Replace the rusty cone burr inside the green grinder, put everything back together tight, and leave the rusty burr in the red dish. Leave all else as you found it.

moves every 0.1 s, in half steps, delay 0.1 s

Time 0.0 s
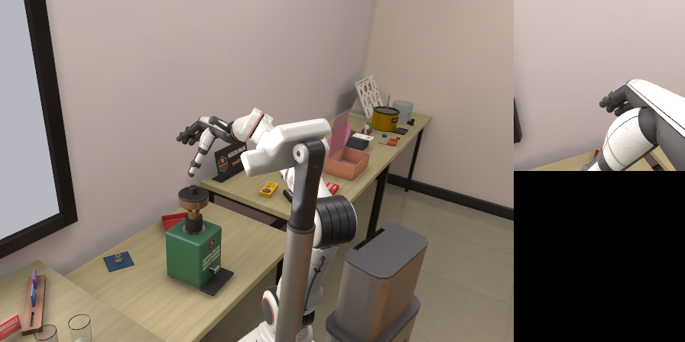C525 R451635564439579504468470590136t521485675i530648677m506649678r482650673l460647646e543613439

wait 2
Ri501500500m501500500r500485502l500497502
Ri503500500m502500500r501441491l502469509
Ri503500500m503500500r502417458l509424494
Rr503432425l510415454
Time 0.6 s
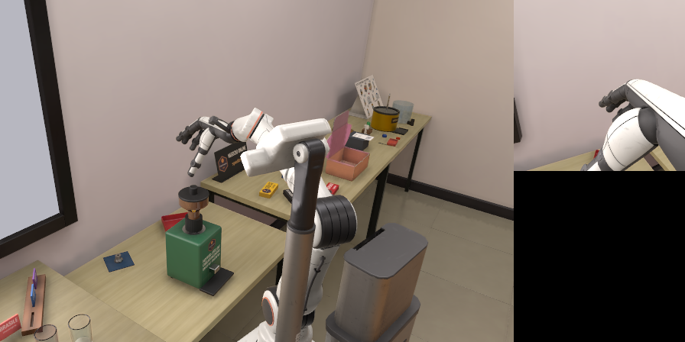C525 R451635564439579504468470590136t521485675i532648677m507649678r483605669l462625654e543613439

Rr502470436l506448436
Rl501488453
Rr501500492l500501479
Rr501500497l501501493
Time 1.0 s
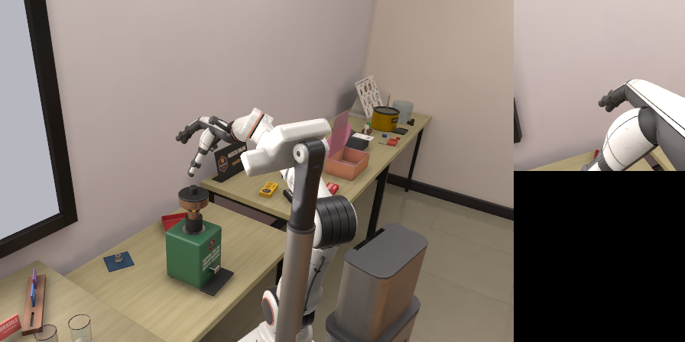C525 R451635564439579504468470590136t521484675i533648677m509649678r485557596l469555591e543613439

R500496500
R500486500l501501498e500486500
R500472500e500470500
R502458500l500500499e500460500
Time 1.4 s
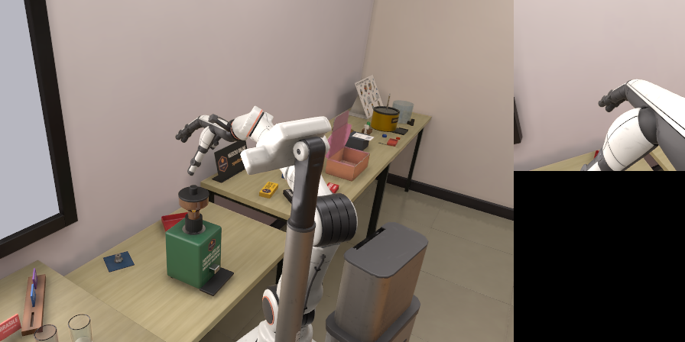C525 R450632564439579504468470590136t521484675i533648677m509649678r486557594l470556586e543612439

R502450500e500458500
R502448500e500458502
R500454500e500458502
R500458500e500458500
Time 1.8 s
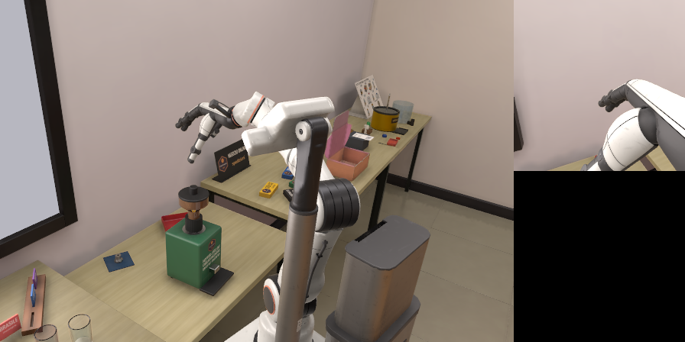C525 R451622564439579504468470590136t521484675i533648677m509649678r486557594l470555585e543603439

R500460500e500458500
R500460500e500460500
R500460500e500460500
R502458500e500458500
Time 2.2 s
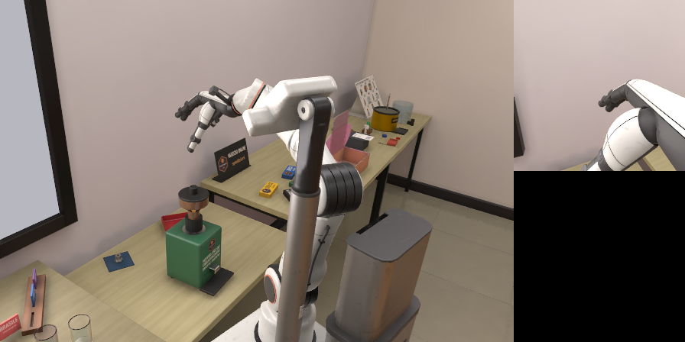C525 R450613564439579504468470590136t521484675i533648677m509649678r486557594l470555585e543594439

R502460500e500458500
R500458500e500458500
R500458500e500458500
R500466500e500458498
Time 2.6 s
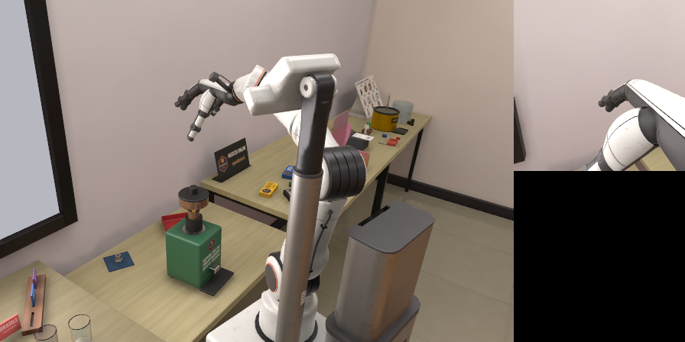C525 R450604564439579504468470590136t521484675i533648677m509649678r486557594l470555585e543585439

R502480500e500466498
hold
hold
R500498500
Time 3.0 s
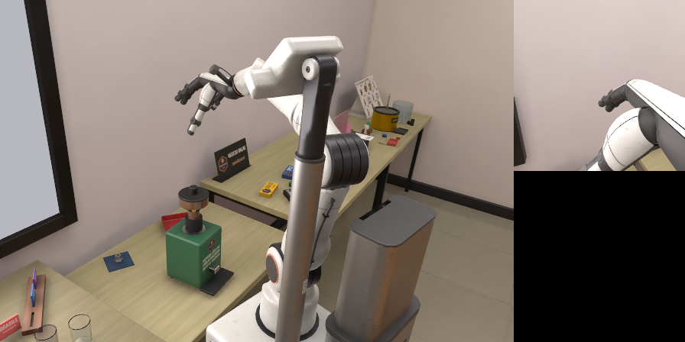C525 R451600564439579504468470590136t521484675i533648677m509649678r486557594l470555585e543578439

hold
hold
B498500500
B488500500
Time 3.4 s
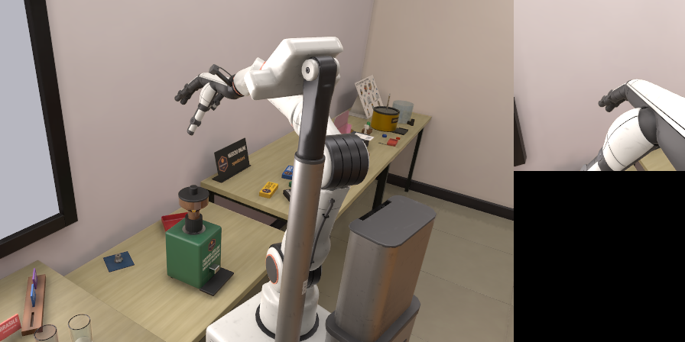C525 R451600564439579504468470590136t521484675i533648677m509649678r486557594l470555585e543578439

B472500500
Ri501500500 B458500500
B454500500
B460500500
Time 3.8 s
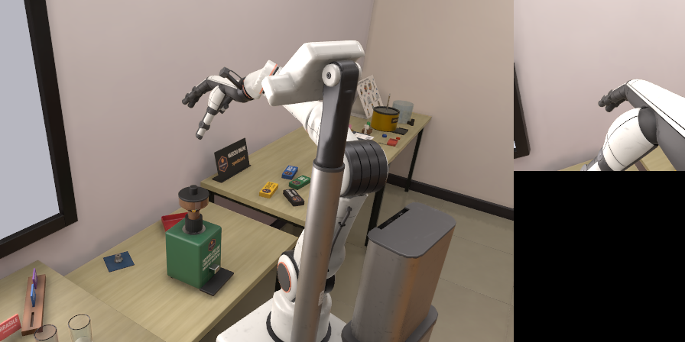C525 R460600555439579504468471590136t521484675i534648677m509649678r486557594l470555585e550578432

B476500500
hold
hold
hold
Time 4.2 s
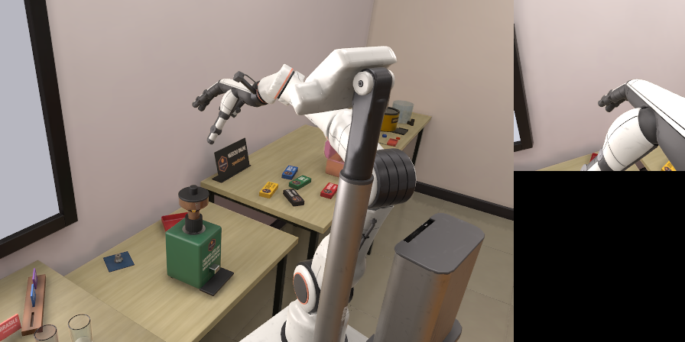C525 R467600548439579505468470590136t521484675i534648677m509649678r486557594l470555585e559578423

hold
hold
hold
hold
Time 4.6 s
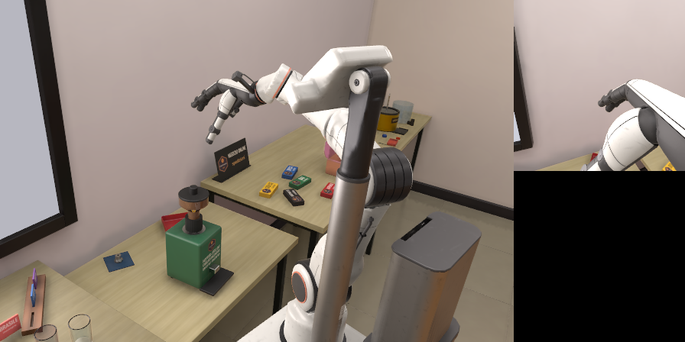C525 R466600549439579504468470590136t521484675i534648677m509649678r486557594l470555585e558578424

R498518498496514500500t500501500i500495501m500498500
R496534494492526500500t500507501i500492501m500493500
R494538492492530500500t500509501m500489500
R494534494494530500500t500508501i500495500m500495500
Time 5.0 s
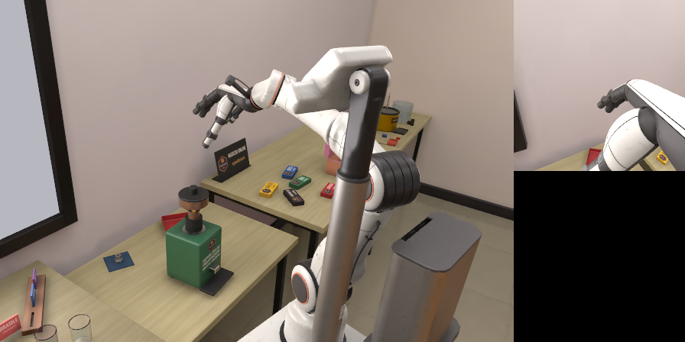C525 R466605548440580509479474594132t522489676i534641678m509644678r486557594l470555585e561579422

R492534494494528502500t500502500i499500500m501500500
R492534494494526502500t500507501i500497500m500498500r500500499l500500499
R494532496492526500500t500501500i500499500m500498500r499500500
R494532496492526500500t500504501i500498500
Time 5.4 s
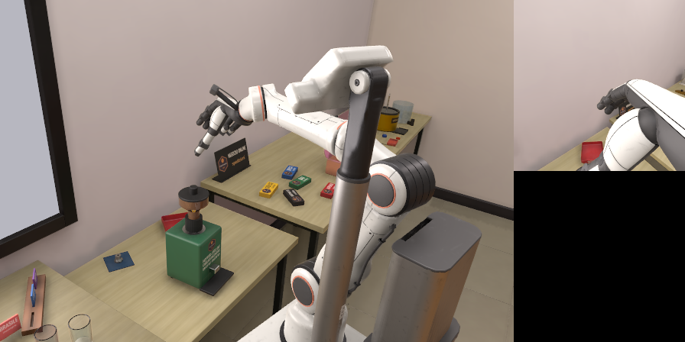C525 R464612547442580517500479598120t521497677i533638678m509640678r486557593l470555585e568580422

R494534496494526502500t500498500i500501500m500499500l501500500
R494534496494526504500
R492540494492530504500
R490550493490538503500
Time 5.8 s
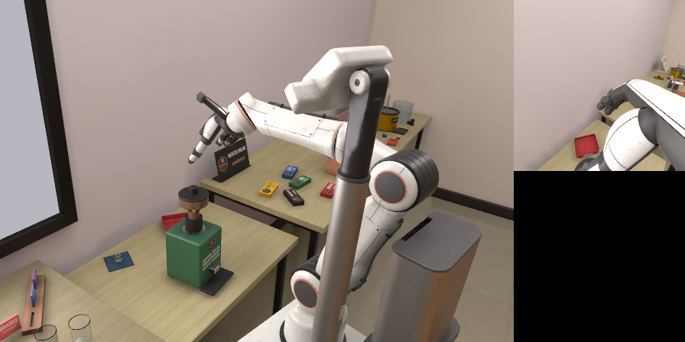C525 R463620546444579525520484597121t521496677i534638678m509638678r485557594l470556584e572580427

R488558493490544505500
R488564491492548508500
R489568489491550510500
R487570489491552512500
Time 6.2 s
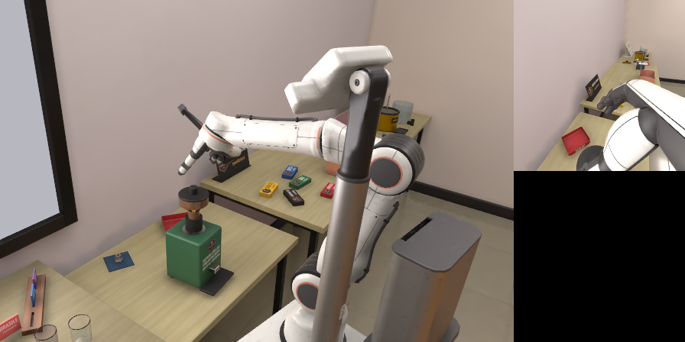C525 R461632545451578538551491585121t521496677i534638678m509638678r485557594l470556584e569577437

R486570491493550512500
R490566493494540508500
R494552496496526504500
R500528498
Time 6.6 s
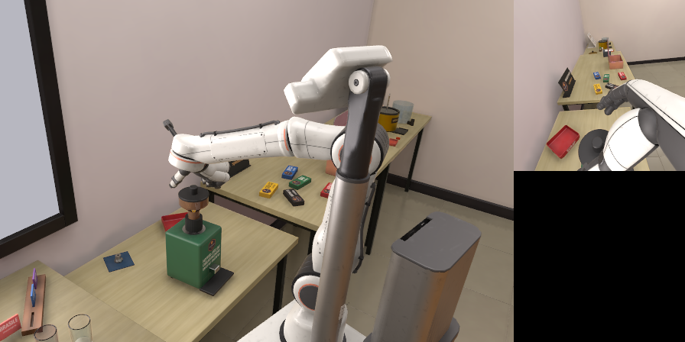C525 R459646544459576550577499564121t521496677i534638678m509638678r485557594l470556584e555574447

R502508500498502500500
hold
R502500500
R502504500
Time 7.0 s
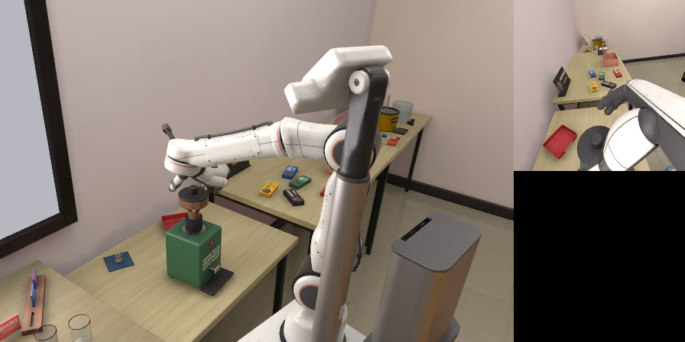C525 R459648544461577551579500562121t521496677i534638678m509638678r485557594l470556584e552573449

R500518500
R498534500
R498542502
R500542502
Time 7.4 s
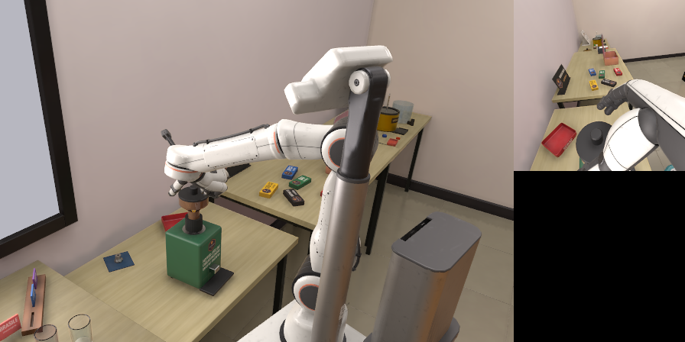C525 R459653544461577551579500562121t521496677i534638678m509638678r485557594l470556584e550573449

R500542502
R500536502
R502520502
R502504500
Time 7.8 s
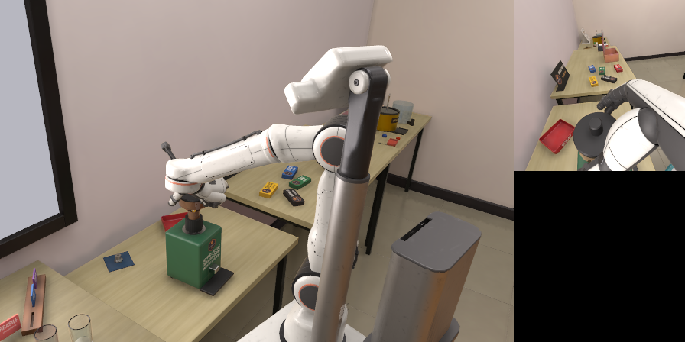C525 R458662544461577551579499562121t521496677i534638678m509638678r485557594l470556584e547573451

hold
Rt500502500i500497500m500497500
Rt500503500i500496500m500495500
Rt500503500i500496500m500495500
Rt500503500i500496500m500495500
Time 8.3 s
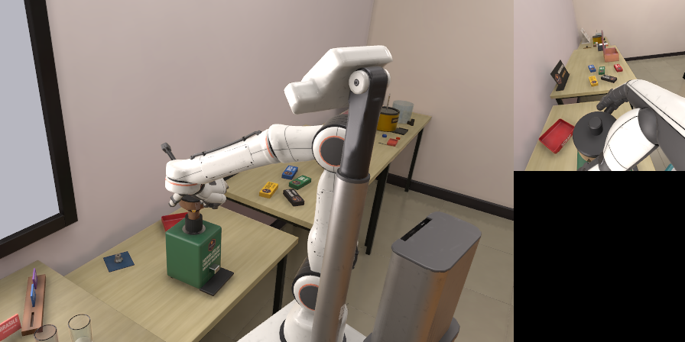C525 R458662544461577551579500562116t522497677i534635678m509635678r485557594l470556584e546573451

Rt500503500i500496500m500495500
Ri500496500m500495500
Rt500503500i500496500m500495500
Ri500496500m500495500
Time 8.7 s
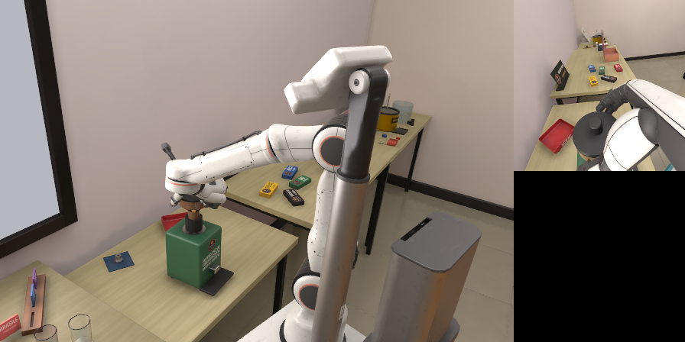C525 R458662544461577551579500562107t522501677i533630678m509629678r485557594l470556584e546573451

Rt500502500i500496500m500495500
Rt500502500i500496500m500495500
Rt500502500i500496500m501500500
Rt500502500i500496500m500501500
Rt500502500i500496500
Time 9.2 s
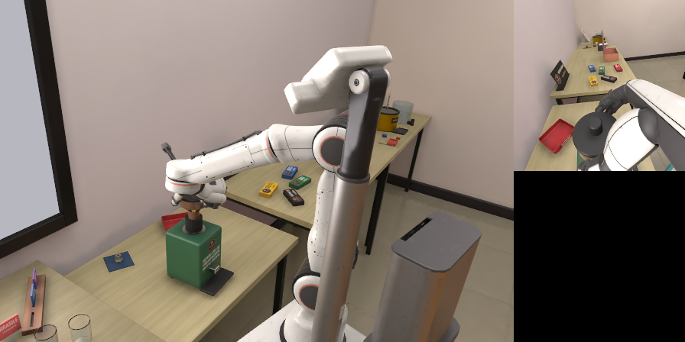C525 R458662544461577551579500562097t522505677i533623678m509625678r485557594l470556584e546573451

Rt500502500i500501500
Rt500502500i500501500
Rt500503500
hold
Rt500503500
hold
Rt500503500
hold
Rt499503500
hold
Rt500503500i500498500m500497500r500500499
Rt501511499i500494500m500493499r500501496l500501497
Rt501518499i499490500m500490499r500500496l501500496
Rt501518499r500500496l501501496
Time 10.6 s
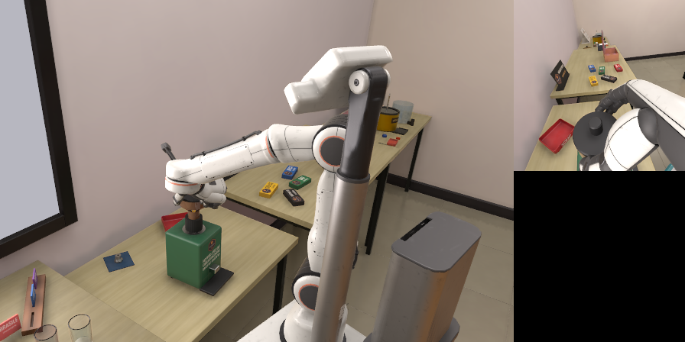C525 R458662544461577551579500562090t522513677i534623678m509624678r486557592l470556584e546573451

Rt501520499i499489500m500488499r500500496l501501496
Rr500501496
R502498500500500502500r500501496l500501497
Rt501521498r500501496l500501497
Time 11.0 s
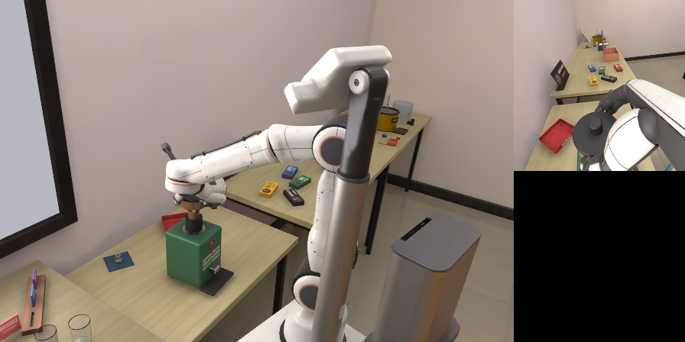C525 R458662544461577550579500562088t522513677i533621678m509623678r486557587l470557578e546573451

hold
Rr500501496l500501497
hold
hold
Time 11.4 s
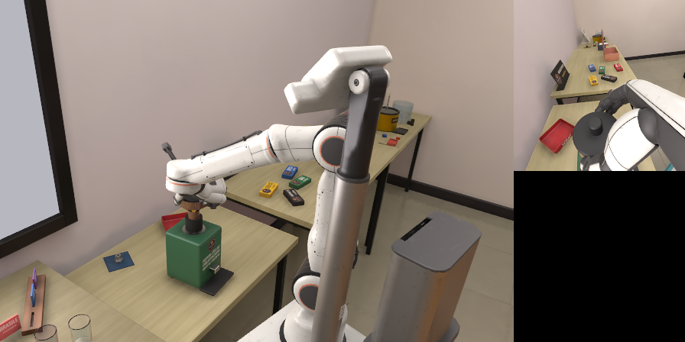C525 R458662544460577551579500562087t521513677i533621678m509623678r486558583l469558575e547573451

Rr499502498l500501498
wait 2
R502472500
R502450502
R507450522500506500500
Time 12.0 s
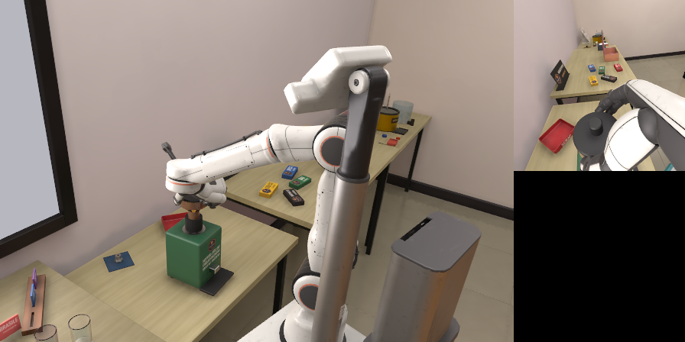C525 R458661544460577550579500562087t520513677i533621678m509623678r485560579l468560572e547573451

R515474545500514500500t505521499r500502500
R518516565500520500500
R520546575500524500500
R521562581502526500500
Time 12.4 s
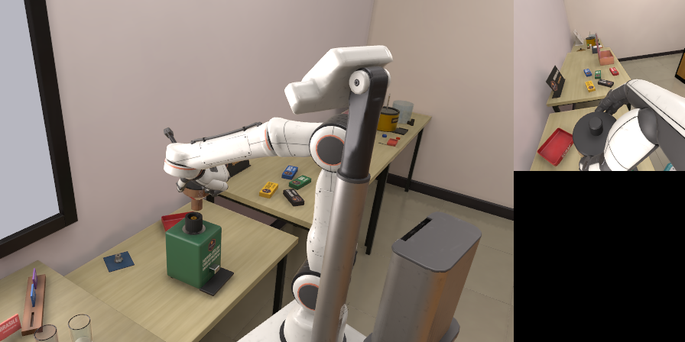C525 R461656553465577553584501555087t522513677i533621678m509623678r486561579l468560572e543573453

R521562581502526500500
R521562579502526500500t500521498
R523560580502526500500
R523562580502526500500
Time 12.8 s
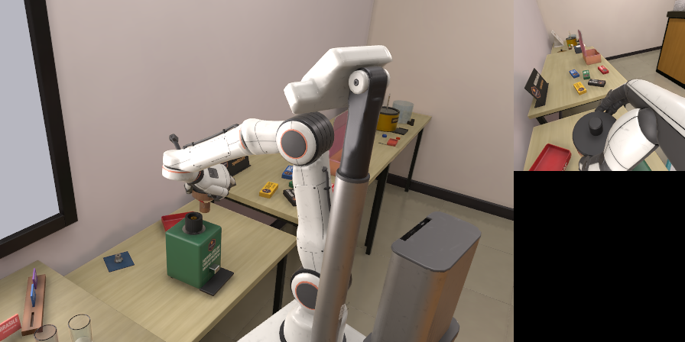C525 R465669571476577559593501538087t523513677i533621678m509623678r486562580l468560572e528577464

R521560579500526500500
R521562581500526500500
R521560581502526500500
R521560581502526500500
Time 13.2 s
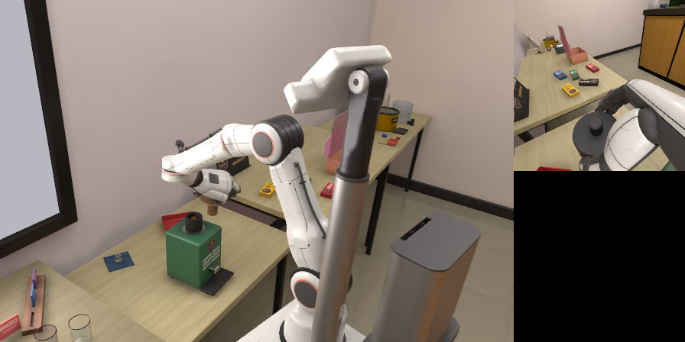C525 R470683589488577562598500519086t521514677i533621678m509622678r486562580l468560572e514585480

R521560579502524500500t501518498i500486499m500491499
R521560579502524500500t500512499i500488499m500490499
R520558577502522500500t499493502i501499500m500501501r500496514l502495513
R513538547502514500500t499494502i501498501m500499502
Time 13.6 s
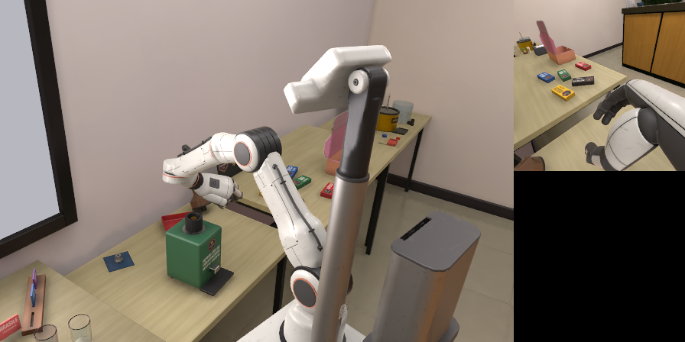C525 R475696607500577564600500500045t522539674i533605677m509606676r486562580l468560572e504600497

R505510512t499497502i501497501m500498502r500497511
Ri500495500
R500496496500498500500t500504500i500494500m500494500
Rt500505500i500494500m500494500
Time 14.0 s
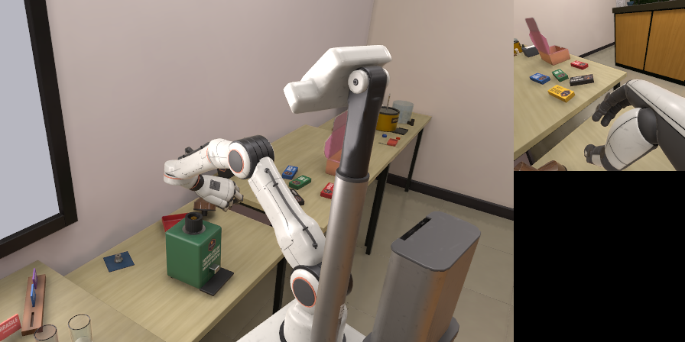C525 R477701614504577564600500493047t521534677i534602678m509604678r486557594l470555585e502606502

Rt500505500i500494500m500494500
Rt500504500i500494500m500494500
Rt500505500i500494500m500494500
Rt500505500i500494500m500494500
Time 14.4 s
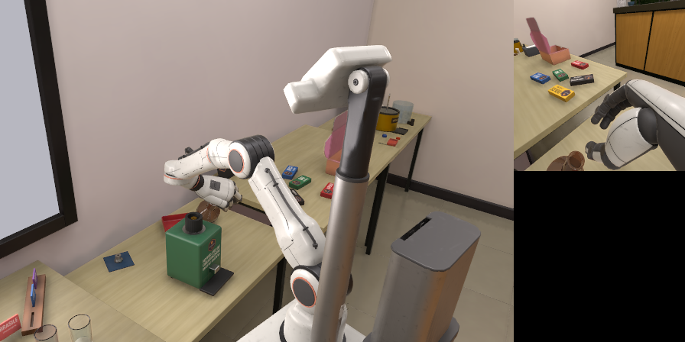C525 R477701613504577564600500494034t522540677i534594678m509597678r486557594l470555585e502606502

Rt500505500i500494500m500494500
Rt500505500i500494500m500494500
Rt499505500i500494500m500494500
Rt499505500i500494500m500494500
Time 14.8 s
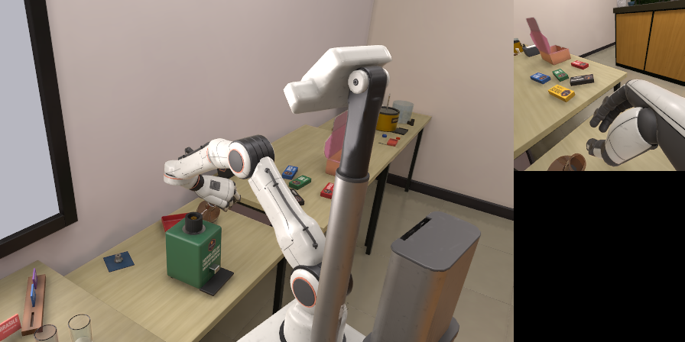C525 R477701613504577564600500494020t522546677i534587678m509589678r486557594l470555585e502606502

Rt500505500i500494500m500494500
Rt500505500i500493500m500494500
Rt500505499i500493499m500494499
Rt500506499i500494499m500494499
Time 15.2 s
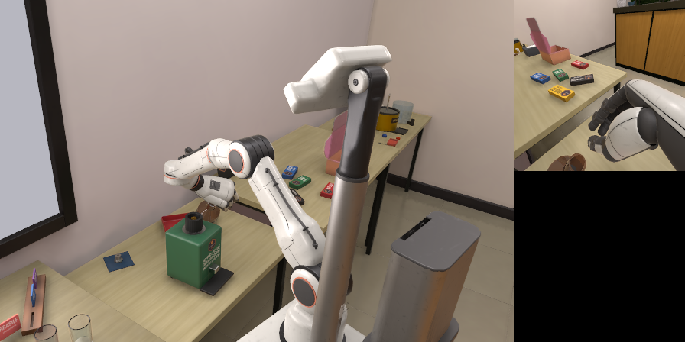C525 R477701613504577564600500494006t521552677i534579679m509581679r486557594l470555585e502606502

R500498502496496500500t500495500i500508500m500505500
R494498506486490495500t500488500i500517501m500512500
R487496509478482493500t500482500i500518500m500517500
R483498513475476490500t500482500i500518500m500517500
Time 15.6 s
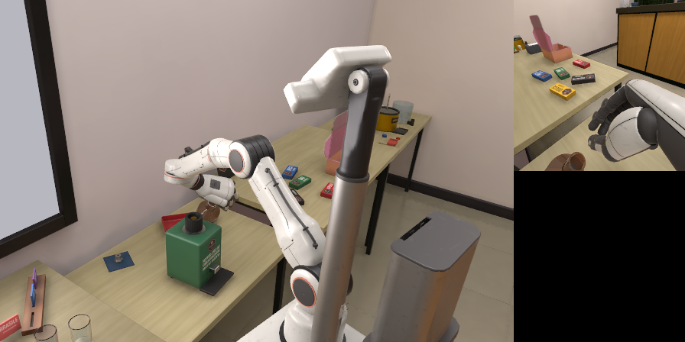C525 R476701614503580561600498497012t521550677i534583678m509583678r486557594l470555585e502606503

R483498515473474488500t500484500i500515499m500515500
R483500513473474484500i500510500
R481500513475472483500
R479498513477472483500t500499500
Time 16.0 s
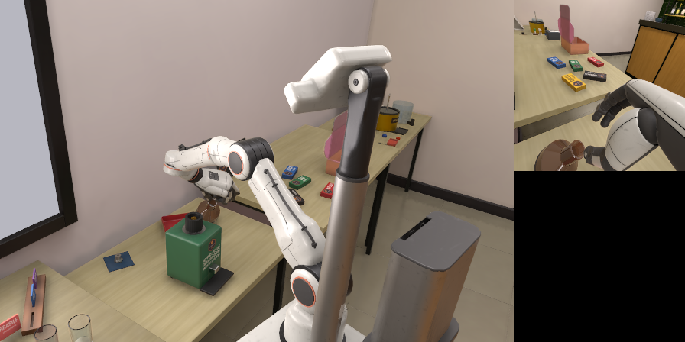C525 R472702616502590543598490517052t521530676i534603678m509603678r486557594l470555585e501609505

R479498513477472481500
R479500513479470479500
R477502513481470477500
R477502513481470475500
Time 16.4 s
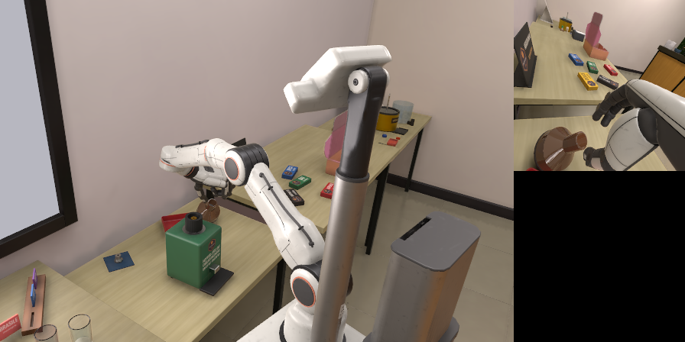C525 R468702618508596527590481539054t521529676i534604678m509604678r486557594l470555585e499615508

R477502511483468475500
R477502511486466473500
R475502511488468473500
R475504509490468471500
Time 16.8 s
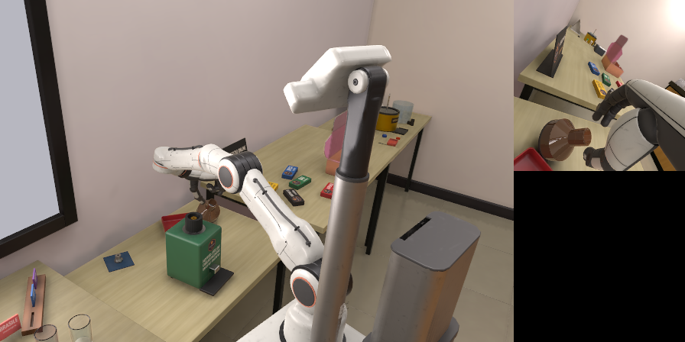C525 R464703620523596518573471562054t521529676i534604678m509604678r486557594l470555585e495622510

R478502507492468473500
R480502507493470476500
R486500505495478482500
R494502502498488492500
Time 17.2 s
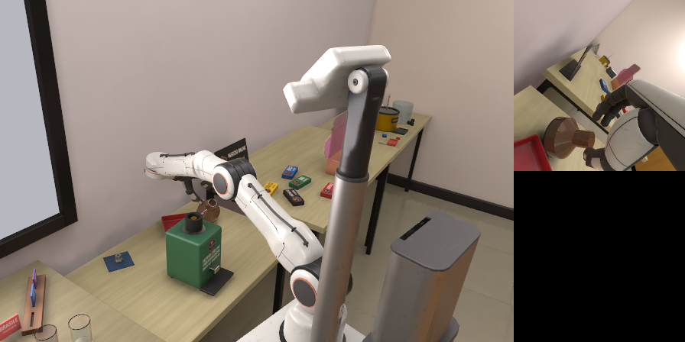C525 R459703622538591517549464579054t521529676i534604678m509604678r486557594l470555585e491627510

hold
R502498498
hold
R504504500
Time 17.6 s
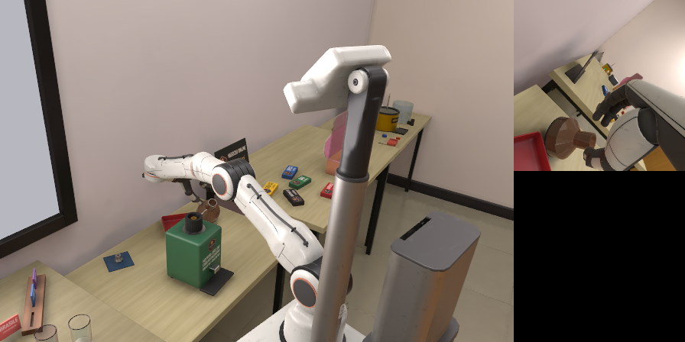C525 R458704623541589518543463582054t521529676i534604678m509604678r486557594l470555585e491627509

R510518503
R516532505
R516536505
R516534505502502500500
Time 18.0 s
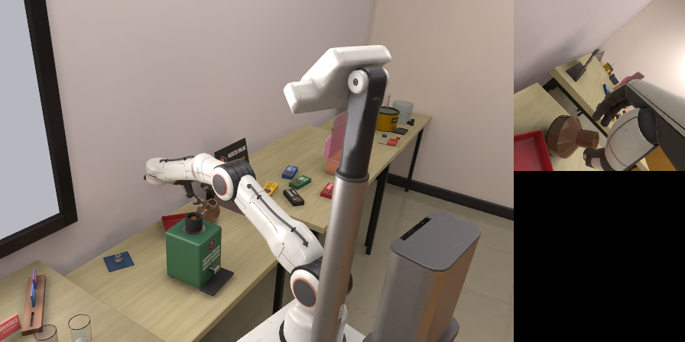C525 R460708623541589518544463582054t521529676i534604678m509604678r486557594l470555585e491628510

R516530505
R514526505
R508512502
hold
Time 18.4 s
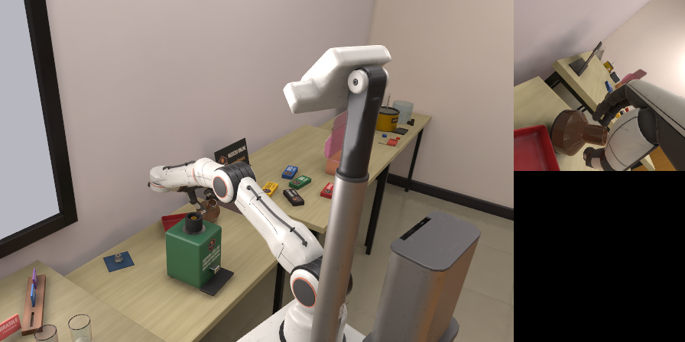C525 R463715625541589519544463581054t521529676i534604678m509604678r486557594l470555585e491630512

hold
Rt500505500i500495500m500495500
hold
Rt500505500i500495500m500495500
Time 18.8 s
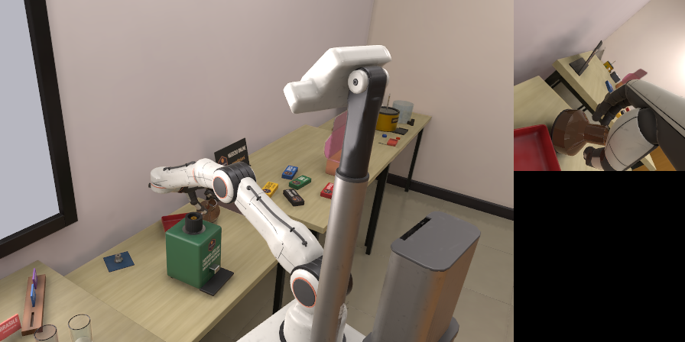C525 R463715625541589519544463581048t521531676i534602678m509601678r486557594l470555585e491631512

Rt500504500i500495500m500495500
Rt500503500i500495500m500495500
Rt500503500i500495500m500495500
Rt500504500i500495500m500495500
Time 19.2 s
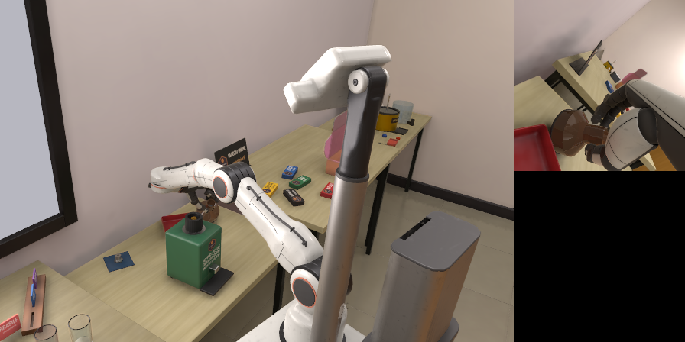C525 R463715625541589519544463581037t522536677i534595678m509595678r486557594l470555585e491631512

Rt500504500i500495500m500495500
Rt500499500i500494500m501500500
Rt500507499i499497499m500497499r500500499l500501499
Rt501516496i499494498m500494497r500500496l500501497
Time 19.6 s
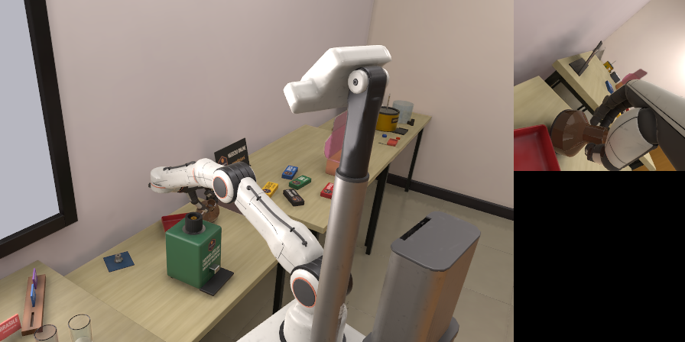C525 R463715625541589519544463581033t521536677i534590679m509592678r486557594l470555585e491630512

Rt502525493i498491497m499490496l501500496
Rt502522494i498490497r500500496l501501496
Rt502522494i498488497m499489496r500500496l501501496
Rr500501496l501501496
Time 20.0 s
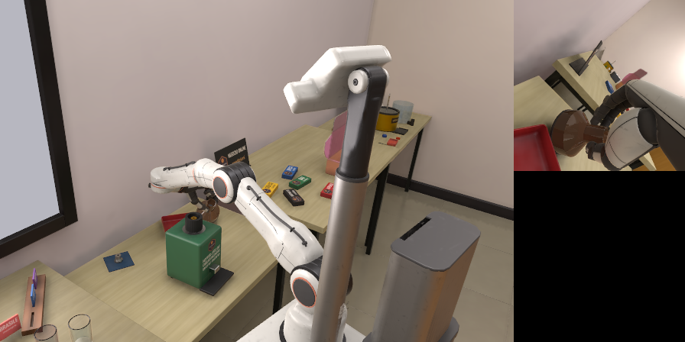C525 R463715625541589519544463581030t521540676i533591678m509591678r486557589l470556580e491630512

Rr500501496
Rr500501496l500501497
R502492498
R506478500r500501496l500501497
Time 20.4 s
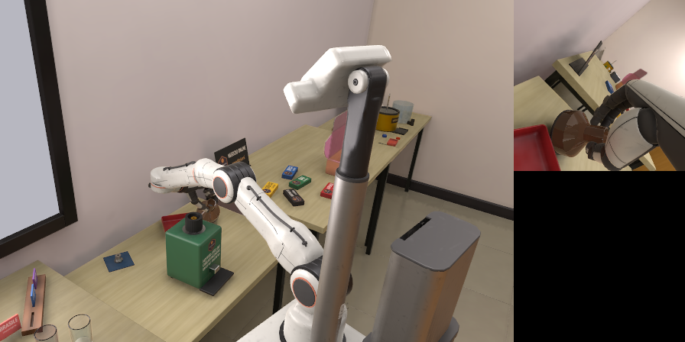C525 R463715625541589519544463581030t521539676i534591678m509591678r486558584l470557576e491630512

R508466502
R508462502r499502498l500501498
R506468500
Rr499502499l500501499
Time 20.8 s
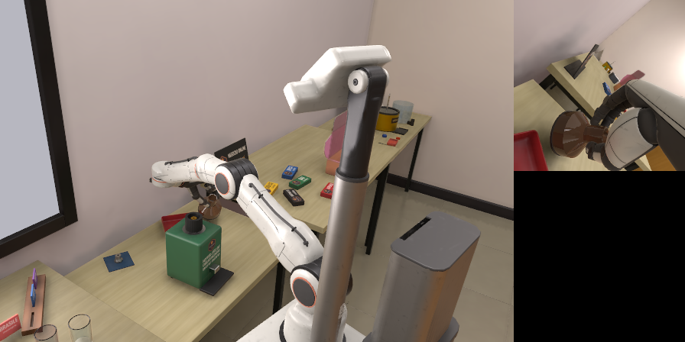C525 R464709625541589519544463582030t521539676i534590678m509591677r486559581l469559573e493627511

R502494498
hold
hold
R510496497499498514500
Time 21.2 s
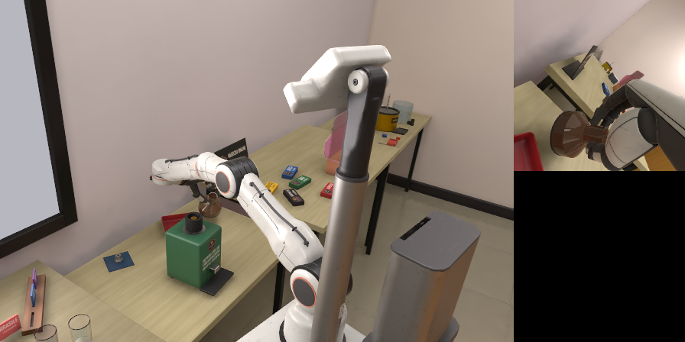C525 R464708625541589519544463582030t521539676i534590678m509591678r485560580l469559572e493626511

R520494493496494526500
R529490490494492534500
R529494488492492536500
R529494490492492538500
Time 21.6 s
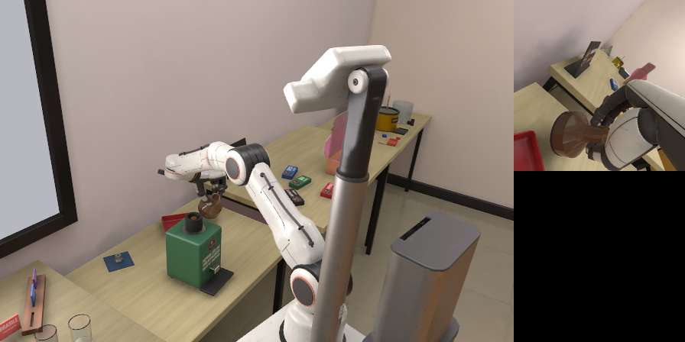C525 R468708624523596517546474585030t521539676i534590678m509591677r485560580l469559572e500615509

R527494492492490536500
R529494492490488535500
R529496492488486535500
R529496492488486535500
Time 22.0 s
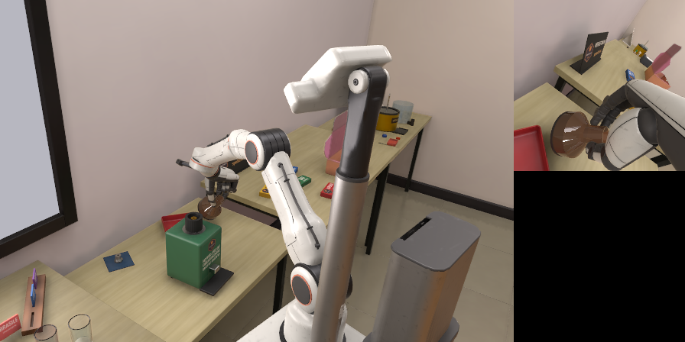C525 R472708622496599510544493590030t521539676i534590678m509591677r485560580l469559572e512601505

R529496492490486533500
R526496494490486529500
R522498495490486525500
R520498495491488523500
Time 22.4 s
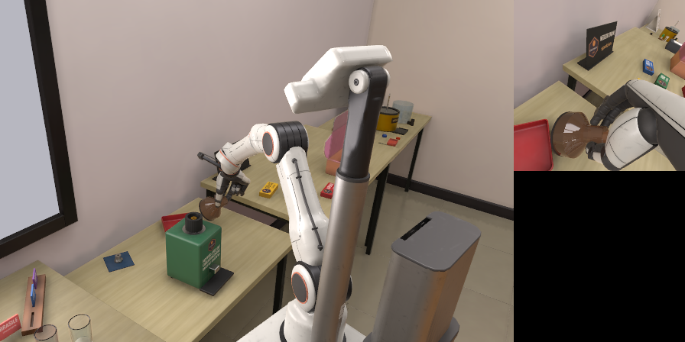C525 R476708620473596500534509594030t521539676i534590678m508591677r485560580l469559572e523595504

R520498495493490522500
R518498495495490520500
R516500495495490518500
R516500495495490518500
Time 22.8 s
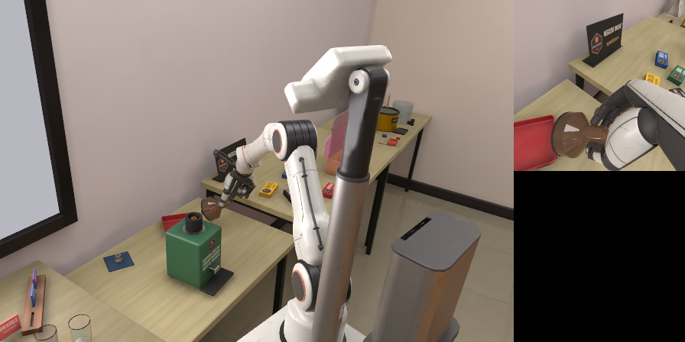C525 R479708618459591493524519595030t521539676i534590678m508591677r485560580l469559572e529594504

R518502493497490518500
R520504493497490518500
R520502493497490518500
R519502491497492518500
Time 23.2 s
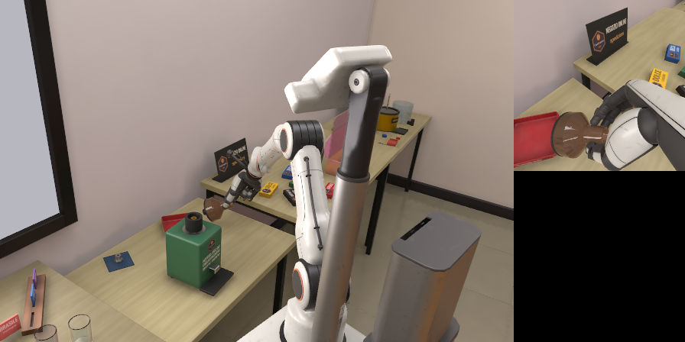C525 R482709617449585487514524596030t521539676i534590678m508591677r485560580l469559572e534594506

R521504487501494518500
R527508488505498518500
R529510488505500518500
R529508486505500518500
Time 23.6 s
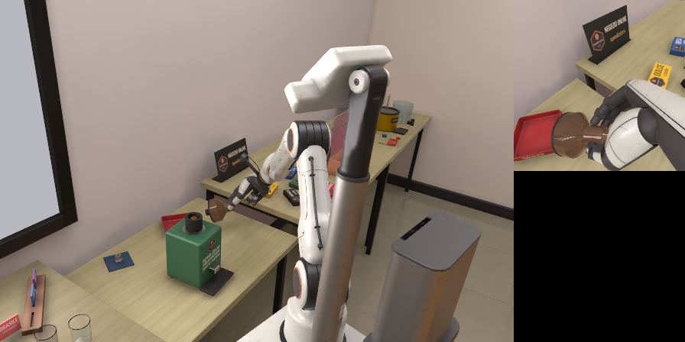C525 R486710615439578486508524597030t521539676i534590678m508591677r485560580l469559572e539595508

R529510486507502518500
R531510484509504517500
R531512484509504517500
R531514484509504517500
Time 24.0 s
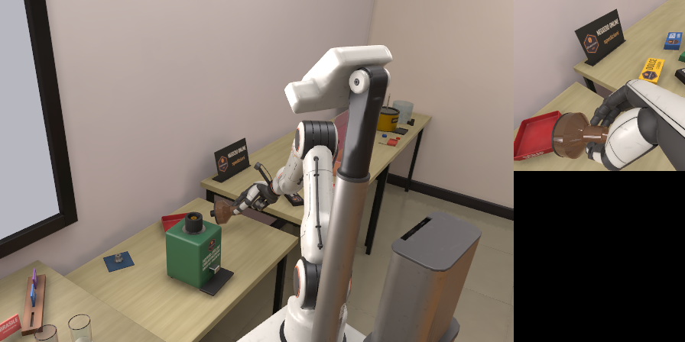C525 R492713612430571491507519598030t521539676i534590678m508591677r485560580l469559572e543595508

R533526484509504517500
R529536486507504516500
R519542489505504510500
R506534494
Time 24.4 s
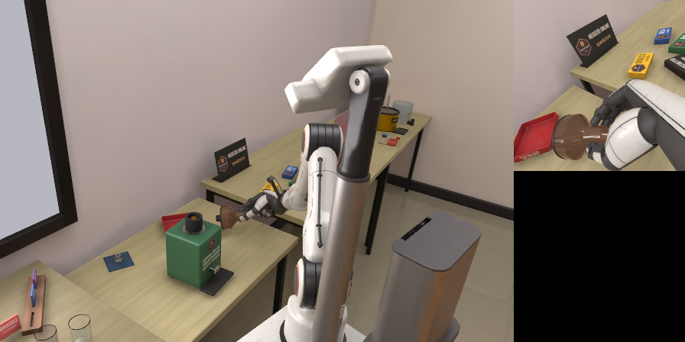C525 R498719610422563497508514599029t521539676i534589678m508591677r485560580l469559572e548597511

R500518498
Rt501522494i498489496m500490497r500501499
hold
hold
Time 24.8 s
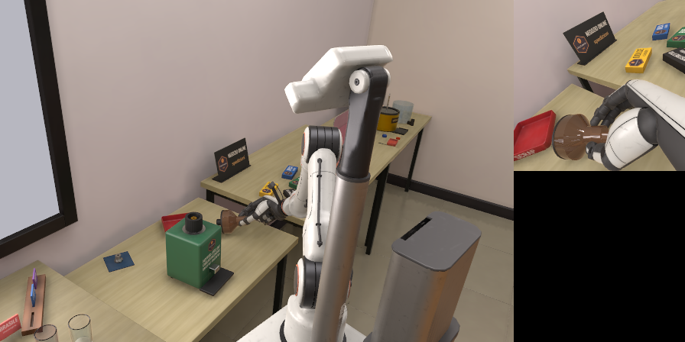C525 R498723610422562498509513599029t521539676i533589678m508591677r486561580l469559572e548600514

hold
hold
R500496496500500502500
R498496494
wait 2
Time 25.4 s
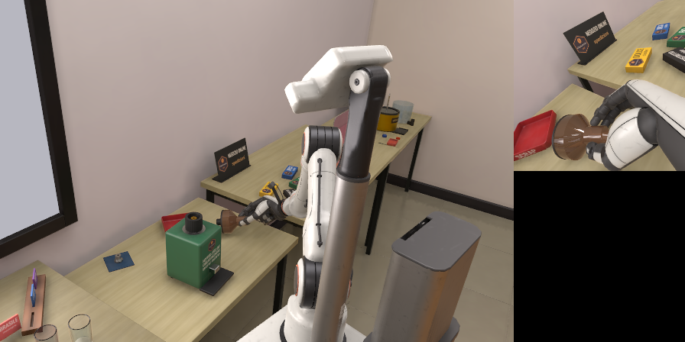C525 R498722610421562498509514599029t520539676i533589678m508591678r486561580l469559572e548600514

hold
R502502500
R502504500
R502506500
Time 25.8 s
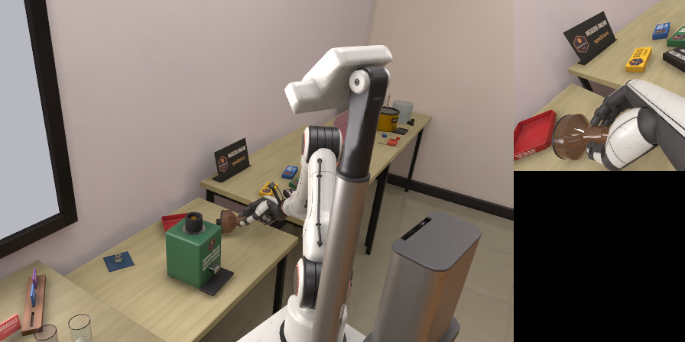C525 R498723610422562498509514599029t520539676i533589678m508591678r486561580l469559572e548600514

R500506500
R500506498
R500506498
R500508498
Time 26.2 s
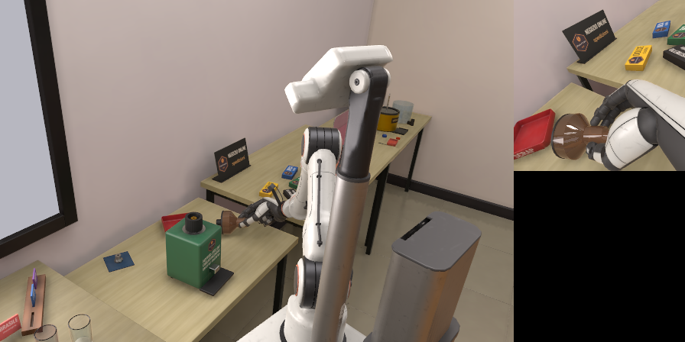C525 R498725610421562498508514599029t520539676i533589678m508591678r486561580l469559572e549601515

R500508498
Rt503522494
hold
hold
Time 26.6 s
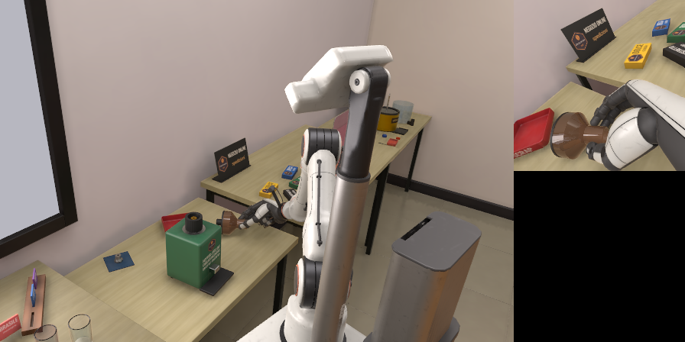C525 R498726610421562498508514599029t520539676i533589678m508591678r486561580l469559572e549602516

Rt502511497i499495498m500495498
Rt499500500i500499500m500500501
Rt500499500i500501500m500501500
Rt500499500i500502500m500502500
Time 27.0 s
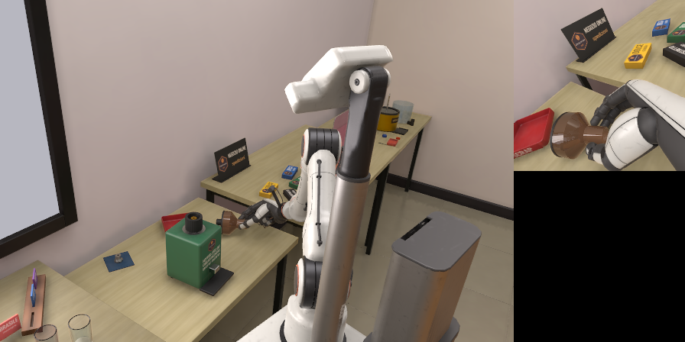C525 R498726610421562498509514599032t520538676i534590678m508592679r486561580l469559572e549602516

Rt500499500i500502500m500502499
Rt500498500i500503500m500503500
R500498498t501492500i500510500m500509499r500497504l501498504
Ri500510500m500509500r501495505l500498504
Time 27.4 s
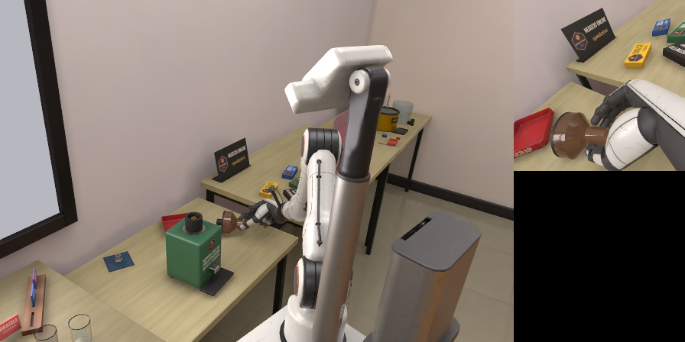C525 R498726610421562498509514599037t520536677i534593678m508595678r486561580l469559572e549602516

Rt501495500i500508500r500498508l501497508
Rr500499505l500499505
Rr500499505l500500504
Rr500500503l501500502
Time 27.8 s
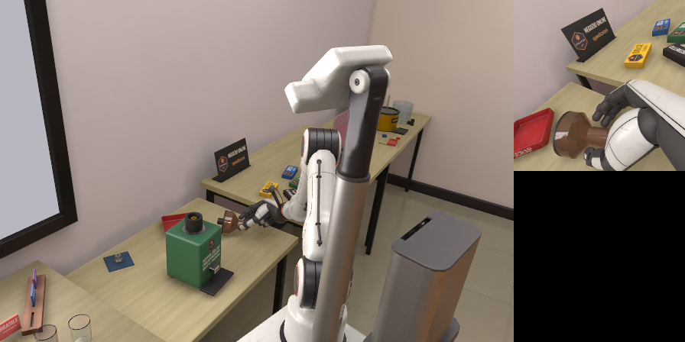C525 R498726610421562498509514599052t521529676i534603678m508603678r486557588l469556580e549602516

Rr500500503l501500502
Rr500500503l501500502
Rr500500503l500500502
hold
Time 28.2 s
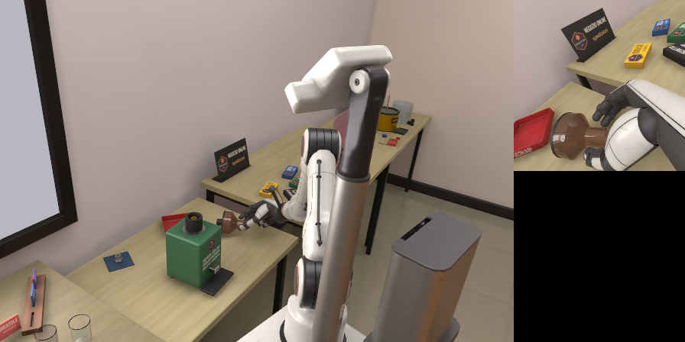C525 R498726610421562498509514599053t521529677i534603678m508603678r486556592l470556583e549602516

Rl500499501
R504490498t500495500i500506500m501506499
R512474499t500492500i500509500m501509499
R516458499500498498500m500507500
R514452499498498496500
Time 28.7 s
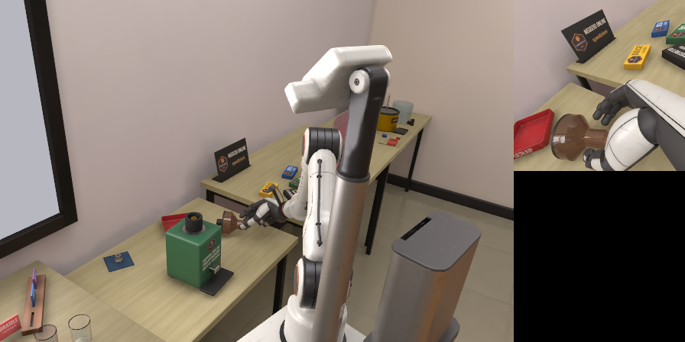C525 R500724610421562498509514599062t521525677i534608678m509609678r486557594l469555584e549601515

R498452498493496490500t501497500i500503500m500503500
R474454500487494481500t501492500i500508500m500508500
R460458504487492475500t500487500i500513500m500513500
R464468504489494477500t500484500i500516500m500516500
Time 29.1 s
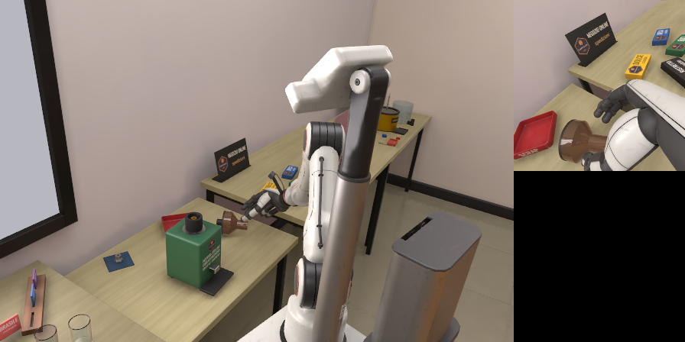C525 R499715610426567493507518598075t521519677i534615678m509615678r486557594l469555584e548595509

R470476502491496481500t500483500i500516500m500516500
R470480500491496483500t500486500i500513500m500513500
R472482500493496482500i500507500
R478488501495496482500
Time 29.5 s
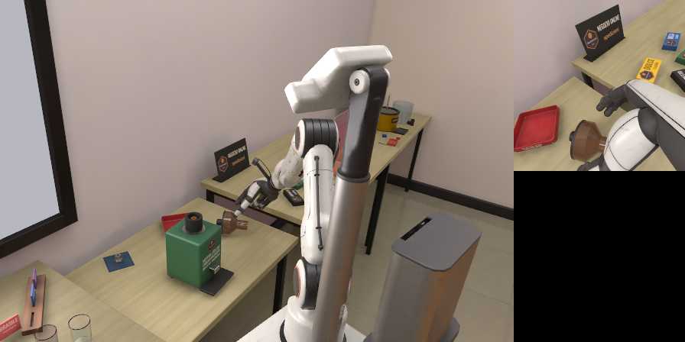C525 R492710610438577485507525597116t521498677i534635678m509635678r486557594l469555584e542592505

R480492501495498482500
R480494499495498482500
R478494499497498478500
R476496499498498472500
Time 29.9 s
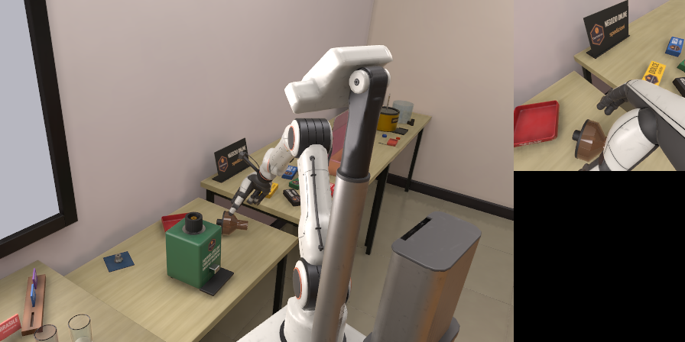C525 R488709610449584481509528596122t521495677i534638678m509638678r486557594l469555584e538592504

R474496498498498470500
R474500498498498466500
R474502498500498464500
R472504498500496460500
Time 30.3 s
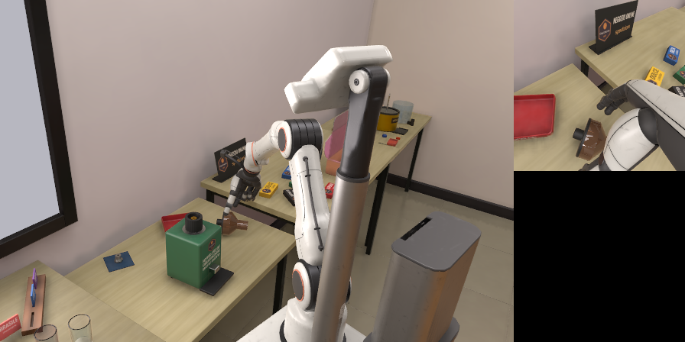C525 R484709610469593478514527595122t521495677i534638678m509638678r486557594l469555584e531593504

R474506498500496460500
R474508498502494460500
R474510496502494460500
R474510496502494458500
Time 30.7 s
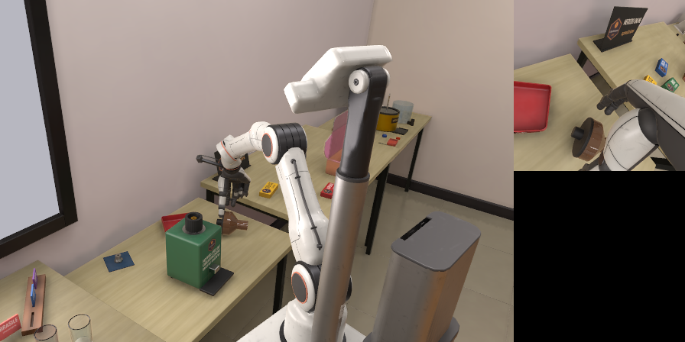C525 R480710611497598479519521596122t521495677i534638678m509638678r486557594l469555584e521598506

R474510496504492458500
R474512496504492460500
R474512494502492460500
R476514495502490460500
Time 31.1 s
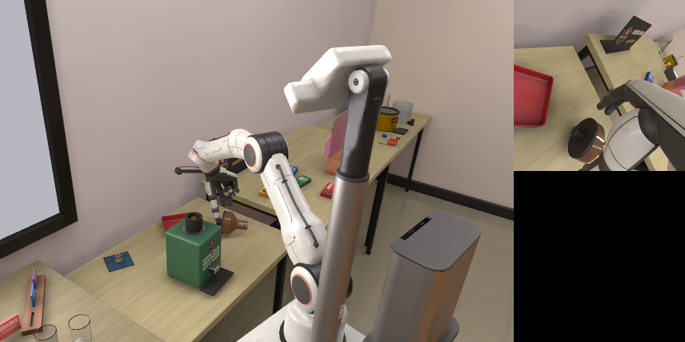C525 R476712611527595483519512597122t521495677i534638678m509638678r486557594l469555584e510606509

R476516495502490460500
R476516495502490458500
R476516495502488460500
R478516495500488462500
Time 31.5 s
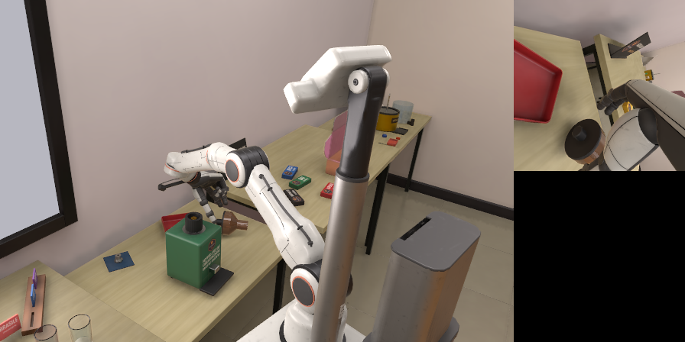C525 R472714611554583488515504599122t521495677i534638678m509638678r486557594l469555584e498619511

R482516495500490464500
R490510495501494476500
R498504496
hold
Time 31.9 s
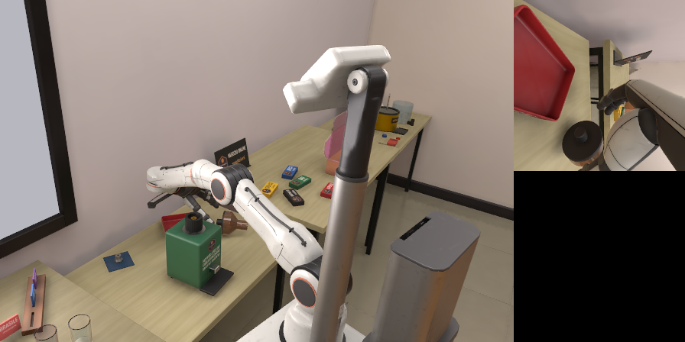C525 R469716611573568494509499600122t521495677i534638678m509638678r486557594l469555584e490632511

hold
hold
hold
R504500500
hold
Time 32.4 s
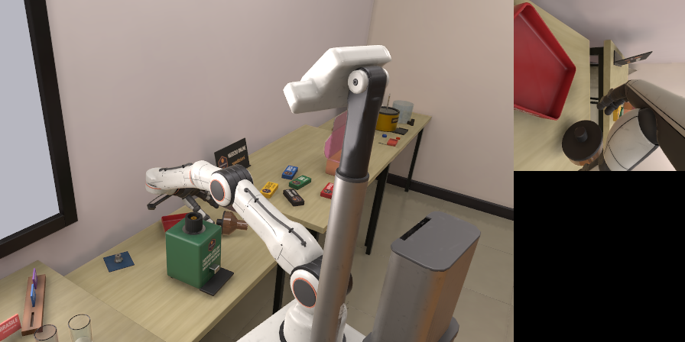C525 R469717611573568494509500600122t521495677i534638678m509638678r486557594l469555584e490632511

R504500500
hold
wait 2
R512508497
R522516497500498500500
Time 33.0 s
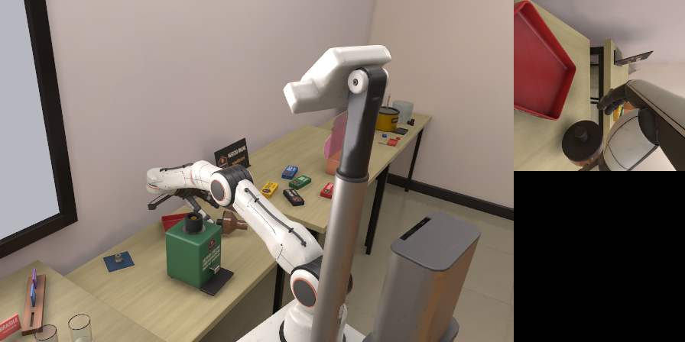C525 R469717611573568494509500600122t521495677i534638678m509638678r486557594l469555584e490633511

R526522496
R526522496
R528522496
R530522498
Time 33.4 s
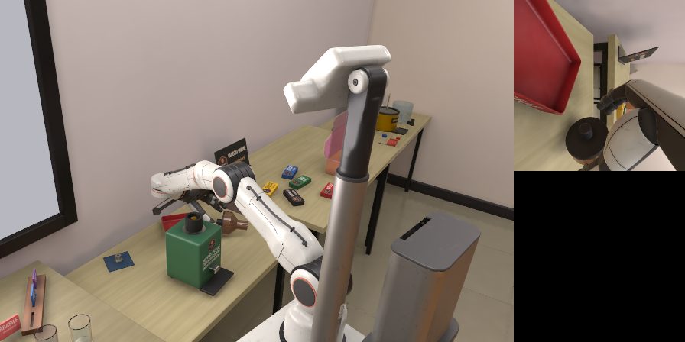C525 R474722610574567494508500600122t521495677i534638678m509638678r486557594l469555584e491630512

R528522498
R524520497500498500500
R514510497
hold
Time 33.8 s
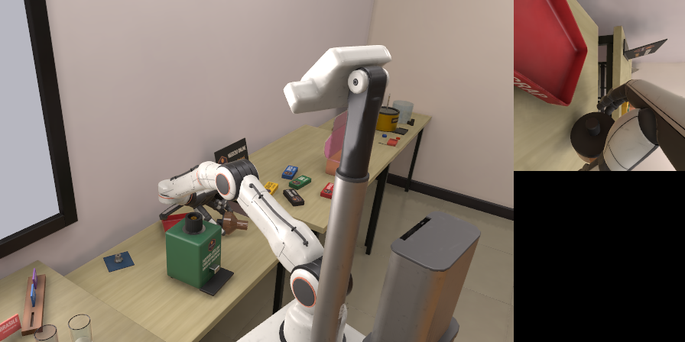C525 R480727610574567495507500600122t521495677i534638678m509638678r486557594l469555584e493628512

hold
Rt500503500i500497500m500497500
Rt500505500i500495500m500495500
Rt500505500i500495500m500495500
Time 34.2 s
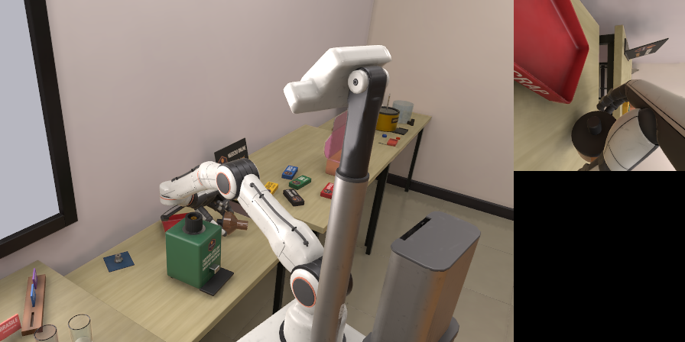C525 R480727610574567495507500600118t521497677i534636678m509637678r486557594l469555584e494628512

Rt500505500i500495500m500495500
Rt500505500i500494500m500495500
Rt500504500i500494500m500495500
Rt500504500i500494500m500495500
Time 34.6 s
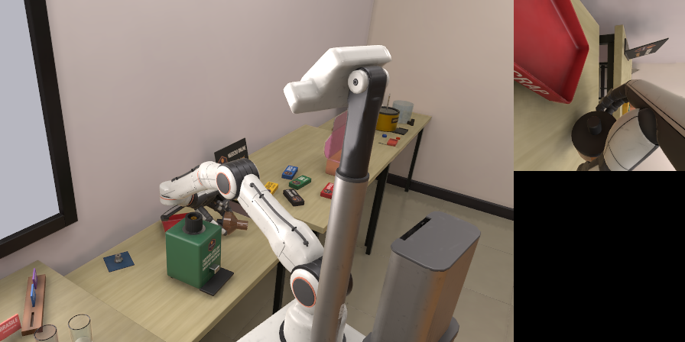C525 R480727610574567495507500600104t521503677i534629678m509630678r486557594l469555584e494628512

Rt500504500i500494500m500495500
Rt500504500i500494500m500495500
Rt500504500i500499500m500495500
Rt500504500i500502500m500495500
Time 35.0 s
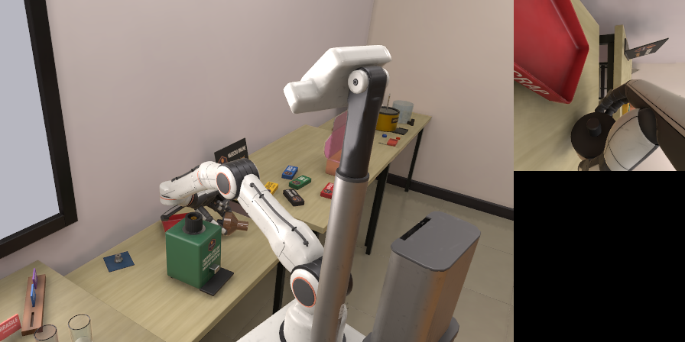C525 R480727610574567495507500600093t521508677i534621678m509624678r486557594l469555584e494628512

Rt500504500m500495500
Rt500504500i500501500m500495500
Rt500504500i500496500m500498499
Rt500514500i499492500m500494499r500501497l501501497
Rt501524499i499488500m500489498r500500496l501501496
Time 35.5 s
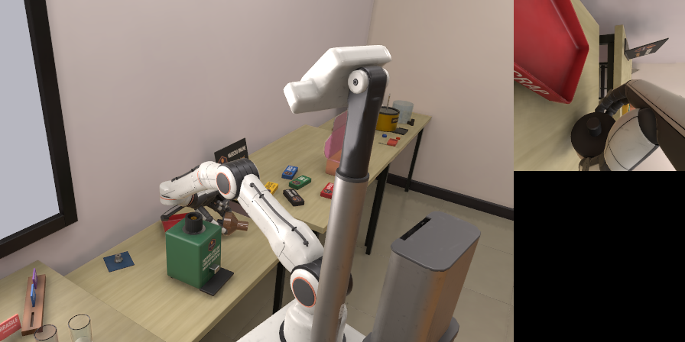C525 R480727610574567495507500600089t522511677i534622678m509620678r486557594l469555584e494628512

Rt501525498i499488500m500488498r500500496
Rt501526498i499487500m500486498r500500496l501501496
Rr500500496
Rr500501496l501501497
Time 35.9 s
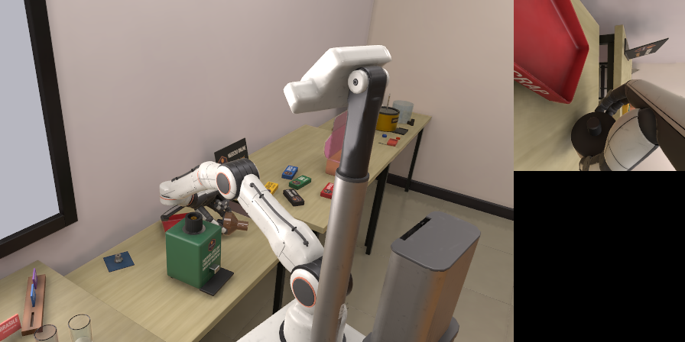C525 R480727610574567495507500600086t522513677i534621678m509619678r486557588l470557579e494628512

Ri499487499r500501496l500501497
R500496498
R500484498r499501496l500501497
R502470500
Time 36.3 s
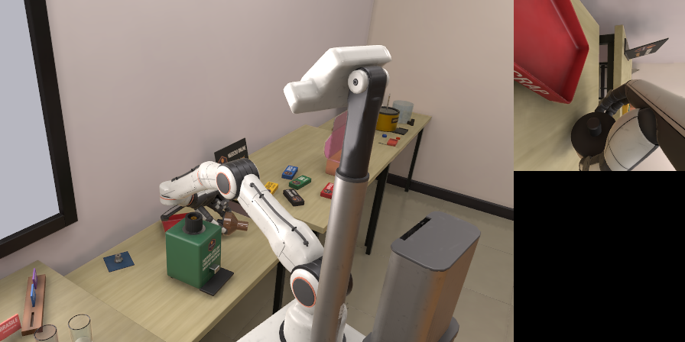C525 R480727610574567495507500600086t522512677i534620678m509619678r487558583l470558575e494628512

R502462500r499501497l500501497
R502464498
R500476498r500502499l500500499
hold
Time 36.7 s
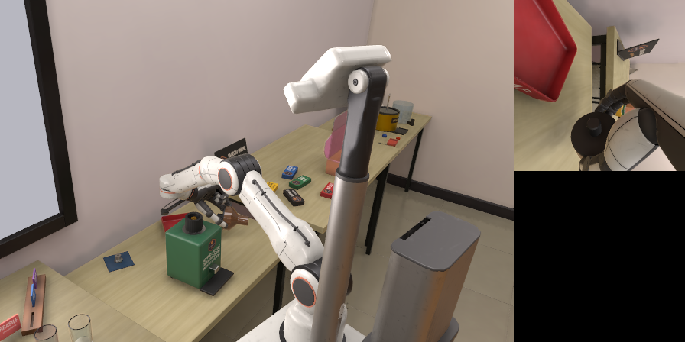C525 R480720610574568495507500600086t522512677i534620678m509619678r486558580l469559572e495624511

hold
Rr499502499
R502496500500502502500
R502488504501512512500
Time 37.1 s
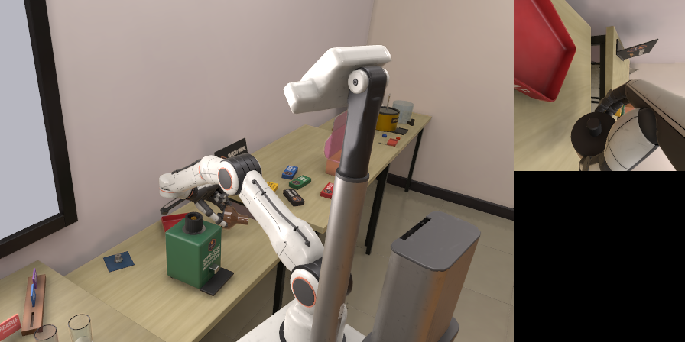C525 R480720610574568495507500600086t522512677i534620678m509619678r486561580l469559572e495623511

R504482508503524524500
R505478512506532530500
R507478512508532531500
R505478510510532531500
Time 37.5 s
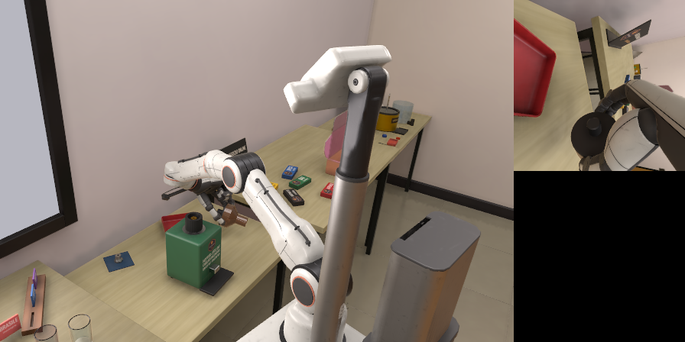C525 R480717611559580485525500597086t522512677i534620678m509619678r485561579l469559572e497623513

R506478508510532529500
R508480506512532527500
R508482506514532527500
R506484506516532527500
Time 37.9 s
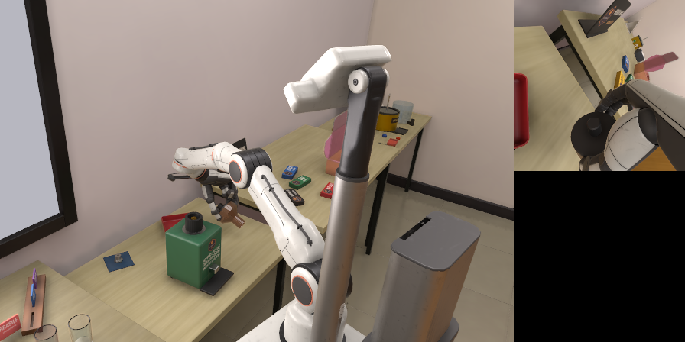C525 R480714613536592481548499588086t522512677i534620678m509619678r485561579l469559572e502620514

R506486506519532525500
R504488504521532523500
R504490502521532521500
R506490502523532521500
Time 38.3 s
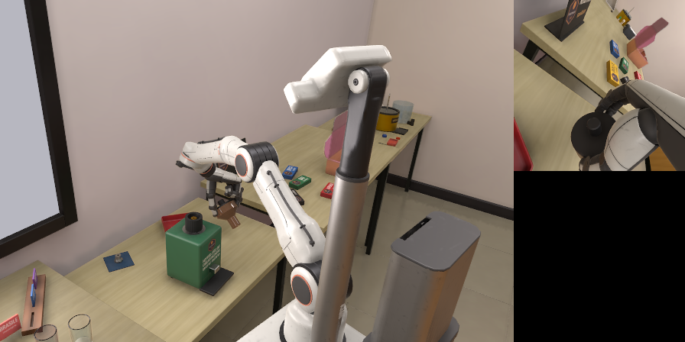C525 R479712615513598489568499573086t522512677i534620678m509619678r485561579l469559572e506615513

R506492502523532519500
R504494500525532517500
R502496500525532515500
R500496500527532516500
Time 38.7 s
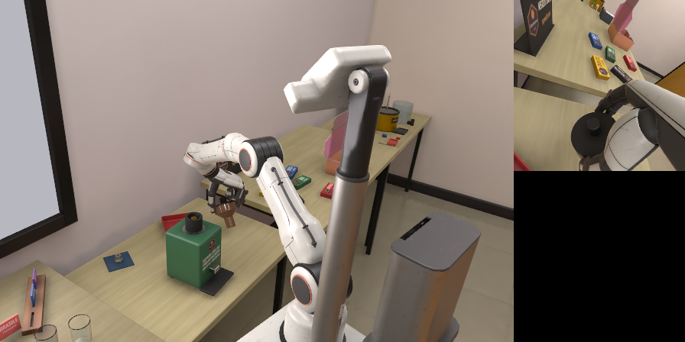C525 R480711617498600506584498554086t522512677i534620678m509619678r485561579l469559572e508609511

R500498502527534514500
R500500500529534512500
R500502500530532508500
R498502498530532508500
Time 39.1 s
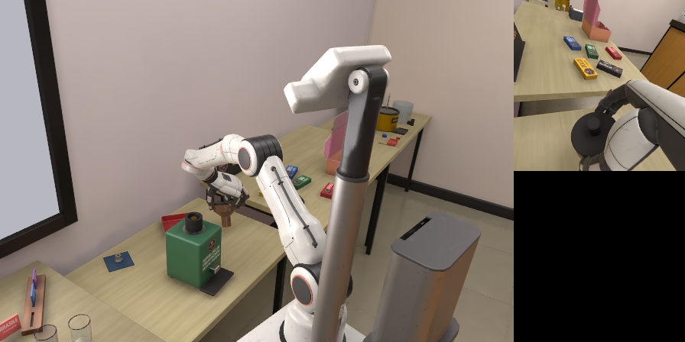C525 R479711619492595529595498531086t521512677i534620678m509619678r485561579l469559572e508608508

R496504500530534506500
R496506500530534504500
R494506502530532502500
R496506502530532500500
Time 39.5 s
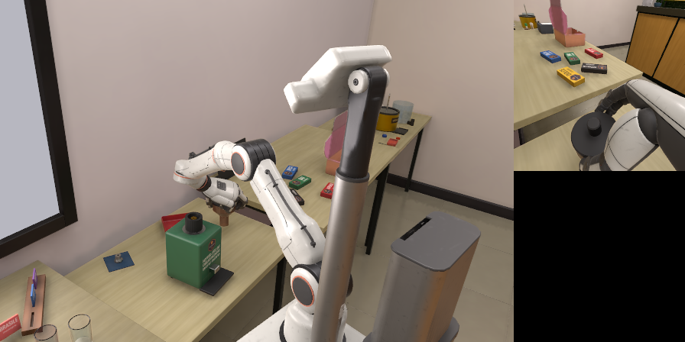C525 R478712620499586551600498506086t521512677i534620678m509619678r485561579l469559572e503611508

R496508502528530500500
R498504500516516499500
R500500500506506498500
R502496498502500500500
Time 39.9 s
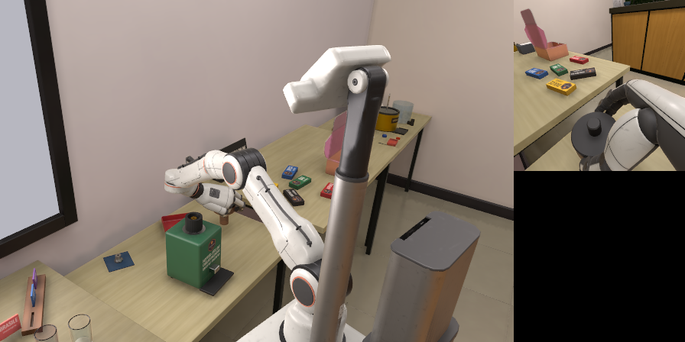C525 R478713621509577564599498489086t521512677i534620678m509619678r485561579l469559572e498619510

hold
hold
R500504500
R498512500
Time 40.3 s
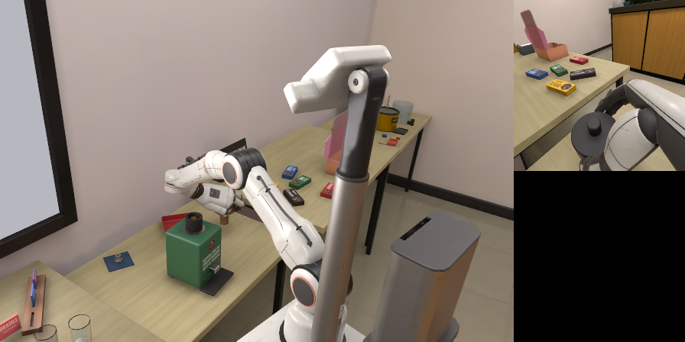C525 R478713621509576564599498489086t521512677i534620678m509619678r485561579l469559572e498619510

R498514500
R500510498
R502506498
R502504498
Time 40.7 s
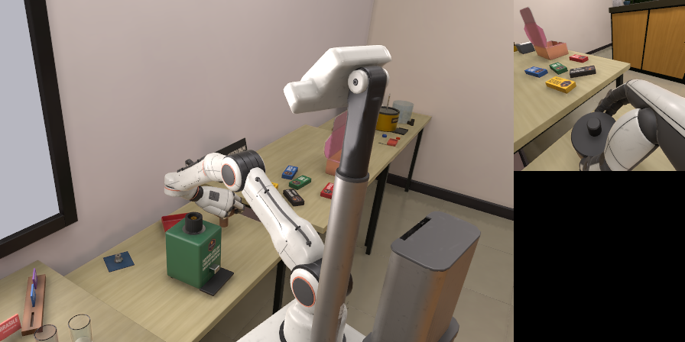C525 R478716621509576564599498489086t521512677i534620678m509619678r485561579l469559572e497621511

R502502498
hold
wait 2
R500498500
hold
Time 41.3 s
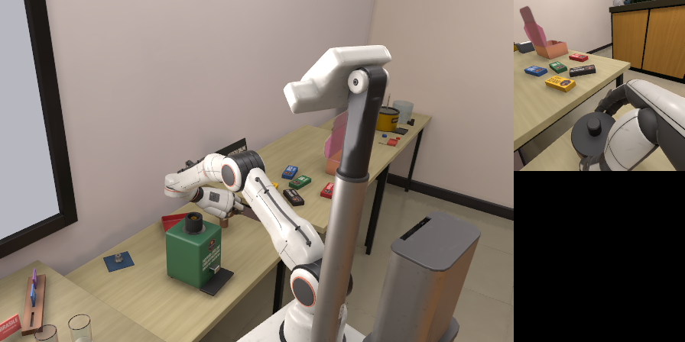C525 R478717621509576564599498489086t521512677i534620678m509619678r485561579l469559572e497621511

R500500498
R502502498
hold
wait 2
Rt500513499i500494500m500493499
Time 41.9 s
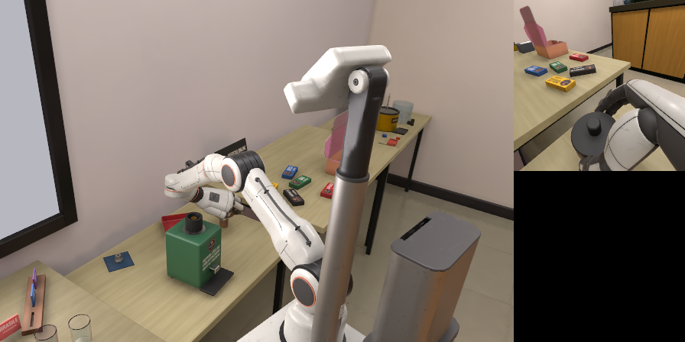C525 R478717621509576564599498489086t522512677i534620678m509619678r485561579l469559572e497621511

R500500498t499500500i500499500m500499500
Rt500499500i500501500m500501500
Rt500499500i500502500m500502500
Rt500499500i500502500m500502500
Rt500498500i500503500m500503500
Rt500492500i499509500m500509500r500498505l501498504
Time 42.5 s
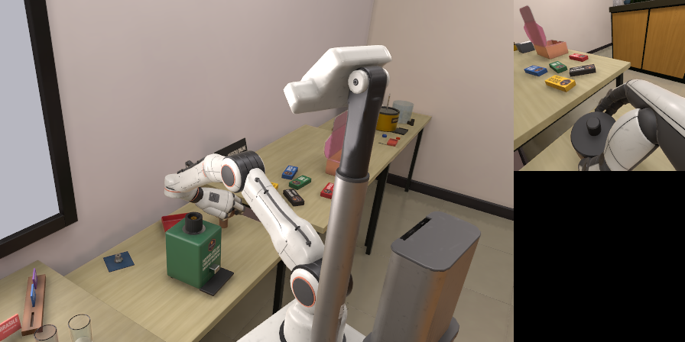C525 R478718621509576564599498489091t522510677i534623678m509621678r485561579l469559572e497621511

Rt500489500i499512500m500513500l500498504
Ri500508500r500497509l501498508
Rr500499506l501499506
Rr500500505
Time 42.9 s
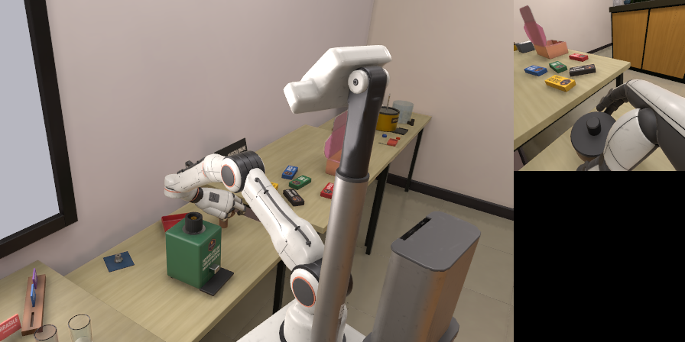C525 R478718621509576564599498489113t522499677i533634678m509634678r486558586l469557577e497621511

Rr500500503l500500502
Rr500500503l500500502
Rl501500502
Rr500499502l501500502
Rl501499501
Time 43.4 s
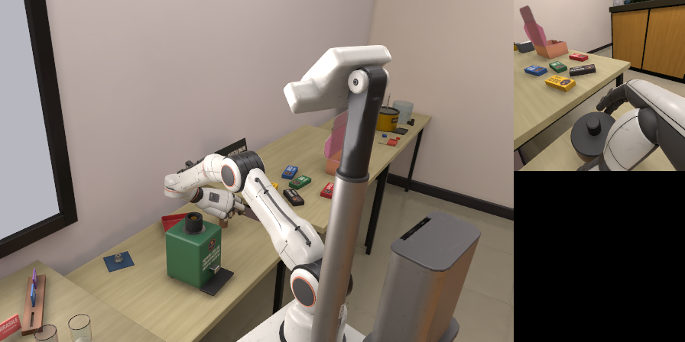C525 R478718621509576564599498489115t522498677i534634678m509635678r486558593l470556584e497621511

R502494498r500499501l501499501
R502474498
R502448498t500502500i500497500m500497500
R500420496t500508500i500492500m500491500
R497410486496502502500t500511500i500488500m500488500
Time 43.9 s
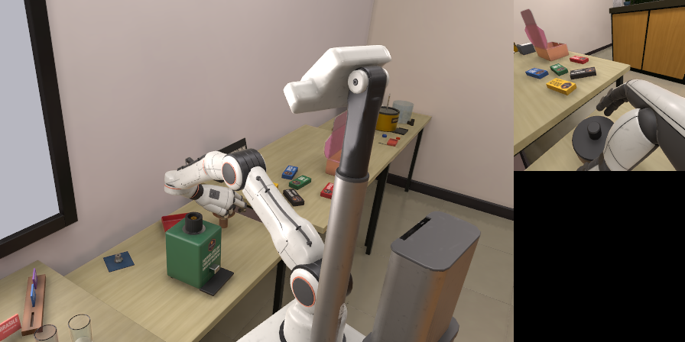C525 R478712621509576564599498489114t522498677i534633678m509634678r486557594l470555585e498618510

R488420457488502503500t499511500i500488500m500488500
R482442429480500503500t499510500i500488500m500488500
R477456413476500503500t499510500i500489500m500489500
R475458408476502503500t500509500i500495500m500495500
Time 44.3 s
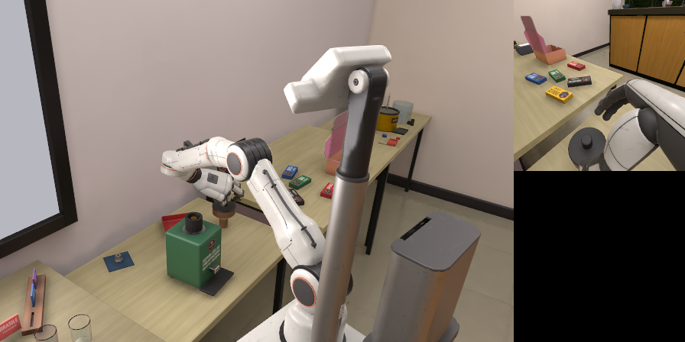C525 R476696612507581558599499489085t521512677i534618678m509619678r486557594l470555585e501608503

R477462411476502503500t500499500i500499500
R477462411474500502500t501504500i500496500m500496500r500500499l500501499
R477460409472500502500t500501500i500498500m500498500r500501500l500501500
R477460409474502504500t500504500i500499500r500500501
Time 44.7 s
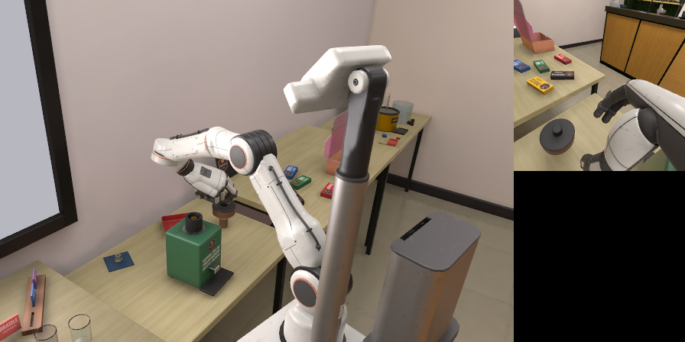C525 R470688592506590542599499489074t521517677i534612678m509613678r486557594l470555584e503599495

R477462411474502504500t500509499i499497499m500496499r500500499l500500499
R477462409474500502500t500502500i500501500m500501500r500499500l500499500
R477464411474500502500m500501500
R477464413474502502500r500500501l501500501
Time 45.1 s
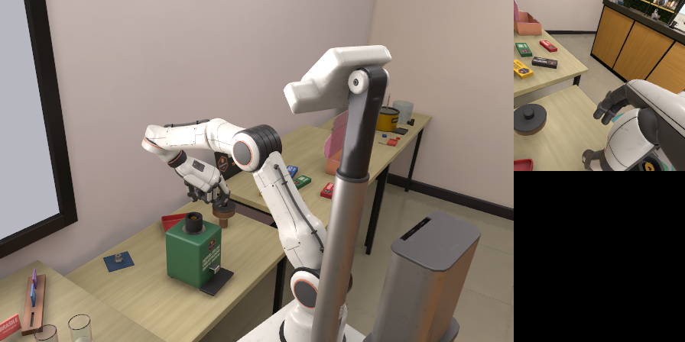C525 R465680571503597525599500489063t521525676i533609678m509609677r486557593l469556584e505594488

R477464413474502504500
R479468415474502504500
R484484431478500503500
R489502455484500501500
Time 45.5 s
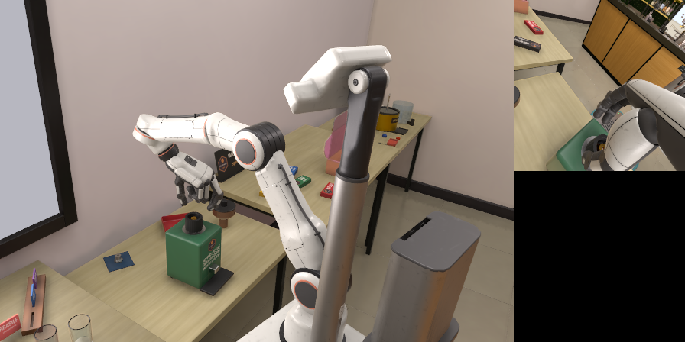C525 R460672552500600507599500489068t521522677i534611678m509611678r486557594l470556585e506590483

R495508476
hold
hold
hold
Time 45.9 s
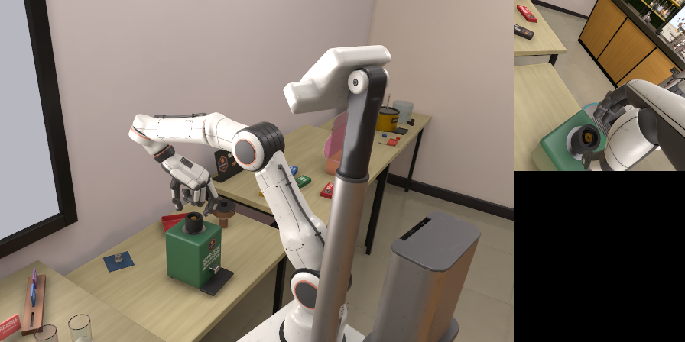C525 R458673545500600500599500489068t521522677i534611678m509611678r486557594l470556585e506590482

R502512500
R502526500
R502534500
R502532500
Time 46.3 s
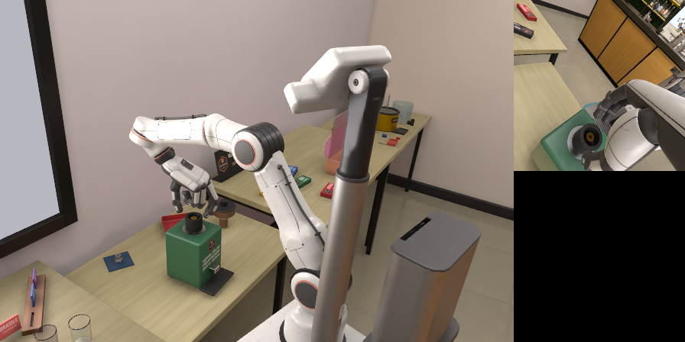C525 R458675545500600500599500488068t521522677i534611678m509611678r486557594l470556585e505591483

R500530500
R500526500
R502516500
hold
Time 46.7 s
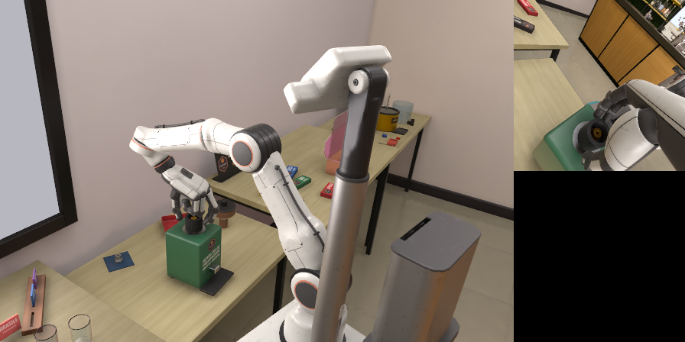C525 R458682545500600500599500488068t521522677i534611678m509611678r486557594l470556585e504592484

hold
Rt500504500i500497500m500498500
Rt500506500i500495500m500495500
Ri500495500
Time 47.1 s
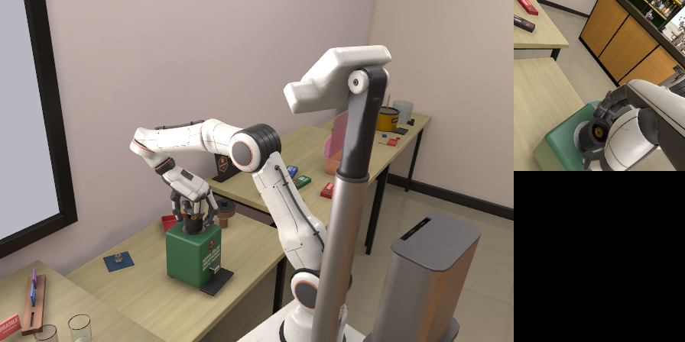C525 R458683545500600500599500489067t521523677i534611678m509611678r486557594l470556585e504592484

Rt500505500i500495500m500496501
Rt500505500i500495500m500496501
Ri500495500m500495500
Rt500505500i500499500m500499500
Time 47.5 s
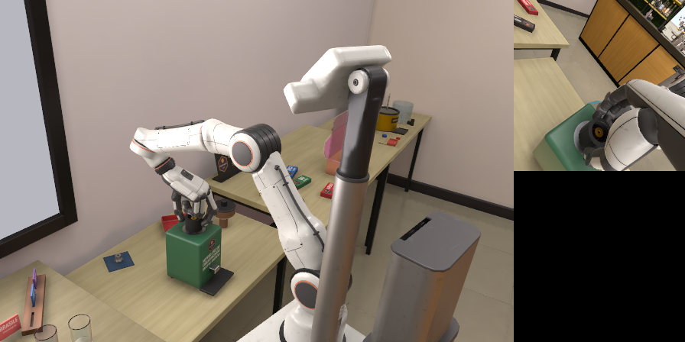C525 R458683546500600500599500489054t521530677i534604678m509605678r486557594l470556585e504592484

Rt500507498i499496499m500496498r500500499
Rt501521495i499489498m500489497r500501496l500500497
Rt503534490i498482496m499482494r500500496l501500496
Rt503538488i498480495m499480493r500500496
Rt503539488i498480495m499480493r500500496l501501496
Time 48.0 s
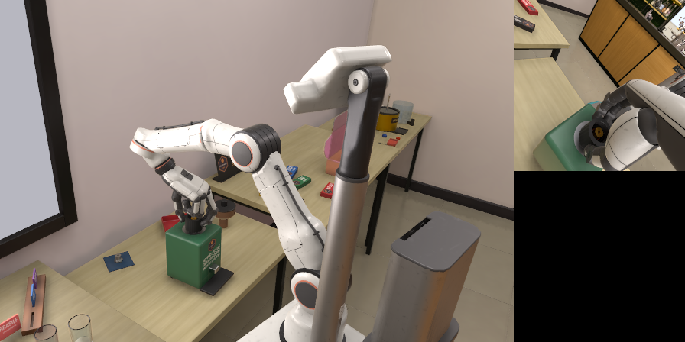C525 R458683546500600500599500489048t522533676i534602678m509603678r486557590l470556581e504592484

Rr500500496
Rm500480494r500501496l501501497
Rr500501496l500501497
R502498498500498500500
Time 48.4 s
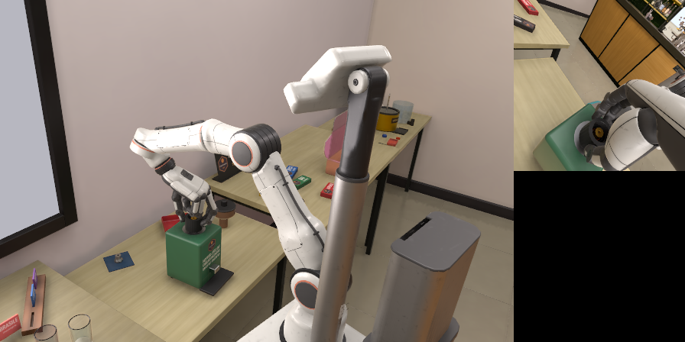C525 R458683546500600500599500489047t522534676i535601678m509603678r486557586l470557577e504592484

R500498498500484500500r499501496l500501497
R500498500500464500500
R500498498500442500500r500501497l500501497
R500496498500424502500r500502498l500501498
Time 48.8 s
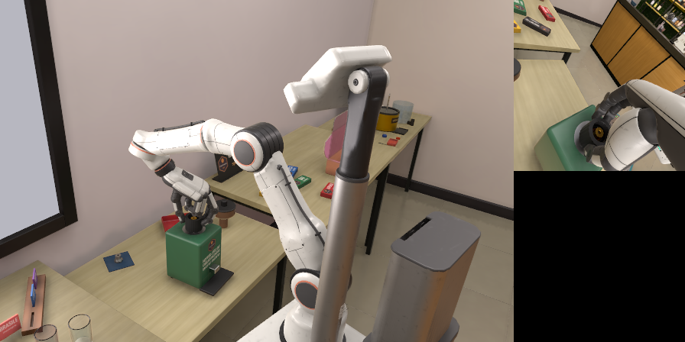C525 R458683546500600500600500507047t522534676i535601678m509603678r486558581l469558574e505590482

R500496498502408502500
R500496498502396500500
R500496496502394500500r499502499
R500496496502398502500
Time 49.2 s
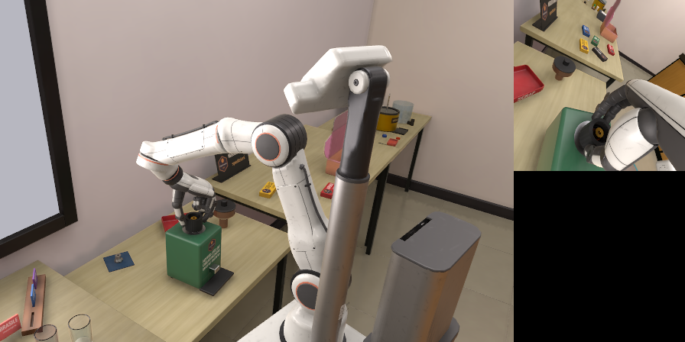C525 R458683545501600499571500570047t522534676i535601678m509603678r486560580l469559572e517581470

R502496496502400502500
R502496496502400502500
R502496496502412504500
R502496496502430504500
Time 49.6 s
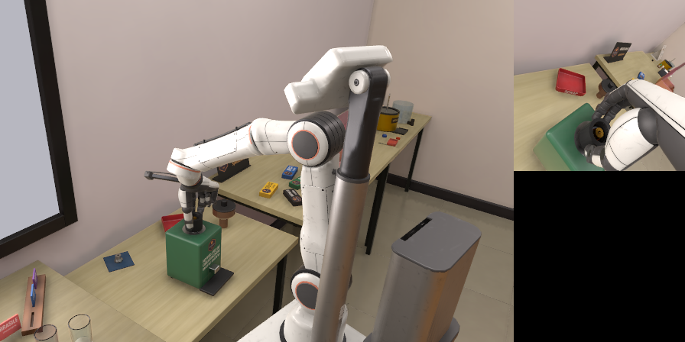C525 R458683545501600499505501600047t522534676i535601678m509603678r485561579l469559572e535574459

R502496496502438504500
R502498496500444502500
R502496498500452502500
R502496498500462502500
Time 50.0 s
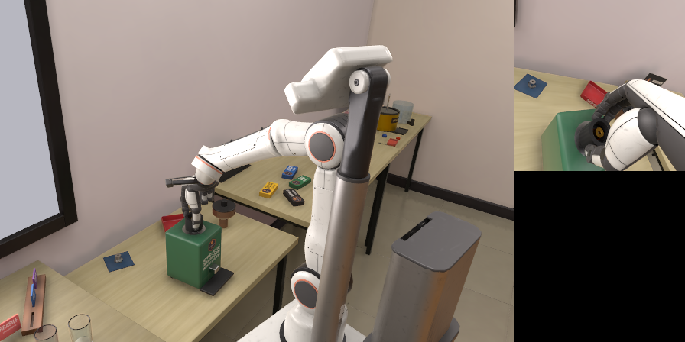C525 R458683544501600499461501592047t521534676i535601678m509603678r485561579l469559572e544573454

R502496498500468502500
R502498498500470502500
R502498500500468502500
R502496500500468502500
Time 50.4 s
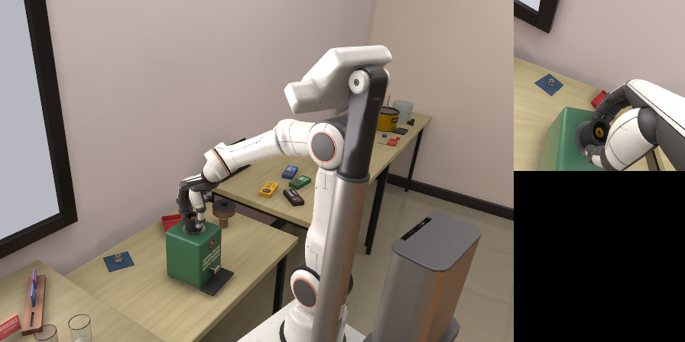C525 R458683544501600500439501579047t521534676i535601678m509603678r485561579l469559572e545573453

R502496500500468502500
R502498500500468502500
R502498500500466500500
R502496500500466500500
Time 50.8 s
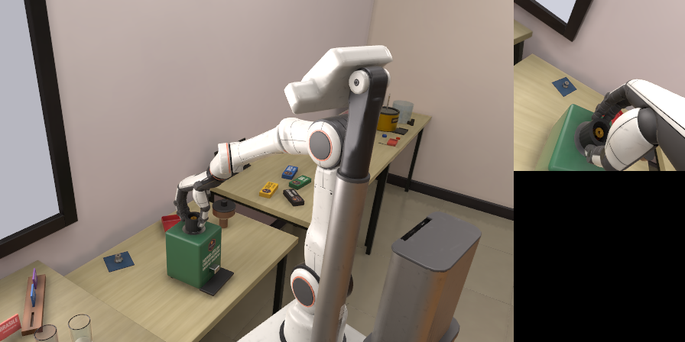C525 R458683544500600500422500562047t522534676i535601678m509603678r485561579l469559572e545573454

R502498500498466502500
R502498500498466502500
R502498500500462500500
R502498500500452500500
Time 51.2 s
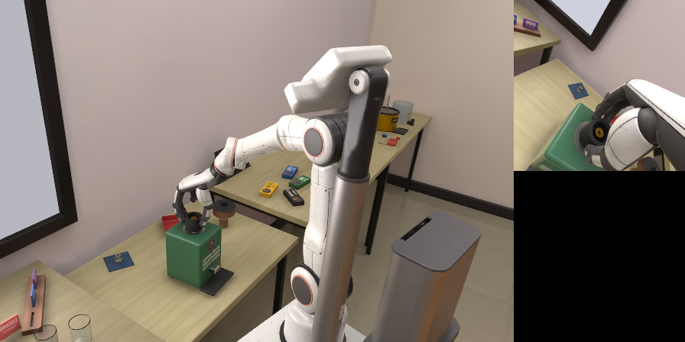C525 R459683544500600500408500540047t522534676i535601678m509603678r485561579l469559572e543574458

R504496500500442500500
R504498500500436500500
R504498500498424500500
R504498502498412500500
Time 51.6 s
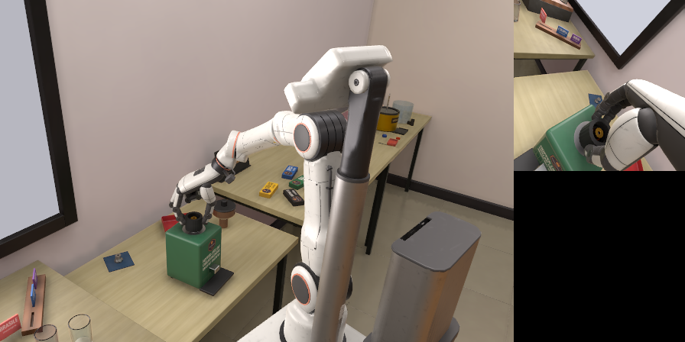C525 R459683544500600501400500495047t522534676i535601678m509603678r485561579l469559572e538575467

R502498502498410500500
R502498502498412498500
R502498502498426498500
R502498502498444498500
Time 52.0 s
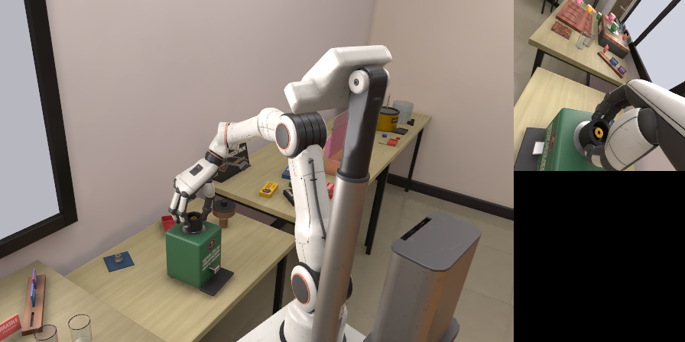C525 R459683545499600501424500436047t523533676i535601678m509603678r485561579l469559572e530581483

R502498500498462498500i496480495
hold
hold
hold
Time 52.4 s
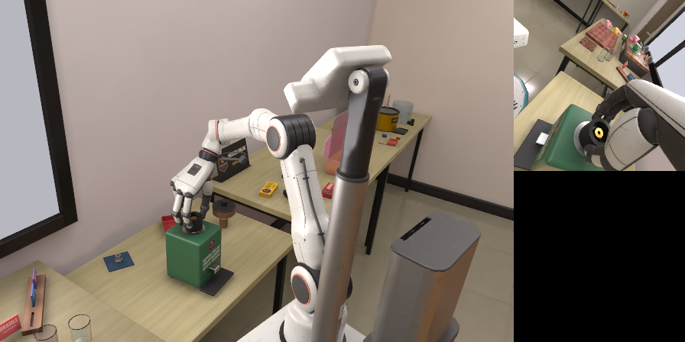C525 R459683545499600500440500420047t523534676i534601678m509603678r485561579l469559572e525586490

Rt501520495i498490498m500490497
Rt501500500i501500500m500499500
Rt500499500i500501500m500501500
Rt500499500i500501500m500501500
Rt500499500i500501500m500502500
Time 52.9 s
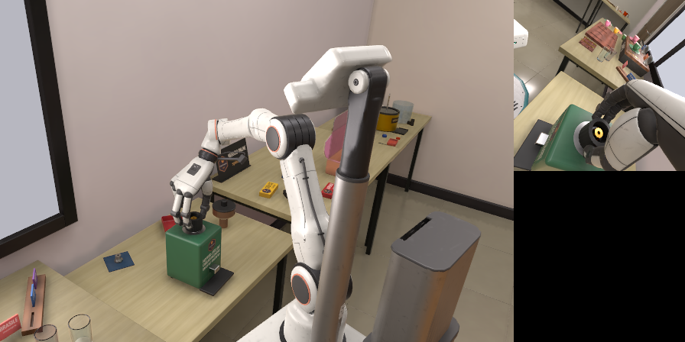C525 R459683545500600500440500420051t523531677i535603678m509604678r485561579l469559572e525586490

Rt500498500i500502500m500502500
Rt499494500i500504500m500504500r500498505l501498504
Rt499496500l500498504
Ri499501500m500500499r500497509l501497508
Ri499499500r500499506l500499505
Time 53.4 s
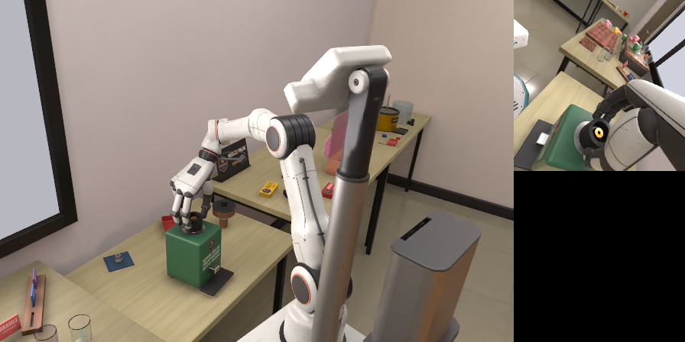C525 R459683545500600500440500420060t522526677i534607678m509608678r486559583l469558575e525586490

R500498498500508500500m500498500r500500505l501500504
R500498500500526500500r500500503l501500502
R500498500500546500500r500500503l501500502
R500498498500564500500r500500503l500500502
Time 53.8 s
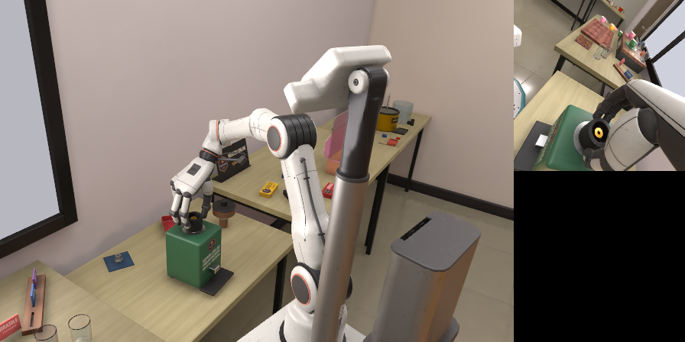C525 R459683545500600500433500426059t522526677i533606678m509607678r486558590l469556581e526585489

R500498498502578502500r500499502l500500502
R502496498502592502500r500499502
R502496496502594502500t499501500l501499501
R502496496504584502500
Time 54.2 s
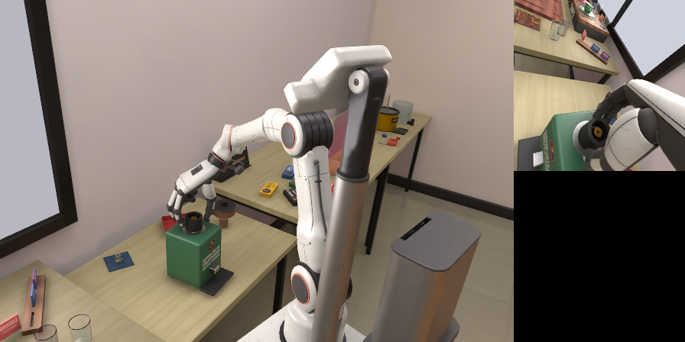C525 R459683545501600499404501473059t522526677i533606678m509606678r486557593l469556584e534578476

R502498496504576502500
R502496498504562502500
R502498498502548500500
R500498498502540500500
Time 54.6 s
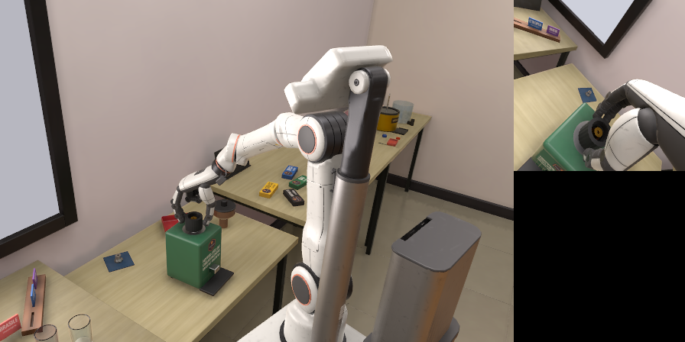C525 R459683545500600499405500530058t521527677i533606678m509606678r486557594l470555584e541574461

R500498498502538500500
R500498498502536500500
R500498498502536500500
R500498498502534500500
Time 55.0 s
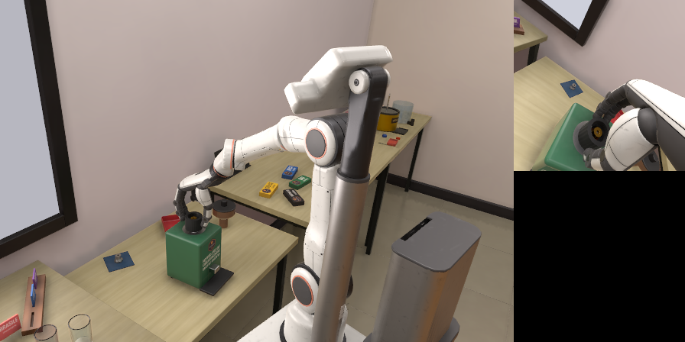C525 R459683545500600499418501557058t521527677i533606678m509606678r486557594l470555584e544573456

R500498498502532498500
R500500498500532498500
R498498500500532500500
R500498498502532500500
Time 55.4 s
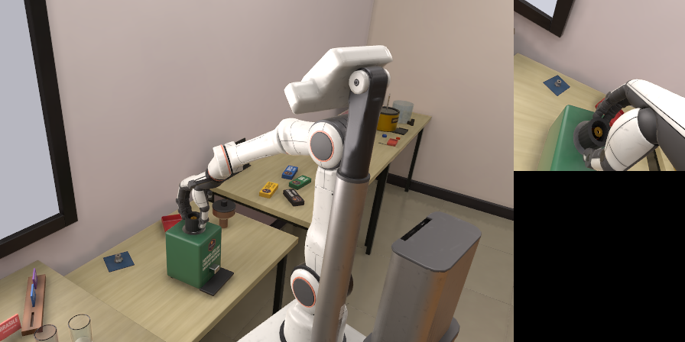C525 R459683545500600499435501576058t521527677i533606678m509606678r486557594l470555584e545573453

R500498498502532500500
R500500498500534498500
R500500500498540498500
R500500500500546500500
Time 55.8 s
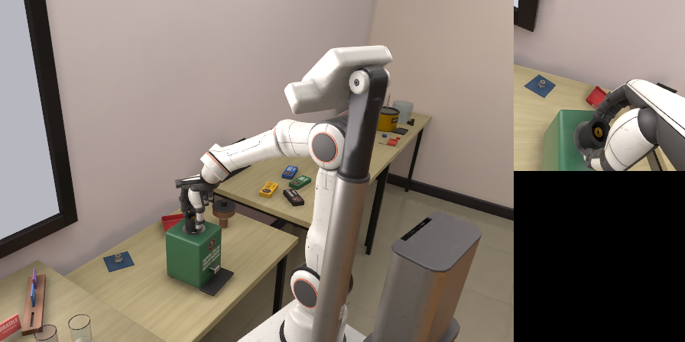C525 R459683544500600500455500589058t521527677i533606678m509606678r486557594l470555584e545573453

R500500500500548500500
R500500500500552498500
R500500500500570498500
R500500500498590498500
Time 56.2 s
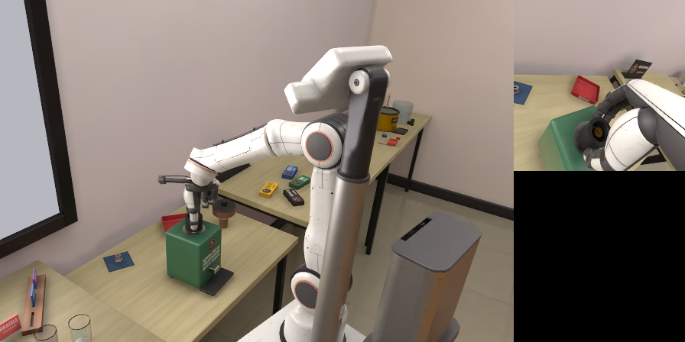C525 R458683545499600500490500600058t521527677i533606678m509606678r486557594l470555584e541574455

R500502500498602498500
R500504500498604498500
R500504498496602498500
R500502498496604498500
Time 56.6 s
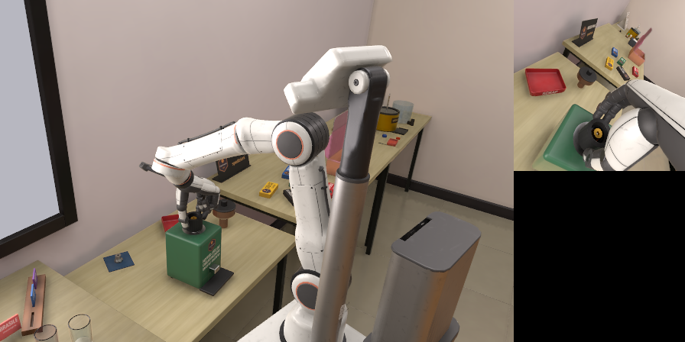C525 R458683545498600501558500581058t521527677i533606678m509606678r486557594l470555584e525577465

R500502498496604498500
R500504498496602498500
R502504500494606500500
R502504500494604502500
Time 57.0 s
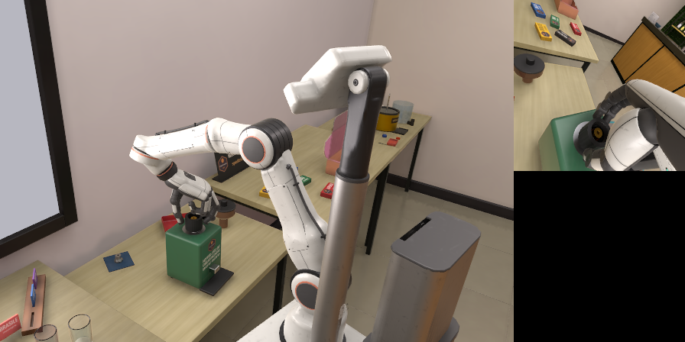C525 R458683545500600502599500517058t521527677i533606678m509606678r486557594l470555584e508587478

R502502498496604502500
R500502498496602502500
R502502500496592502500
R502500498496580504500
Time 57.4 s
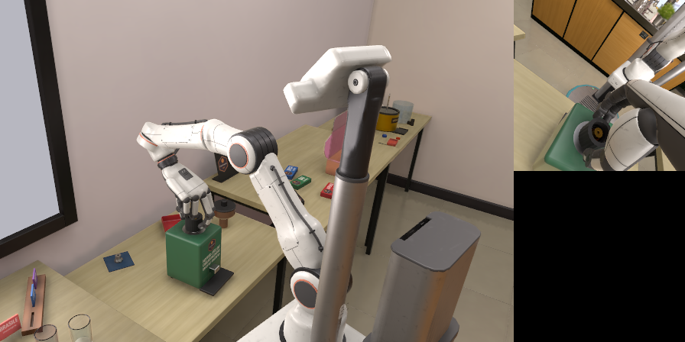C525 R458683545501600501582500442058t521527677i533606678m509606678r486557594l470555584e502597491

R502498496498564504500
R500498498498548504500t500503500i500497500m500497500
R500498498498526504500t500505500i500495500m500495500
Rt500505500m500494500
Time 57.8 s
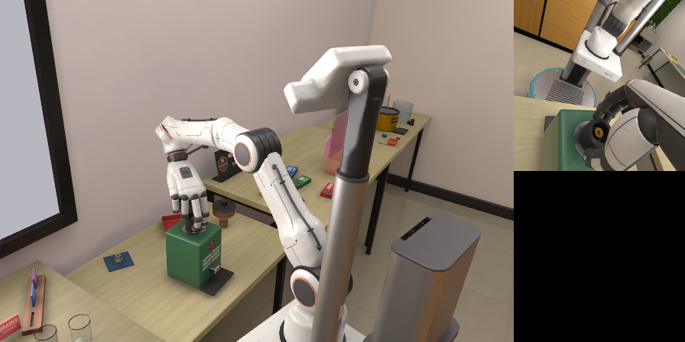C525 R458684545501600501545500411057t521528677i533606678m509606678r486557594l470555584e506599497

R500498498t500504500i500495500m500499500
Rt500505499i500498500m500497499r500500499
Rt501515497i499493499m500492498r500500496l501501497
Rt502525494i499488497m500487496l501501496
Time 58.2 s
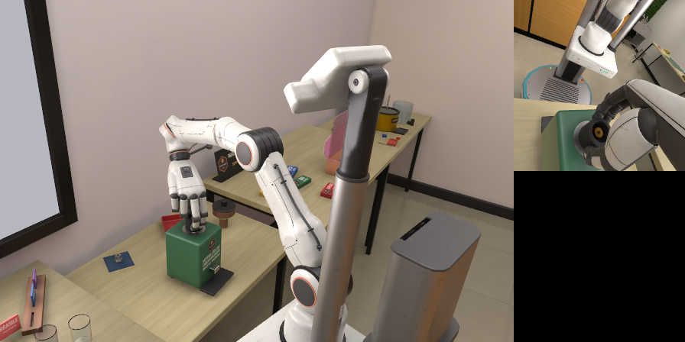C525 R458683545500600500541500409050t521531677i534602678m509603678r486557594l470555584e507599497

Rt502527493i499487496m500486495r500500496
Rt502528493i499485497m500485495r500500496l501501496
Rr500500496
Rr500501496l501501497
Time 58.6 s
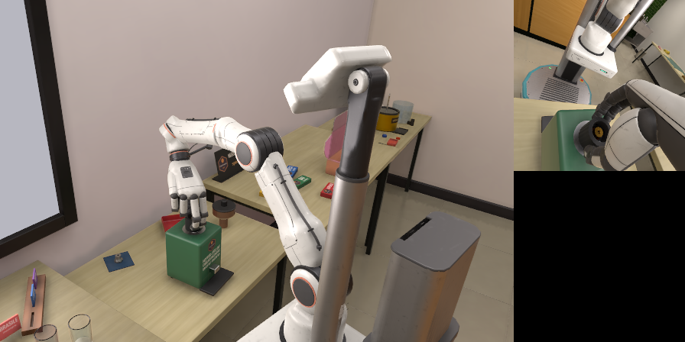C525 R458684545500600500541500409048t522532676i534601678m509602678r486557588l470557579e507599497

Rr500501496l500501497
hold
R502498500500496500500r500501496l500501497
R502498500500482500500
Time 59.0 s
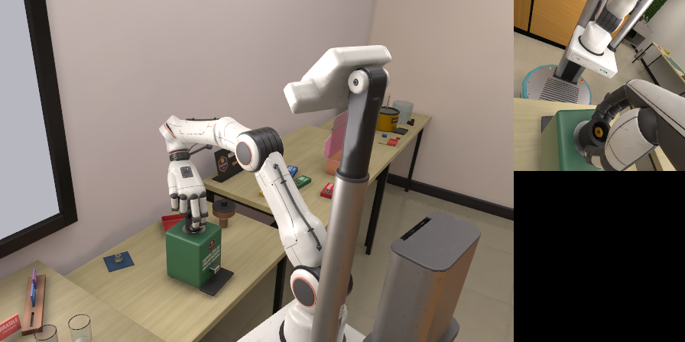C525 R458684545500600500541500409048t522532676i535601678m509602678r486558584l470558575e507599497

R500498500500464500500r499501497l500501498
R500498498500444500500
R500498498502428500500r499502498l500501499
R500498498502412500500
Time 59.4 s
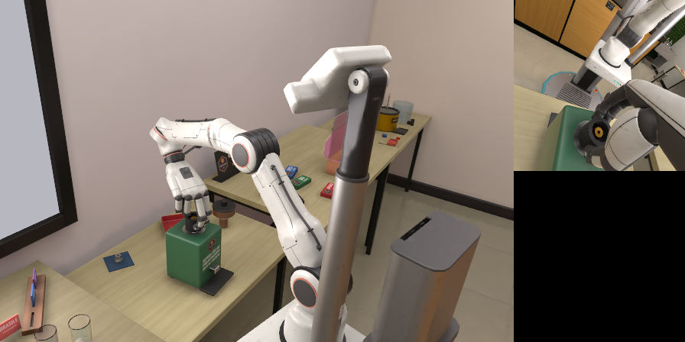C525 R458684545499600499568500427047t522532676i535601678m509602678r486559580l469559573e504599495

R500498498502402498500
R500498498502396498500
R500498498502394498500
R500498498502394500500
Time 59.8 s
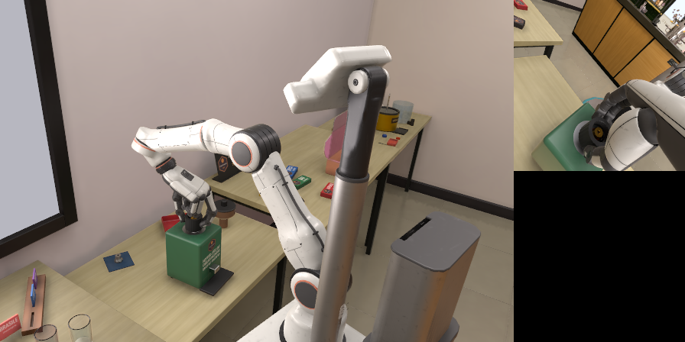C525 R458683545500600499600500492047t522532676i535601678m509602678r485560580l469560572e504593485

R500498498502396500500
R502498498502396500500
R502498498502394500500
R502498498502398500500
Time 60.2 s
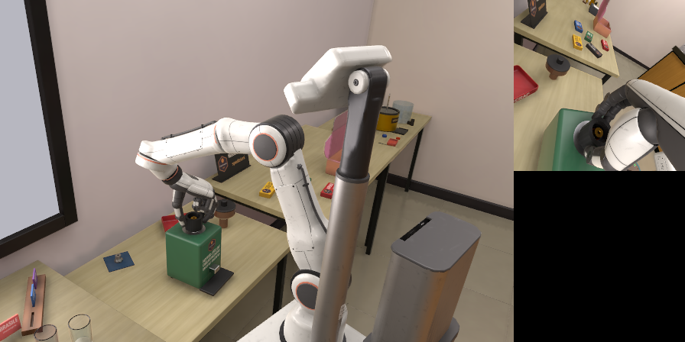C525 R458683545500600499576500565047t521532676i534601678m509601678r485560580l469560572e515582471

R502498498502400502500
R502498498502400502500
R502498498502402502500
R502498500502418502500
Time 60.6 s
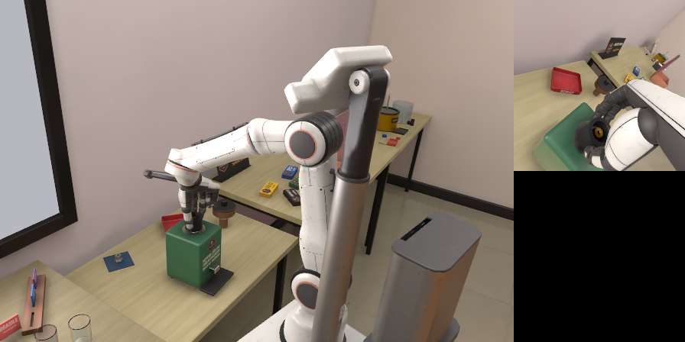C525 R458683545501600499512501599047t521532676i534601678m509602678r485560580l469560572e534575460

R502498500502438504500
R502498498500450504500
R502498498500452502500
R502498500500456502500
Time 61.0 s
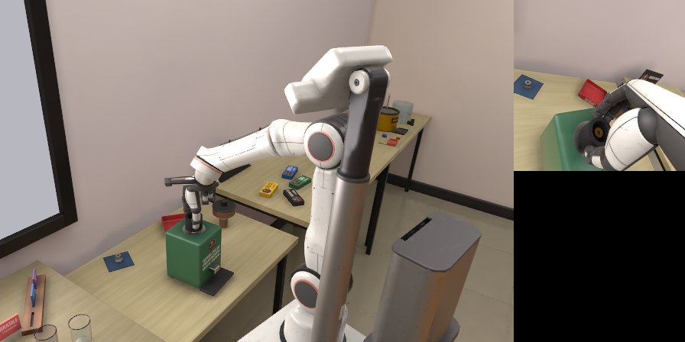C525 R458683545501600499465501594047t521532676i534601678m509601678r485560580l469560572e543573454

R502498500500464502500
R502498500500468502500
R502498500502470502500
R502498500502470502500
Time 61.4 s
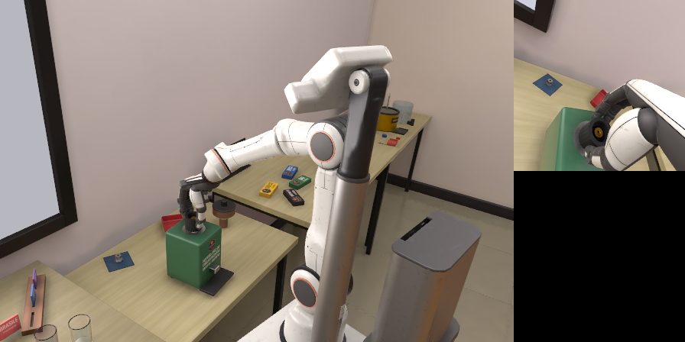C525 R458683545500600499441501581047t521532676i534601678m509601678r485560580l469560572e545573453

R502498500500468500500
R502498502500468500500
R502498502500466500500
R502498502500462502500
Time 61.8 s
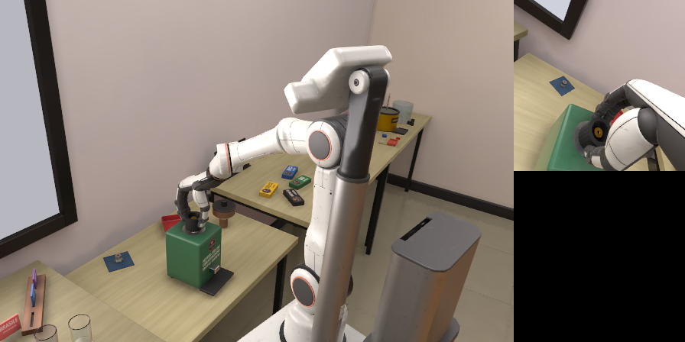C525 R459683545501600500423500564047t522532677i535601678m509601678r485560580l469560572e544573454

R502498500500462502500
R502498500500462500500
R502498502500462500500
R502498502498456502500
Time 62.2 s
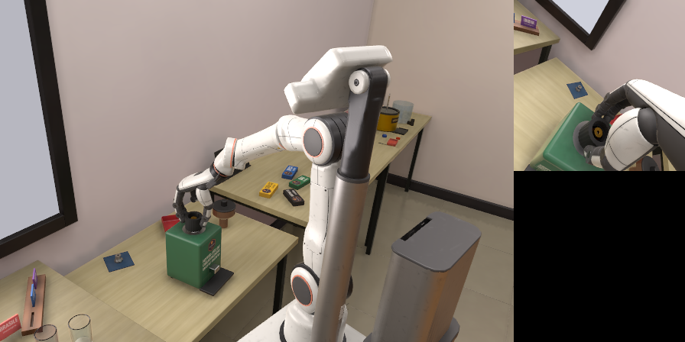C525 R458683545501600500408500540047t522532677i535601678m509601678r485560580l469560572e542574458

R502498502498442502500t502528493i497486496m499487496r500501499
R502498502500432500500
R500498502500422500500
R500498502498410500500
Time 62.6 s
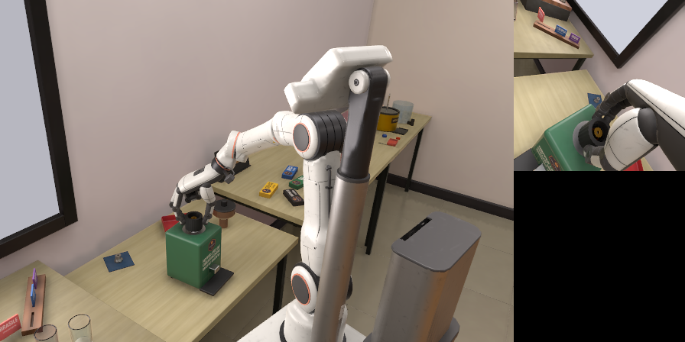C525 R458683545500600501400500496048t524532677i534601678m508601678r486561579l469560572e538575467

R500498502498408500500
R502498502498412500500t499528493
R502498502496426498500
R500498502496442498500
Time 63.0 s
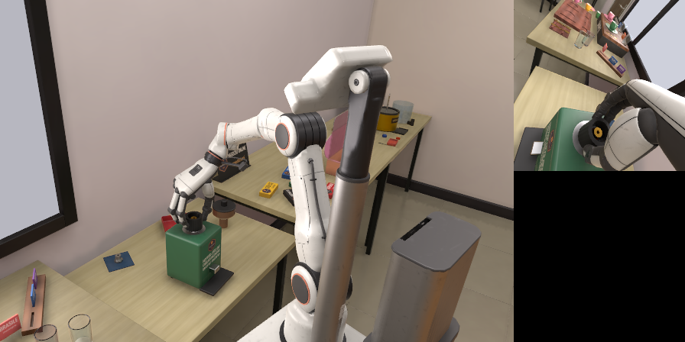C525 R458683545499600501423500436047t524532677i534601678m508601678r486561579l469560572e529582484

R500498500498462498500t499515497i499492499m500493498
R500498500498484498500t500501500i500499500m500499500
Rt500499500i500501500m500501500
R502498500t500499500i500501500m500501500
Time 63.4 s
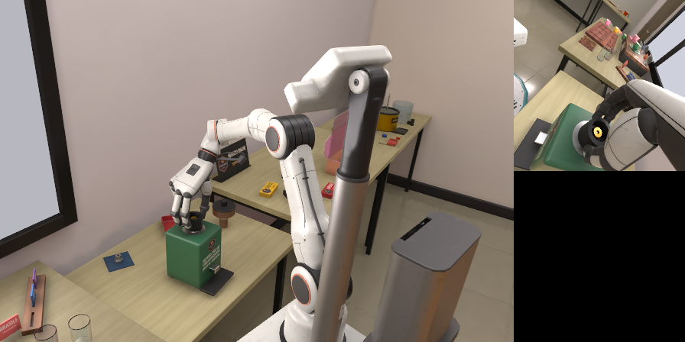C525 R458683545499600500440500420050t525531677i534603678m508602678r486561579l469560572e524586490

Rt499498500i500502500m500502500
Rt499498500i500502500m500502500
Rt499497500i499503500m500503500
Rr500499501l500499501
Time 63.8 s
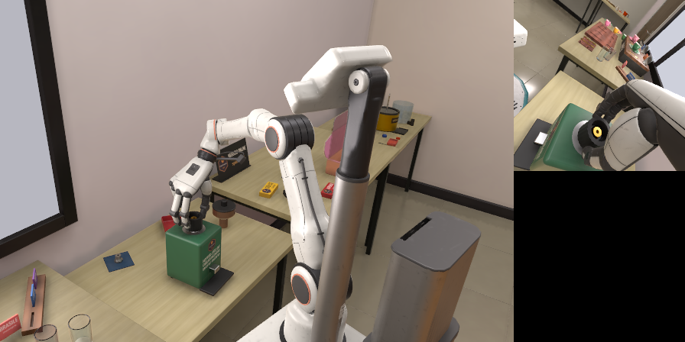C525 R458683546500600500440500420055t524529677i534605678m509604678r486561579l469560572e524586491

Rt498498500i500500499r500499505l501497504
Ri500499500r500498505l502496506
Rt498500500r500498509l500499506
Rl500499504
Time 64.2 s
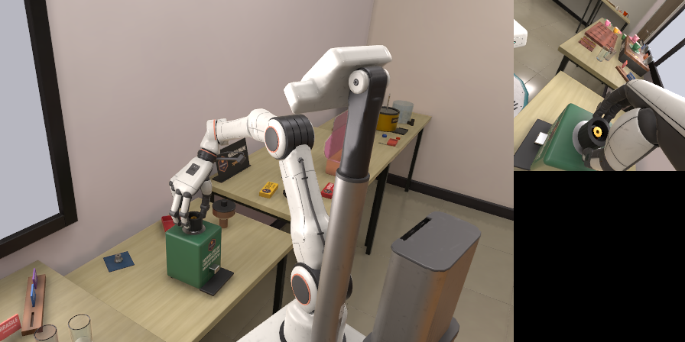C525 R458683546500600500440500420058t523526677i533606678m509606678r486558585l470556577e524586491

Rr500500505
Rt499500500r500500503l501500502
Rr500500503l501500502
R502498498500508500500r500500503l501500502
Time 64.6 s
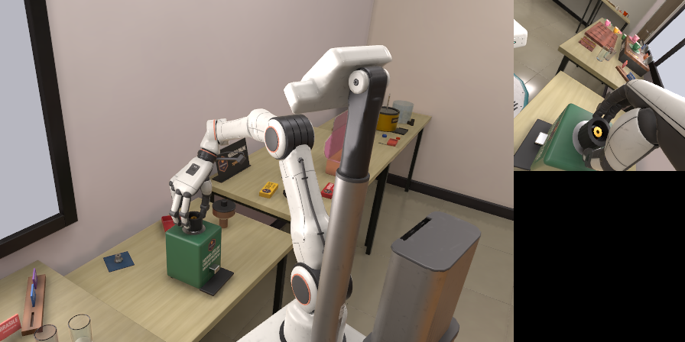C525 R458683546500600500440500420058t522527677i533606678m509606678r486558591l469556581e524586491

R502498498500524500500r500500502l501500502
R502498498500542500500l501500502
R502498498502562502500
R502498498502578502500
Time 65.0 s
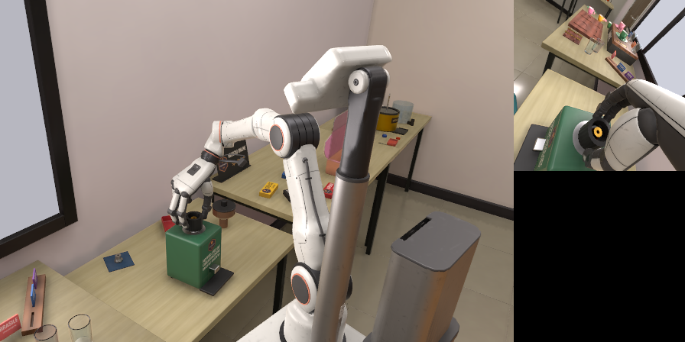C525 R458683546501600499423500436058t521527677i533606678m509606678r486557594l470556584e527584488

R504496496502590502500
R504496498502592502500
R502496498502584502500
R502496496502576502500
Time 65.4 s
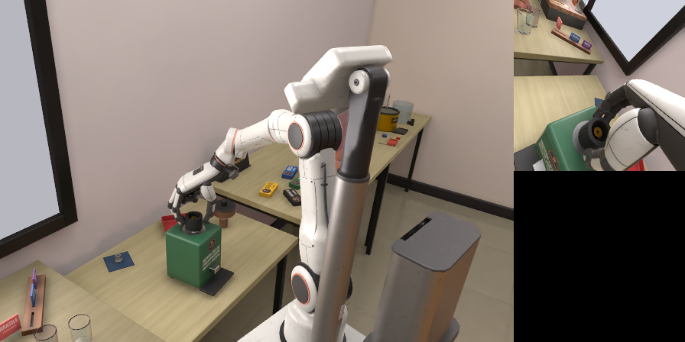C525 R459683545501600499400501497058t521527677i533606678m509606678r486557594l470556584e536577472

R502496496504566500500
R500496498504552500500
R500498498502540500500
R500498498502536500500
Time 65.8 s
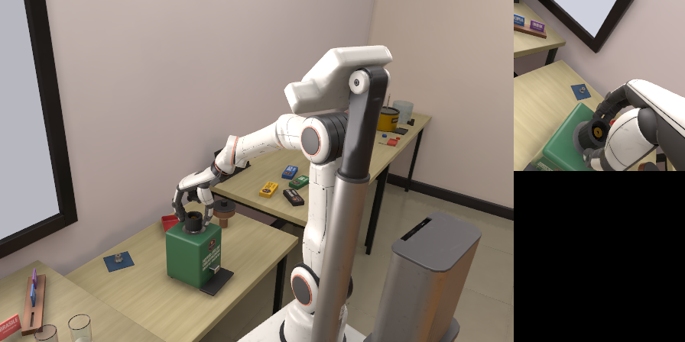C525 R459683545500600499409501541058t521527677i533606678m509606678r486557594l470556584e542574460

R500498498502536500500
R500498498502536500500
R500498498502534500500
R500498498502532500500
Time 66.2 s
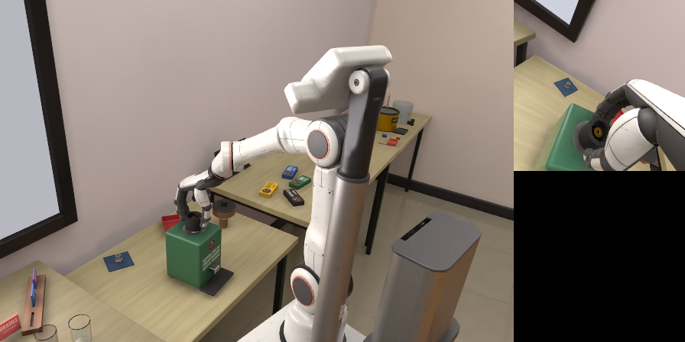C525 R459683545500600499424500564058t521527677i533606678m509606678r486557594l470556584e544573455

R500498498500532498500
R500498500500532498500
R500498500500530500500
R500500498500530500500
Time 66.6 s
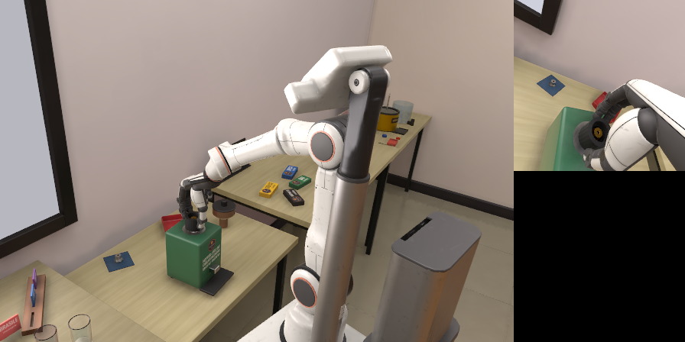C525 R458683545500600499441501581058t521527677i533606678m509606678r486557594l470556584e545573453

R500498498500534498500
R500500498500540498500
R500500500502546498500
R500498500502548498500
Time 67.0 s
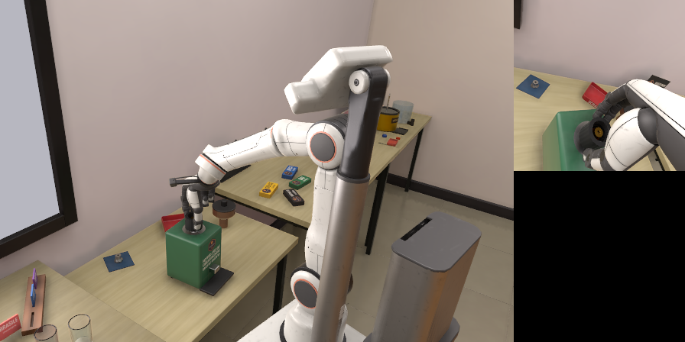C525 R458683545500600499466501594058t521527677i533606678m509606678r486557594l470556584e544573453

R500498500500552500500
R500500500498570500500
R500502500498588498500
R498502500498596496500
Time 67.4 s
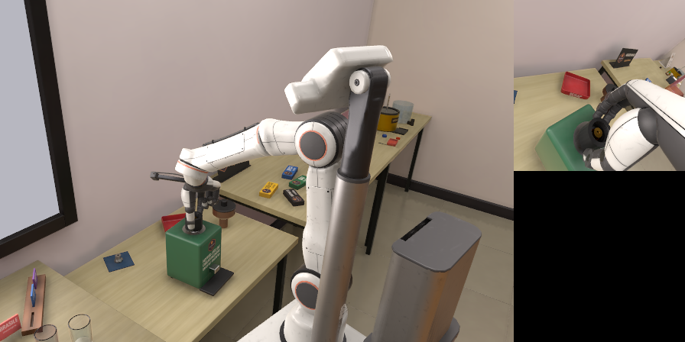C525 R458683545498600500512500599058t521527677i533606678m509606678r486557594l470556584e539574457

R500502500498600498500
R500502500498602498500
R500502498496604498500
R500502498496604498500
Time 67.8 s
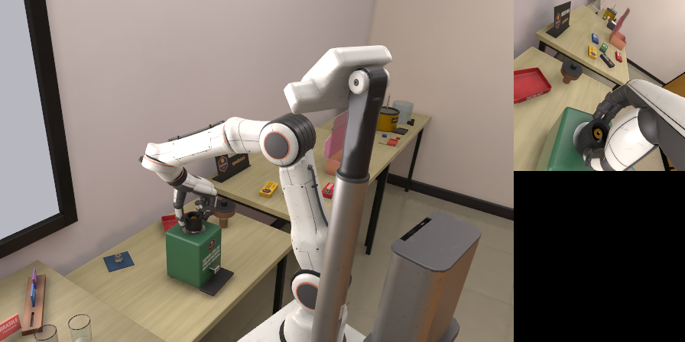C525 R458682545499600501577500564058t521527677i533606678m509606678r486557594l470556584e521579467

R500502500496604498500
R502504500494604500500
R502504498494604502500
R502502498496602502500
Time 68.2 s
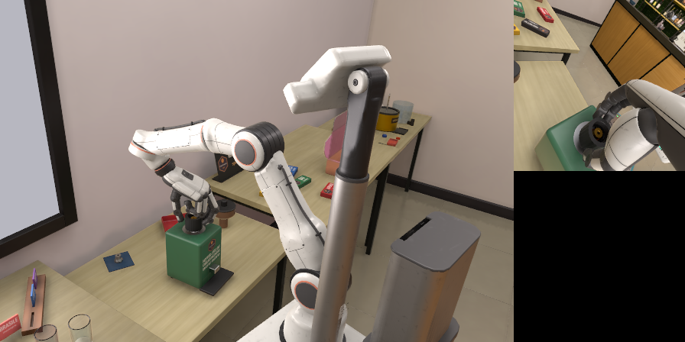C525 R458683546500600501600500491058t521527677i533606678m509606678r486557594l470556584e506590481

R502500500496604502500
R502500500496596502500
R502500500496582502500
R500500498498568504500
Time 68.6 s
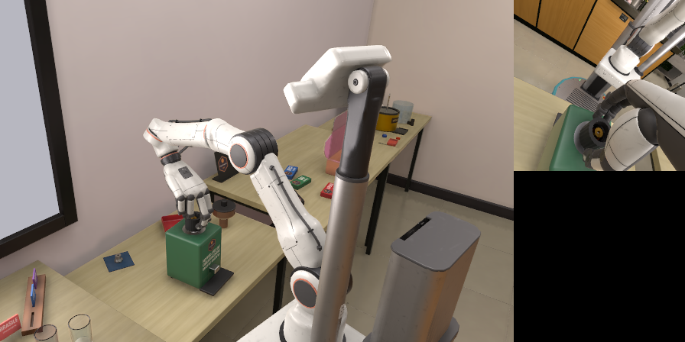C525 R458683546501600501568500427058t521527677i533606678m509606678r486557594l470556584e503598493

R500498498498552504500
R500498496498530504500
R500498498
hold
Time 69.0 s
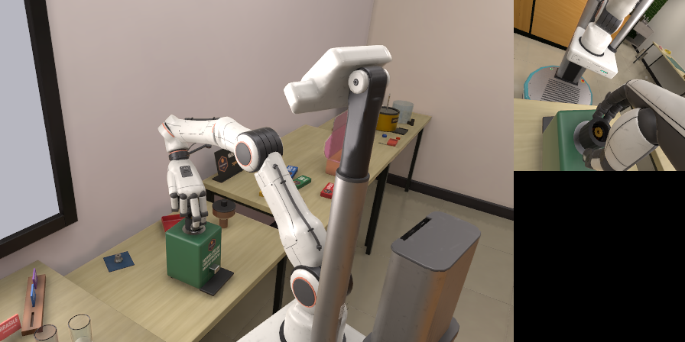C525 R458683546501600500541500409058t521527677i533606678m509606678r486557594l470556584e506599497

Rt500502500i500498500m500497500
Rt500506500i500495500m500494500
Ri500495500
Rt500505500i501500500m500499499
Rt500503499i500498499m500497498
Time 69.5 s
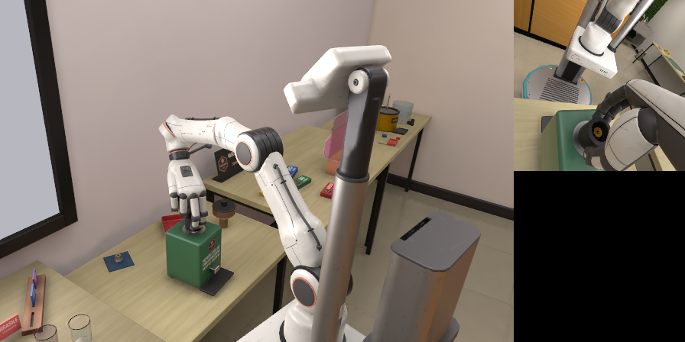C525 R458683545500600500542500409051t521531677i533603678m509603679r486557594l470556584e507599497

Rt501513497i499492498m500492497r500500497l500500498
Rt502522495i498487498m500487497r500500496l500500496
Rt502527493i498485497m500485496r500500496l501501496
Rr500500496l501501496
Rr500500496l501501497
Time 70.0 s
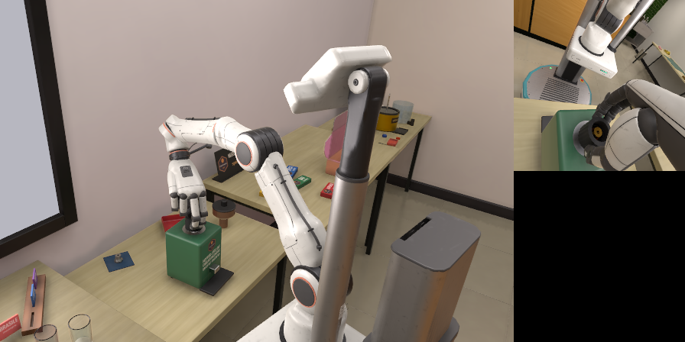C525 R458683545500600500542500409047t522533676i534602678m509601678r486557590l470557580e507599497

Rr500501496l500501497
Rr500501496l500501497
hold
Rr499501496l500501497
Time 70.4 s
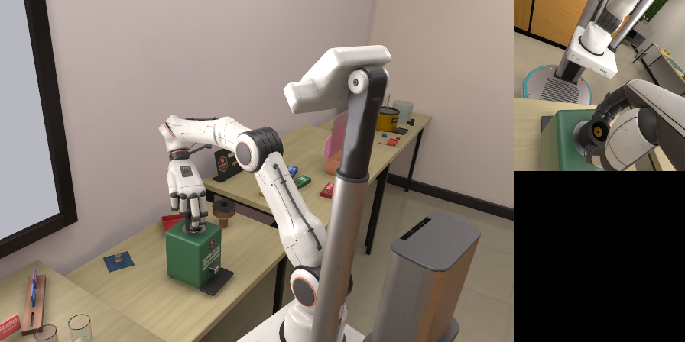C525 R458683545500600500542500409047t522533676i534602678m509602678r486558584l470558576e507599497

R502498500500486500500
R500498498500468500500r500501497l500501497
R500498498500448500500
R500498498502430500500r500502498
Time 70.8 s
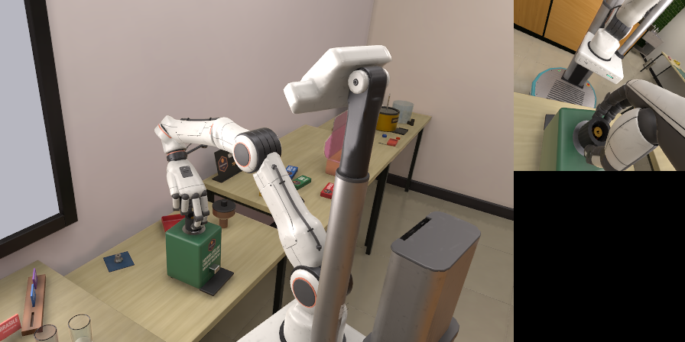C525 R458683545500600499556500417047t522533676i534602678m509601678r486559581l469559573e505599497

R500498498502414500500
R500498498502404498500
R500498496502396498500
R500498496502394498500
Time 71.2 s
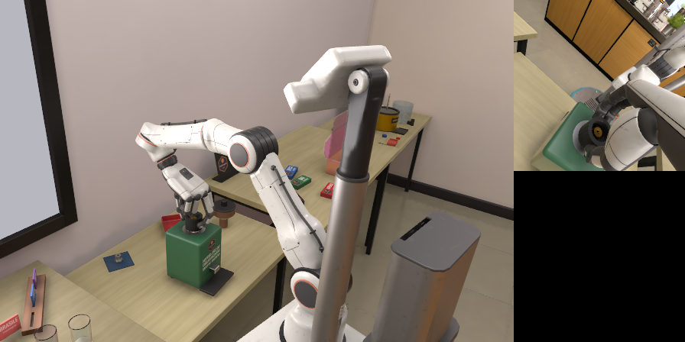C525 R458683545499600499595500468047t522533676i534602678m509601678r486560580l469559572e503596489

R502498496502396500500
R502496496502394500500
R502498498502396500500
R502498498502398500500
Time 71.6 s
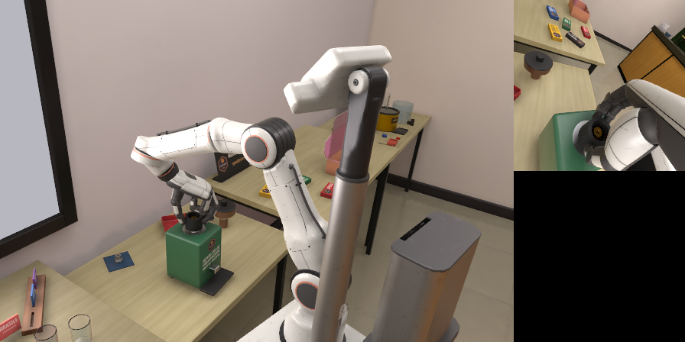C525 R458683545500600499589500546047t522533676i534602678m509601678r486560580l469559572e511585475

R504496498502398502500
R504496498502398502500
R504498498502402502500
R504498498502400502500t500526493
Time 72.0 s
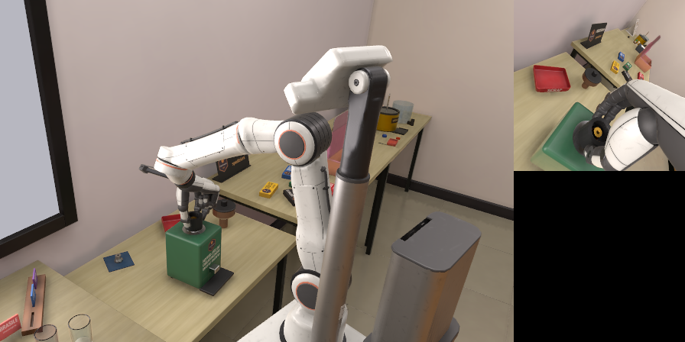C525 R458683545501600499533501595047t522533676i533602678m509601678r486560580l469559572e528576463

R504496498502416504500
R504496498502434504500
R504498498502450504500
R504498498500454502500
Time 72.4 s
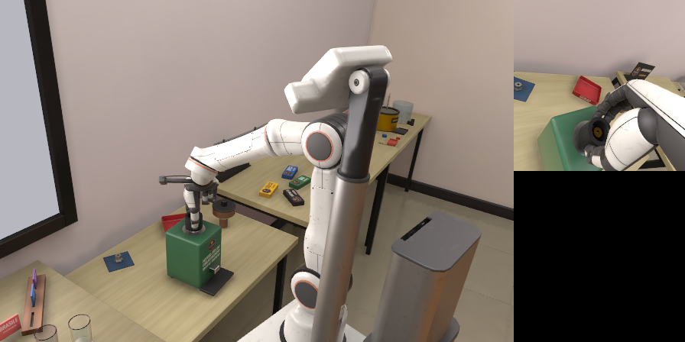C525 R459683545501600500476501597047t521533676i534602678m509601678r486560580l469559572e542573455

R504498500500456502500
R504498500500462502500
R504496500500466502500
R502496500500468502500
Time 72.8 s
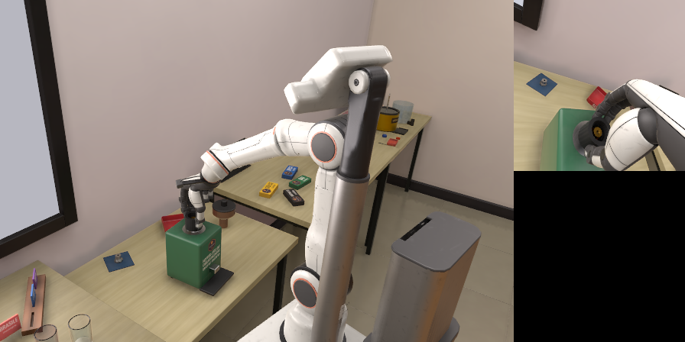C525 R459683545501600500447501585047t521533676i534602678m509602678r486560580l469559572e545573453

R502498500500468502500
R504498500500468502500
R504496500500468502500
R504498502498468502500
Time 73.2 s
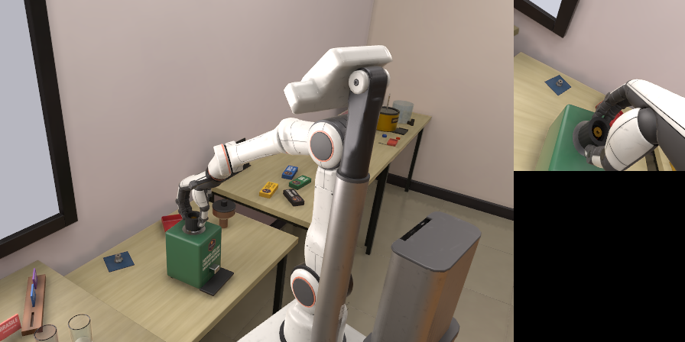C525 R459683545501600500428500569047t521533676i534602678m509602678r486560580l469559572e545573453

R504498502498466502500
R502496502500462502500
R502498502500462502500
R502496502500462502500
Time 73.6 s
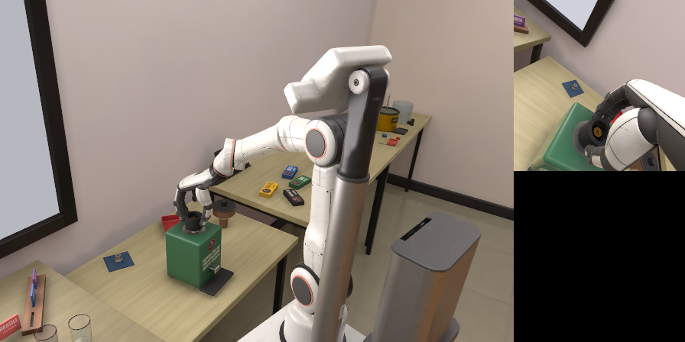C525 R459683545500600500412500547047t522533676i534602678m509601678r486560580l469559572e543573456

R502496502498460500500
R502498502498446500500
R502498504498434502500
R502498504498424502500
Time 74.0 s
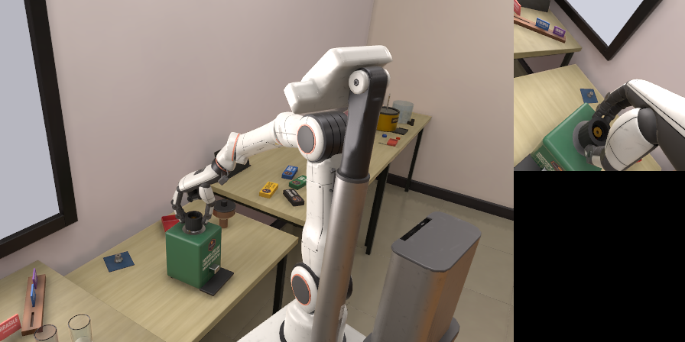C525 R459683545501600501401501513047t522533676i534602678m509601678r486560580l469559572e540574463

R500498504498414500500
R500498504498408500500
R500498502498412500500
R500498502498422500500
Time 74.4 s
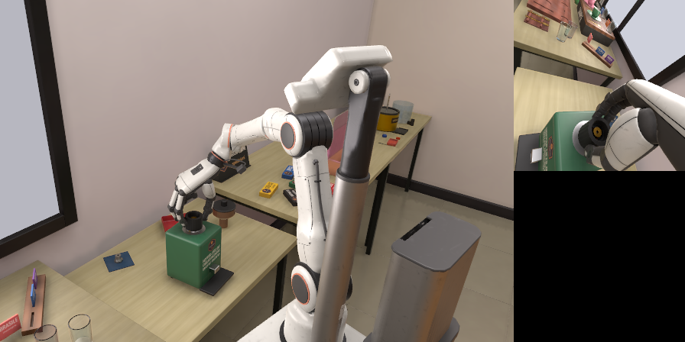C525 R459683545500600501413500450047t522533676i534602678m509601678r486560580l469559572e532579479

R500498502498440498500
R500498502498460498500t500517496i499490498m500491497
R500498502498480498500t500504500i500498500m500498500
Rt500499500i500501500m500501500
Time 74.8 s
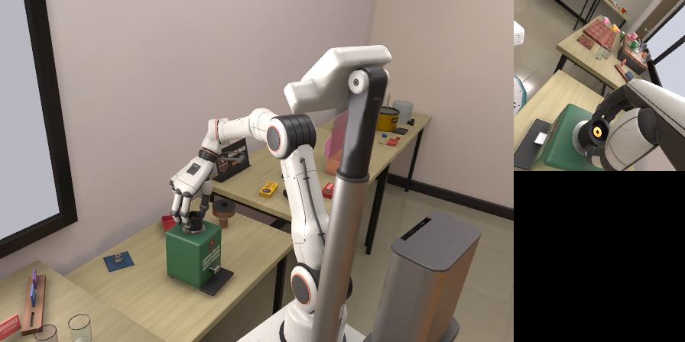C525 R458683546499600501439500421048t522533676i534603678m509602678r486560580l469559572e525585490

R502498500498500500500t499499500i500501500m500501500
R502498500498500500500t499498500i499501500m500502500
Rt499498500i499502500m500502500
Rt500497500i500503500m500503500
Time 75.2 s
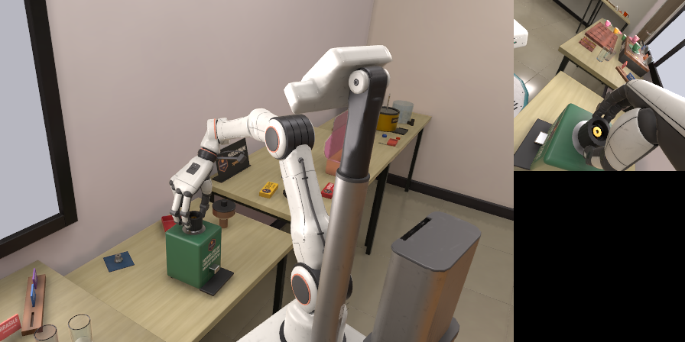C525 R458683546500600500440500420053t522531677i534605678m509604678r486560580l469559572e524586491

hold
Rt500498500i500501500r500499502l500499502
Ri500498500r500496504
Rt500499500r500498508l500499506
Ri500499500m500499499r500499506l502496506
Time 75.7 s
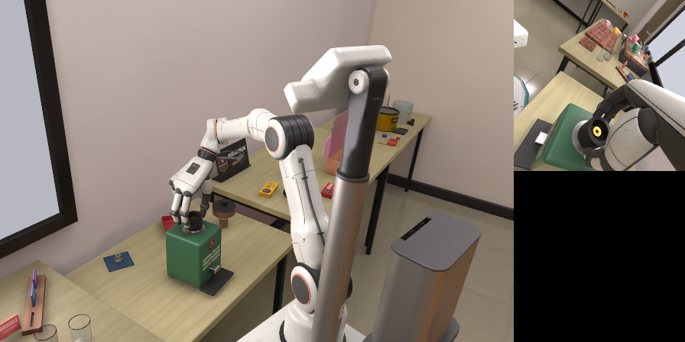C525 R458683546500600500440500420058t522528676i534607678m509607678r486559582l469558573e524587491

Rr500500504l501498508
Rr500500503
Rr500500503l500500503
R502498498500506500500r500500503
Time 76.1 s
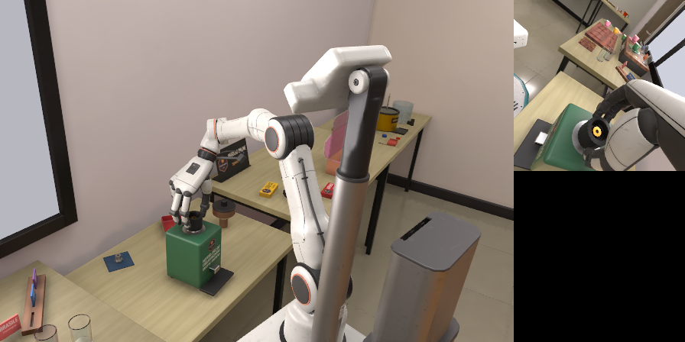C525 R458683546500600500440500420057t522528676i534606678m509606678r486557589l469556582e524587491

R502498498500520500500r500500503l501500501
R502498496500538500500
R502498496500558500500
R502498496502576502500
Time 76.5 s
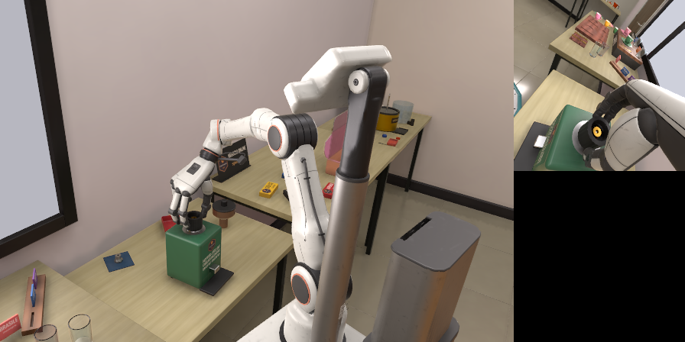C525 R458683546501600499429500430057t522527676i534606678m509606678r486557592l470556583e526584488

R502496496502590502500r500500501l500500501
R504496496502594502500
R502496496502586502500
R502498496504576502500
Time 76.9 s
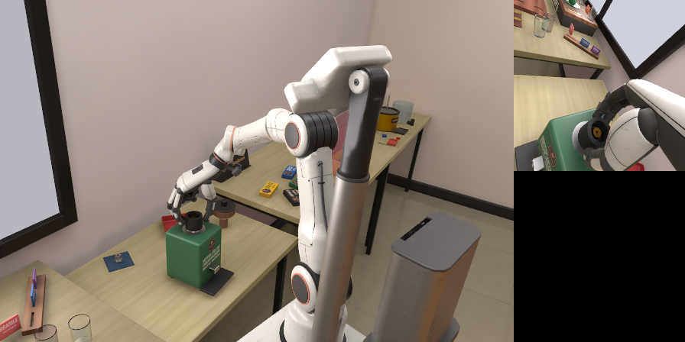C525 R458683545501600498401501486057t522527676i534606678m509606678r486557593l470556584e535577473

R502496498504568500500
R502496498502554500500
R500498498502542500500
R500500498502538500500
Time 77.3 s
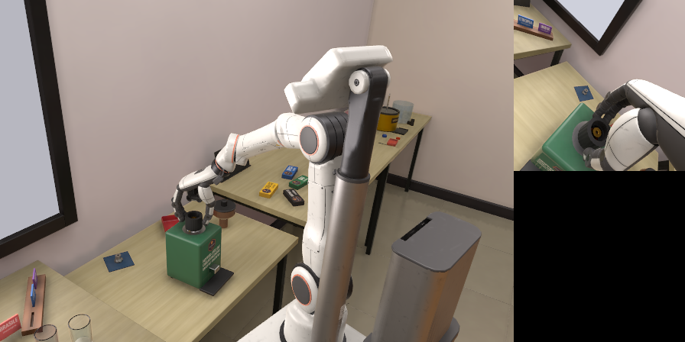C525 R459682545500600498407501536057t522527676i534606678m509606678r486557593l470556585e541574460

R500498496502536500500
R500498498502536500500
R500498498502536500500
R498498498502534500500
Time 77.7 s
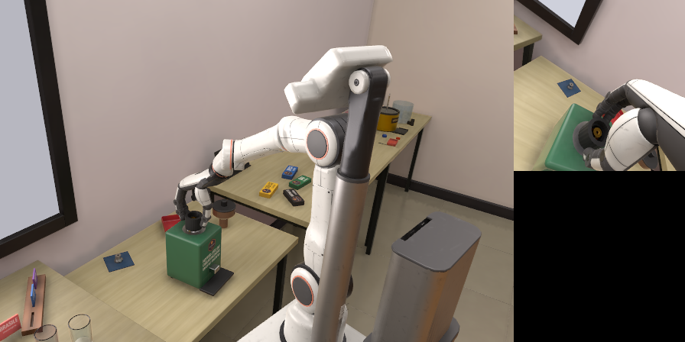C525 R459683545500600499421501561057t522527676i534606678m509606678r486557593l470556585e544573455

R500498498502532498500
R500498498502530498500
R500498498500530500500
R500500498500532500500
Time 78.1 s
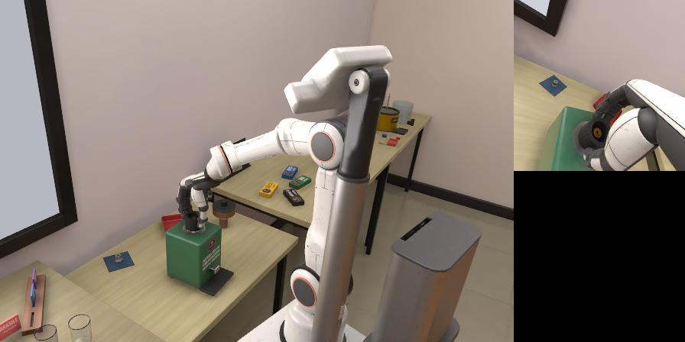C525 R459682545500600500438500579057t522527676i534606678m509606678r486557593l470556585e545573453

R500500500500536498500
R500500500500540498500
R500500500500544500500
R500498500500548500500
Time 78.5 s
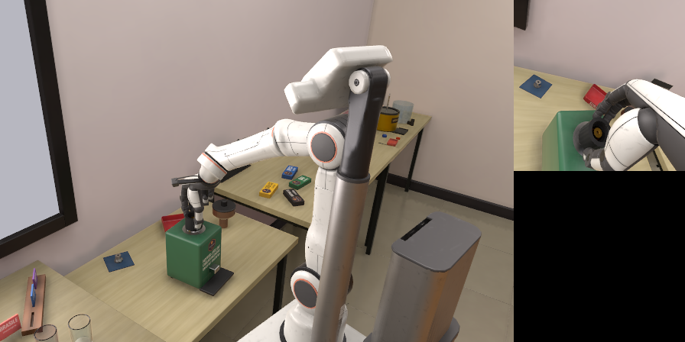C525 R458683545500600499461500592057t522527676i534606678m509606678r486557593l470556585e545573453

R500498500500550498500
R500500500500566498500
R500502500498588498500
R498502500498598498500
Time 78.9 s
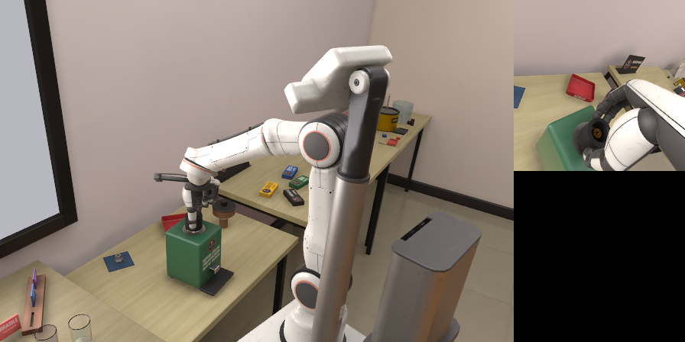C525 R458682545499600500501500600057t522527676i534606678m509606678r486557593l470556585e539574456

R498502498498598498500
R500502498498600498500
R500502498496602498500
R500504498496604498500
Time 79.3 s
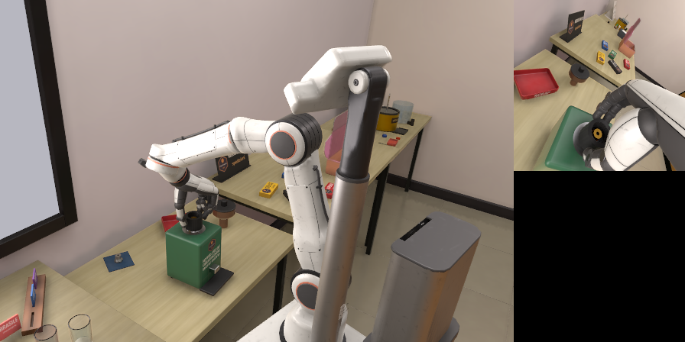C525 R458682545499600501568500573057t522527676i534606678m509606678r486557593l470556585e522579466

R500504500496604498500
R502504500496604500500
R502502498494604502500
R502502498494604502500
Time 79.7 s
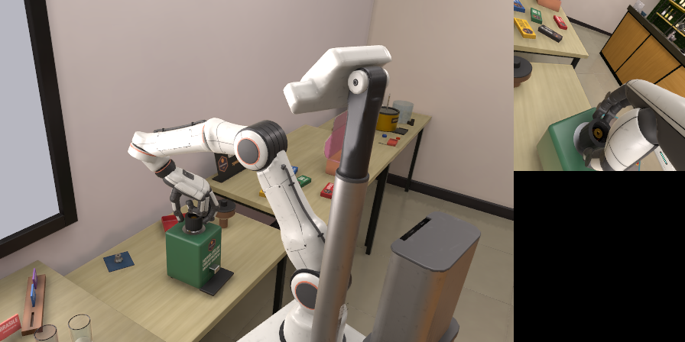C525 R458682546500600502600500503057t522527676i534606678m509606678r486557593l470556585e506589480

R502502500496604502500
R502502500496596502500
R502500498496586504500
R500500498498568504500
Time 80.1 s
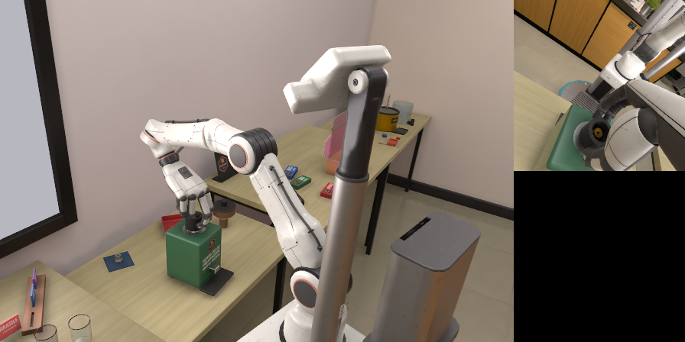C525 R458682546501600501574500433057t522527676i534606678m509606678r486557593l470556585e503598493

R500498498498550504500t500501500i500498500
R500498498498530504500t500505500i500495500m500496500
Ri500495500
Ri500499500m500496500
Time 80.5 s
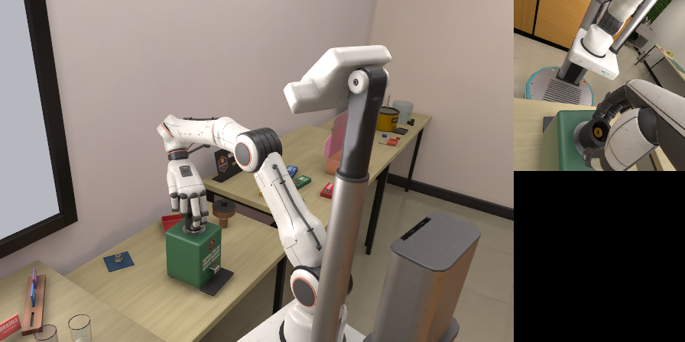C525 R458683546501600500542500409054t522529676i534604678m509605678r486557593l470556585e506599497

Rt499500500i500498500m500499500
Rt500511498i499493499m500495499r500500498l500500498
Rt501521495i498488497m500490497r500500496l501500496
Rt502526494i498485497m500487496r500500496l501501496
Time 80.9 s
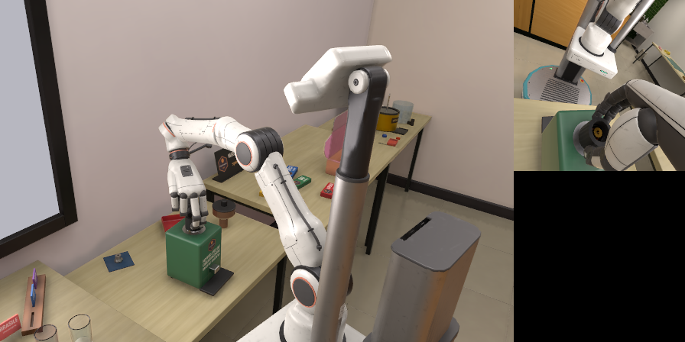C525 R458683546500600500542500409049t522532676i534602678m509603678r486557592l470556583e507599497

Rt502525494r500500496l501501496
Rt502526494i498485497m500487496r500500496l501501496
Rr499500496
Rr499501496l500501497
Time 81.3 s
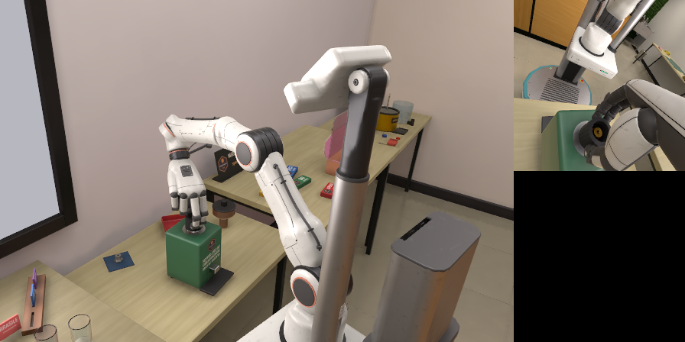C525 R458683546500600500542500409047t522533676i534602678m509602678r486557587l470557578e507599497

Rr500501496l500501497
hold
R500498498500488500500r500501497l500501497
R500498498500472500500
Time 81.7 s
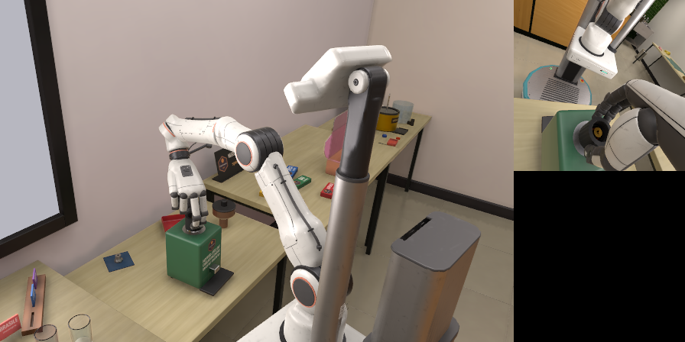C525 R458683546500600500543500410047t522533676i534602678m509602678r486558582l470558575e507599497

R500498500500450500500r499502498
R498498500500432500500
R498498498502416500500
R498498498502402500500r500502499l500501499
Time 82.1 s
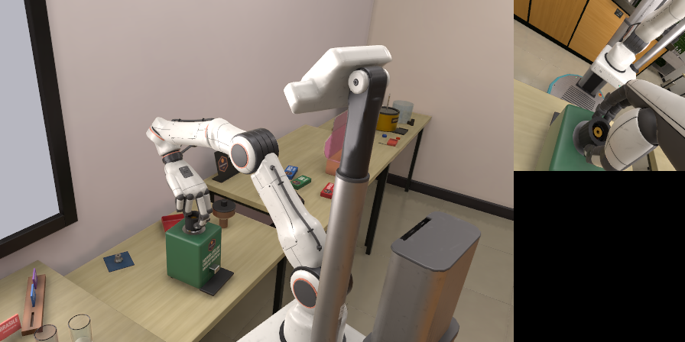C525 R458683545499600499575500434047t523534676i534602678m509602678r486560580l469559573e503599495

R498498498502398498500
R498498498502394498500
R500498498502394498500
R500498498502396500500
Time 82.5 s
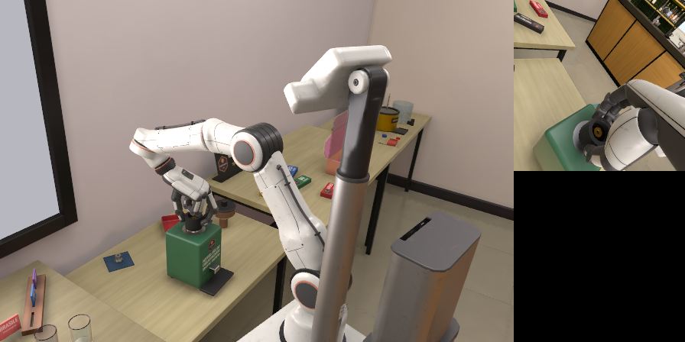C525 R458683545500600499600500506047t522534676i534602678m509602678r486561579l469560572e505591482

R500498496502396500500
R500496496502396500500
R502498498502396502500
R502498498502398502500
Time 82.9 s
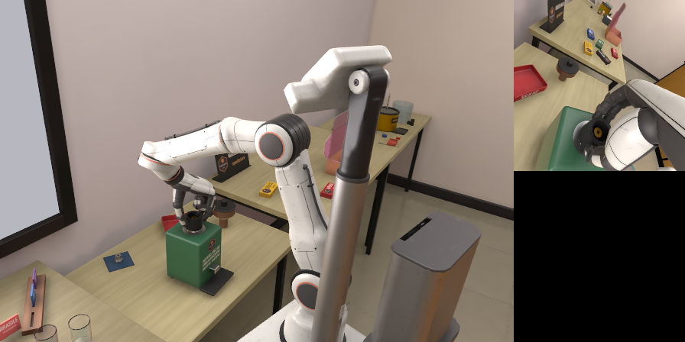C525 R458682545501600499567500574047t522533676i534602678m509602678r486561579l469560572e518580469

R502496496502400502500
R502498498502402502500
R502498498502412504500
R502496498502434504500
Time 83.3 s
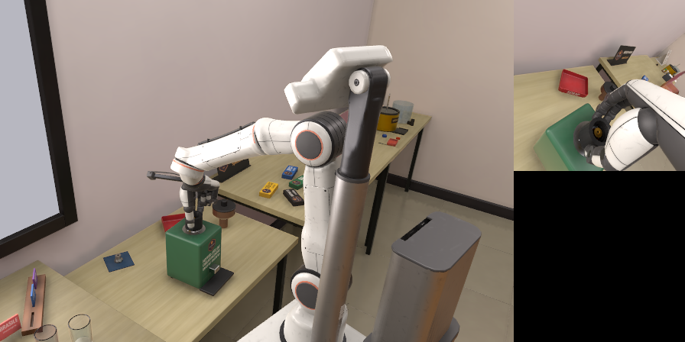C525 R458683545501600499499501600047t522533676i534602678m509602677r486561579l469560572e537574458

R502498498502448502500
R502498498502452502500
R502498498500456502500
R502498498500462502500
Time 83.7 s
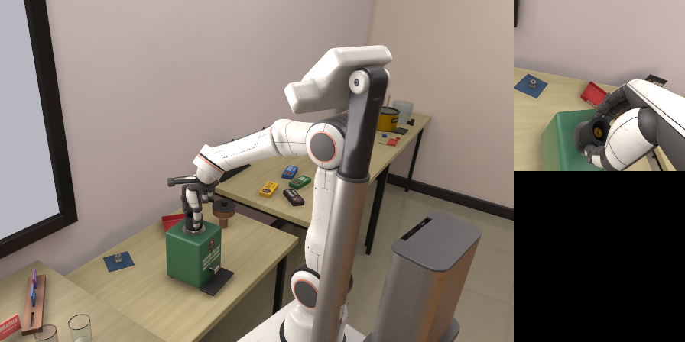C525 R458683545501600500459501591047t522533676i534602678m509602678r486561579l469560572e544573453

R502498500500466502500
R502498500500468502500
R502498500500468502500
R502498500500468502500
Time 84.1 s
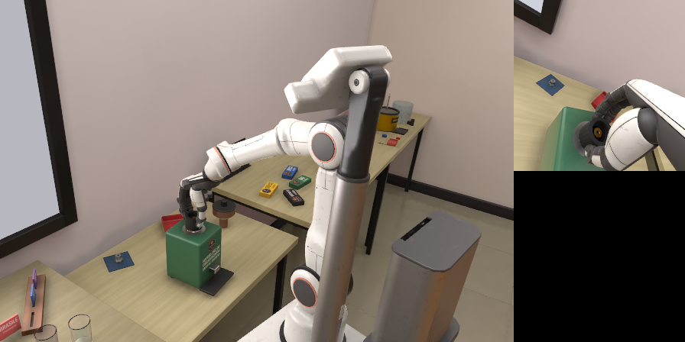C525 R459683545501600500437501578047t522533676i534602678m509602677r486561579l469560572e545573453

R502498500500468502500
R502498500500466500500
R502498500500464500500
R502498500500462502500
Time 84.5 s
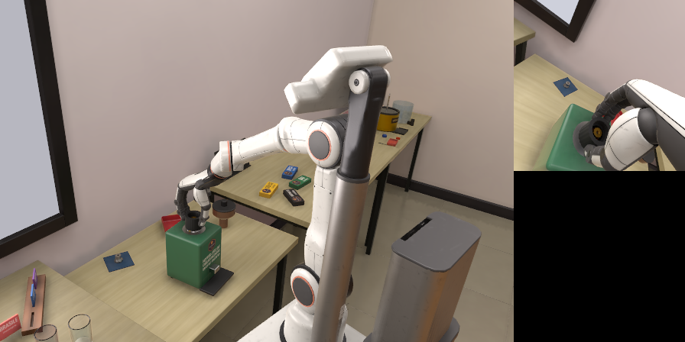C525 R459683545501600500420501559047t522533676i534602678m509602677r486561579l469560572e544573454

R502498500500462502500
R500498500500464502500
R500496500500458500500
R502496500500444500500
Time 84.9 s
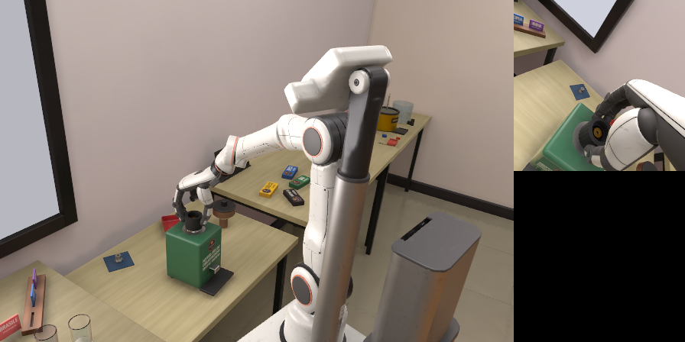C525 R459682545500600500406500535047t522533676i534602678m509602677r486561579l469560572e542574458

R502498502498434500500
R500498502498426500500
R500496502498414500500
R500494502498406500500
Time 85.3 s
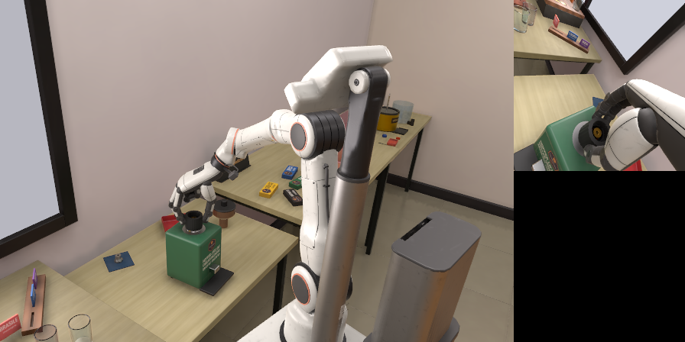C525 R459682545500600501401500483047t523533677i534602678m509602677r486561579l469560572e537576470

R502494502498412500500
R502496500498424498500
R502496500496440498500
R502498500496458498500
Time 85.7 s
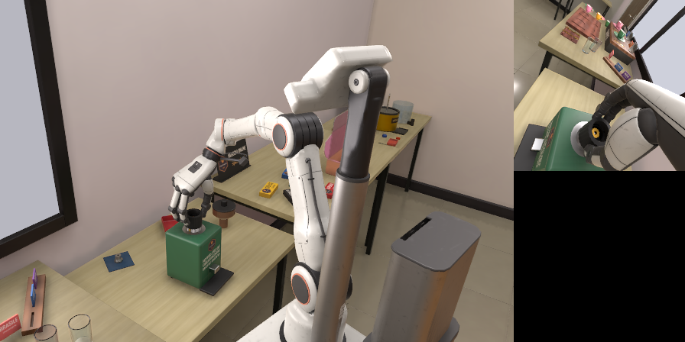C525 R458681546499600501429500429047t523533677i534602678m509602677r486561579l469560572e528583485

R502498498498478498500
hold
hold
R502500500
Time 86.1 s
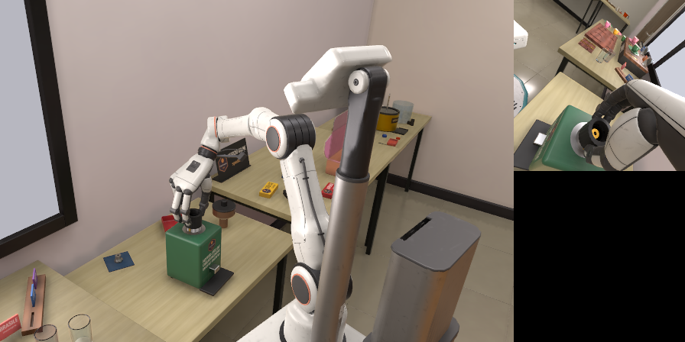C525 R458681545499600500440499420047t522533677i534602678m509602677r486561579l469560572e525586490

R502492500
R502468498
R499448490500504500500
R484452469500512500500
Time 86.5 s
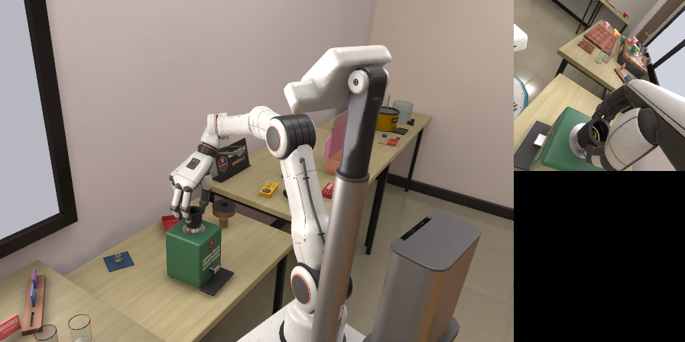C525 R458676546499600500440500420047t522533677i534602678m509602677r486561579l469560572e525586490

R469474444500522498500t500526493
R456502423500530498500
R451524413500534500500
R449536409500538502500
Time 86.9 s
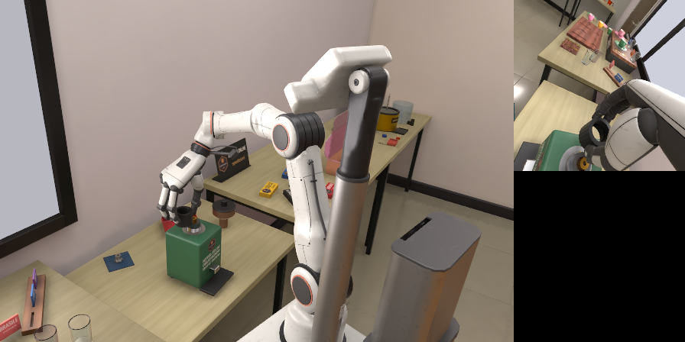C525 R451673533501600500427501432047t521533676i534602678m509602677r486561579l469560572e528581480

R449538409500538504500
R451542413502536504500
R455552417502534504500
R460566426500530504500
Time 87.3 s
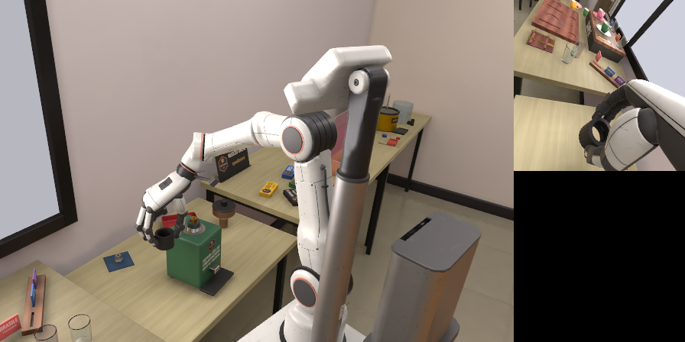C525 R440683514501600500411501455047t521533676i534601678m509602677r486561579l469560572e532576467

R468580438500524504500
R477592455500518504500
R486602471502512502500
R495608488502506502500
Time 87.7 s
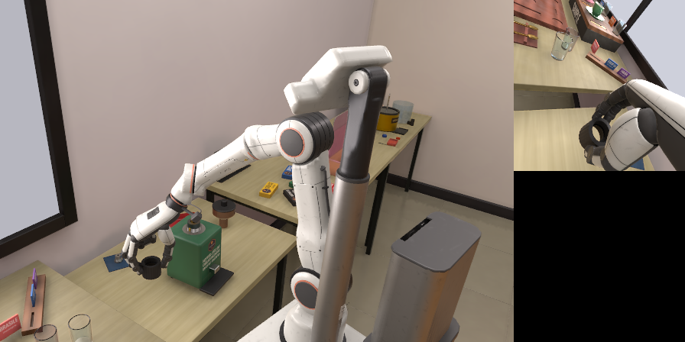C525 R433701502501600499405501470047t521533676i534601678m509602677r486561579l469560572e530576465

R500606496
R502600498
R502586500
R504560500t503526493
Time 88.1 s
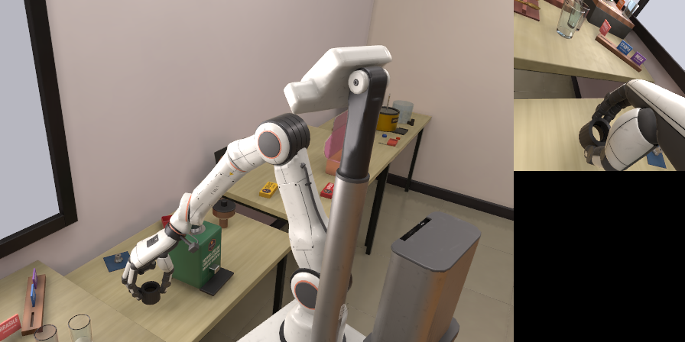C525 R432723501501600499404501472047t521533676i534601678m509602677r486561579l469560572e518581473

R504534500
R504520500
R502514500
hold
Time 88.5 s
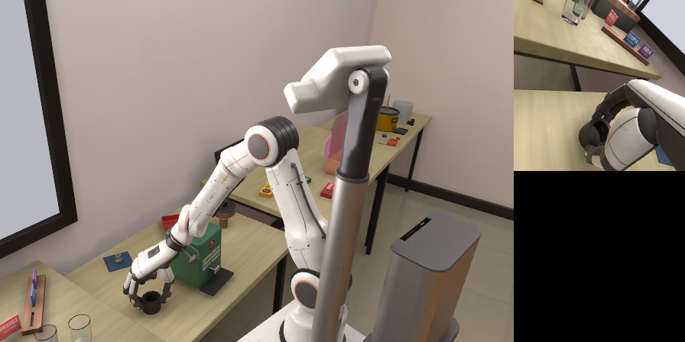C525 R432731501500600500404500472047t522533676i534601678m509602677r486561579l469560572e513585477

R502500500
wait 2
R502500500
R502504500
hold
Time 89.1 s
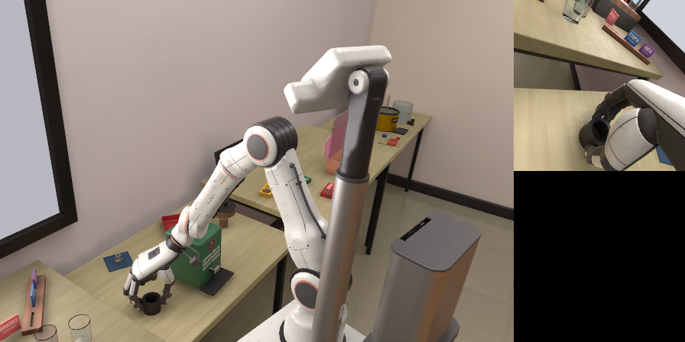C525 R432732501500600500404500472047t522533676i534601678m509602677r486561579l469560572e512585478

hold
R502504498
R502508498
hold
hold
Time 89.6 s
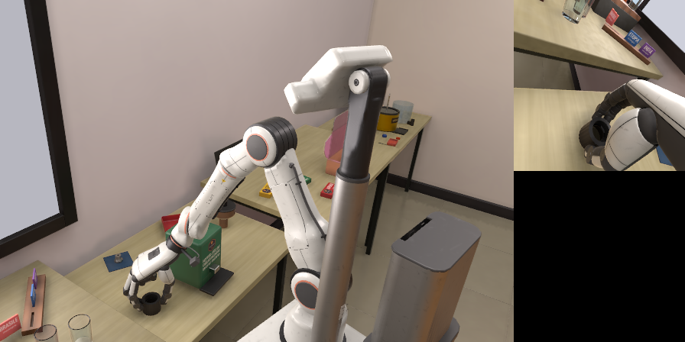C525 R432732501500600500404500472047t522533676i534601678m509602677r486561579l469560572e512585478

R504504498t502520496i499489498m500491498
R504502498t500507499i500496499m500497499
Rt500499500i500501500m500501500
R502502500t500499500m500501500
Rt500499500i499502500m500502500
Rt500498500i500502500m500502500
Rt500497500i500503500m500503500
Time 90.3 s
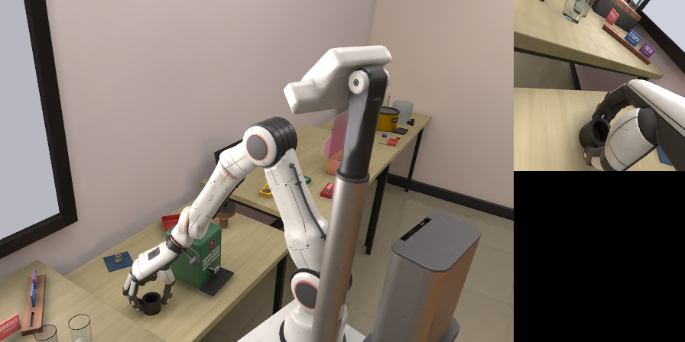C525 R432732501500600500404500472052t522530676i534604678m509604677r486561579l469560572e512585478

hold
Rm500501500r500497504l501498504
Rt500499500r500498504l500499505
Rr500497509l501497508
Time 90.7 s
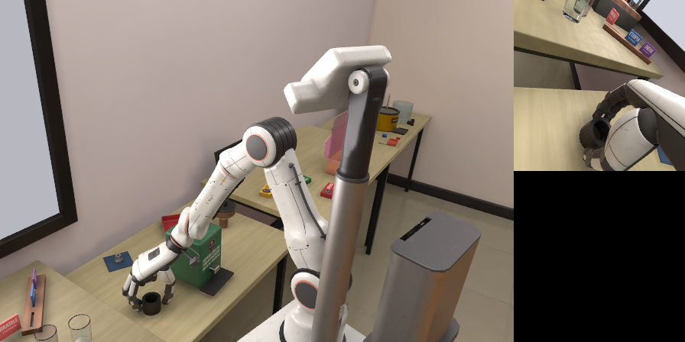C525 R432732501500600500404500472057t522528676i534606678m509606677r486559582l469558574e512585478

Rr500499506l500499504
hold
Rr500500503l501500502
R502494500r500500503l501500502
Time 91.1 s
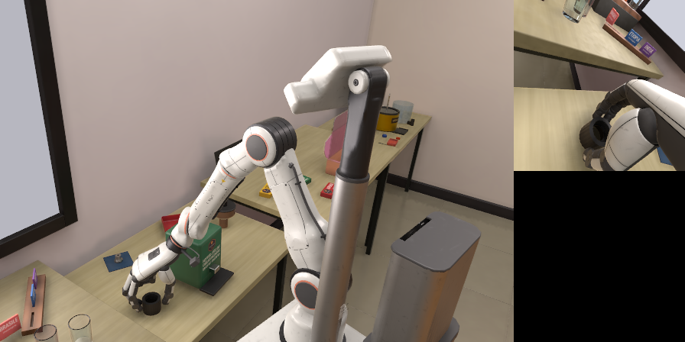C525 R432732501500600500404500472058t521527676i534606678m509606677r486558589l469557579e512585478

R502476500r500500503l500500502
R502452500r500500503l500500502
R502424500500502500500
R504406502500504500500r500499502
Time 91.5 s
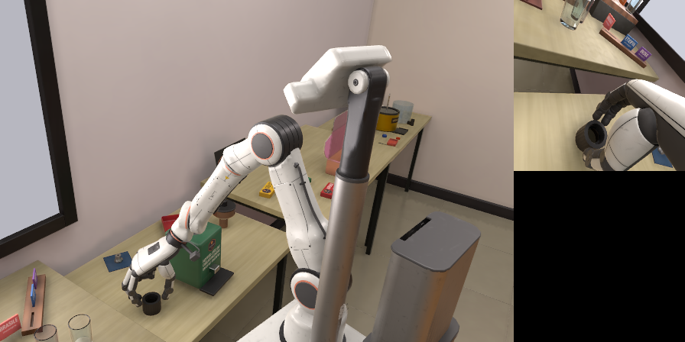C525 R432725501500600500404500472058t522527676i534606678m509606677r486558593l469557583e515583476

R509400513500510500500l501499501
R517400523498518500500t500502500i500497500m500498500l501499502
R522408533498528500500t500503500i499498500m500499500r500500499l501499501
R529412546500538498500t501512498i499494499m500495499r500501497l500500498
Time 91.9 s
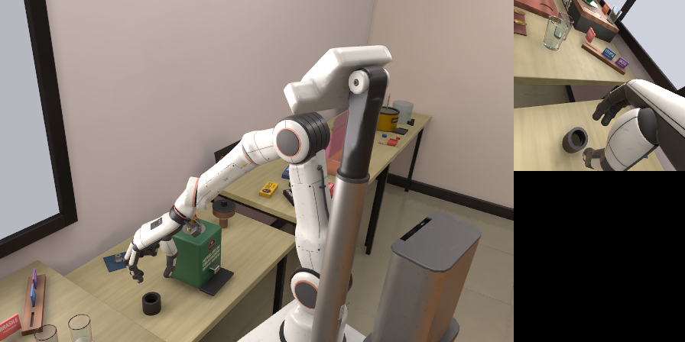C525 R434705504499600500402499482055t522528676i534605678m509605677r486557594l470556584e528577466

R537422558500548498500t500501500i500499500m500500501r500500499l500499500
R540432566500554500500t500508499i500495499m500495499r500500498l500500499
R542446569500556500500t499495501i500502501m500500501r500500502l500500502
R544456569500558498500
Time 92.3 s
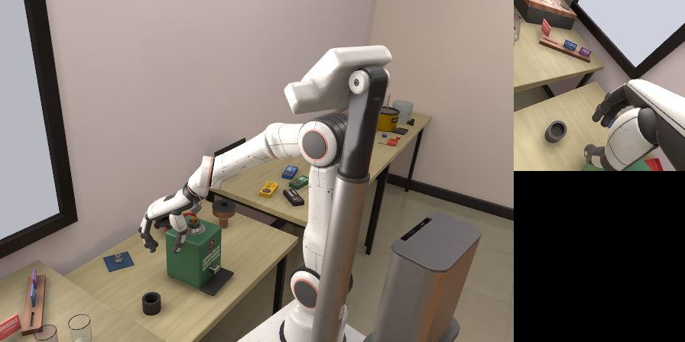C525 R442689517499600500402499518044t522535676i534600677m509602677r486557592l470555583e541574457

R540462564500554498500
R536464562502552498500
R537466560502550498500
R537468560502548498500
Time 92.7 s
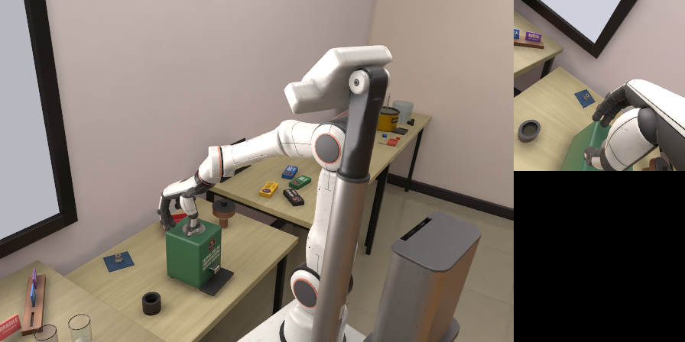C525 R450681530499600499417500555051t521530676i533603678m509603678r486557594l469556585e547573451

R537468560502548498500
R531480554502544498500
R525494544502536496500
R516504527502522496500
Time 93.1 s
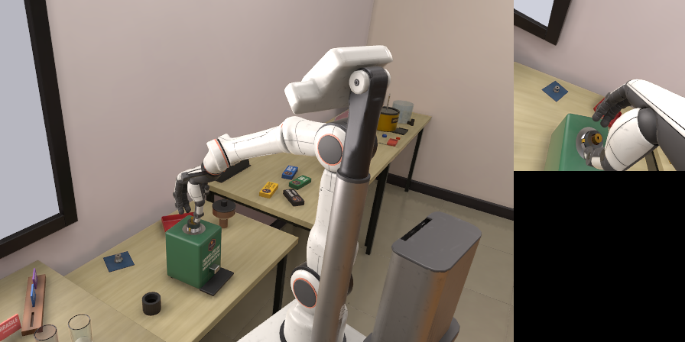C525 R457676542499600499440500580051t521530676i533603678m509603678r486557594l469556585e548573450

R507502512
R504500502502502498500
hold
hold
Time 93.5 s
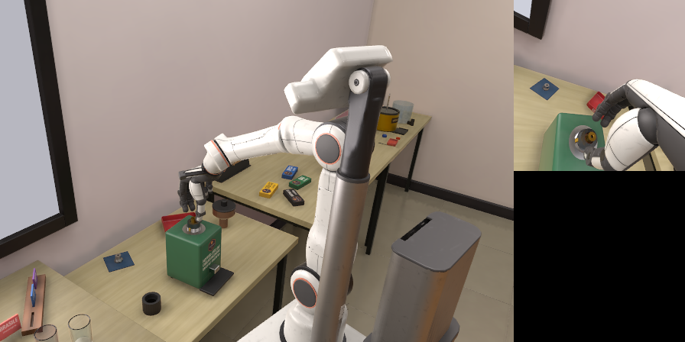C525 R458676545500600500445500584051t521530676i533603678m509603678r486557594l469556585e547573451

R500516500
R502534500
R502542500
R502536500
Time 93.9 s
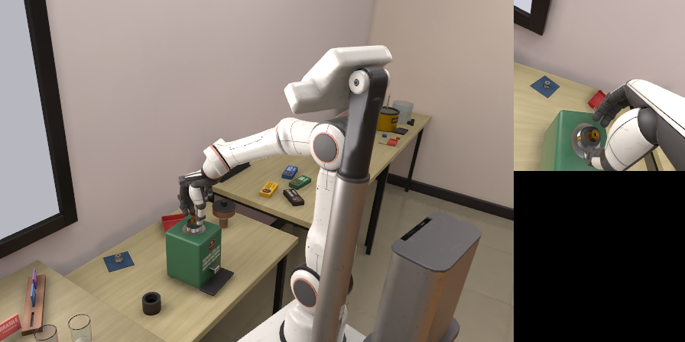C525 R458681545500600500445500584051t521530676i533603678m509603678r486557594l469556585e546573452

R500522498
hold
hold
R502498500t500503500i500496500m500497500
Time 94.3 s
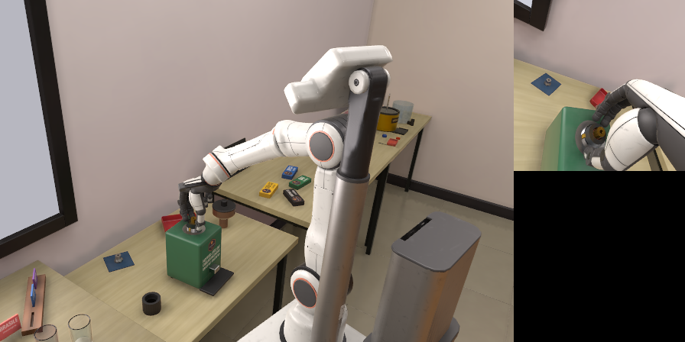C525 R458685545500600500445500584051t521530676i533603678m509603678r486557594l469556585e544573454

Rt500505500i500494500m500494500
Rt500505500i500493499
Rt500504500i500493499m500494499
Rt500503500i500494500m500494500
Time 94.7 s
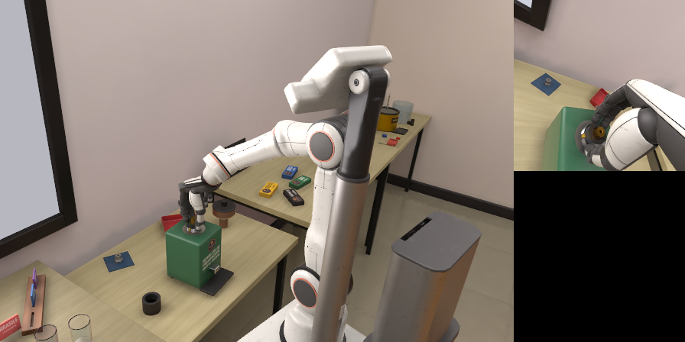C525 R458685545500600500445500584040t521535676i533596678m509597678r486557594l469556585e545573454

Rt500503500m500495500
Rt500499500i500501500m500499500
Rt500507499i500498499m500497498r500500498l501500498
Rt501515497i499494498m500493497r500500496l501501496
Rt502520495i499490497m500490496r500500496
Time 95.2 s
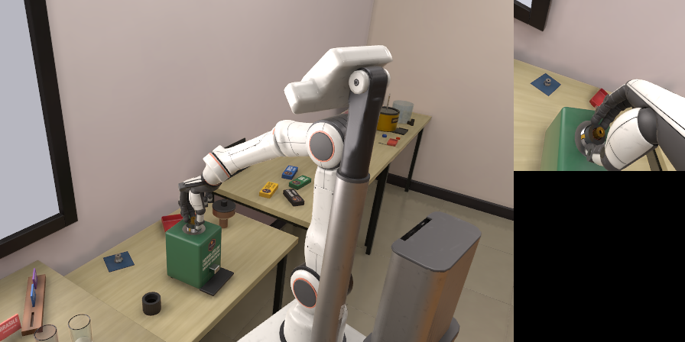C525 R458685545500600500445500584037t521536677i534594678m509595678r486557594l470556585e545573454

Rt502517495r500500496l501501496
Rt502518496i499489498m499488496r500500496l501501497
Rr500500496l501501497
Rt501514497i498491498m500489497r499501496l500501497
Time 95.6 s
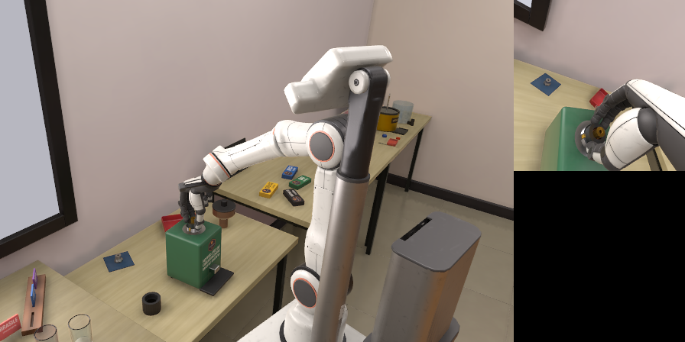C525 R458685545500600500445500584033t521539676i534593678m509595678r486557588l470557579e545573454

Rt502517496i498490497m500488496r499501496l500500497
R502496498t502518495r500501496l500501497
R502476498r500501496l500501497
R500452500l500501497
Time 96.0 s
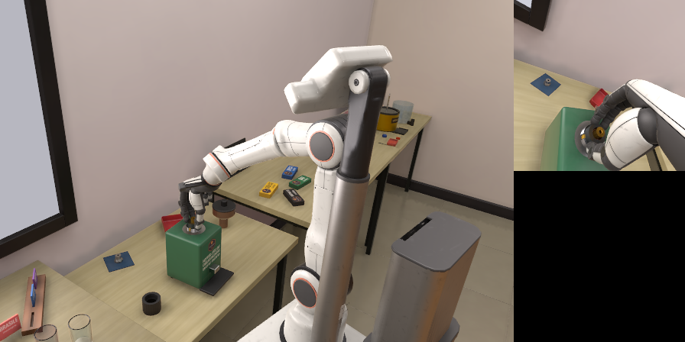C525 R458685545500600500445500584033t521539676i534593678m509595679r486558583l470558575e545573453

R492436508500508500500r499502498
R479440517500518500500t502516496i499491498m500491497r499502498
R462476528500528500500t502519495i499490497m500490496
R452518535500536500500r500502499
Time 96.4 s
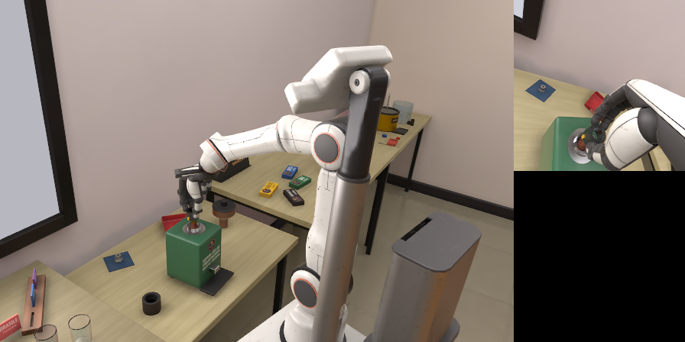C525 R456674546500600500451500587033t521539676i534592678m509593678r486560580l469559573e546573452

R446544539500542500500
R439550545500550500500
R431556550500554500500
R429560552502554500500
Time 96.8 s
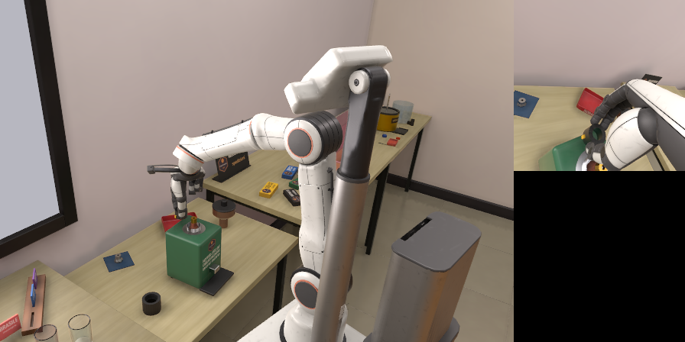C525 R445681555500600499480501598033t521539676i534592678m509593678r486561579l469559572e531576464

R435562548502552500500
R439568547502550500500
R444576541502544500500
R454584533502536500500
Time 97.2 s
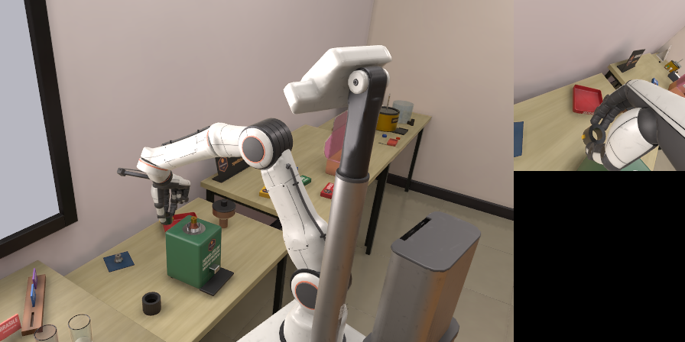C525 R430695565500600499520501598033t521539676i534592678m509593678r486561579l469559572e507588479

R469590524502526500500
R483596513502516500500
R494594506
R500588502502500502500
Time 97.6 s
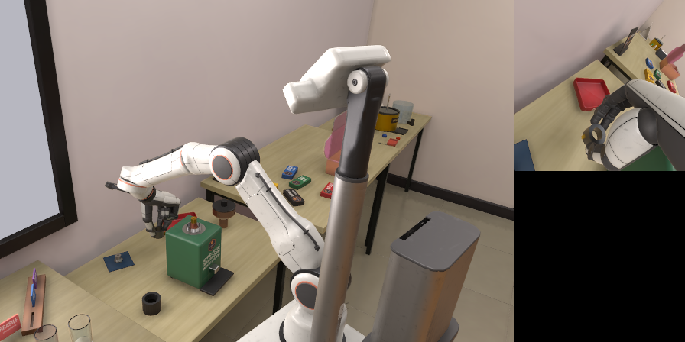C525 R422715571501600499541500591033t521539676i534592678m509593678r486561579l469559572e491604488

R502570500
R502544500
R502522500t503519495
R502512498
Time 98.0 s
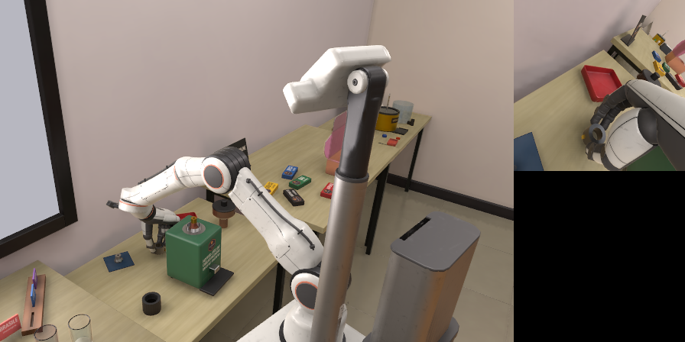C525 R422731571500600500541500591033t521539676i534592678m509593678r486561579l469559572e487611491

R502510498
R502504500
hold
hold
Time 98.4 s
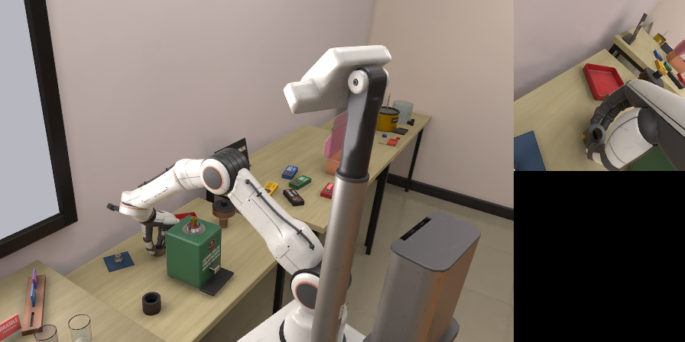C525 R422733571500600500541500591033t522538676i534592678m509593678r486561579l469559572e486612491

R504502498t502517496i498492498m499492497
Rt501507498i499497499m500497499
Rt500499500i500501500m500501500
Rt500499500
Rt500499500i500502500m500502500
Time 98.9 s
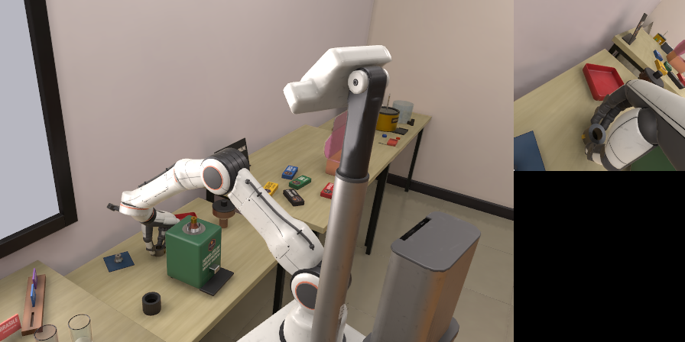C525 R422733571500600500541500591035t522537676i534593678m509594678r486561579l469559572e486612491

Rt500498500i500502500m500502500
Rt500496500i500505500m500505500r500500501l500500501
Rt500495500i500506500m500506500r500500504l500499502
Rt500497500r500497508l501497507
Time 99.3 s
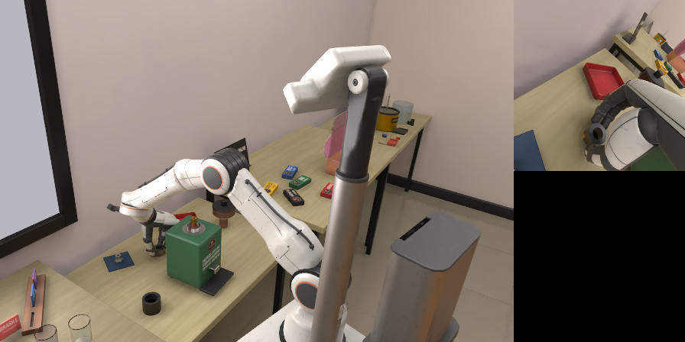C525 R422733571500600500541500591041t522534676i534596678m509597678r486561580l469559573e486612491

Rm500502500r500495507l501498504
Rr500497507l501498507
Rr500499506l501499506
hold
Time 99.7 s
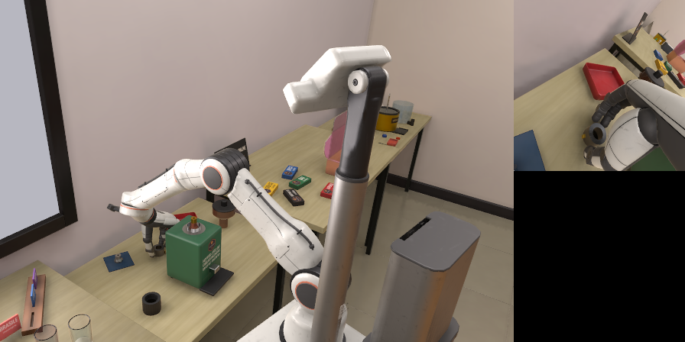C525 R422733571500600500541500591048t522531676i534601678m509601678r486557588l469556579e486612491

Rr500500503
Rl500500501
hold
R502494500
R502472500
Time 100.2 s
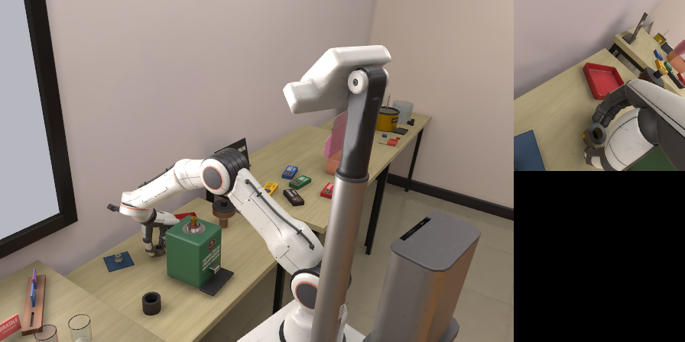C525 R422733571500600500541500591048t522531676i534601678m509601678r486557594l469555584e486612491

R502448500
R502420500
R502404498
R500392500
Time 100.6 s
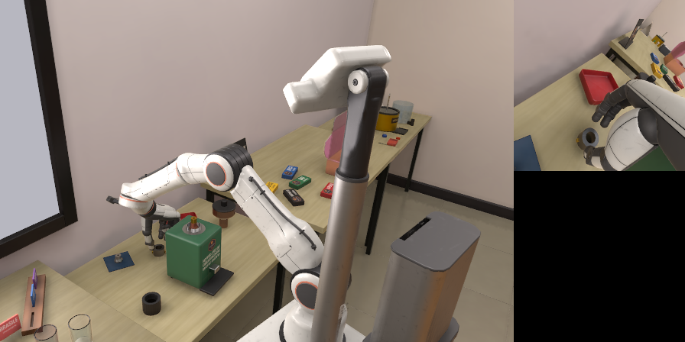C525 R422723571500600500541500591048t522531676i534601678m509601678r486557594l469555584e489608489

R502394498
R506396496500504500500
R510396493500510500500t500503500i500498500m500497500
R523402485500522498500t500508500i500493500m500492500
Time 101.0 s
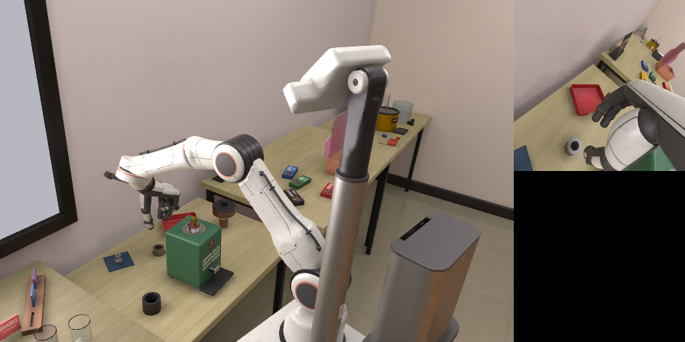C525 R422700571499600500542500591048t522531676i534601678m509601678r486557594l469555584e495599485

R535410476500534498500t500502500i499500500m500499500
R548426465500548498500t500508499i499497500m500497499r500500498l501500498
R557442457500558498500t499502500i500497500m500496500r499500500l501500500
R559464455498562496500t499503500m500496500r500500501
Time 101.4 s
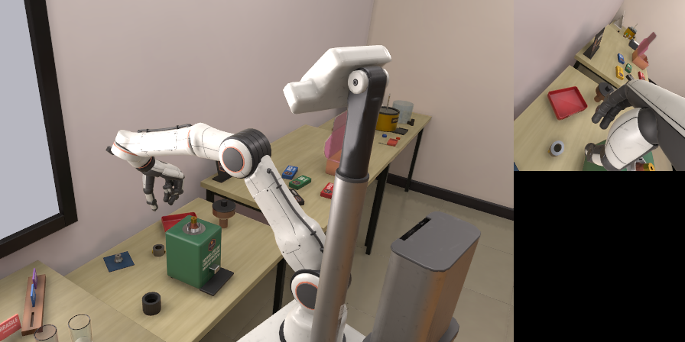C525 R429680566499600502563499578039t522537676i533598678m509597678r486557593l470555584e499595482

R563478454498564496500t500502500i500496500m500496500r500500501
R565488454498564496500t501504499m500498499r500500499
R565490454498564494500t501512497i499495499m500495498r500500496l500501497
R565492454498564494500t500499500i500501500m500501500r500500501l500500501
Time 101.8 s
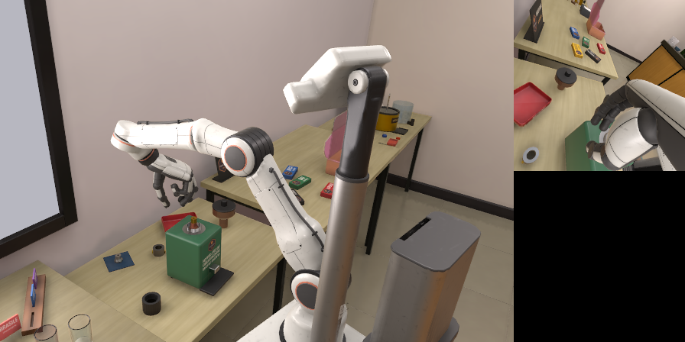C525 R442674556501600502591499541029t522541676i533592678m509592677r486557594l470555584e500594481

R563496456496564496500t500503500i500498500m500498500r500500499l500500499
R554506463496554496500t499495502i501501501m500502502r500500502l500500502
R540516474496538496500t500502500i500498500m500499500r500501500l501500500
R523516485498522496500t500497501i500501500m500501501r500500501l501500501
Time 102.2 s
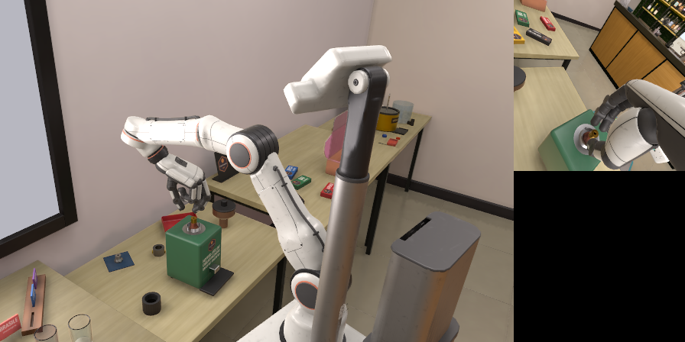C525 R455673547503600501600497498024t522545676i533590678m509590677r486557592l469556583e503592483

hold
hold
hold
R504514500498500500500
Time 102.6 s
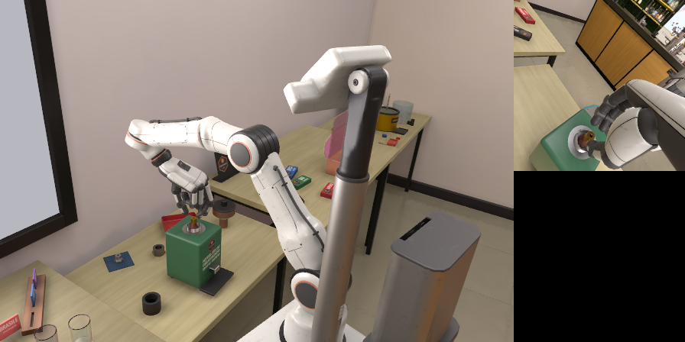C525 R457675545504600500599496488027t522542676i533591678m509591678r486557594l470555584e503593484

R504528500
R504534500
R504530498
R504518500
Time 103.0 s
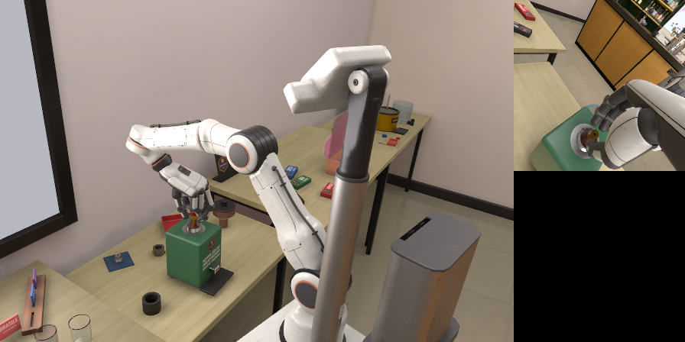C525 R458680545505600499599495488027t522542676i533591678m509591678r486557594l470555584e502594484

hold
hold
Rt500502500i500498500m500497500
Rt500505500i500496500m500494500
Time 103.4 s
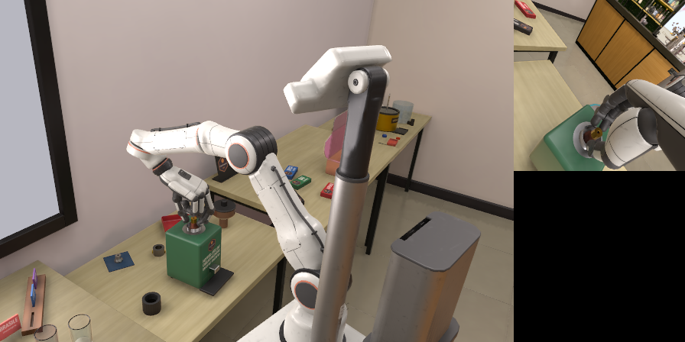C525 R458683545505600499599495488027t522542676i533591678m509591678r486557594l470555584e502594485

Ri500496500
R502498498t500504500i500496500m500494500
Rt500504500i500496500m500494500
Ri500496500m500494500
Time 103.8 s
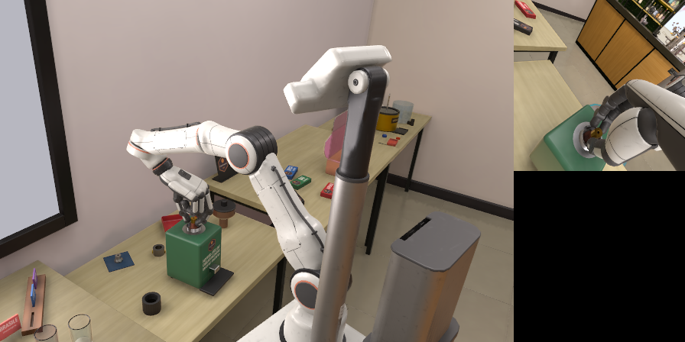C525 R458683545505600499599495488017t522547676i533587678m509585678r486557594l470555584e502594485

Rt499504500i500495500m500494500
Rt499499500i500495500m500499499
Ri500495500
Rt500507498i499498499m499494498
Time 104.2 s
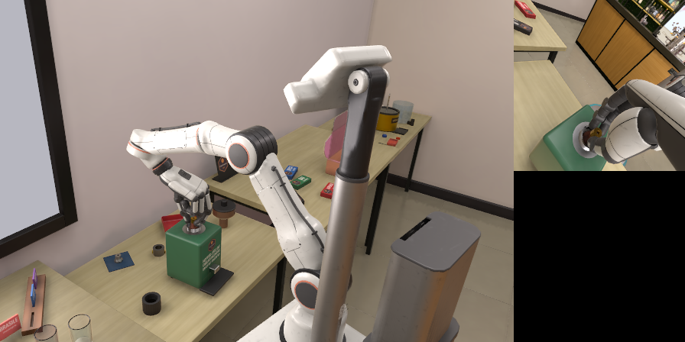C525 R458683545505600499599495488011t521549677i534582678m509581679r486557594l470555584e502594485

Rt502518495i498494497m499489496r500501496l500501497
Rt503527491i498489495m499485494r500500496l501500496
Rt503527490i498488495m499485493r500500496l501501496
Rt502520493i498491496m499488494r500500496l501501496
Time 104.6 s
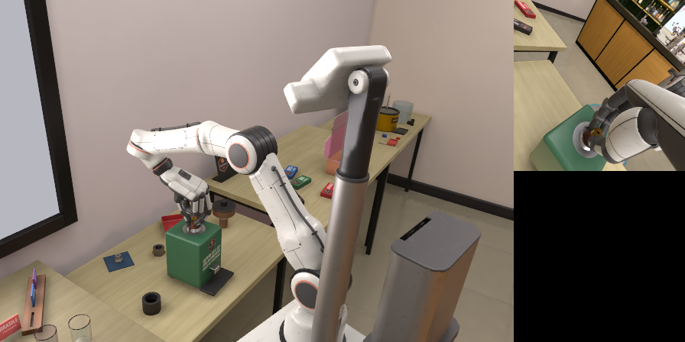C525 R458683545505600499599495488007t521551676i533581678m509580679r486557590l470556582e502594485

Ri498491497r500500496
Rr500501496l500501497
Rr500501496l500501497
R502498500500496500500
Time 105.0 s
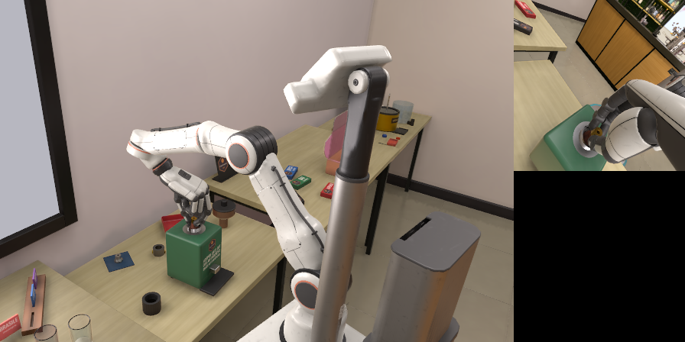C525 R458683545505600499599495488007t522552676i534581678m508579678r486557586l470557577e502594485

R502498500500482500500t501519493r499501496l500501497
R502498498500464500500t501522492i498490496m500486493l500501497
R502498498500442500500t501525491i497488496m500485493r499501497
R502498498502424502500t502528489i497487495m499484492r500502498
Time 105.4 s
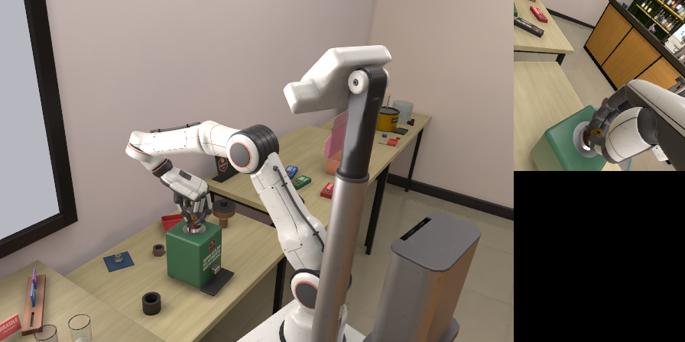C525 R458683545505600499600495502007t522552676i534581678m509579678r486559581l469559573e503592482

R502496498502408502500t501528489
R504496498502396500500r500502499
R504496498502398500500
R504496498502402502500
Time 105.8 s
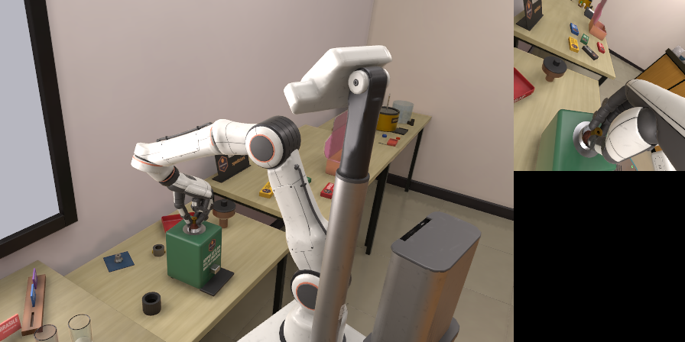C525 R458683545504600502577496564006t522552676i534580678m508578678r486560579l469559572e516581469

R504496498502406502500
R506496498502410502500
R506496500502418502500
R506496500502432502500
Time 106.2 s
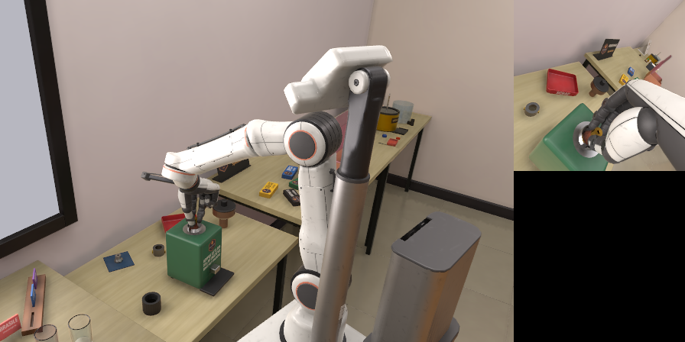C525 R459683544502600503515496599006t522552676i534580678m508578678r486561579l469559572e536574458

R504498500500440502500
R504498500500444502500
R504496500500454504500
R504496502500466504500t500527489
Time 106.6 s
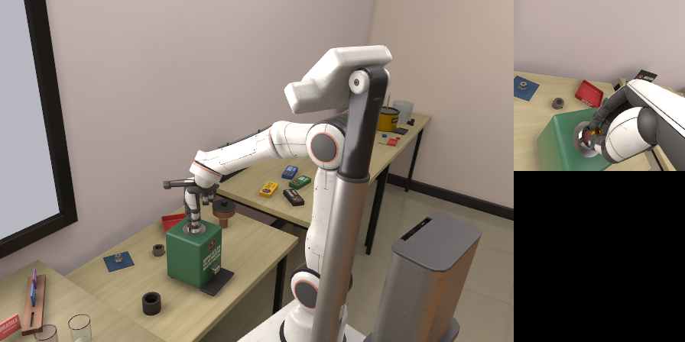C525 R459683544500600503467497594006t522552676i534581678m508579678r486561579l469559572e545573452

R504496502500472502500
R504496502500474502500
R504498502500474502500
R504498502500476500500
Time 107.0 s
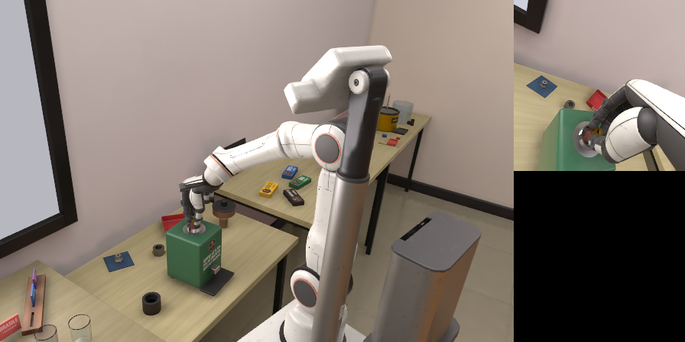C525 R459683544498600503445496584006t522552676i534581678m508578678r486561579l469559572e547573451

R504496502500476500500
R504496502498474502500t499527490
R504498502498474502500
R504498502500472500500
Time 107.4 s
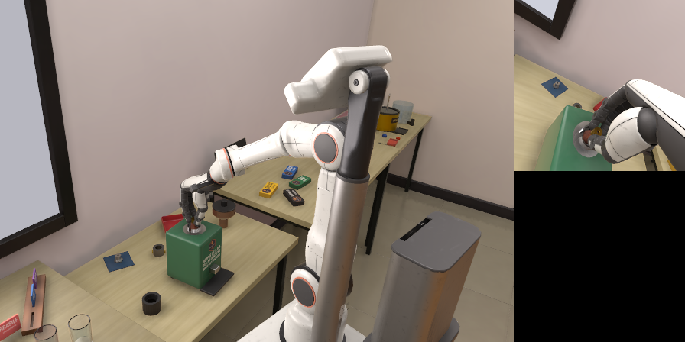C525 R459683544498600503430496571006t522552676i534581678m508578678r486561579l469559572e547573451

R504496502500470500500
R504498504498470502500
R502498504498470502500
R502496504498470500500t498526490
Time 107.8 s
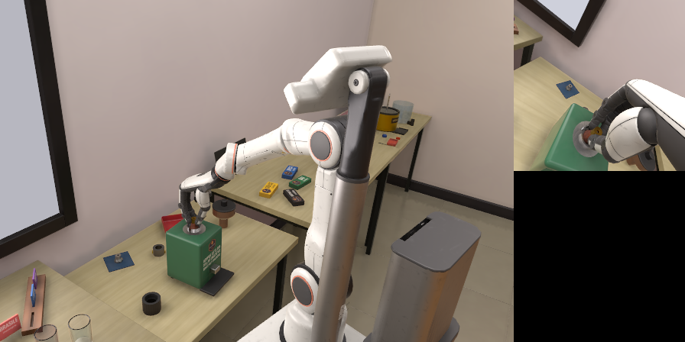C525 R459683544497600503416496554006t522553676i534581678m508579678r486561579l469559572e545573454

R502496504498470500500
R502498504498462502500
R504498504500448502500
R502496506498438502500
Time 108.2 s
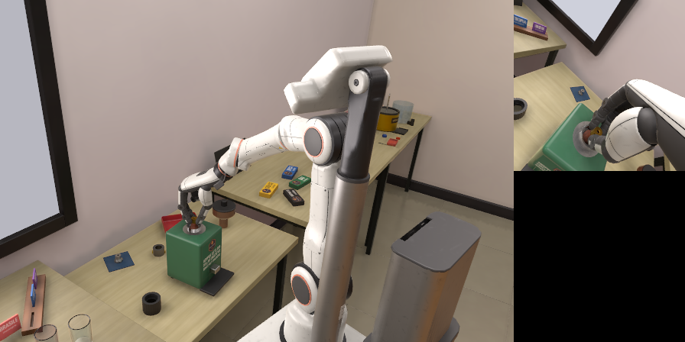C525 R459683545497600502405496532006t522552676i534581678m508578678r486561579l469559572e542574459

R502498506498430500500
R502498506498418500500
R500498506498410500500
R500498506496408500500
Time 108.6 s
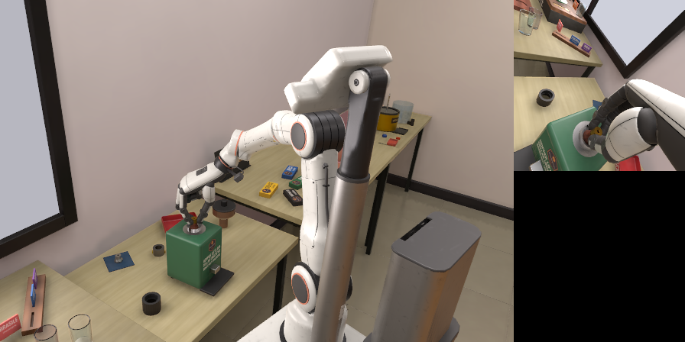C525 R459683545496600501402496479006t522553676i534581678m508579678r486561579l469559572e536577473

R500498506496418498500t497526490
R500498504496436498500
R500498504496454498500
R500498504498474498500
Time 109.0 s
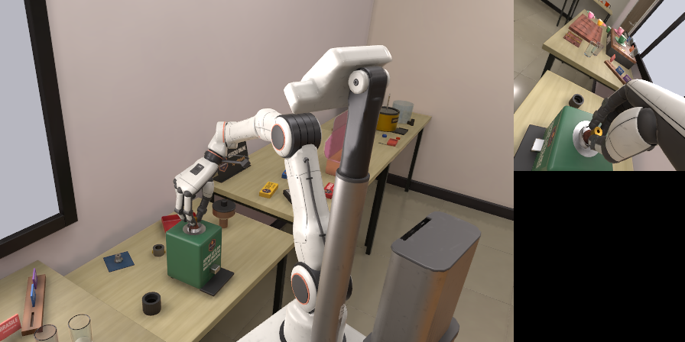C525 R459683545497600498432496427006t522553676i534581678m508579678r486561579l469559572e527585489

hold
R502498502498500500500
hold
Rt497520493i498490496m500488494
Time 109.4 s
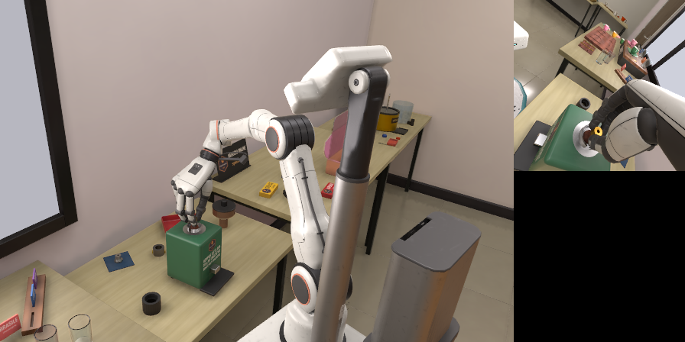C525 R459683545497600497441496420006t522553676i534581678m508579678r486561579l469559572e524587492

Rt499507498i499496499m500496498
Rt500499500i500501500m500501500
Rt500499500i500501500
Rt500498500i500501500m500501500
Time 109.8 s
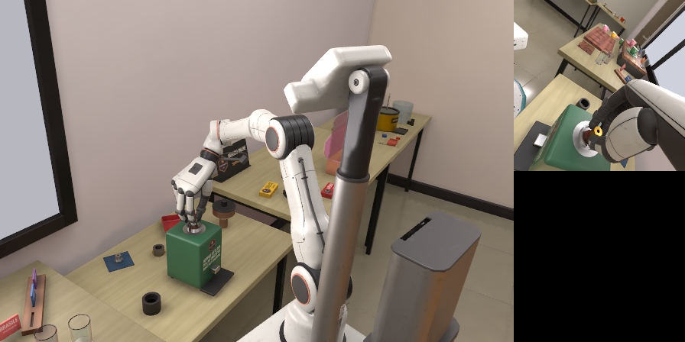C525 R459683546497600496440495420008t522552676i534583678m508580679r486561579l469559572e524587492

Rt500498500i499502500m500501500
Rt500495500i499505499m500506499r500499502l500499502
Ri499505499m500507499l501497504
Ri499504499m500507499r500497508l501498507
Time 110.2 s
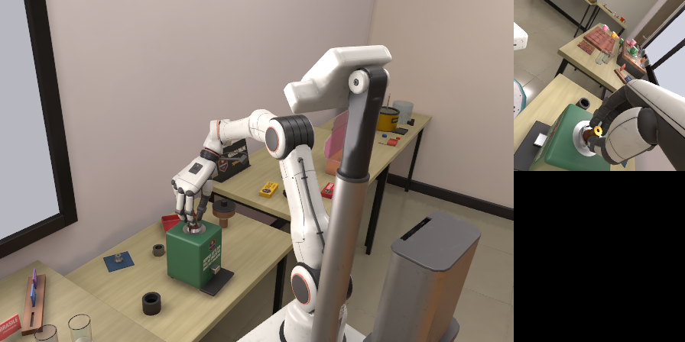C525 R459683546497600496440495420014t522549676i534586678m508583678r486560580l469559573e524587493

Ri500501500m501502500r500498506l501499504
R500498498500502500500t500499500i500498501m501499500l500499503
R500498496500516500500r500500503l500500502
R502498496500536500500m500499500l500500502
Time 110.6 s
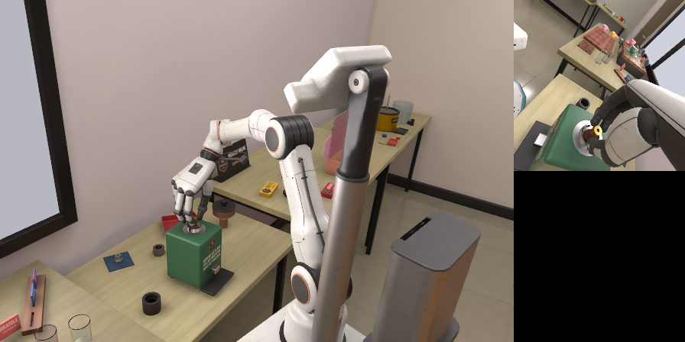C525 R459683546497600496440495420021t522546676i533589678m509589678r486558587l469556579e524587493

R504496496500558500500r500500503l501500502
R504496496502574500500r500500503l501500502
R504496494502586502500r500500503l501500502
R502496494502594502500r500500503l500500503
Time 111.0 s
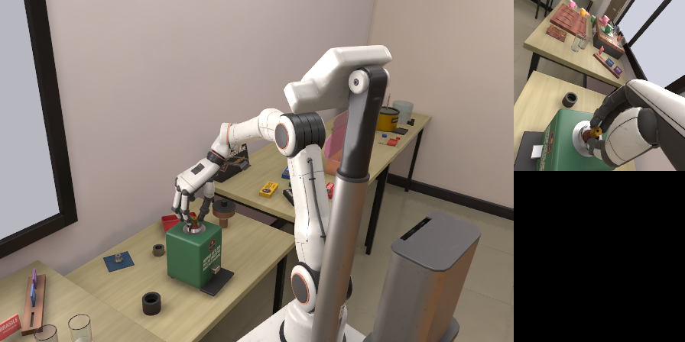C525 R459683546497600497414496450021t522545676i533587678m509588678r486558590l470556582e531581483

R504496496502590502500
R502496496502582502500
R502496494504572502500
R502496496504556500500
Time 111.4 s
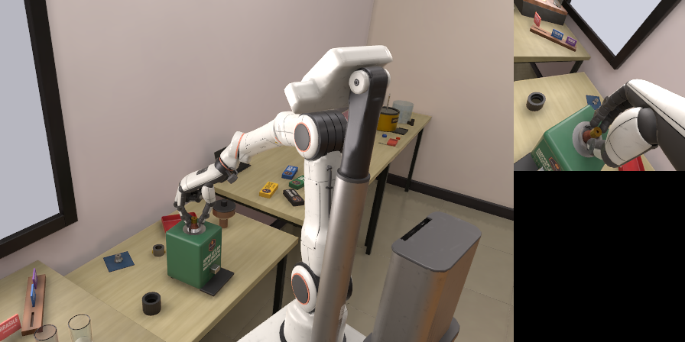C525 R459683545496600498401496513021t522545676i533587678m509588678r486558593l469556584e539575465

R502498496504540500500
R500500498502534500500
R500498496502534500500
R500496498502532500500
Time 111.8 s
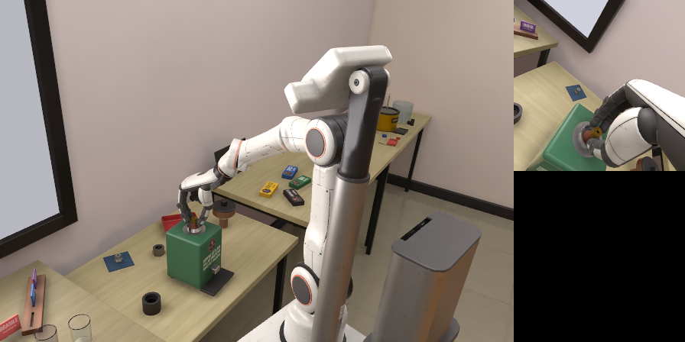C525 R459683545496600501412496546021t522545676i533587678m509588678r486558593l469556585e544573456

R500498498502532500500
R500498498500530498500
R500500498500528498500
R500498500502526500500
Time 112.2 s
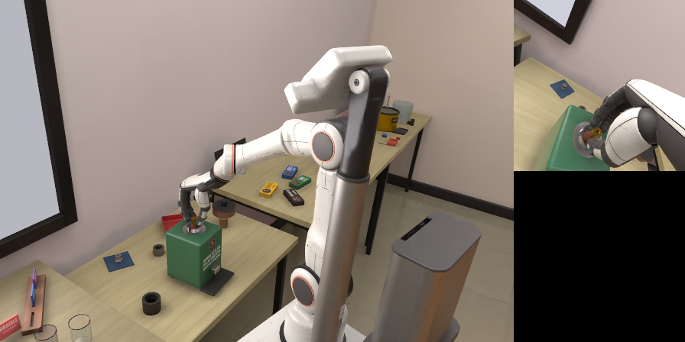C525 R459683544497600502425496566021t522545676i533587678m509588678r486558593l469556585e546573452

R498498498502526500500
R500498498500528500500
R500500498500528500500
R500500498500526500500
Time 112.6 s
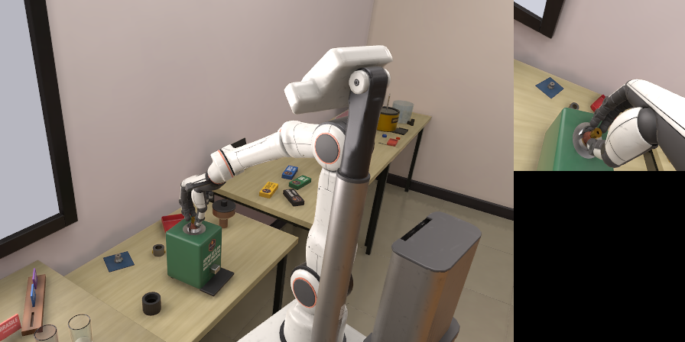C525 R459683544497600503440496580021t522545676i533587678m509588678r486558593l469556585e547573451

R500500498500526498500
R500500500500534498500
R500500500500544500500
R500498500500550500500
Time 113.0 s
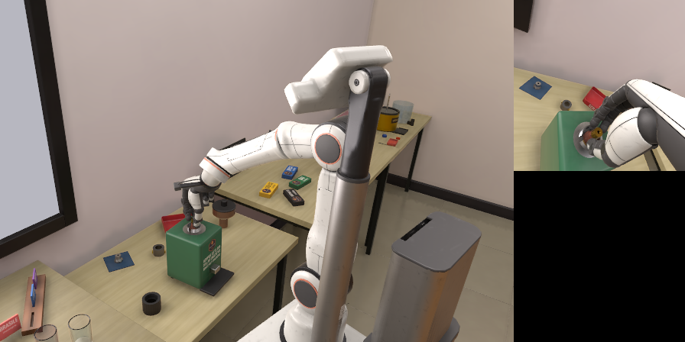C525 R459683544498600503459496591021t522545676i533587678m509588678r486558593l469556585e546573451

R498498500500550500500
R498500500500558498500
R498500500498574498500
R498500500498588498500
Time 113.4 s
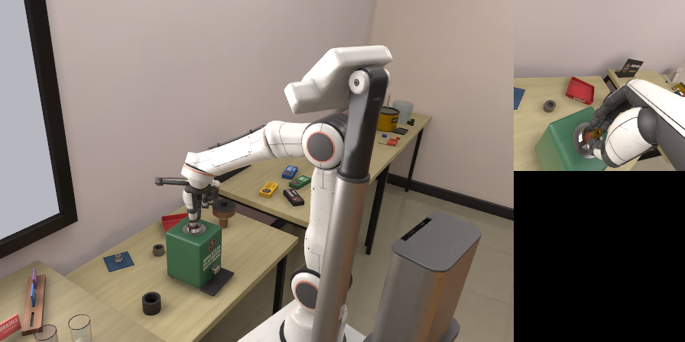C525 R459682544499600504498496600021t522545676i533587678m509588678r486558593l469556585e541574455

R498502500498594498500
R498504500498596498500
R498504500496600498500
R498502500496604498500
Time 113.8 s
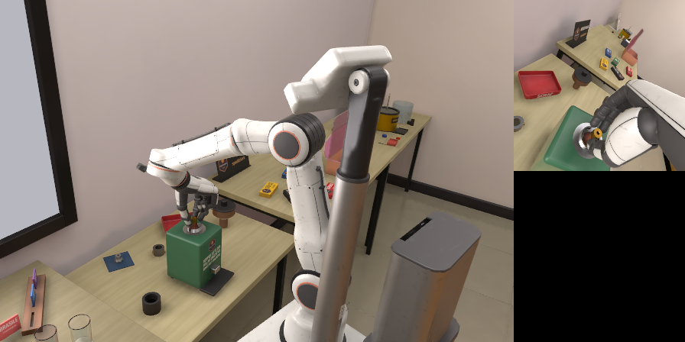C525 R458682545501600505562496578021t522545676i533587678m509588678r486558593l469556585e523578465

R500502502496604498500
R502504502496604500500
R502504502496606500500
R502502502494604500500
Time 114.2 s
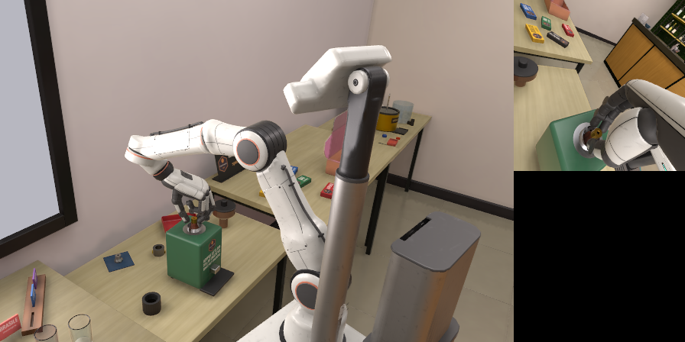C525 R458682545504600502599496511021t522545676i533587678m509588678r486558593l469556585e505589479

R502502502496604502500
R504502502496604504500
R504500500496594504500
R504500500496582504500
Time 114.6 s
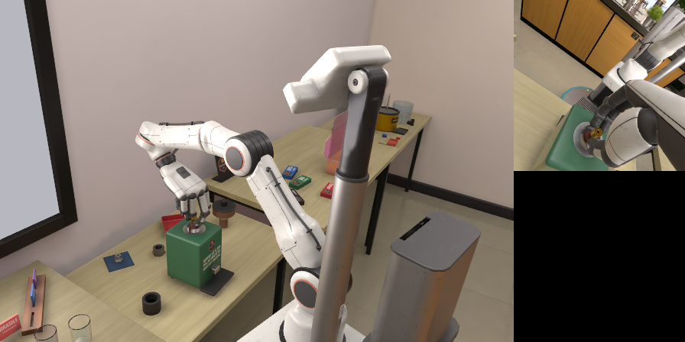C525 R458682546505600499578496438021t522545676i533587678m509588678r486558593l469556585e501600494

R502498500498566504500
R502498500498548504500t500501500i500497500m500498500
R500498498498526504500t500504500i500494500m500495500
R500498498
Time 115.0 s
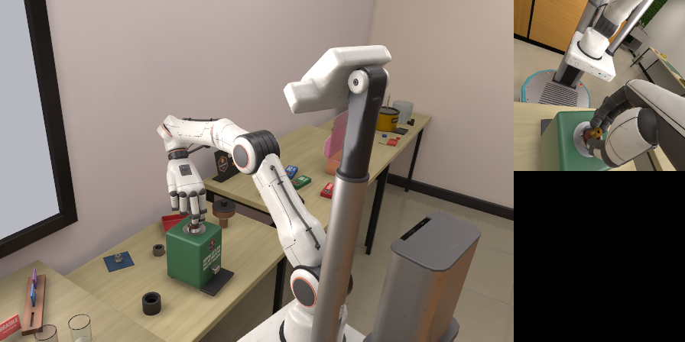C525 R458682546503600496539495408020t522545676i533587678m509587678r486558593l469556585e505601500

Rt499503500m500495500
Rt499503500i500499499m499500500
Rt500503500m500501499
Rt500499500i500498499m500499499
Rt501507498i499493498m500493498r500500499l501500499
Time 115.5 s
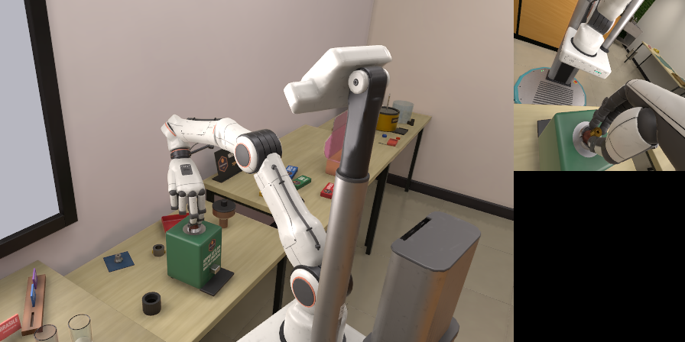C525 R458682546502600496536495407013t521550676i534584678m509585678r486558593l469556585e506601500

Rt501514495i498489497m499490497r500500496l501501496
Rt501513496i498491497
Rt501515495i498490497m500493497r500500496l501501496
Rr500500496l501501497
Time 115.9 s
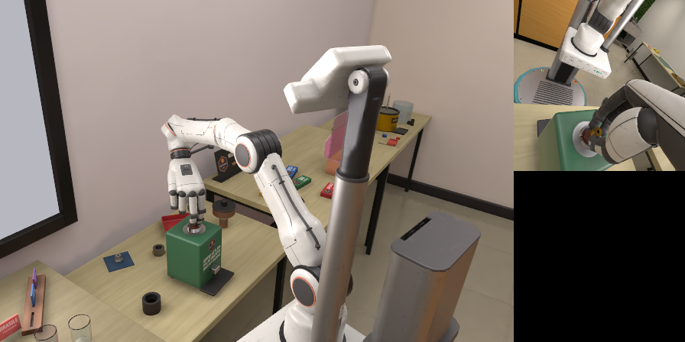C525 R458683546502600495536495407008t521552676i534582678m508581677r486558590l470557581e506601500

Rt502517494i498489496m500493497r499500496l501501497
Rt502518494i498488496m500492497r499501496l500501497
Rt502520493i497488496m499491496r500501496l500500497
R502498500500498500500t502521492i497487495m499490495r500501496l500501497
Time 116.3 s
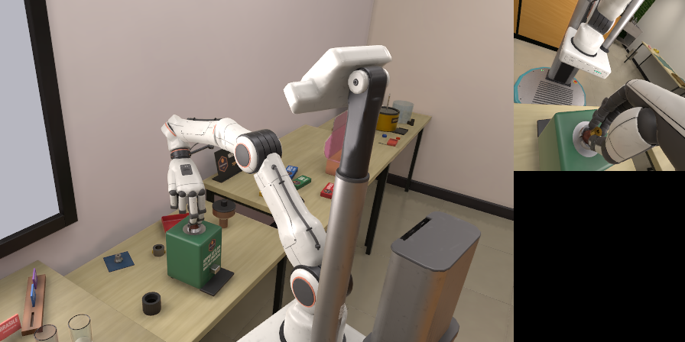C525 R458682546502600495536495407008t521552676i535582678m509581678r486558585l470558577e506601500

R502498498500482500500r500501496l500501497
R500498498500464500500l500501497
R498498496502444500500t504521493i497488496r499502498
R498498496502426500500
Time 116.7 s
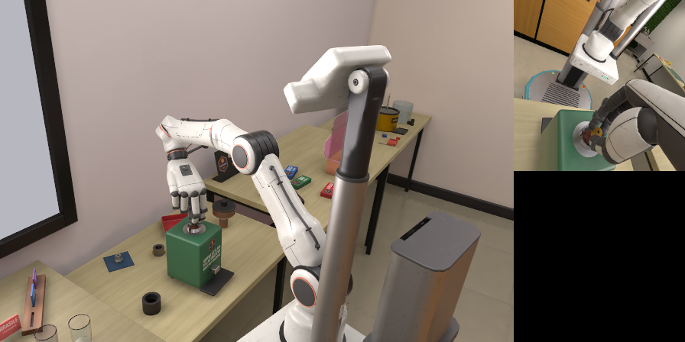C525 R458683546502600495552495415007t520553675i534581678m508581677r486559580l469559573e504602499

R498498496502410500500
R498498494500400498500
R500498494500394498500
R500498494502394498500
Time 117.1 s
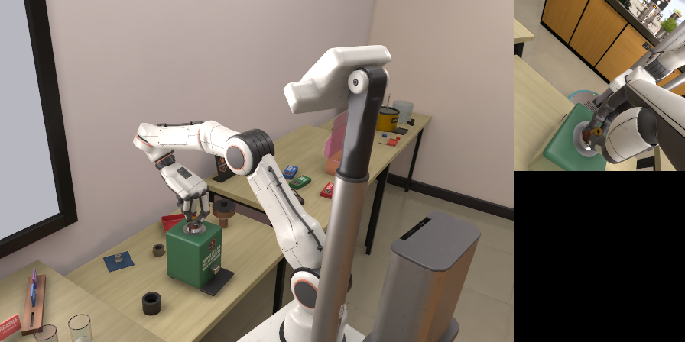C525 R458683545504600498594496467007t521553676i534582678m508580677r485560580l469559572e501598490

R502498494502394500500
R502498494502392500500
R502498494502394500500
R504498494502396500500
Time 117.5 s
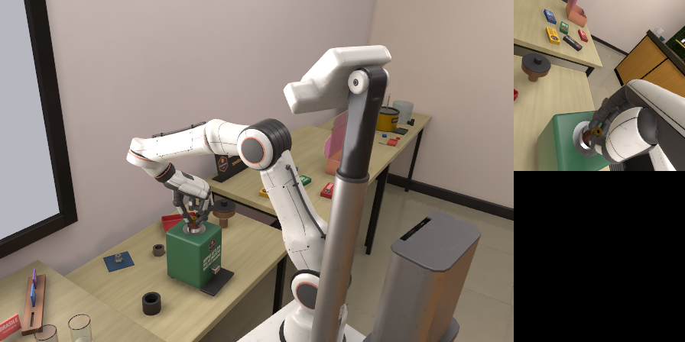C525 R458682545504600501590496544007t521553676i534582678m508580677r485560580l469559572e509586475

R504498494502398500500
R506498494502400502500
R506498496502404502500
R506498496502406502500
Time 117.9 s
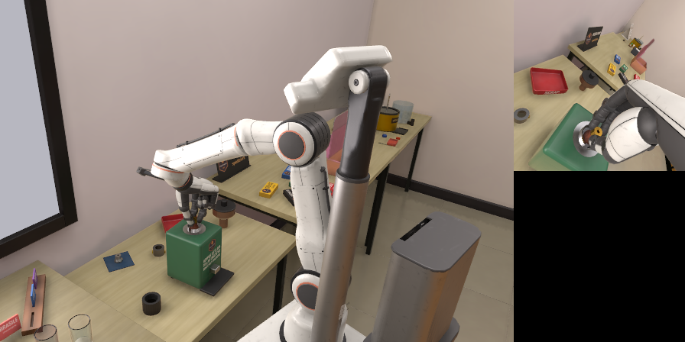C525 R458682544502600503534496594007t521553676i534582678m508580677r485560580l469559572e528576462

R506498496502418502500
R504498498500436504500
R504498498500448502500i497486495r500501499
R504498498500450502500
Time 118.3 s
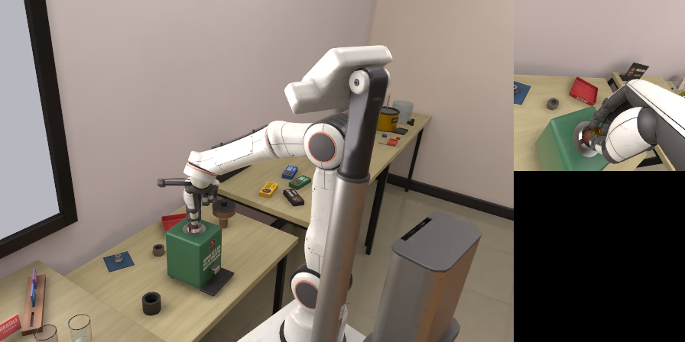C525 R459683544500600503479497598007t521553676i534582678m508581677r485560580l469559572e543573454

R504498498500454502500
R504498498500462502500
R504498498500470502500
R504498498500474502500
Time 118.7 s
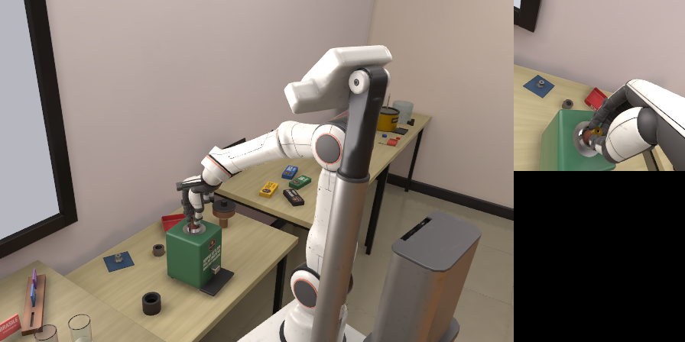C525 R459683544499600503449497586007t521553676i534582678m508581677r486561579l469559572e547573451

R504498500500474502500
R504498500500474502500
R504498500500474502500
R504498500500472502500m500491496
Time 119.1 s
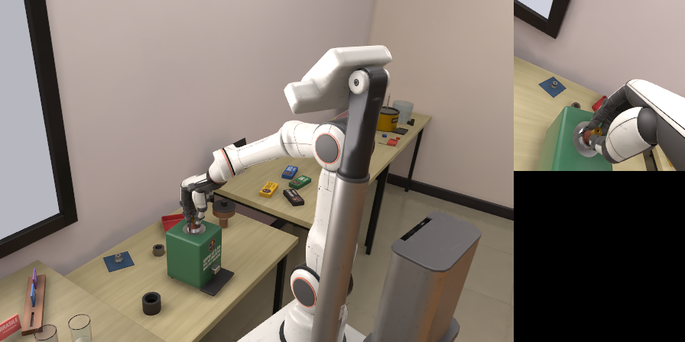C525 R459683544498600503433496574007t521553676i534582678m508581677r486561579l469559572e547573451

R504498500500472500500
R504498500498470500500
R502498500498468500500
R502498500500468502500
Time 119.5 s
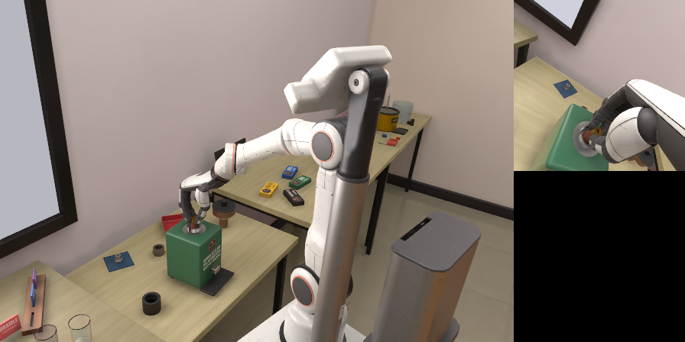C525 R459682544497600502418497558007t521553676i534582678m508581677r486561579l469559572e546573452

R504498500500468502500
R502498502498468502500
R502498502498464500500
R502498502500452500500
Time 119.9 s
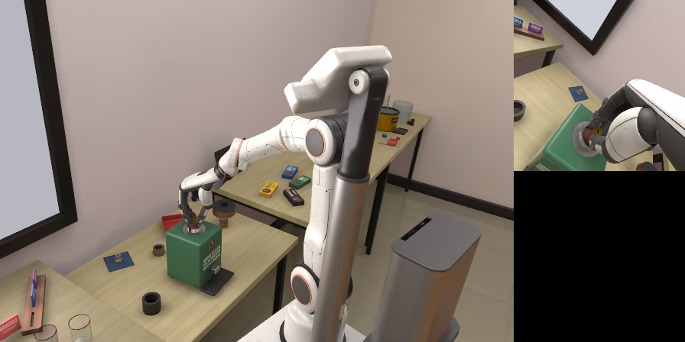C525 R459682544496600501407496536007t521553676i534582678m508581677r486561579l469559572e544574457

R502498502500438500500
R502498502498432500500
R502498504498420500500
R500498504498408500500
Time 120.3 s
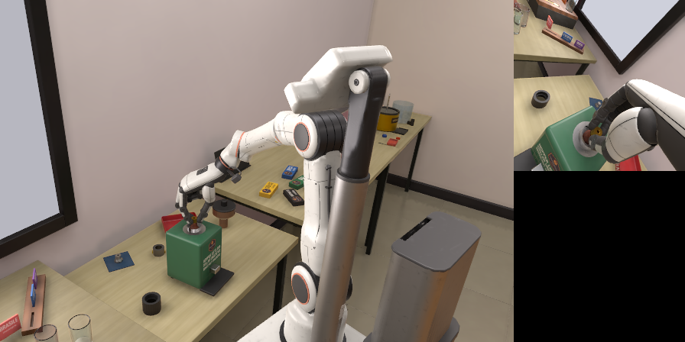C525 R460682545496600500401496489007t521553676i534582678m508581677r486561579l469559572e539575468

R500498504496408500500
R500498504496418498500
R500500502498434498500
R500498500498452498500t502516494i498488495m500493497
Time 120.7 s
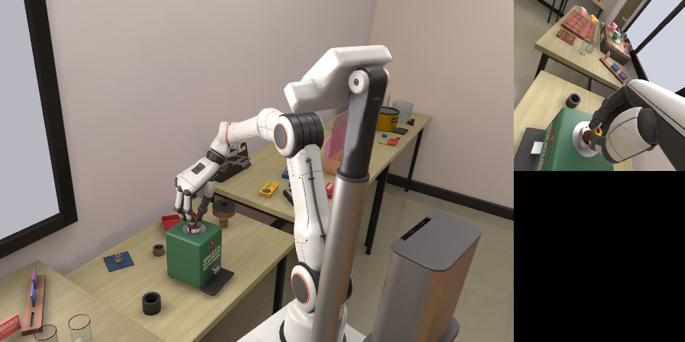C525 R459682545496600498428495431007t521553676i534582678m508580677r486561579l469559572e529583486

R500498500498472498500t501506498i499495498m500497499
Rt500499500i500501500m500501500
Ri499502500
Rt500499500i499502500m500502500
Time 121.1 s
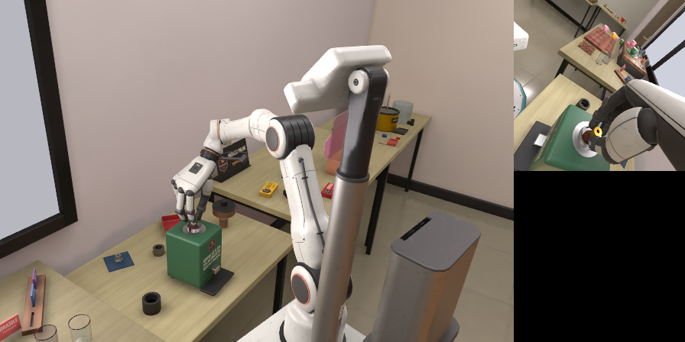C525 R459682546497600496441495420010t521551676i534583678m508582678r486561579l469559572e525587492

Rt500498500i500502500m500502500
Rt500496500i500504500m500504500
Rm500504500
Rr500500501l500500501
Rr500499502l500499502
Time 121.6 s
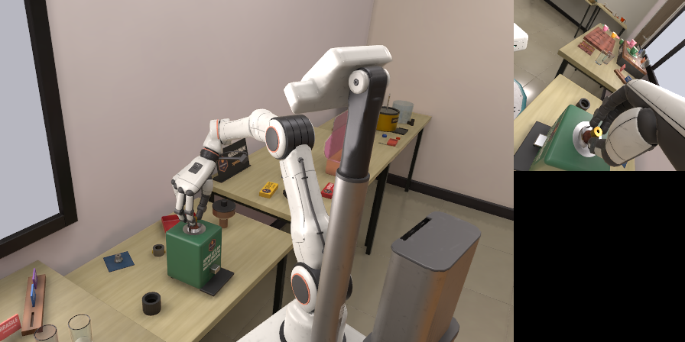C525 R459682546497600496440495420018t521548676i534587678m508586678r486561579l469559572e524587492

Rt501499500r500497509l501497507
Rm501500500r500498506l501498505
Rt500498501l501498507
Rt500499501m500501500r500498505l501499506
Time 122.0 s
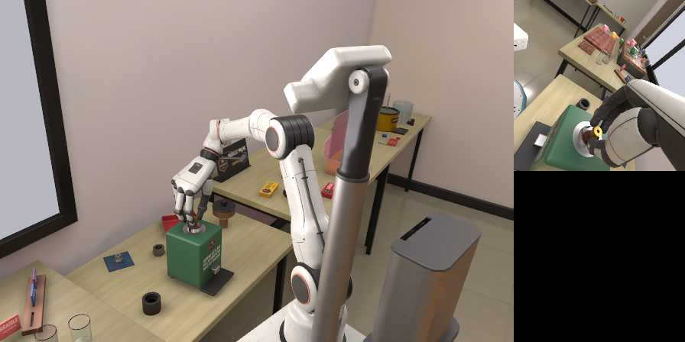C525 R459682546498600496440495420020t521546676i534588678m508587678r486558586l469557578e524587492

Ri500499500
R502498500500502500500r500498504
R502498498500516500500r500500503
R502498498500534500500r500501502l500500501
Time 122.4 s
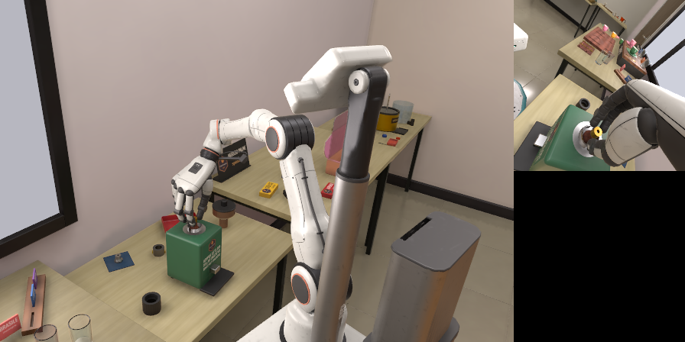C525 R459682546498600496440495420021t521545677i534588678m509588678r486556591l470556584e524587492

R502498496500554500500
R502498496500572502500r500501501
R502496496502586502500
R504496496502594500500l501500500
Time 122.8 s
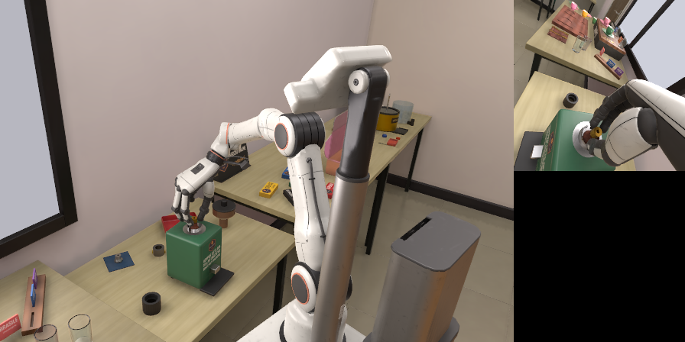C525 R459683545497600496415496448021t521545677i534587678m508588678r486557594l469556585e531581484

R504496496504590502500
R502496494504582502500
R502496494504572502500
R502496496504558500500
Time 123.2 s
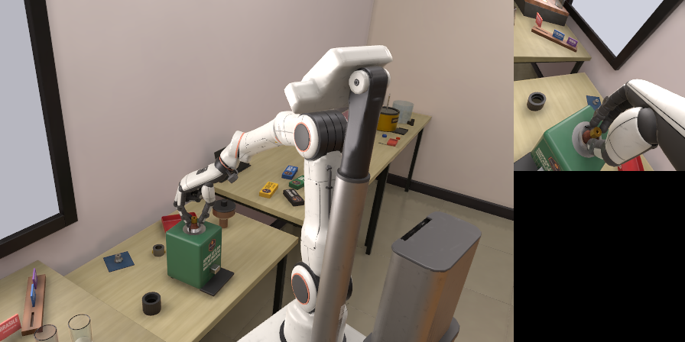C525 R459682545496600499401496511021t521545677i534587678m508588678r486557594l470556585e540575465

R502498498504542500500
R500498498502534500500
R500498498502534500500
R500498498502532500500
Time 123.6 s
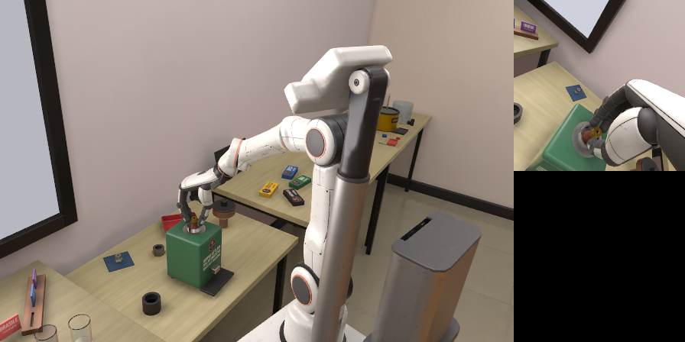C525 R459683545496600501411496546021t521545677i534587678m508588678r486557594l470556585e544573456

R500500496502532500500
R500498498502532500500
R500498498500528498500
R500498500500526500500
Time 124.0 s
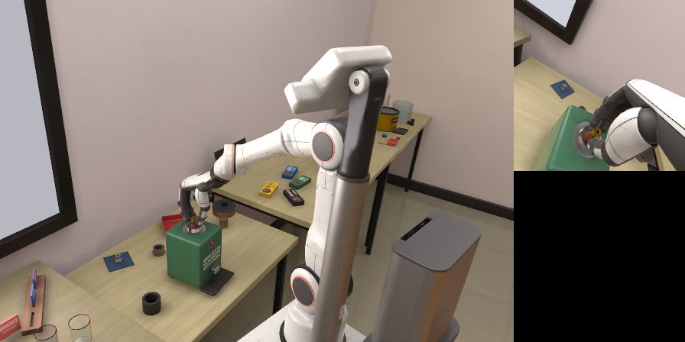C525 R459683544497600502425496566021t521545677i534587678m508588678r486557594l470556585e546573452

R498498500502526500500
R500498498500528500500
R500500498500528500500
R500500498500526498500
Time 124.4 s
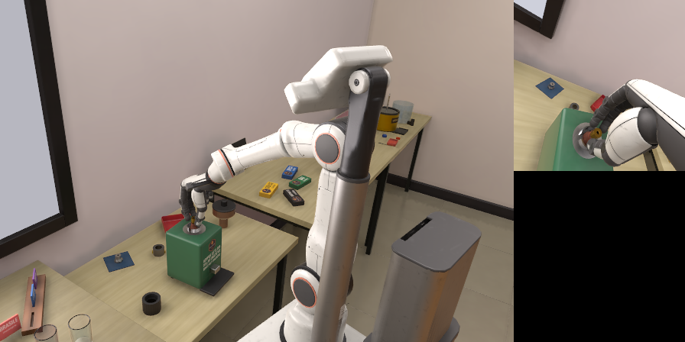C525 R459682544497600503440496580021t521545677i534587678m508588678r486557594l470556585e547573451

R500500498500526498500
R500500500500536500500
R500500500500544500500
R500498500500548498500
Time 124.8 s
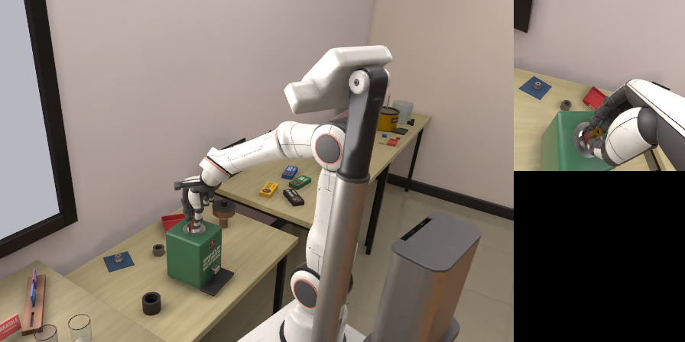C525 R459683544498600503460496592021t521545677i534587678m508588678r486557594l470556585e547573451

R498498500500548498500
R498500500500558498500
R498500500500576498500
R498500500498588498500
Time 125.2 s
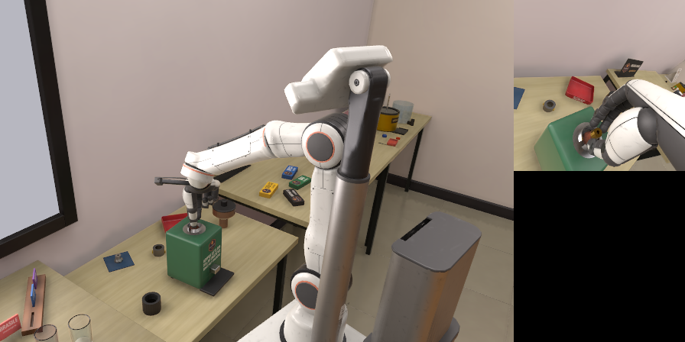C525 R459682544499600504498496600021t521545677i534587678m508588678r486557594l470556585e541574455

R498502500498594498500
R498502500498596498500
R498502500498600498500
R498504500496604498500
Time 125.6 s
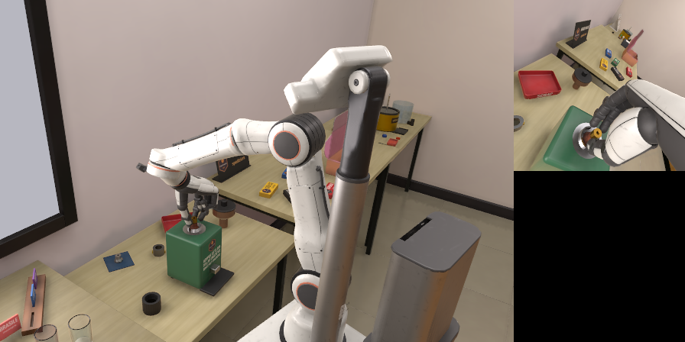C525 R458682545502600504562495579021t521545677i534587678m508588678r486557594l470556585e523578465

R500504502496604500500
R500504502496604500500
R502502502494604500500
R502504502496604500500
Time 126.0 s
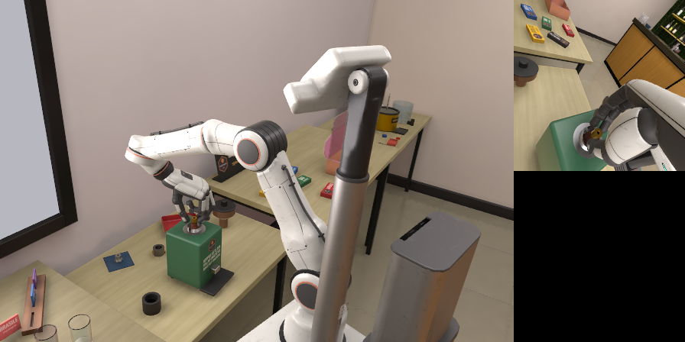C525 R458682545504600502599496512021t521545677i534587678m508588678r486557594l470556585e505589479

R504502502496608502500
R504502500496604504500
R504500502496594504500
R502500500496582504500
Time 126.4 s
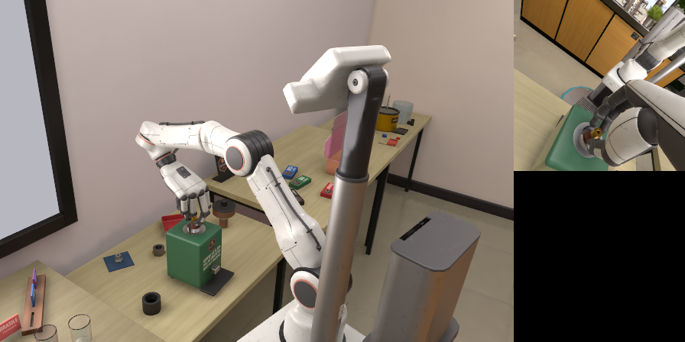C525 R458682545504600499579496438021t521545677i534587678m508588678r486557594l470556585e501600494

R502498500498566504500
R502498500498548504500t500504500i500497500m500498500
R502498500498526504500t500506500i500494500m500496500
Rt500506500i500494500m500496500
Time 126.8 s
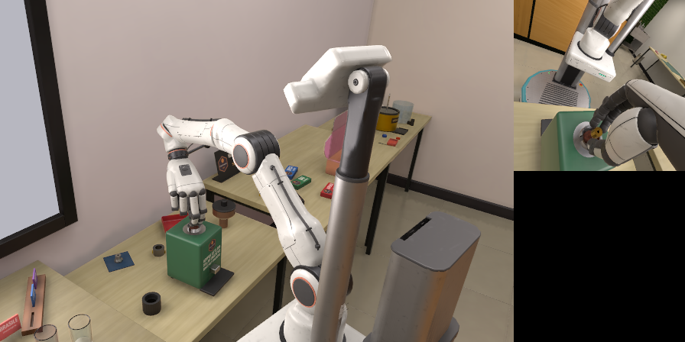C525 R458682546503600496539495408019t521546677i534587678m508588678r486557594l470556585e505601500

R500498498t500505500i500497500m500496501
R500498498500500502500t500502499i499497499m501500500
Rt501510497i498493498m500496498r500500498l500500498
Rt502519493i498489496m500492495r500500496l500500496
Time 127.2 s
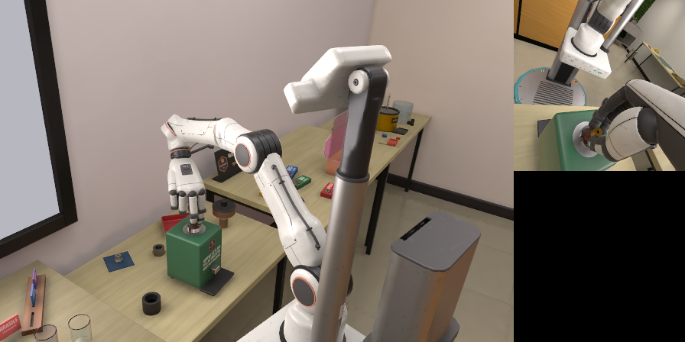C525 R458682546502600496535495407012t521551677i534583679m509584679r486557594l470556585e506601500

Rt502525491i498486495m499489495r500500496l501500496
Rr500500496l501501496
Rt501517494i498490496m500493497r500500496l501501496
Rt502516495i497490497m500495498r500500496
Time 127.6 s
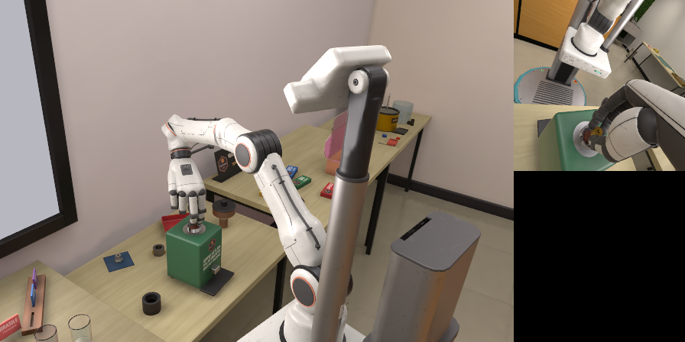C525 R458682546502600496535495407007t521553676i535582678m508582677r486557589l470556580e506601500

Rr500501496l500501497
Rr500501496l500501497
R500498498500496500500t504520493i497488496m500492497r499501496l500501497
R500498498500482500500t504523492i497487495m500491496r499501496l500501497
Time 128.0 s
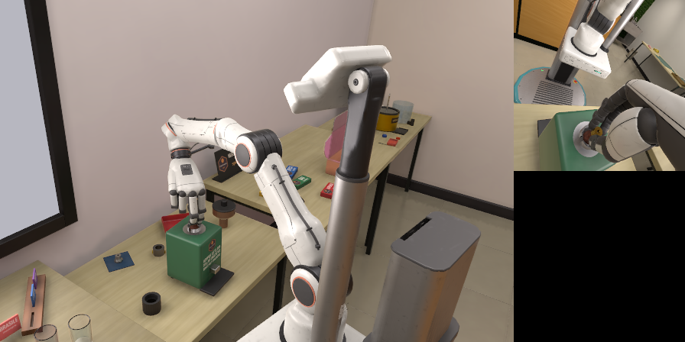C525 R458682546502600496535495407008t520553676i534582679m509583677r486558584l470558576e506601500

R500498498500464500500t504524491r499501497
R500498498500444500500r500502498l500501498
R498498496500426500500r500502499
R498498496502410500500
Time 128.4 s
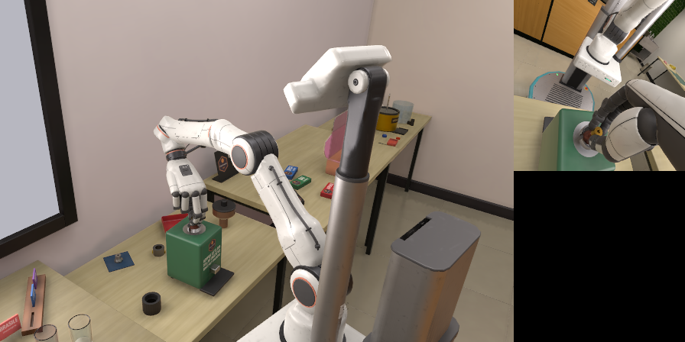C525 R458682546502600496557495418007t520553676i534581678m509582677r486559580l469559573e503602498

R498498494502400500500i497487495r499502499
R500498494502394498500
R500498492502394498500
R500496492502394498500
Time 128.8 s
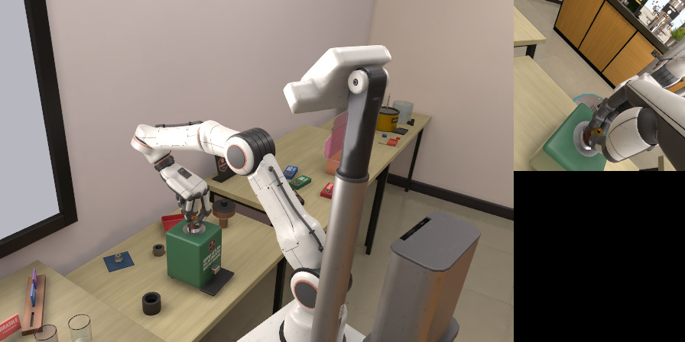C525 R458683545503600498597496477007t520553676i534581678m509582677r485561579l469559572e501595487

R502496492502394500500
R504498492502394500500
R504498494502394500500
R506498494502398500500
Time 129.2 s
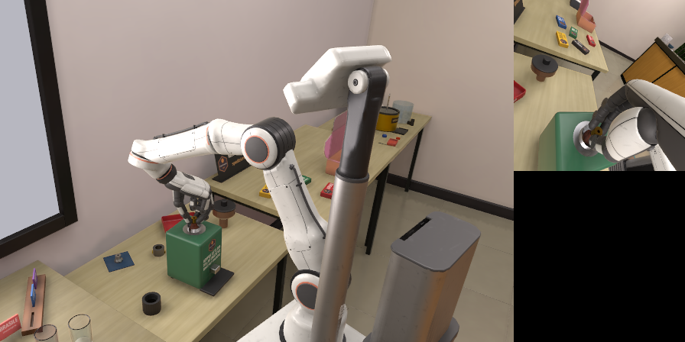C525 R458682544504600501585496553007t520553676i535581678m509582677r485561579l469559572e513583471

R506496494502402500500t505523492
R506496496502404502500
R506498496502406502500
R506498496502420502500
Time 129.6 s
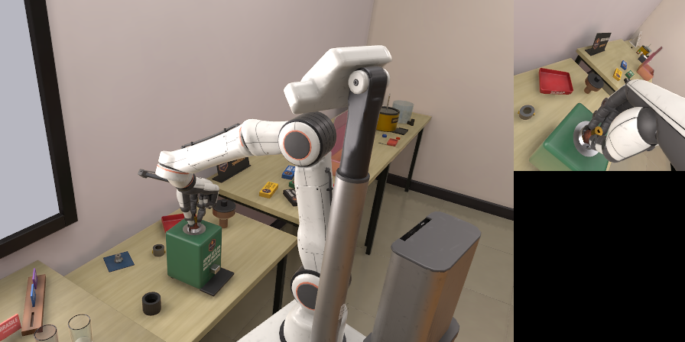C525 R458682544502600503526496597007t520553676i535581678m509583677r485561579l469559572e533575459

R506496498502436502500
R506498498500446502500
R506498498500450502500
R504498498500454502500
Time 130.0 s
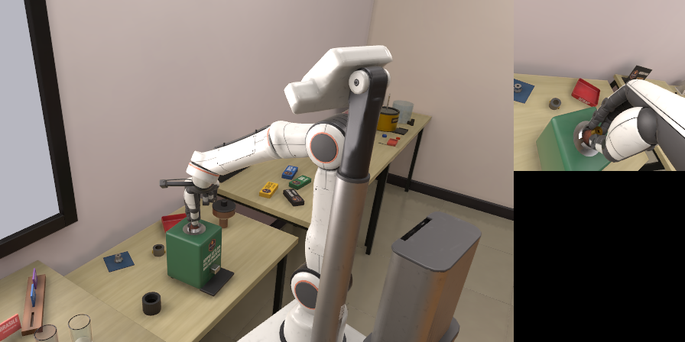C525 R459682544500600503474497597007t521554676i535582678m509583677r485561579l469559572e545573453

R504498500500462502500
R504498500502470502500t506521492i496485494m499490495
R504498500502472502500
R504498500500472502500
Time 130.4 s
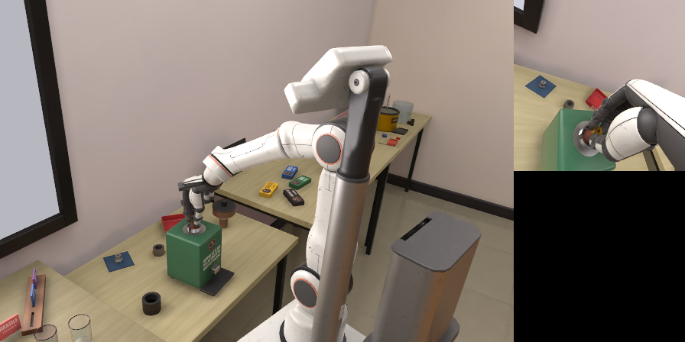C525 R459683544498600503448496585007t521554676i535582678m509583677r485561579l469559572e547573450

R504496500500474500500
R504496500500474500500
R504498500500472500500
R504498502500472502500
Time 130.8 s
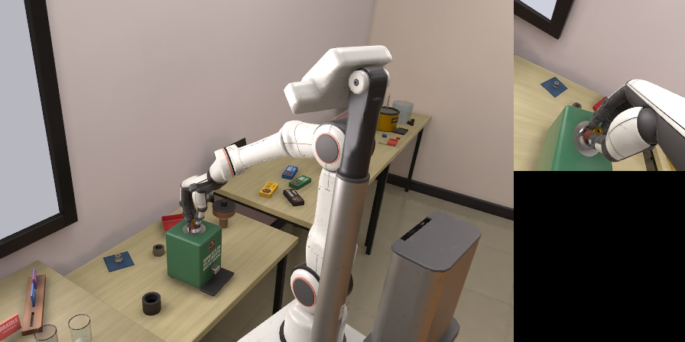C525 R459683544498600503431496573007t522554676i534583678m508582677r485561579l469559572e547573451

R504498502500470502500
R504496502500466500500
R504496502500466500500
R504498502500468500500
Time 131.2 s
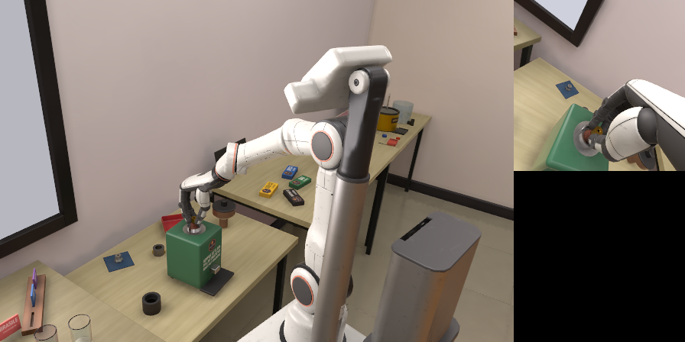C525 R460683544497600502417496555007t522554676i534583678m508582677r485561579l469559572e546573453

R504496502500468502500
R504496502500464502500
R502496504500450500500
R502498504498438500500t503521492i496484494m500491497
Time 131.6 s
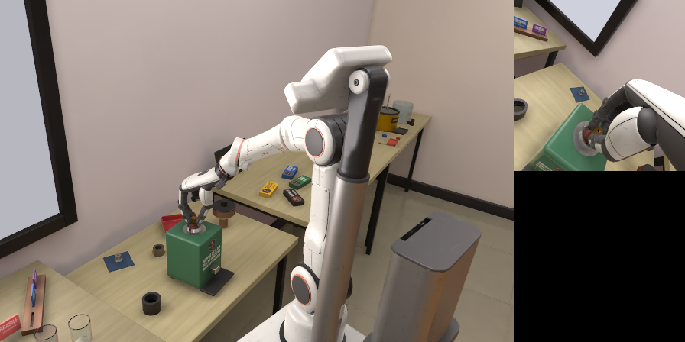C525 R460682544496600502405496532007t522554676i534583678m508582677r485561579l469559572e543574458

R502498504498430500500
R502498504498418500500
R502498506498406500500
R500498506498408500500
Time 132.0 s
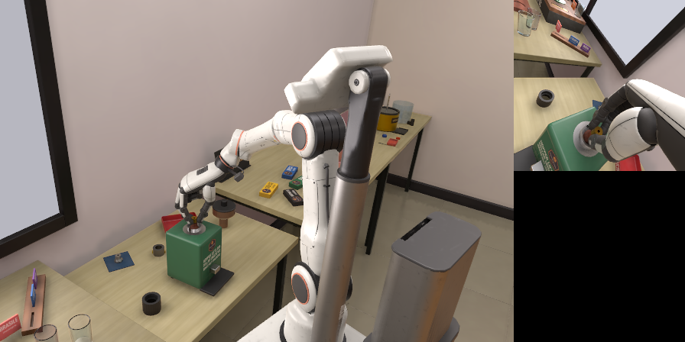C525 R460682545496600500402496480007t521554676i534582678m508582677r485561579l469559572e536577473

R500498504498420500500
R500498504498434498500
R500498502498450498500t503518494i498487496m500493497
R500498502498472498500t501507498i499495499m500497499
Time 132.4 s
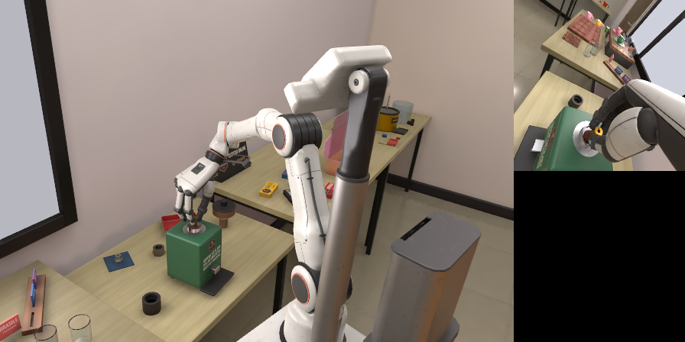C525 R460682545496600497431496428007t521554676i534582678m508582677r485561579l469559572e527585489

Rt500499500i500501500m500501500
Rt500499500m500501500
Rt500498500i499502500m500502500
Rt500498500m500502500
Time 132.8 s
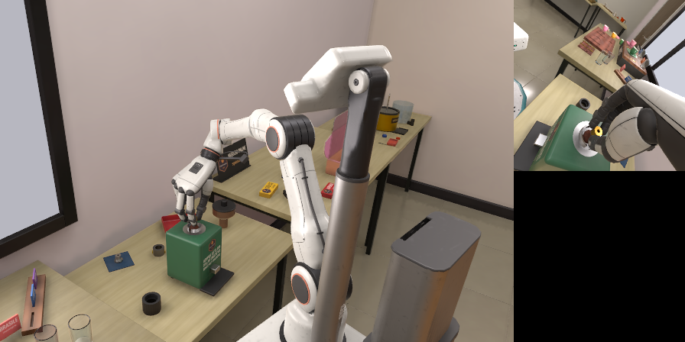C525 R459682546497600496440495420011t521552676i534584679m508584678r485561579l469559572e525587492

Rt500496500i499504500m500504500
Ri500503499m500504500
Ri500503499
Rt500498500i500500499m501500500r501499502l500499502
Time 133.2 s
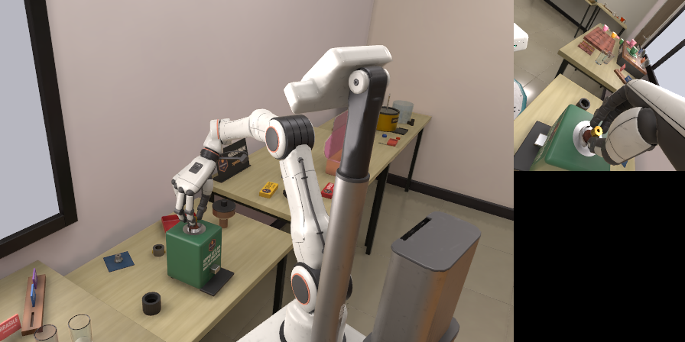C525 R459682546498600496440495420018t521548676i533588678m508587678r485561579l469559572e524587492

Rt500498500i500499500r501497509l500497508
Rr501499507l500498505
Rr500499504l501497505
Rr500497505l502498504
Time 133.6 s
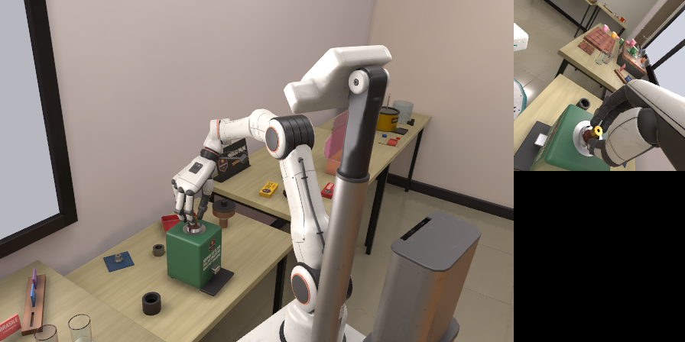C525 R459682546498600496440495420020t521546676i533588678m509588677r486559586l468557578e524587492

Rr499498507l502498504
R502498498500502500500
R502498498500516500500l500500502
R500498496500534500500l500501502
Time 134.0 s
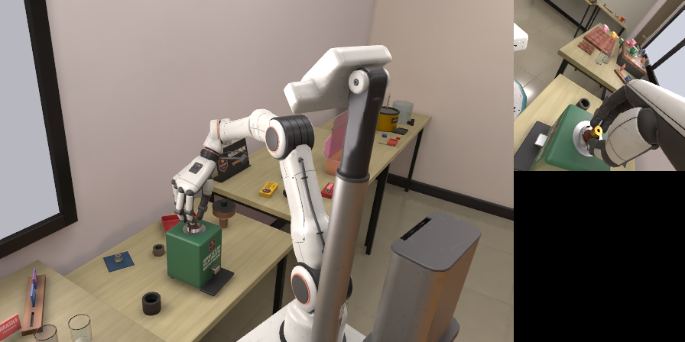C525 R459682546498600496440495420020t521546676i533588678m509588677r486557593l470554582e525587492

R500498496500554500500
R502496496502572502500
R504496496502586502500
R502496494502596502500
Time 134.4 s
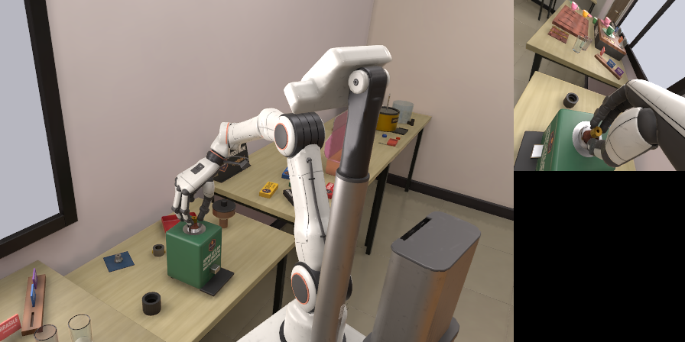C525 R459683545497600497415496448021t521546676i533588678m509588677r486557594l470555584e530581484

R502496496502592502500
R504496496504582502500
R502496496504572500500
R500496496504558500500
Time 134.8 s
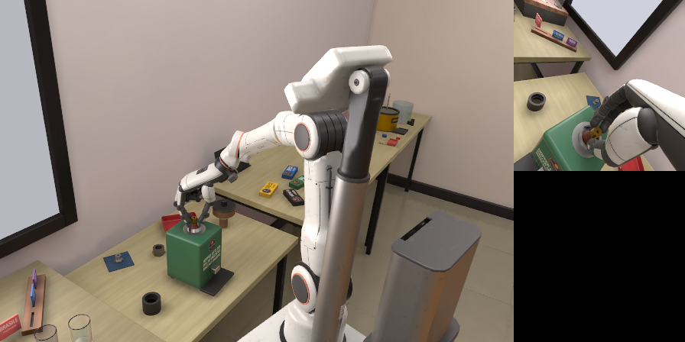C525 R459682545496600499401496512021t521546676i533588678m509588677r486557594l470555584e540575465

R500496496504542500500
R502498498502534500500
R500498498502532500500
R500498498502532500500
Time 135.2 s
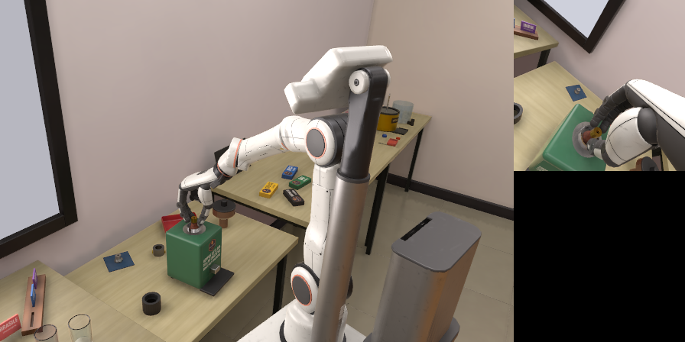C525 R459682545497600501411497546021t521546676i533588678m509587677r486557594l470555584e544573456

R500498498502534500500
R500498498502532500500
R500498498502528500500
R500498498500526500500
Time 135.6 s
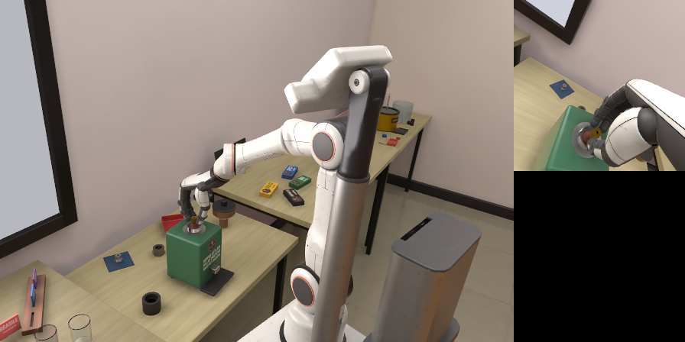C525 R459682544497600502426496567021t521546676i533588678m509587677r486557594l470555584e546573452

R498498498500526500500
R500500498500528498500
R500500498500528498500
R500500500500526500500
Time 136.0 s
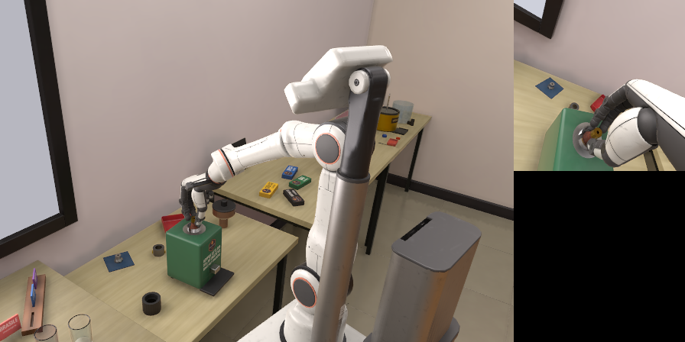C525 R459682544497600503441496580021t521546676i533588678m509587677r486557594l470555584e547573451

R500500500500528500500
R500500500500536500500
R498498498500544498500
R498498500500548498500
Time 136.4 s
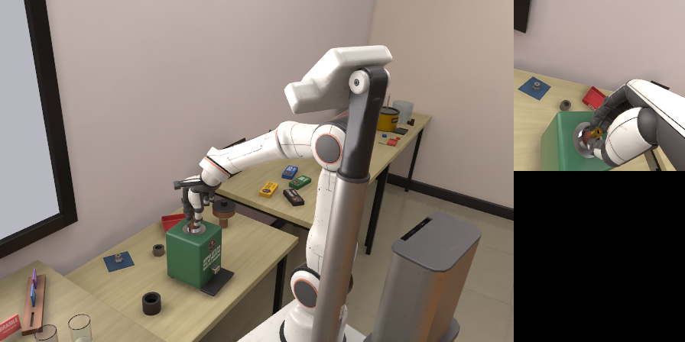C525 R459682544498600503461496592021t521546676i533588678m509587677r486557594l470555584e547573451

R498498500500550498500
R500500500500560498500
R498500500500576498500
R498502500500588498500
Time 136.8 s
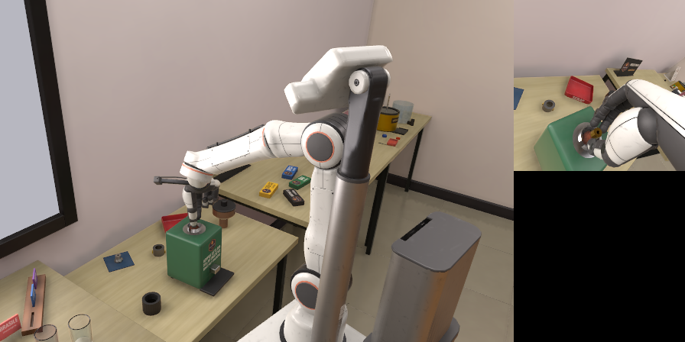C525 R459682544500600504499496600021t521546676i533588678m509587677r486557594l470555584e541574455

R498502500498592498500
R498502500498598498500
R498502500496600498500
R498504500496604498500
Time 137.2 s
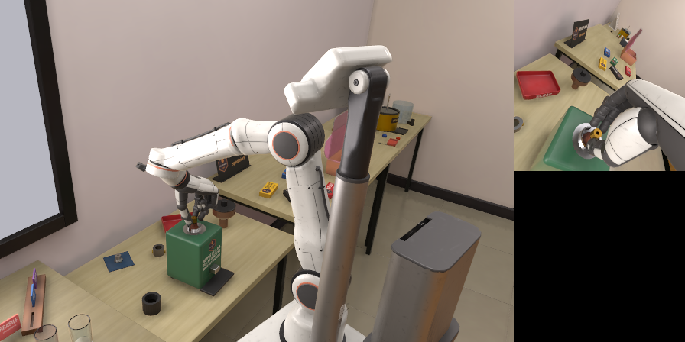C525 R458681545502600505563495578021t521546676i533588678m509587677r486557594l470555584e522578465

R500502502496606500500
R502502502496606500500
R502502502496606500500
R502504502496604502500
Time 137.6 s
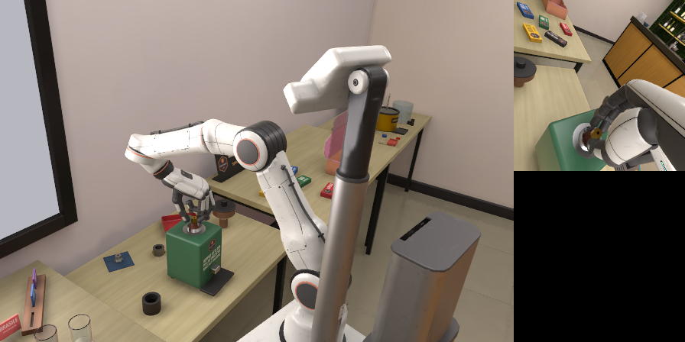C525 R458681545504600502599496509021t521546676i533588678m509588677r486557594l470555584e505590480

R502502500496606502500
R504502502496604502500
R504502502496594504500
R504498500496580504500
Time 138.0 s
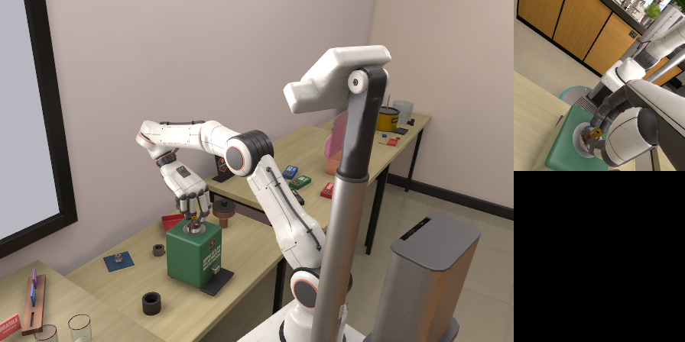C525 R458682546505600499577495436021t521546676i533588678m509587677r486557594l470555584e501600494

R502496498498562504500
R500498500498544504500t500503500i500497500m500497500
R500498500498524504500t500505500i500495500m500496500
Ri500495500m500496500
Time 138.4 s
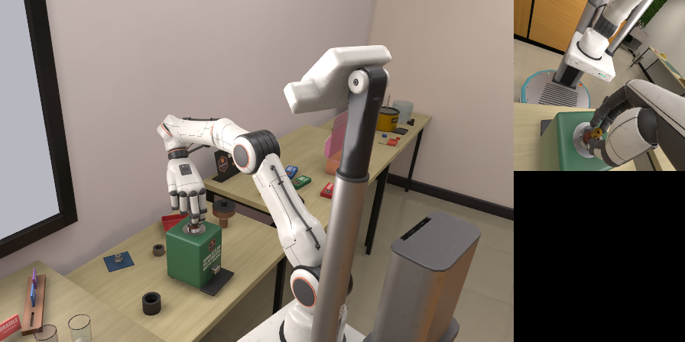C525 R458682546503600496539495408019t521546676i533587678m509587678r486557594l470555584e505601500

Rt500504500i500498500m500501500
Rt500504500i500501500
Rt501505499i499496499m500497499
Rt501513495i499491497m500492497r500501496l501501497
Rt502521491i498486495m499488495r500500496l501501496
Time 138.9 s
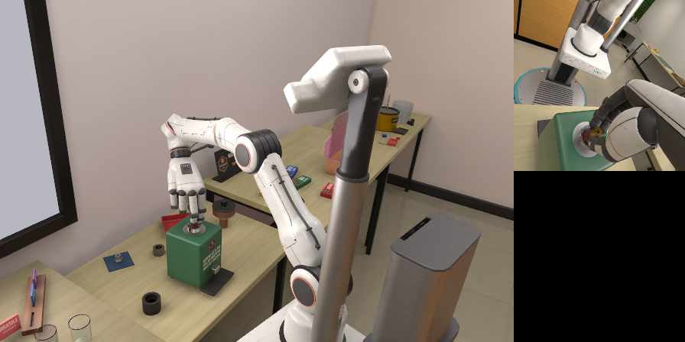C525 R458682546502600496535495407013t521551677i534585678m509586678r486557594l470555584e506601500

Rt502522491i498486495m499489495r500500496
R502498498t502518494i498489497m499491497r500500496l501501496
Rt501514496i498492498m500493498r500500496
Rr500501496l501501497
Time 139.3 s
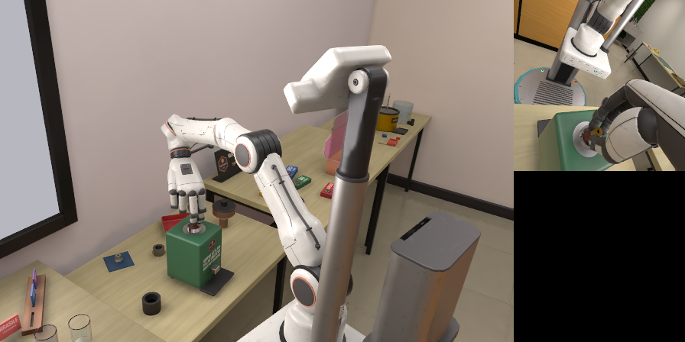C525 R458682546502600495536495407008t521553675i534581678m508583677r486557589l470556580e506601500

Rr500501496l500501497
R500498498500496500500r500501496l500501497
R500498498500480500500
R500498498500462500500i498492497r500501497l500501497
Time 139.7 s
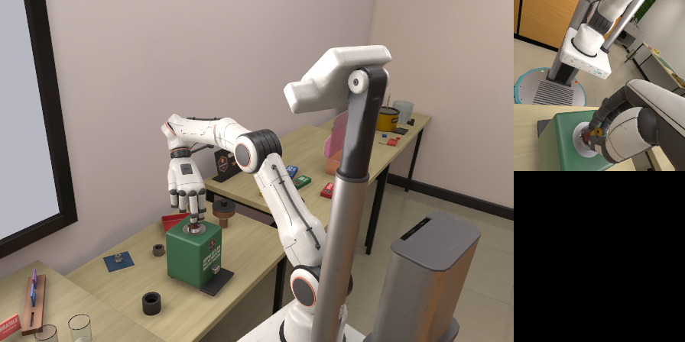C525 R458682546502600495537495407009t521552676i534582678m509583677r486558584l470558575e506601500

R500498498500444500500t501517494i498491497m500493497
R500498498502426500500t501520493i498490496m500492496r499502498
R498498498502408500500t501522492i498488496m500491496
R498498496502400498500r499502499
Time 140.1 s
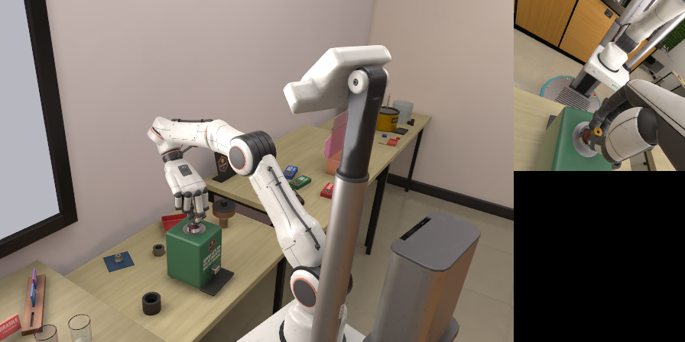C525 R458682546502600496571496429008t523553676i534582678m509582677r486559581l469559572e502601496

R500498496502394498500t500521492
R500498496502394498500r500501499
R500498496502396500500
R502498496502394500500
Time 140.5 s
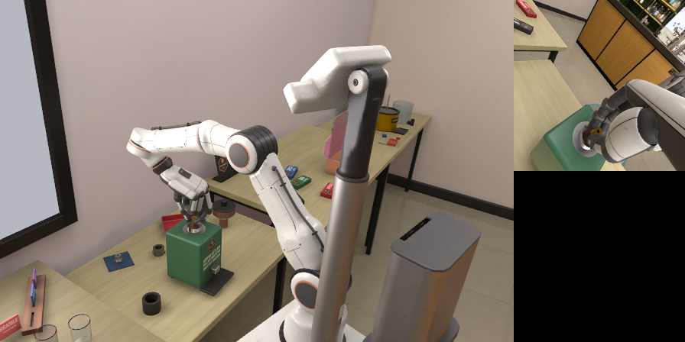C525 R458682545504600499600496499007t523553676i534581678m509582677r485561580l469559572e503592483

R502498496502394500500
R502496496502396500500
R502496496502402502500
R504498496502404502500
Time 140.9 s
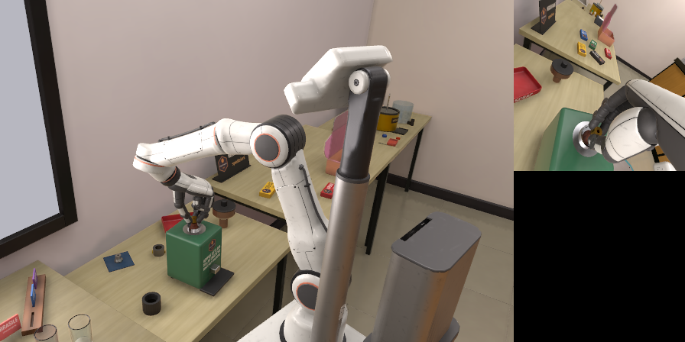C525 R458682544504600502571496570007t523553676i534581678m509582677r486561580l469559572e518580468

R504496496502406502500
R504496498502408504500t499520492
R504496498502420504500
R502496498502436504500
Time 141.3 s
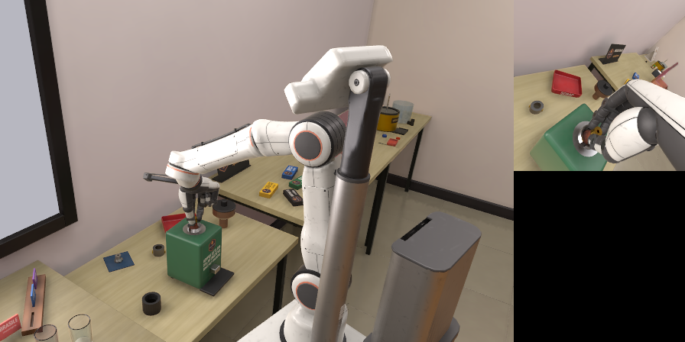C525 R459682544502600503507497600007t523553676i534581678m509582677r486561580l469559572e538574457

R502498498500448502500
R502498498500452502500
R502498500500456504500
R502496500500464504500
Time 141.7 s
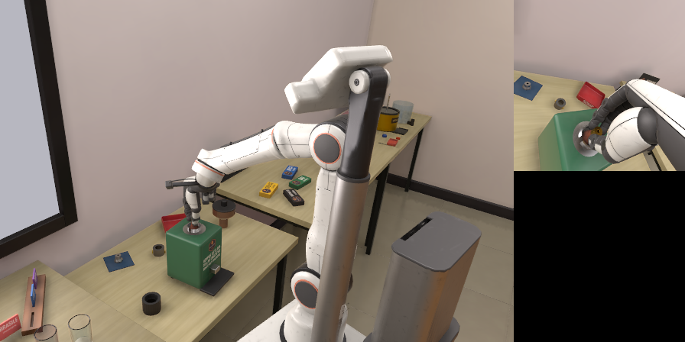C525 R459682544500600504464496593007t522554675i534581678m509583677r486561580l469559572e546573451

R500496500500472502500
R500496500498474502500
R500496500498474502500
R500496500498474502500t499519493i497488495
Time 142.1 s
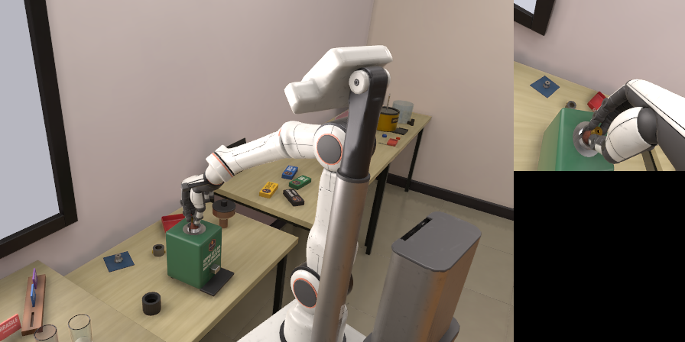C525 R459682544498600504442496581007t522554675i534581678m509583677r486561580l469559572e548573450

R502496500498474502500
R502496500500474502500
R502496500500472500500
R502496500498468500500
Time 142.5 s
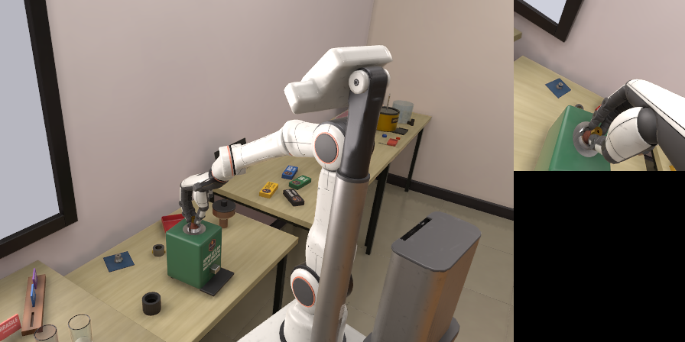C525 R459682544497600503427496568007t522554675i534581678m509583677r486561580l469559572e547573451

R502496500498466502500
R502496500500466502500
R502496500500468500500
R502496500498468500500
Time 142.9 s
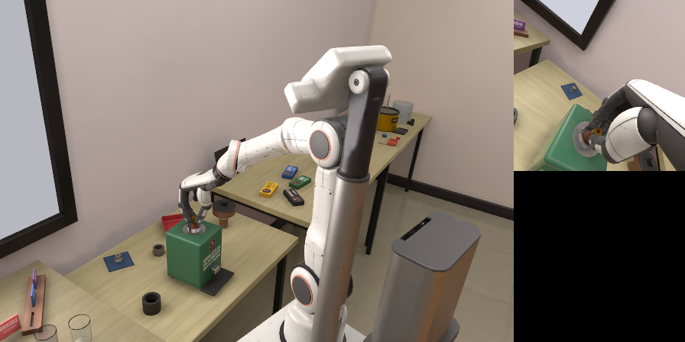C525 R459682544497600502412496548007t522554675i534581678m509583677r486561580l469559572e545573454

R502496500498460502500
R502496500500448502500
R502496502500436500500
R502496502498428500500
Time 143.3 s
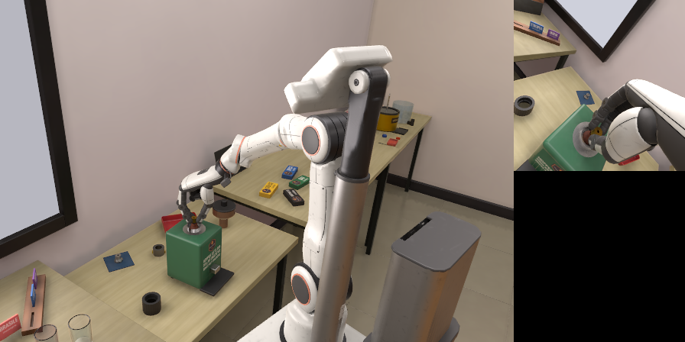C525 R460682544496600501402495518007t522553675i534581678m509583677r486561580l469559572e541574461

R502500504498418500500
R502498504498410498500
R502498504498414498500
R500498504498422498500
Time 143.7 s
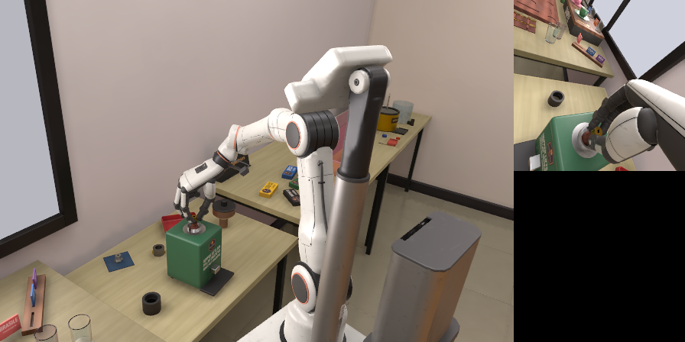C525 R459681545495600499409495459007t522553675i534581678m509583677r486561580l469559572e534579478

R500498502498436498500
R500498500498454496500
R502498500498476496500
hold
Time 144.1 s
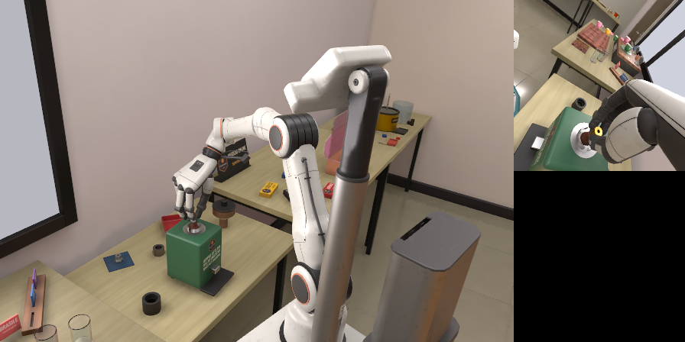C525 R459680545496600497438495422007t522553675i534581678m509583677r486561580l469559572e526586490

hold
R502496498t498512496i498493497m500493497
R504474502500502500500
R511456511500506500500
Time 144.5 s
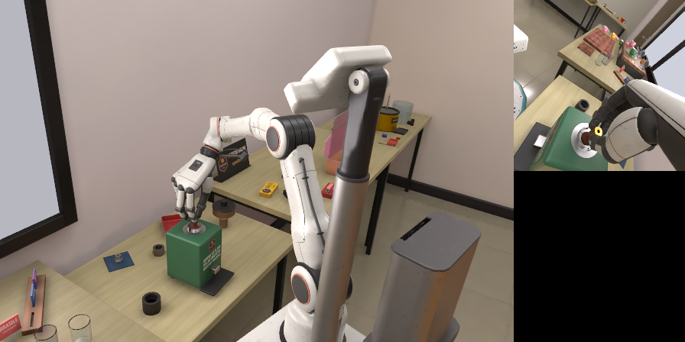C525 R459680545497600496441496420007t521553675i534581677m509583677r486561580l469559572e525587491

R532472540500518500500
R554500573500530500500
R565522588498536500500t499515495i498491497m499492496
R565530586500536500500t499518494i497490497m499491496
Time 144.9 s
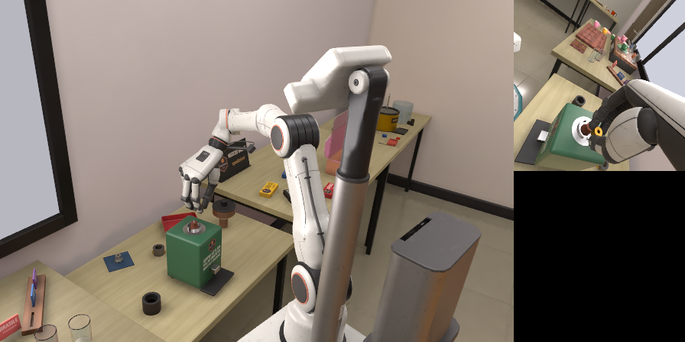C525 R465675554497600497431496428008t521553676i534581677m509583677r486561580l469559572e528586493

R557548579502532500500t500520493i497489496m499490495
R550564567502528500500
R539586550502522500500
R528598534504514500500
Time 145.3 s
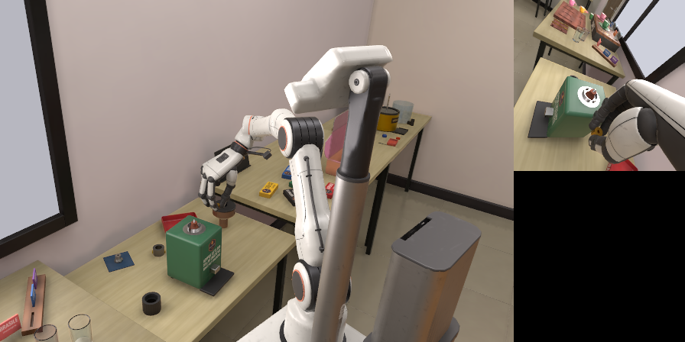C525 R477685571496600496416495447007t521553676i533581677m508582677r486561580l469559572e533591502

R515606517504508498500
R506610506
R502610500
R502610496
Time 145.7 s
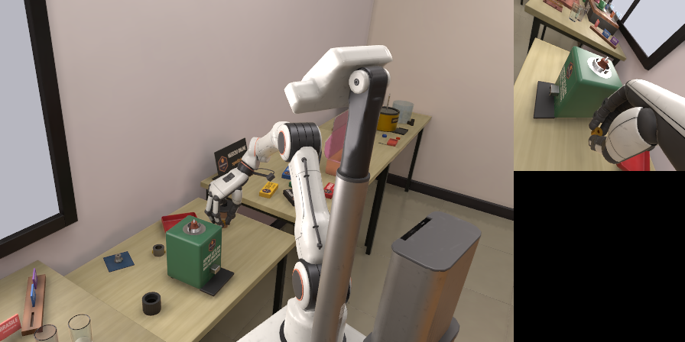C525 R481708577497600496412495453007t521553676i533581677m508582677r486561580l469559572e533598510

R502602496
R500592496
R500568498
R500540498
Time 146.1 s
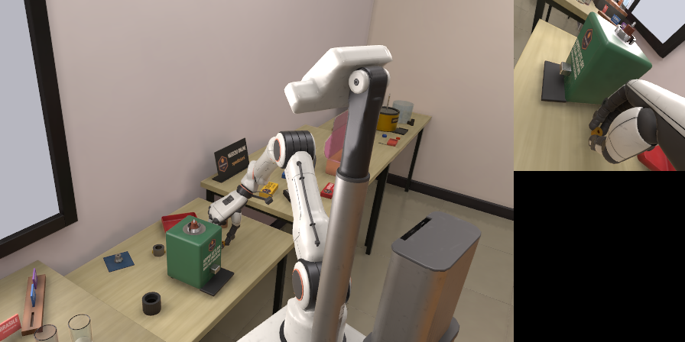C525 R481730577497600497412496453007t521553676i533581677m508582677r486561580l469559572e531607518

R500522498
R500514498t499517494i498491497m500492496
R500514496t502520493i498490496m500491496
Rt502521492i498489496
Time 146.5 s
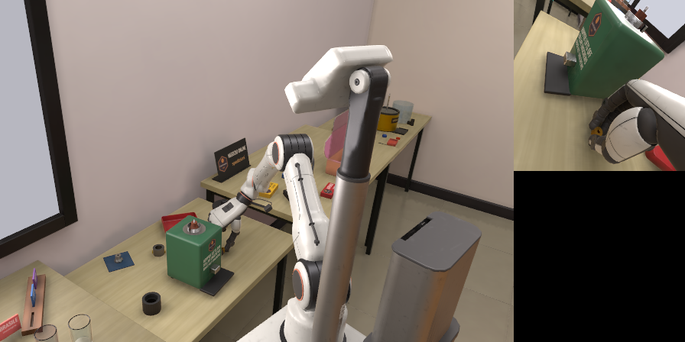C525 R481735577497600498412496453007t522554675i534581678m508582677r486561580l469559572e530609520

Rm500490496
hold
Rt501515495i498491497m500492497
R500508494t500505499i499497499m500497499
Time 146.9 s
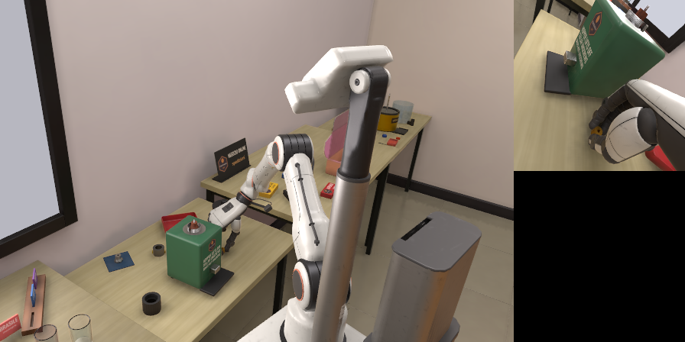C525 R481735577497600498412497453006t522554675i534582678m508583677r486561580l469559572e530609520

R500504494t500499500i500501500m500500499
R500502494t500499500i500501500m500501500
Rt500498500i500501500m500501500
Rt500498500i500502500m500502500
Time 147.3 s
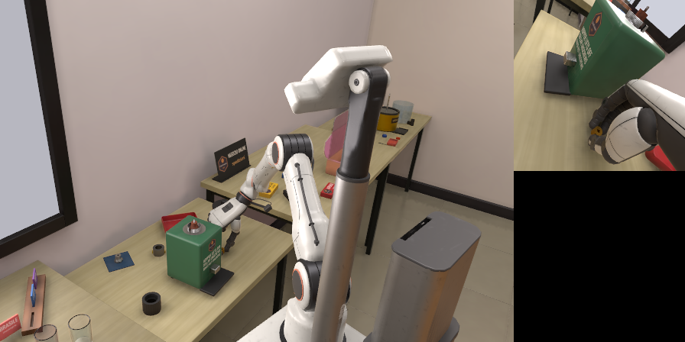C525 R481735577497600498412496453010t522553675i534584678m508584677r486561580l469559572e530609519

Rt500497500m500502499
Ri499502499m500502499
Rt501497500
Rt501496501m500500501
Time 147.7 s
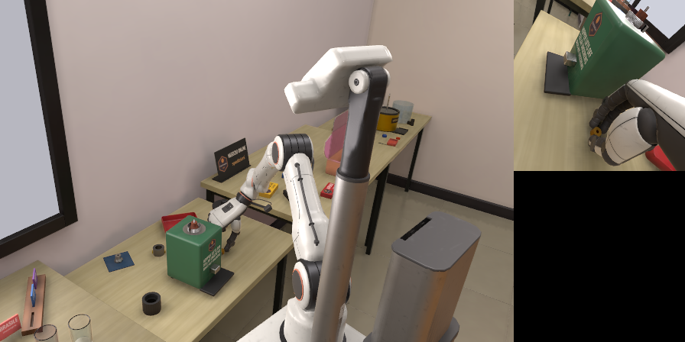C525 R481735577497600498412496453013t522552675i534586678m508587677r486561580l469559572e530609519

Rm500499500r501500500l499500500
Rt500496501m500501500r500496514l501496512
Rt500493502i500501501m501501501r500497512l501497511
R502498498t500492503
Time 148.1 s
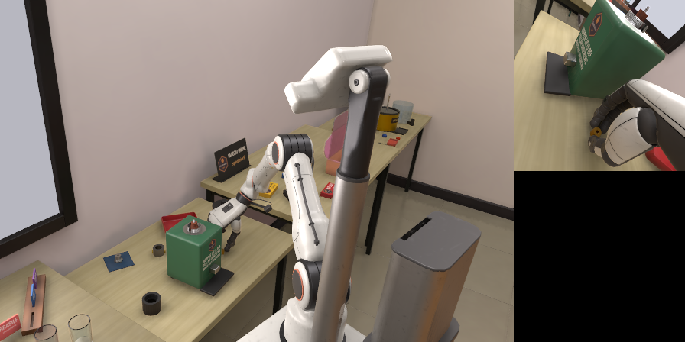C525 R481735577497600498412496453015t522551675i534587677m508587677r486557587l469556579e530609519

R502474498t500491503m500500501r500500503l501500503
R502446498t499492502
R500414498t500499500
R500396498t500502499r500500501
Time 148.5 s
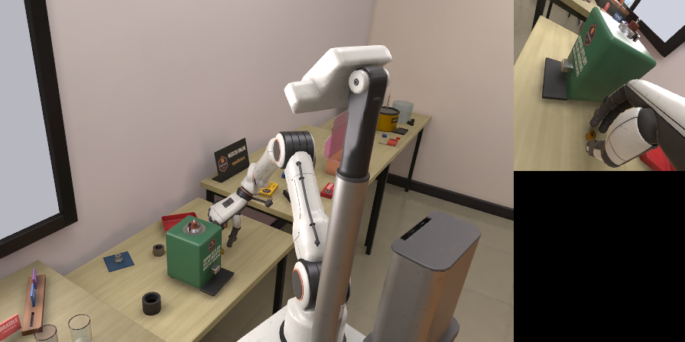C525 R481728577496600498412496453024t521542677i534588678m509588678r486557593l470555584e531606517

R500388498t500503499
R500386498
R500388498498500500500t500501500
R500392498
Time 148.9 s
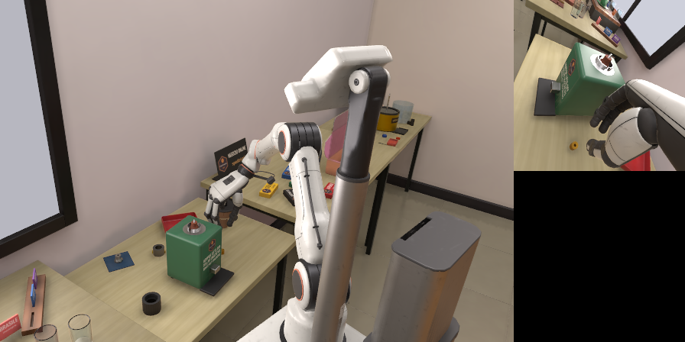C525 R481704577496600499412496453022t521544677i534588678m509588678r486557594l470555584e533597509

R500410498
R500430498
R500458500
hold
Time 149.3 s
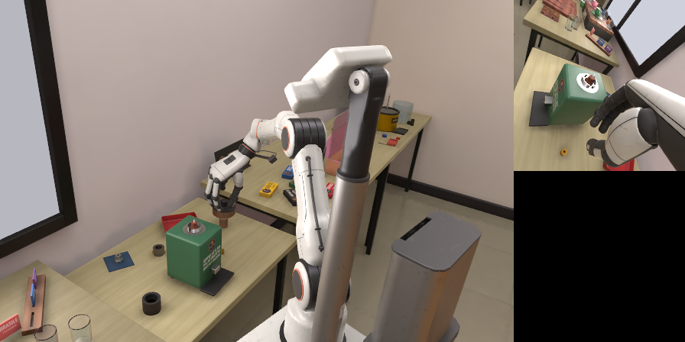C525 R481686577496600498412496453021t522545677i534588678m509588678r486557594l470555584e534592503

hold
hold
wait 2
R500498496
hold
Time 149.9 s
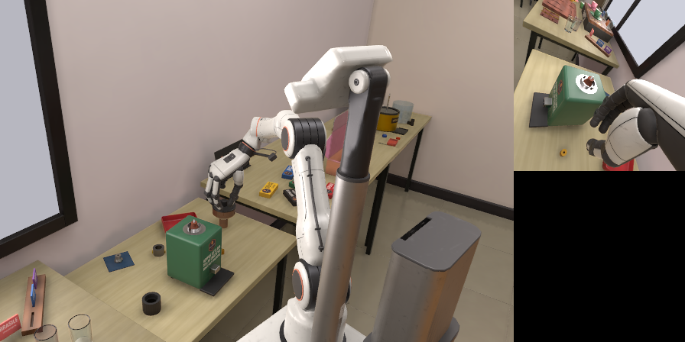C525 R481686577496600498412496453021t522545677i534588678m509588678r486557594l470555584e534592503

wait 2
Rt500498501i500503501m500499499
Rt499486503i499518504m499490492
Rt500468503i498538503m498474466
Rt500452500i490549498m500476444
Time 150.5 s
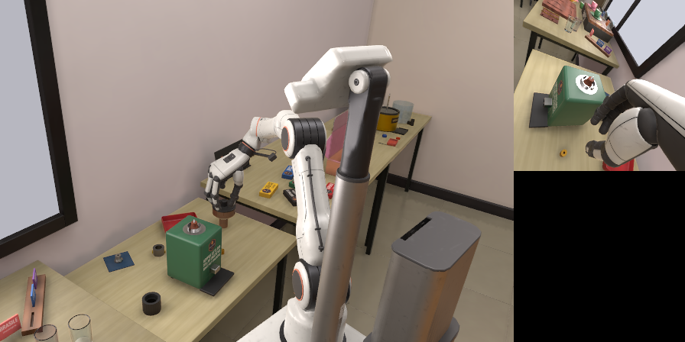C525 R481686577496600498412496453032t521536679i533600681m508580672r486557594l470555584e534591503

Rt501460497i491538495m501487447
Rt501472495i492522494m502501466
Rt500486497i496508497m501502485
Rm500501494
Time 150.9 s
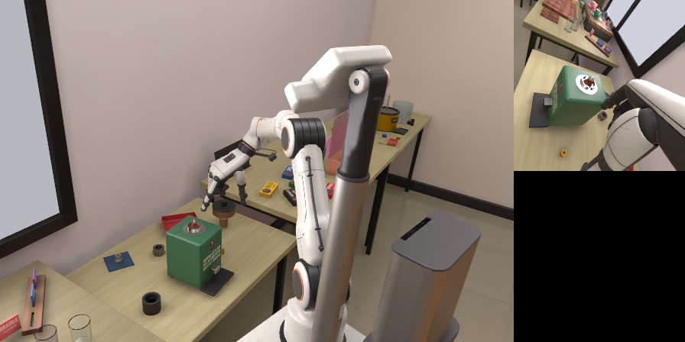C525 R481686577496600498412496453094t522488676i523647677m509562609r486557594l470555584e534591503

hold
R500498496500502500500t500509501i500489502
R496498492500508500500t500515502i500483502
R493496488500514500500t500516501i500484501
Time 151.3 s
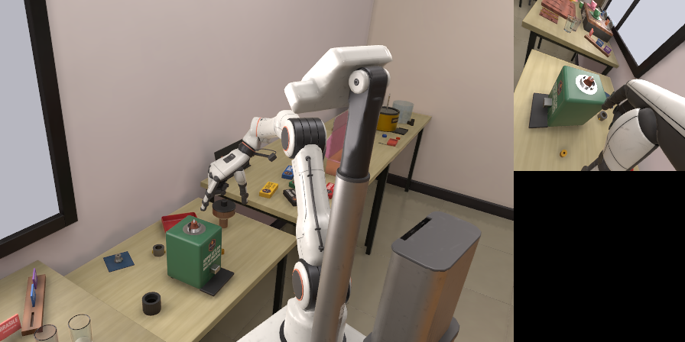C525 R481686576496600497411496454090t522490676i522641678m509562606r486557594l470555584e534591503

R491494483500520500500t500513500i500488500
R489494481500524502500t500511500i500488500
R487494479502526502500t500513500i500488500
R487494477502526500500t500513500i500488499
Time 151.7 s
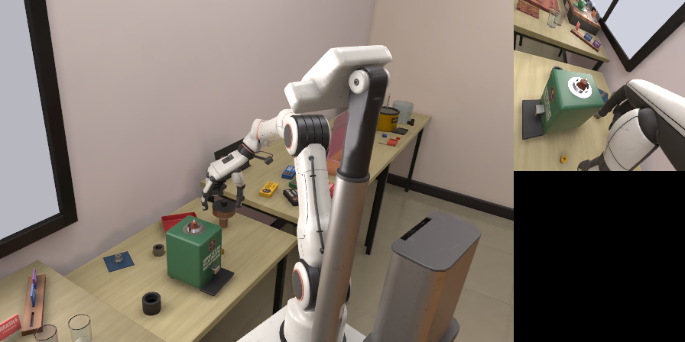C525 R478685573496600498405495469063t522508677i522622678m509562606r486557594l470555584e536587497

R487494477500526500500t500510499i500488491
R487494479500526502500t500508495i500488484
R487496479502526502500t500509488i502488481
R487494477502526502500t501509484i502490488
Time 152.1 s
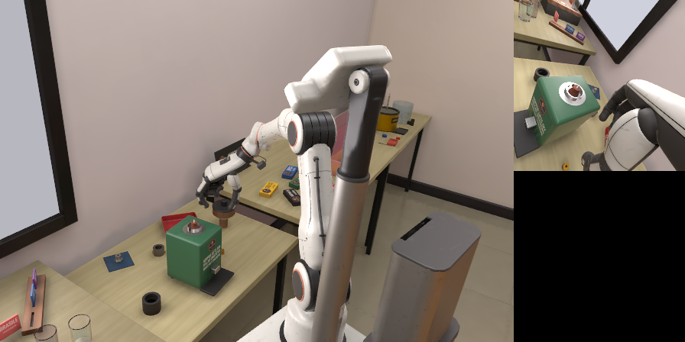C525 R475684569495600498401495488040t522522673i522605665m509562606r486557594l470555584e537582488

R487494477502526500500t500504491i502490495
R487494479502528500500t501505490
R487494479502528502500t501509493i500495500
R489494479500526502500t502511495
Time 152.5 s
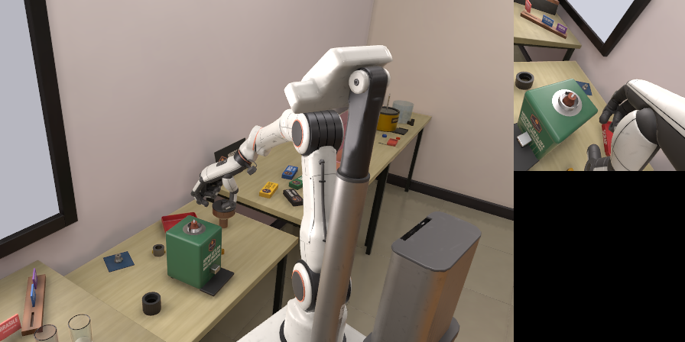C525 R472684565495600500401495509025t523531658i524594657m509562606r486557594l470555584e538578479

R487496477500526500500t500501501
R487496479502526500500t500499501i501495498m500500498r500500498l500500499
R487494479502526502500t500502499i500499499m500501500r499500500l500500501
R487494479502526502500t501504497i501498499r499500500l501500500
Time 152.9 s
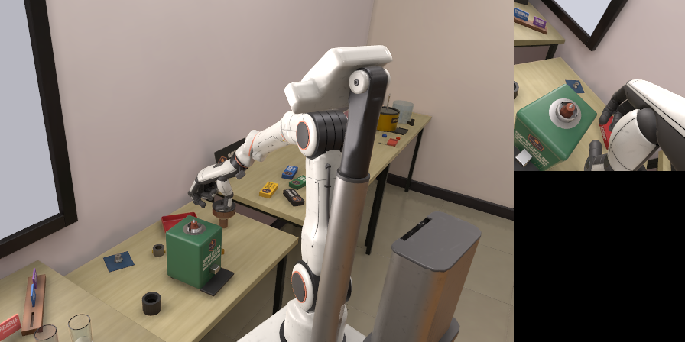C525 R469683560495600501404495529018t523536656i525590656m509561604r486557593l470555584e540576470

R487494479500526500500t501509496i501494498m500500497r500500497l500501498
R487494479500526500500t501503500i500501501m500500501r501500500l501500500
R487494479502526500500i499503501l500500501
R487496479502526500500r500500502
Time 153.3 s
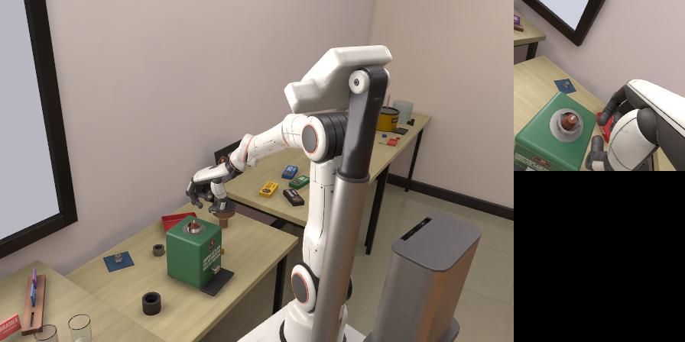C525 R466682556495600502412494548011t525543654i525589656m509562604r486557592l470556584e542574461

R487496479500526500500
R487496479500526500500
R485496479502526500500
R485496479502524500500
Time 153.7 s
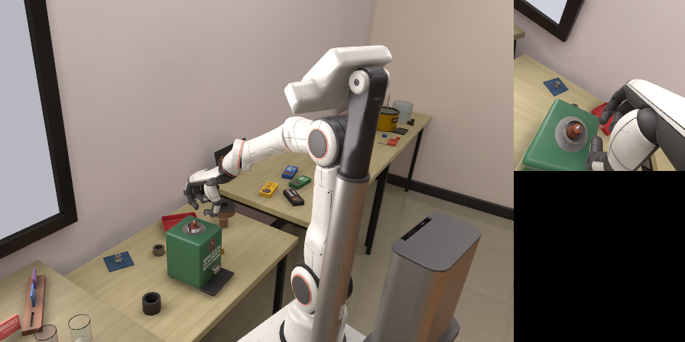C525 R463682552495600503424494564013t525542655i524592656m509562606r486557594l470556585e545573455

R487494481500522500500
R489496483500522500500
R489500483500522502500
R489504483500520502500
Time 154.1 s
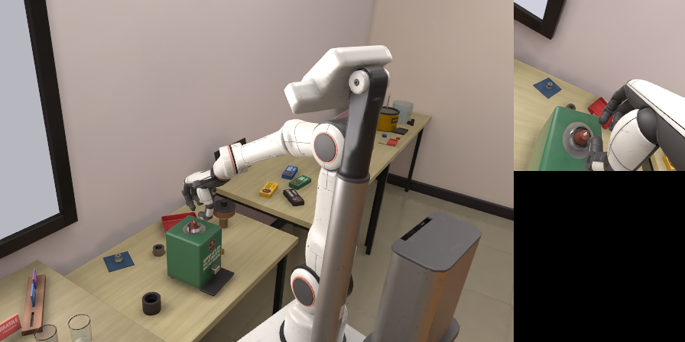C525 R461681548496600505436494576013t525542655i524592656m509562606r486557594l470556585e547573451

R491508485500518500500
R494510492500512500500
R498510498500506500500
hold
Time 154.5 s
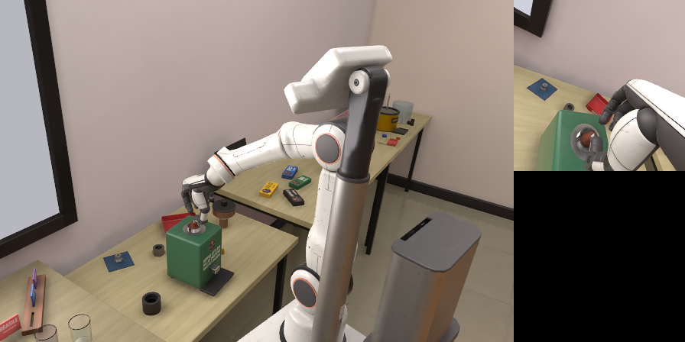C525 R459683546496600506445493583013t525542655i524592656m509562606r486557594l470556585e547573451

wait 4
R502500500
R502500502
hold
R502498500
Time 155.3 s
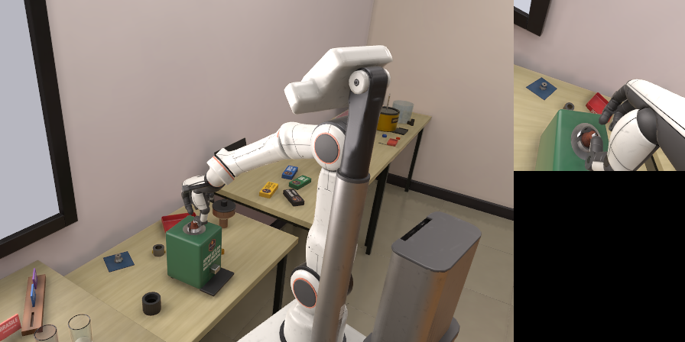C525 R459684546496600506445493583013t525542655i524592656m509562606r486557594l470556585e547573451

hold
hold
R502510500
R502524498
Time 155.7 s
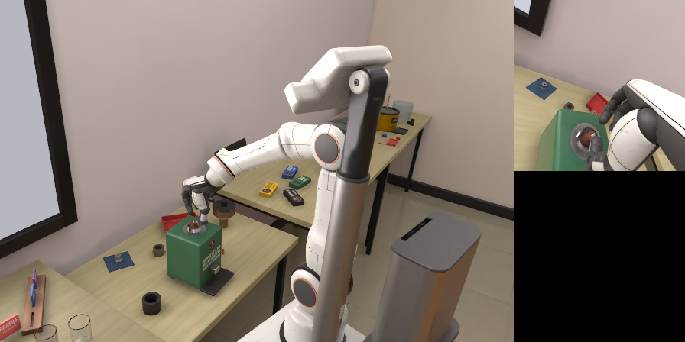C525 R459684546496600506445493583013t525542655i524592656m509562606r486557594l470556585e547573451

R502530498
R502528500
R502522500
R500514500
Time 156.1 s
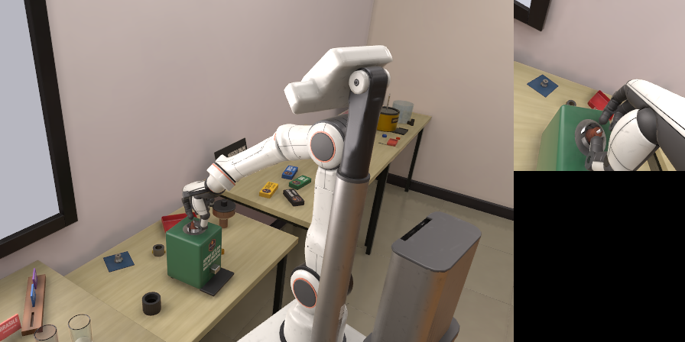C525 R459689546496600505445493583013t525542655i524592656m509562606r486557594l470556585e545573453

R500508498
Rt500499501
R502506500
hold
Rt501500502i500498500
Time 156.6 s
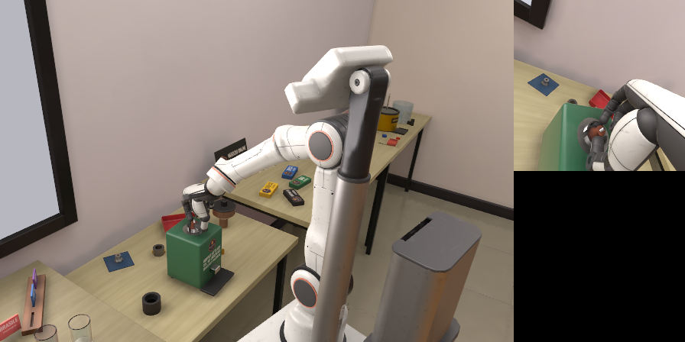C525 R459691546496600505445493583013t523542653i524592656m509562606r486557594l470556585e544573454

R502504500t501503502i501495500
R502502500
R502502502t501503501i500495500
R502502502i500495500
Rt500497501i500495500
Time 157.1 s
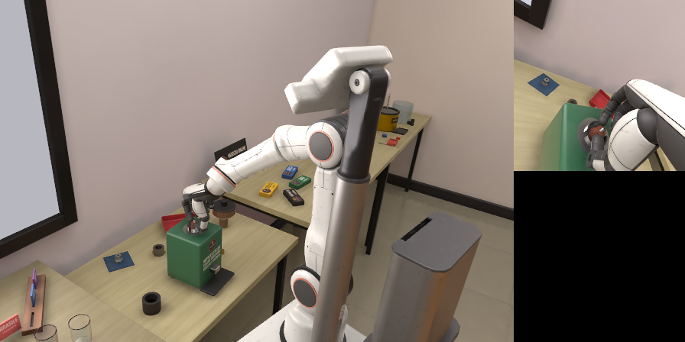C525 R459691546496600505445494583007t524546654i525587657m509562606r486557594l470556585e544573454

Ri501495500
Rt500501500i500498499
Rt501509497i501492495m500500496r500500497l501500497
Rt502516494i503486492m500499495r500500496l501500496
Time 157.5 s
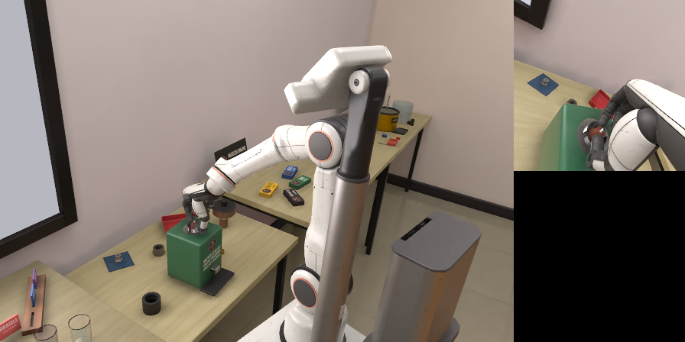C525 R459691546496600505445493583006t524545654i525583657m509562605r486557593l470556585e544573454

Rt502518493i503484491r500500496
Rt502519493i503483491m500500495r500500496l501501496
Rm500500495r500500496
Rt503519492m500500496r500501496l501501497
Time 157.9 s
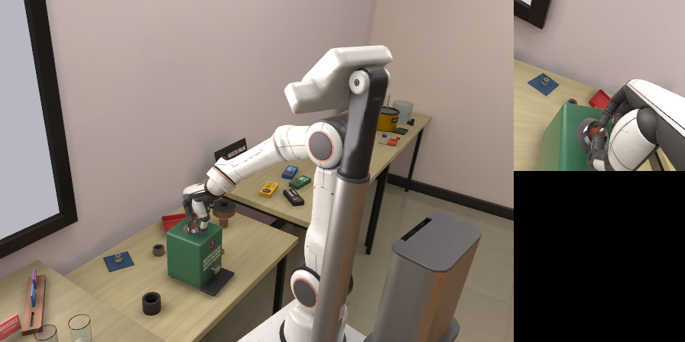C525 R459691546496600505445493583004t524547654i526582656m509561599r486557588l470556579e544573454

Rm500500496r500501496l500501497
Rm500500496r500501496l500501497
Rm500500496r499501496l500501497
Rm500501496r499501497l500501497
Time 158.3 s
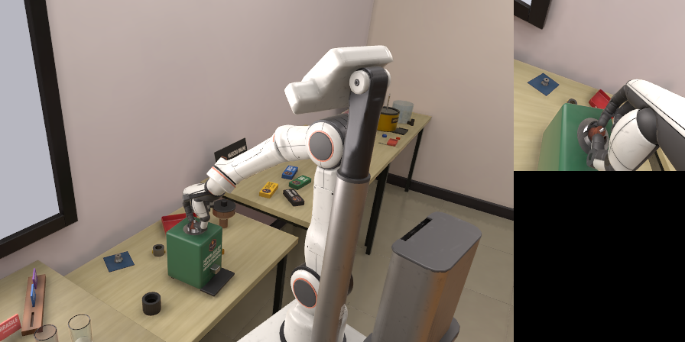C525 R459691546496600505445493583004t524547654i526582656m509561593r486558583l470558575e544573454

R500498502
Rm500502498r500502498l500501498
R500496502
R500494502
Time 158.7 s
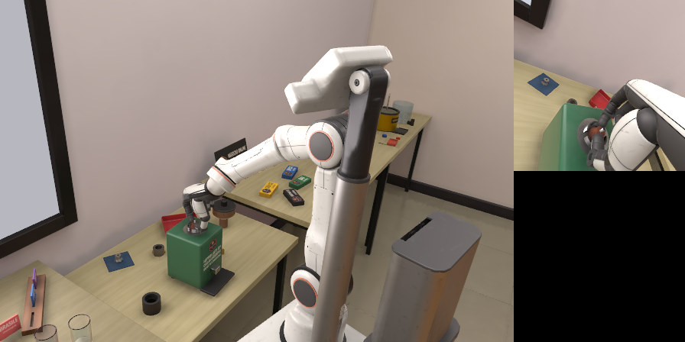C525 R459690546496600505445494583005t524547654i526582656m509563590r486559580l469559573e544573454

hold
R500492502
hold
R500490502
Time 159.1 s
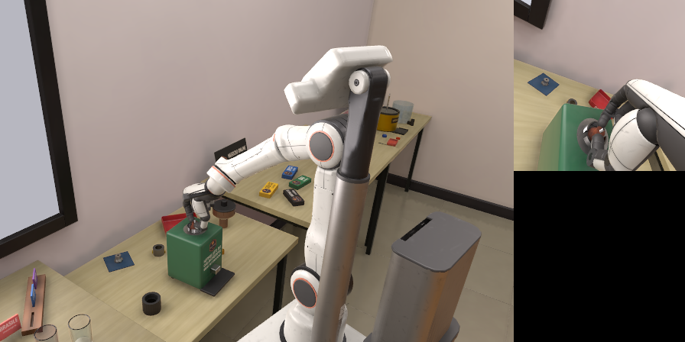C525 R459690546496600505445494583004t524547654i526582656m509564589r486560580l469559572e544573454

hold
R500488502
R500488502
R500486502
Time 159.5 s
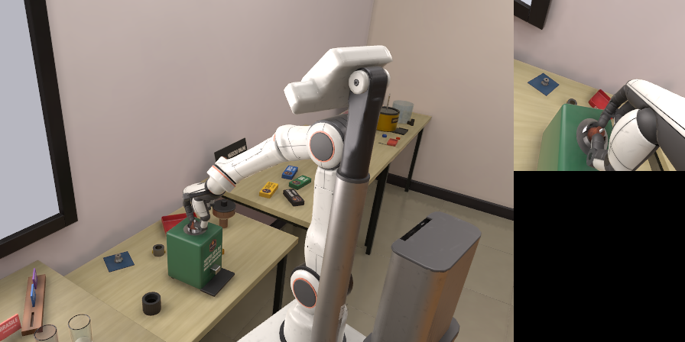C525 R459690545497600505445494583004t525547654i526582656m509564589r486560580l469559572e545573453

hold
R500488502
hold
hold
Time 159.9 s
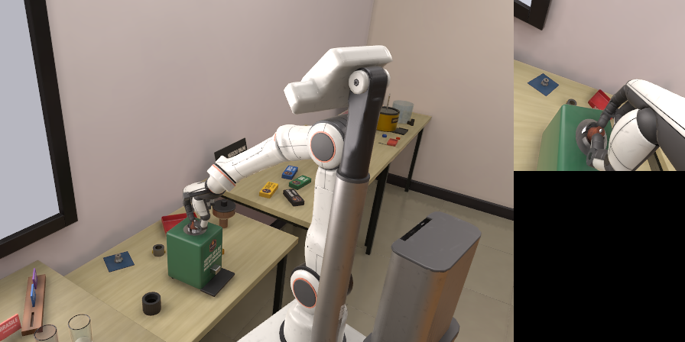C525 R460689545497600505445494583004t525547654i526582656m509564589r486560580l469559572e545573453

hold
R498490502
R498488502
R498486504
R498484504
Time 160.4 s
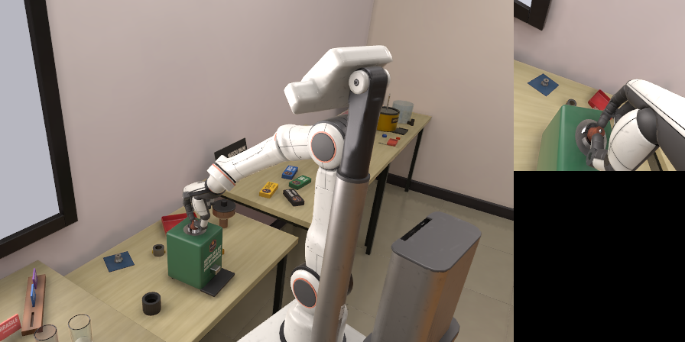C525 R460689545497600505445494583004t525547654i526582656m509564589r486560580l469559572e545573453

R498484504
R498484504
R498484504
R498482504
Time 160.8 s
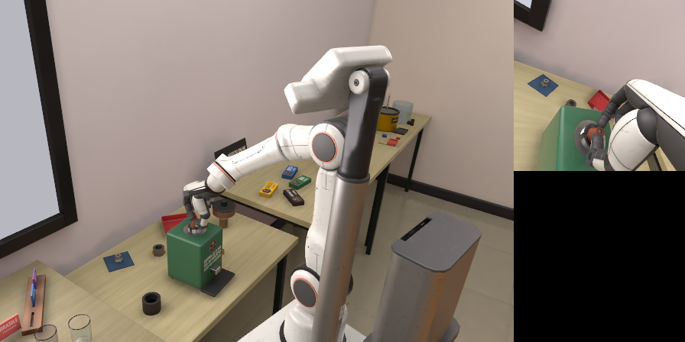C525 R460688545497600505445494583004t525547654i526581656m509564589r486560580l469559572e546573452

R498480504t502520490i503484491r499501499
R498480504
R498478506
R498478506
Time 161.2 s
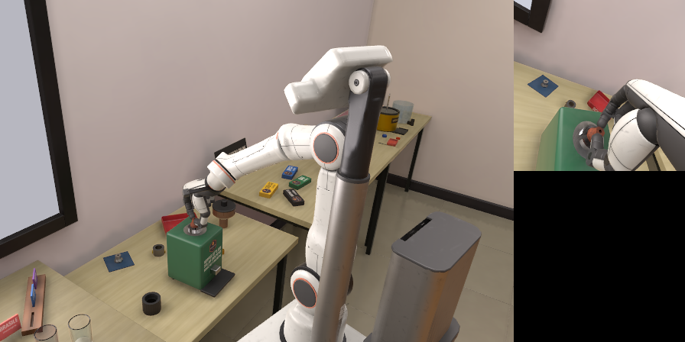C525 R460686545497600505445494583004t525547654i526581657m509564589r485560579l469559572e546573452

R498476506
R498476506
R498476506
R498478506
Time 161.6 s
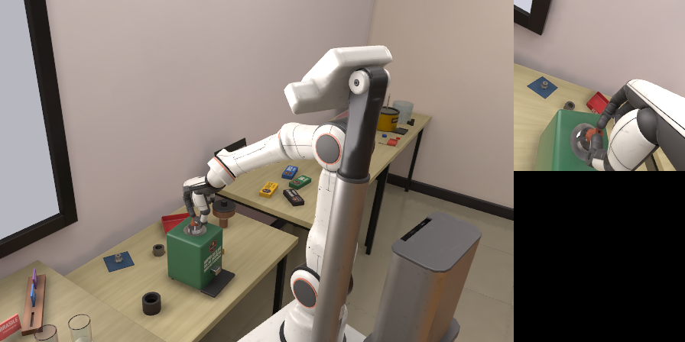C525 R460684545497600505445494583004t526546655i526580656m509564589r485561579l469559572e547573451

R498478506
R498480504t501523488i503483491r500501500
hold
hold
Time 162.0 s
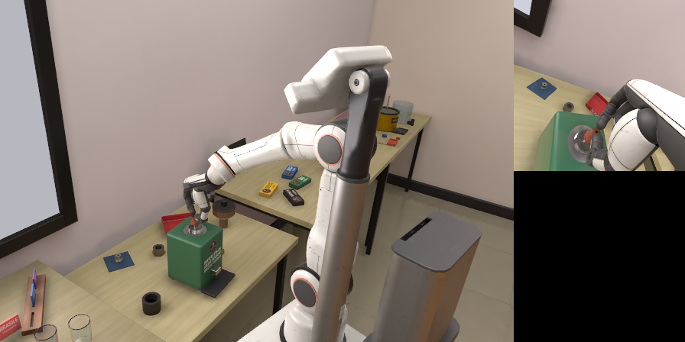C525 R460681545497600505445494583003t525547655i526580658m509564589r486561579l469559572e548573450

hold
hold
R496494506t501515493i502489493
R496498506t500504499i500497499
R496500508t500499500i500501500
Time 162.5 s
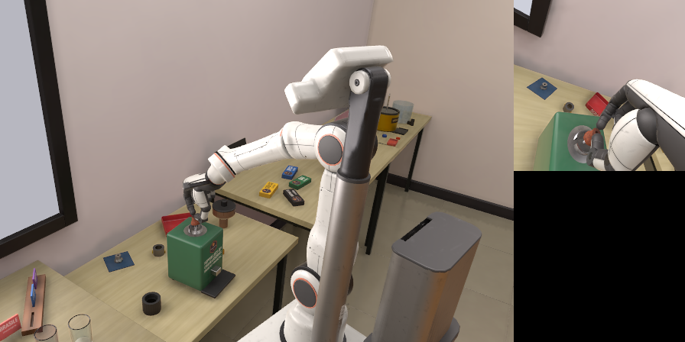C525 R460681545497600505445494583003t525547655i526580658m509564589r486561579l469559572e548573450

Rt500499500i499503500
Rt500500499i499505501
Rt501500499i500504500
R500500502t501497500i499509500m500499504r500499502l500499502
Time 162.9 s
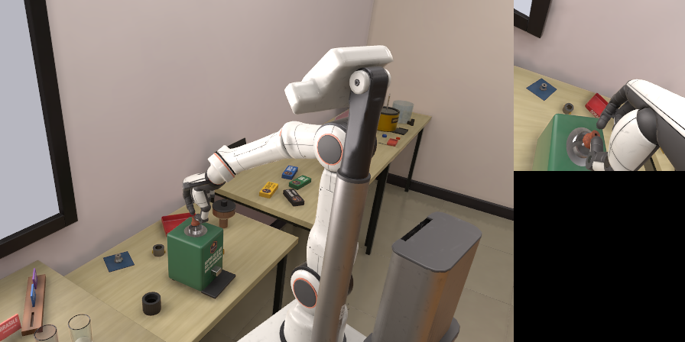C525 R459681545496600505445493583009t524542655i525582658m509564589r486561579l469559572e548573450

Rt500496499i499510499m500499508r501495505l501496504
Rt500496500i499507499m500499508r500499507l500499506
Rt500497500i500502499m500500509r500499505l501499504
Rt500501500m500500508r500499503l500501505
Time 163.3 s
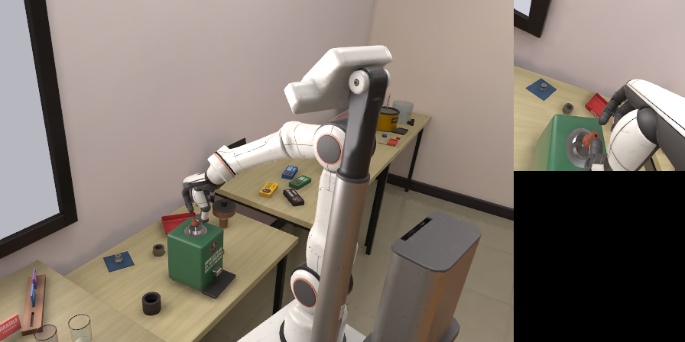C525 R459682546496600505445493583018t524538654i524592657m509562597r486558584l469557576e548573450

Rt500504500m500500506r500500503l501498506
Rt500505500r500500503
Rr500500503l501499503
Rr500500503
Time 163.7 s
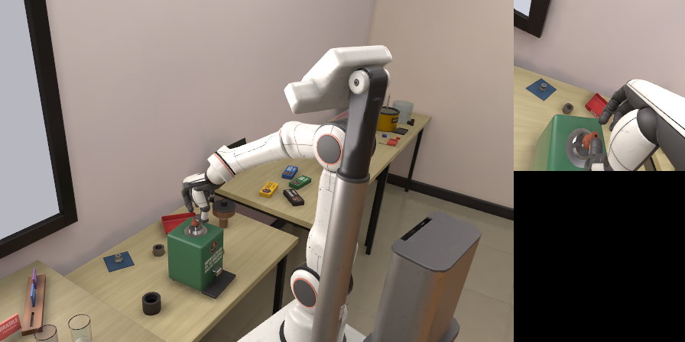C525 R459681546496600505445493583016t524539655i525592657m509562605r486558589l469555583e548573450

R500500500t500503500m500500501r500500503
R502506496r500500503
R504512492t501504499
R505516488
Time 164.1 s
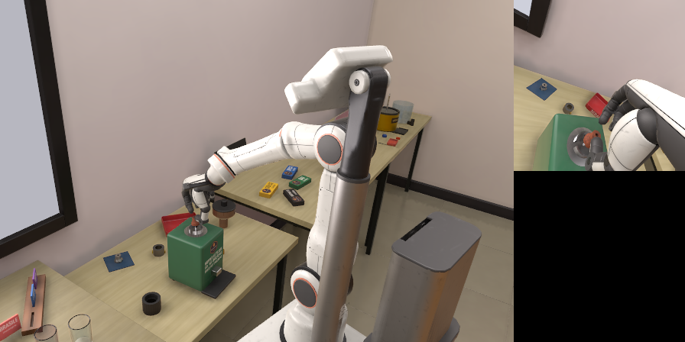C525 R460682545496600505445493583014t524542655i525592657m509562605r486557593l470556584e548573450

R505514488
R502510492
hold
Rt500499500
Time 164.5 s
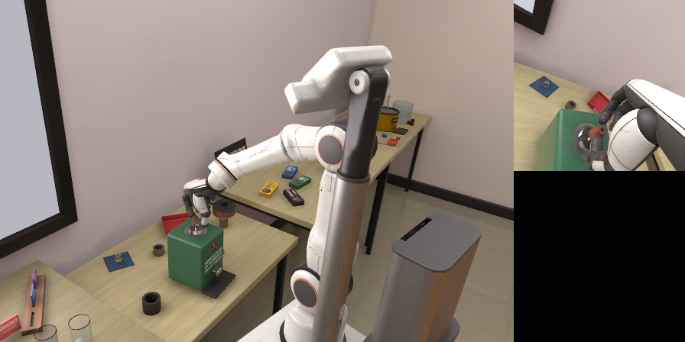C525 R460685543496600506445493583012t525543654i525592657m509562605r486557594l470556584e548573450

hold
Rt500498500i500497500
R502498500i500495500
Ri501495500
Ri501494500
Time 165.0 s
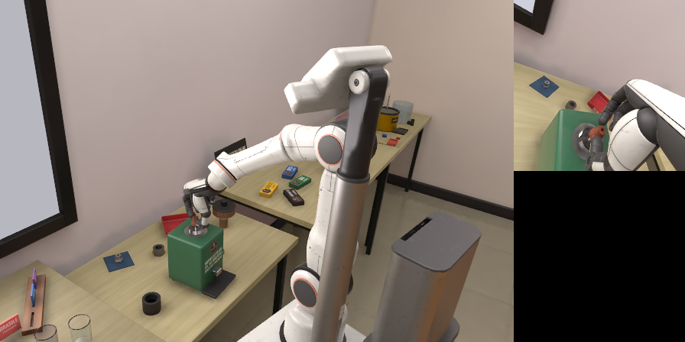C525 R460685543496600506445493583012t524542654i525589657m509562605r486557594l470556584e548573450

Ri501494500
Ri500495500
Rt500501500i500499499
Rt500505499i500496498m500500498r500500499l500500499
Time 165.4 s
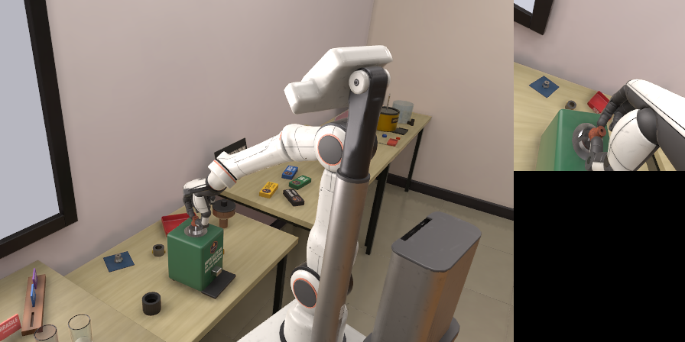C525 R460685543496600506445493583009t524541654i526583657m509562605r486557594l470556584e548573450

Rt501512496i502491494m500500495r500500496l500501497
Rt502517493i503485491l501501496
Rt502518493i503484491m500500495r500500496l501501496
Rt502519493i503483492m500500496r500500496l501501497
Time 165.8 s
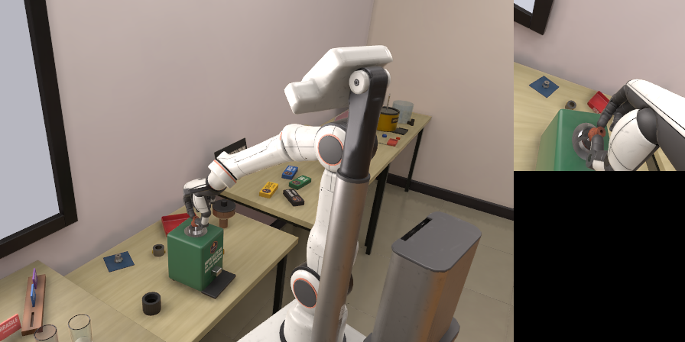C525 R460685543496600506445493583005t524545654i526581655m509562601r486557590l470557581e548573450

Rm500500496r499500496l501501497
Rt502519492i503483491m500500496r499501496l500501497
Rm500500496r500501496l500501497
Rm500500496r500501496l500501497
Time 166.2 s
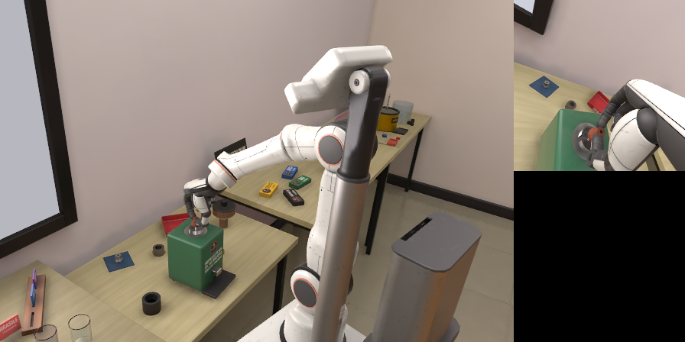C525 R460685543496600506445493583004t524546655i526580656m509562595r486558585l470558577e548573450

Rm500500496r500501496l500501497
hold
Rt503519491m500501497r499502498l500501498
hold
hold
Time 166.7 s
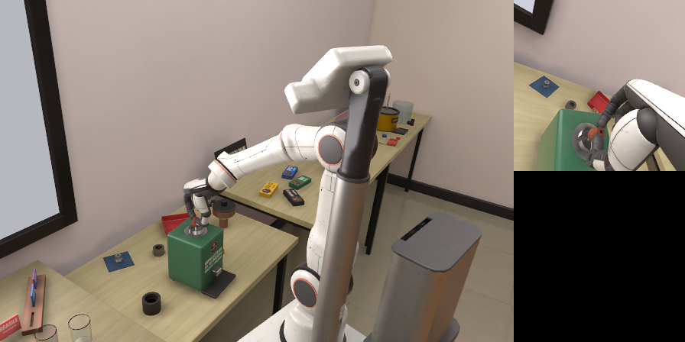C525 R460685543496600506445493583004t524546655i526581656m509563590r486560580l469560573e548573450

R500498500
R500496500
R500494500
R500492500
R500488500
R500484500
R498484500
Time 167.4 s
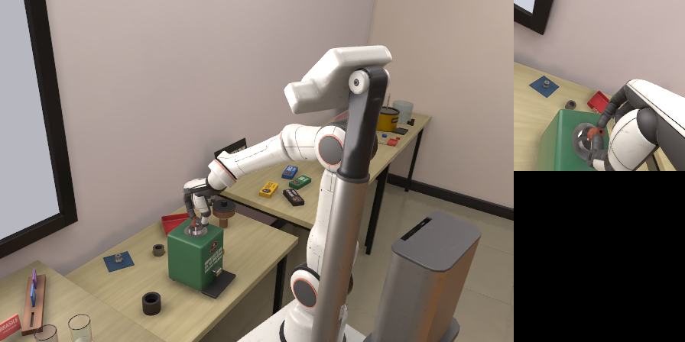C525 R460684543496600505445494583004t524546655i526580657m509563589r485560580l469560572e549573449

R498484500
R498484500
R498482500
hold
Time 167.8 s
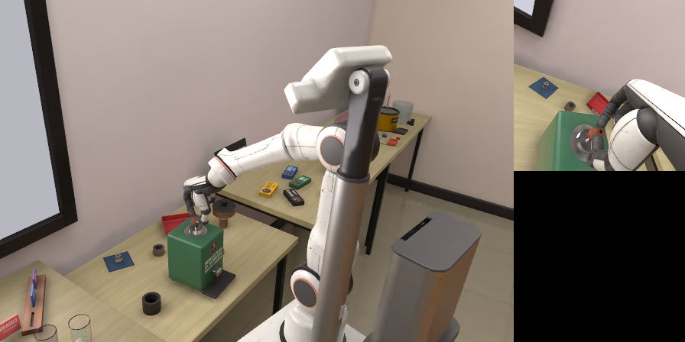C525 R460682543496600505445493583004t524546655i526580657m509563589r485560580l469560572e549573448

hold
hold
hold
hold
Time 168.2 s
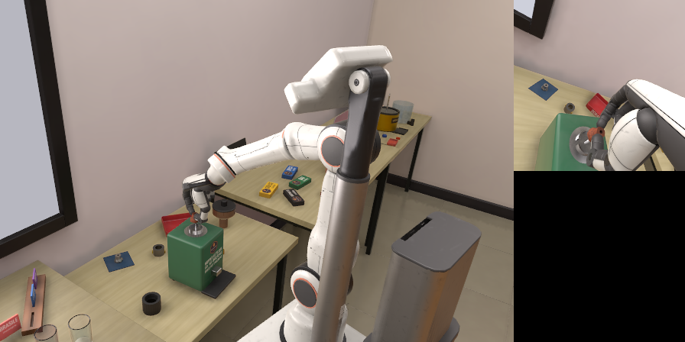C525 R460681543496600506445493583004t524546654i526580657m509563589r485560580l469560572e550573448

hold
R502472500
R500450506500502500500
R490460531500508500500
R480492561500516500500
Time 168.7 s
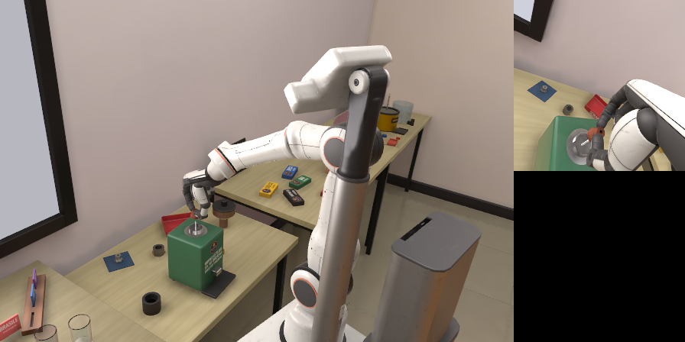C525 R460675544496600506446493584004t524546654i526580657m509563589r485560580l469560572e551573447

R473526583500522498500
R469544588500524500500
R467554592502524500500
R468556594502524500500
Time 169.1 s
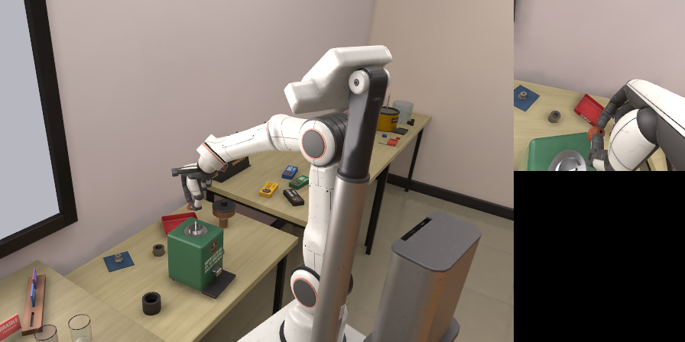C525 R454679559498600505458494591004t524546654i526580657m509563589r485560580l469560572e539574459

R469554592504524500500
R469552592504524502500
R469552592504524502500
R471552592504526500500
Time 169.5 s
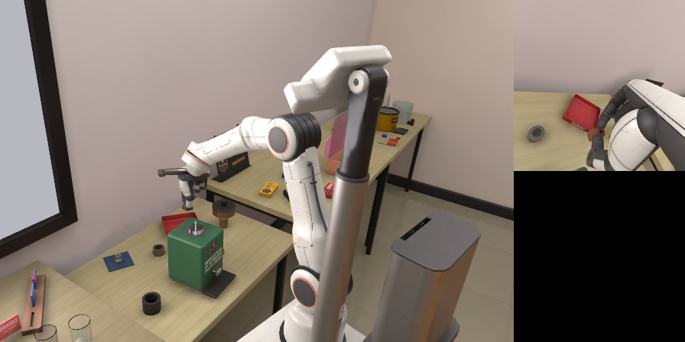C525 R447691579499600505475495597004t524546654i526580657m509563589r485560580l469560572e523581477

R469554592504526500500
R469552590504524500500
R469556590504524500500
R471560584504522500500
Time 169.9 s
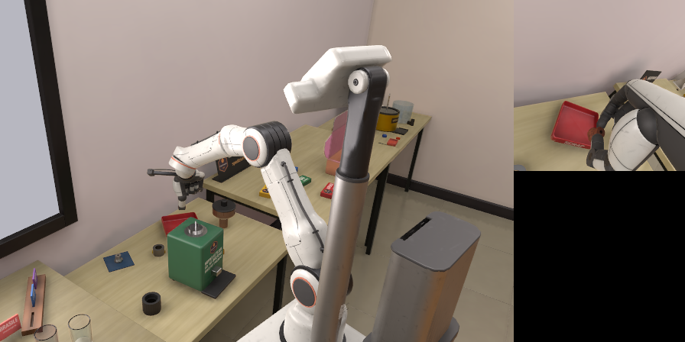C525 R440703599500600505493495600004t524546654i526580657m509563589r485560580l469560572e509595494

R476576571504518500500
R481586555506514502500
R490580531506508502500
R497564514504504500500
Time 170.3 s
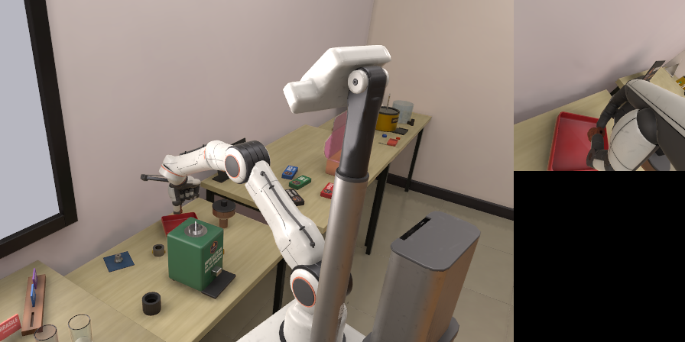C525 R434719615501600505507495600004t524546654i526580657m509563589r485560580l469560572e499614507

R500534504
hold
hold
hold
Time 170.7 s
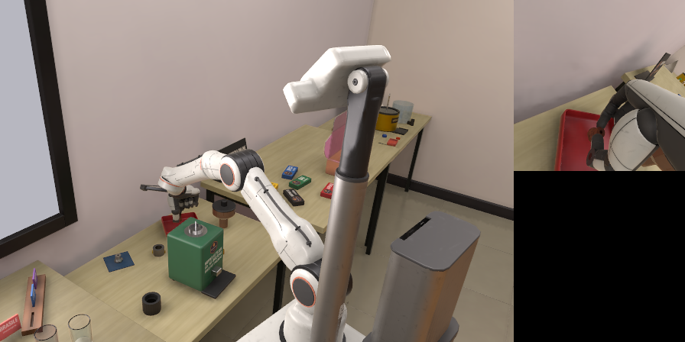C525 R434728617501600506509493599004t524546654i526580657m509563589r485560580l469560572e496620509

R510512499
R520524499502500502500
R516532499
R506530498
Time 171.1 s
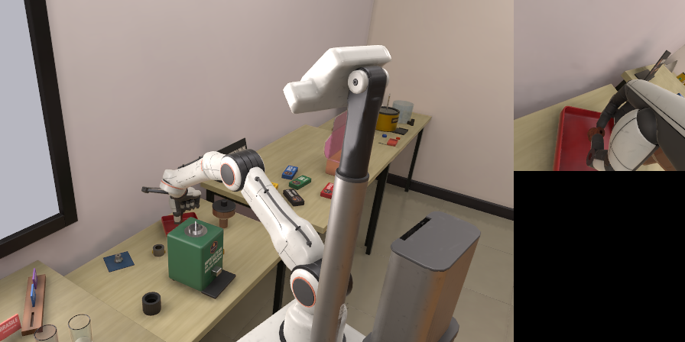C525 R435731617501600507509493599004t524546654i526580657m509563589r485560580l469560572e497619510

R500526498
R500516500
R502504500500500500500
hold
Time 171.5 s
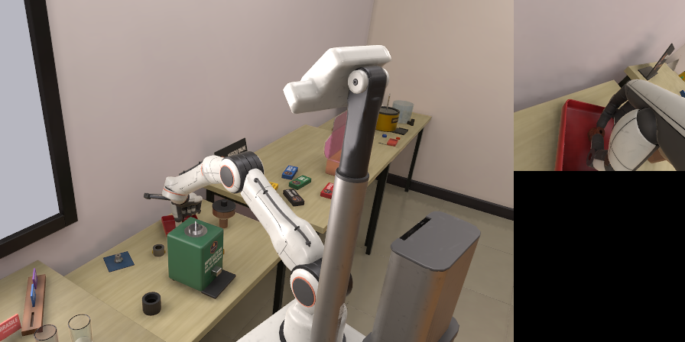C525 R436737617500600508509492599004t524546654i526580657m509563589r485560580l469560572e496622511

R502504498
hold
Rt502514494i503487492m500501500r500501499
Rt501505498i501495498m500501500
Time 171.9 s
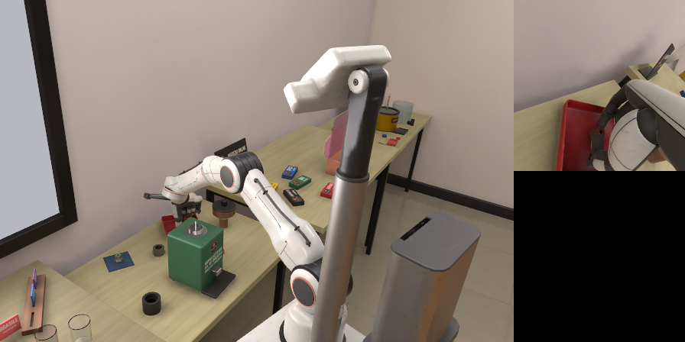C525 R436737617500600507509493599004t524546654i526580657m509563589r485560580l469560572e496622511

R502500498t500499500i499500500m500499500r500499500
Rt500498500i499501500m500499500r500499500
Rt500498500i500502500
Rt500498500i500503500
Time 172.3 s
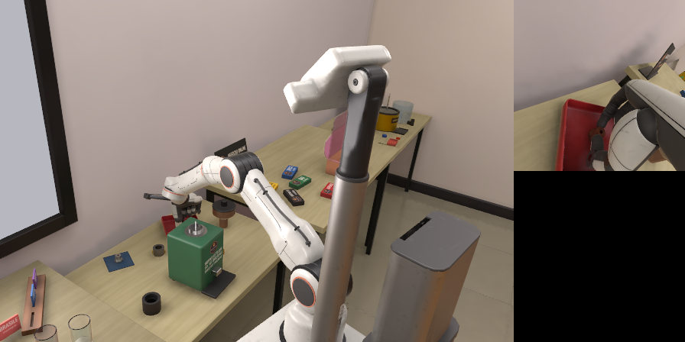C525 R436737617501600507509493599006t524545654i526582657m509563589r486560580l469560572e496622511

Rt500497500i499504500
Rm500500501r500500501l500500501
Rt500501500i499504500m500499508r500500505l500499502
Rt500501500
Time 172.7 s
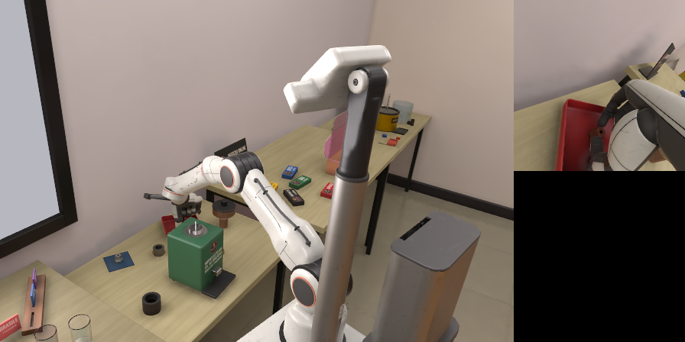C525 R436737617500600507509493599011t524542654i525586657m509563590r486560580l468560573e496622511

Rm500499506r500500504l500499502
Rt500502500m500500504r500499503l502497504
Rl502497504
Rr500500503l501498504
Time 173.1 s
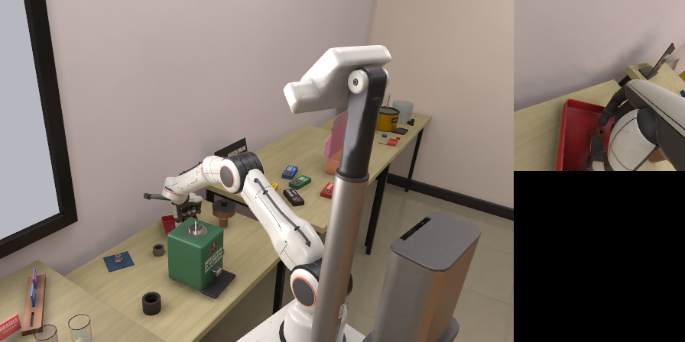C525 R436737617500600507509493599010t524544654i525589657m509562599r486559586l469557577e496622511

Rr500499502
R502494500r500499502
R502474500l500501501
R500454496t500497500i500503499m499500502r500500502l501500502
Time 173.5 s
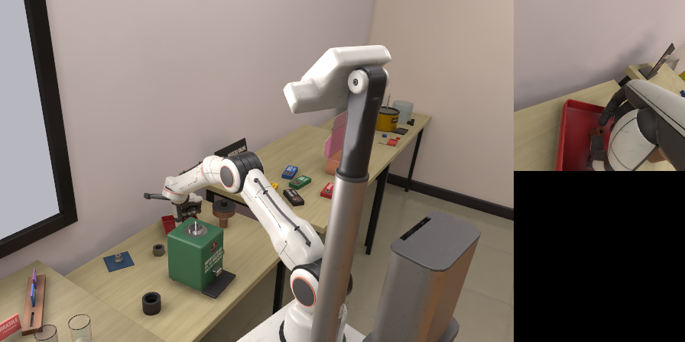C525 R436736617501600507509493599009t524544655i525589657m510562599r486558589l469556580e496622511

R485446477500498500500m499500503r500500503l501500502
R467450454500496500500m500500503r500500503l501500502
R450470435500494500500m500500503r500500502l500500503
R440490424498492500500m500500503r500499502
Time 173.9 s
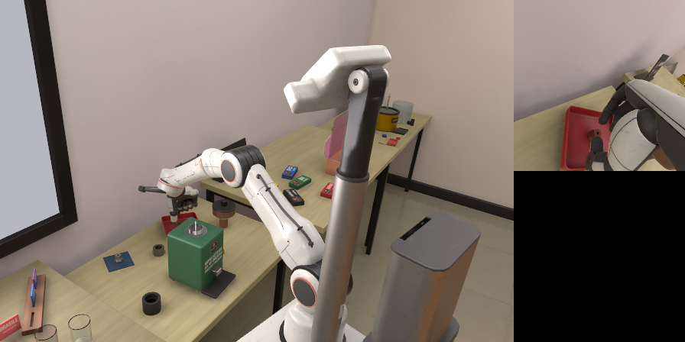C525 R431726610500600508507492599013t524542654i525592656m509562602r486558592l470556582e497615507

R437500418498492498500
R437498418500492500500
R439498420500492500500
R439500418498492500500
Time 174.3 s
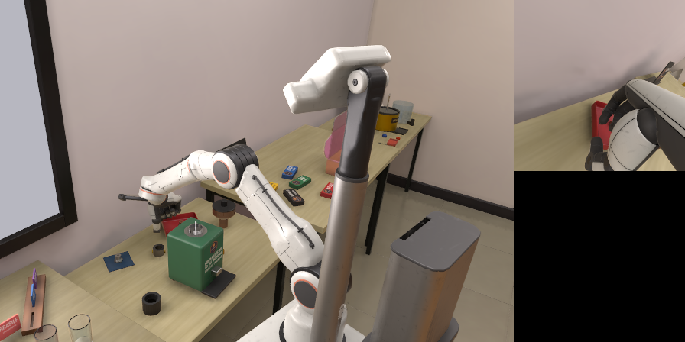C525 R417725593500600508501492600014t524541655i525592656m509561605r486557594l469556584e492612499

R437500418498492500500
R437498418498492500500
R440498422498492500500
R439498420498492502500
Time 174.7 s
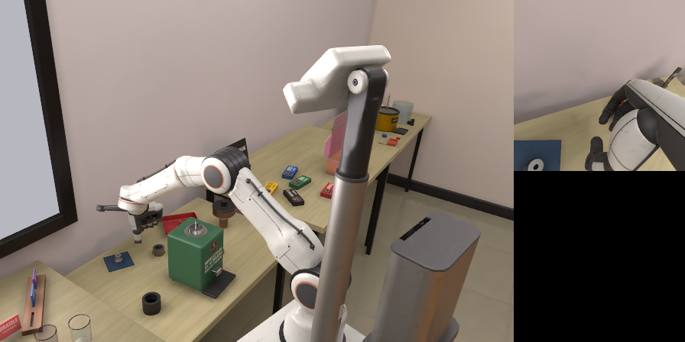C525 R404726575500600508495492600014t524541655i525592656m509561605r486557594l469556584e487611491

R440500422498492502500
R444502427500492500500
R461514448
R478524469498496500500
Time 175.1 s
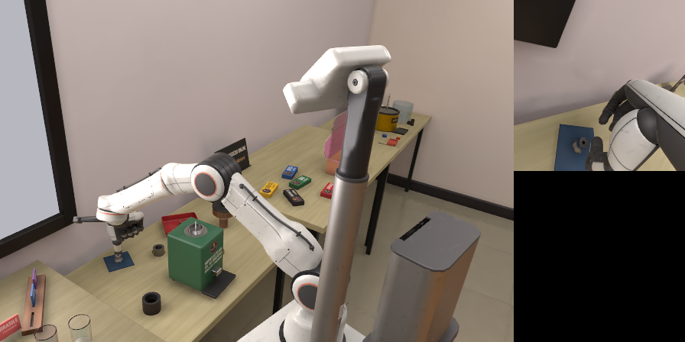C525 R391726559500600508490492599014t524541655i525592656m509561605r486557594l469556584e482612484

R491518487498498502500
hold
hold
hold
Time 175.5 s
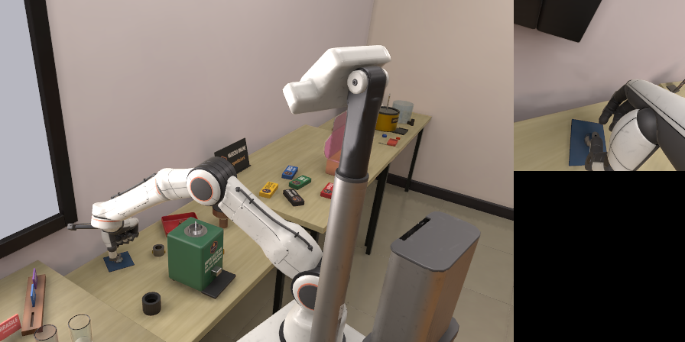C525 R389730556499600507489493599014t524541655i525592656m509561605r486557594l469556584e479615482

hold
R506512502
R508526502
R510534503
R508528502
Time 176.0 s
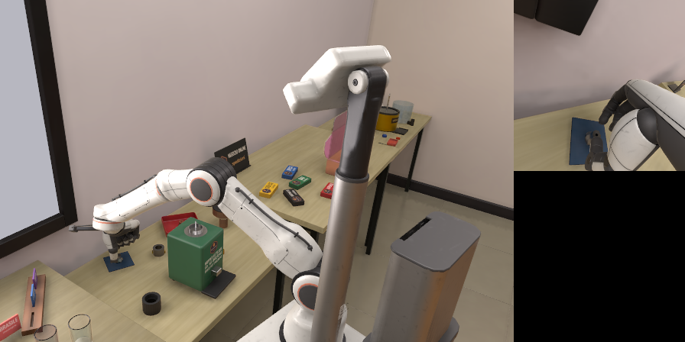C525 R389733557499600507489493599014t524541655i525592656m509561605r486557594l469556584e479616483

R506516500
hold
R502498500
R502498500t500503500i500498500
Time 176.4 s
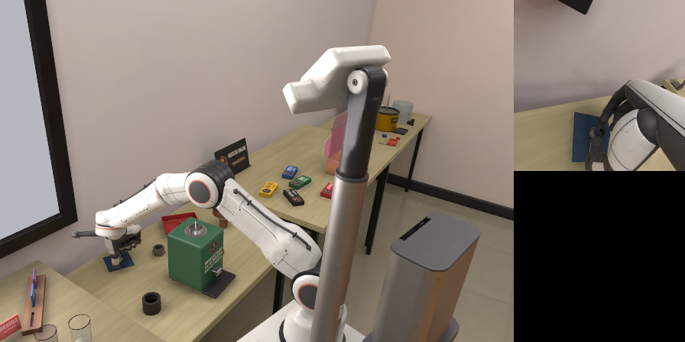C525 R390737557499600507489493599014t524541655i525592656m509561605r486557594l469556584e478618484

Rt500505500i500495500
hold
Rt500503500i501495500
Rt500502500i501495500
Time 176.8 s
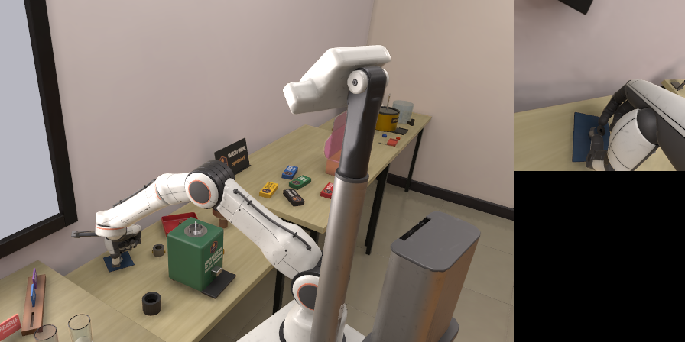C525 R390737557499600507489493599008t524546654i525588657m509561605r486557594l469556584e478618484

Rt500502500i501495500
Rt500503500i500495500
Rt500501499i500498499
Rt501507497i501493496m500500497r500501497l501500497
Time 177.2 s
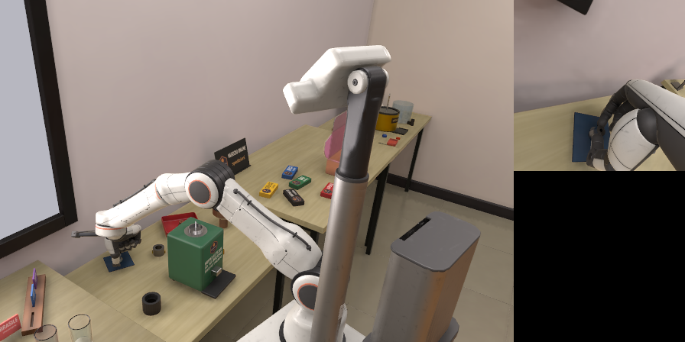C525 R390737557499600507489493599004t524547655i526584657m509561605r486557594l469556584e478618484

Rt501512494i502488493m500500495r500500496l501501496
Rt501513494i502487493r500500496
Rt502515493i503486493m500500495r500500496l501501496
Rm500500496r500500496
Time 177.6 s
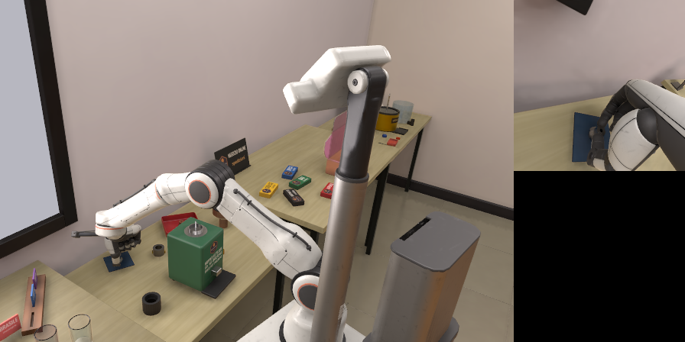C525 R390737557499600507489493599003t524548654i526583656m509562600r486557590l470557581e478618484

Rm500500496r500501496l501501497
Rm500500496r500501496l500501497
R502494500m500500496r500501496l500501497
R502472500m500500496r499501496l500501497
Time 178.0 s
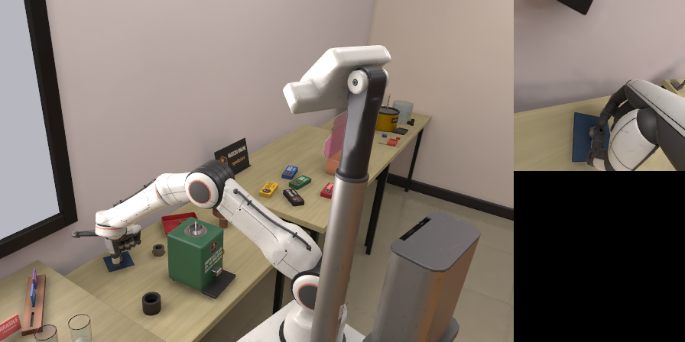C525 R390737557499600507489493599003t524548654i527583656m509562595r486558585l470558577e478618484

R502444500m500501496r499501497l500501497
R506414498500498500500
R514396497m500502498r500502498
R528392496500496500500
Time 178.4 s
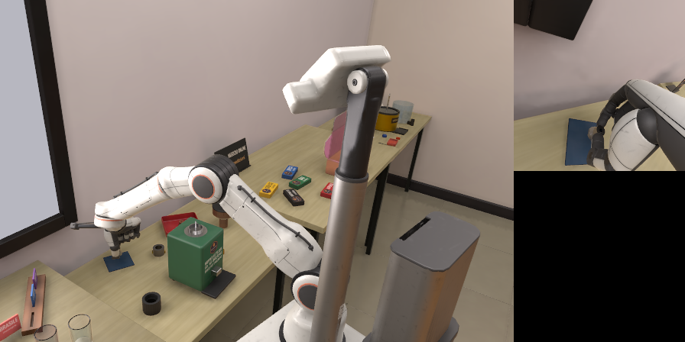C525 R390727557499600507488493599003t525548654i527583656m509563590r486558581l469559573e481612482

R543398492498492500500
R561408490498488500500
R575418486500486500500
R587434483500484498500
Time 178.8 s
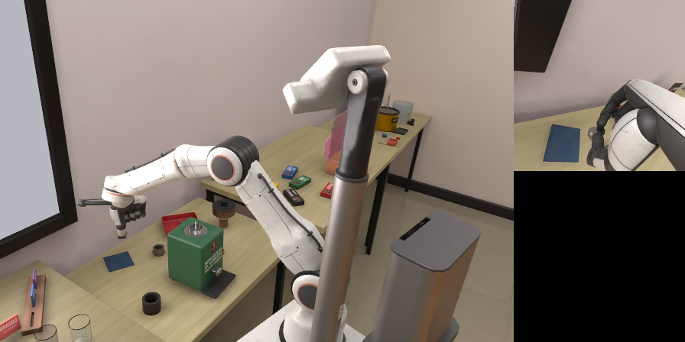C525 R399705555498600507483493598004t525548654i527583656m509564589r486560580l469559572e494596478

R597442482498484498500
R599452482498482498500
R603454480498482500500
R603456480498482500500
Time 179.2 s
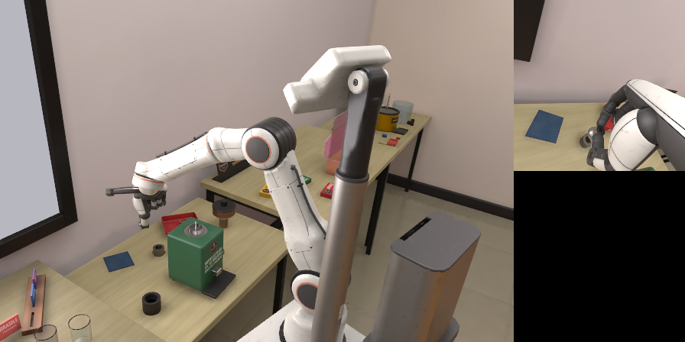C525 R418692551497600507470492595004t525548654i527583656m509564589r486560580l469559572e514582470

R605456480498482498500
R601456480498480498500
R601456482498482498500
R599458482500482498500
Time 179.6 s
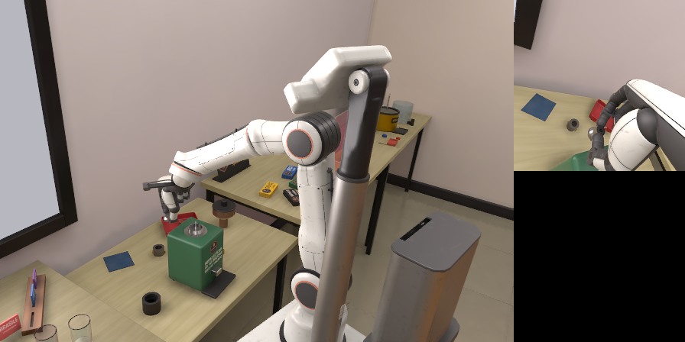C525 R440683547496600507457492590004t525548654i527583656m509564589r486560580l469559572e535574460

R591466483500484498500
R569492488498488498500
R539518492498492498500
R516522497
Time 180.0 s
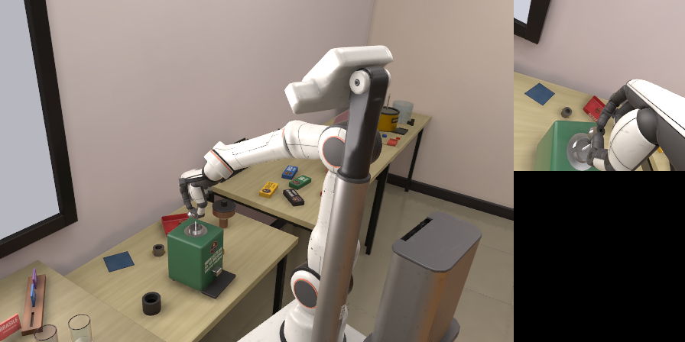C525 R459677544495600507447492584004t525548654i527583656m509564589r486560580l469559572e550573447

hold
hold
hold
R500504500498500500500
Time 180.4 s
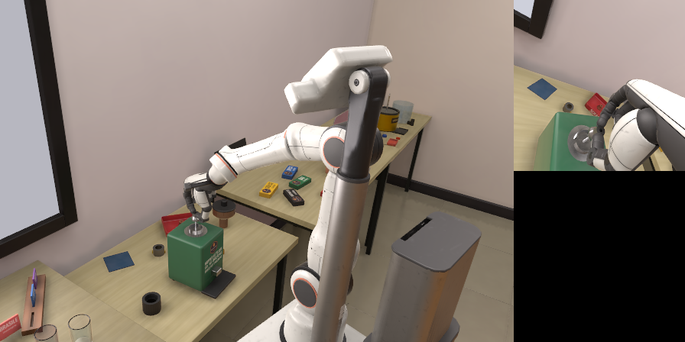C525 R461680543496600506445493583004t525548654i527583656m509564589r486560580l469559572e551573447

R500510500
R500512500
R502512500
hold
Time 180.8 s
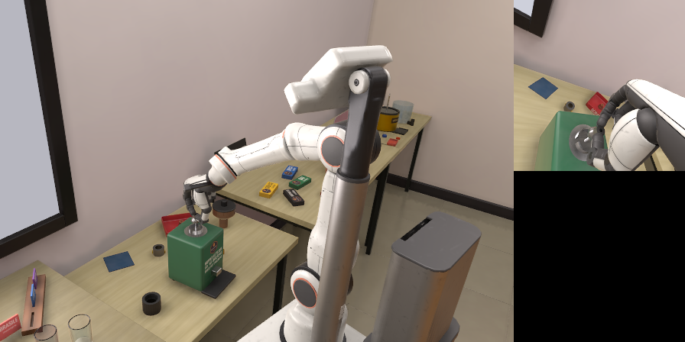C525 R461682543496600505445494583004t525548654i527583656m509564589r486560580l469559572e550573448

hold
hold
R500498500
Rt503515493r499501499
R500500500
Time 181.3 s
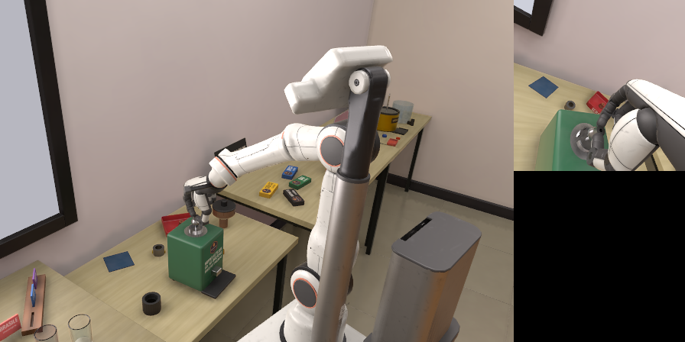C525 R461683543496600505445494583004t525548654i527582656m509564589r486560580l469559572e549573449

R500508500
R500518500
R500524500
R502526500
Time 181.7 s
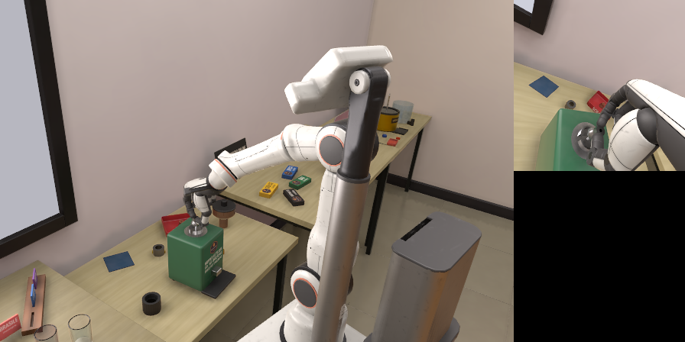C525 R461685543496600505445494583004t525548654i527582656m509564589r485560579l469559572e549573449

R502524500
R502522500
R502514500
hold
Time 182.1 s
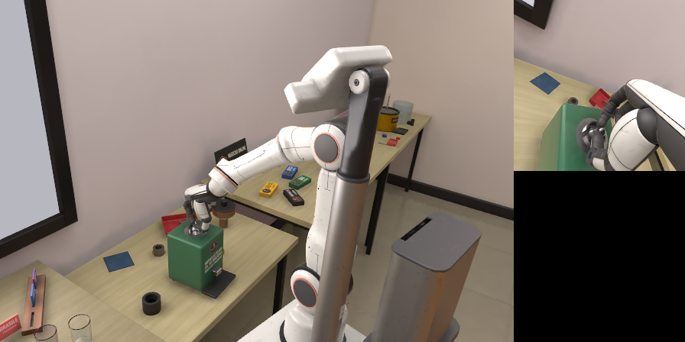C525 R461690543496600505445494583004t525548654i527582656m509564589r485560579l469559572e546573452

hold
R502502500t502511496i501490496
R502500500t501504499i500496499
Rt500499500i500501500
Rt500498500
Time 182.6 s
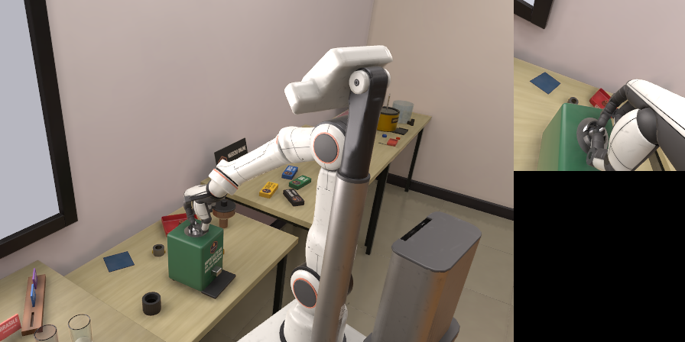C525 R461690543496600505445493583004t525548654i526583657m509564589r485560579l469559572e546573452

Ri500502499
Rt500497500i500502499
Rt500493501i500506500m500499502r500499502l500499502
Ri499506500m500499508r501496504
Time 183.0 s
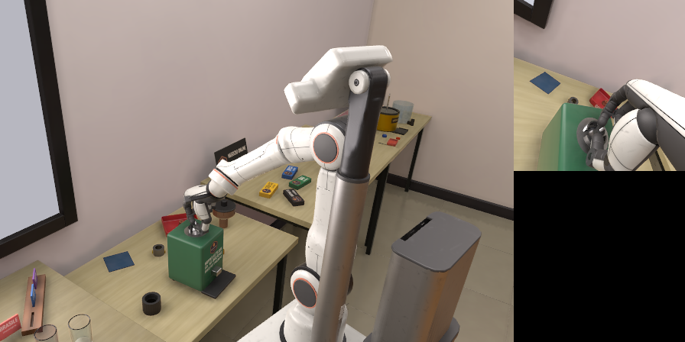C525 R461691543496600505445494583007t525546654i526586656m509564589r485560579l469559572e546573452

Rt499493501m500497511r500498508l501497507
Ri499501500m500498510r500499506l501499504
Rt499495501i499500500m500500507r500500504l501497505
Rt499497502m500501505r500500503l501498504
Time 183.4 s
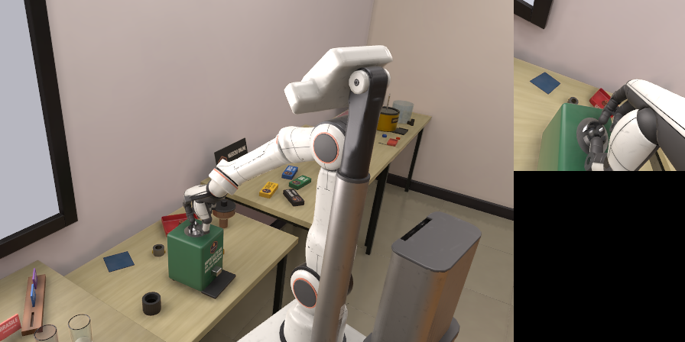C525 R461690543496600505445494583014t525540654i525591656m509561601r486558587l469557578e546573452

Rr500500503l501498504
Rr500500503
Rt499499501r500500503l500501502
Rr500500503
R502498500t500500501l500501502
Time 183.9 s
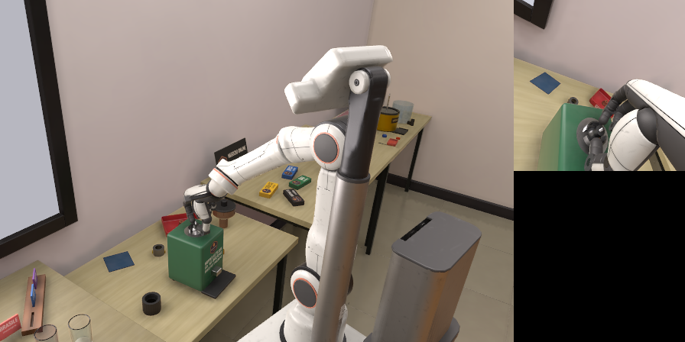C525 R461690543496600505445494583016t524539654i525591656m509562605r486557591l470555583e546573452

R502482500
R502462500t500501501
R500452500t500503500
R500456500
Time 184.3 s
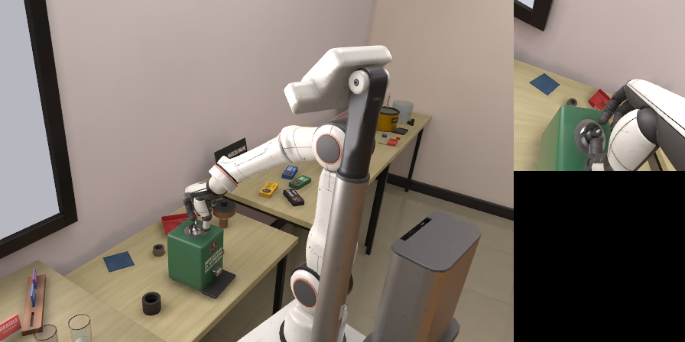C525 R461687543496600505445493583016t524539655i525591656m509562605r486557594l470556585e548573450

R500472498
hold
hold
Rt500501499
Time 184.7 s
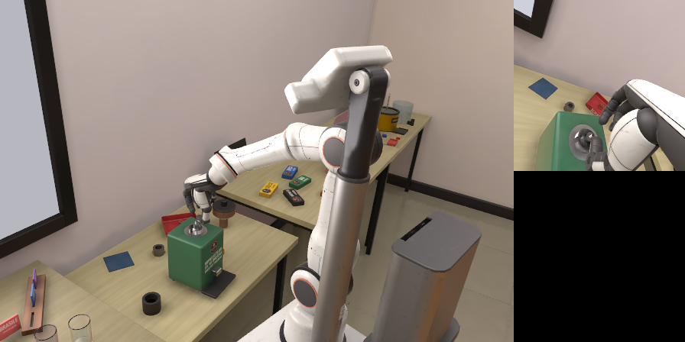C525 R461681543496600505445493583013t524542655i525591656m509562605r486557594l470556585e550573447

Ri500500501
Rt501496505i499505506m499500506
Rt500481518i497524519m498503528
Rt500460522i504543521m497532559
Rt500453514i507542512m499576562
Rt498464502i506527501m501572539
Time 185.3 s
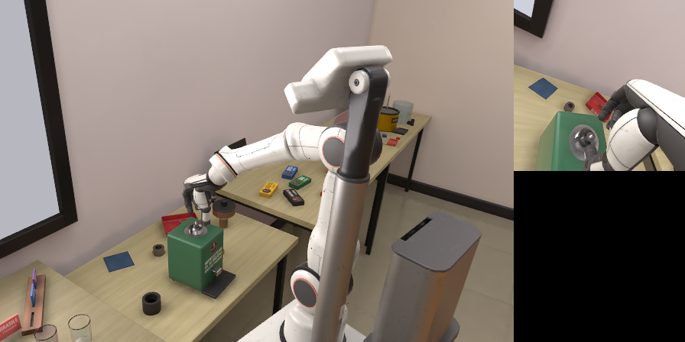C525 R461681543496600505445493583050t524521673i523619677m507567639r486557594l470556585e550573448

R502498500t497483498i506510499m503552511
Rt497493498i504506498m502522500
Ri503503499
hold
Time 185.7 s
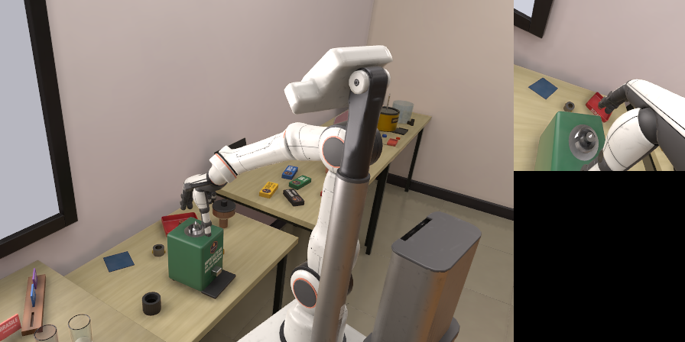C525 R461680543496600505445493583136t522486676i532646678m509646678r486557594l470556585e550573447

Rt500505501i501502499m500499500
R504500506500494500500t500511501i501496499m500492500
R509500513500486500500t500515501i501491499m500487500
R511498517500480500500t500513500i500492499m500488500
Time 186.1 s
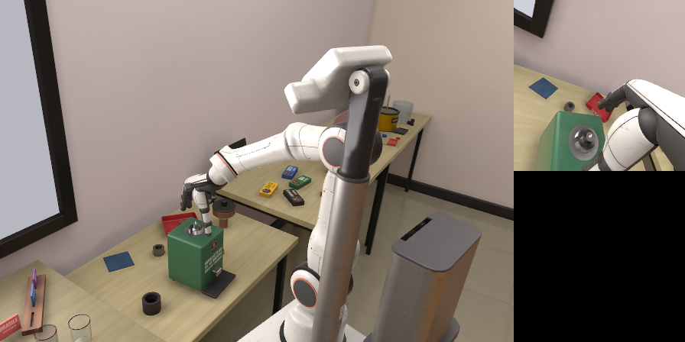C525 R461681543496600505444494582132t521490676i533642679m509646678r486557594l470556585e550573448

R513498517500480500500t500512500i500491499m500487500
R513498519500480500500t500513500i500488500m500488500
R511498517500480500500t500514500i500487500m500488500
R511498517500478500500t500512500i500487500m500488500
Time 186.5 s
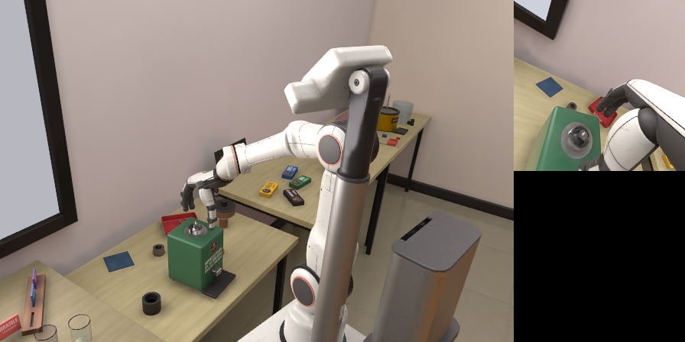C525 R463680547496600505432494573099t521508677i534629678m509628678r486557594l470556585e548573449

R513498519500476500500t500510500i500487500m500488500
R515498523500472500500t500509500i500487500m500488500
R516498527500468500500t500509500i500488500m500488500
R518498529500464500500t500509500i500488500m500488500
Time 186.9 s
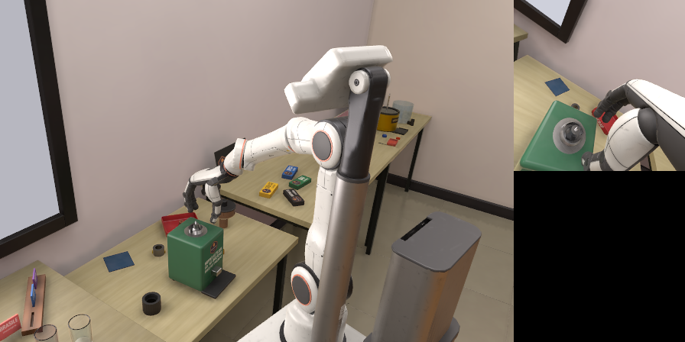C525 R466680551495600504420494560069t521522677i534611678m509613678r486557594l470556585e546573453

R520496531500462500500t500509500i500488500m500488500
R520498531500460500500t500509500i500489500m500488500
R520500531500460500500t500510500i500495500m500490500
R520500533498460500500t500508500i500495500m500495500
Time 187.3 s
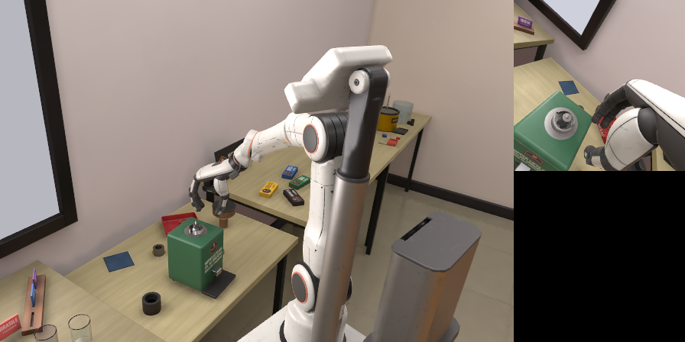C525 R469680557494600502406494535042t521533677i534596678m509597678r486557594l470556585e542574463

R520500531498462498500t500504500m500498500
R520504531500462498500i500499500m500499500
R520508531500460498500t501508498i499496499m500495499r500500498l501500498
R520512531498460498500t500502500i500499500m500499500r499500500l501500500
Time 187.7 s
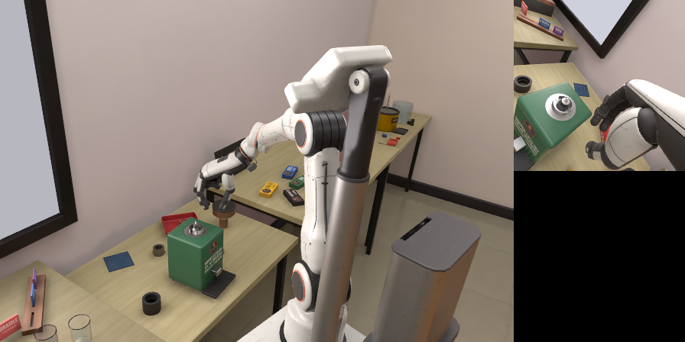C525 R473680564494600501400494506030t521540677i534591678m509592678r486557594l470556585e539578477

R518518531498462498500i500500501m500501500r500500501
R518524529500464500500t499497501i500502501l500500501
R518534527500464500500i500501500
R517544525500466498500t500499500
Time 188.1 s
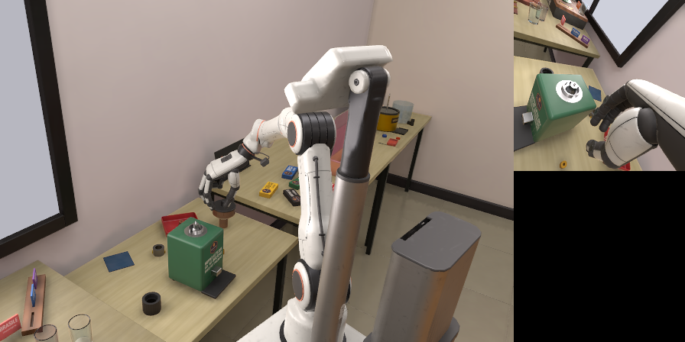C525 R477684571495600499403495476027t521543677i533591678m509591678r486557594l470555585e537584492

R513554521500472498500
R509558515500480498500
R508560508500488500500
R506560504500494500500
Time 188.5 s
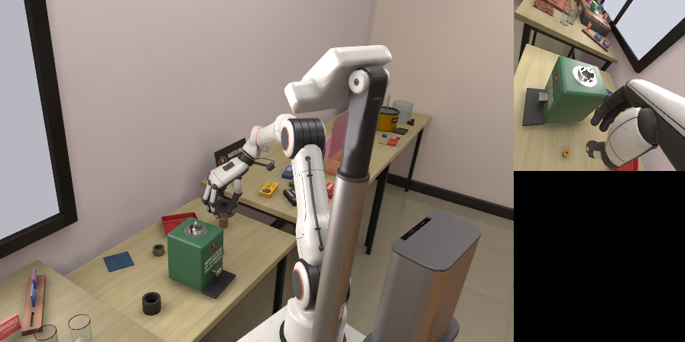C525 R480695576496600498410495456028t521542677i533591678m509591678r486557594l470555585e534593504

R504562502
R500562500
R500562498502500500500
R500562498
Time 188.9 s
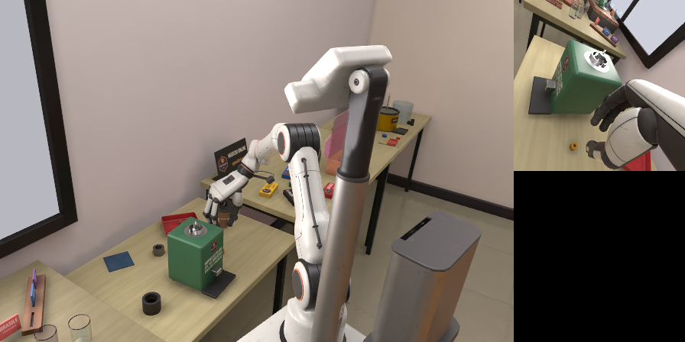C525 R481709577496600497412495454028t521542677i533591678m509591678r486557594l470555585e533598510

R500558498
R500554498
R502544498
R502534498
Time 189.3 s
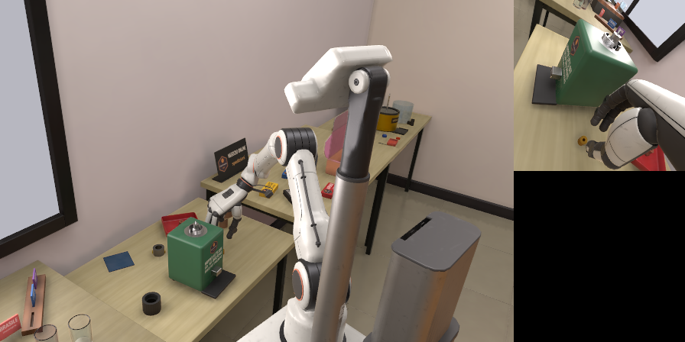C525 R481722577496600497412495453028t521542677i533591678m509591678r486557594l470555585e531603515

R502522498
hold
R500498498
hold
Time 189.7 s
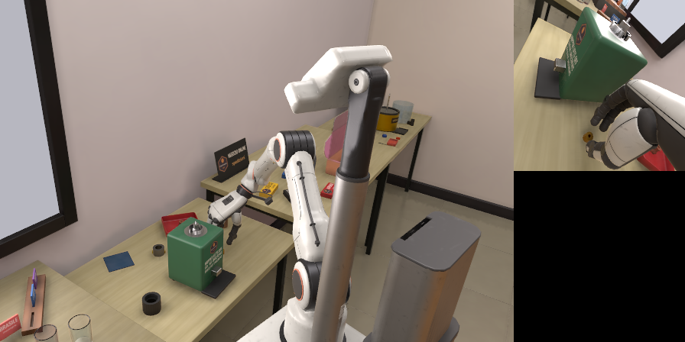C525 R481728577496600498412495453028t521542677i533591678m509591678r486557594l470555585e531605517

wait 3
R500498498
hold
hold
R500512498
R500526496
R500534496
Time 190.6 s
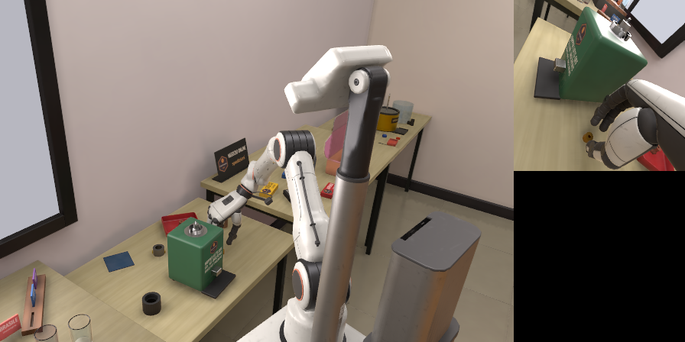C525 R481728577496600498412495453028t521542677i533591678m509591678r486557594l470555585e531605517

R500530498
R500516498
R500504498
hold
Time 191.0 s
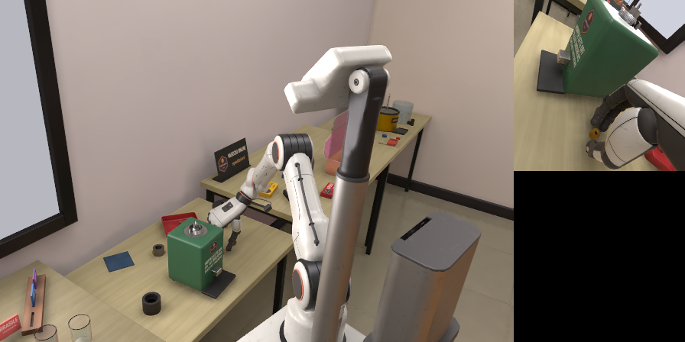C525 R480735577496600497412495453028t521542677i533591678m509591678r486557594l470555585e530608519

Rt500503500i500497500m500498500
Rt500505500i500495500m500496500
Rt500505500i500495500m500496500
Rt500505500i500495500m500496500
Rt500505500i500495500m500496500
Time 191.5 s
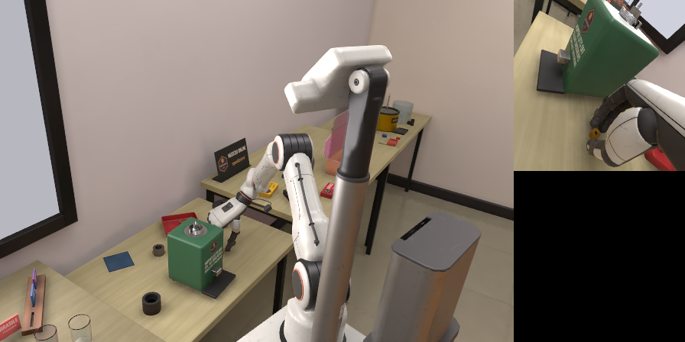C525 R480735577496600498412495453020t522546677i533587678m509588678r486557594l470555585e530608519

Rt500505500i500495500m500496500
Rt500505500i500494500m500496500
Rt499500500i500499500m500496501
Rm500495500
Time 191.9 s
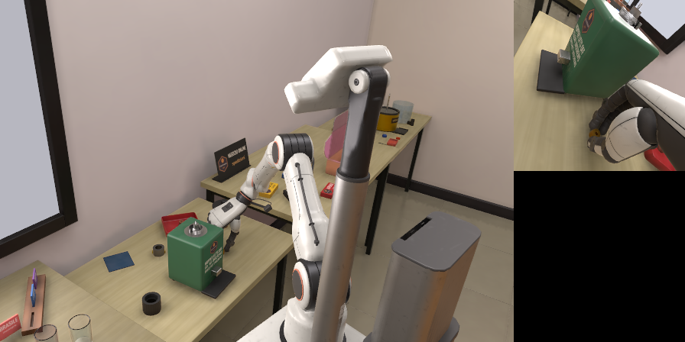C525 R480735577496600498412495453011t522550677i534582679m509583678r486557594l470555585e530608519

Rt501510497i499494498m500497498r500500498l500500499
Rt502520494i498490497m500495496r500500496l501500496
Rt502521494i498490497r500500496
Rm500493497r500500496l501501496
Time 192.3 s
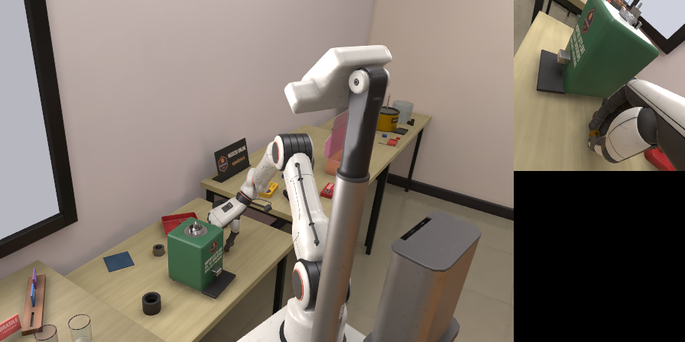C525 R480735577496600498412495453008t521551677i534580678m509581678r486557592l470555583e530608519

Rt502517494r500500496l501501496
Ri498489496r500500496
Rr500501496l500501497
Rr500501496l500501497
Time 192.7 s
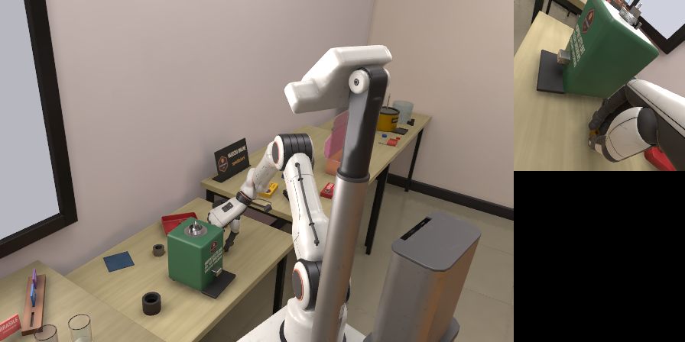C525 R480735577496600498412495453007t521553676i534581679m509582678r486557587l471557578e530608519

R500494498
R500474498r499501496l500501497
R500448498
R500422498t503518494m499492496r499502498l500501498
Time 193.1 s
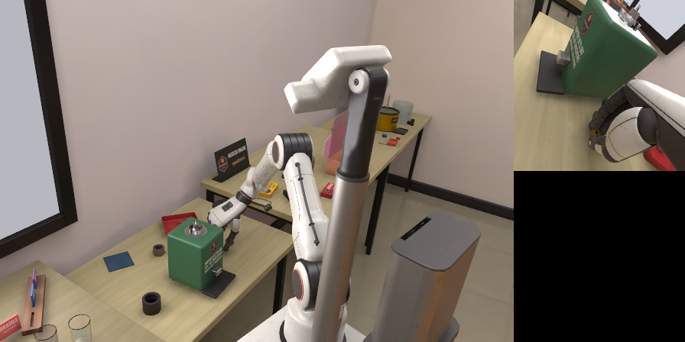C525 R480733577496600498412495453007t521552676i534580678m509582678r486558582l470558575e531607518

R502402498r500502499
R500394498t503521493i497488496m499491496r500502499l500501499
R500394498498498498500t503523492i497487495m499490496r500502499
R496394494498496498500t503524491i497486495m499490495
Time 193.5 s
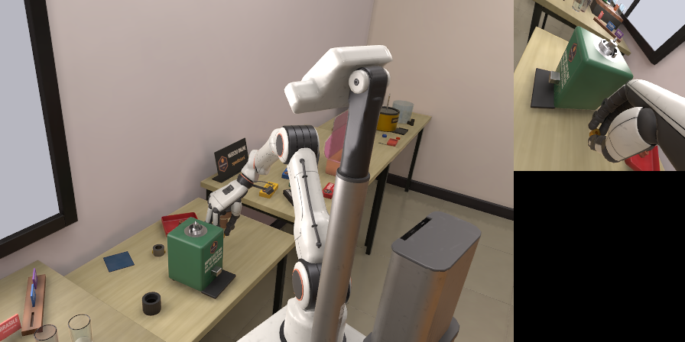C525 R480714576496600498412495453007t521552676i534580678m509581677r486560580l469559573e532599511

R493396488498494500500m500490495
R485398475498492500500
R478406461498486500500
R467420444498480500500
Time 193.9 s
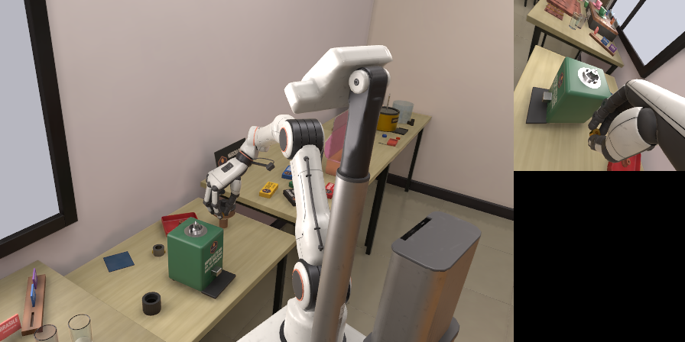C525 R479691574496600498414496450006t522553676i535580678m509581677r486561580l469560572e533592503

R460432432500474498500
R453448419498470498500
R449462413498468500500
R451472413498468500500
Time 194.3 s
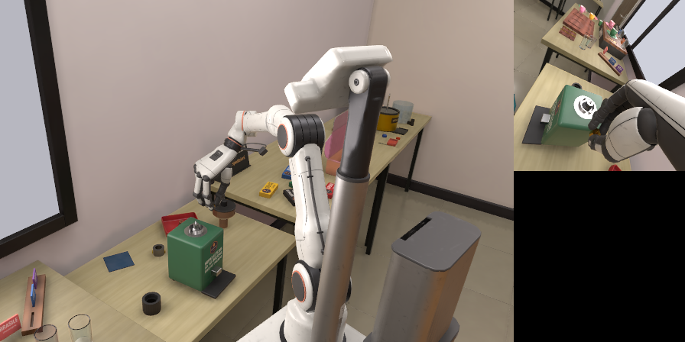C525 R471676560497600498424496435006t522553676i535580678m509581677r486561580l469560572e531586494

R455478419496470500500
R469502444496480500500
R482524469498488500500
R493522486
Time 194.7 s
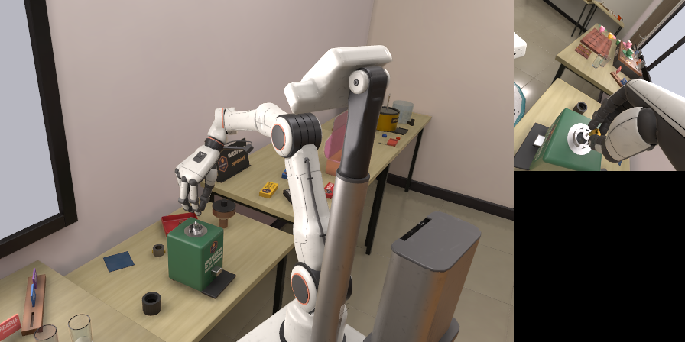C525 R462673544498600497439496421006t522553676i535580678m509581677r486561580l469560572e527584488

R498508494t503517494i497489496m499493497r499500499
Rt503519494i497488496m499492497
Rt503517495i497489496m500494497
R502500498
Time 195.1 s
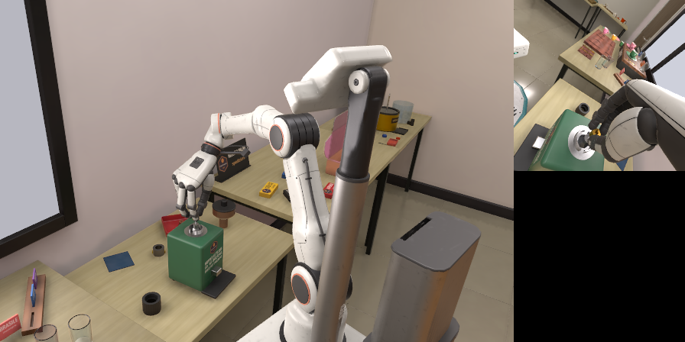C525 R461676542498600497441496420007t522553676i534580678m508581677r485561579l469560572e527584488

R502506498
R502510500
R502512500
R502510500
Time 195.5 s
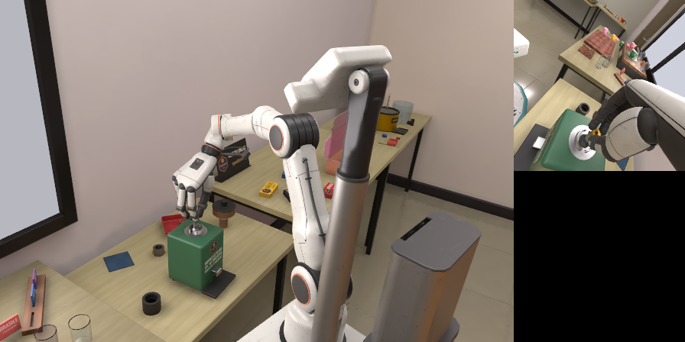C525 R461677542498600496441496420007t522552677i534580678m509581677r485561579l469560572e526585488

R502506498
R502500498
hold
Rt503519494
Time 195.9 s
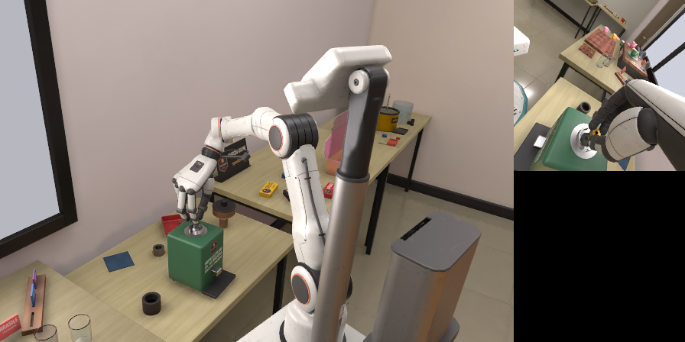C525 R461679543498600497441496420007t522552677i534580678m509581677r485561579l469560572e526585489

hold
R502504498
R502508498t503519493i497488495m499493497
R500506498
Rt503520493i497487495m500492497
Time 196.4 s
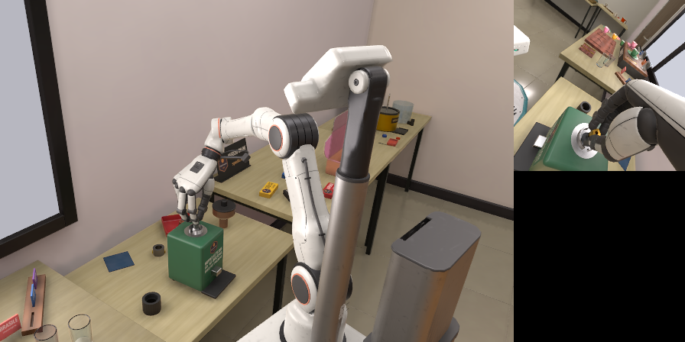C525 R461680543498600497441496420007t522552677i534580678m509581677r485561579l469560572e526585489

Rt503522492
Rt504525491i497486495m500491496
R502500498
R502502498
R502506498
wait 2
R502504498498518500500
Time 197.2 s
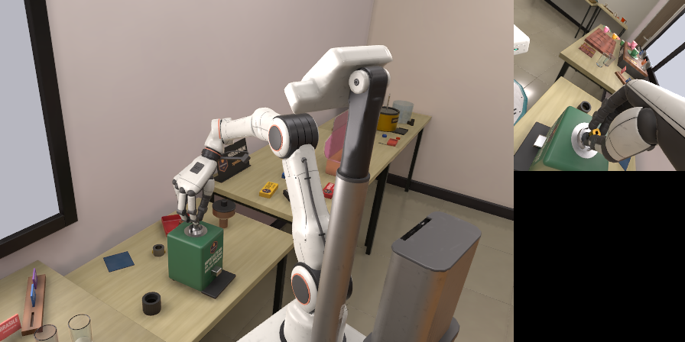C525 R461681543497600497441496420006t522552676i534580678m509581677r485561579l469560572e526585489

R502504498498538500500
R502504496500556500500
R502504496502572502500
R502504496502586502500
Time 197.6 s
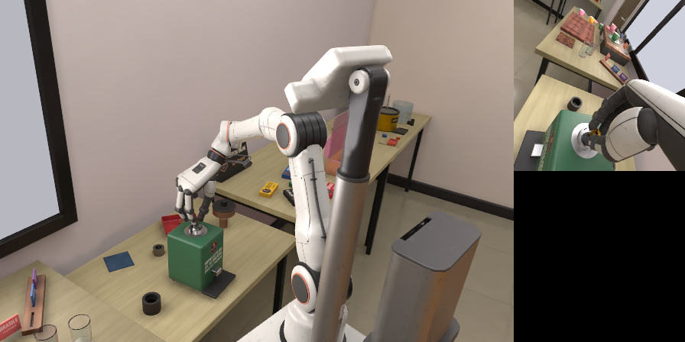C525 R461681542497600496418496442006t522552676i534580678m509581677r485561579l469560572e530582484

R502504496502594500500
R502504494502590500500
R502504494502580502500
R502504496504572502500
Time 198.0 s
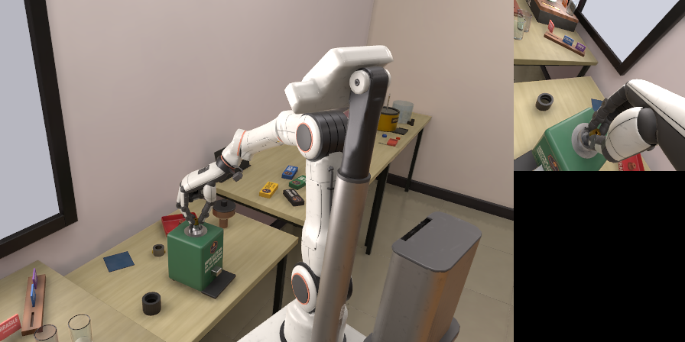C525 R461681542496600498400496504006t522552676i534580678m509581677r485561579l469560572e539575466

R500502496504558500500
R500502496502542500500
R500504498502536500500
R500504498502534500500
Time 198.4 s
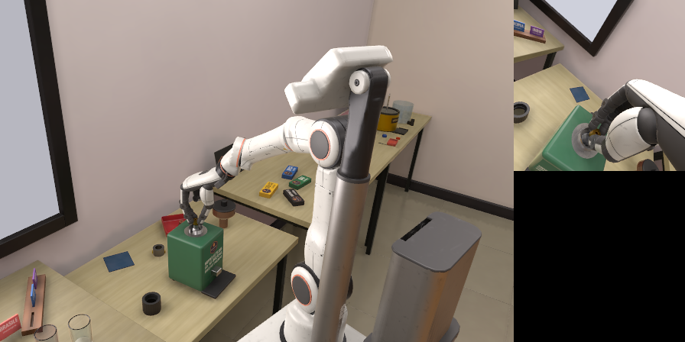C525 R461681542496600501410496543006t522552676i534580678m509581677r485561579l469560572e545573454

R500504496502534500500
R500504498500534500500
R500504498500532498500
R500502496500528498500
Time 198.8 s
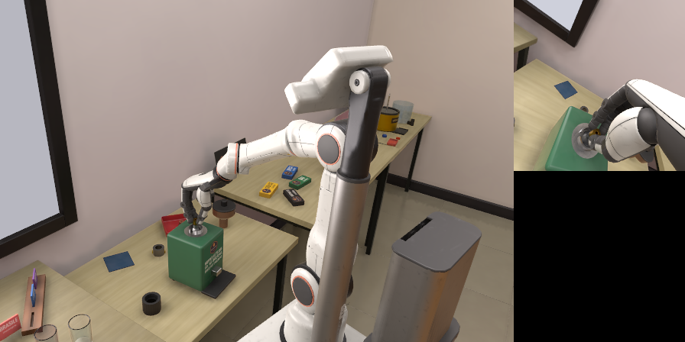C525 R461681541496600502424496564006t522553676i534580678m509581677r485561579l469560572e548573449

R500504496500526500500
R500504498500528500500
R500502498500528498500
R500504496500526498500
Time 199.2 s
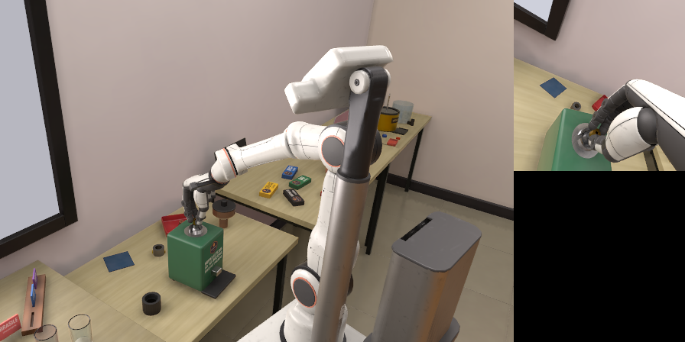C525 R461681541497600502439496579006t521553676i534580678m509581677r485561579l469560572e550573448

R500504496500528500500t505524491i496485494
R500504496500532500500
R498504496500538498500
R498504498500544498500
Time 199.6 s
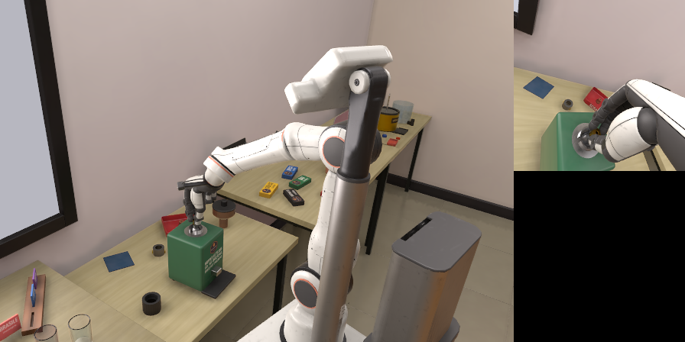C525 R461681541497600503458496591006t521553676i534580678m509582677r485561579l469560572e550573448

R498504498500546498500
R498502498500548498500
R498504498498562498500
R498504498498580500500
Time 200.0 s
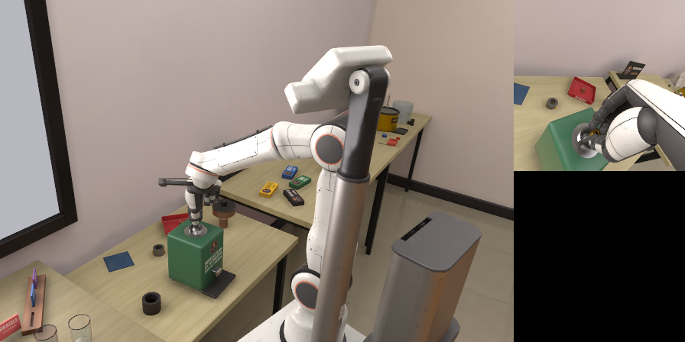C525 R460681541499600504492496600006t522553676i534581678m509582677r485561579l469560572e546573451

R498504500498592498500
R498504500498598498500
R498502500498598498500
R498502502498604498500
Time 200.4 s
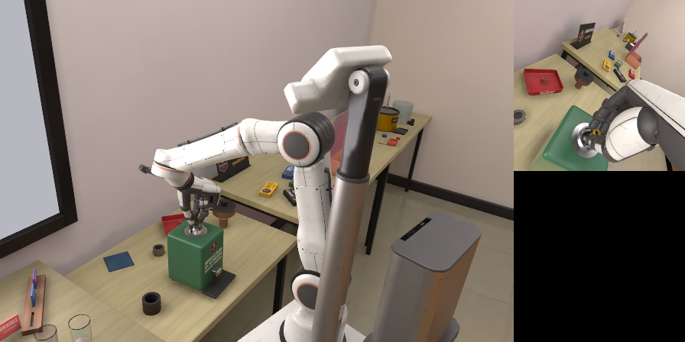C525 R460681541501600504557496582007t522553676i534581678m509581677r485561579l469560572e530576461

R498502502496606498500
R500502502496606498500
R500502502496606498500t504523492
R502502502496604500500
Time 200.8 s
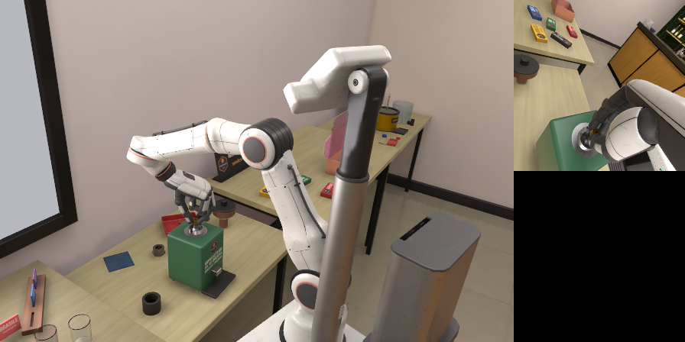C525 R459681542504600502598496517007t522553676i534581678m509581677r485561579l469560572e510585474

R502502502498604502500
R504502502498606502500
R504502500496600502500
R504502500496588502500
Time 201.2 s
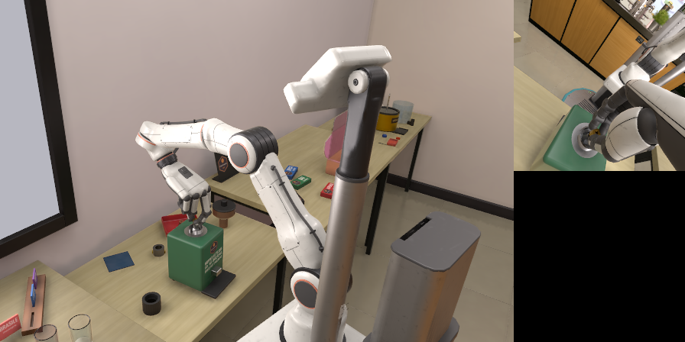C525 R460681543504600499582496443007t522553676i534580678m509581677r485561579l469560572e503596489

R504502500498574502500
R502502500498558502500
R502500498498538502500t502513496i498491497m500495498
R502500498498520502500t500501500i500499500m500499500
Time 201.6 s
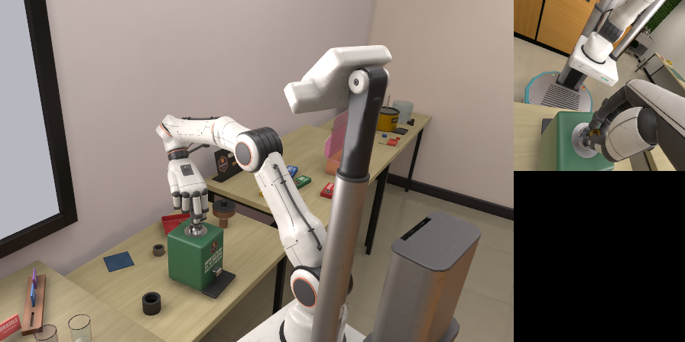C525 R460681543503600496545495411007t522553676i534580678m509581677r485561579l469560572e506598496

Rt500499500i500501500m500501500
Rt500499500i500502500m500502500
Rt500499500i499502500m500502500
Rt500498500i500502500m500503500
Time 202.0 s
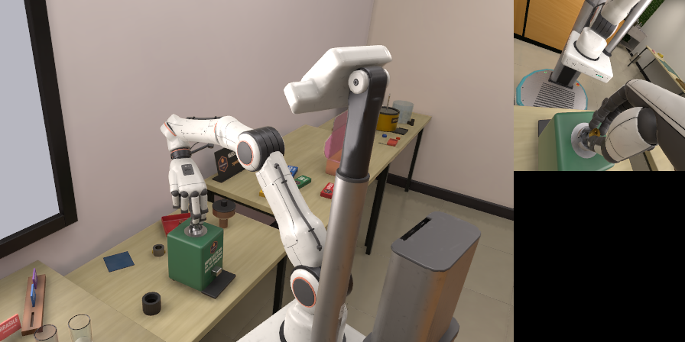C525 R460681543502600495540495408011t522550677i534583679m509582677r485561579l469560572e507598497

Rt500495499i500506499m500505500r500499502l500499502
Rt500495499i500506499r500497509l501497507
Rt499497500i500503500r500499507l501498504
Rr500499504l501498507
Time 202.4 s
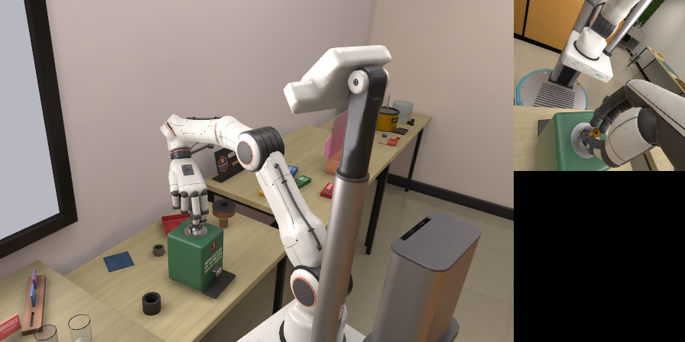C525 R460681542502600495540495408022t522545676i534589678m509587677r485558585l469557577e507598497

Rr500500503l501499506
Rm500500501
Rr500500503
Rr500500503l501500502
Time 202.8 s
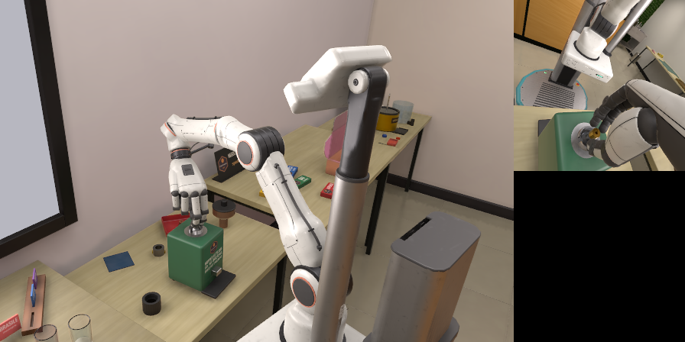C525 R460681543502600495540495408022t521545677i534588678m509588678r486558590l469556583e507598497

Rr500500503
hold
Rr500499502
R502500500
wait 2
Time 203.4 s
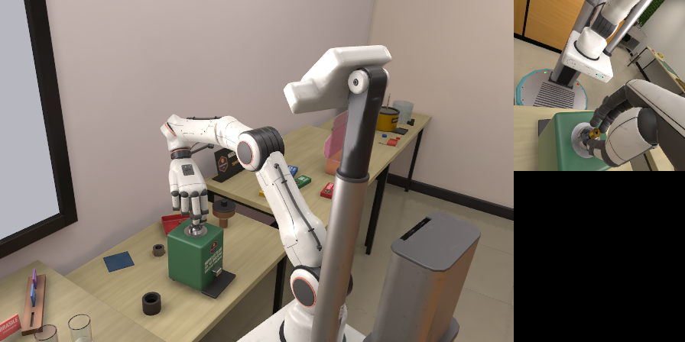C525 R460681543502600495540495408022t521545677i534588678m509588678r486557593l470556585e507598497

hold
R502498498500482500500
R502500498500462500500
R500500496500444500500
R500500496502428500500
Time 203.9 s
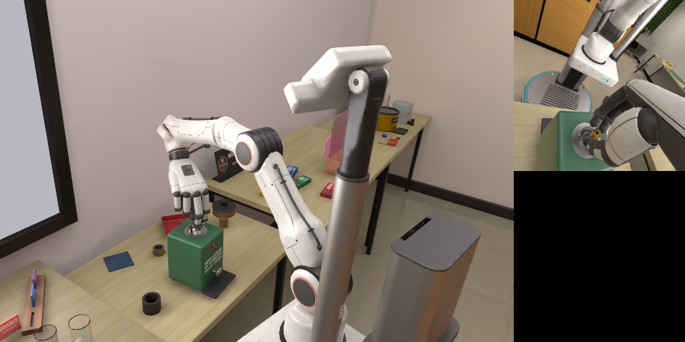C525 R460681543502600496552495415022t521545677i534588678m509588678r486557593l470556585e506598496

R498498496502412500500
R498498494502400498500
R500498494502396498500
R500496494502396498500
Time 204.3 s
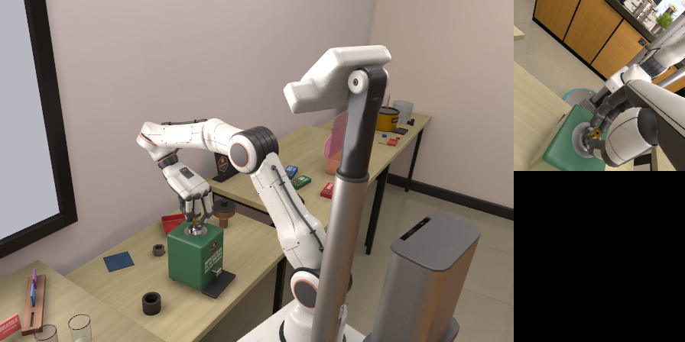C525 R460681542503600498593496463022t521545677i534588678m509588678r486557593l470556585e503594487

R502496496502394498500
R502498496502394500500
R502498494502394500500
R502496494502398500500
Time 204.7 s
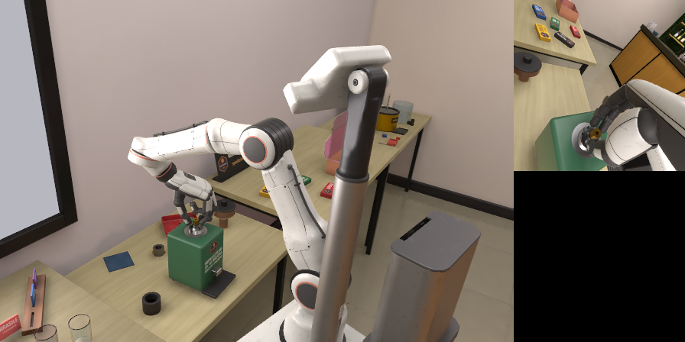C525 R460681542504600500592496539022t521545677i534588678m509588678r486557593l470556585e512584473

R504496496502396502500
R504498496502398502500
R506498496502404502500
R504498496502408504500
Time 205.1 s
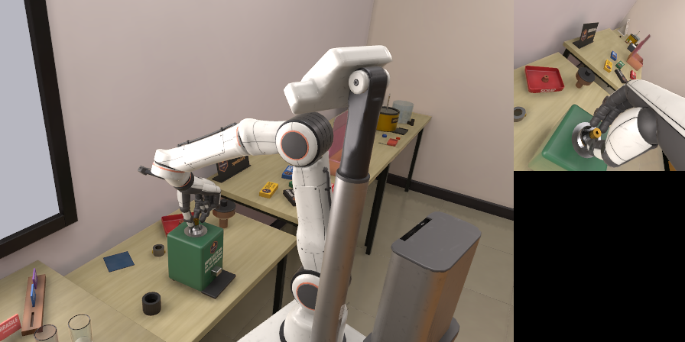C525 R460681542503600503538497592022t521545677i534588678m509588678r486557594l470556585e532575460

R506496498502422504500
R504496498502440504500
R504498498502450502500
R504498500502452502500
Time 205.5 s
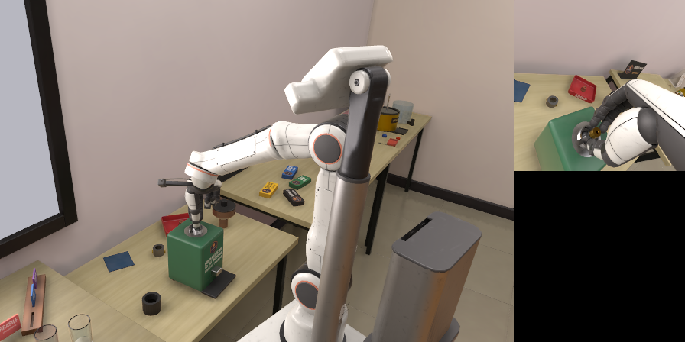C525 R461681541500600503481497598022t521545677i534588678m509588678r486557594l470556585e546573451

R504496500500456504500
R504496500500464504500
R502496502502470502500
R502500502500472502500
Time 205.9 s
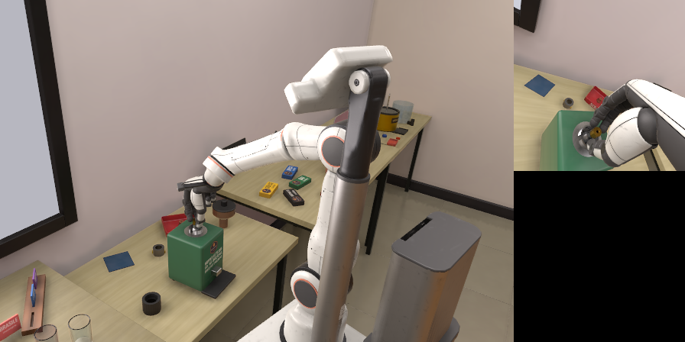C525 R461681541498600503450497587022t521545677i534588678m509588678r486557594l470556585e550573448

R502500502500474502500
R504498502500474502500
R504498500500474500500
R502498502500474500500
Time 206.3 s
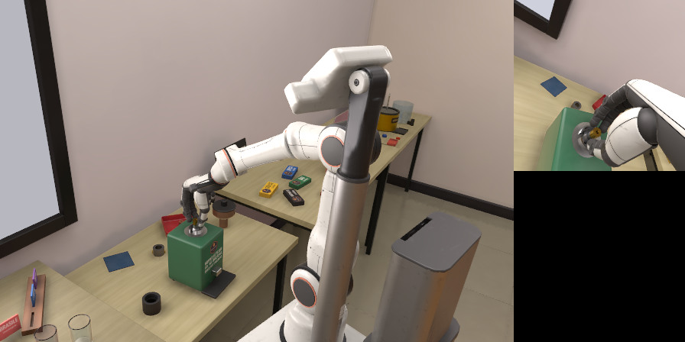C525 R461681541497600503434496575022t521545677i534588678m509588678r486557594l470556585e550573448

R502500502500472502500
R502500500500468502500
R502498500500466500500
R500498502500466500500
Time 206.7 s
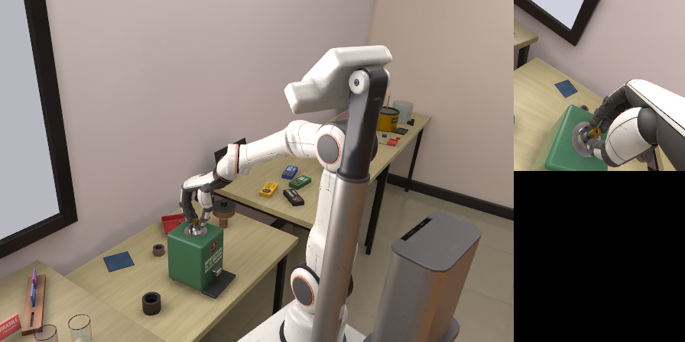C525 R461681541497600502419496559022t521545677i534588678m509588678r486557594l470556585e548573450

R502500502498466500500
R502500502500464502500
R502500500500458502500
R502500502500446500500
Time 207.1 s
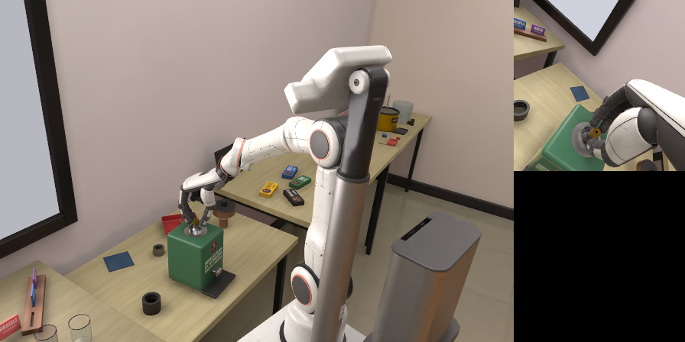C525 R461681542496600502407496536022t521545677i534588678m509588678r486557594l470556585e545573454

R502500502498436500500
R502500502498426500500
R502500504498412500500
R500502504498406498500
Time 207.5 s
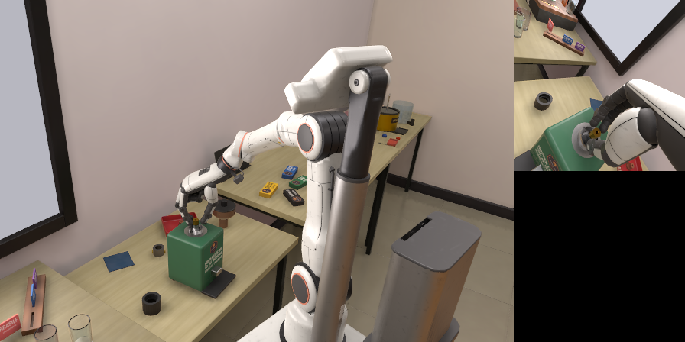C525 R461681542495600500401495490022t521545677i534588678m509588678r486557594l470556585e539575467

R500504504498412498500
R502502500498424498500
R502502500498442498500
R502502500498460496500t500505500i500495500m500495500
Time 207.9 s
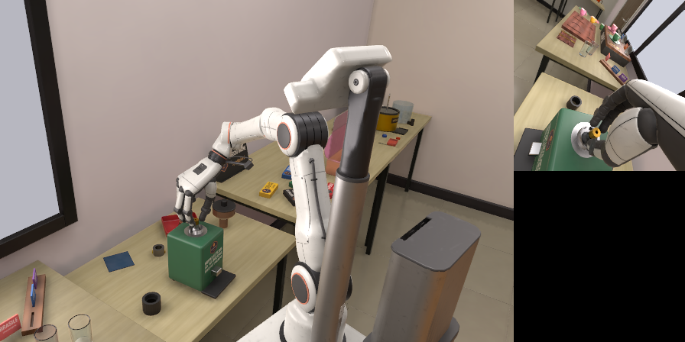C525 R461681543495600498427495432022t521545677i534588678m509588678r486557594l470556585e530582485

R502502500t500506500i500494500m500494500
R502500498498496498500i500494500m500494500
Rt500505500i500499500m500499500
Rt500503499i499497499m500497499
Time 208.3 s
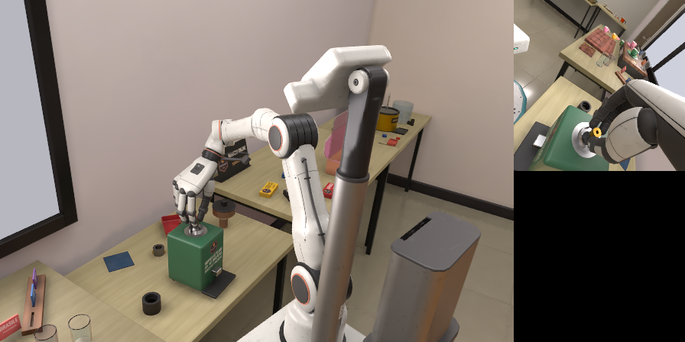C525 R461681543497600496441495420013t521549677i534584679m509583679r486557594l470556585e526585489

Rt501512496i498493498m499493497r500500498l500500497
Rt502520493i498488496m499488495r500500496l501500496
Rt503524491i498487495m499487493r500500496
Rm500488494r500500496l501501496
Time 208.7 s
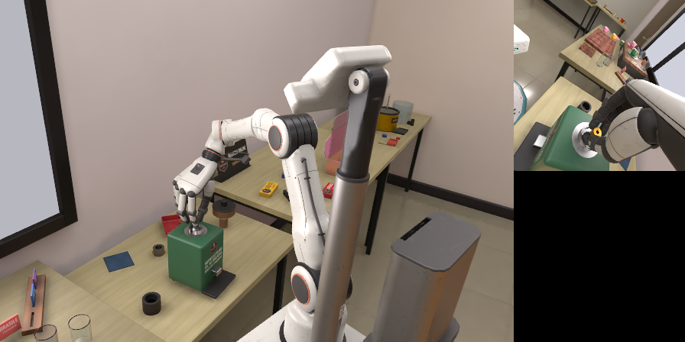C525 R461682543497600496441495420008t522552676i534581678m508581678r486557591l470556582e526585490

Rt502523492i497488496r500500496
Rr500501496l501501497
Rm499488495r500501496l500501497
hold
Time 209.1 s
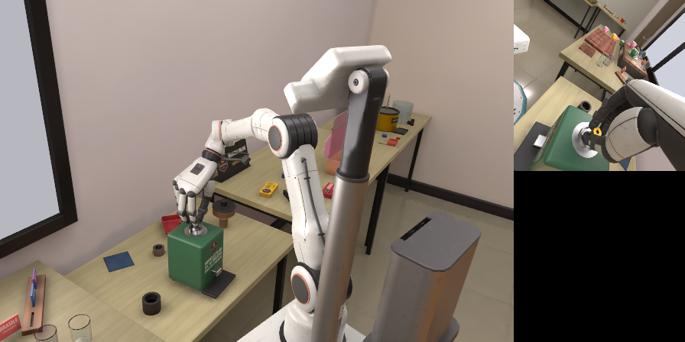C525 R461682543497600496440495420007t522552676i534581678m509581678r486558586l470557578e526585490

R502498498500506500500r500501496l500501497
R502498498500522500500
R502498498500542500500r500501497l500501497
R504498498500560500500
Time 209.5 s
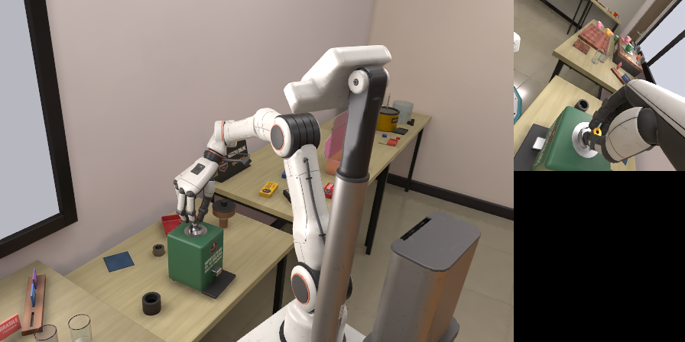C525 R461682543497600496432495427007t522552676i534581678m508580678r486558582l469558574e527584488

R504496496500576500500t500523492r499502498
R502498496502590500500
R502498496502594502500
R502496496504586502500
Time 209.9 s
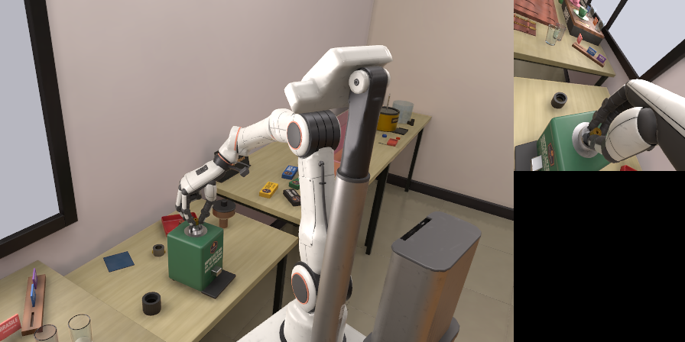C525 R461682542497600497402496478007t522552676i534581678m508580678r486560580l469559573e535577475

R502496496504576500500
R502496496504566500500
R502498496502554502500
R500498498502540500500
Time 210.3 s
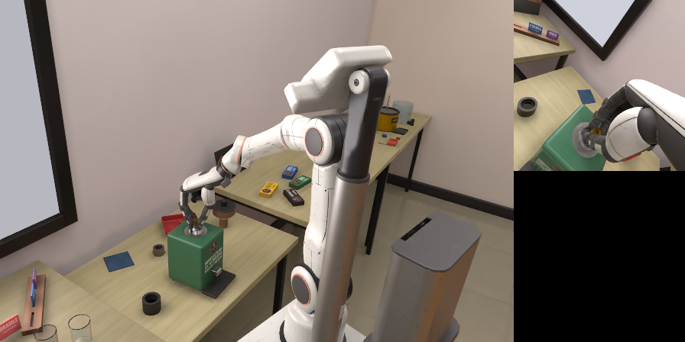C525 R461682542496600500405496532007t522553676i534581678m508580678r486560580l469559572e543574457

R500498498502534500500
R502498498502534500500
R502498498502534500500
R500498498502532498500
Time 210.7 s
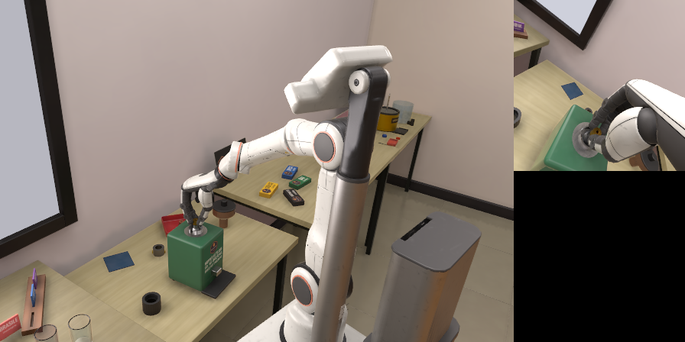C525 R461682542496600501417496556007t522553676i534581678m508580678r486560580l469559572e547573451

R500498498502530498500t499523491m500489495r500501499
R500498498500528500500
R500498498500528500500
R500498498500526500500
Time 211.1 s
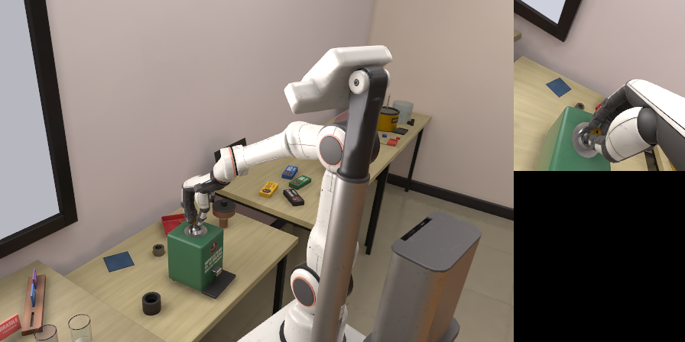C525 R461682541497600502432496573007t522553676i534581678m509581678r486561579l469559572e549573448

R500498498500526500500
R500498498500528500500
R500498498500528498500
R498498498500532498500
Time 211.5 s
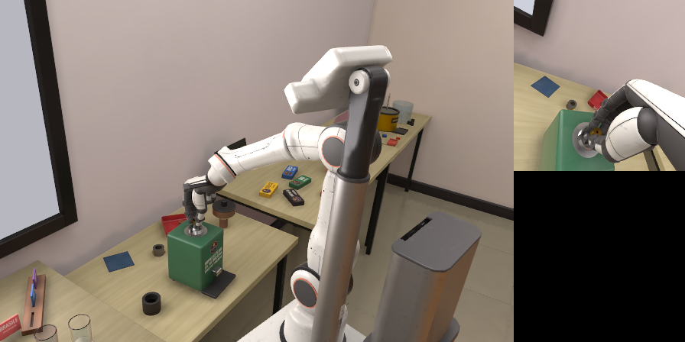C525 R461682541497600503448496585007t522553676i534581678m509581678r486561579l469559572e550573448

R498498498500540498500
R498498498500546500500
R498498498500546500500
R498498500498550500500
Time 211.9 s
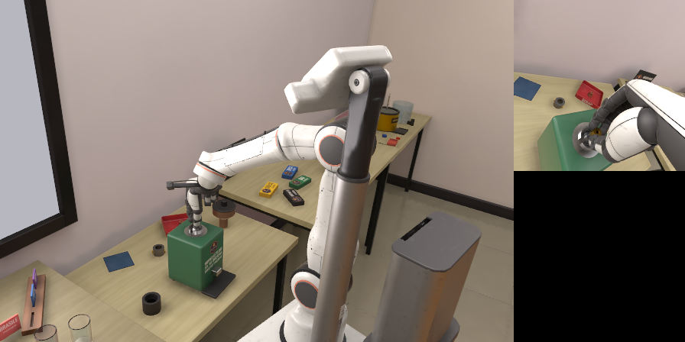C525 R461682541498600504476496597007t521553676i534581678m509581678r486561579l469559572e548573450

R498498500498568498500
R498498500498584498500
R496500500498594498500
R498500502498598498500
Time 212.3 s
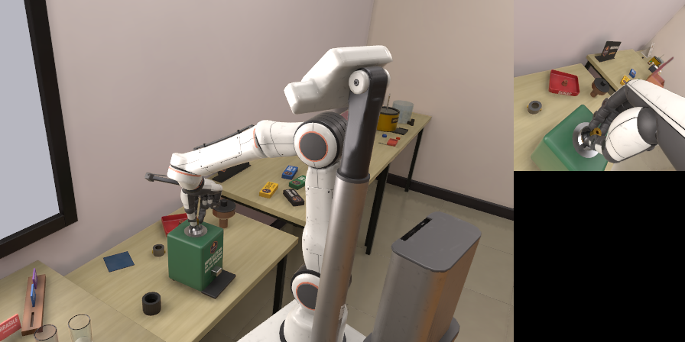C525 R460682541500600504529496596007t521553676i534581678m509581678r486561579l469559572e538574456

R498498502498600498500
R498500502496602498500
R500500504496604498500
R500500504496604500500
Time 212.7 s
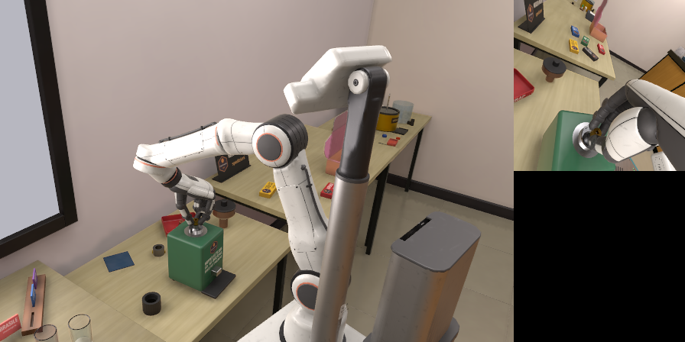C525 R460682542503600503587496549007t521552676i534581678m509581678r486561579l469559572e517580468

R502500504496606500500
R502500502496604500500
R502500502496604502500
R504500502496604502500
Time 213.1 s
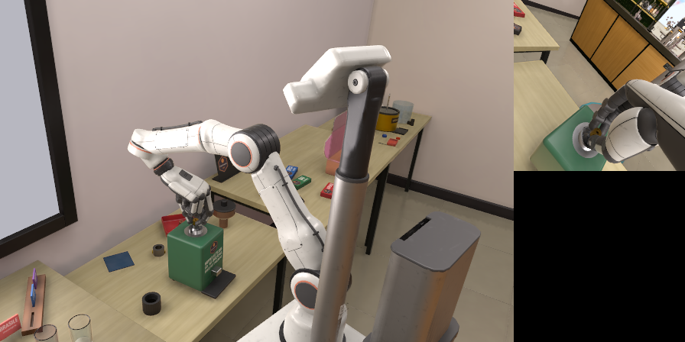C525 R460682542505600500596495473007t521552676i534581678m509581678r486561579l469559572e503592483

R504500502496598502500
R504498502498586502500
R504498500498568504500
R504498500498554504500t500521493i498490496m499489495
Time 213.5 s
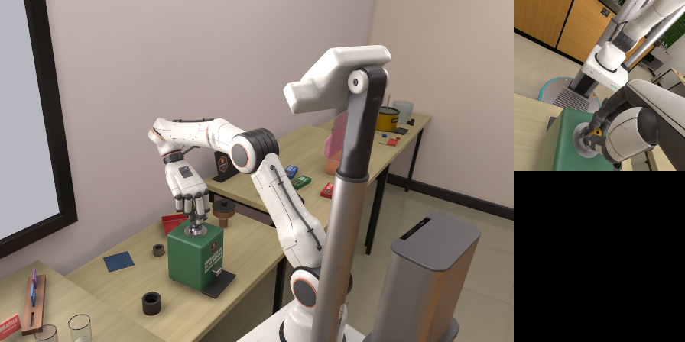C525 R460682543504600497557495418007t521552676i534581678m509581678r486561579l469559572e504599495

R502498500498532504500t500509497i499495498m500495498
Rt500499500i500501500m501500500
Ri500501500m500501500
Rt500499500i500502500m500502500
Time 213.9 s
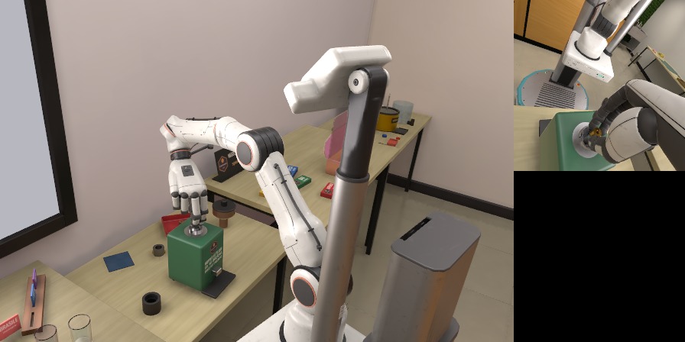C525 R460682543502600496540495409010t521551676i534582678m509582679r486561579l469559572e507598497

Rt500498500m500502500
Rt500496500i499504500m500504500
Rt500495500i499505500m500505499r500500504l501498505
Ri500505500r500498505l500498504
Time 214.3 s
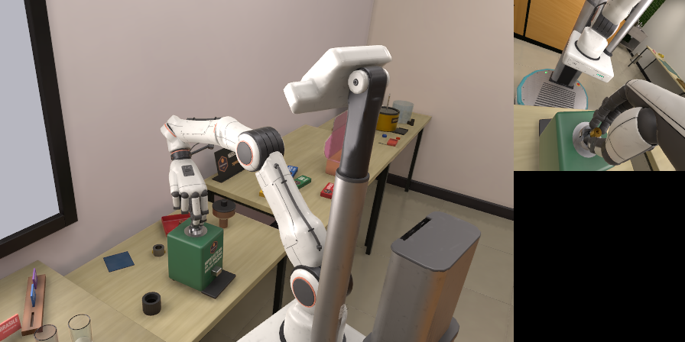C525 R460682543502600496540495409017t521548676i533585678m509586679r486561579l469559572e507598497

Ri500502500m500501500r500497510l501498508
Rr500499506
Rt501500500i500499500m500499500r500500505
Rr500500503l500500502
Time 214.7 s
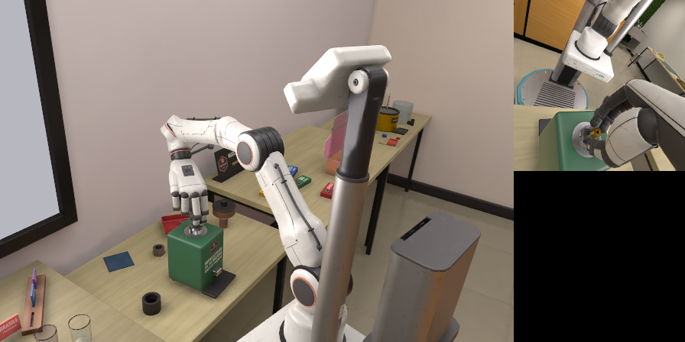C525 R460682543502600495540495409022t521545676i533588678m509588678r486558589l469556581e507598497

Rr500500503l500500503
hold
Rr500499502
R502498498500488500500l501499501
R502498498500470500500r500499501
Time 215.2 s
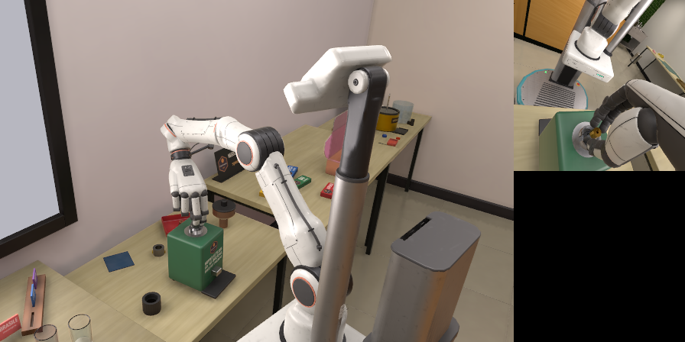C525 R460682543502600495540495409021t521545676i533588678m509588678r486558593l469556584e507598497

R500500496500450500500
R498500496502434500500
R498500496502416500500
R500498494502402498500
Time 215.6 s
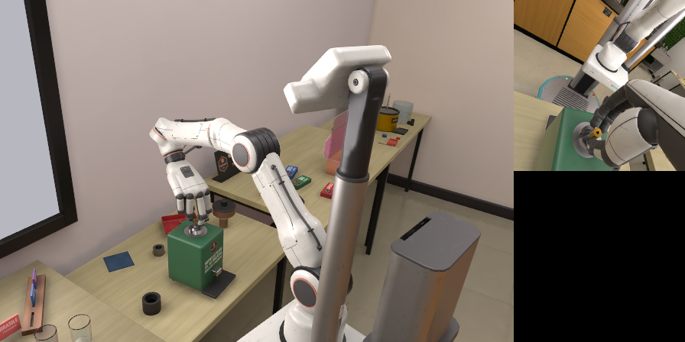C525 R460682543502600496569496428021t521545676i533588678m509588678r486557594l470555585e504598494

R500498494502396498500
R500496494502394498500
R500496496502396498500
R502496496502396500500
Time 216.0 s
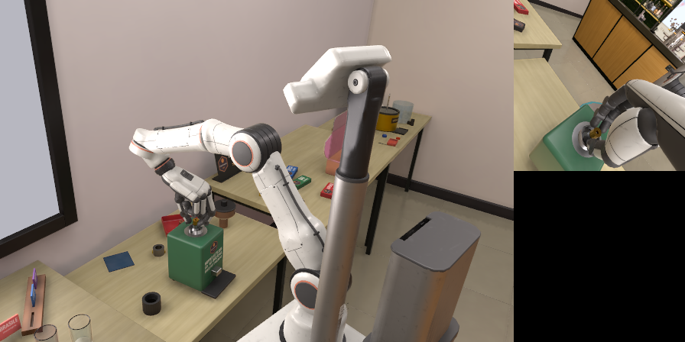C525 R460682542504600499600496495021t521545676i533588678m509588678r486557594l470555585e505590481

R502498496502398500500
R504498496502396500500
R504496496502396502500
R504496494502400502500
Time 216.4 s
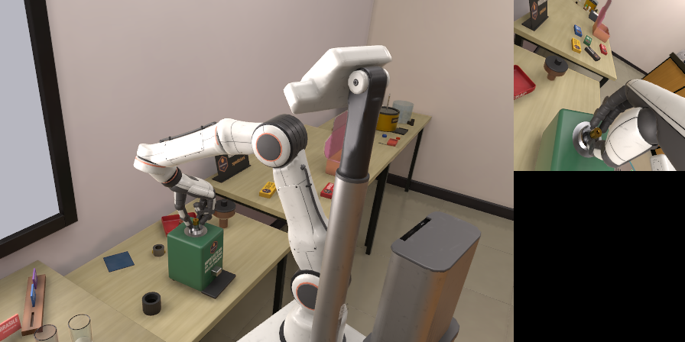C525 R460682542504600501574496567021t521545676i533588678m509588678r486557594l470555585e519579467

R504496494504402502500
R504498496502408504500
R506498498502414504500
R504496498502434504500
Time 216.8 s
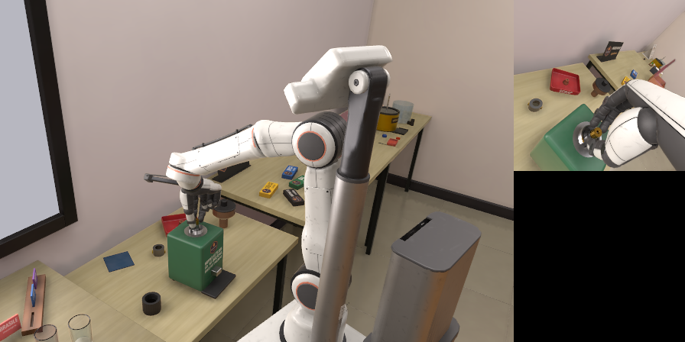C525 R460682541502600503510497599021t521545676i533588678m509588678r486557594l470555585e540574456

R504496498502448502500
R504498500502454502500
R504498500500454504500
R502498500500460504500
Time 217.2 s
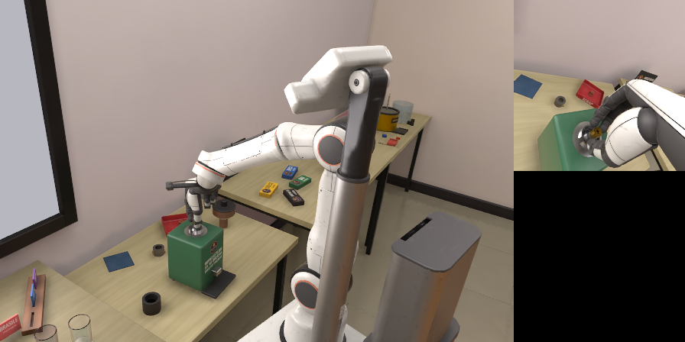C525 R461682541500600504466497594021t521545676i533588678m509588678r486557594l470555585e548573450

R502496502502470502500
R502498502500474502500
R504498502500474502500
R504498502500474502500
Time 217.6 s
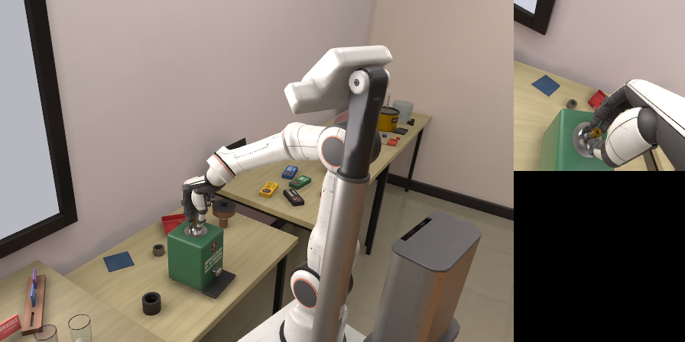C525 R461682541498600503443496582021t521545676i533588678m509588678r486557594l470555585e550573448

R502500500500474502500
R502500502500474500500
R502500502500472500500
R502498500500470500500
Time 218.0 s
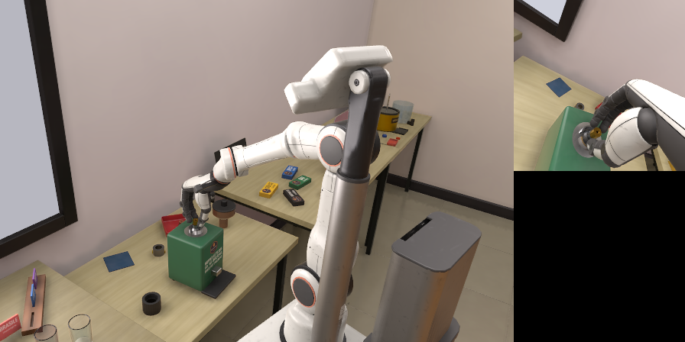C525 R461682541497600503428496569021t521545676i533588678m509588678r486557594l470555585e549573448

R502498500500468502500
R502498502498466502500
R502500502498464500500
R500500502500464500500
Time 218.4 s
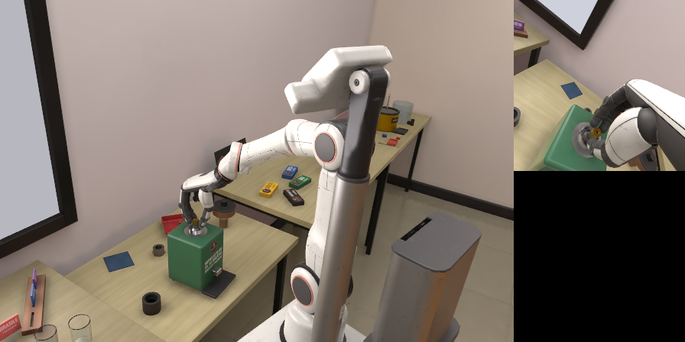C525 R461682542496600502414496550021t521545676i533588678m509588678r486557594l470555585e547573451

R502500500500464500500
R502498502500452500500
R502500502500438500500
R502502502498430500500
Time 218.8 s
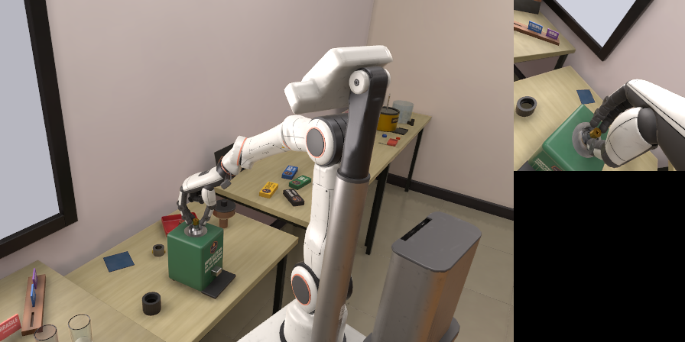C525 R461681542496600501402496522021t521545676i533588678m509588678r486557594l470555585e543574458

R502502502498418500500
R502500504498408500500
R500500504498410498500
R500502502496418498500
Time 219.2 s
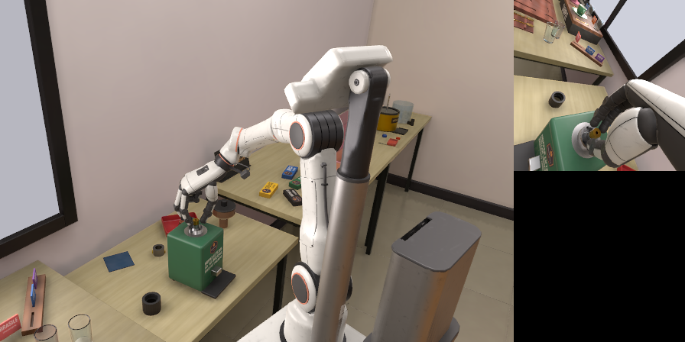C525 R461681542495600500408495462021t521545676i533588678m509588678r486557594l470555585e535578475

R500502500496434498500
R502502500498452498500t500501500i500497500m500498500
R502500500498472498500t500504500i500495500m500495500
Ri500494500m500495500
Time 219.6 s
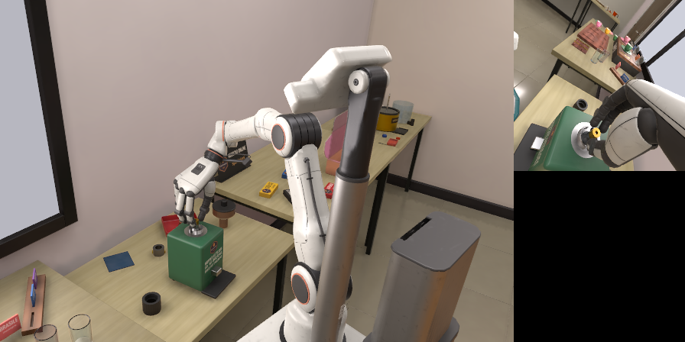C525 R461681543496600497437495422021t521545676i533587678m509587678r486557594l470555585e527584488

Rt500504500i500494500m500495500
R502500498500500498500t500504500i500499499m500495500
Rt500499500i500497499m500499500
Rt501508498i499494498m500496498r500500498l500500498
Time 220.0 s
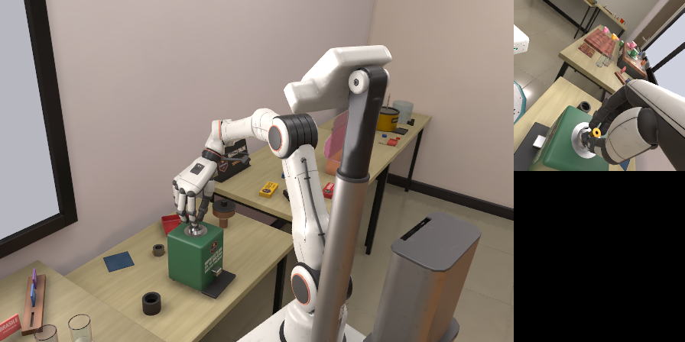C525 R460681542497600496441495420012t522549677i534583679m509582679r486557594l470555585e526585490

Rt502517494i498489496m499492495r500500496l501500496
Rt502524491i497486495m499489494r500500496l501501496
Rr500500496l501501496
Rr500500496l501501496
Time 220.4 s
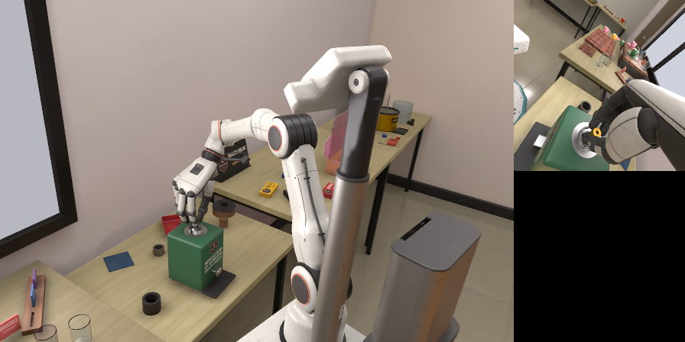C525 R461682543497600496441495420008t522551676i534582678m509581677r486557590l470556581e526585490

Rr500501496
Rr500501496l500501497
R502498498500502500500i497486495r500501496l500501497
R502498498500516500500
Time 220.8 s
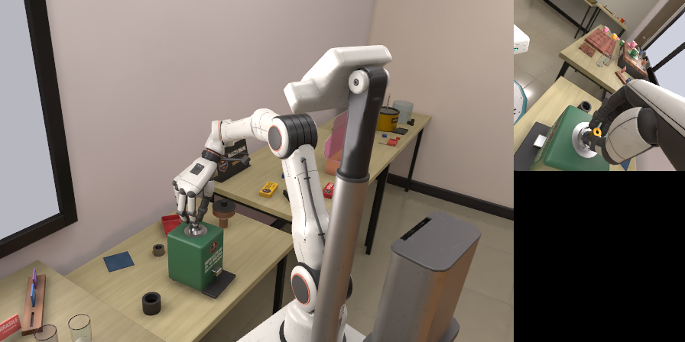C525 R461682543497600496441495420008t521552675i534582678m509580677r486558585l470557577e526585490

R502498498500534500500r499501497l500501497
R504498498502554500500
R504498498502570500500t505522492m500491496r499502498l500501498
R504496498502584502500
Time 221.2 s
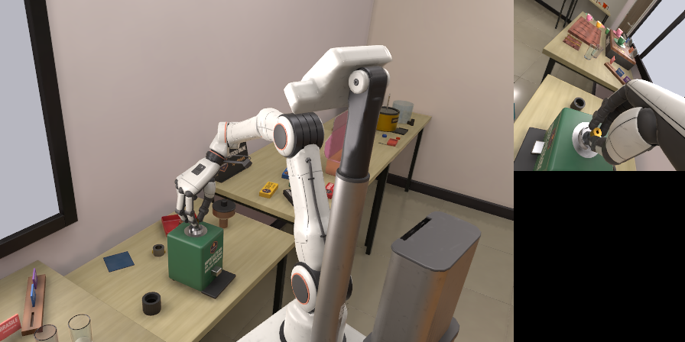C525 R461682542497600496423495436007t519552675i534580678m509580677r486558581l469558573e530582485

R504496498502592502500
R504498496502590502500m499490496r500502499l500501500
R504498496504580500500
R502496496504572500500
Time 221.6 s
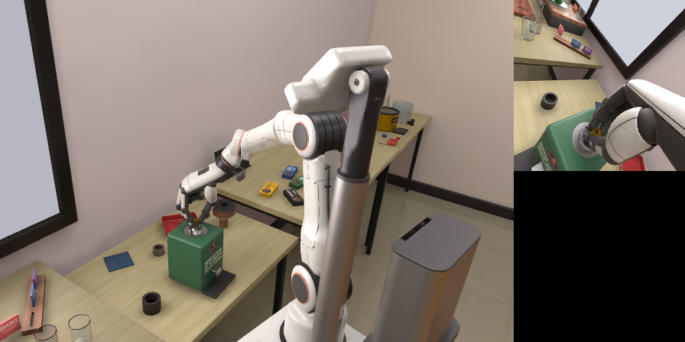C525 R461682542496600498400496496007t520552675i534580678m509580677r486560580l469559572e539575467

R502496498504558500500
R502498498502542500500
R502498498502534500500t506521493
R502498498502534498500
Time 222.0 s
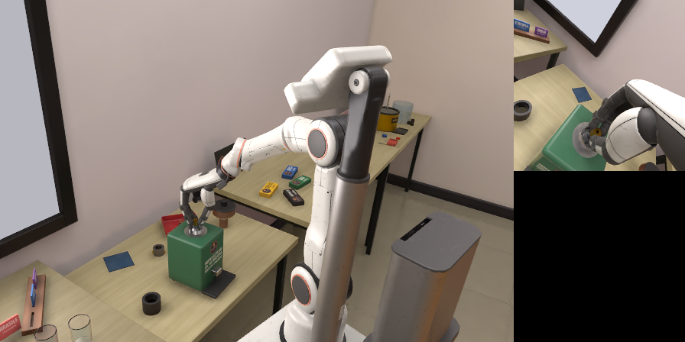C525 R461682542496600500408496539007t520552675i534581678m508580677r486561580l469560572e545573455

R502498498502534498500
R502498498502534500500
R502498498502530500500
R502498498502528498500
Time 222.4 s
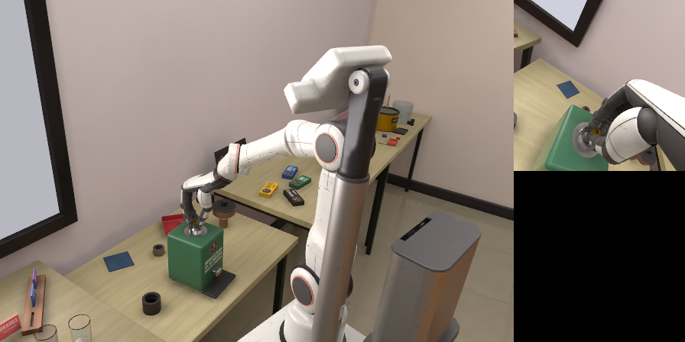C525 R461682542496600501422496562007t520552675i534581678m508580677r486561580l469560572e548573450

R502498498500526498500
R502498498500526498500
R502498498500526498500
R502498498500526500500t507521493i497486495
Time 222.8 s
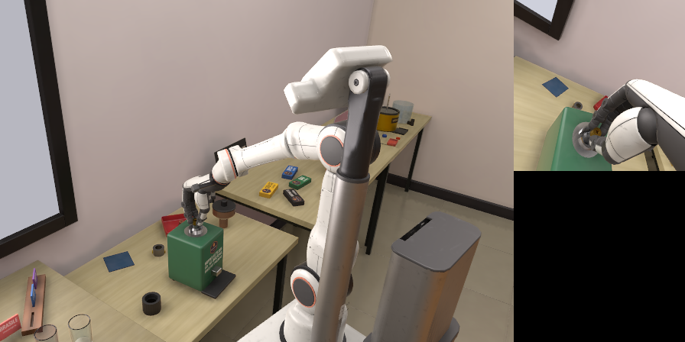C525 R461682541497600503436496577007t520552675i534581678m508580677r486561580l469560572e550573448

R502498498500526500500
R500498498500530498500
R500500498500536498500
R500500498500544498500
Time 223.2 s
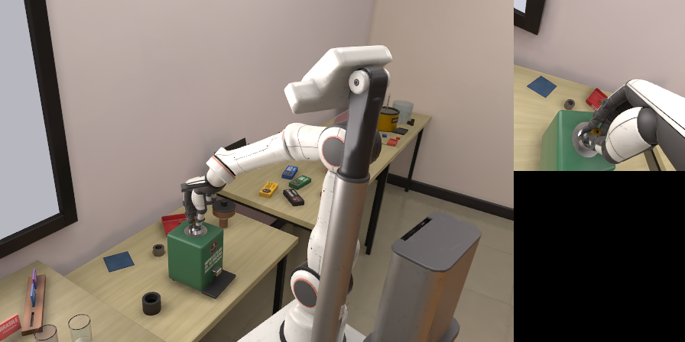C525 R461682541497600503453496588006t521553676i535581678m508580677r486561580l469560572e550573448

R500500498500546498500
R500498498500548498500
R500500498498558498500
R498500500498576498500
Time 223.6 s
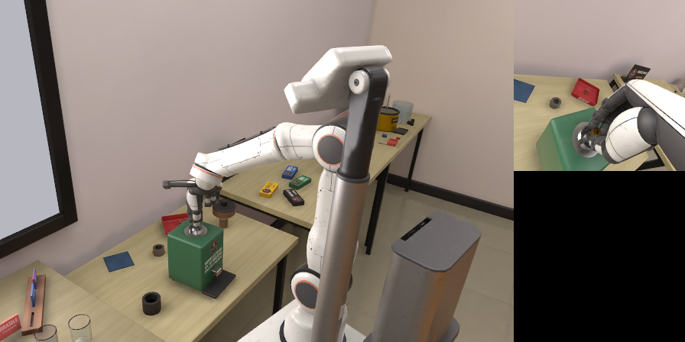C525 R461682541498600504484496599006t521553676i535581678m508580677r486561580l469560572e547573451

R498500500498590498500
R498500500498598496500
R498500500498600496500
R498500500496602498500
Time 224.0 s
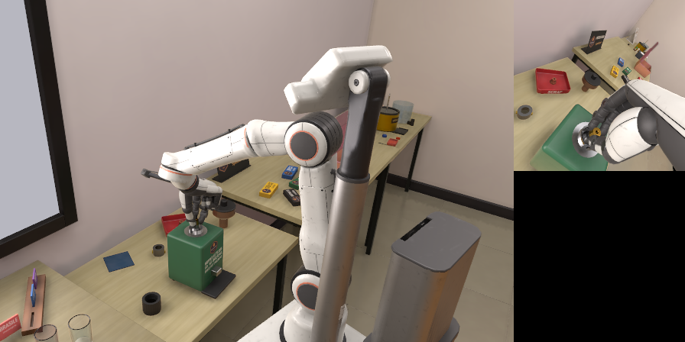C525 R460682541500600504546496589006t521552676i535581678m508579677r486561580l469560572e531575460

R500500502496602498500
R500500502496606498500t506522492i496485494m500492496
R500500502496606498500
R502500502496606500500
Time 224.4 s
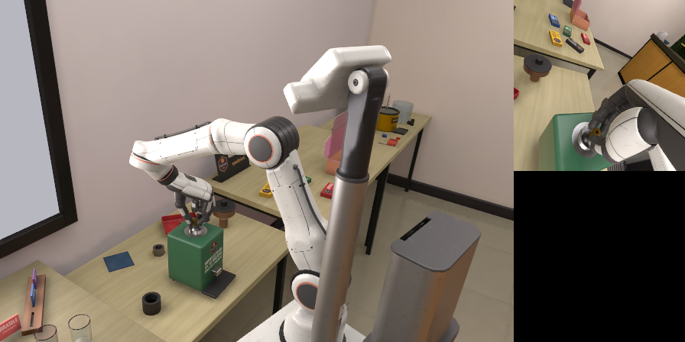C525 R460682542504600502595496531006t521552676i535580678m508579677r486561580l469560572e511584473

R502500502496606500500
R502500502496606502500
R504500502496602502500
R504500502496594502500
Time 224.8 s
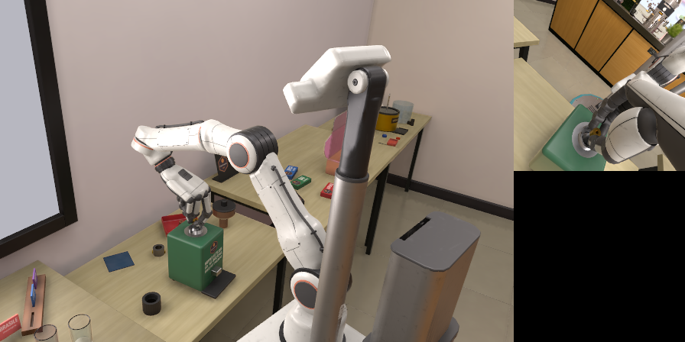C525 R460682542504600499589496455006t521552676i534580678m509579677r486561580l469560572e502595488

R504500502498580502500
R504500500498560504500
R504498500498542504500t504515495i497491497m500495498
R502498500498522502500t501504499i499498499m500499499
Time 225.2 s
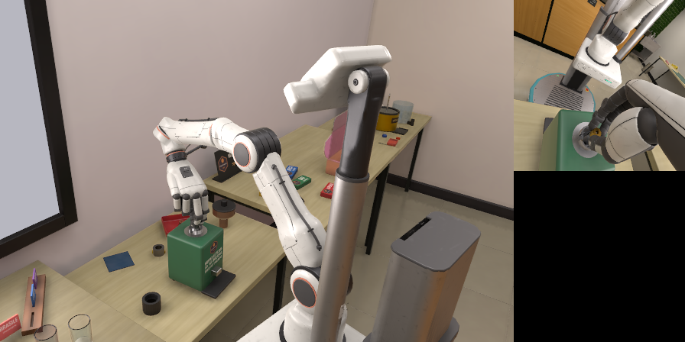C525 R460682543503600497549496413006t521552676i534580678m509579677r486561580l469560572e506598496

Rt500499500i500501500m500501500
R502500498t501499500i500501500m500501500
Rt501498500i500501500m500502500
Rt501498500i500502500m500503500
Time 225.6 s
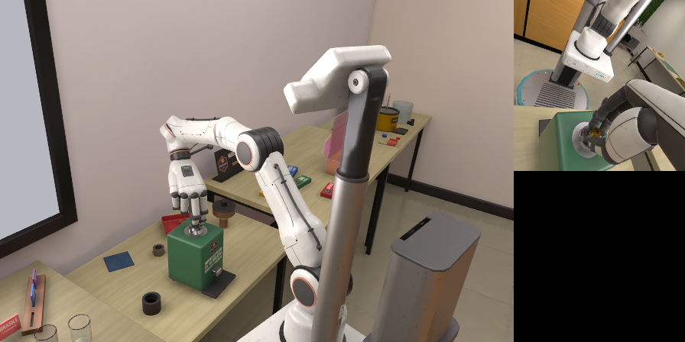C525 R460682543502600496540495408010t521550676i534582678m509581677r486561580l469560572e507598497

Rt500496500i500506500m500506500r500499502l500499502
Rt500496500m500506501r500500505l501497507
Rt500498500i499503500r500499506l501498505
Rm500501501r500499504l501498507
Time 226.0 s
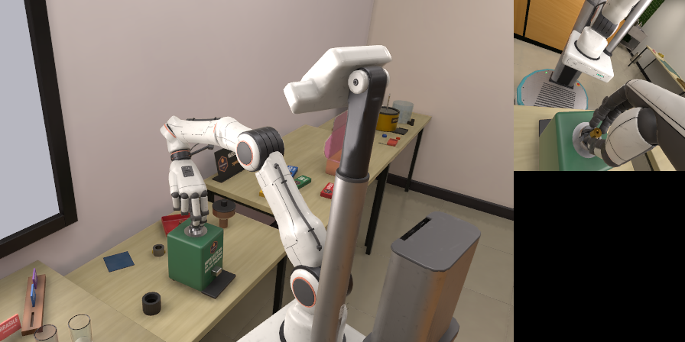C525 R460682543502600496540495409020t521546676i534587678m509587677r486560582l469558575e507598497

Rr500496506l501499506
Rr500497505l501498504
Rr500498505l501500502
Rr500500503l501500501
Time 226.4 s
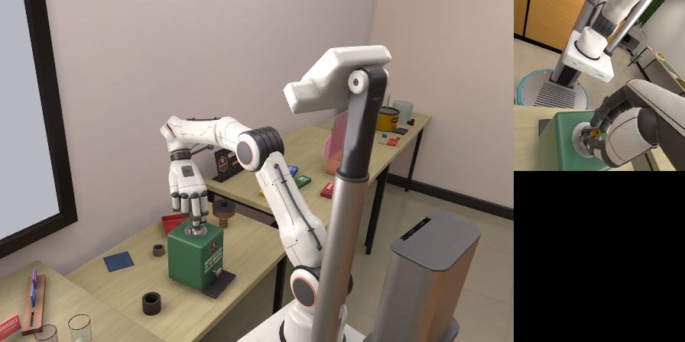C525 R460682543502600496540495409021t521545676i533588678m509588678r486557590l469556583e507598497

Rr500500503
R502498500500496500500l500500501
R502498500500480502500
R500498498500460500500
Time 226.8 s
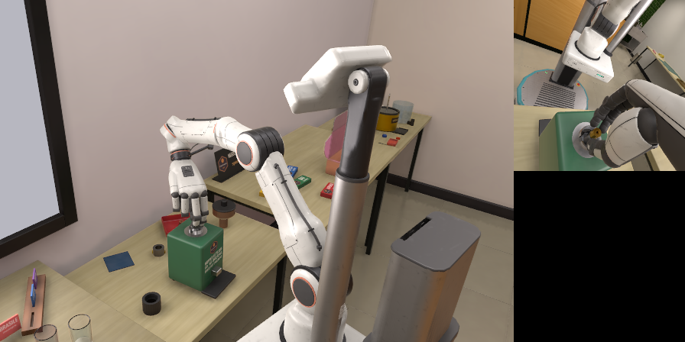C525 R460682543502600495541495409021t521545676i533588678m509588678r486557594l470556584e507598497

R500498496500440500500
R498500496502424500500
R500500496502410498500
R500498496502398498500
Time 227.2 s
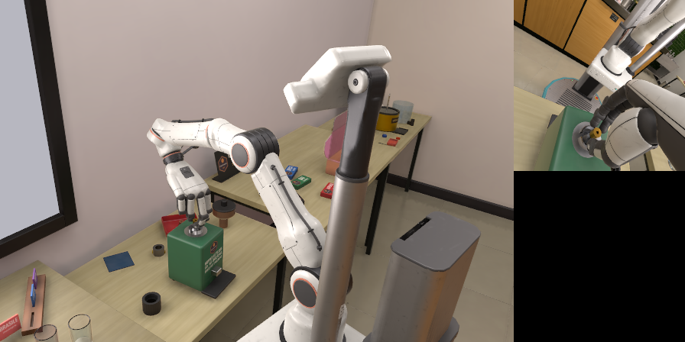C525 R460682543502600496574496433021t521545676i533588678m509588678r486557594l470556585e503598493

R500498494502394498500
R500496494502396498500
R502496496502396500500
R502498496502396500500
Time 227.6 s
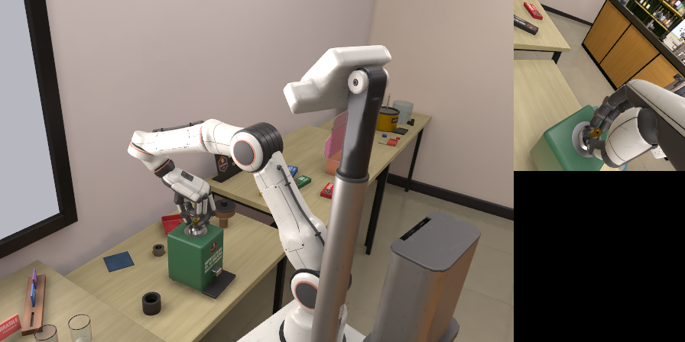C525 R460682542504600499600496505021t521545676i533588678m509588678r486557594l470556585e506589479

R502498496502396500500
R502496496504394500500
R504496496504398502500
R506498494502400502500
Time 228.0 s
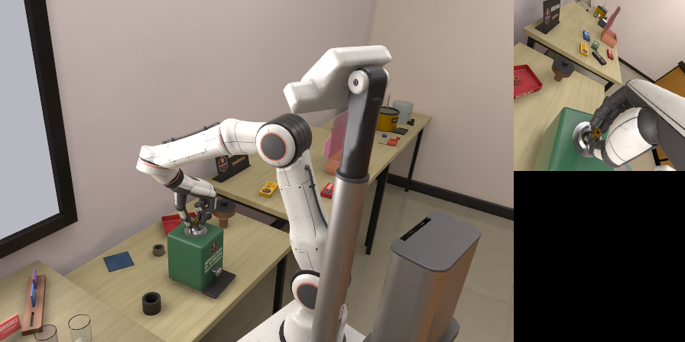C525 R460682542504600502567496574021t521545676i533588678m509588678r486557594l470556585e522578465

R506498496502406502500
R506496496502408504500
R504496498502426504500
R504496498502444502500
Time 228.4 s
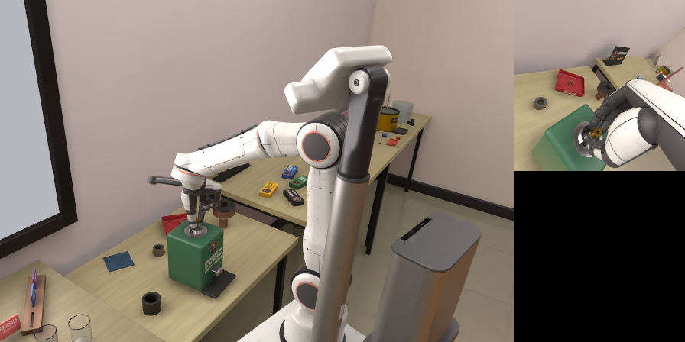C525 R460682541501600503501497600021t521545676i533588678m509588678r486557594l470556585e542573454

R502498500500452502500
R504498500500454504500
R504498500500458504500
R504498500502466502500
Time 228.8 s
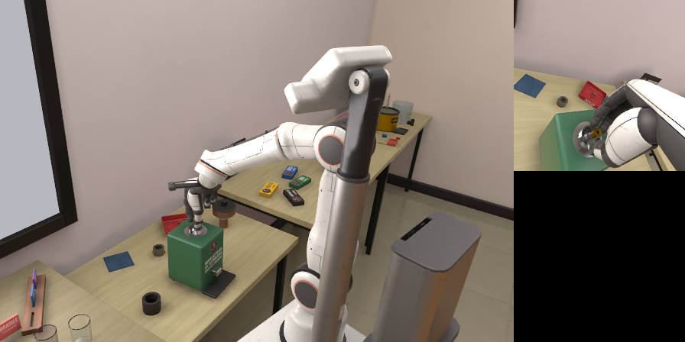C525 R460682541499600503462497592021t521545676i533588678m509588678r486557594l470556585e548573450

R502498502502472502500
R504498502500474502500
R504498502500474502500
R502498502500474502500
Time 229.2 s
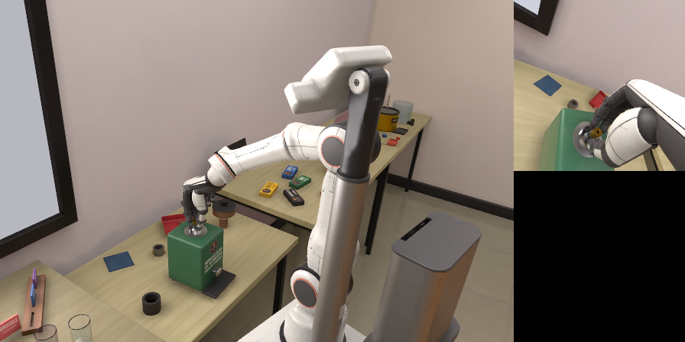C525 R461682541498600503441496581021t521545676i533588678m509588678r486557594l470556585e550573448

R502500502500474502500
R502500500500472500500
R502500500500470500500
R502498502500468500500
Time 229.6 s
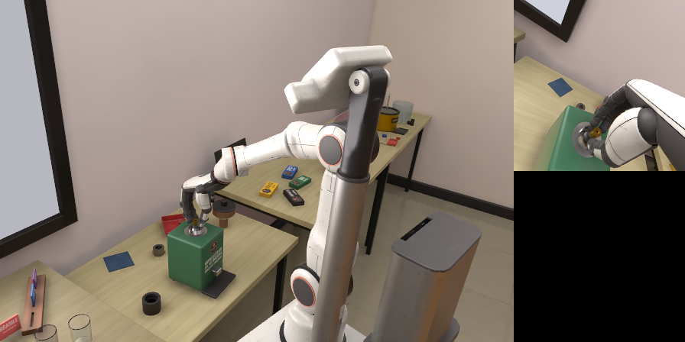C525 R461682541497600503426496567021t521545676i533588678m509588678r486557594l470556585e549573449

R502498502498468502500
R502498500498466502500
R502500500500466500500
R502498502500466500500
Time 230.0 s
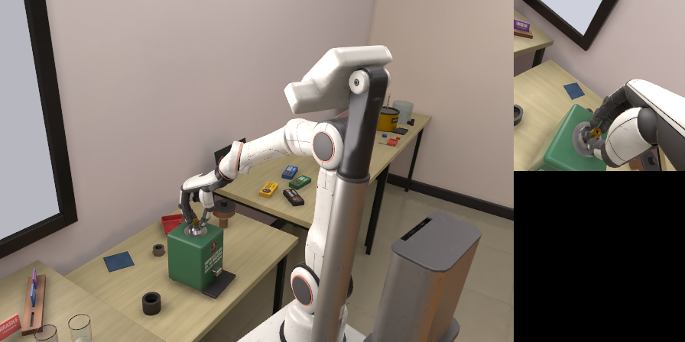C525 R461682541496600502412496547021t521545676i533588678m509588678r486557594l470556585e546573452

R502500502500458500500
R502500502500444502500
R502500502498434500500
R502500504498424500500
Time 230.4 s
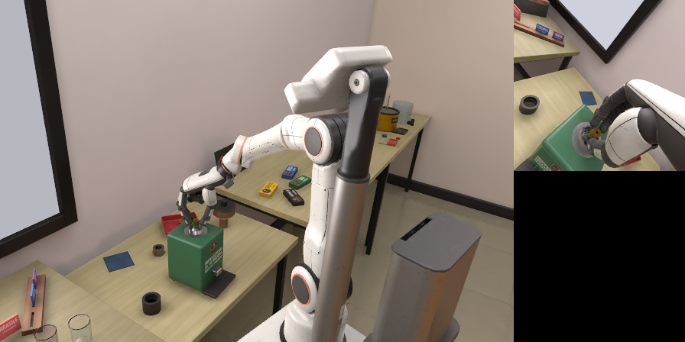C525 R461682542495600501401495516021t521545676i533588678m509588678r486557594l470556585e542574460

R500502504498412500500
R500502502498408498500
R502502502498412498500
R502502502498426498500
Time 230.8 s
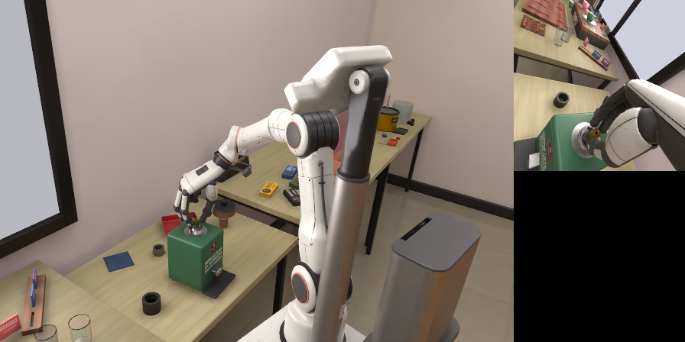C525 R461682542495600499411495454021t521545676i533588678m509588678r486557594l470556585e534579478

R500502500498442498500
R500500500496462496500t500504501i500495500m500494500
R502500500498484496500
Rt500504500i500494500m500494500
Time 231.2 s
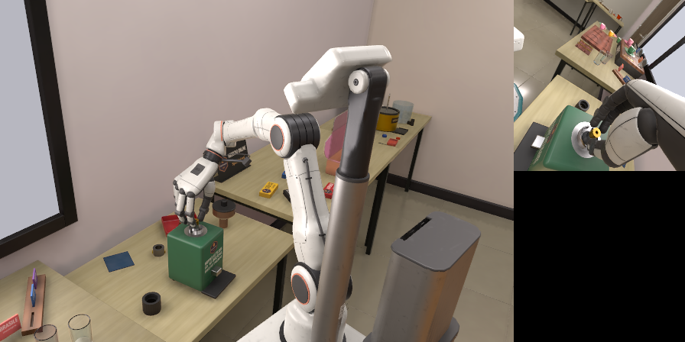C525 R460682543496600497439495421019t521546676i533587678m509586678r486557594l470556585e526585489

Rt500506500i500499500m500494500
Rm500499499
Rt501505498i499495498m500497498
Rt501515494i498489496m500492495r500501497l501500497
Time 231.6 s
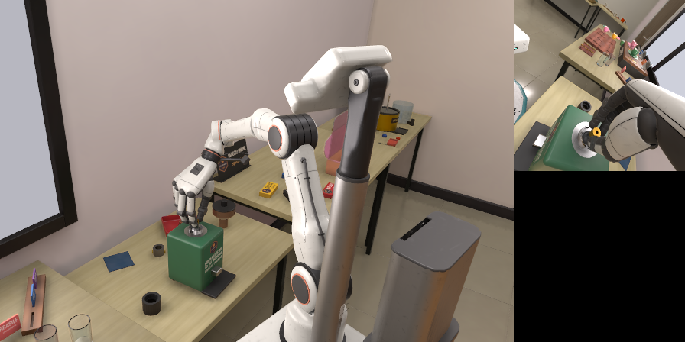C525 R460682543497600496441495420011t521551678i534584679m509581679r486557594l470556585e526585490

Rt502523491i497485495m499487494r500500496
Rt503524491m499487494r500500496l501501496
Ri498486495r500500496l501501496
Rt503524491i498486495r500500496
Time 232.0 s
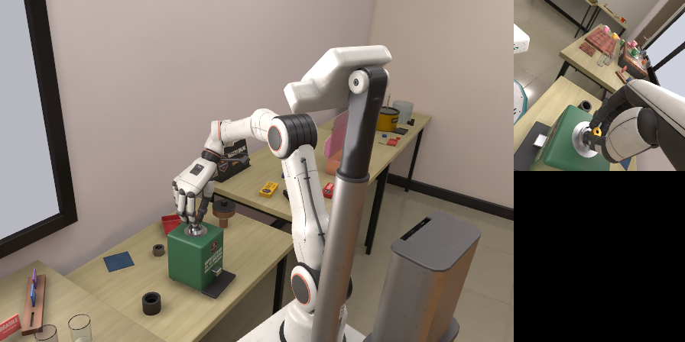C525 R461682543498600496440496420007t521552676i533582678m508580677r486557590l470556581e526585490

Rt502525491r500501496l500501497
Rm500488494r500501496l500501497
Rt502526490i497486495m500487494r500501496l500501497
R502498498500502500500r499501496l500501497
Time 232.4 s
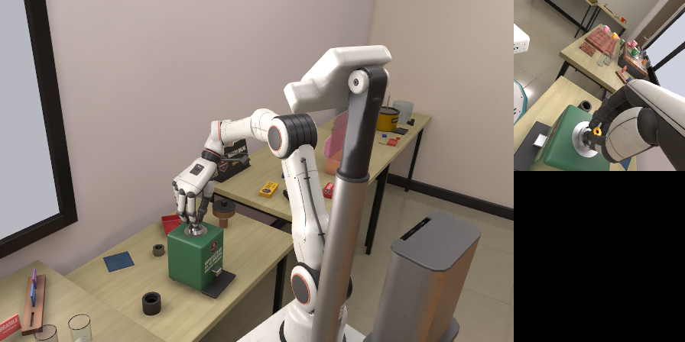C525 R461682543497600496440496420007t522553676i534581678m509580677r486558585l470558577e526585490

R504498498500516500500t503527489r499501497l500501497
R504498498500534500500i496486495r499501497
R504498498500556500500
R504496496500574502500r500502499l500501499
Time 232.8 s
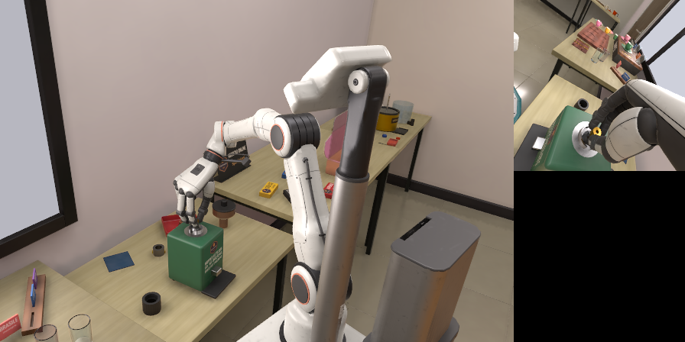C525 R461682543497600496431496428007t522553676i534581678m509580678r486558581l469559573e528584487

R504496496502586502500
R504496494502596500500
R502496494502590500500r499502499
R502496494502580502500
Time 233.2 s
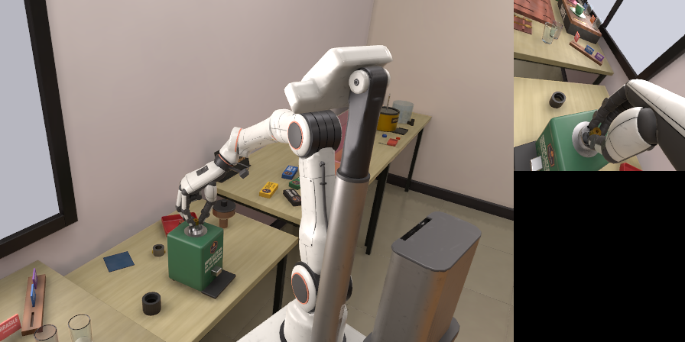C525 R461682542497600498402496481007t522553676i534582678m509580677r486560580l469560572e537576471

R502496494504570502500
R500496494504560500500
R500498496502544500500
R500496496502534500500
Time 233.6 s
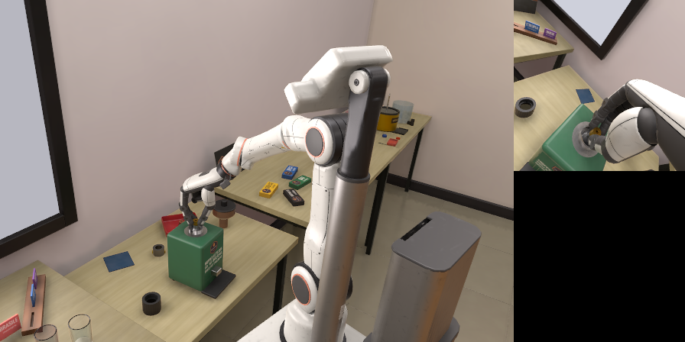C525 R461682542496600500406496534007t522553676i534582678m509580678r485561579l469560572e544573456

R500496496502530500500
R500498496502530500500
R500498496500530500500
R500498496500530500500
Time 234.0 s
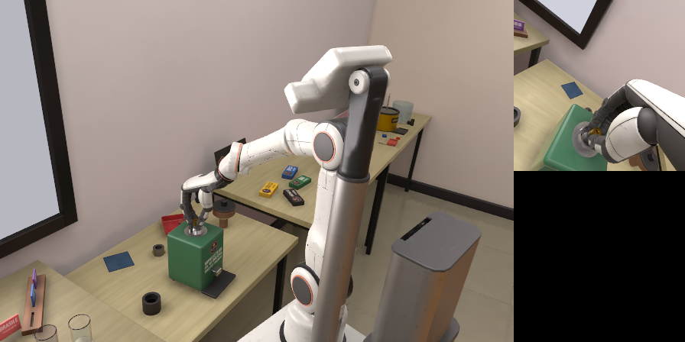C525 R461682542496600502417496556007t522553676i534582678m509580678r485561579l469560572e547573451

R498498496500528500500
R498496496500528500500
R498496496500528498500
R498498496500526498500t501526490i497485494
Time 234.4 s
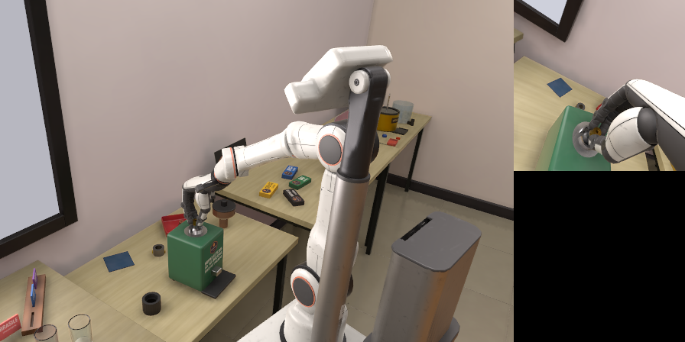C525 R461682542496600502431496572007t522553676i534582678m509580678r485561579l469560572e549573448

R498498496500526500500
R498498496500528500500
R498498496500528500500
R498498496500526500500
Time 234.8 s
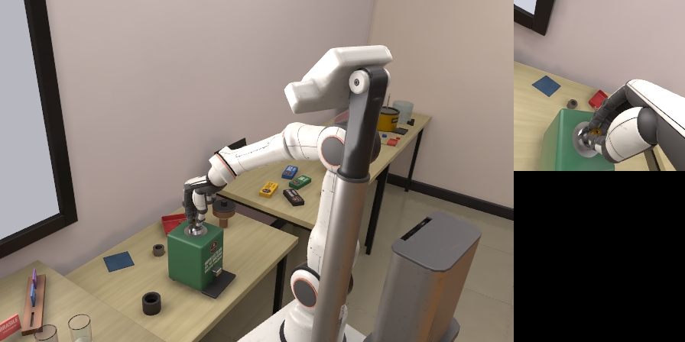C525 R461682541497600503447496585007t522553676i534581678m509580678r485561579l469560572e550573448

R496498496500530498500
R496498496500544498500
R496498496500556500500
R496498498500560500500
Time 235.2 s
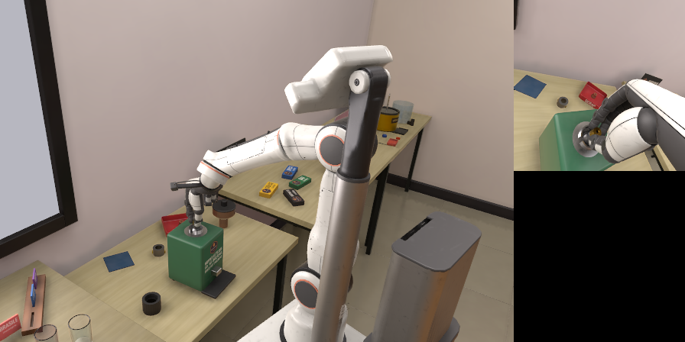C525 R461682541499600503470497595007t521553676i534582678m509580678r485561579l469560572e548573450

R494498498500568498500
R494498498500580498500
R494498500500590498500
R494498500498596498500
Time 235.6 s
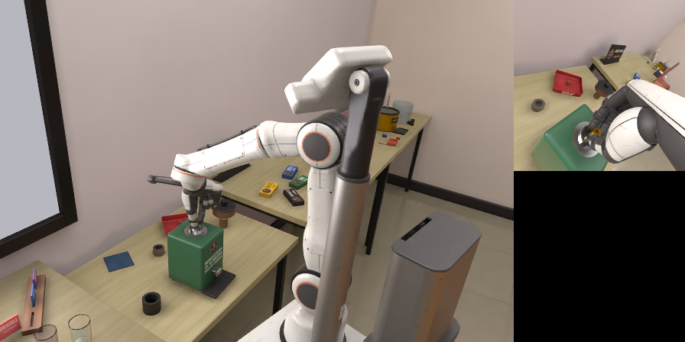C525 R460682541500600504522496597007t521553676i534581678m509580678r485561579l469560572e537574457

R494498502498600498500
R494498504498602500500
R496498504498604500500
R496498504498598500500
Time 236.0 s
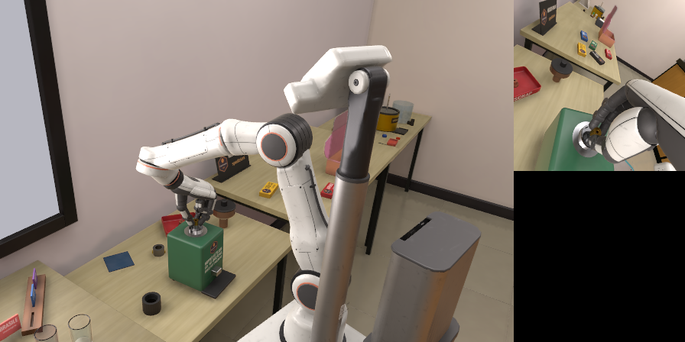C525 R460682542503600503582496557007t521553676i534581678m509580678r485561579l469560572e517581468

R498498504498586500500
R500498502498568500500t505526490i497486495m498484493
R500498502498548500500
R500498502498528502500
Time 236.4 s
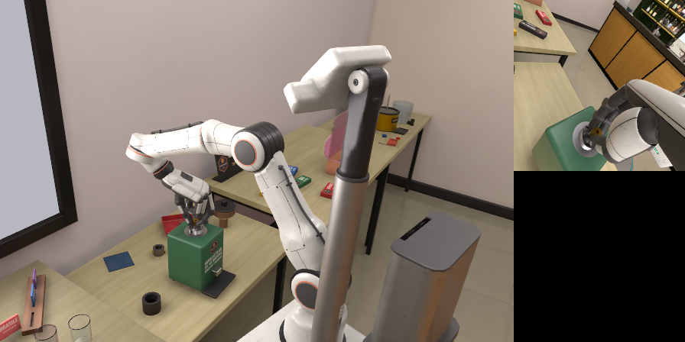C525 R459682542505600500600495497007t519553676i534581678m509581678r485561579l469560572e505590481

R500498500
hold
hold
R502498500500538500500
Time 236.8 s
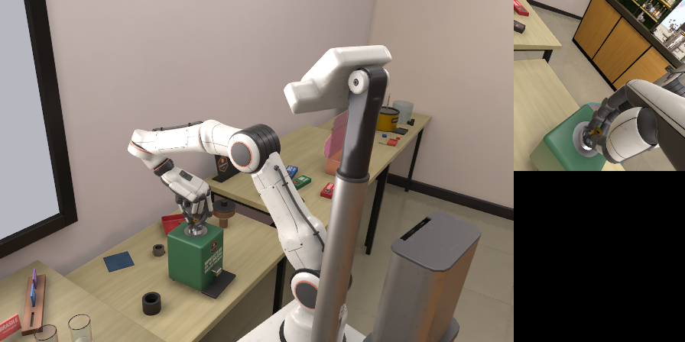C525 R459682542504600499599495485006t519553675i534581678m508581678r485561579l469560572e503592483

R502498502500570500500t507526490
R502498502498554502500t506527490m500486493
hold
R500498498500504502500t510526490m500484492
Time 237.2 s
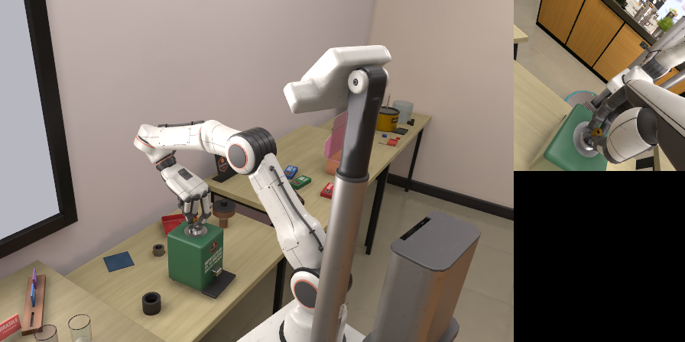C525 R459682543504600498589495454005t515554675i535580678m508582679r485561579l469560572e502597490

hold
Rt508520493i497491496m500487494
Rt503507498i499497499m500496498
Rt500499500i500501500m499500500
Rt500499500i500501500m500501500
Rt500498500i500501500m500502500
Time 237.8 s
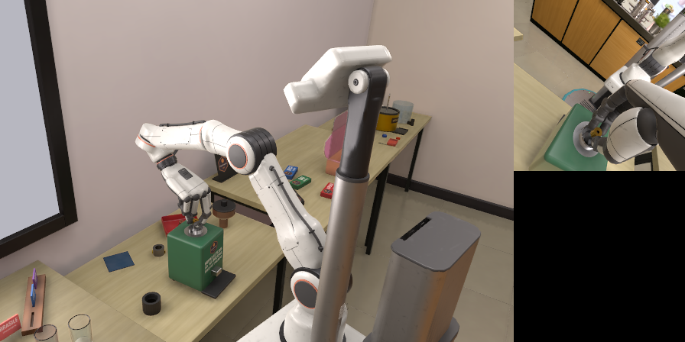C525 R459682543504600497588495452008t515553675i535581678m508583679r485561579l469560572e502597490

Rt500498500i499501500m500502500
Rt501495500i499504499m500505499r500499502l500499502
Rt504495500i499505499m500505499r500500505l501497506
Rt505496501i499505500m501503500r500499506l501498504
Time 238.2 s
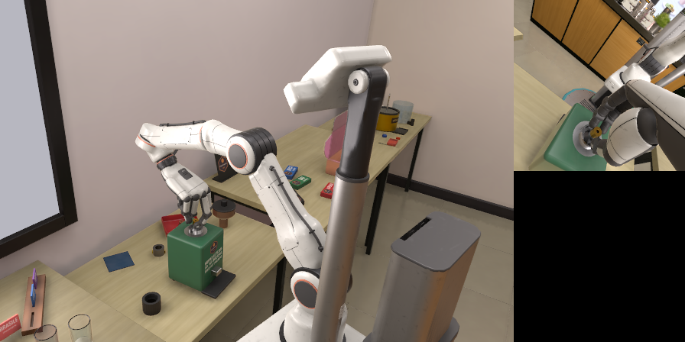C525 R459682543504600497588495452016t515549675i535585678m508587678r485561581l468559574e502597490

Rt504498501i499502501m501500500r501495506l501498507
Rt503499501r501496506l500500504
Ri500499500r500499506l500500504
Ri500499500r500501505l501500502
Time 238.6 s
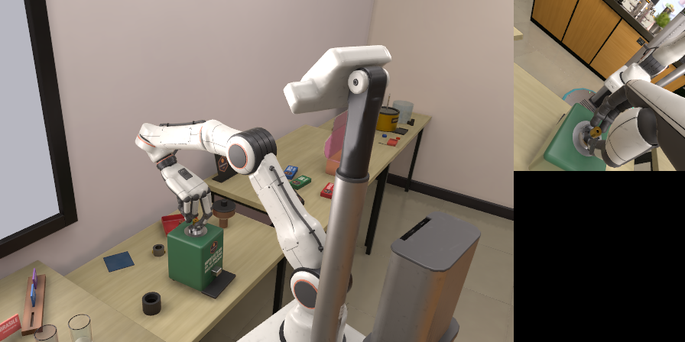C525 R459682543504600497588496452022t521545676i533589678m509588678r486556589l469557581e502597490

Rr500500503
Rr500500502l501499501
Rt500503500i500497500m500497500l501499502
Rt500505500i500494500m500495500
Ri500494500m500495500
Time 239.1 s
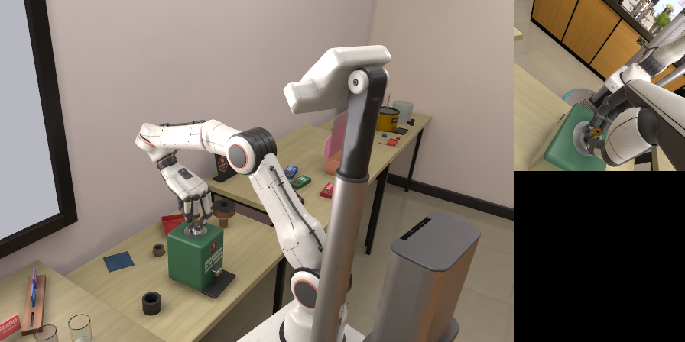C525 R459682543504600497588496452018t521547677i534586678m509587678r486557594l470556584e502597490

Rt500504500i500499500m500494500
Rt500504500i500500499m500500499
Rt500504500m500501499
Rt500505498i499494498m500495498
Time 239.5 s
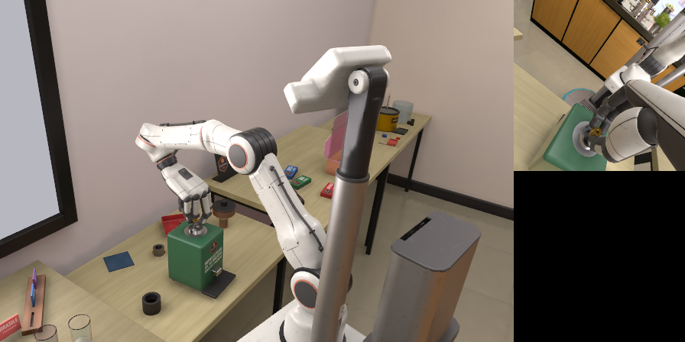C525 R459682542504600497588496452012t521551677i534585678m509584678r486557594l470556584e502597490

Rt501514495i498489497m499489496r500500496l500500497
Rt502519493i498486496m499486495
Rt502520493r500500496l501501496
Rt502523492i497487496m499488495r500500496l501501496
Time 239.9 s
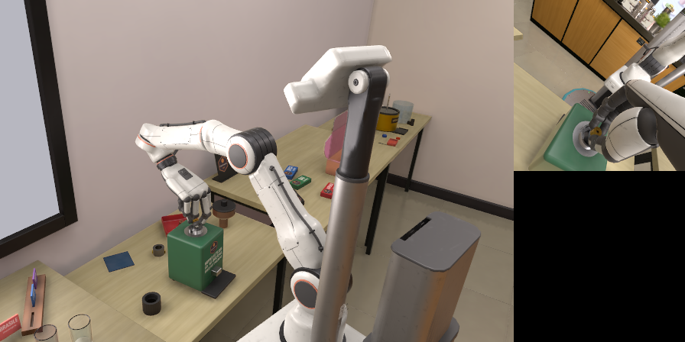C525 R459682542504600497588495452007t522553676i534583678m509581678r486557590l470556581e502597490

Rt502526490i497486495m499487494r500500496
Rt503527489i497485495r500501496l500501497
R502498500500504500500r500501496l500501497
R504498500500534500500i496484494r499501496l500501497
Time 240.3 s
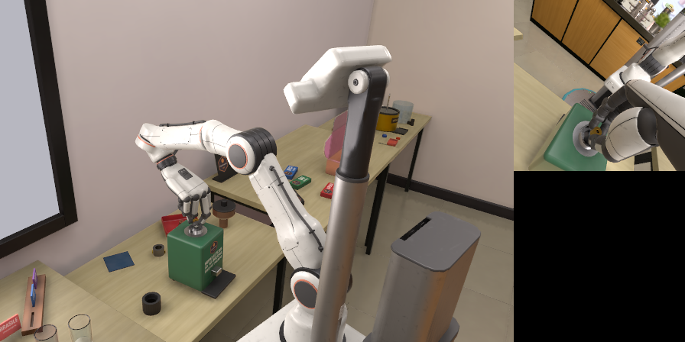C525 R459682542504600497588495452006t522554676i535582678m508580678r486558585l470558577e502597490

R504498502500560500500
R504498502500546500500t503523491i496486495m500489495r499501497l500501497
R502496500500518502500t505526490i497486495m500486494
Rt507523491i497488495m500487494r500502498l500501498
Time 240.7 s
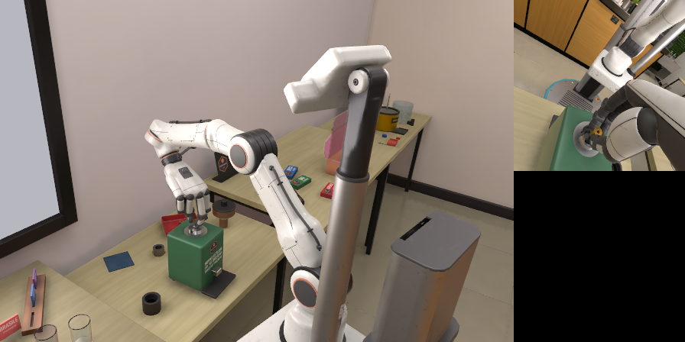C525 R460682543504600497569495428006t518554676i534581678m508582678r486558581l469559573e503599494

Rt507524490i497487495m499486493
R502498498500504500500t507526490m499485493r500502499
R502498500500524500500
R502496500500540500500t508526490
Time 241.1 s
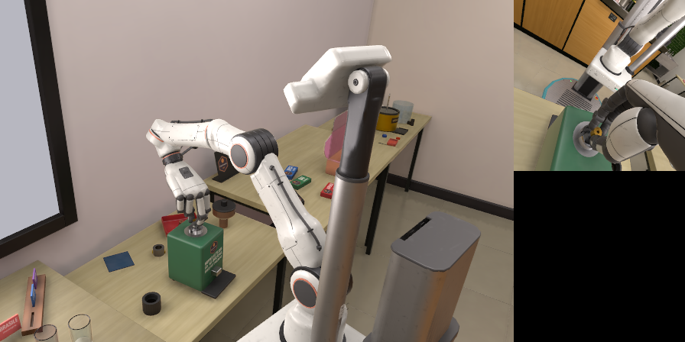C525 R460682543503600496567495426006t518554675i534581678m508581678r486560580l469560572e503599495

R502496500500530502500
R502496500500512502500
hold
hold
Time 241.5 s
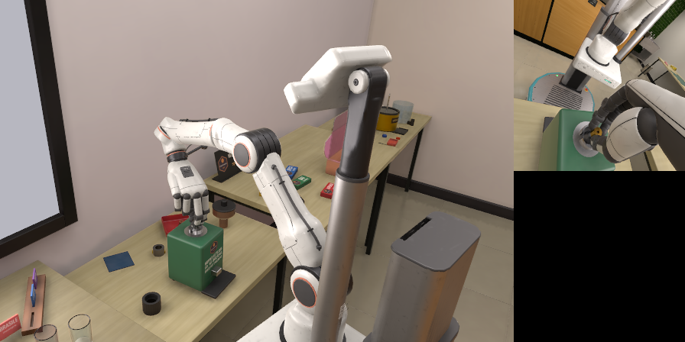C525 R460682543503600496552495415005t517554675i534580678m508582678r486561580l469560572e505599497

Rt505513496i498493498m500492497
Rt500499500i500499500m500499500
Ri500501500m500501500
Rt500499500i500502500m500501500
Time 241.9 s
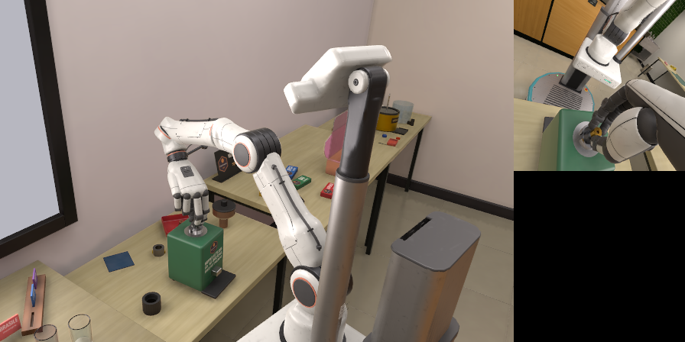C525 R460682543502600496553495415008t517553676i535581678m508583679r486561580l469560572e505599497

Rt500499499i500502499m500501499
Rt500498499i500502499m500502499
Rt502495500i499505499m500504499r500499502l501498504
Rt503495501i499505500m500504499r500497509l500498504
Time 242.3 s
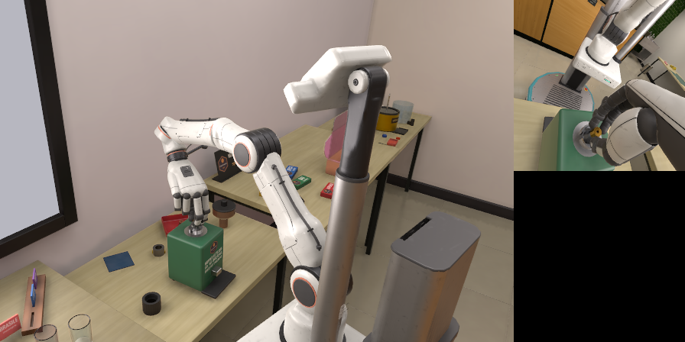C525 R460682543502600496552495415013t517551675i535584677m508586678r486561580l469560572e505599497

Rt503496502i498505501m500502500r500499507l501497508
Rt502498501i499501501r500499503l500499505
Rm501499501r500500503l500500504
Ri500498500l501500502
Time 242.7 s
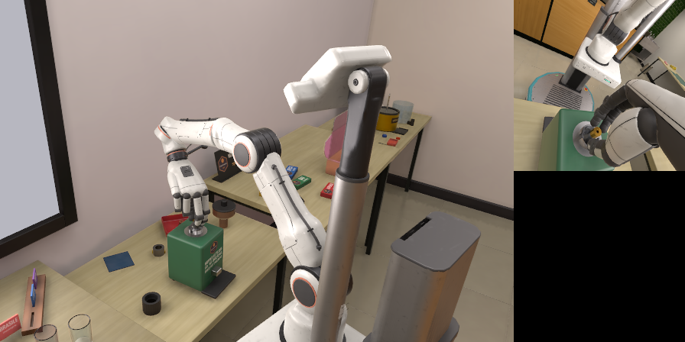C525 R460682543502600496552495415022t520546676i533589678m508589678r486558587l469556580e505599497

Rt501499500r500500503l501500502
Rr500500503l501500502
Rr500500503l500500502
R502486498l500499502
R502462498r500499502
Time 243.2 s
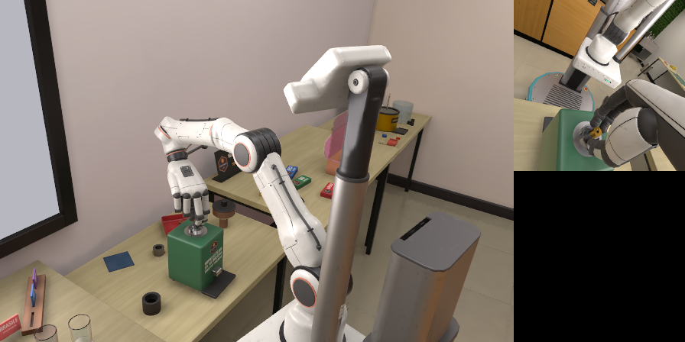C525 R460682543502600496552495415021t521545676i533588678m509588678r486558592l469556583e505599497

R500452500500484500500t500494500i500506500m500506499l501499501
R496460504500458500500t500489500i500511500m500511499
R490480503500440500500t500486500i500514500m500514500
R490492503502434498500
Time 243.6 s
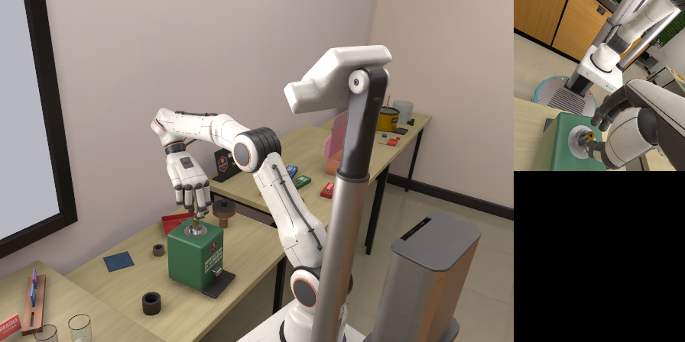C525 R459674544502600496564496423032t521540676i533593678m509594677r486557594l470555585e504598495

R492498506502432498500
R492500506502432500500
R492504506500432500500
R492502504502432500500
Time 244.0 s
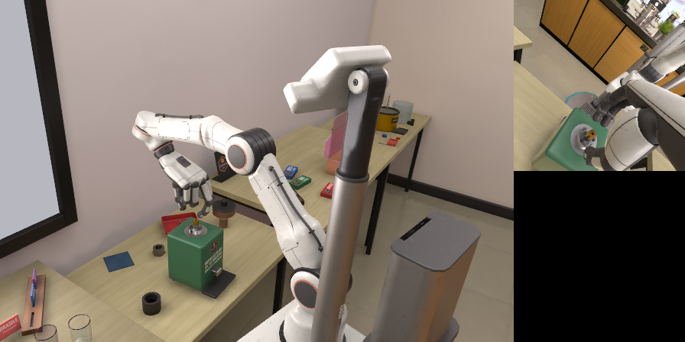C525 R457673545503600498593496464051t521530676i533603678m509603678r486557594l470555585e501596489

R490504505502432500500
R488504507502434500500
R485504511502434500500
R481506513502434502500
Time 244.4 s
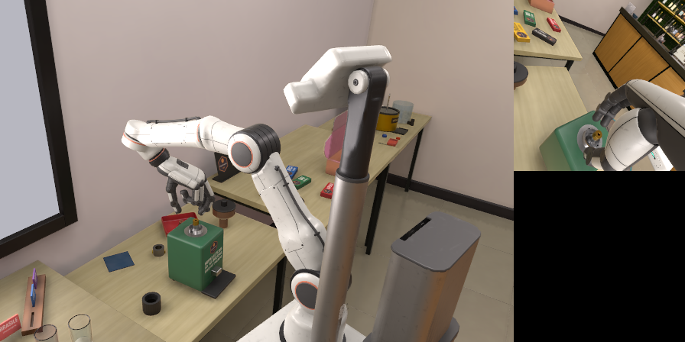C525 R455674547504600499599496514051t521530676i533603678m509603678r486557594l470555585e504591480

R473510516502434502500
R467512524502434502500
R456518533502436502500
R441522545500440504500
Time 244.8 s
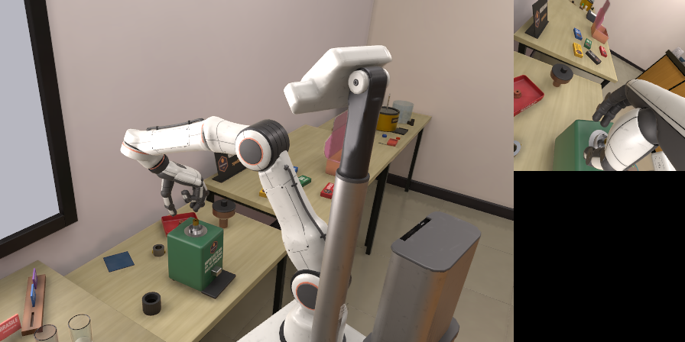C525 R449677551504600501580497560051t521530676i533603678m509603678r486557594l470555585e508586475

R431532552500450504500
R426540558500464506500
R429554554500474506500
R437570546500480506500
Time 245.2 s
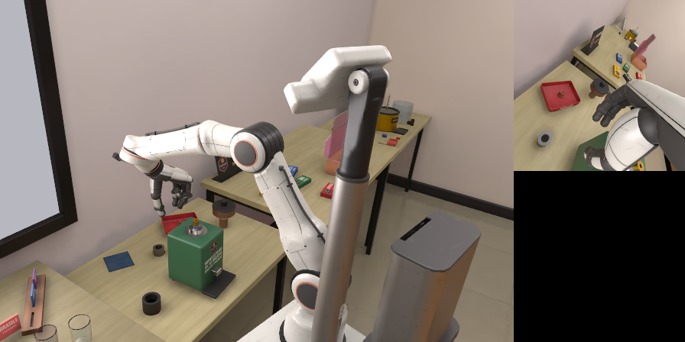C525 R434684562502600500552499585051t521530676i533603678m509603678r486557594l470555585e504590478

R454586535502486504500
R468598526502490504500
R481606515502494504500
R492608508
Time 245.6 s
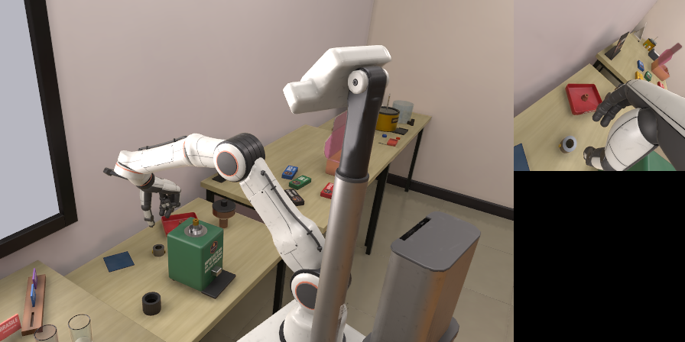C525 R423702570502600499542500591051t521530676i533603678m509603678r486557594l470555585e494600485

R498600502
R502582500
R504550498
R504522498
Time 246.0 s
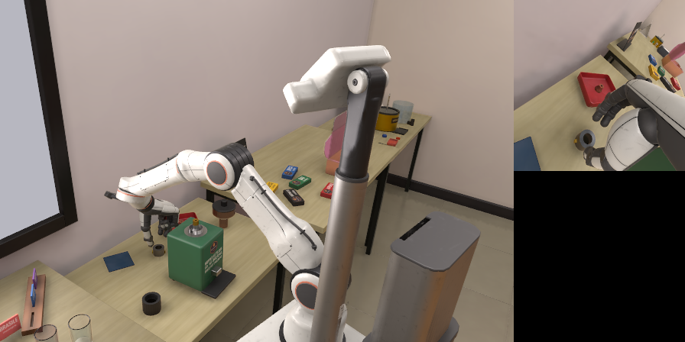C525 R421723571501600499541500591051t521530676i533603678m509603678r486557594l470555585e488608489

hold
hold
hold
R502512500
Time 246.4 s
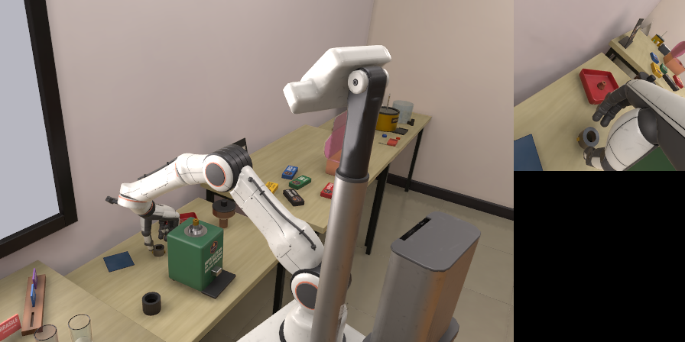C525 R422726571500600500541500591051t521530676i533603678m509603678r486557594l470555585e488609490

R502526502
R502534500
R502530500
R502518498
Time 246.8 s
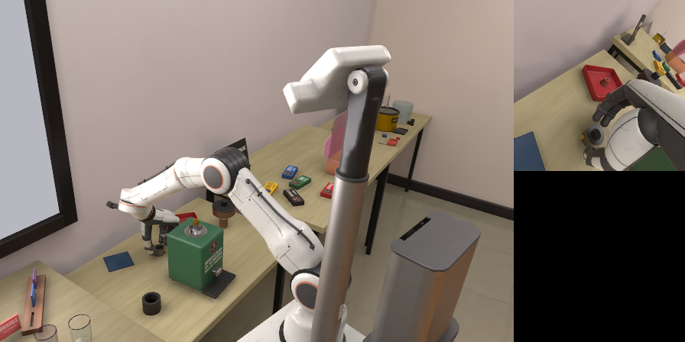C525 R422731571500600500541500591051t521530676i533603678m509603678r486557594l470555585e486611491

hold
hold
Rt500504500i500497500m500497500
Rt500506500i500495500m500495500
Rm500495500
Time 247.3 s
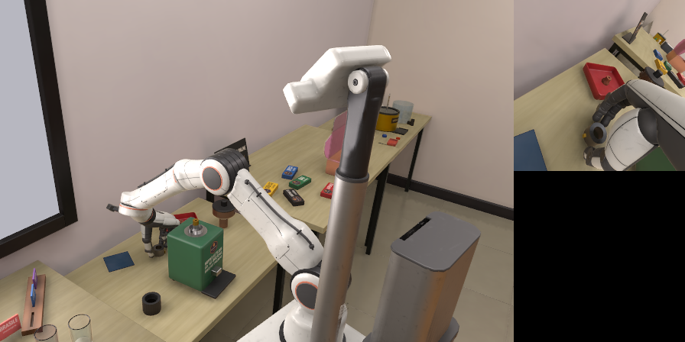C525 R422733571500600500541500591050t521531676i533602678m509602678r486557594l470555585e486612491

Rt500504500i500495500m500495500
Rt500503500i500495500m500495500
Rt500503500i500495500m500495500
Rt500504500i500495500m499500500
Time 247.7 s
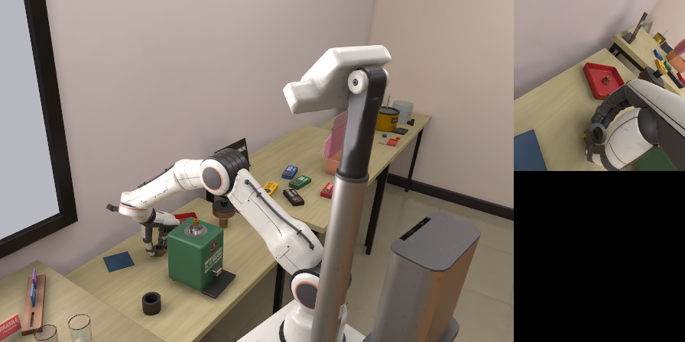C525 R422733571500600500541500591038t522537677i533595678m509596678r486557594l470555585e486612491

Rt500503499i500499499m500498499
Rt501511498i500496499m500494498r500501497l500501497
Rt501514496i499494498m500492497r500500496l501500496
Rt501513497r500500496l501501496
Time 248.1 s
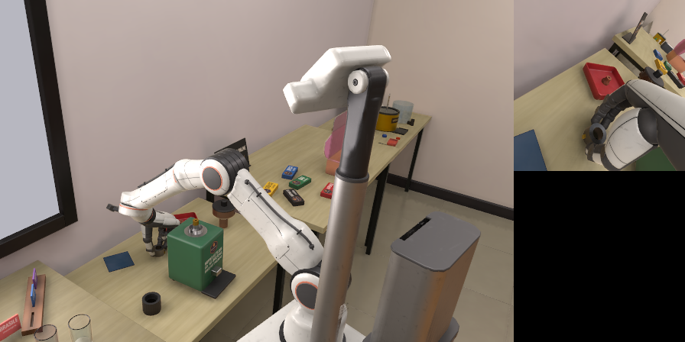C525 R422733571500600500541500591035t521538676i534594678m509594678r486557593l470555584e486612491

Rt501513497i499493499m499492498r500500496l501501496
Rr500500496l501501496
Ri499493498r500501496
Rt501514497r500501496l500501497
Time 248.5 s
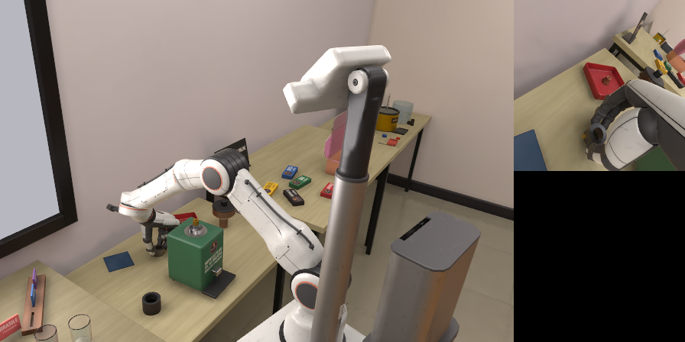C525 R422733571500600500541500591033t522538676i533593678m509593678r486557587l470557579e486612491

R502494500
R502472500r499501496l500501497
R502446500
R502416500r499501497l500501497
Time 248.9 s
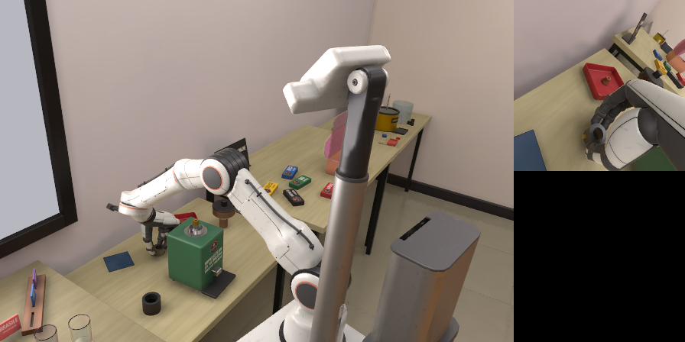C525 R422731571500600500541500591033t521538676i533593678m509593678r486558583l470558575e486611491

R502398500r500502498
R506388498500496500500t501517496i499492498m500492497l500501499
R510390493500492500500t501519495i499491498m500491496r500502499
R523394485500486500500t501520495m500490496
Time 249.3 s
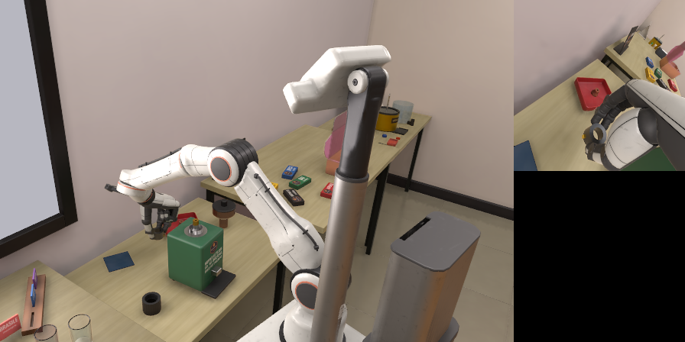C525 R422711571500600500540500592033t521538676i533593678m509593678r486560580l469559572e492603487

R533400476498478500500
R548406467500468500500
R559416457500462500500
R567434450500456500500
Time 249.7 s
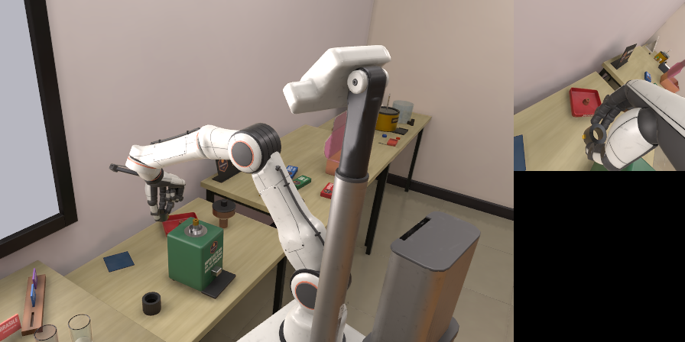C525 R429690566500600500524500597033t521538676i533592678m509593678r486561580l469559572e506588478

R571444448500452500500
R577450444498448500500
R579452443498448500500
R577458446500450500500
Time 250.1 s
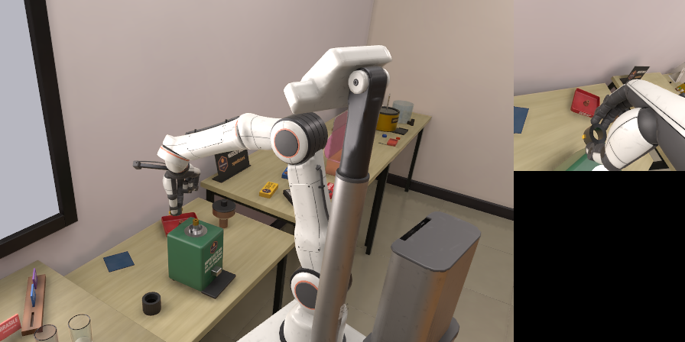C525 R443677555499600500488500599033t521538676i533592678m509593678r486561580l469559572e530576464

R571462450500452500500
R554482459498462498500
R536510474498476498500
R517522489
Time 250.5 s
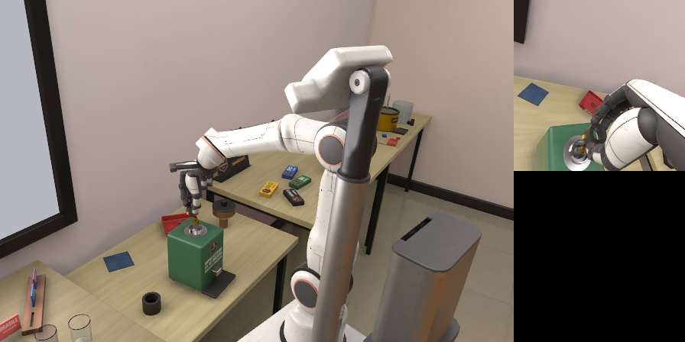C525 R458670544499600501455499589033t521538676i533592678m509593678r486561580l469559572e549573449

R506512496498498500500
hold
R502498500498500500500
hold
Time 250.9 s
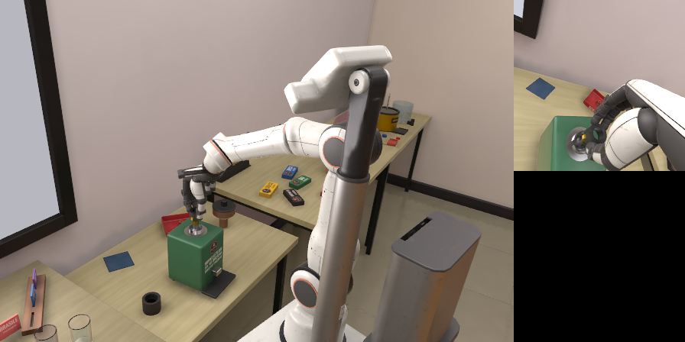C525 R460674542500600501451499587033t521538676i533592678m509593678r486561580l469559572e550573448

hold
R500500500
R500510498
R500522496
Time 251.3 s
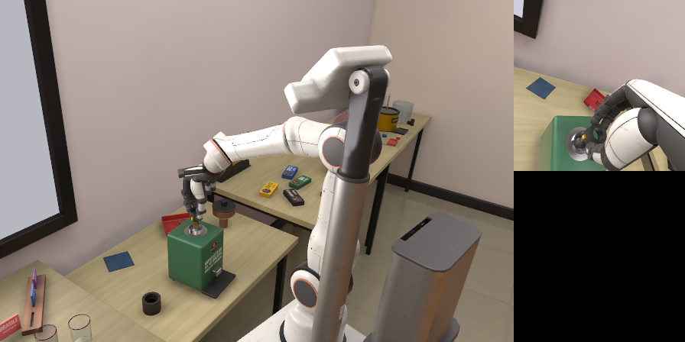C525 R460674543500600500451500587033t521538676i533592678m509593678r486561580l469559572e550573448

R500528496
R500528500
R500526500
R502522500
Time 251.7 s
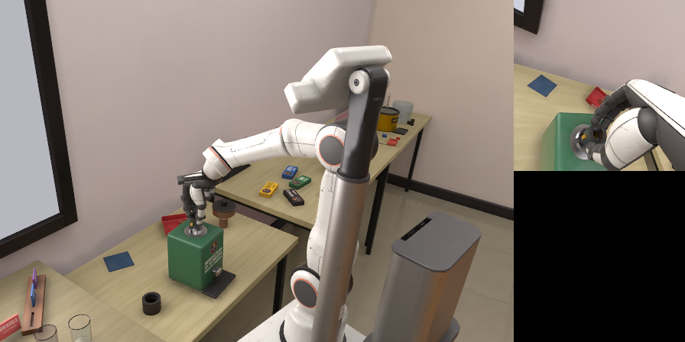C525 R460680542500600500451500587033t521538676i533592678m509593678r486561580l469559572e548573450

R500516500
R502512500
R502508500
R502506500
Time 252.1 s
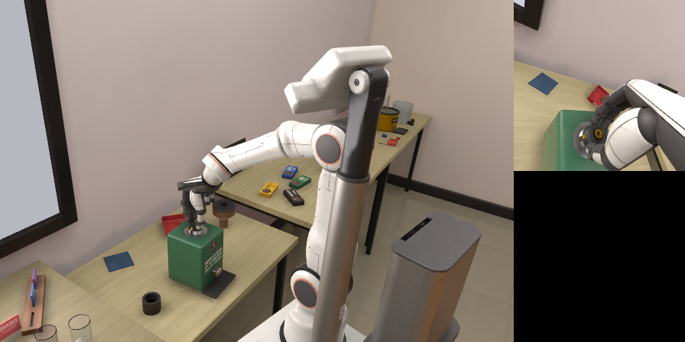C525 R460683542500600500451500587033t521538676i533592678m509593677r486561580l469559572e547573451

hold
hold
Rt503520495m500491497
hold
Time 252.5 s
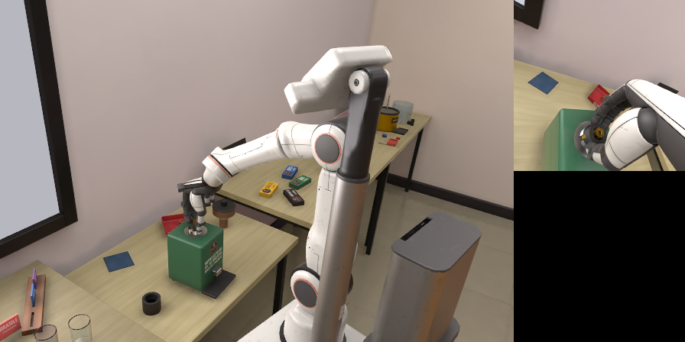C525 R460684542500600500451500587033t521538676i533592678m509593678r486561580l469559572e547573451

R502500500
R502506500
R500508500
hold
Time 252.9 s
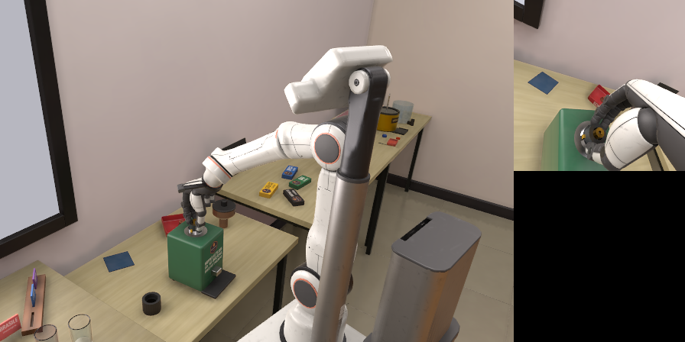C525 R460685542500600500451500587033t522538677i534592678m509593677r486561580l469559572e547573451

R502506498500498500500
hold
hold
R502502500t500510498i499496499m500496499
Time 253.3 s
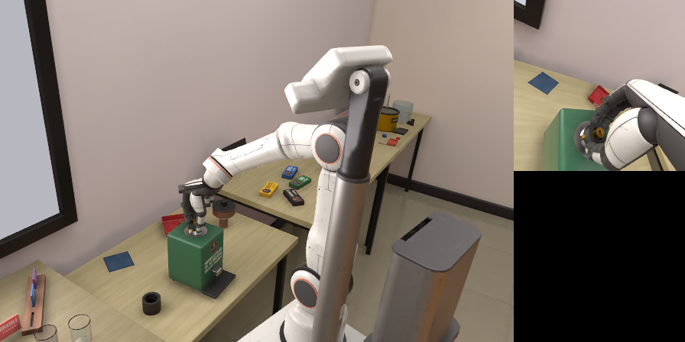C525 R460685542500600501450499587033t522538677i534592678m509593677r486561580l469559572e547573451

R500500500t499500500i500499500m500499500
Rt500499500i500501500m500501500
Rt500499500i500502500m500502500
Rt500499500i500503500m500503500
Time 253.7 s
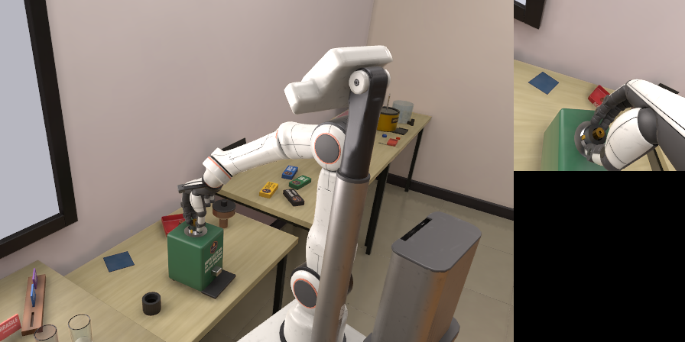C525 R460685542500600500450500587036t522535677i534593678m509593677r486561580l469559572e547573451

Rt500498500i500503500m500504501
Rt500495499i500507500m500507500r500500504l501497503
Rt500497500r500498505l501496505
Rm500503500r500497510l501498507
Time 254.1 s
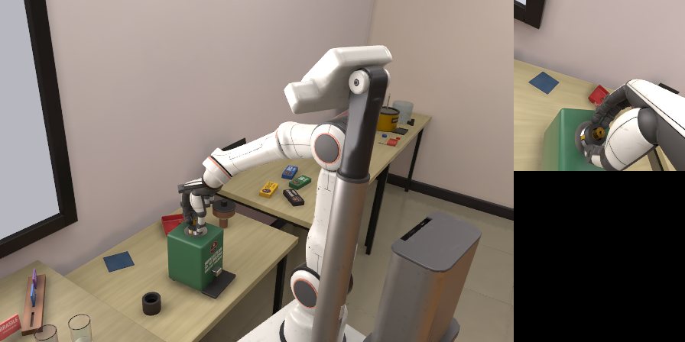C525 R460685542500600500450500587046t522532676i534599678m509599677r486560582l469557574e547573451

Rl500499505
Rr499500505
Rt499501500r500500503l500500502
Rr500500503l501500502
Rl501500502
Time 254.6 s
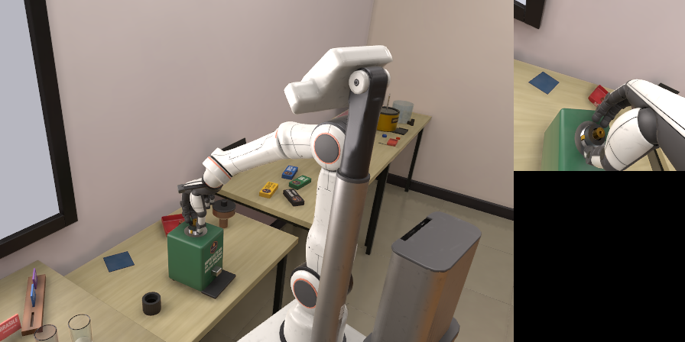C525 R460685542500600500450500587048t522531677i534601678m509601678r486558591l469556581e547573451

R502494500r500499502l501500503
R502474500
R500454496500498500500t500498500i500502500m500503500
R485464475500480500500t500492500i500508500m500508500
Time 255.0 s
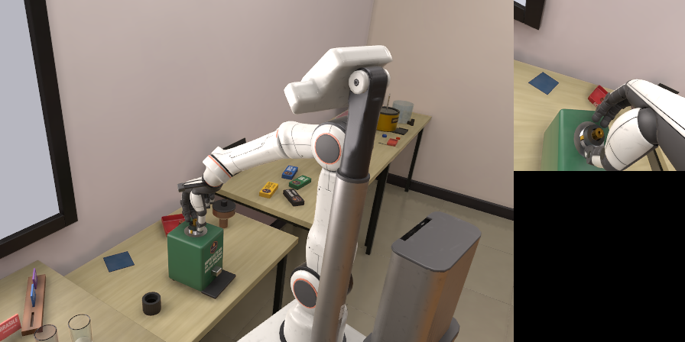C525 R460683542500600500450500587047t521532677i534601678m509601678r486557594l470556584e547573450

R471488456500460500500t500490500i500510500m500510500
R469512454500456500500i500507500
R474524460498462500500
R476530465498466500500
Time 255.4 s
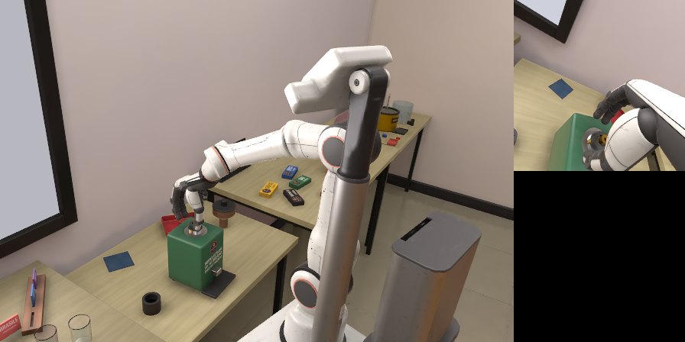C525 R455679535500600501432500573066t521523677i534611678m509611678r486557594l470556584e550573448

R478530465498468502500
R476530463498466502500
R476528465500466502500
R476528465500468502500
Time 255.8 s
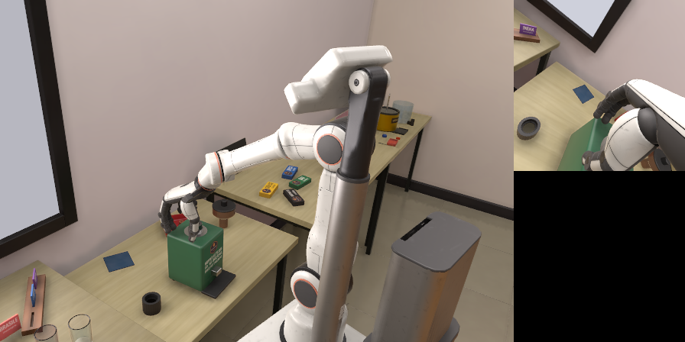C525 R450686527501600500415501553068t521522677i534611678m509611678r486557594l470556584e547573451

R476530463498466502500
R471536454498458502500
R465542448498452502500
R461548442498448502500
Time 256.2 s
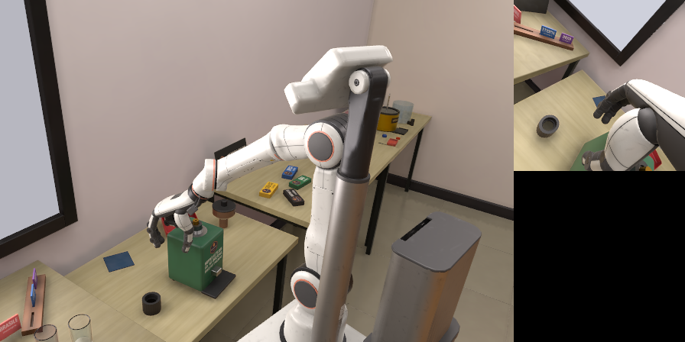C525 R444692518501600501404500528068t521522677i534611678m509611678r486557594l470556584e543573455

R458558435498442502500
R460572438498442502500
R467586450498452502500
R478588465498468502500
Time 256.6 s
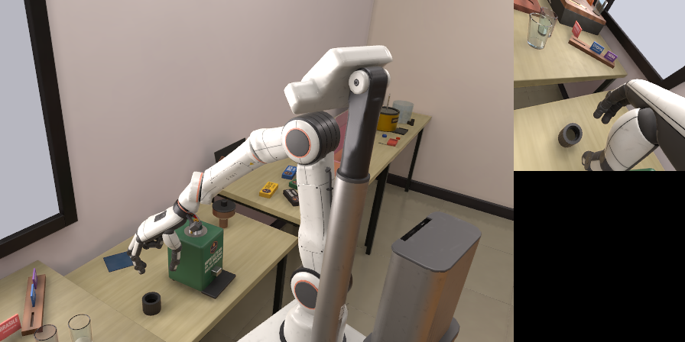C525 R435705505501600501401501487068t521522677i534611678m509611678r486557594l470556584e530576464

R491576483498484502500
R500554494
R502528498
hold
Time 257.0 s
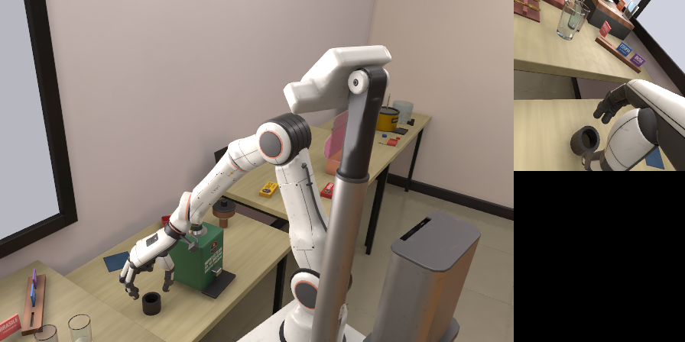C525 R432721501501600500404501471068t521522677i534611678m509611678r486557594l470556584e519581473

hold
hold
R504510500
R504522500
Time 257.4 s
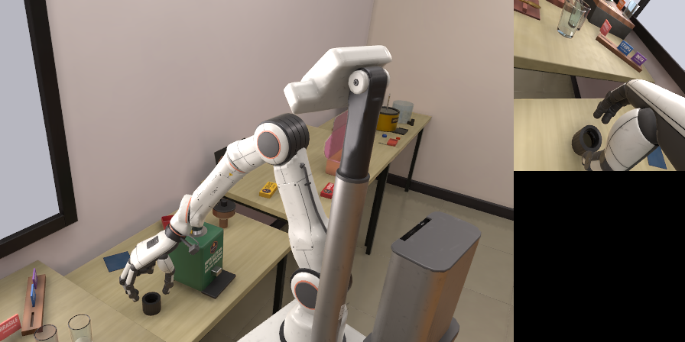C525 R432722500500600500404500472068t521522677i534611678m509611678r486557594l470556584e518581473

R502532500
R502532502
R502530502
R502526500
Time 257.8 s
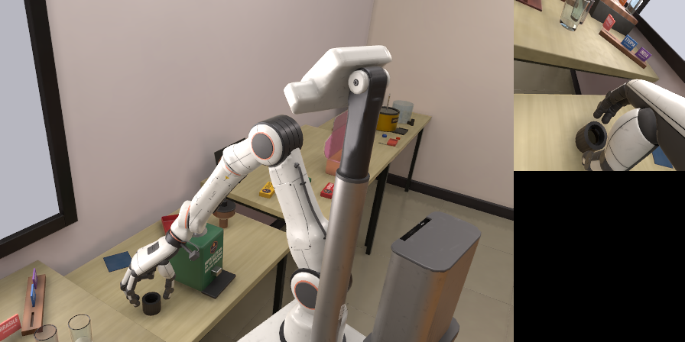C525 R432728501500600500404500472068t521522677i534611678m509611678r486557594l470556584e514584476

R500514500
hold
hold
Rt500506500i500497500m500497500
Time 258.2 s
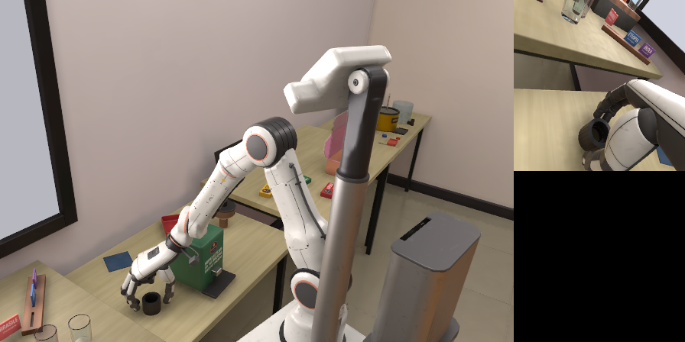C525 R432732501500600500404500472068t521522677i534611678m509611678r486557594l470556584e512585478

Rt500508500i500495500m500495500
Ri500495500
Rt500505500i500495500m500495500
Rt500504500i500495500m500495500
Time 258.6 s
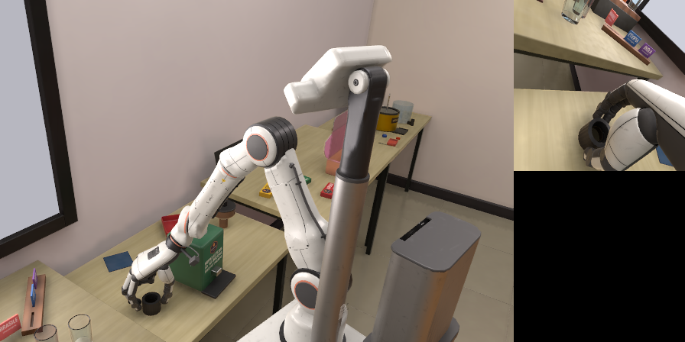C525 R432732501500600500404500472056t521529677i534606678m509607678r486557594l470556584e512585478

Rt500504500i500495500m500495500
Rt500500499i500499500m499500500
Rt501510498i500496499m500497499r500501498l500500499
Rt502521495i499491498m500492497r500500496l501500496
Rt502528493i498487497m500488496r500500496
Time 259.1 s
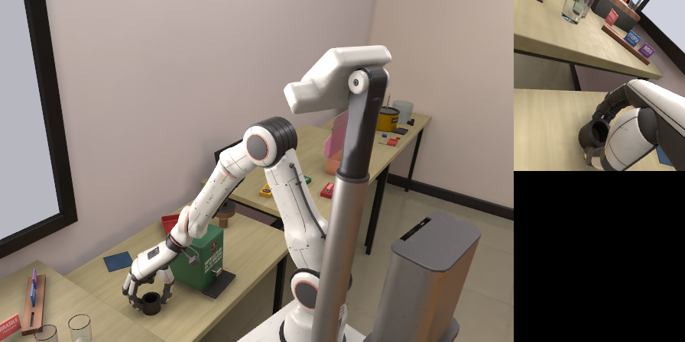C525 R432732501500600500404500472051t521531676i534603678m509603678r486557594l470556584e512585478

Rm499488496r500500496l501501496
Ri498486497m499487497r500500496l501501496
Rr500500496
Rr500501496l500501497
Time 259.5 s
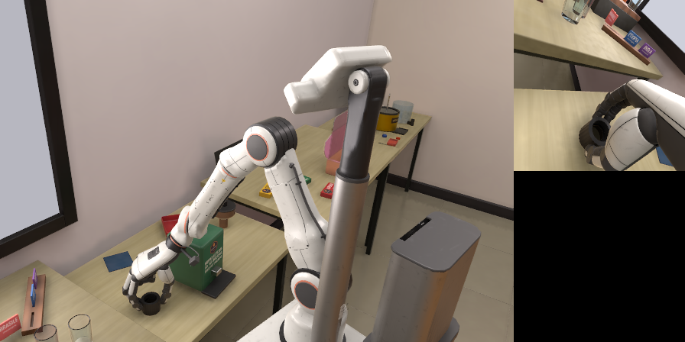C525 R432732501500600500404500472047t521534676i533602678m508602677r486557588l470557579e512585478

Rr500501496l500501497
R502494498
R502472498r499501496l500501497
R502444500
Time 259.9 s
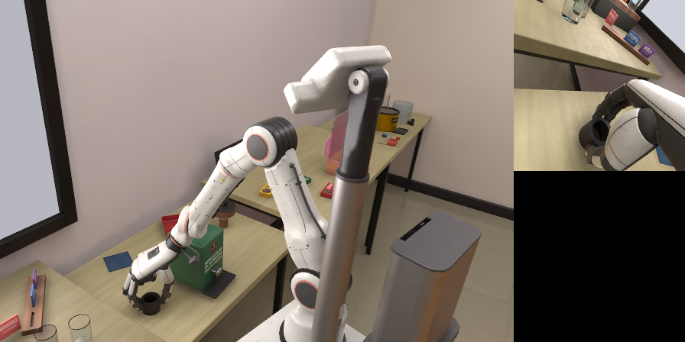C525 R432731501500600500404500472047t521533676i533602678m508602678r487558583l470558575e512585477

R502414500
R504398500r500502499l500501499
R506388504500498500500
R509388511500494500500
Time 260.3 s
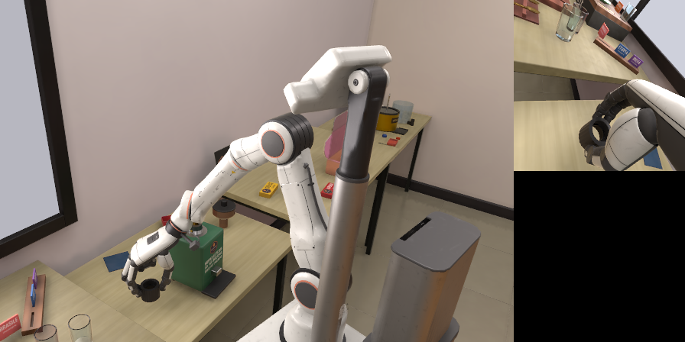C525 R432715501499600500404499472047t521533676i533602678m508602678r486559580l469559573e522579470

R517392523498488498500r499502499
R526398538498484498500
R537408552498478498500
R544420563498472498500
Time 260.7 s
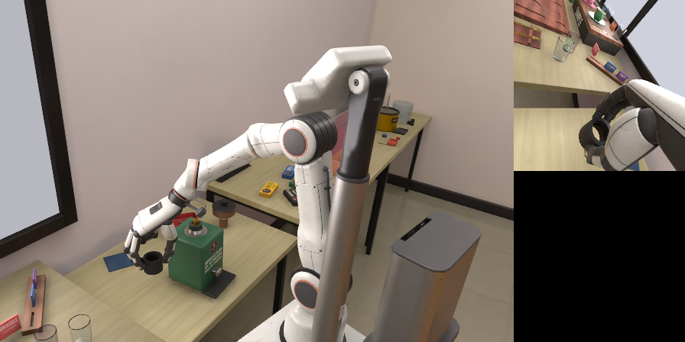C525 R435692505499600500407499464047t521533676i533602678m508602678r486561580l469560572e532576464

R552434573500468498500
R555446579500466498500
R559450586498464496500
R561456588498462496500
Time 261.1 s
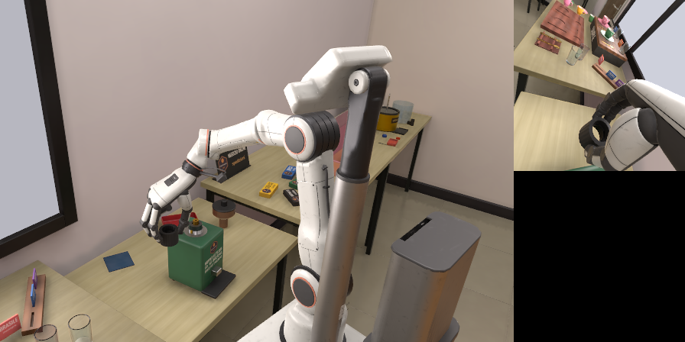C525 R445677520498600501417499444047t521533676i533602678m508602678r485561579l469560572e533576468

R559460584498462496500
R556466577500466496500
R539494556500476496500
R522520533498486496500
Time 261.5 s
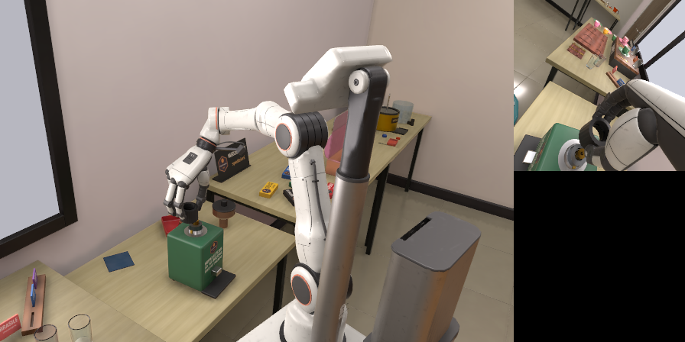C525 R458669538498600500435499424047t521533676i533602678m508602678r485561579l469560572e529581481

R509522515498492498500
hold
Rt501525494m501487496
R502498498502500498500
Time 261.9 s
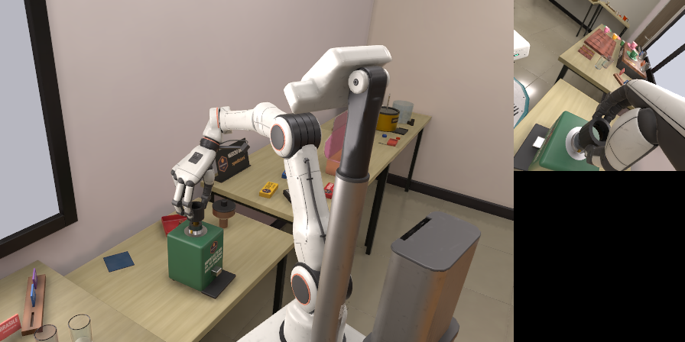C525 R461672543499600499441499419047t521533676i533602678m508602678r485561579l469560572e527583486

hold
hold
R502508498
R502518498
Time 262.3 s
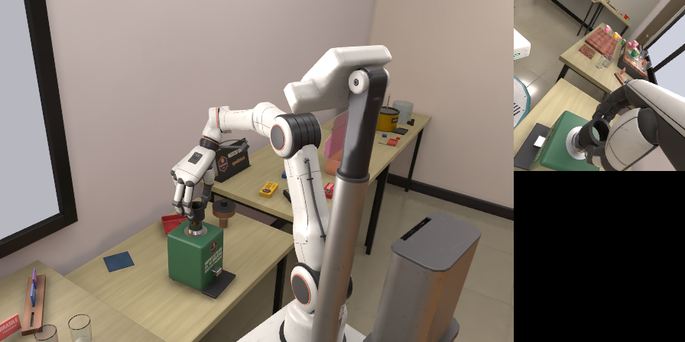C525 R461672542500600500441500419047t521533676i534602678m509602678r485561579l469560572e527583486

R502524498
R502522498
R502522500
R502522500
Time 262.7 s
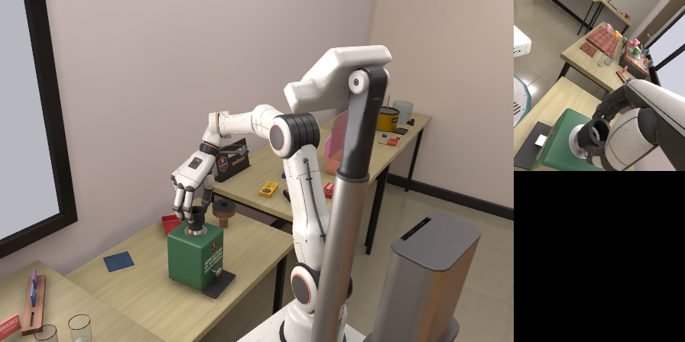C525 R461677542500600500441500419047t521533676i534602678m509602678r485561579l469560572e526584487

R502524498
R502522498
R502512498
hold
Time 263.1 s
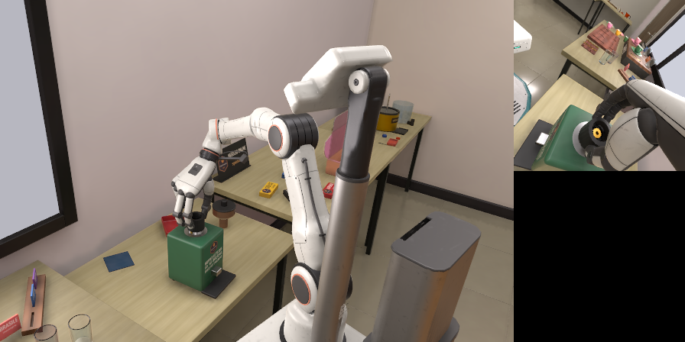C525 R461682542500600500441500419047t520533676i534602678m509602678r485561579l469560572e526585488

hold
R504502500
R502504500
R502504500
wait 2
R504504500502518500500
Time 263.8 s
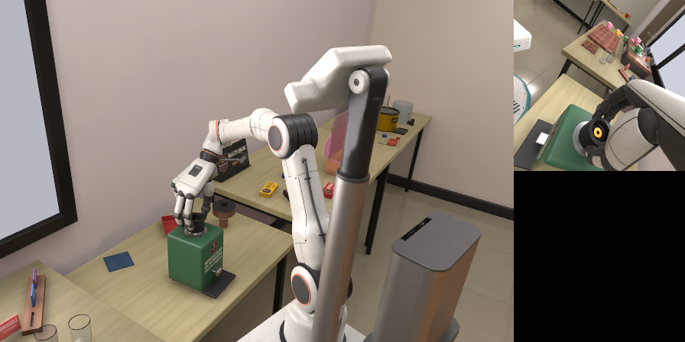C525 R461682542500600500441500419047t520533676i534602678m509602677r485561579l469560572e526585488

R504504500502538500500
R504504498500556500500
R504504498500572500500t503526494i498486497
R504504498502588500500
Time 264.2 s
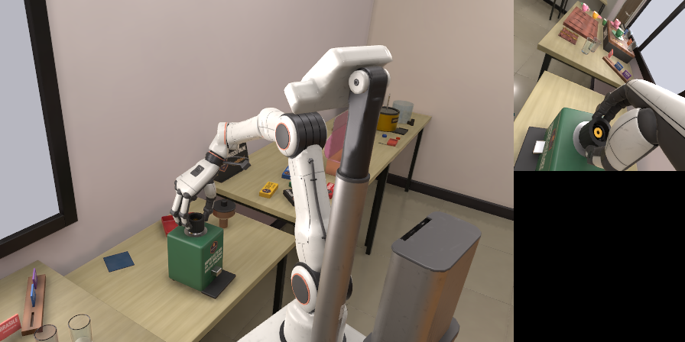C525 R461683542500600499418499442047t520533676i534602678m509602677r485561579l469560572e530581483

R504504498502594500500
R506504498502590500500
R506504498504578500500
R506502498504570500500
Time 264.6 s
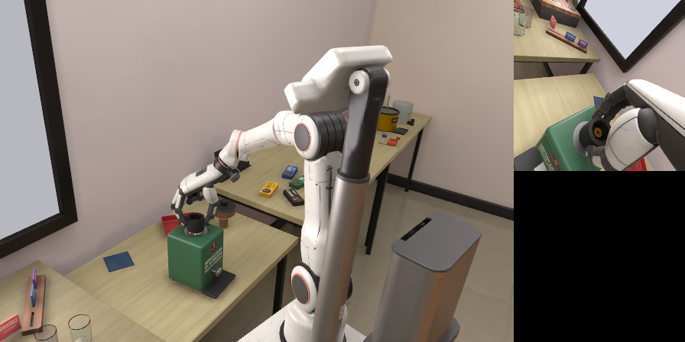C525 R461683542500600498400500504047t520533676i534602678m509602677r485561579l469560572e539575467

R504502498504556500500
R504504498502544500500
R504504498502538498500
R506504498502538498500
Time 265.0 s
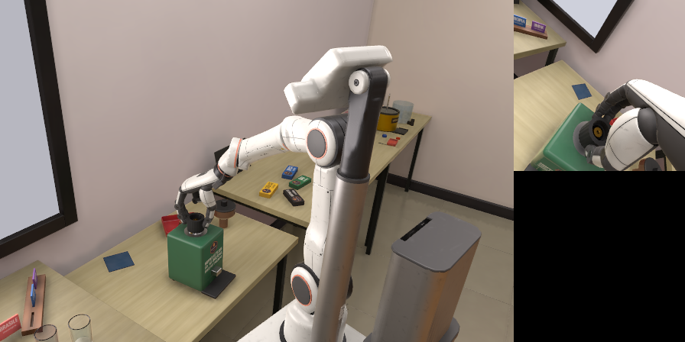C525 R461683542499600499410500543047t521534676i534602678m509603677r485561579l469560572e544573456

R506504498500536500500
R504504498500536500500
R504504498500534498500
R504502496500532498500
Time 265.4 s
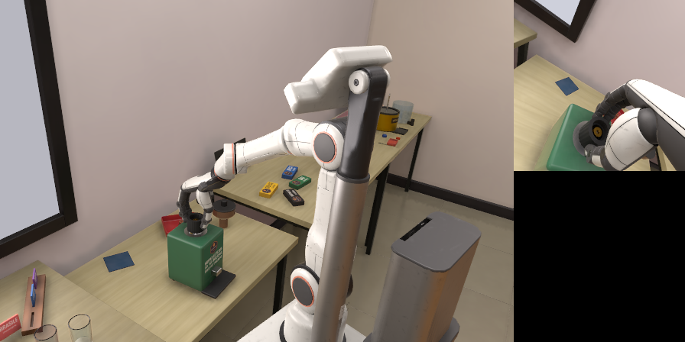C525 R461683542499600500425500566047t522534676i534603678m510603678r485561579l469560572e547573451

R504504496500532498500
R504504496500532498500
R504504496500530498500
R504504496500530498500
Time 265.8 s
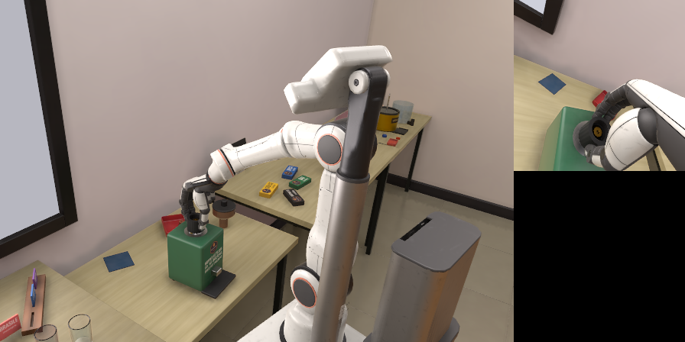C525 R461683542500600500442500581047t522534676i534603678m510603678r485561579l469560572e548573450

R504504496500536500500
R504504496498542500500
R504504496498546498500
R504504496500548498500
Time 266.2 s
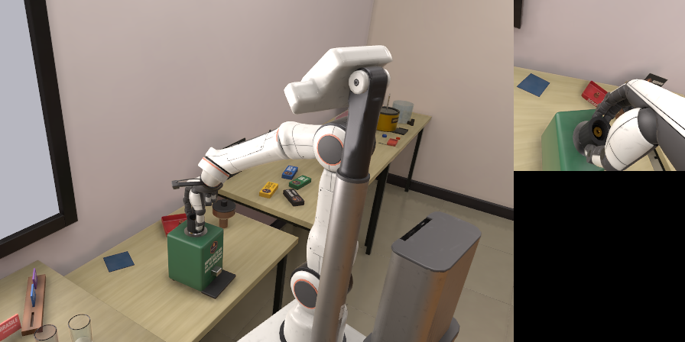C525 R461683541499600500467500594047t522534676i534603678m510603678r485561579l469560572e548573450

R502504496500554498500
R502504496498570498500
R502504498498586498500
R502504498498598498500
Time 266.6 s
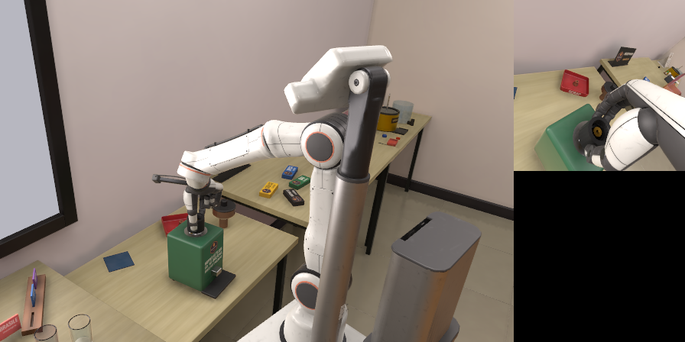C525 R461683541499600500512500599047t522534676i534603678m510603678r485561579l469560572e542573455

R502504498498606498500
R502504498496604498500
R502504498496604498500
R502504498496606498500
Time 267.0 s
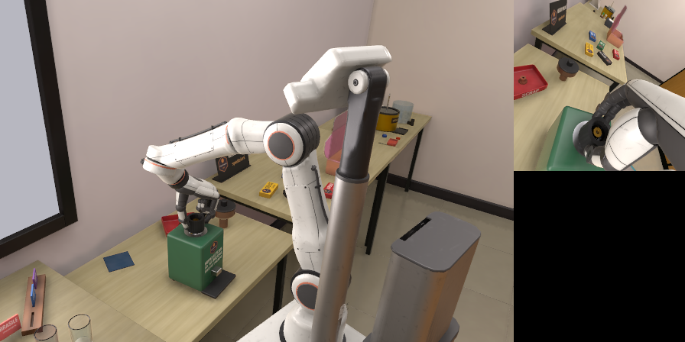C525 R460683542499600501578500563047t522533677i534602678m510602677r485561579l469560572e523578465

R502504498496606500500
R502504498496606500500
R502504498496608500500
R502504498498606500500
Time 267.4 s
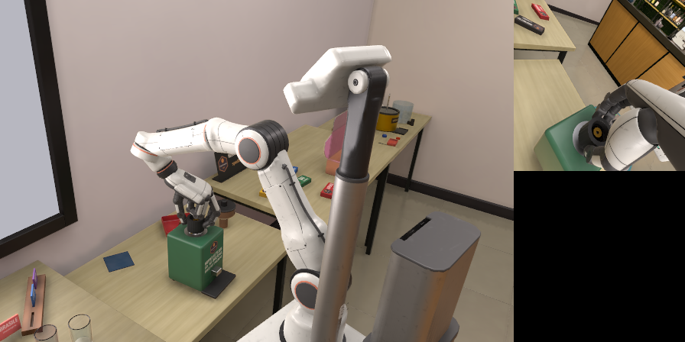C525 R460683542500600501599500489047t522533677i534602678m510601677r485561579l469560572e508588479

R504502498498604502500
R504502498498596502500
R502502498496584502500
R502502498498568502500
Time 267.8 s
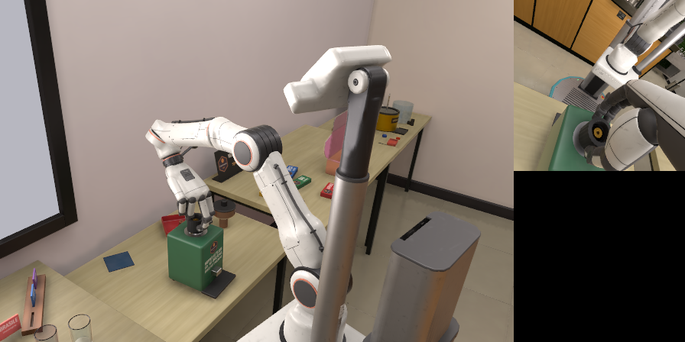C525 R460683542501600501566500425047t521532677i534601678m510601677r485561579l469560572e505595491

R502502498498550502500t502522495i498490498m499491497
R502502498498528502500t501508499i499496500m500496499
Rt500499500i500501500m501500500
R502502496500502502500i500501500m501501500
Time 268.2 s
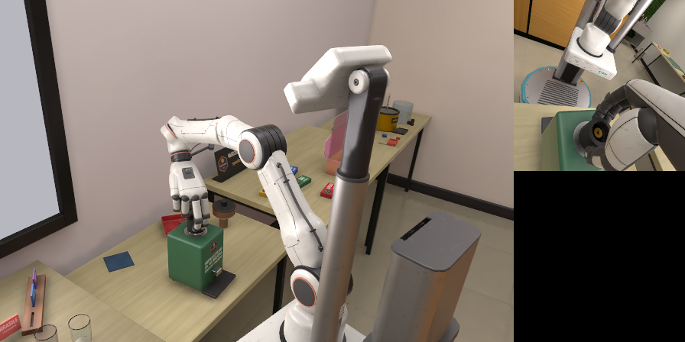C525 R460683542501600500540500408049t520532677i534602678m509602677r485561579l469560572e508596495

Rt501499500i500502500m500502500
Rt501499500i500502500m500503500
Rt501497500i500504500m500504500
Ri500502500m500501500
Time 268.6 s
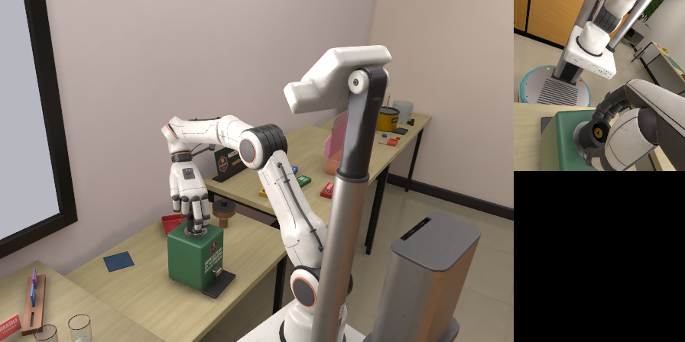C525 R460683542500600500540500408054t521529677i534604678m510605677r485561579l469560572e509596495

R500498500i500500499
Rt500498500i500499500r500497504l501497503
Rt500499500i500500501m499501501r501496505l500498504
Ri500501501r501498509l500497508
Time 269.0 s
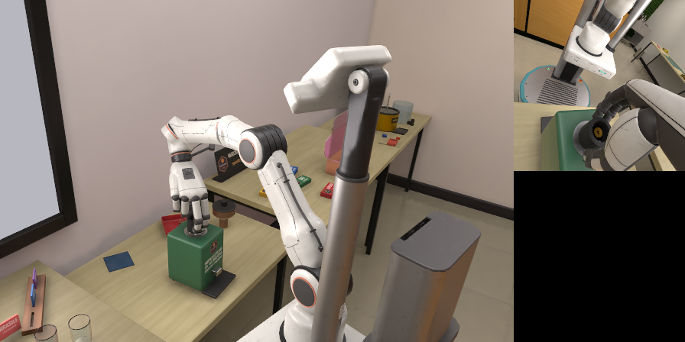C525 R460683542500600500540500408058t521526677i534605678m510605677r486559582l469558574e509596495

Rt500501500r501499506l500499505
Rr500500504l501500503
Rr499500503l501500502
R502498498500498500500r499500503l501500502
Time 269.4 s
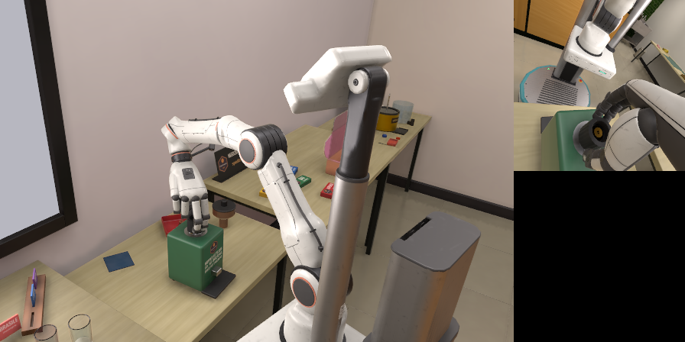C525 R460683542500600500540500408058t521527677i534606678m509606678r487557589l469556580e509596495

R502498498500484500500r500500503l500500502
R502498500500466500500r500500503l500500502
R502500500500446500500
R502500498502428500500l501500502
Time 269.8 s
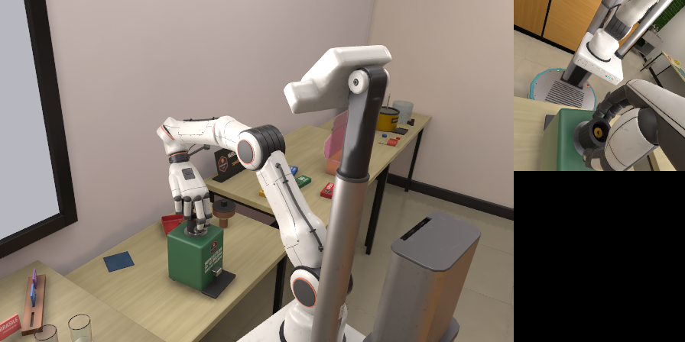C525 R460683542500600500555500417058t521527677i534606678m509606678r486557593l469556583e507596494

R500498496502412500500l501499501
R500496498502402498500
R502498498502396498500
R502498498502394498500
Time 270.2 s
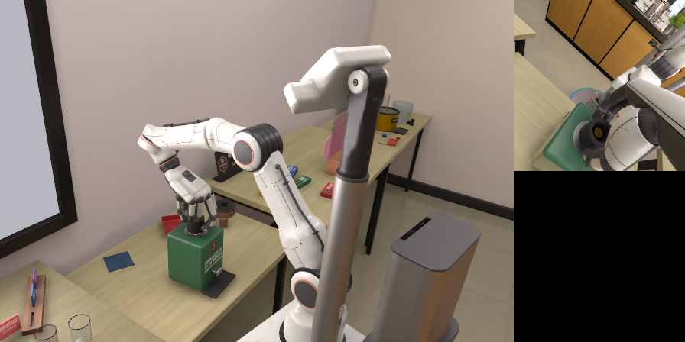C525 R460683542499600500595501470058t521527677i534606678m509606678r486557594l470555584e505593486

R502496498502396498500
R500496496502396498500
R502496498502398498500
R502496498502396500500
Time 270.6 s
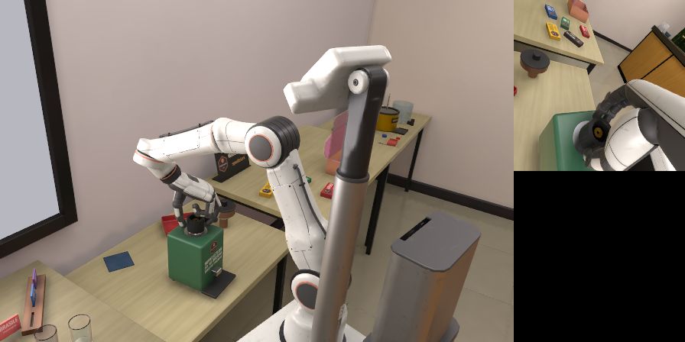C525 R460683542500600499589500546058t521527677i534606678m509606678r486557594l470555584e513583473

R502496498502396502500
R504496496502396502500
R504496496502398502500
R504496498502402502500
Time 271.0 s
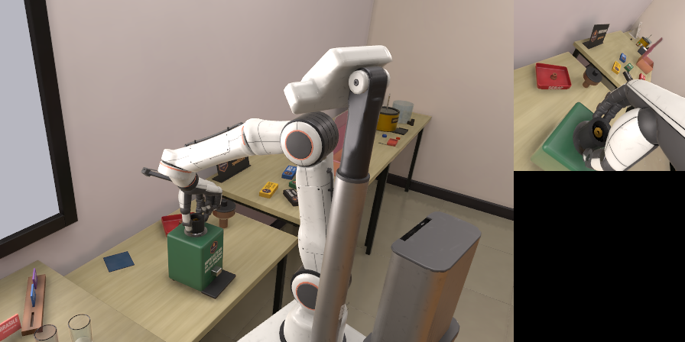C525 R460683542501600499529501596058t521527677i534606678m509606678r486557594l470555584e532575460

R504494498502420504500
R502494498502440504500
R502496500502450504500
R502498500502454502500
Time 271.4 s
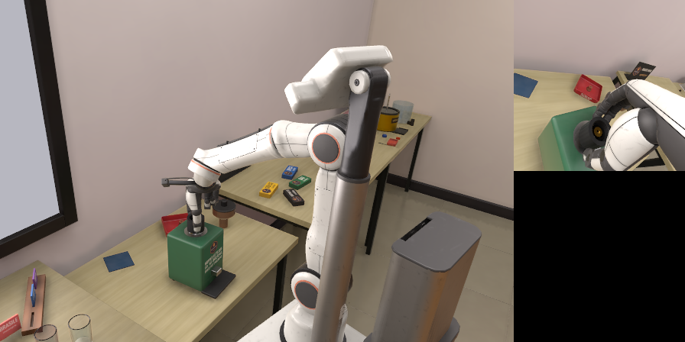C525 R460683541501600499474501597058t521527677i534606678m509606678r486557594l470555584e545573452

R504498500502458502500
R502498500500464502500
R502498502500468502500
R502498502500470502500
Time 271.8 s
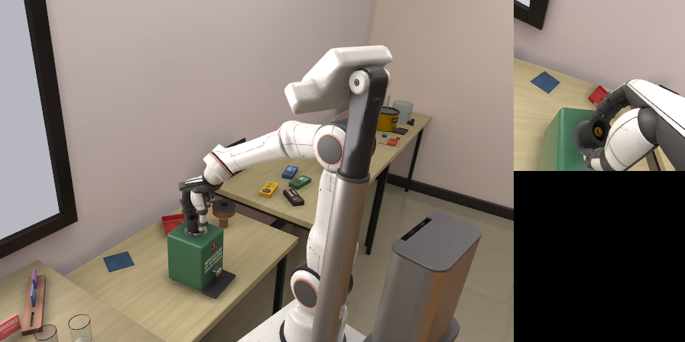C525 R461683541501600500446501584058t521527677i534606678m509606678r486557594l470555584e548573450

R504498502500470502500
R502498502500470502500
R502498500500468502500
R502498500500466502500
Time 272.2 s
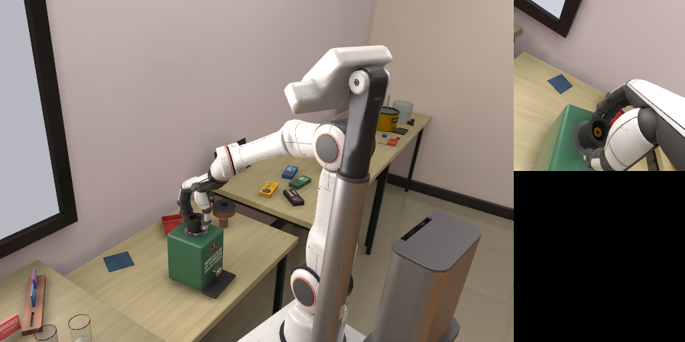C525 R461683542501600500428500569058t521527677i534606678m509606678r486557594l470555584e547573450

R502498502500466500500
R502498500500466500500
R502500500498464500500
R502500502498462500500
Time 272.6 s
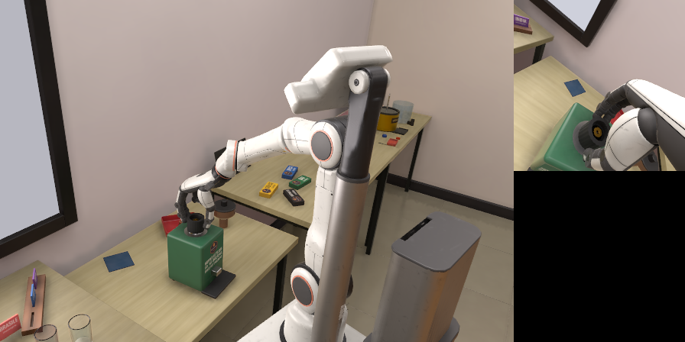C525 R461682542501600501412500548058t521527677i534606678m509606678r486557594l470555584e546573453

R500500500500460502500
R502498500500450502500
R502498500500438500500
R502500502498432500500
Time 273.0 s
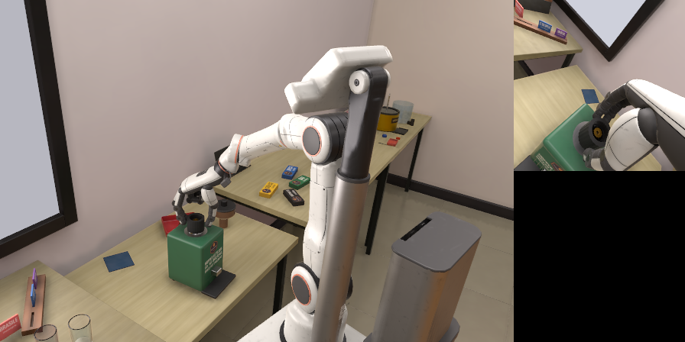C525 R461682542500600501401500515058t521527677i534606678m509606678r486557594l470555584e542574459

R502500502498418498500
R502500502498408498500
R502502502498412498500
R502502500498418498500
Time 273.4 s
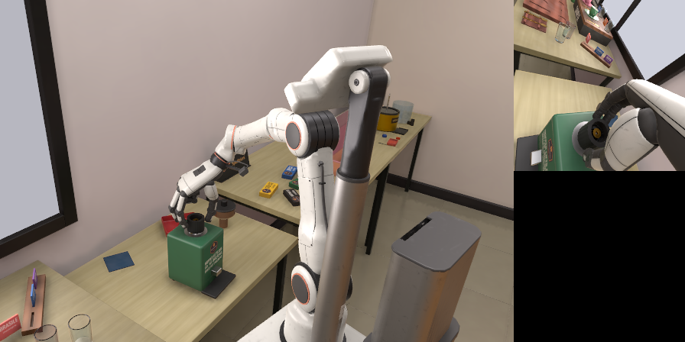C525 R461682542499600501411500454058t521527677i534606678m509606678r486557594l470555584e535577475

R502500500498434498500
R502500500498452496500
R502502498498474496500
hold
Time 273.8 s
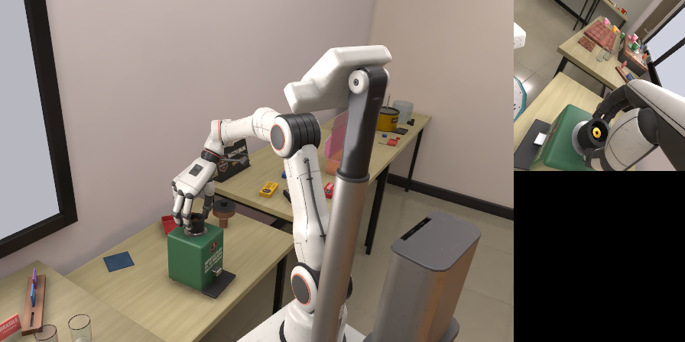C525 R460682542499600501439500421058t521527677i534606678m509606678r486557594l470555584e527583486

hold
Rt500503500i500497500m500497500
Rt500506500i500494500m500494500
Ri500494500
Rt500505500i500499500m500499500
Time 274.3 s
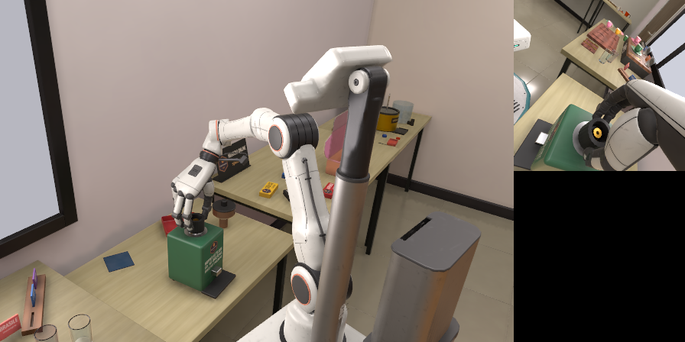C525 R461682542500600500440500420052t521530677i534603678m509604678r486557594l470555584e526584488

R504498500t501508498i499495499m500495498r500500499l500500499
Rt501519496i499490498m500491497r500500496l501501497
Rt502527493i498485496m500486495l501501496
Rr500500496l501501496
Rt502527494i498484497m500485496r500500496l501501496
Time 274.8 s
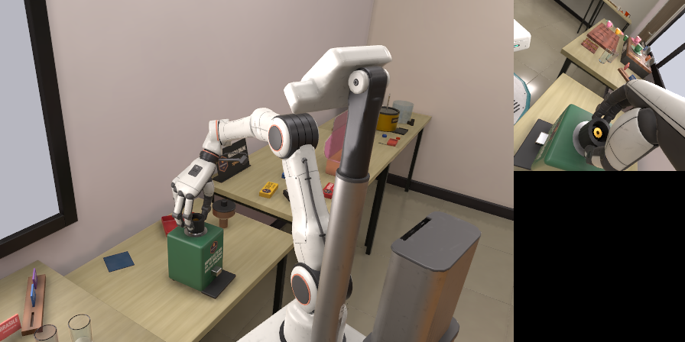C525 R461682542500600500440500420048t522533676i534602678m509602678r486557591l470556581e526584488

Rr500500496
Rt502527493r500501496l500501497
Rr500501496l500501497
R502498498500514500500
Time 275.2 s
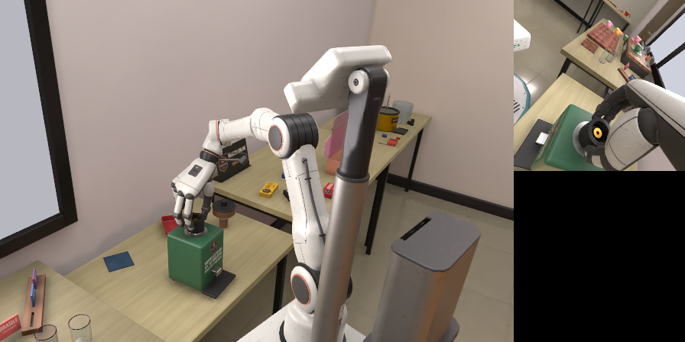C525 R461682542500600500440500420047t521533677i534601678m509602678r486557586l470557577e526584488

R502498498500534500500r499501496l500501497
R502498498500554500500
R502498498500570502500
R502498498502584502500r500502498l500501499
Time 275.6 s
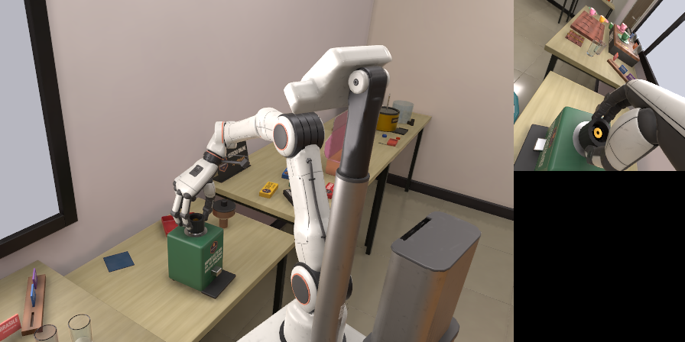C525 R461682542501600500423500436047t520533676i534601678m509602678r486558581l469559573e530581483

R502498496502596502500
R502498496502590502500
R500496496504578502500
R500496496504568500500
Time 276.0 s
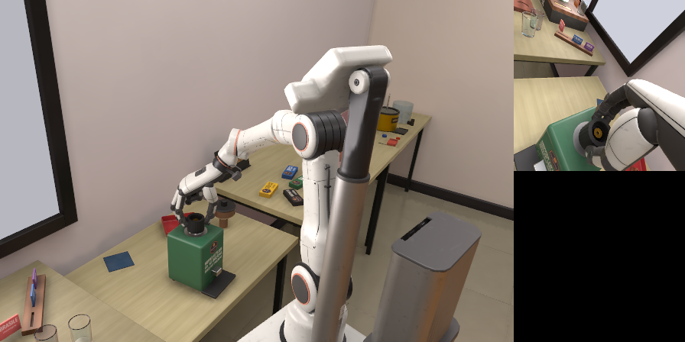C525 R461683542500600498400500497047t520533676i534601678m509602678r486560580l469560572e539575467

R500496496504558500500
R500498498502546500500t505527493r499501499
R500498498502538500500
R500498496502536500500
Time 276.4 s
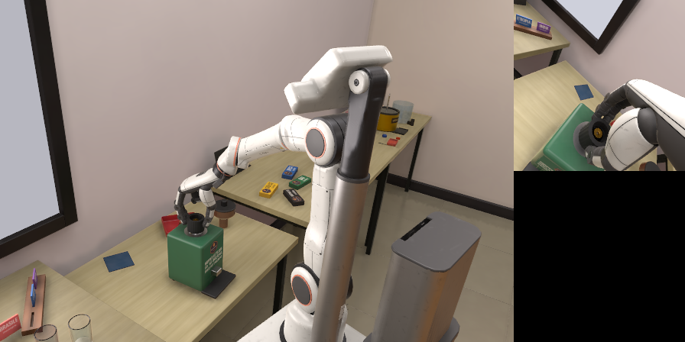C525 R460683542500600499408501539047t520532676i534601678m509602678r486560580l469560572e544573456

R500498496502536500500
R500498496502536500500
R498498496500534500500
R498498498500532500500
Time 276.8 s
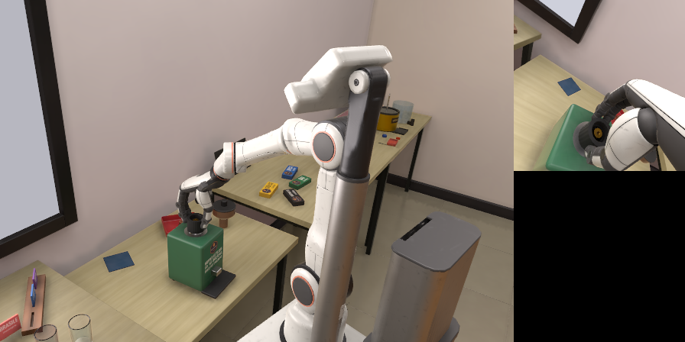C525 R460683542500600500422500563047t521533676i534601678m509602678r485561579l469560572e547573451

R498498498500532500500
R498498496502532500500
R498498496502532498500
R498498496500530498500t506527493
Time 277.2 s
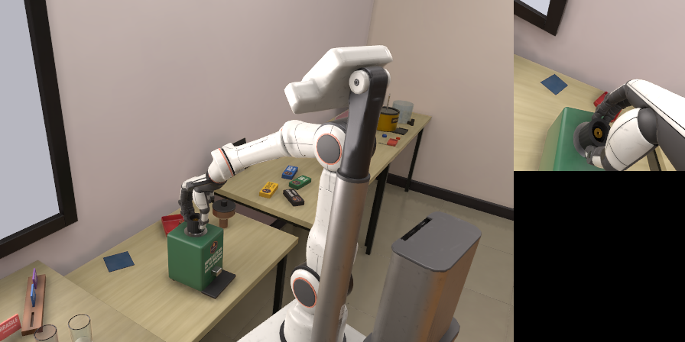C525 R460683542499600500440500580047t520533676i534600678m509602678r485561579l469560572e548573450

R498498498500534500500
R498498498500544500500
R498498498500548498500
R496498498500548498500
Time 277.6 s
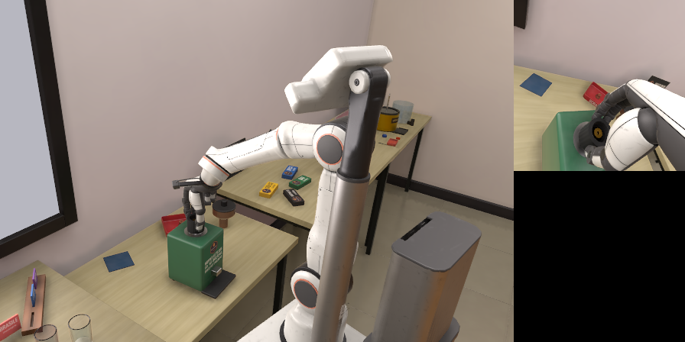C525 R460683542499600500464500593047t521533676i534601678m509602678r485561579l469560572e547573451

R496498498500558500500
R496498498500576500500
R496498500500592498500
R494498500498600498500
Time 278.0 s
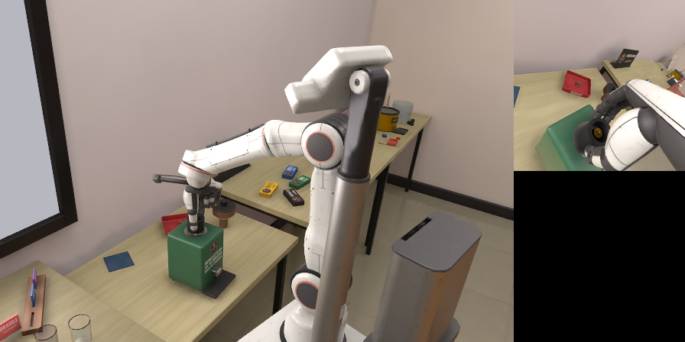C525 R460682542499600500510500600047t521533676i534601679m509602678r485561579l469560572e540574456

R496498502498602498500
R496500502498606498500
R496498502498606498500
R498498504498604500500
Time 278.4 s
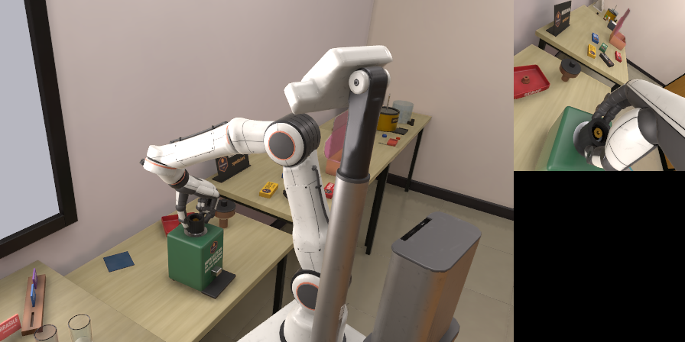C525 R460682542499600501576500565047t521533676i534601679m509602678r485561579l469560572e521579467

R498500504498604500500
R500498504498606500500
R500498504498604502500
R502500502498604502500
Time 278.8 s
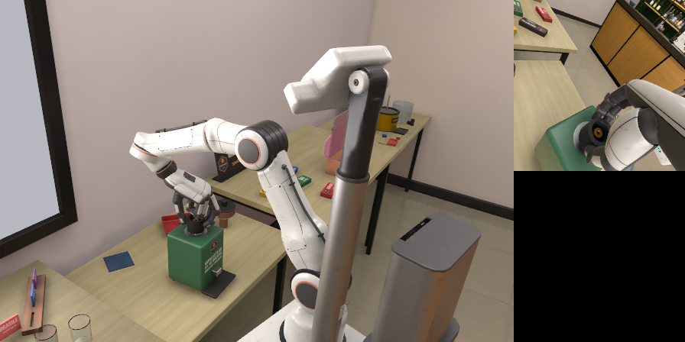C525 R460682542501600501600499492047t521533676i534601679m509602678r485561579l469560572e506589481

R502498502498600502500
R502498504498590504500
R504498502498578504500
R504498502500562502500
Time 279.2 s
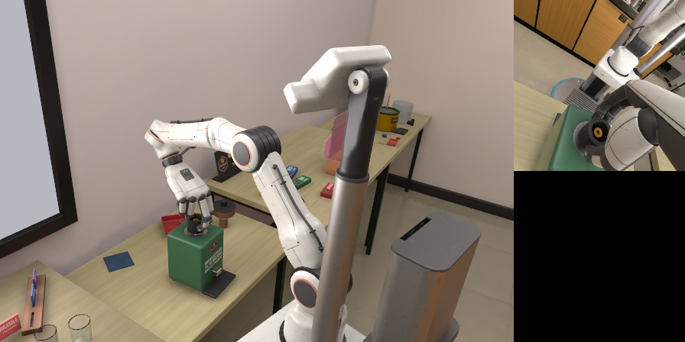C525 R460683542501600501568500427047t522533676i534601679m509602678r485561579l469560572e505596492

R502498502500542502500t503518496i498490497m500490497
R502498502500522504500t501504499i500498499m500498499
Rt500499500i500501500m500501500
Rt500498500i500501500m500501500
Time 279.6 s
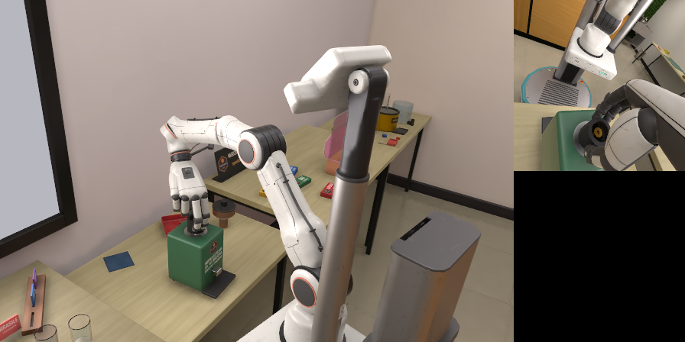C525 R460683543501600500540500408048t522533676i534602678m509603678r485561579l469560572e508596495

Rt500498500i500501500m500501500
R502498500t500498500i500502500m500501500
Rt500496500i499504500m500503500r500499502l500499502
Rm500503499r501495505l501497507
Ri499501500r500497508l501498505
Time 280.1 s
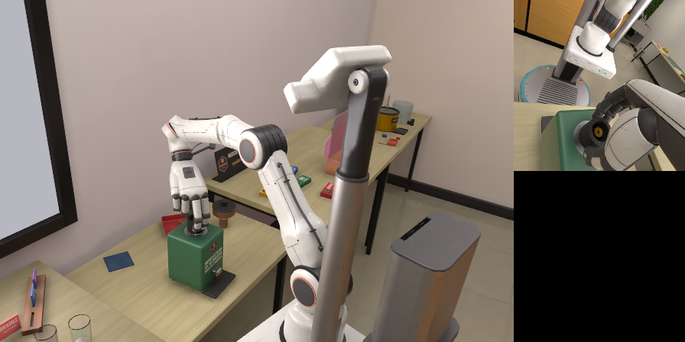C525 R460683543500600500540500408055t521529676i534606678m509606679r485560580l468560573e509596495

Rm500499499r500499505l501498507
Ri500498499m500498500r500500503l501499506
Rr500500503l501498504
Ri500499500r500500503l501500502
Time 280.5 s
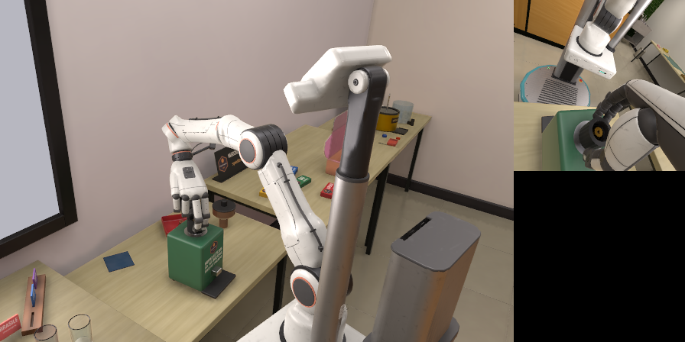C525 R460683543500600500540500408058t521527676i533607678m509607678r486557587l469556581e509596495

Rr500500503l501500502
Rr500500503
R502498498500494500500r500500503
R502498498500478500500
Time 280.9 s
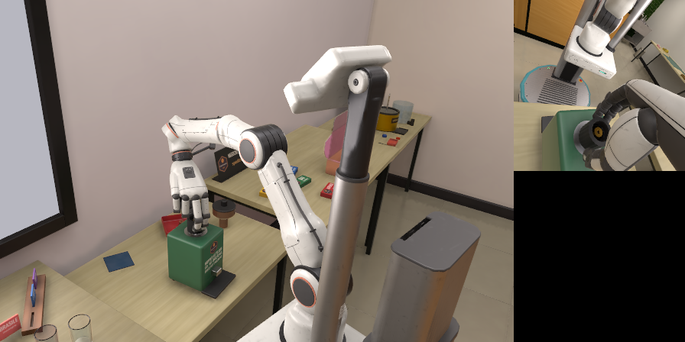C525 R460683543500600500540500408058t521527676i533606678m509606678r486557591l470556585e509596495

R500498496500460500500
R498500496500442500500r500500501
R500500496502424498500
R500498496502408498500
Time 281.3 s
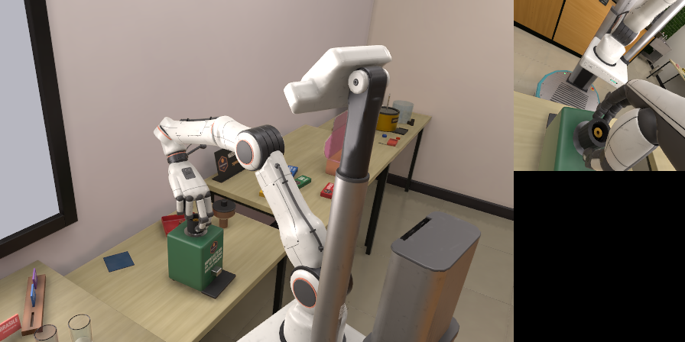C525 R460683543499600500564500423058t521527676i533606678m509606678r486557593l470556585e506596493

R500498496502400498500
R500498498502396498500
R500498498502396498500
R502496498502394498500
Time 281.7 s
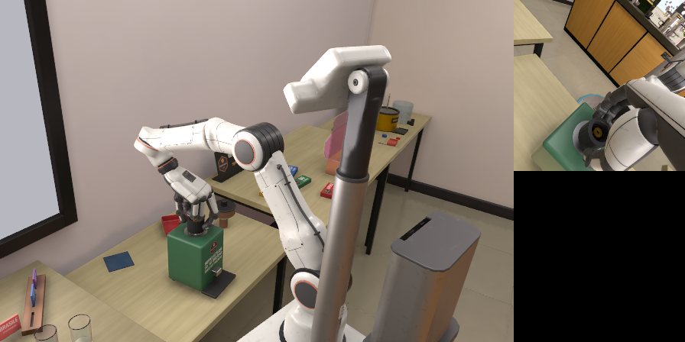C525 R460683542499600500599501484058t521527676i533606678m509606678r486557594l470556585e506590482

R502496498502396498500
R502496496502396500500
R502496496502394500500
R502496498502394502500
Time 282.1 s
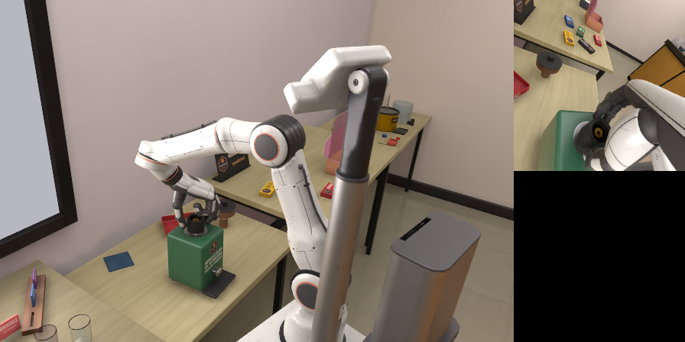C525 R460683542500600499581500559058t521527676i533606678m509606678r486557594l470556585e518580468

R502496498502398502500
R504496496502400502500
R504496496502404502500
R504496498502422504500
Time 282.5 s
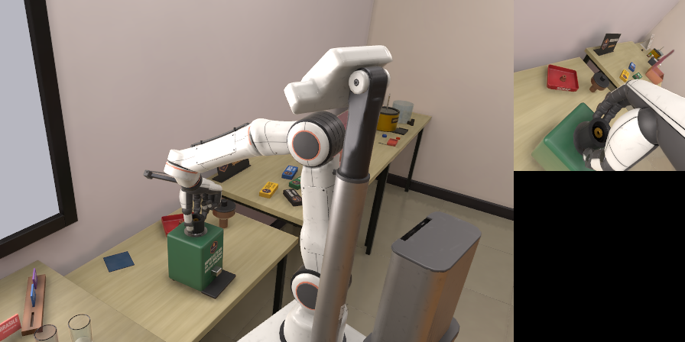C525 R460683542501600499516501599058t521527676i533606678m509606678r486557594l470556585e537574457

R502496500502444504500
R502498500502452502500
R502498500500454502500
R502496502500458504500
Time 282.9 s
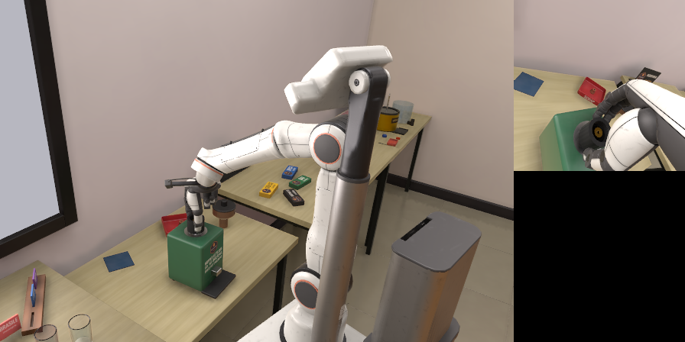C525 R460683541502600500467501594058t521527676i533606678m509606678r486557594l470556585e546573451

R502496502502466504500
R502498502502470502500
R502498502500470502500
R502498502498470502500
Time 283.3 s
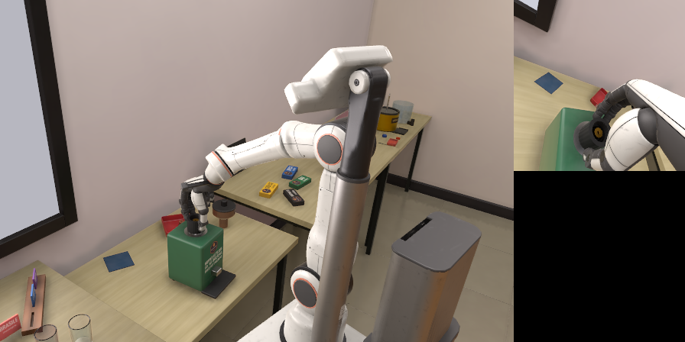C525 R460683541501600500441500581058t521527676i533606678m509606678r486557594l470556585e548573450

R504498500500470502500
R502498500500468502500
R502498502500466500500
R502498502500466500500
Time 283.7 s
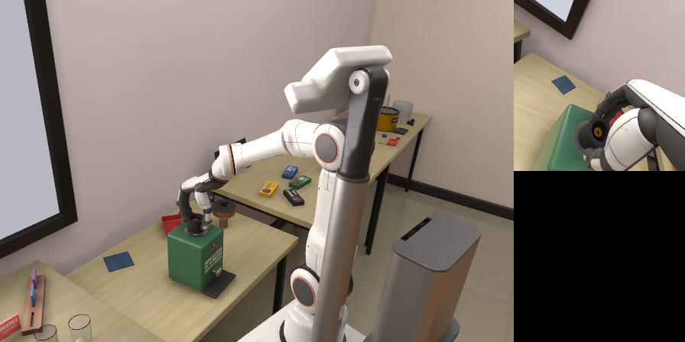C525 R461683542501600500424500565058t521527676i533606678m509606678r486557594l470556585e547573451

R502498500498464502500
R500500500498464502500
R500500502500464500500
R502500502500456500500
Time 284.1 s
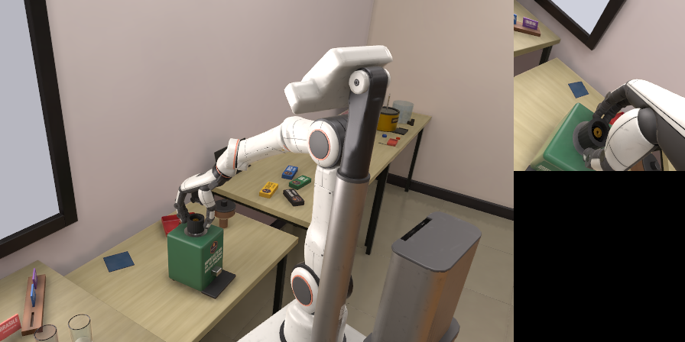C525 R461683542500600500409500542058t521527676i533606678m509606678r486557594l470556585e544573455

R502498502500444500500
R502500502498436500500
R502500500498428500500
R502500500498414500500
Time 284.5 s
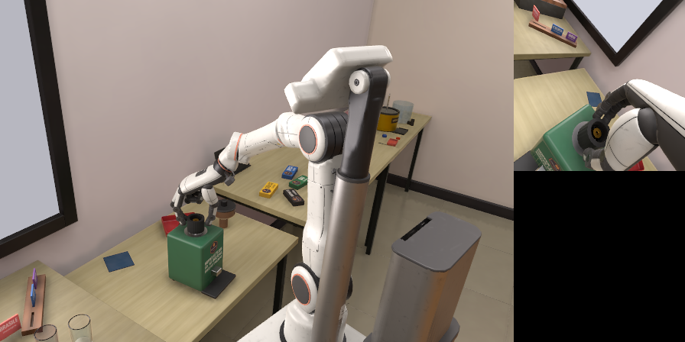C525 R460682542500600501400500503058t521527676i533606678m509606678r486557594l470556585e540575464

R502500502498406498500
R502502502498412498500
R502502500496424498500
R502502500496442498500
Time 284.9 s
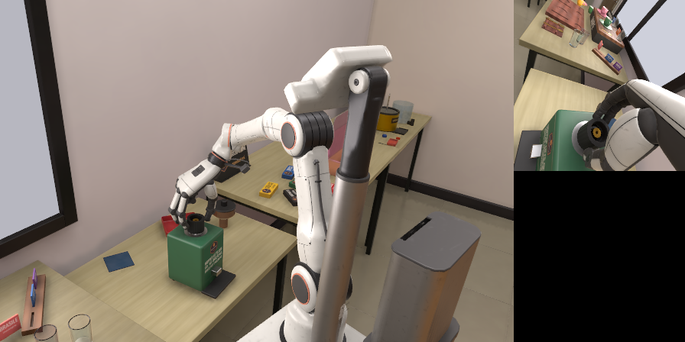C525 R460682542499600502419500442058t521527676i533606678m509606678r486557594l470556585e531580480

R502502500498462496500t500504500i500495500m500496500
R502500498498480496500m500495500
Rt500504500i500495500m500495500
Rt500501500i500498500m500499500
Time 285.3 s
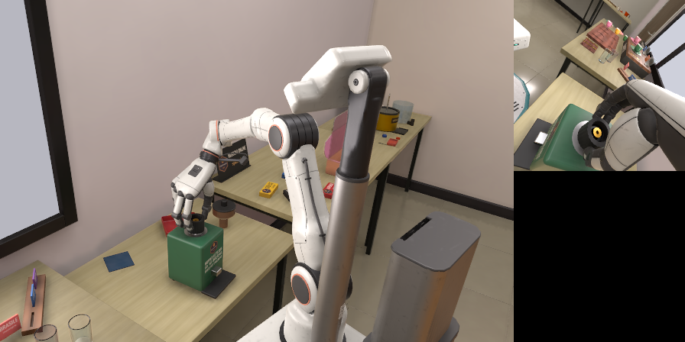C525 R460682542500600500441500419052t522529676i534603678m509603678r486557594l470556585e526584488

Rt501511498i500493498m500495498r500501498l500500498
Rt501522496i499489498m500490497r500500496l500500496
Rt502527494i499486497m500488496r500500496l501500496
Rr500500496l501501496
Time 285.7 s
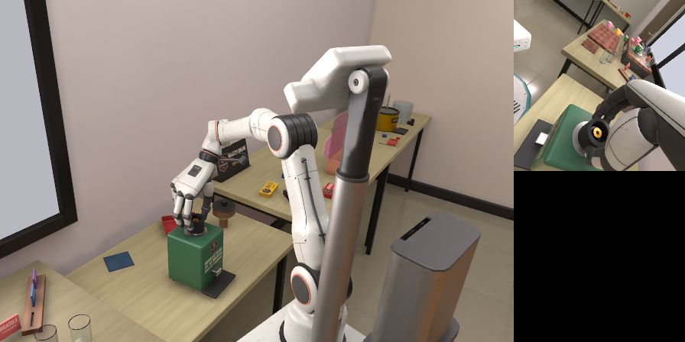C525 R460683542500600500441500419049t521531676i534602678m509602677r486557591l470556582e525585488

Rt502527494i498484497m500487497r500500496l501501496
Rr500501496
Rr500501496l500501497
R502498500500506500500m500487496r500501496l500501497
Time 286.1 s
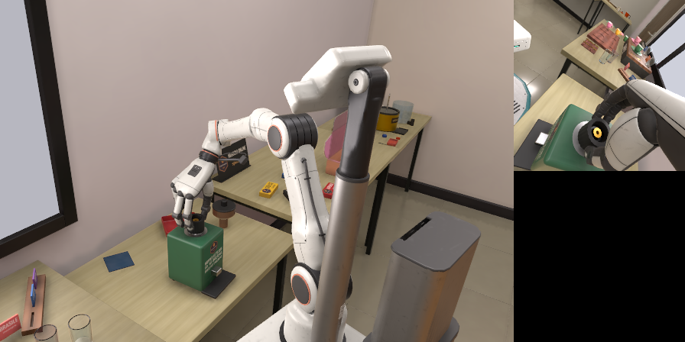C525 R460683542500600500441500420048t521532676i534601678m509601678r486557586l470557578e525585488

R502498500500522500500
R504500500502542502500t504527494r499501497l500501497
R504498498502562502500
R504498498502578500500m499487496r499502498l500501498
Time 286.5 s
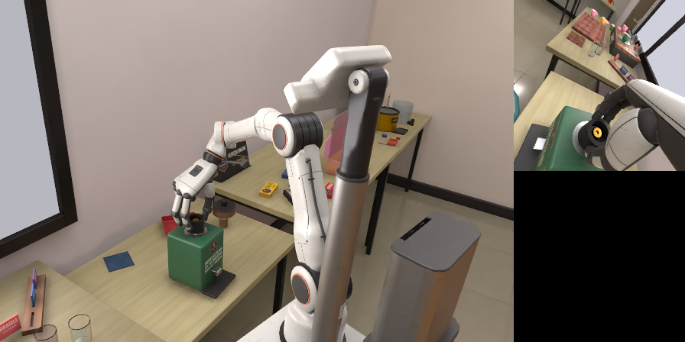C525 R460683542500600500424500435048t520532676i534601678m509602678r486558582l469558574e528583485

R502498500502588500500
R504498500502592502500
R504498498502586502500t503527493r500502499
R502498498504574502500
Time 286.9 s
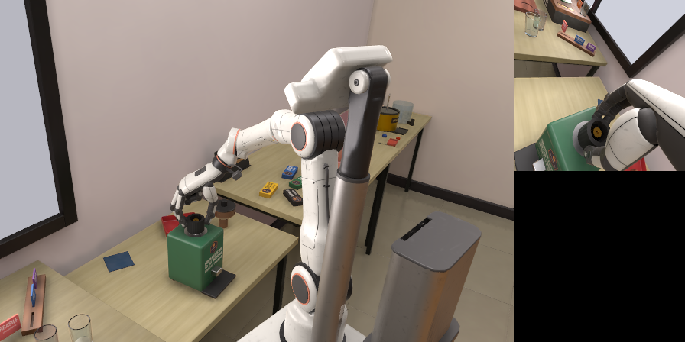C525 R461683542501600498400501494048t522532677i534601678m508601678r486560580l469559573e537576470

R502498498504566502500
R502498498504554500500
R502498498502544500500
R502498500502538500500
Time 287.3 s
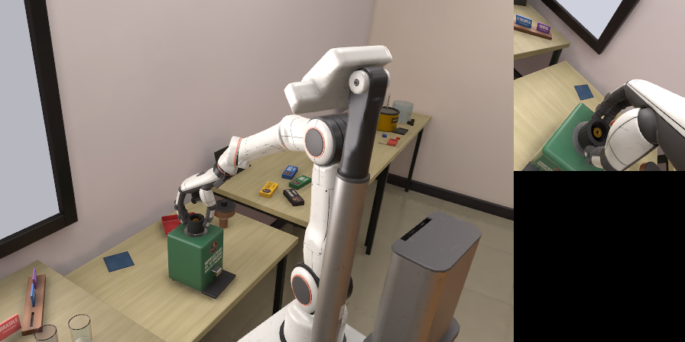C525 R461683542500600499408501539048t522532677i534601678m508601678r486561580l469559572e543574457

R502498500502536500500
R502498500502536498500
R502498498502534498500
R502498498502532500500
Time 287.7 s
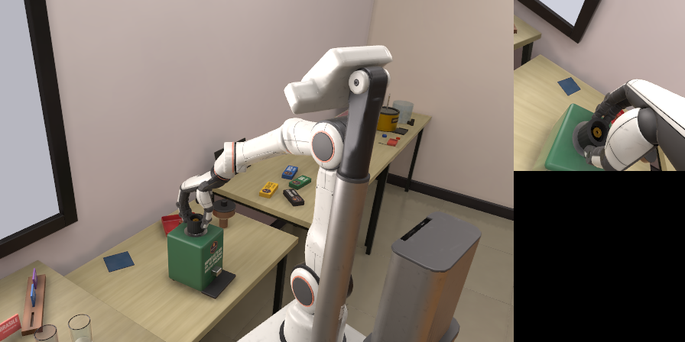C525 R461683542500600499422501563048t522532677i534601678m508601678r486561580l469559572e546573452

R502498500500532500500
R502498500500532500500
R500498498500532500500
R500498498500532500500
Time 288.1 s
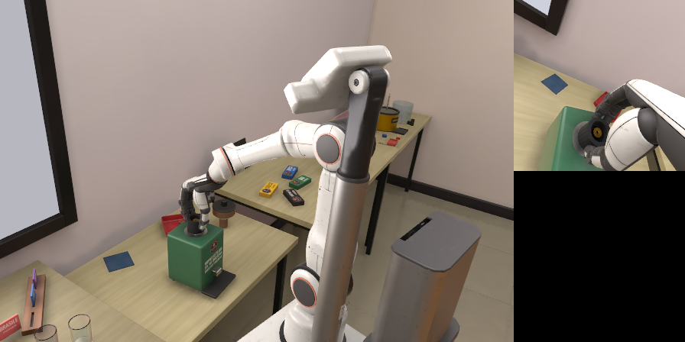C525 R461683542500600500439500579048t522532676i534601678m508601678r486561580l469559572e548573450

R502500500500534500500
R502500500500538498500
R502500500500544498500
R502500500500548498500
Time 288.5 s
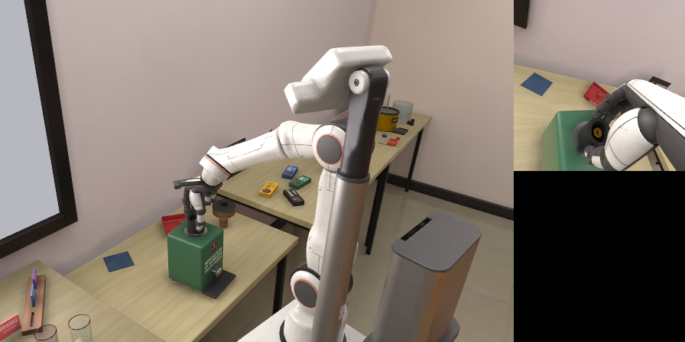C525 R461683542500600500462500593048t521532676i534601678m508601678r486561580l469559572e547573451

R502498500500548500500
R502500500500562500500
R500500500500582498500
R500500500498596498500
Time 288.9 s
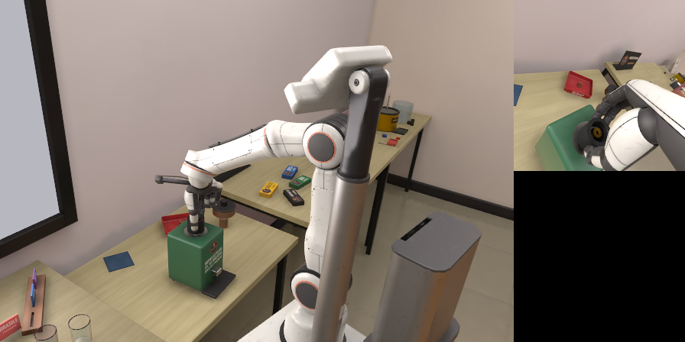C525 R461683542499600500506500600048t522532677i534601678m508601678r486561580l469559572e543573454

R500500500498602498500
R500500500498604498500
R502500500498604498500
R502500500496606500500
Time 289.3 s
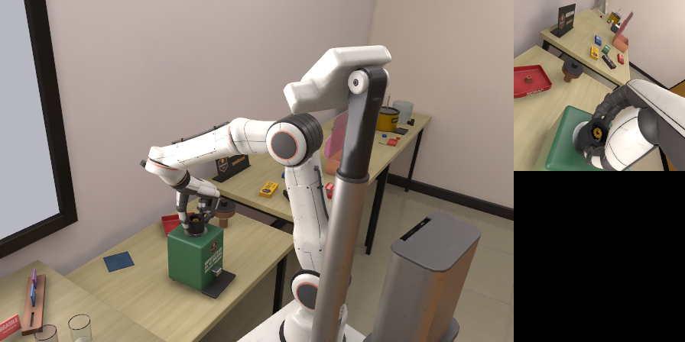C525 R460683542499600501573500568048t522532676i534601678m508601678r486561580l469559572e524577464

R502500502496606500500
R502500502496604500500
R502500500496604502500
R502500500496602502500
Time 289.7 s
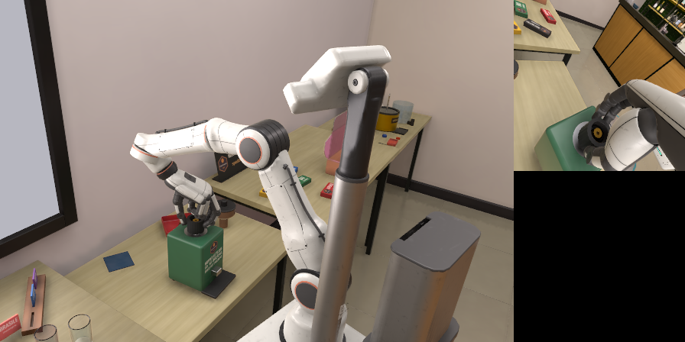C525 R460683542500600502600500495048t521532676i534601678m508601678r486561580l469559572e508587478

R502500502496604502500
R502500502498600502500
R504500500498588504500
R504500500498572504500
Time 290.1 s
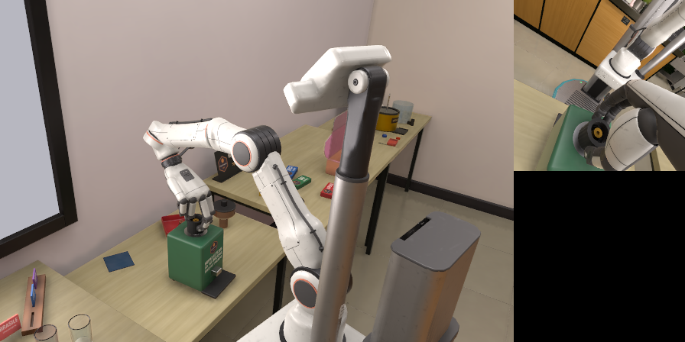C525 R460683542502600501570500428048t521532676i534601678m508601678r486561580l469559572e505595491

R502498500498554504500
R502498500498536504500t502514497i499493498m500494498
Rt501500500i500500501m500499500
R502498500500502504500t500499500i500501500m500501500
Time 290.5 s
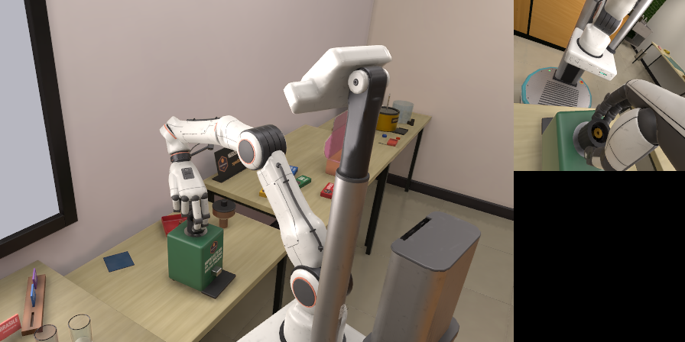C525 R460683542502600500540499408049t520531676i534600678m508601678r486561580l469559572e508596495

Rt500499500i500502500m500502500
Rt500499500i500502500m500502500
Rt500498500i500503500m500502500
Rt501496500i500503500m500503500
Rt501498500i500504500r500499502l500499502
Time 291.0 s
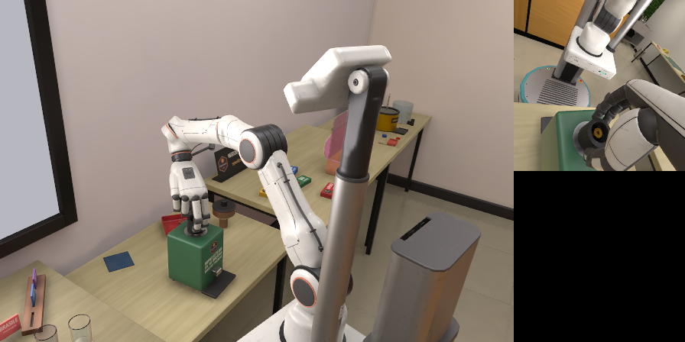C525 R460683542500600500540500408055t520528677i534604679m508604678r486561580l469559572e509596495

Ri500502500r500496505l501497504
Rr500496506l501497508
Ri499499499r500498508l501499505
Rm501500500l500500503
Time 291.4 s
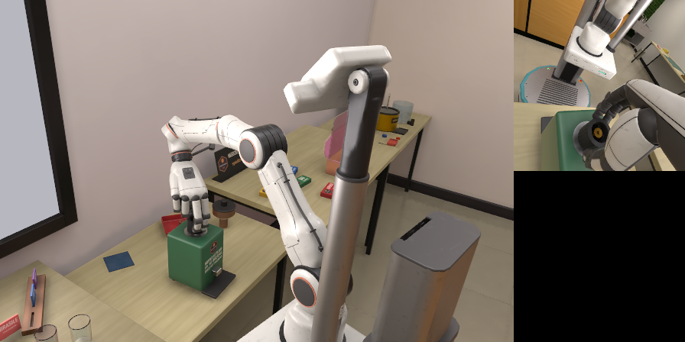C525 R460683542500600500540500408059t521526677i534607679m508606678r486557586l469556579e509596495

Rr500501505l500500502
Rr500500503l500500502
Rr500500503l501500502
R502500500500492500500r500500502l501500502
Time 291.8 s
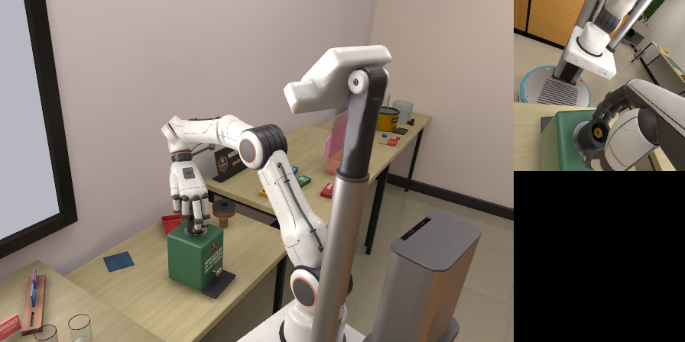C525 R460683542500600500540500408059t521526677i533606678m509606678r486557592l469556582e509596495

R502500500500474500500l501500502
R500498498500454500500l500500502
R500498498502436500500
R500498498502420500500
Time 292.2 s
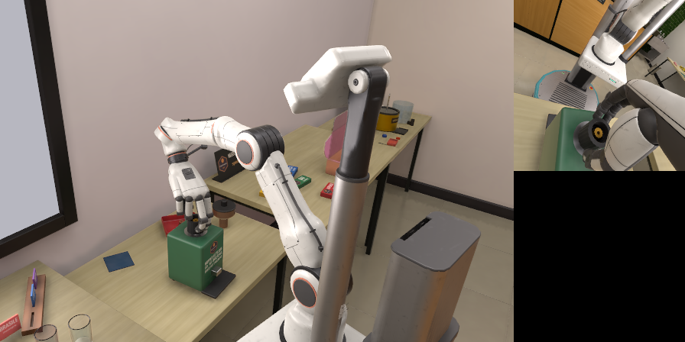C525 R460683542500600500561500421059t521526677i533606678m509606678r486557593l469556584e507596494

R500498498502404498500
R500498496502396498500
R500498496502398498500
R502498498502394498500
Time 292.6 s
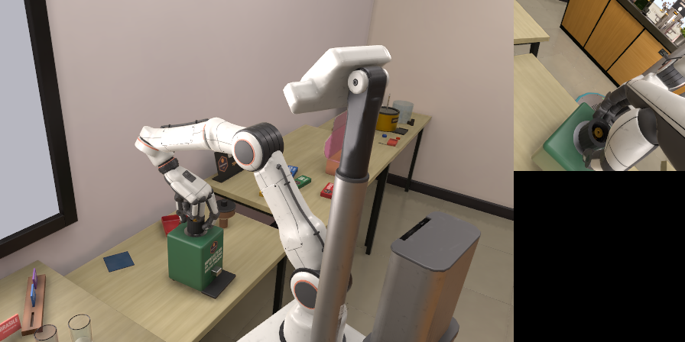C525 R460683542499600500598501481059t521526677i533606678m509606678r486557593l469556584e505591484

R502496498502396498500
R502496498502394498500
R502496496502396500500
R502496496502396500500
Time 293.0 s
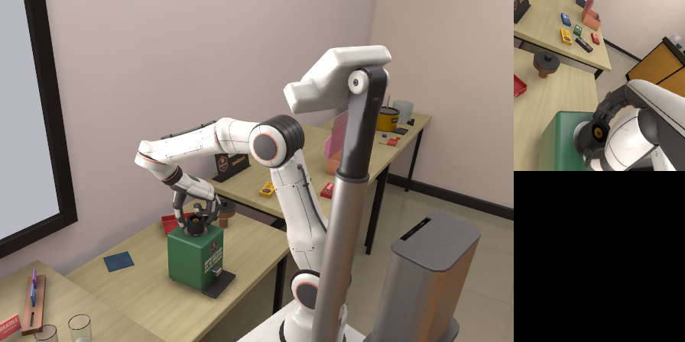C525 R460683542500600499583500556059t521526677i533606678m509606678r486557593l469556584e515582471

R502496498502396502500
R502498498502396502500
R504498498502400502500
R504496496502410502500
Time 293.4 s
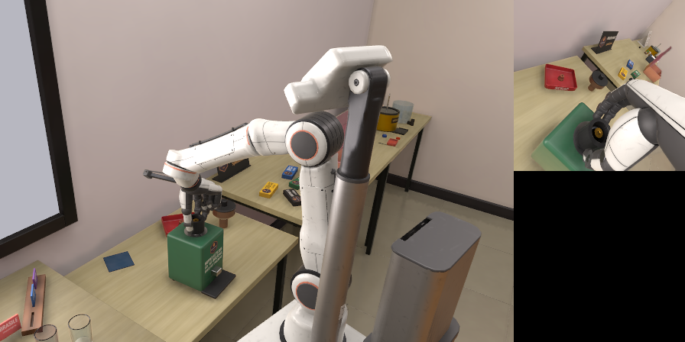C525 R460683542501600499519501598059t521526677i533606678m509606678r486557593l469556584e534575459

R504494498502432504500
R502496498502448504500
R502498500502454502500
R502498500500456502500
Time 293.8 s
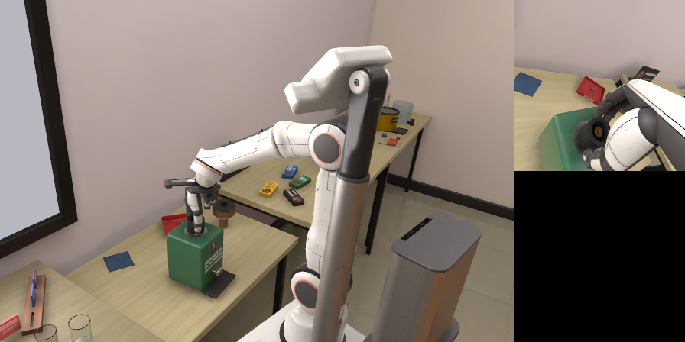C525 R460683541501600500469501595059t521526677i533606678m509606678r486557593l469556584e546573452

R502498502500460504500
R502496502502466504500
R504496502500468502500
R504498500500470502500
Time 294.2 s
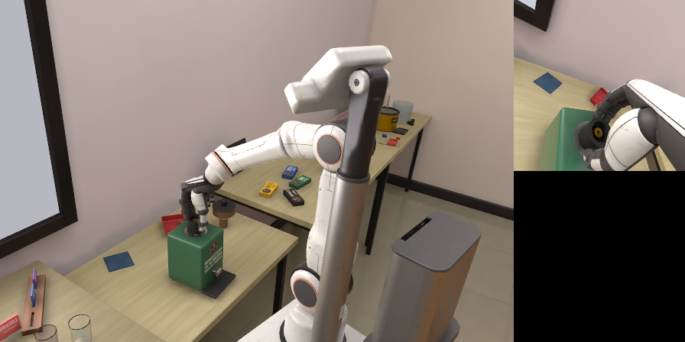C525 R461683542501600500443500582059t521526677i533606678m509606678r486557593l469556584e548573450

R502498502500470502500
R502500500500470500500
R502500502500468500500
R502498500498466502500
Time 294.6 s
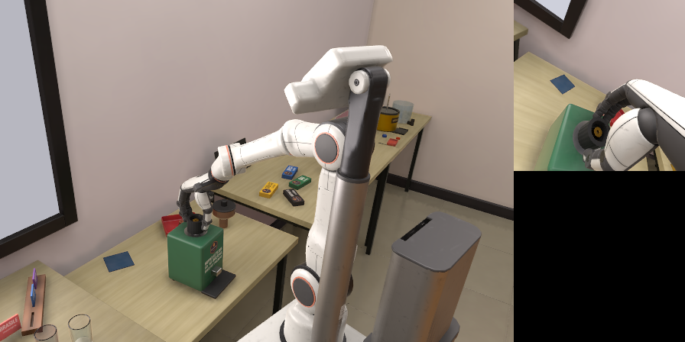C525 R461683542501600500425501566059t521526677i533606678m509606678r486557593l469556584e547573451

R502496502498464502500
R500498502500464502500
R500500500500464500500
R502500500500464500500
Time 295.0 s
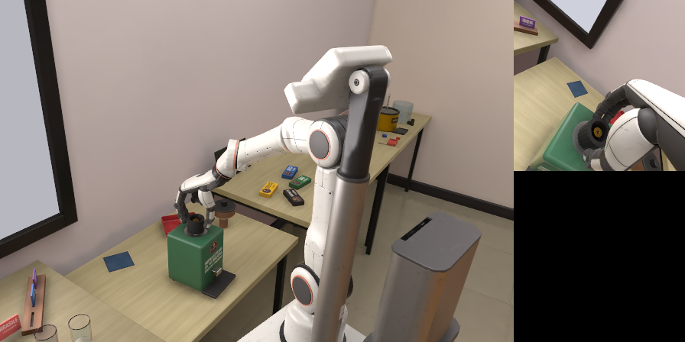C525 R461683542500600501410500544059t521526677i533606678m509606678r486557593l469556584e545573454

R502500500498456500500
R502498502498442500500
R502500502500434500500
R502500502498424500500
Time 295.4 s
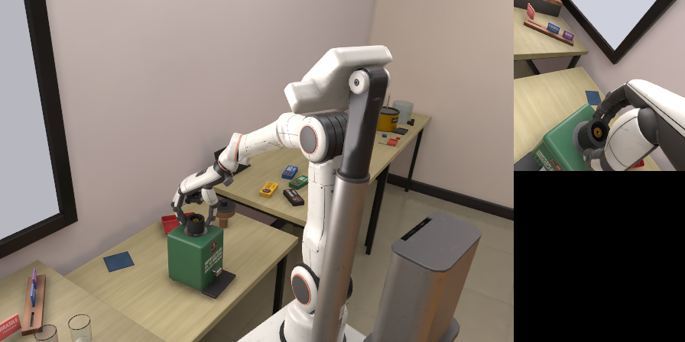C525 R461683542500600501400500507059t521526677i533606678m509606678r486557593l469556584e541574462

R502500500498412500500
R502502502498408500500
R502502500498414498500
R502502500498428496500
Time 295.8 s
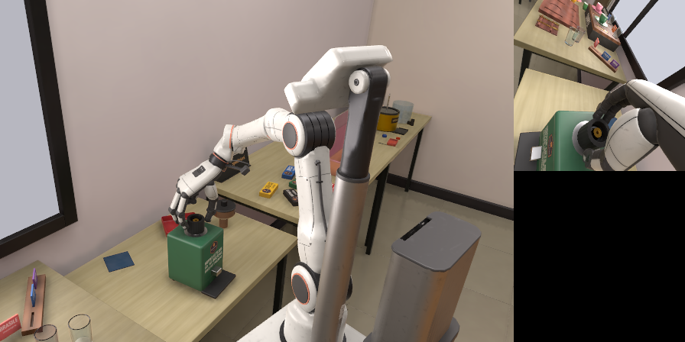C525 R460683542499600502416500446059t521526677i533606678m509606678r486557593l469556584e533579477

R502500500498446496500
R502500500496466498500
R502500500496484498500
hold
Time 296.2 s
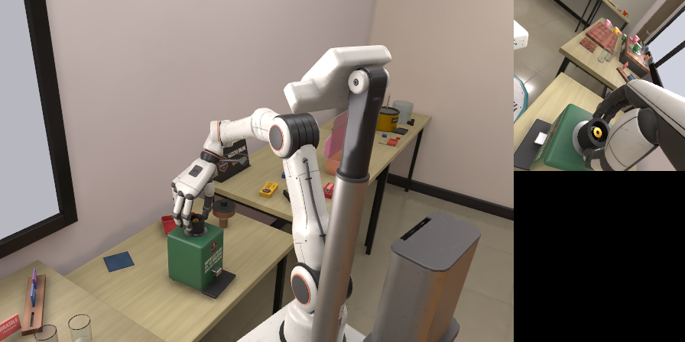C525 R460683542499600500440500420059t521526677i533606678m509606678r486557593l469556584e526584487

R502500498500500498500
Rt500505500i500496500m500495500
hold
Rt500505500i500496500m500495500
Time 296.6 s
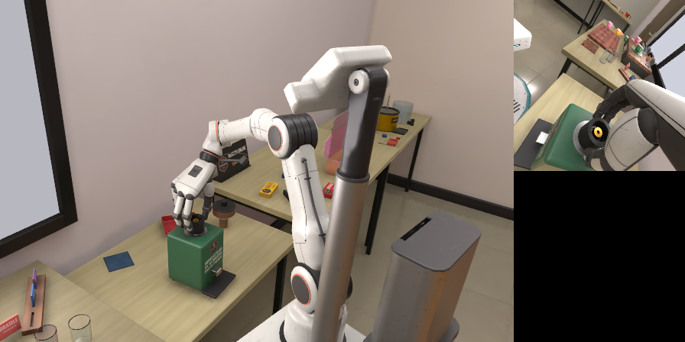C525 R461683542500600500441500419054t521529677i533604678m509604678r486557593l469556584e526585488

Rt500504500i500502500m499500500
Rt501513498i500494499m499493498r500500499l501500499
Rt502527493i499486497m499486495r500500496l501501496
Rt503538488i498479495m500480493
Rr500500496l501501496
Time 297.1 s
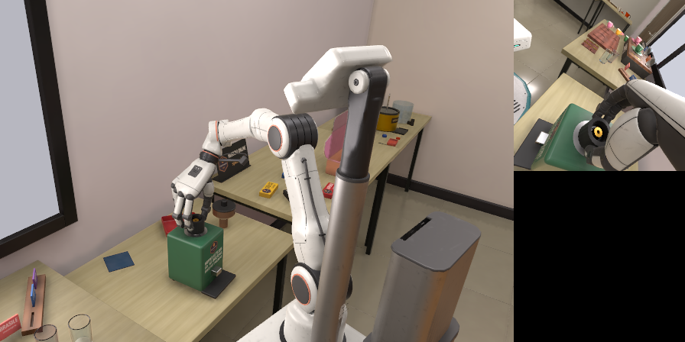C525 R461683542500600500441500419048t521533676i534603678m508602678r486557591l470557582e526585488

Rt504537488i497479495m500479493r500500496l501501497
Rt504537489r500500496l500501497
Rr500501496l500501497
Rr500501496l500501497
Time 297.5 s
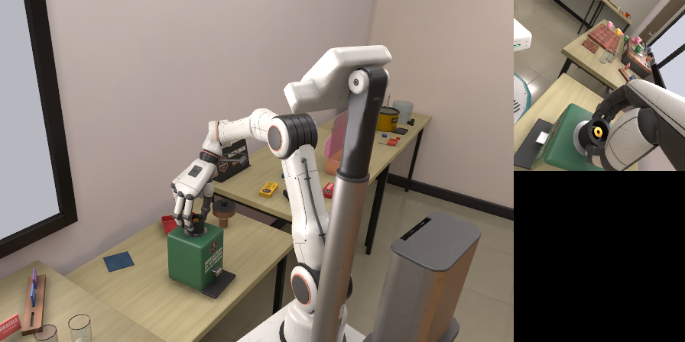C525 R461683542500600500441500419047t521533676i534602678m509602678r486557586l470558578e525585488

hold
R502498498500510500500r499501496l500501497
R502498498500528500500
R504498498500548502500
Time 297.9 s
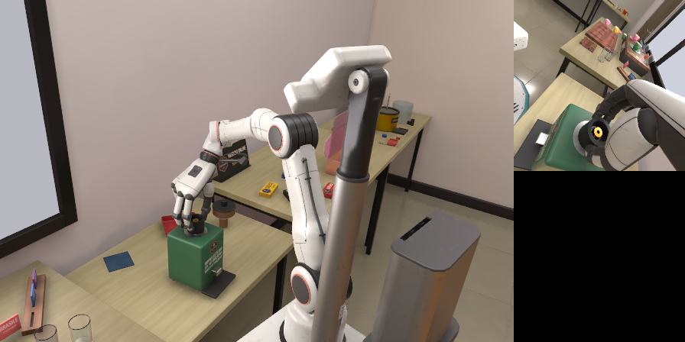C525 R460683542500600500437500423047t521533676i534602678m509602677r486559581l469559574e526584488

R506498498500568502500t504538488m499480494r500502498l500500499
R506498498502584502500
R506498498502594500500
R506498498502592502500
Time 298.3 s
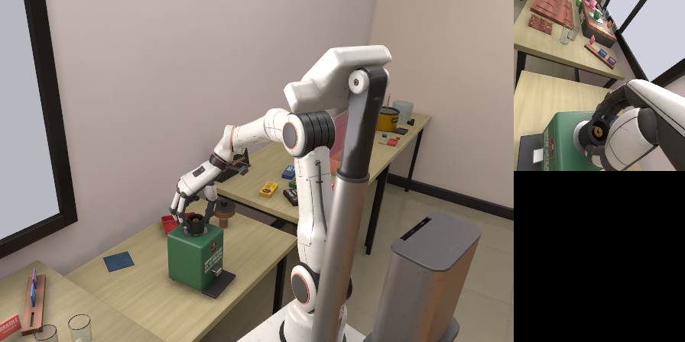C525 R461683542501600499406500466047t521534676i534602678m508602678r486560579l469560573e533579477

R506498498502582502500
R506496496504572502500
R504498496504564500500
R504498496502552500500
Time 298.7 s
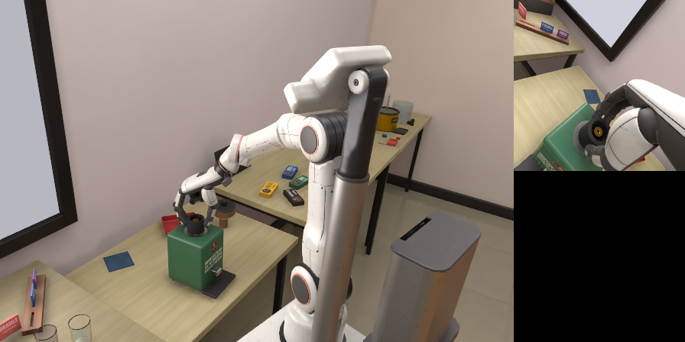C525 R461683542500600499403500525047t522534676i534603678m508602678r486560579l469560572e541574461

R504498498502540500500
R504498498502534498500
R504498496502532498500
R504498496502532500500
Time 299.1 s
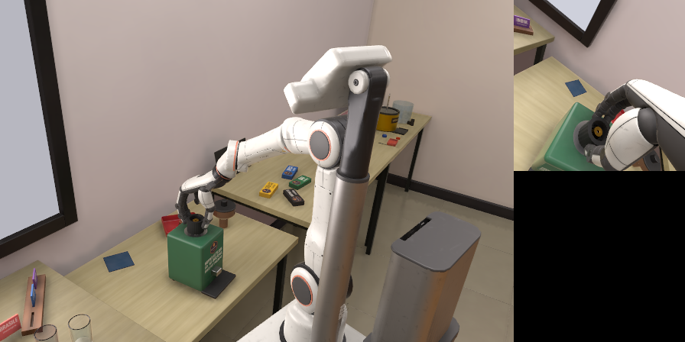C525 R461683542500600499415500553047t522534676i534603678m508602678r486560579l469560572e545573454

R506498496500532500500
R504498496500532498500
R504498496500532498500t502536489i497478495m500479493r499501500
R504498496500532500500
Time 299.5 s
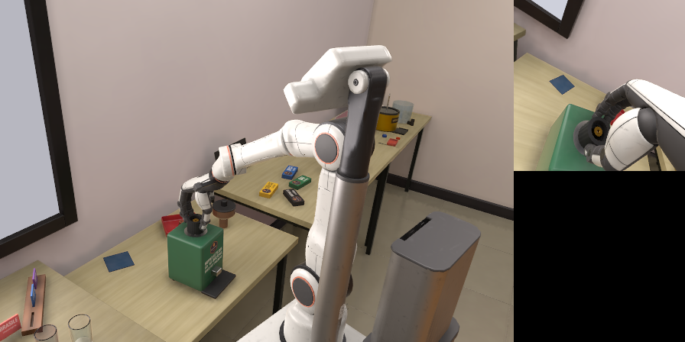C525 R461683542500600500431500572047t522534676i534603678m508602678r486560579l469560572e547573450

R504498496500532500500
R504498496500530498500
R504498496500530498500
R502498496500532498500
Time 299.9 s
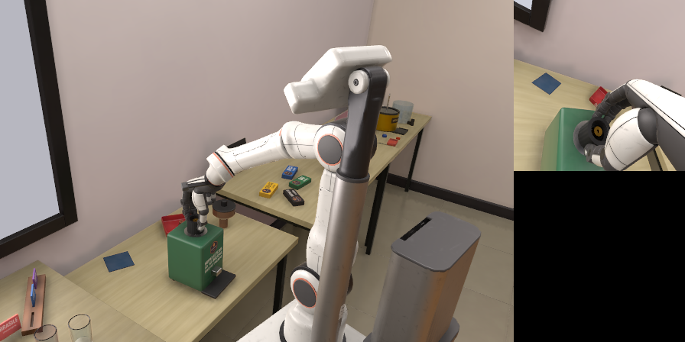C525 R461683542499600500449500586047t522534676i534603678m508602678r485561579l469560572e548573450

R502498496500540498500
R502498496500550498500
R502498496500556498500
R502498496500560498500
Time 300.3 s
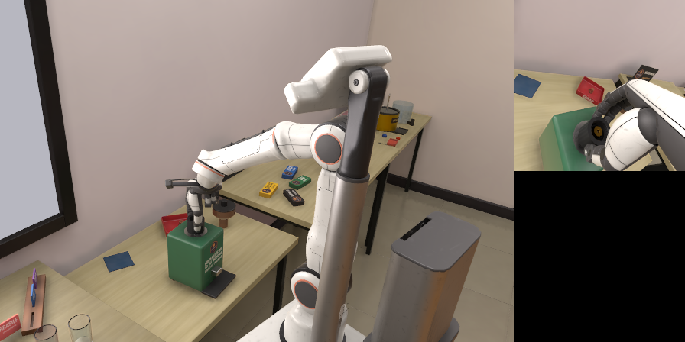C525 R461683541499600500480500598047t522534676i534603678m508602678r485561579l469560572e546573451

R502498496498574498500
R502498496498590498500
R500500496498600498500
R500500498498604498500t500536489
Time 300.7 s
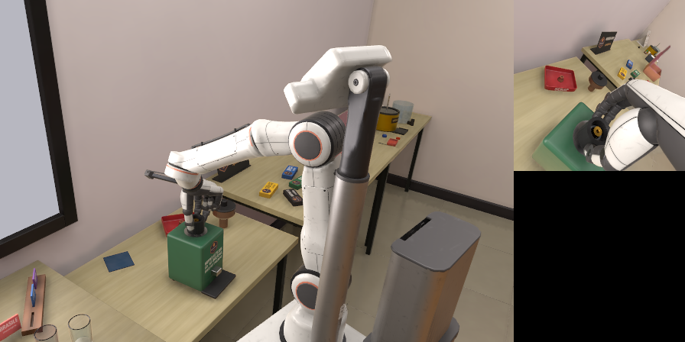C525 R461683541499600501538500593047t523534676i534603678m508602678r485561579l469560572e536574458

R500498498498606498500
R500498498496604498500
R500500498496598500500
R502500498496590500500
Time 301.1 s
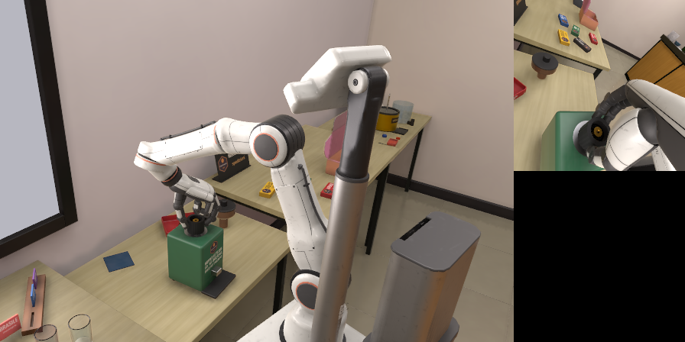C525 R460683542500600501593500538046t515534676i535602678m509602678r485561579l469560572e516581470

R502500496496574500500t511536489m500479493
R502500498496558500500
R502498498498536502500
R502498496498516502500t511537489m499481493
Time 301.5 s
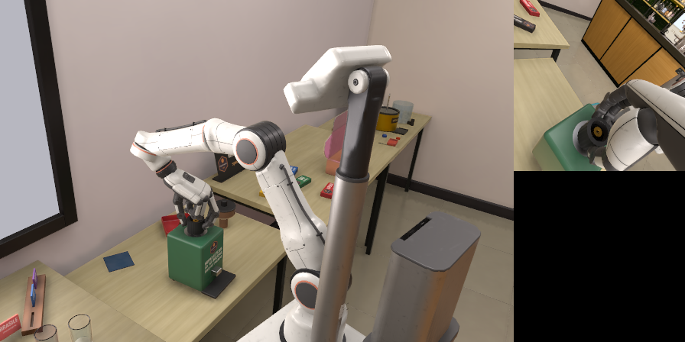C525 R460683542501600501599500489046t515534676i535601678m509601678r485561579l469560572e506589480

R502498496
Rt513537489
hold
R502498496500514500500t514537488i495479494m499480493
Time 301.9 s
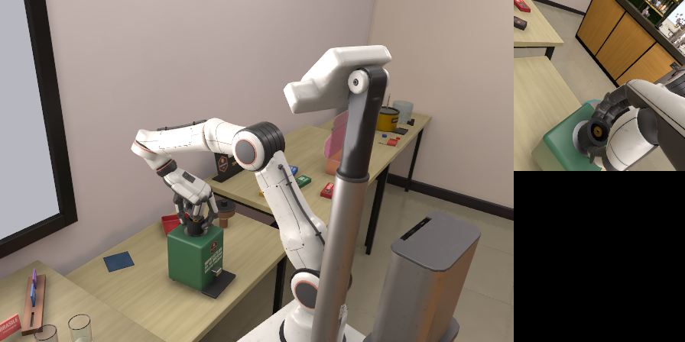C525 R460683542500600500599500486046t515534676i535602678m509601678r485561579l469560572e506590482

R502498498500534500500
R502498498500536500500t515537488
R502498498500520502500
hold
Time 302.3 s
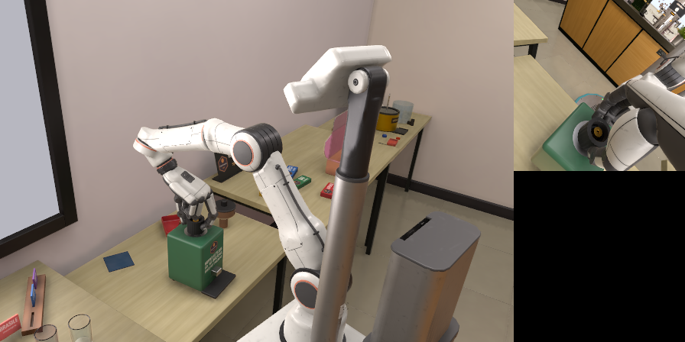C525 R460683542501600501595499469046t515534676i535601678m509601678r485561579l469560572e505592484

Rt517538488
Rt517536489i496480495m499481493
Rt509518496i498490498m500491497
Rt499500500i499500500m500499500
Rt500499500i500501500m500501500
Rt501499500i500501500m500502500
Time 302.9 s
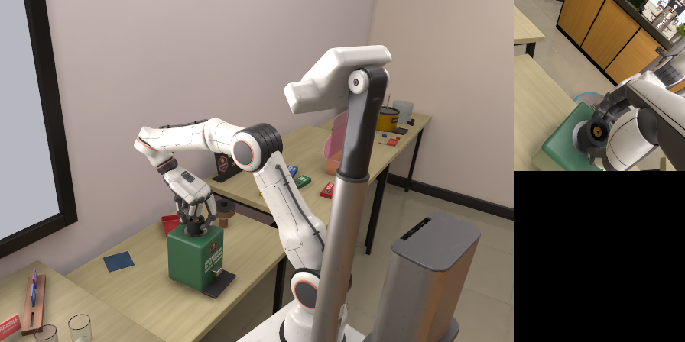C525 R460683542500600501595500468049t514532676i535603678m510602678r485561579l469560572e505592485

Rt501498500i500502500m500502500
Rt501497500i499503500m500503500
Rt504494500i499505500m499504500r500500504l500500503
Rt505496501i499504500m499502500r500499506l501497507
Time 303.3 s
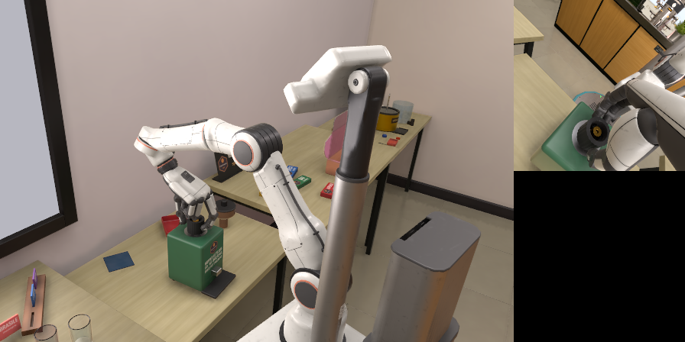C525 R460683541500600500594500467055t515529676i535606678m510605678r485561580l468560573e505592485

Rt505498501i499501500r500497510l502495506
Ri499498500l501498506
Rt502501500r500501504l500501504
Ri500498500r500500503l500501504
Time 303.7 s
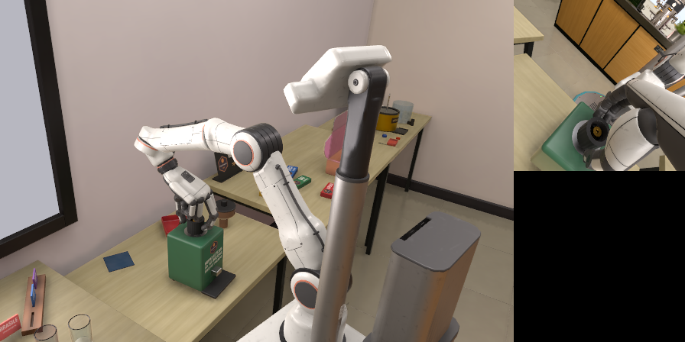C525 R460683542500600500594500467060t520526677i534607678m509607678r485558590l469556581e505592485

hold
Rr500499502
Rr500499502l501499501
R502488498
R502470498t500499500i500501500
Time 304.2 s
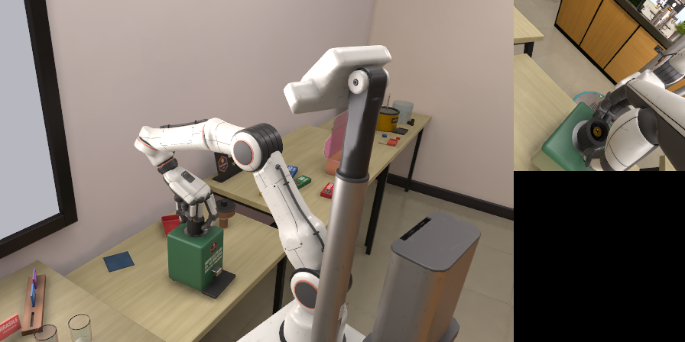C525 R460683542500600500594500467058t521527677i534606678m509607678r486558593l469556584e505592485

R504452506t500494500i500506500m500506500
R507444516502498498500t500488500i500512500m500511500
R510464537508498496500t500484500i500516500m500516500
R515498557516496495500t500483500i500517500m500517500
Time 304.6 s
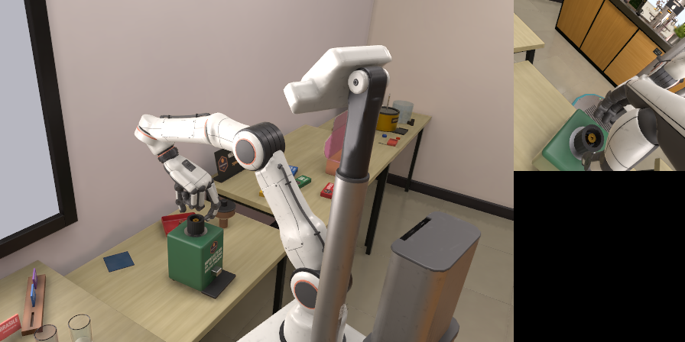C525 R460673544500600502595500468075t521518677i534615678m509615678r486557594l469555585e506591484

R518524571518494493500t501483500i500517500m500517500
R520530575520494493500t501485500i500514500m500514500
R520528575520494495500
R520528575520492495500t500496500
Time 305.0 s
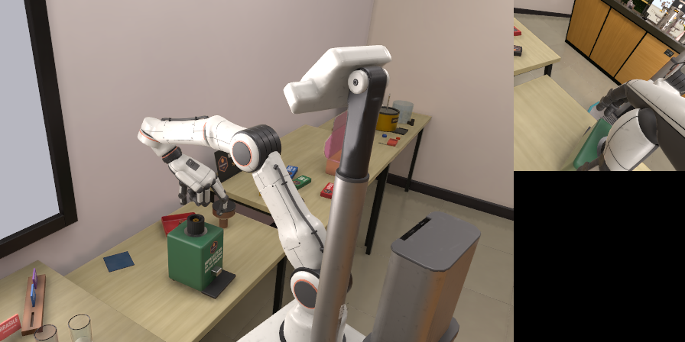C525 R464678560505599515596500471118t522497677i534636678m509636678r486557594l470555585e504594488

R518528575520492495500
R518530575522494495500
R520530575522494495500
R520530575520494495500
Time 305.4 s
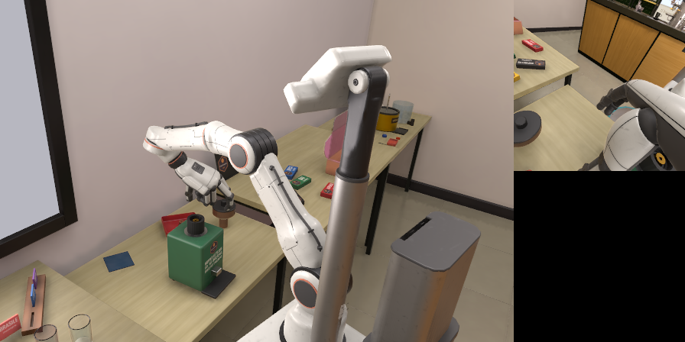C525 R468684577507595529597500476121t521495677i534638678m509638678r486557594l470555585e503598493

R520528575522494497500
R520530577522492497500
R520530575522492495500
R520530575522494497500
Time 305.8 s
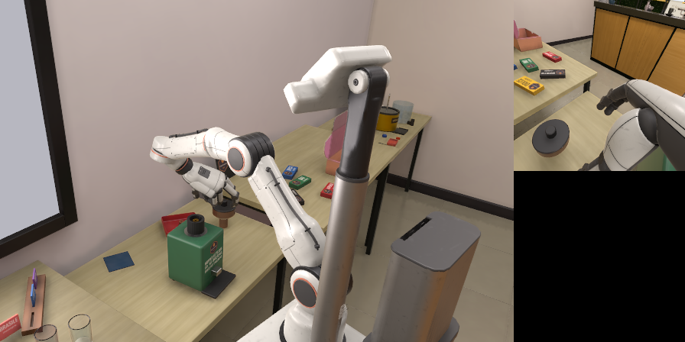C525 R472691595509590543598500481121t521495677i534638678m509638678r486557594l470555585e501602498

R520530573520494497500
R520528575520492497500
R518530573520492497500
R516530567520494499500
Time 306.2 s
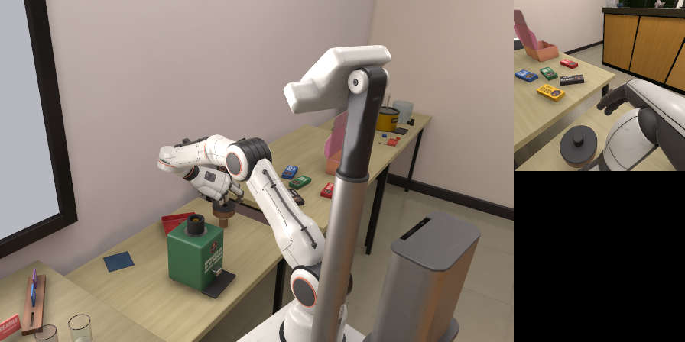C525 R475697612509583556599499485121t521495677i534638678m509638678r486557594l470555585e500609504

R513532551516496499500
R510534529510496499500
R505524512
R502510502
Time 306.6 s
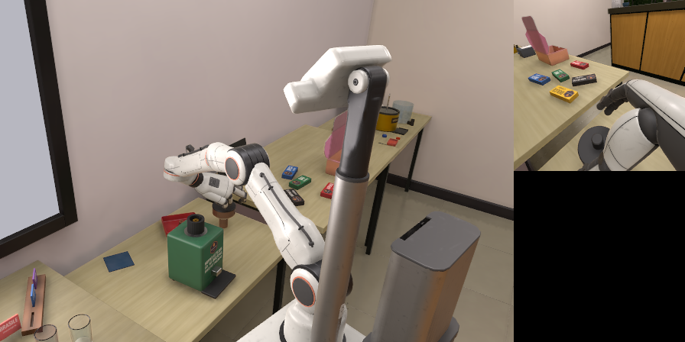C525 R477704622508577563599499488121t521495677i534638678m509638678r486557594l470555585e500615508

hold
hold
R500500498
R500514498
R500530498
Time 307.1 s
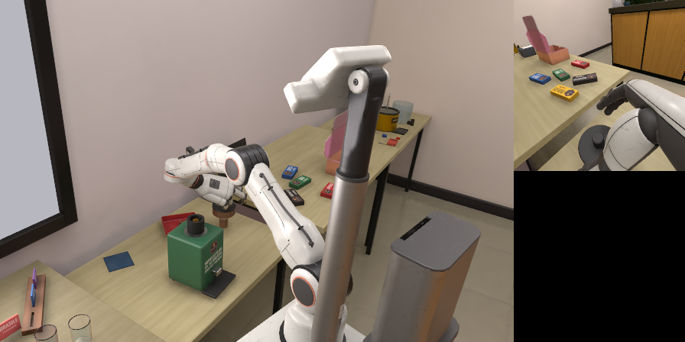C525 R477704622508577564599500489121t521495677i534638678m509638678r486557594l470555585e499615509

R500538500
R500538500
R502536498
R502532498
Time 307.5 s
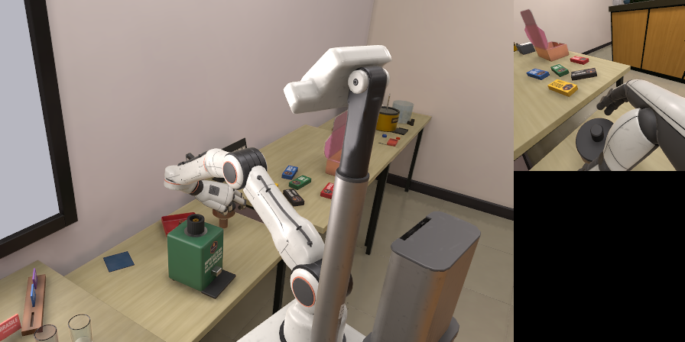C525 R477712622508577564599499488121t521495677i534638678m509638678r486557594l470555585e498619510

R502520498500500502500
hold
hold
Rt500502500i500498500m500498500
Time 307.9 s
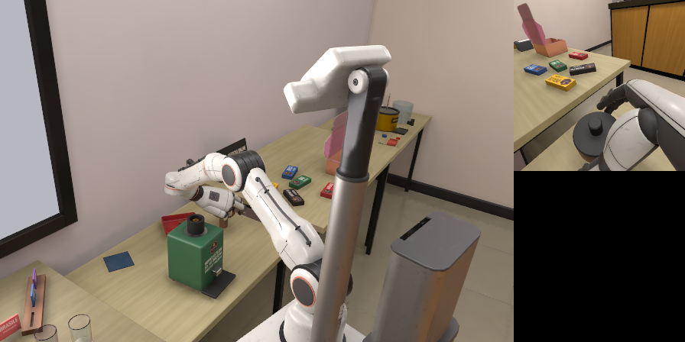C525 R477717622507577564599500488121t521495677i534638678m509638678r486557594l470555585e497621511

Rt500504500i500495500m500496500
Rt500504500
Rt500504500i500496500m500496500
Rt500504500i500496500m500496500
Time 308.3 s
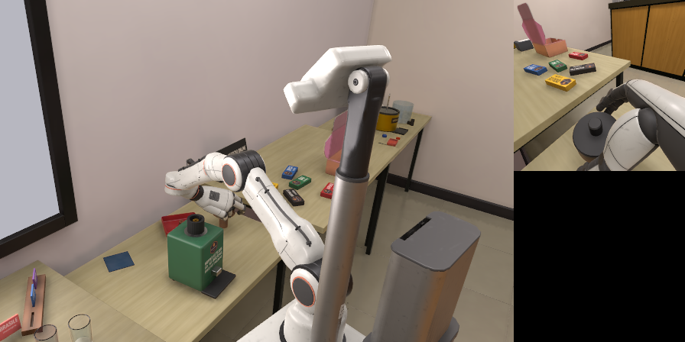C525 R477717622507577564599500488113t522499677i534633678m509634678r486557594l470555585e497621511

Rt500504500i500496500m500496500
Rt500504500i500496500m500496500
Rt500504500i500495500m500495500
Rt500504500i500495500m500495500
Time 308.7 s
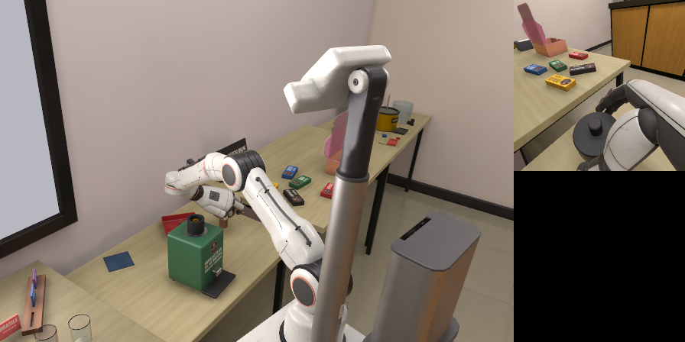C525 R477717622507577564599500488103t522504677i534628678m509629678r486557594l470555585e497621511

Rt500504500i500495500m500495500
Rt500504500i500495500m500495500
Rt500504500i500495500m500495500
Rt500504500i500501500m500495500
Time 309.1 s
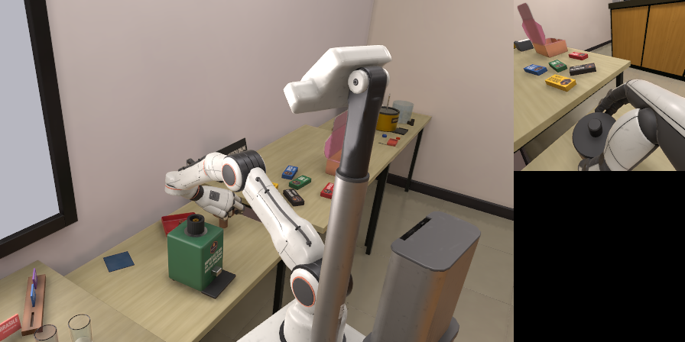C525 R477717622507577564599500488092t522509677i534622678m509622678r486557594l470555585e497621511

Rt500499500m500495500
Rt500504500i500497500m500498499
Rt500514500i499491500m500494499r500500497l501501497
Rt501525499i499487500m500490498r500500496l501501496
Rt501526498i499488499m500488498r500500496
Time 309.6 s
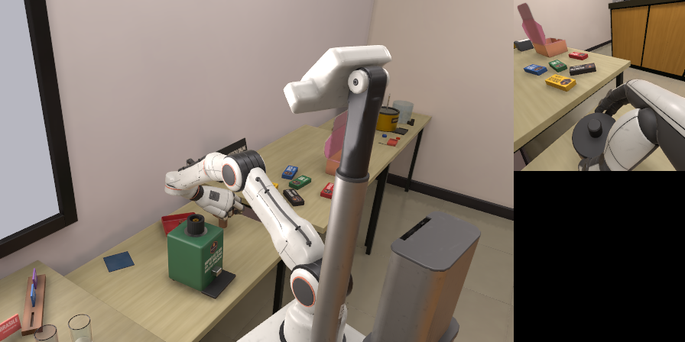C525 R477717622507577564599500488088t522510677i534620678m509620678r486557593l470556584e497621511

Rt501526498i499486499m500486498r500500496l501501496
Rt501525498r500500496
Rr500501496l501501497
Rr500501496l500501497
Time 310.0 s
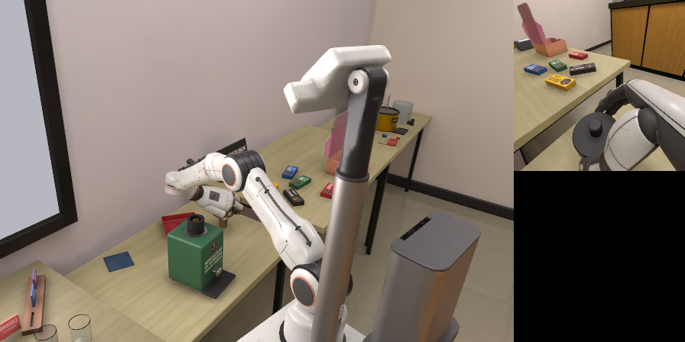C525 R477717622507577564599500488086t522513677i534620678m509619678r486557587l470557579e497621511

hold
Rr500501496l500501497
hold
Rr500501497l500501497
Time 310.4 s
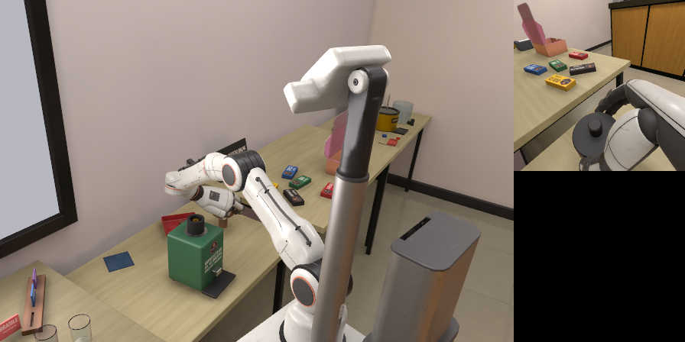C525 R477717622507577564599500488086t522512677i534620678m509619678r486558583l469558575e497621511

R500496498r499502498
hold
hold
hold
R500474498
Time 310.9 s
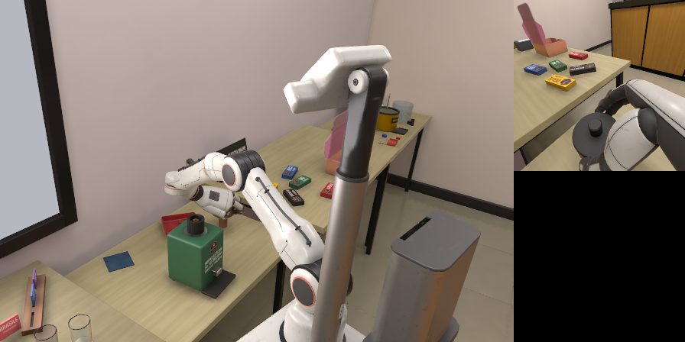C525 R477717622507577564599500488086t522512677i534620678m509619678r485560580l469559572e497621511

R500448494
R498428474500494500500
R493426450500486500500
R488428429502480500500
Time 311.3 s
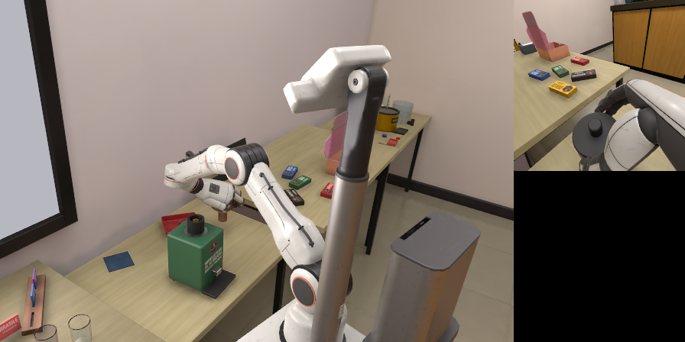C525 R476706618505577564600500492086t521512677i534620678m509619678r485560580l469559572e499614508

R489434417500478500500
R487440415498478500500
R487438415500478500500
R489440417500478498500
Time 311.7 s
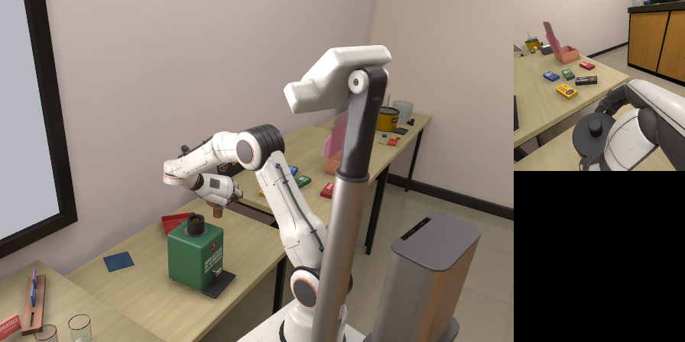C525 R473692601493576564600501509086t521512677i534620678m509619678r485560580l469559572e507595492

R487438415498478498500
R487440417498478500500
R487440417498478500500
R489440417498478500500
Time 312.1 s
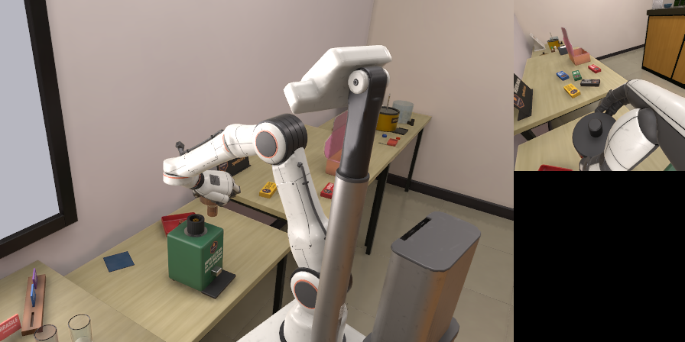C525 R469679583483576562596500526086t521512677i534620678m509619678r485560580l469559572e517582476

R487438417500478500500
R487438419500478500500
R487440419498478500500
R487438417498476500500
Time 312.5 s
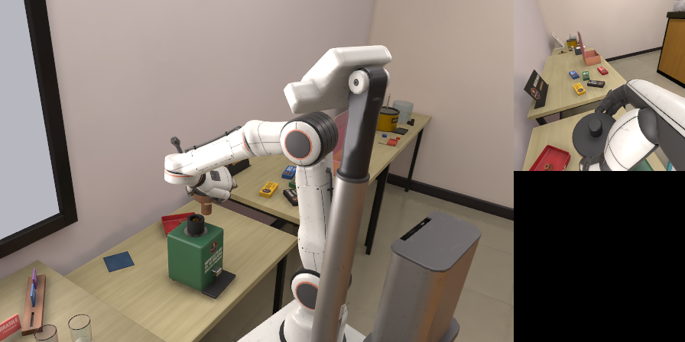C525 R466666564472576559590500543086t521512677i534620678m509619678r485560580l469559572e532575461

R487440419498476500500
R487444421498478500500
R486454427498480500500
R491486449500486500500
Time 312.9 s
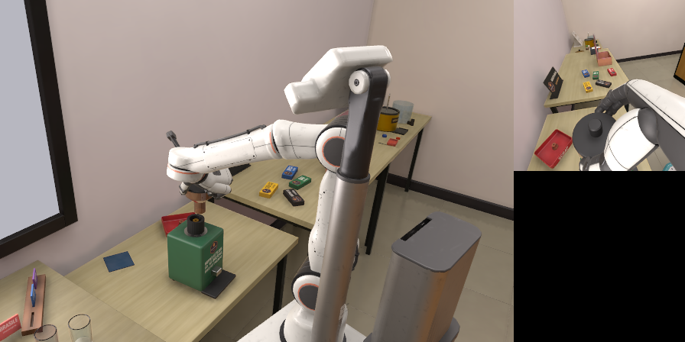C525 R463654546463576553582500557086t521512677i534620678m509619678r485560580l469559572e548573450

R494516472500490500500
R497520490
hold
R500498500498500502500
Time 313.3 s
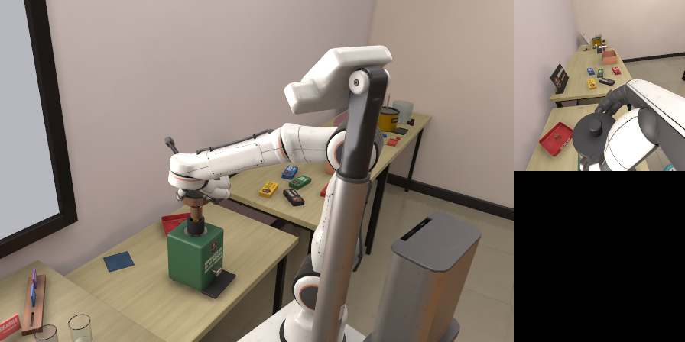C525 R461656541460576551578499562086t521512677i534620678m509619678r485560580l469559572e553573448

hold
hold
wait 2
R502500502
hold
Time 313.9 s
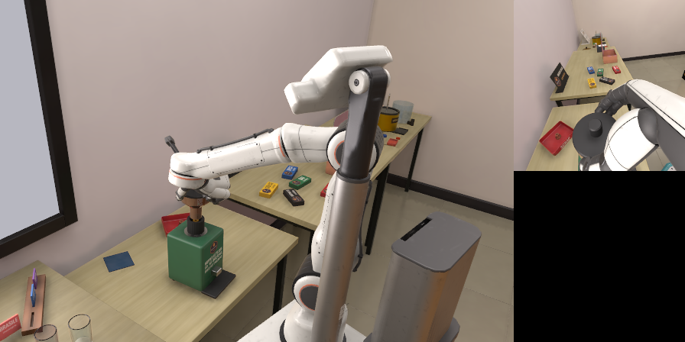C525 R461655541460576550578500562086t521512677i534620678m509619678r485560580l469559572e553573448

hold
hold
R502504504
R500510506
R500512504
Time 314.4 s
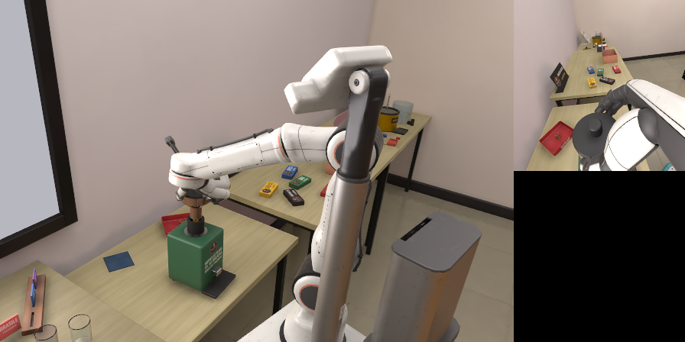C525 R461656541460576550578500562086t521512677i534620678m509619678r485560580l469559572e553573448

R502510502
R502510500
R502510500
hold
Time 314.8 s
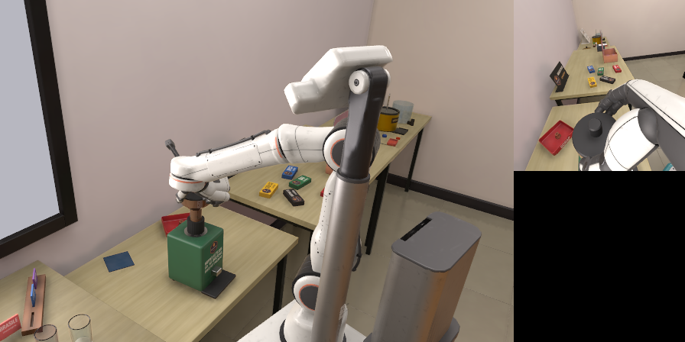C525 R461658542460576551578500562086t522512677i534620678m509619678r485560580l469559572e551573449

hold
hold
R500506500
R500510500500500498500
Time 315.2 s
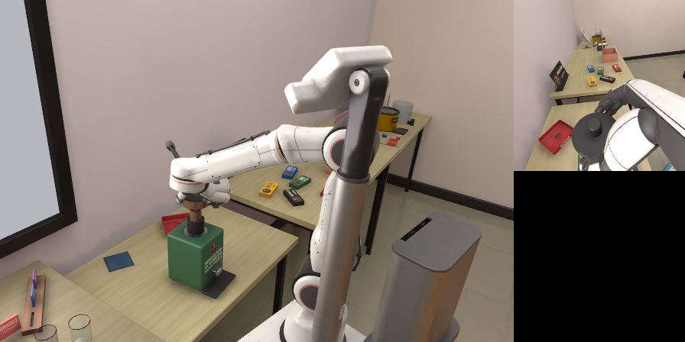C525 R461659542460576550578501562086t523512677i534620678m509619678r485560580l469559572e551573449

R502514500
R502516500
R502516502
R502516502
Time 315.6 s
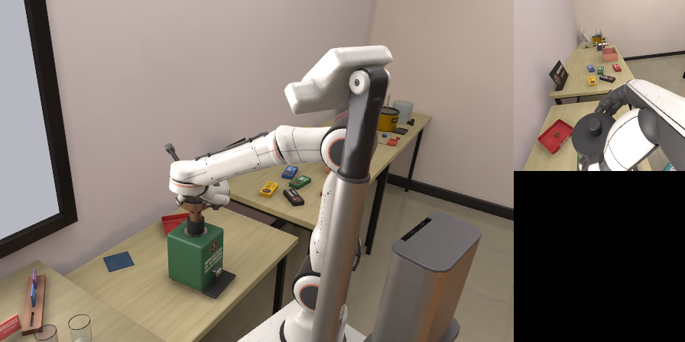C525 R461661542460576551578500562086t523512677i534620678m509619678r485560580l469559572e550573449

R502516500
R502518500t498525497r500501499
hold
hold
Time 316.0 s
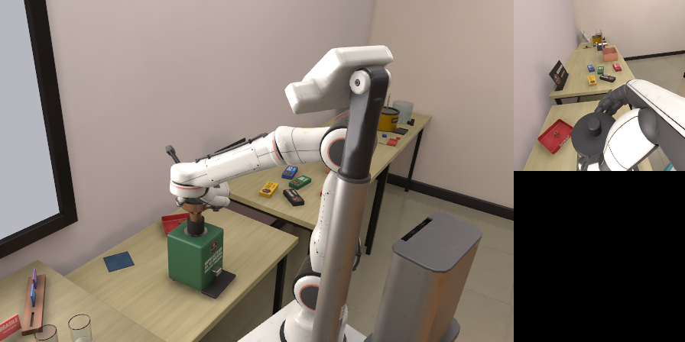C525 R461662542460576551578500562085t525512677i534619678m509619678r486561580l469559572e550573449

Rt496525498m499488499
hold
Rt496519499i500490500m499491499
R500508502t499506500i500497500m500497500
R500502502t500499500i500501500m500501500
R500500502t500499500i499501500m500501500
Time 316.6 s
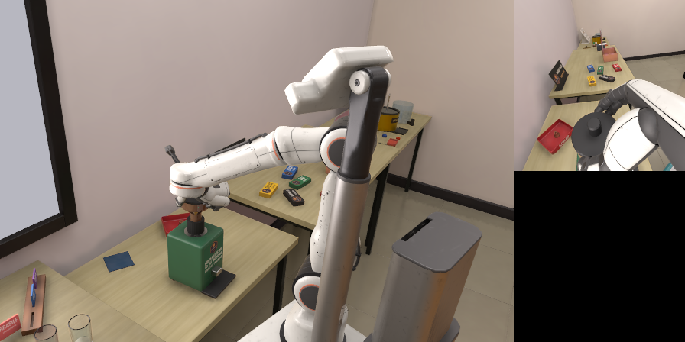C525 R461662542460576551578500562087t525511676i534620678m509619678r486561579l469559572e550573450

Rt500499500i500502500m500502500
Rt500498500i500502500m500502500
Rt500495500i500505500m500506500r500499502l500499502
Rt498490500i500510500m500511500
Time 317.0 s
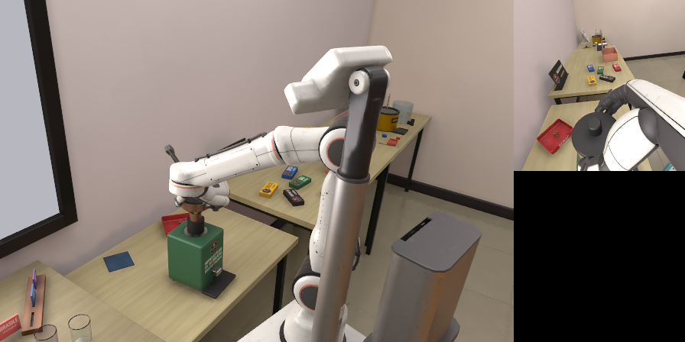C525 R461662542460577551578500562092t524509676i534623678m509622678r486561579l469559572e549573450

Rt498490500i500511500m500512500r500497508l501497507
Rt498494500r500498506l501499504
Rl501498507
Rt499500500r500500503l501499506
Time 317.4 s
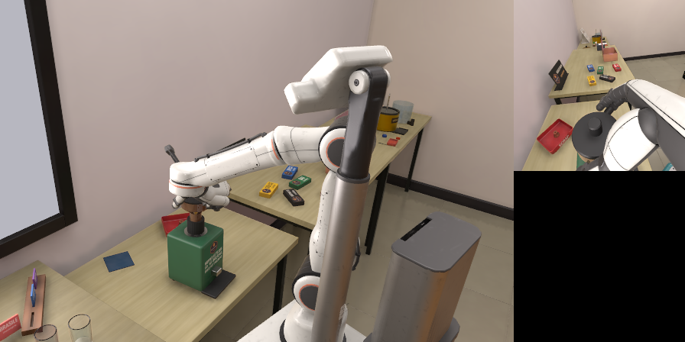C525 R461662542460577551578500562115t522498676i534634678m509634678r486558587l469557578e549573450

Rr500500503
Rr500500503
Rr500500503l501500501
Rr500500503
hold
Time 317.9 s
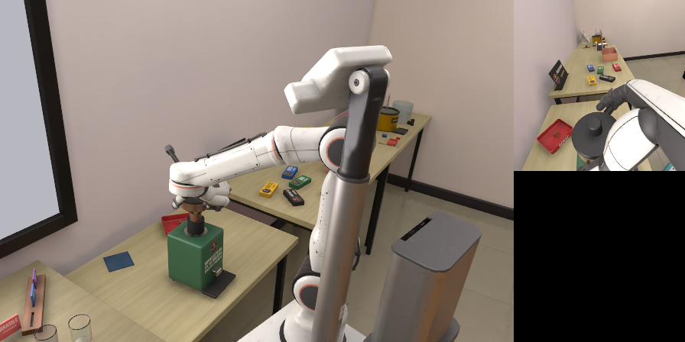C525 R461662542460577551578500562115t522498676i534634678m509635678r486558592l470555584e549573450

R502496500r500499502
R502480500
R502460500
R502438498
R506424494
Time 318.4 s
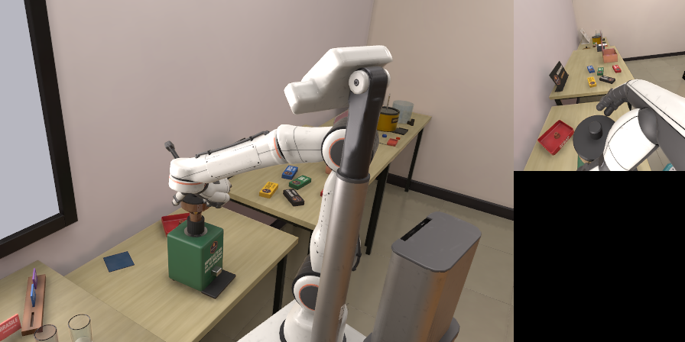C525 R461658542460577550578500562115t522498676i534634678m509635678r486557594l470555584e551573449

R523432477
R538446460
R540464460
R532480470
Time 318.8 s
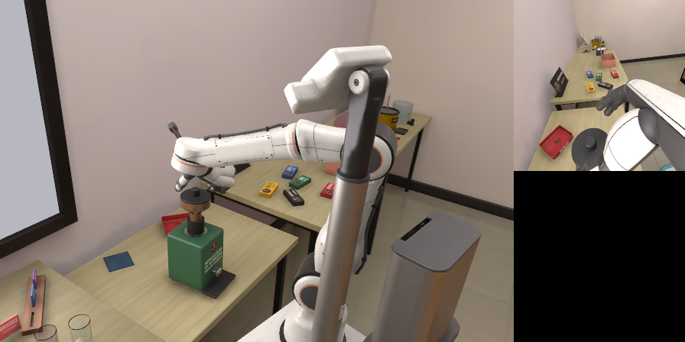C525 R465644537460577550578500562115t522498676i534634678m509635678r486557594l470555584e562574445

R517494483
hold
hold
hold
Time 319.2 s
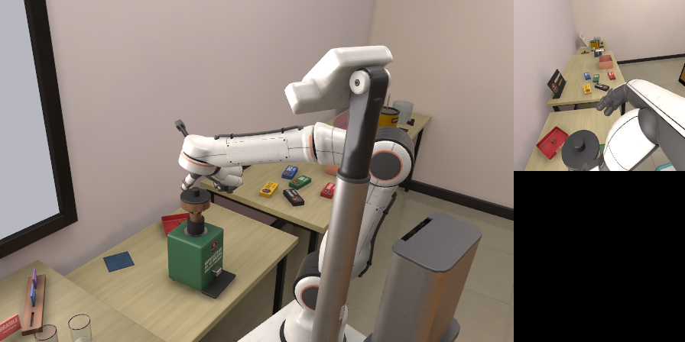C525 R470641533460576551578500562115t522498676i534634678m509635678r486557594l470555584e568576443

hold
hold
hold
hold
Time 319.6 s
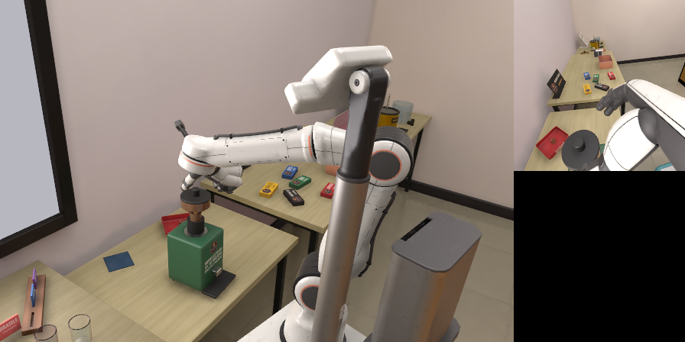C525 R470641533460577551578500562115t522498676i534634678m509635678r486557594l470555584e567576444

hold
hold
hold
hold
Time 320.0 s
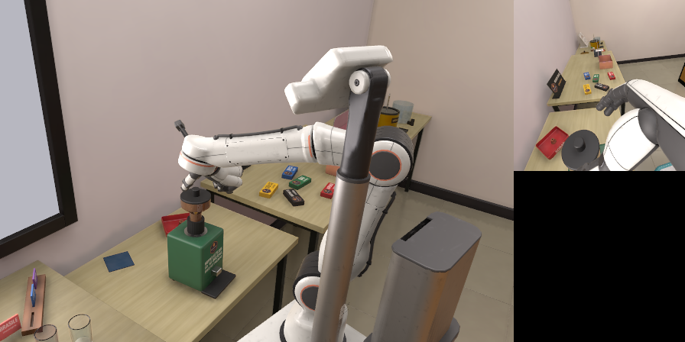C525 R470641533460577551578500562115t522498676i534634678m509635678r486557594l470555584e567576444

done
